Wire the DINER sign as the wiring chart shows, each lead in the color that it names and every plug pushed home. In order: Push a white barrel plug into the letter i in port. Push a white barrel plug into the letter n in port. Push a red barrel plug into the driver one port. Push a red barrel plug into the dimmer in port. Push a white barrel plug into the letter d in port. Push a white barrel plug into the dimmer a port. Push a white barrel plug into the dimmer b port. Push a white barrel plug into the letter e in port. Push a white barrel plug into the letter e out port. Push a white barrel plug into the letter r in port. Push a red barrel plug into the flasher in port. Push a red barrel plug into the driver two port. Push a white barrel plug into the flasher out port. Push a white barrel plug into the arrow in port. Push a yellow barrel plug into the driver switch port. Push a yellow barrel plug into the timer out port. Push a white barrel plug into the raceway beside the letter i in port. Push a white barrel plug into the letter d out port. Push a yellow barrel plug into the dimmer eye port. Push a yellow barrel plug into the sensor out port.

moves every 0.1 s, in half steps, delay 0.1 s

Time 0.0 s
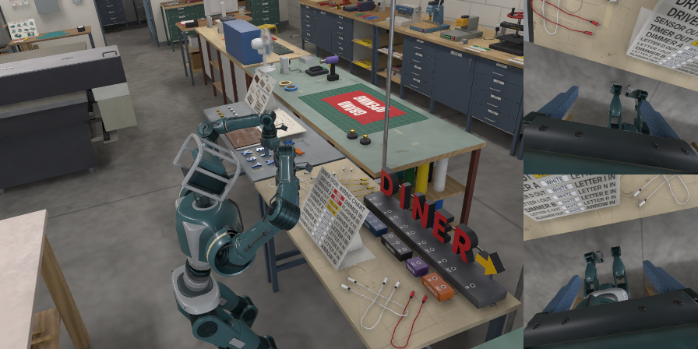C530 R505739602500600500538500407110e500699529 L491746704500600500539500408110e419708717

hold
R500496500 L500496500
R500486500e500486500 L500486500e500486500
R500472500e500470500 L500470500e500470500
R500458500e500458500 L500458500e500458500
R500448500e498454501 L500448500e501454497
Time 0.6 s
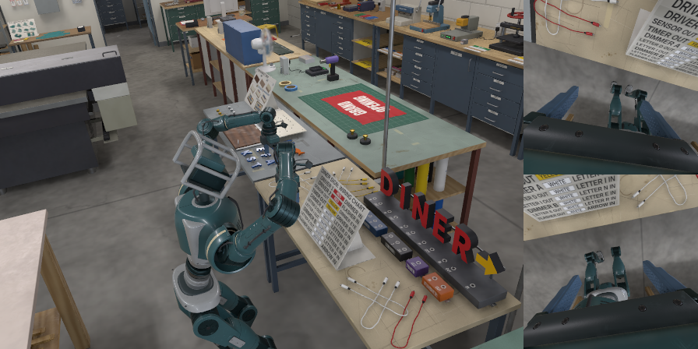C530 R505733602500600500538500407110e500694529 L491740704500600500539500408110e419702717

R500448500e498456501 L500450500e501454497
R500456500e500458500 L500456500e500458500
R500458500e500458500 L500458500e500458500
R500458500e500458500 L500458500e500458500
R500458500e500458500 L500458500e500458500
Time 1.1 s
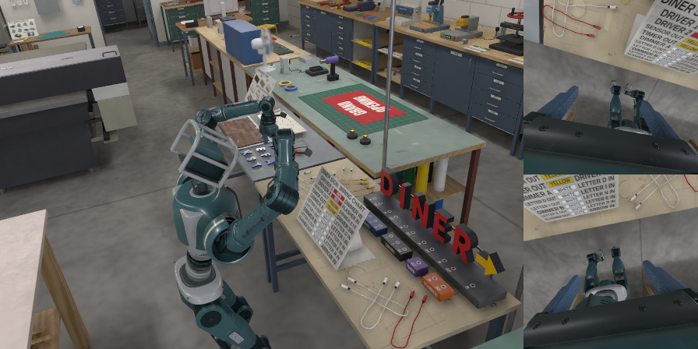C530 R505721602500600500538500407110e499684529 L491728704500600500539500408110e419693717

R500460500e500458500 L500458500e500458500
R500460500e500458500 L500460500e500458500
R500460500e500458500 L500460500e500458500
R500458500e500458500 L500460500e500458500
R500466500e502460499 L500466500e499462503
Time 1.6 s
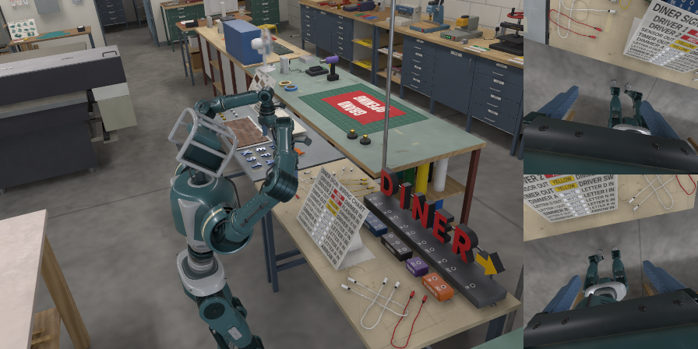C530 R505709602500600500538500407110e499671529 L491716704500600500539500408110e419679717

R500478500e504468498 L500478500e498470505
hold
hold
hold
hold
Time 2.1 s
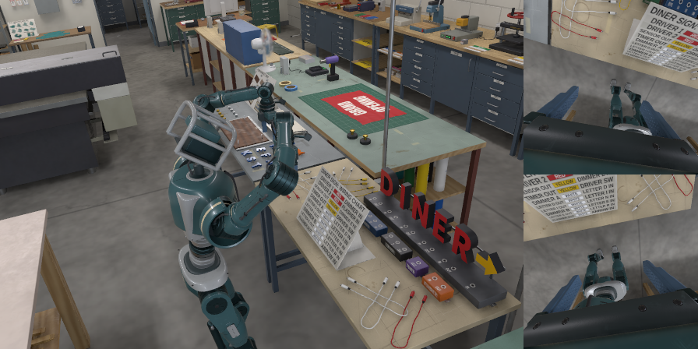C530 R506706602500600500538500407110e500667528 L491713704500600500539500408110e419675717

hold
B501501499
B508504492
B519509481
B531515469
B541520460
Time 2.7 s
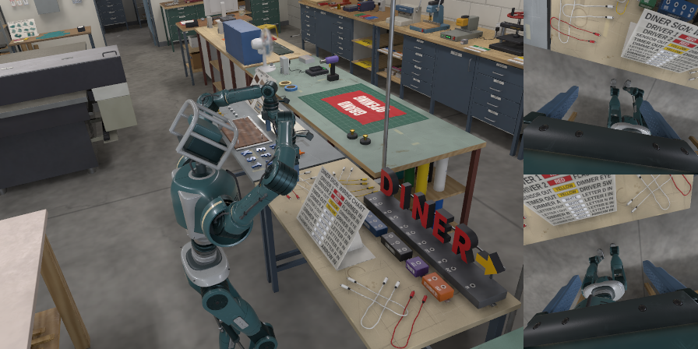C530 R510706603501600500533500406110e501667530 L501713705501600500534500406110e430675723

B550523452
B555525446
B558526443
B558526443
B556525446
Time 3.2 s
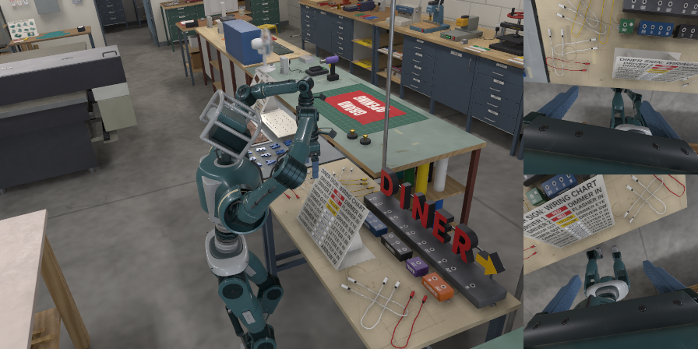C530 R533706608500600500514500401110e509667538 L544713710500600500515500401110e477675740

B550522451
B542519458
B532515468
B520510479
B508504491
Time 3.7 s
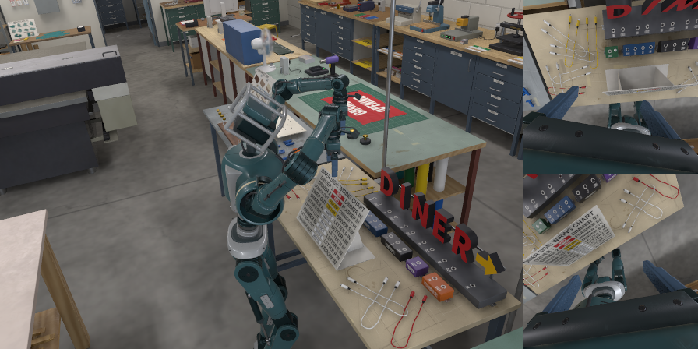C530 R549706608500600500500500400110e515667541 L574713707500600500501500400110e509675746

hold
hold
hold
hold
hold
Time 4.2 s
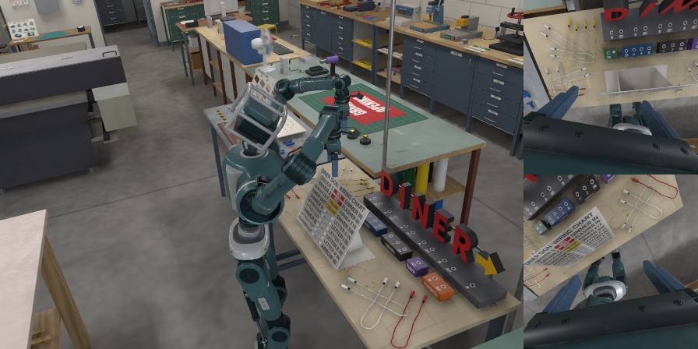C530 R549706608500600500499500400110e515667541 L574713707500600500501500400110e513675747

hold
hold
hold
L501500506
L501498513502498499500
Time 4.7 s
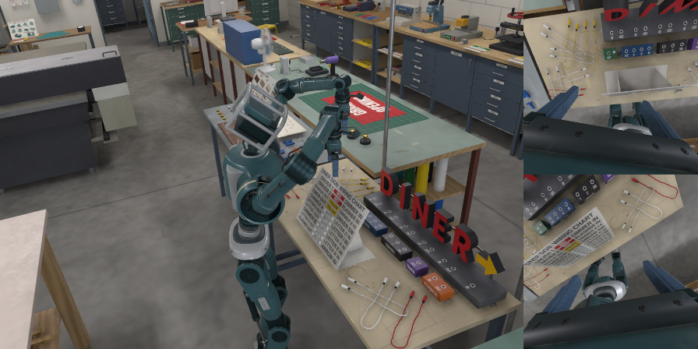C530 R549706608500600500499500400110e515667542 L574713707500600500501500400110e513675747

L500498525504496495500
L500496537506496494500e480496509
L498496547506496494500e474494510
L497494557506494494500e470496512
L495496569509492495500e466498517
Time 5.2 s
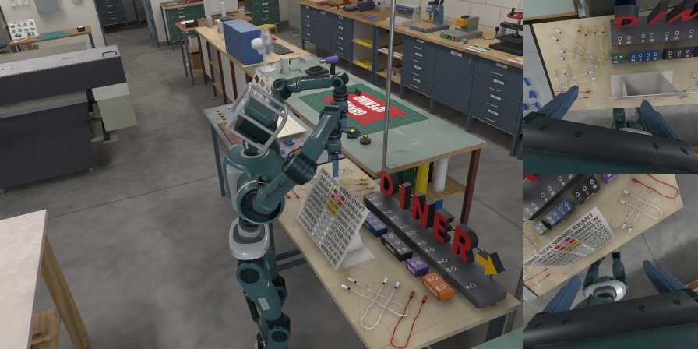C530 R549706608500600500499500400110e515667542 L574712716504600504504504400110e509675749

L491496578511492494500e462500519
L486498586512492493500e457504521
L480500593511490494500e453508522
L477502599511490494500e451510523
L472506602511490496500e449514524
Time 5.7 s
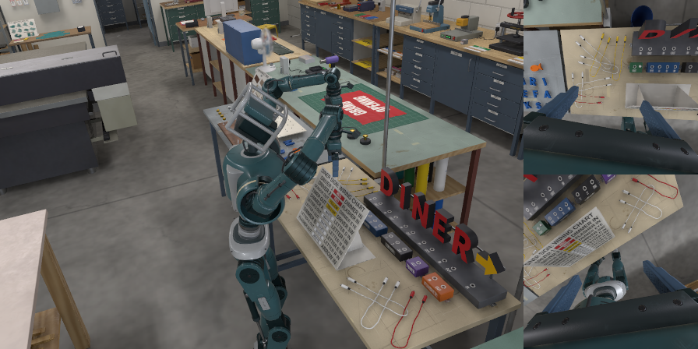C530 R549706608500600500499500400110e515667542 L570712741509599514514513402110e496677756

L464514604510492497500e448518526
L459522605509492500500e446524527
L457530604509494500500e448532526
L454540599508496502500e453538526
L452548591507498505500e456542524
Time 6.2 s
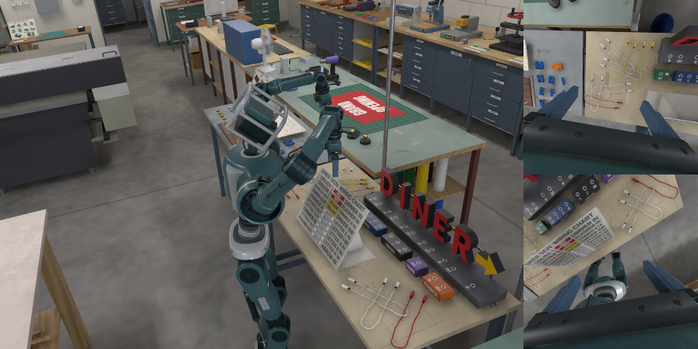C530 R549706608500600500499500400110e515667542 L559719769509597522520520404110e482684763

L454556582506500506500e461546524
L458566573502504508500e465552524
L464574563503508510500e473554522
L469580551504512511500e481558520
L477582538502516512500e489558517
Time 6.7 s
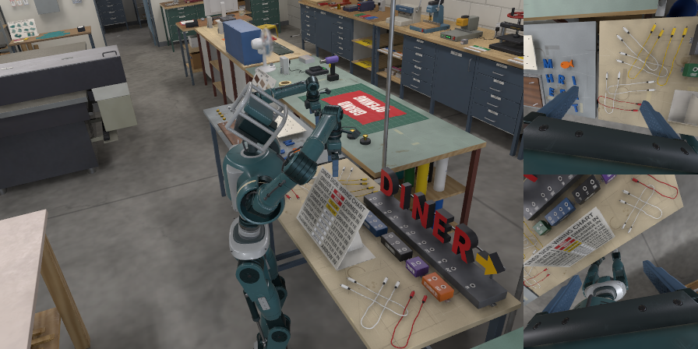C530 R549706608500600500499500400110e515667542 L548737787504597524513523404110e473699769

L488584527502520512500e495560516
L497584515502524512500e506560515
L507580505502526512500e516556512
L516574496505530513500e521550509
L524568489507532512500e527548508
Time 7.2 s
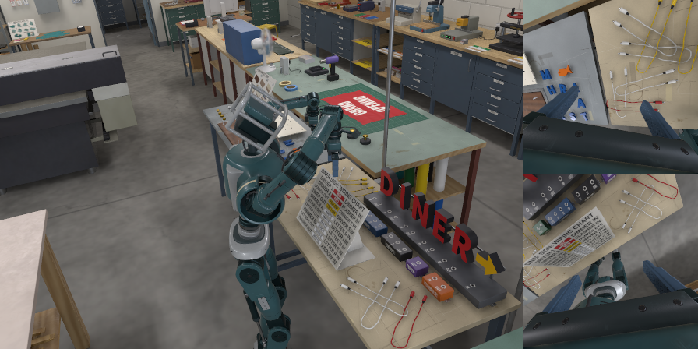C530 R549706608500600500499500400110e515667541 L548757791498597525491525404110e474711772

L532558483509534511500e532544508
L537550480509534511500e536536503
L539540476510536510500
L541534475512536509500
L546524475514536508500e540522498
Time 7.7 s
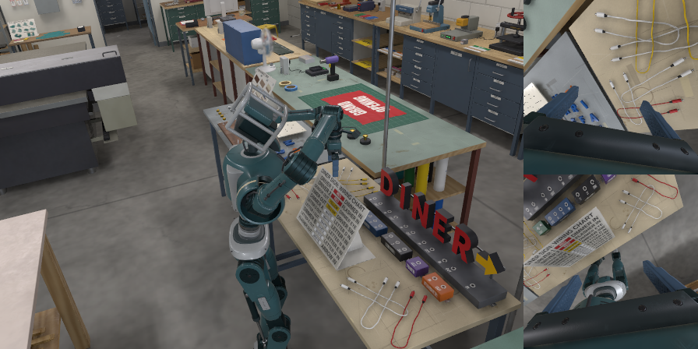C530 R549706608500600500499500400110e515667542 L558772785499593535455531416110e485723773

Re502498499 L546516475516536507500e541510496
L544508476516534507500e537502498
Re500504500 L545500478517534506500e538498495
L541498480517530506500e537498496
L534494483517526506500e532496496
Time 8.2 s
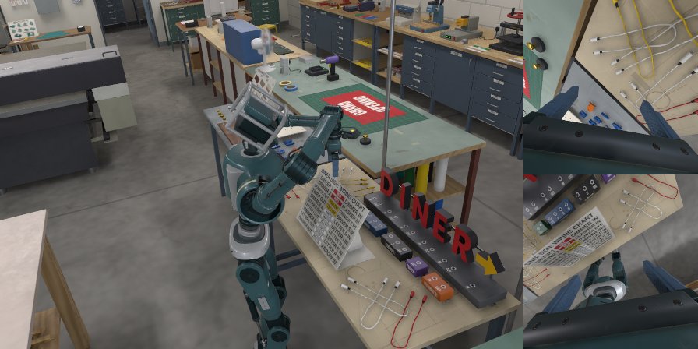C530 R549706608500600500499500400110e516666541 L569774780504588547432537437110e493725772

L531492485516524505500e528494496
L528490489515520503500e523492496
Re498500501 L525490491514518504500e520490496
L520490491512516505500e518492495
L517490493511512503500e513494495
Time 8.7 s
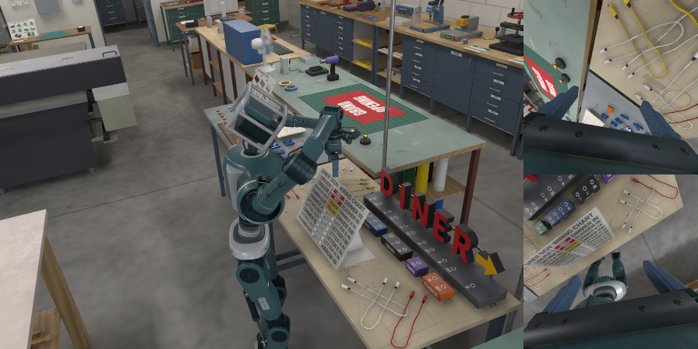C530 R549706608500600500499500400110e515666541 L577772776511581558419541458110e500723771

L513494495507508501500e507494496
L510494497504506500500e505492497
Le503500501
hold
hold
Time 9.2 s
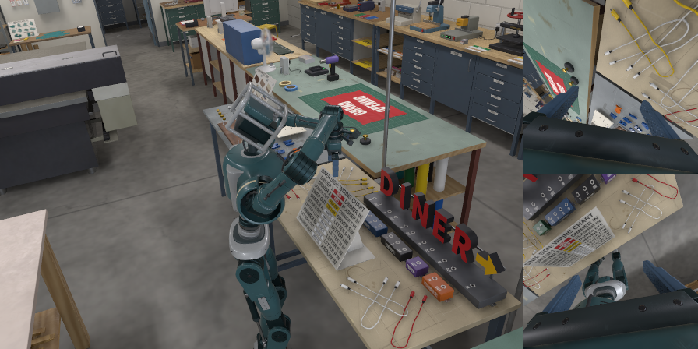C530 R549706608500600500499500400110e515666542 L579770775514578561416542465110e502722770

L500500500500500500500
L500500500
L499504503501500502460
L492518511505502504460
L486536519508506510460
L478556530514510517460
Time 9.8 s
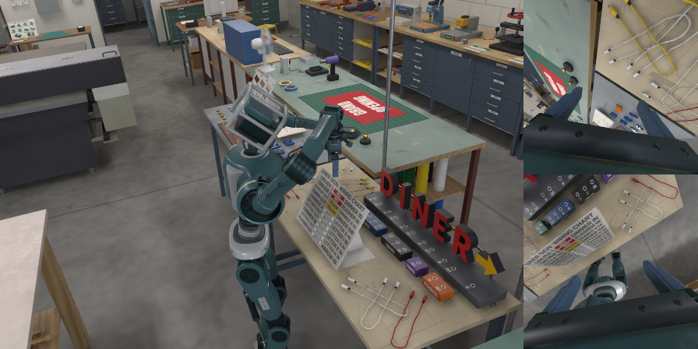C530 R549706608500600500499500400110e515666542 L578773777512577563415541467093e502722770

L475572537519514526460
L472582541523516533460
L474584540525516537460
L476586539523516538462e536518487
L479584537520514537479
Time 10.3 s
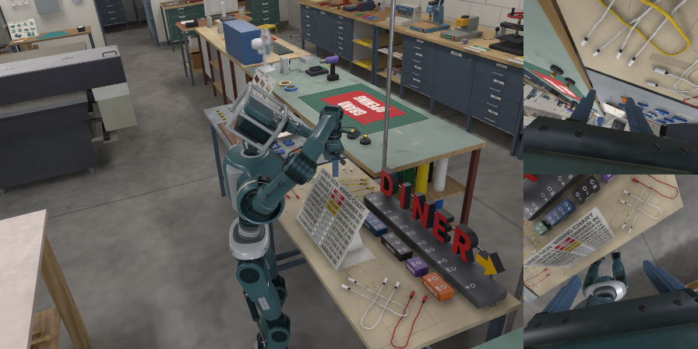C530 R549706608500600500499500400110e515667542 L571795788500564577402516487044e507728768

L483576532516510530500
L487566526512506521500
L490552519507504512500
L494538515
L498524508
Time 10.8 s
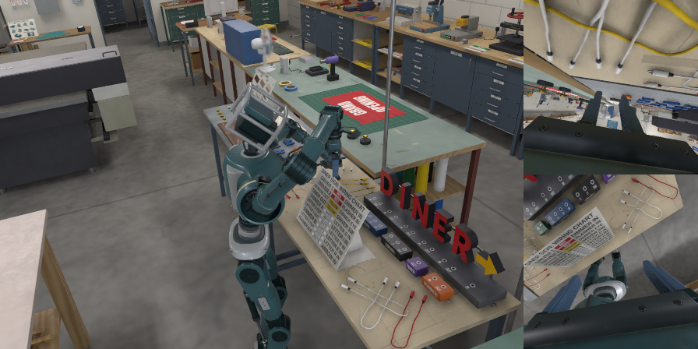C530 R549706608500600500499500400110e515667542 L568810795494556583400500493032e514733765

L499512503
L500506500
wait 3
L500500500
hold
hold
L498514508500500500492
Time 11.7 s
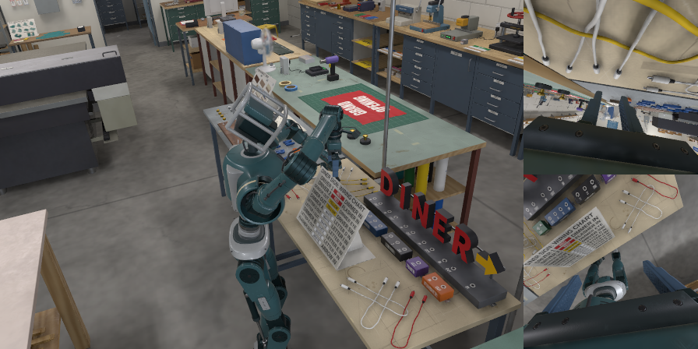C530 R549706608500600500499500400110e515667542 L567813796494556583400500493032e514735764

L497528515500498500500
L495536516
L494538515
L496536509
L498530505
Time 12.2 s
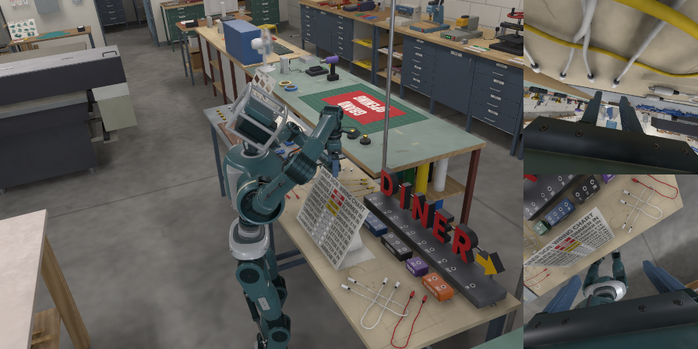C530 R549706608500600500499500400110e515667542 L567820799494556583400500492030e516738762

L499522503
L500516500498500501500
L500508500
L500504500
hold
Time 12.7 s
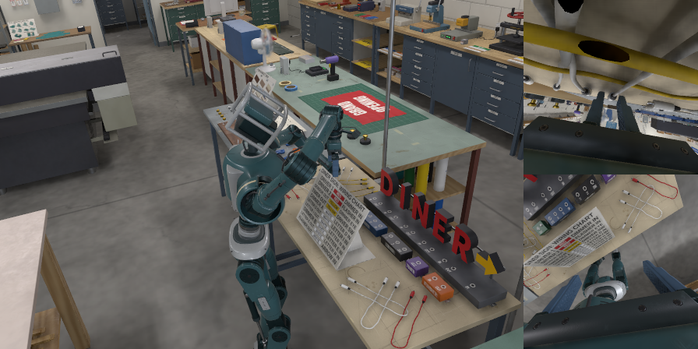C530 R549706608500600500499500400110e515667542 L566825800493556582400500492024e518741761

hold
L502500499500500500476
hold
hold
hold
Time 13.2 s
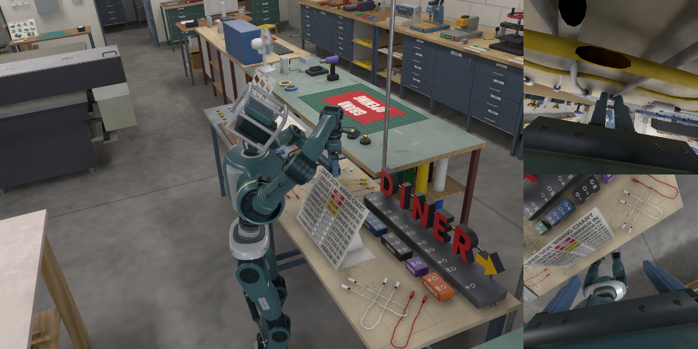C530 R549706608500600500499500400110e515667542 L567825800493556582400500492012e518741760

hold
hold
hold
hold
L502478499
L506452499e491468512
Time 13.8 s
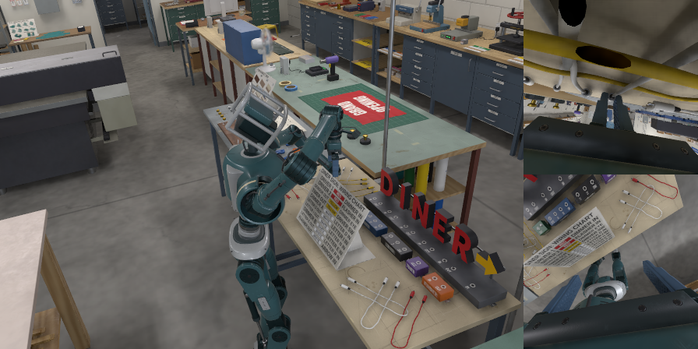C530 R549706608500600500499500400110e515667542 L567825800493556582400500492011e517740761

L514424501500502500500
L524402503500504500500
L533386507501506502500
L541380512504508503500
L544378517504510503500
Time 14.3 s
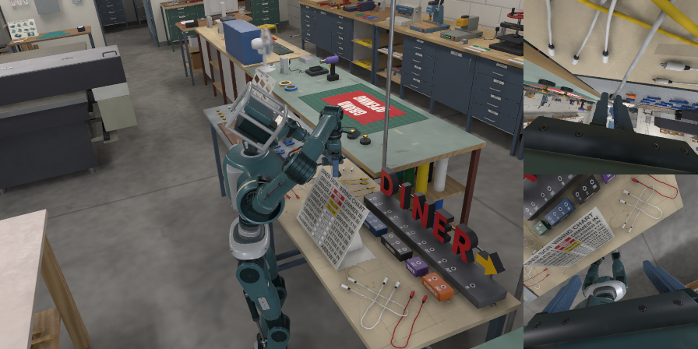C530 R549706608500600500499500400110e515666541 L571804800496557582400500495011e513731765

L546380521505512504500
L545378519506512506500
Re500502500 L542378518507512508500e502464499
L541378516505514509500
L537376514505514509500
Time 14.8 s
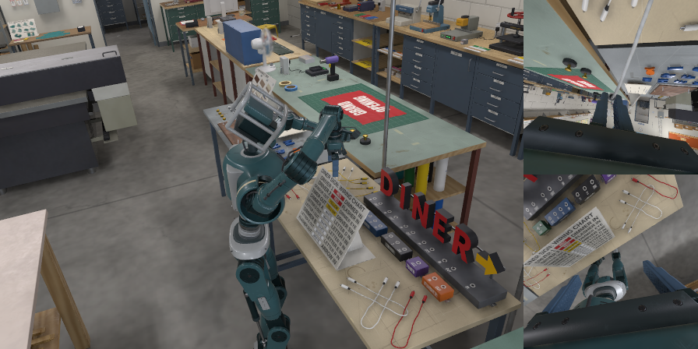C530 R549706608500600500499500400110e515666541 L583772804502554584400495506011e510722767

L533376509507514508500
L527374508506514506500
L524372503503516505500
L520372496502516504500e503462494
L515374490500516500500e501458493
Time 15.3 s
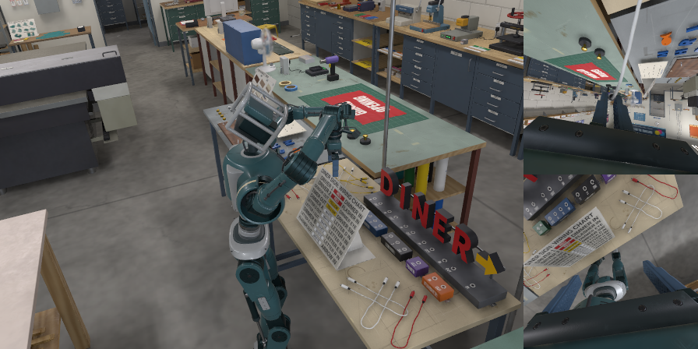C530 R549706608500600500499500400110e515667542 L592735807511551585403487520011e511712765

L510374485496516497500e502458492
L507374480495514496500
L506374474494514494500
L502378467493514492500
L498378460493514492500
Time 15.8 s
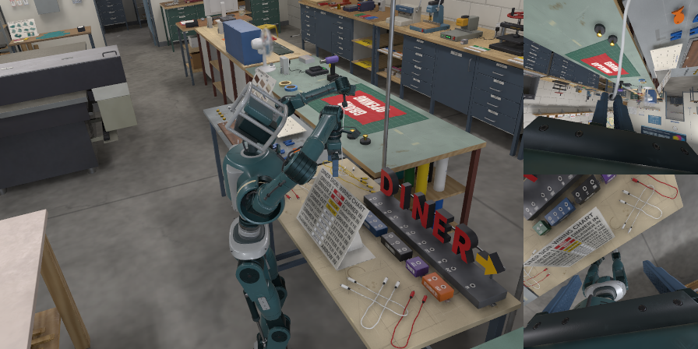C530 R549706608500600500499500400110e515667542 L594701801525554580406492534011e513701762

L497380454494514494500
L496382447496512493500e511440466
L496386438497512495500
L494390435498510496500
L496402438500508496500
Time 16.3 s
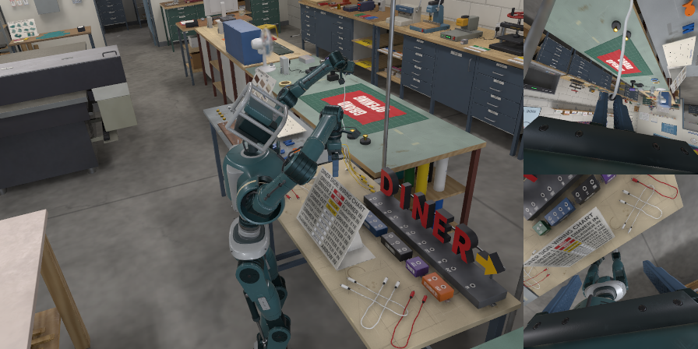C530 R549706608500600500499500400110e515667542 L593669787537556574411499546011e516685753

L496420447501506497500
L498440460
L501458472500504500500
L502472483
L502484492
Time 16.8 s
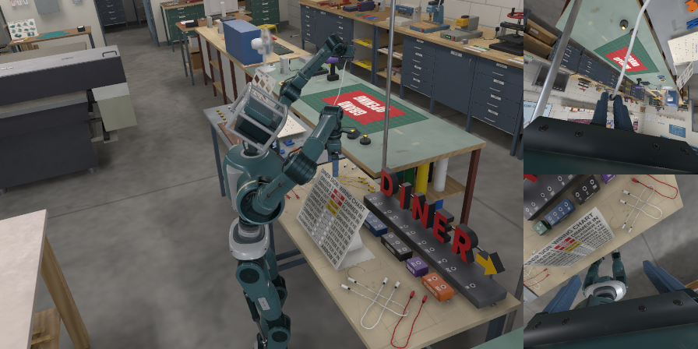C530 R549706608500600500499500400110e515667542 L592652776542555572413500550011e519676743

L501492497
hold
hold
hold
hold
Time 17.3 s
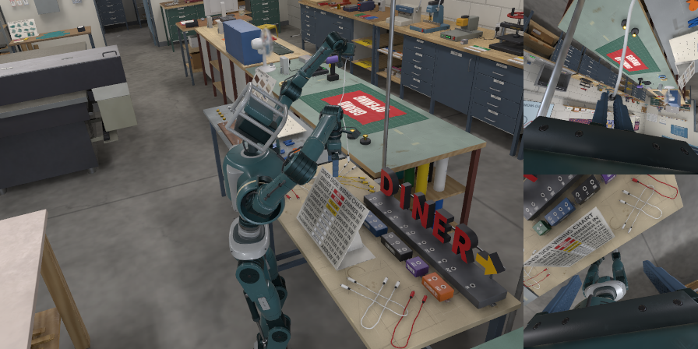C530 R549706608500600500499500400110e515667542 L592650775542555572413500550011e520676742

hold
hold
hold
hold
hold
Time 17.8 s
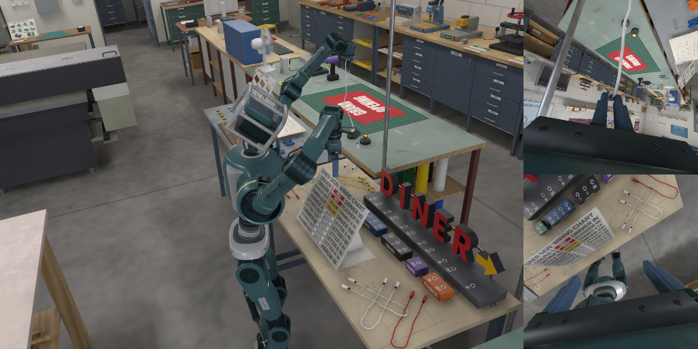C530 R549706608500600500499500400110e515667542 L592650775542555572413500550011e520676742

hold
hold
hold
hold
hold
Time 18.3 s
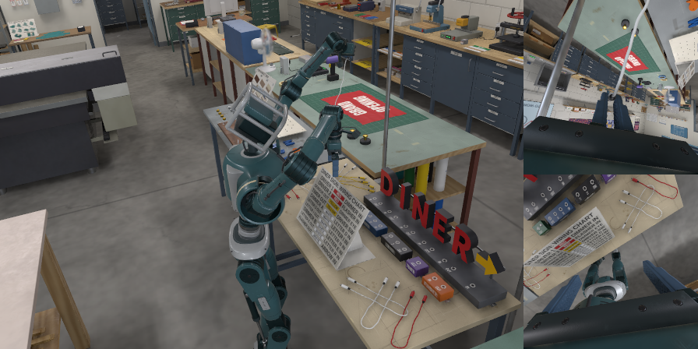C530 R549706608500600500499500400110e515667542 L592650775542555572413500550011e520676742

hold
hold
hold
hold
hold
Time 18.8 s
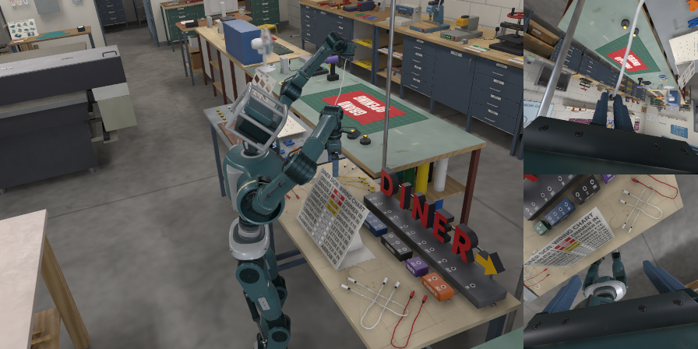C530 R549706608500600500499500400110e515667542 L592650775542555572413500550011e520676742

hold
hold
hold
hold
hold
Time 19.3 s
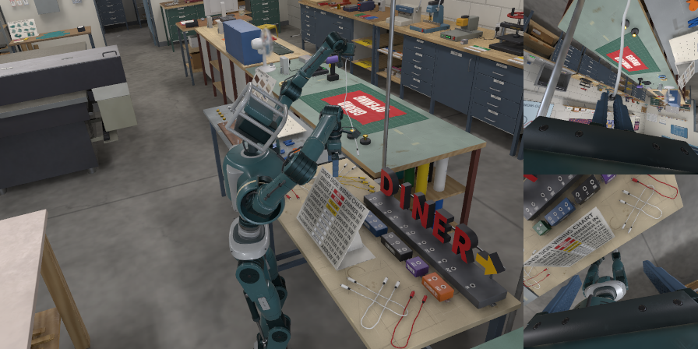C530 R549706608500600500499500400110e515667542 L592650775542555572413500550011e520676742

hold
hold
hold
hold
hold
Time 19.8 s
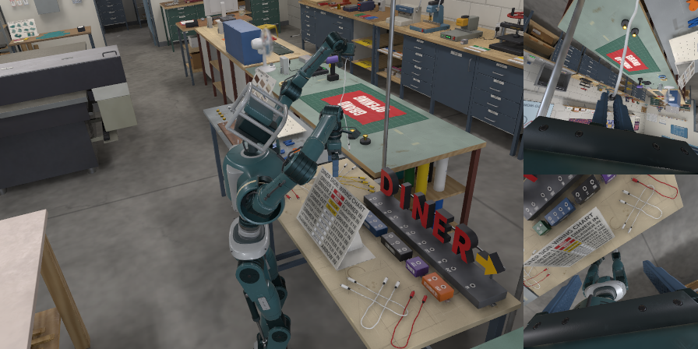C530 R549706608500600500499500400110e515667542 L592650775542555572413500550011e520676742

hold
hold
hold
hold
hold
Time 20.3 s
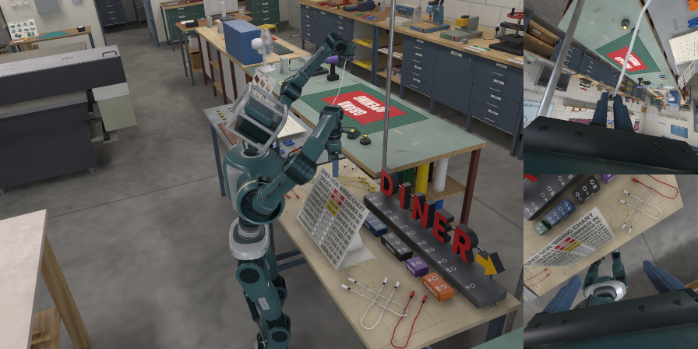C530 R549706608500600500499500400110e515667542 L592650775542555572413500550011e520676742

hold
hold
hold
hold
hold
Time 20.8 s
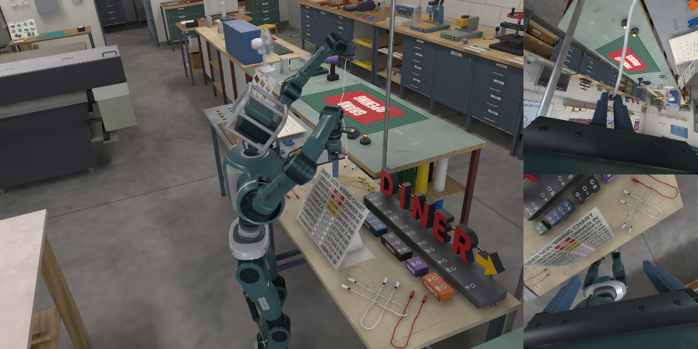C530 R549706608500600500499500400110e515667542 L592650775542555572413500550011e520676742

hold
hold
hold
hold
hold
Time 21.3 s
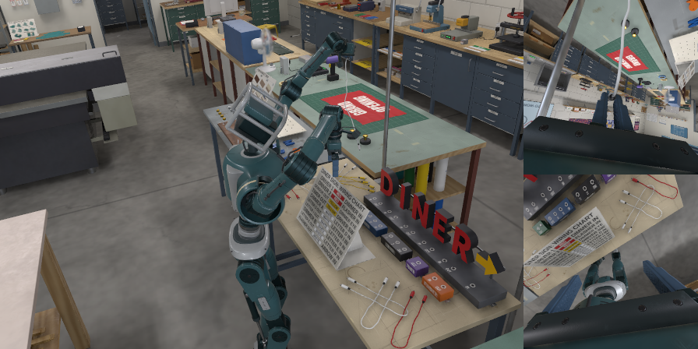C530 R549706608500600500499500400110e515667542 L592650775542555572413500550011e520676742

hold
hold
hold
hold
hold
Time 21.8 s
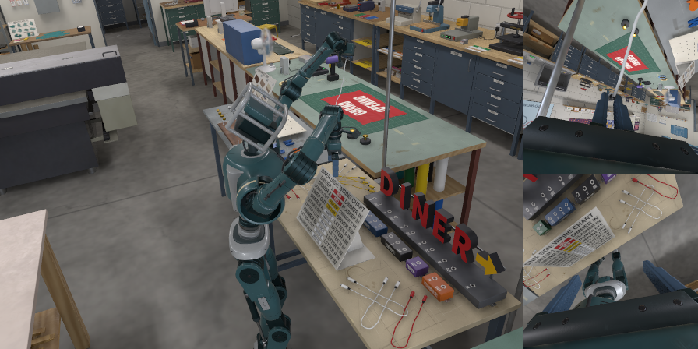C530 R549706608500600500499500400110e515667542 L592650775542555572413500550011e520676742

hold
hold
hold
hold
hold
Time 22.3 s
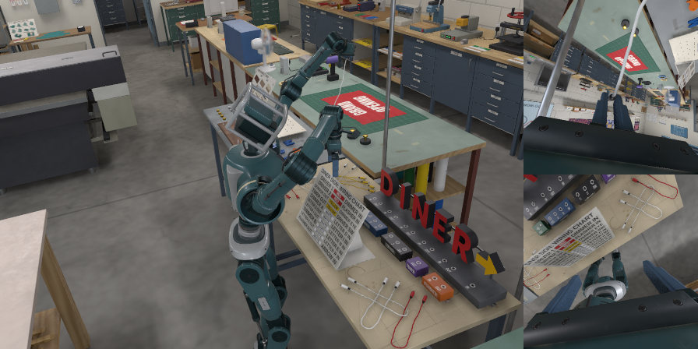C530 R549706608500600500499500400110e515667542 L592650775542555572413500550011e520676742

hold
hold
hold
hold
hold
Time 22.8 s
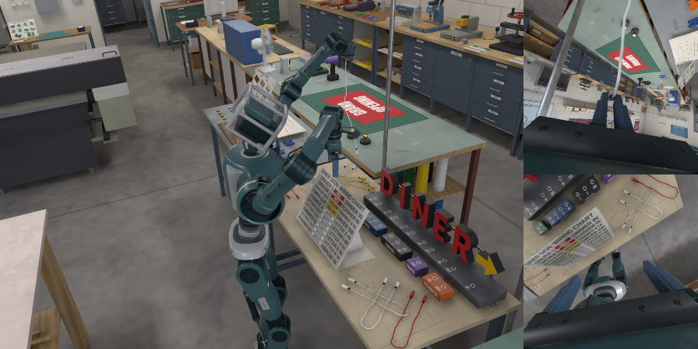C530 R549706608500600500499500400110e515667542 L592650775542555572413500550011e520676742

hold
hold
hold
hold
hold
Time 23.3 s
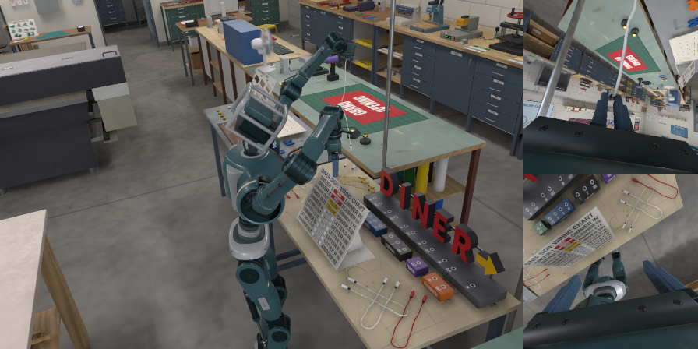C530 R549706608500600500499500400110e515667542 L592650775542555572413500550011e520676742

hold
hold
hold
hold
hold
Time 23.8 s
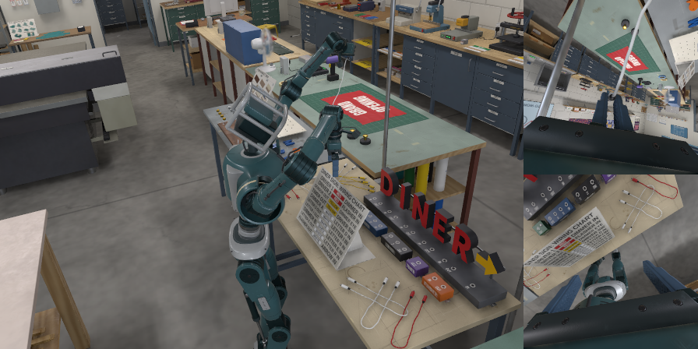C530 R549706608500600500499500400110e515667542 L592650775542555572413500550011e520676742

hold
hold
hold
hold
hold
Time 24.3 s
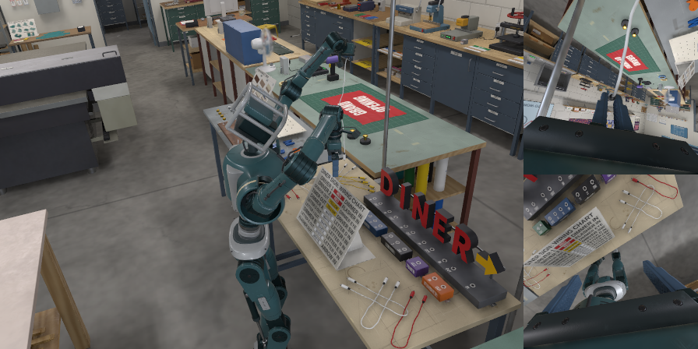C530 R549706608500600500499500400110e515667542 L592650775542555572413500550011e520676742

hold
hold
hold
hold
hold
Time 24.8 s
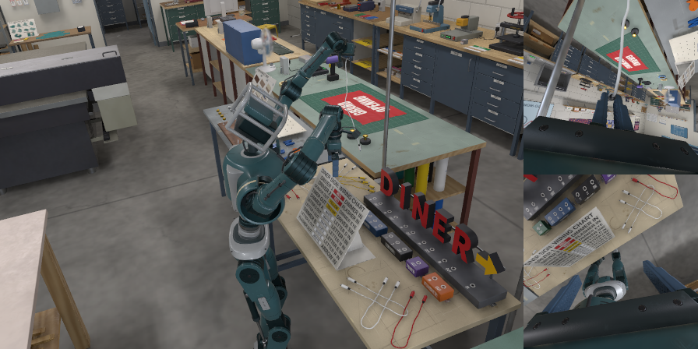C530 R549706608500600500499500400110e515667542 L592650775542555572413500550011e520676742

hold
hold
hold
hold
hold
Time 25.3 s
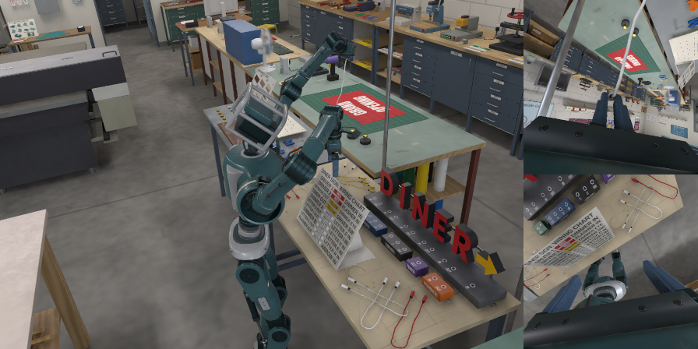C530 R549706608500600500499500400110e515667542 L592650775542555572413500550011e520676742

hold
hold
hold
hold
hold
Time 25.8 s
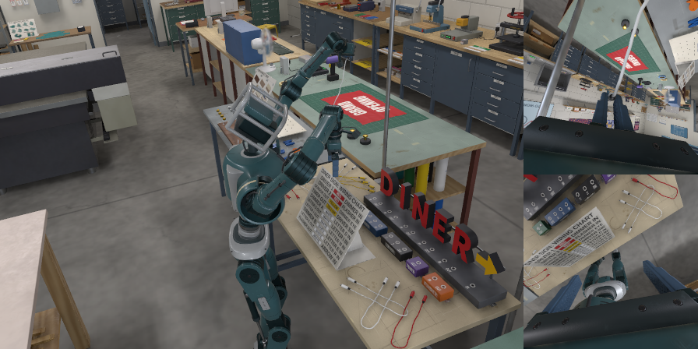C530 R549706608500600500499500400110e515667542 L592650775542555572413500550011e520676742

hold
hold
hold
hold
hold
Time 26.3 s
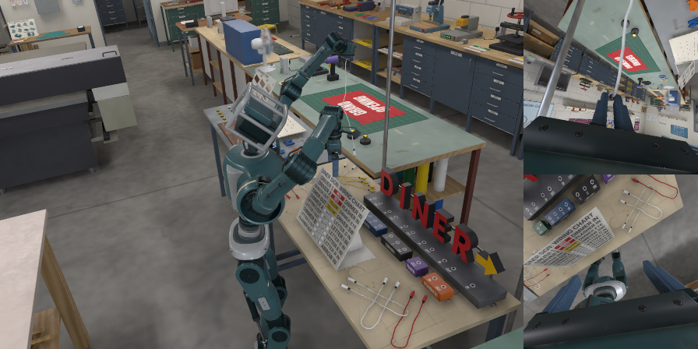C530 R549706608500600500499500400110e515667542 L592650775542555572413500550011e520676742

hold
hold
hold
hold
hold
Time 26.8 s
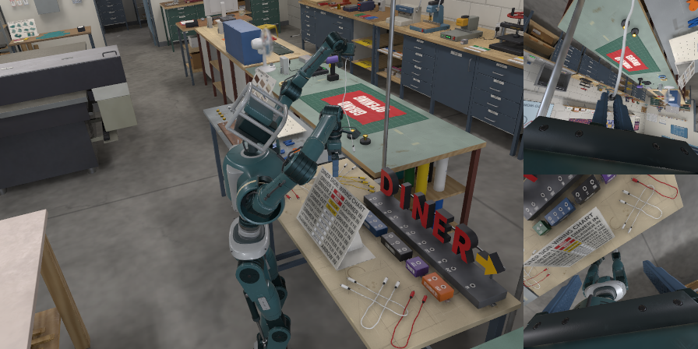C530 R549706608500600500499500400110e515667542 L592650775542555572413500550011e520676742

hold
hold
hold
hold
hold
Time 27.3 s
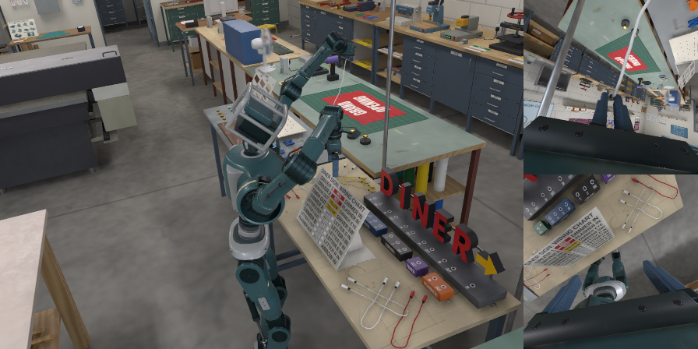C530 R549706608500600500499500400110e515667542 L592650775542555572413500550011e520676742

hold
hold
hold
hold
hold
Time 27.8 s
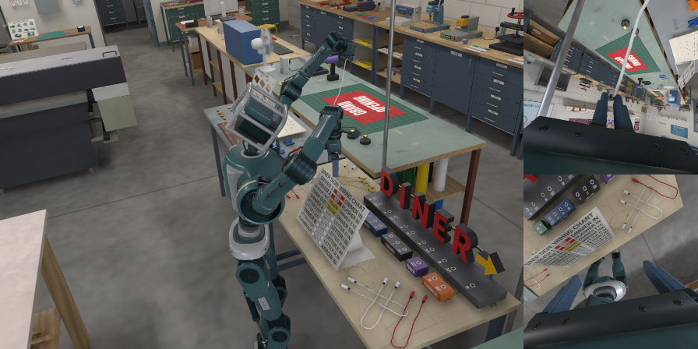C530 R549706608500600500499500400110e515667542 L592650775542555572413500550011e520676742

hold
hold
hold
hold
hold
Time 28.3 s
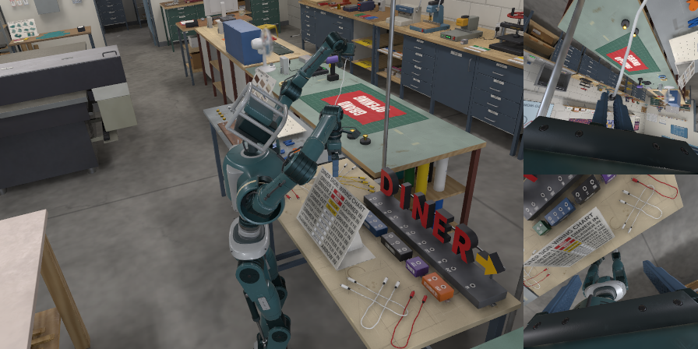C530 R549706608500600500499500400110e515667542 L592650775542555572413500550011e520676742

hold
hold
hold
hold
hold
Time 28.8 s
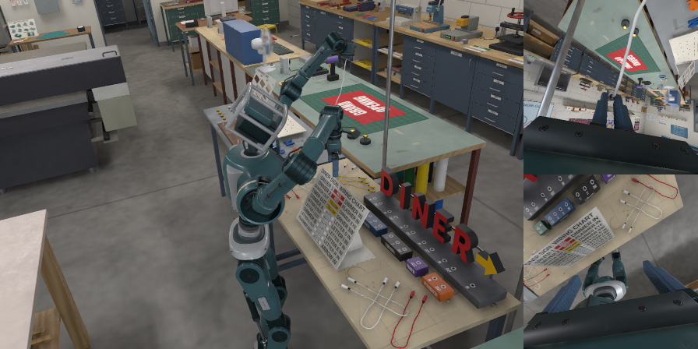C530 R549706608500600500499500400110e515667542 L592650775542555572413500550011e520676742

hold
hold
hold
hold
hold
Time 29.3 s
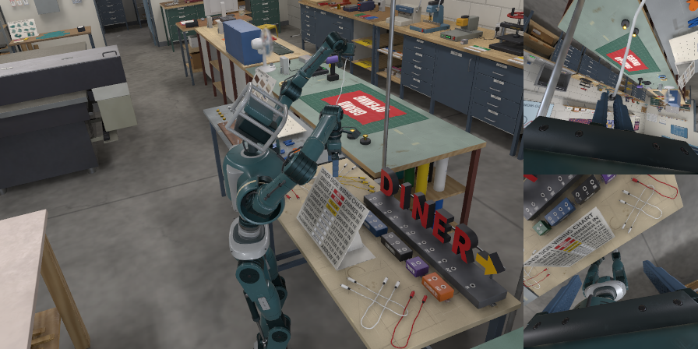C530 R549706608500600500499500400110e515667542 L592650775542555572413500550011e520676742

hold
hold
hold
hold
hold
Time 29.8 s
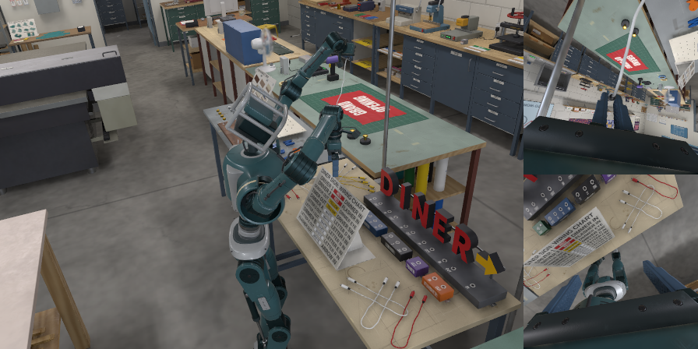C530 R549706608500600500499500400110e515667542 L592650775542555572413500550011e520676742

hold
hold
hold
hold
hold
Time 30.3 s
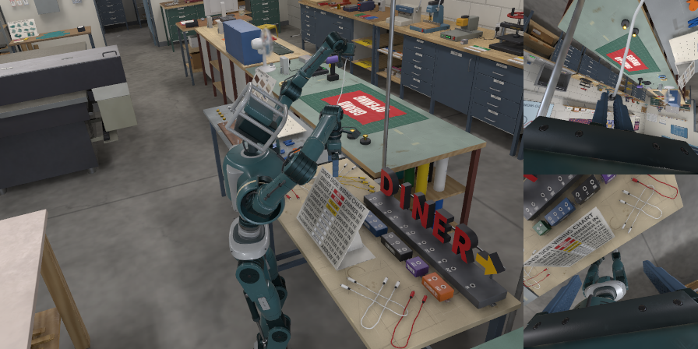C530 R549706608500600500499500400110e515667542 L592650775542555572413500550011e520676742

hold
hold
hold
hold
L500520500497500499500
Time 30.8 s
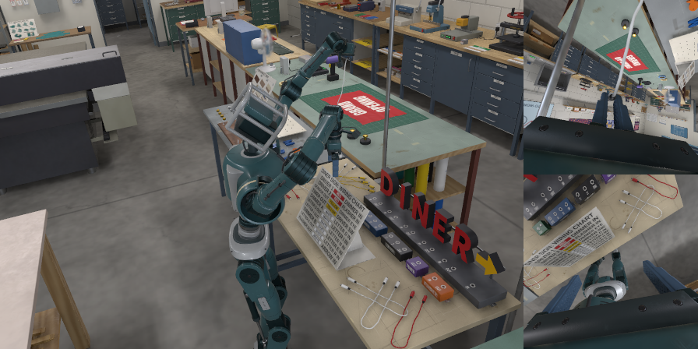C530 R549706608500600500499500400110e515667542 L592650775542555572413500550011e520676742

L500544500495498496500
L498574501492496493500e481542552
L497596499486496492500
L496612497481496490500
L497620495475494488500
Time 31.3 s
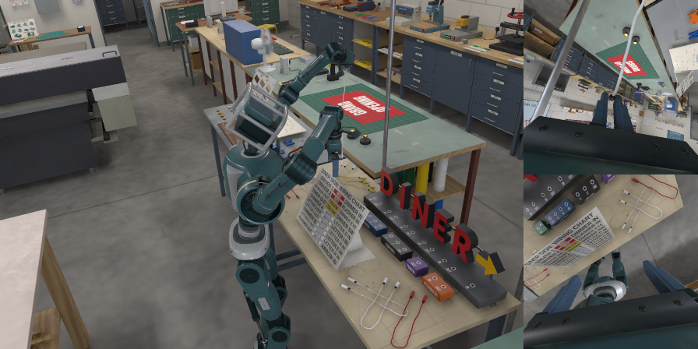C530 R549706608500600500499500400110e515667542 L592668775543558569412509547011e515688755

L497624490471492489500
L498622488467490491500
L498620485463490491500e473550531
L499620482458488491500e472546527
L501616477454486491500e476546522
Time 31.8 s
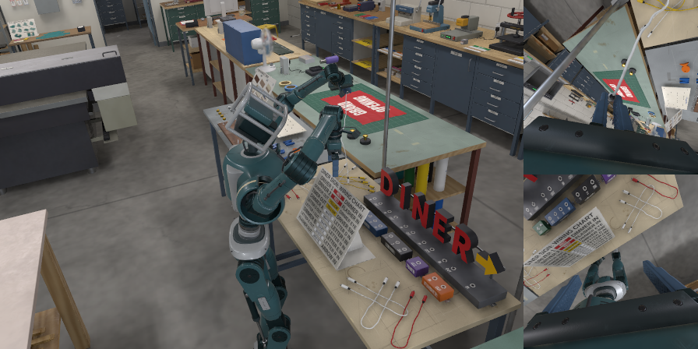C530 R549706608500600500499500400110e515667542 L592701772545571554411530534011e508704765

L503614473452484492500e474540519
L508612468450484493500
L509610463450482496500
L514606456448480497500
L519600451449478498500
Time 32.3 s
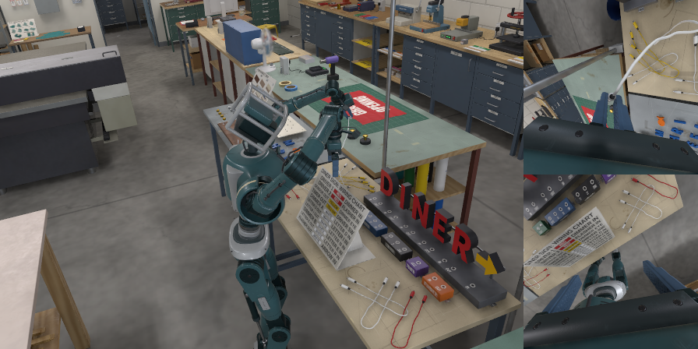C530 R549706608500600500499500400110e515667542 L593728764543585528410544506011e504712768

L525596445449476498500
L530592438452474499500
L534586429456474499500
L539580421459474500500e526510490
L544572414465474499500
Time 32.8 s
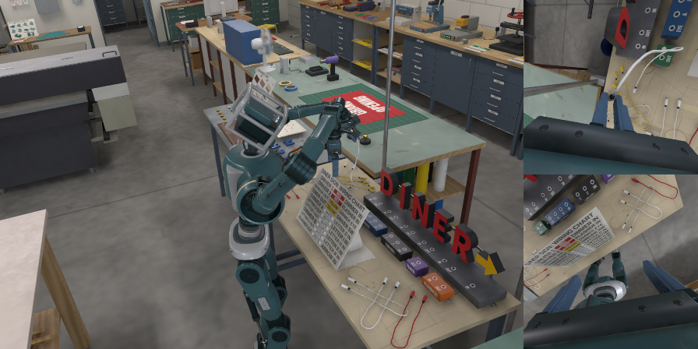C530 R549706608500600500499500400110e515667542 L601756747542591496415537463011e508719768

L550562408470472499500
L552556403476472497500
L552550400480472497500
L552544396482474496500
L553540393485474497500
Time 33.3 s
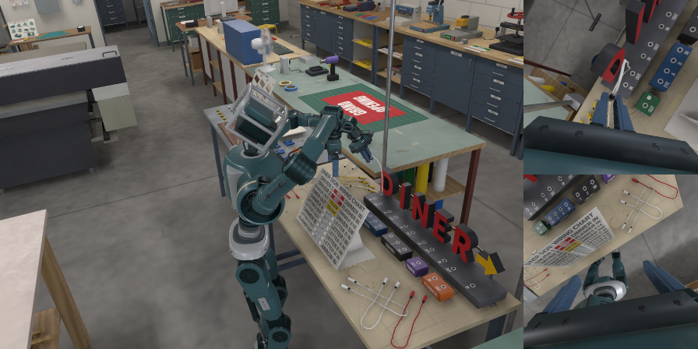C530 R549706608500600500499500400110e515667542 L615772721545588485429526434011e523723760

L551538394486476499500e570508445
L548538392486476499500
L543540392483478498500
L539546392480480502500
L534556397479480503500
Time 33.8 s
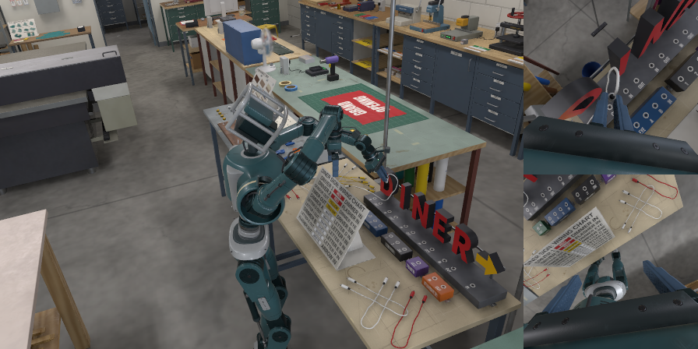C530 R549706608500600500499500400110e515667542 L627783692550585483445515418011e541728743

L525566404480482504500
L516574425481488503500
L509574450486492503500e514536460
L504564475492494502500
L501548490
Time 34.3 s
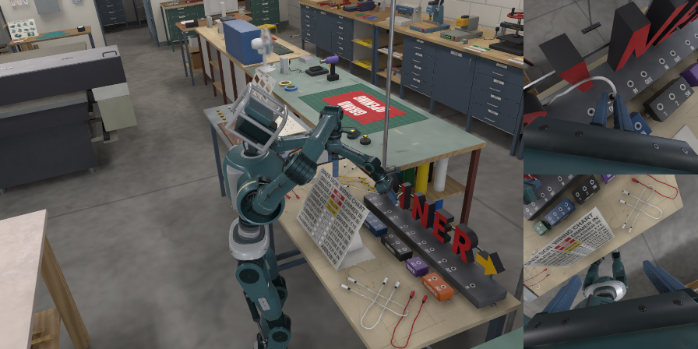C530 R549706608500600500499500400110e515667542 L633801672549584475456499410011e548738729

L499532498
L499516498
L500508500
hold
hold
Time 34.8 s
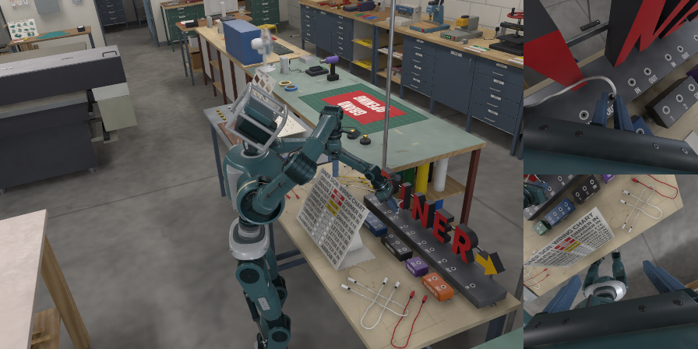C530 R549706608500600500499500400110e515667542 L633807671549584475456499410011e548741728

hold
hold
L498506505498500496500
L497510511497500495500
L498516513
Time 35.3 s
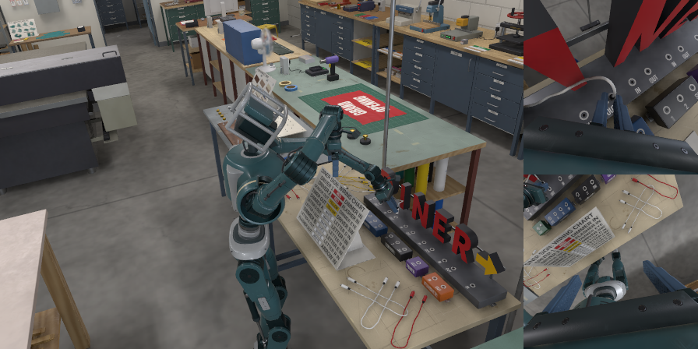C530 R549706608500600500499500400110e515667542 L632808672550583475456499410011e547742729

L499514507
L499514503
L500514500
L500516500
L500518500
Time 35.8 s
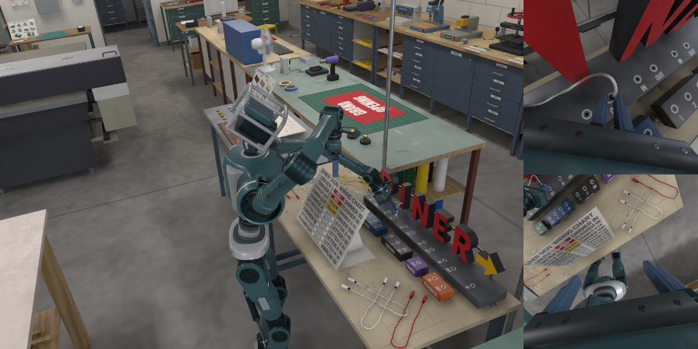C530 R549706608500600500499500400110e515667542 L632812674551582474456499410011e546743729

L500522500501500502500
L500526500502500504500
L498532501503500505500
L499536503
L499532503
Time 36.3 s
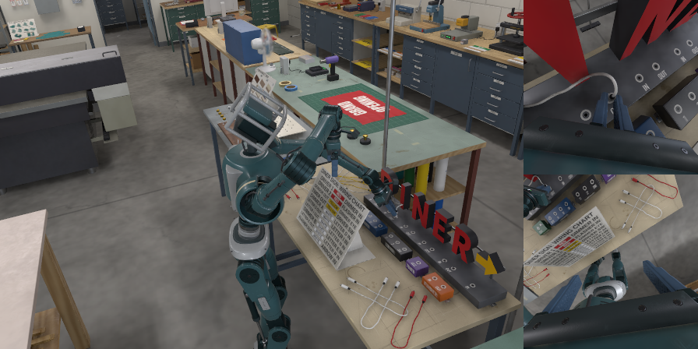C530 R548706608501600500499500400110e515667542 L632814673551582474456499410011e546745728

L499528503
L499514503500500504500
L499500503499500503500
L498496501500500500500
hold
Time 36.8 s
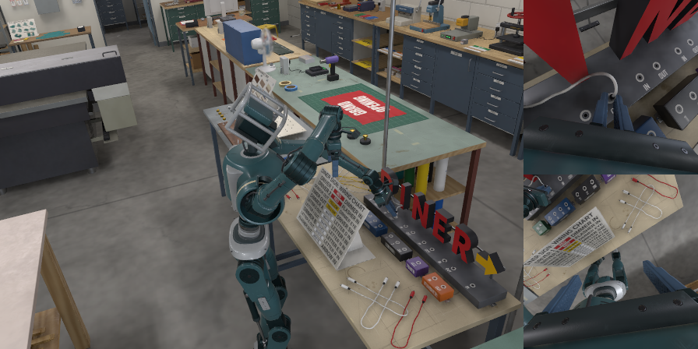C530 R549706608500600500499500400110e515667542 L632815673551582474456498410011e546745729

L500496500
hold
hold
L501500502
L499504503500500500512
hold
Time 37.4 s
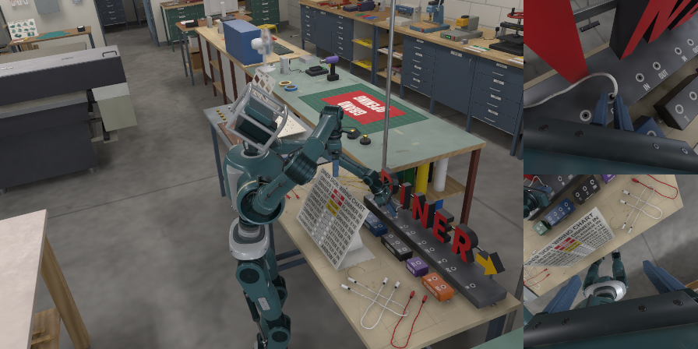C530 R549706608500600500499500400110e515667542 L632815673551582474456499410011e546745728

hold
hold
L499496498
L496476500e502484508
L492452507e500470521
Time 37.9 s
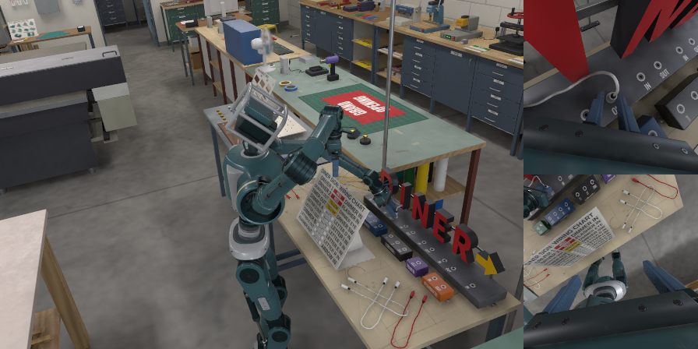C530 R549706608500600500499500400110e515667542 L632814674551582474456499410023e546744729

L483428514503500501500e493456536
L474412523509502504500e490448540
L469402535519506505500e489438538
L463400545528510510500e491434530
L458408557535512513500e488434527
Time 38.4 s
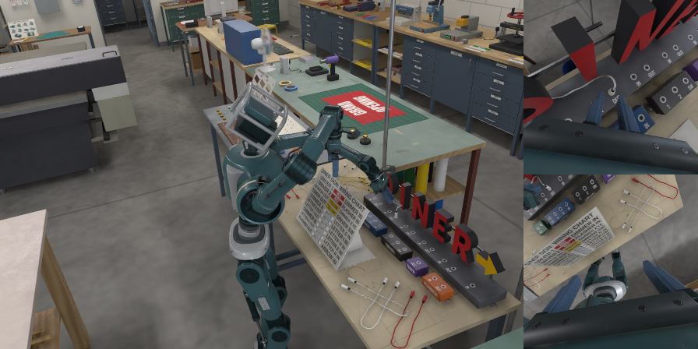C530 R549706608500600500499500400110e515667542 L627795679549585479454504411023e544733737

Re500500500 L455416568538512515500e488436523
L453430581542514518500
L452442586544516521500
L451458593544516526500
L448472597543518529500
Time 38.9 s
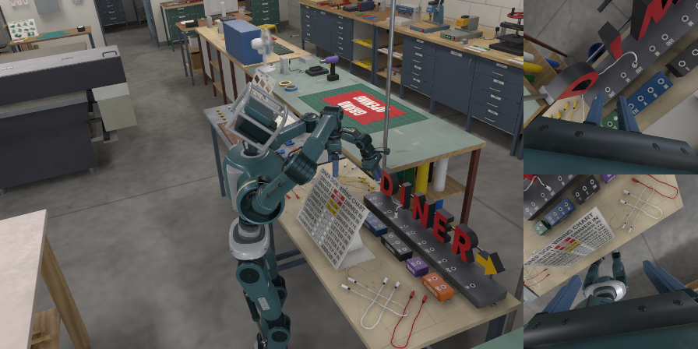C530 R549706608500600500499500400110e515667541 L615774697535593505442526423023e540718744

L450488600542518531500e484474513
L451500602542518534508
L451514602540516535500
L453528601538516536500
L456542598536516537500
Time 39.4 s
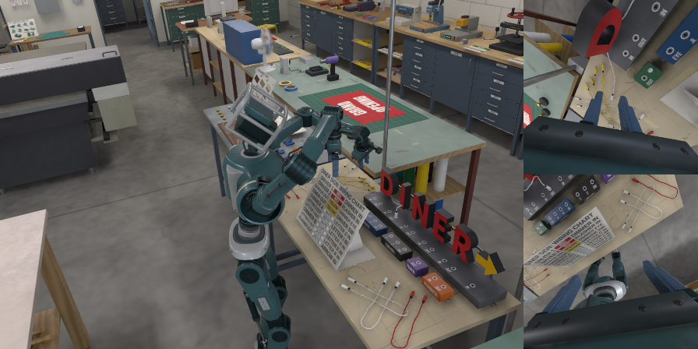C530 R549706608500600500499500400110e515667542 L601772726510591539421531447031e535713749

L460554593535516538500e505512497
L464566584532514537500
L466576576527510537500
L470588567524508535500
L477594554519508531500
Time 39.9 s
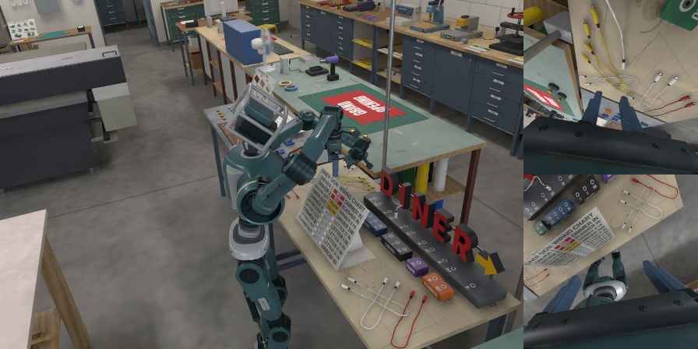C530 R549706608500600500499500400110e515667542 L590789749486576564408513464031e538721747

L484590536516506525500
L488580525512504518500
L494562515506502511500
L496544509503502505500
L497528504
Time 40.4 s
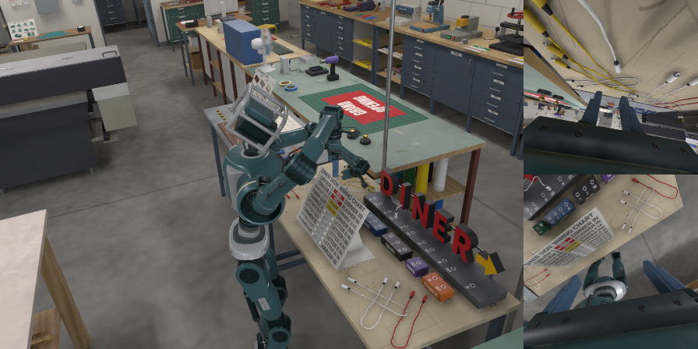C530 R549706608500600500499500400110e515667542 L587810758476565573405500469031e542733740

L500518500
L500508500
L500502500
hold
hold
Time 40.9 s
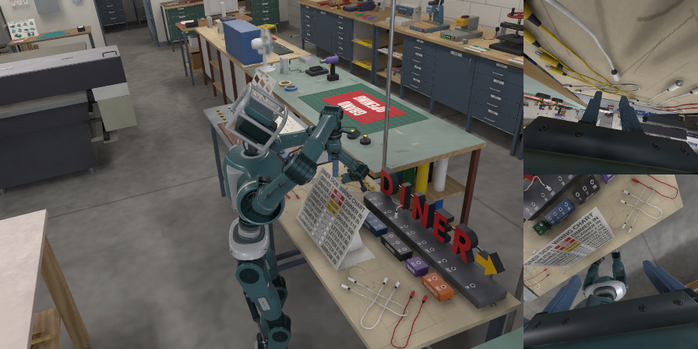C530 R549706608500600500499500400110e515667542 L587813758477564573405500470031e542735739

L500500500
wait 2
L498514505e503502494
L495528512500498500500
L494536515
L495538512
L498534505
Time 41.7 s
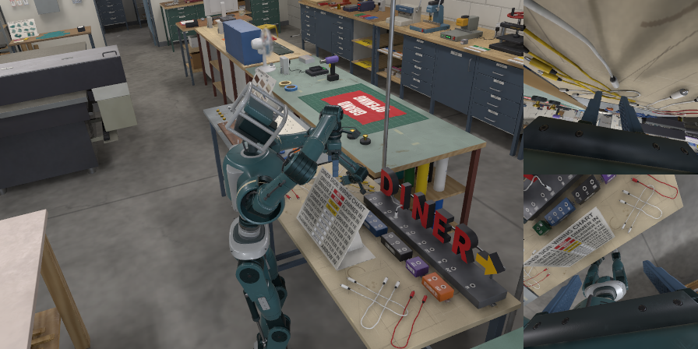C530 R549706608500600500499500400110e515667542 L586820761476564573405500469031e543739738

L499530503500498500500
L499522503
L500514500
L500508500
L500504500
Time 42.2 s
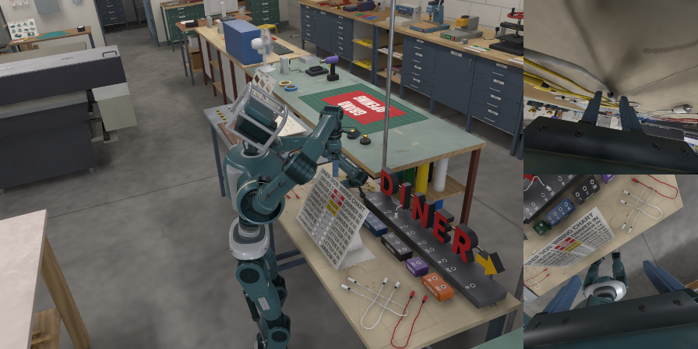C530 R549706608500600500499500400110e515667542 L586825761475564573405500468031e543743735

hold
L500500500500500500468
L500500500
hold
hold
hold
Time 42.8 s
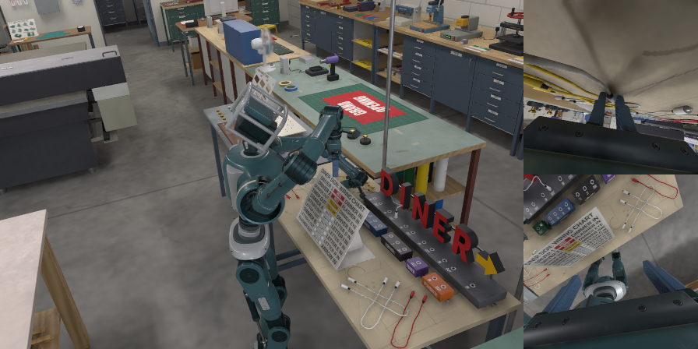C530 R549706608500600500499500400110e515667542 L586825761475564573405500468012e543743735

hold
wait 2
L500480500
L500454500
L502426499498500496500
L503406496498500492500e486430540
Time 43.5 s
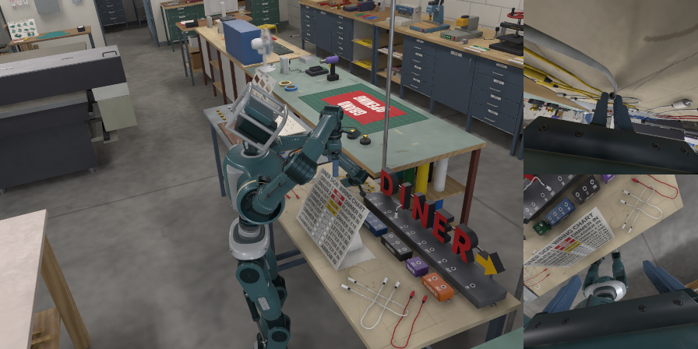C530 R549706608500600500499500400110e515667542 L586819761476564572405500468012e542737740

L502390492497498490500
L501384486494496489500
L503382480493496488500
L504384475491496489500
L507386464489494488500e483448514
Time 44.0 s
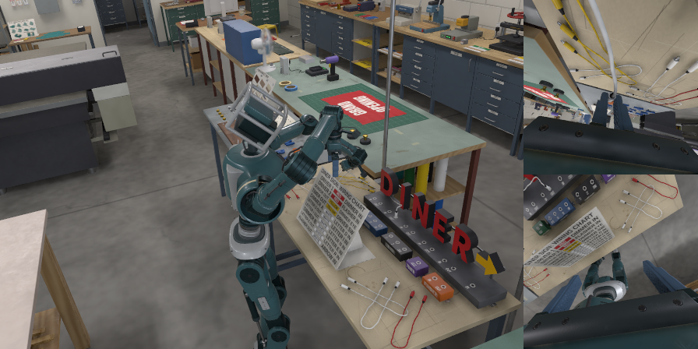C530 R549706608500600500499500400110e515666541 L586789757482570569406509466012e534719750

L512392452487492489500e493446499
L516396438485492490500
L521406427482490492500e512450475
L527418417477488492500e521450463
L532426409476486493500e528450451
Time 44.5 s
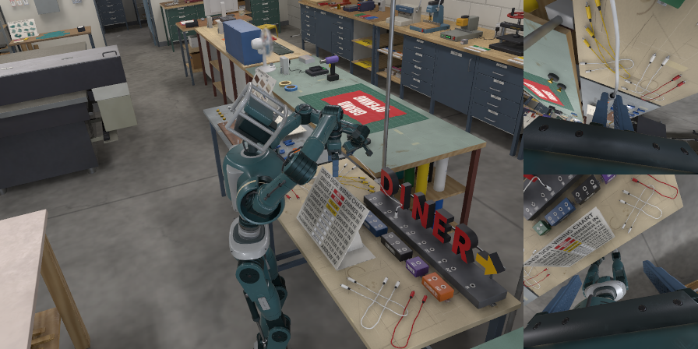C530 R549706608500600500499500400110e515667542 L590764743484580558410512459012e534708748

L537440402474484494500e533460440
L543450396474482494500e538476436
L548462393473480492500e540490432
L548476393473478492500e539500430
L552488391474474489500e536506428
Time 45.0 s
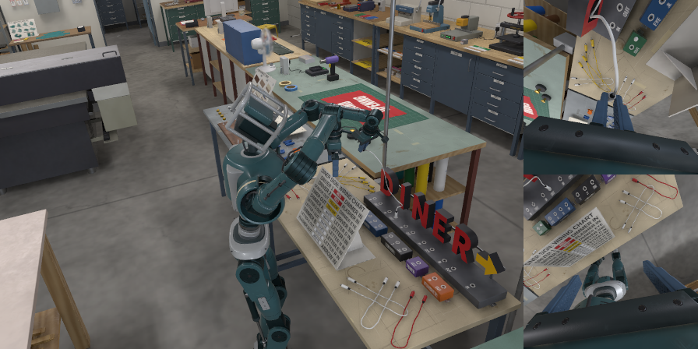C530 R549706608500600500499500400110e515667542 L602748714483593532419505441012e545699728

L555496392475472484500
L556508394477472479500
L558518397480470472500
L558530402483470466500
L558540406485470460500
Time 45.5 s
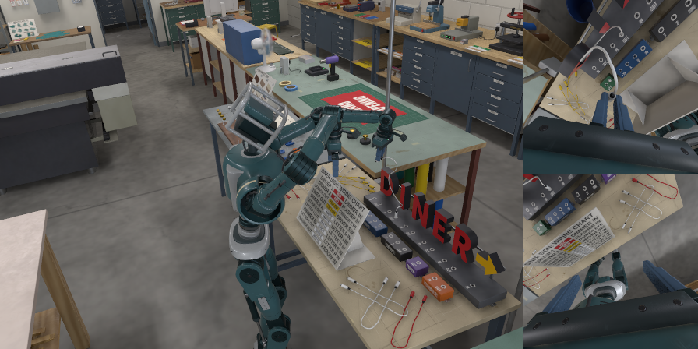C530 R549706608500600500499500400110e515667542 L617749685496600508439504421012e552703713

L557554414487470457500
L555564422486472453500
L551576431485476451500
L545586441484478454500e504534507
L537596452481480458500e506540503
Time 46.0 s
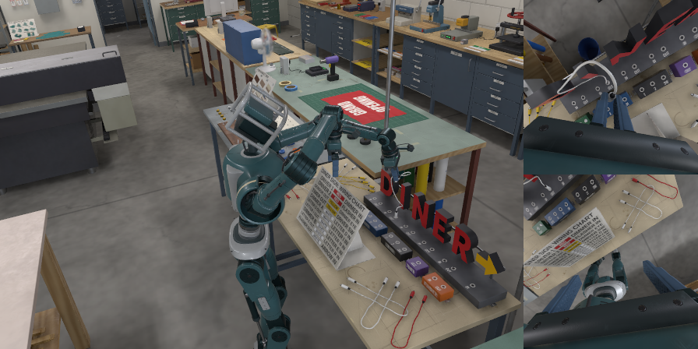C530 R549706608500600500499500400110e515667542 L631765664534594500464513407011e554711711

L531602460479484461500e506548503
L523608471476488470500
L518610479476490477500
L512604489480494484500
L505592493485496490500
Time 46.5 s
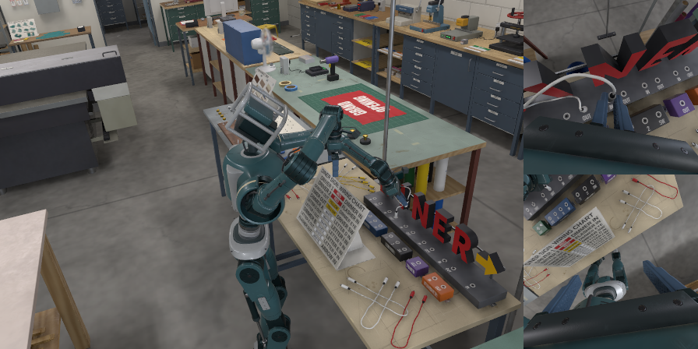C530 R549706608500600500499500400110e515667542 L638790656558581490479503402011e555723711

L501570497492498493500e500544491
L500550500e500526488
L500532500
L501518502
L498510501
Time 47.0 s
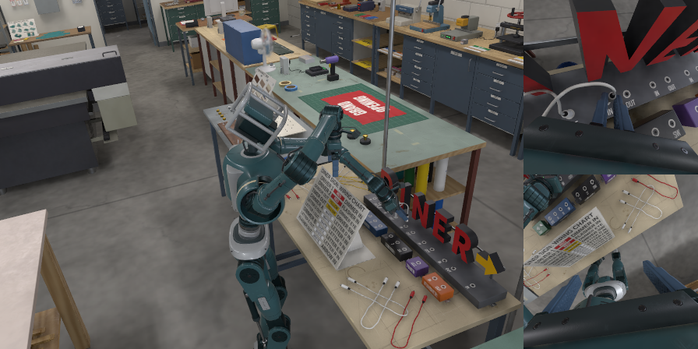C530 R549706608500600500499500400110e515667542 L639807655563577486481497402011e555734709

hold
hold
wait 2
L501508502
L499516503501500497500
L498518501
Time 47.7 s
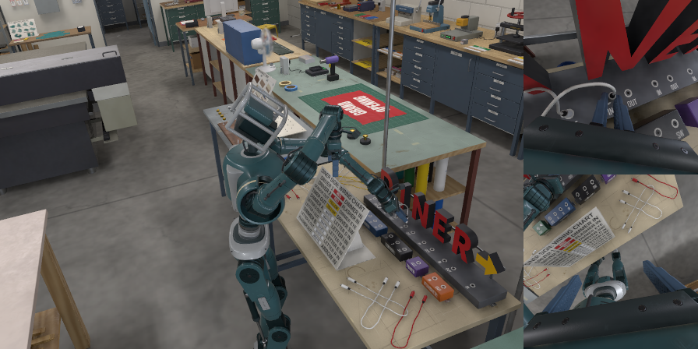C530 R549706608500600500499500400110e515667542 L639809655563577486481497402011e555735709

L500514500
L500514500
L500518500
L500522500501500502500
L500526500
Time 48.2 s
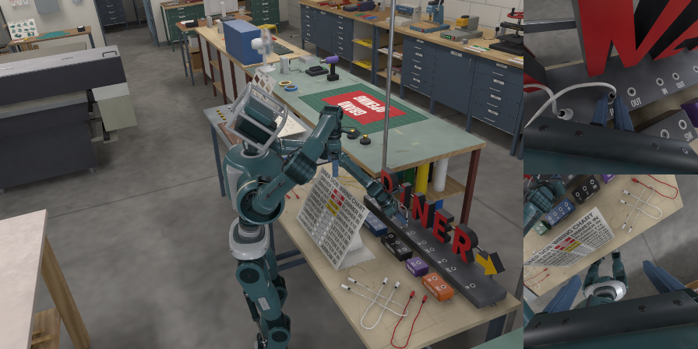C530 R548706608500600500499500400110e515667542 L639813655564576486481498402011e554738708

L500532500500500504500
L498534501
L498528501
L498526501
L498514501500500504500
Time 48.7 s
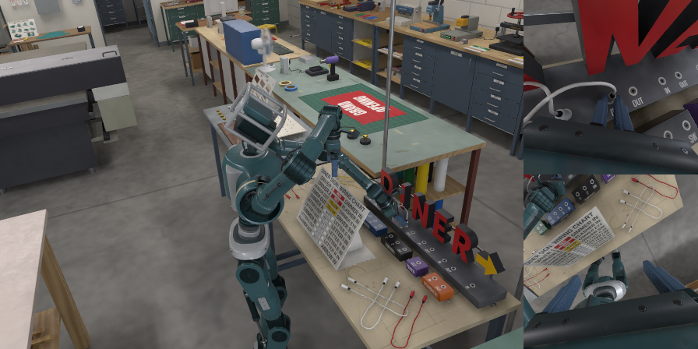C530 R548706608501600500499500400110e515667542 L639814655564575486481498402011e554740707

L498500501501500502500
L498496501
hold
hold
hold
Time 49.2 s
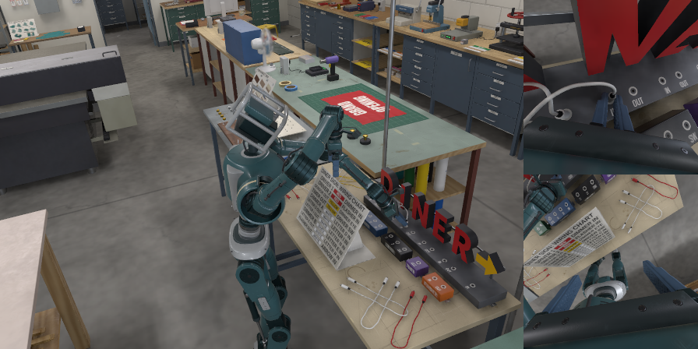C530 R549706608500600500499500400110e515667542 L639814655564576486481498402011e554739708

hold
L498500501
L498504501500500500512
hold
hold
hold
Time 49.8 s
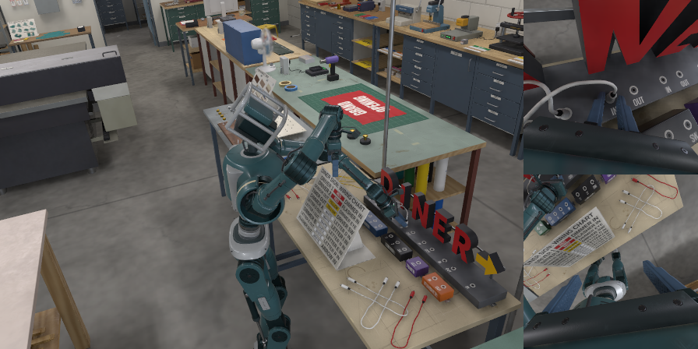C530 R549706608500600500499500400110e515667542 L639815655564576486481498402024e554740708

L499494498e502490499
L496474500e503476510
L489450501e504466523
L482426508e501450538
L474406507e496434546
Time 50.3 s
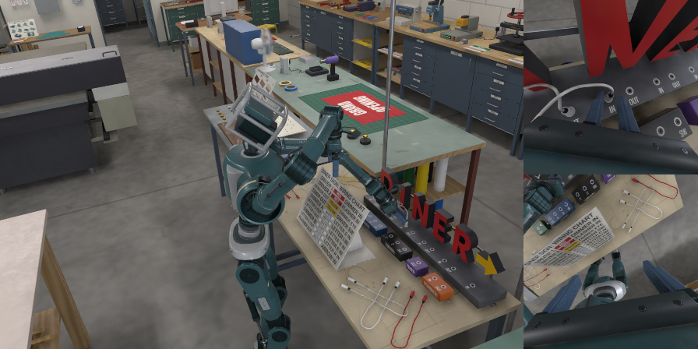C530 R549706608500600500499500400110e515667542 L637807656564576486481498402023e554735710

L468392508494498501500e491430553
Re500500500 L466386509487494505500e484436557
L463386511478488510500e477440558
L459386513471484514500
L456392515465480519500
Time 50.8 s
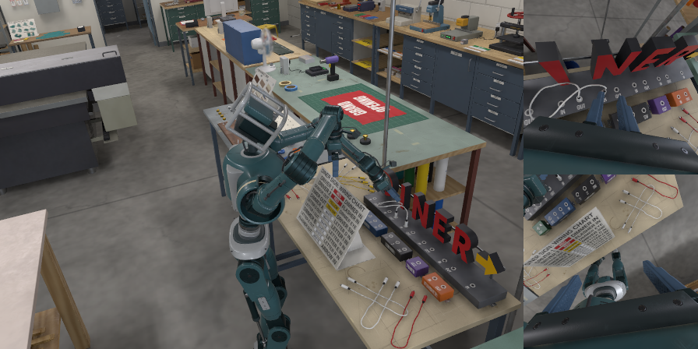C530 R549706608500600500499500400110e515667542 L627776659561577480489482402023e550716728

L456398515460480522500
L461416512462482523500
L469438510469486519500e475482534
L482466505482492512500
L494488501
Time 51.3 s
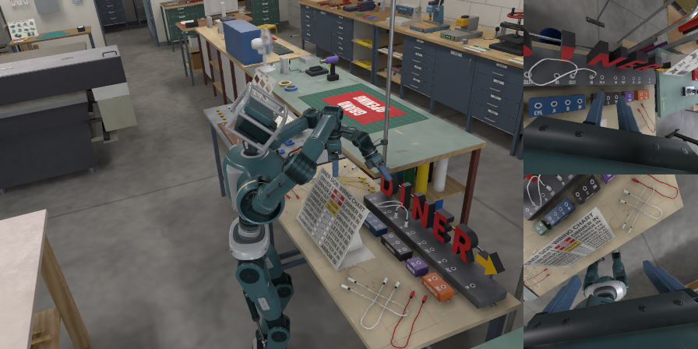C530 R549706608500600500499500400110e515667542 L618756661552578465508455411023e542710739

hold
hold
B497502504
B487507517
B475515534
B463522550
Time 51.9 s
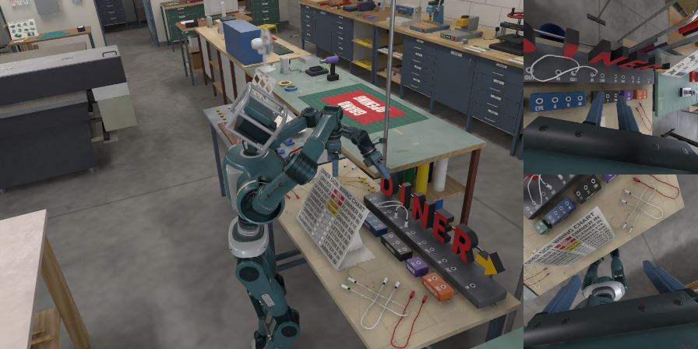C530 R547707611500600500502500400110e515667547 L614757667552579467512455411023e532710745

B454527561
B450528566
B451528565
B457525558
B466520546
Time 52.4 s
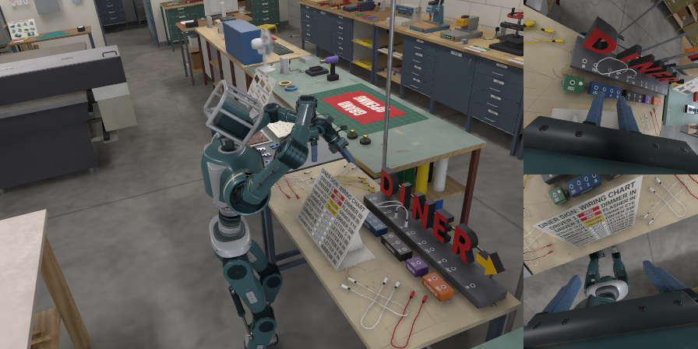C530 R524706644500600500525500403110e509667573 L577756713559578479531454417023e480710770

B477513531
B491505514
hold
hold
hold
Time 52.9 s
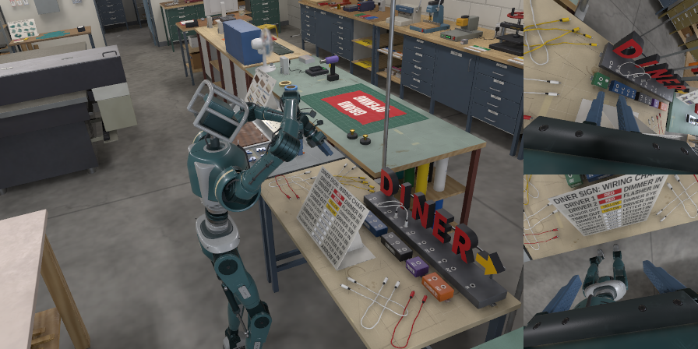C530 R517706652500600500532500405110e507667579 L564756726560578484537455419023e467710774

hold
hold
hold
hold
L486510508494496501500
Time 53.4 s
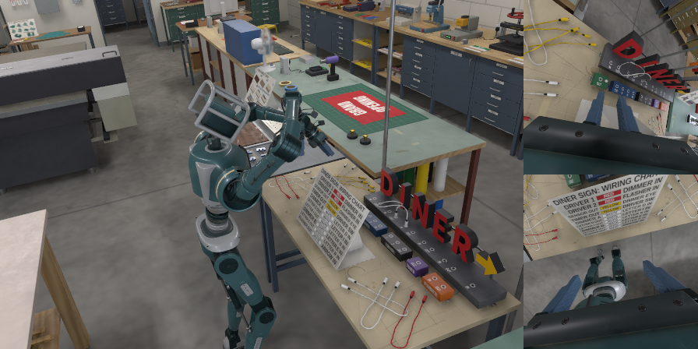C530 R517706653500600500532500405110e507667579 L564756726560578484537455419023e467710774

L468520516489492504500
L452534524477486508500
L440544528467480511500
L432550533460472515500
L430552534453470519500
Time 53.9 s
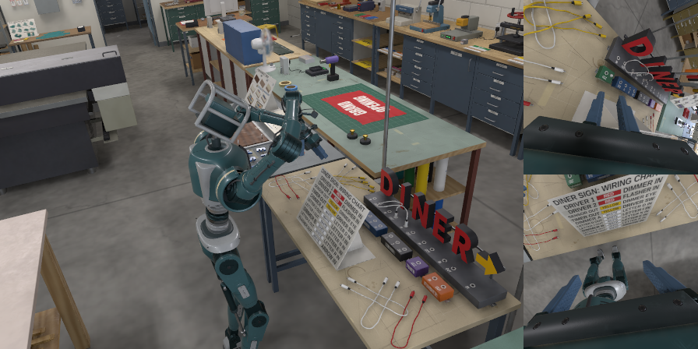C530 R517706653500600500532500405110e507667579 L553764731557578476550443435023e454717783

L432552533451468523500
L435552531451468527500
L438550528452468529500e441522517
L440550528453468531500
L440552528454468532500
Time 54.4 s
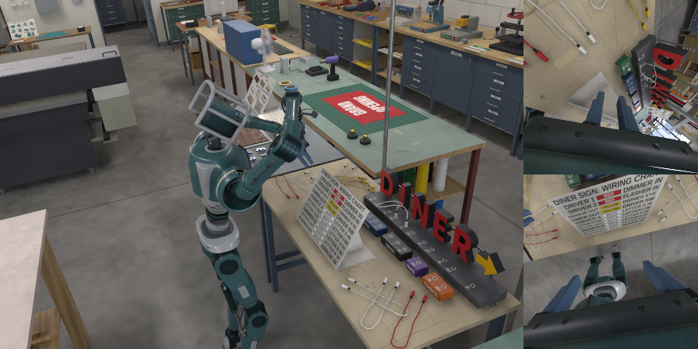C530 R517706653500600500532500405110e507667579 L536777739551576459575438477023e439724788

L439554527455468534508
L439556527457470538500
L439558527458472539500
L439564527459472538500
L440568524464474538500
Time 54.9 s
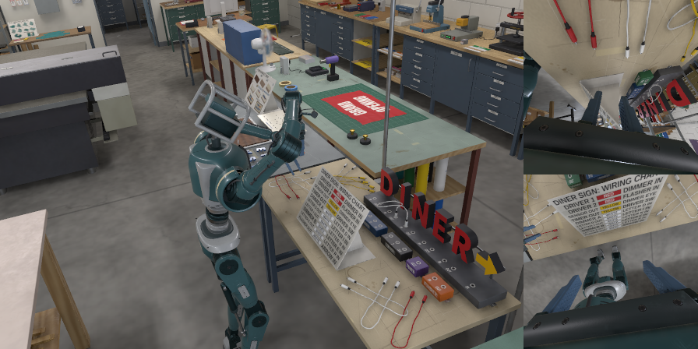C530 R517706653500600500532500405110e507667579 L520791746541570442591466523031e427730790

L446570518470480533500
L458566514478486526500
L474556507486492517500
L485542502493496508500
L492528498e506504499
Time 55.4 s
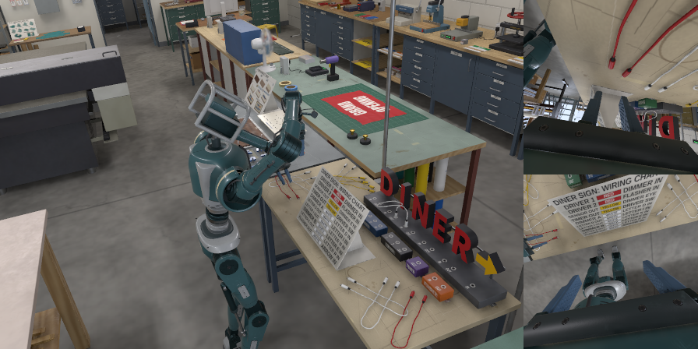C530 R517706653500600500532500405110e507667579 L508810751534564431590499544031e424737789

L498516496
hold
L502504499
hold
hold
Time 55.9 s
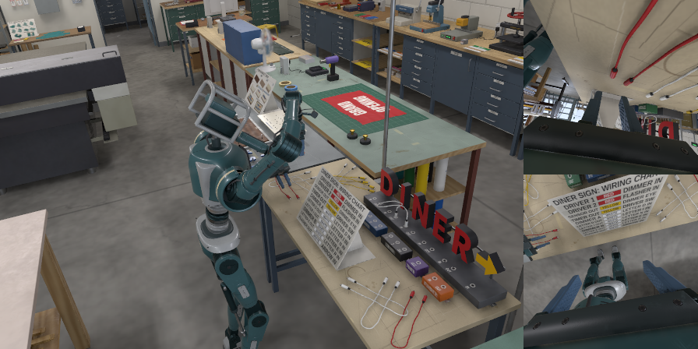C530 R517706653500600500532500405110e507667579 L507813750534564431590500544031e425737789

hold
L503514494500498500492
L506530485
L505540484
L506540485500498500500
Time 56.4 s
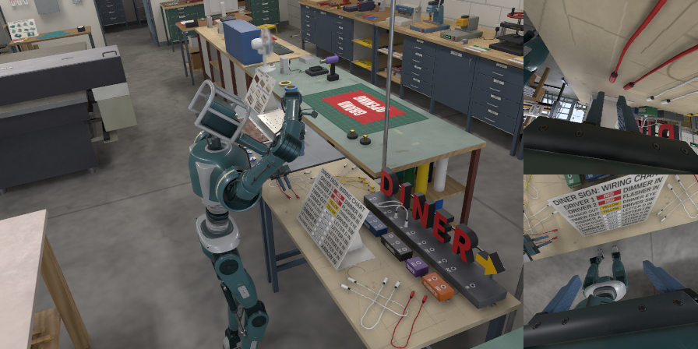C530 R517706653500600500532500405110e507667579 L508818748535564431589500545023e428740788

L504538491
L502534495
L502526499
L500516500
L500508500
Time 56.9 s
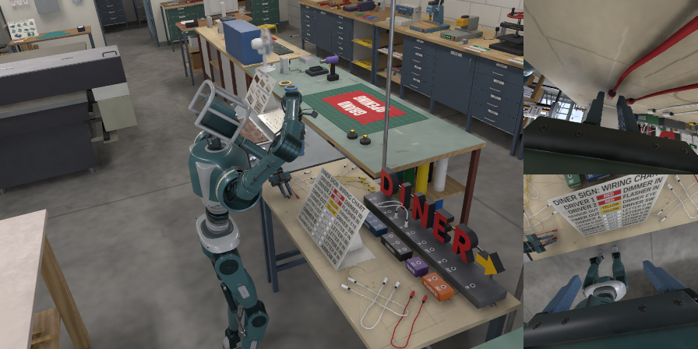C530 R517706653500600500532500405110e507667579 L509826747535564432589500546023e431744787

L499504498
L500502500
hold
L500500500500500500477
hold
hold
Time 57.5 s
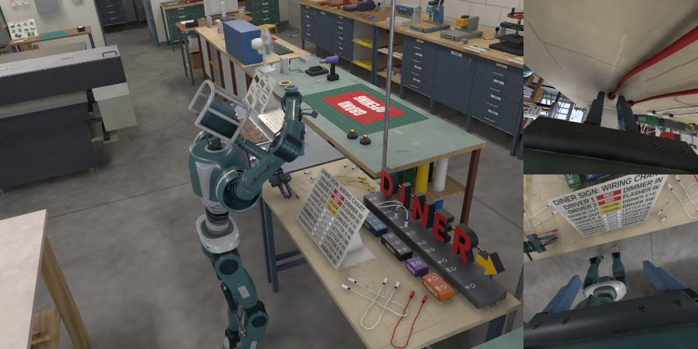C530 R517706653500600500532500405110e507667579 L509826747535564432589500546014e431744787

hold
hold
hold
hold
hold
L501482506
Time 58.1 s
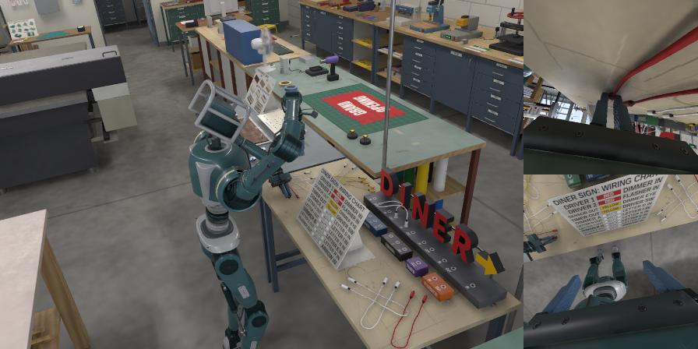C530 R517706653500600500532500405110e507667579 L508826747535564432589500546011e431744787

L502460515
L505432525500498500500
L507412530501496502500
L509396534501496502500
L509388534500496500500
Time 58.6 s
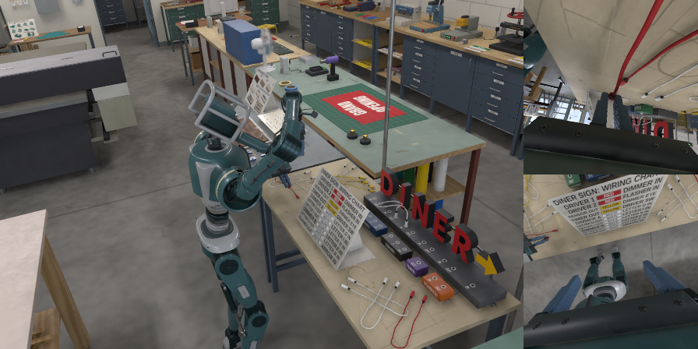C530 R517706653500600500532500405110e507667579 L510810752536565433588500548011e426738789

L511386533500494500500
L513386532501492502500
L514386529501492502500
L513384527500490500500
L513384527500490500500
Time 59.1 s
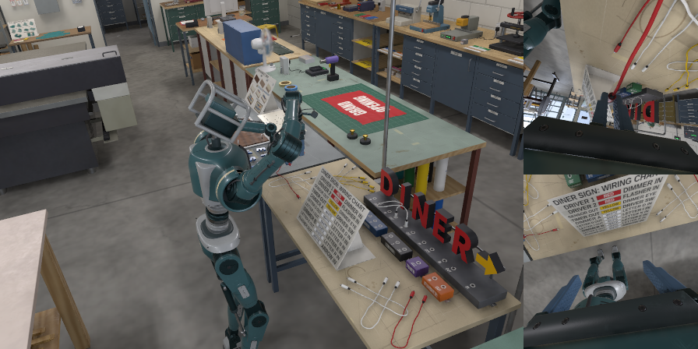C530 R517706653500600500532500405110e507667579 L513776761541565436584500554011e417727790

L514384526500490500500
L515384524500490500500
L516384521501490502500
L518384520503490501500e518474499
L519384517502490499500e522468499
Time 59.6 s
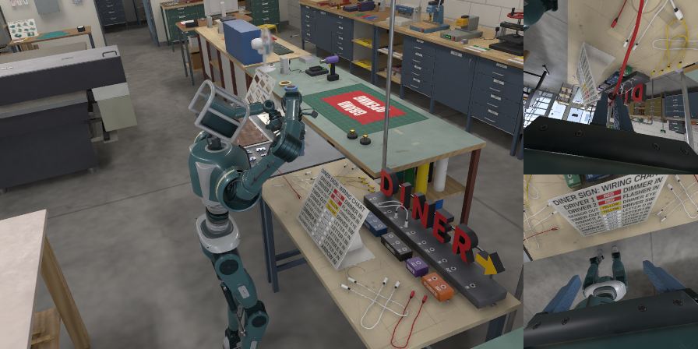C530 R517706653500600500532500405110e507666579 L517745768546566441578500562011e418721790

L517384514499488498500
L517384511500488500500
L519380510500490500500
L520382507500490500500
L520384503500490500500
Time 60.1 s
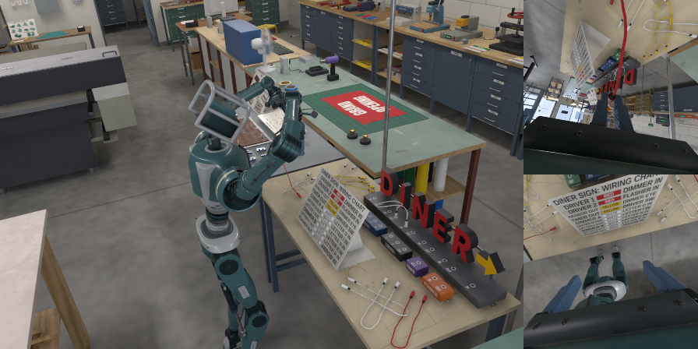C530 R517706653500600500532500405110e507667579 L522713771552566446572500569011e428712789

L519382501500490500500
L519382497500492500500e552440478
L518386490499492498500e547432474
L517396486
L515412485500496500500
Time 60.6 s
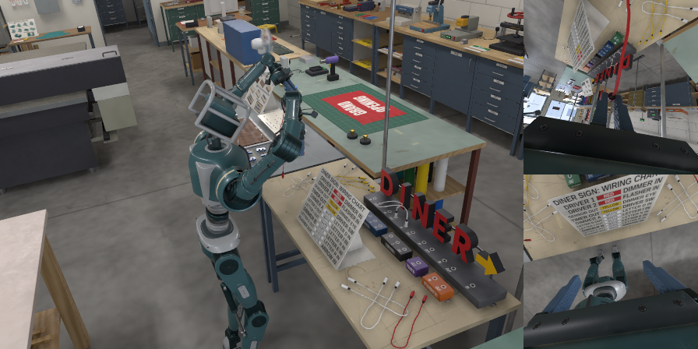C530 R517706653500600500532500405110e507667579 L526685770556565449567501574011e439700785

L510436485500496500500
L507454487502496499500
L505472493
L503484496
L501492497
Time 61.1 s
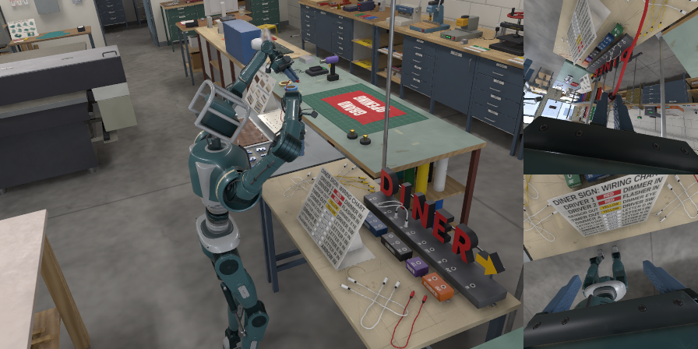C530 R517706653500600500532500405110e507667579 L528671766557566451565500576011e447689778

hold
hold
hold
hold
hold
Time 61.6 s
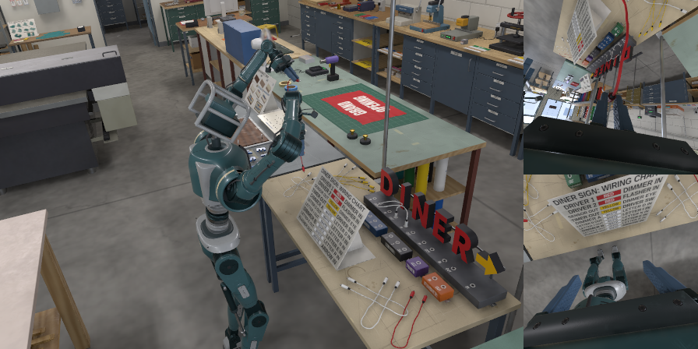C530 R517706653500600500532500405110e507667579 L528671766557566451565500576011e447689778

hold
hold
hold
hold
hold
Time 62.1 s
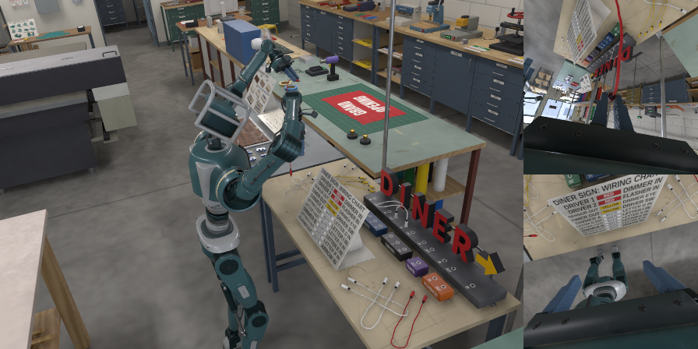C530 R517706653500600500532500405110e507667579 L528671766557566451565500576011e447689778

hold
hold
hold
hold
hold
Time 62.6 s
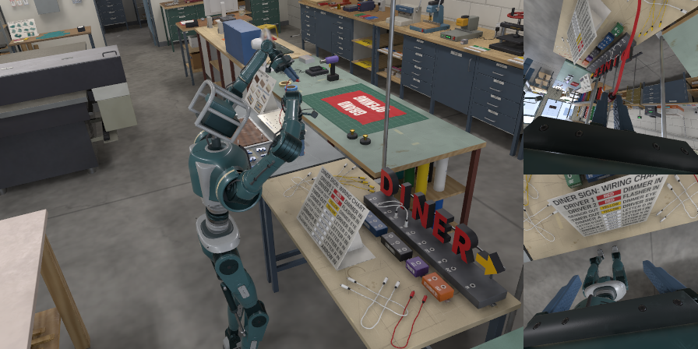C530 R517706653500600500532500405110e507667579 L528671766557566451565500576011e447689778

hold
hold
hold
hold
hold
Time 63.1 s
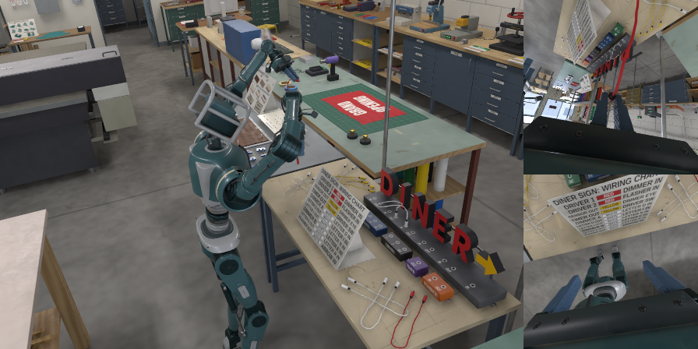C530 R517706653500600500532500405110e507667579 L528671766557566451565500576011e447689778

hold
hold
hold
hold
hold
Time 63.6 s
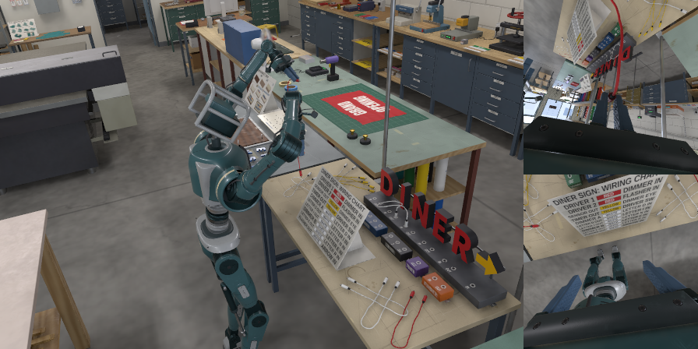C530 R517706653500600500532500405110e507667579 L528671766557566451565500576011e447689778

hold
hold
hold
L517496489499498498500
L537492475498496496500
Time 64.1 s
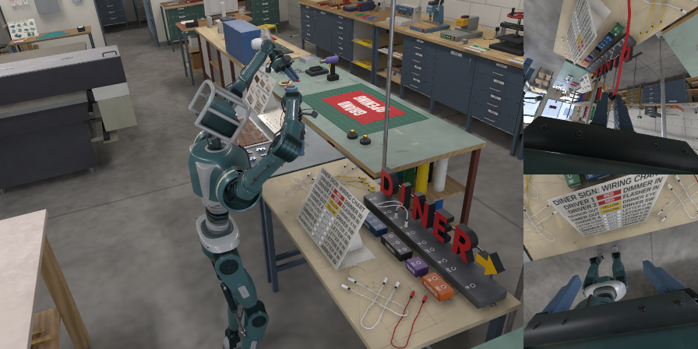C530 R516706653500600500532500405110e507667579 L529670765558565451565500576011e448689777

L561488457496492493500
L579484445493488488500
L591482436491484484500e532496480
L596482433489480481500e530494479
L598480430488478479500e533494477
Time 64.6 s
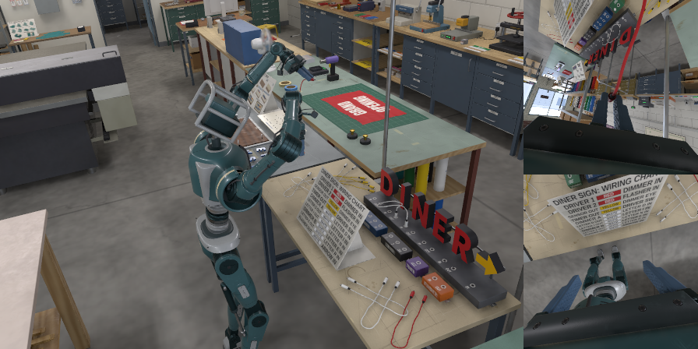C530 R517706653500600500532500405110e507667579 L548667753568557454557498582011e455687773

L598478430487478477500e538496474
L598478430486480478500e543494467
L597482431487482480500
L590482439490484482500
L577484449492488486500
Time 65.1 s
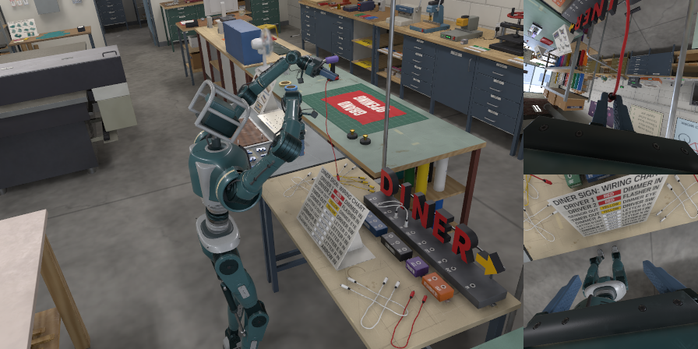C530 R517706653500600500532500405110e507667579 L576661733585537463540499592011e469685762

L558488461494492489500
L540492473496494493500
L524494485498496496500
L513498491499498498500
L507498496
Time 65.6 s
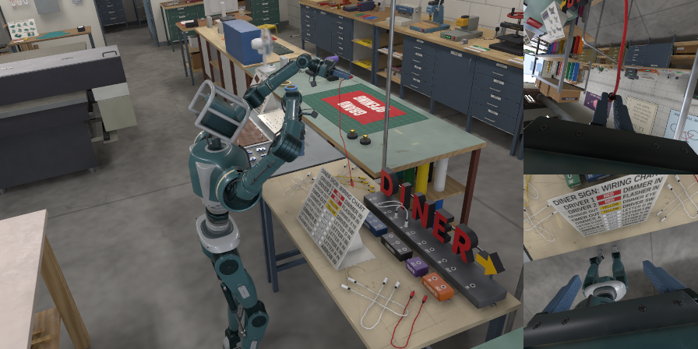C530 R517706653500600500532500405110e507667579 L586659726589531466535500594011e475684753

hold
L500500500
hold
L500500500
hold
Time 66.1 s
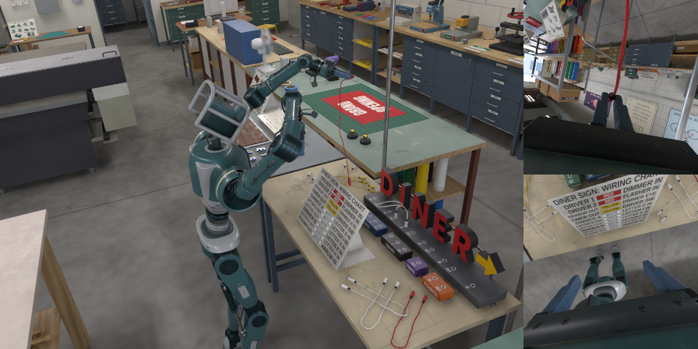C530 R517706653500600500532500405110e507667579 L586659726589531467535500594011e476684753

hold
hold
B501499496
B503498488
B505497479
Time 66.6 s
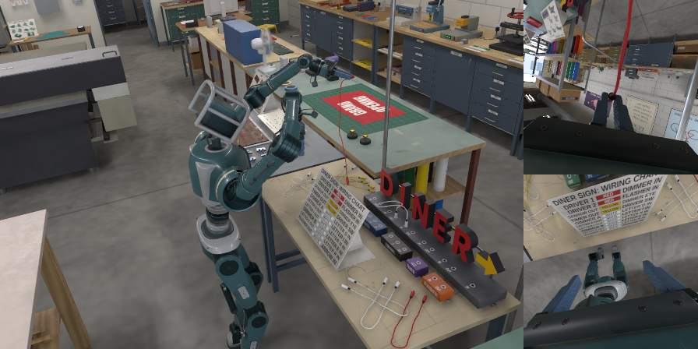C530 R517706651500600500531500405110e506667578 L587659723589531465537500593011e478684752

B508496470
B510495461
B511493452
B512492445
B514491439
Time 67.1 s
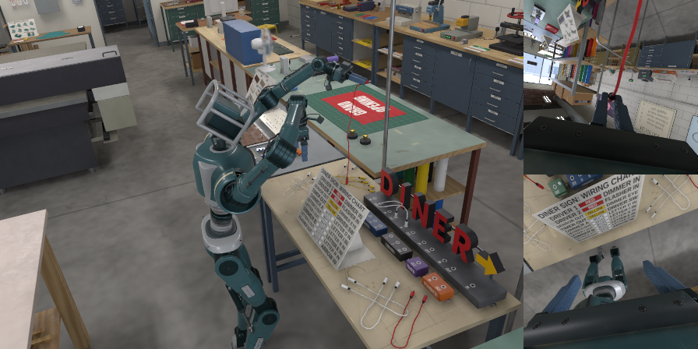C530 R521706636500600500516500401110e499667565 L602659697582531452551500586011e498684742

B516490433
B517489428
B518489424
B519488420
B519488418
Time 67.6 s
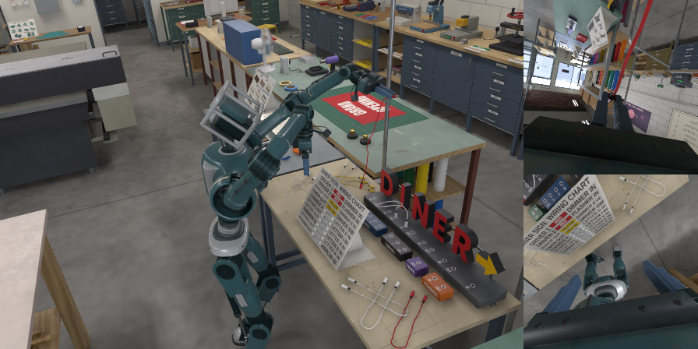C530 R524706612500600500492500400110e487667550 L617659651568531434570500572011e523684723

B519487418
B519487418
B519488419
B518488421
B517489423
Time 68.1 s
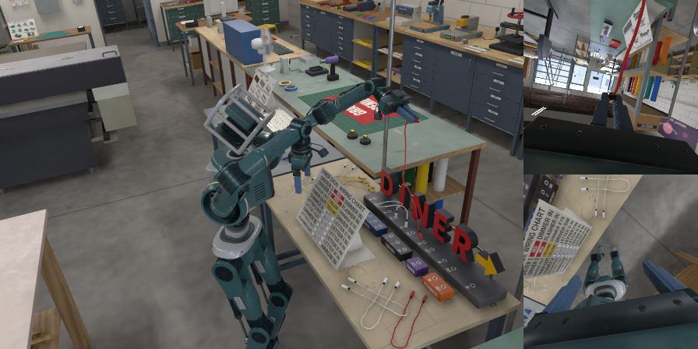C530 R518706581500600500462500408110e465667534 L618659590545531416588500547011e551684688

B516489428
B516490433
B515491439
B513492446
B511493454
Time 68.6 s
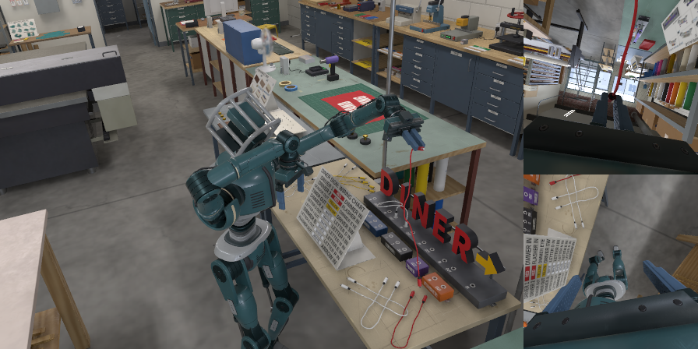C530 R505706557500600500439500421110e438667525 L605659539521531407598500522011e567684646

B509495461
B507496470
B505497479
B503498489
hold
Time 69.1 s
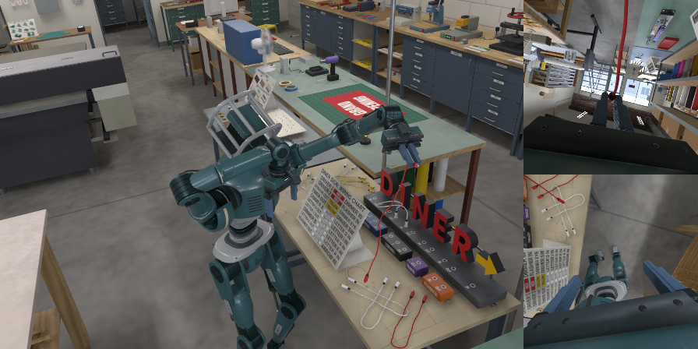C530 R499706549500600500431500428110e430667524 L596659521512531406599500512011e569684632

hold
hold
hold
hold
hold
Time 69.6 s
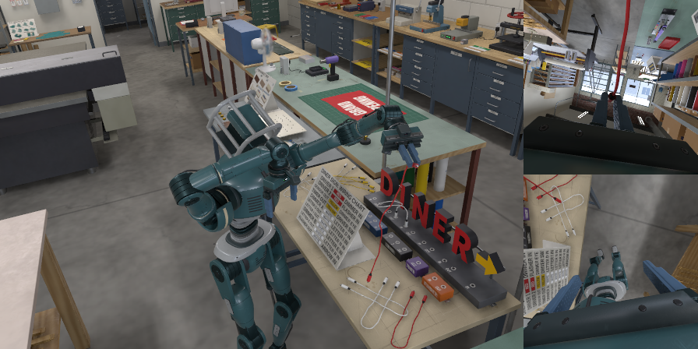C530 R499706549500600500431500428110e429667524 L596659521511531406599500512011e569684632

hold
hold
hold
hold
hold
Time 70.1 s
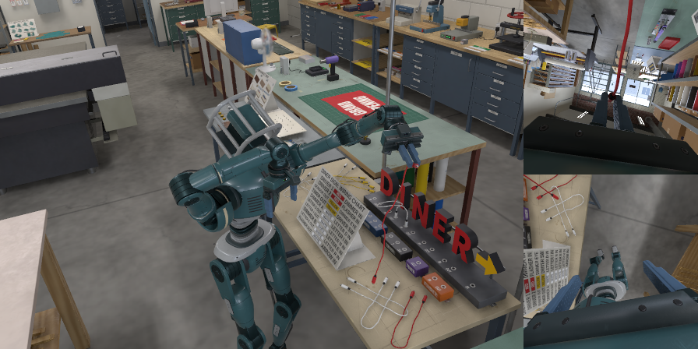C530 R499706549500600500431500428110e429667524 L596659521511531406599500512011e569684631

hold
hold
hold
hold
hold
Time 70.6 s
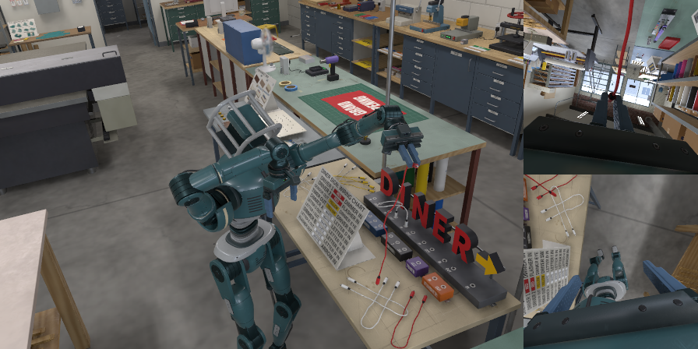C530 R499706549500600500431500428110e429667524 L596659521511531406599500512011e569684631

hold
hold
hold
hold
hold
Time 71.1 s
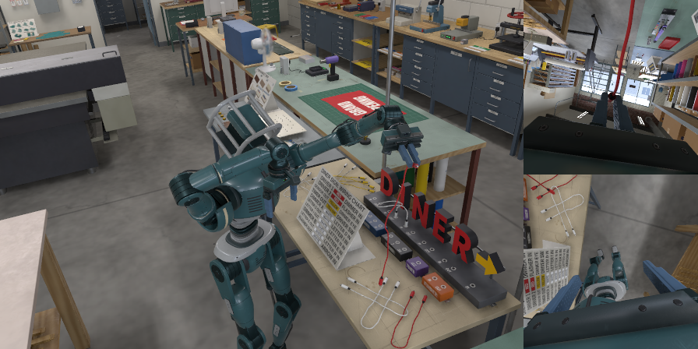C530 R499706549500600500431500428110e429667524 L596659521511531406599500512011e569684631

hold
hold
hold
hold
hold
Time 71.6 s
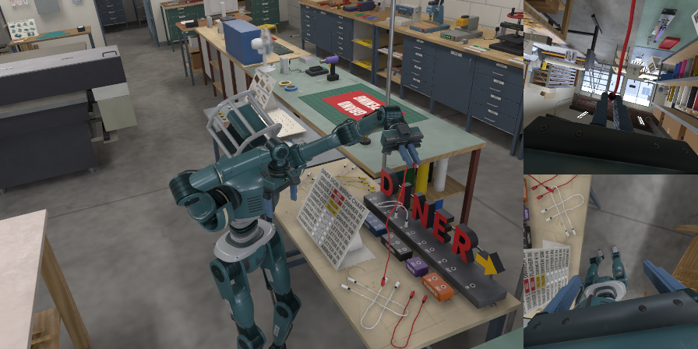C530 R499706549500600500431500428110e429667524 L596659521511531406599500512011e569684631

hold
hold
hold
hold
hold
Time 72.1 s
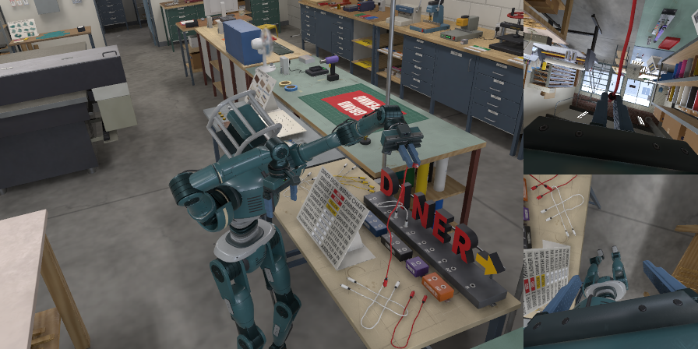C530 R499706549500600500431500428110e429667524 L596659521511531406599500512011e569684631

hold
hold
hold
hold
hold
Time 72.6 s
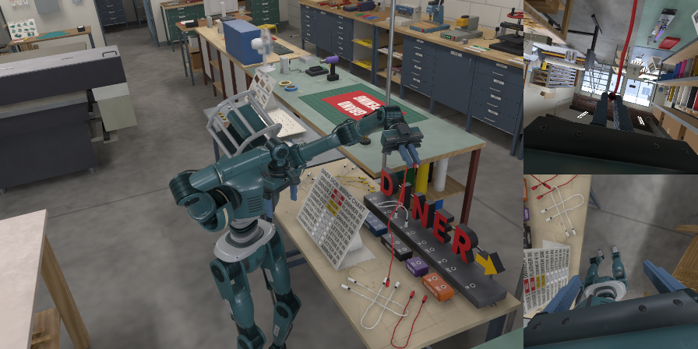C530 R499706549500600500431500428110e429667524 L596659521511531406599500512011e569684631

hold
hold
hold
hold
hold
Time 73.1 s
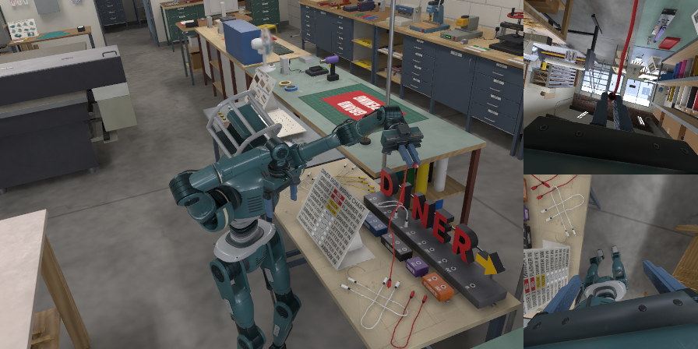C530 R499706549500600500431500428110e429667524 L596659521511531406599500512011e569684631

hold
hold
hold
hold
hold
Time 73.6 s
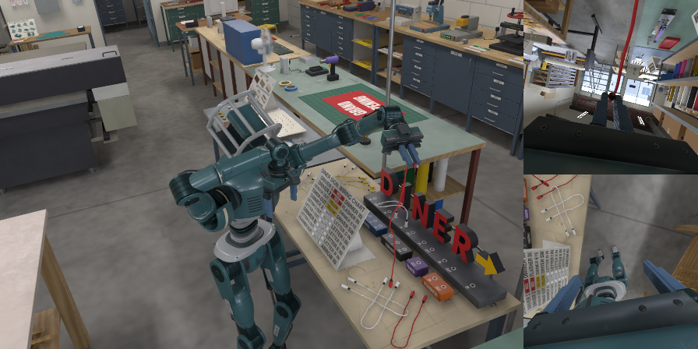C530 R499706549500600500431500428110e429667524 L596659521511531406599500512011e569684631

hold
hold
hold
hold
hold
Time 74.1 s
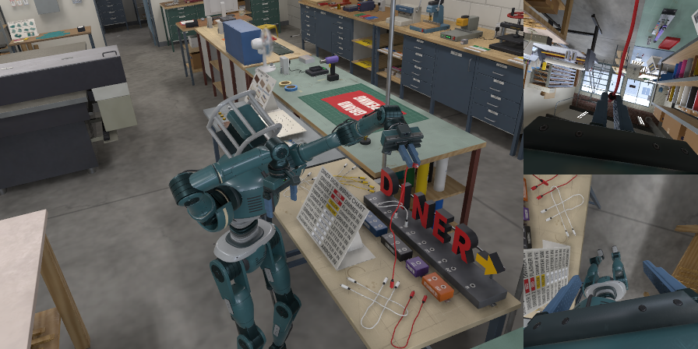C530 R499706549500600500431500428110e429667524 L596659521511531406599500512011e569684631

hold
hold
hold
hold
hold
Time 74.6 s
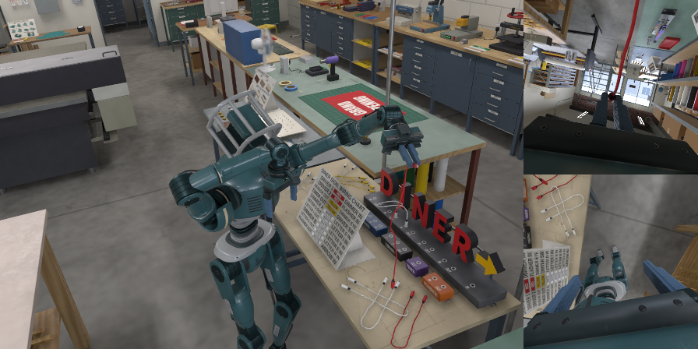C530 R499706549500600500431500428110e429667524 L596659521511531406599500512011e569684631

hold
hold
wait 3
L498518501510498497500
L495542503519498494500
L491566505534498491500
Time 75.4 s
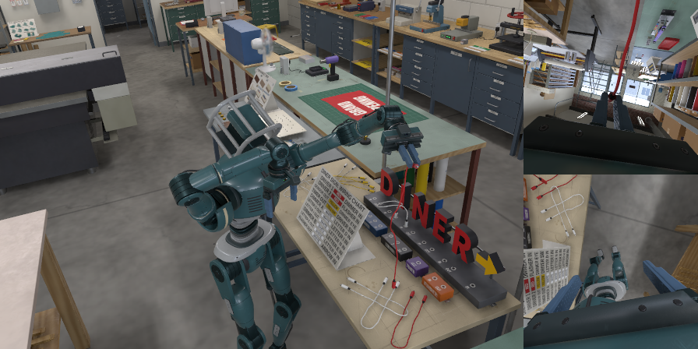C530 R499706549500600500431500428110e429667524 L596661521513535407599498513011e569684631

L492584507547496486500
L490596508557494480500
L492600511562494475500
L494602515562496475500e465488453
L494604517563494477500
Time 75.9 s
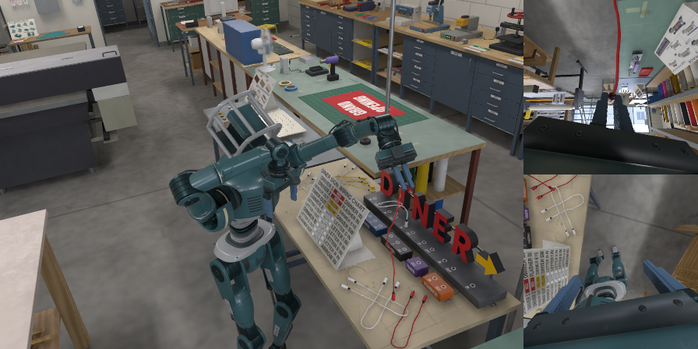C530 R499706549500600500431500428110e429667524 L594685523525570433596475510011e563682623

L495606521561494482500
L496610523559494488500
L500614530558494493500
L500616534555494500500
L504614541550496504500
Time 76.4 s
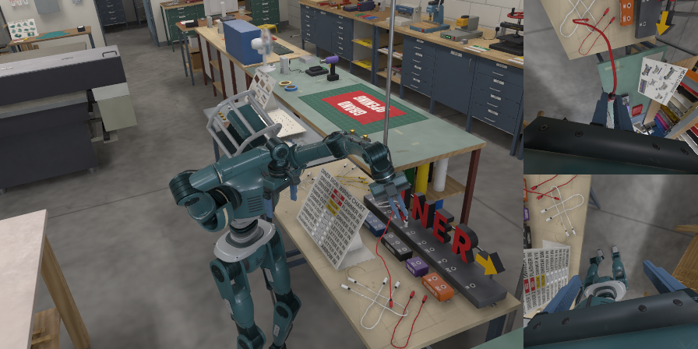C530 R499706549500600500431500428110e429667524 L593711529537589475592461498011e556686611

L505612547547496506500e494546469
L510608556542498509500e509542484
L514604563538498511500e522544499
L517600573535498513500
L521594580532500512500
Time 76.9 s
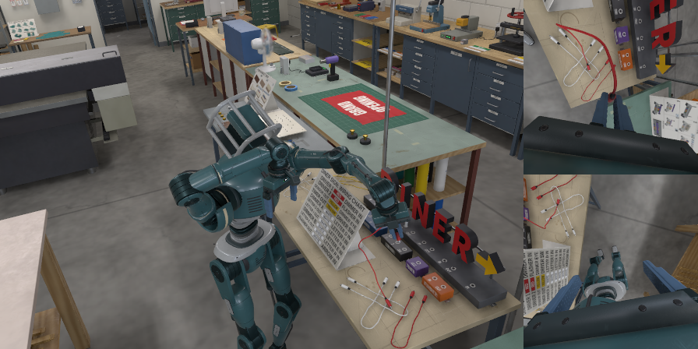C530 R499706549500600500431500428110e429667524 L595741542531594515595471487011e557699605

L525586587529500511500
L526576593526500511500
L530566600524500510500e548516554
L533558605521500509500
L533550610518500508500
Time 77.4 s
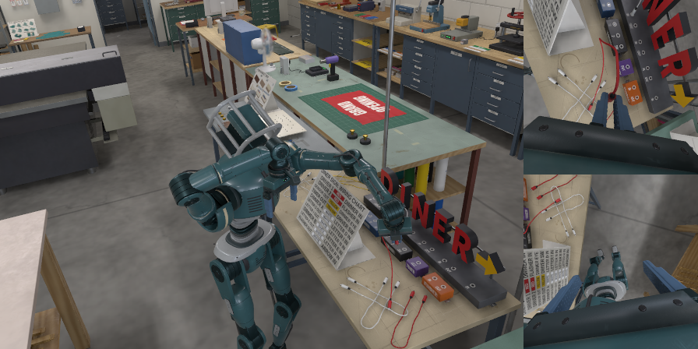C530 R499706549500600500431500428110e429667524 L602763566522589540597485481011e570707616

L534544611517500506500
L535538613516500505500
L534534616515500503500e531502577
L532530617514500504500e526500580
L531530618512500505500e521502580
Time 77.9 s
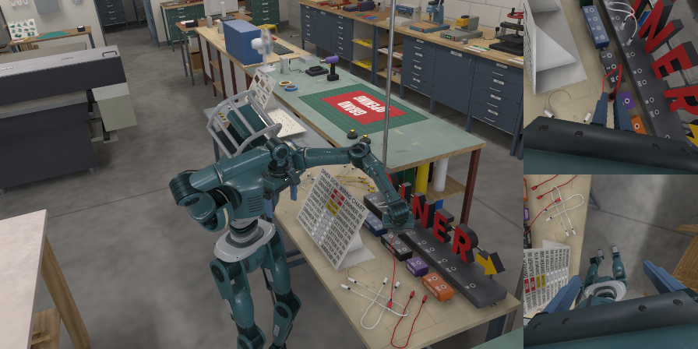C530 R499706549500600500431500428110e429667524 L611775596517583553598493479011e581710636

L529536619511500503500e518508582
L527542615510500501500e513512577
L521558605510500501500e510524563
L514574591508500502500e508542555
L506582565505500502500e506552536
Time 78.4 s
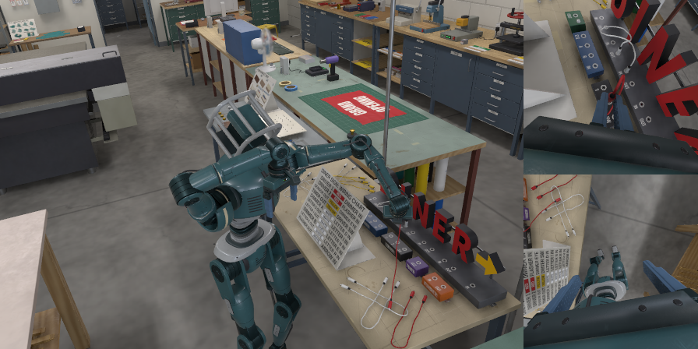C530 R499706549500600500431500428110e429667524 L619789630515577562598499479011e586715659

L502582540504500500500
L499566519
L499550507e499538498
L498532501
L499518503
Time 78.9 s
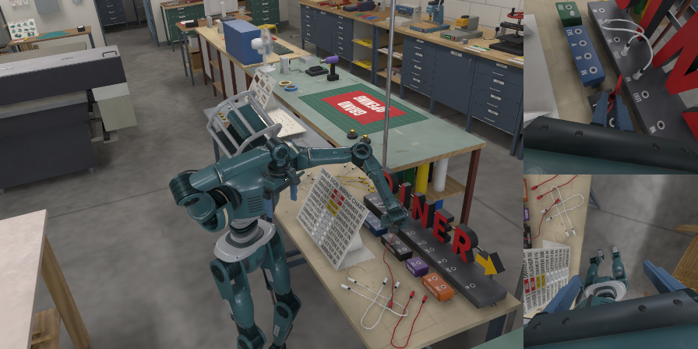C530 R499706549500600500431500428110e429667524 L619806637514575564598500478011e586725661

L500508500
hold
hold
hold
hold
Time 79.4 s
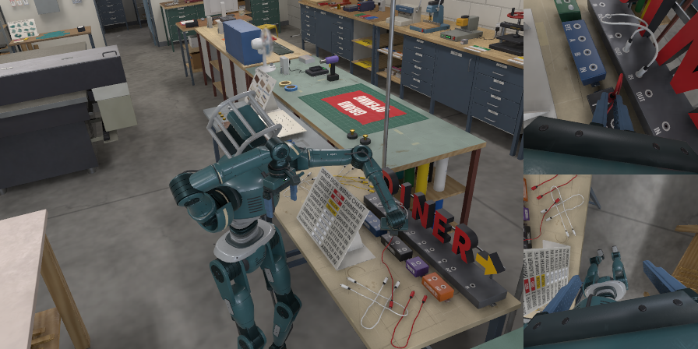C530 R499706549500600500431500428110e429667524 L619808638514576564598500478011e586727661

hold
hold
hold
hold
hold
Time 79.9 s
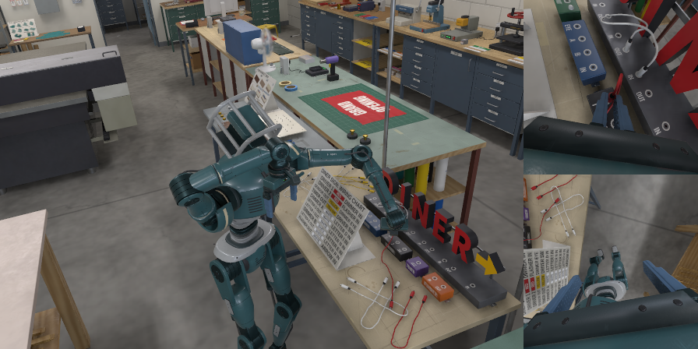C530 R499706549500600500431500428110e429667524 L619808638514576564598500478011e586726661

hold
hold
hold
hold
hold
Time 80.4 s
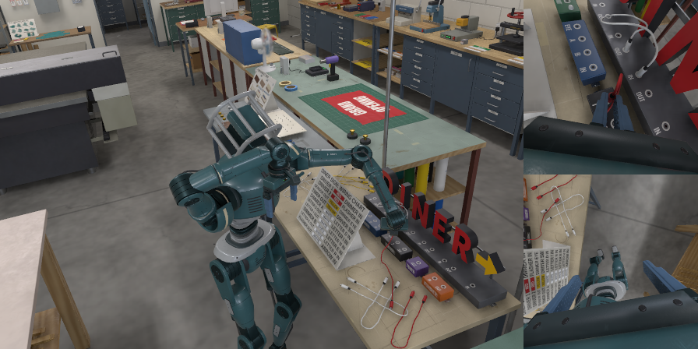C530 R499706549500600500431500428110e429667524 L619808638514576564598500478011e586726661

hold
hold
hold
hold
hold
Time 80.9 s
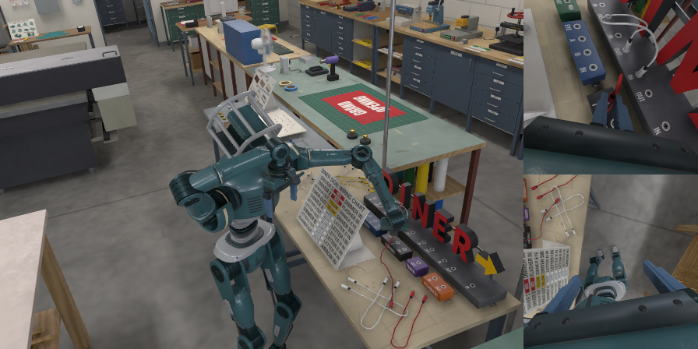C530 R499706549500600500431500428110e429667524 L619808638514576564598500478011e586726661

hold
L496510502
L491518505499500498500
L493518504
L499514503
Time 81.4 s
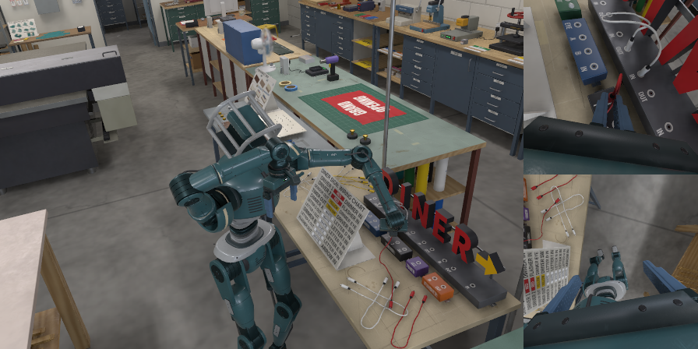C530 R499706549500600500431500428110e429667524 L618811638515576564598499478011e586728661

L500516500
L500518500
L500520500497500499500
L500524500
L500530500496500502500
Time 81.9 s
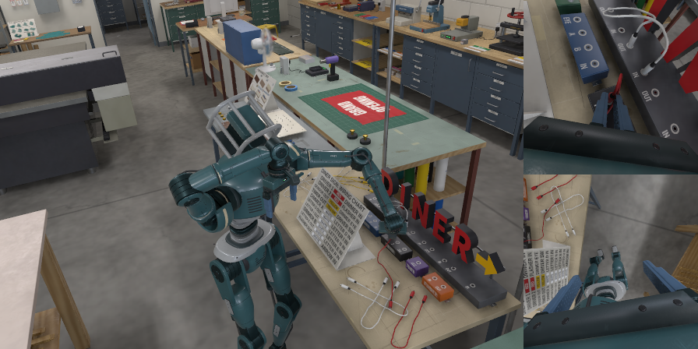C530 R499706549500600500431500428110e429667524 L618813638516575564598498479011e586730660

L500530500495500503500
L500526500
L500524500
L500512500496500502500e498510513
L500500500498500501500e499508514
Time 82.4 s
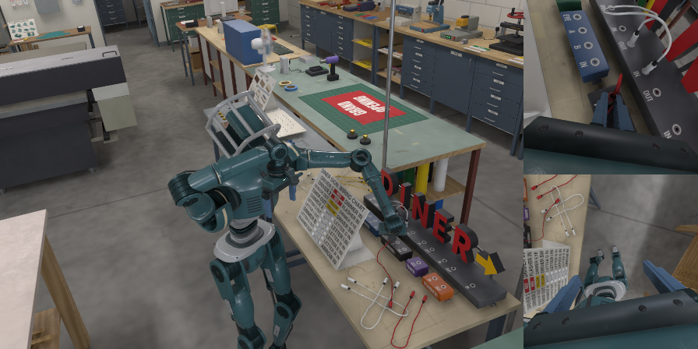C530 R498706549500600500431500428110e429667524 L618815638515575564598498479011e586731660

L500496500
hold
L500494500500500500500
hold
hold
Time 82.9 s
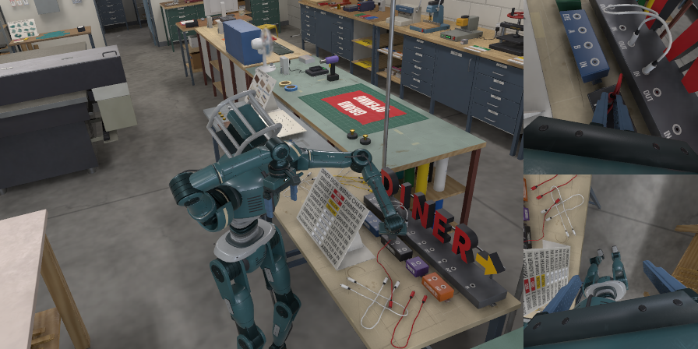C530 R499706549500600500431500428110e429667524 L618815638515576563598498479011e586731661

hold
L500500500
L500502500502500499512
L500504500
hold
hold
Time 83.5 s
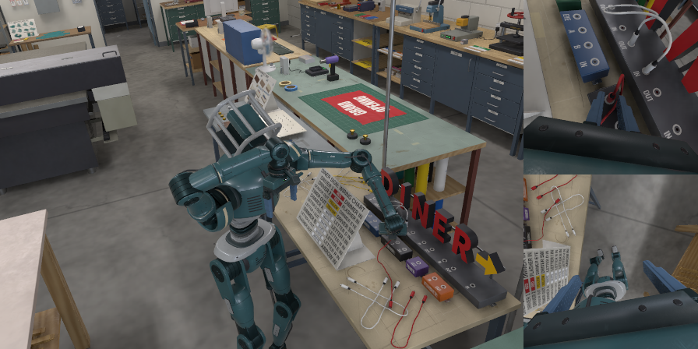C530 R499706549500600500431500428110e429666524 L618815638515575564598498479023e586732661

L500496500
L498476496
L499450489
L499424482
L501406477
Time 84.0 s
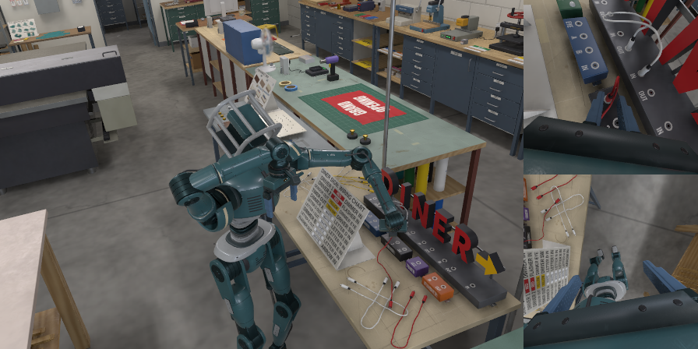C530 R499706549500600500431500428110e429666524 L618805636515576564598498479023e586727662

Re500502500 L505390472e502450499
L510382472e500448496
L513380470501504502500e498450492
L518382470497510504500e495450496
L520390473490524510500e494452510
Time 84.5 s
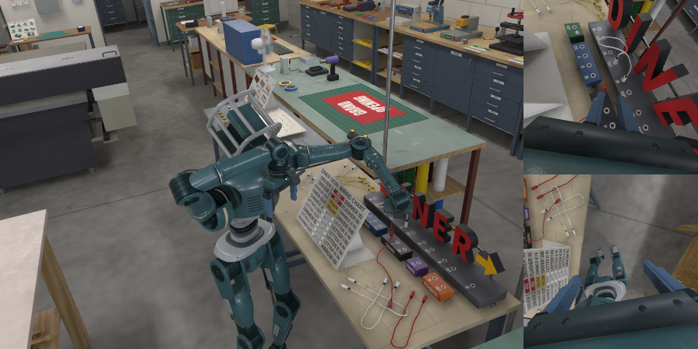C530 R499706549500600500431500428110e429666524 L620778629516576563597499477023e586717662

L519398476484540516500e489444526
L520406478478550514500e486442540
L520410478474556510500e484458554
L521412479473560506500e484472559
L521412479476562502500e484480557
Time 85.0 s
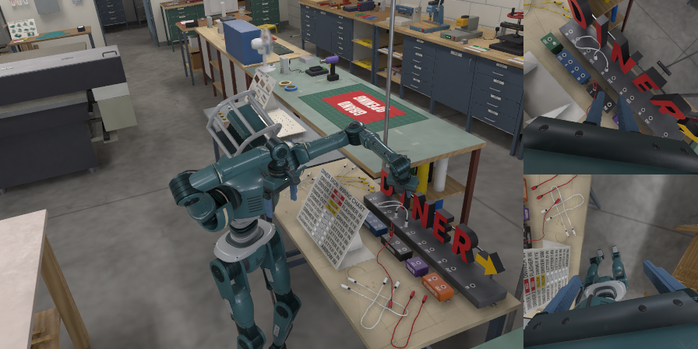C530 R499706549500600500431500428110e429667524 L625751623528588538579501439023e583703670

L521408477478564498500e485484547
L520406473484564495500e485484536
L517404472490564494500
L516400471497562495500
L509396467503560496500
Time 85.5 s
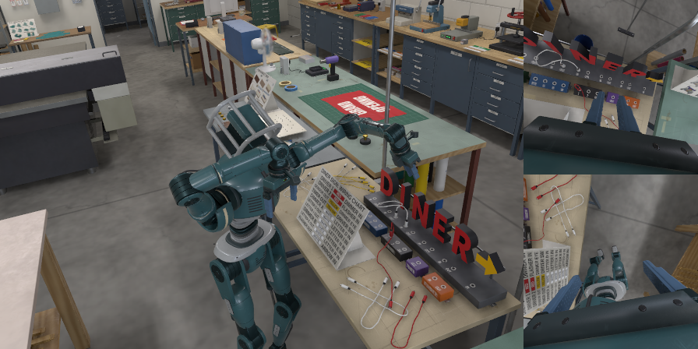C530 R499706549500600500431500428110e429667524 L631723616543590500526487404023e579697681

L500394463507556496500
L481396462510552497500e488454466
L460406460510550497500e485452469
L428434464507546496500e487468489
L404470471506540494500e491488512
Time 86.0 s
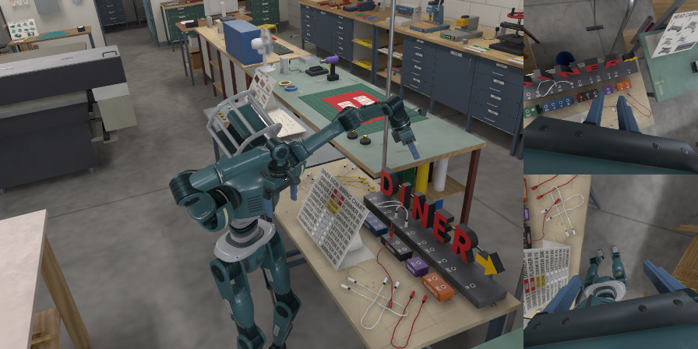C530 R499706549500600500431500428110e429667524 L625699606542590486482493402023e577688674

L397516484506534494500e496510534
L401558495504530495500e503528546
L420588503503528496500e505544554
L439606509500524496500e505552554
L459618509500520496500e507562551
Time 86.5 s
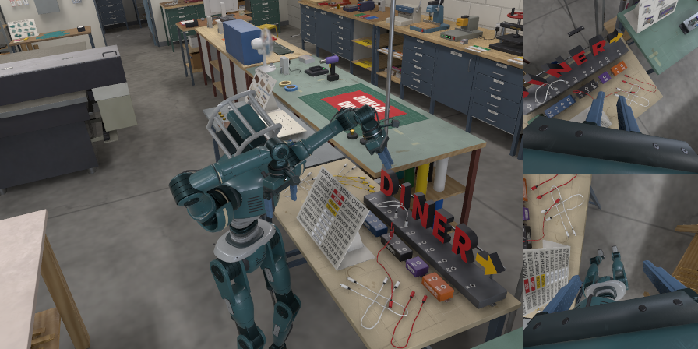C530 R499706549500600500431500428110e429667524 L600710603541588477454499411023e576691683

L472618507498518496500
L484602504499514498500
L492578502499510498500
L496544502
L498516501
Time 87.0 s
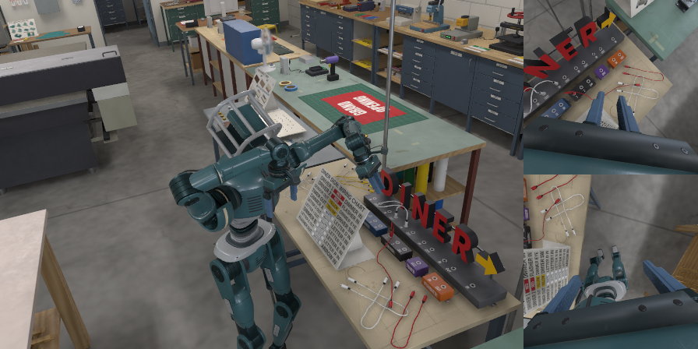C530 R499706549500600500431500428110e429667524 L595737605541586471442500418023e577706694

hold
hold
B500500501
B500501508
B501502520
B502503535
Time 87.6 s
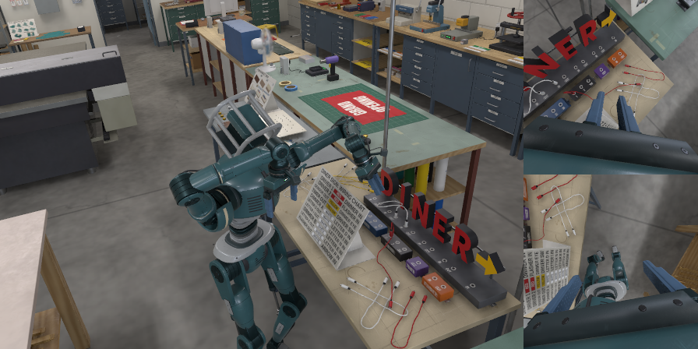C530 R500706550500600500432500427110e432667523 L595737607541587472444500417023e576706697

B502503548
B502504559
B503505567
B503506573
B503505574
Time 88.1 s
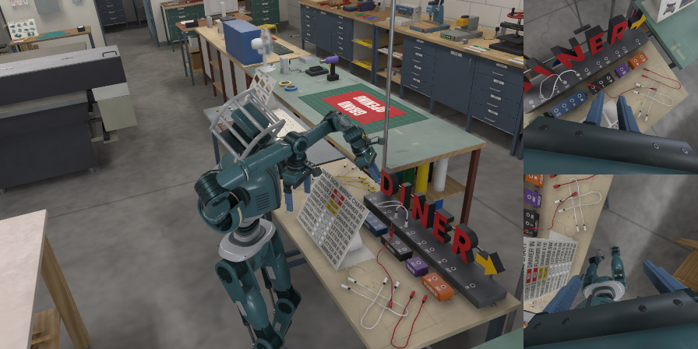C530 R515706559500600500446500416110e452667520 L599737632546586480459500409023e564706716

B503505572
B503505568
B502505560
B502504550
B502503537
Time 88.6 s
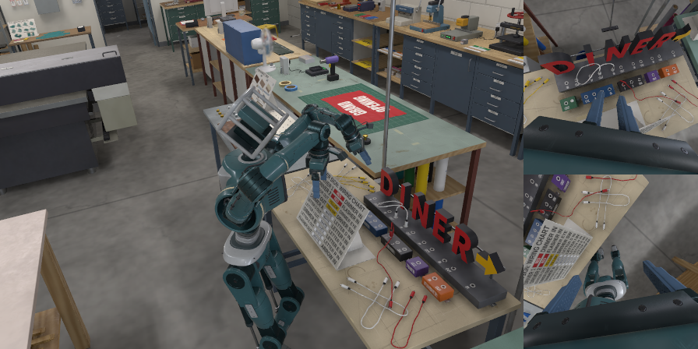C530 R535706577500600500470500405110e483667523 L596737669549587492484500401023e541706741

B501501523
B500500510
B502501510
B504502521
B507503536
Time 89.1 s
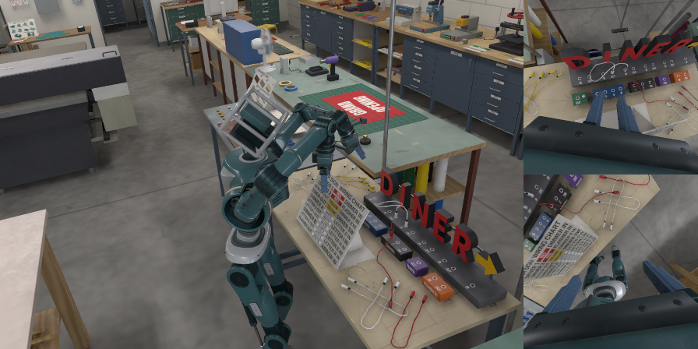C530 R540706583500600500479500402110e496667526 L593737681550586497493500400023e531706749

B510504549
B512505560
B513505568
B514506573
B515506574
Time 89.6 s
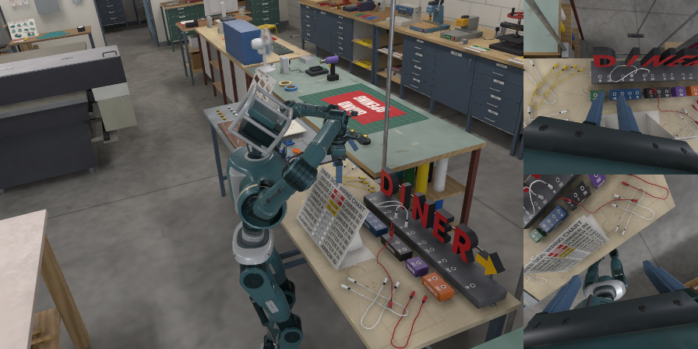C530 R553706599500600500497500400110e518667534 L587737705550587506512500401023e515706759

B514506572
B513506568
B512505560
B510504550
B507503537
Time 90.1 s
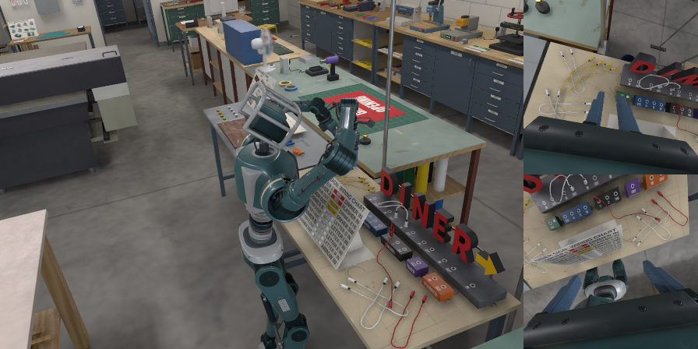C530 R566706627500600500524500403110e552667556 L571737738546587519538500408023e484706770

B504502523
B502501509
hold
hold
hold
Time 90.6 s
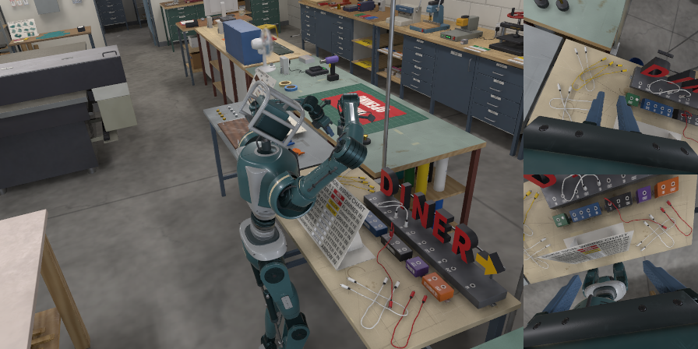C530 R568706633500600500530500405110e557667559 L566737744545587522544500410023e479706771

hold
hold
R499500503501502502500
R495502507505504504500
R493504516510506506500
R488504523514510508500
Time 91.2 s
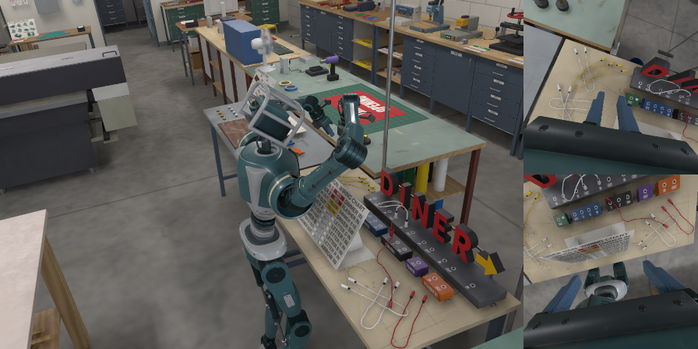C530 R568706634498600502528503404110e557667559 L566737744545587522544500410023e479706771

R482502530518516513500
R477500538523520517500
R475498546528524521500e503508489
R471492550531528527500e502510487
R469484556532534533500e506514485
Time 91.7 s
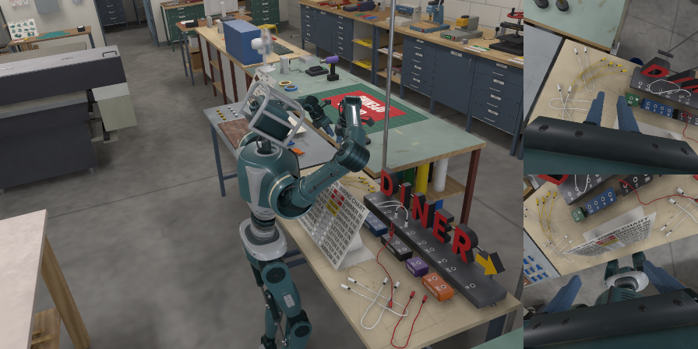C530 R562707644486596524509525404110e558669557 L566737744545587522544500410023e480706771

R469476560534538541500e510516485
R470466562535542547500
R473454563536546553500
R479442562537550562500
R491432558536552569500
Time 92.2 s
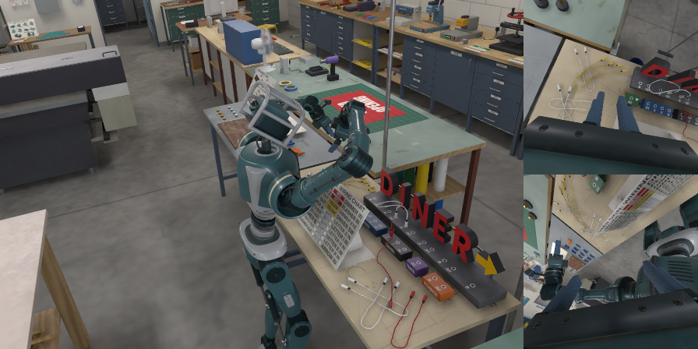C530 R554698660467572561458546422110e561674553 L566737744545587522544500410023e479706771

R504422553534552577500
R520416544533554585500
R538412536531554593500
R556414524531552597500
R575422511531552602500
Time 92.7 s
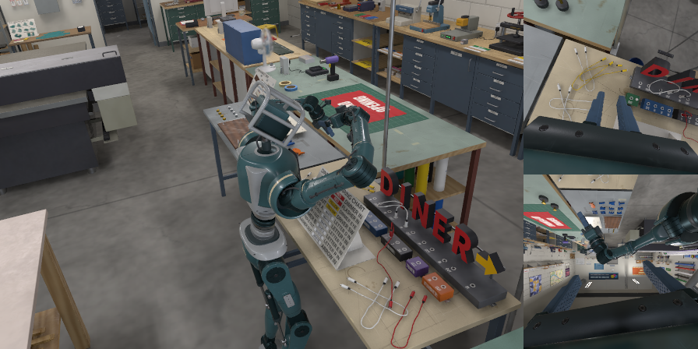C530 R559676672469522593406506467110e563681548 L566737744545587522544500410023e479706771

R594432496530550609500
R609448483531548611500
R621468470532548612500
R629492456533548614500
R631516444535546613500e501530477
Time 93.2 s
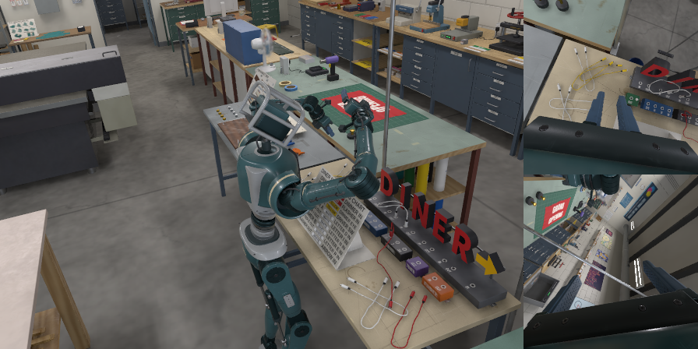C530 R587662669515483597438422496110e564688542 L566737744545587522544500410023e479706771

R627540432537546612500e497528479
R618562424537548608500
R602582416535550604500
R584596412534550600500
R566608409533552594500
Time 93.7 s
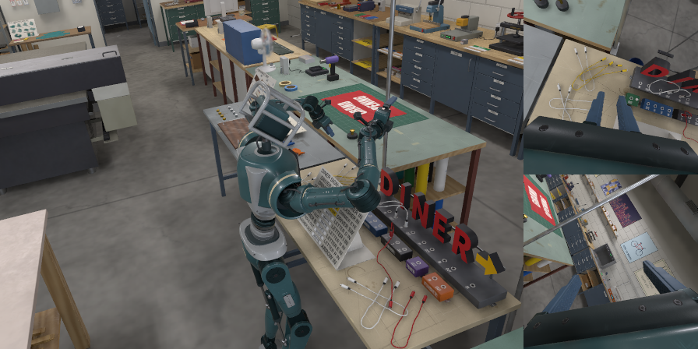C530 R616675651564494577520405476110e563695537 L566737744545587522544500410023e479706771

R549616407531554590500
R531618407529556585500
R512616409526554580500
R495612412523554574500
R481602419519552567500
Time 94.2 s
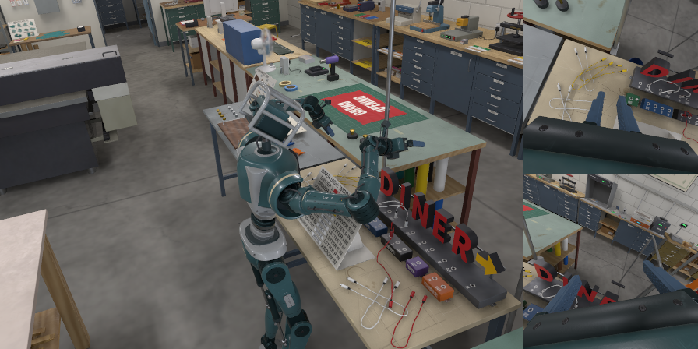C530 R627708624580544541558461428110e561703531 L566737744545587522544500410023e479706771

R472592429515550560500
R466580434510546552500
R462566443506540545500
R462554452505534538500
R465542462502528533500
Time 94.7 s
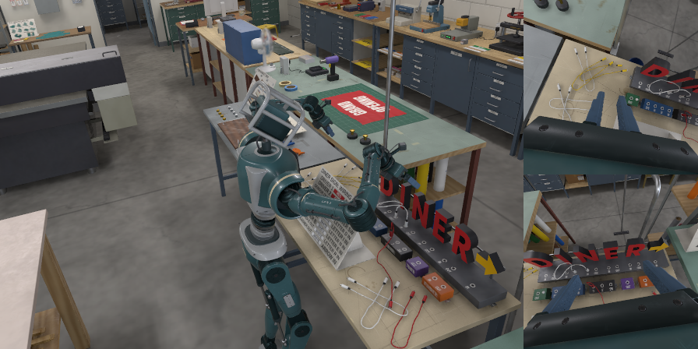C530 R620729608564574519535493407110e559706528 L566737744545587522544500410023e479706771

R472532470500522525500
R479522478501516518500
R485514485500510512500
R492506493
hold
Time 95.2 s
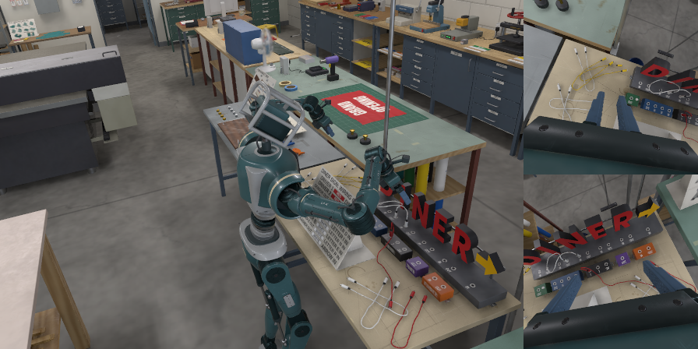C530 R613737600550586509518500402110e558707527 L566737744545587522544500410023e480706771

hold
hold
R496516489495498503460
R493534474488496507460
R487554459478490510460
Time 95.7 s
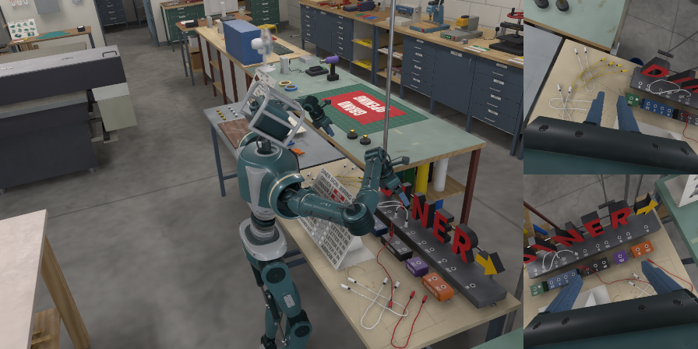C530 R611740598547588506519496402096e557709526 L566737744545587522544500410023e480706771

R483566448469484515460
R480576443460480522460
R479580441456476529460
R478580444455474534460
R478578444456472536464
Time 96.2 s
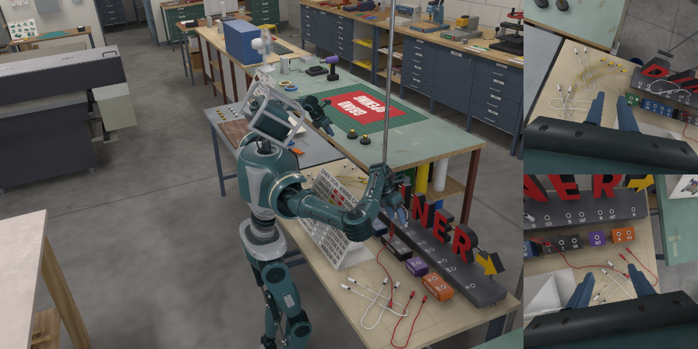C530 R607758584531594484538472412055e557712525 L566737744545587522544500410023e479706771

R481576444458472539500
R482574446460472543500e530504525
R483574448462474546500e531502527
R481576449465474549508
R480576447468476550500
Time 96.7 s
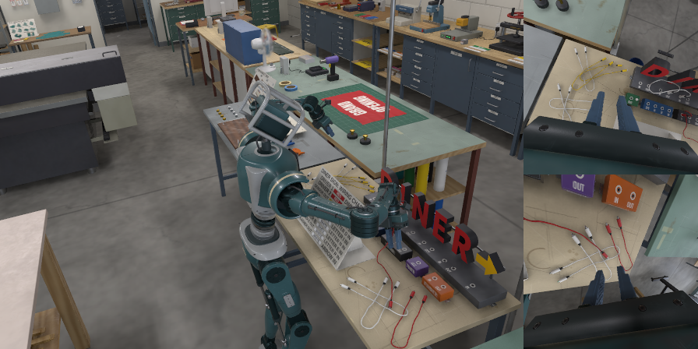C530 R601781568500587450574467442024e565715532 L566737744545587522544500410023e480707771

R480576447472478549500
R480582447476482548500
R481584449479484546500
R485576456485488538500
R486568462489490529500e521530530
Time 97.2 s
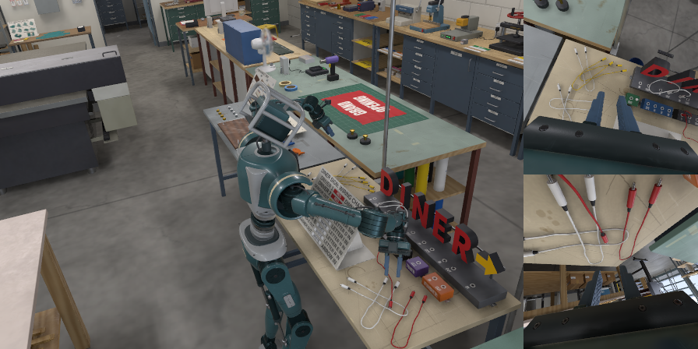C530 R597801556477570433591491459032e572722539 L566737744545587522544500410023e480707771

R490554474494494517500
R492540482498498508500
R496526489
R499516494
hold
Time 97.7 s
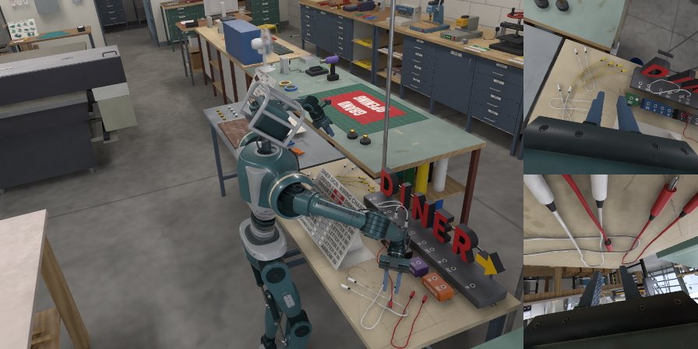C530 R595813550471564429593500462032e575728543 L566737744545587522544500410023e480706771

R500502500
hold
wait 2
R501514497501498502492
R502530495
R502538492500498500500
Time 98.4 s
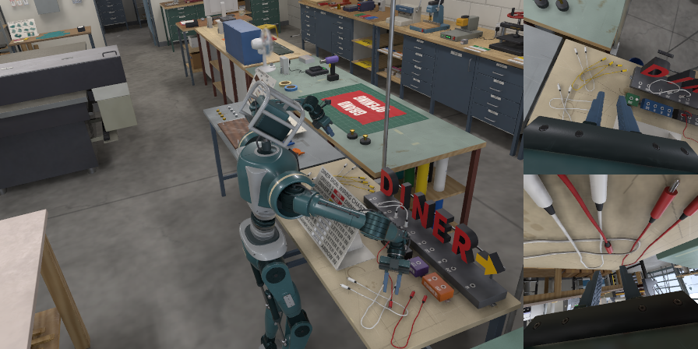C530 R595815549472564429593500463025e575731544 L566737744545587522544500410023e479706771

R502538492
R502536495e498528505
R501532497e498528505
R500522500
R500514500
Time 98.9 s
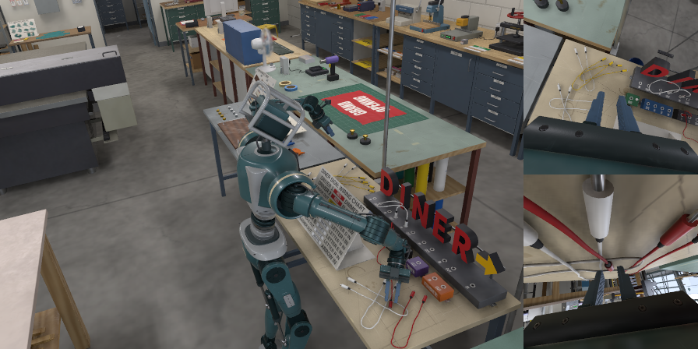C530 R595824548472564429593500464024e575736546 L566737744545587522544500410023e479706771

R500508500
R500508500
hold
hold
R500504500
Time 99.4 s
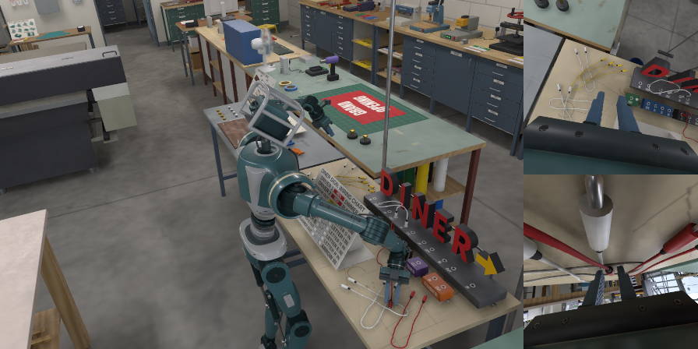C530 R596825548472564428593500464024e576737547 L566737744545586522544500410023e479706771

R500502500502500499476
hold
R502502499
hold
hold
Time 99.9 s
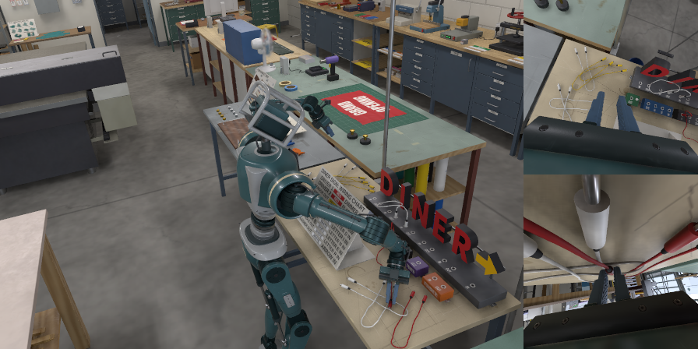C530 R595825548472564429593501464012e576737547 L566737744545587522544500410023e479706771

hold
hold
hold
hold
R503482501
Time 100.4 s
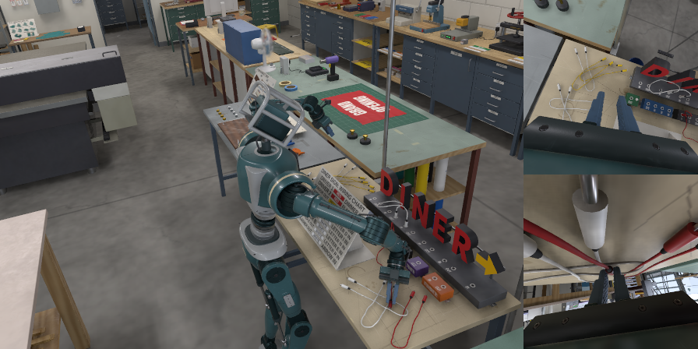C530 R595825548472564429593501464012e576737547 L566737744545587522544500410023e479706771

R502460504
R502434512507500501500
R504416523514500501500
R506406540521498505500
R508408555527498508500
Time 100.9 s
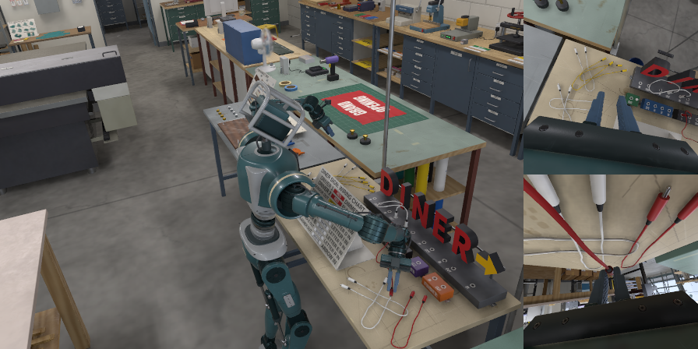C530 R596807553472571435594505465012e572728539 L566737744545587522544500410023e480706771

R510414572533498509500e495460491 Le502500499
R511420586535498510500
R513428593536498512500
R513440598536498512500
R514448604539498508500
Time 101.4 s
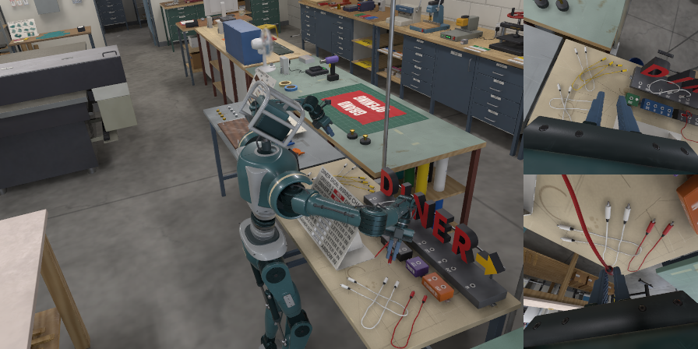C530 R599788573467584457593522471012e572720539 L566737744545587522544500410023e480706771

R515454606541498505500
R516462608546498500500e514490522
R514470609547496495500e508488514
R514476609549496489500
R515482610551498485500
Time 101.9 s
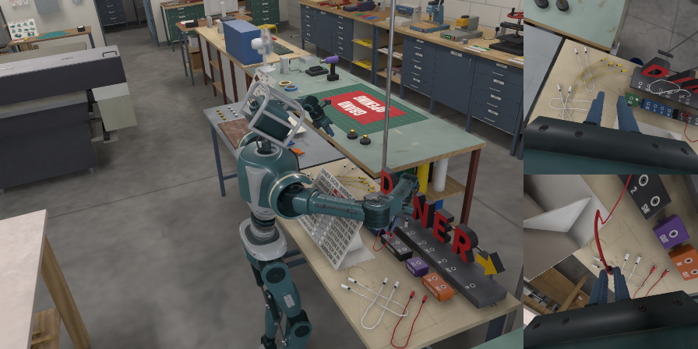C530 R603777602468594492594531486012e576717545 L566737744545587522544500410023e479706771

R517488609551498481500
R517498609550496479500
R516508612547496478500e509520511
R516520612546496479500e511524517
R516538608541496480500e513532523
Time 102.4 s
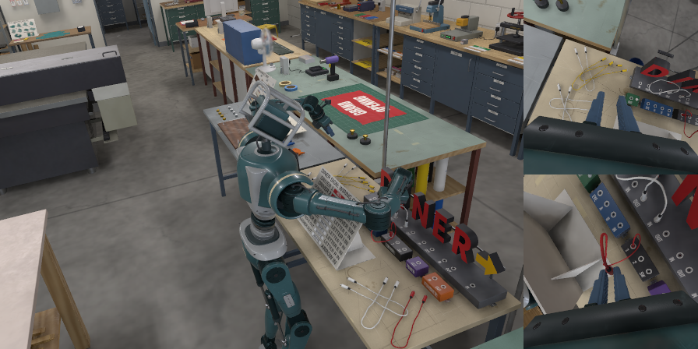C530 R607776635485592537599516502012e578722548 L566737744545586522544500410023e480706771

R517556600538496481500
R515576585532498484500
R512592567527498487500
R505596543519498489500
R504586523512500493500
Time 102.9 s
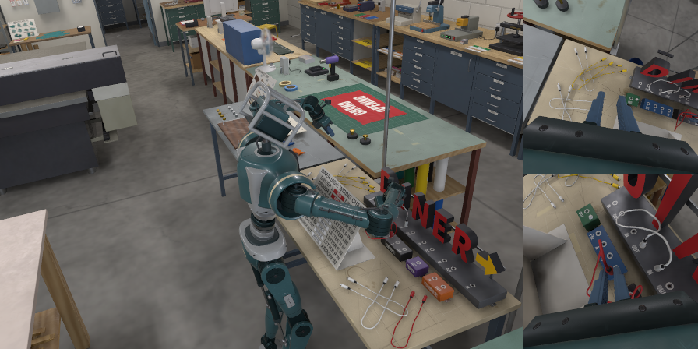C530 R611796655494580560600502507012e581737556 L566737744545587522544500410023e480707771

R503570510507500496500e498530513
R502552504e499518510
R498532501e499512507
R497520499e497512504
hold
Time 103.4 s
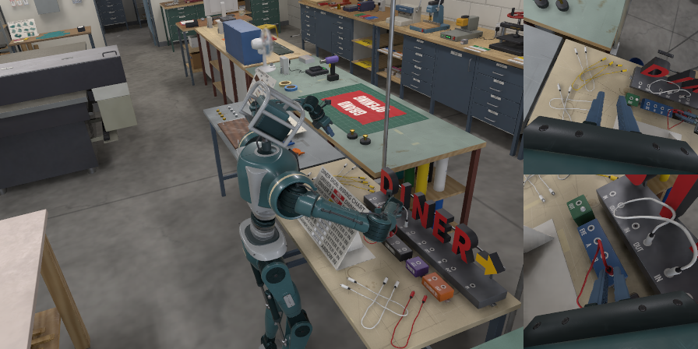C530 R611808657496578563600500507012e580742558 L566737744545587522544500410023e480706771

R502504499
hold
hold
hold
R500506504
R502510508
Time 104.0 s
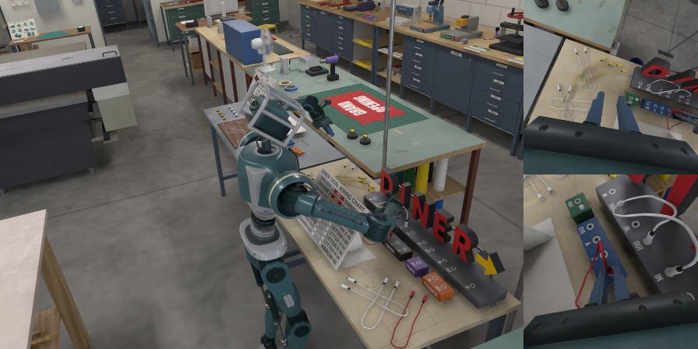C530 R611809657496578563600500507012e580743559 L566737744545587522544500410023e479706771

R501512506
R499512503
R500516500
R500518500
R502522499497502499500
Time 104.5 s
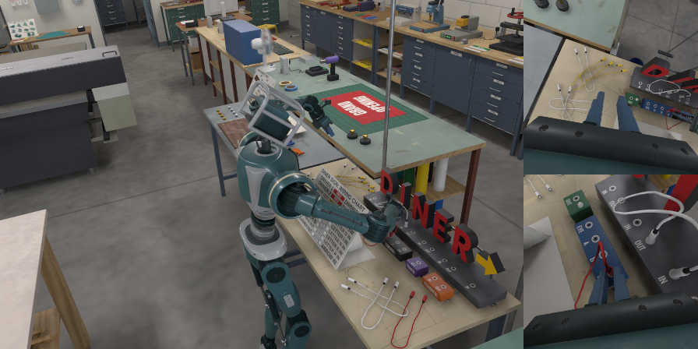C530 R611812658495577563600500507012e580745560 L566737744545586522544500410023e479706771

R504526498496500500500
R504530498496500500500
R504532498
R503526496
R503524496
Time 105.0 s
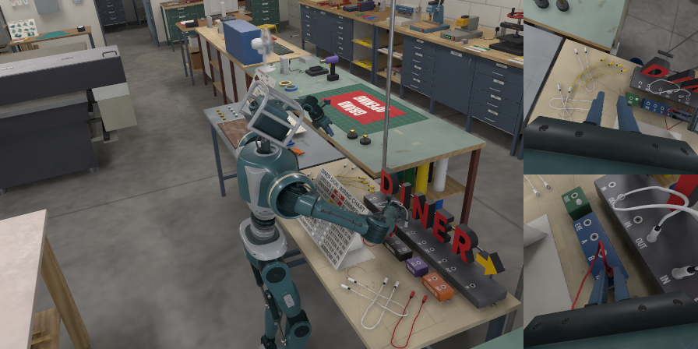C530 R611814658495577563600500507012e580747561 L565737743545586522544500410023e479706771

R504512498
R504500498497502499500
R504496498500500500500
R504494498
hold
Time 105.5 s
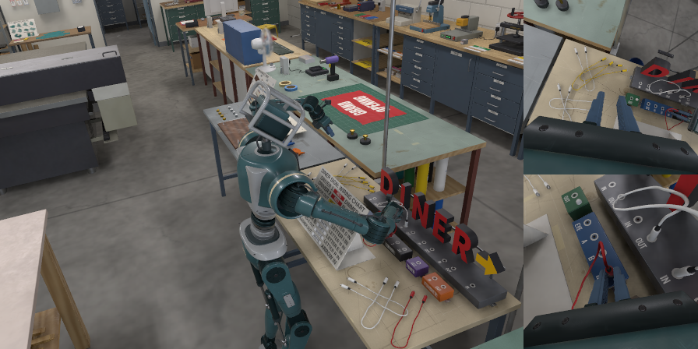C530 R611814658494578563600501507012e580747560 L566737744545587522544500410023e479706771

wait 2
R504498498
R504502498499502498512
R504504498
R500502500500500500500
hold
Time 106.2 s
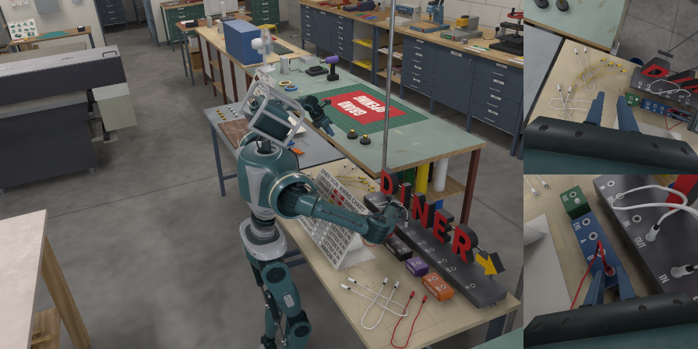C530 R612814658496578563600500507024e580747560 L566737744545587522544500410023e480706771

R500496500
R500476496
R502450487e502470478
R502424478e500456468
R502406474e496454463
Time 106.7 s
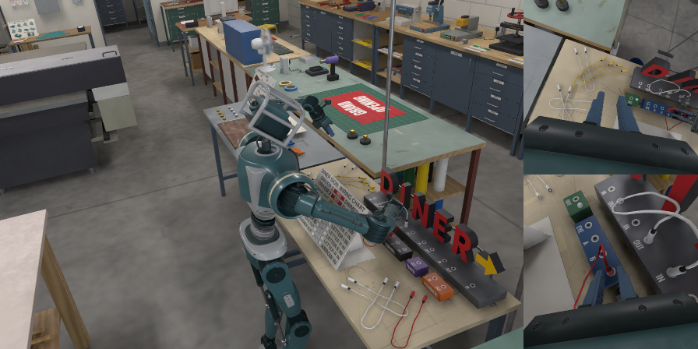C530 R612809657495578563600500507024e580744558 L566737744545587522544500410023e479706771

R501394470e491450459
R502386467e488448458
R503384464500500500500e486452462
R502382462498504501500e486450467
R499386462496514505500e485448469
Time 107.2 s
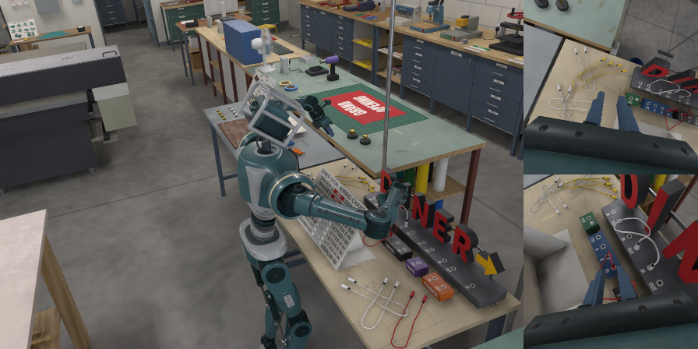C530 R612777647496578563600500506024e576727546 L566737744545587522544500410023e479706771

R499390462491524512500e487452477
R500394463488536520500e491450487
R499400464488546527500e491448491
R495406466485550531500e491450496
R494408464484552534500
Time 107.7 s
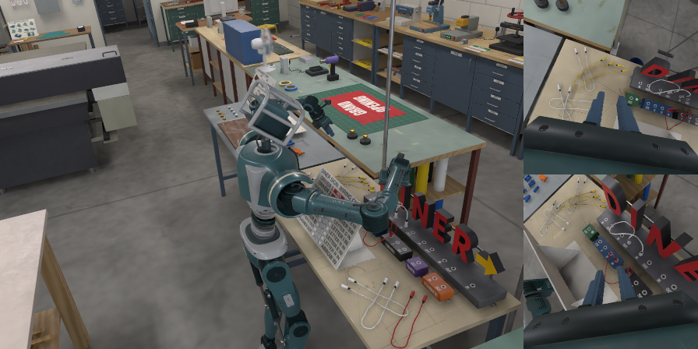C530 R611749637501583556596516475024e573714541 L566737744545587522544500410023e479707771

R491410464483556528500
R490412457481558520500
R487420448480558504500
R489432438479558491500
R496462422479558479500e463470466
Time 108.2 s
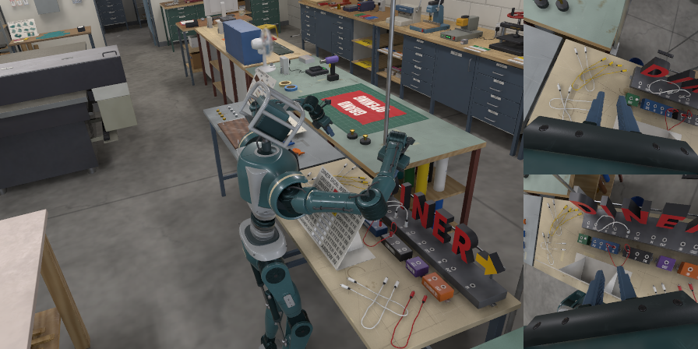C530 R608726625512591539567521429024e569702540 L566737744545587522544500410023e480707771

R508492411483558473500
R519526410487554473500
R523552417491550475500
R516564443495538482500
R509562470499526489500
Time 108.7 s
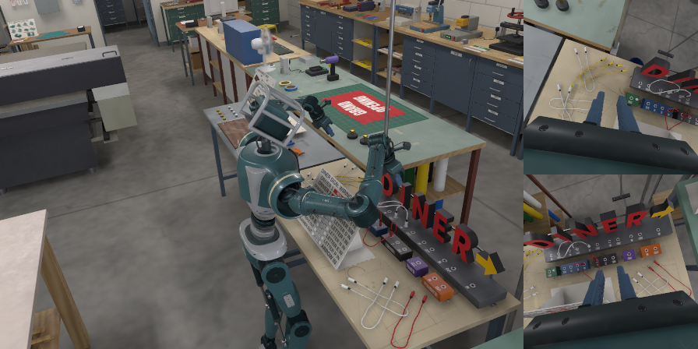C530 R612730602546588513526501403024e559706528 L566737744545587522544500410023e479706771

R503540489500514496500
hold
hold
hold
R501500502 B500501500
B500506500
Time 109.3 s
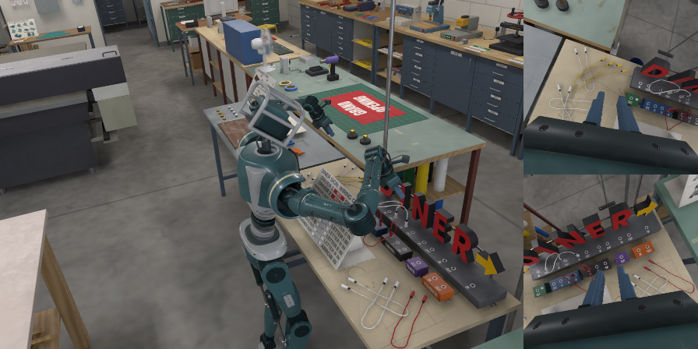C530 R612737600549587508517500401024e559708527 L566737744545587522544500410023e479706771

B499513501
B499520501
R497498504 B498525502
B498530502
B498533502
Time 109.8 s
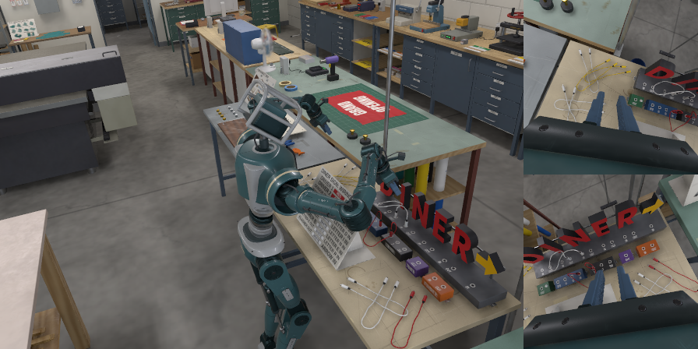C530 R609737609549587509518500402024e555708538 L562737753545587522544500410023e475706781

B498535502
B498535502
B498533502
B498531502
B498527502
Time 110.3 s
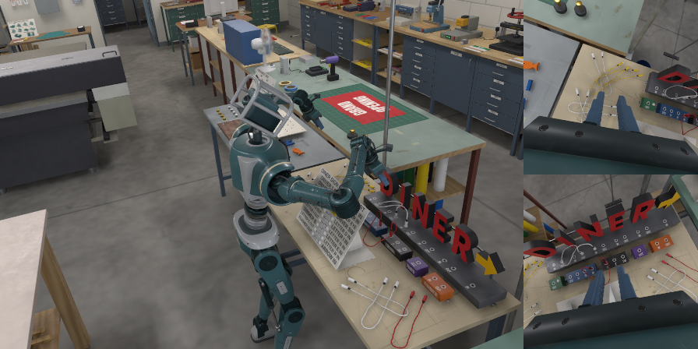C530 R603737628549587509518500402024e549708555 L554737771545587522545500411023e467706798

B499522501
B499516501
B500510501
hold
hold
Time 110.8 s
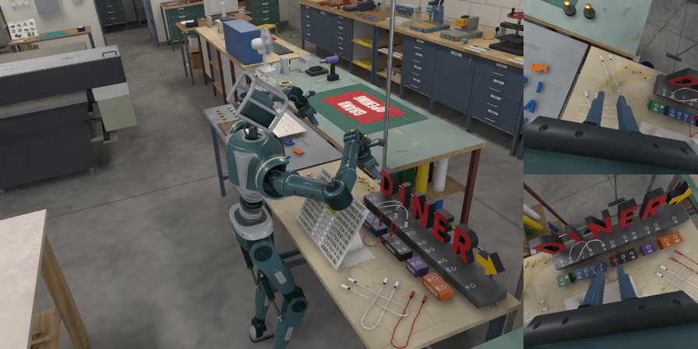C530 R599737637549587509519500402024e547708563 L550737780545587522545500411023e464706805

hold
hold
hold
hold
hold
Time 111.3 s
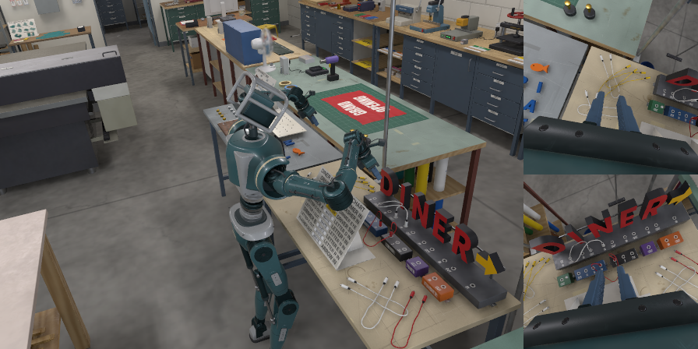C530 R599737637549587509519500402024e547708563 L551737779545587523545500411023e464706805

L500512496506508503500
L501528493513520507500
L503542489520532512500
L503550489526544518500
L502556492530552525500
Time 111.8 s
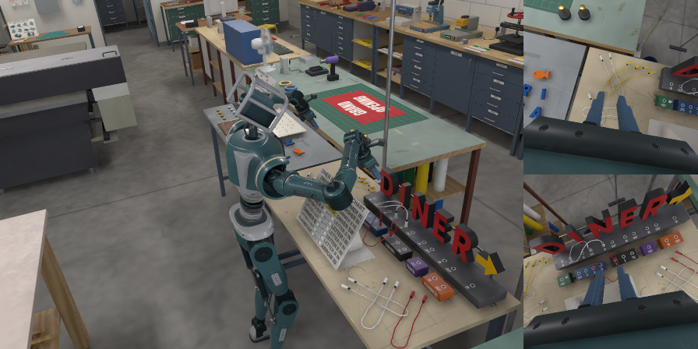C530 R599737637549587509519500402024e547708563 L551744778543587525529513405023e466707805

L502558495527556528500
L499556498523558533500
L498554501521560534500e521500497
L497552504520562532500e520498496
L498552505522562531500
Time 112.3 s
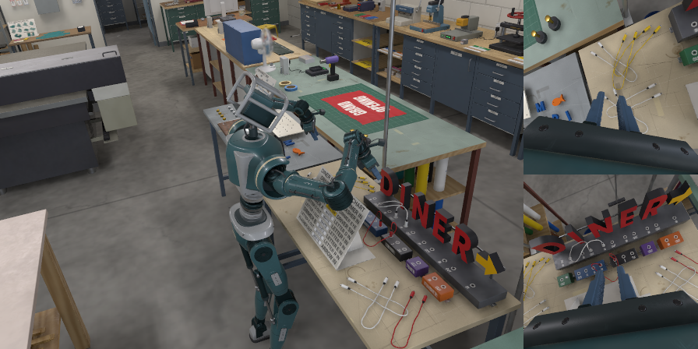C530 R599737637549587509519500402024e547708563 L551757777532591525476533409023e471708805

L498554508523562529500
L498552513524562523500
L494552515529562519500
L493554516534562516509
L492554518538558511500e501510502
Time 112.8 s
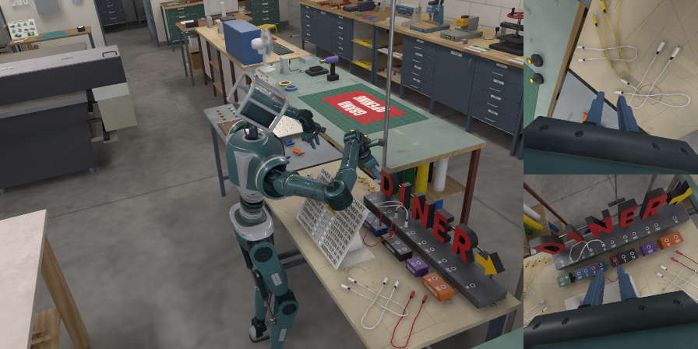C530 R600737637549587509519500402024e547708563 L550771780525592529424538447023e475711805

L491554521540556510500e499510503
L488552525543554511500e499516503
L486556528545550512500e499530503
L483560532547548511500e493544504
L482562537546544513500e488554507
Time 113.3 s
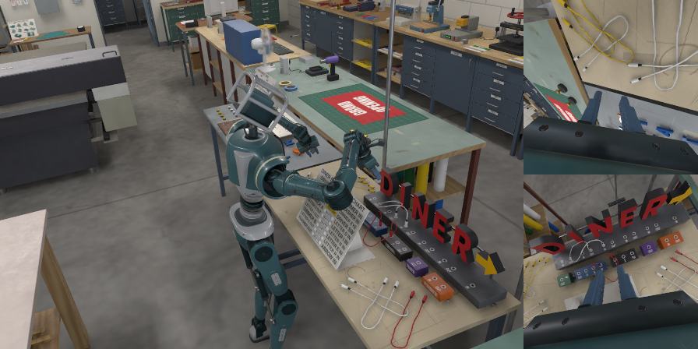C530 R599737637549587509519500402024e547708563 L547788787536579549407535513032e474718806

L477568540545540519500e481556503
L474572544541536521500e479554503
L472570541534530520500e480542502
L474562535526524518500e484532500
L482552526516514512500e495524498
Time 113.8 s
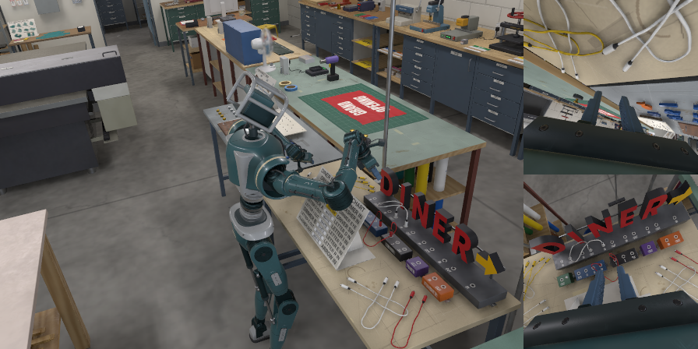C530 R599737637549587509519500402024e547708563 L541805797542567561414509550032e471729806

L489540517507506505500
L496528509
L498516505
L501508502
hold
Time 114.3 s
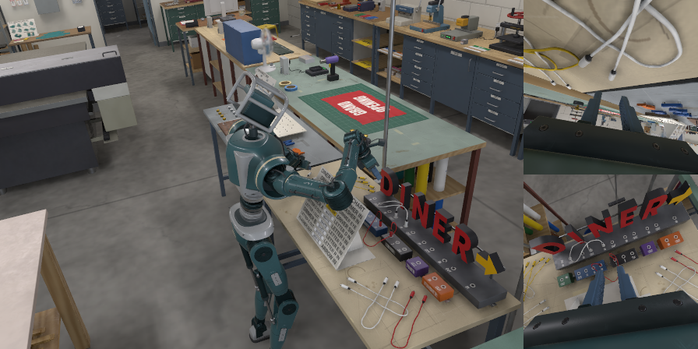C530 R599737637549587509519500402024e547708563 L538815801543564564417500556032e471733806

hold
L500500500
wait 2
L505514504500500500491
L510526510
L513534511
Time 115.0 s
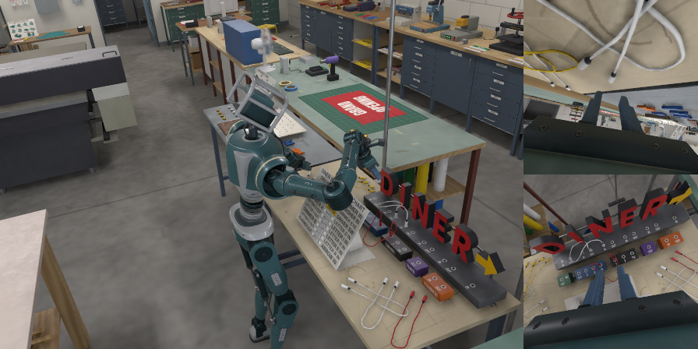C530 R599737637549587509519500402024e547708563 L539818802543564564417500556023e472735805

L512536509
L507534505
L504530503
L501522502
L500514500
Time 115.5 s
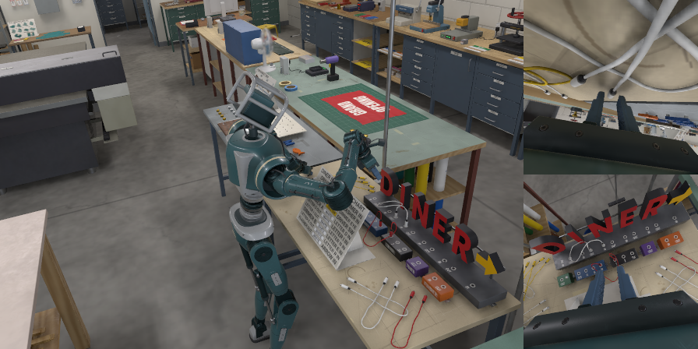C530 R599737637549587509519500402024e547708563 L541826804543564564417500556023e476739804

L500506500
L500504500
hold
hold
L500504500498500501476
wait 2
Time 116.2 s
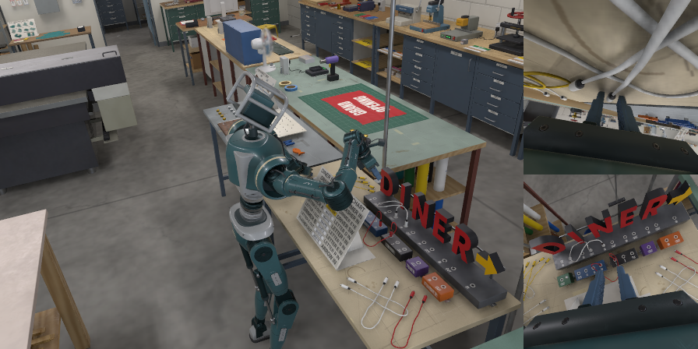C530 R599737637549587509519500402024e547708563 L541826804542564564417500555018e476739804

hold
hold
hold
hold
hold
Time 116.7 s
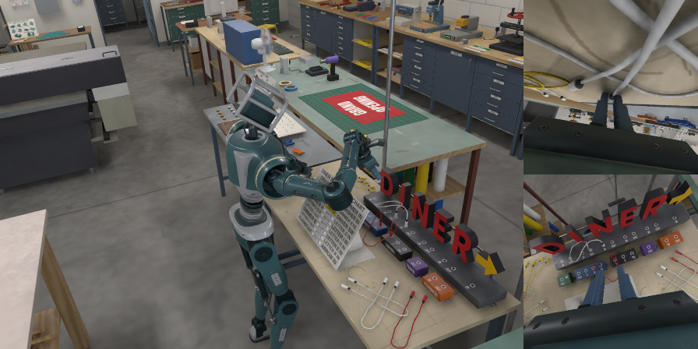C530 R599737637549587509519500402024e547708563 L541826804543564564417500556011e477739804

hold
L506484494
L512460489
L523438476492496493500
L538428456482490485500
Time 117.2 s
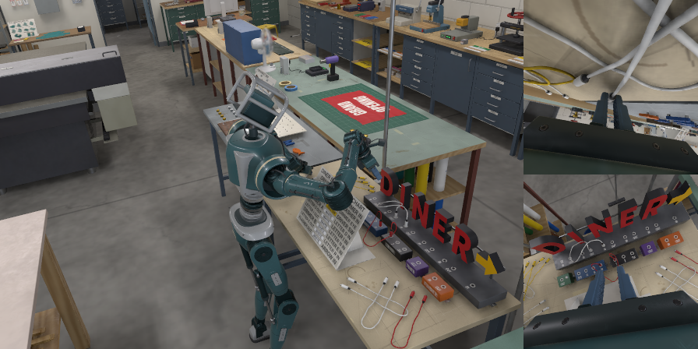C530 R600737637549587509519500402024e547708563 L542823803543564563417500556011e476737804

L554432441472482474500e521478500
L562440429463478470500e531488494
L564452426458474469500e535496492
L564460426455472468500
L565466428452470467500
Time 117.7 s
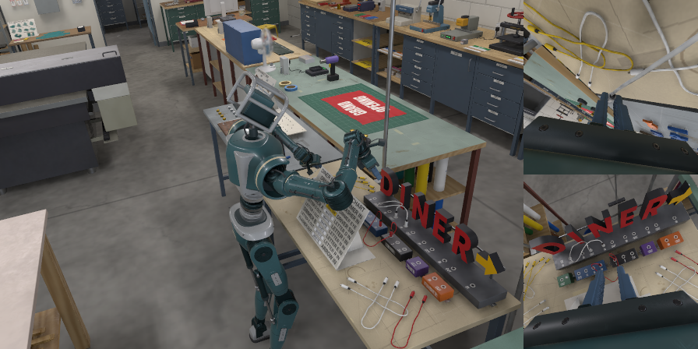C530 R600737637549587509519500402024e547708563 L556806787548570552413533537011e481733804

L563472429449468469500
L562478429446466473500
L562482429444466474500
L560484430445466475500
L560486430445466478500e537516480
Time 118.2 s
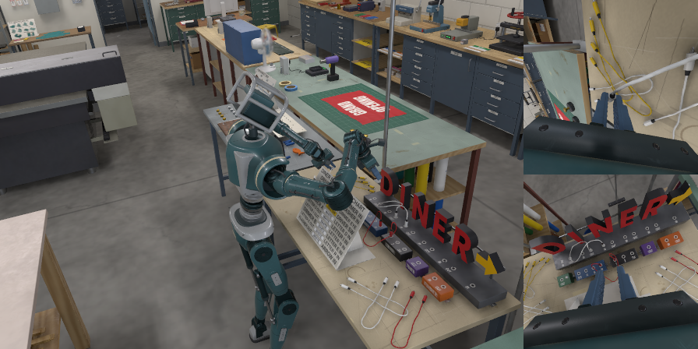C530 R599737637549587509519500402024e547708563 L575799765556577531425563481011e493739798

L562488429443464484500
L563488429442464486500
L562494427443464488500
L564498426444464490500
L566502425443466492500
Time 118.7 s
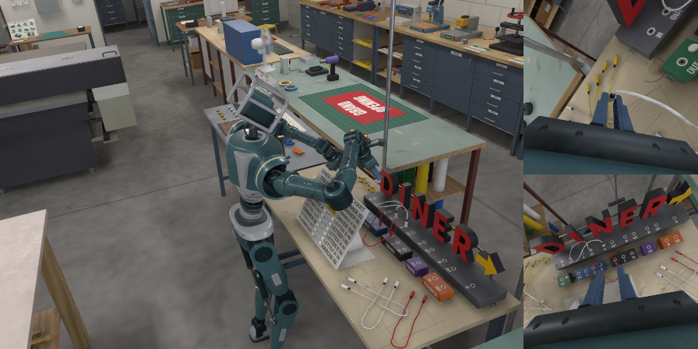C530 R599737637549587509519500402024e547708563 L592796746560579510449548428011e504746789

L567504422445466496500
L570512420449468498500e549534439
L571520417452472499500e549532432
L562532427462478501500
L551540440473484501500
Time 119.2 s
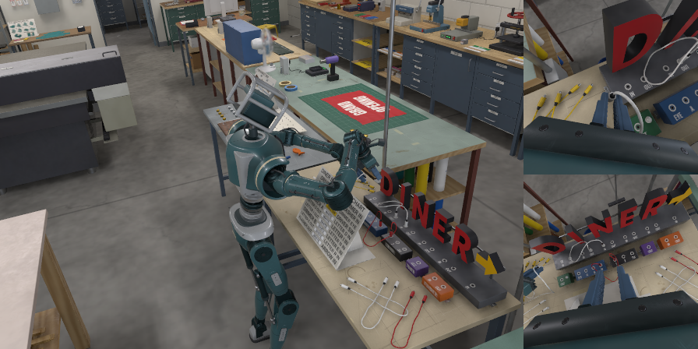C530 R600737637549587509519500402024e547708563 L610799725562578490475507403011e516755773

L535542460487490501500
L520538478
L509528491
L503516496
L500508500
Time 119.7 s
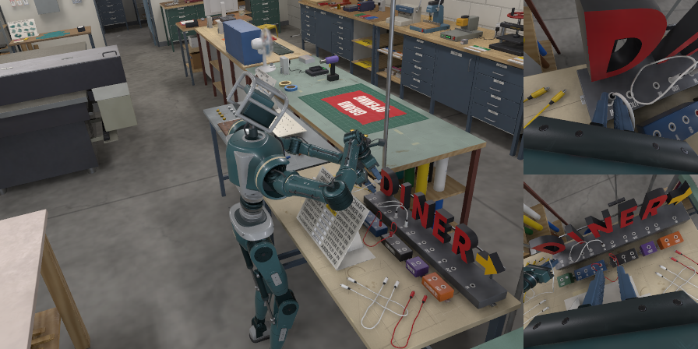C530 R599737637549587509519500402024e547708563 L617808717562577487481499402011e520759764

hold
hold
hold
hold
L496508497499500498500
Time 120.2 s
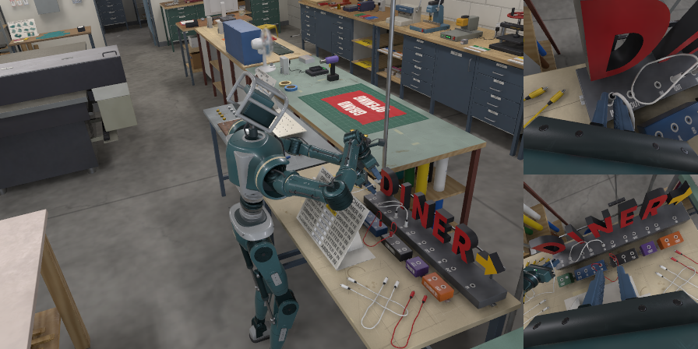C530 R599737637549587509519500402024e547708563 L617809717562577487481499402011e520760764

L495516496498500496500
L495518496498500496500
L499514498
L500514500
L500518500
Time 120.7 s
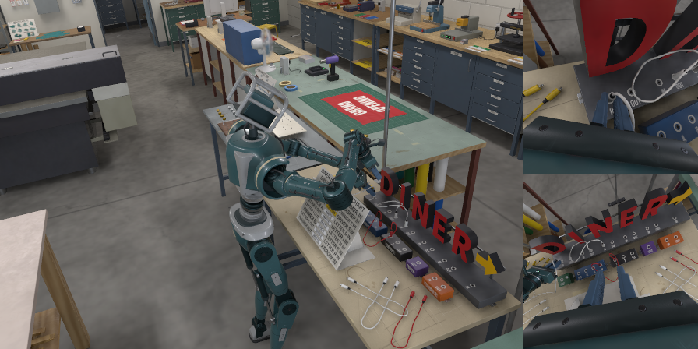C530 R599737637549587509519500402024e547708563 L616813716564576486481498402011e518762764

L498522501500500504500
L498528501
L498532501
L498534501501500506500
L498528501
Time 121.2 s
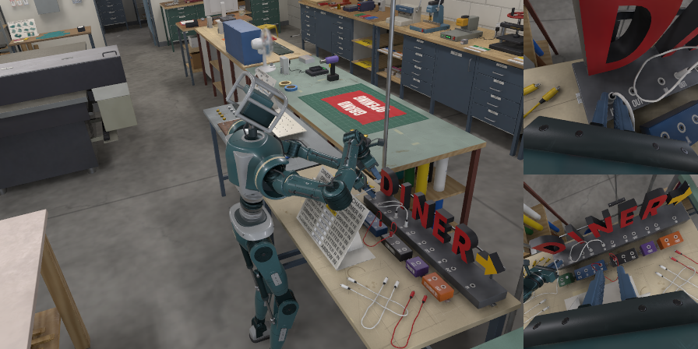C530 R599737637549586509519500402024e547708563 L617815716564575486481498402011e518763762

L498526501
L498514501501500502500
L498500501500500500500
L498498501
L498496501
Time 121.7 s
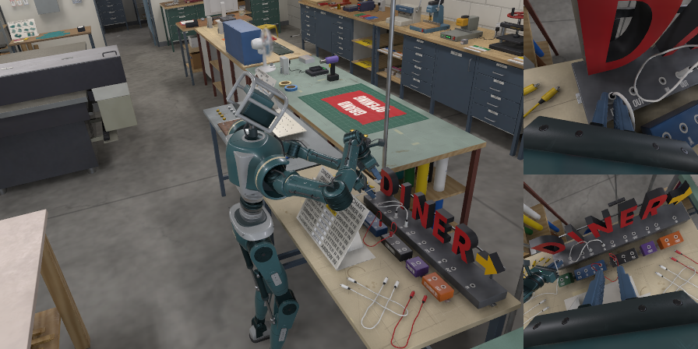C530 R600737637549587509519500402024e547708563 L617815716564575486480498402011e518763763

hold
hold
L498500501
L498504501500500500513
hold
hold
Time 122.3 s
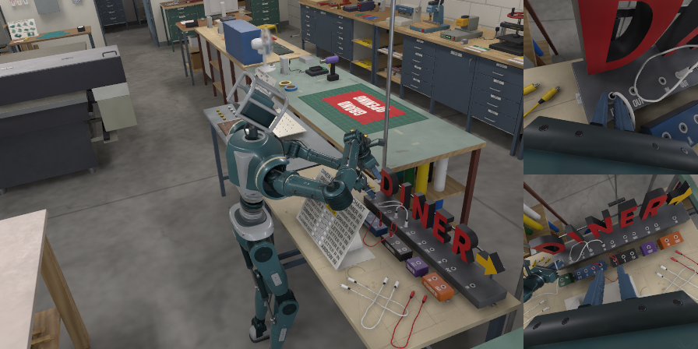C530 R599737637549587509519500402024e547708563 L616815716564576486480498402016e518763763

hold
L498496501e503492505
L490478503
L477456508
L457436517503500501500
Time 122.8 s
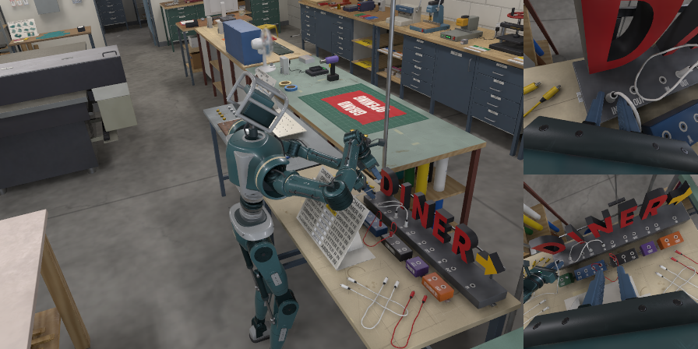C530 R600737637549587509519500402024e547708563 L615813717564576486480498402024e517761767

L443424529507502505500
L435422540524506514500
L432426551540510526500
L433434560547516531500e513422532
L433442569547518536500
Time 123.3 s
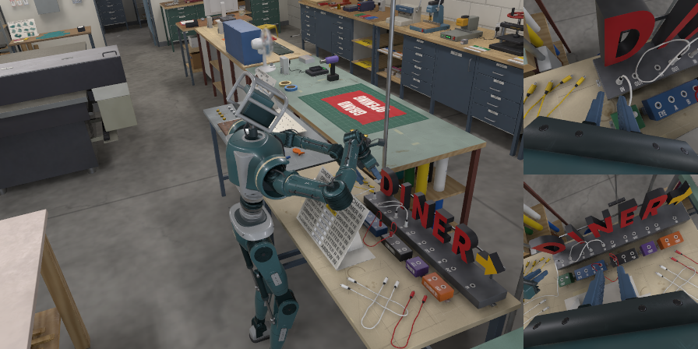C530 R599737637549587509519500402024e547708563 L600795725556583497476512404024e514752777

L435450577545518539500
L435456581543520545500
L439466584541520550500
L441474587539518554500
L443484586535516556500e509452500
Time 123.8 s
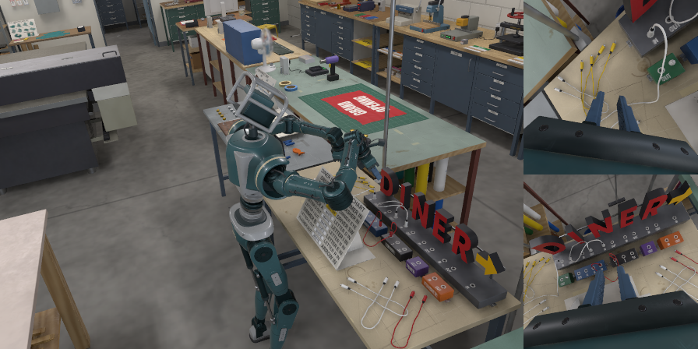C530 R599737637549587509519500402024e547708563 L582781747521594528449535422024e515734783

L441492587534516557508e507438501
L439504588531514556500e505434502
Re500502500 L437516589528512555500e504442498
L433536585523510554500e501460497
L430554575518508549500e507476492
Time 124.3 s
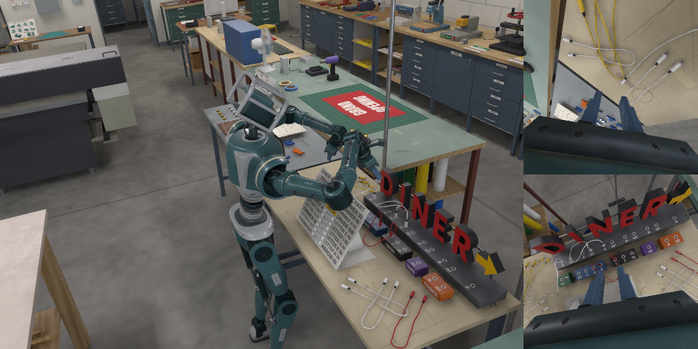C530 R599737637549587509519500402024e547708563 L565782771480582553424522438032e516719783

L435576556515506540500e506514494
L444590540511506533500e510542492
L456596524507504526500
L472584511505502518500
L484564504503502510500
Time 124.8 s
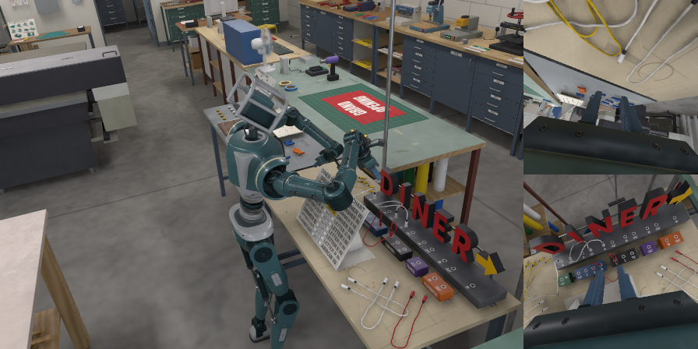C530 R600737637549587509519500402024e547709563 L551804783459566563417502444032e519729780

L492550502500500504500
L496532502499500503500
L498518501
L500508500
hold
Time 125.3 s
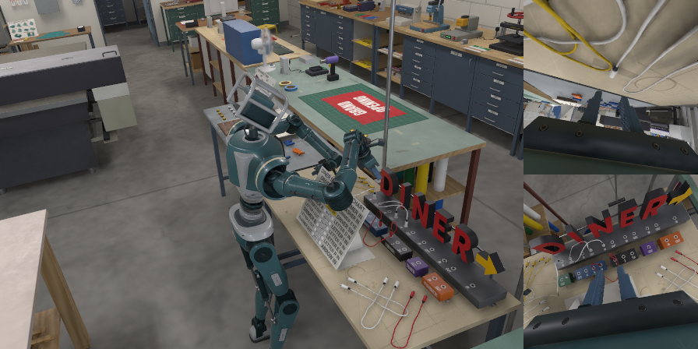C530 R599737637549587509519500402024e547709563 L549813784457564563417499444032e520734778

hold
hold
hold
L501514502500504500492
L500528504500508500500
L498536505500508500500
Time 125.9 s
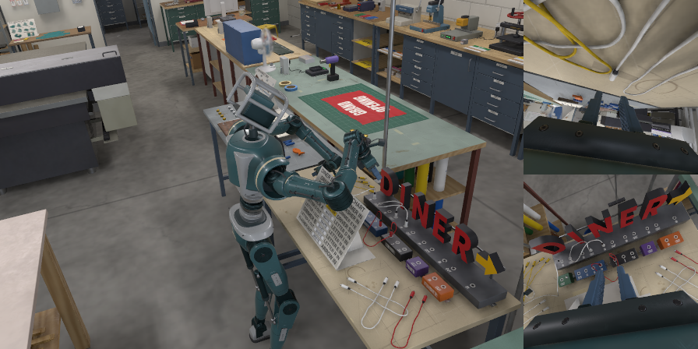C530 R599737637549587509519500402024e547709563 L549816784458564564416500446026e520735778

L501536506499508498500
L500534504
L499530503500504500500e505514488
L500522500
L500514500500500500500
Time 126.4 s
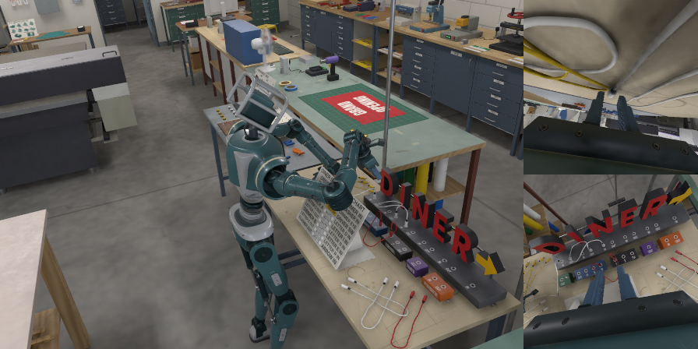C530 R599737637549587509519500402024e547709563 L549824786462564566413500450024e520740776

L500508500
L500504500
hold
L500502500
hold
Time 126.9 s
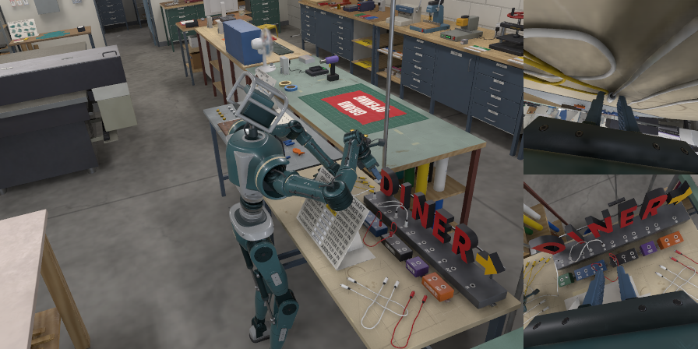C530 R599737637549587509519500402024e547708563 L549826786462564566413500450024e521741775

hold
L500498500
L500494500500500500476
L500494500
hold
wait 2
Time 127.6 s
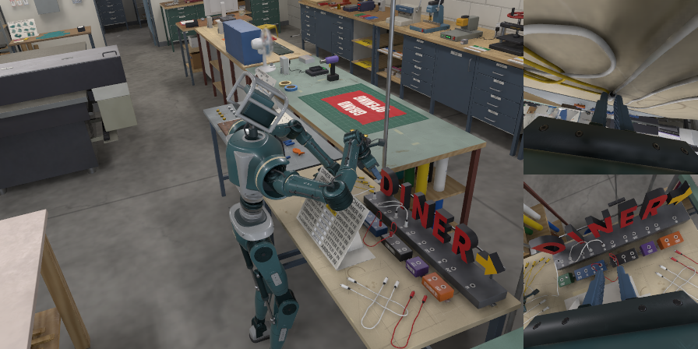C530 R599737637549587509519500402024e547708563 L549825785462564566413500450012e521741776

hold
hold
hold
hold
hold
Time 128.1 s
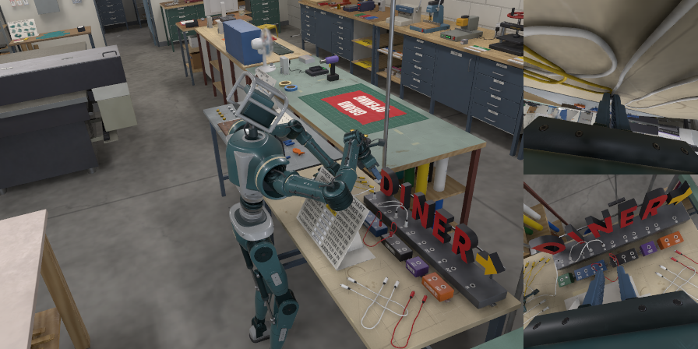C530 R599737637549587509519500402024e547708563 L549825785462564566413500450005e521741775

L500498500500500500519
L500494500
L502480495
L501468490
L503458489
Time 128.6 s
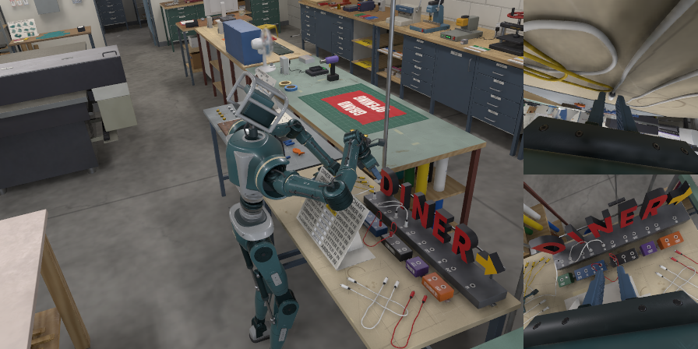C530 R599737637549587509519500402024e547708563 L549822785462564566413500450024e520738777

L503456489
L502466492
L500480496
L501490497
hold
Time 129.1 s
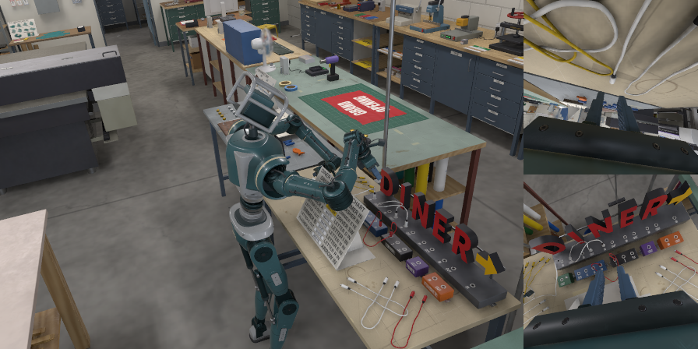C530 R599737637549587509519500402024e547708563 L550814783462564566413500450024e520734778

hold
hold
L493508508500488500500
L489516517500476500500
L487522521500472500500
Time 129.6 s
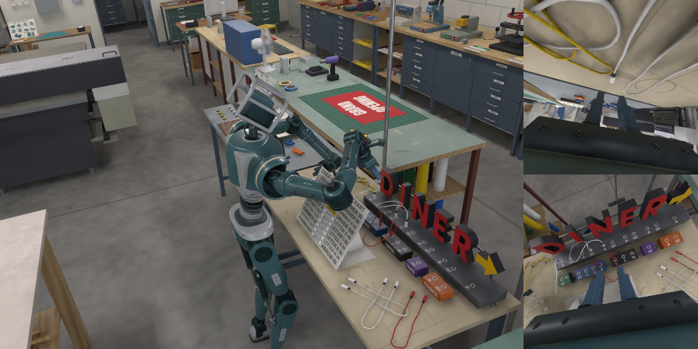C530 R599737637549587509519500402024e547708563 L549814784458564564417500445024e520734778

L487524521500472500500
L489526517500476500500e501518493
L492528511500484500500
L496526505500492500500
L499524503
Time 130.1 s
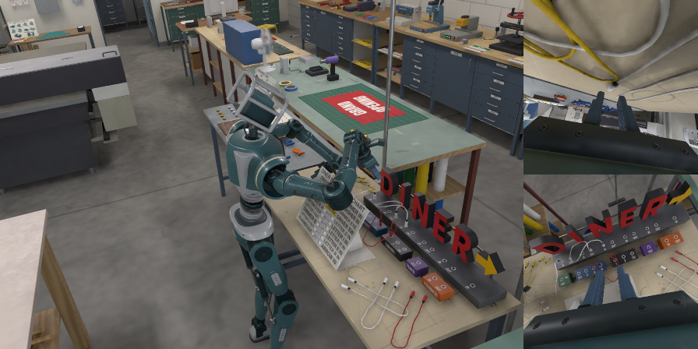C530 R600737637549587509519500402024e547708563 L546822788445564554430500429024e520741776

L500518500
L500514500
L500508500
L500504500
hold
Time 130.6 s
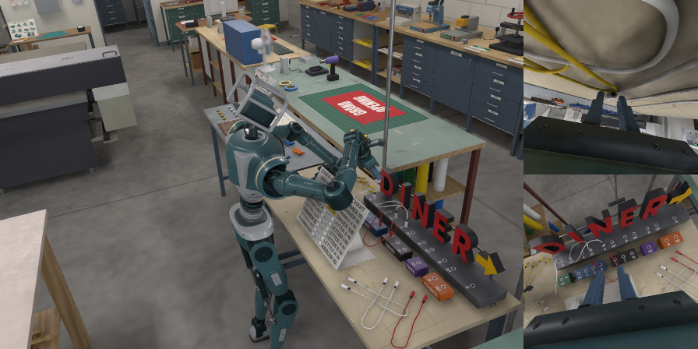C530 R599737637549587509519500402024e547708563 L546825788445564554430500429024e520743775

L500500500500500500476
hold
hold
hold
hold
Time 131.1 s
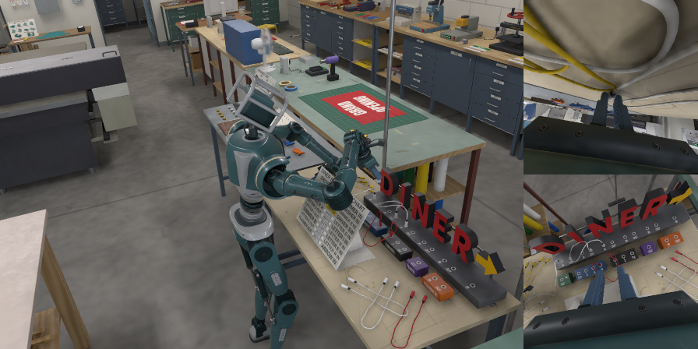C530 R599737637549587509519500402024e547708563 L546825788445564554430500429011e520743775

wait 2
L500480500
L500456500
L501428497495500498500
L502410492490500499500e484438536
L505398479486500496500e483426532
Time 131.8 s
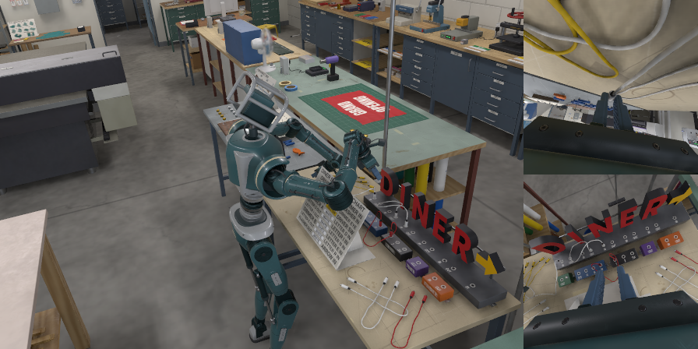C530 R600737637549587509519500402024e547708563 L546816788446565553430499429011e518738779

L506396460482500496500
Re497496499 L514406438477502496500e494440510
L519420419474502498500e510442490
L525434404472502499500e520444475
L529446395470502499500e527458467
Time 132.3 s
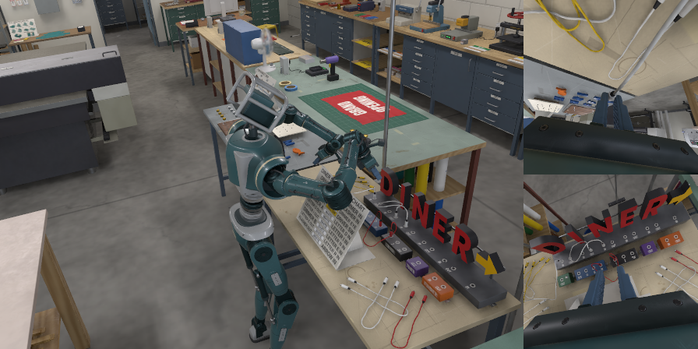C530 R599737637549587509519500402024e547708563 L550789772449577539428488431011e517717782

L533458390470502499500e530478463
L537464388467502498500e528492464
L539472389465500494500e526504468
L542476390463500491500e524506469
L545482391463502486500e522508470
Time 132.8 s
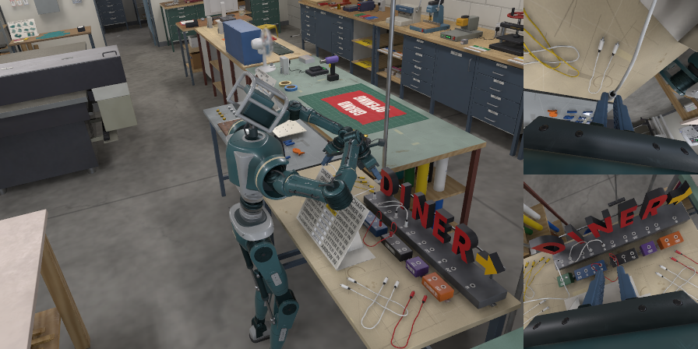C530 R600737637549587509519500402024e547708563 L559779743453587515426471439011e524714773

L548486392463502482500e518510474
Re503506501 L551490394461502476500e515512478
L553494398461502471500e512522484
L556500398461502467500
L558506402461502462500
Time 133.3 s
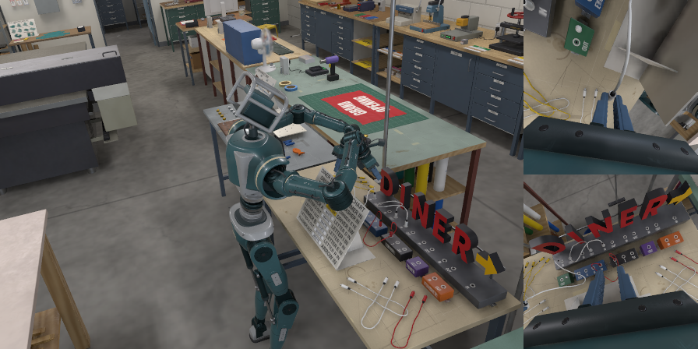C530 R599737637549587509519500402024e547708563 L571776717469594488419467451011e528717768

L562514406462504459500
L566522409463504459500e507540487
L572534415466504459500e509546479
L572548424467502461500e509560475
L568570437472502465500e506572469
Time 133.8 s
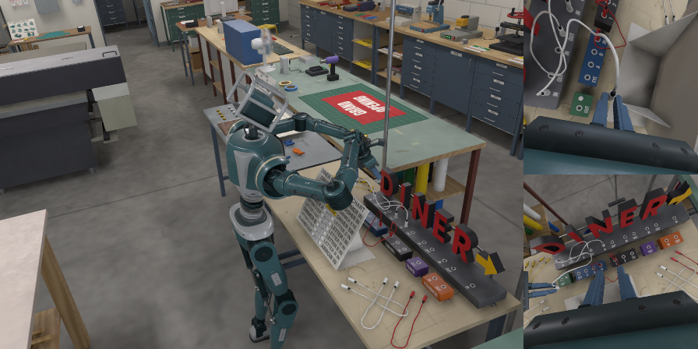C530 R599737637549587509519500402024e547708563 L588781692500590457409483463011e530727763

L561584453476502470500e500578468
L545588470483502477500e496574468
L529584486489500483500e493564474
L516568496e490542482
L506552499498500496500
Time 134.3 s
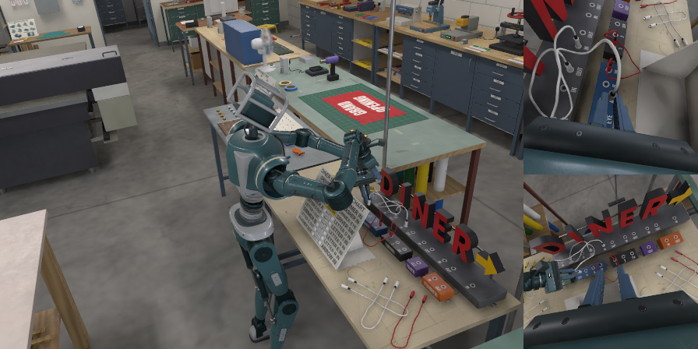C530 R600737637549587509519500402024e547708563 L602801680519578440405498468011e530746755

L503534501
L500520500
L501508502
hold
L498502501
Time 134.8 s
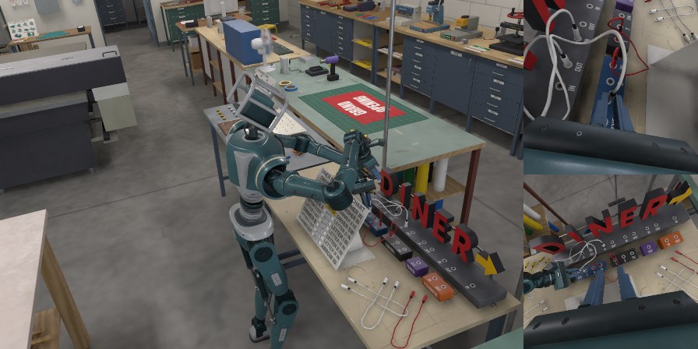C530 R599737637549587509519500402024e547708563 L603809680520577439405499468011e530751752

hold
hold
hold
L501510502499500498500
L502520504497500499500
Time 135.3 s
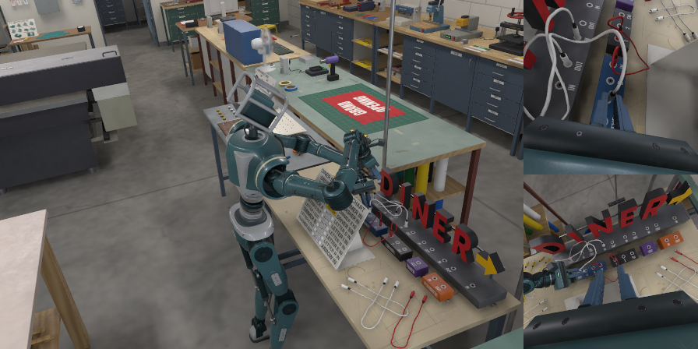C530 R599737637549587509519500402024e547708563 L603809680520577439405499468011e529751752

L503520501497500499500
L502514499
L500514500
L500516500503500501500
L498522501
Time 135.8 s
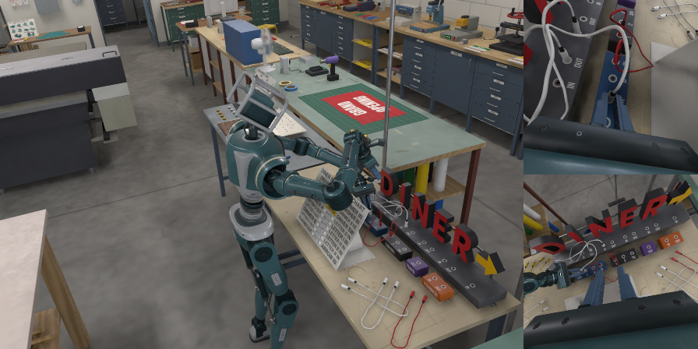C530 R599737637549587509519500402024e547708563 L603814680521576438405499468011e529754750

L498526501504500503500
L498532501
L498534501505500502500
L498528501
L498526501
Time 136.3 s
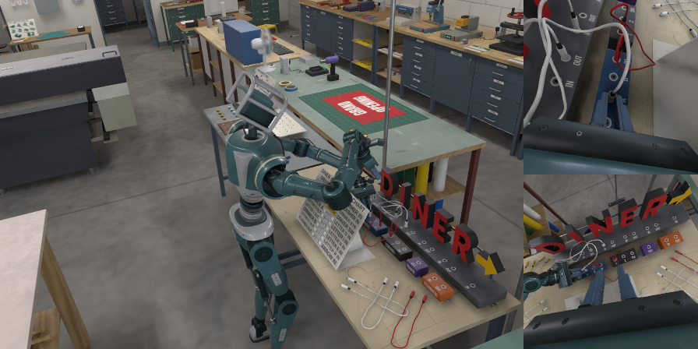C530 R599736637549586509519500402024e547708563 L603816680521576438405500468011e528755749

L498514501504500503500
L498500501501500502500
L498498501
L498496501
hold
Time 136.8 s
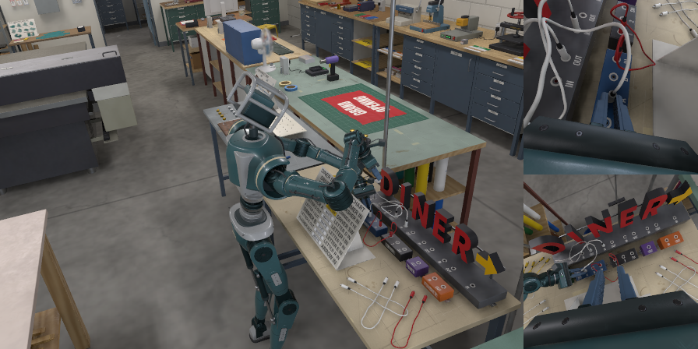C530 R600737637549587509519500402024e547708563 L603816680521576438405500468011e528755750

hold
L498500501
L498504501498500501512
hold
hold
hold
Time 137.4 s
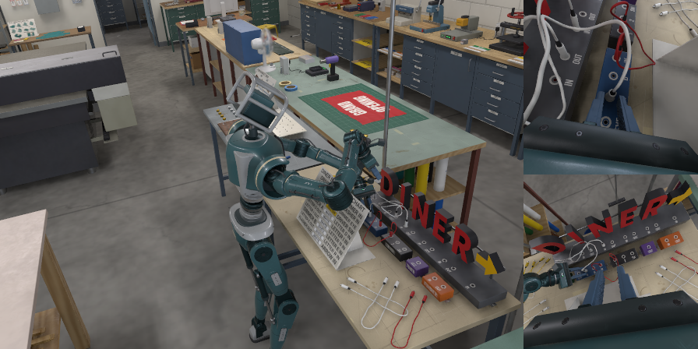C530 R599737637549587509519500402024e547708563 L603816681521576438405499467023e528756750

R501498497 L500496500
R500486484 L497476504e506480515
R500470468 L498452508
R502450446 L497424515
R504436432 L495406519
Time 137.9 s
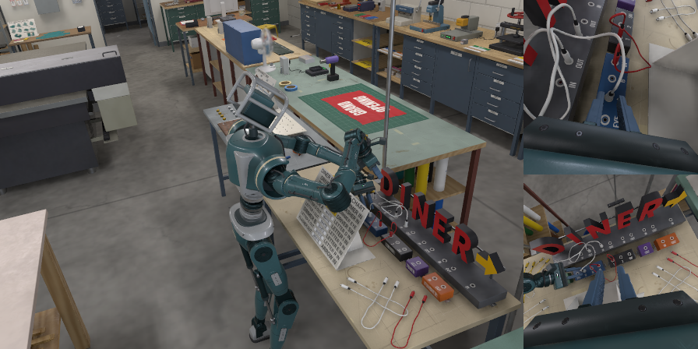C530 R600732632549587509519500402024e545709561 L603809682521576438405499467023e529752753

R504436432 L492394523
R503448443 L491388521e502438540
R500470468 L492382523499496503500e500434537
R500490488 L490384524498490508500e494436535
L488386525491480516500e492444532
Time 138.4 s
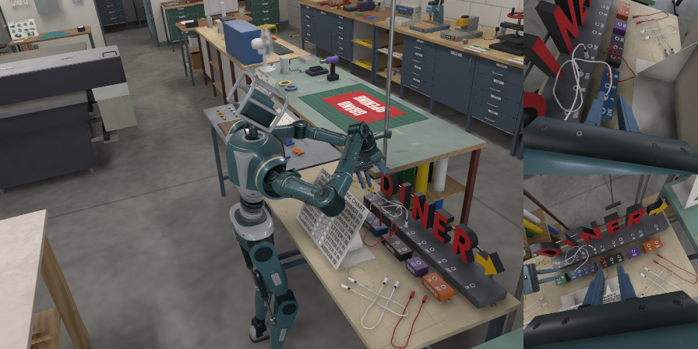C530 R600719618549586510519500402024e539710557 L600779687521576438406498465023e528737765

L488390523486470524500e486446533
L488394523481462529500
L486398524476458531500
L484402525472458532500
L483408528468458534500e472468536
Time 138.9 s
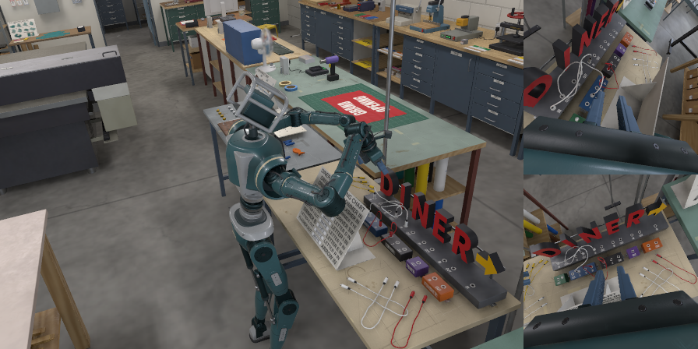C530 R600719618549586509519500402024e539710557 L597751694525570433426470440023e524723774

L480414529465458535500e467472539
Re497494499 L477418533463460536500e461482542
L471426539461462537500e458488544
L465436544460462540500
L462448551461464542500
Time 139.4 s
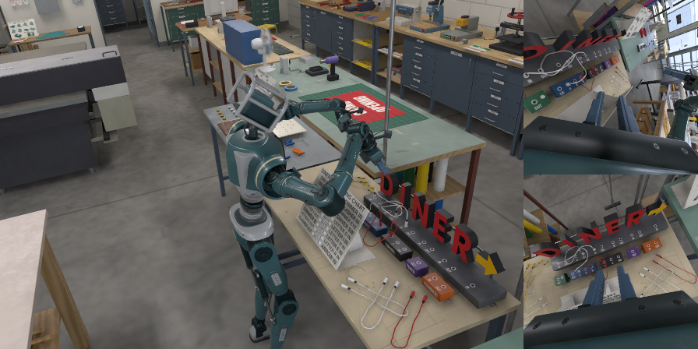C530 R600719618549586509519500402024e539709557 L590729703531555423468430436023e514717785

L457460558462466544500
L453474565464466547500
L450488566468468550500
L450504566473470551500e425494537
L454514566477470554500e424492533
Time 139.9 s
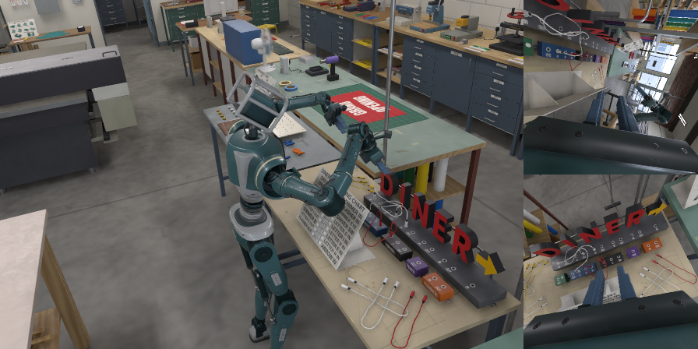C530 R600719618549586509519500402024e539709556 L578721719537544418520410461023e497718798

L463518557482472546500e442502523
L470520544488480536500e454500516
L483516523495490521500e479500507
R500500500 L495504507499496507500e492500502
hold
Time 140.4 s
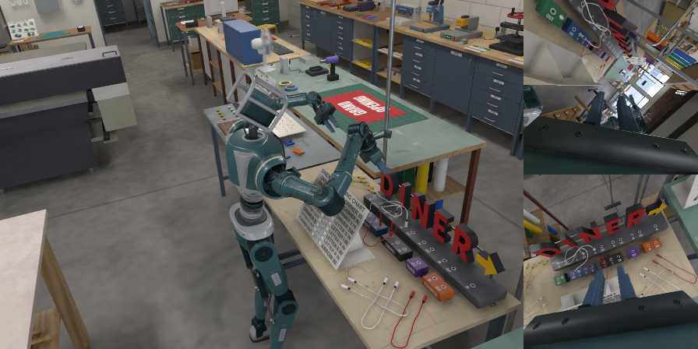C530 R600719618549586509519500402024e539709556 L570725731538546419554418479023e482717804

hold
hold
hold
R500504500 L502504499
R500514500e500514500 L502514499e502514499
R500528500e501530502 L500528500e500528500
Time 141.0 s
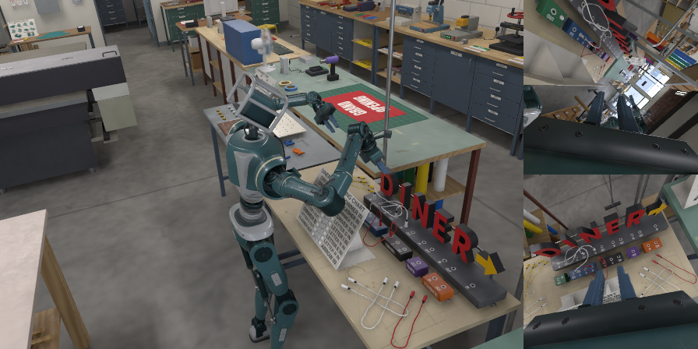C530 R600720618549586509519500402024e539710557 L570725731538546420554418479023e482718804

R500540500e503542501 L500540500e500542500
R502550499e499544498 L500550500e498544501
R500552500e496544497 L500552500e498544501
R500548500e499544498 L500548500e499546498
R500540500e501540502 L500538500e500540500
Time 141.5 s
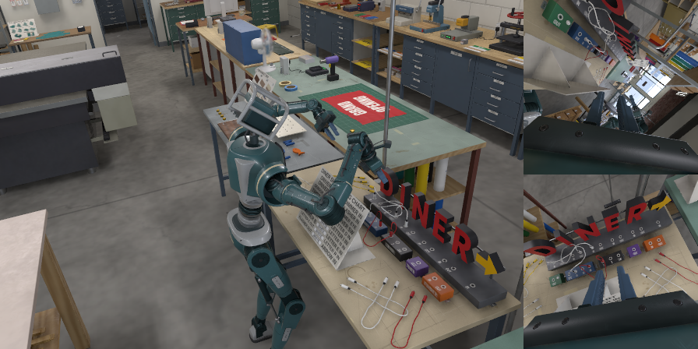C530 R600732618549586509519500402024e539722556 L570737731538546420554418479023e482730804

R500542500e500542500 L500540500e500540500
R498544501e500544500 L500544500e500544500
R500542500e501542502 L500544500e500544500
R500542500e501544502 L500542500e500544500
R500544500e501546502 L500544500e500546500
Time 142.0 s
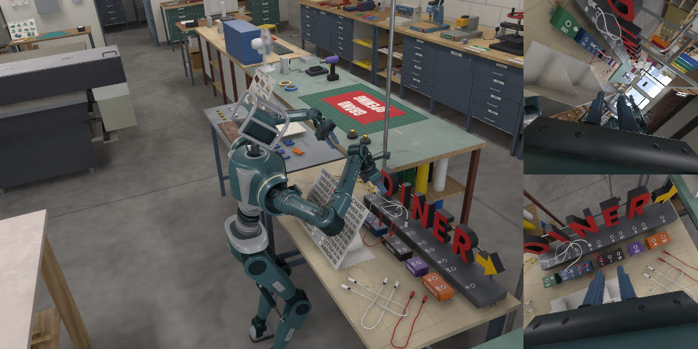C530 R600743618549586509519500402024e539734556 L570749731538546420554418479023e482741804

R500542500e501544502 L500542500e500546500
R500534500e504540503 L500534500e502542499
R500522500e504526503 L500520500e502526499
R500508500
hold
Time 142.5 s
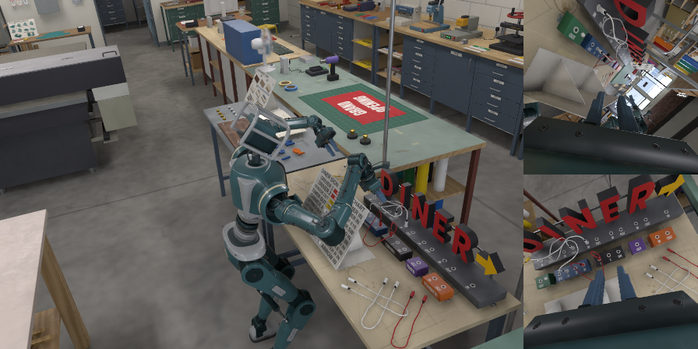C530 R600752618549587509519500402024e539742557 L570757731538546420554418479023e482750804

hold
hold
hold
L494518510498496505500
L488536523497492515500
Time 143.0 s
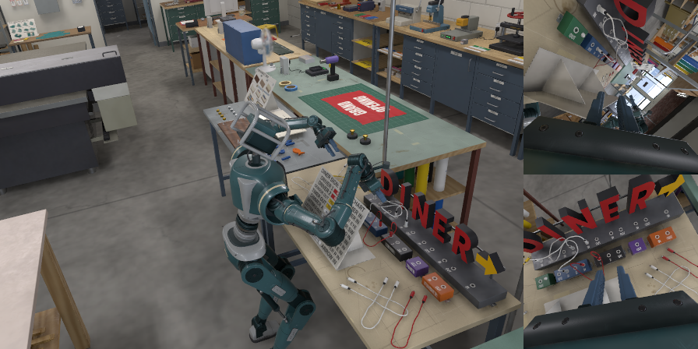C530 R600752618549586509519500402024e539742557 L570757731538546420554419479023e482750804

L478556535493482529500
L474572540490474540500
L473582542488468548500
L473584542486462553500
L475584541487460555500
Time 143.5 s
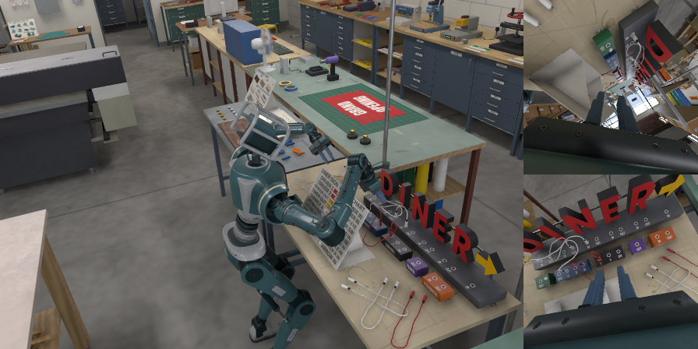C530 R600752618549586509519500402024e539742557 L564775740539552424580440500023e473753806

L476584539487458555500
L478588535486456553500
Re500502500 L480592534487456551508e480504502
L485590527487462543500e489504501
L489580517491470533500
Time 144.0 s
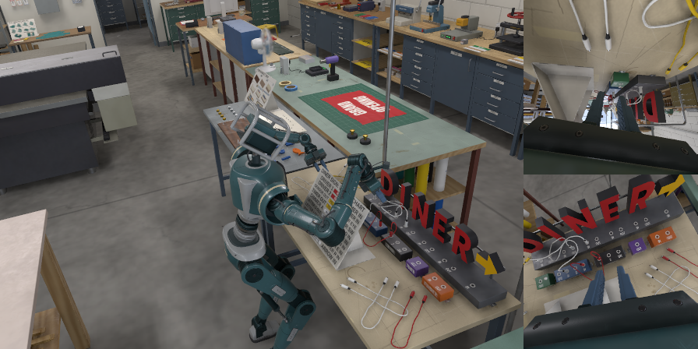C530 R600752618549586509519500402024e539742557 L558799750539562432591487540029e465755807

L493566508495482519500
L499548503498490508500
L502532499500496504500
L501518497
L501508497
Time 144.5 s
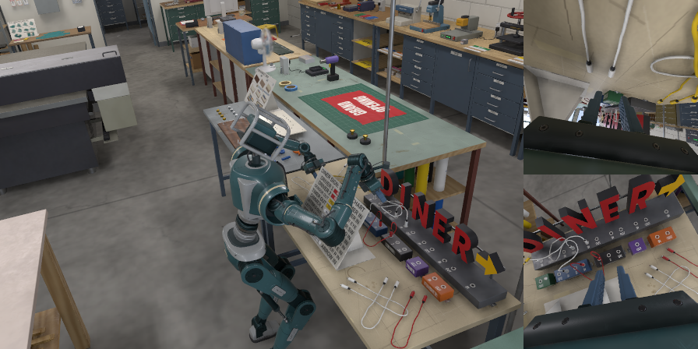C530 R600752618549586509519500402024e539742557 L557813752539564434586500552031e465758807

hold
L500502500
hold
hold
hold
L502514492500500500492
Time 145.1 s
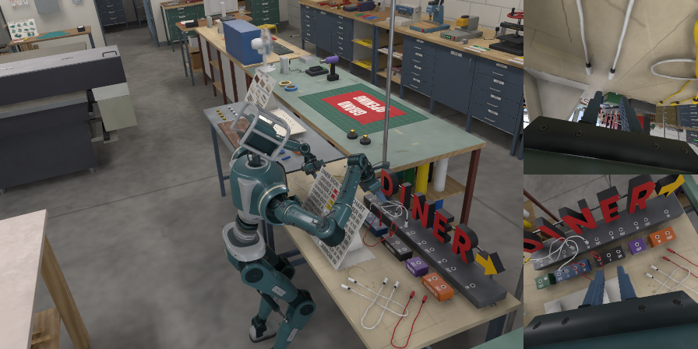C530 R600752618549586509519500402024e539742557 L557814752539565435586500552031e466758807

L504528486500498500500
L503538485
L503540485499498498500
L503538489
L502532495500498500500
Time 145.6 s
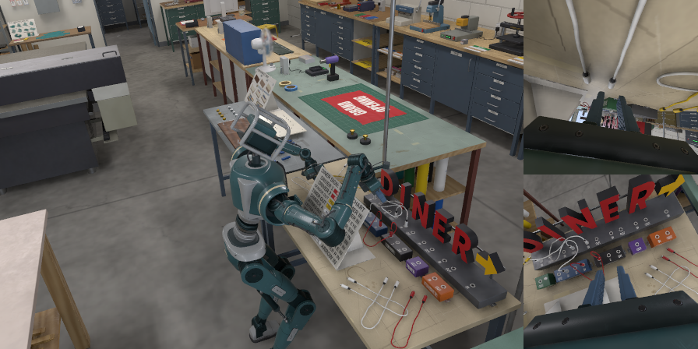C530 R600752618549586509519500402024e539742557 L558822748541564435585500553023e469762806

L499522498
L500514500
L500510500
L500506500
hold
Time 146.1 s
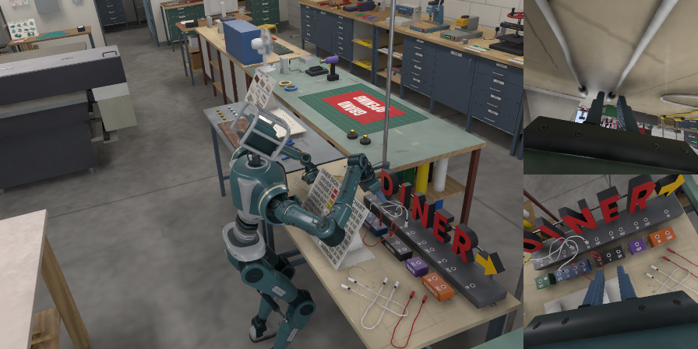C530 R600752618549586509519500402024e539742557 L558827748541564435585500553023e470763806

hold
L500502500500500500477
hold
hold
hold
hold
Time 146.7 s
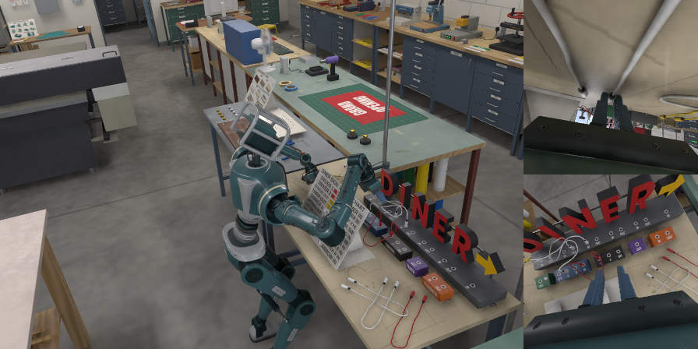C530 R600752618549586509519500402024e539742557 L558827748541564435585500553011e470763806

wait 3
L500482500
L501458497502502499500e495476503
L502430492508512489500
L503416485513524479500
L505410477522534470500
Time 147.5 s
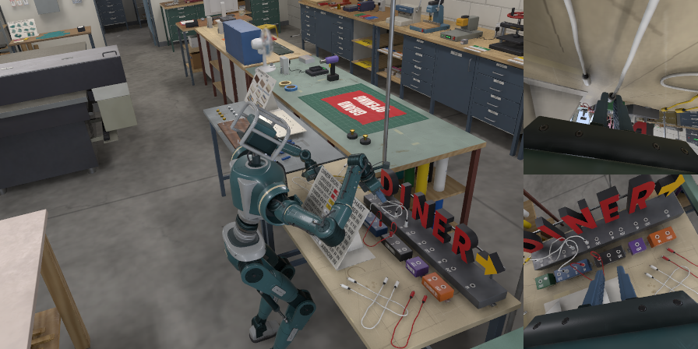C530 R600752618549586509519500402024e539742557 L558818747541564435586496550011e469759806

L506412469526540460500
L506418465529544457500
L507426462528546455500
L509432458527546453500
L510436456529546452500e525476495
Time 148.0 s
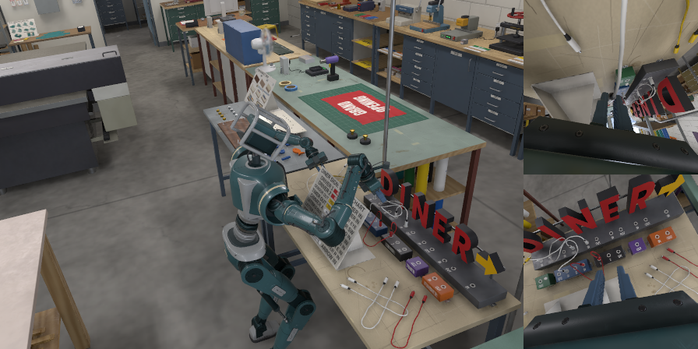C530 R600752618549586509519500402024e539742557 L560796739540565436589456511011e470754806

L511438453529546452500e531476494
L511442450529544452500
L514446447529546454500
L515450444529546454500
L517450440529546454500
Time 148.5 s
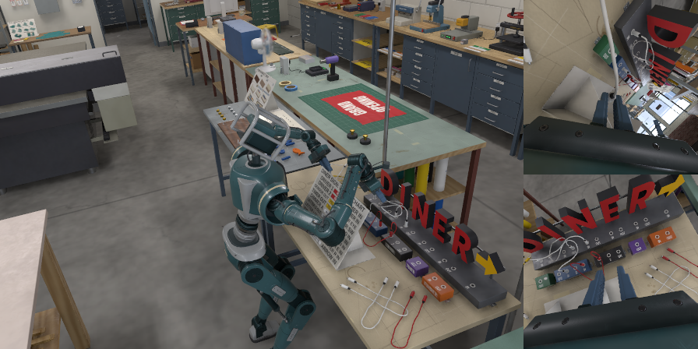C530 R600752618549586509519500402024e539742557 L563778724541565436552426457011e482748804

L520454437529546457500
L522456433531548460500e569470469
L528460430529548461500e571470463
L532466425528548464500e577472453
L535472423528548464500
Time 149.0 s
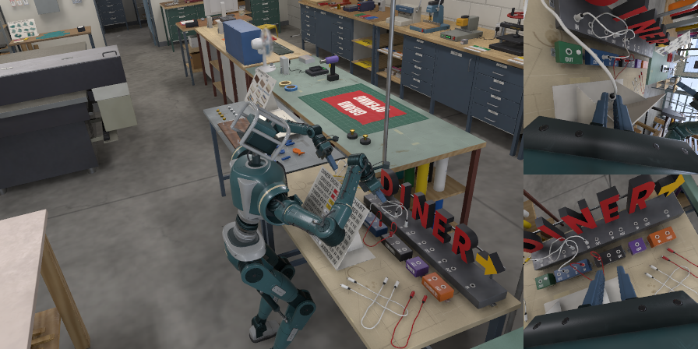C530 R600752618549586509519500402024e539742557 L569767707538567437496433426011e500741794

L542482420527550467500
L549492418526550468500
L556506419522548470500
L561522425520546471500e572510419
L567540431519546471500e563518420
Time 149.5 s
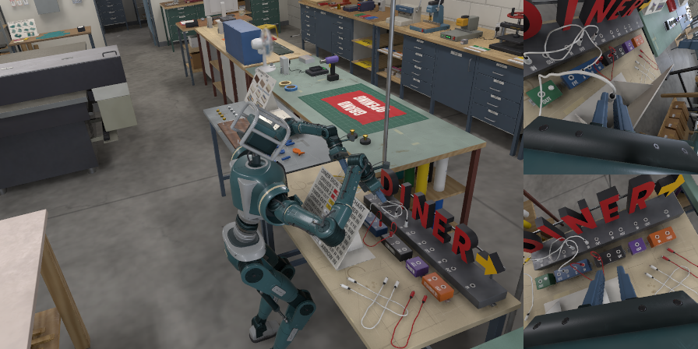C530 R600752618549586509519500402024e539742557 L580764687530572438449457425011e518740779

L570554441517546472500
L568572453515542473500
L565586464513538474500
L560598476513536474500
L550604484511532478500
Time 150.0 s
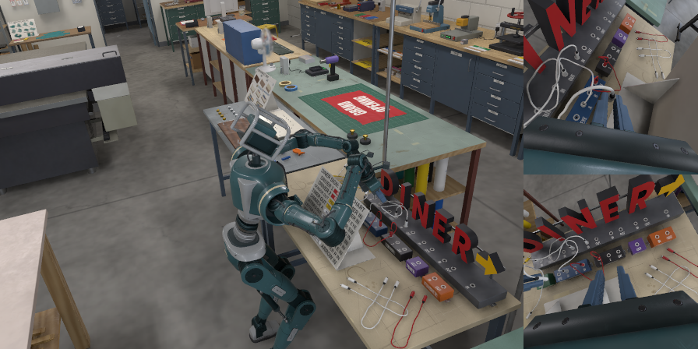C530 R600752618549586509519500402024e539742557 L598780672523575438415484449011e533750758

L536602491508524482500e513554461
L523592496506516485500e505542477
L513572502502508492500
L505552502
L503532501
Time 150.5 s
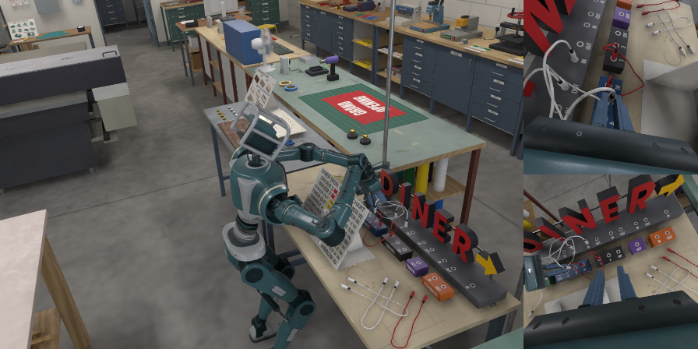C530 R600752618549586509519500402024e539742557 L607805669521576439405500468011e535764748

L501518502
L501508502
hold
hold
hold
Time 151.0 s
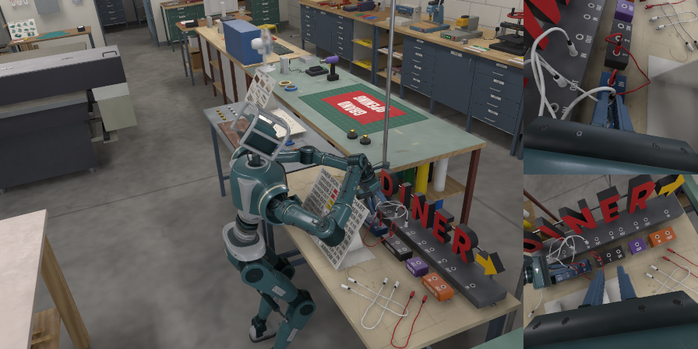C530 R600752618549586509519500402024e539742557 L607809670521577439405500467011e535766748

hold
L500510500502500499500
L501518502
L503520501
L503516501
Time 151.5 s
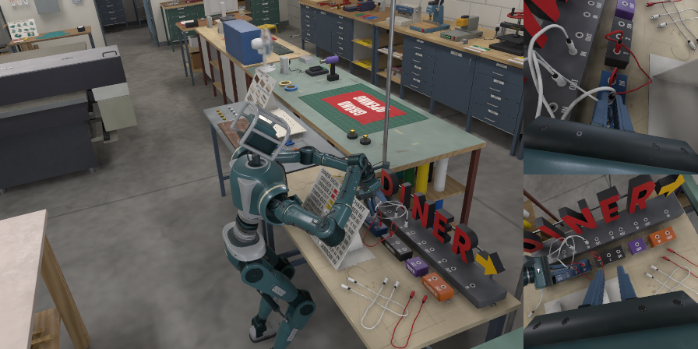C530 R600752618549586509519500402024e539742557 L607811670521577440405500467011e535767748

L500514500
L499516498502500499500
L501522502
L501528502504500503500
L501532502
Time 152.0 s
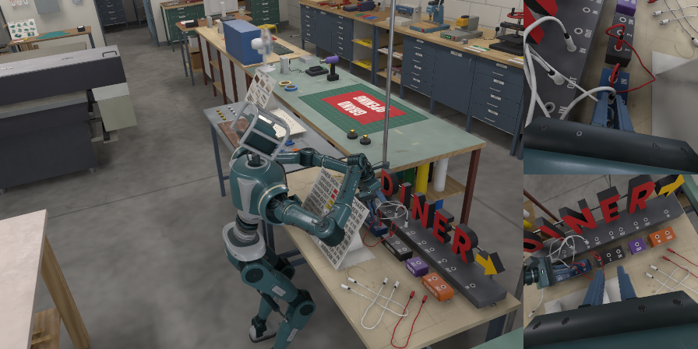C530 R600752618549586509519500402024e539742557 L607814669522577439405501468011e535769747

L501536502505500502500
hold
hold
L501514502502500504500
L501502502501500502500
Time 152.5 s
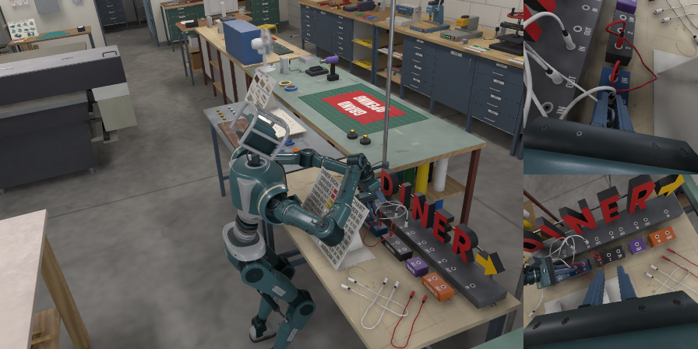C530 R600752618550586509519500402024e539742557 L607815669522577439405501468011e535770747

L501498502
L501496502
hold
hold
L501500502
L501504502500500500513
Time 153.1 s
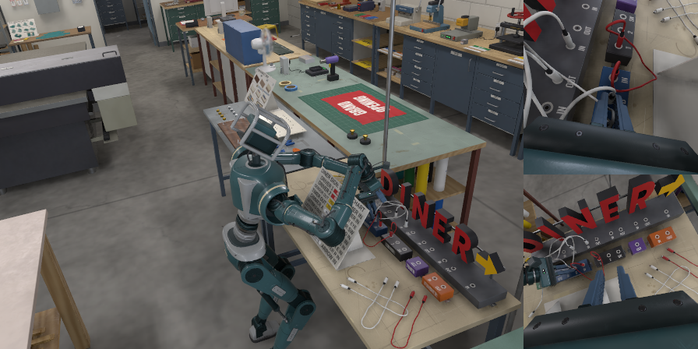C530 R600752618549587509519500402024e539742557 L607815669521577440405501468011e535769747

hold
hold
hold
L498498501
L498478505e500480512
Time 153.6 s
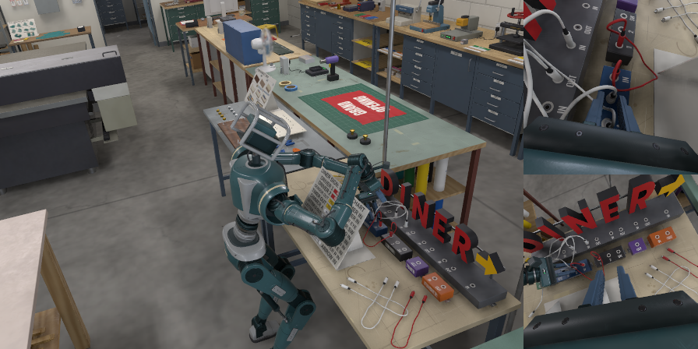C530 R600752618549586509519500402024e539742557 L607816670521577440405501468024e535770747

L497450511
L495424516
L492406523
L491392525
Re500500500 L490384528e494438526
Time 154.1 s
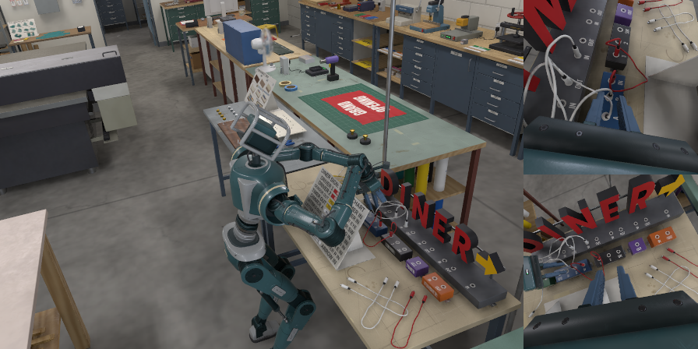C530 R600752618549586509519500402024e539742557 L606798674521577440405501468024e535759753

L489382529e493434520
L490384531498498501500e488438520
L489390534492482511500
L488396536486466524500
L485410536479456532500
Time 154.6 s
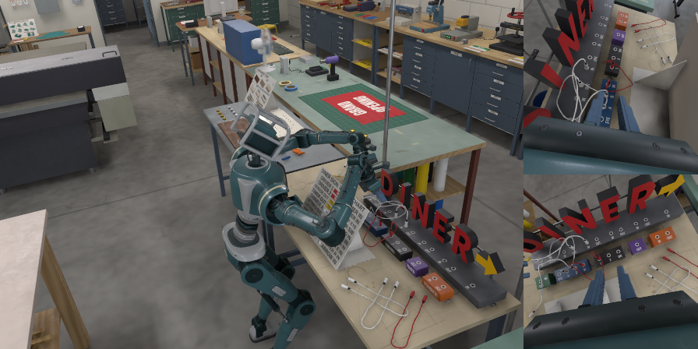C530 R600752618549586510519500402024e539742557 L604769681522576439407497462024e532745758

L485418536472452536500
L482430542468450538500e470480549
L480438547464450538500e466484555
L476450552462452539500e460494561
L472462557461456542500e457506563
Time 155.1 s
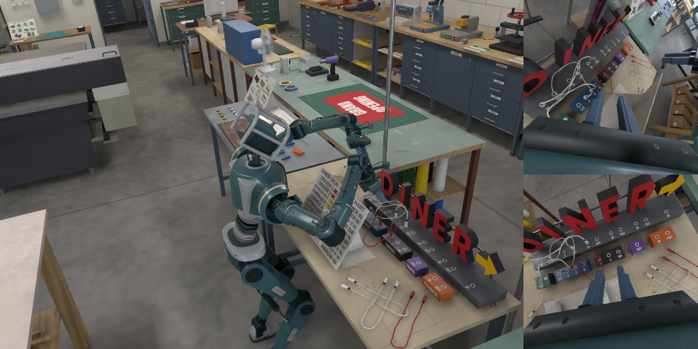C530 R600752618549586509519500402024e539742557 L599748692528567431439457434024e525738769

L468476559461458542500e452514566
L466488562461460545508e445520567
L463500561462460546500
L463512561463462548500
L460522561465464549500
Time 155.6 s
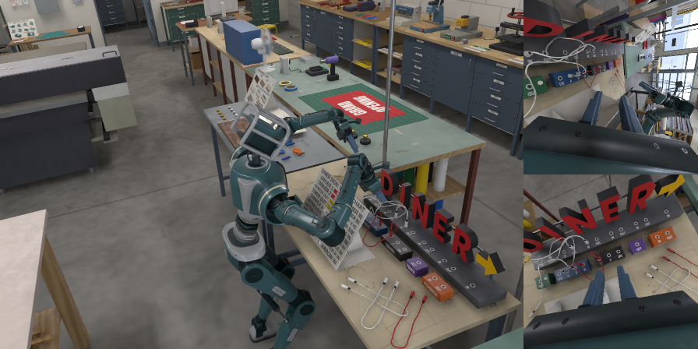C530 R600752618549586510519500402024e539742557 L589743709534551421496417444032e508743789

L460526561469464551500
L458532560473464554500e432508542
L457538558474464556500
L454542557478464555500
L452548558481464556500
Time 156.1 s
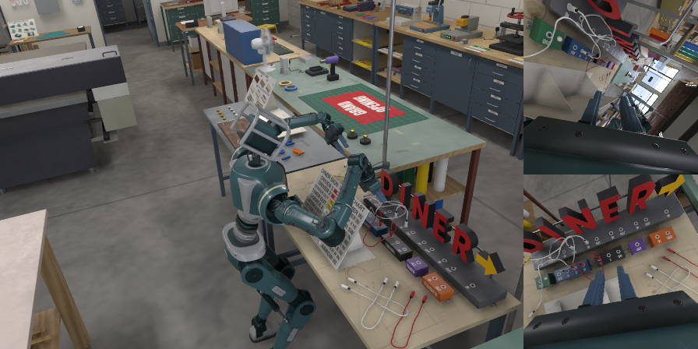C530 R600752618549586510519500402024e539742557 L578751725538546420552418477032e490747801

L450552558483464555500
L449556556484464554500
L446560555485462552500
L443564554484462550500
L440570553484464545500
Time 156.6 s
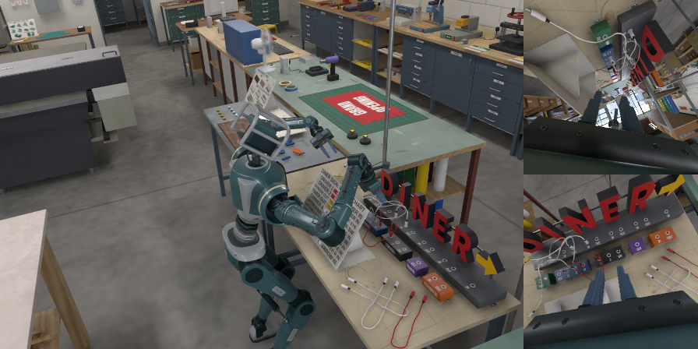C530 R600752618549587510519500402024e539742557 L564766741541553426587452513032e470750806

L438576550483466544500
L437582544483468539500
L438584537482472533500
L445582528485478527500
L457574517487484521500
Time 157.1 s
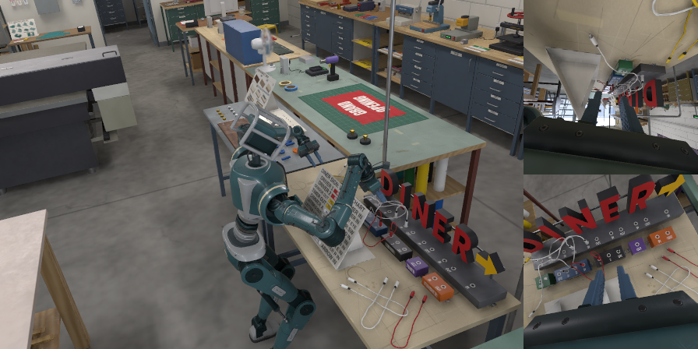C530 R600752618549586510519500402024e539742557 L547787753543556429589490545032e449755806

L473560506492490514500
L484546500497494506500
L495530498
L499518498
L502508499
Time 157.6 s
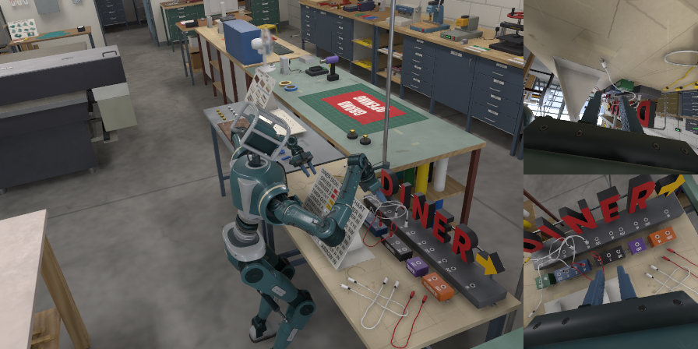C530 R600752618549586509519500402024e539742557 L542800754543556429586500552032e445757805

L500504500
hold
hold
hold
L510490492502502499492
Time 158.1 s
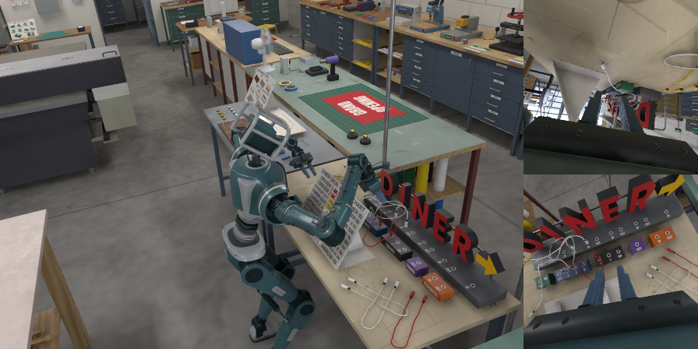C530 R600752618549586509519500402024e539742557 L542801754543556429586500551032e446757806

L519482485506508499500
Re500500500 L526482481521522497500e554488507
L527488483534536495500e575480504
L527490483540548494500
L526494486541556496500
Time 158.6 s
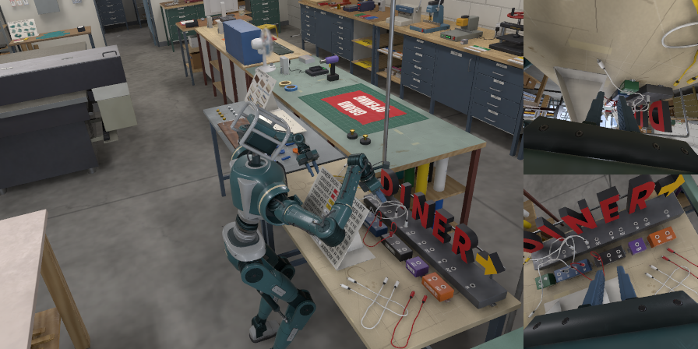C530 R600752618549586509519500402024e539742557 L548798750531567433594490533024e456755807

L526492486538560499500
L525492488535562501500
L524492489530566504500
L524492489526568506500e607472462
L524494485522568506500e600472454
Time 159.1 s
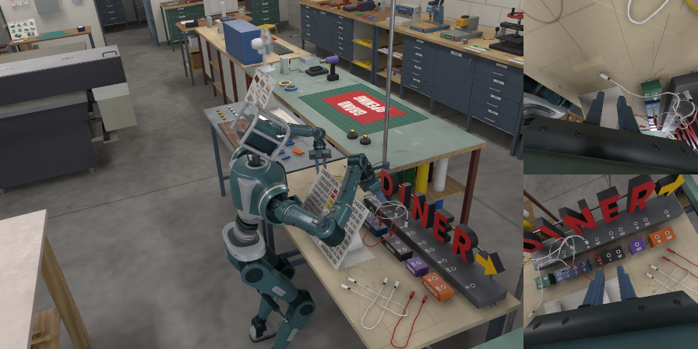C530 R600752618549586509519500402024e539742557 L554795746495587450595489471024e484749803

L517500481517570506500
L506508478514570508500
L497514474509570509508
L492518473506572511500
L490522474504572511500
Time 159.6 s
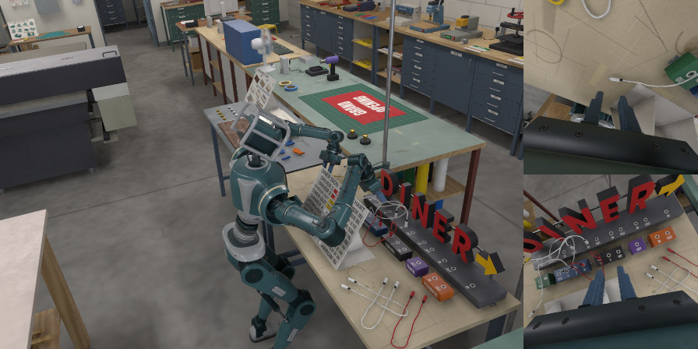C530 R600752618549586509519500402024e539743557 L556797741464590476558501418032e508745790

L489526472503572514500e555504447
L488528470501570518500e553488439
L486530467498568522500e553474427
L485534465496564525500e549478423
L485534465496554525500e544486423
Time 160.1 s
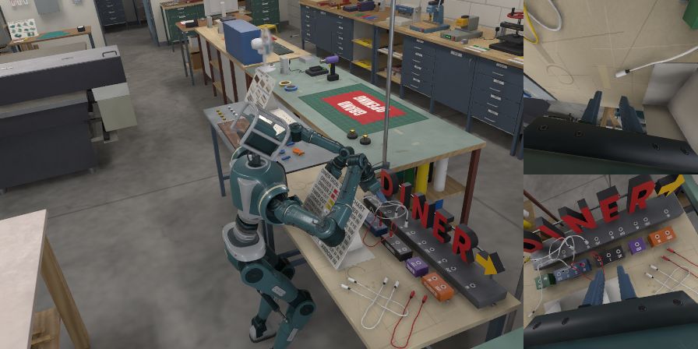C530 R600752618549587509519500402024e539742557 L553805732442581510490505401032e526743769

L485536469495542523500e535504435
L486532475495528516500
L489530481499514510500
L491522489499506503500
L494516494
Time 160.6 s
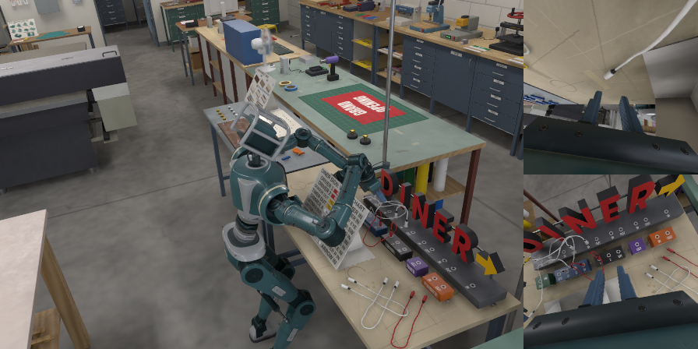C530 R600752618549587509519500402024e539742557 L550813726435573523467500406032e532746759

hold
L500504500
hold
hold
hold
L495512507
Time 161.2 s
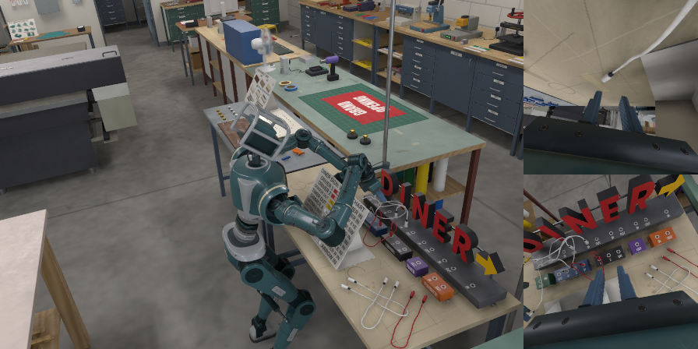C530 R600752618549586509519500402024e539742557 L549814726436573523467500406032e532747759

L490526515
L489536517500498500500
L493538516
L494534510
L496530505
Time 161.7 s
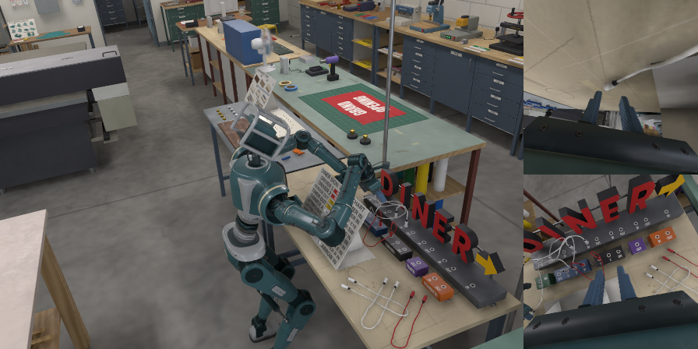C530 R600752618549586509519500402024e539742557 L548821729436573522467500405032e531750762

L499522503e501504497
L500514500
L502508499
hold
L500502500
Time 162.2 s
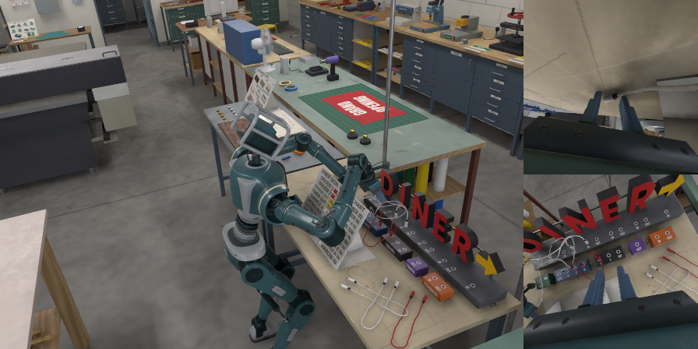C530 R600752618549586509519500402024e539742557 L547826730436573522467500405032e532753761

L500502500500500500468
hold
hold
hold
hold
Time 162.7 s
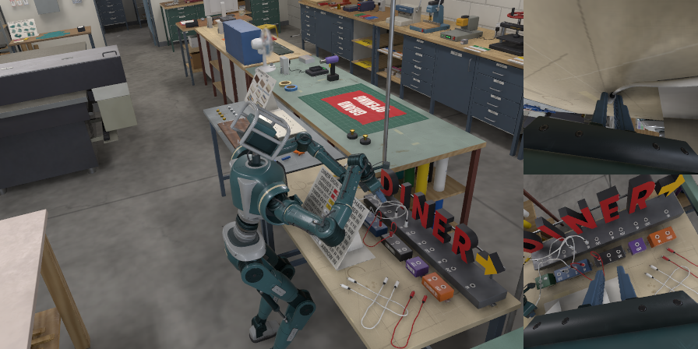C530 R600752618549586509519500402024e539742557 L547826730436573523467501405012e532753761

hold
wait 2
L500484500
L502462504
L512434509504498498500
L521416518507496496500
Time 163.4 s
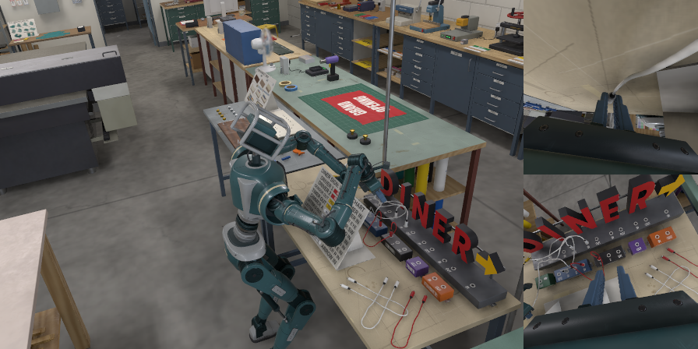C530 R600752618549586509519500402024e539742557 L548819731436573523468501405012e531749762

L534410529511494491500e491442500
L547412540514494488500e491432489
L558420550517492486500e492436482
L564428558520490482500e496450480
L567440564521490479500e498468483
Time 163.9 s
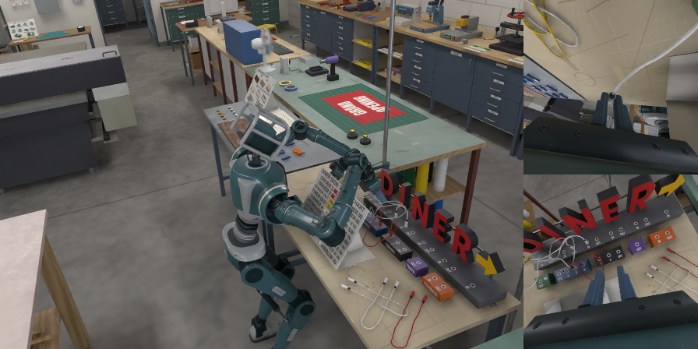C530 R600752618549586509519500402024e539742557 L559798740442577527475515404012e529735761

L568446570523490476500e498476485
L565452576526488472500e499478487
L559458577525486470500
L546468571521488472500
L532480558517490477500
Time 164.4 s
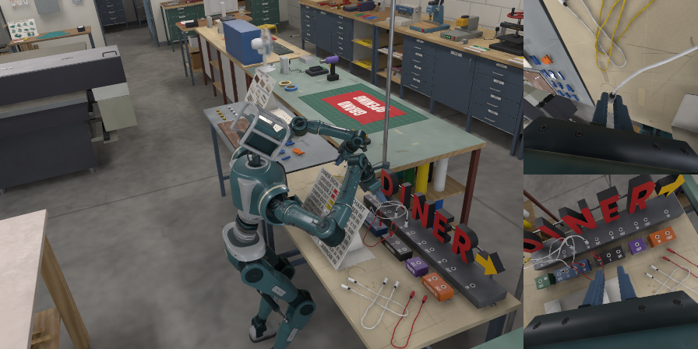C530 R600752618549586509519500402024e539742557 L576784759457582538492538408012e528729757

L517490534511494487500
hold
hold
hold
L500500500
hold
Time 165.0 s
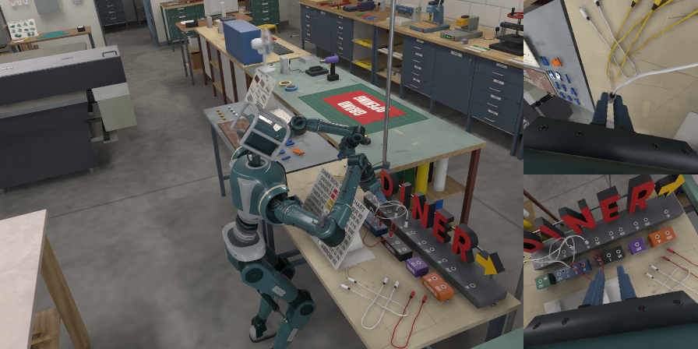C530 R600752618549586509519500402024e539742557 L579782765462583542499545411012e527728758

R500498500 L500496500
R500488500e497484499 L500488500e499486498
R500474500e497470499 L500474500e499470498
R500458500e500460500 L500460500e500460500
R500450500e504454503 L500450500e500454500
R500444500e504450503 L500444500e499450498
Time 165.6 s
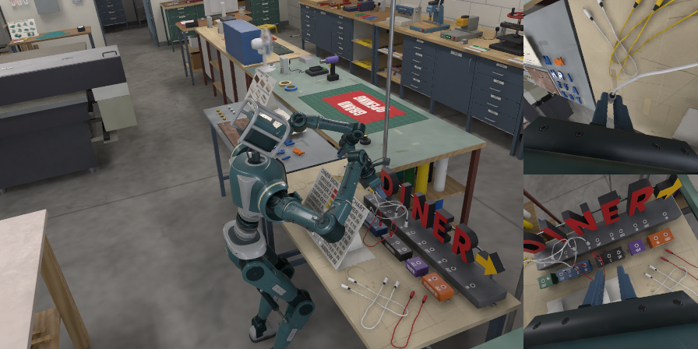C530 R600746618549586509519500402024e539737557 L579777765462583542499545411012e527722758

R500452500e501452502 L500450500e500454500
R500454500e500454500 L500456500e500456500
R500458500e500456500 L500460500e500456500
R500456500e500456500 L500458500e500456500
R500458500e500456500 L500456500e500456500
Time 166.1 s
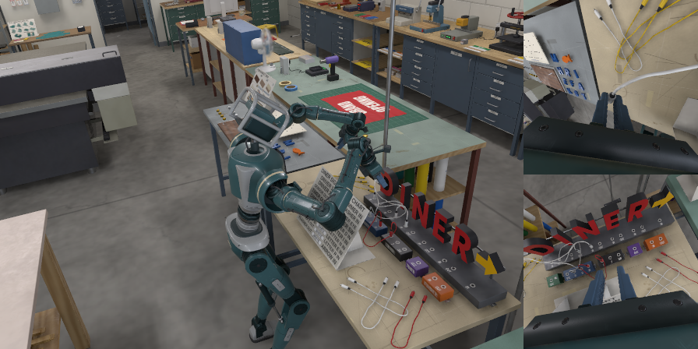C530 R600732618549587509519500402024e540722557 L579762765462583542499545411012e527707758

R500458500e500456500 L500456500e500456500
R500458500e500456500 L500456500e500456500
R500460500e499458498 L500462500e501458502
R500472500e496466497 L500474500e501466502
R500488500 L500488500
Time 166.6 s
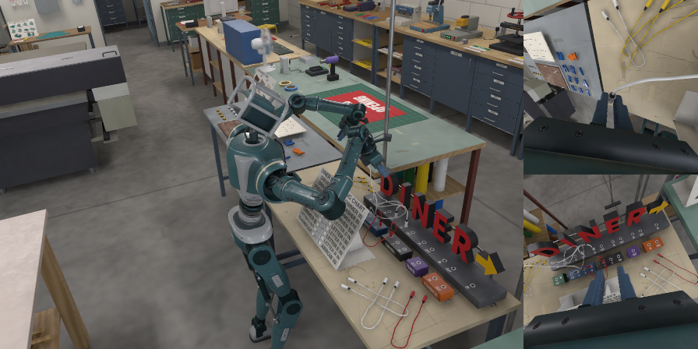C530 R600722618549586509519500402024e539713557 L579752765462583542499545411012e527698758

hold
hold
hold
hold
hold
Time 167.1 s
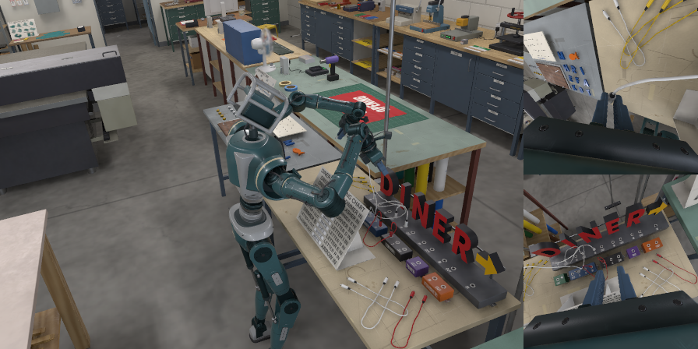C530 R600720618549586509519500402024e539710557 L579751765462583542499545411012e527696758

B499499493
B497496481
B494493466
L500498496502500499500 B492491453
B490490442
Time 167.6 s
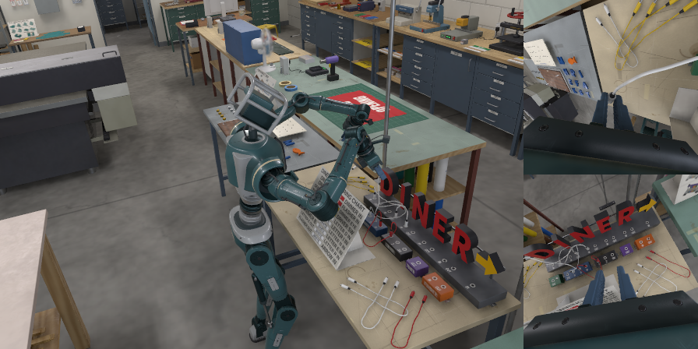C530 R594720604550587505510500401024e527710548 L586751752466583545491545411012e534696749

B488489433
B487488428
B487487426
B487487427
B488488432
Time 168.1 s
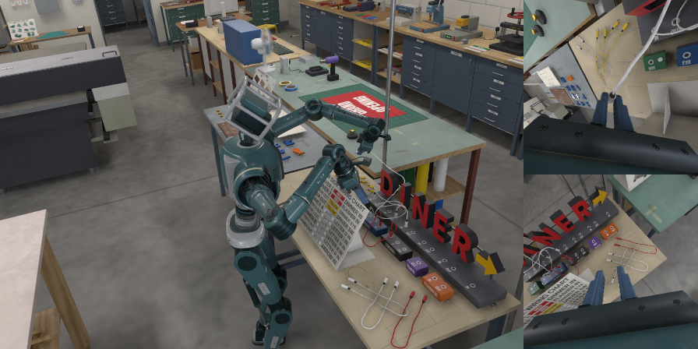C530 R570720568550586493486500401024e496710531 L597750714478582552470545416012e545696727

B489490439
B491491450
B493493461
B496496476
B499498489
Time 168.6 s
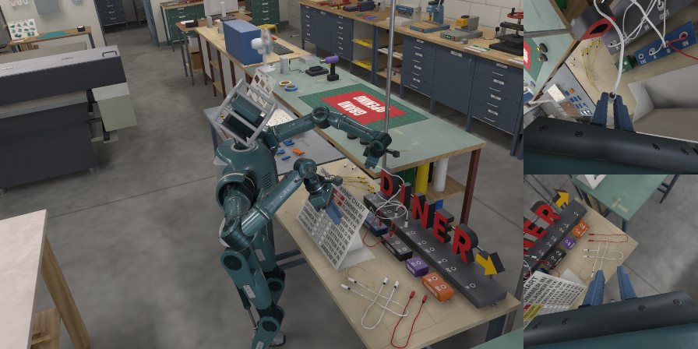C530 R544720544548586484467500406024e460710521 L600750681489582556454545424012e551696701

B501499491
B501497481
B501495465
B502493452
B502491441
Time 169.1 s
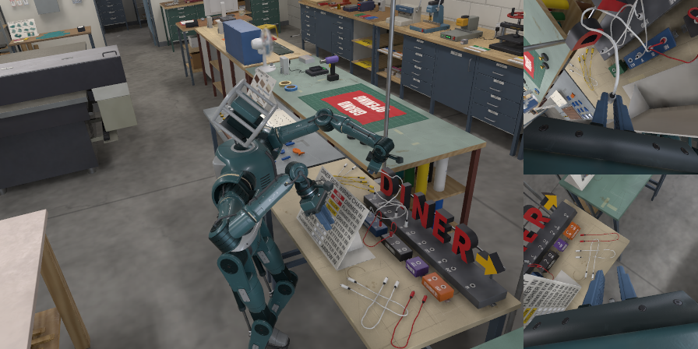C530 R535720536546586480460500408024e453710520 L602751669493583556448545427012e554696695

B502490433
B502489427
B503489425
B503489427
B503490432
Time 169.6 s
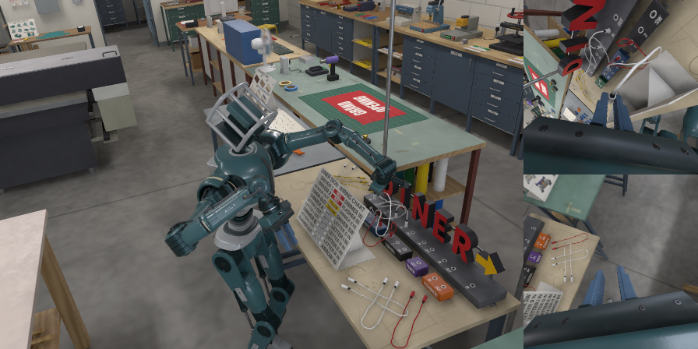C530 R501720514539586469438500422024e419710520 L600750625508582556431545443012e560696663

B502491439
B502492448
B501494461
B501496474
B500499489
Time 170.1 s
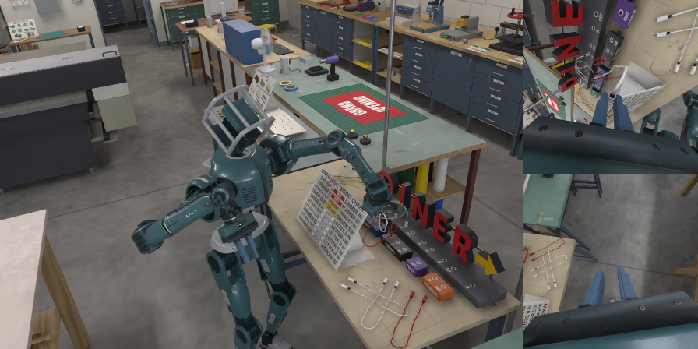C530 R472720503532586462423500436024e388710527 L590750593519582553421545458012e559696634

hold
hold
hold
hold
hold
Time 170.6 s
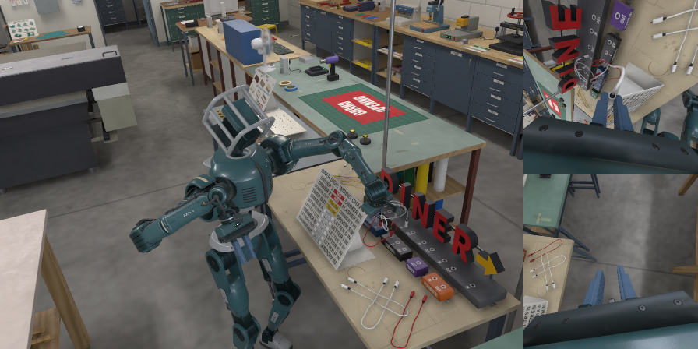C530 R472720503532586461423500436024e388710527 L590750593519583553421545458012e559696634

hold
hold
hold
L503498501
L510486506498498496500
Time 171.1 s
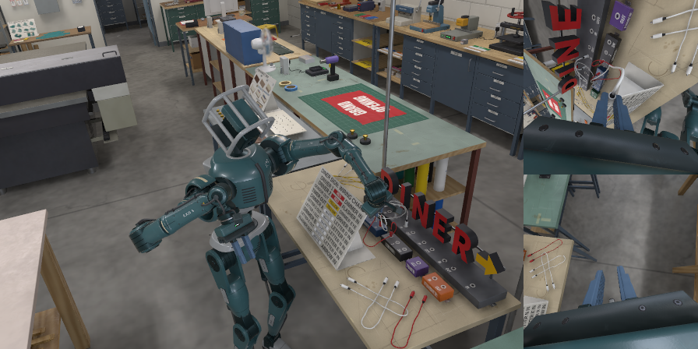C530 R472720503532586461423500436024e388710527 L590750592519583553421545458012e559696634

L526476513495494491500
L550486525490490482500
L575506536484486475500
L589526545477482467500
L592538547473478464500
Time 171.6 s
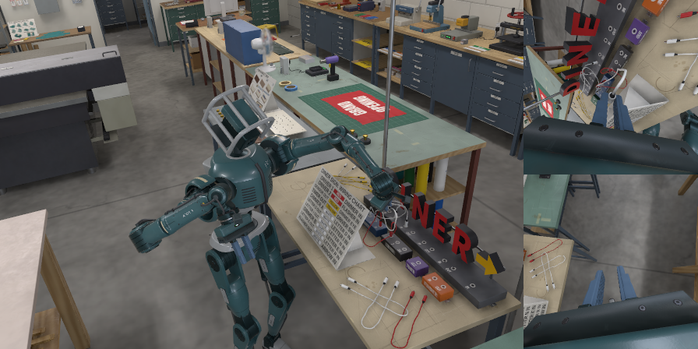C530 R471720503532586461423500436024e388710527 L603749599527584548433552447012e562693641

L586546544470476462500e544526572
L582552541467476461500e547540577
L580558538463476461500e540542576
L578560537461474462500e533548573
L570564537460474465500e528552567
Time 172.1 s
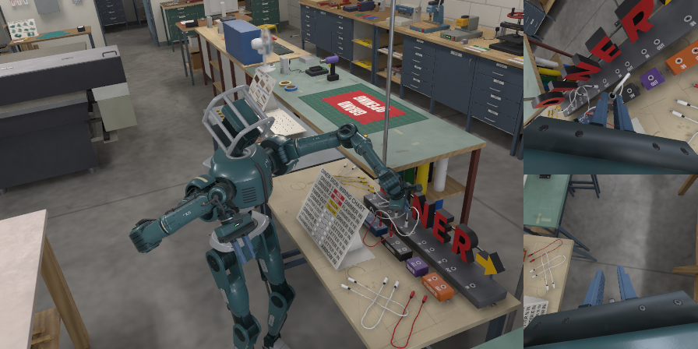C530 R472720503532586461423500436024e388711527 L628764611550582529470548417012e575703663

L568570536457476467500
L563576531456478470500
L559582529458480473500
L553590526461482478500
L548594524464484481500
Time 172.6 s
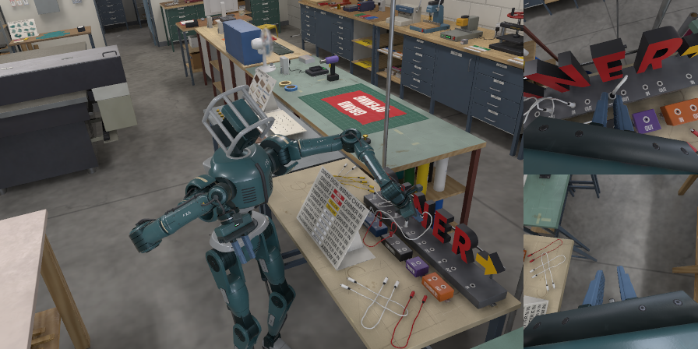C530 R471720503532586461423500436024e388710527 L643783619565575513496520402012e579714675

L536590519472490486500
L523580512481494490500
L513564507490496494500
L505548502
L503530501
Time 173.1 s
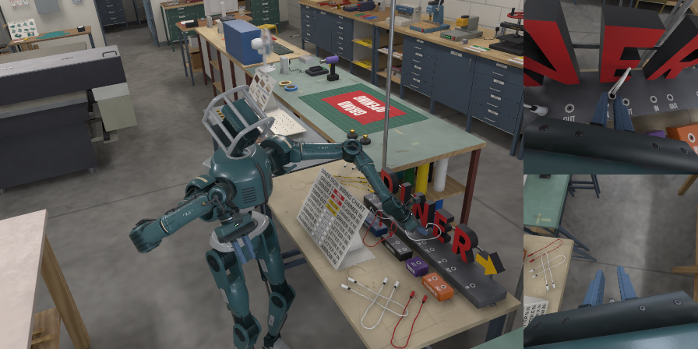C530 R472720503532586461423500436024e388710527 L650805623572570504505501400012e579729677

L500518500
hold
L498504501
L500502500
hold
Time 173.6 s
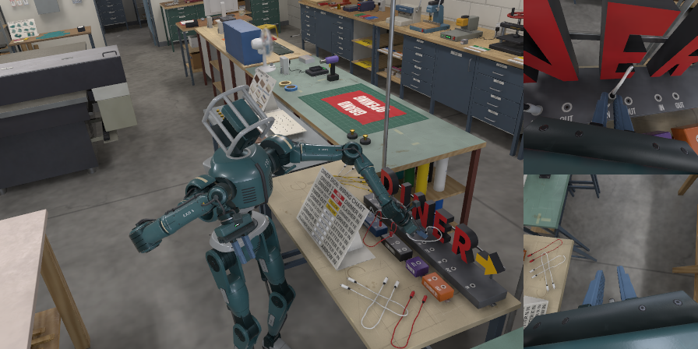C530 R472720503532586461423500436024e388710527 L651807623572570504505501400012e579730676

hold
hold
L497506499497500499500
L495514498
L495518498
L498516496
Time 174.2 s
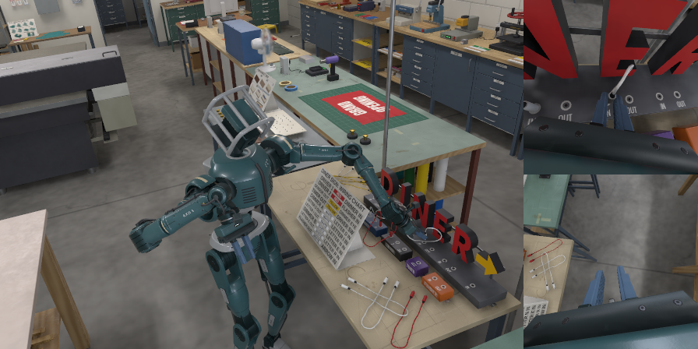C530 R472720503532586461423500436024e388710527 L650810623572569503505500400012e579732676

L499512498
L500510500
L505504509
L509502516
L514500522
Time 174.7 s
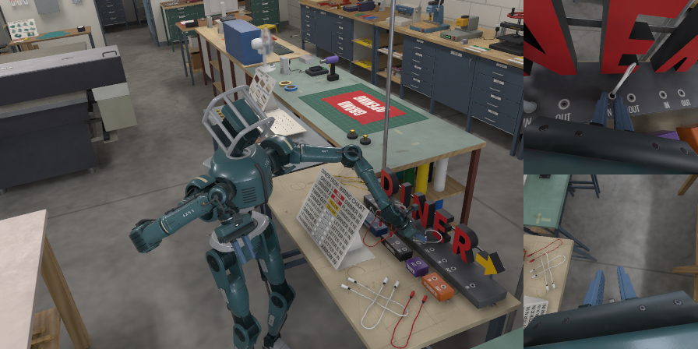C530 R472720503532586461423500436024e388710527 L650812624572569503505500400012e579733675

L515500524
L513500523
L511500519
L506500511
hold
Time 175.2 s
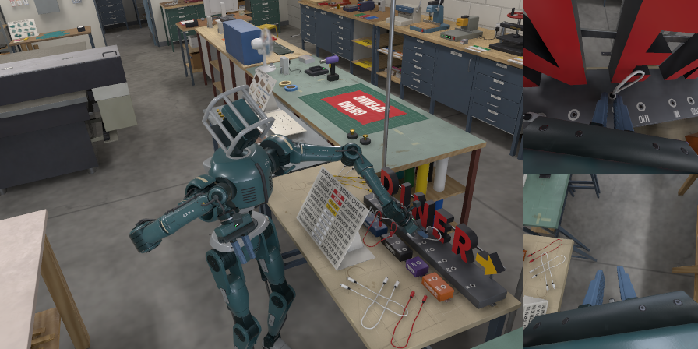C530 R472720503532586461423500436024e388710527 L654812629572569503505500400012e579733679

L495500491
L491498484
L488498479
L488498479
L489498483
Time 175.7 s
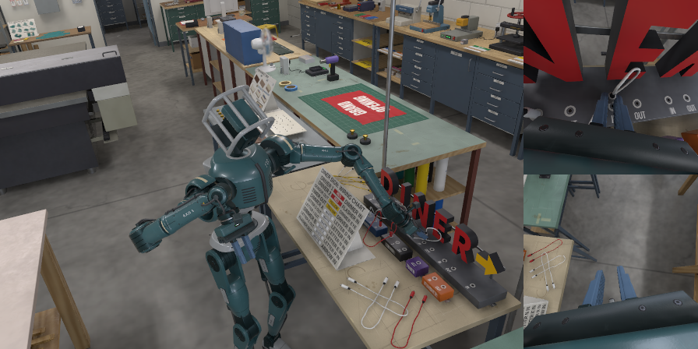C530 R472720503532586461423500436024e388710527 L651811625572569503505500400012e579733677

L492500490
hold
hold
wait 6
L498500501499500498500
hold
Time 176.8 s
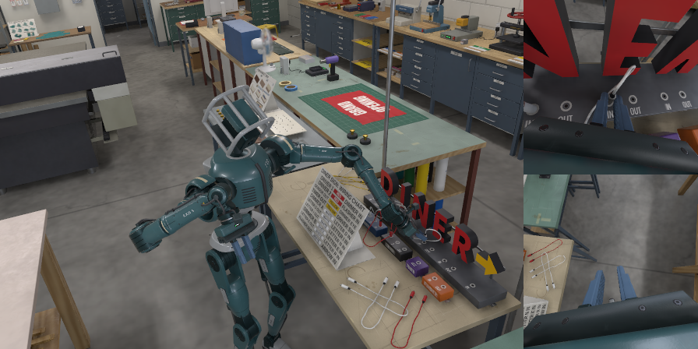C530 R472720503532586461423500436024e388710527 L651811624572569503505500400012e579733677

L500502500
L500508500
L499516498499500503500e500504488
L497520499
L497524499500500504500
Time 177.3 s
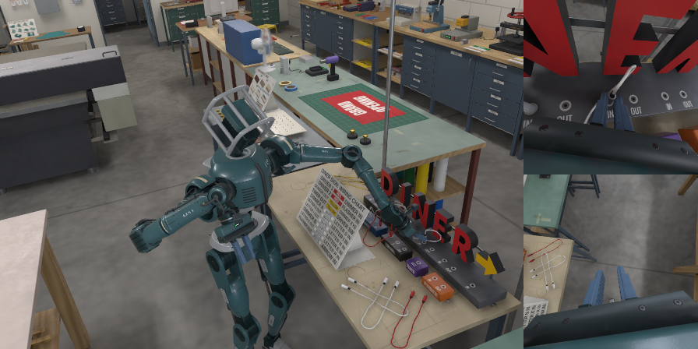C530 R471720503532586461423500436024e388710527 L651813624572569503505499400012e579734676

L497530499
L498532501
hold
L498522501
L497510499
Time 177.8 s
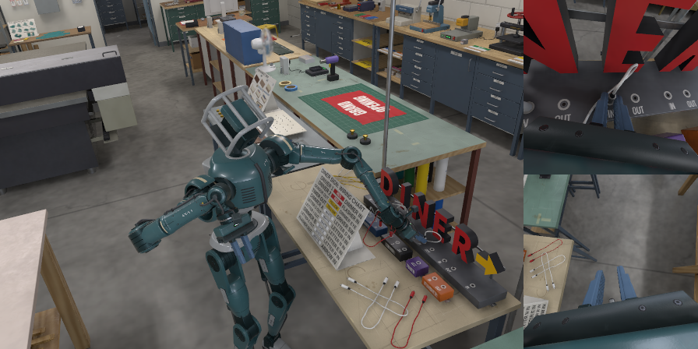C530 R471720503532586461423500436024e388711527 L651814624573569503505500400012e578735675

L498498501501500502500
L497494499
hold
hold
L497498499
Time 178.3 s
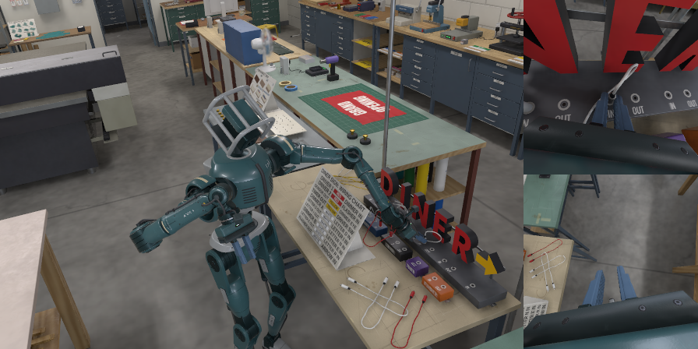C530 R472720503532587461423500436024e388711527 L651814624572569504505500400012e579735675

L497502499500500500512
hold
L500502500
hold
L500496500
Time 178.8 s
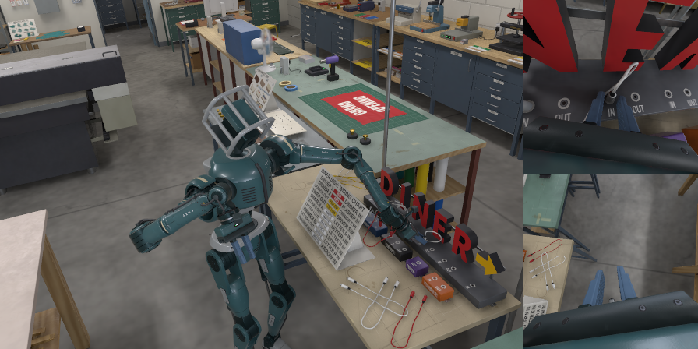C530 R472720503532586461423500436024e388711527 L650815624572569504505500400024e578735675

L493474499
L488448500e504464523
L481420499e504448532
L476404502499500498500e503446542
L470390503e498446547
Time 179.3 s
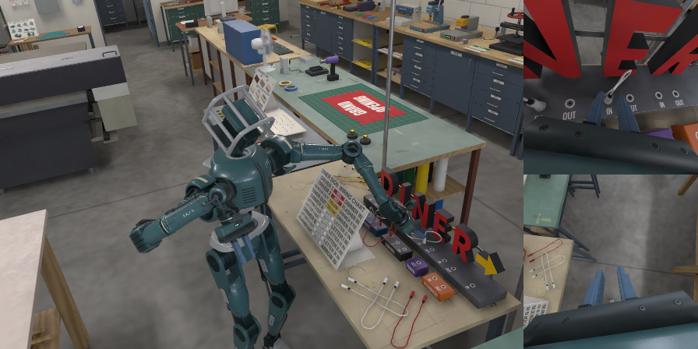C530 R472720503532586461423500436024e388710527 L648805624572569504505500400024e579728680

L468380504e495446549
L467376507e491444546
L468376508
L466378509503502501500
L467378511504504503500
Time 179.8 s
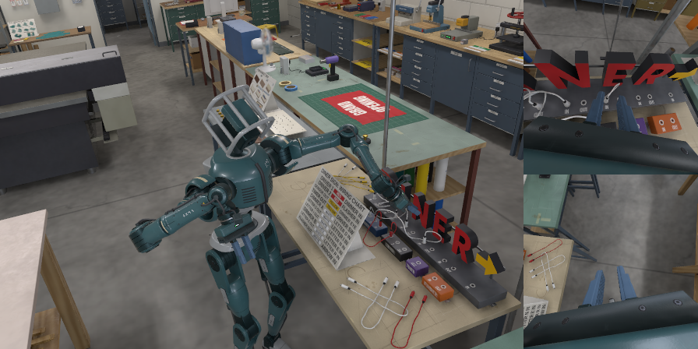C530 R471720503532587461423500436024e388710527 L638770625572569503505499400024e577712694

L468380513502506504500e484460534
L467380514502506504500e482458530
L463380516503506505500e483464528
L462382519503508505500e483466523
L462384519503510505500
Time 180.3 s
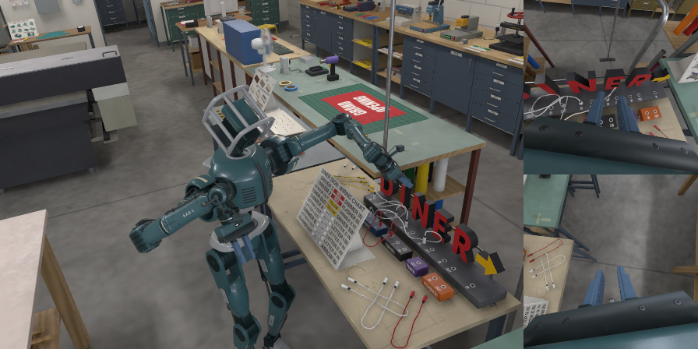C530 R472720503532586461423500436024e388710527 L628738629570572500499501400024e572703703

L459386520504510507500
L455386518504512507500
L452388520504512507500
L447390520502514508500e481460506
L440394519502516508500e479456503
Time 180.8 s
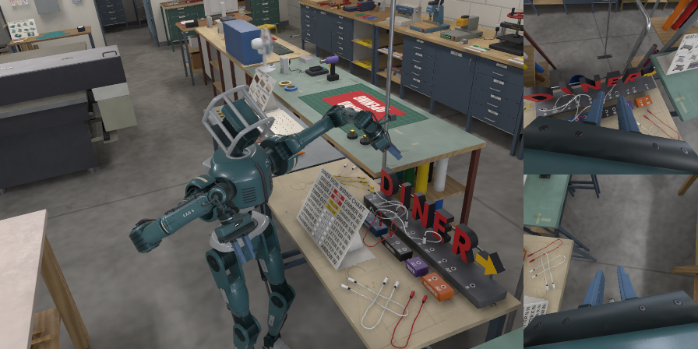C530 R472720503532586461423500436024e388710527 L618711634566575495489503401024e569696706

L429400516505516509500e478456498
L420414508505516509500
L414458488503518510500
L415512469502520508500
L439566460502522508500
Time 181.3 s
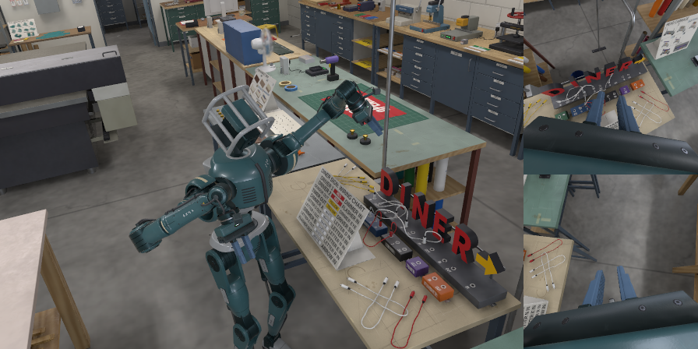C530 R471720503532586461423500436024e388710527 L598688636558580487473504404024e564686705

L468604458501522511500e515534510
L489624463501522511500e516544516
L497626470500520509500e515550519
L499626478500520509500e514556522
L500624484499520507500e510554522
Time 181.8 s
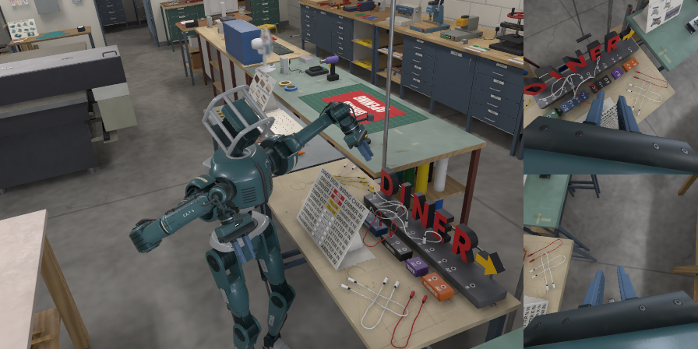C530 R472720503532587461423500436024e388711527 L589717626547585477453502412024e568698709

L500604491498516505500
L501580497500510504500
L500544500499506503500
hold
hold
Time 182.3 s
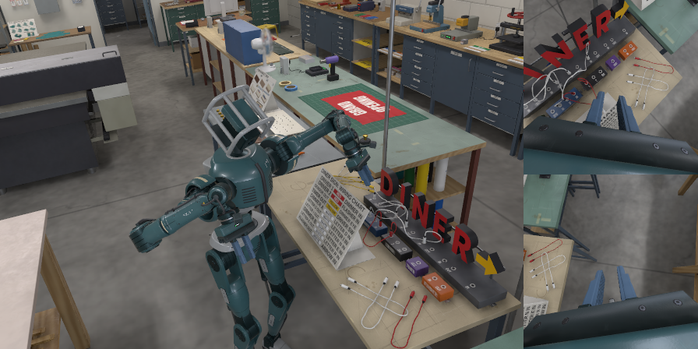C530 R472720503532586461423500436024e388710527 L589738624541587472443500418024e569706713

L500500500
B500500501
L500500500 B501498505
B504494511
B507490520
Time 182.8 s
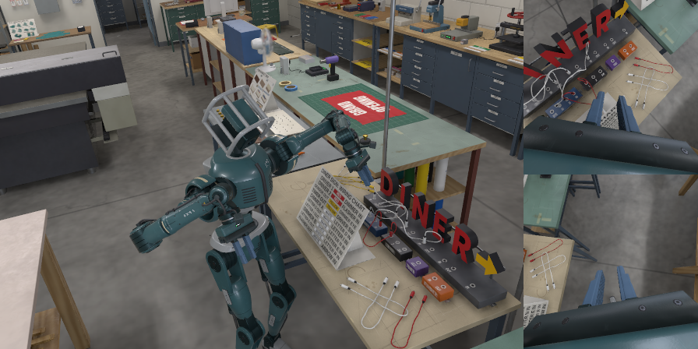C530 R473720503533586462424500435024e390710525 L589738625541587472445500417024e568706714

B509486529
B512482537
B514479544
B517476551
B519472558
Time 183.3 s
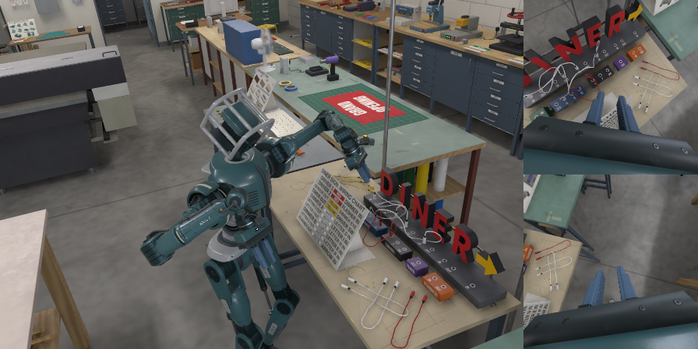C530 R490720496537586466433500426024e401710510 L589738632545587477455500411024e559706717

B521470562
B523468567
B525466571
B525465575
B526464577
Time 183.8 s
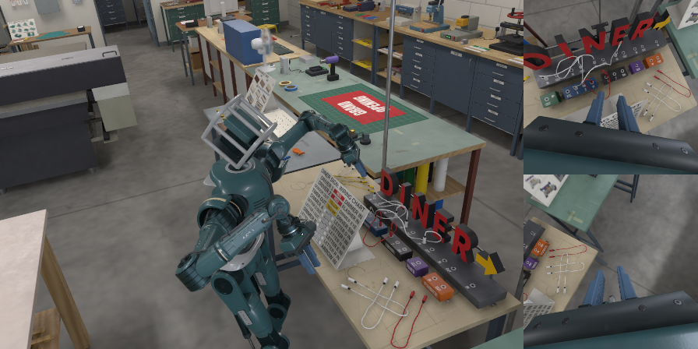C530 R528720488545587478456500410024e442710476 L587738646549587490481500402024e533706719

B527463578
B527463578
B526464577
B526464576
B525465573
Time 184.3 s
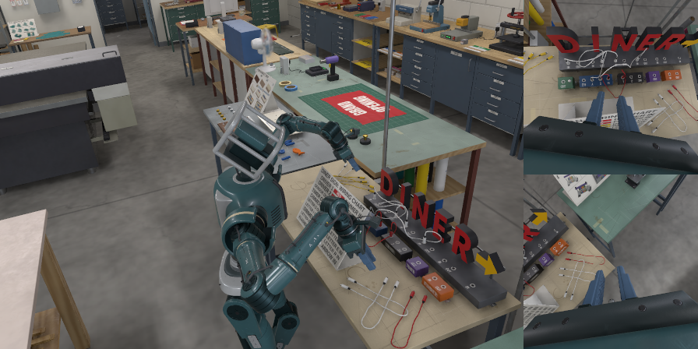C530 R565720491549587490480500402024e480710459 L581738658550587503507500400024e512706716

B524467570
B522470565
B520472560
B517474554
B515477547
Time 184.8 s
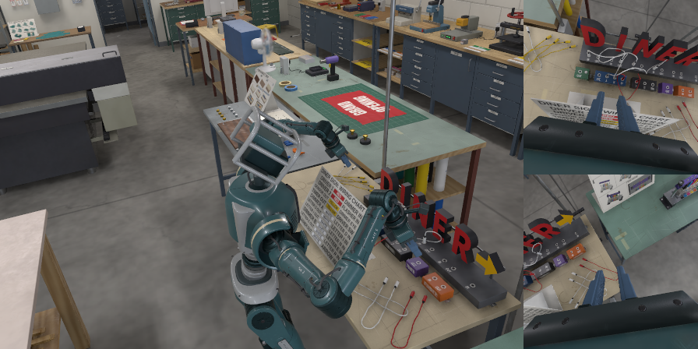C530 R598720502550587502505500400024e525710450 L573738669548587515532500405024e491706708

B513481540
B511484532
B508488524
B505492516
hold
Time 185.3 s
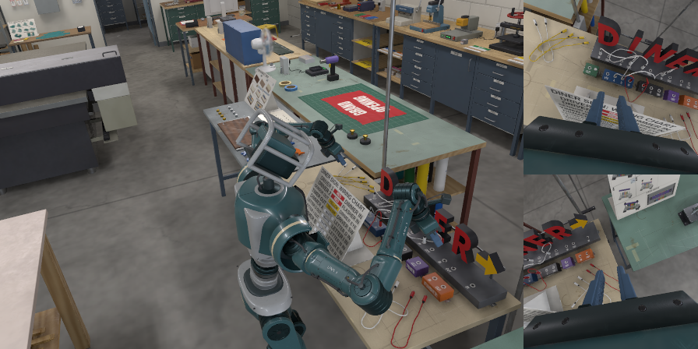C530 R614720511549587508517500401024e551710450 L568738673545587521543500410024e481706700

hold
hold
hold
hold
R500506516497492499500
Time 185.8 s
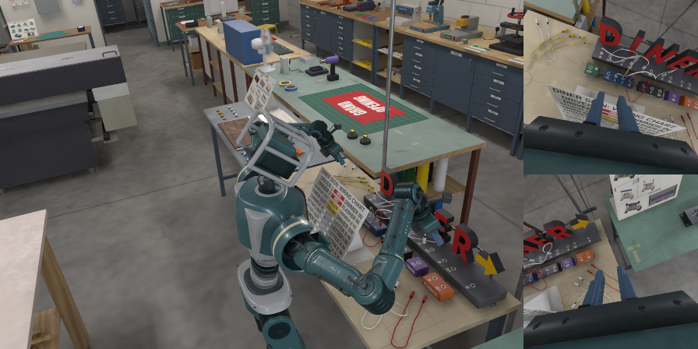C530 R615720511549586509518500402024e553710450 L567738673545587522544500410024e480706700

R497516536495482498500
R498536554489470497500
R498554563483458494500
R498566567479446491500
R499570564478438489500
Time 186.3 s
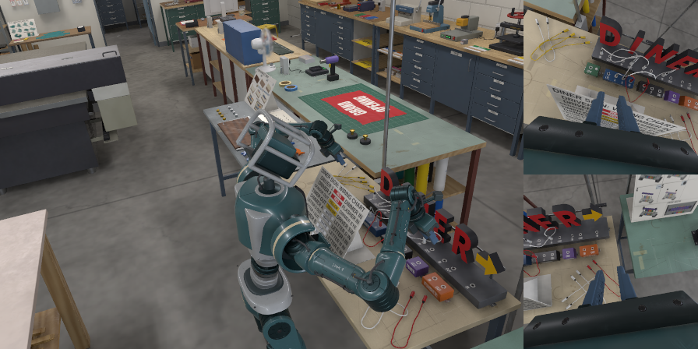C530 R614729523550586513542489410024e556710453 L567738673545587522544500410024e480706700

R497568561475434488500
R497564557475434488500
R497562552476434486500e512504509
R498560549477434483500
R496556546475432480500
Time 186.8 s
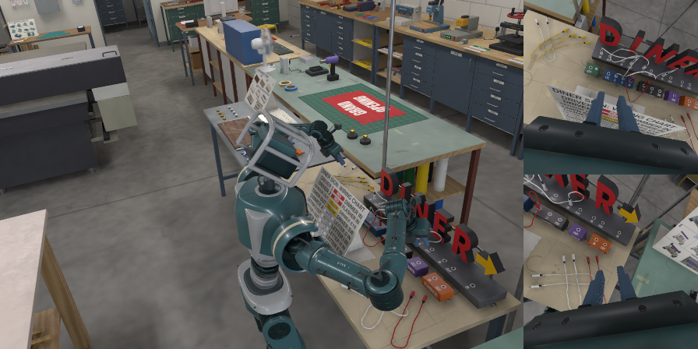C530 R614747539549584523582465455024e560713456 L567738673545587522544500410024e480706700

R494554542475432480500
R493552541474434478500
R494552540475434475500
R492552539475434475500
R491550537475434475508
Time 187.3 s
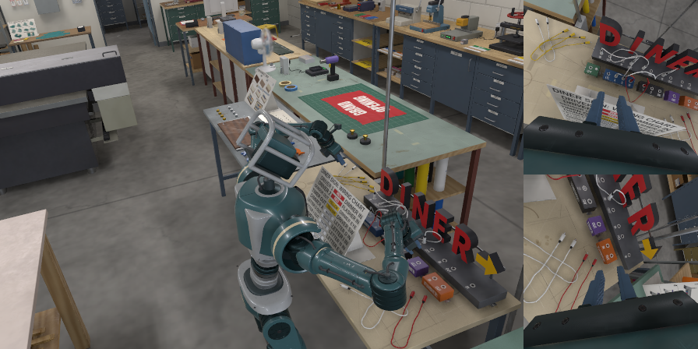C530 R612763551549580535578442525024e565717459 L567738673545587522544500410024e480706700

R491548537475434471500e515504515
R490548535476434470500
R487546535475436468500
R486548533474438466500
R484548534476438465500
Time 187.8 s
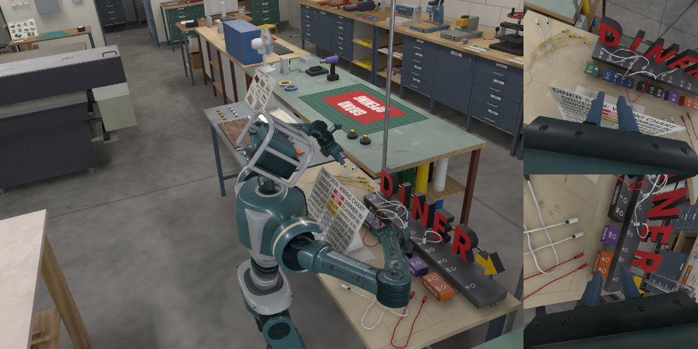C530 R610775560547576544535438570032e568718462 L567738673545587522544500410024e480706700

R483548532476438465500
R481548531477438462500
R480548529478440460500
R477552529478442460500e520514523
R474554528478442460500
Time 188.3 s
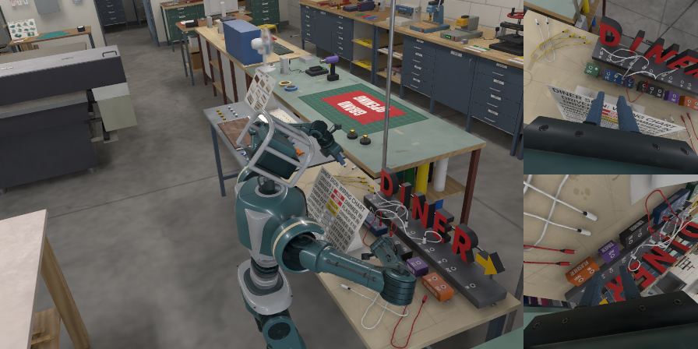C530 R605788568545571554470455584032e573723467 L567738673545587522544500410024e480706700

R473556529479444457500
R473560526479446457500
R476560522481452462500
R482558517487462468500
R488550511492474477500
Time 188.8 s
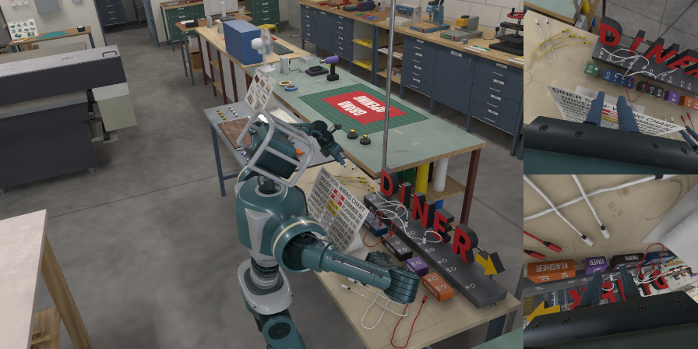C530 R598806576542565563420494560032e578732476 L567738673545587522544500410024e480706700

R495540507495486487500
R500528504497494495500
R501518502
hold
R500502500
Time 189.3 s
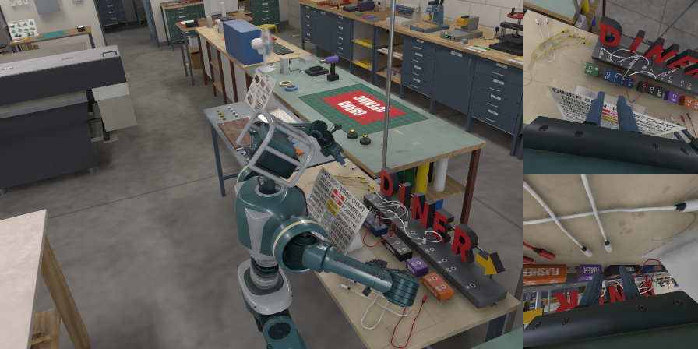C530 R597812577542564564416500555032e579736478 L567738673545587522544500410024e480706700

hold
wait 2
R500514504500500500492
R502530508
R503540510500498500500
R503540510
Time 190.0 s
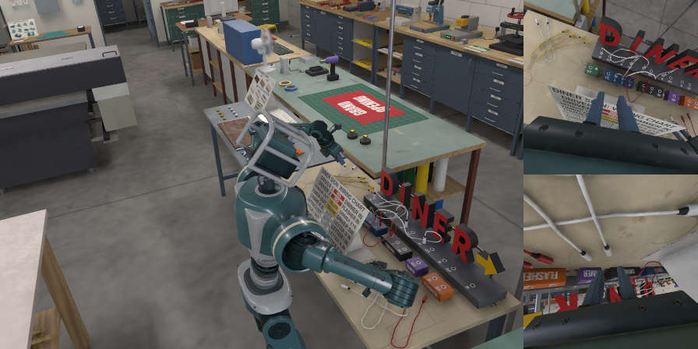C530 R598817578542564564416500555024e579740480 L567738673545587522544500410024e480706700

R501538506
R499532503
R500524500
R500514500
R500508500
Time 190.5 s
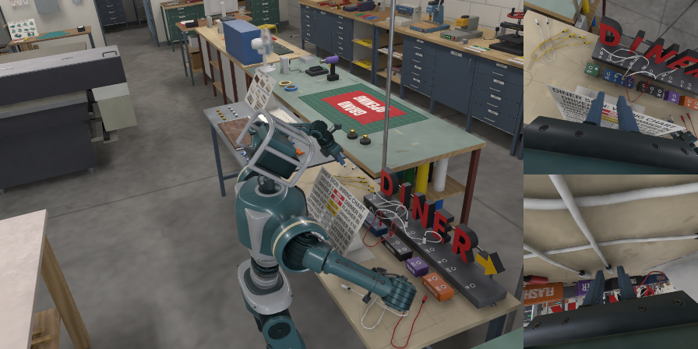C530 R598825579541564565416500554024e579746482 L567738673545587522544500410024e480706700

R500506500
hold
hold
hold
R500502500500500500476
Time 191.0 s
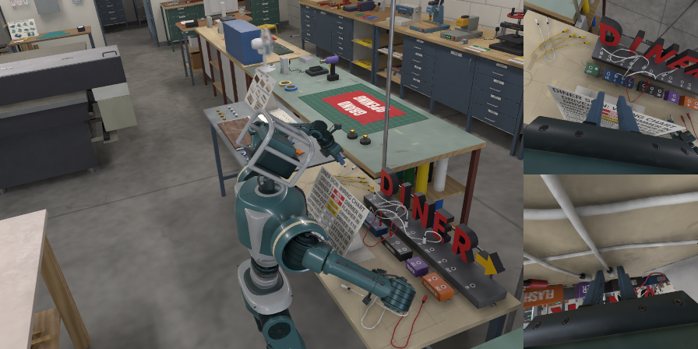C530 R598826579541564565416500554024e579746482 L567738673545587522544500410024e480706700

hold
hold
hold
hold
hold
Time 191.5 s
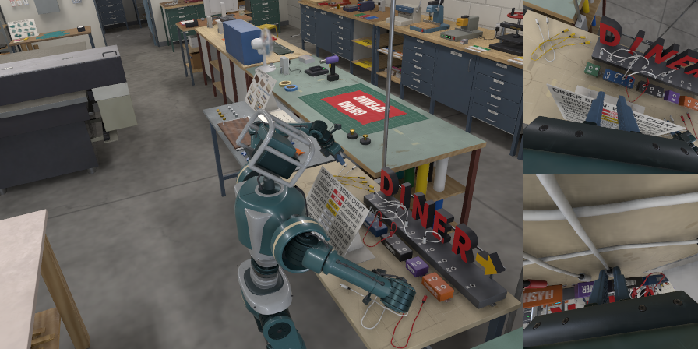C530 R598826579541564565416499554012e579747482 L567738673545587522544500410024e480706700

R502482495
R500456491
R499424489
R498402485500502500500
R499386482500506500500
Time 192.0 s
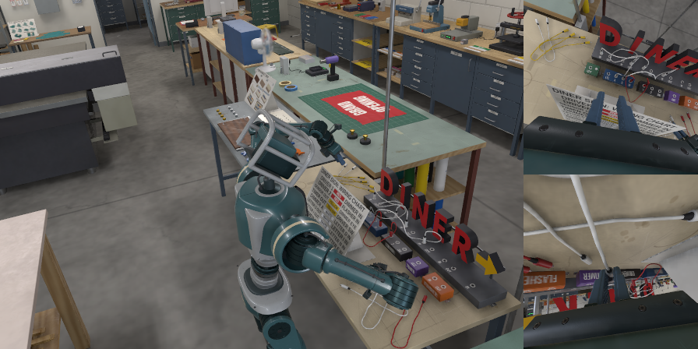C530 R598814577542564565416500554012e579740479 L567738673545587522544500410024e480706700

R498378483498506501500e493406472
R498372485498508501500e483414468 Le500500500
R499372487500508500500e473426464
R500372488500508500500e471428473
R501372490500508500500
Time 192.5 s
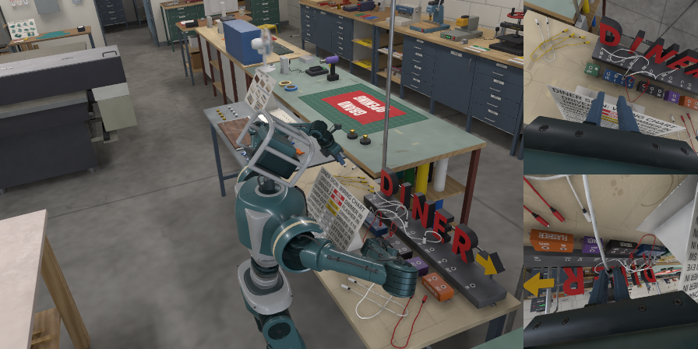C530 R597781573546564561420500560012e575718470 L567738673545587522544500410024e480706700

R501372493500510500500
R502372495500510500500
R503372496500510500500
R505370497500510500500
R504372498500510500500
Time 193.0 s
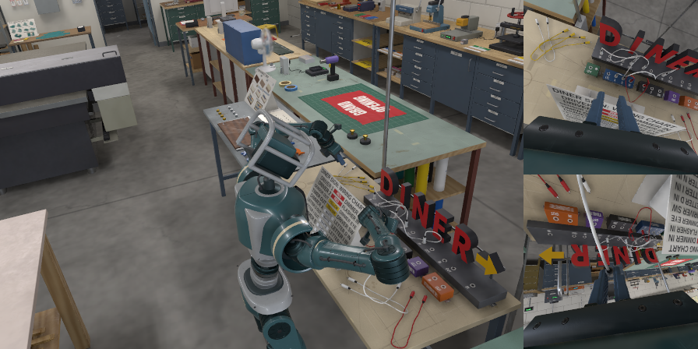C530 R597747571551564557425500567012e566700465 L567738673545587522544500410024e480706700

R503372501500510500500e470440507
R505372504500510500500e474440514
R506372506500510500500e477444520
R505374509500510500500
R504372511500510500500
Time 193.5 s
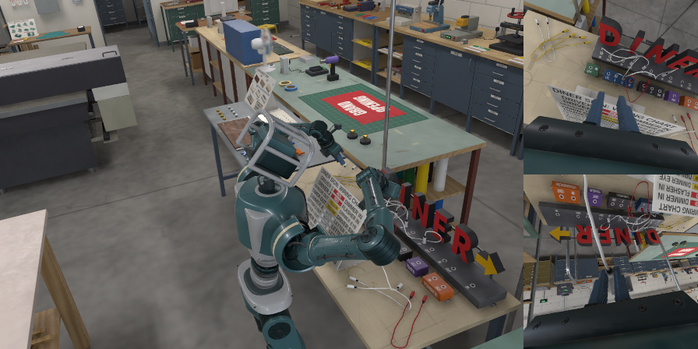C530 R598708572557564552432500574012e558682468 L567738673545587522544500410024e480706700

R504374516500508500500e485448538
R503376519502508499500e483446544
R504390520501506497500
R504406520499506498500e505470547
R503430519e509480541
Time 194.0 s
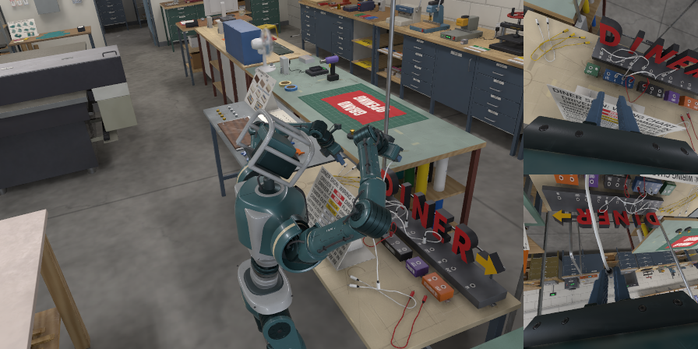C530 R598678576560564548437500578012e555670480 L567738673545587522544500410024e480706700

R502452517502502499500
R501470511502502499500
R500482504
R501492502
R501498502
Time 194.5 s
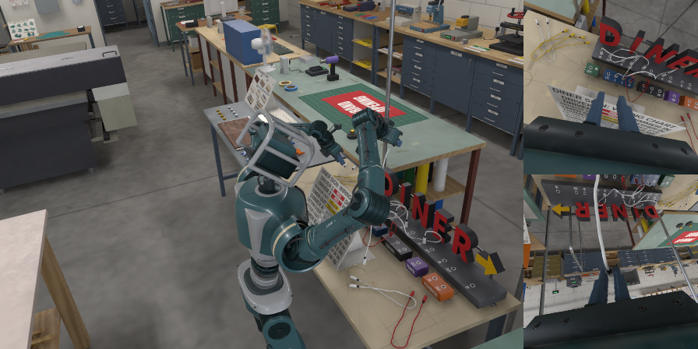C530 R598670579561564548438500579012e556667485 L567738673545587522544500410024e480706700

hold
R500500500
hold
hold
hold
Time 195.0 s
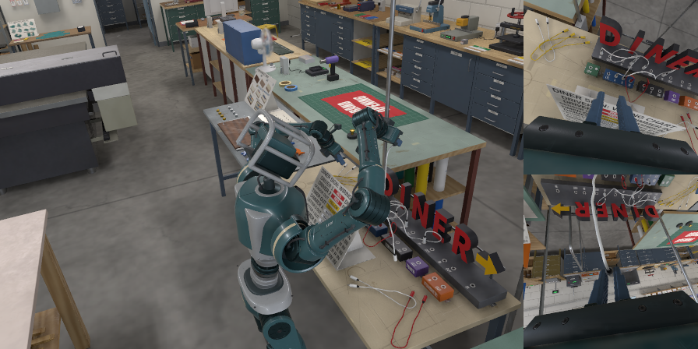C530 R598670579561563548438500579012e556667485 L567738673545587522544500410024e480706700

hold
hold
hold
hold
hold
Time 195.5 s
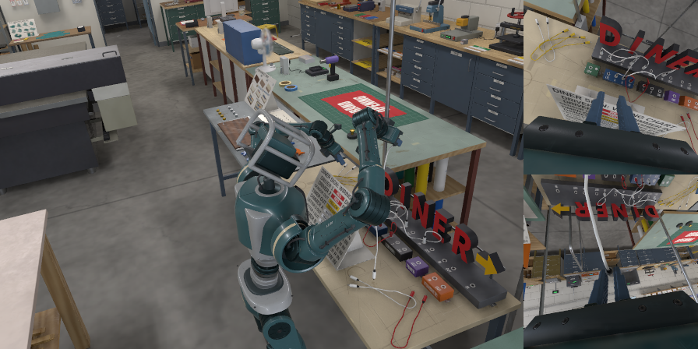C530 R598670579561564548438500579012e556667485 L567738673545587522544500410024e480706700

hold
hold
hold
hold
hold
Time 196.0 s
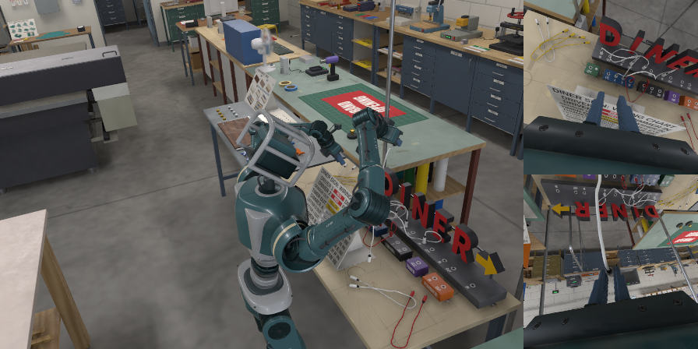C530 R598670579561563548438500579012e556667485 L567738673545587522544500410024e480706700

hold
hold
hold
hold
hold
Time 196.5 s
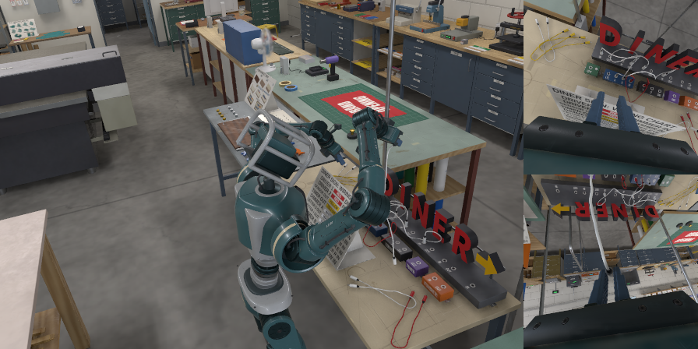C530 R598670579561563548438500579012e556667485 L567738673545587522544500410024e480706700

hold
hold
hold
hold
hold
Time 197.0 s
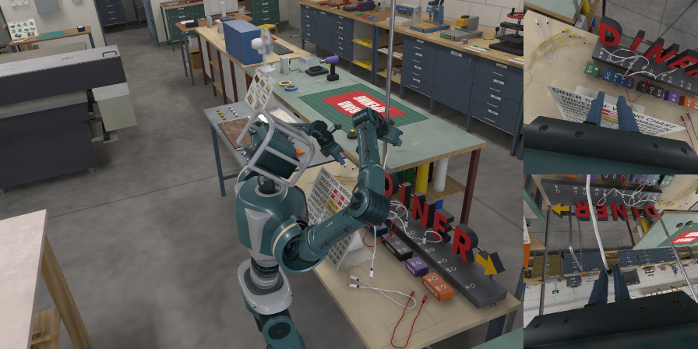C530 R598670579561563548438500579012e556667485 L567738673545587522544500410024e480706700

hold
hold
hold
hold
hold
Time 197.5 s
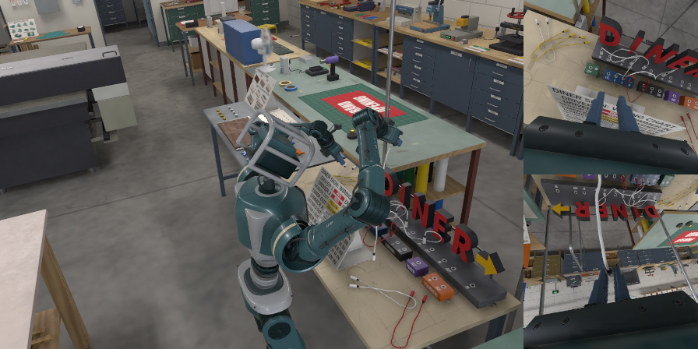C530 R598670579561563548438500579012e556667485 L567738673545587522544500410024e480706700

hold
hold
hold
hold
hold
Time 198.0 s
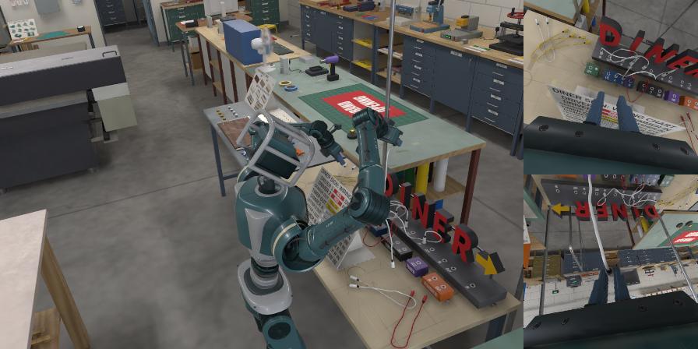C530 R598670579561563548438500579012e556667485 L567738673545587522544500410024e480706700

hold
hold
hold
hold
hold
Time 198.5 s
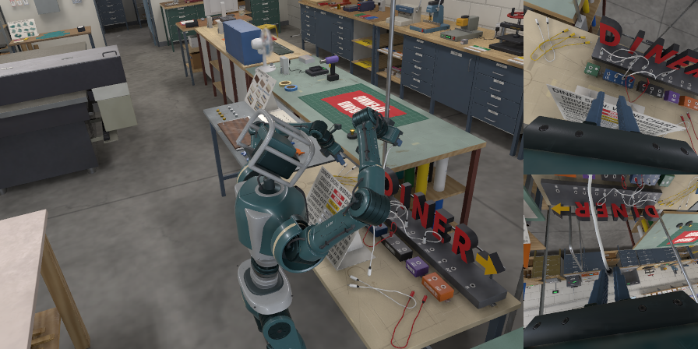C530 R598670579561563548438500579012e556667485 L567738673545587522544500410024e480706700

hold
hold
hold
hold
hold
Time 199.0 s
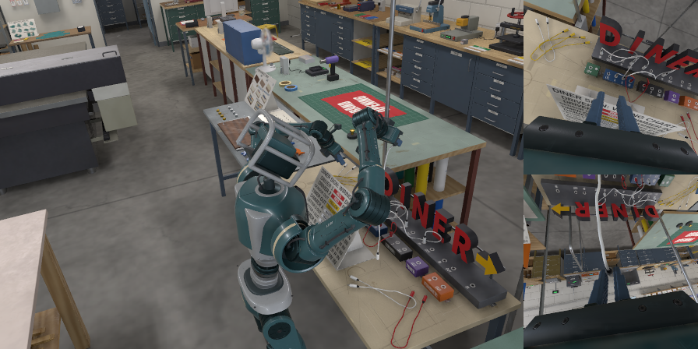C530 R598670579561563548438500579012e556667485 L567738673545587522544500410024e480706700

hold
hold
hold
hold
hold
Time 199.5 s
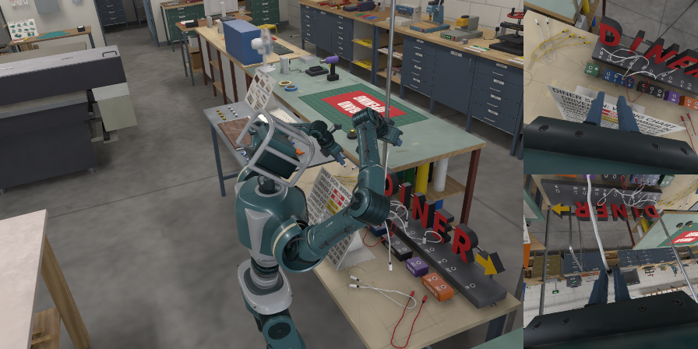C530 R598670579561563548438500579012e556667485 L567738673545587522544500410024e480706700

hold
hold
hold
hold
hold
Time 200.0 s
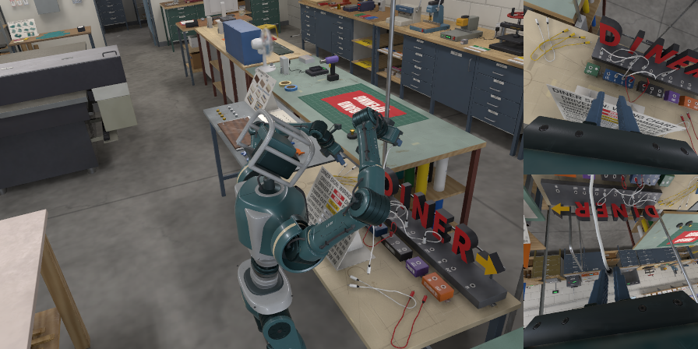C530 R598670579561563548438500579012e556667485 L567738673545587522544500410024e480706700

hold
hold
hold
hold
hold
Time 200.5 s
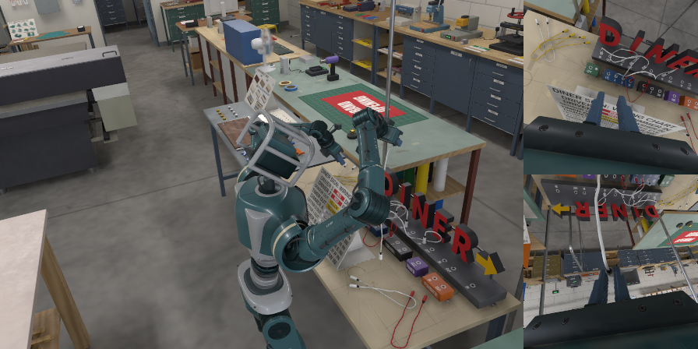C530 R598670579561563548438500579012e556667485 L567738673545587522544500410024e480706700

hold
hold
hold
hold
hold
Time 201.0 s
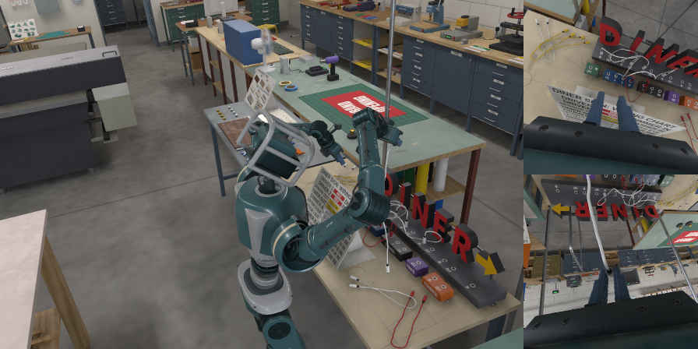C530 R598670579561563548438500579012e556667485 L567738673545587522544500410024e480706700

hold
hold
hold
hold
hold
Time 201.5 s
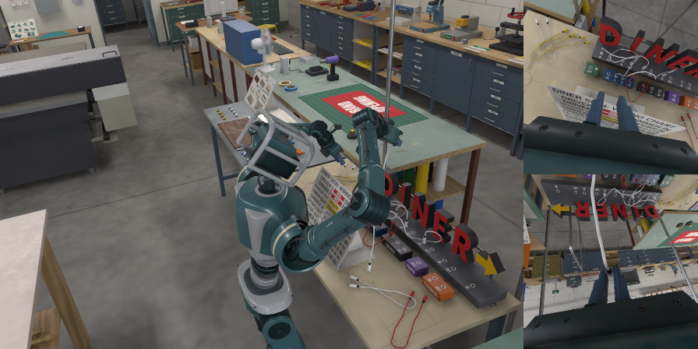C530 R598670579561563548438500579012e556667485 L567738673545587522544500410024e480706700

hold
hold
hold
hold
hold
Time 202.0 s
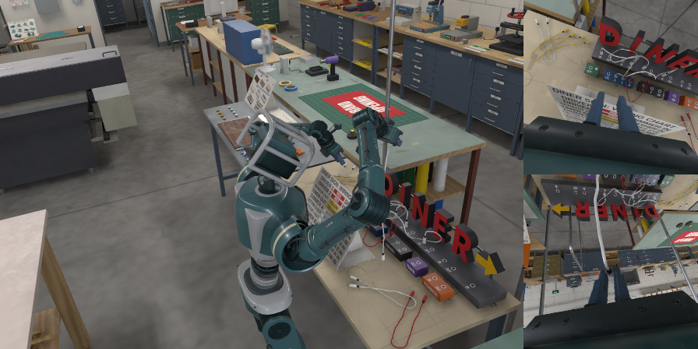C530 R598670579561563548438500579012e556667485 L567738673545587522544500410024e480706700

hold
hold
hold
hold
hold
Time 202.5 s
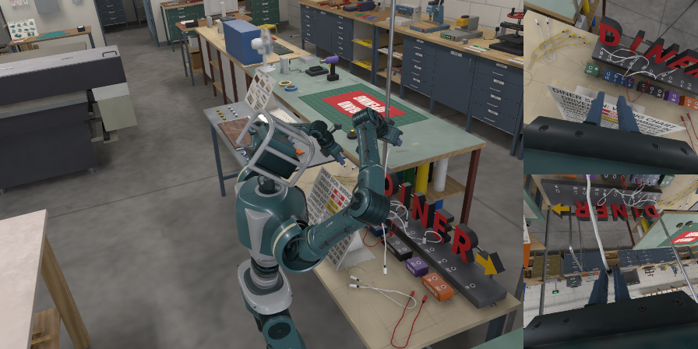C530 R598670579561563548438500579012e556667485 L567738673545587522544500410024e480706700

hold
hold
hold
hold
hold
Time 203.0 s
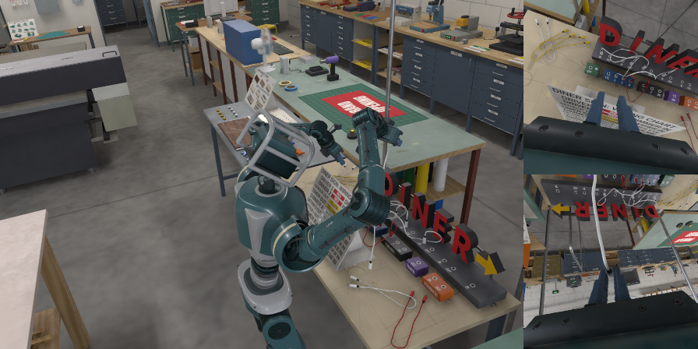C530 R598670579561563548438500579012e556667485 L567738673545587522544500410024e480706700

hold
hold
hold
hold
hold
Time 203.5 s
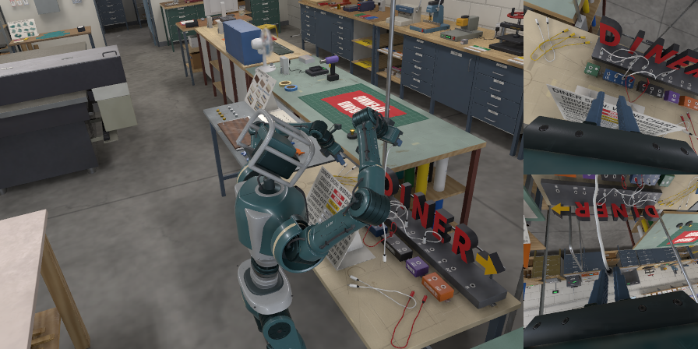C530 R598670579561563548438500579012e556667485 L567738673545587522544500410024e480706700

hold
hold
hold
hold
hold
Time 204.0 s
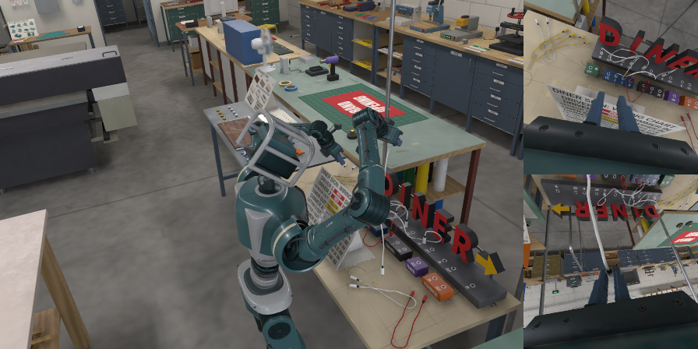C530 R598670579561563548438500579012e556667485 L567738673545587522544500410024e480706700

hold
hold
hold
hold
hold
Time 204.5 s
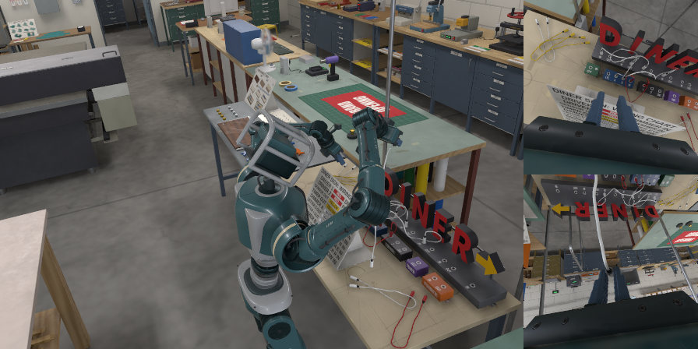C530 R598670579561563548438500579012e556667485 L567738673545587522544500410024e480706700

hold
hold
hold
hold
hold
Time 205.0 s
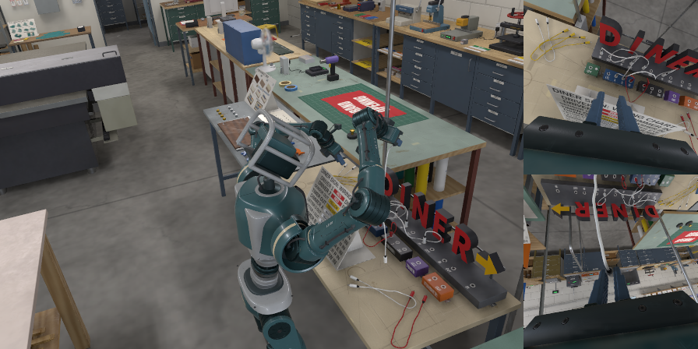C530 R598670579561563548438500579012e556667485 L567738673545587522544500410024e480706700

hold
hold
hold
hold
hold
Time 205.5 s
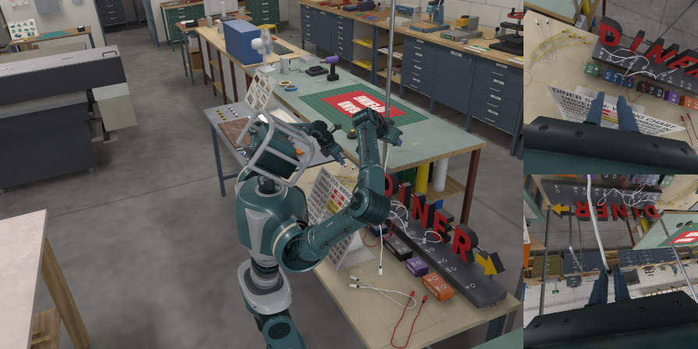C530 R598670579561563548438500579012e556667485 L567738673545587522544500410024e480706700

hold
hold
hold
hold
hold
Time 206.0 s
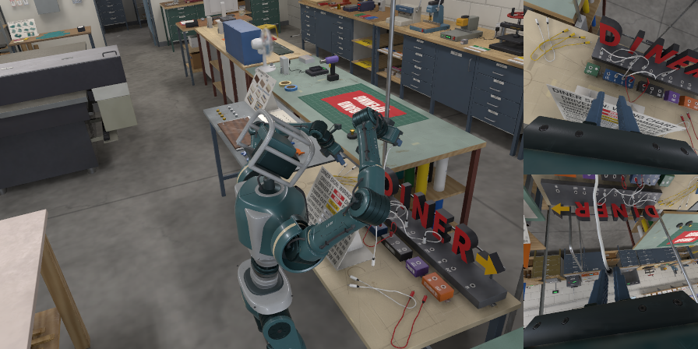C530 R598670579561563548438500579012e556667485 L567738673545587522544500410024e480706700

hold
hold
hold
hold
hold
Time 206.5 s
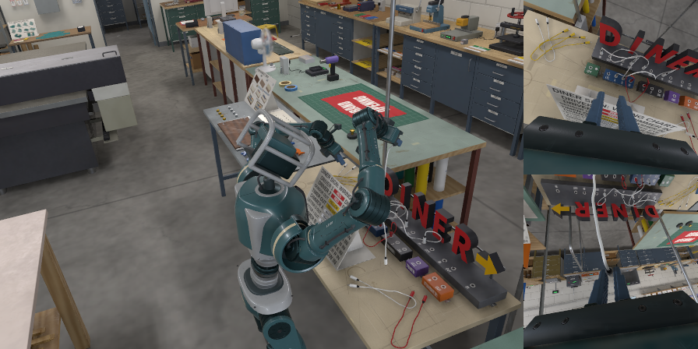C530 R598670579561563548438500579012e556667485 L567738673545587522544500410024e480706700

R500502500
R499520503504504503500
R497544504506508506500
R498574505510512510500e507514484
R498596508518518515500e508518482
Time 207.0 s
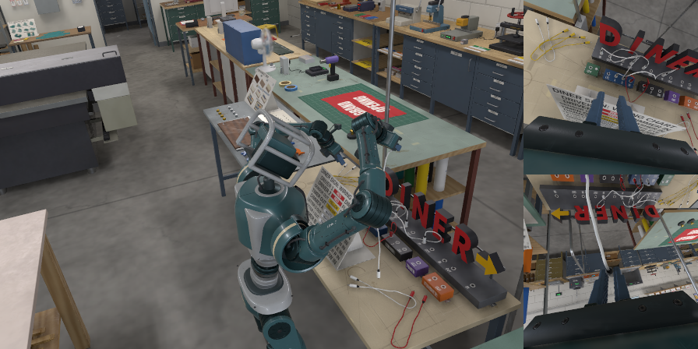C530 R598679580561564547443494582012e557669483 L567738673545587522544500410024e480706700

R499612510522524520500e513520486
R500620512524530523500e518520495
R502620512528534526500e520518503
R504618511529536527500e524518507
R504616511532538528500e528518514
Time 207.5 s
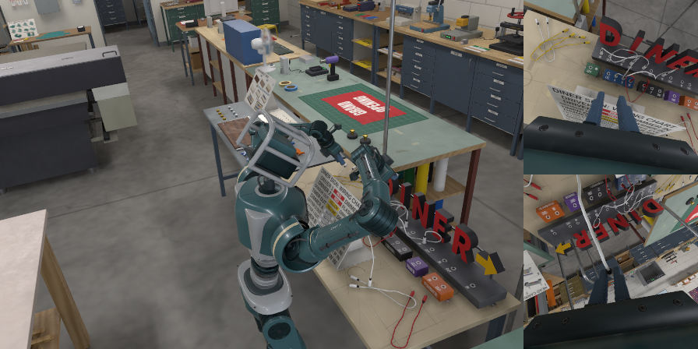C530 R599710583560566546472464589012e562674482 L567738673545587522544500410024e480706700

R507612512533540530500e534522520
R511610512535544531500e539528524
R514606513536546533500e543534529
R516602512536546533500e546542529
R518600513536548533500e546550529
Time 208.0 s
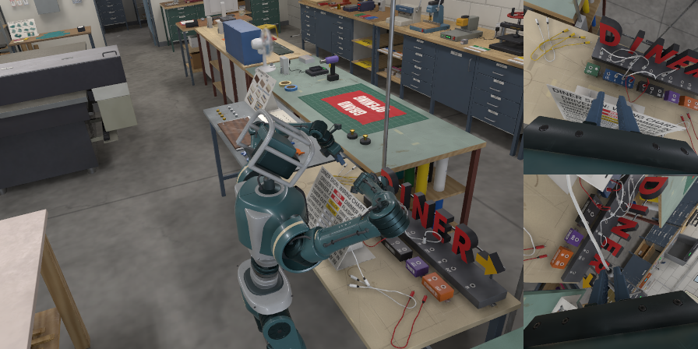C530 R602739586558569543520436574012e573682489 L567738673545587522544500410024e480706700

R521598513536548533500e546560529
R526594513536550533500e544566526
R529592516538552532500e541570528
R530590518538552532500
R533588518538552532500
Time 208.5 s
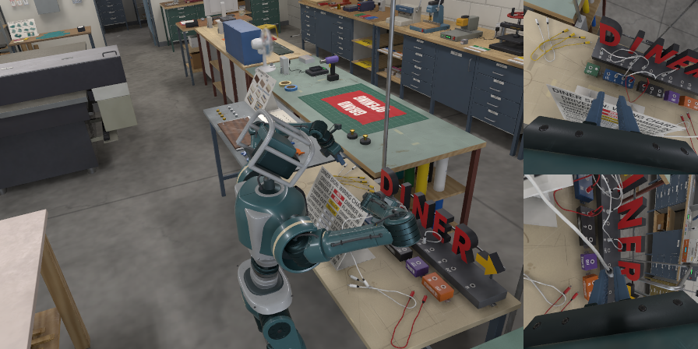C530 R609762590557571541562430536012e582696496 L567738673545587522544500410024e480706700

R537586518538552532500
R543582520535552531500
R547580522535554531500e515574531
R551578527536554528500e511572533
R558574530536552528500e506572531
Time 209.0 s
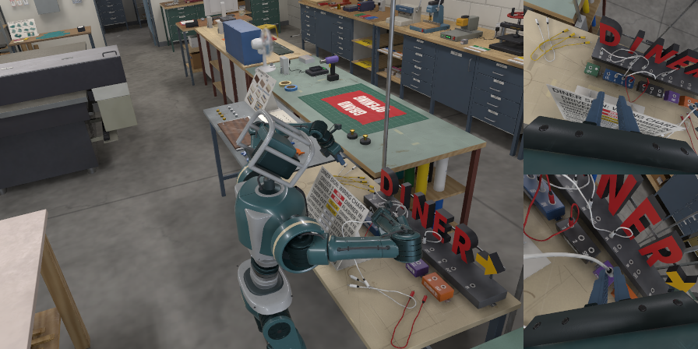C530 R621787597555574538583453471012e589722504 L567738673545587522544500410024e480706700

R566566532535552526500e503568542
R575558536533552527500e498564547
R585540542532550526500e496550559
R591526546531546524500e494538572
R589510545524538519500
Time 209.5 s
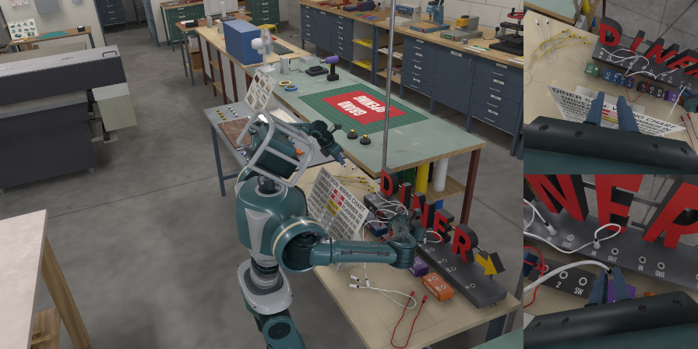C530 R640800606553577536569485429012e589735515 L567738673545587522544500410024e480706700

R577502540518528513500
R552510528510516506500
R526524513
R510522506502500499500
R504514503
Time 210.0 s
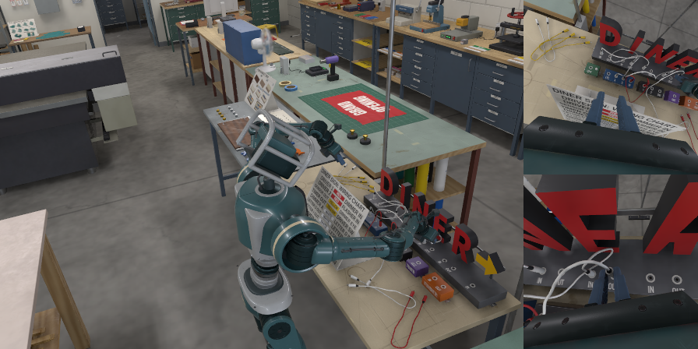C530 R653805613553577534556498417012e586742532 L567738673545587522544500410024e480706700

R501506502
R500504500
hold
hold
hold
R501510497503500501500
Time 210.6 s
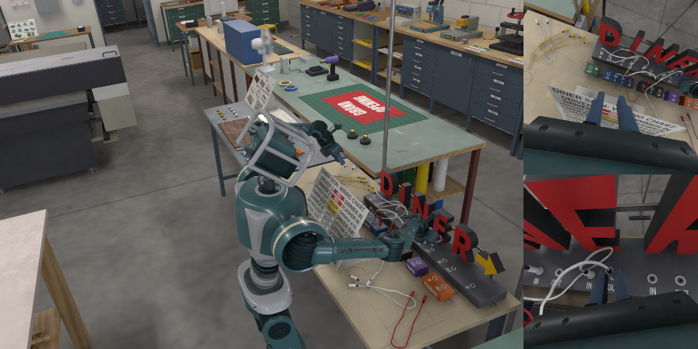C530 R654807613553577535556499417012e585744533 L567738673545587522544500410024e480706700

R500518496504500500500
R500520496
R501514497502500499500
R500516500
R500518500
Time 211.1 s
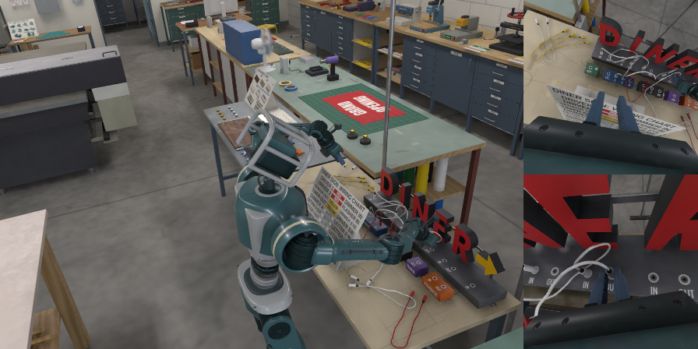C530 R654810612553576537556501417012e585746532 L567738673545587522544500410024e480706700

R500522500499500503500
R500526500497500504500
R500532500
R499536498497500504500
hold
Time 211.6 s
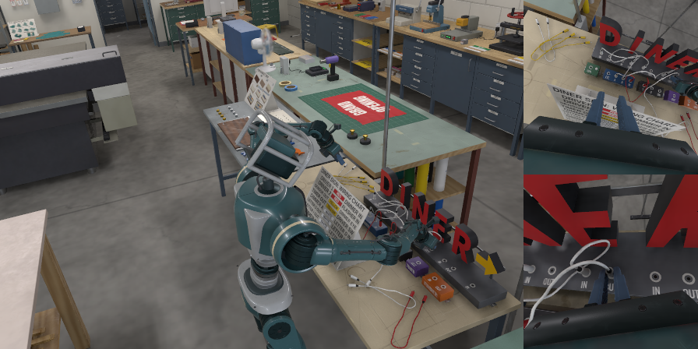C530 R654813613553576537556501417012e583748534 L567738673545586522544500410024e480706700

R499526498
R499514498497500504500
R499502498498500501500
R500498500e504488498
R500496500
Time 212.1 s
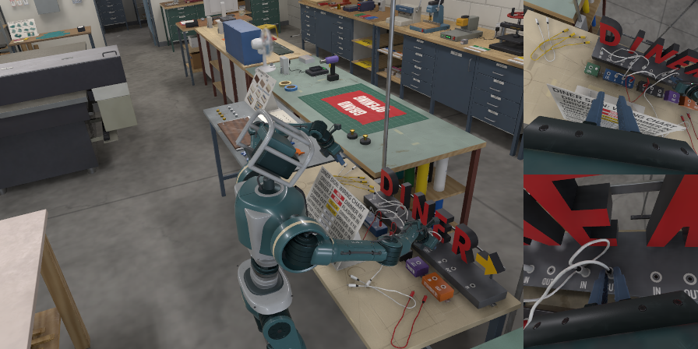C530 R654813613553576537556501417012e584748533 L567738673545587522544500410024e480706700

hold
hold
R500500500
R500502500502500499512
R500504500
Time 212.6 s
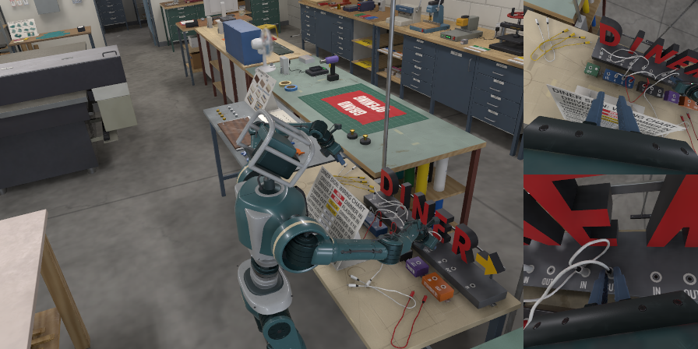C530 R654813613553576537556501417012e584747533 L567738673545587522544500410024e480706700

hold
hold
R497496499
R494476497
R492450493
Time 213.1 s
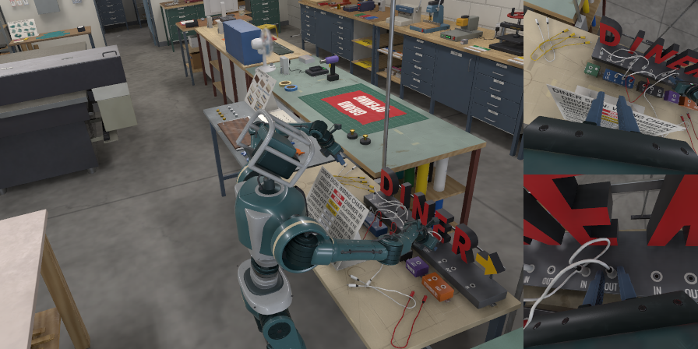C530 R653812612553576537557501418024e585746532 L567738673545587522544500410024e480706700

R486420487
R480400484
R474386482e519436451
R472378483e513428454
R471376481499502503500e508430461
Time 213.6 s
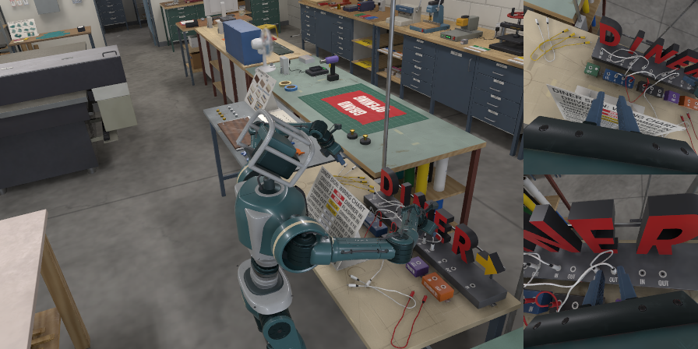C530 R648785608553576537557501418024e589731518 L567738673545587522544500410024e480706700

R469378481497502504500e504434466 Le497494499
R466376480495500507500e500432475 Le500504500
R465382478493500513500e497436481
R463380479493500516500e494434494
R460382477491502516500
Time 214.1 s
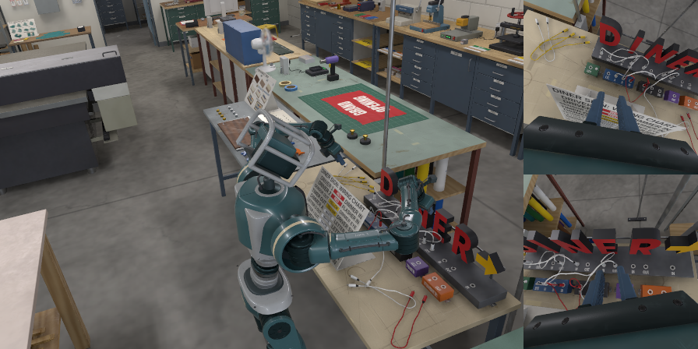C530 R638753602548581534556502417024e589713512 L567738673545587522544500410024e480706700

R451386472488502516500
R440392469488502516500
R422420463488502516500
R410458456486502517508e486460475
R415524462484504520500
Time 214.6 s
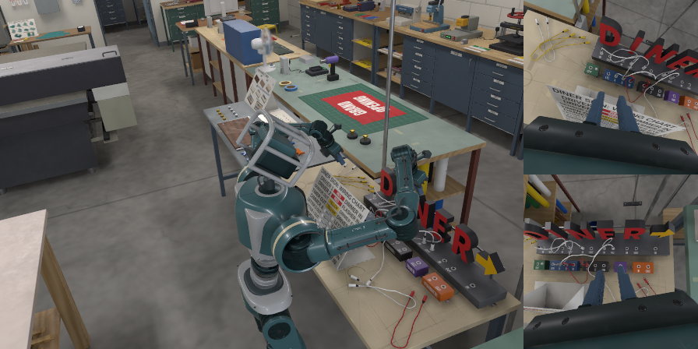C530 R620730593536590524554500416024e586700508 L567738673545587522544500410024e480706700

R431580470482504526500
R453616480478504535500
R467624486475506541500
R476620493473506547500e513552545
R483614494473506551500e510554556
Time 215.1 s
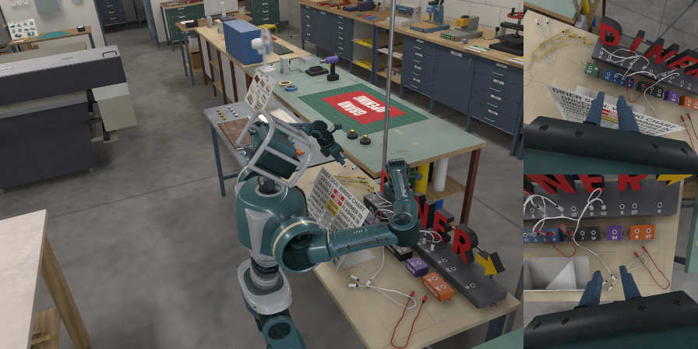C530 R609754588511599506550499414032e588708510 L567738673545587522544500410024e480706700

R488606495473504554500
R491602496473504554500
R492596498474504548500
R495592498478502542500
R496584497482502533500
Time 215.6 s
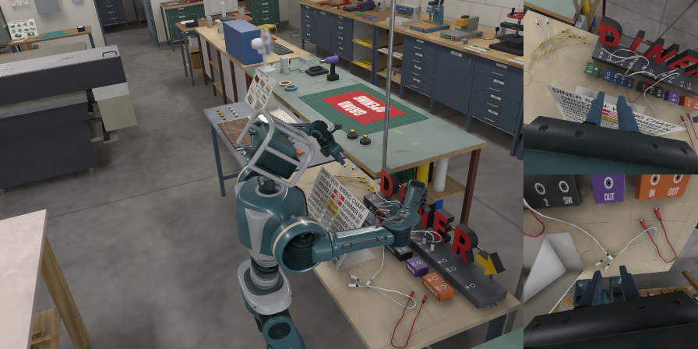C530 R606784587460590481547501412032e587728534 L567738673545587522544500410024e480706700

R496576497484502525500
R499562498488502516500
R499552498493500508500
R499538498
R499524498
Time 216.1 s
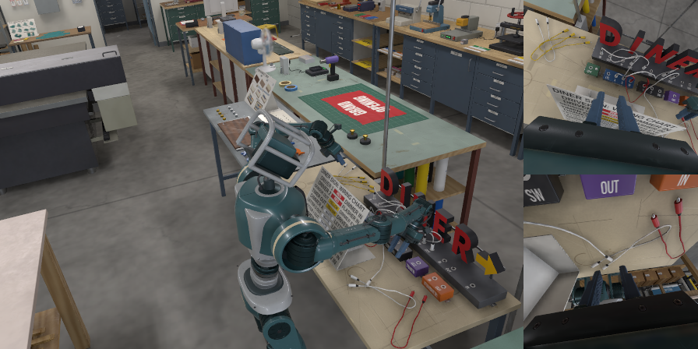C530 R605800587448581473546501411032e579740552 L567738673545587522544500410024e480706700

R502512499499500498500
R503506501
hold
hold
hold
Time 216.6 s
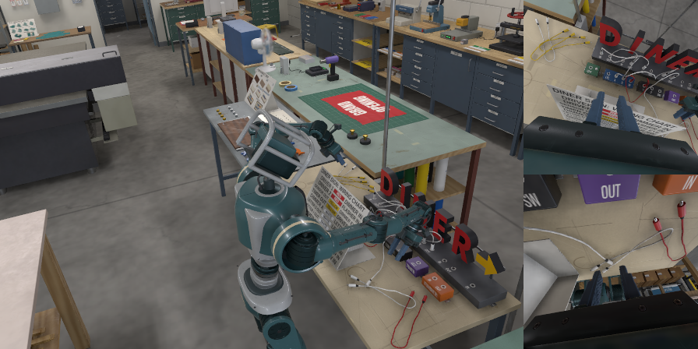C530 R605801587448581473546500411032e577741554 L567738673545587522544500410024e480706700

hold
R500500500
hold
hold
R497484499501500502492
R490468499
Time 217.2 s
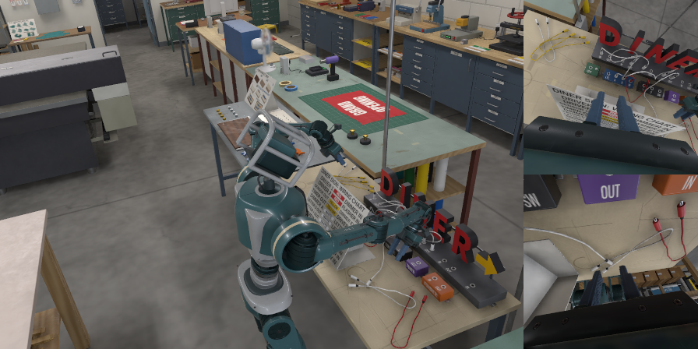C530 R605801587448581473546500411032e577741554 L567738673545587522544500410024e480706700

R470468491499500503500e540478432
R448478488496498505500
R431500483495498507500
R421530482495498512500
R422554479495498512500
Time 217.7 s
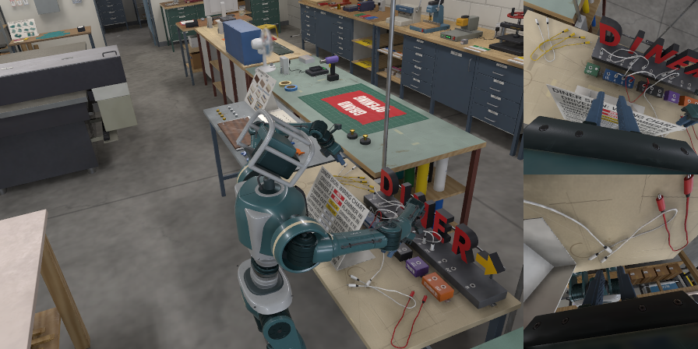C530 R593797584445578470547500412024e585740535 L567738673545587522544500410024e480706700

R438564482494498510500
R458560486497498506508e494534497
R475548491498500505500e494524501
R485534494e496516500
R494522497
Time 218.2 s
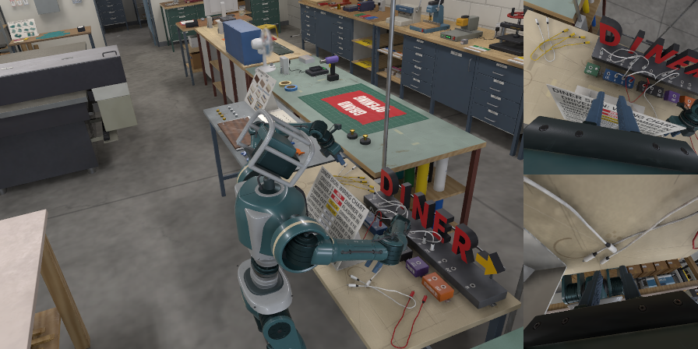C530 R580811580440573467548500412032e584748533 L567738673545587522544500410024e480706700

R497512499
hold
R500502500
hold
hold
hold
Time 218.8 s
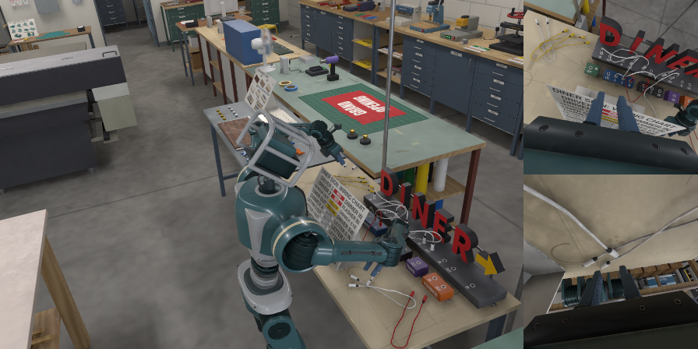C530 R580814580440573467548500412032e584749533 L567738673545587522544500410024e480706700

R497512495
R496526489
R494534485
R495534487500502500500
R496532493
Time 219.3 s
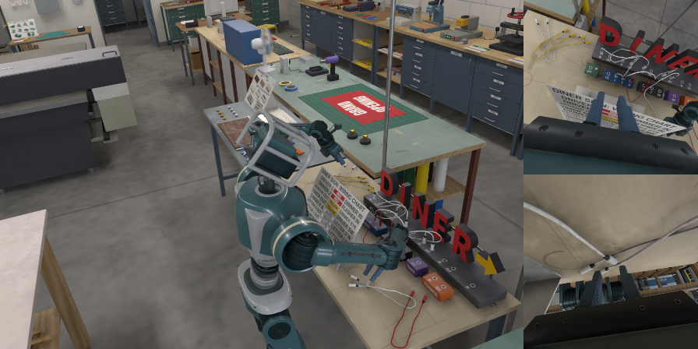C530 R579820577440573468548500412032e583752531 L567738673545587522544500410024e480706700

R498526496
R499520498
R500514500
R500508500
R500504500
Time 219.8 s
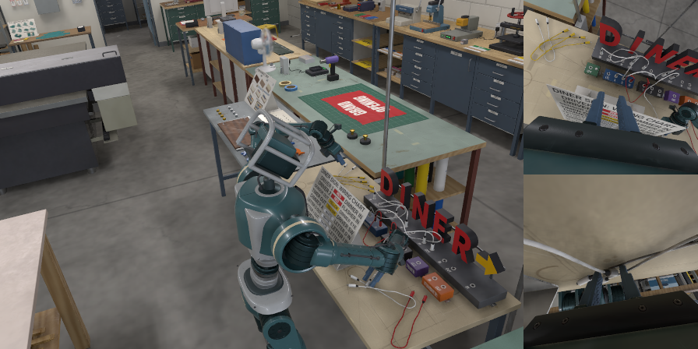C530 R579825577440573468547500412032e581754532 L567738673545587522544500410024e480706700

hold
hold
R500500500
R500496500500500500468
R500494500
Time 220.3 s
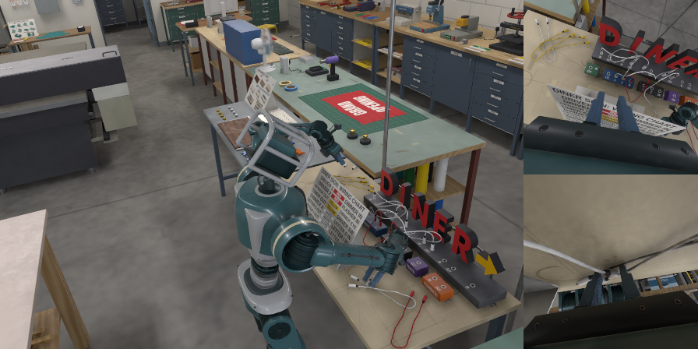C530 R579825577440573467547500412029e581754532 L567738673545587522544500410024e480706700

hold
hold
hold
hold
hold
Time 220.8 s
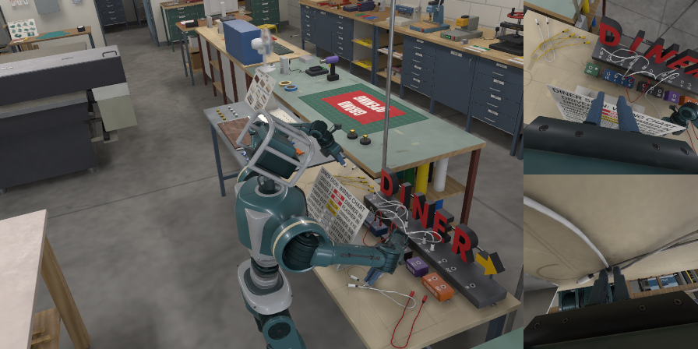C530 R579824577440573468547500412012e582754532 L567738673545587522544500410024e480706700

hold
R504480500
R511458503501500497500
R529436507505500488500e522454481
R547426511507502480500e524438478
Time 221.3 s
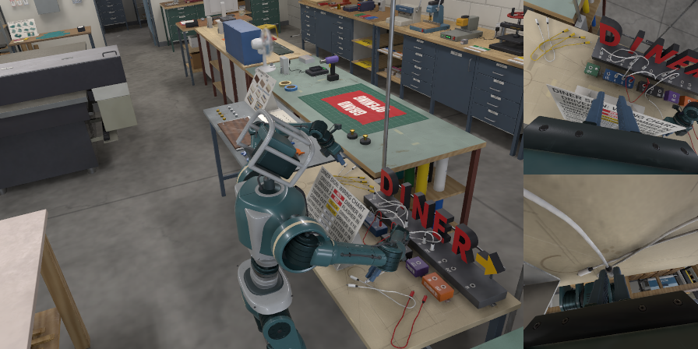C530 R580818577441574468547500412012e583752531 L567738673545587522544500410024e480706700

R570424516511502466500
R586434519516502455500
R594444521521504447500
R598454521524504444500
R598466521524504441500
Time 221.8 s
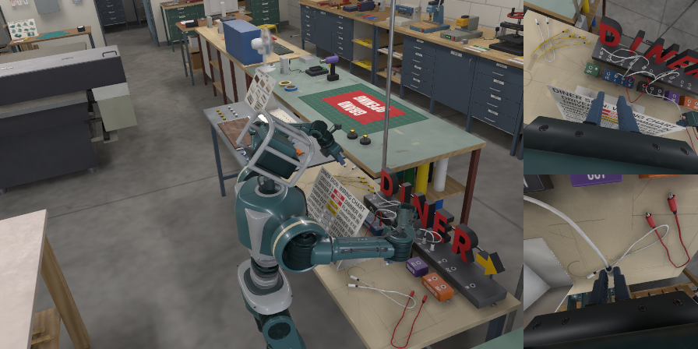C530 R604799582478596484543494410012e589733522 L567738673545587522544500410024e480706700

R598472521524504441500e505462463
R599478523527504442500e503470469
R601484522529506441500
R601492522527506442500
R604500523528504443500
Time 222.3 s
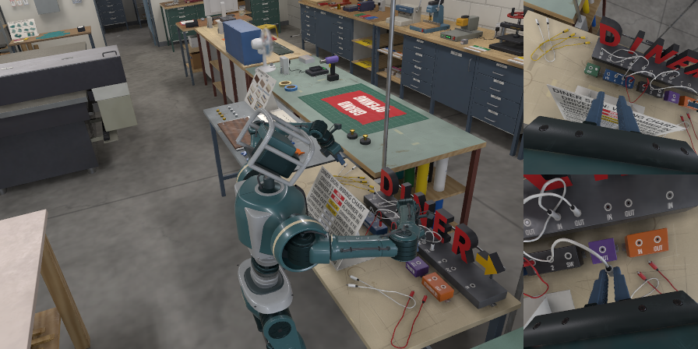C530 R628794587527596505536495407012e590727515 L567738673545587522544500410024e480705700

R609510524528502448500e499522494
R607522523527502453500e497532504
R593536520520502462500e495544516
R575546516515502473500e493548529
R549548510508500486500
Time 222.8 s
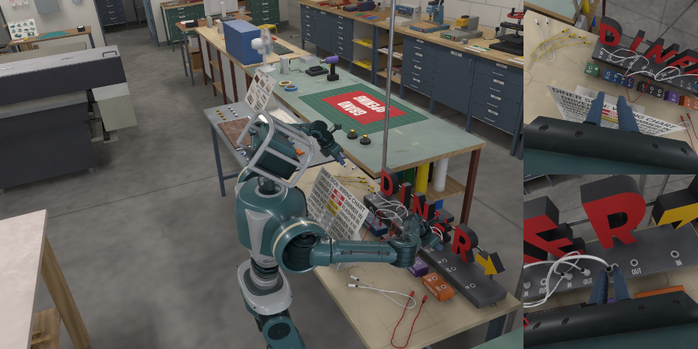C530 R657800594564573524533502406012e589736516 L567738673545587522544500410024e480706700

R525544504
R510534501499500498500
R503520501
hold
R499504498
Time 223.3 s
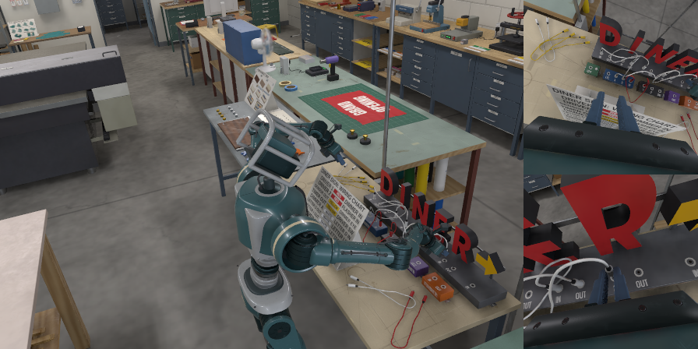C530 R660807595566571525533502406012e588741520 L567738673545587522544500410024e480706700

hold
hold
hold
R501512497501500497500
R500520496
R499520498501500497500
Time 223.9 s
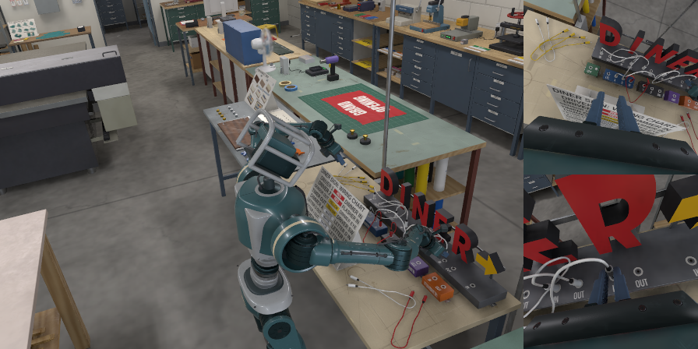C530 R660809594567570525533502406012e587742520 L567738673545587522544500410024e480706700

R500514500
R498516501
R500516500498500501500
R499522498
R499526498497500504500
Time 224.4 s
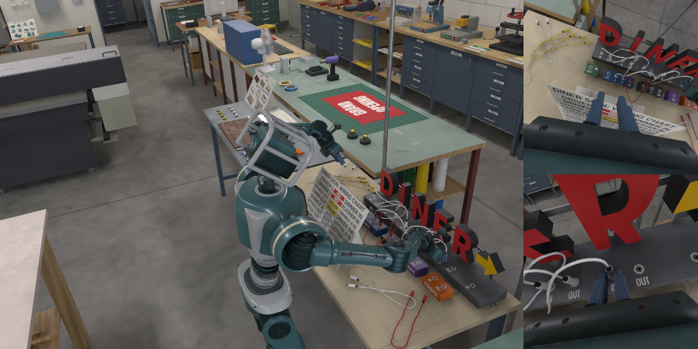C530 R660812594568569525533501406012e586745521 L567738673545587522544500410024e480706700

R499530498498500505500
R499532498
R499530498
R499524498
R499512498499500503500
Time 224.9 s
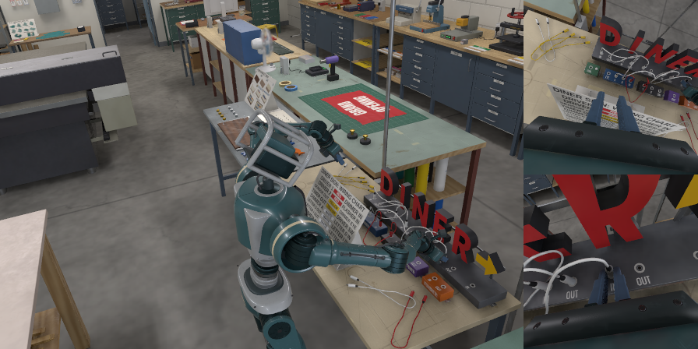C530 R660814594568569525533501406012e586746522 L567738673545586522544500410024e480706700

R499500498e505490497
R499496498499500503500
R500496500500500500500
hold
hold
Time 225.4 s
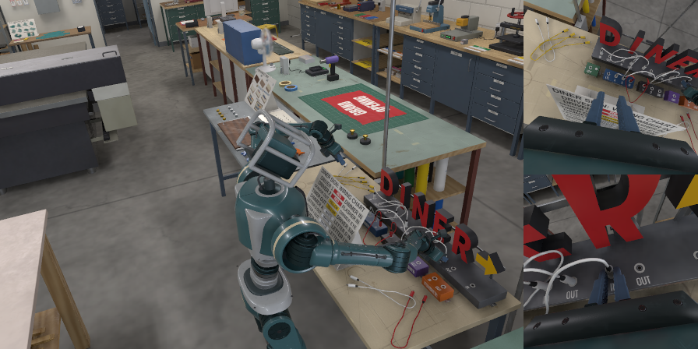C530 R660814594567570525533502406012e587745521 L567738673545587522544500410024e480706700

hold
R499500498
R499502498500500500512
R499504498
hold
R500502500
R498496501
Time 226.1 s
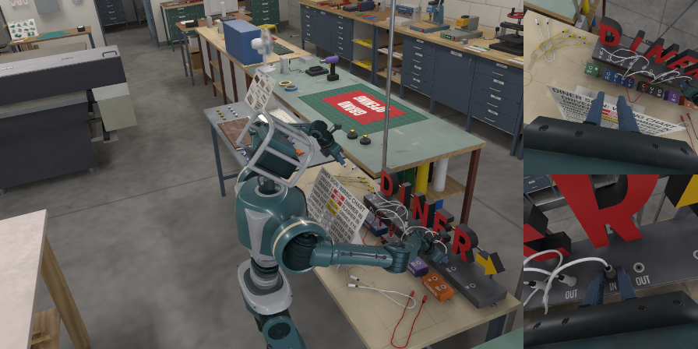C530 R660814594567570525533502406024e586745521 L567738673545587522544500410024e480706700

R495476498
R491450496
R484422493
R476406490e512444459
R472390486494492497500e510428451
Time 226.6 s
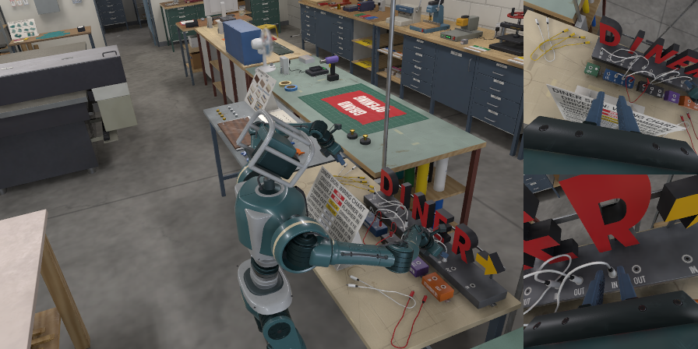C530 R658804593567570525533502406024e588740516 L567738673545587522544500410024e480706700

R471386484485480494500e506420453
R470388482476468493500
R471392480468458488500
R470400478464452485500
R471402477462448485500
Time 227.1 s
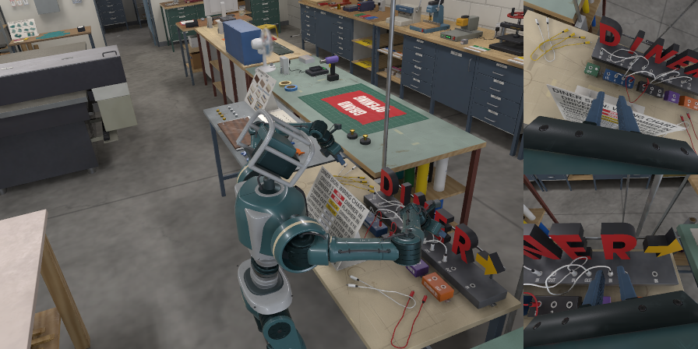C530 R649772588566569529556481419024e588717501 L567738673545587522544500410024e480706700

R473408476461446483500e479432454
R474414473463446482500e476436456
R472418470462446480500
R470422466461444478500
R470430462462444477500
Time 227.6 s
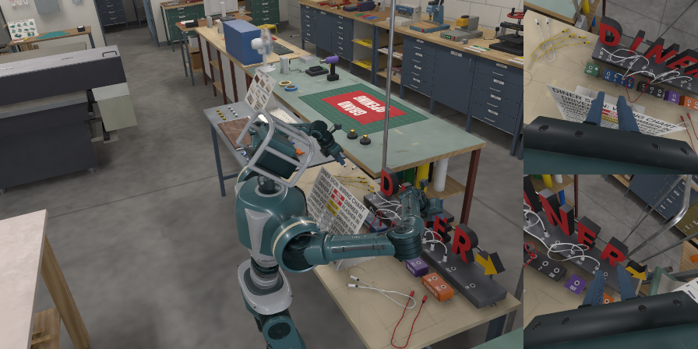C530 R641748580562569536578447467024e581702488 L567738673545587522544500410024e480706700

R470438457462444477500
R467452448461444476500
R464470440462442473508
R467504436464442472500
R473534439466444471500e459524434
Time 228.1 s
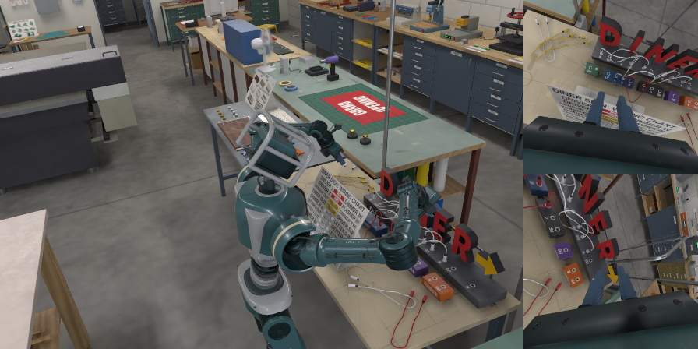C530 R632736567558569544564428528031e571701470 L567738673545587522544500410024e480706700

R481558449466444471500e466532446
R485568460465444469500e473538455
R489576467466444468500e479540466
R492578473468444467500e481532474
R492584477468444467500
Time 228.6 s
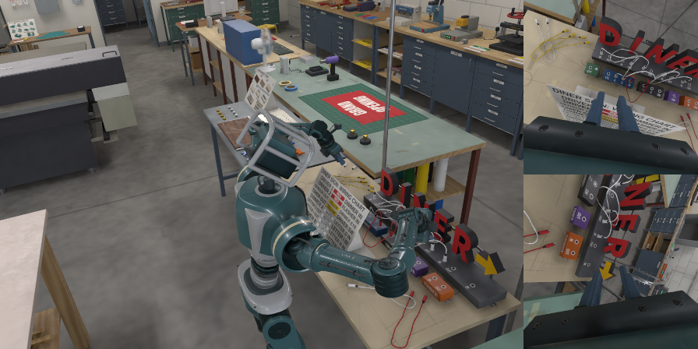C530 R628750556554568550522431569032e565709460 L567738673545587522544500410024e480706700

R495584482469446465500
R497586486469446465500
R497590486472446465500
R498594488473448464500e504532500
R499598489473450464500e509538504
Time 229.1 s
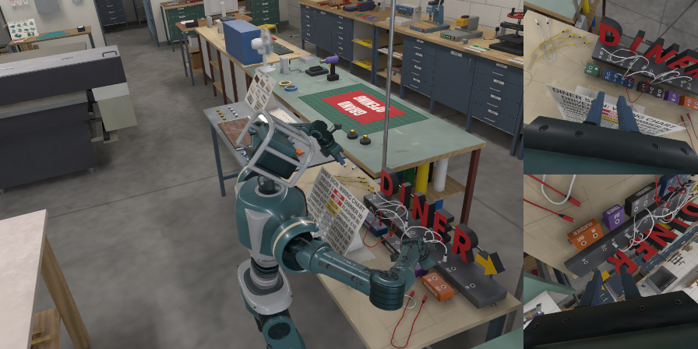C530 R627776550548566558458459581032e563718457 L567738673545587522544500410024e480706700

R501602493475452463500e518538513
R502604495476454465500e524532519
R501598497482462471500
R502586499486472478500
R500564500491482484500
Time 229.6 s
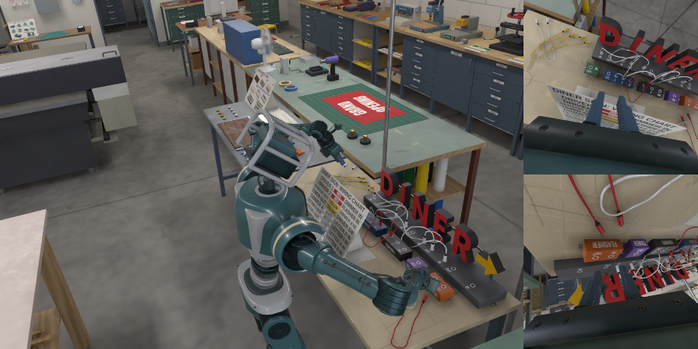C530 R627801549544565562423491564032e568726461 L567738673545587522544500410024e480706700

R500550500495490491500
R500530500
R501516502
R500508500500500500500
hold
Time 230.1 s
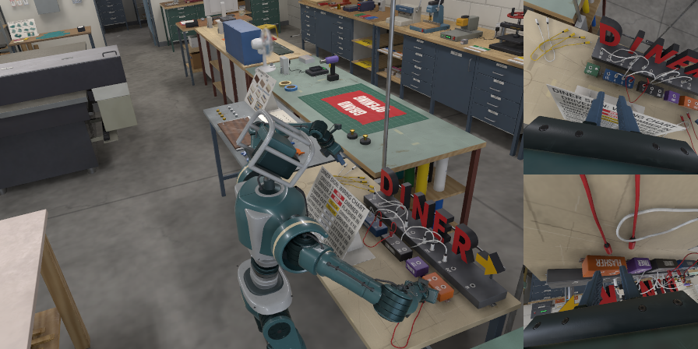C530 R628813550543564563418500557032e569734463 L567738673545587522544500410024e480706700

hold
hold
hold
R503514505500500500492
R506528511
R504538511
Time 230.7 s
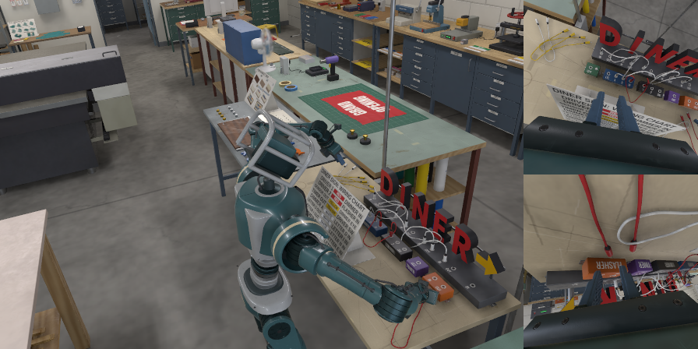C530 R628816551543564564417500556024e570736465 L567738673545587522544500410024e480706700

R505538509
R503536505499498498500
R502530504
R501522502
R500514500
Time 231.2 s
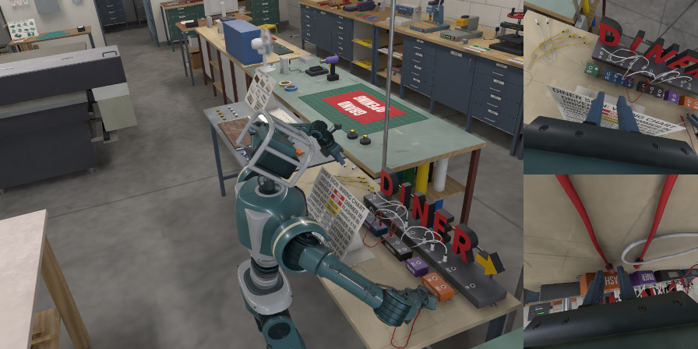C530 R629825552543564564417500556024e570744468 L567738673545587522544500410024e480706700

R499508498
R500506500
hold
hold
R500506500498500501477
hold
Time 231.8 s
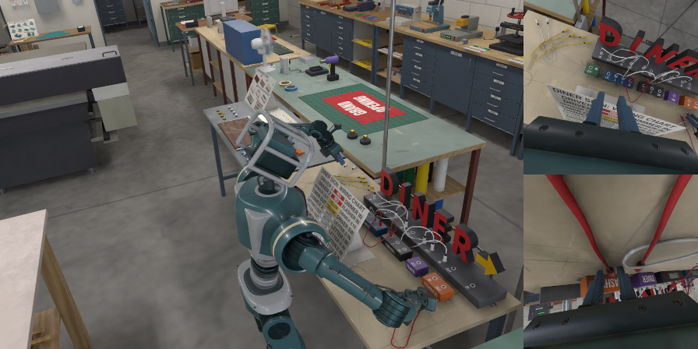C530 R629825552543564564417500556024e570744468 L567738673545587522544500410024e480706700

hold
hold
hold
hold
hold
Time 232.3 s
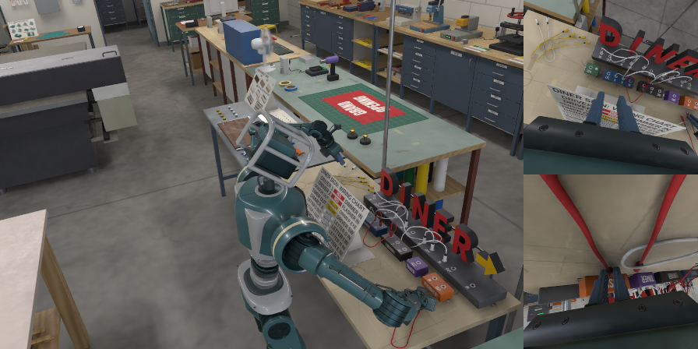C530 R628825553543564564417500555011e570744468 L567738673545587522544500410024e480706700

R500486500
R494462506498502501500
R479430516
R461412521498504501500
R447404525496506502500
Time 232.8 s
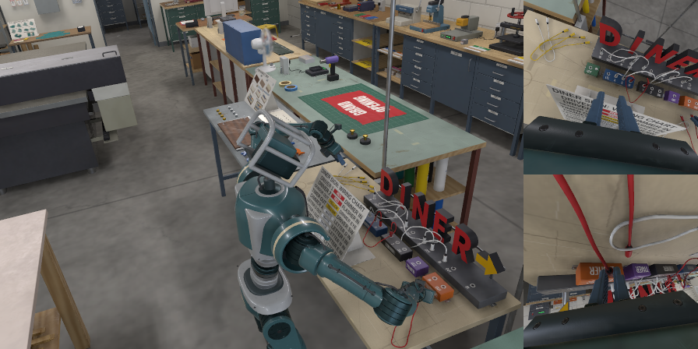C530 R624812555543565562418500557011e569737464 L567738673545587522544500410024e480706700

R442402527496506505500
R440402528492506507500
R441402530487506509500
R449400528485506510500
R457396526483508511500
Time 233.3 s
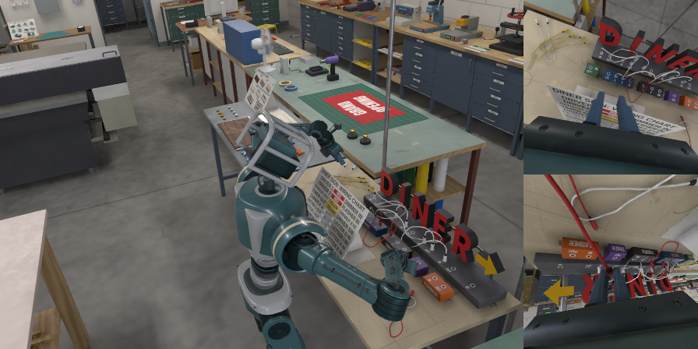C530 R609786562543573554421501562011e568727461 L567738673545587522544500410024e480706700

R469392522483508511500
R478390521485508510500
R490384519488508507500
R499378514492508502500
R508376510499508498500
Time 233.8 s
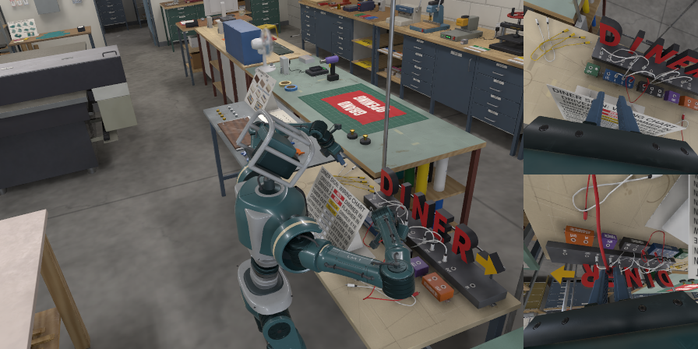C530 R603759566541581542426503567011e572715467 L567738673545587522544500410024e480706700

R513374507504510495500
R518374504508508493500
R522374499510508490500
R525376495514508488500e487464498
R525376491514508488500e486462499
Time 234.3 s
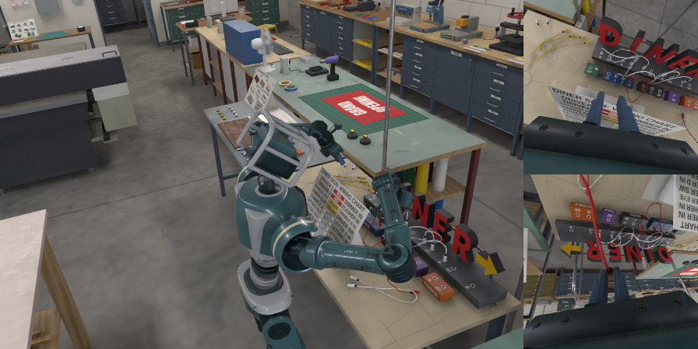C530 R608722567550575544432503573011e571702470 L567738673545587522544500410024e480706700

R523376487513508491500
R521376484511508491500
R517376481510506492500
R512378480506506494500
R505390481504504495500e490456519
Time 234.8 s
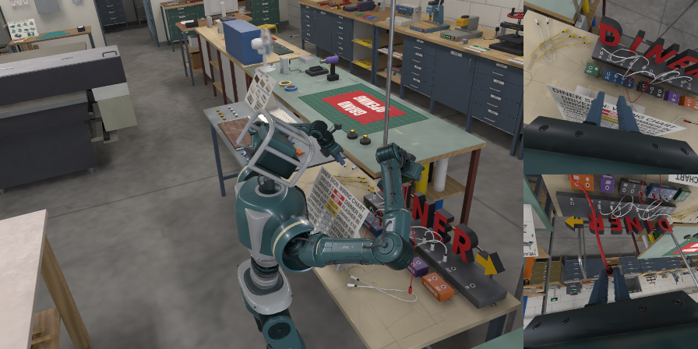C530 R612688562558566547437500577011e569693473 L567738673545587522544500410024e480706700

R498408485501504497500e487458518
R495430487e491466516
R495448491502502499500e493476513
R495468496
R498482496
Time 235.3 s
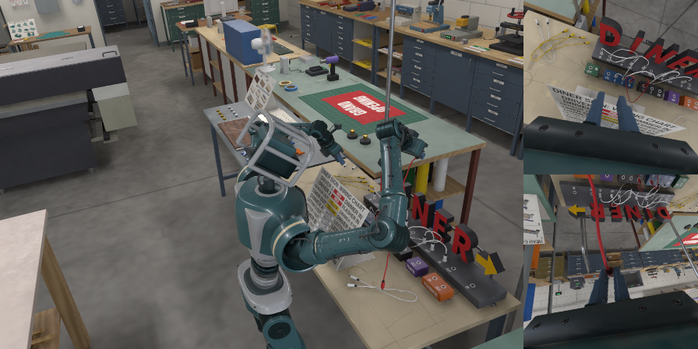C530 R611671559559565547438500579011e567684477 L567738673545587522544500410024e480706700

R500492500
hold
R500500500
hold
hold
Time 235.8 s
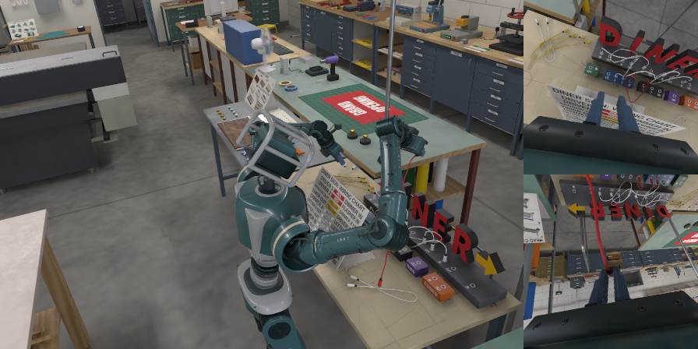C530 R611670559560565547438500579011e567684477 L567738673545587522544500410024e480706700

hold
hold
hold
hold
hold
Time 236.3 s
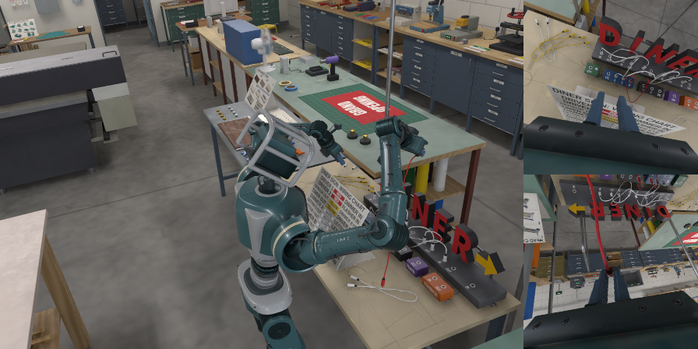C530 R611670559560565547438500579011e567684477 L567738673545587522544500410024e480706700

hold
hold
hold
hold
hold
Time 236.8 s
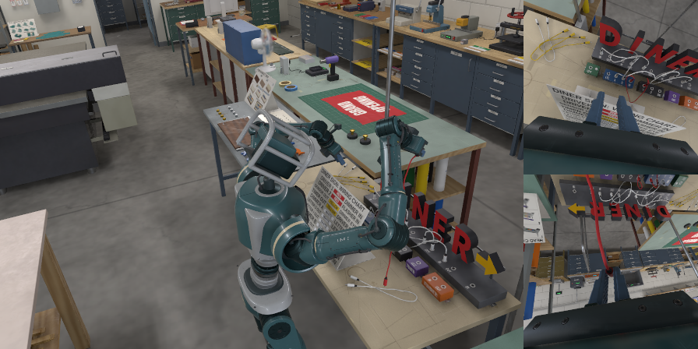C530 R611670559560565547438500579011e567684477 L567738673545587522544500410024e480706700

hold
hold
hold
hold
hold
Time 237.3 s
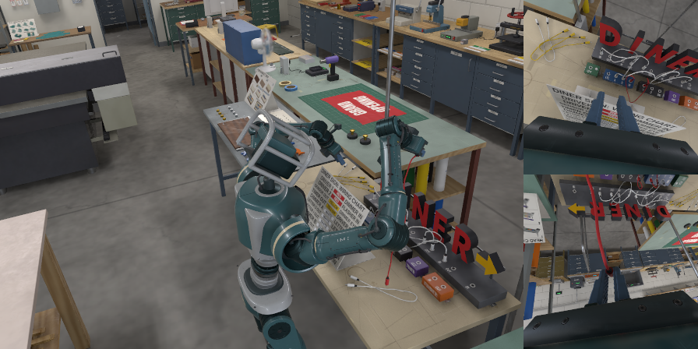C530 R611670559560565547438500579011e567684477 L567738673545587522544500410024e480706700

hold
hold
hold
hold
hold
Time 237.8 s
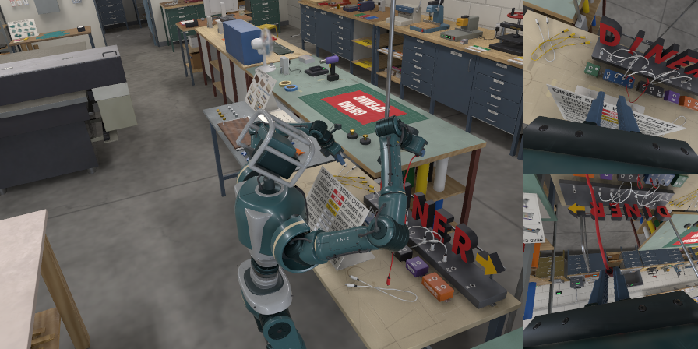C530 R611670559560565547438500579011e567684477 L567738673545587522544500410024e480706700

hold
hold
hold
hold
hold
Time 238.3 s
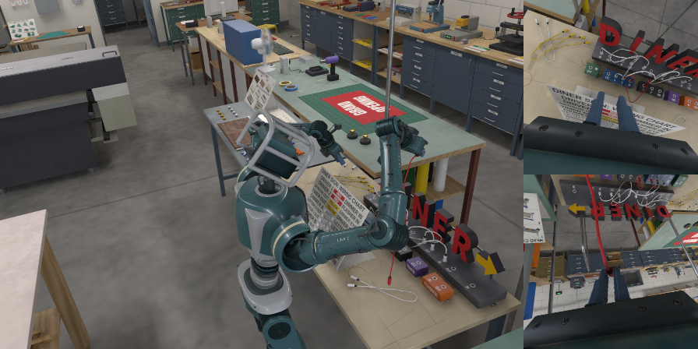C530 R611670559560565547438500579011e567684477 L567738673545587522544500410024e480706700

hold
hold
hold
hold
hold
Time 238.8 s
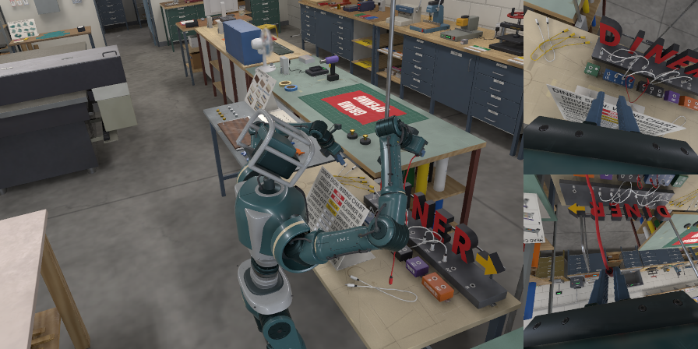C530 R611670559560565547438500579011e567684477 L567738673545587522544500410024e480706700

hold
hold
hold
hold
hold
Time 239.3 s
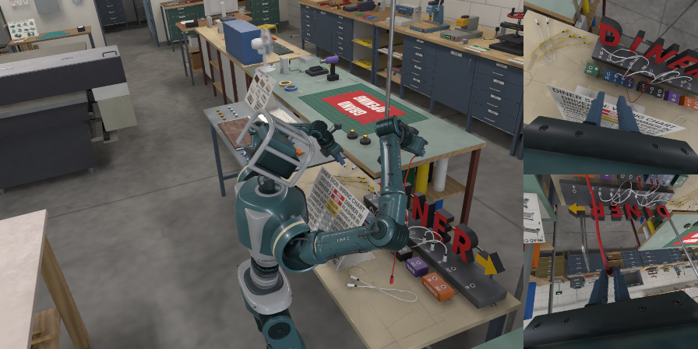C530 R611670559560565547438500579011e567684477 L567738673545587522544500410024e480706700

hold
hold
hold
hold
hold
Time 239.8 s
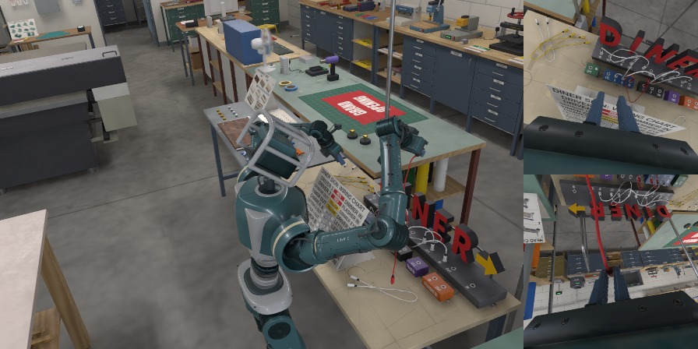C530 R611670559560565547438500579011e567684477 L567738673545587522544500410024e480706700

hold
hold
hold
hold
hold
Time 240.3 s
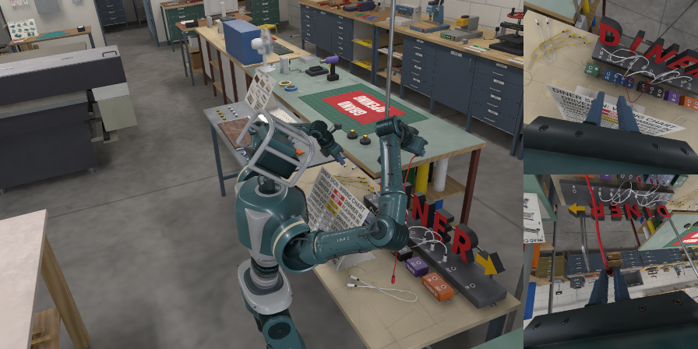C530 R611670559560565547438500579011e567684477 L567738673545587522544500410024e480706700

hold
hold
hold
hold
hold
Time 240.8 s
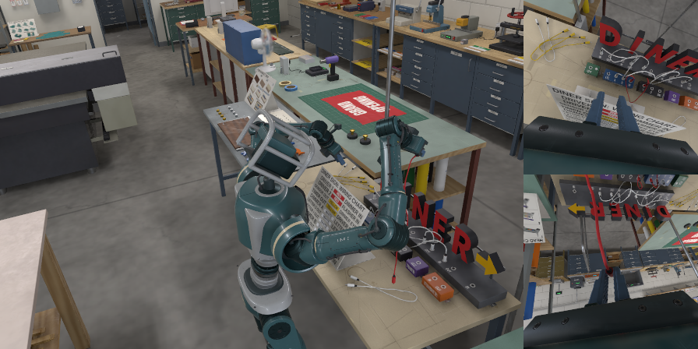C530 R611670559560565547438500579011e567684477 L567738673545587522544500410024e480706700

hold
R499520494502504504500
R498542488505508504500
R495568475509512509500
R490588465511516512500
R487602455515524515500e476556436
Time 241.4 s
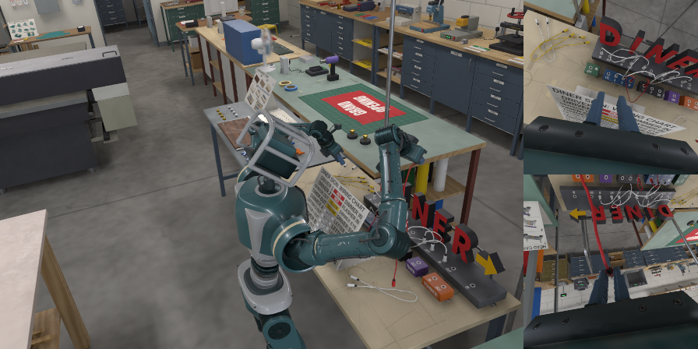C530 R610681556560566546444493583011e566692469 L567738673545587522544500410024e480706700

R485606449517528518500
R482604443520532519500
R484604442521536521500
R486604446521540521500
R489604451521544521500
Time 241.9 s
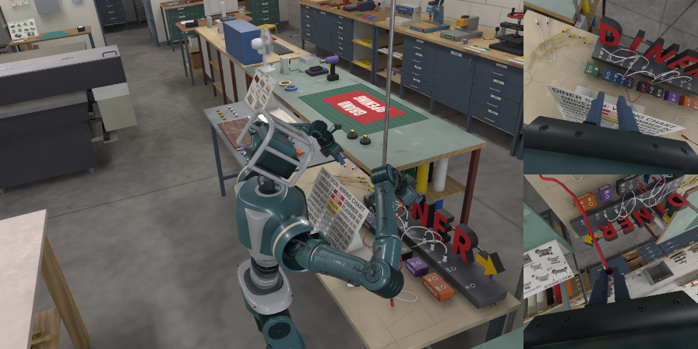C530 R607709541562568540473470592011e556709453 L567738673545587522544500410024e480706700

R497604461520548519500
R505604472521550518500
R515602490525552516500
R522600506528554514500e517508511
R529590520530556513500e539498524
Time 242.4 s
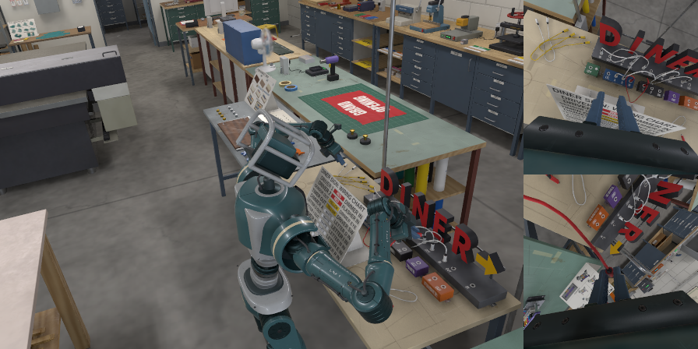C530 R608737534565571526521450584011e553716450 L567738673545587522544500410024e480706700

R534582529535556513500e552498540
R535574535539556513500
R537568539541556512500
R537562541543556513500
R538556543548554512500
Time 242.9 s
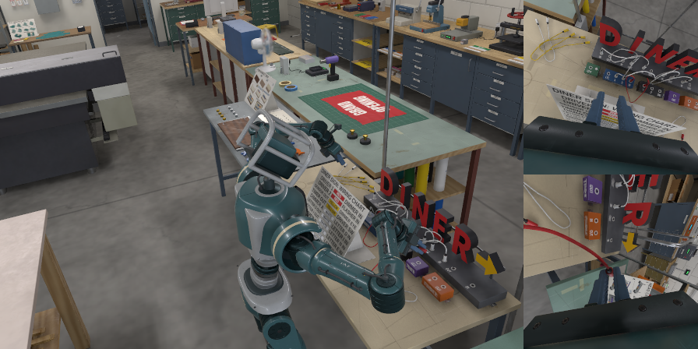C530 R617756542567572516559435548011e564717458 L567738673545587522544500410024e480706700

R537550541550552511500
R537548541551552513500
R535548542552552515500
R535544542552550515500
R537544541552550515500e523532538
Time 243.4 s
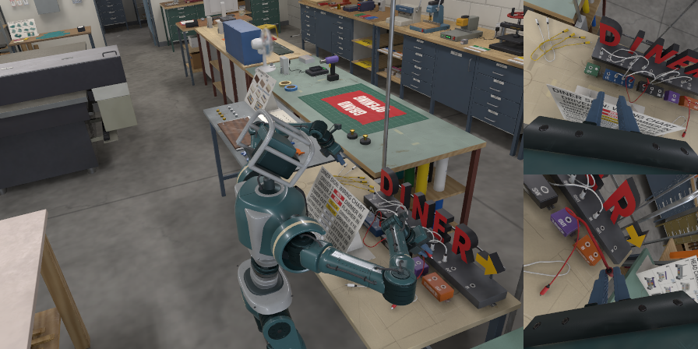C530 R627770553565574517576437483011e575724470 L567738673545587522544500410024e480706700

R536546540553550517500e520530537
R536548540551550518500
R538552541549552519500
R536562537546552518500
R534570532543550515500
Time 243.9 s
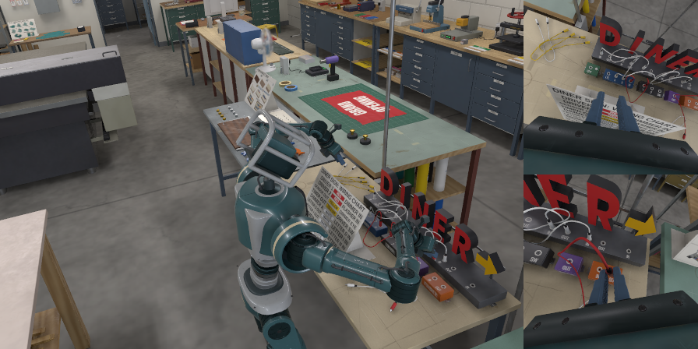C530 R638785566562575522558475422011e581737483 L567738673545587522544500410024e480706700

R524574523535544513500
R517572514525534509500
R507562505514520504500
R503548501505506502500
R500530500e498508505
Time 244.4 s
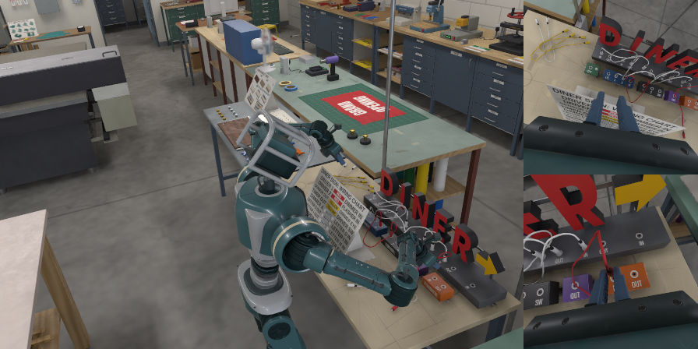C530 R643803570562576521532500405011e581748489 L567738673545587522544500410024e480706700

R500518500
R500508500
hold
hold
hold
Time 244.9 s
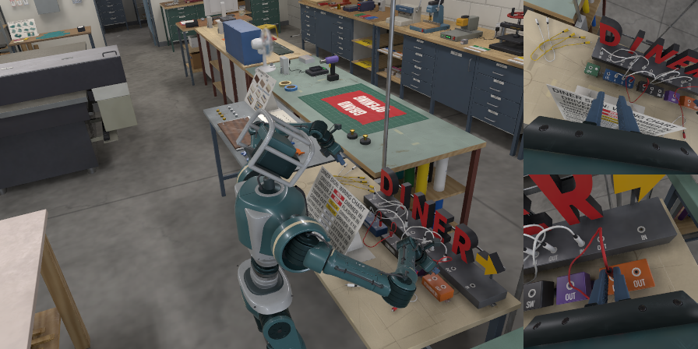C530 R643807570561576522533500406011e581749489 L567738673545587522544500410024e480706700

hold
R499512498
R496524497502500499500
R497524499
R499516498
R500514500
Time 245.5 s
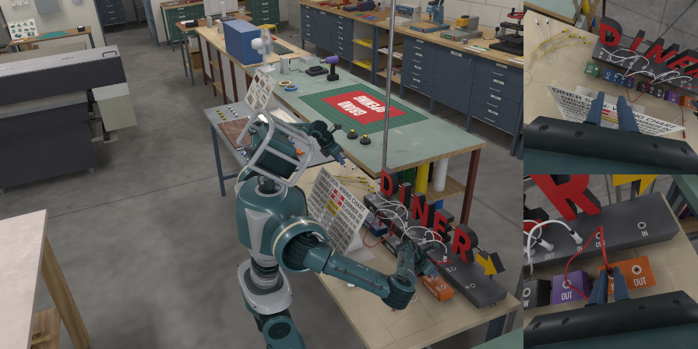C530 R642811570562575522533501406011e580751489 L567738673545587522544500410024e480706700

R498516501
R498520501499500503500
R500526500
R499530498497500504500
R499534498
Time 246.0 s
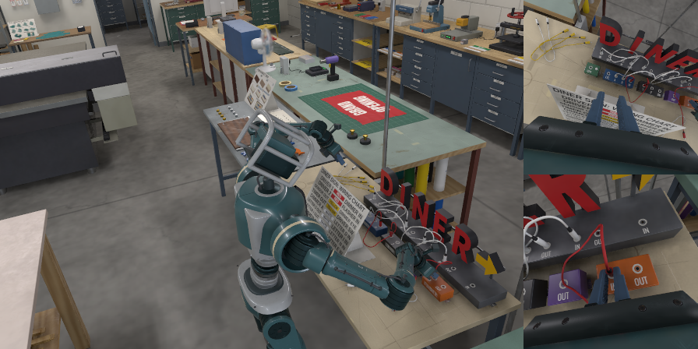C530 R642813570562575522533501406011e580752490 L567738673545586522544500410024e480706700

R499528498498500505500
R497524499
R497512499499500503500
R497500499500500500500
R499496498
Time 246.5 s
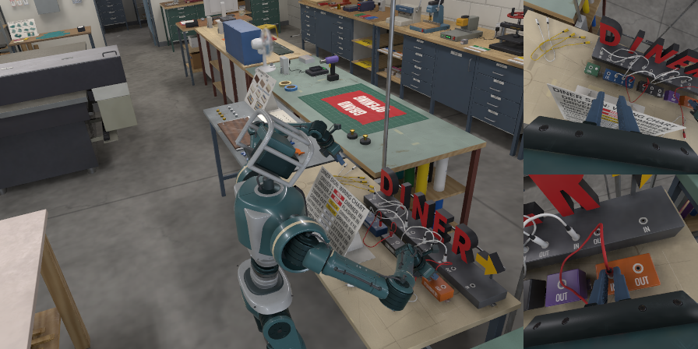C530 R642814570562575522533501405012e579753490 L567738673545587522544500410024e480706700

R499494498
hold
hold
R497498499
R497502499500500500512
R497504499
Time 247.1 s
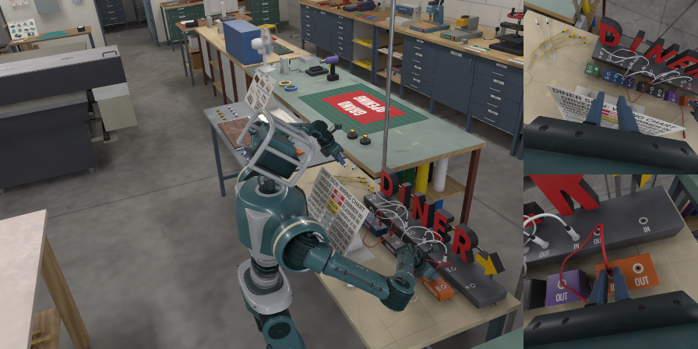C530 R642814570562575522533501406012e579753490 L567738673545587522544500410024e480706700

Re503494501
hold
R502494499
R496476497
R489450497
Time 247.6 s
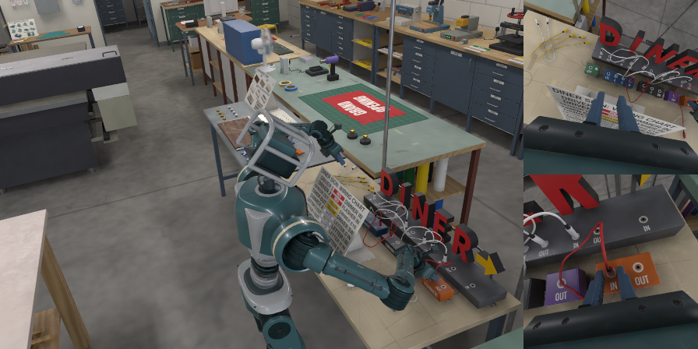C530 R642814570562575522533501405024e580751489 L567738673545587522544500410024e480706700

R481424495
R477406492
R474394489e503452473
R471386489e503446473
R468384488498500501500e503446480
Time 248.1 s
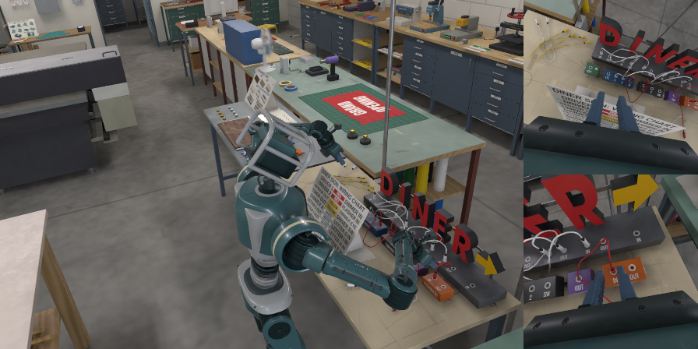C530 R636790567562575522533501406024e580741482 L567738673545587522544500410024e480706700

R468386488496500502500e502448483
R470388487491500509500
R469392485485498518500
R467392486480496522500
R464394485480496525500
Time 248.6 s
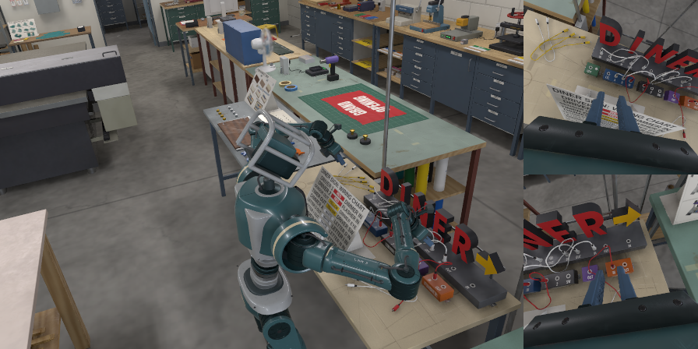C530 R627760564555582517534496406024e582726482 L567738673545587522544500410024e480706700

R461394483477496529500
R456396479476496531500e509430534
R445408471474494535500e499416523
R436432462473494538508e488412511
R439498460474494540500e486440499
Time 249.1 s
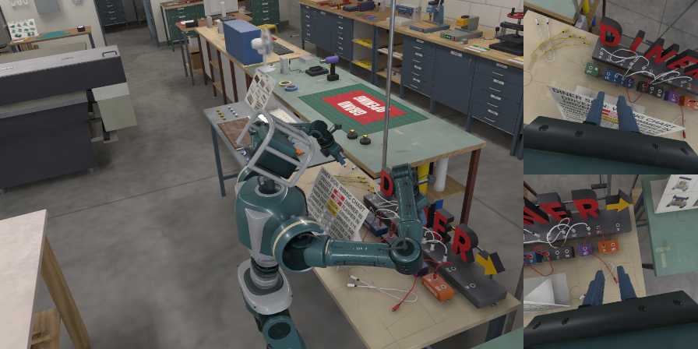C530 R616736558534594502540487409024e583711487 L567738673545587522544500410024e480706700

R451564465475492541500e490472494
R467604473476492543500e498488505
R478610480478492542500e506496519
R483610486479492541500e517520532
R487608489480494538500e523542538
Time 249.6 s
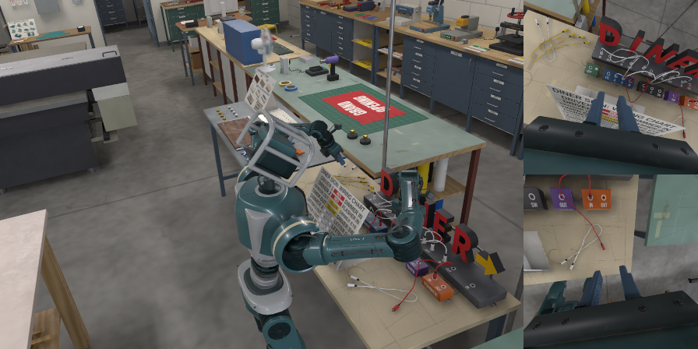C530 R605751550498598480552484416032e582703489 L567738673545587522544500410024e480706700

R490608490482494537500
R492606490485494536500
R493606492486494533500
R492606493488496532500
R492606493489496529500e510564552
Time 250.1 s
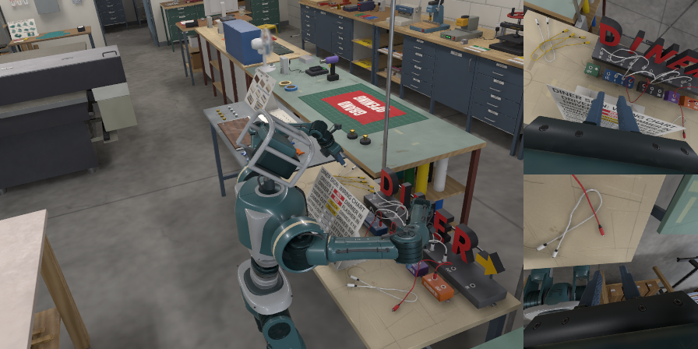C530 R602783547465586463562492422032e589721503 L567738673545587522544500410024e480706700

R494604494489496526500
R495594496491498521500
R495582496495498516500
R498562496498498508500
R499546498499500503500
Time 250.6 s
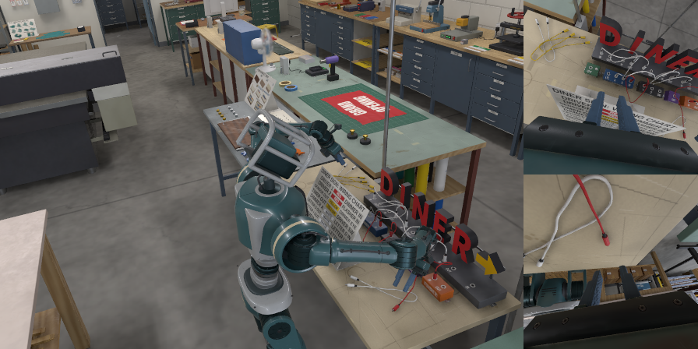C530 R601808546448574456565500424032e588738515 L567738673545587522544500410024e480706700

R500530500500500500500
R500518500
R500508500500500500500
hold
R500500500
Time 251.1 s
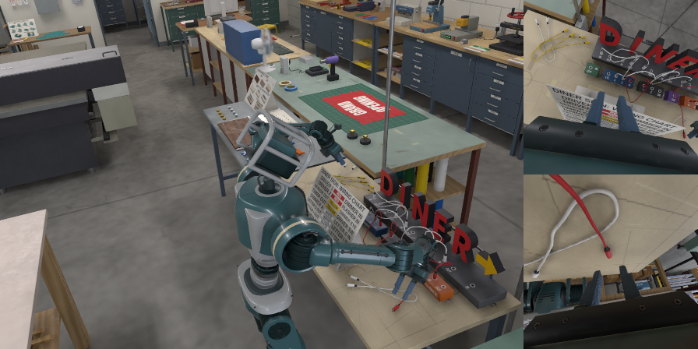C530 R601814546448573456565500424032e588741517 L567738673545587522544500410024e480706700

hold
hold
R495514496500500500492
R491528491500498500500
R489536488
R490538490
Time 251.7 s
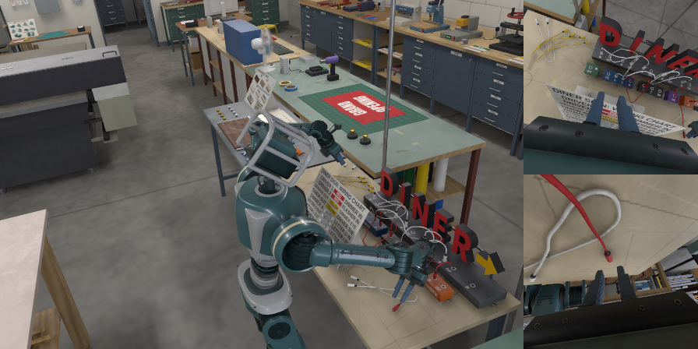C530 R599819545448573456565500424024e587743516 L567738673545587522544500410024e480706700

R493536492e497514506
R496530497
R500520500
R500514500
R500508500
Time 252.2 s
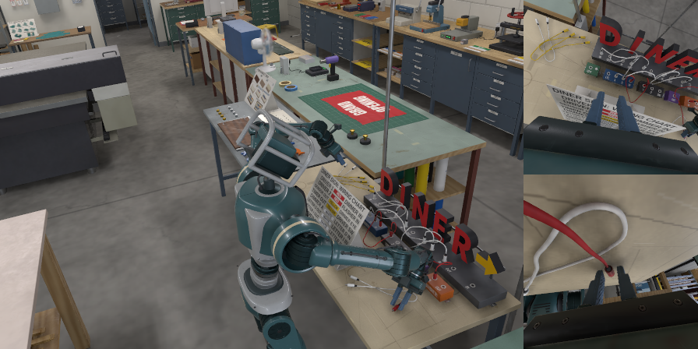C530 R599826544448573456565500424024e586747518 L567738673545587522544500410024e480706700

R498506501
hold
hold
R500506500500500500476
hold
hold
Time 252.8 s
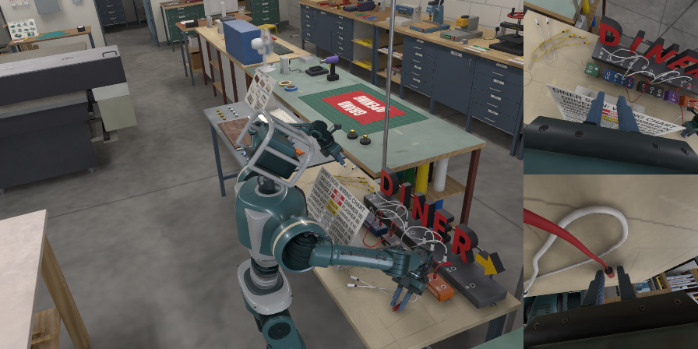C530 R599826544448573455565499424020e586747518 L567738673545587522544500410024e480706700

hold
hold
hold
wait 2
R497484499
R498460501503500501500
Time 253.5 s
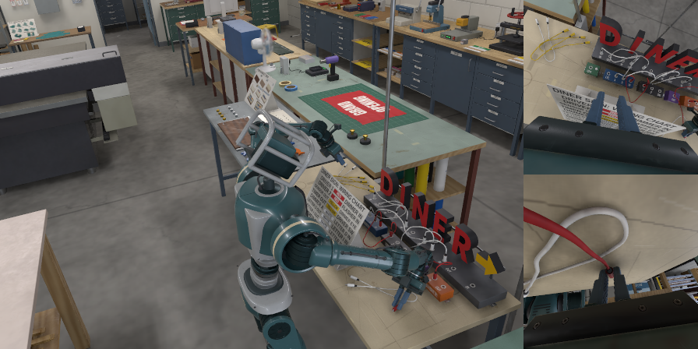C530 R599826544448573455565499424012e586747518 L567738673545587522544500410024e480706700

R504430507509500500500
R506412515515498498500e510440456
R507398526524496494500e510430451
R509394536531494494500e505432456
R514394547537494493500
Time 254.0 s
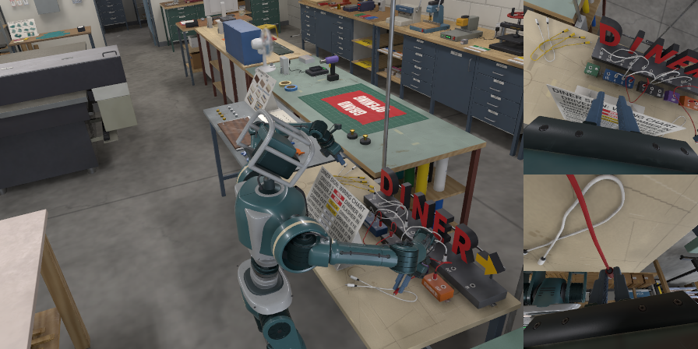C530 R600801549453582467568510427012e589731506 L567738673545587522544500410024e480706700

R518400558541492491500
R521410571543490487500
R521418580546490484500
R526430588547488481500
R527440595547488478500e500482504
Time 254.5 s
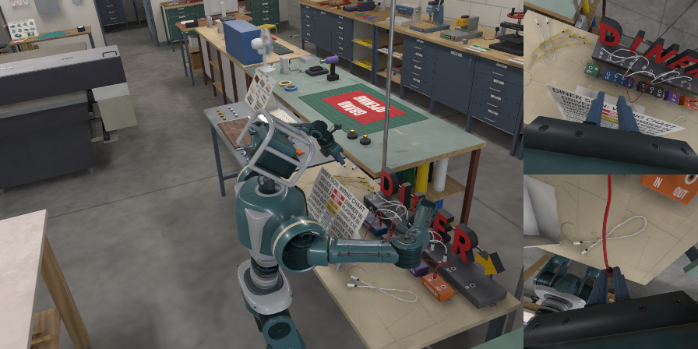C530 R605777568466594499577527442012e588721502 L567738673545587522544500410024e480706700

R528454601546486477500e502488515
R530464604547486474500e502496517
R530480609546486472500e504508523
R531494611544488469500
R531516611542490468500
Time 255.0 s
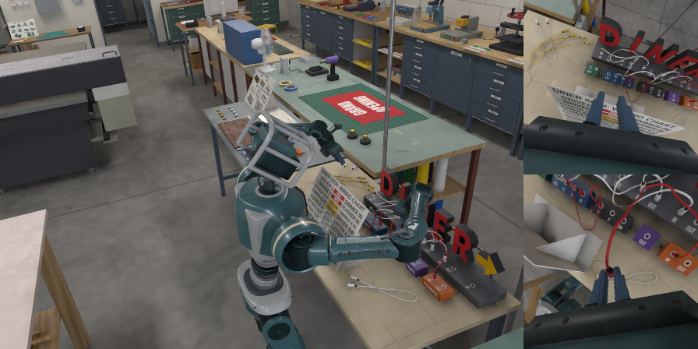C530 R613769596487592536590526465012e589721507 L567738673545587522544500410024e480707700

R532530608539490467500
R528554601536490466500
R525572591533492468500
R520592573529492470500e492564527
R515602556524494473500e488566523
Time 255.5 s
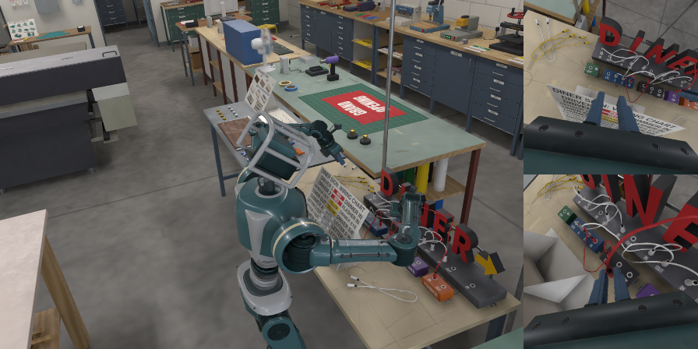C530 R620784622507578563597508479012e589735517 L567738673545587522544500410024e480706700

R509598536518496479500e486566519
R504590520513498486500e485560515
R503572510507500492500e488542511
R500554504e490530510
R498534501e493518508
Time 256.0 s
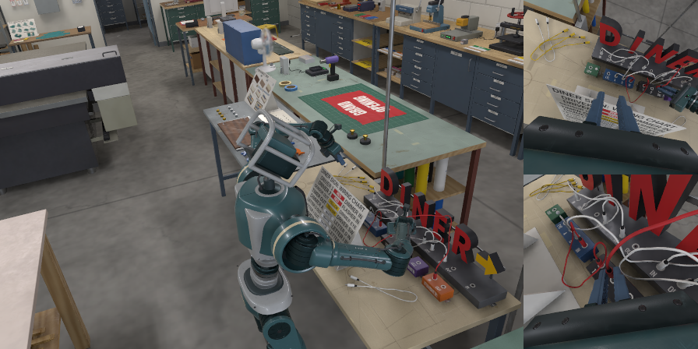C530 R622804628514569571598499481012e586748521 L567738673545587522544500410024e480706700

R499520498e496510505
R499510498e498504501
R500506500e499500498
hold
hold
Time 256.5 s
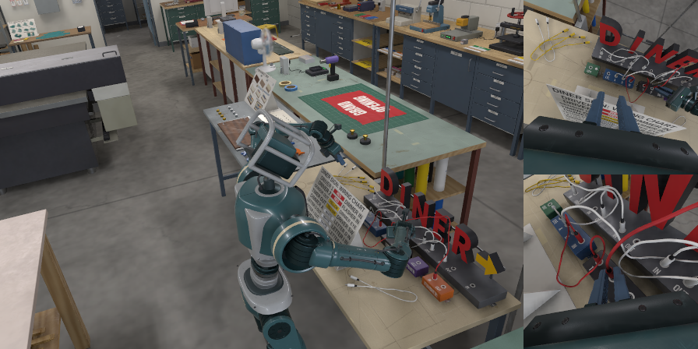C530 R622807628515570570598498481012e585750521 L567738673545587522544500410024e480706700

hold
R500508500503500501500
R500518500
R500520500503500501500
R500514500
R499514498
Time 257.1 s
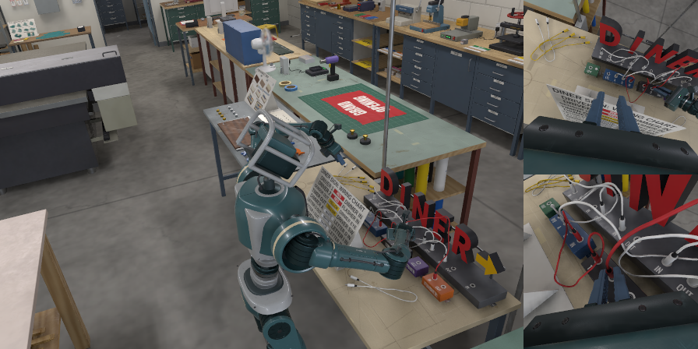C530 R622810628514568572598499481012e584752522 L567738673545587522544500410024e480706700

R500516500497500499500
R502522499
R502526499496500500500
R502530499
R502534499
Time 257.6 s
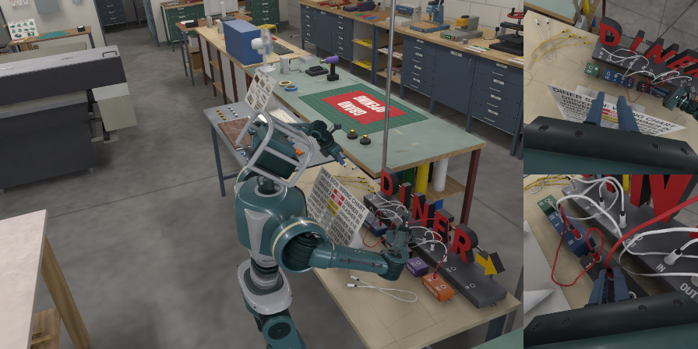C530 R622812628514569571598499481012e583754523 L567738673545586522544500410024e480706700

hold
R501524497
R502512499496500502500
R502502499498500501500
R502498499
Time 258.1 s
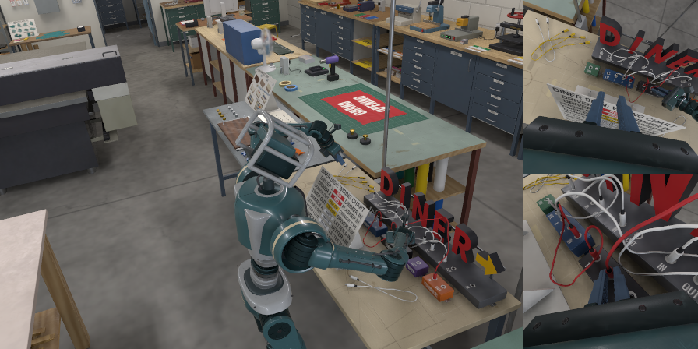C530 R622813628514568572598499481012e583754522 L567738673545587522544500410024e480706700

hold
R502496499
hold
hold
R502500499
R502502499502500499512
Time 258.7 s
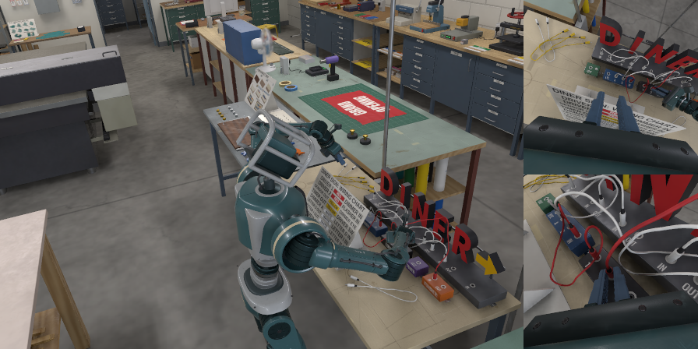C530 R622813628514569571598499481012e583754522 L567738673545587522544500410024e480706700

R502504499
hold
hold
R497496499
R496476493
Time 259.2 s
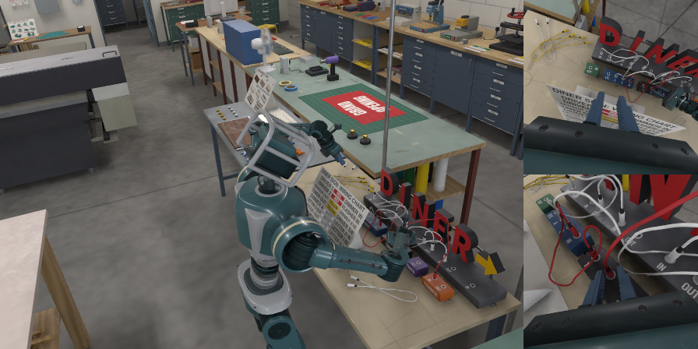C530 R622813628514568572598499481024e583755522 L567738673545587522544500410024e480706700

R497452486
R496428477e520450462
R493408472
R491392466
R488384461
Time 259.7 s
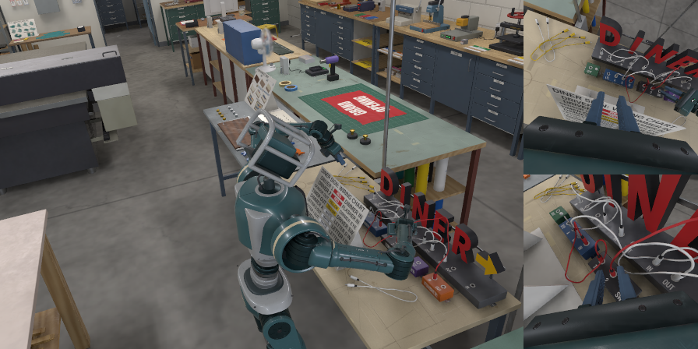C530 R620793621514568572598499481024e587742511 L567738673545587522544500410024e480706700

R484382459
R482382460499502503500e502436446
R480386459499504514500e500440459
R479386457498508526500e496444459
R473390455496512534500
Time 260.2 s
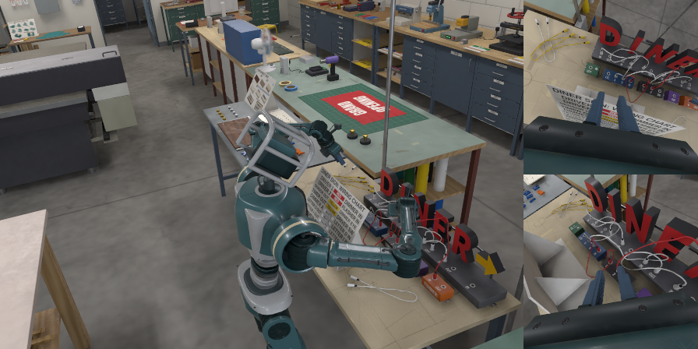C530 R616765611512569571598505479024e588729500 L567738673545587522544500410024e480706700

R468394454494514540500
R461398451493516545500
R457404446491518550500
R446416443488520552500e488456475
R435432440483520553500e485462469
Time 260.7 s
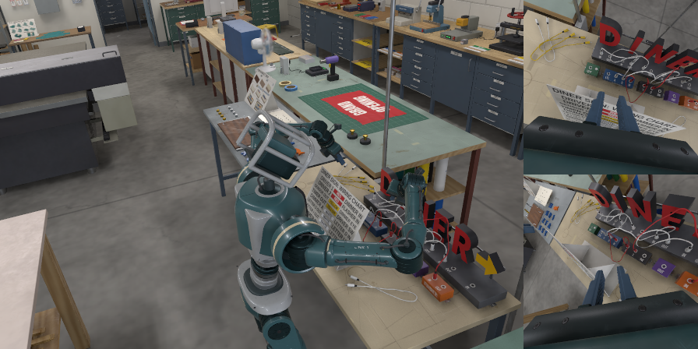C530 R604736595491575565581543461024e585715490 L567738673545587522544500410024e480706700

R421468441482522554500e484476468
R416502443478522555509
R420538450474524553500
R429566462472524552500
R438586470471524550500
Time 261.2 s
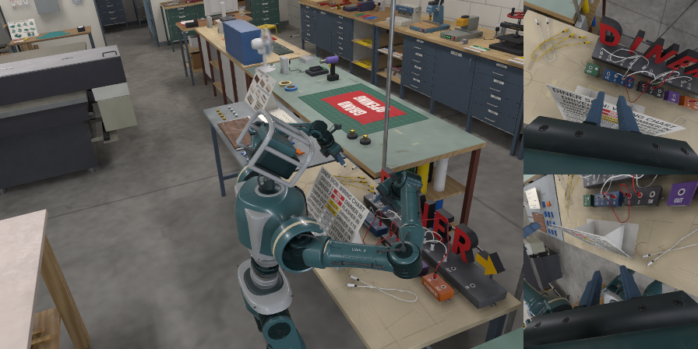C530 R586737582470578555549562438033e582713483 L567738673545587522544500410024e480706700

R447594479468522550500e501528493
R455600484466522546500e505528504
R461602487464522543500e510534518
R466604489463520541500e513538523
R472606490461520537500e513534527
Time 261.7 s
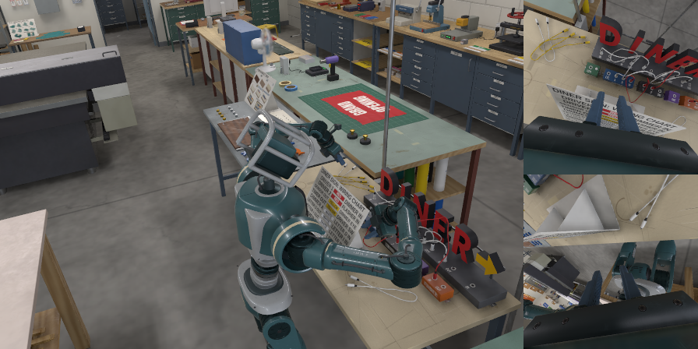C530 R573766577445574538504548412033e583723483 L567738673545587522544500410024e480706700

R474610494461518533500
R477610496462516530500
R482612496464516527500
R484612495467514523500e508550548
R487602498471510518500e505544545
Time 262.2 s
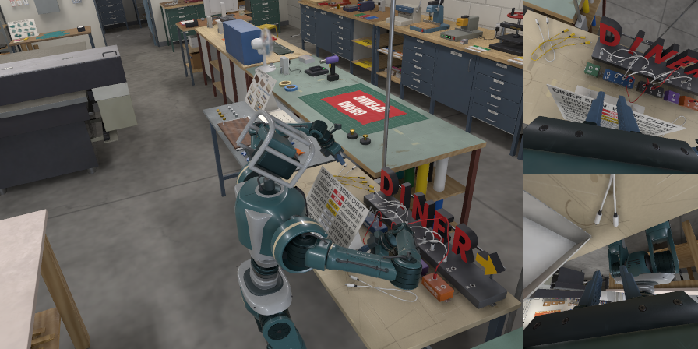C530 R567796576429567524480513403033e586736494 L567738673545587522544500410024e480706700

R490586499477508513500e502540540
R495568498486504508500e498532526
R497548499495502503500
R498530501
R499516503499500498500
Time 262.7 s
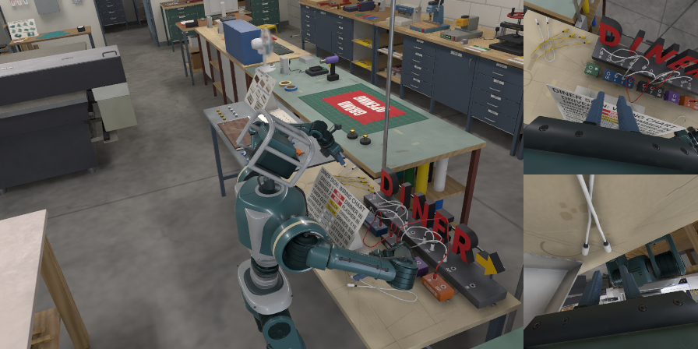C530 R566812576425564519476500403033e586743501 L567738673545587522544500410024e480706700

R500508500
R500504500
hold
hold
hold
R496512500500500500491
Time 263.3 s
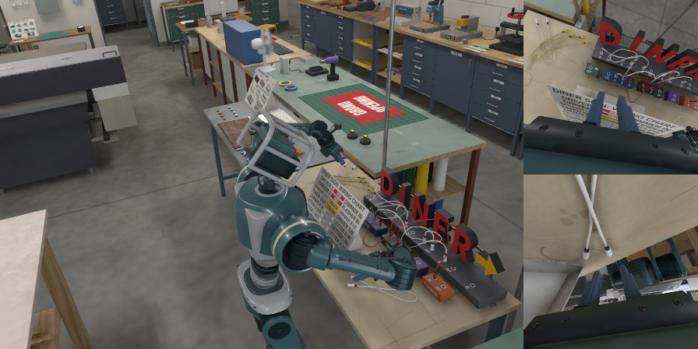C530 R565814576426564518476500403033e586745502 L567738673545587522544500410024e480706700

R488526500
R487536501
R488538502
R491534500
R495528498
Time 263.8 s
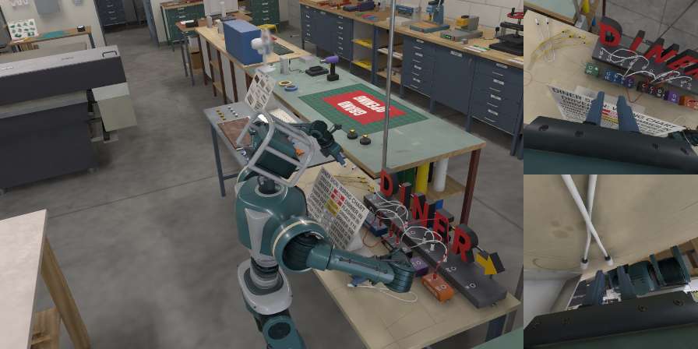C530 R563822577426564518476500403024e584750503 L567738673545587522544500410024e480706700

R499522498
R500514500
R500508500
R500504500
R500504500
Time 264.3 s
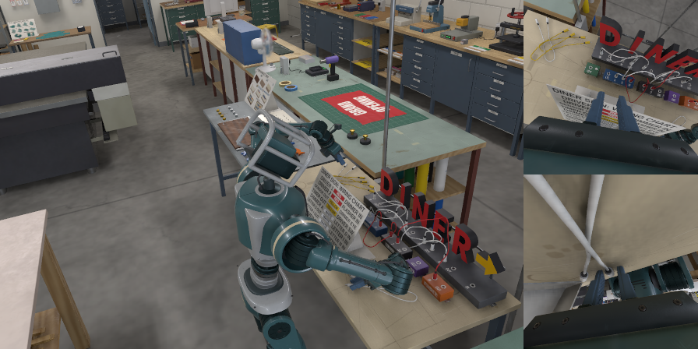C530 R563825576426564518476500403024e584752504 L567738673545587522544500410024e480706700

hold
hold
R500504500500500500476
hold
hold
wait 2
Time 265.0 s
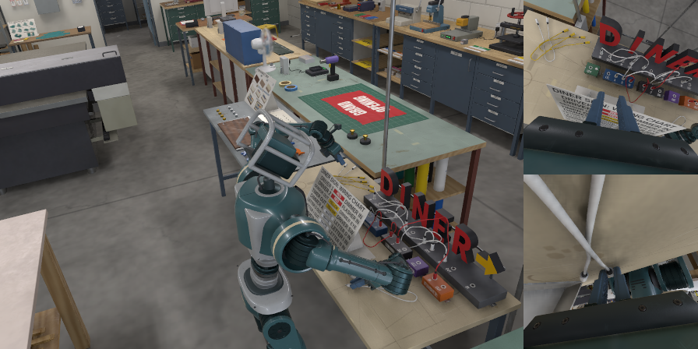C530 R563825576425564518476500403011e584752504 L567738673545587522544500410024e480706700

hold
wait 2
R500484500
R501460502501502497500e508470486
R507430501502500492500e512452477
R514412497504498486500e511438466
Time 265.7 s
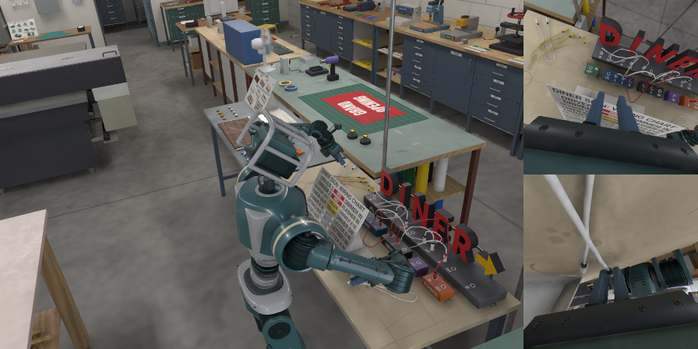C530 R563818576427566519476501403011e585746501 L567738673545587522544500410024e480706700

R525400495507498480500e508426457
R536396494511498474500
R545398491511494466500
R556402490511494462500
R568410487511492457500
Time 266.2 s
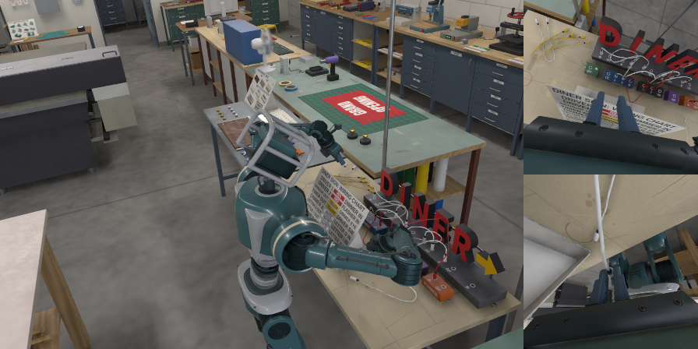C530 R573791574447582523481516403011e585727490 L567738673545587522544500410024e480706700

R580416483509492454500e487436468
R588428481508490452500e486438474
R594438480506490449500e486450478
R600452479505490447500
R607464478503488448500
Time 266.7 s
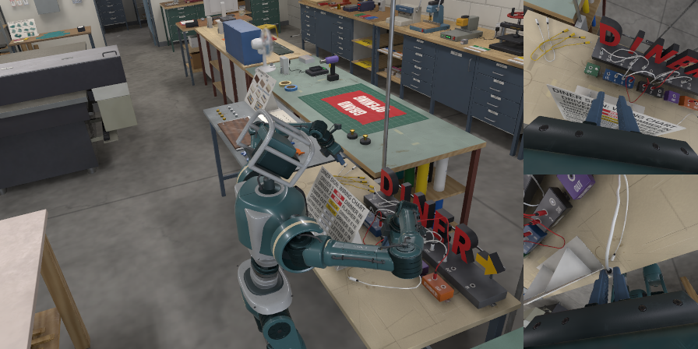C530 R594773570481595526498527404011e582714484 L567738673545587522544500410024e480706700

R613478477501488447500
R613492477499488448500
R610512476497490449500e496498493
R608530477494490451500
R602550478492490452500
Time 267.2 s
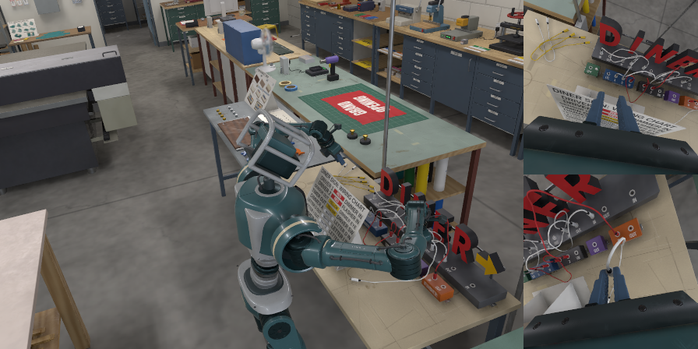C530 R627772563528593526522520404011e580712480 L567738673545587522544500410024e480706700

R592572481491492455500
R575592484493492458500
R557602487494494464500e511546517
R536598491494496473500
R519588497495496482500
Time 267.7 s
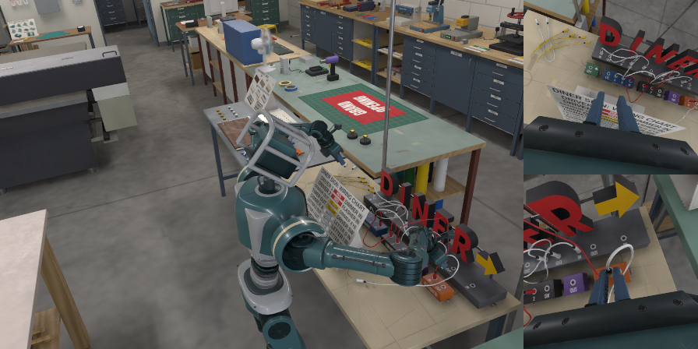C530 R646794559557580522532503405011e583723483 L567738673545587522544500410024e480706700

R508572498497498490500
R502554499
R500534500
R500520500
R498508501
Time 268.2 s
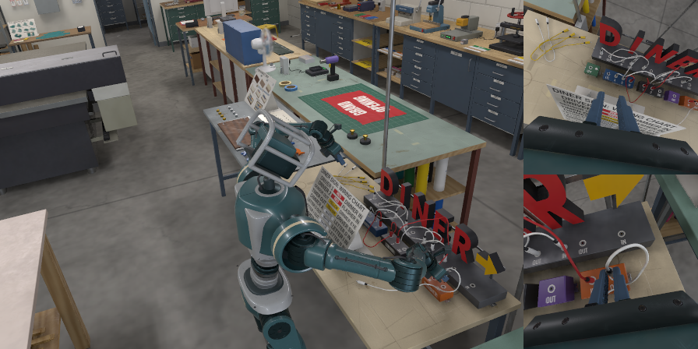C530 R647806558560577521533500406011e584730486 L567738673545587522544500410024e480706700

R498504501
hold
hold
hold
R499510498
R499518498501500497500
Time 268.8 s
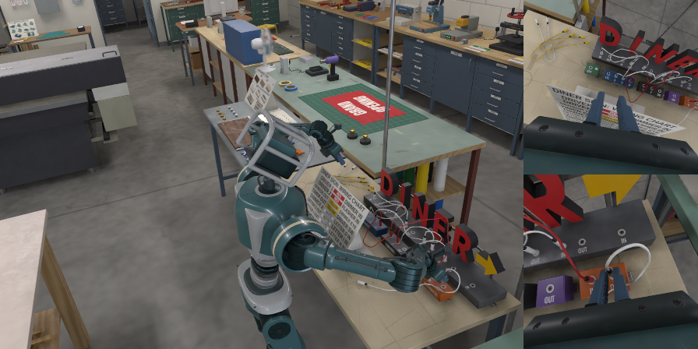C530 R647807558560577521533501406011e584731486 L567738673545587522544500410024e480706700

R499520498
R500514500
R500514500
R500518500499500503500e502504508
R499522498e503504510
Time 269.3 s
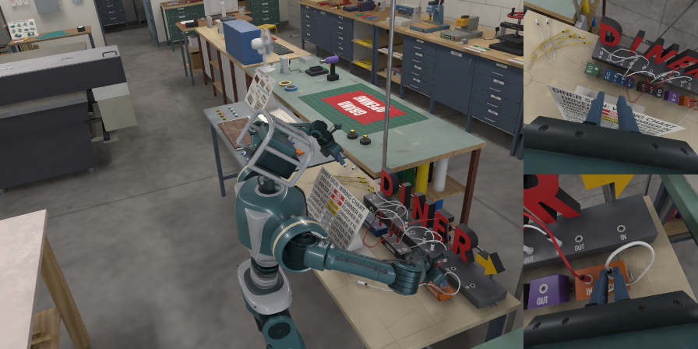C530 R647811558561576522533501406011e583734486 L567738673545587522544500410024e480706700

R497526499e503506510
R497530499498500505500
R499534498
R497528499
R497526499
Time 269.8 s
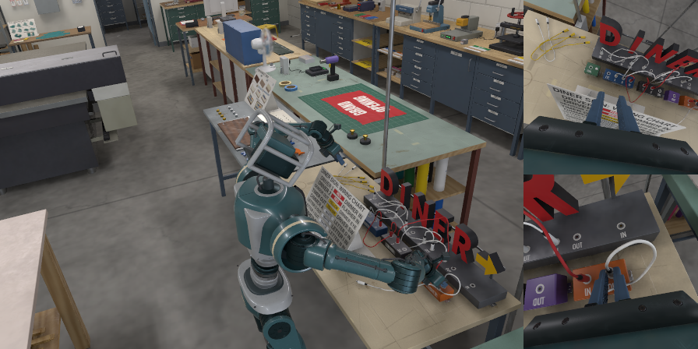C530 R647813558561576522533501406011e584734488 L567738673545586522544500410024e480706700

R497514499499500503500
R497500499
R497498499501500502500
R498496501500500500500
hold
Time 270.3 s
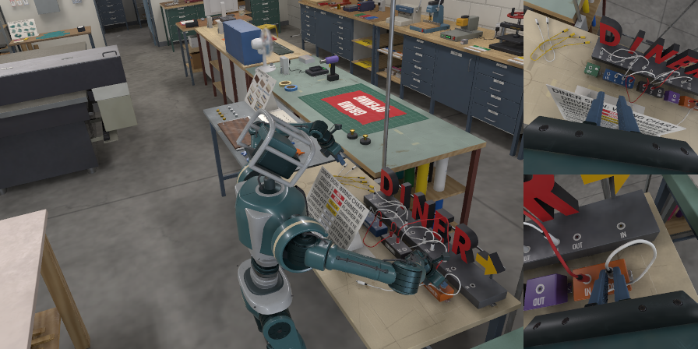C530 R647813558561576522533501405011e584734487 L567738673545587522544500410024e480706700

hold
hold
R497500499
R497504499500500500513
hold
R500502500
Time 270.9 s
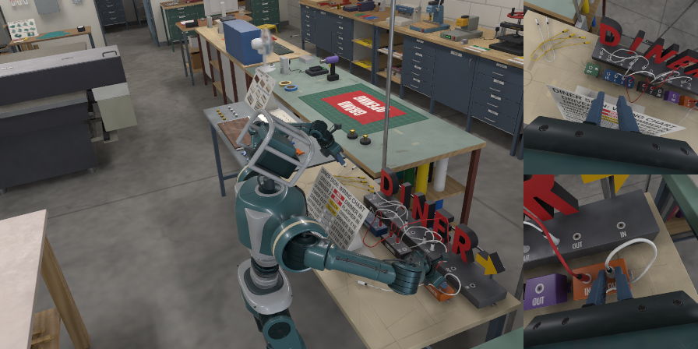C530 R647814558561576521533501405021e584734487 L567738673545587522544500410024e480706700

hold
R500496500
R494476497
R485452494
R473424492e490454465
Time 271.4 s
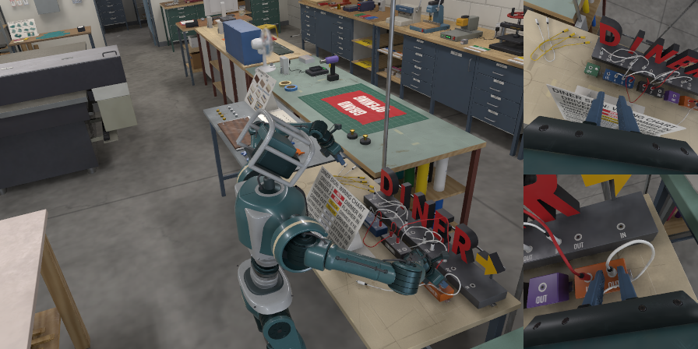C530 R645809558561576521533501405024e583732485 L567738673545587522544500410024e480706700

R463408491e486450462
R455394493e480446456 Le500498500
R447388495501500502500e476444456
R439390497503500505500
R434392500507504512500
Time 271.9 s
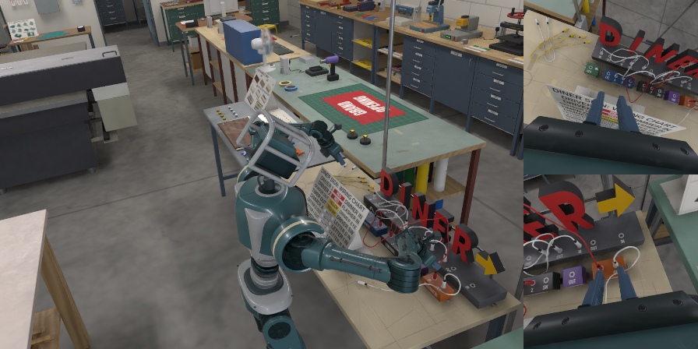C530 R634784556560577522533501406024e579721476 L567738673545587522544500410024e480706700

R425402505514508526500
R419414510520510539500
R411434521523514549500
R406458529522516556500e496480500
R406488536520518562500e504490507
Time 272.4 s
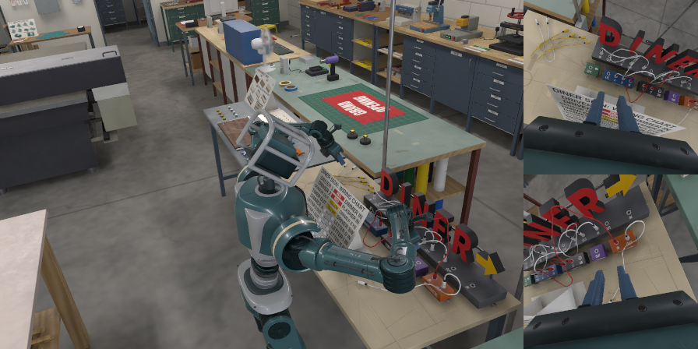C530 R610761559532589532517528405024e573711469 L567738673545587522544500410024e480706700

R408514540519520563508e510502515
R418542541513522566500
R428560540510522568500
R438574537505520568500
R447582532502518565500
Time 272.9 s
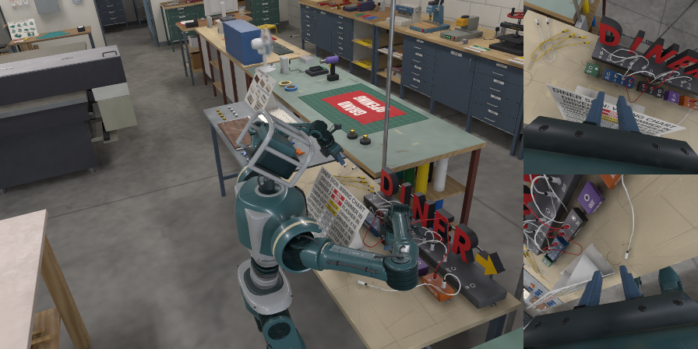C530 R589772570485590540478537410032e578716474 L567738673545587522544500410024e480706700

R454588528499518564500
R461592524495516562500
R468596520492514557500e522566552
R473598517489510550500e517562552
R478590514490508540500
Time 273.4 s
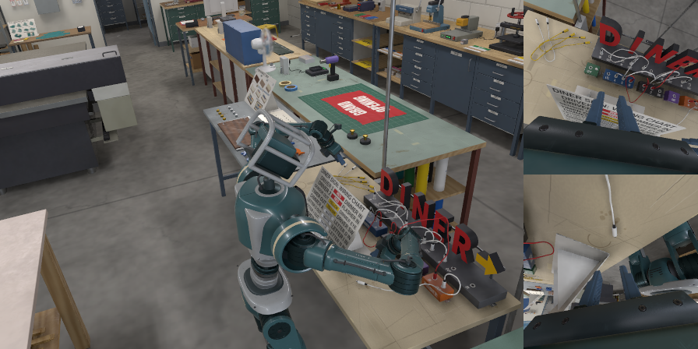C530 R579797576445573541452512413032e584733487 L567738673545587522544500410024e480706700

R483578511492506532500
R489562506495502519500
R495546503498500508500
R498530501
R498518501
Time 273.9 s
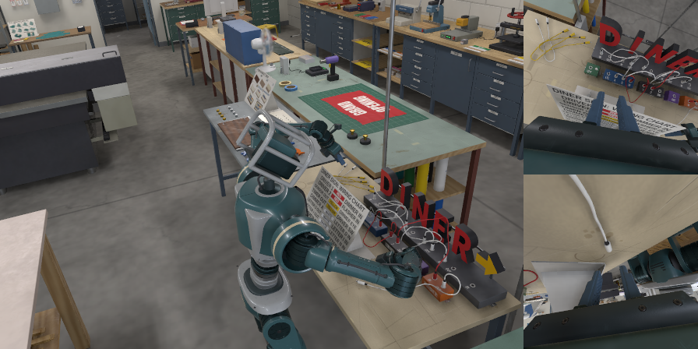C530 R577812578434564539449500414032e584744494 L567738673545587522544500410024e480706700

R500508500
R500504500
hold
hold
hold
R494512501498500501492
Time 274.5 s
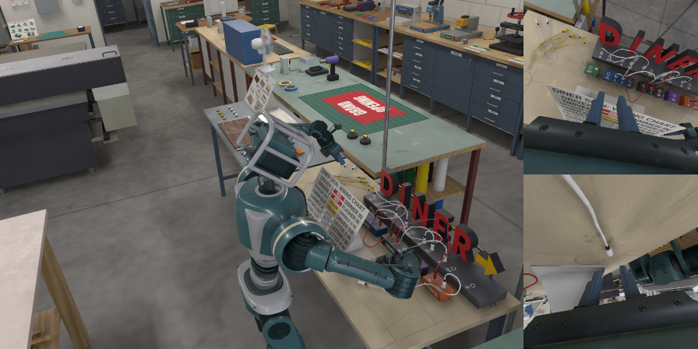C530 R577814578434564540449501414032e584745494 L567738673545587522544500410024e480706700

R489526504
R487536505
R489538504
R491534500e497514511
R496528500e499510510
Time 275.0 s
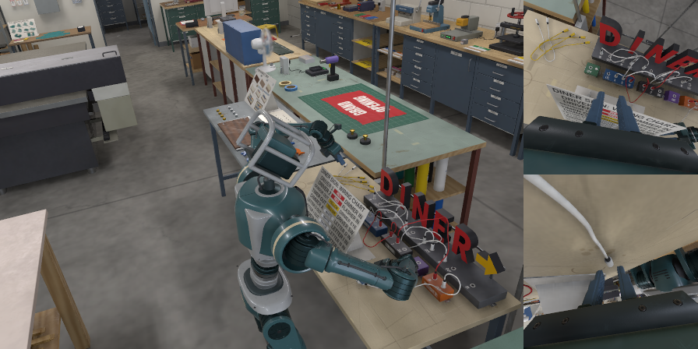C530 R574821579434564539449500414024e583749496 L567738673545587522544500410024e480706700

R498522501e498510508
R500516500e498508505
R502508499
R500504500
R500504500
R500504500500500500476
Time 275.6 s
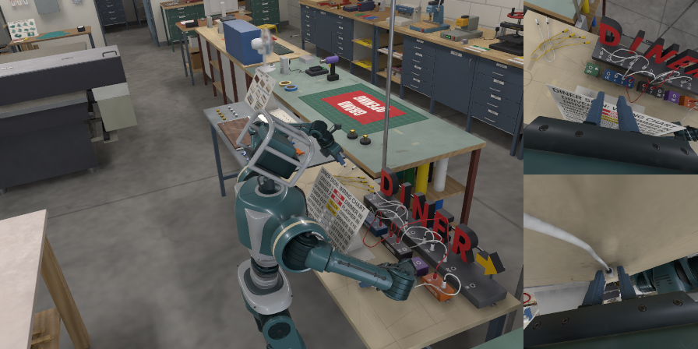C530 R574825579434564539449500414024e583751498 L567738673545587522544500410024e480706700

hold
hold
hold
hold
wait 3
R499484498
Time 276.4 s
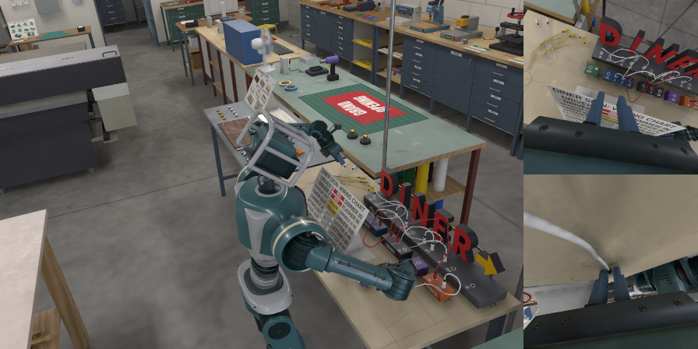C530 R574825579434564539449500414012e583751498 L567738673545587522544500410024e480706700

R499460498501500497500
R504432500503498489500
R510416497506496478500
R516406491509494467500e503424452
R523404487510492460500
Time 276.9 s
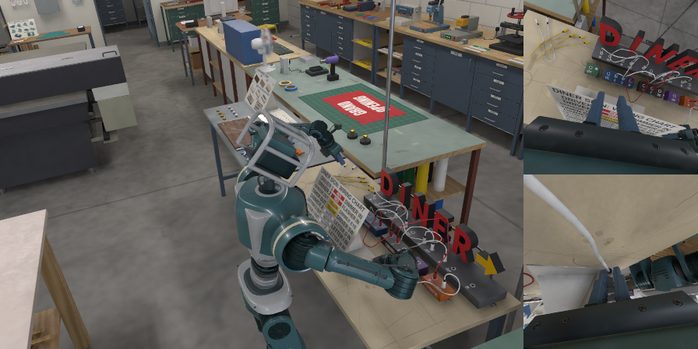C530 R575810578441570540451509413012e584739489 L567738673545587522544500410024e480706700

R535406485510490451500
R548410483508488448500
R562420480505486447500
R575428479504484445500
R587440479500482445500e490450485
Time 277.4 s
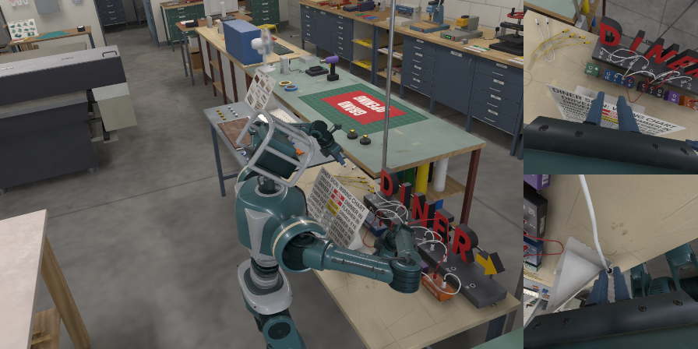C530 R587787573474587541470534411012e580722478 L567738673545587522544500410024e480706700

R595452477497484445500
R602464478493484447500
R607472480493484449500
R612482479490484453500
R613490481488486454500e507486517
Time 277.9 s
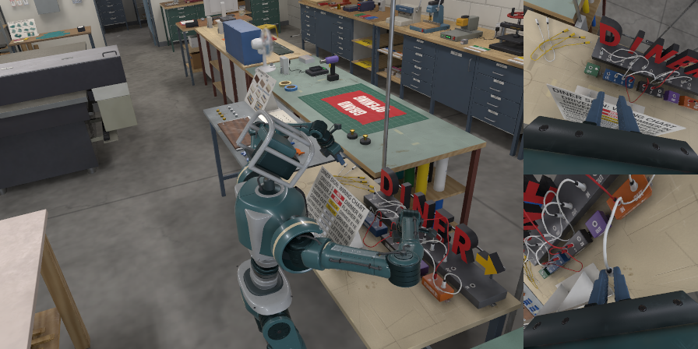C530 R614776567513592537503537407012e579715478 L567738673545587522544500410024e480706700

R616498482486488458500
R617504484487488459500
R617516481485488465500
R617524481486490467500e517510534
R614534483486492471500
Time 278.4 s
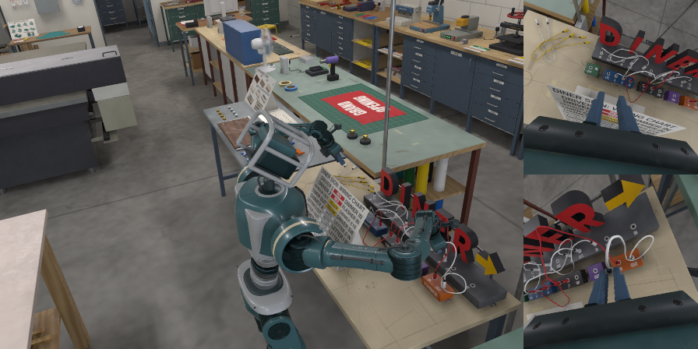C530 R642776563540587529523521405012e582715483 L567738673545587522544500410024e480706700

R609546483488494475500
R598566483490494478500
R583582484489496481500
R556588490491498484500
R531584494494498489500e506544536
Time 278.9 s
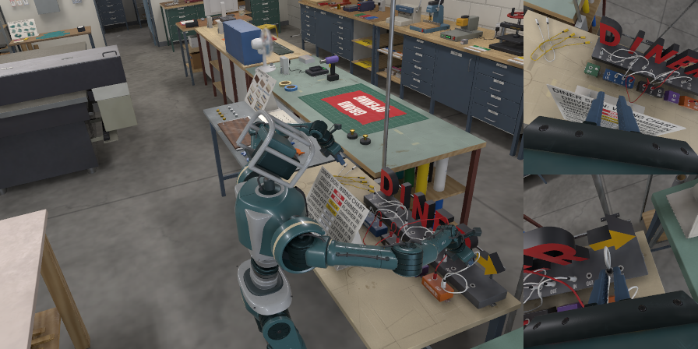C530 R669789558557579523532504405012e587724495 L567738673545587522544500410024e480706700

R514572497e505538529
R506554499e499528519
R500536500
R498518501
R497508499
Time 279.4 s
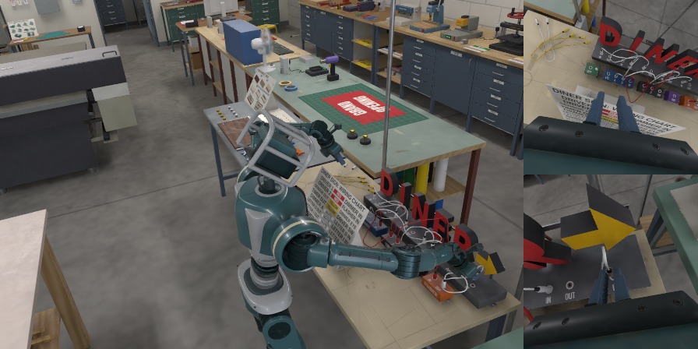C530 R674806558560577521533500406012e588734502 L567738673545587522544500410024e480706700

R500504500
hold
R500502500
hold
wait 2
R500508500
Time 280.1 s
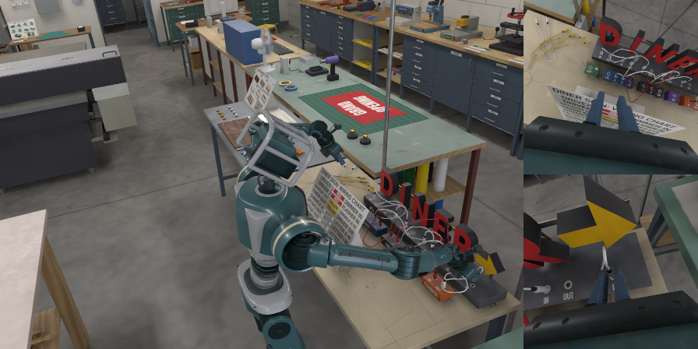C530 R674807558560577521533500405012e588734502 L567738673545587522544500410024e480706700

R500516500
R500518500
R502512499
R500514500499500503500
R498518501
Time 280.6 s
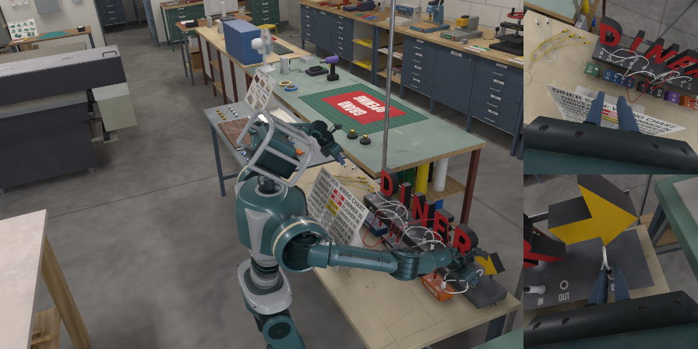C530 R674810557560577521533501405012e588736503 L567738673545587522544500410024e480706700

R500522500
R500526500499500503500
R499530498
R499534498497498504500
R497534499
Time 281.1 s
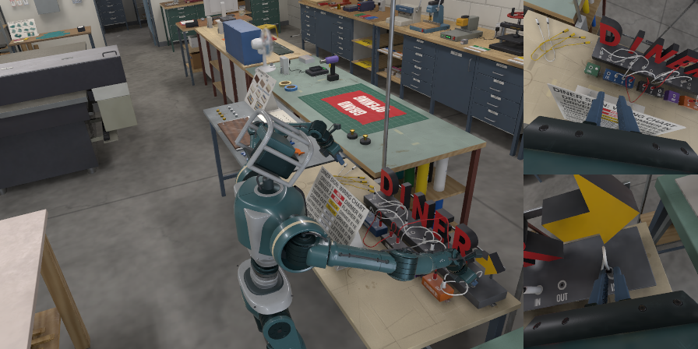C530 R674813558560577521533501406012e587739505 L567738673545586522544500410024e480706700

R497524499
R497512499499500503500
R497500499498500501500
R497496499
R497496499500500500500
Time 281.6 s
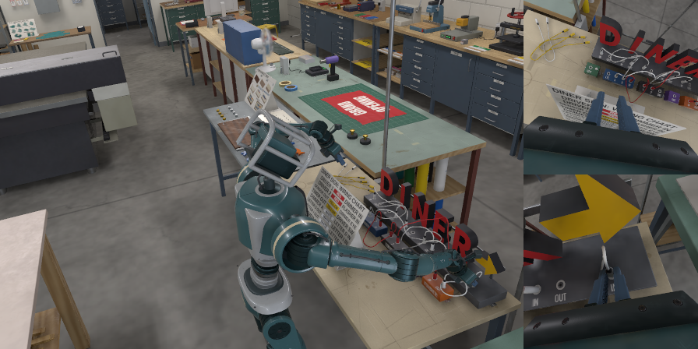C530 R674813558560578521533500406012e588738504 L567738673545587522544500410024e480706700

hold
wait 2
R497500499
R497504499500500500512
hold
hold
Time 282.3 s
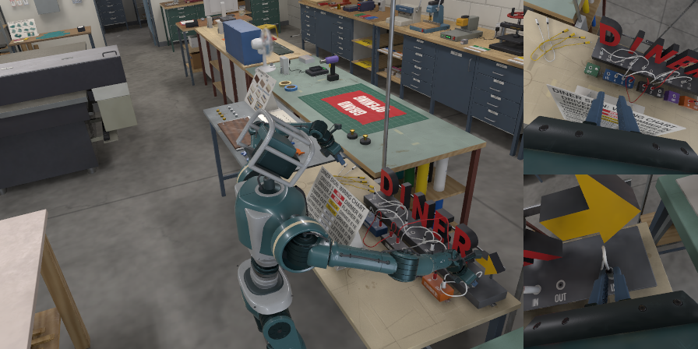C530 R674813558560577521533500406016e587738504 L567738673545587522544500410024e480706700

hold
R499496498
R491478496e504476486
R483454494
R472430486
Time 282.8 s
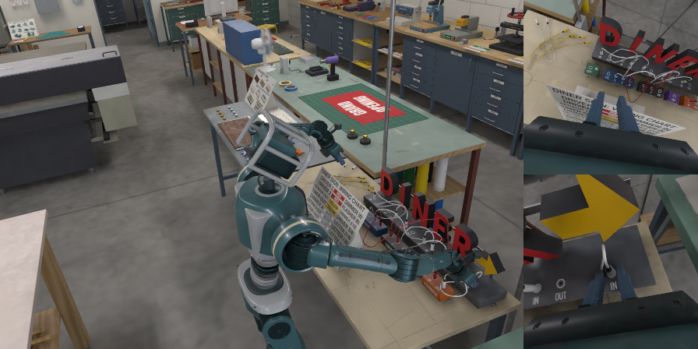C530 R673810557560577521533500406024e588734500 L567738673545587522544500410024e480706700

R461416478
R452406471
R448402467e473440426
R444402465e467444427
R441402459501502502500e460452428
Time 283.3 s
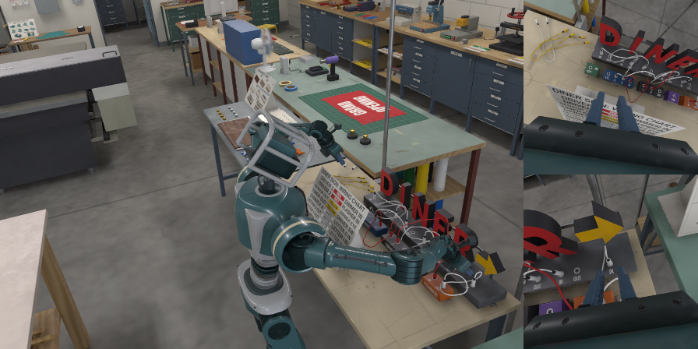C530 R661787550560577521533500406024e581719481 L567738673545587522544500410024e480706700

R438406459500504504500e455458431
R434410459499506507500
R429412462499508510500
R424414462498508513500
R420418467498510513500
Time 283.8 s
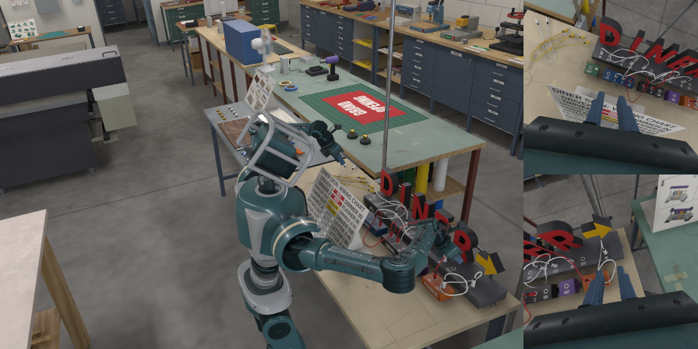C530 R645765540558579518529501404024e572712467 L567738673545587522544500410024e480706700

R413424470497512511500
R409426475495510512500e463476470
R410430477494510510500
R424440478496508509500
R446452482
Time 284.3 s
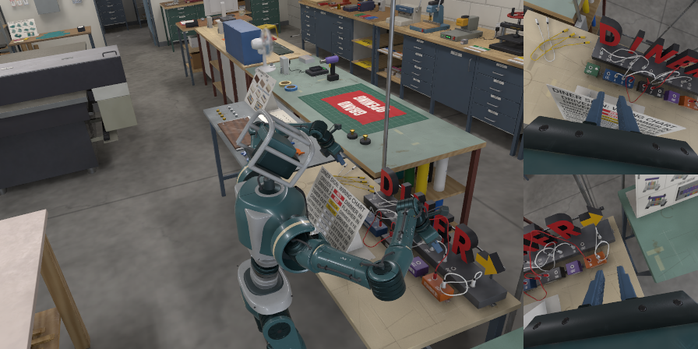C530 R622744532552585511520501402024e561707458 L567738673545587522544500410024e480706700

R471472489497502504500
R491490496499502503500
hold
hold
hold
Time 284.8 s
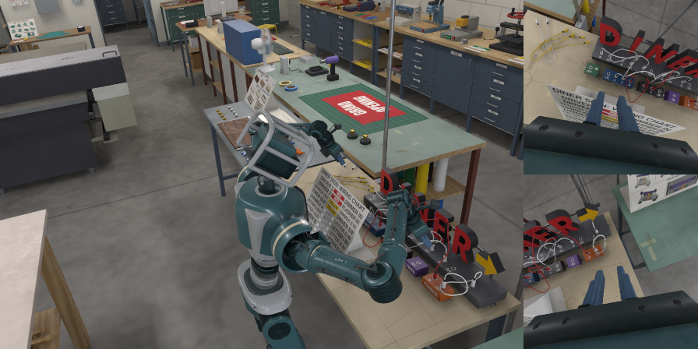C530 R614738529549587509518500402024e559706456 L567738673545587522544500410024e480706700

B500502499
B499506496
B499511493
B499515491
B499518489
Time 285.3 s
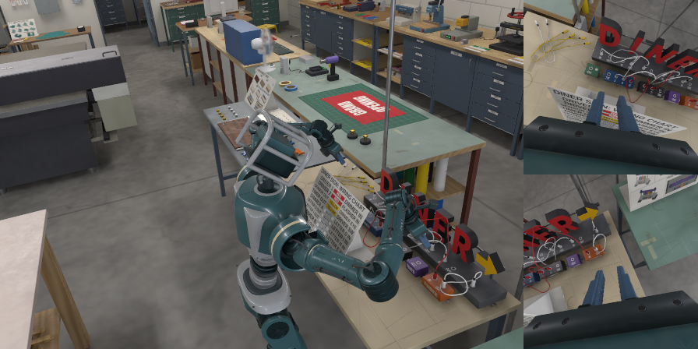C530 R612738531549587508516500401024e555706458 L567738675545587521542500409024e481706703

B498521486
B498525484
B498529482
B498531481
B498533479
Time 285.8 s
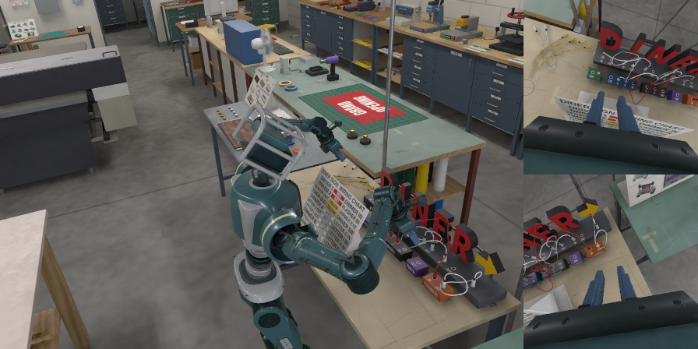C530 R606738535550587506511500401024e546706465 L569738682546587518537500407024e483706713

B498535478
B497537477
B497538476
B497539475
B498539475
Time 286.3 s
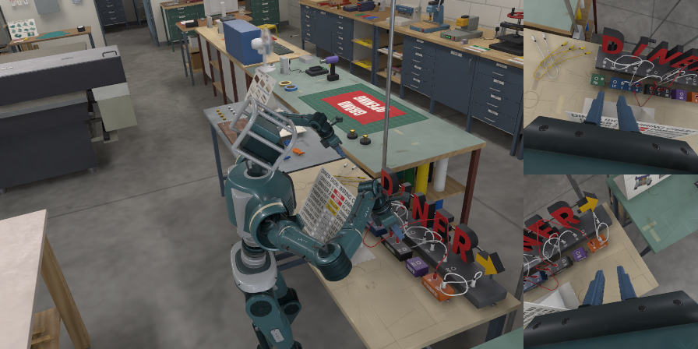C530 R594738544550587501501500400024e527706481 L572738693548587514528500404024e490706734

B498538476
B498538476
B497537477
B497535478
B498533479
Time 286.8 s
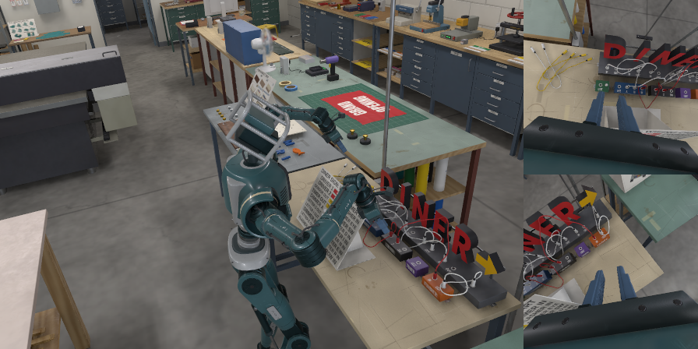C530 R586738552550587497493500400024e515706493 L575738703549587510521500402024e496706748

B498530481
B498527483
B498524485
B499521487
B499517489
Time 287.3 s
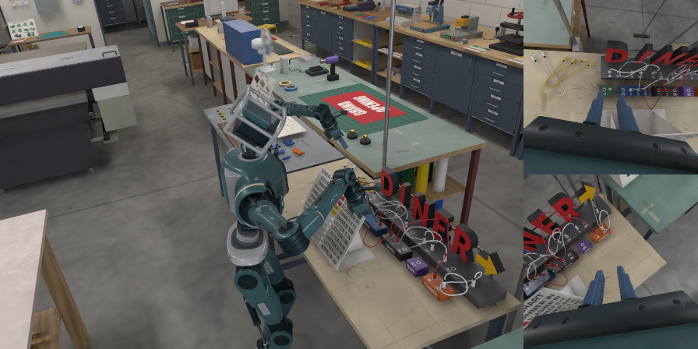C530 R579738559550587493487500401024e505706506 L579738711550587507514500401024e503706762

B499513491
B499509494
B499505497
hold
hold
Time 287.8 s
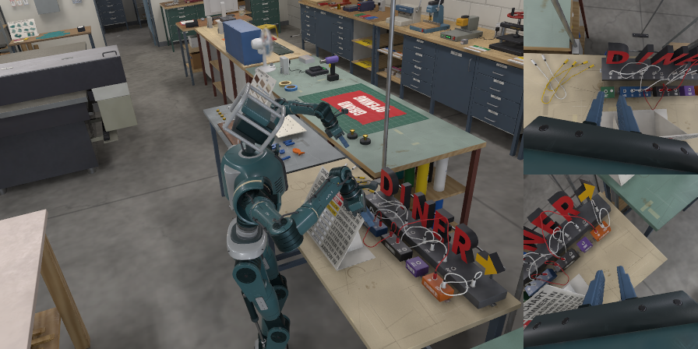C530 R577738562549587492484500401024e500706511 L580738713550587506512500401024e506706767

hold
L501484502495492498500
L505466504487480498500
L514450513481466495500
L524444523477454492500
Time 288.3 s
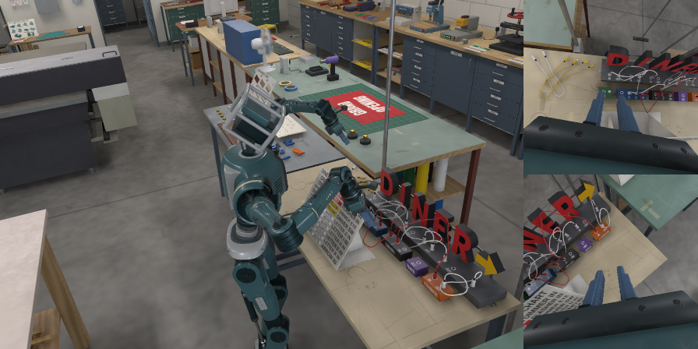C530 R577738562549587492484500401024e500706511 L581733714550586505521494403024e506705767

L540454540475444488500
L553472551476440486500
L558494555476438486500e509496495
L557510558477438483500e509498495
L554524557475440480500
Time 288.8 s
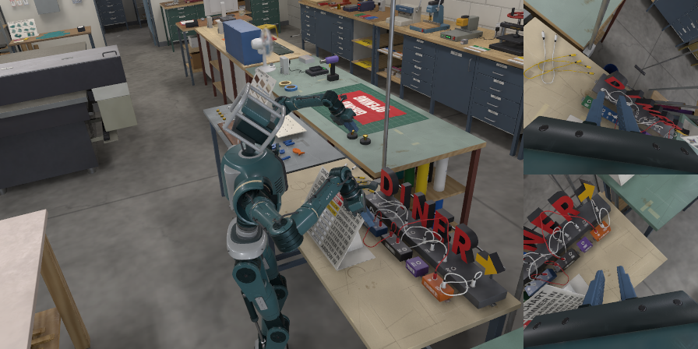C530 R577738562549587492484500401024e500706511 L594726727555582516568467435024e509703765

L549538555471442480500
L543546554464444481500
L540550551458448482500
L533554548454452482500
L528556546450454484500
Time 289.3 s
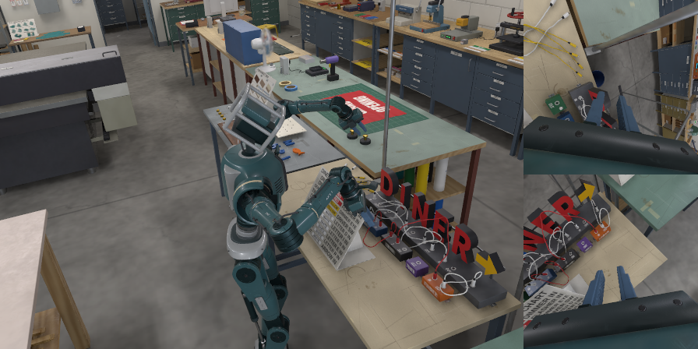C530 R577738562549587492484500401024e500706511 L605737740559579519581443485024e509708766

L524558544449456487500
L521560543449460490508
L516566541445462491500
L513570541444462494500e480518509
L510574543447462495500
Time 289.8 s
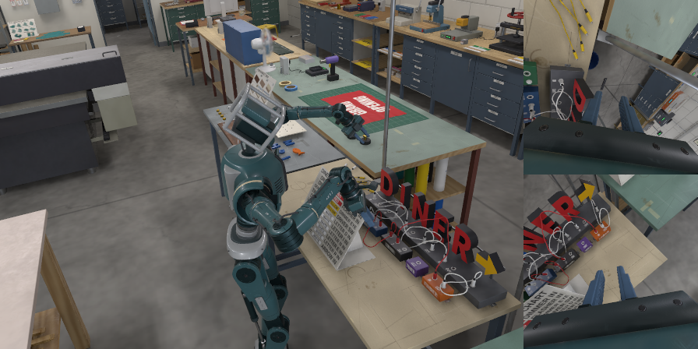C530 R577738562549587492484500401024e500706511 L611753752562578504569443544032e505716769

L509576541448464497500
L504584541452466499500
L503590539454468500500
L501598538458470503500
L497602536463472502500
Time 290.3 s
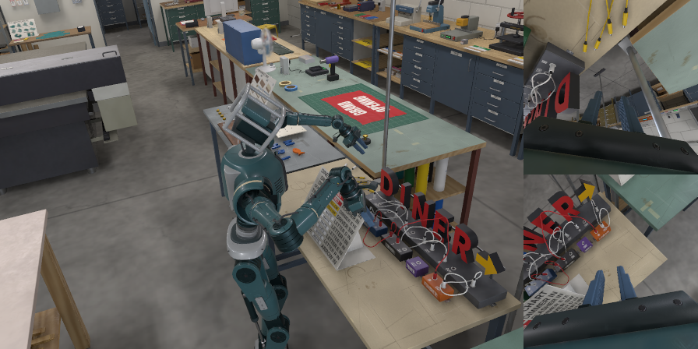C530 R577738562549587492484500401024e500706511 L613778764564576488545476586032e504723770

L497606531467474502500
L498608529471478502500
L498602522479482503500
L498588513485486502500
L498568505491492500500
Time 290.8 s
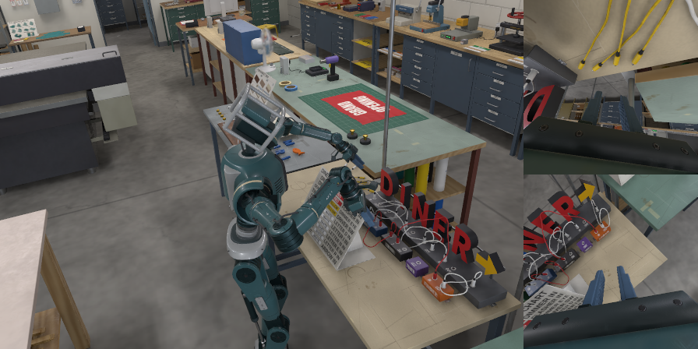C530 R577738562549587492484500401024e500706511 L612805771566573483527498596032e509734767

L499548503496496500500
L501530502
L502516499e511500494
L502506499e510496497
L502502499e499500498
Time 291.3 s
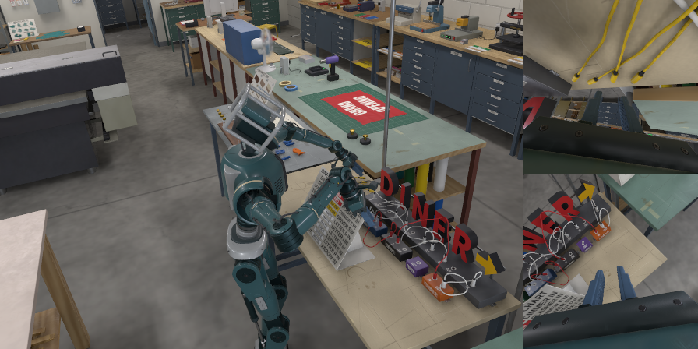C530 R577738562549587492484500401024e500706511 L612813771566573483526500597032e512737766

hold
hold
hold
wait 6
Le496510500
Le491520500
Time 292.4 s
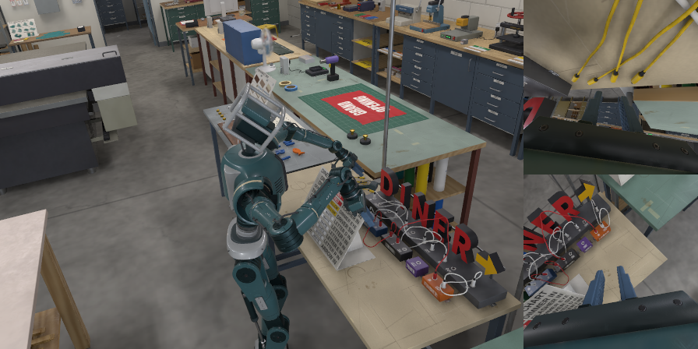C530 R577738562549587492484500401024e500706511 L612813771566573483526500597032e511738766

L501500502e488522500
Le490524499
L500500500e490522499
Le490522499
L500500500e489522497
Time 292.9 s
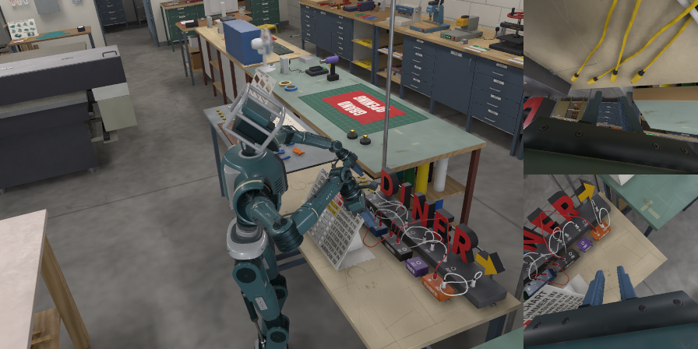C530 R577738562549587492484500401024e500706511 L612813771566573482526500597032e509744765

Le488524495
Le490526494
L499500503e490526494
Le492526493
L500500500500498500500e491528491
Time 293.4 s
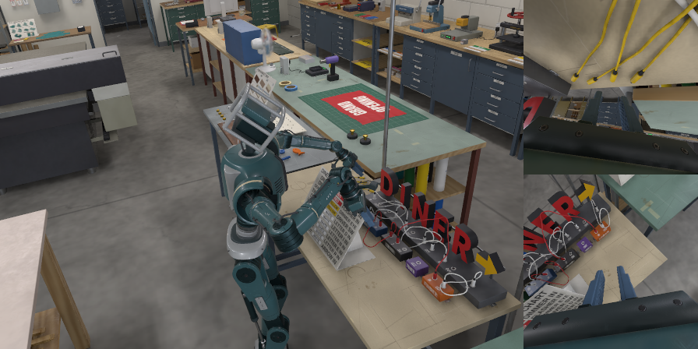C530 R577738562549587492484500401024e500706511 L612813771566573482526500597032e506751764

L500500500e491530489
Le493532488
L499500503e497534486
L501500502502500499500e498534483
L501500502e498534480
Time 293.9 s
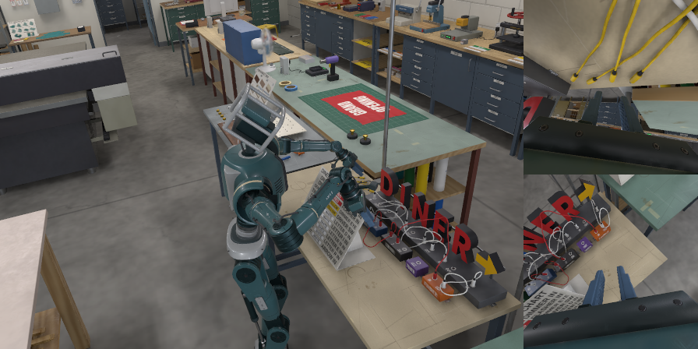C530 R577738562549587492484500401024e500706511 L612813771566573482525501597032e505758761

Le501536477
L499500503e504536475
Le505536472
Le509536470
L500500500e511534466
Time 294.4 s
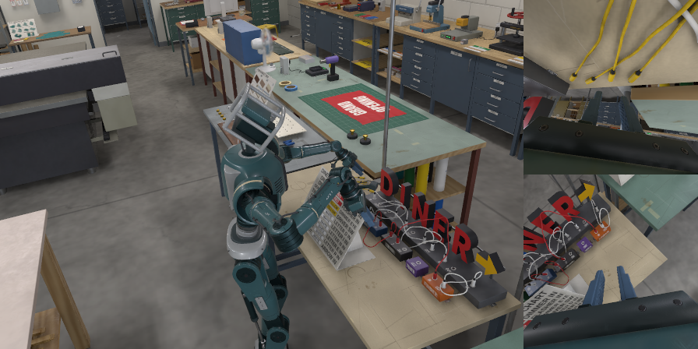C530 R577738562549587492484500401024e500706511 L612813771566573482526500597032e506769753

L498500501500498500500e515532464
Le516530464
L499502503e520528462
Le524524461
L500500500501500502492e525520459
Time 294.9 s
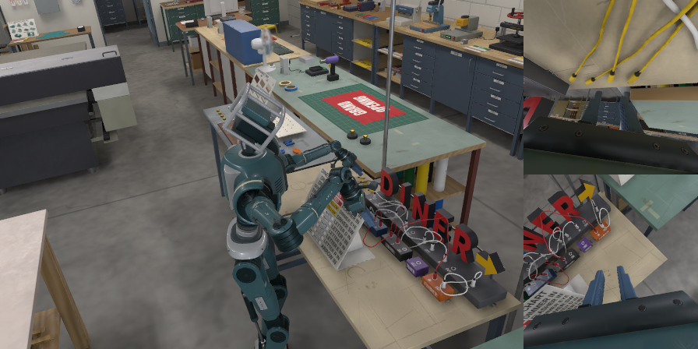C530 R577738562549587492484500401024e500706511 L612813771566573483525500597032e510777743

L504506500501488502500e517522461
L509512500500470500500
L513522499500460500500
L516526500500456500500
L513530499500462500500
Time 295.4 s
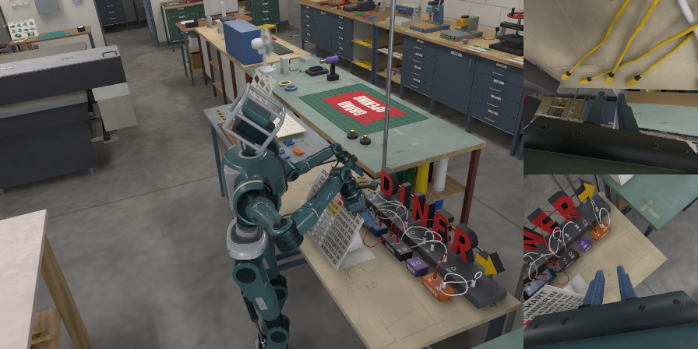C530 R577738562549587492484500401024e500706511 L615816771568573497504500600024e512783734

L509530500502472499500
L504530500500482500500e510510472
L502530499
L502524499
L500518500
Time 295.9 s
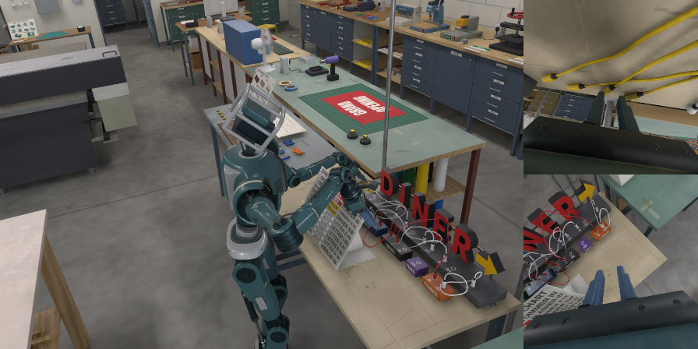C530 R577738562549587492484500401024e500706511 L617824771568573509486501599024e514786728

L501514502
L501506502503500501476
hold
L500502500500500500500
hold
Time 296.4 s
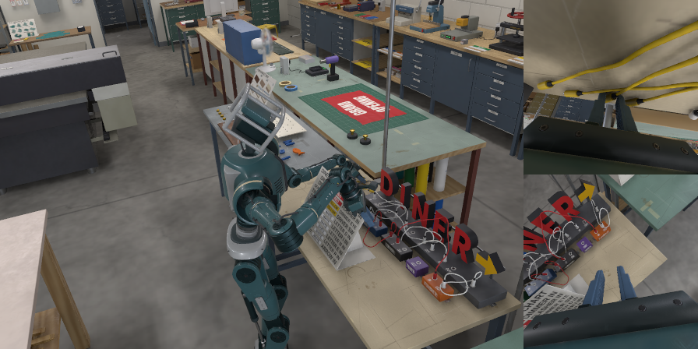C530 R577738562549587492484500401024e500706511 L617826771567573510486499599012e514786728

hold
hold
L498484505
L498460513
L500428525502498499500
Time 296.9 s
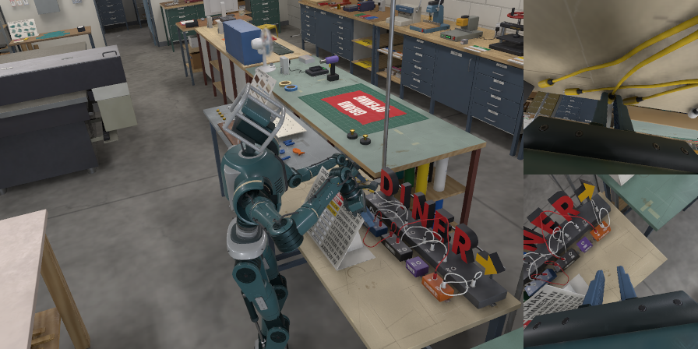C530 R577738562549587492484500401024e500706511 L616824771567573510486500599012e514786728

L502406533501494497500
L506392540502492499500
L508386544504490500500e537464514
L508386544505490502500e553458501
L508386544507488505500e557450505
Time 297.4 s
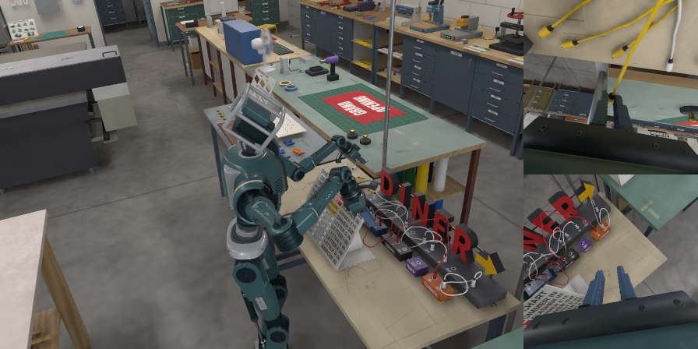C530 R577738562549587492484500401024e500706511 L617797781567572516479498598012e518780733

L507384542507486508500e557442512
L506382540508486510500e556432510
L503382535509488509500e550430511
L499382530510488506500e537430518
L495378528510486501500
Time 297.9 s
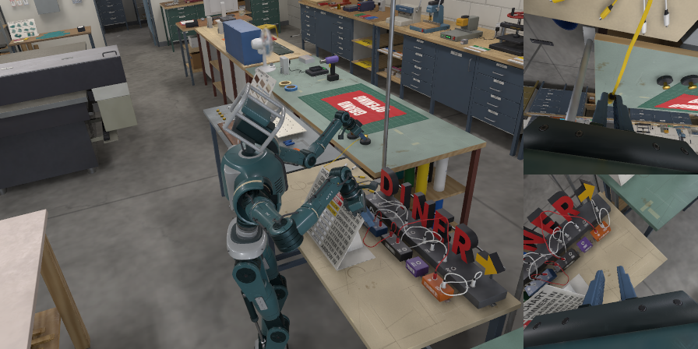C530 R577738562549587492484500401024e500706511 L619766792560575529469488594012e533764735

L490378524508488498500
L486380519508488493500e531440499
L483380514508488489500
L482378508506488483500e527450487
L479378507505488479500e527450483
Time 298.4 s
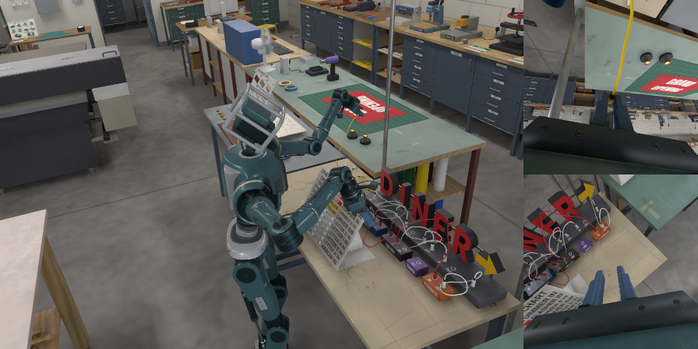C530 R577738562549587492484500401024e500706511 L614730797560568542456484588012e542745736

L477380504504488477500e528448476
L474382498504490477500e524446478
L472382495503490476500e524442473
L469380494501490477500
L470380491503490480500e514430483
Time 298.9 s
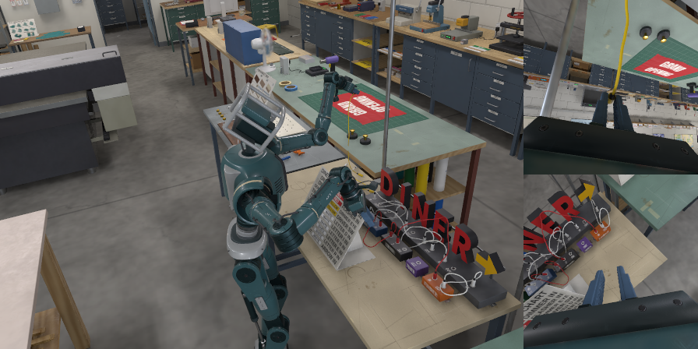C530 R577738562549587492484500401024e500706511 L608701797569554549446493584012e547733731

L472382490502490483500e509426479
L473380485503492485500e504420482
L475382484502494487500
L479394487502494492500
L483408489502496495500
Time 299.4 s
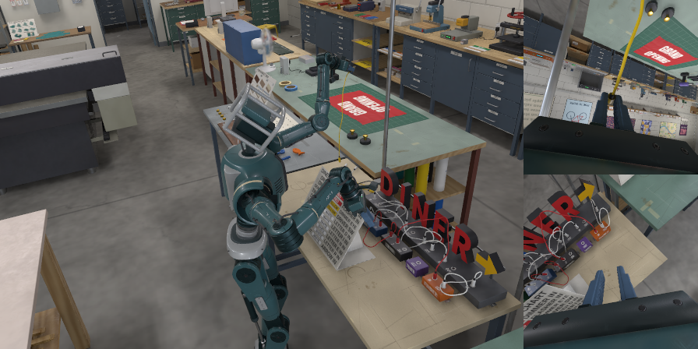C530 R577738562549587492484500401024e500706511 L599666794571543556439499579012e548708727

L490430490502498495500
L492450490
L499470494
L498484496
L499492498
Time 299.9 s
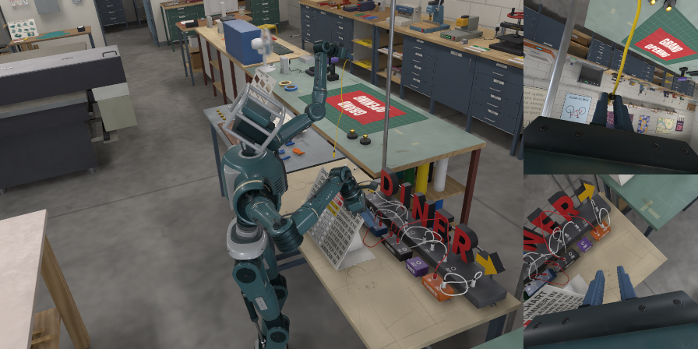C530 R577738562549587492484500401024e500706511 L597654792571541557438500578012e545698726

hold
L502498499500498500500
hold
hold
hold
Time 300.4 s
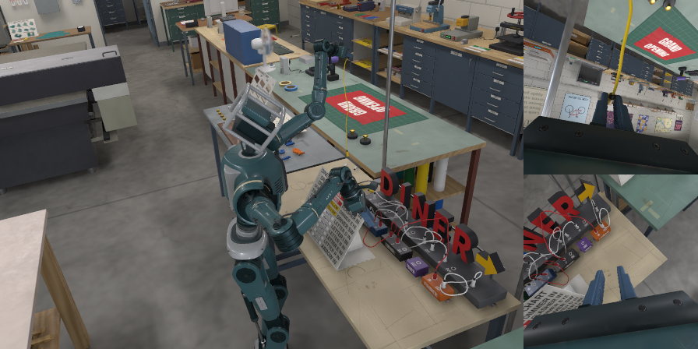C530 R577738562549587492484500401024e500706511 L597653792571541558437500578012e545697726

hold
hold
hold
hold
hold
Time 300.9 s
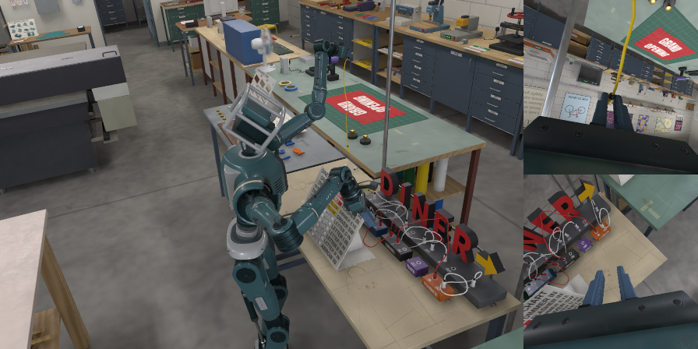C530 R577738562549587492484500401024e500706511 L597653792571541557437500578012e545697726

hold
hold
hold
hold
hold
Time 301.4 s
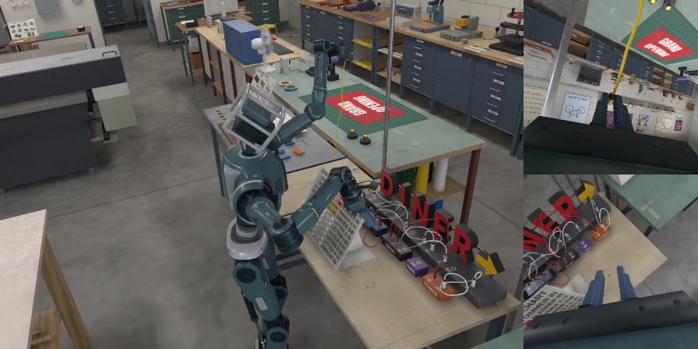C530 R577738562549587492484500401024e500706511 L597653792571541557437500578012e545697726

hold
hold
hold
hold
hold
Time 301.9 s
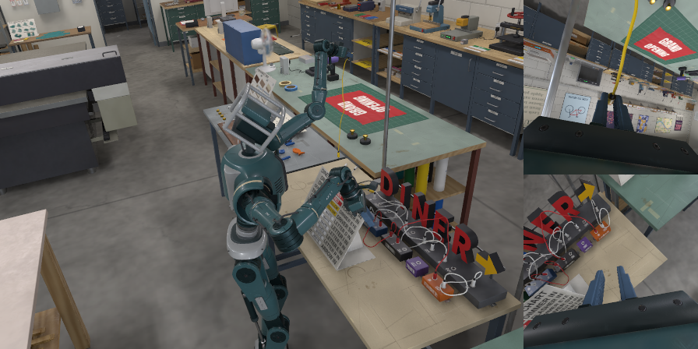C530 R577738562549587492484500401024e500706511 L597653792571541557437500578012e545697726

hold
hold
hold
hold
hold
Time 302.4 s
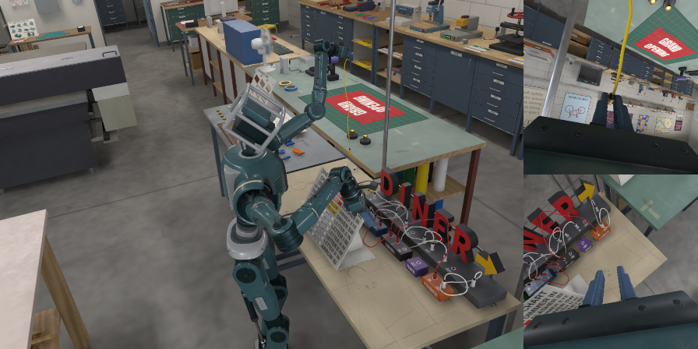C530 R577738562549587492484500401024e500706511 L597653792571541557437500578012e545697726

hold
hold
hold
hold
hold
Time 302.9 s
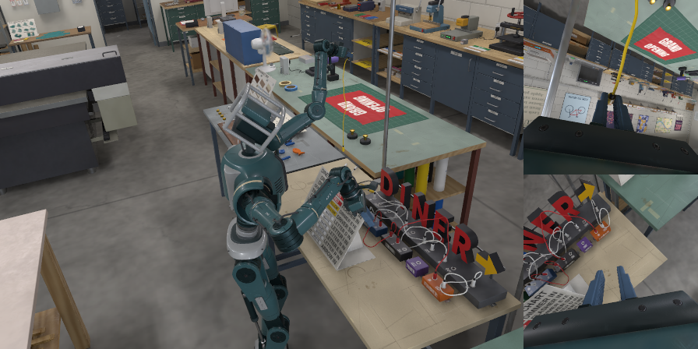C530 R577738562549587492484500401024e500706511 L597653792571541557437500578012e545697726

hold
hold
hold
hold
hold
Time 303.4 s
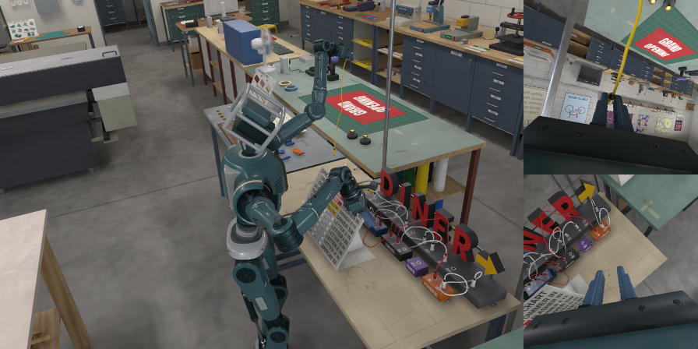C530 R577738562549587492484500401024e500706511 L597653792571541557437500578012e545697726

hold
L504500482500502500500
L509500458500504500500
L517502431500506500500e523508451
L520502411500506500500e526504424
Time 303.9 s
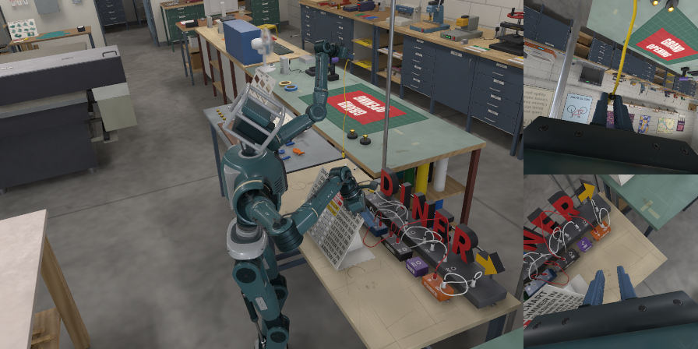C530 R577738562549587492484500401024e500706511 L599653784573540555439500579012e548699720

L523502396499510503500e522500408
L523500389499512503500e516498409
L524500386498514501500e510498410
L524502386498514501500e505502413
L524500386498514501500e497498412
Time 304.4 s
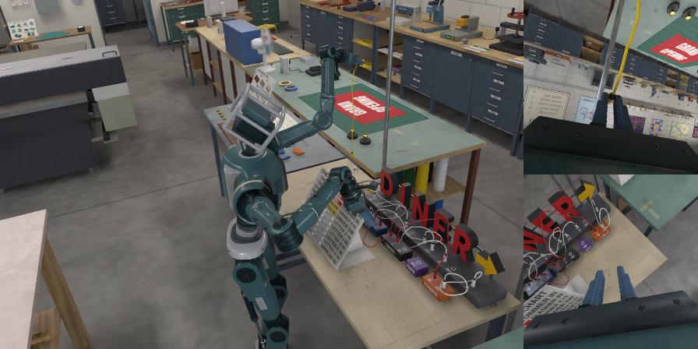C530 R577738562549587492484500401024e500706511 L605654754578541547448500586012e552699696

L524500386500516500500e495500421
L526500385500516500500
L524500386500514500500
L524500386500514500500e494512451
L525500388500514500500e493512458
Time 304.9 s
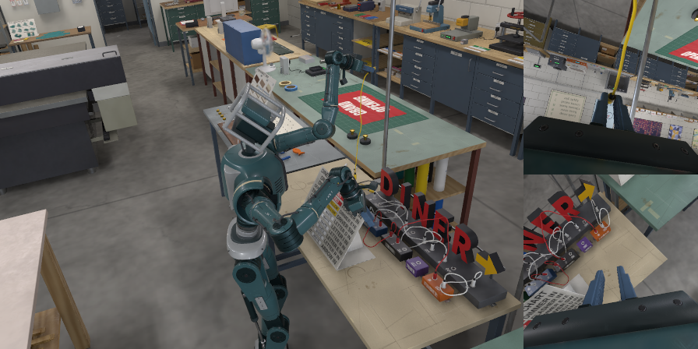C530 R577738562549587492484500401024e500706511 L612653723584541536460500592012e550701678

L524500398500512500500
L519500414500508500500
L513500436500506500500
L510500456
L507500471500502500500
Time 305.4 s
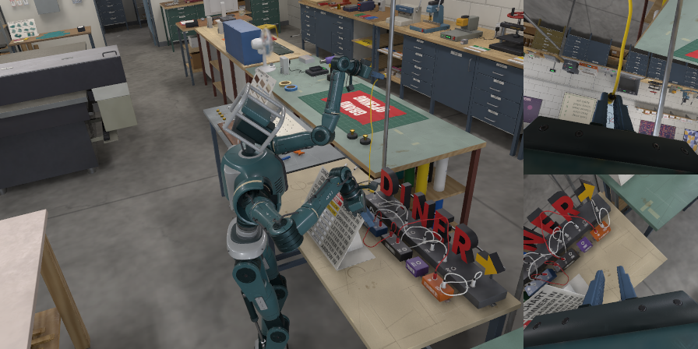C530 R577738562549587492484500401024e500706511 L616654702586541530467500594012e548702670

L505498484500502500500
L501498493
hold
hold
hold
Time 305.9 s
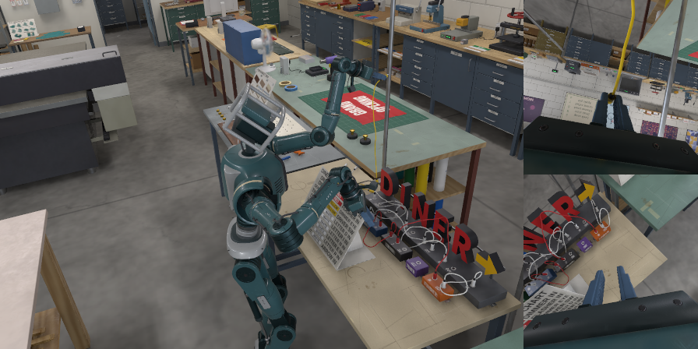C530 R577738562549587492484500401024e500706511 L616653700586541529468500595012e547702669

hold
L500500500 B500499496
B501496484
B502492467
B502488451
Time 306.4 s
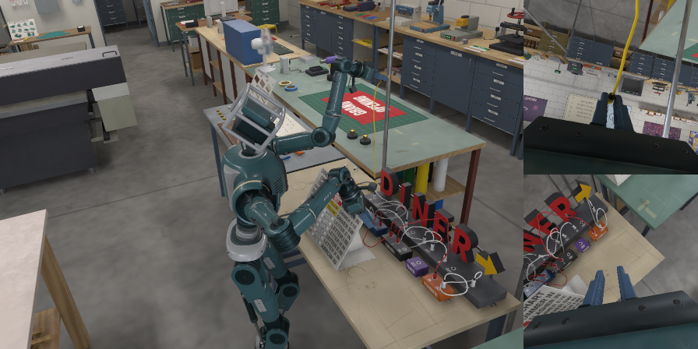C530 R575737558549587490481500402024e498706510 L619654695587541527471500596012e548702667

B502485440
B502483434
B503483433
B503484437
B502486445
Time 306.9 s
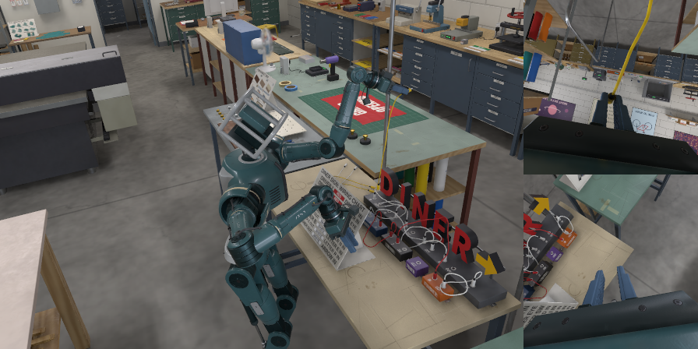C530 R551738523545587479457500410024e463706496 L628653644591541504495500600012e553702634

B501490458
B501494474
B501497488
B502497488
B503495474
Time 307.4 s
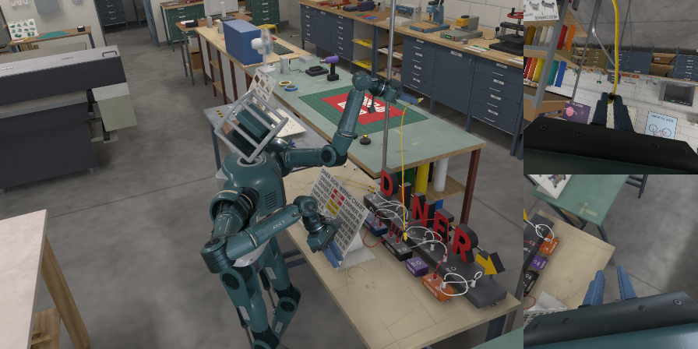C530 R540738512543587474449500414024e450706493 L628654626591541495505500600012e552702622

B505491456
B507487443
B509485435
B509485432
B508485434
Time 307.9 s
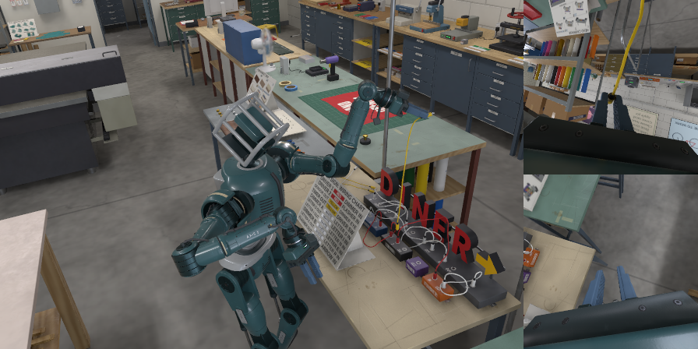C530 R515738491537587466432500427024e423706491 L625654584588541476526500597012e550702596

B507487442
B505490454
L501500502 B504493469
B502497486
hold
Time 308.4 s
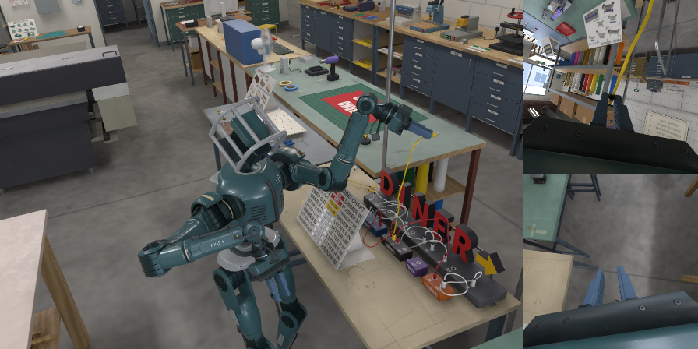C530 R495738479532587461422501438024e405706494 L617653555584541464540500592012e545702579

hold
hold
hold
hold
hold
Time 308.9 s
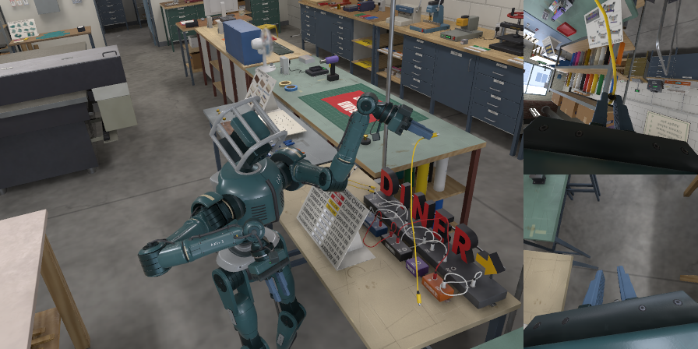C530 R495738480531587461422500438024e404706494 L617653555584541464540500592012e545702579

hold
hold
hold
hold
hold
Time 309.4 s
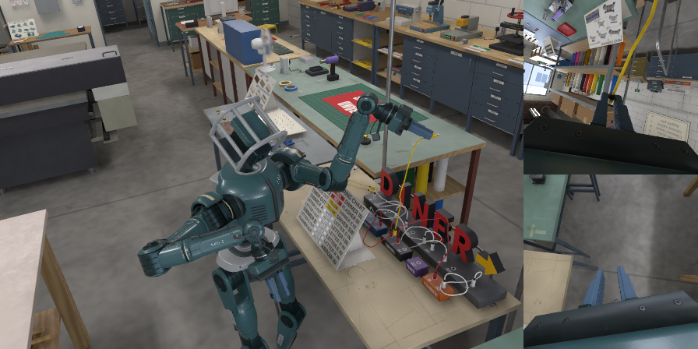C530 R495738480531587461422500438024e404706494 L617653555584541464540500592012e545702579

hold
hold
hold
hold
hold
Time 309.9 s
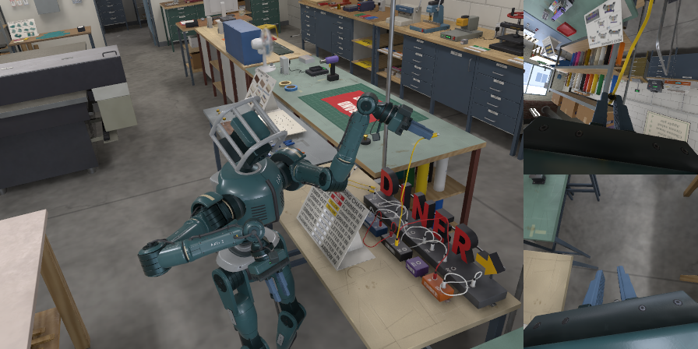C530 R495738480531587461422500438024e404706494 L617653555584541464540500592012e545702579

hold
hold
hold
hold
hold
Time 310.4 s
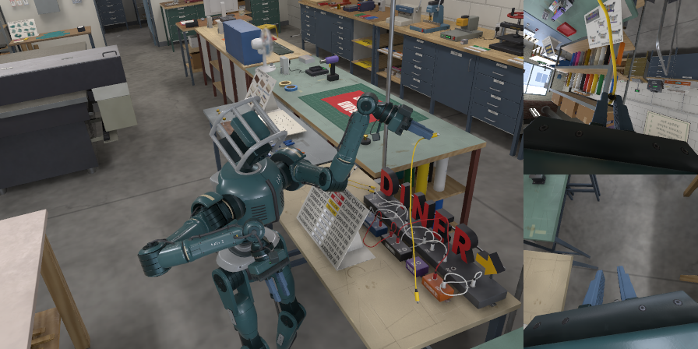C530 R495738480531587461422500438024e404706494 L617653555584541464540500592012e545702579

hold
hold
hold
hold
hold
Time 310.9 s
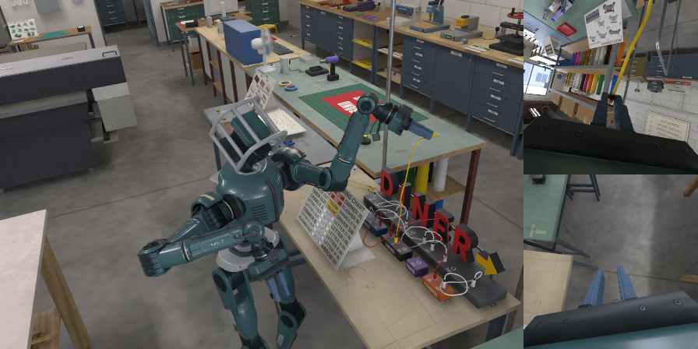C530 R495738480531587461422500438024e404706494 L617653555584541464540500592012e545702579

hold
hold
hold
hold
hold
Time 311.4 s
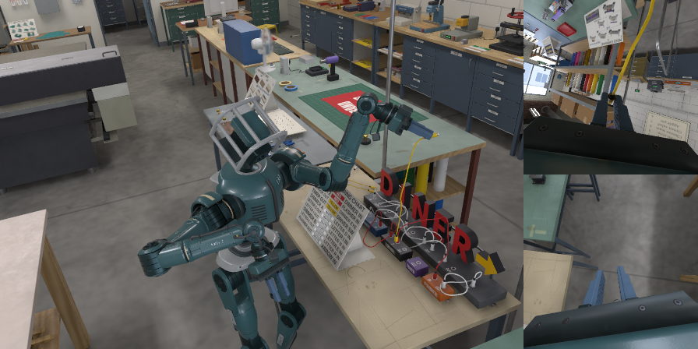C530 R495738480531587461422500438024e404706494 L617653555584541464540500592012e545702579

hold
hold
hold
hold
hold
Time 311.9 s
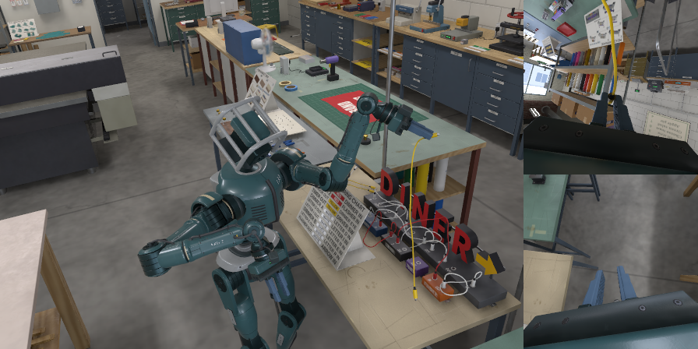C530 R495738480531587461422500438024e404706494 L617653555584541464540500592012e545702579

hold
hold
hold
hold
hold
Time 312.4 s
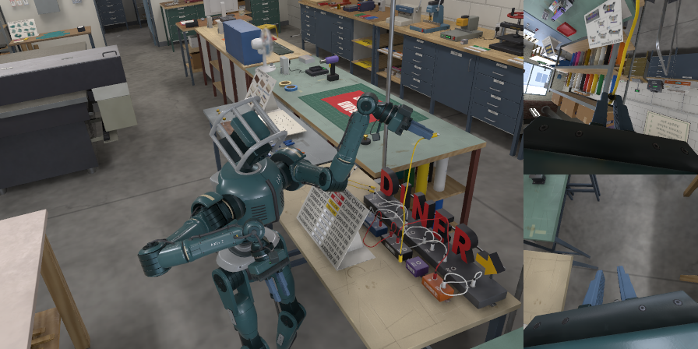C530 R495738480531587461422500438024e404706494 L617653555584541464540500592012e545702579

hold
hold
hold
hold
hold
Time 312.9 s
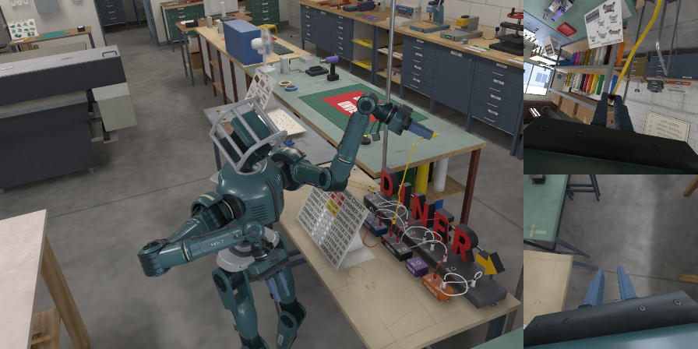C530 R495738480531587461422500438024e404706494 L617653555584541464540500592012e545702579

hold
hold
hold
hold
hold
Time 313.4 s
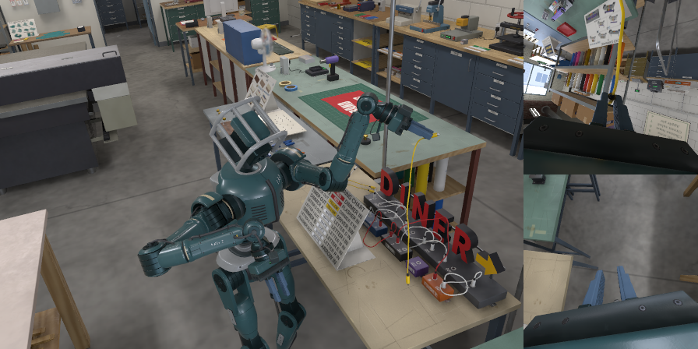C530 R495738480531587461422500438024e404706494 L617653555584541464540500592012e545702579

hold
hold
hold
hold
hold
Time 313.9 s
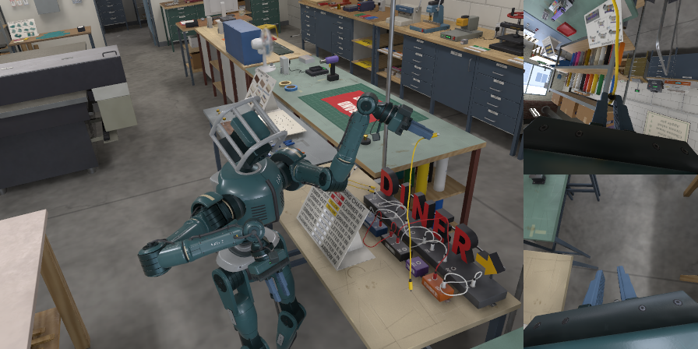C530 R495738480531587461422500438024e404706494 L617653555584541464540500592012e545702579

hold
hold
hold
hold
hold
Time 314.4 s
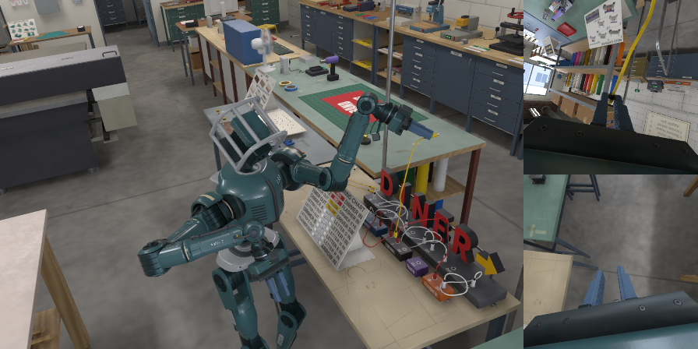C530 R495738480531587461422500438024e404706494 L617653555584541464540500592012e545702579

hold
hold
hold
hold
hold
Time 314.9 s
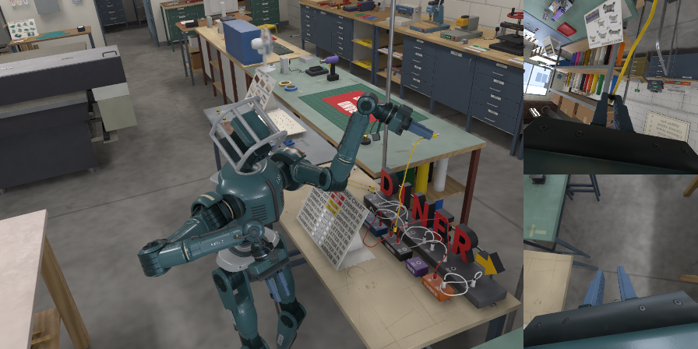C530 R495738480531587461422500438024e404706494 L617653555584541464540500592012e545702579

hold
hold
hold
hold
hold
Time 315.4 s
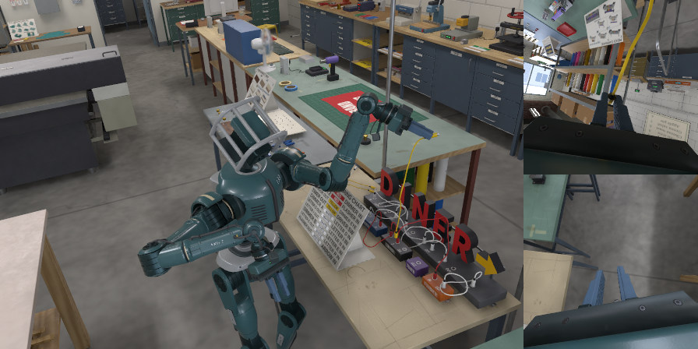C530 R495738480531587461422500438024e404706494 L617653555584541464540500592012e545702579

hold
hold
hold
hold
hold
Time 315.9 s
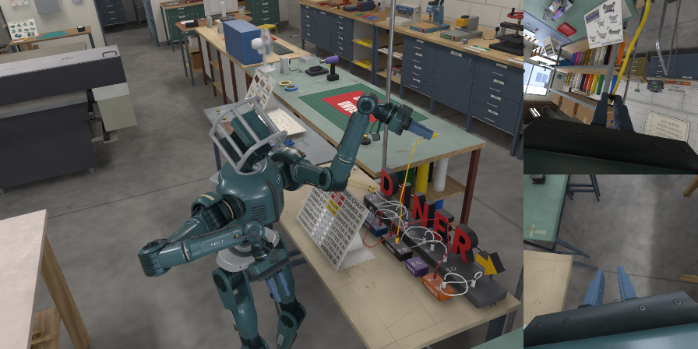C530 R495738480531587461422500438024e404706494 L617653555584541464540500592012e545702579

hold
hold
hold
hold
hold
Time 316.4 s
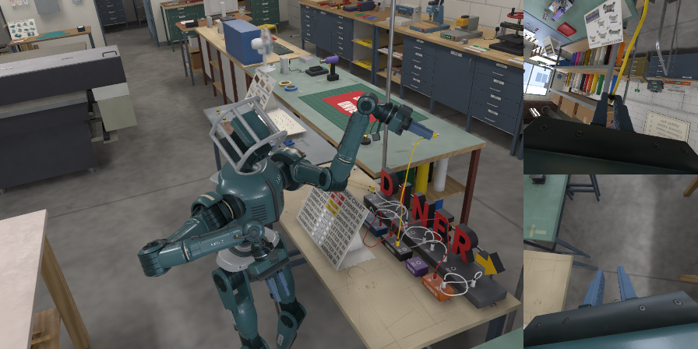C530 R495738480531587461422500438024e404706494 L617653555584541464540500592012e545702579

hold
hold
hold
hold
hold
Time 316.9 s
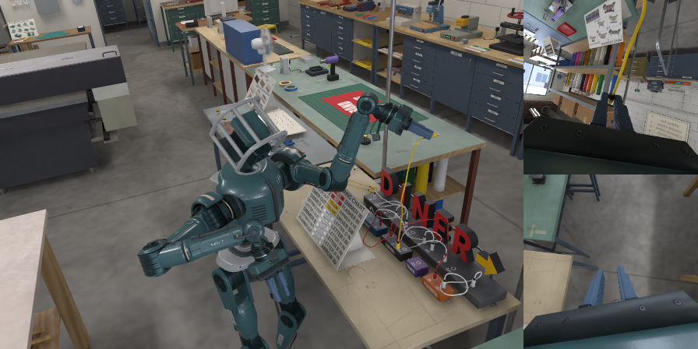C530 R495738480531587461422500438024e404706494 L617653555584541464540500592012e545702579

hold
hold
hold
hold
hold
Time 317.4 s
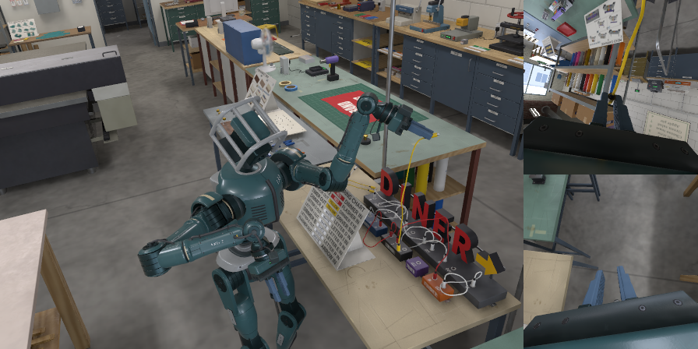C530 R495738480531587461422500438024e404706494 L617653555584541464540500592012e545702579

hold
hold
hold
hold
hold
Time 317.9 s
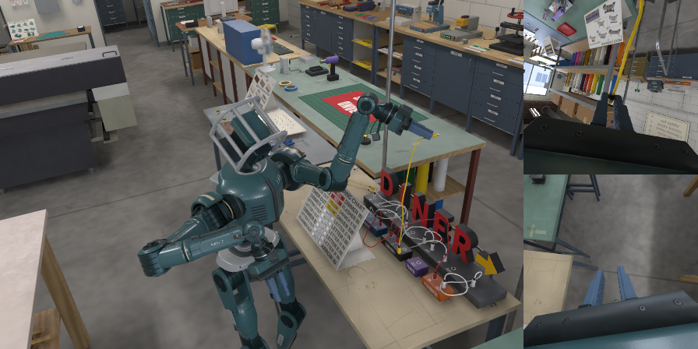C530 R495738480531587461422500438024e404706494 L617653555584541464540500592012e545702579

hold
hold
hold
hold
hold
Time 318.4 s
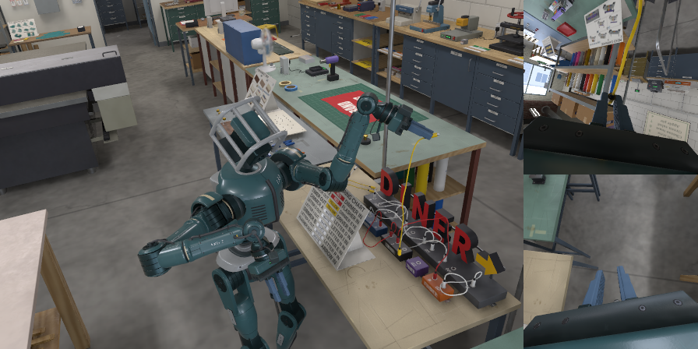C530 R495738480531587461422500438024e404706494 L617653555584541464540500592012e545702579

hold
hold
hold
hold
hold
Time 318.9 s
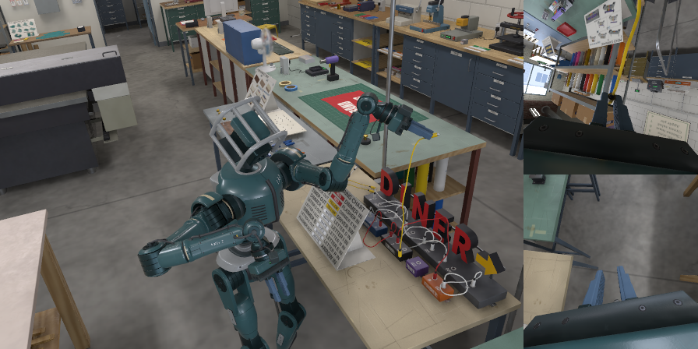C530 R495738480531587461422500438024e404706494 L617653555584541464540500592012e545702579

hold
hold
hold
hold
hold
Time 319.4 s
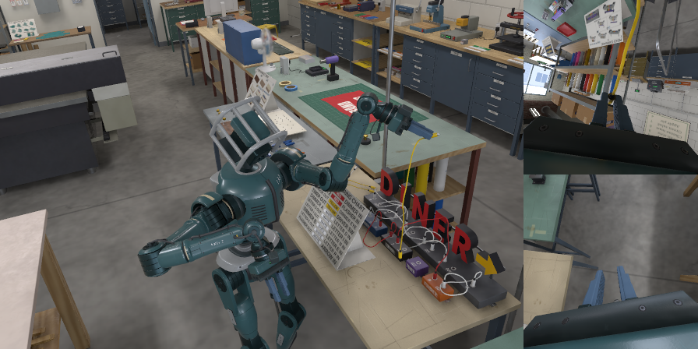C530 R495738480531587461422500438024e404706494 L617653555584541464540500592012e545702579

hold
hold
hold
hold
hold
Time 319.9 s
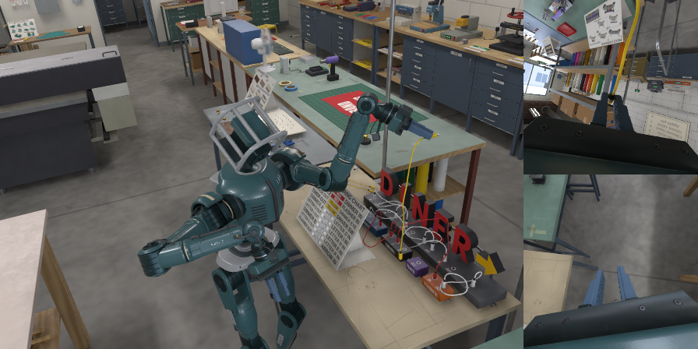C530 R495738480531587461422500438024e404706494 L617653555584541464540500592012e545702579

hold
hold
L496516500510504497500
L492534502523510492500
L489556501535516485500e516564491
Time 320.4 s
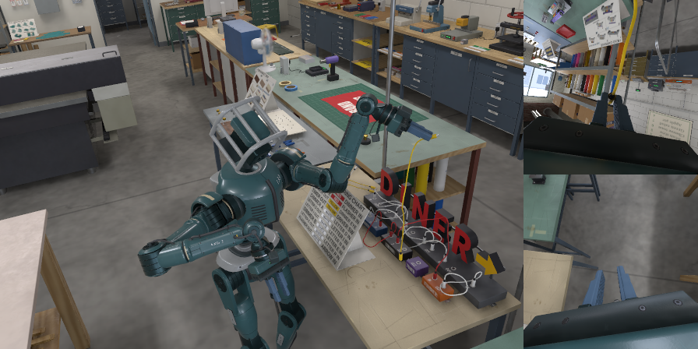C530 R495738480531587461422500438024e404706494 L617657555584541464543492590012e545706578

L486570503546522479500e529588498
L484580504552526474500e532604505
L481582506555528467500e534614516
L477582504555528463500e532616526
L476584502555526463500e522616531
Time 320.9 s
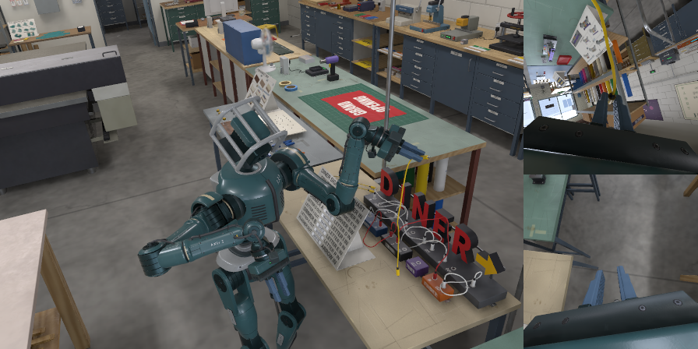C530 R495738480531587461422500438024e404706494 L612677556586535463551441563012e553733580

L478584501555524463500e514612538
L475586500559522465500
L474586498563522470500e499588539
L473588497565522473500e495580541
L474588494566520479500e502566545
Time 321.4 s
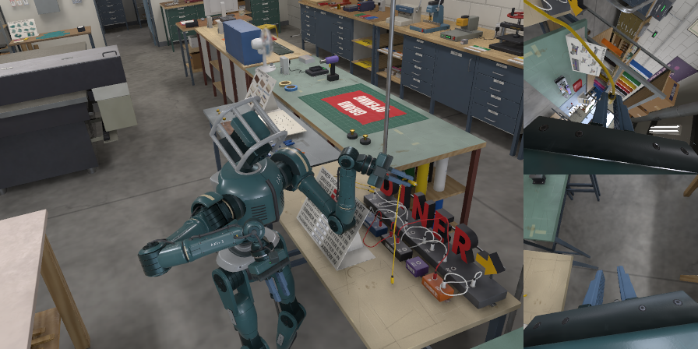C530 R495738480531587461422500438024e404706494 L605701556588528462534407510012e554760591

L473590492567520486500e509552545
L474592489569520492500e495544532
L475594484568522495500e466544512
L476594477565524498500e460538506
L477596471564524501500e478532514
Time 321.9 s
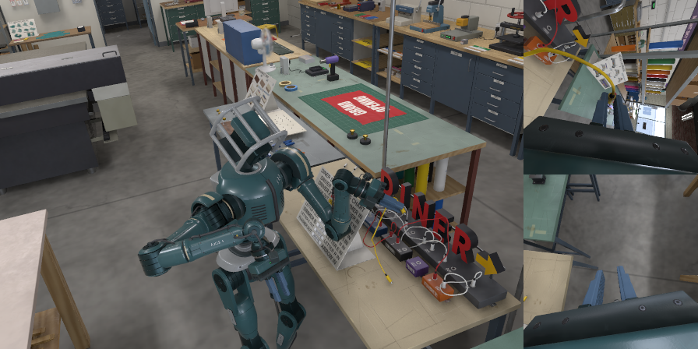C530 R495738480531587461422500438024e404706494 L598726552584543467521418447012e550772598

L482596464563524502500
L488598454558524502500
L496596438554526502500
L505590426549526502500
L520582416545526503500
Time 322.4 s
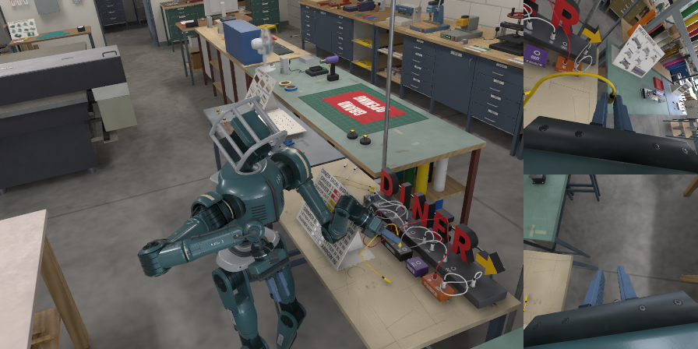C530 R495738480531587461422500438024e404706494 L596752538577559477505457410012e549776601

L531574407538524502500
L539566401533522502500e513454465
L541558400526520502500e520440462
L539550417519518501500
L531542440513514499500
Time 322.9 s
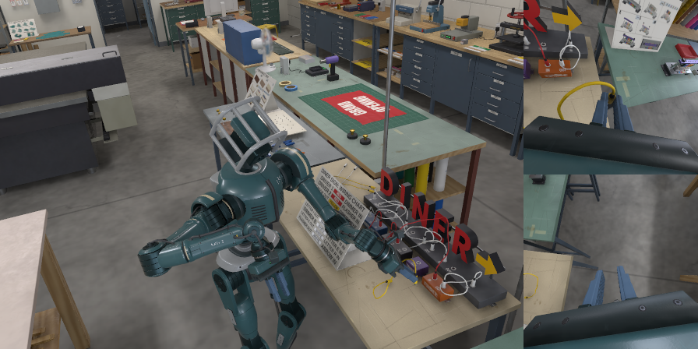C530 R495738480531587461422500438024e404706494 L605768516573566483490485402012e551766593

L516524466
L504506486500502500500
hold
hold
hold
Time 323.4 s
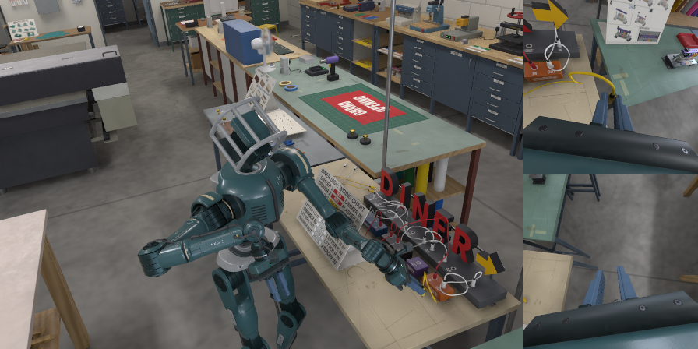C530 R495738480531587461422500438024e404706494 L608773510572567482486489402012e551760589

hold
B500499502
B501497507
B502493515
B503488524
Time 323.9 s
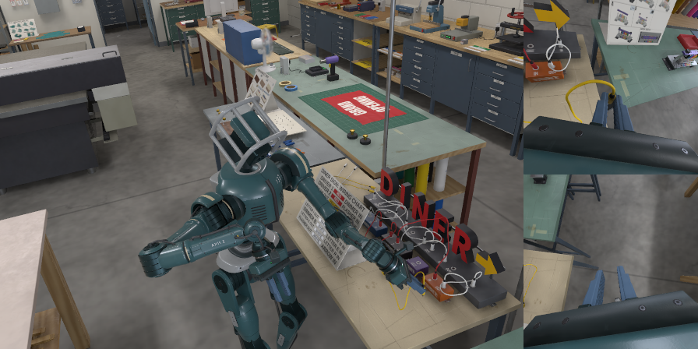C530 R497738479532587462423500436024e406706491 L609772512573567484488489401012e551760590

B505484533
B506480541
L502500499 B507477549
B508474556
B509471561
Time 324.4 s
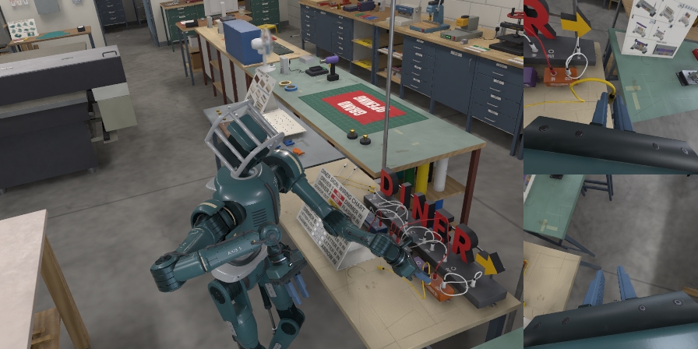C530 R511738476537587466433500426024e417706477 L618772524574567494502489401012e549760592

B510468567
B511466572
B512465575
B513464578
B513463579
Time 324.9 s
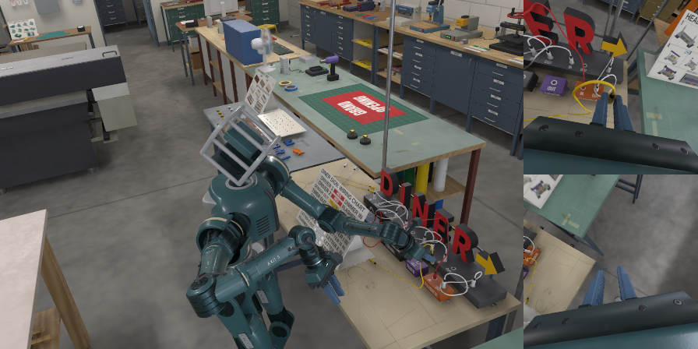C530 R539738476545587477454500411024e446706453 L629772549573567513527489404012e545760598

B513462580
B512462580
B512463580
B512464577
B512465574
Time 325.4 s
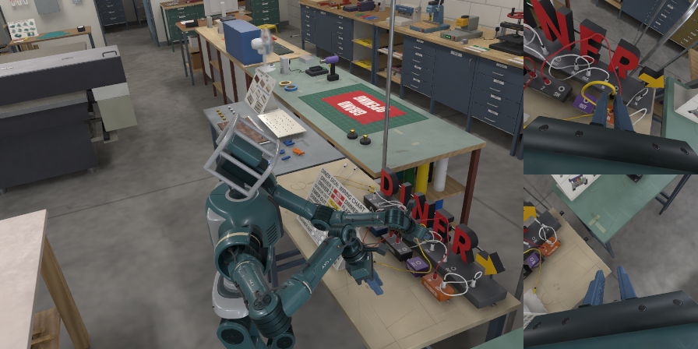C530 R571738485549587493485500401024e495706433 L633772584565567536557489418012e537760603

B511467570
B510469566
B509472560
B508475553
B507478546
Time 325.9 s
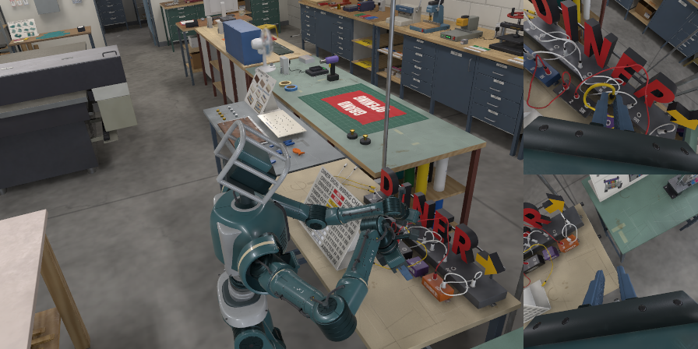C530 R592738498550587505509500400024e530706430 L629772609555567550574489434012e532760605

B506481539
B504486531
B503490522
B502494514
hold
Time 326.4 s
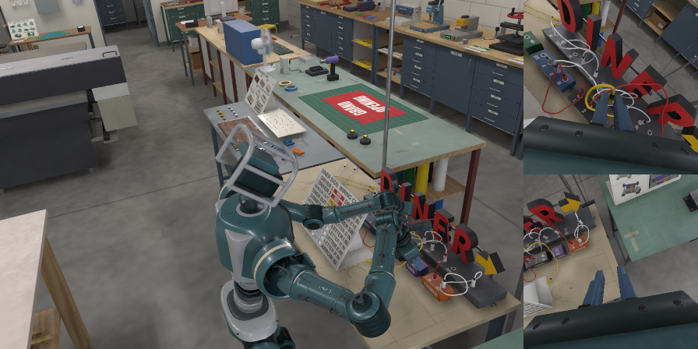C530 R600738506549587510519500402024e546706431 L625772620549567556581489442012e529760605

hold
hold
hold
hold
L503516496501502502500
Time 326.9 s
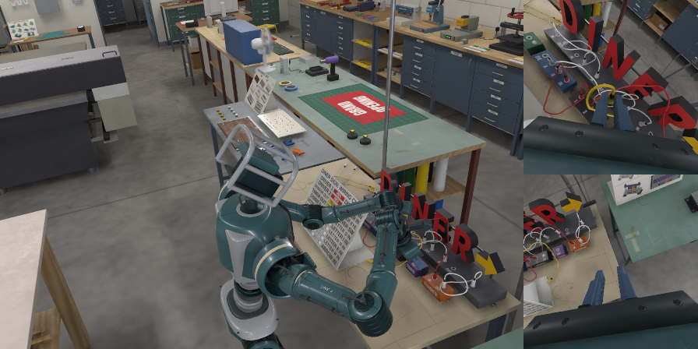C530 R600738506549587510520500402024e546706431 L625772620549567556581489442012e529760606

L505532493502502504500
L507554492503504505500
L507570492504508507500
L507584492506510511500
L507586492506510511500
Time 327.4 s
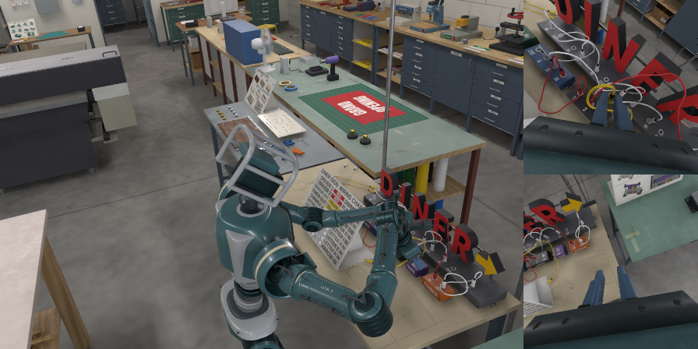C530 R600738506549587510520500402024e546706431 L627788618548568556578496438012e528762603

L503580494504508507500
L500570496502506504500
L501554497
L501538497
L499522498
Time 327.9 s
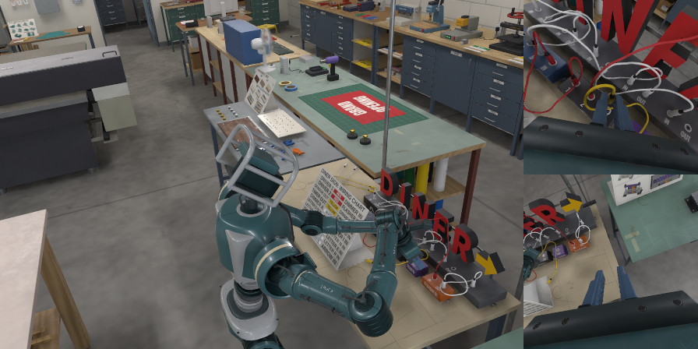C530 R600738506549587510520500402024e546706431 L628804617548568556576500435012e527764600

L500512500
L500506500
hold
hold
L500500500
hold
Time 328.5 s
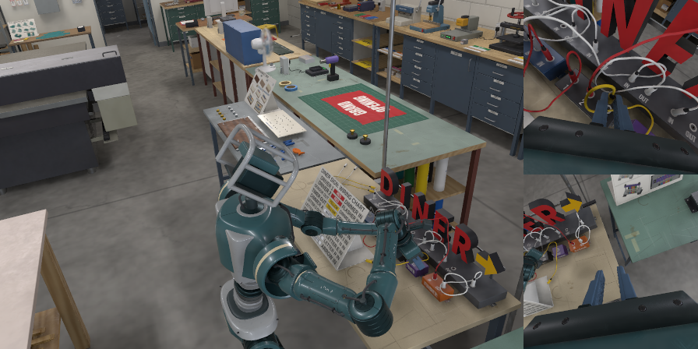C530 R600738506549587510520500402024e546706431 L627806617548568555576500435012e527764600

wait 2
L499508498503500501500
L498518496
L497520495503500501500
L496516493
L494510489
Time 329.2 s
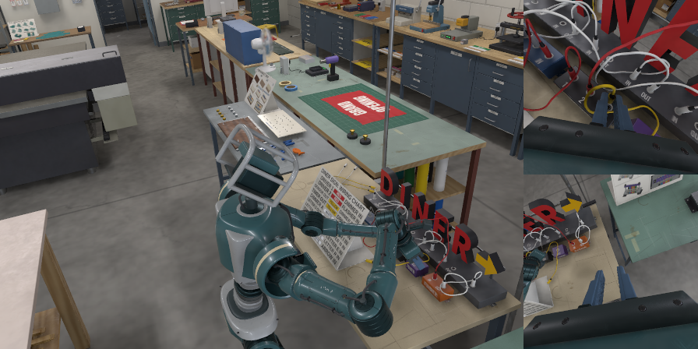C530 R600738506549587510520500402024e546706431 L627809616547568557576502435012e527764598

L494504489
L496500493
hold
hold
hold
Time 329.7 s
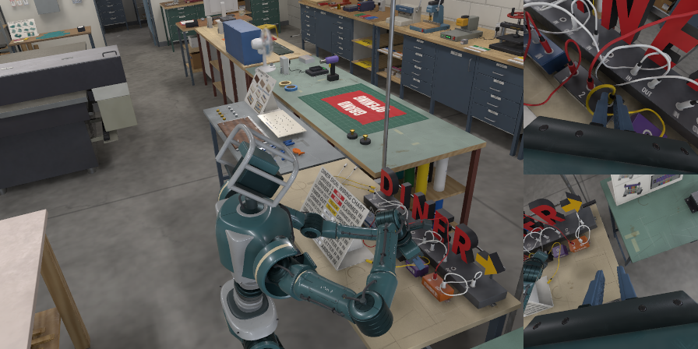C530 R600738506549587510520500402024e546706431 L626810615547568557576502435012e527765598

L499500498502500499500
L498502496503500496500
L498502496
L499502498
L500510500
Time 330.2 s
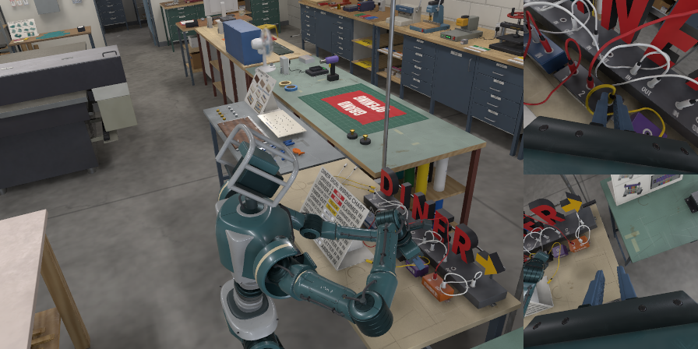C530 R600738506549587510520500402024e546706431 L626810614548566557576501435012e526766598

L500516500499500503500
L499520498
L498526496495500503500
L498530496
L498532496
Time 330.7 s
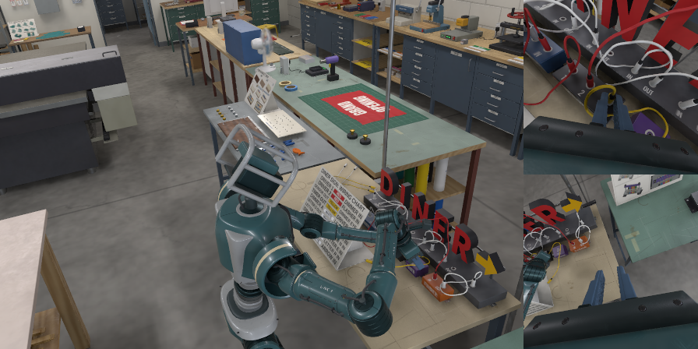C530 R600737506549586510520500402024e546706431 L626812614548566558576502435012e527765597

L498530496494502506500
L498522496494502506500
L498510496496500502500
L498498496498500501500
L498496496
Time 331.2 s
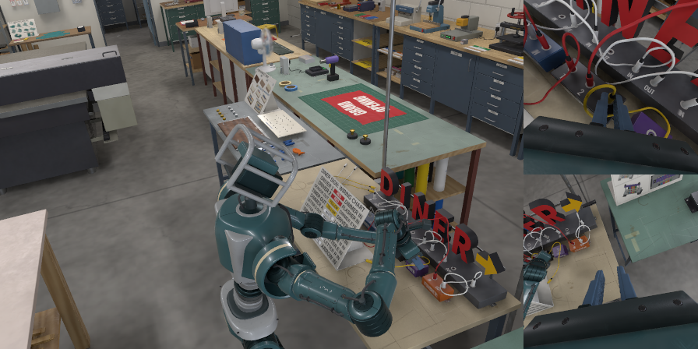C530 R600738506549587510520500402024e546706431 L626813614548566558576502435012e527765597

L498494496
hold
hold
L498500496
L498504496500500500512
hold
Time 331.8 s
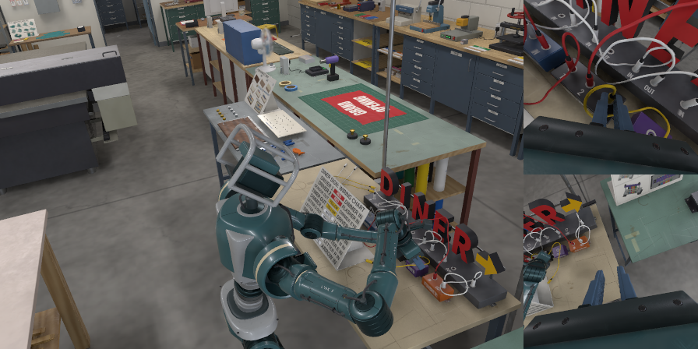C530 R601738506549587510520500402024e546706431 L626813614548566557576501435012e526765597

hold
hold
L499496498
L494476494
L490450490
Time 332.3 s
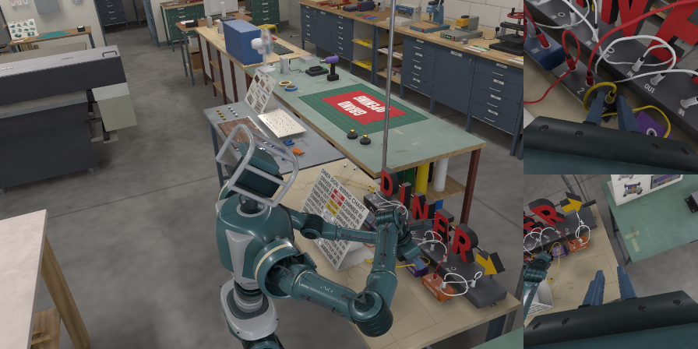C530 R600738506549587510520500402024e546706431 L626813614548567557576502435024e526766597

L484424484
L482404480e494508515
L483388482e503494514
L486378487e513480511
L487376501
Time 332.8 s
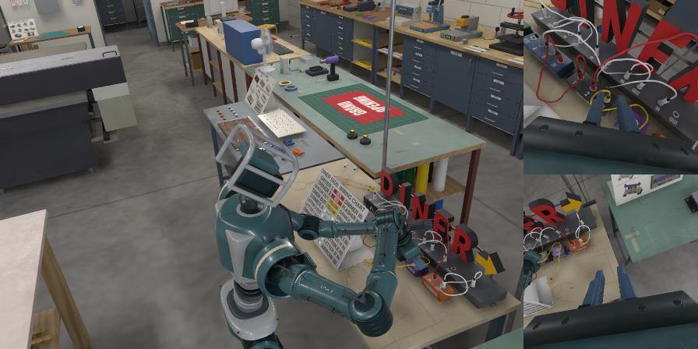C530 R600738506549587510520500402024e546706431 L622793609548567557575501434024e524768600

L489376517
L489380538500500500500
L485390556499502498500
L477406574500502496500
L469420588502504487500
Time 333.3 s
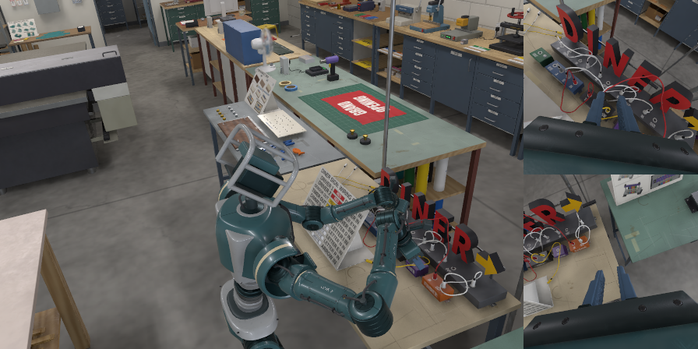C530 R600738506549587510520500402024e546706431 L618758617550566556575500433024e528760609

L459436596505506477500
L450452596508506468500e446546580
L443466591511506457500e423562579
L439474584513506449500e403574572
L436482574516506446500e385576561
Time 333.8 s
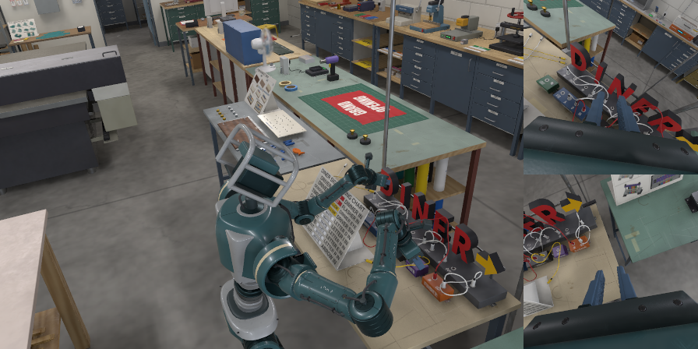C530 R600738506549587510520500402024e546706431 L607745639566550556569487429024e517769625

L434486566519506444500e371570553
L425488562520508445500
L417490557518510454500
L406492549512512477500
L401494541506514506500e379472574
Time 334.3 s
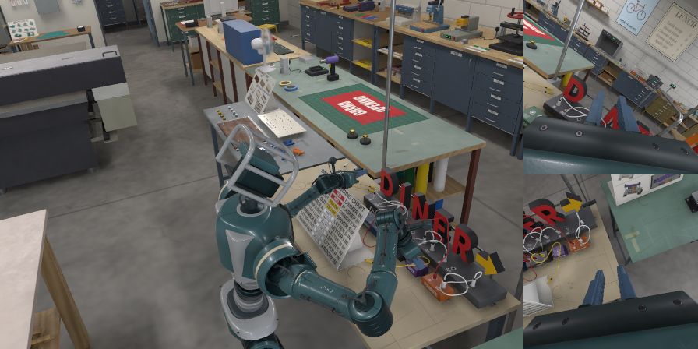C530 R600738506549587510520500402024e546706431 L588741657584505553552468421024e483786639

L411496529497512536500e415432595
L423500517489510559500e459406596
L434502509482510571500
L439502502480510575500
L440504499478510576500
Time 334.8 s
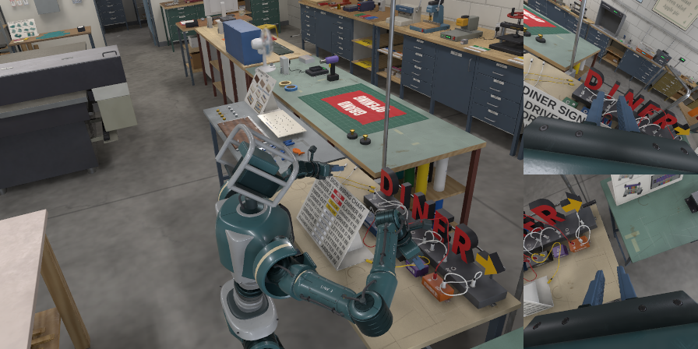C530 R600738506549587510520500402024e546706431 L563740664581542541552483416024e466764664

L437504494478512576500e539404542
L430502486477512574500e522394540
L420502480477512570500e504402532
L423506476482510551500e482430521
L435510474488508532500e465452515
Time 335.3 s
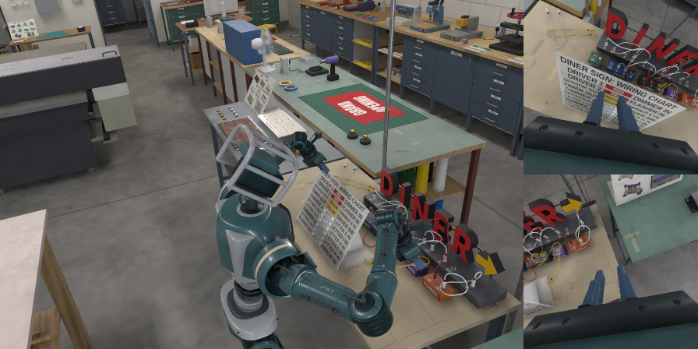C530 R600738506549587510520500402024e546706431 L545741661541588522548499412024e469741673

L461508483e474474507
Le488490502
L499502498
hold
hold
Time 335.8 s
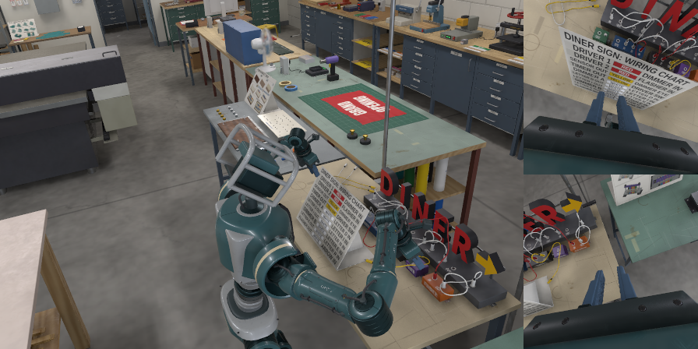C530 R600738506549587510520500402024e546706431 L538742658533593518546500411024e465737674

B501503500
B503508500
B506514500
B508518500
B510523499
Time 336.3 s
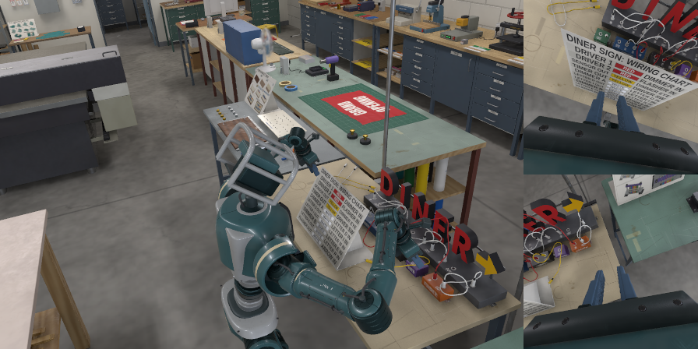C530 R601738510549587510520500402024e547706437 L538742662533593518546500411024e465737679

B512527499
B514531500
B515534500
B516536500
B516537499
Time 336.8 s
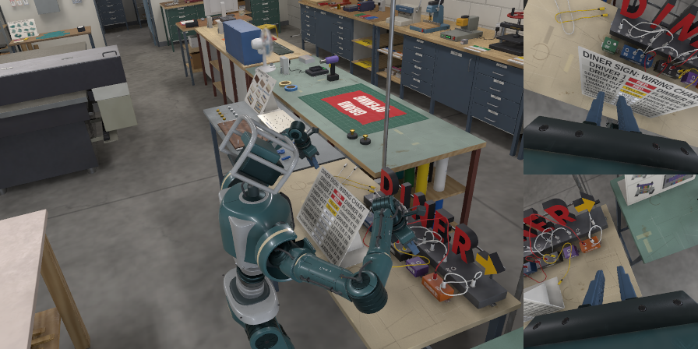C530 R602738525549587510520500402024e548706450 L539742678533593518546500411024e467737693

B516537500
B516536500
B515534500
B514532499
B513529499
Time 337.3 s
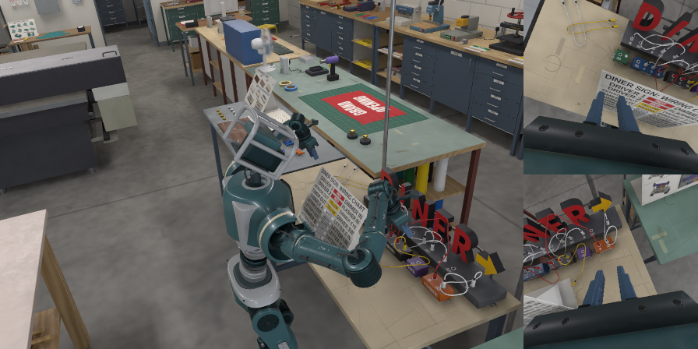C530 R604738548549587510519500402024e549706475 L541742701533593517546500411024e469737718

B511526500
B509521500
B507516500
B505511500
B503506500
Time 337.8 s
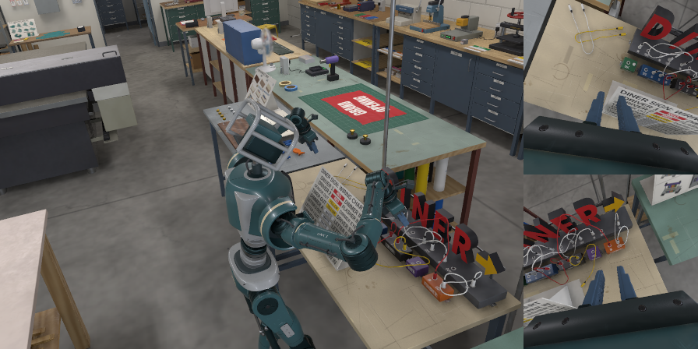C530 R604738560549587510519500402024e550706486 L542742713534593517546500411024e470737729

hold
hold
hold
hold
hold
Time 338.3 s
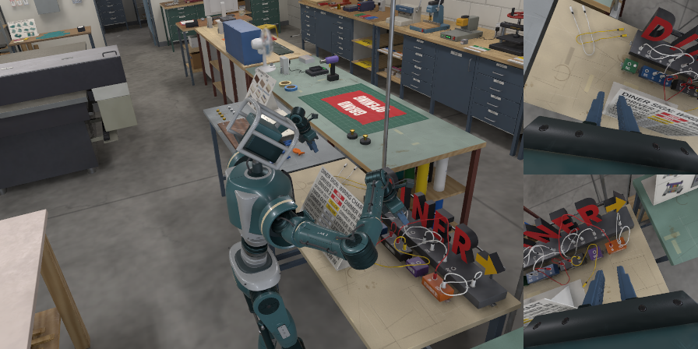C530 R605738561549587510519500402024e550706487 L542742714533593518546500411024e470737730

R499480503502502504500
R499462507507504508500
R494454531513508516500
R488464557517510523500
R484506575520514532500
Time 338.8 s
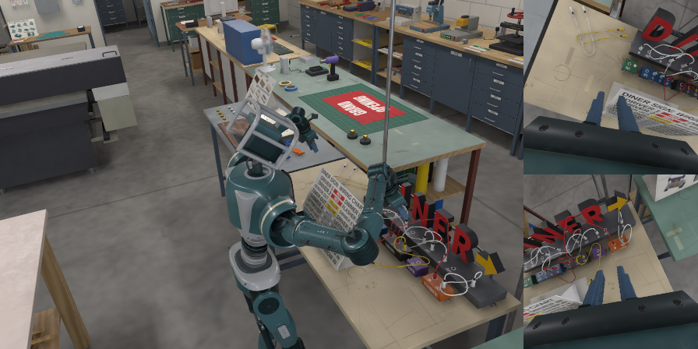C530 R604730566542590514515509401024e554701492 L542742714534593518546500411024e470737730

R481554581523518538500
R480582575525520541500e533508534
R480590568525522546500
R483594560523524549500
R485598556519524551500
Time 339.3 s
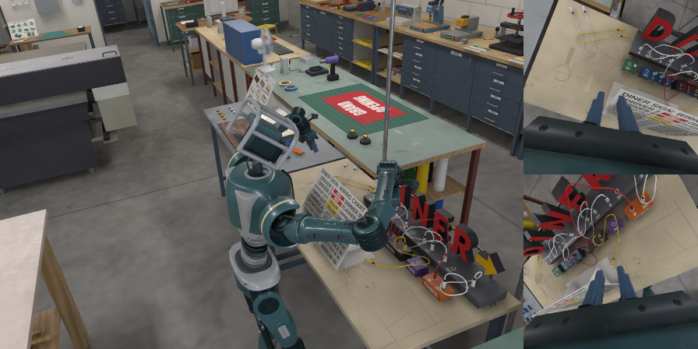C530 R599746586511595529490530405024e564704502 L542742714534593518546500411024e470737730

R486598549517522552500
R486596544515522551508
R486596540510520552500e530548538
R488596536507518551500
R489598534504518548500
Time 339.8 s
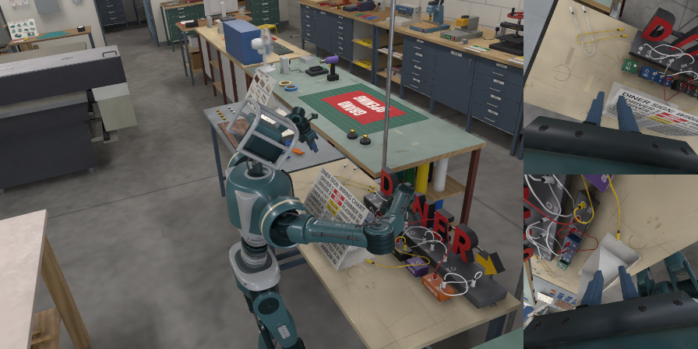C530 R595772599473587542456528414032e572717512 L542742714534593518546500411024e470737730

R490600531502516545500
R488600527501512543500
R488600523499510539500e513570557
R491594516498508533500e508564555
R493582513497506524500
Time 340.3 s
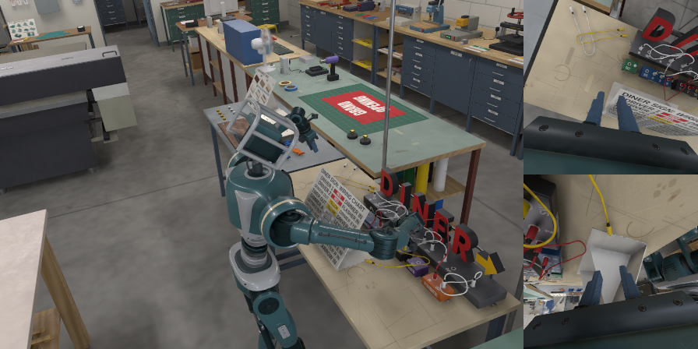C530 R593799606446570548439507421032e577736527 L543742714533593518546500411024e470737730

R493564508499504514500
R496544505499502507500
R498528501
R499518503
hold
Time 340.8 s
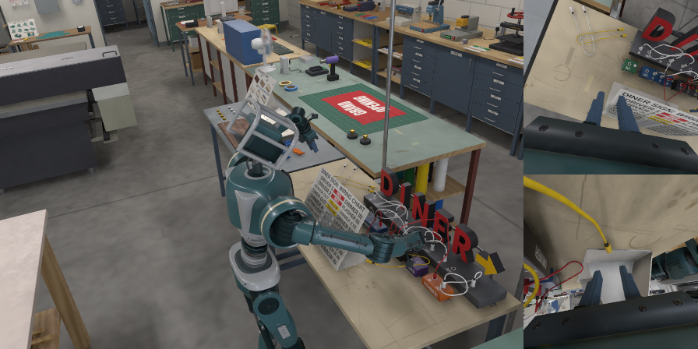C530 R592812608440564548437500423032e576744533 L542742714534593518546500411024e470737730

R500504500
hold
hold
hold
R493514504500500500492
R488526507
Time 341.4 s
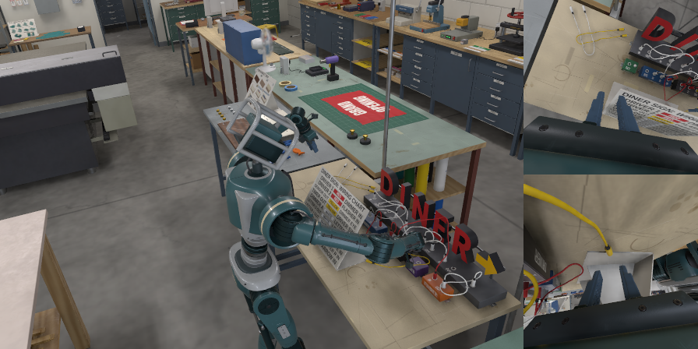C530 R591813608441564548437500423032e576745533 L542742714533593517546500411024e470737730

R484536509
R486538508
R491536505
R496530502
R499522503
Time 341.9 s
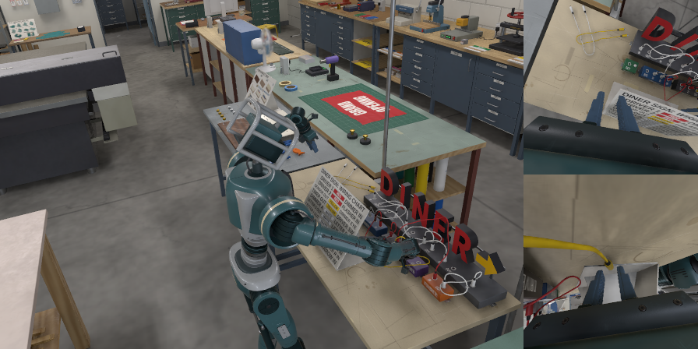C530 R588823610440564548437500423024e575750536 L542742714533593518546500411024e470737730

R498514501
R502508499
R502504499
hold
hold
R500504500499500498477
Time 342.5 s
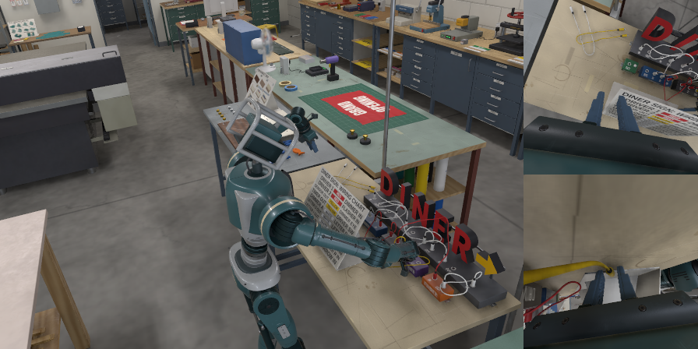C530 R588825610440564549437500422023e574752537 L542742714534593518546500411024e470737730

hold
hold
hold
hold
hold
R500482500
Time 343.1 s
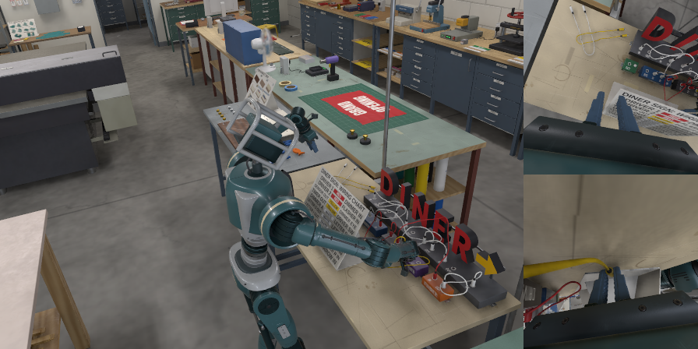C530 R588825610441564548437500422012e574752537 L542742714534593518546500411024e470737730

R502458499499500498500
R507426501503498489500
R508408498505496481500
R514394497509494470500
R520390496512492459500
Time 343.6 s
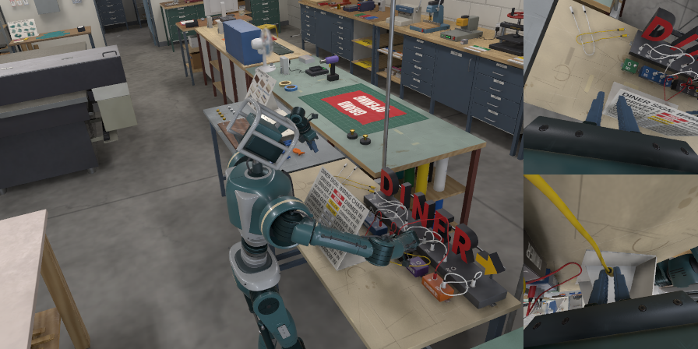C530 R589809610447569549439508421012e576740525 L542742714534593517546500411024e470737730

R529392495512488452500
R539396492512484448500e492428456
R552406487509482442500e488432466
R562418484505482438500e488448470
R576434481499480436500e489456481
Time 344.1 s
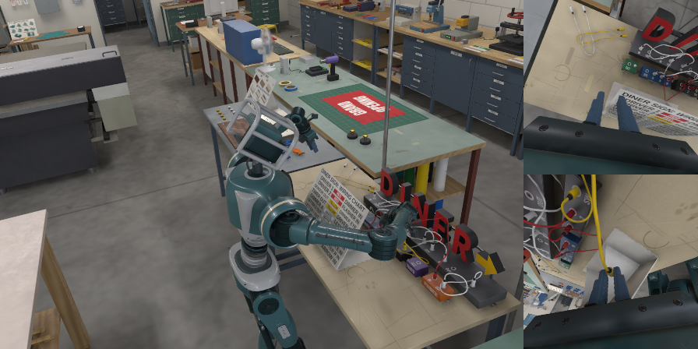C530 R598784608474582552458539418012e574725515 L542742714533593517546500411024e470737730

R583456477492480436500e494466489 Le500500500
R587482472485480435500e495474496
R587508471479478434500 Le496494500
R579536470473478435500
R570556470470480437500
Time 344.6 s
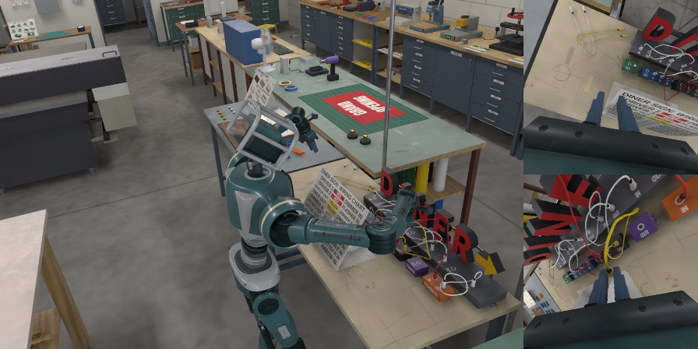C530 R622775600522589541506541409012e573716513 L542742714534593518546500411024e470737730

R555580472467482440500
R542590477468484447500
R526590486473486460500
R513586491480490472500
R506572494489496483500
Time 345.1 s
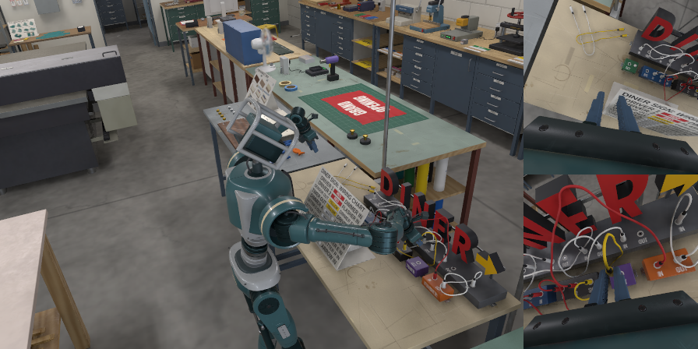C530 R634796594556579524532506405012e575724518 L542742714533593518546500411024e470737730

R503554496
R501534497
R499520498
R500508500
R500504500
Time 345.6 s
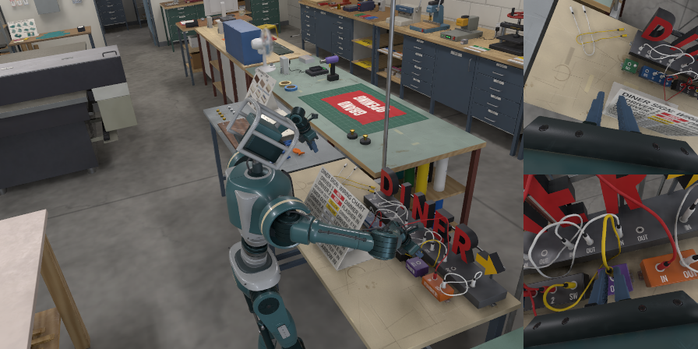C530 R635806594560577522533501406012e576729520 L542742714534593518546500411024e470737730

hold
hold
hold
R497512499499500498500
R496522500e502508508
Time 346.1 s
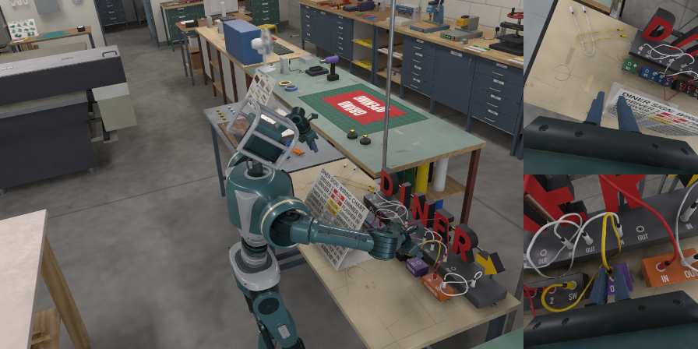C530 R635808594560577522533501406012e576730520 L542742714534593517546500411024e470737730

R497522499499500498500
R500514500
R498516501
R500518500499500503500
R500522500
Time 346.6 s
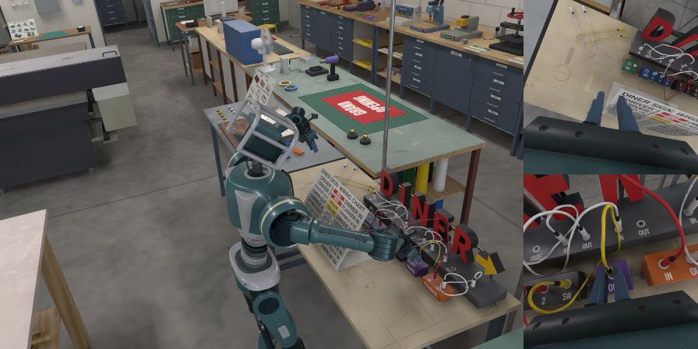C530 R634812593561576521533500405012e576732521 L542742714534593518546500411024e470737730

R500526500
R498530501498500505500
R500534500
R498528501
R498526501
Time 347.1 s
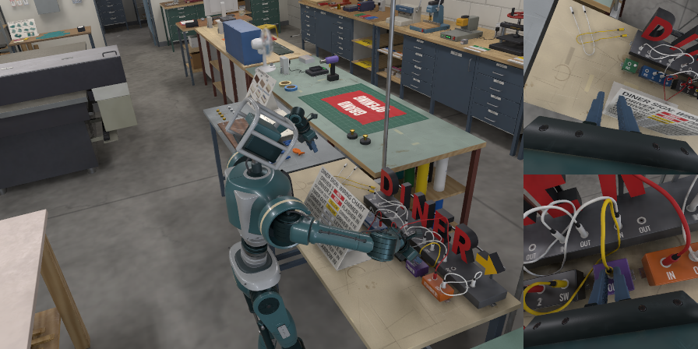C530 R634814593561576521532500405012e576734522 L542742714534592518546500411024e470737730

R498514501499498503500
R498502501500498500500
R498498501
R499496503
hold
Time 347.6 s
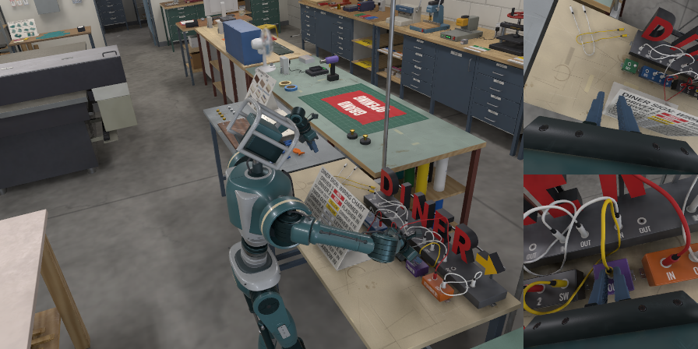C530 R634814593561576521533500406012e576734521 L542742714533593518546500411024e470737730

hold
R499500503
R498504501502500499512
hold
hold
hold
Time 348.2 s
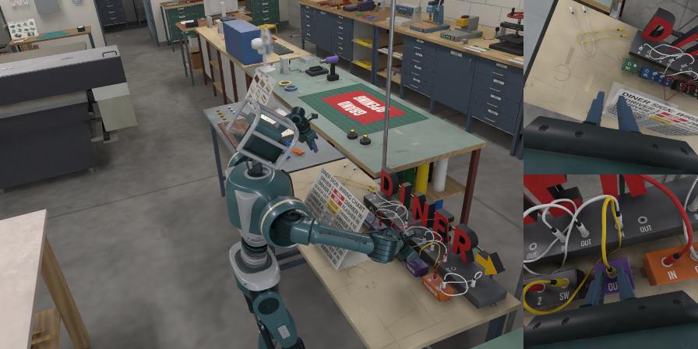C530 R634814594561576521533500406024e576734522 L542742714534593517546500411024e470737730

R499498498
R491480496e499480489
R479458491
R467436482
R459420475
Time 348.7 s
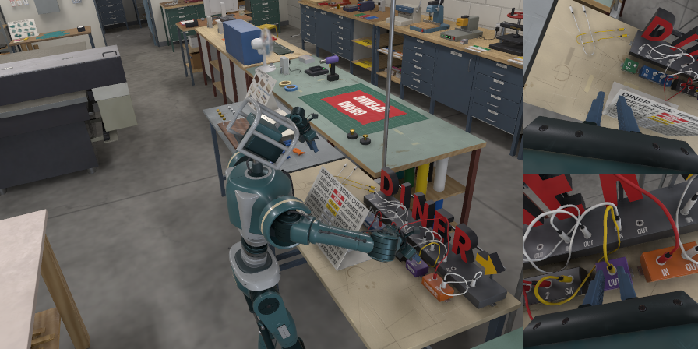C530 R630806592561576521533500406024e574729516 L542742714533593517546500411024e470737730

R455406468e474448441 Le500502500
R456400462e467448440
R461398458e459452434
R463396454499502503500e455458440
R468394454498504505500e455460447
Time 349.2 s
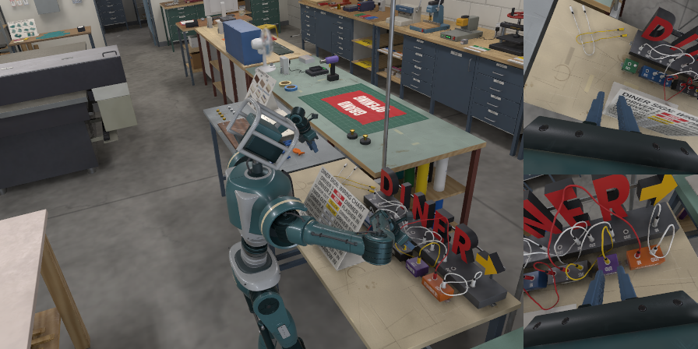C530 R619779581561576521533500405024e565716500 L542742714533593517546500411024e470737730

R470394455497508506500e458466457
R473394455493510508500e465466469
R471394456493512513500
R470396457495512516500
R468400458498512517500
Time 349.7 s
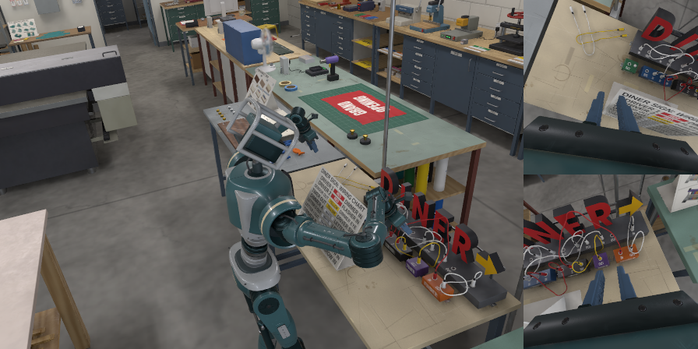C530 R610751569555582513524499403024e555708491 L542742714534593517546500411024e470737730

R469418460499510514500
R473440463499508510500
R482468476498504505500
hold
hold
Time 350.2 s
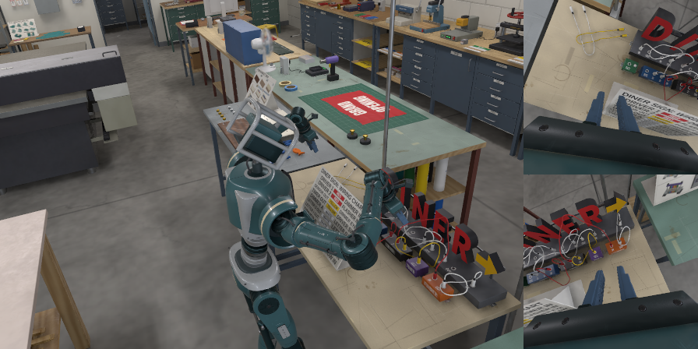C530 R604738562550586510519500402024e550706487 L542742714534593518546500411024e470737730

hold
hold
hold
B499501498
B498504495
B497508492
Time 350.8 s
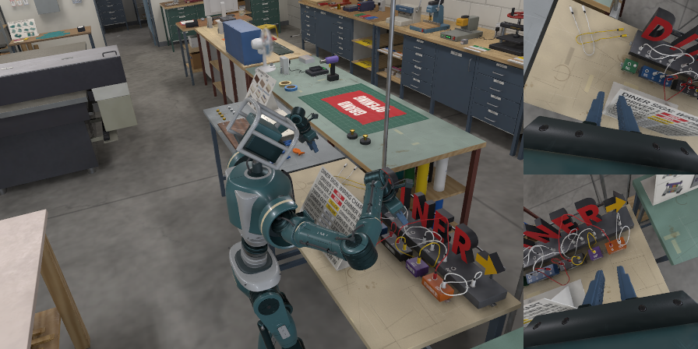C530 R604738562549586509519500402024e550706487 L543742714534593517545500411024e470737730

B496512489
B495515486
B494518483
B493521479
B492524476
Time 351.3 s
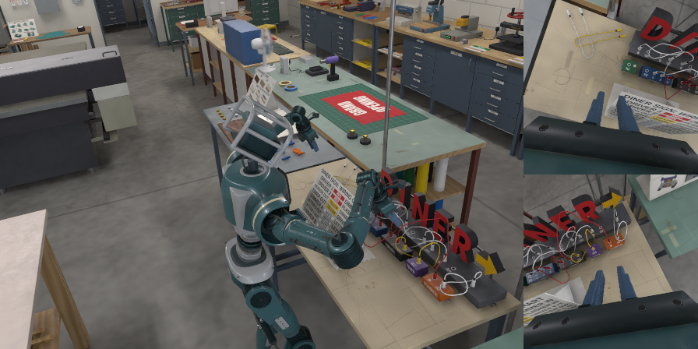C530 R596738561550586507513500401024e538706490 L544742717534593515540500408024e473737738

B491527474
B490529472
B490531469
B489533467
B489535466
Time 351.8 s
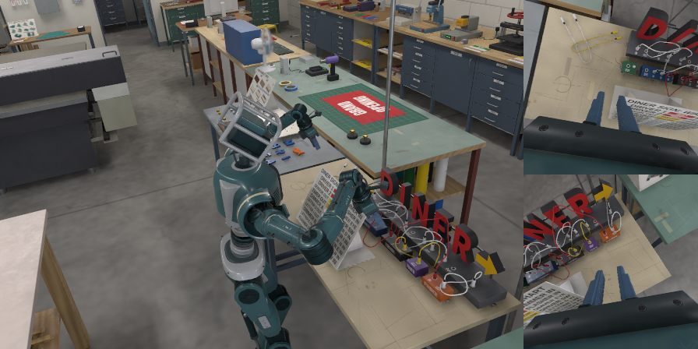C530 R582738561550586501502500400024e516706497 L547742722536593512530500405024e479737751

B488537464
B488538463
B487539462
B487540461
B487540461
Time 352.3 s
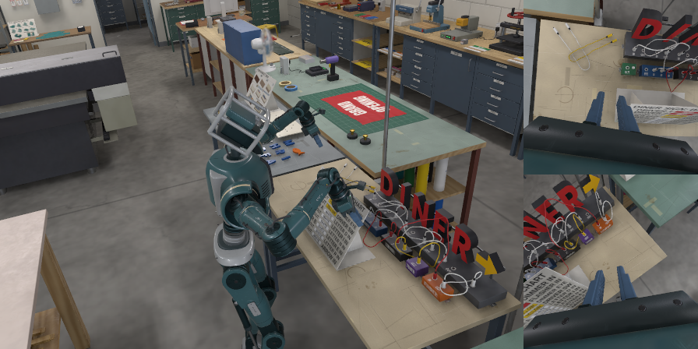C530 R563738564550586494488500401024e489706510 L551742728537593506516500401024e488737766

B487540461
B487540461
B488540461
B488539462
B488538463
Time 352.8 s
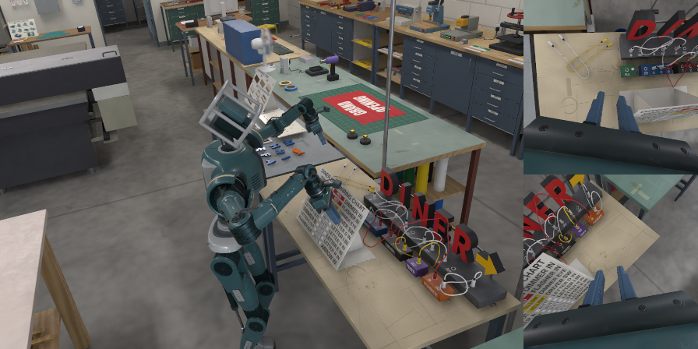C530 R545738570549586487474500404024e464706527 L557742734538593501502500400024e499737780

B488537464
B489535466
B489532468
B490531469
B490529472
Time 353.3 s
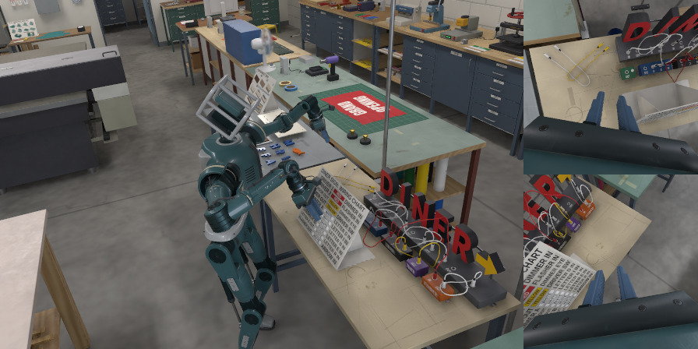C530 R532738576547586481463500407024e448706541 L562742738538593497490500400024e509737789

B491526475
B492523477
B494520480
B494517483
B495514486
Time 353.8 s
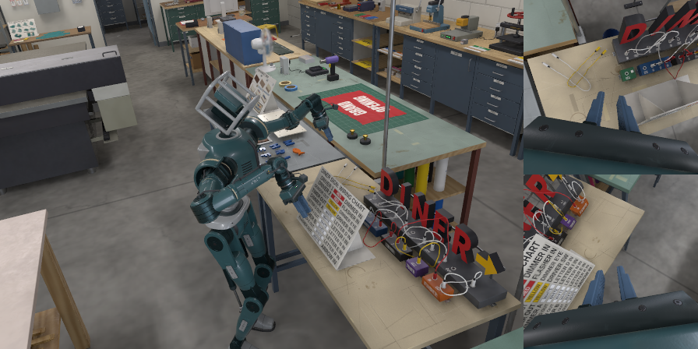C530 R522738582545586477455500411024e434706555 L566742740537593493482500402024e518737797

B496511489
B497508492
hold
hold
hold
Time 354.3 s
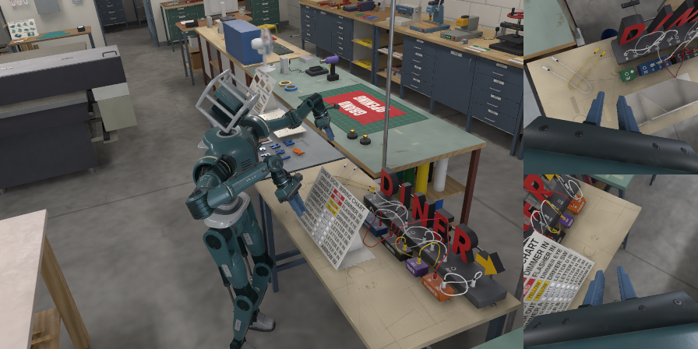C530 R518738584544586476452500412024e429706561 L568742741537593492479500402024e522737799

hold
hold
L508512514506506499500e485490518
L518528529512512498500e468480534
L529544548521522497500e458480539
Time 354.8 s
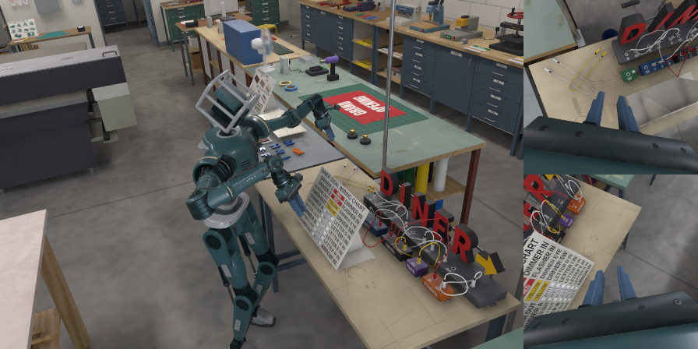C530 R518738584544586476452500412024e429706561 L569745744537593495475505403024e519735802

L536556560529532495500
L541564566537542496500
L543566570545548498500
L541564566548550501500
L538562566549550502500
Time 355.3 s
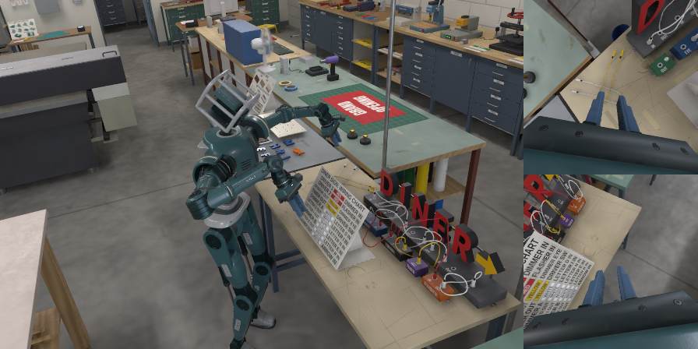C530 R518738584544586476452500412024e429706561 L580762761540591512441536427024e510732809

L537560562551550506500
L537560562552550508500
L537562559552548512500
L536562558552548515508
L536562558554548518500
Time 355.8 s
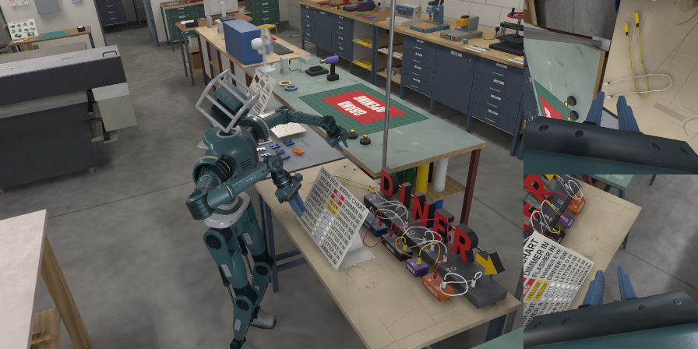C530 R518738584544586476452500412024e429706561 L590778778543584534415550483024e510735809

L536562558553546521500
L536566558551542522500
L537570559550540525500
L538574561549538528500
L540576560547536527500
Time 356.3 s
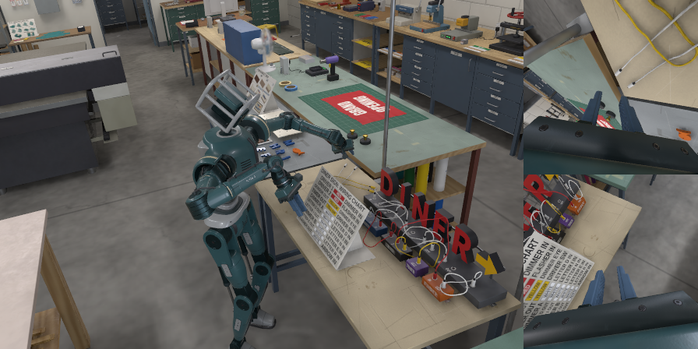C530 R518738584544586476452500412024e429706561 L600796794543572554411525537032e514743804

L536574553538528523500
L529568544529520519500
L522556531520514512500
L515542519510508506500
L509528511
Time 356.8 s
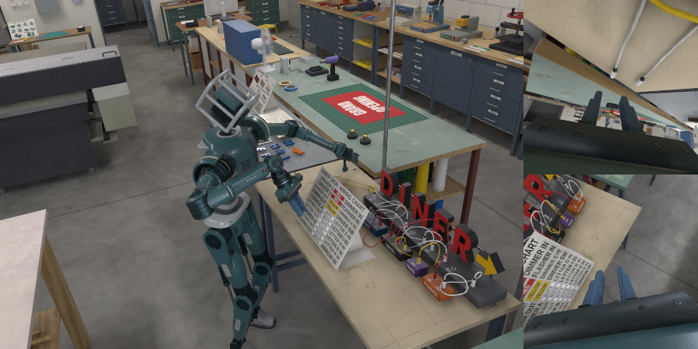C530 R518738584544586476452500412024e429706561 L607813805543564563417500556032e518751798

L505516504500500500500
L503508501
L502504499
hold
hold
hold
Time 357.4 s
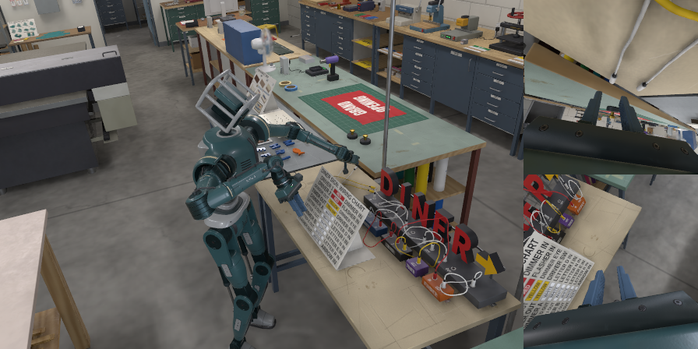C530 R518738584544586476452500412024e429706561 L608815806543564563417500556032e519752796

L505512509500498500492
L511526517
L512536518500498500500
L510536515
L508534510
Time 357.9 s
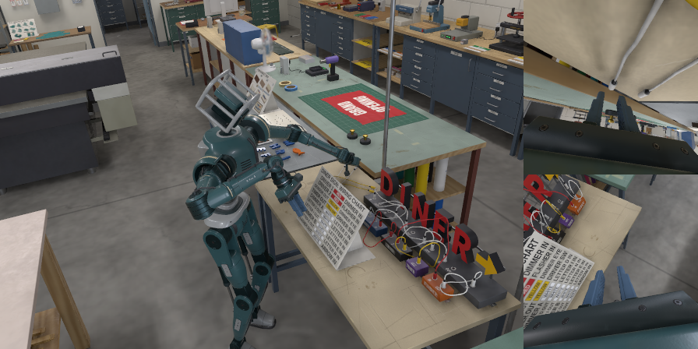C530 R518738584544586476452500412024e429706561 L610821809542564564416500555024e520755794

L505528504
L501522502
L501514502500498500500
L500508500
hold
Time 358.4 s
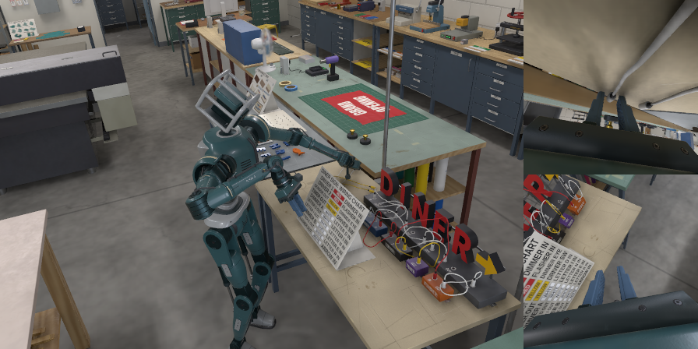C530 R518738584544586476452500412024e429706561 L611826810541564565416500554024e522758790

L500508500
hold
L500508500498502501476
hold
hold
hold
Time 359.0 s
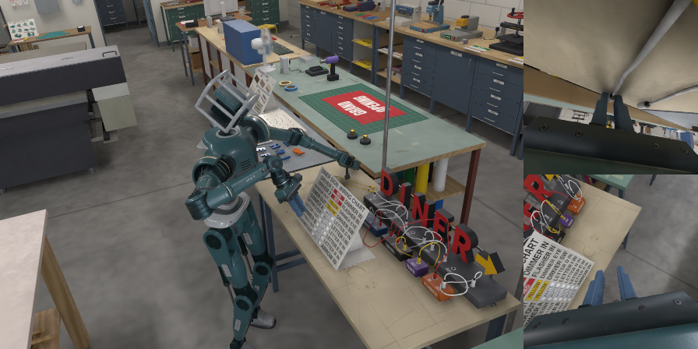C530 R518738584544586476452500412024e429706561 L610826811541564565416500554011e522758790

hold
hold
L500486496
L498462496
L495428503502498499500
L492404502504498498500
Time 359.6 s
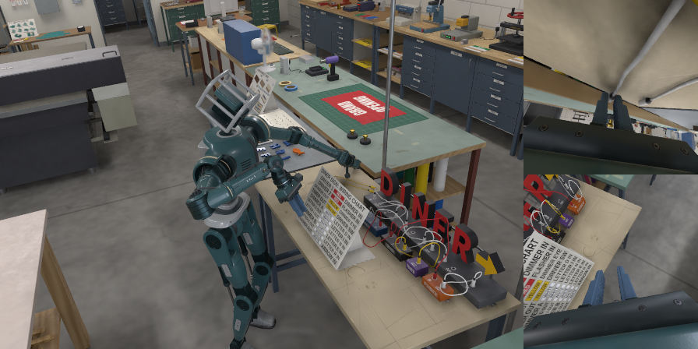C530 R518738584544586476452500412024e429706561 L610821810542565564416500554011e520754794

L494386506505500497500
L495380507508500493500
L496376509510498492500
L499376510511498491500
L501376511516498491500
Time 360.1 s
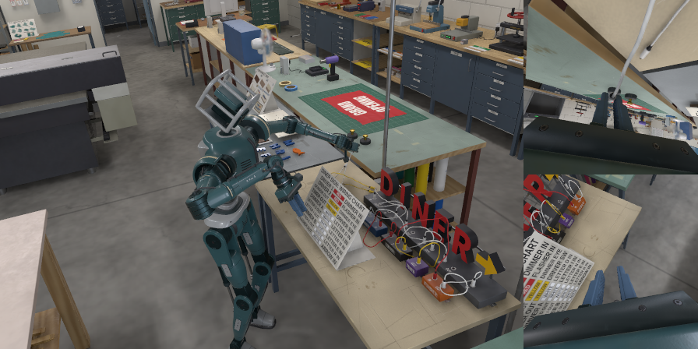C530 R518738584544586476452500412024e429706561 L608794811544559568416501554011e516744802

L503378510518498488500
L504378507518498488500
L504378507518500488500
L505376504518500488500
L505378504518498488500
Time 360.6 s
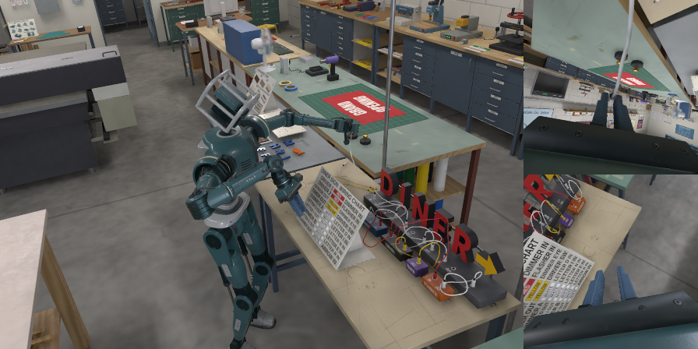C530 R518738584544586476452500412024e429706561 L609761814548544576415501553011e515736805

L505378502515498490500
L504378500511498491500
L504378498
L503378496505498497500
L502380495502498499500
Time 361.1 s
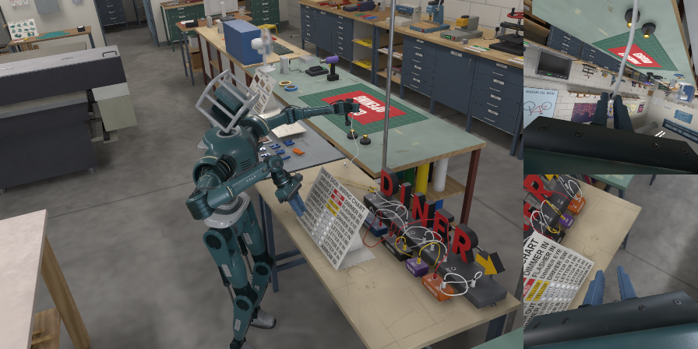C530 R518738584544586476452500412024e429706561 L610725814550531581415502552011e520731802

L499382494e536466471
L496382493499500503500
L493382492499500503500
L492382493499498503500
L488380495
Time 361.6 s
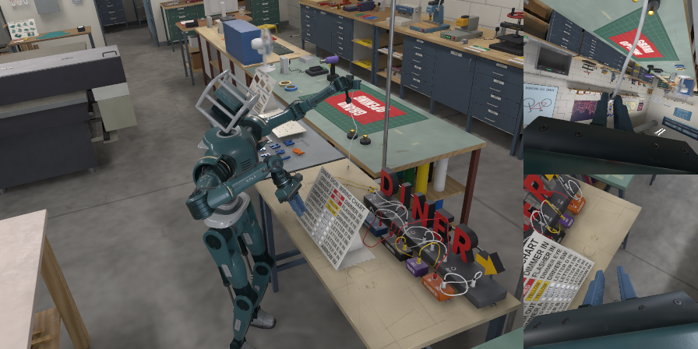C530 R518738584544586476452500412024e429706561 L609692812549532581414501551011e530720792

L481380499500500500500
L477384504
L476396511502500499500
L476414515504498498500
L481438520
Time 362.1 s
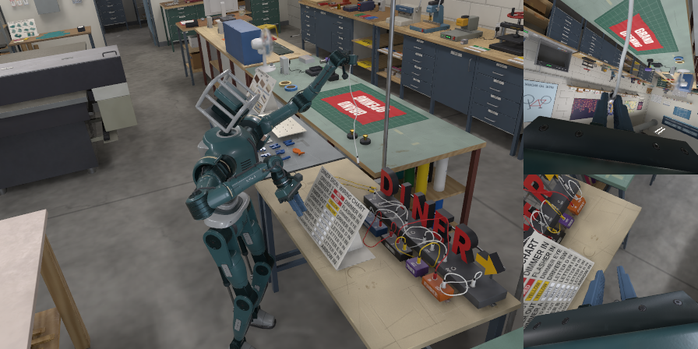C530 R518738584544586476452500412024e429706561 L604662813548532581414500551011e534703782

L488458520504500498500
L495476516
L500490512
hold
L502500504
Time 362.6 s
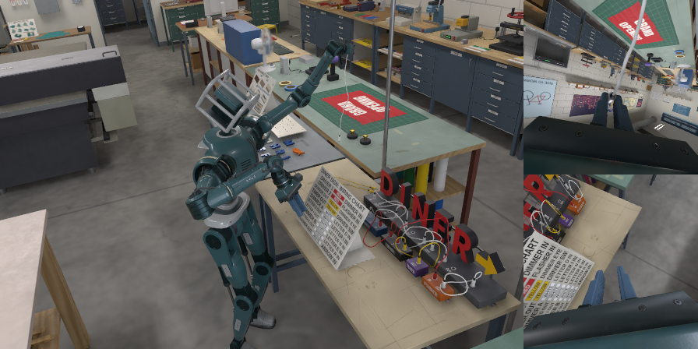C530 R518738584544586476452500412024e429706561 L601654817548530582414500551011e533700781

hold
hold
hold
hold
hold
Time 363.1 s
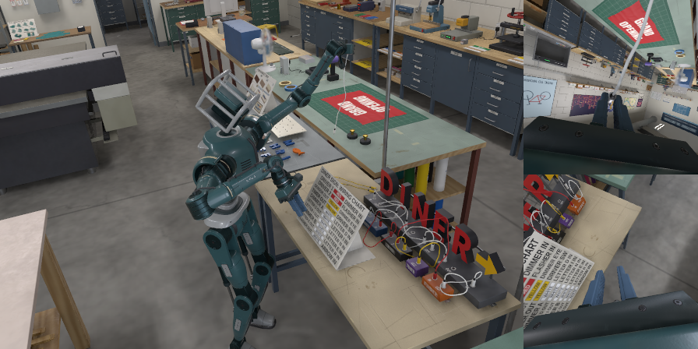C530 R518738584544586476452500412024e429706561 L602654818548530582414500551011e533700781

hold
hold
hold
hold
hold
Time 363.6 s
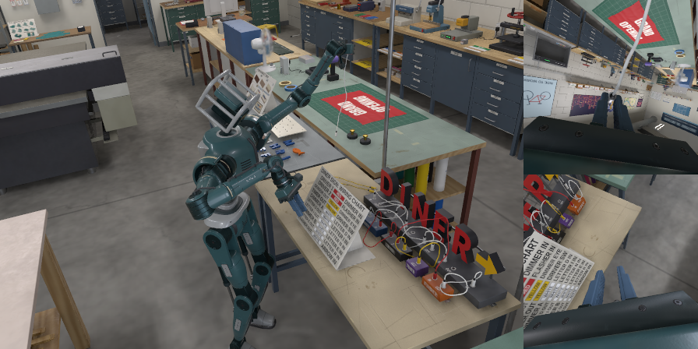C530 R518738584544586476452500412024e429706561 L602654818548530582414500551011e533700781

hold
hold
hold
hold
hold
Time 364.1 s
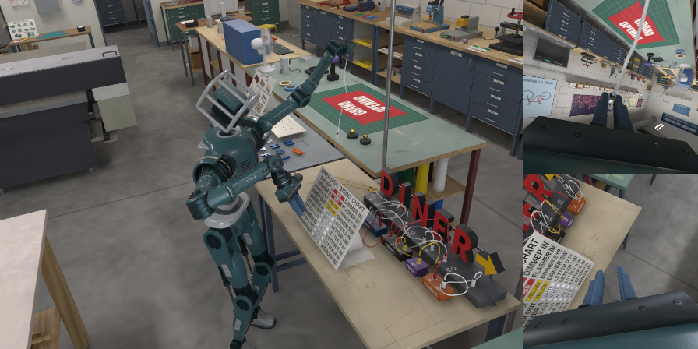C530 R518738584544586476452500412024e429706561 L602654818548530582414500551011e533700781

hold
hold
hold
hold
hold
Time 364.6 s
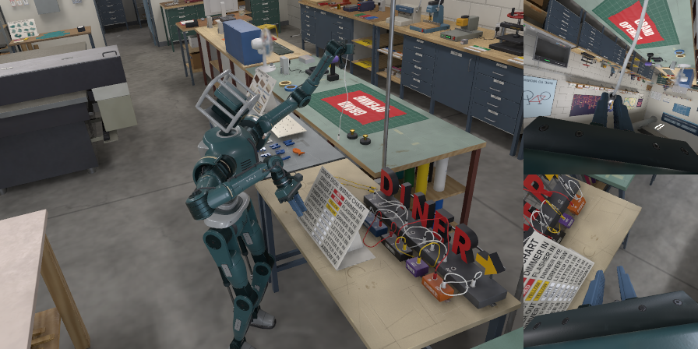C530 R518738584544586476452500412024e429706561 L602654818548530582414500551011e533700781

hold
hold
hold
hold
hold
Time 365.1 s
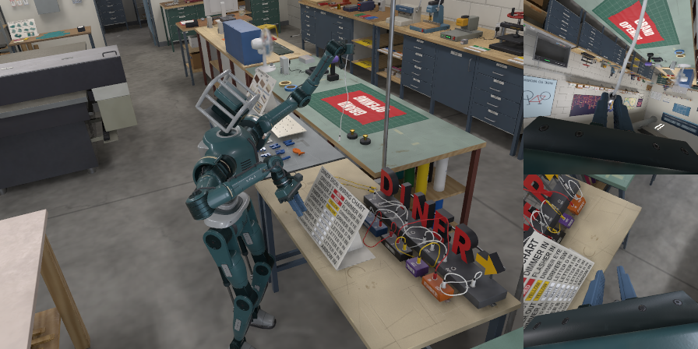C530 R518738584544586476452500412024e429706561 L602654818548530582414500551011e533700781

hold
hold
hold
hold
hold
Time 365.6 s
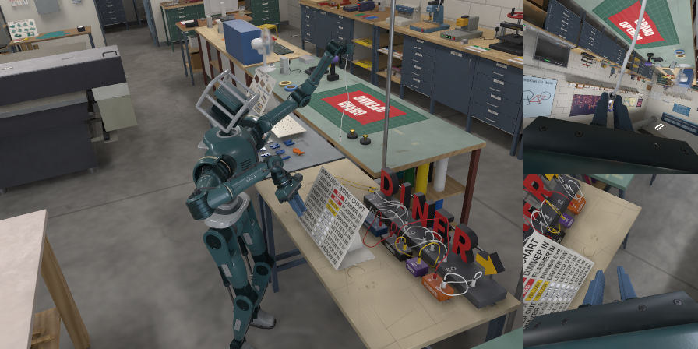C530 R518738584544586476452500412024e429706561 L602654818548530582414500551011e533700781

hold
hold
hold
hold
hold
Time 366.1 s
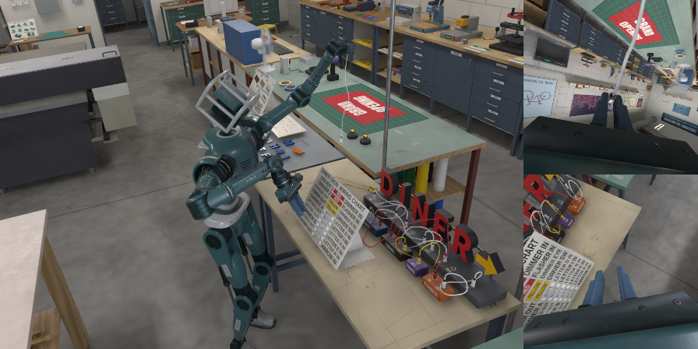C530 R518738584544586476452500412024e429706561 L602654818548530582414500551011e533700781

hold
hold
hold
hold
hold
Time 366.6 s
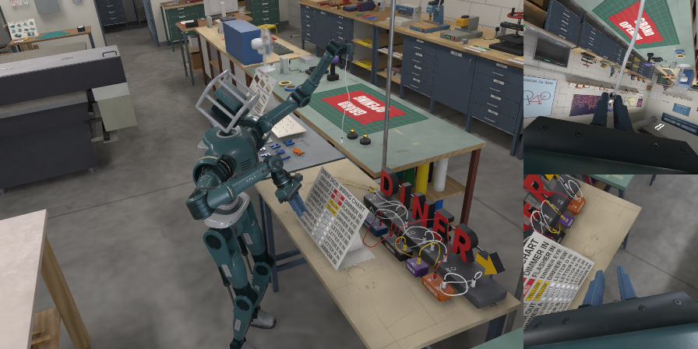C530 R518738584544586476452500412024e429706561 L602654818548530582414500551011e533700781

hold
hold
hold
hold
hold
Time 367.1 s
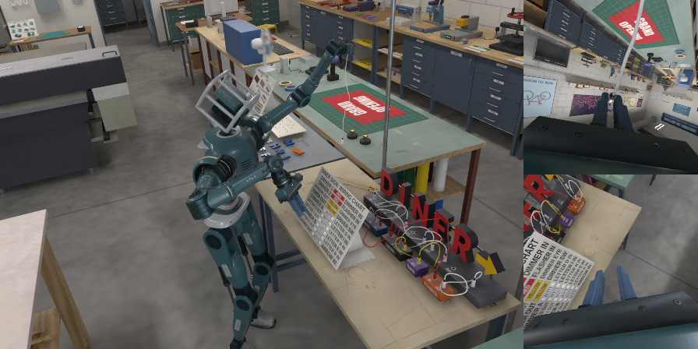C530 R518738584544586476452500412024e429706561 L602654818548530582414500551011e533700781

hold
hold
hold
hold
hold
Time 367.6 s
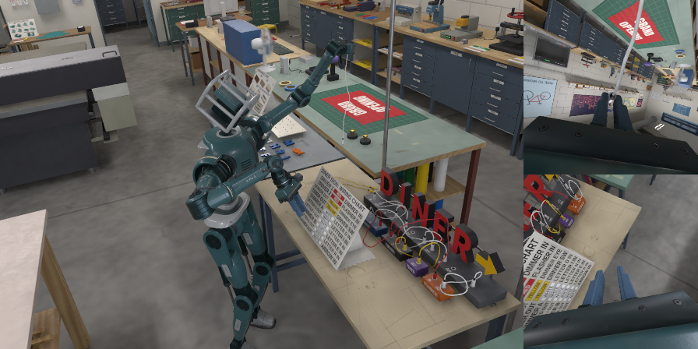C530 R518738584544586476452500412024e429706561 L602654818548530582414500551011e533700781

hold
hold
hold
hold
hold
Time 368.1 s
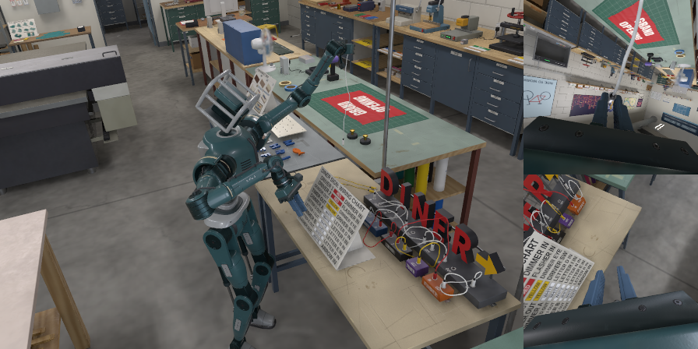C530 R518738584544586476452500412024e429706561 L602654818548530582414500551011e533700781

hold
hold
hold
hold
hold
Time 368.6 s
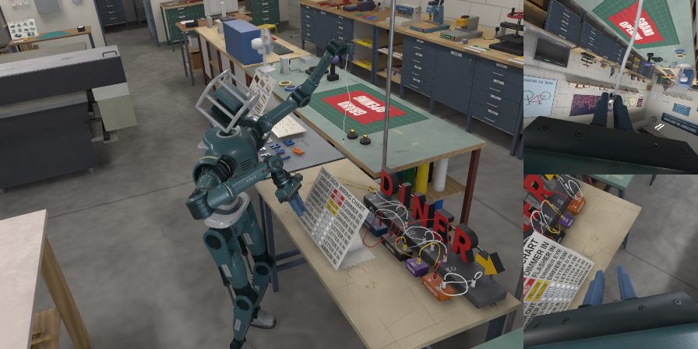C530 R518738584544586476452500412024e429706561 L602654818548530582414500551011e533700781

hold
hold
hold
hold
L500502500
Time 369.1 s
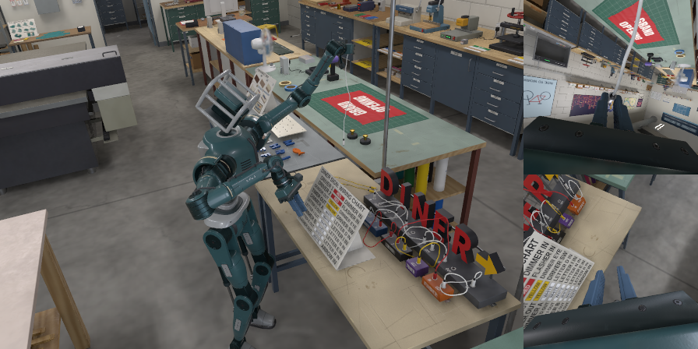C530 R518738584544586476452500412024e429706561 L602654818548530582414500551011e533700781

L500520500495500496500
L500542500491500491500
L498570501485500485500
L496594497479500479500
L494608494477498471500
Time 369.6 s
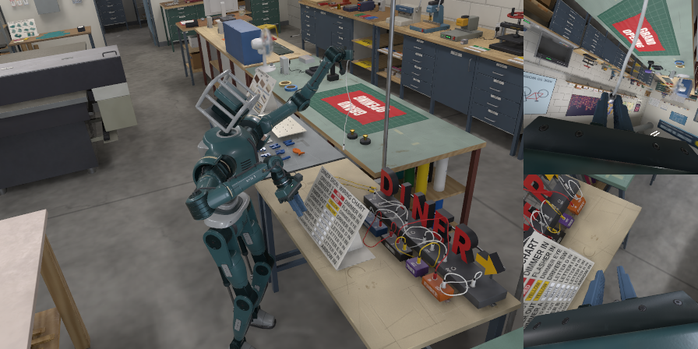C530 R518738584544586476452500412024e429706561 L601665817551532580414511550011e532707786

L492614490477498467500e453578567
Re499504498 L493614488481500465500e437564571
L491610484483500466500e425544567
L493610479483500466500
L494610476483502466500
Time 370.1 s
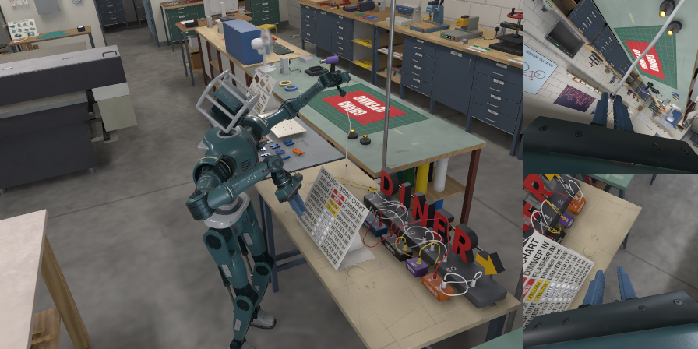C530 R518738584544586476452500412024e429707560 L600696814560528575423545545011e518725804

L493610472479502466500
L492610468475502468500
L492612461470502471500
L495610457464502472500
L496606452457500476500
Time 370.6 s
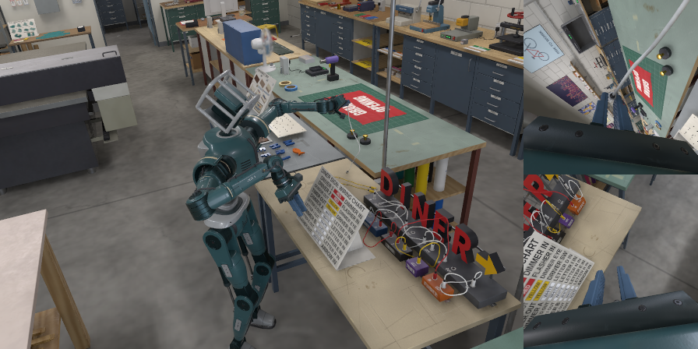C530 R518738584544586476452500412024e430707560 L598726805569524568442574533011e502724814

L496602447450500480500
L498596439446498484500
L501588436443496488500
L504582429440494490500
L507574425438492491500
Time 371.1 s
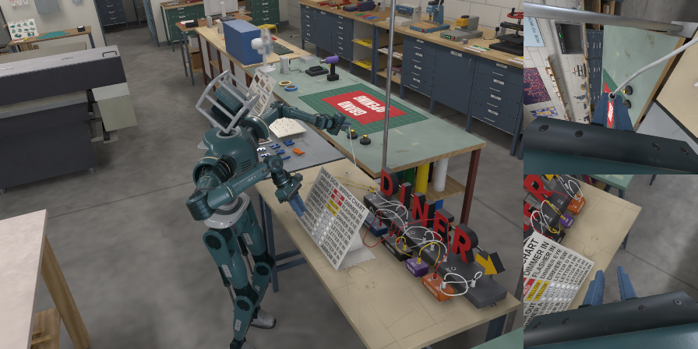C530 R518738584544586476452500412024e430707560 L597753788573544552456589486011e505728813

L508566420438492495500
L513558415439492497500
L518550408439490497500
L520544404440488499500e539536467
L524538402444488501500
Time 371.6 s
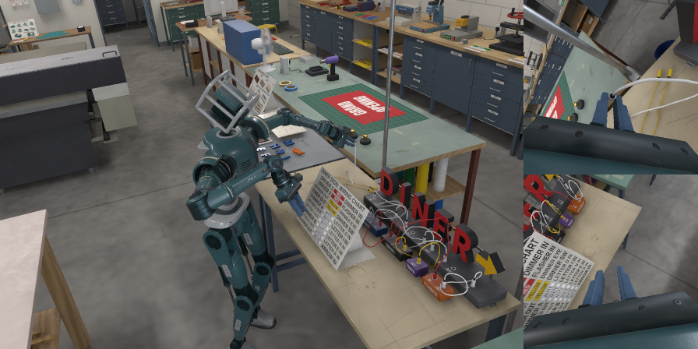C530 R518738584544586476452500412024e430707560 L601768767571563530462571440011e512736808

L528532398446490502500
L531530394449490503500
L534530392452488504500
L536530391456488504500
L536534391463488504500
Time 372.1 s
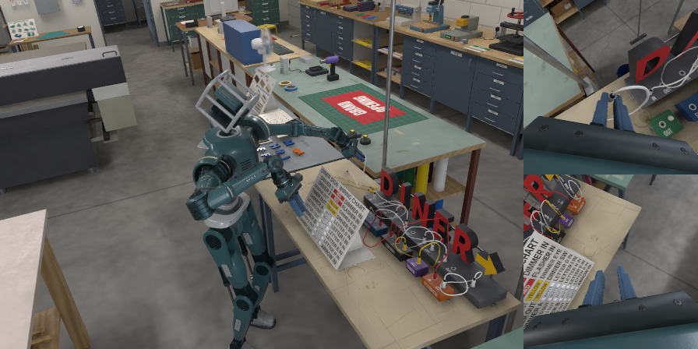C530 R518738584544586476452500412024e429707560 L609776738567574505469534411011e523748794

L538540395468490504500
L537550397470490503500
L535566405474492503500
L531580419480492502500
L521586443485494502500e503530448
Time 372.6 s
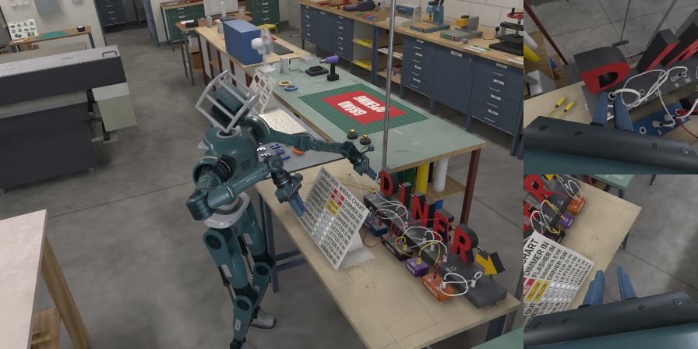C530 R518738584544586476452500412024e430707560 L618790711564576490477507403011e532760773

L512582464489496501500
L507568484
L503552494
L502530499500500500500
L498518501
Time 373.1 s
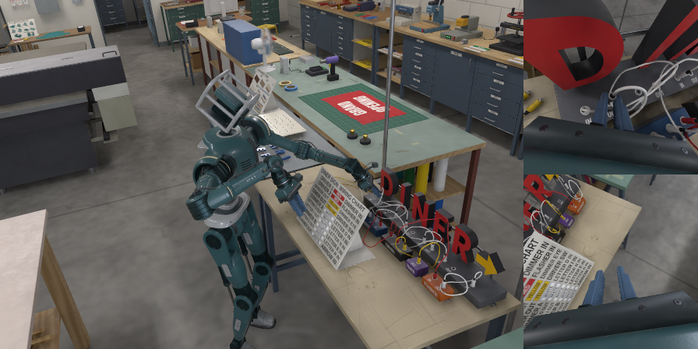C530 R518738584544586476452500412024e429707560 L621808703564576487480500402011e531767762

L499510503
hold
hold
hold
hold
L499504503498500501500
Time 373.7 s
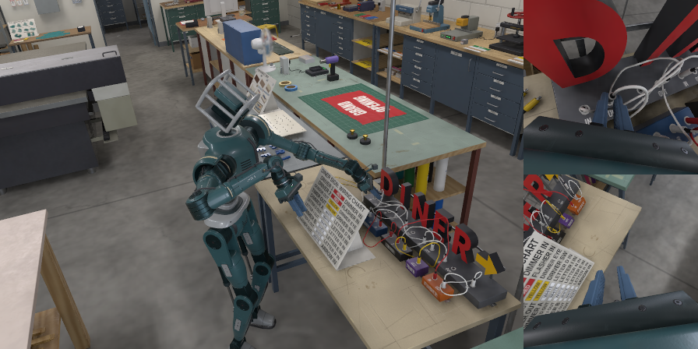C530 R518738584544586476452500412024e429707560 L621809703564576487480500402011e531767762

L500508504496500502500
L498512505
L498512505
L499512503
L500512500
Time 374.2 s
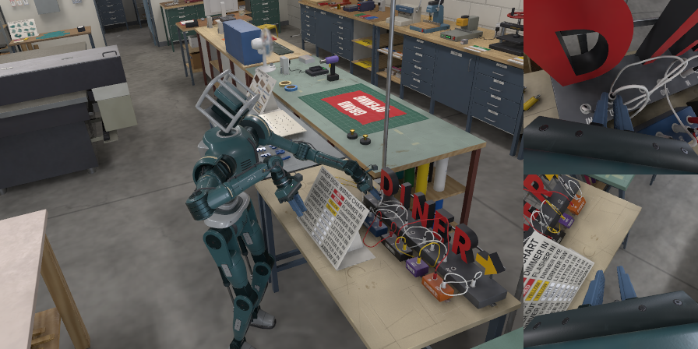C530 R518738584544586476452500412024e429707560 L621812704563576486480498402011e530768763

L503508489
L506504478
L510500469
L511500466
L512500468
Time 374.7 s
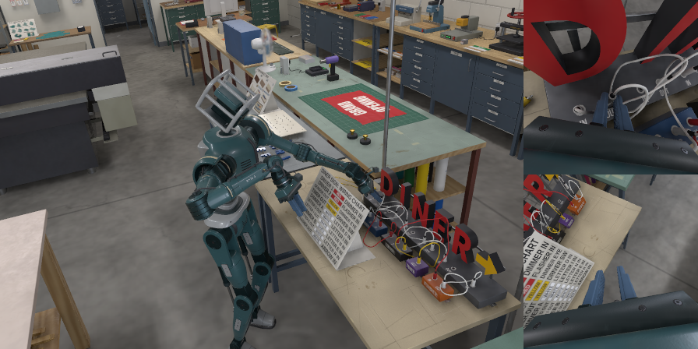C530 R518738584544586476452500412024e429707560 L622813701563577486481499402011e531768759

L509500475
L505500484
L500500496
L495498512
L493498524
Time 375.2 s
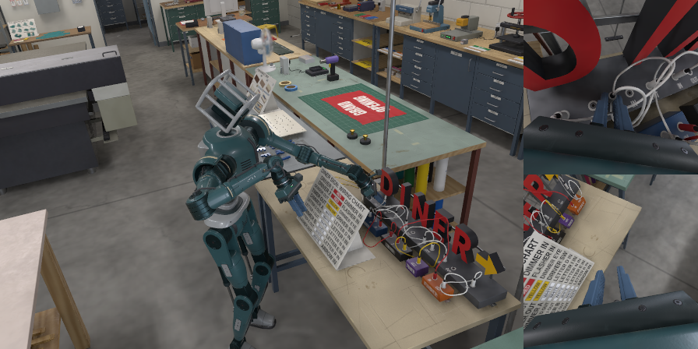C530 R518738584544586476452500412024e429707560 L624813695563576486480498402011e533768753

L491498530
L491498530
L492498523
L495498516
hold
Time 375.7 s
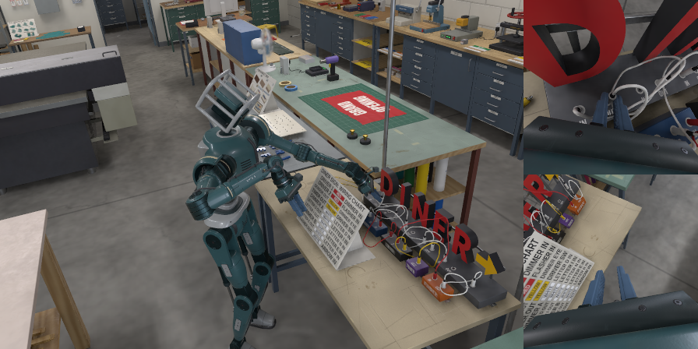C530 R518738584544586476452500412024e429707560 L621812702563576486480498402011e531769761

hold
hold
L500494496501500497500
L499488489500500496500
L500492479500500496500
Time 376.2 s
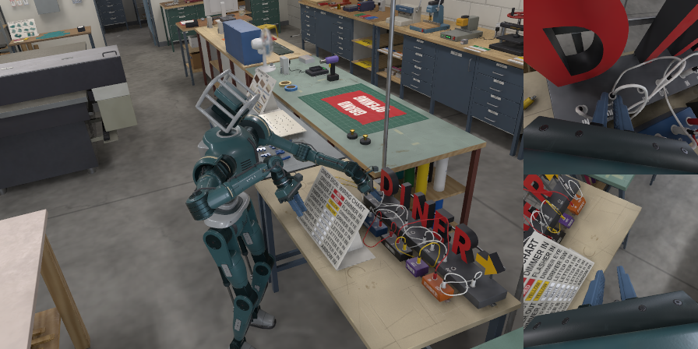C530 R518738584544586476452500412024e429707560 L621811702564576486480499402011e531769761

L502500474
L499508478
L494512485
L485510490
L478504489
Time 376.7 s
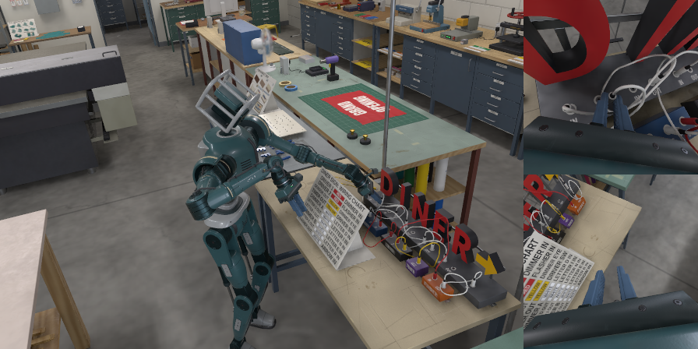C530 R518738584544586476452500412024e429707560 L620813697565575486480499402011e530770758

L472500490
L467500491e494504515
L466500489
L469500490
L480498493
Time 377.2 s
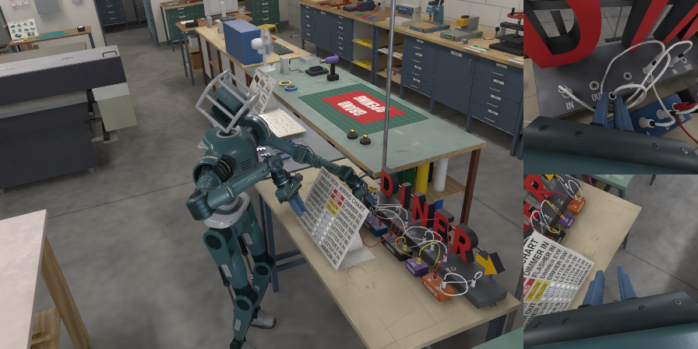C530 R518738584544586476452500412024e429707560 L612813695565575486480499402011e528772761

L493494499
L503486505
L509480511
L513480520
L519484531
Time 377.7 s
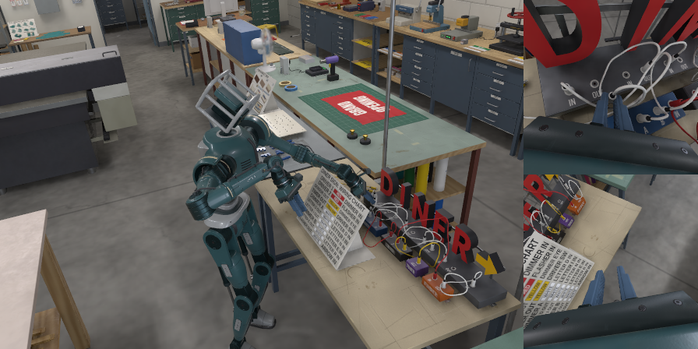C530 R518738584544586476452500412024e429707560 L612809697565575486480499402011e529770762

L528494535
L534504534
L533512523
L526514511
L516512500
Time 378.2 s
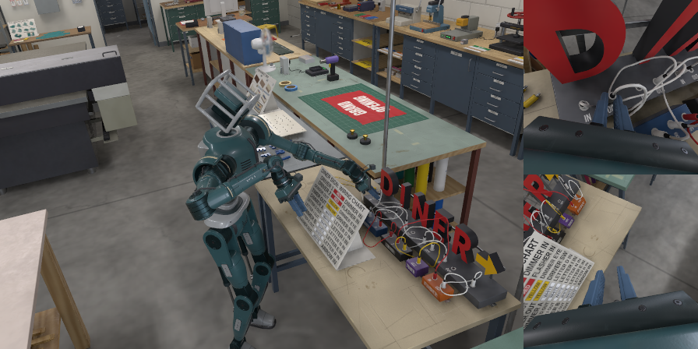C530 R518738584544586476452500412024e429707560 L620810703565575486480499402011e530769764

L506508499
hold
hold
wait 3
L508500507
L516498512
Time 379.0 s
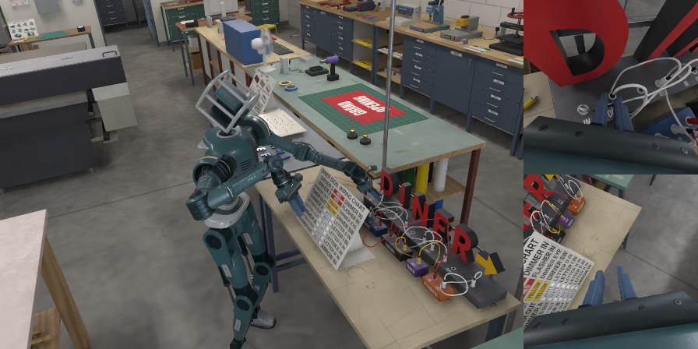C530 R518738584544586476452500412024e429707560 L621811703565575486480499402011e530769762

L525500512
L527504508501500502500
L523506496
L514510488
L505508481
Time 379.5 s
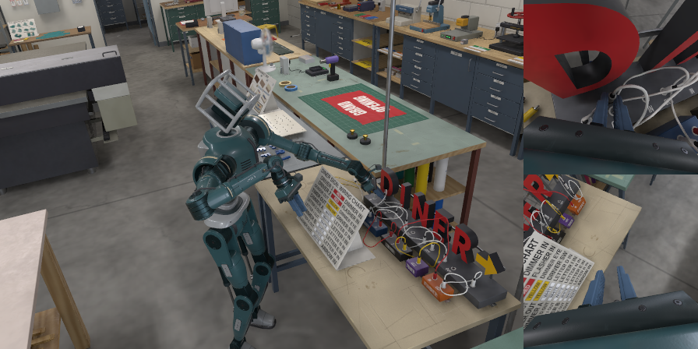C530 R518738584544586476452500412024e429707560 L627812704564575486481499402011e533767758

L496502477
L486500471
L477500467
L476500465500502500500
L481500465500504500500
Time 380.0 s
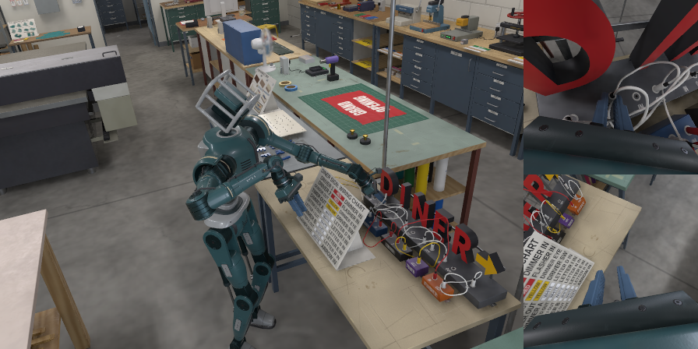C530 R518738584544586476452500412024e430707560 L625813698564575486480499402011e532768755

L489500463500504500500
L495500462500506500500
L504498461500508500500
L509498463500508500500
L516498471498506501500
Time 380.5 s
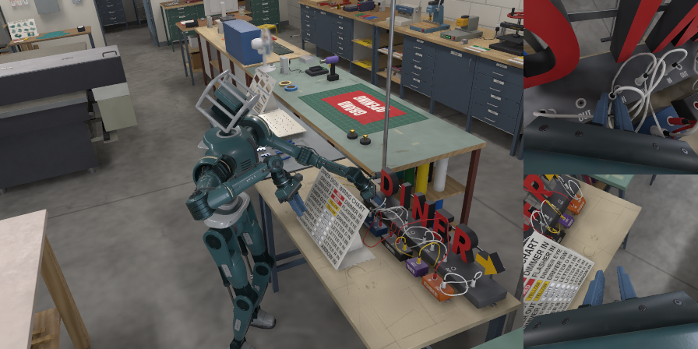C530 R518738584544586476452500412024e430707560 L622812688564575483475499403011e533769750

L521498479498506501500
L520492491
L514492501
hold
L503498501
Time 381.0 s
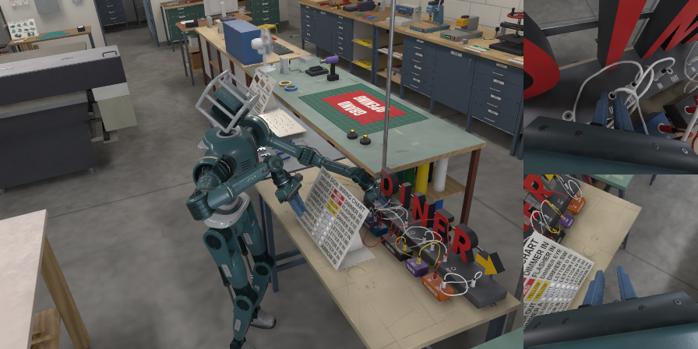C530 R518738584544586476452500412024e430707560 L627811684563575480472499404011e535766744

hold
L500500500
hold
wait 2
L503504501501500497500
L504506503500500496500
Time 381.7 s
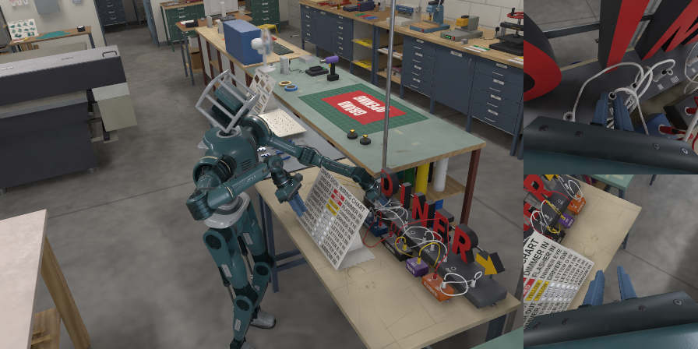C530 R518738584544586476452500412024e429707560 L627811684563575480472499404011e535766744

L501508502
L501508502
L500512500
L500516500
L498522501501500502500
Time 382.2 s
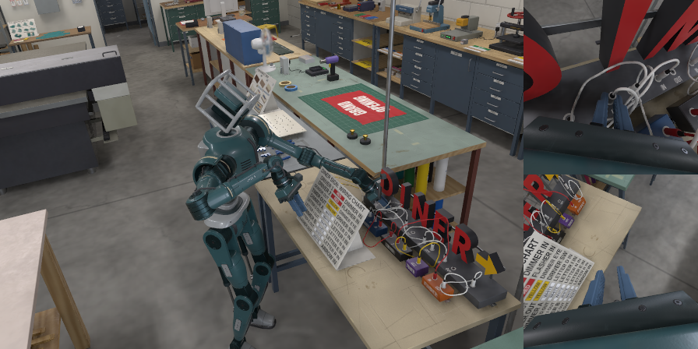C530 R518738584544586476452500412024e429707560 L628813685565574480472499404011e535766744

L498526501502500504500
L498532501501500506500
L498534501
L498532501
L498524501e503496496
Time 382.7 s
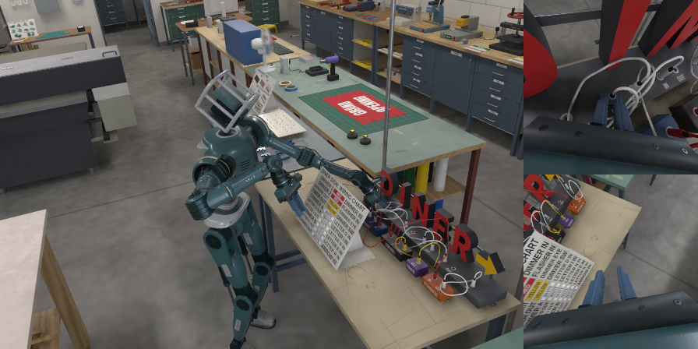C530 R518738584544586476452500412024e430707560 L628815685565574480472499404011e534767742

L498512501502500504500
L499500503501500502500
L498496501500500500500
hold
L500494500
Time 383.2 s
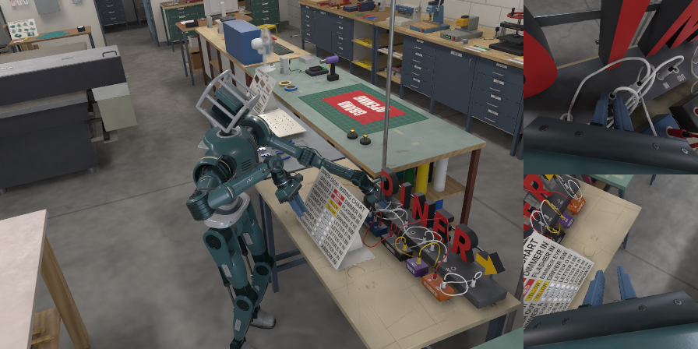C530 R518738584544586476452500412024e429707560 L628815685565574480472499404011e535767744

hold
hold
L498500501
L498504501500500500513
hold
hold
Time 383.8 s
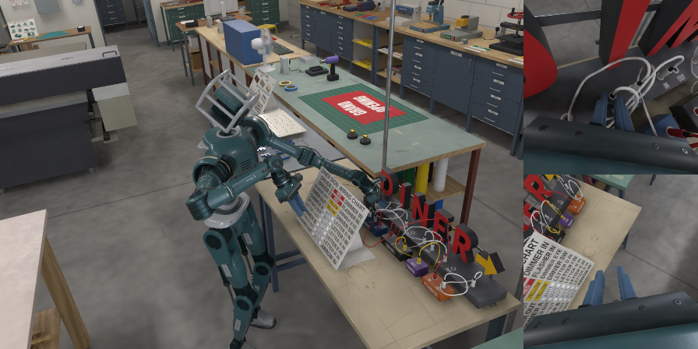C530 R518738584544586476452500412024e430707560 L628815685564574480472499404022e534766743

hold
L500498500
L494476501
L487450505
L478426510
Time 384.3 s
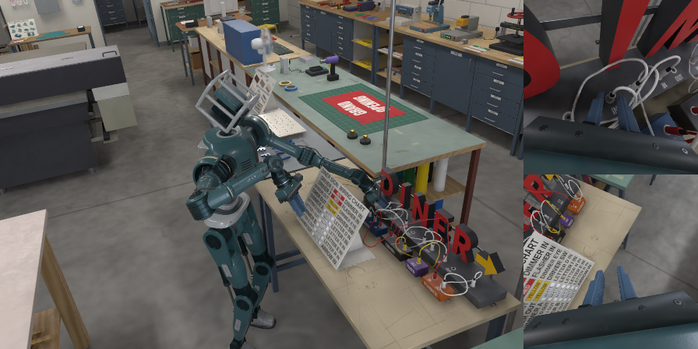C530 R518738584544586476452500412024e429707560 L626810685564574480471499404024e535766746

L472410515
L466396521e507478553
L463390527e508472555
L460390536500500500500e506470552
L460390543502500499500e505468550
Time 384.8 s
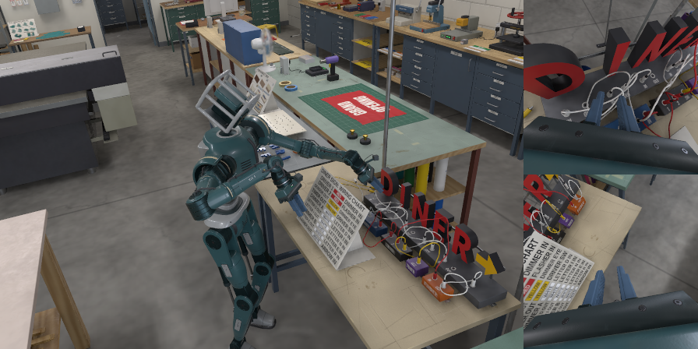C530 R518738584544586476452500412024e429707560 L618787690564574480471499404024e536762757

L460398552511504499500e505460550
L461408565522508499500
L463426582533512493500
L469450597539514488500
L477482607544514480500
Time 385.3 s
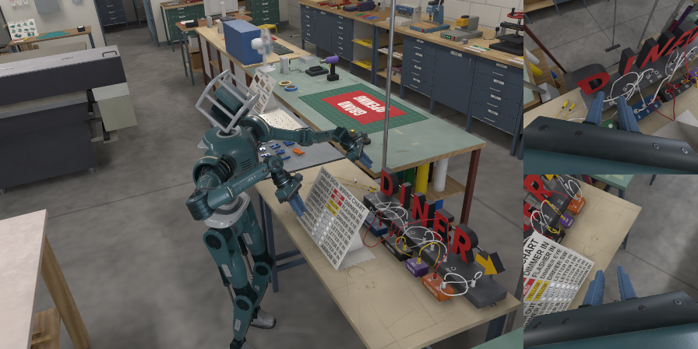C530 R518738584544586476452500412024e429706560 L607763707567574489466517408024e536752772

L485510609546514475500
L491532603549512473500
L494542597551510476508
L497552591555510488500
L501556584558508502500
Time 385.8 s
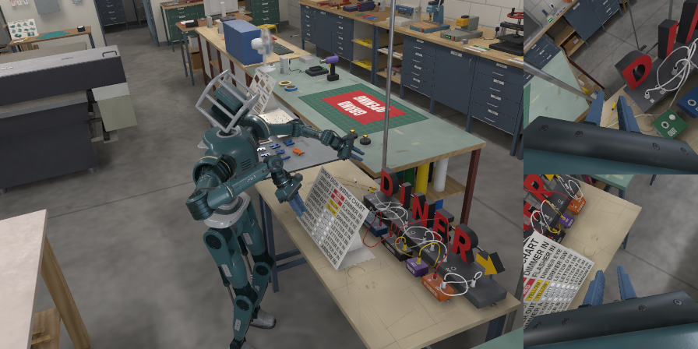C530 R518738584544586476452500412024e429707560 L604770737581557512464565434032e522747796

L502554574559506520500
L502550565559504536500
L501546556556506547500
L499544548550508553500
L497544545547508556500
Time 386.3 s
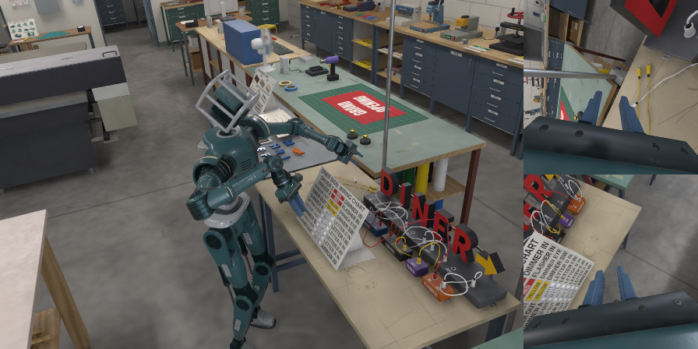C530 R518738584544586476452500412024e429706560 L604783755562568539436573475032e525746793

L498542542545510557500
L498544542544510558500
L497548540542512559500e532500455
L497556540540514560500
L497560540536514558500
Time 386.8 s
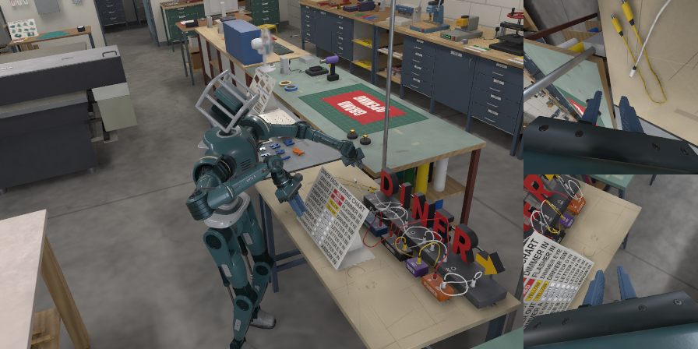C530 R518738584544586476452500412024e429706560 L604796766528572564406532506032e533747782

L498564533532512549500
L498564526523510538500
L498556517515506524500
L499544510509504511500
L500530504
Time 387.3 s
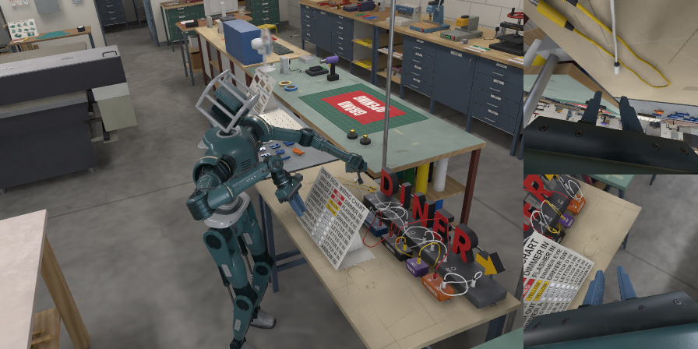C530 R518738584544586476452500412024e430706560 L603810772512564575401501516032e536752771

L499518503
L500508500
L499504498
hold
L500500500
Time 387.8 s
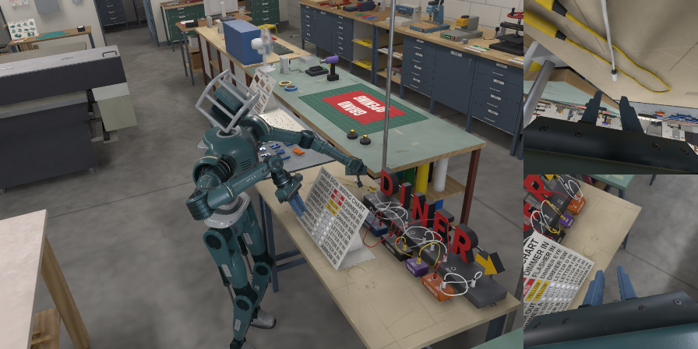C530 R518738584544586476452500412024e429706560 L603813773513564576401500517032e536754769

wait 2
L501514506500500500491
L503528514
L504538516498502501500
L503538514
L500536509
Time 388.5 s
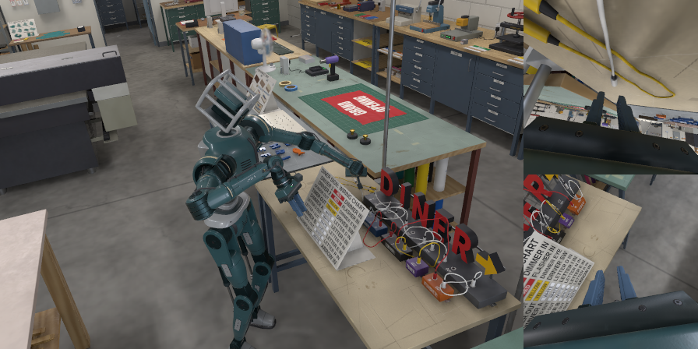C530 R518738584544586476452500412024e429706560 L604818775513564575401500517023e536756768

L499530503
L500522500
L501514502
L500508500
L500506500
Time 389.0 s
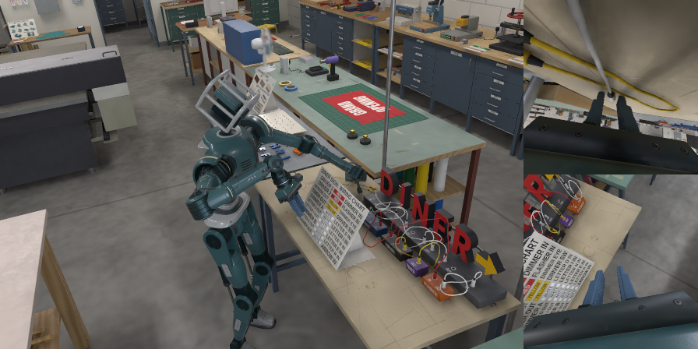C530 R518738584544586476452500412024e429706560 L604825776513565575402500517023e535759765

hold
hold
hold
L500504500500500500477
hold
hold
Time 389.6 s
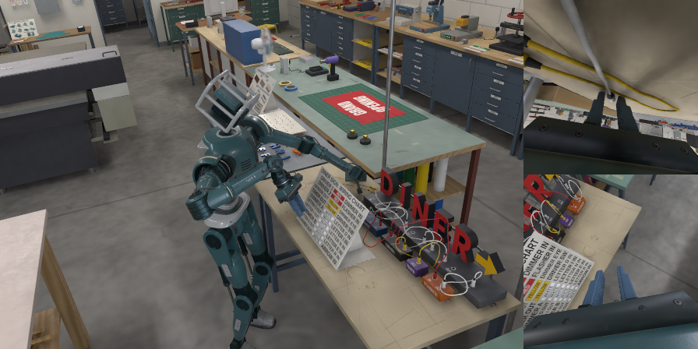C530 R518738584544586476452500412024e429706560 L604826776513564576401500517018e535759765

hold
hold
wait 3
L503482501
L504458498499500498500
L504428495495496491500
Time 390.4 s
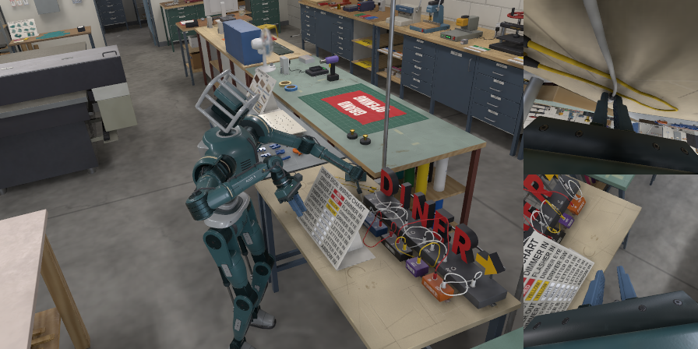C530 R518738584544586476452500412024e429707560 L604823776513564575402500517011e536757767

L503408489490494482500
L505396481483490473500e498454554
L507394471477486467500e497454548
L510398460473482463500
L512402452467478461500
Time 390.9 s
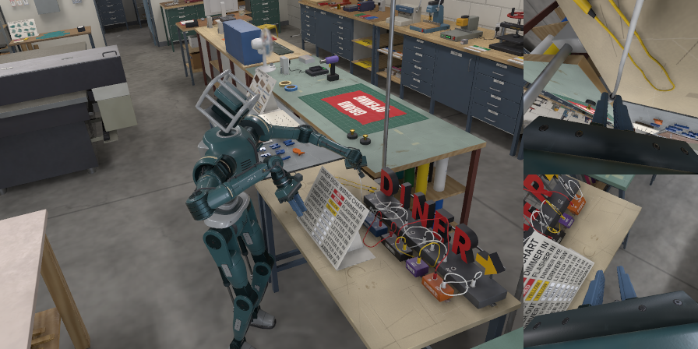C530 R518738584544586476452500412024e430707560 L605798771523571567403524508011e534747780

L516410441463476459500
L516420434462474459500
L518432429458474461500
L520442420455474463500
L522456415454472466500
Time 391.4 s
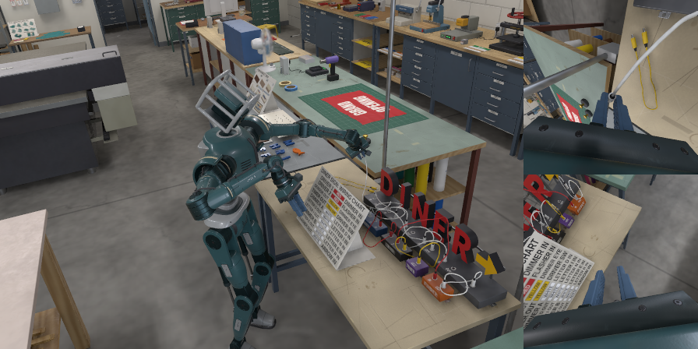C530 R518738584544586476452500412024e430707560 L610777754538580546420554472011e536743780

L522468408452472467500
L521482406451472470500
L523496405449472473500
L523516405448470476500e507526462
L524534407448472481500
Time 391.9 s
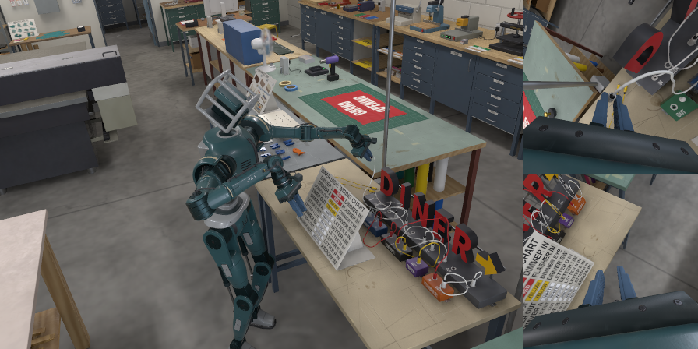C530 R518738584544586476452500412024e430707560 L615771728552583520449549430011e539748769

L521554413447474483500
L518570421448474485500
L515588437452476488500
L511600450457480492500
L508598468465484494500
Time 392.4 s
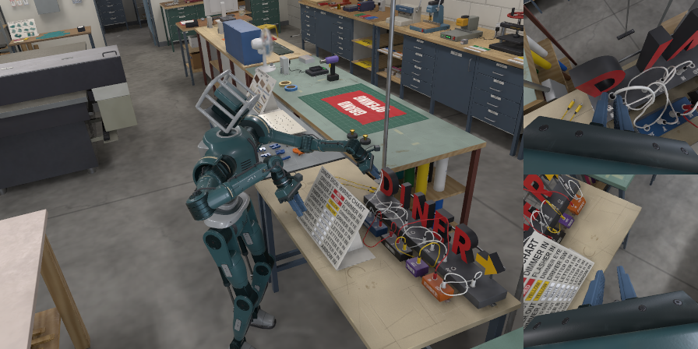C530 R518738584544586476452500412024e430707560 L620786709560580498472519406011e536759763

L504588482476490497500
L502570492487496498500
L500550496
L499532498
L500520500500500500500
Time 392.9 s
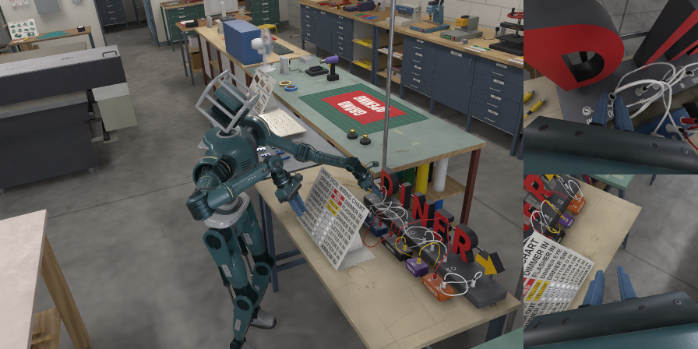C530 R518738584544586476452500412024e429707560 L621808703563577488480501402011e530770760

hold
L500502500
hold
hold
hold
L507506505
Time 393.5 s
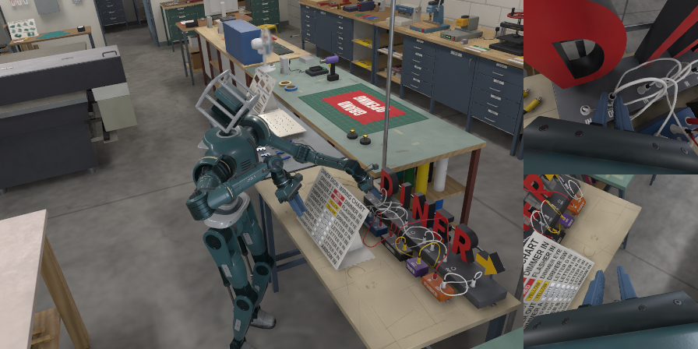C530 R518738584544586476452500412024e429707560 L621809703563577488480501402011e530770760

L516510507
L521514505
L521516500
L512514489
L502508478
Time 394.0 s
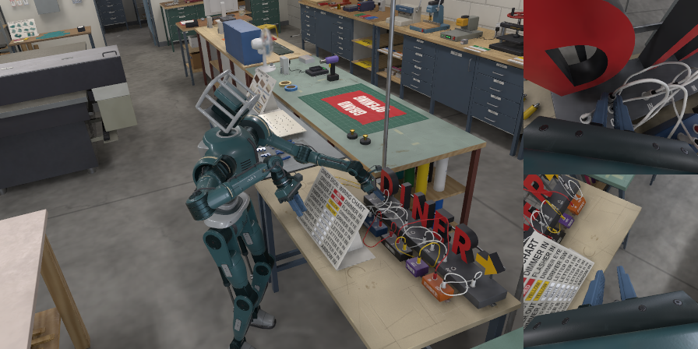C530 R518738584544586476452500412024e429707560 L626812704563577488480501402011e531769757

L493502470
L484498468
L477498467e500502491
L476500470
L479500475
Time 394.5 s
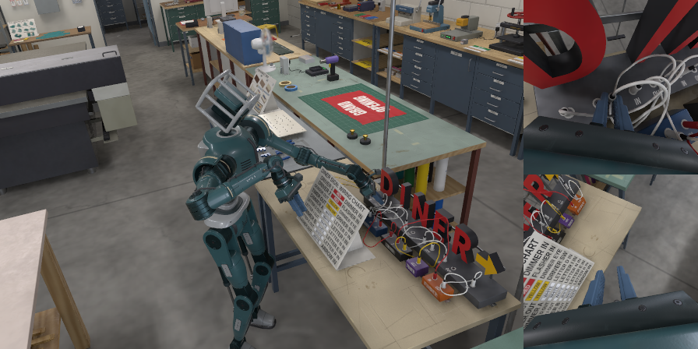C530 R518738584544586476452500412024e430706560 L622813696563577488480501402011e531770753

L480502481
L493500499
L503500519
L511500533
L510498535
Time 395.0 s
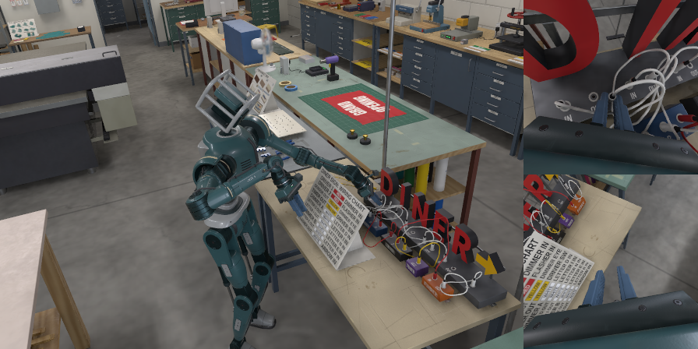C530 R518738584544586476452500412024e429707560 L620813697563577488480501402011e530771755

L508498535
L502496529
L502496520
L501498506
hold
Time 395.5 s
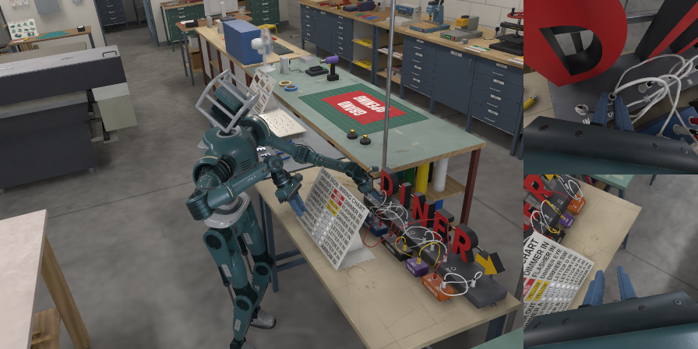C530 R518738584544586476452500412024e429707560 L621812703563577488480501402011e530770759

hold
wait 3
L500500500498500501500
L500502500
L499504503498500501500
L498504501
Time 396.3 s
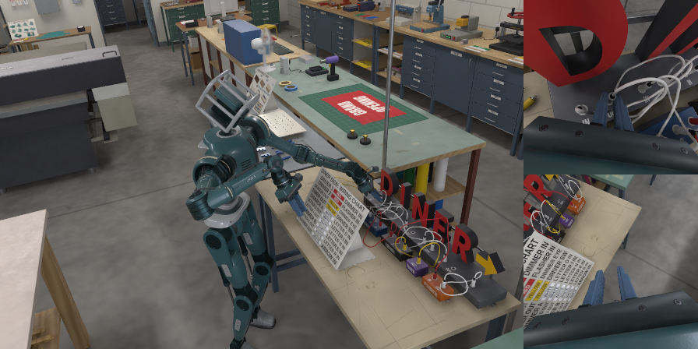C530 R518738584544586476452500412024e429707560 L621812703562577487480500402011e530770759

L500508500
L500516500501500502500
L500522500502500504500
L501528502
L501530502500500504500
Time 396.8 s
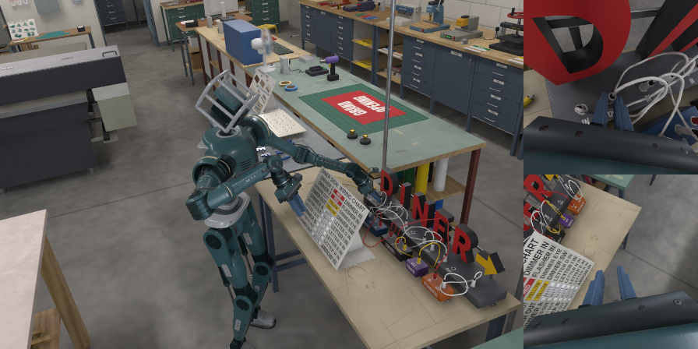C530 R518738584544586476452500412024e429706560 L621814703562578487480500402011e529771758

L501534502
L499534503
L499524503
L501512502501500502500
L501498502500498500500
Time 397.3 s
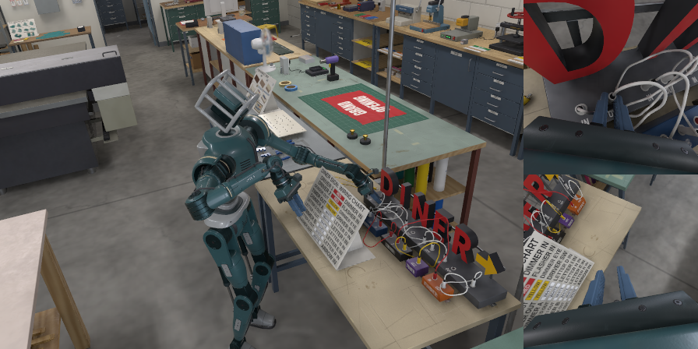C530 R518738584544586476452500412024e429707560 L621815703562577487480499402011e529771758

L501496502
L501494502500500500500
hold
hold
L501498502
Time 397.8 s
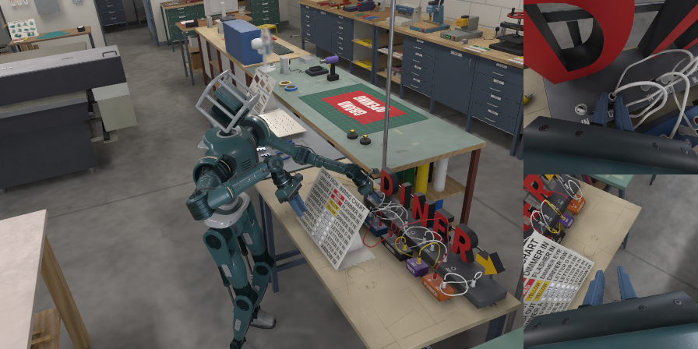C530 R518738584544586476452500412024e429707560 L621815703561578487480499402011e529771758

L501502502499500498512
L501504502
hold
hold
L497498499
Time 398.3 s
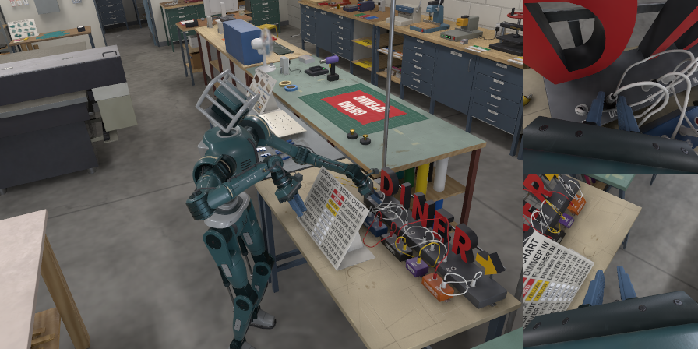C530 R518738584544586476452500412024e430706560 L621816703562577487480499402023e529771758

L494476501
L490448503
L487418505e510478526
L481400506e514470529
L479386507e515466528
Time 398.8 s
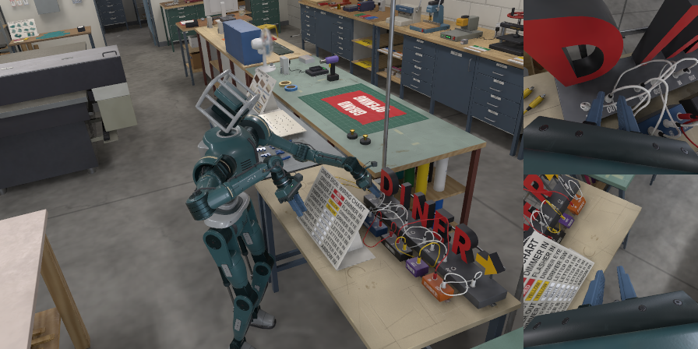C530 R518738584544586476452500412024e429707560 L619803704562577487480499402023e530769762

L478378510e519462522
L477374513
L478374514500498500500
L479374516490490503500
L481376515481480506500
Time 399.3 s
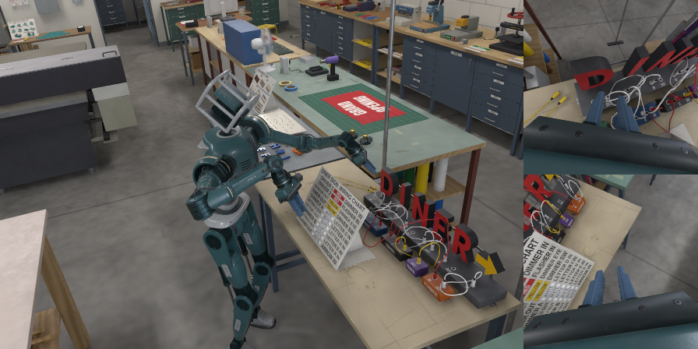C530 R518738584544586476452500412024e429707560 L612767707562577486483496402023e535758768

L483378519474472510500
L483380519470468512500
L483382523469466515500
L485386527468464517500e526438481
L488392527468462520500e521424497
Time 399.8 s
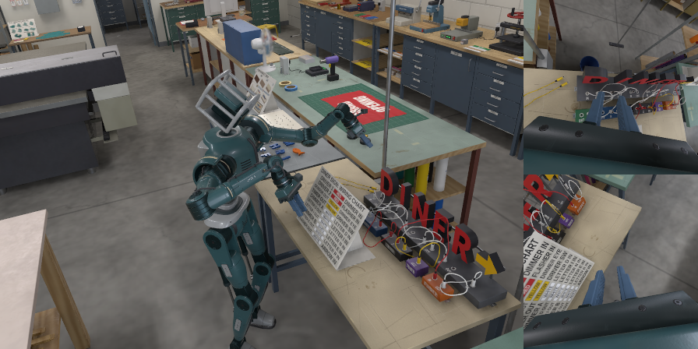C530 R518738584544586476452500412024e430707560 L608738712558580483510473404023e540748764

L489394534468460520500e516410512
L493400545469458522500e509402520
L497416557468456525508e499412530
L505464568467454523500e490452540
L513514577469452522500e483502544
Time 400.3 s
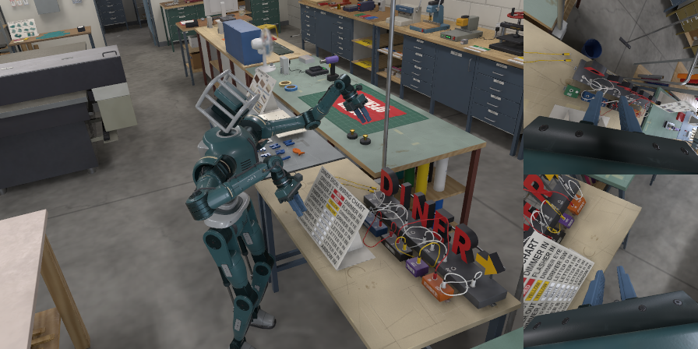C530 R518738584544586476452500412024e429707560 L606713726548585479556452432031e543724769

L520562569468452520500e479540546
L520588553467450518500
L520600539466450517500
L517602532465452515500
L515602528464452513500
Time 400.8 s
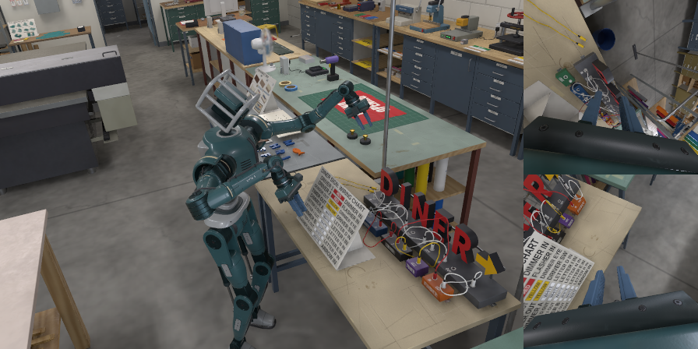C530 R518738584544586476452500412024e429706560 L611735740544586472585450481031e537738780

L516604525464452513500
L514606522465454510500
L515606519465456510500e456558529
L514608517465458510500
L513608516463460511500
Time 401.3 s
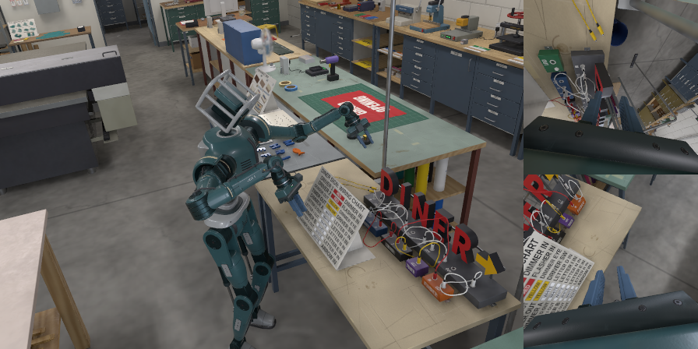C530 R518738584544586476452500412024e429707560 L615763746548580464587463533031e526755787

L511612512464464513500
L512616509467466514500
L511618508469468515500
L508618507474470514500
L506608503478474514500
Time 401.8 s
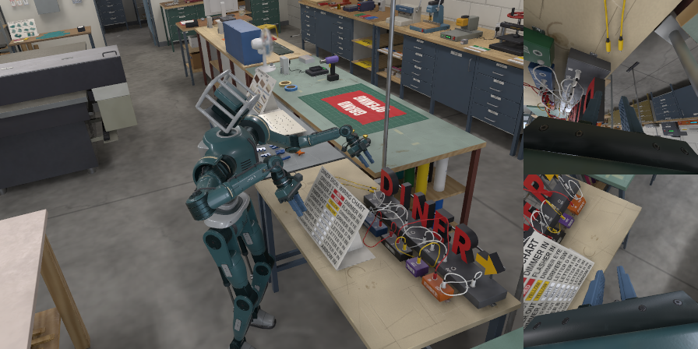C530 R518738584544586476452500412024e429707560 L618791748551574456575487564031e519767786

L504592500483480511500
L503570501490488508500
L502552499495494503500
L502532499
L500518500
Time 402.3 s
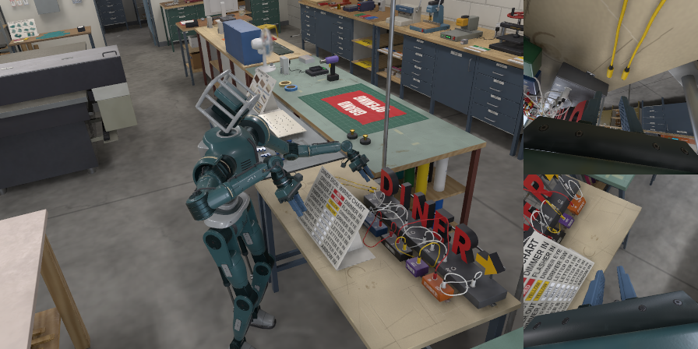C530 R518738584544586476452500412024e429707560 L619812748551573454567500574031e516775779

L500508500
hold
hold
L500500500
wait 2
L504514491500498500492
L506530483500496500500e505504488
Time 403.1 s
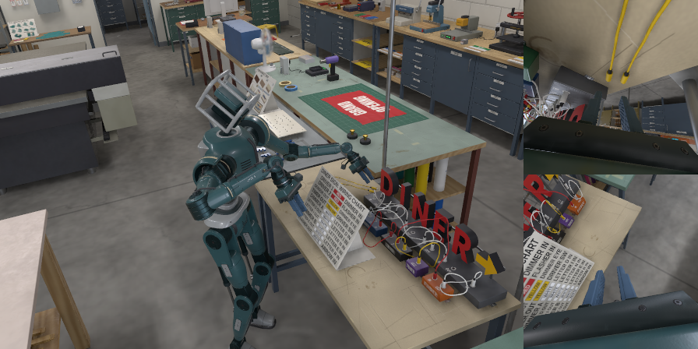C530 R518738584544586476452500412024e430707560 L619813748551573454567500574031e516775779

L507540480501494502500
L507540484500494500500
L503538489
L502532495500498500500
L501524497
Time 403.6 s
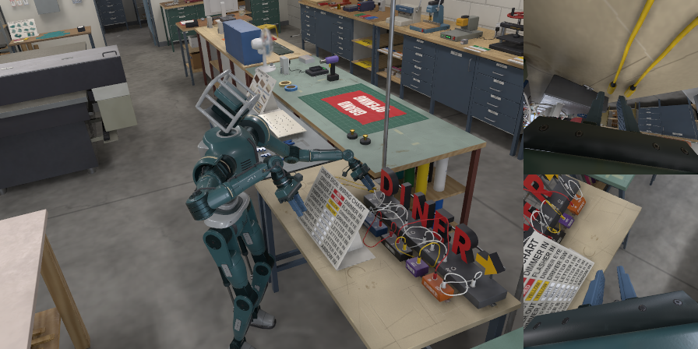C530 R518738584544586476452500412024e430707560 L621823744553573456564500577023e517778774

L500516500
L500508500
L500506500
hold
hold
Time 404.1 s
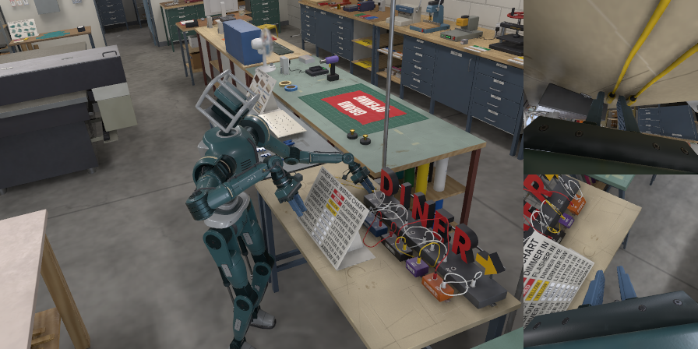C530 R518738584544586476452500412024e429707560 L621826744553573457563500577023e517778773

L500502500500500500476
hold
hold
hold
hold
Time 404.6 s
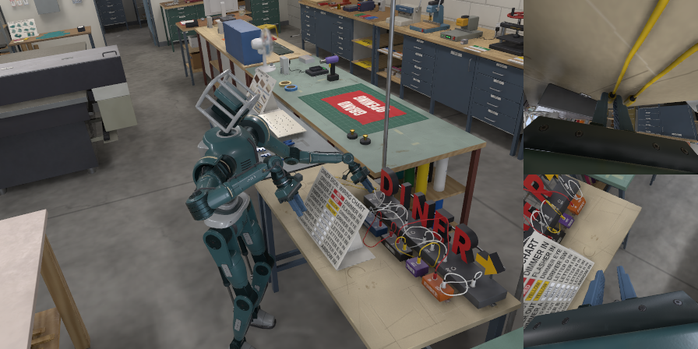C530 R518738584544586476452500412024e429707560 L621826744553573457563500577011e517778773

hold
L499482498
L498456501
L497424506504508495500
L493402508511516491500
L489386509517526486500
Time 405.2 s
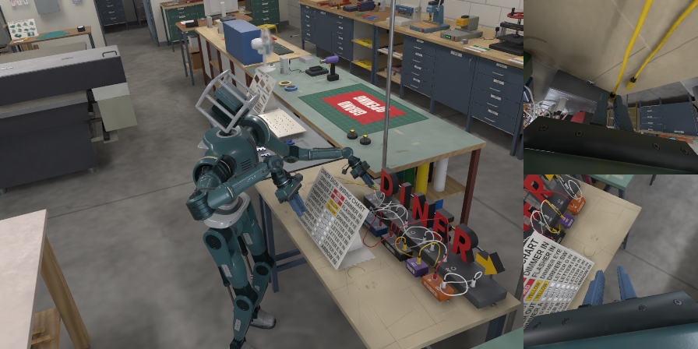C530 R518738584544586476452500412024e429707560 L620815744553573457566497575011e516777776

L484382509522532479500
L482384508527538474500e497460552
L477388504530540472500
L476392497534542470500
L475398491535544469500
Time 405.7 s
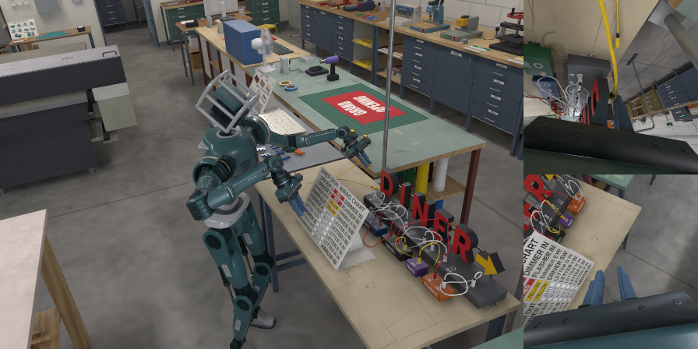C530 R518738584544586476452500412024e430707560 L614782746555571457582461542011e515766791

L474404482539544467500
L477412474541544466500
L479420461542544465500
L481426453542544465500
L484436442542546465500
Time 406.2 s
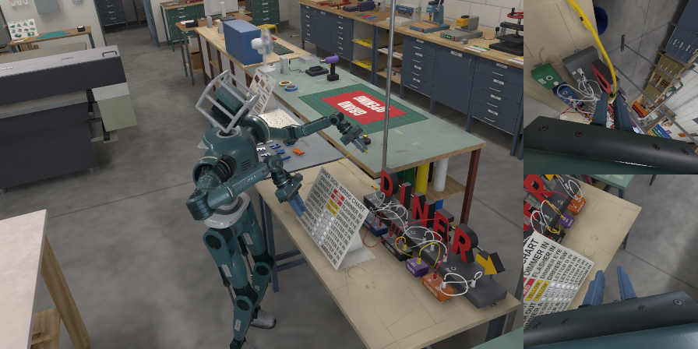C530 R518738584544586476452500412024e430707560 L608761739560569460573432493012e517758795

L485444435543546467500
L487454427543546470500
L491462421543548470500
L491476414542550472500
L491490409540550473500
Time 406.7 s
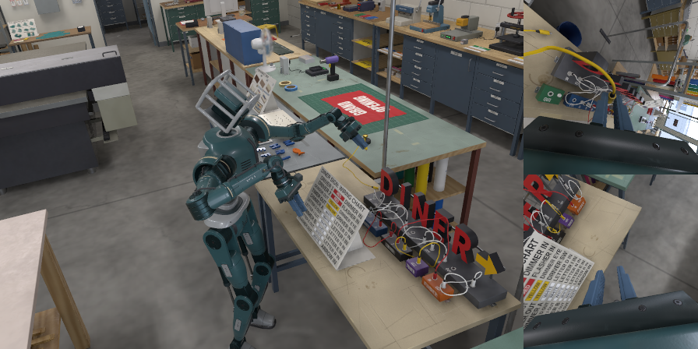C530 R518738584544586476452500412024e430707560 L605748718563567460532431435012e528752787

L491508409537552475500
L490528412536554478500
L491550421534556479500
L490568432530556479500
L490586448525556479500
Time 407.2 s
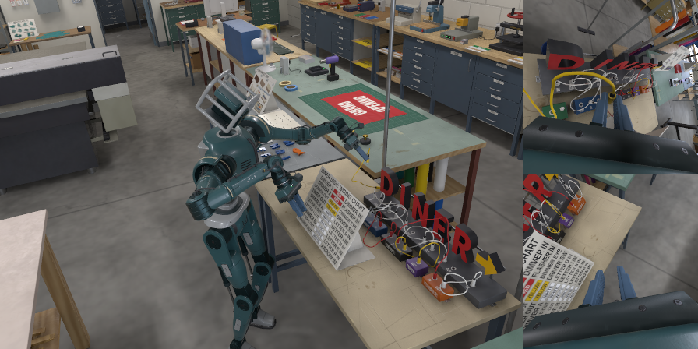C530 R518738584544586476452500412024e430707560 L602755697556568453485453413012e533753778

L491596464524556478500
L491602475523556476500
L491604484522554474500
L492610490520550471500
L493608495519546471500
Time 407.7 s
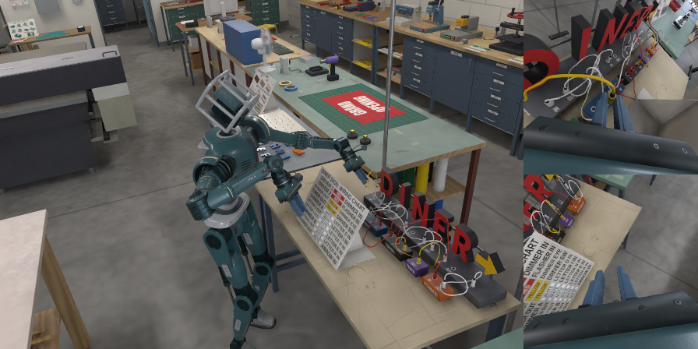C530 R518738584544586476452500412024e430707560 L600785689544568441431483429012e528761778

L495600498516536475500
L496588497513526479500e490516499
L497570499508516486500
L498550501
L500532500
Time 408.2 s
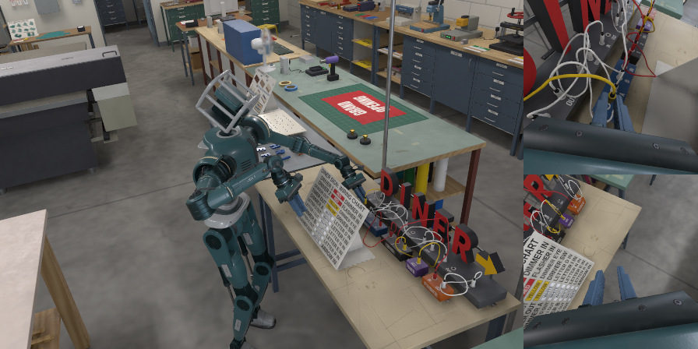C530 R518738584544586476452500412024e429707560 L599805689541567439417501445012e526765778

L500518500
L500508500
L500504500
hold
hold
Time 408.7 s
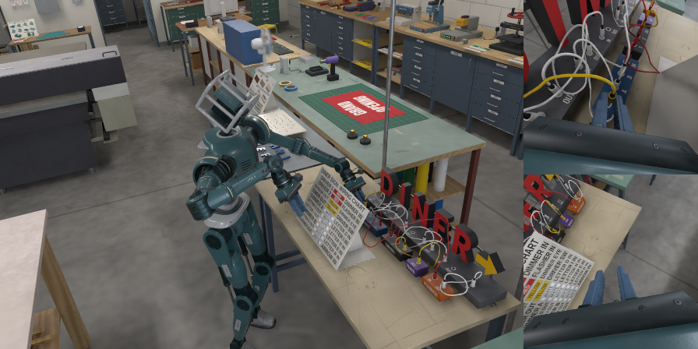C530 R518738584544586476452500412024e430707560 L599809689541567439417501445012e525767777

hold
hold
hold
hold
hold
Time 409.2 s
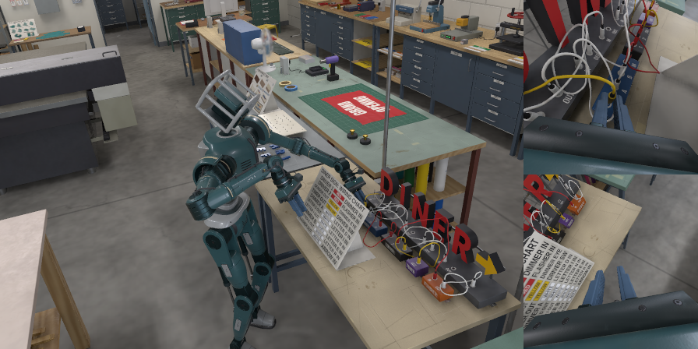C530 R518738584544586476452500412024e430707560 L599809689541567439417501445012e525767777

hold
hold
hold
hold
hold
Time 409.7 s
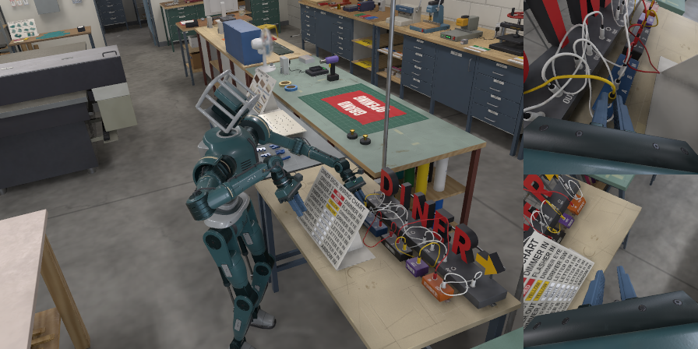C530 R518738584544586476452500412024e430707560 L599809689541567439417501445012e525767777

hold
hold
hold
hold
hold
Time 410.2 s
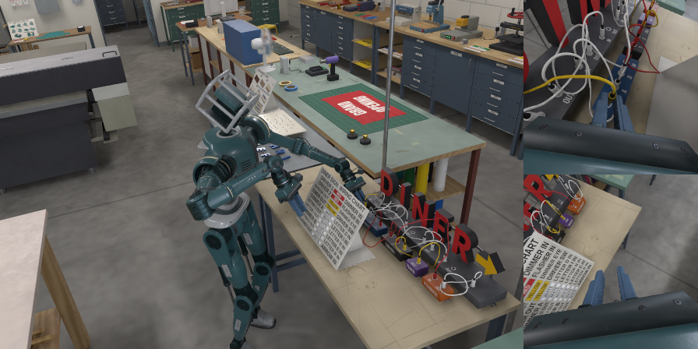C530 R518738584544586476452500412024e430707560 L599809689541567439417501445012e525767777

hold
hold
hold
hold
hold
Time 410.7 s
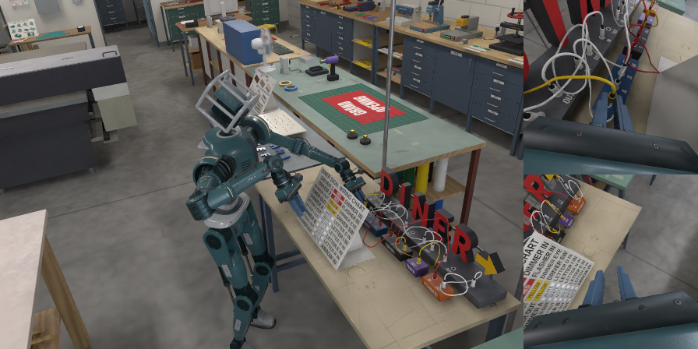C530 R518738584544586476452500412024e430707560 L599809689541567439417501445012e525767777

hold
hold
hold
hold
hold
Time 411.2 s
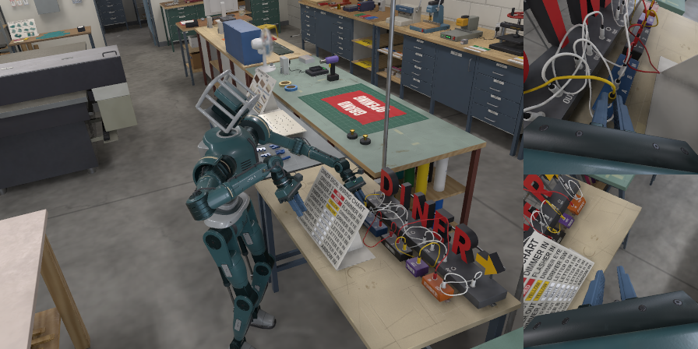C530 R518738584544586476452500412024e430707560 L599809689541567439417501445012e525767777

hold
hold
hold
hold
hold
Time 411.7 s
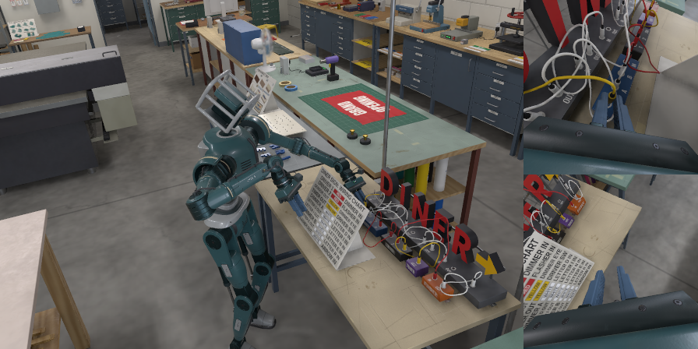C530 R518738584544586476452500412024e430707560 L599809689541567439417501445012e525767777

hold
hold
hold
hold
hold
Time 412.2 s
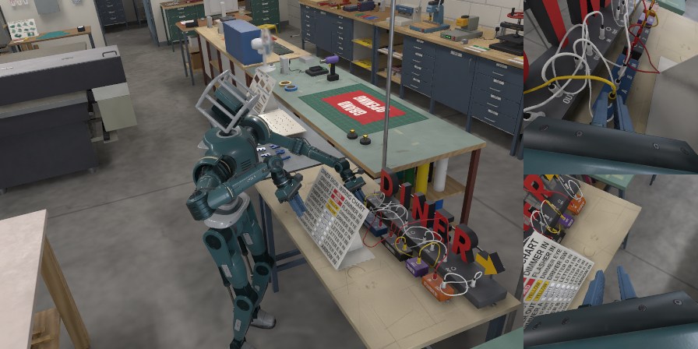C530 R518738584544586476452500412024e430707560 L599809689541567439417501445012e525767777

hold
hold
hold
L500496500
L499482503504500503500
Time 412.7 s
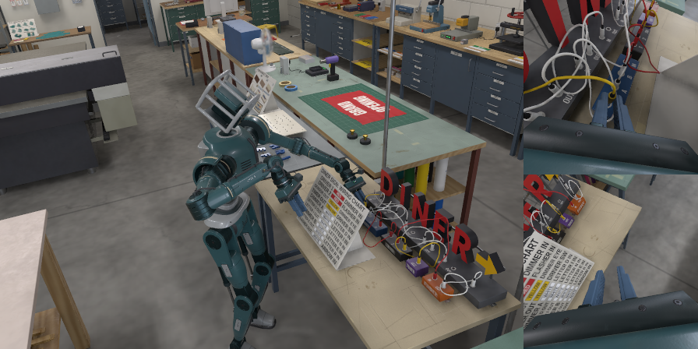C530 R518738584544586476452500412024e430707560 L599808689541567439417501445012e525767778

L499464507507500505500
L501444513507502505500
L500430521507504505500
L500422532510504506500
L499420544510504506500
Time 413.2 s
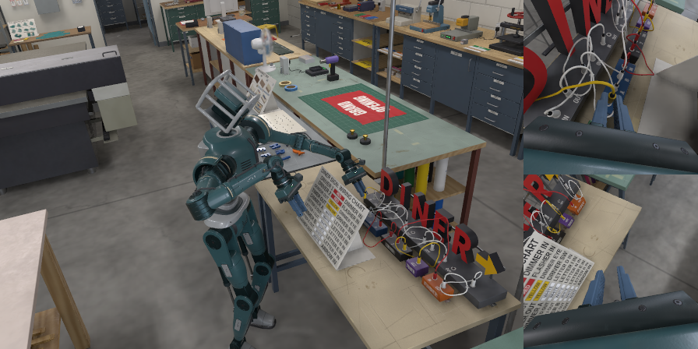C530 R518738584544586476452500412024e430707560 L599793694537574443416501446012e528759781

L498420549510504506500
L498422554510504506500
L500426557510502506500
L500428562510502506500
L499432564511504508500
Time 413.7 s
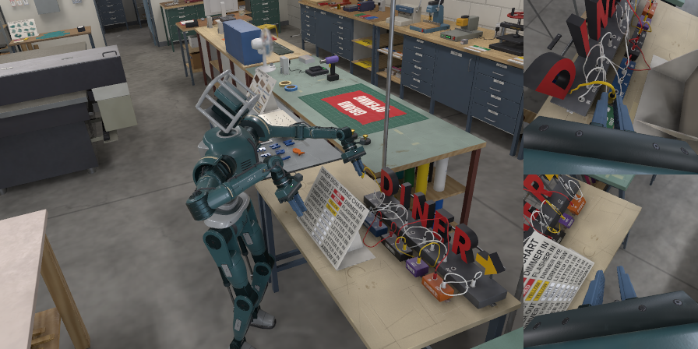C530 R518738584544586476452500412024e430707560 L599775707532580449414501448012e529750786

L502432565511504508500
L504434566510504506500
L505436568507504505500
L507436571
L507436571502502499500
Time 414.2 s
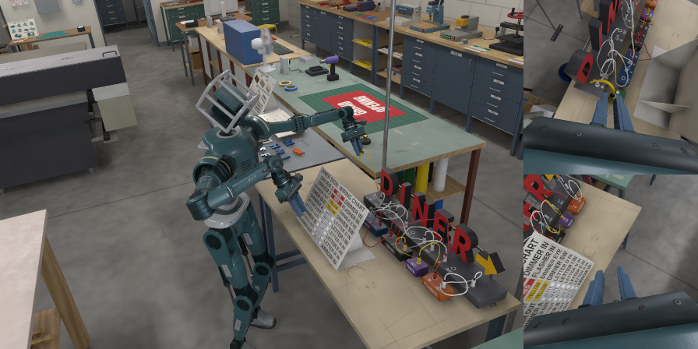C530 R518738584544586476452500412024e430707560 L600755727526585454413500452012e529739791

L509436570502502499500
L509438570
L509440566
L511444560
L511450553
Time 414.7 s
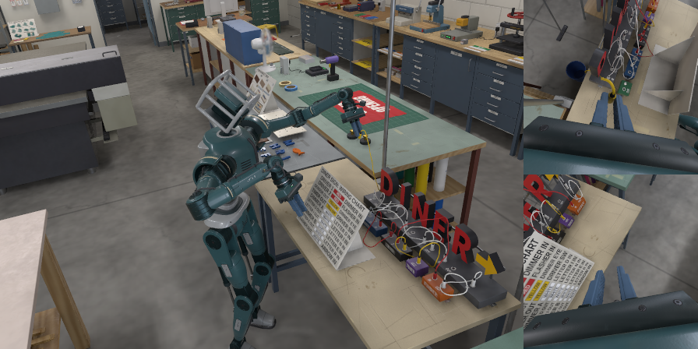C530 R518738584544586476452500412024e430707560 L602740744525585454412501452012e528733793

L510456547
L509460541
L504462537
L500464532
L495464528
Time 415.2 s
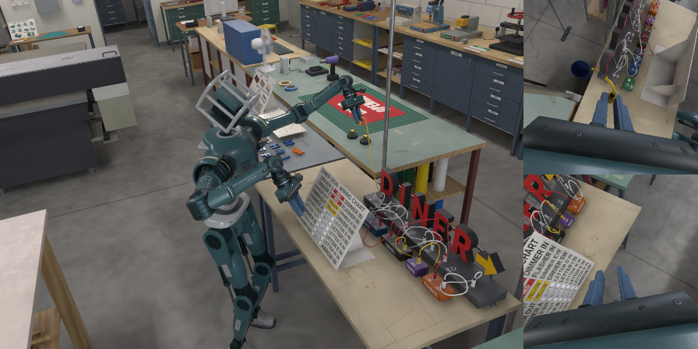C530 R518738584544586476452500412024e430707560 L604728756525585454412501452012e530726792

L493464524
L493462524
L493464524
L491466525e495478503
L483470528e489476513
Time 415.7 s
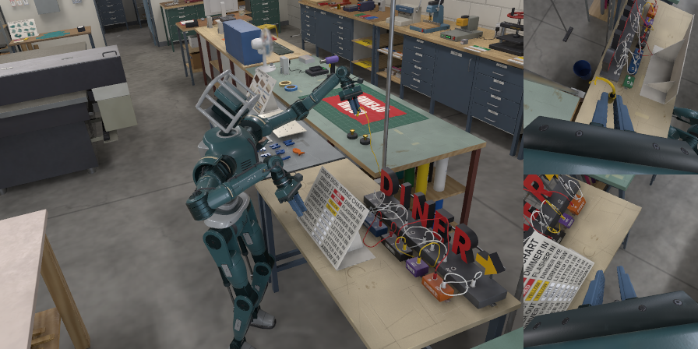C530 R518738584544586476452500412024e430707560 L602718763526585454412501452012e531720791

L476470531e481478520
L467472532e477484524
L457474530e473490529
L454478528e467496532
L453482526e471496530
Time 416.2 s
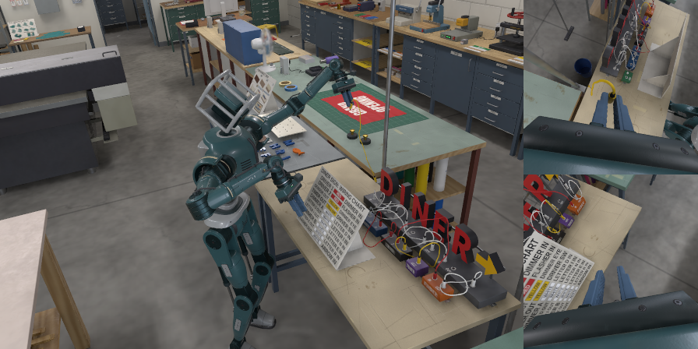C530 R518738584544586476452500412024e429707560 L592711771526585455412501452012e524717798

L455486522
L457490517
L465494510
L474496507
L487498505
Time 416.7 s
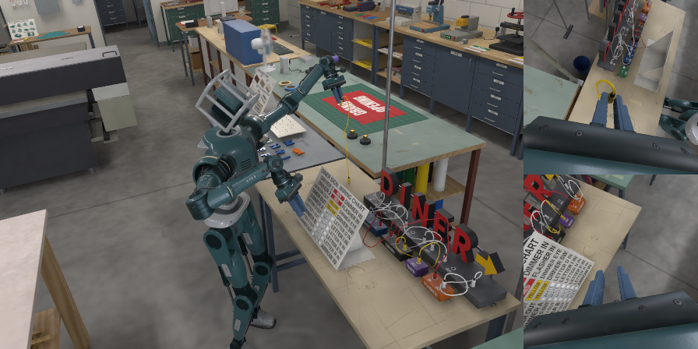C530 R518738584544586476452500412024e429706560 L583709775526585454412501452012e519717804

hold
L500500500
hold
hold
hold
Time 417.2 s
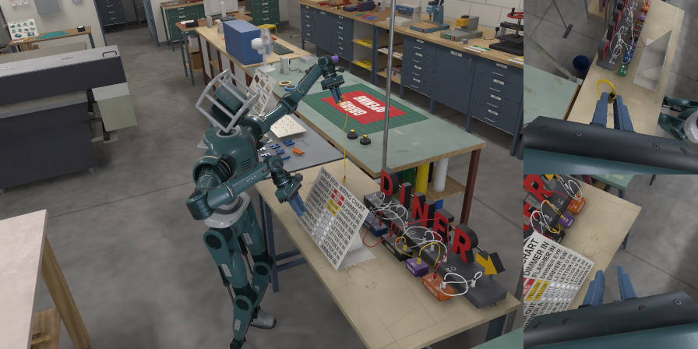C530 R518738584544586476452500412024e429706560 L582708775525585454412501452012e517718804

hold
hold
hold
hold
L498508483
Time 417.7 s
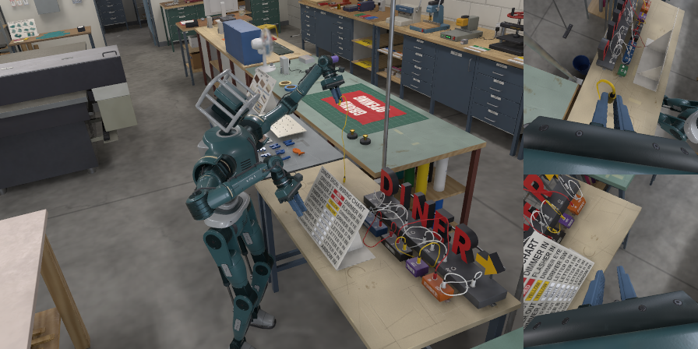C530 R518738584544586476452500412024e429706560 L582708775526585454412501452012e517718804

L499516464499498498500
L500526450496498497500
L500534438494500497500
L501544427494500497500
L501552419494498497500
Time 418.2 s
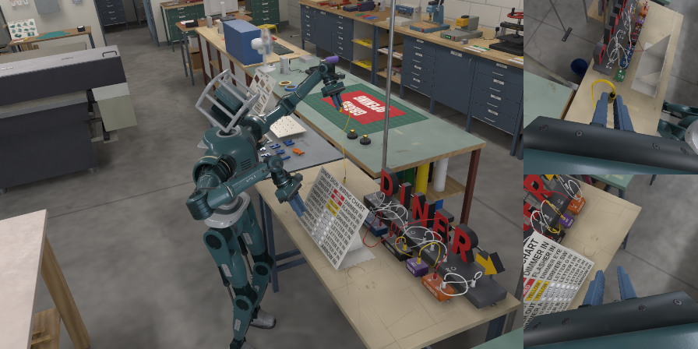C530 R518738584544586476452500412024e429706560 L582715763528583452413501451012e515720806

L502558417494498497500
L503562418494498497500
L507566421494498497500
L510566423494498497500
L514570426494498497500
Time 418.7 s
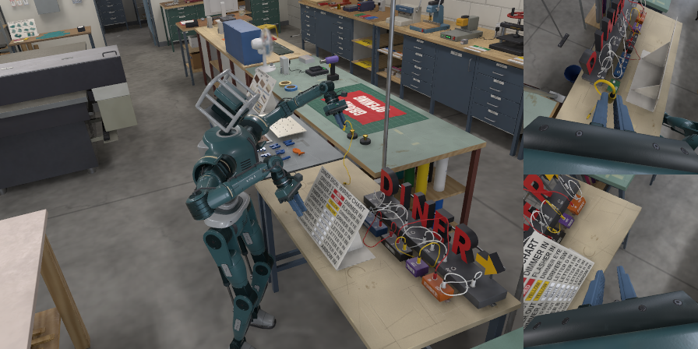C530 R518738584544586476452500412024e429706560 L583731742531580449414501449012e513724808

L518570429493498495500e512510493
L519572430493498495500
L520572432493498495500
L520574432494498497500
L522574433494498497500
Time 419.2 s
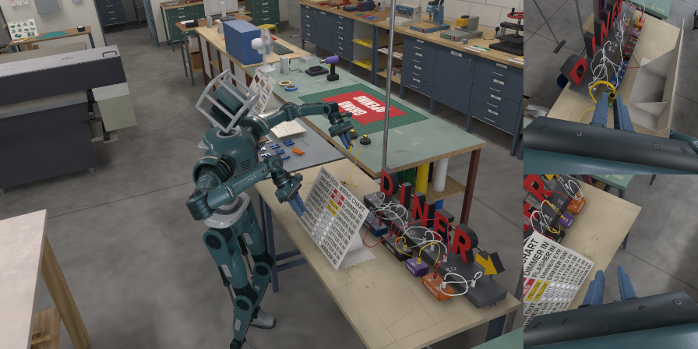C530 R518738584544586476452500412024e429707560 L588753721535575445415501447012e518730804

L522574433494498497500
L523574435494498497500
L522574436493496495500
L523576437494496494500
L523578439495498496500
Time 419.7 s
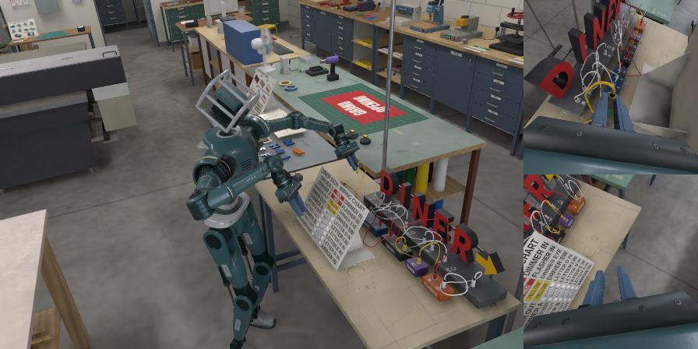C530 R518738584544586476452500412024e429707560 L593771705538571441416501446012e525738796

L524580441495498496500
L522578449496498497500e521536456
L516576459e517530461
L514570472
L510568481
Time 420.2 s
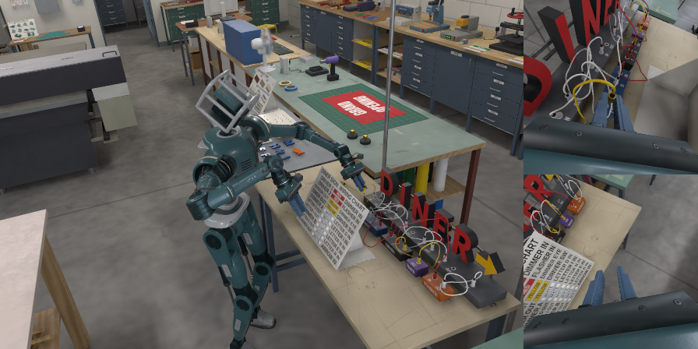C530 R518738584544586476452500412024e429707560 L599792691540569440417501445012e531748785

L504562491
L501554497
L500544500
L500536500
L500524500
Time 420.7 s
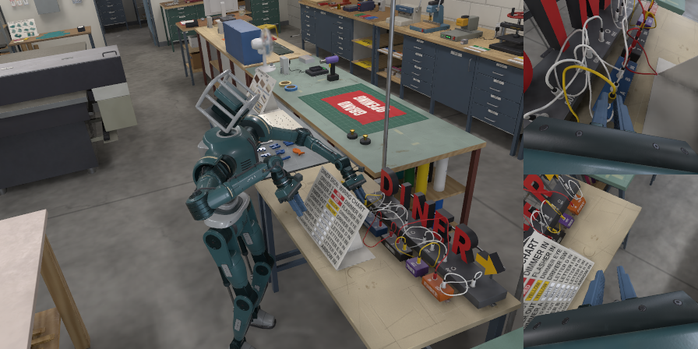C530 R518738584544586476452500412024e429707560 L599806689541569440417501445012e531755780

L500516500
L500508500
hold
hold
L499512503498500501500
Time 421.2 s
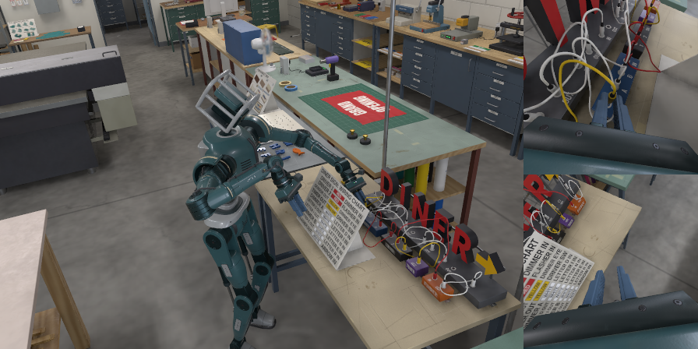C530 R518738584544586476452500412024e429707560 L599809689541569440417501445012e531756779

L500522504
L499522503498500501500
L501514502
L500514500
L500518500
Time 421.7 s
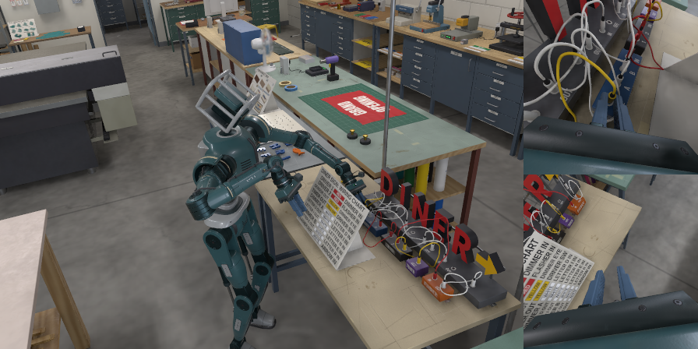C530 R518738584544586476452500412024e429707560 L600813689540568439417500445012e530758778

L498524501502500504500
L498530501
L498534501505500504500
L498536501
L498530501506500503500
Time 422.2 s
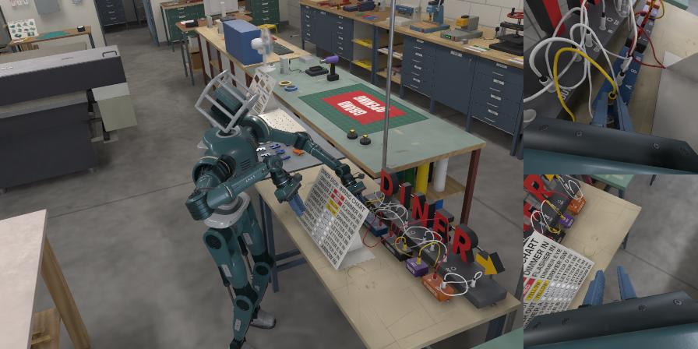C530 R518738584544586476452500412024e429707560 L600815689540568439417500445012e530759778

L498528501
L498516501504500503500
L498506501501500502500
L498502501
L498500501
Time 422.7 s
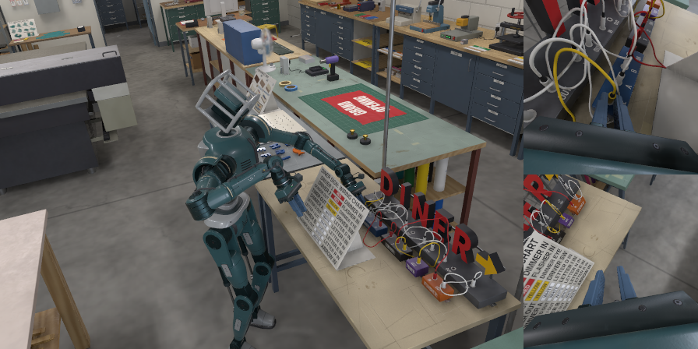C530 R518738584544586476452500412024e429707560 L600815689541568439417500445012e530759778

hold
hold
L500512500
L500522500
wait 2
L499516503
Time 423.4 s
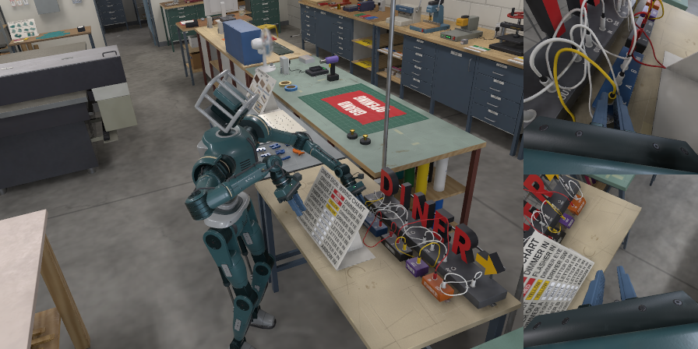C530 R518738584545586476452500412024e429707560 L600815689541567438417501445012e529759778

L501510502
L500506500
hold
hold
hold
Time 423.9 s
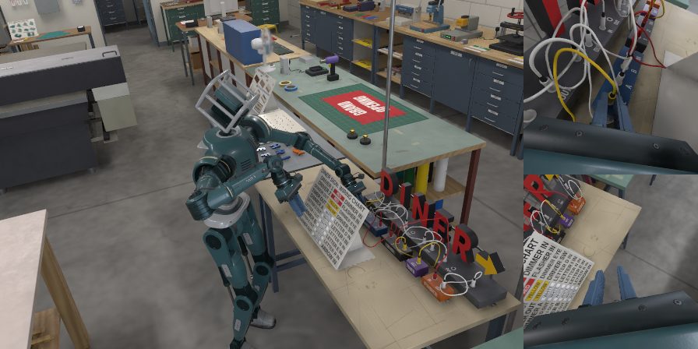C530 R518738584544586476452500412024e429707560 L600815689541568439417500445012e530759778

hold
L500504500500500500512
hold
hold
L500502500
L498498501
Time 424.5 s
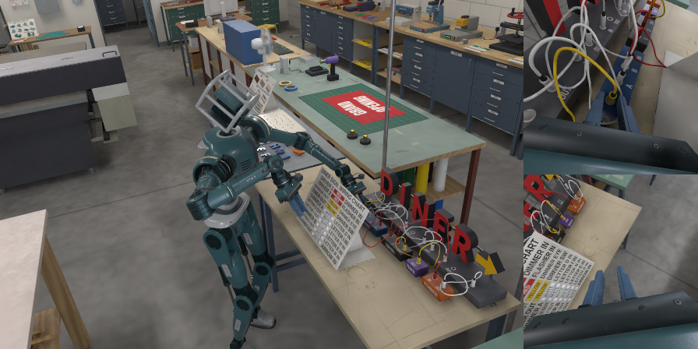C530 R518738584544586476452500412024e430707560 L600816689541568439417500445023e530759778

L496480505e503484510
L494458510
L492428518
L488406525
L488388527
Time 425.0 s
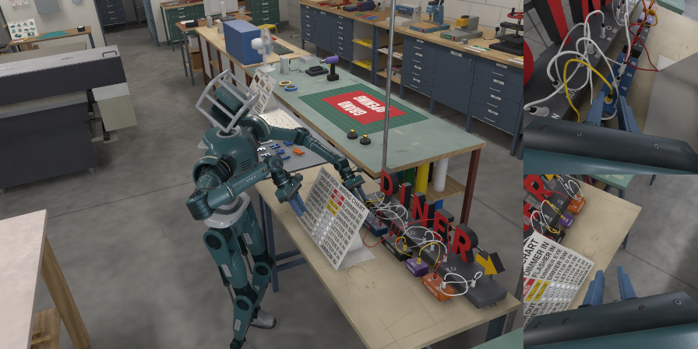C530 R518738584544586476452500412024e429706560 L598802693541568439417500445024e529752785

L487382530
L488378532
L489380534501500502500
L492382534506500503500
L493386536510500506500e504448511
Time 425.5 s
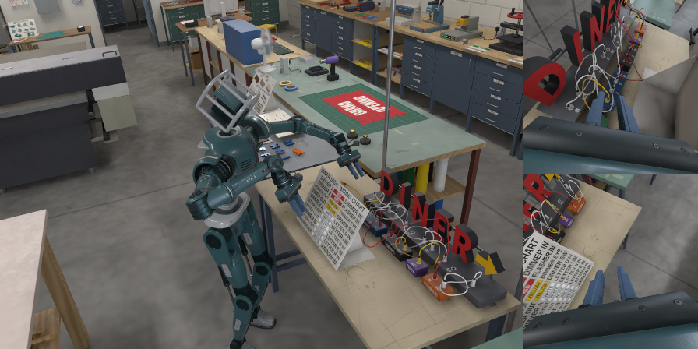C530 R518738584544586476452500412024e429706560 L594773701540569440417500444024e527742793

L494388540516502507500
L495390544519502510500
L496394550523500512500
L496398559527500512500
L497408573532500512500
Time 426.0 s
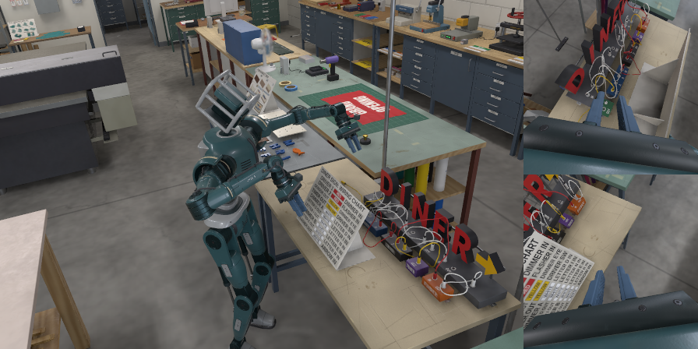C530 R518738584544586476452500412024e430707560 L593744713534581452417503445024e529730793

L494424588535500513500
L493460604538500515500
L492498614539500517508
L490536611539498517500
L490564602540498519500
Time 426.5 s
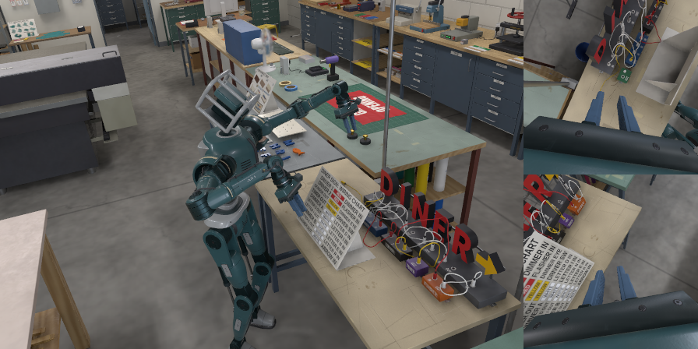C530 R518738584544586476452500412024e430707560 L591732739522596481416509447030e531720791

L491586587541498521500e489508513
L493596575539498522500
L495604565536500524500
L494610556532500526500
L495614544530500525500
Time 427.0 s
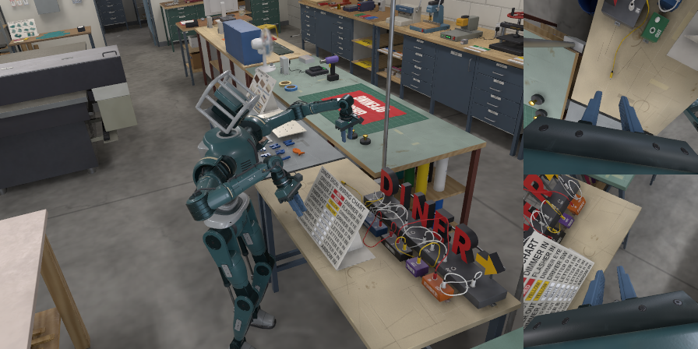C530 R518738584544586476452500412024e430707561 L588757760502599516414510450032e529723794

L497614536527498524500
L497614527527500524500
L498614522524500523500e524532461
L500614516522500520500
L500610512521502518500
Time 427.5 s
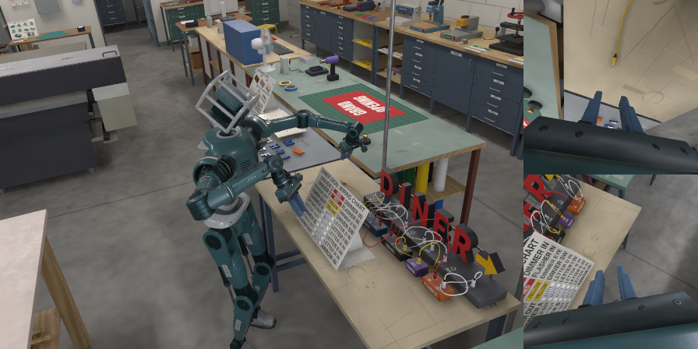C530 R518738584544586476452500412024e430707561 L588787768480590539413502451032e534732787

L498602508519502514500
L498588505515500510500
L497566504508500507500
L498546501
L500530500502502499500
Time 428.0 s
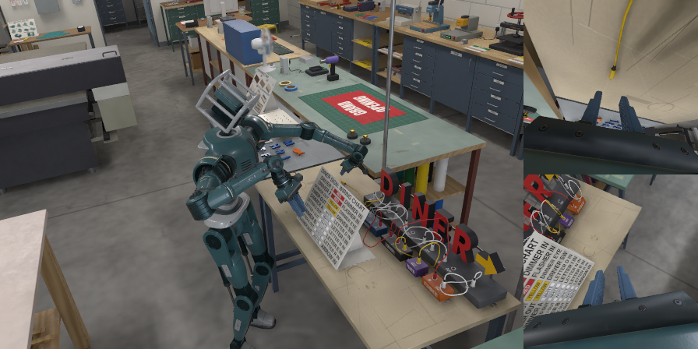C530 R518738584544586476452500412024e430707560 L587811770471581551413499452032e538744773

L500518500502500499500
hold
L502502499
hold
L500500500
hold
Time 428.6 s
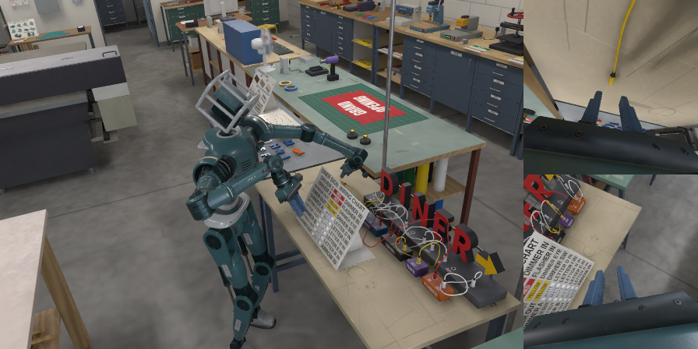C530 R518738584544586476452500412024e430707560 L587814770472581551413500452032e538746772

hold
L499514507500500500492
L496528514500498500500
L495538516
L496540514500498500500
L496536509
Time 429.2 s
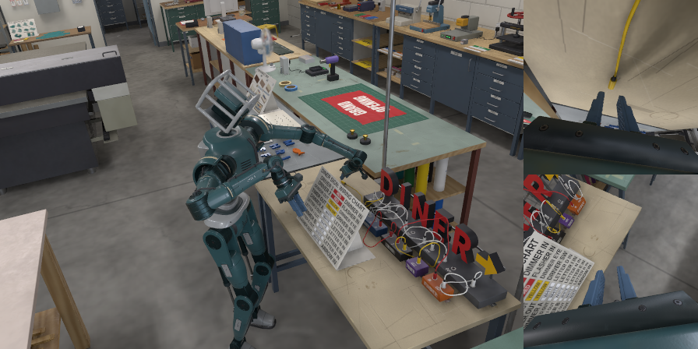C530 R518738584544586476452500412024e430707560 L587819773471581551413500451024e538748772

L497530504
L500522500
L500514500
L500508500
L500504500
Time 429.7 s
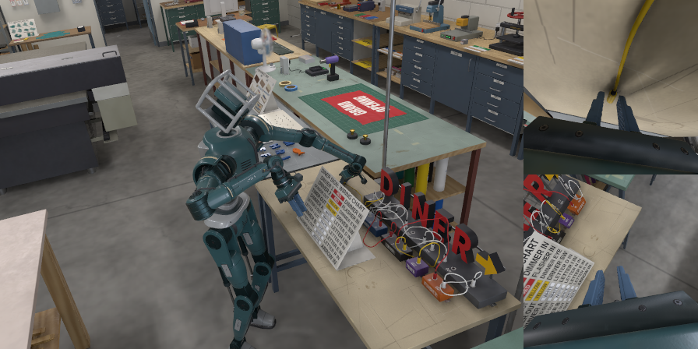C530 R518738584544586476452500412024e430707560 L586826774471581551413500450024e538751769

L500502500
L500502500500500500476
hold
hold
hold
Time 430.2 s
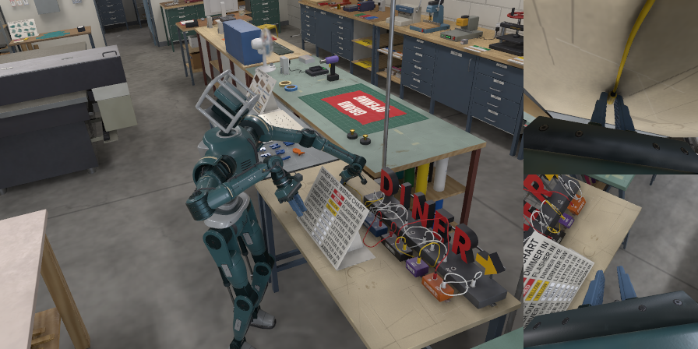C530 R518738584544586476452500412024e430707560 L586826774471581551413500450012e538752769

hold
hold
L502480499
L504456495497500499500e503472519
L511428487491500496500
L516410475483498489500
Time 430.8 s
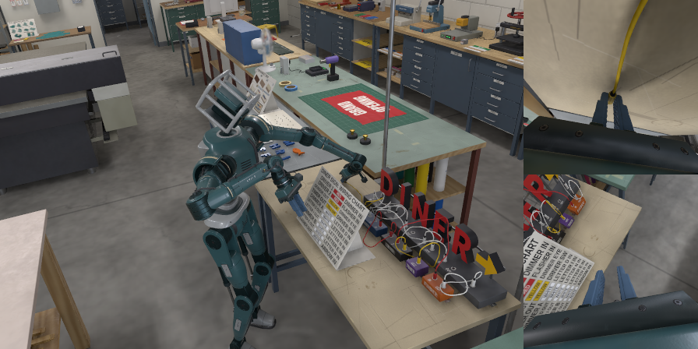C530 R518738584544586476452500412024e430707560 L587822773471581550413500450012e538749771

L521402456471498481500
L524402441462498477500
L523410426454498475500
L521420418449498473500
L515428412445496471500e476478543
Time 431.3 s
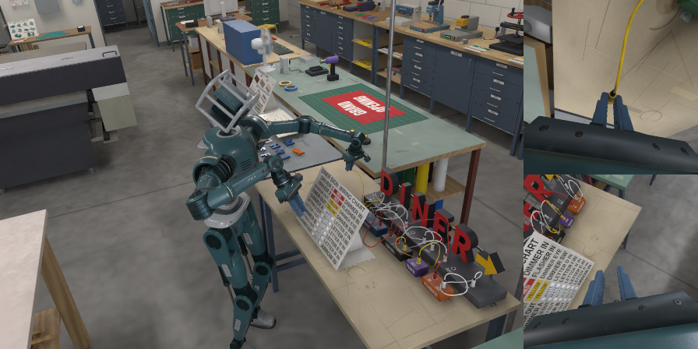C530 R518738584544586476452500412024e429706560 L593796758489597520414500449012e534737786

L508436407445496471500e471484543
L502444401444496469500
L496450397446496468500
L489458394448496467500
L484470392451496465500
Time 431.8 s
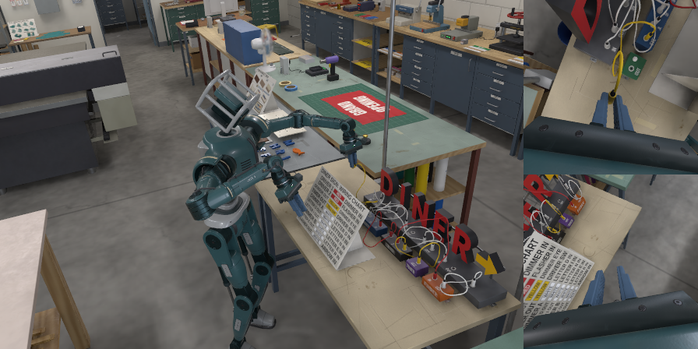C530 R518738584544586476452500412024e429707560 L593780732517594472416499446012e526735796

L484508404455498468500
L485548424457500471500
L492580456461500476500
L498596485466500480500e474528514
L503598501475498484500e482526508
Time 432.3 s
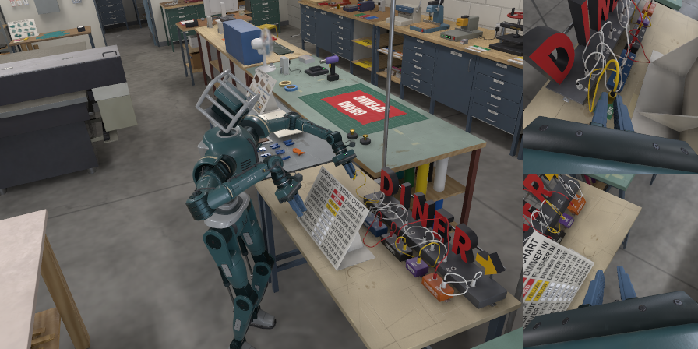C530 R518738584544586476452500412024e429707560 L590788713539570440416500445012e518742801

L502588504483498489500
L499572503490500494500
L500554504
L501536502
L500520500
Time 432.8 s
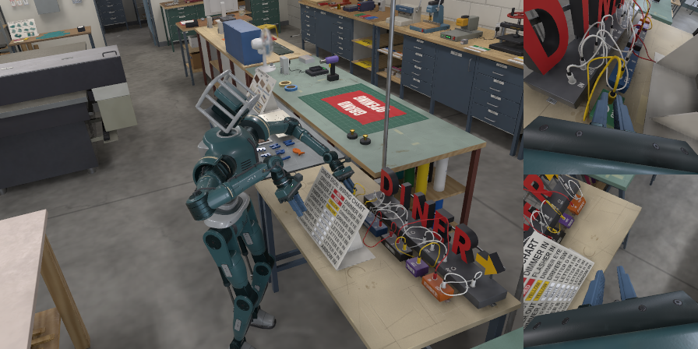C530 R518738584544586476452500412024e429707560 L591807713544559433417500445012e517748800

L500510500
hold
L500502500
hold
hold
L501512502
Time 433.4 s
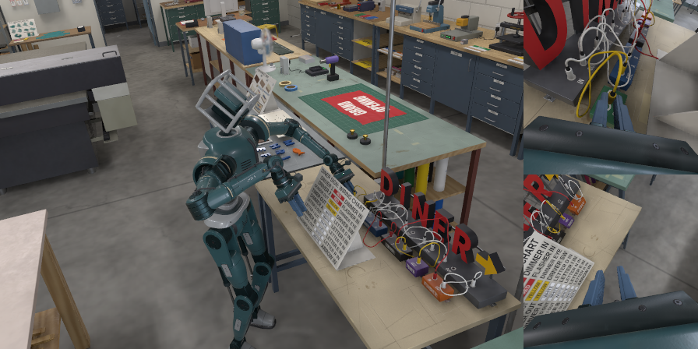C530 R518738584544586476452500412024e430707560 L591809713544559433417500445012e517749800

L503520505
L503520505497500499500
L501514502
L500516500500500500500
L500518500503500501500
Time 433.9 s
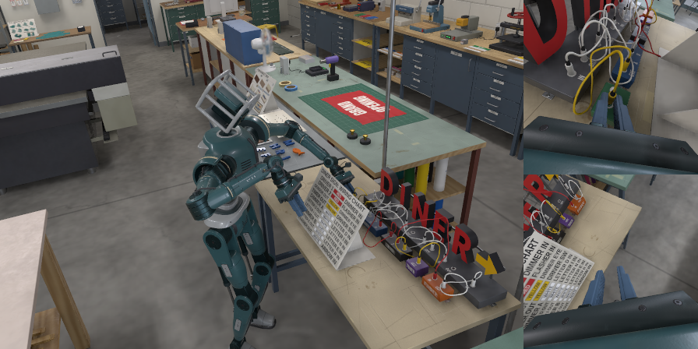C530 R518738584544586476452500412024e430707560 L591813714545558432417500445012e517751799

L501522502
L501526502504500503500
L501530502
L501532502505500504500
hold
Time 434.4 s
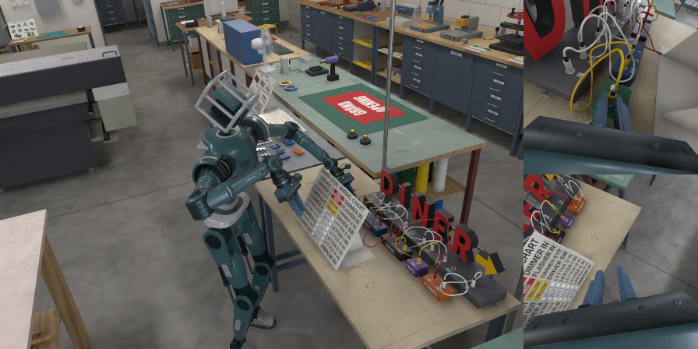C530 R518738584544586476452500412024e429707560 L591816714544559433416500445012e517753798

L499522503
L501512502502498504500
L501500502501498502500
L501498502500500500500
L501496502
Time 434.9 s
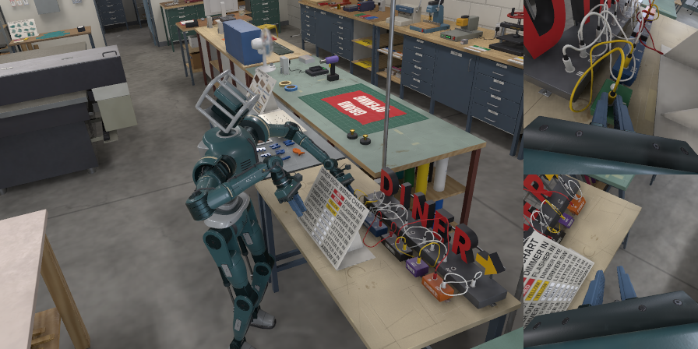C530 R518738584544586476452500412024e429707560 L591816714545559433417500445012e517752798

hold
hold
L501500502
L501502502500500500512
L501504502
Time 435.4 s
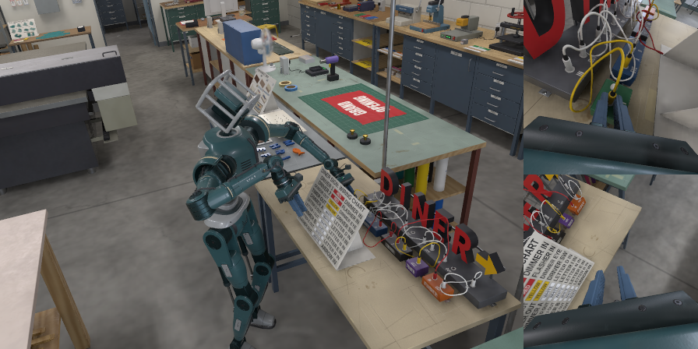C530 R518738584544586476452500412024e430707560 L591816714544559432417500445012e517753798

hold
hold
L498496501
L493478508
L487456518
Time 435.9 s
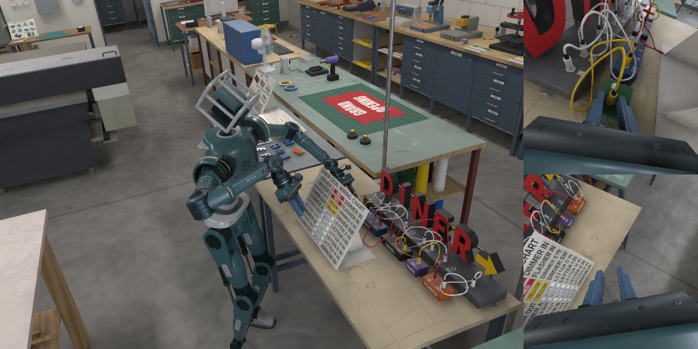C530 R518738584544586476452500412024e430707560 L591816714544559432417500445024e517753798

L480430527
L477410533
L479392532
L479386528
L484380520501498502500
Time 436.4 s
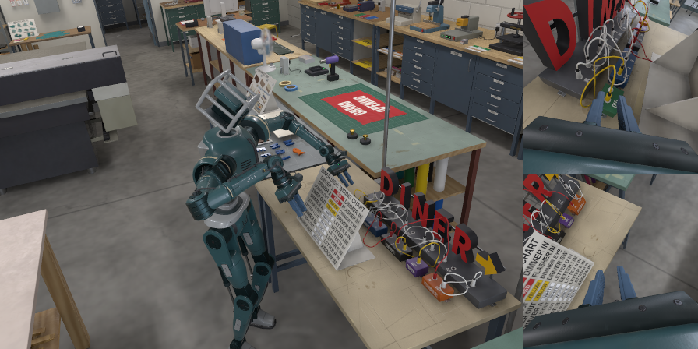C530 R518738584544586476452500412024e430707560 L586793722545559433417500444024e509735810

L490382515504494507500
L496394509509484520500
L500408504517474534500
L504416503520466541500e552506469
L502420504521462543500
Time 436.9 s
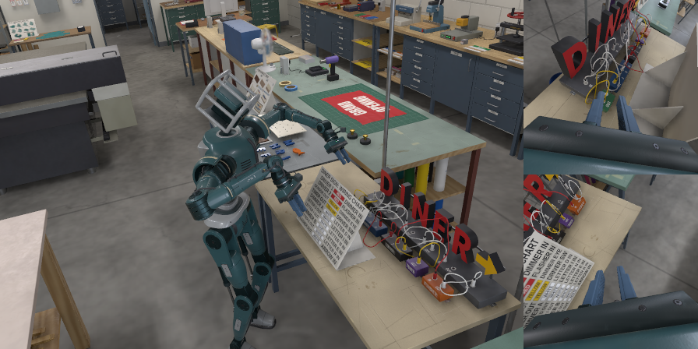C530 R518738584544586476452500412024e430707560 L584767725543569442424492435024e508729811

L497416504521458534500
L489412504522452520500
L470410503520450503500
L453420501516452491500
L446454498511462491500
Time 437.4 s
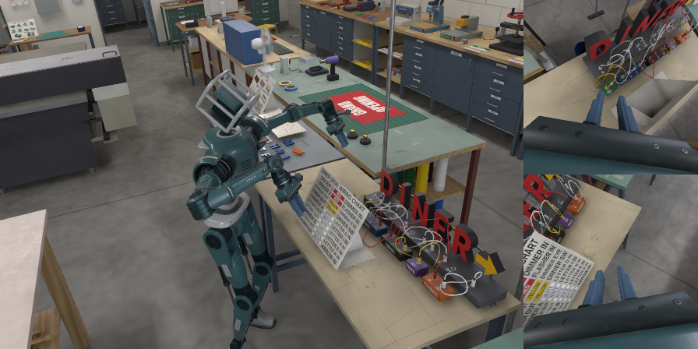C530 R518738584544586476452500412024e430707560 L579741726544587477463494407024e525727798

L453488494509474495500
L474504494504486500500
hold
hold
hold
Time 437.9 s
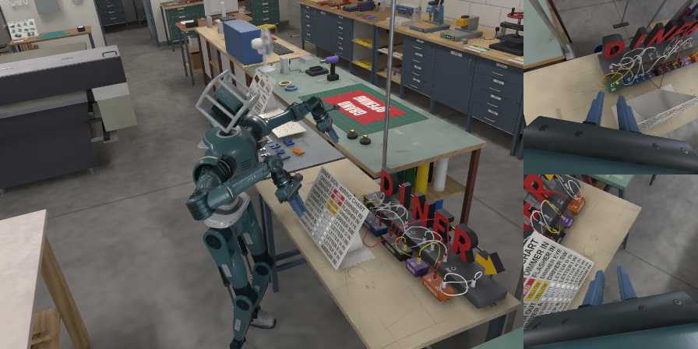C530 R518738584544586476452500412024e430707560 L571738726549586489479500402024e527726796

hold
hold
L498502496
hold
hold
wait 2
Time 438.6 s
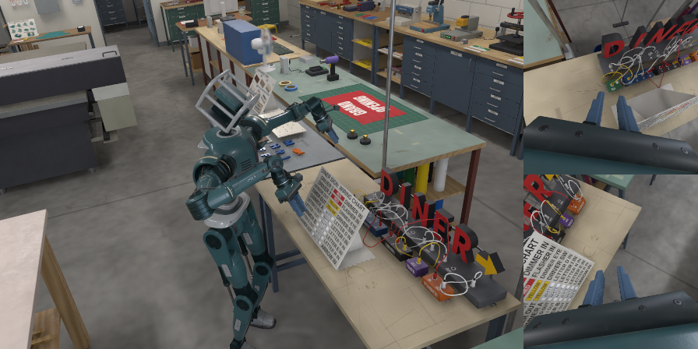C530 R518738584544586476452500412024e429707560 L571738725549586489479500402024e527726795

hold
hold
hold
hold
hold
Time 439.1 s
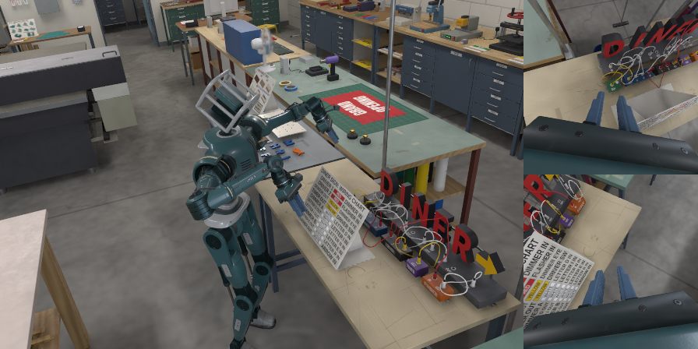C530 R518738584544586476452500412024e429707560 L571738725549586489479500402024e527726796

done
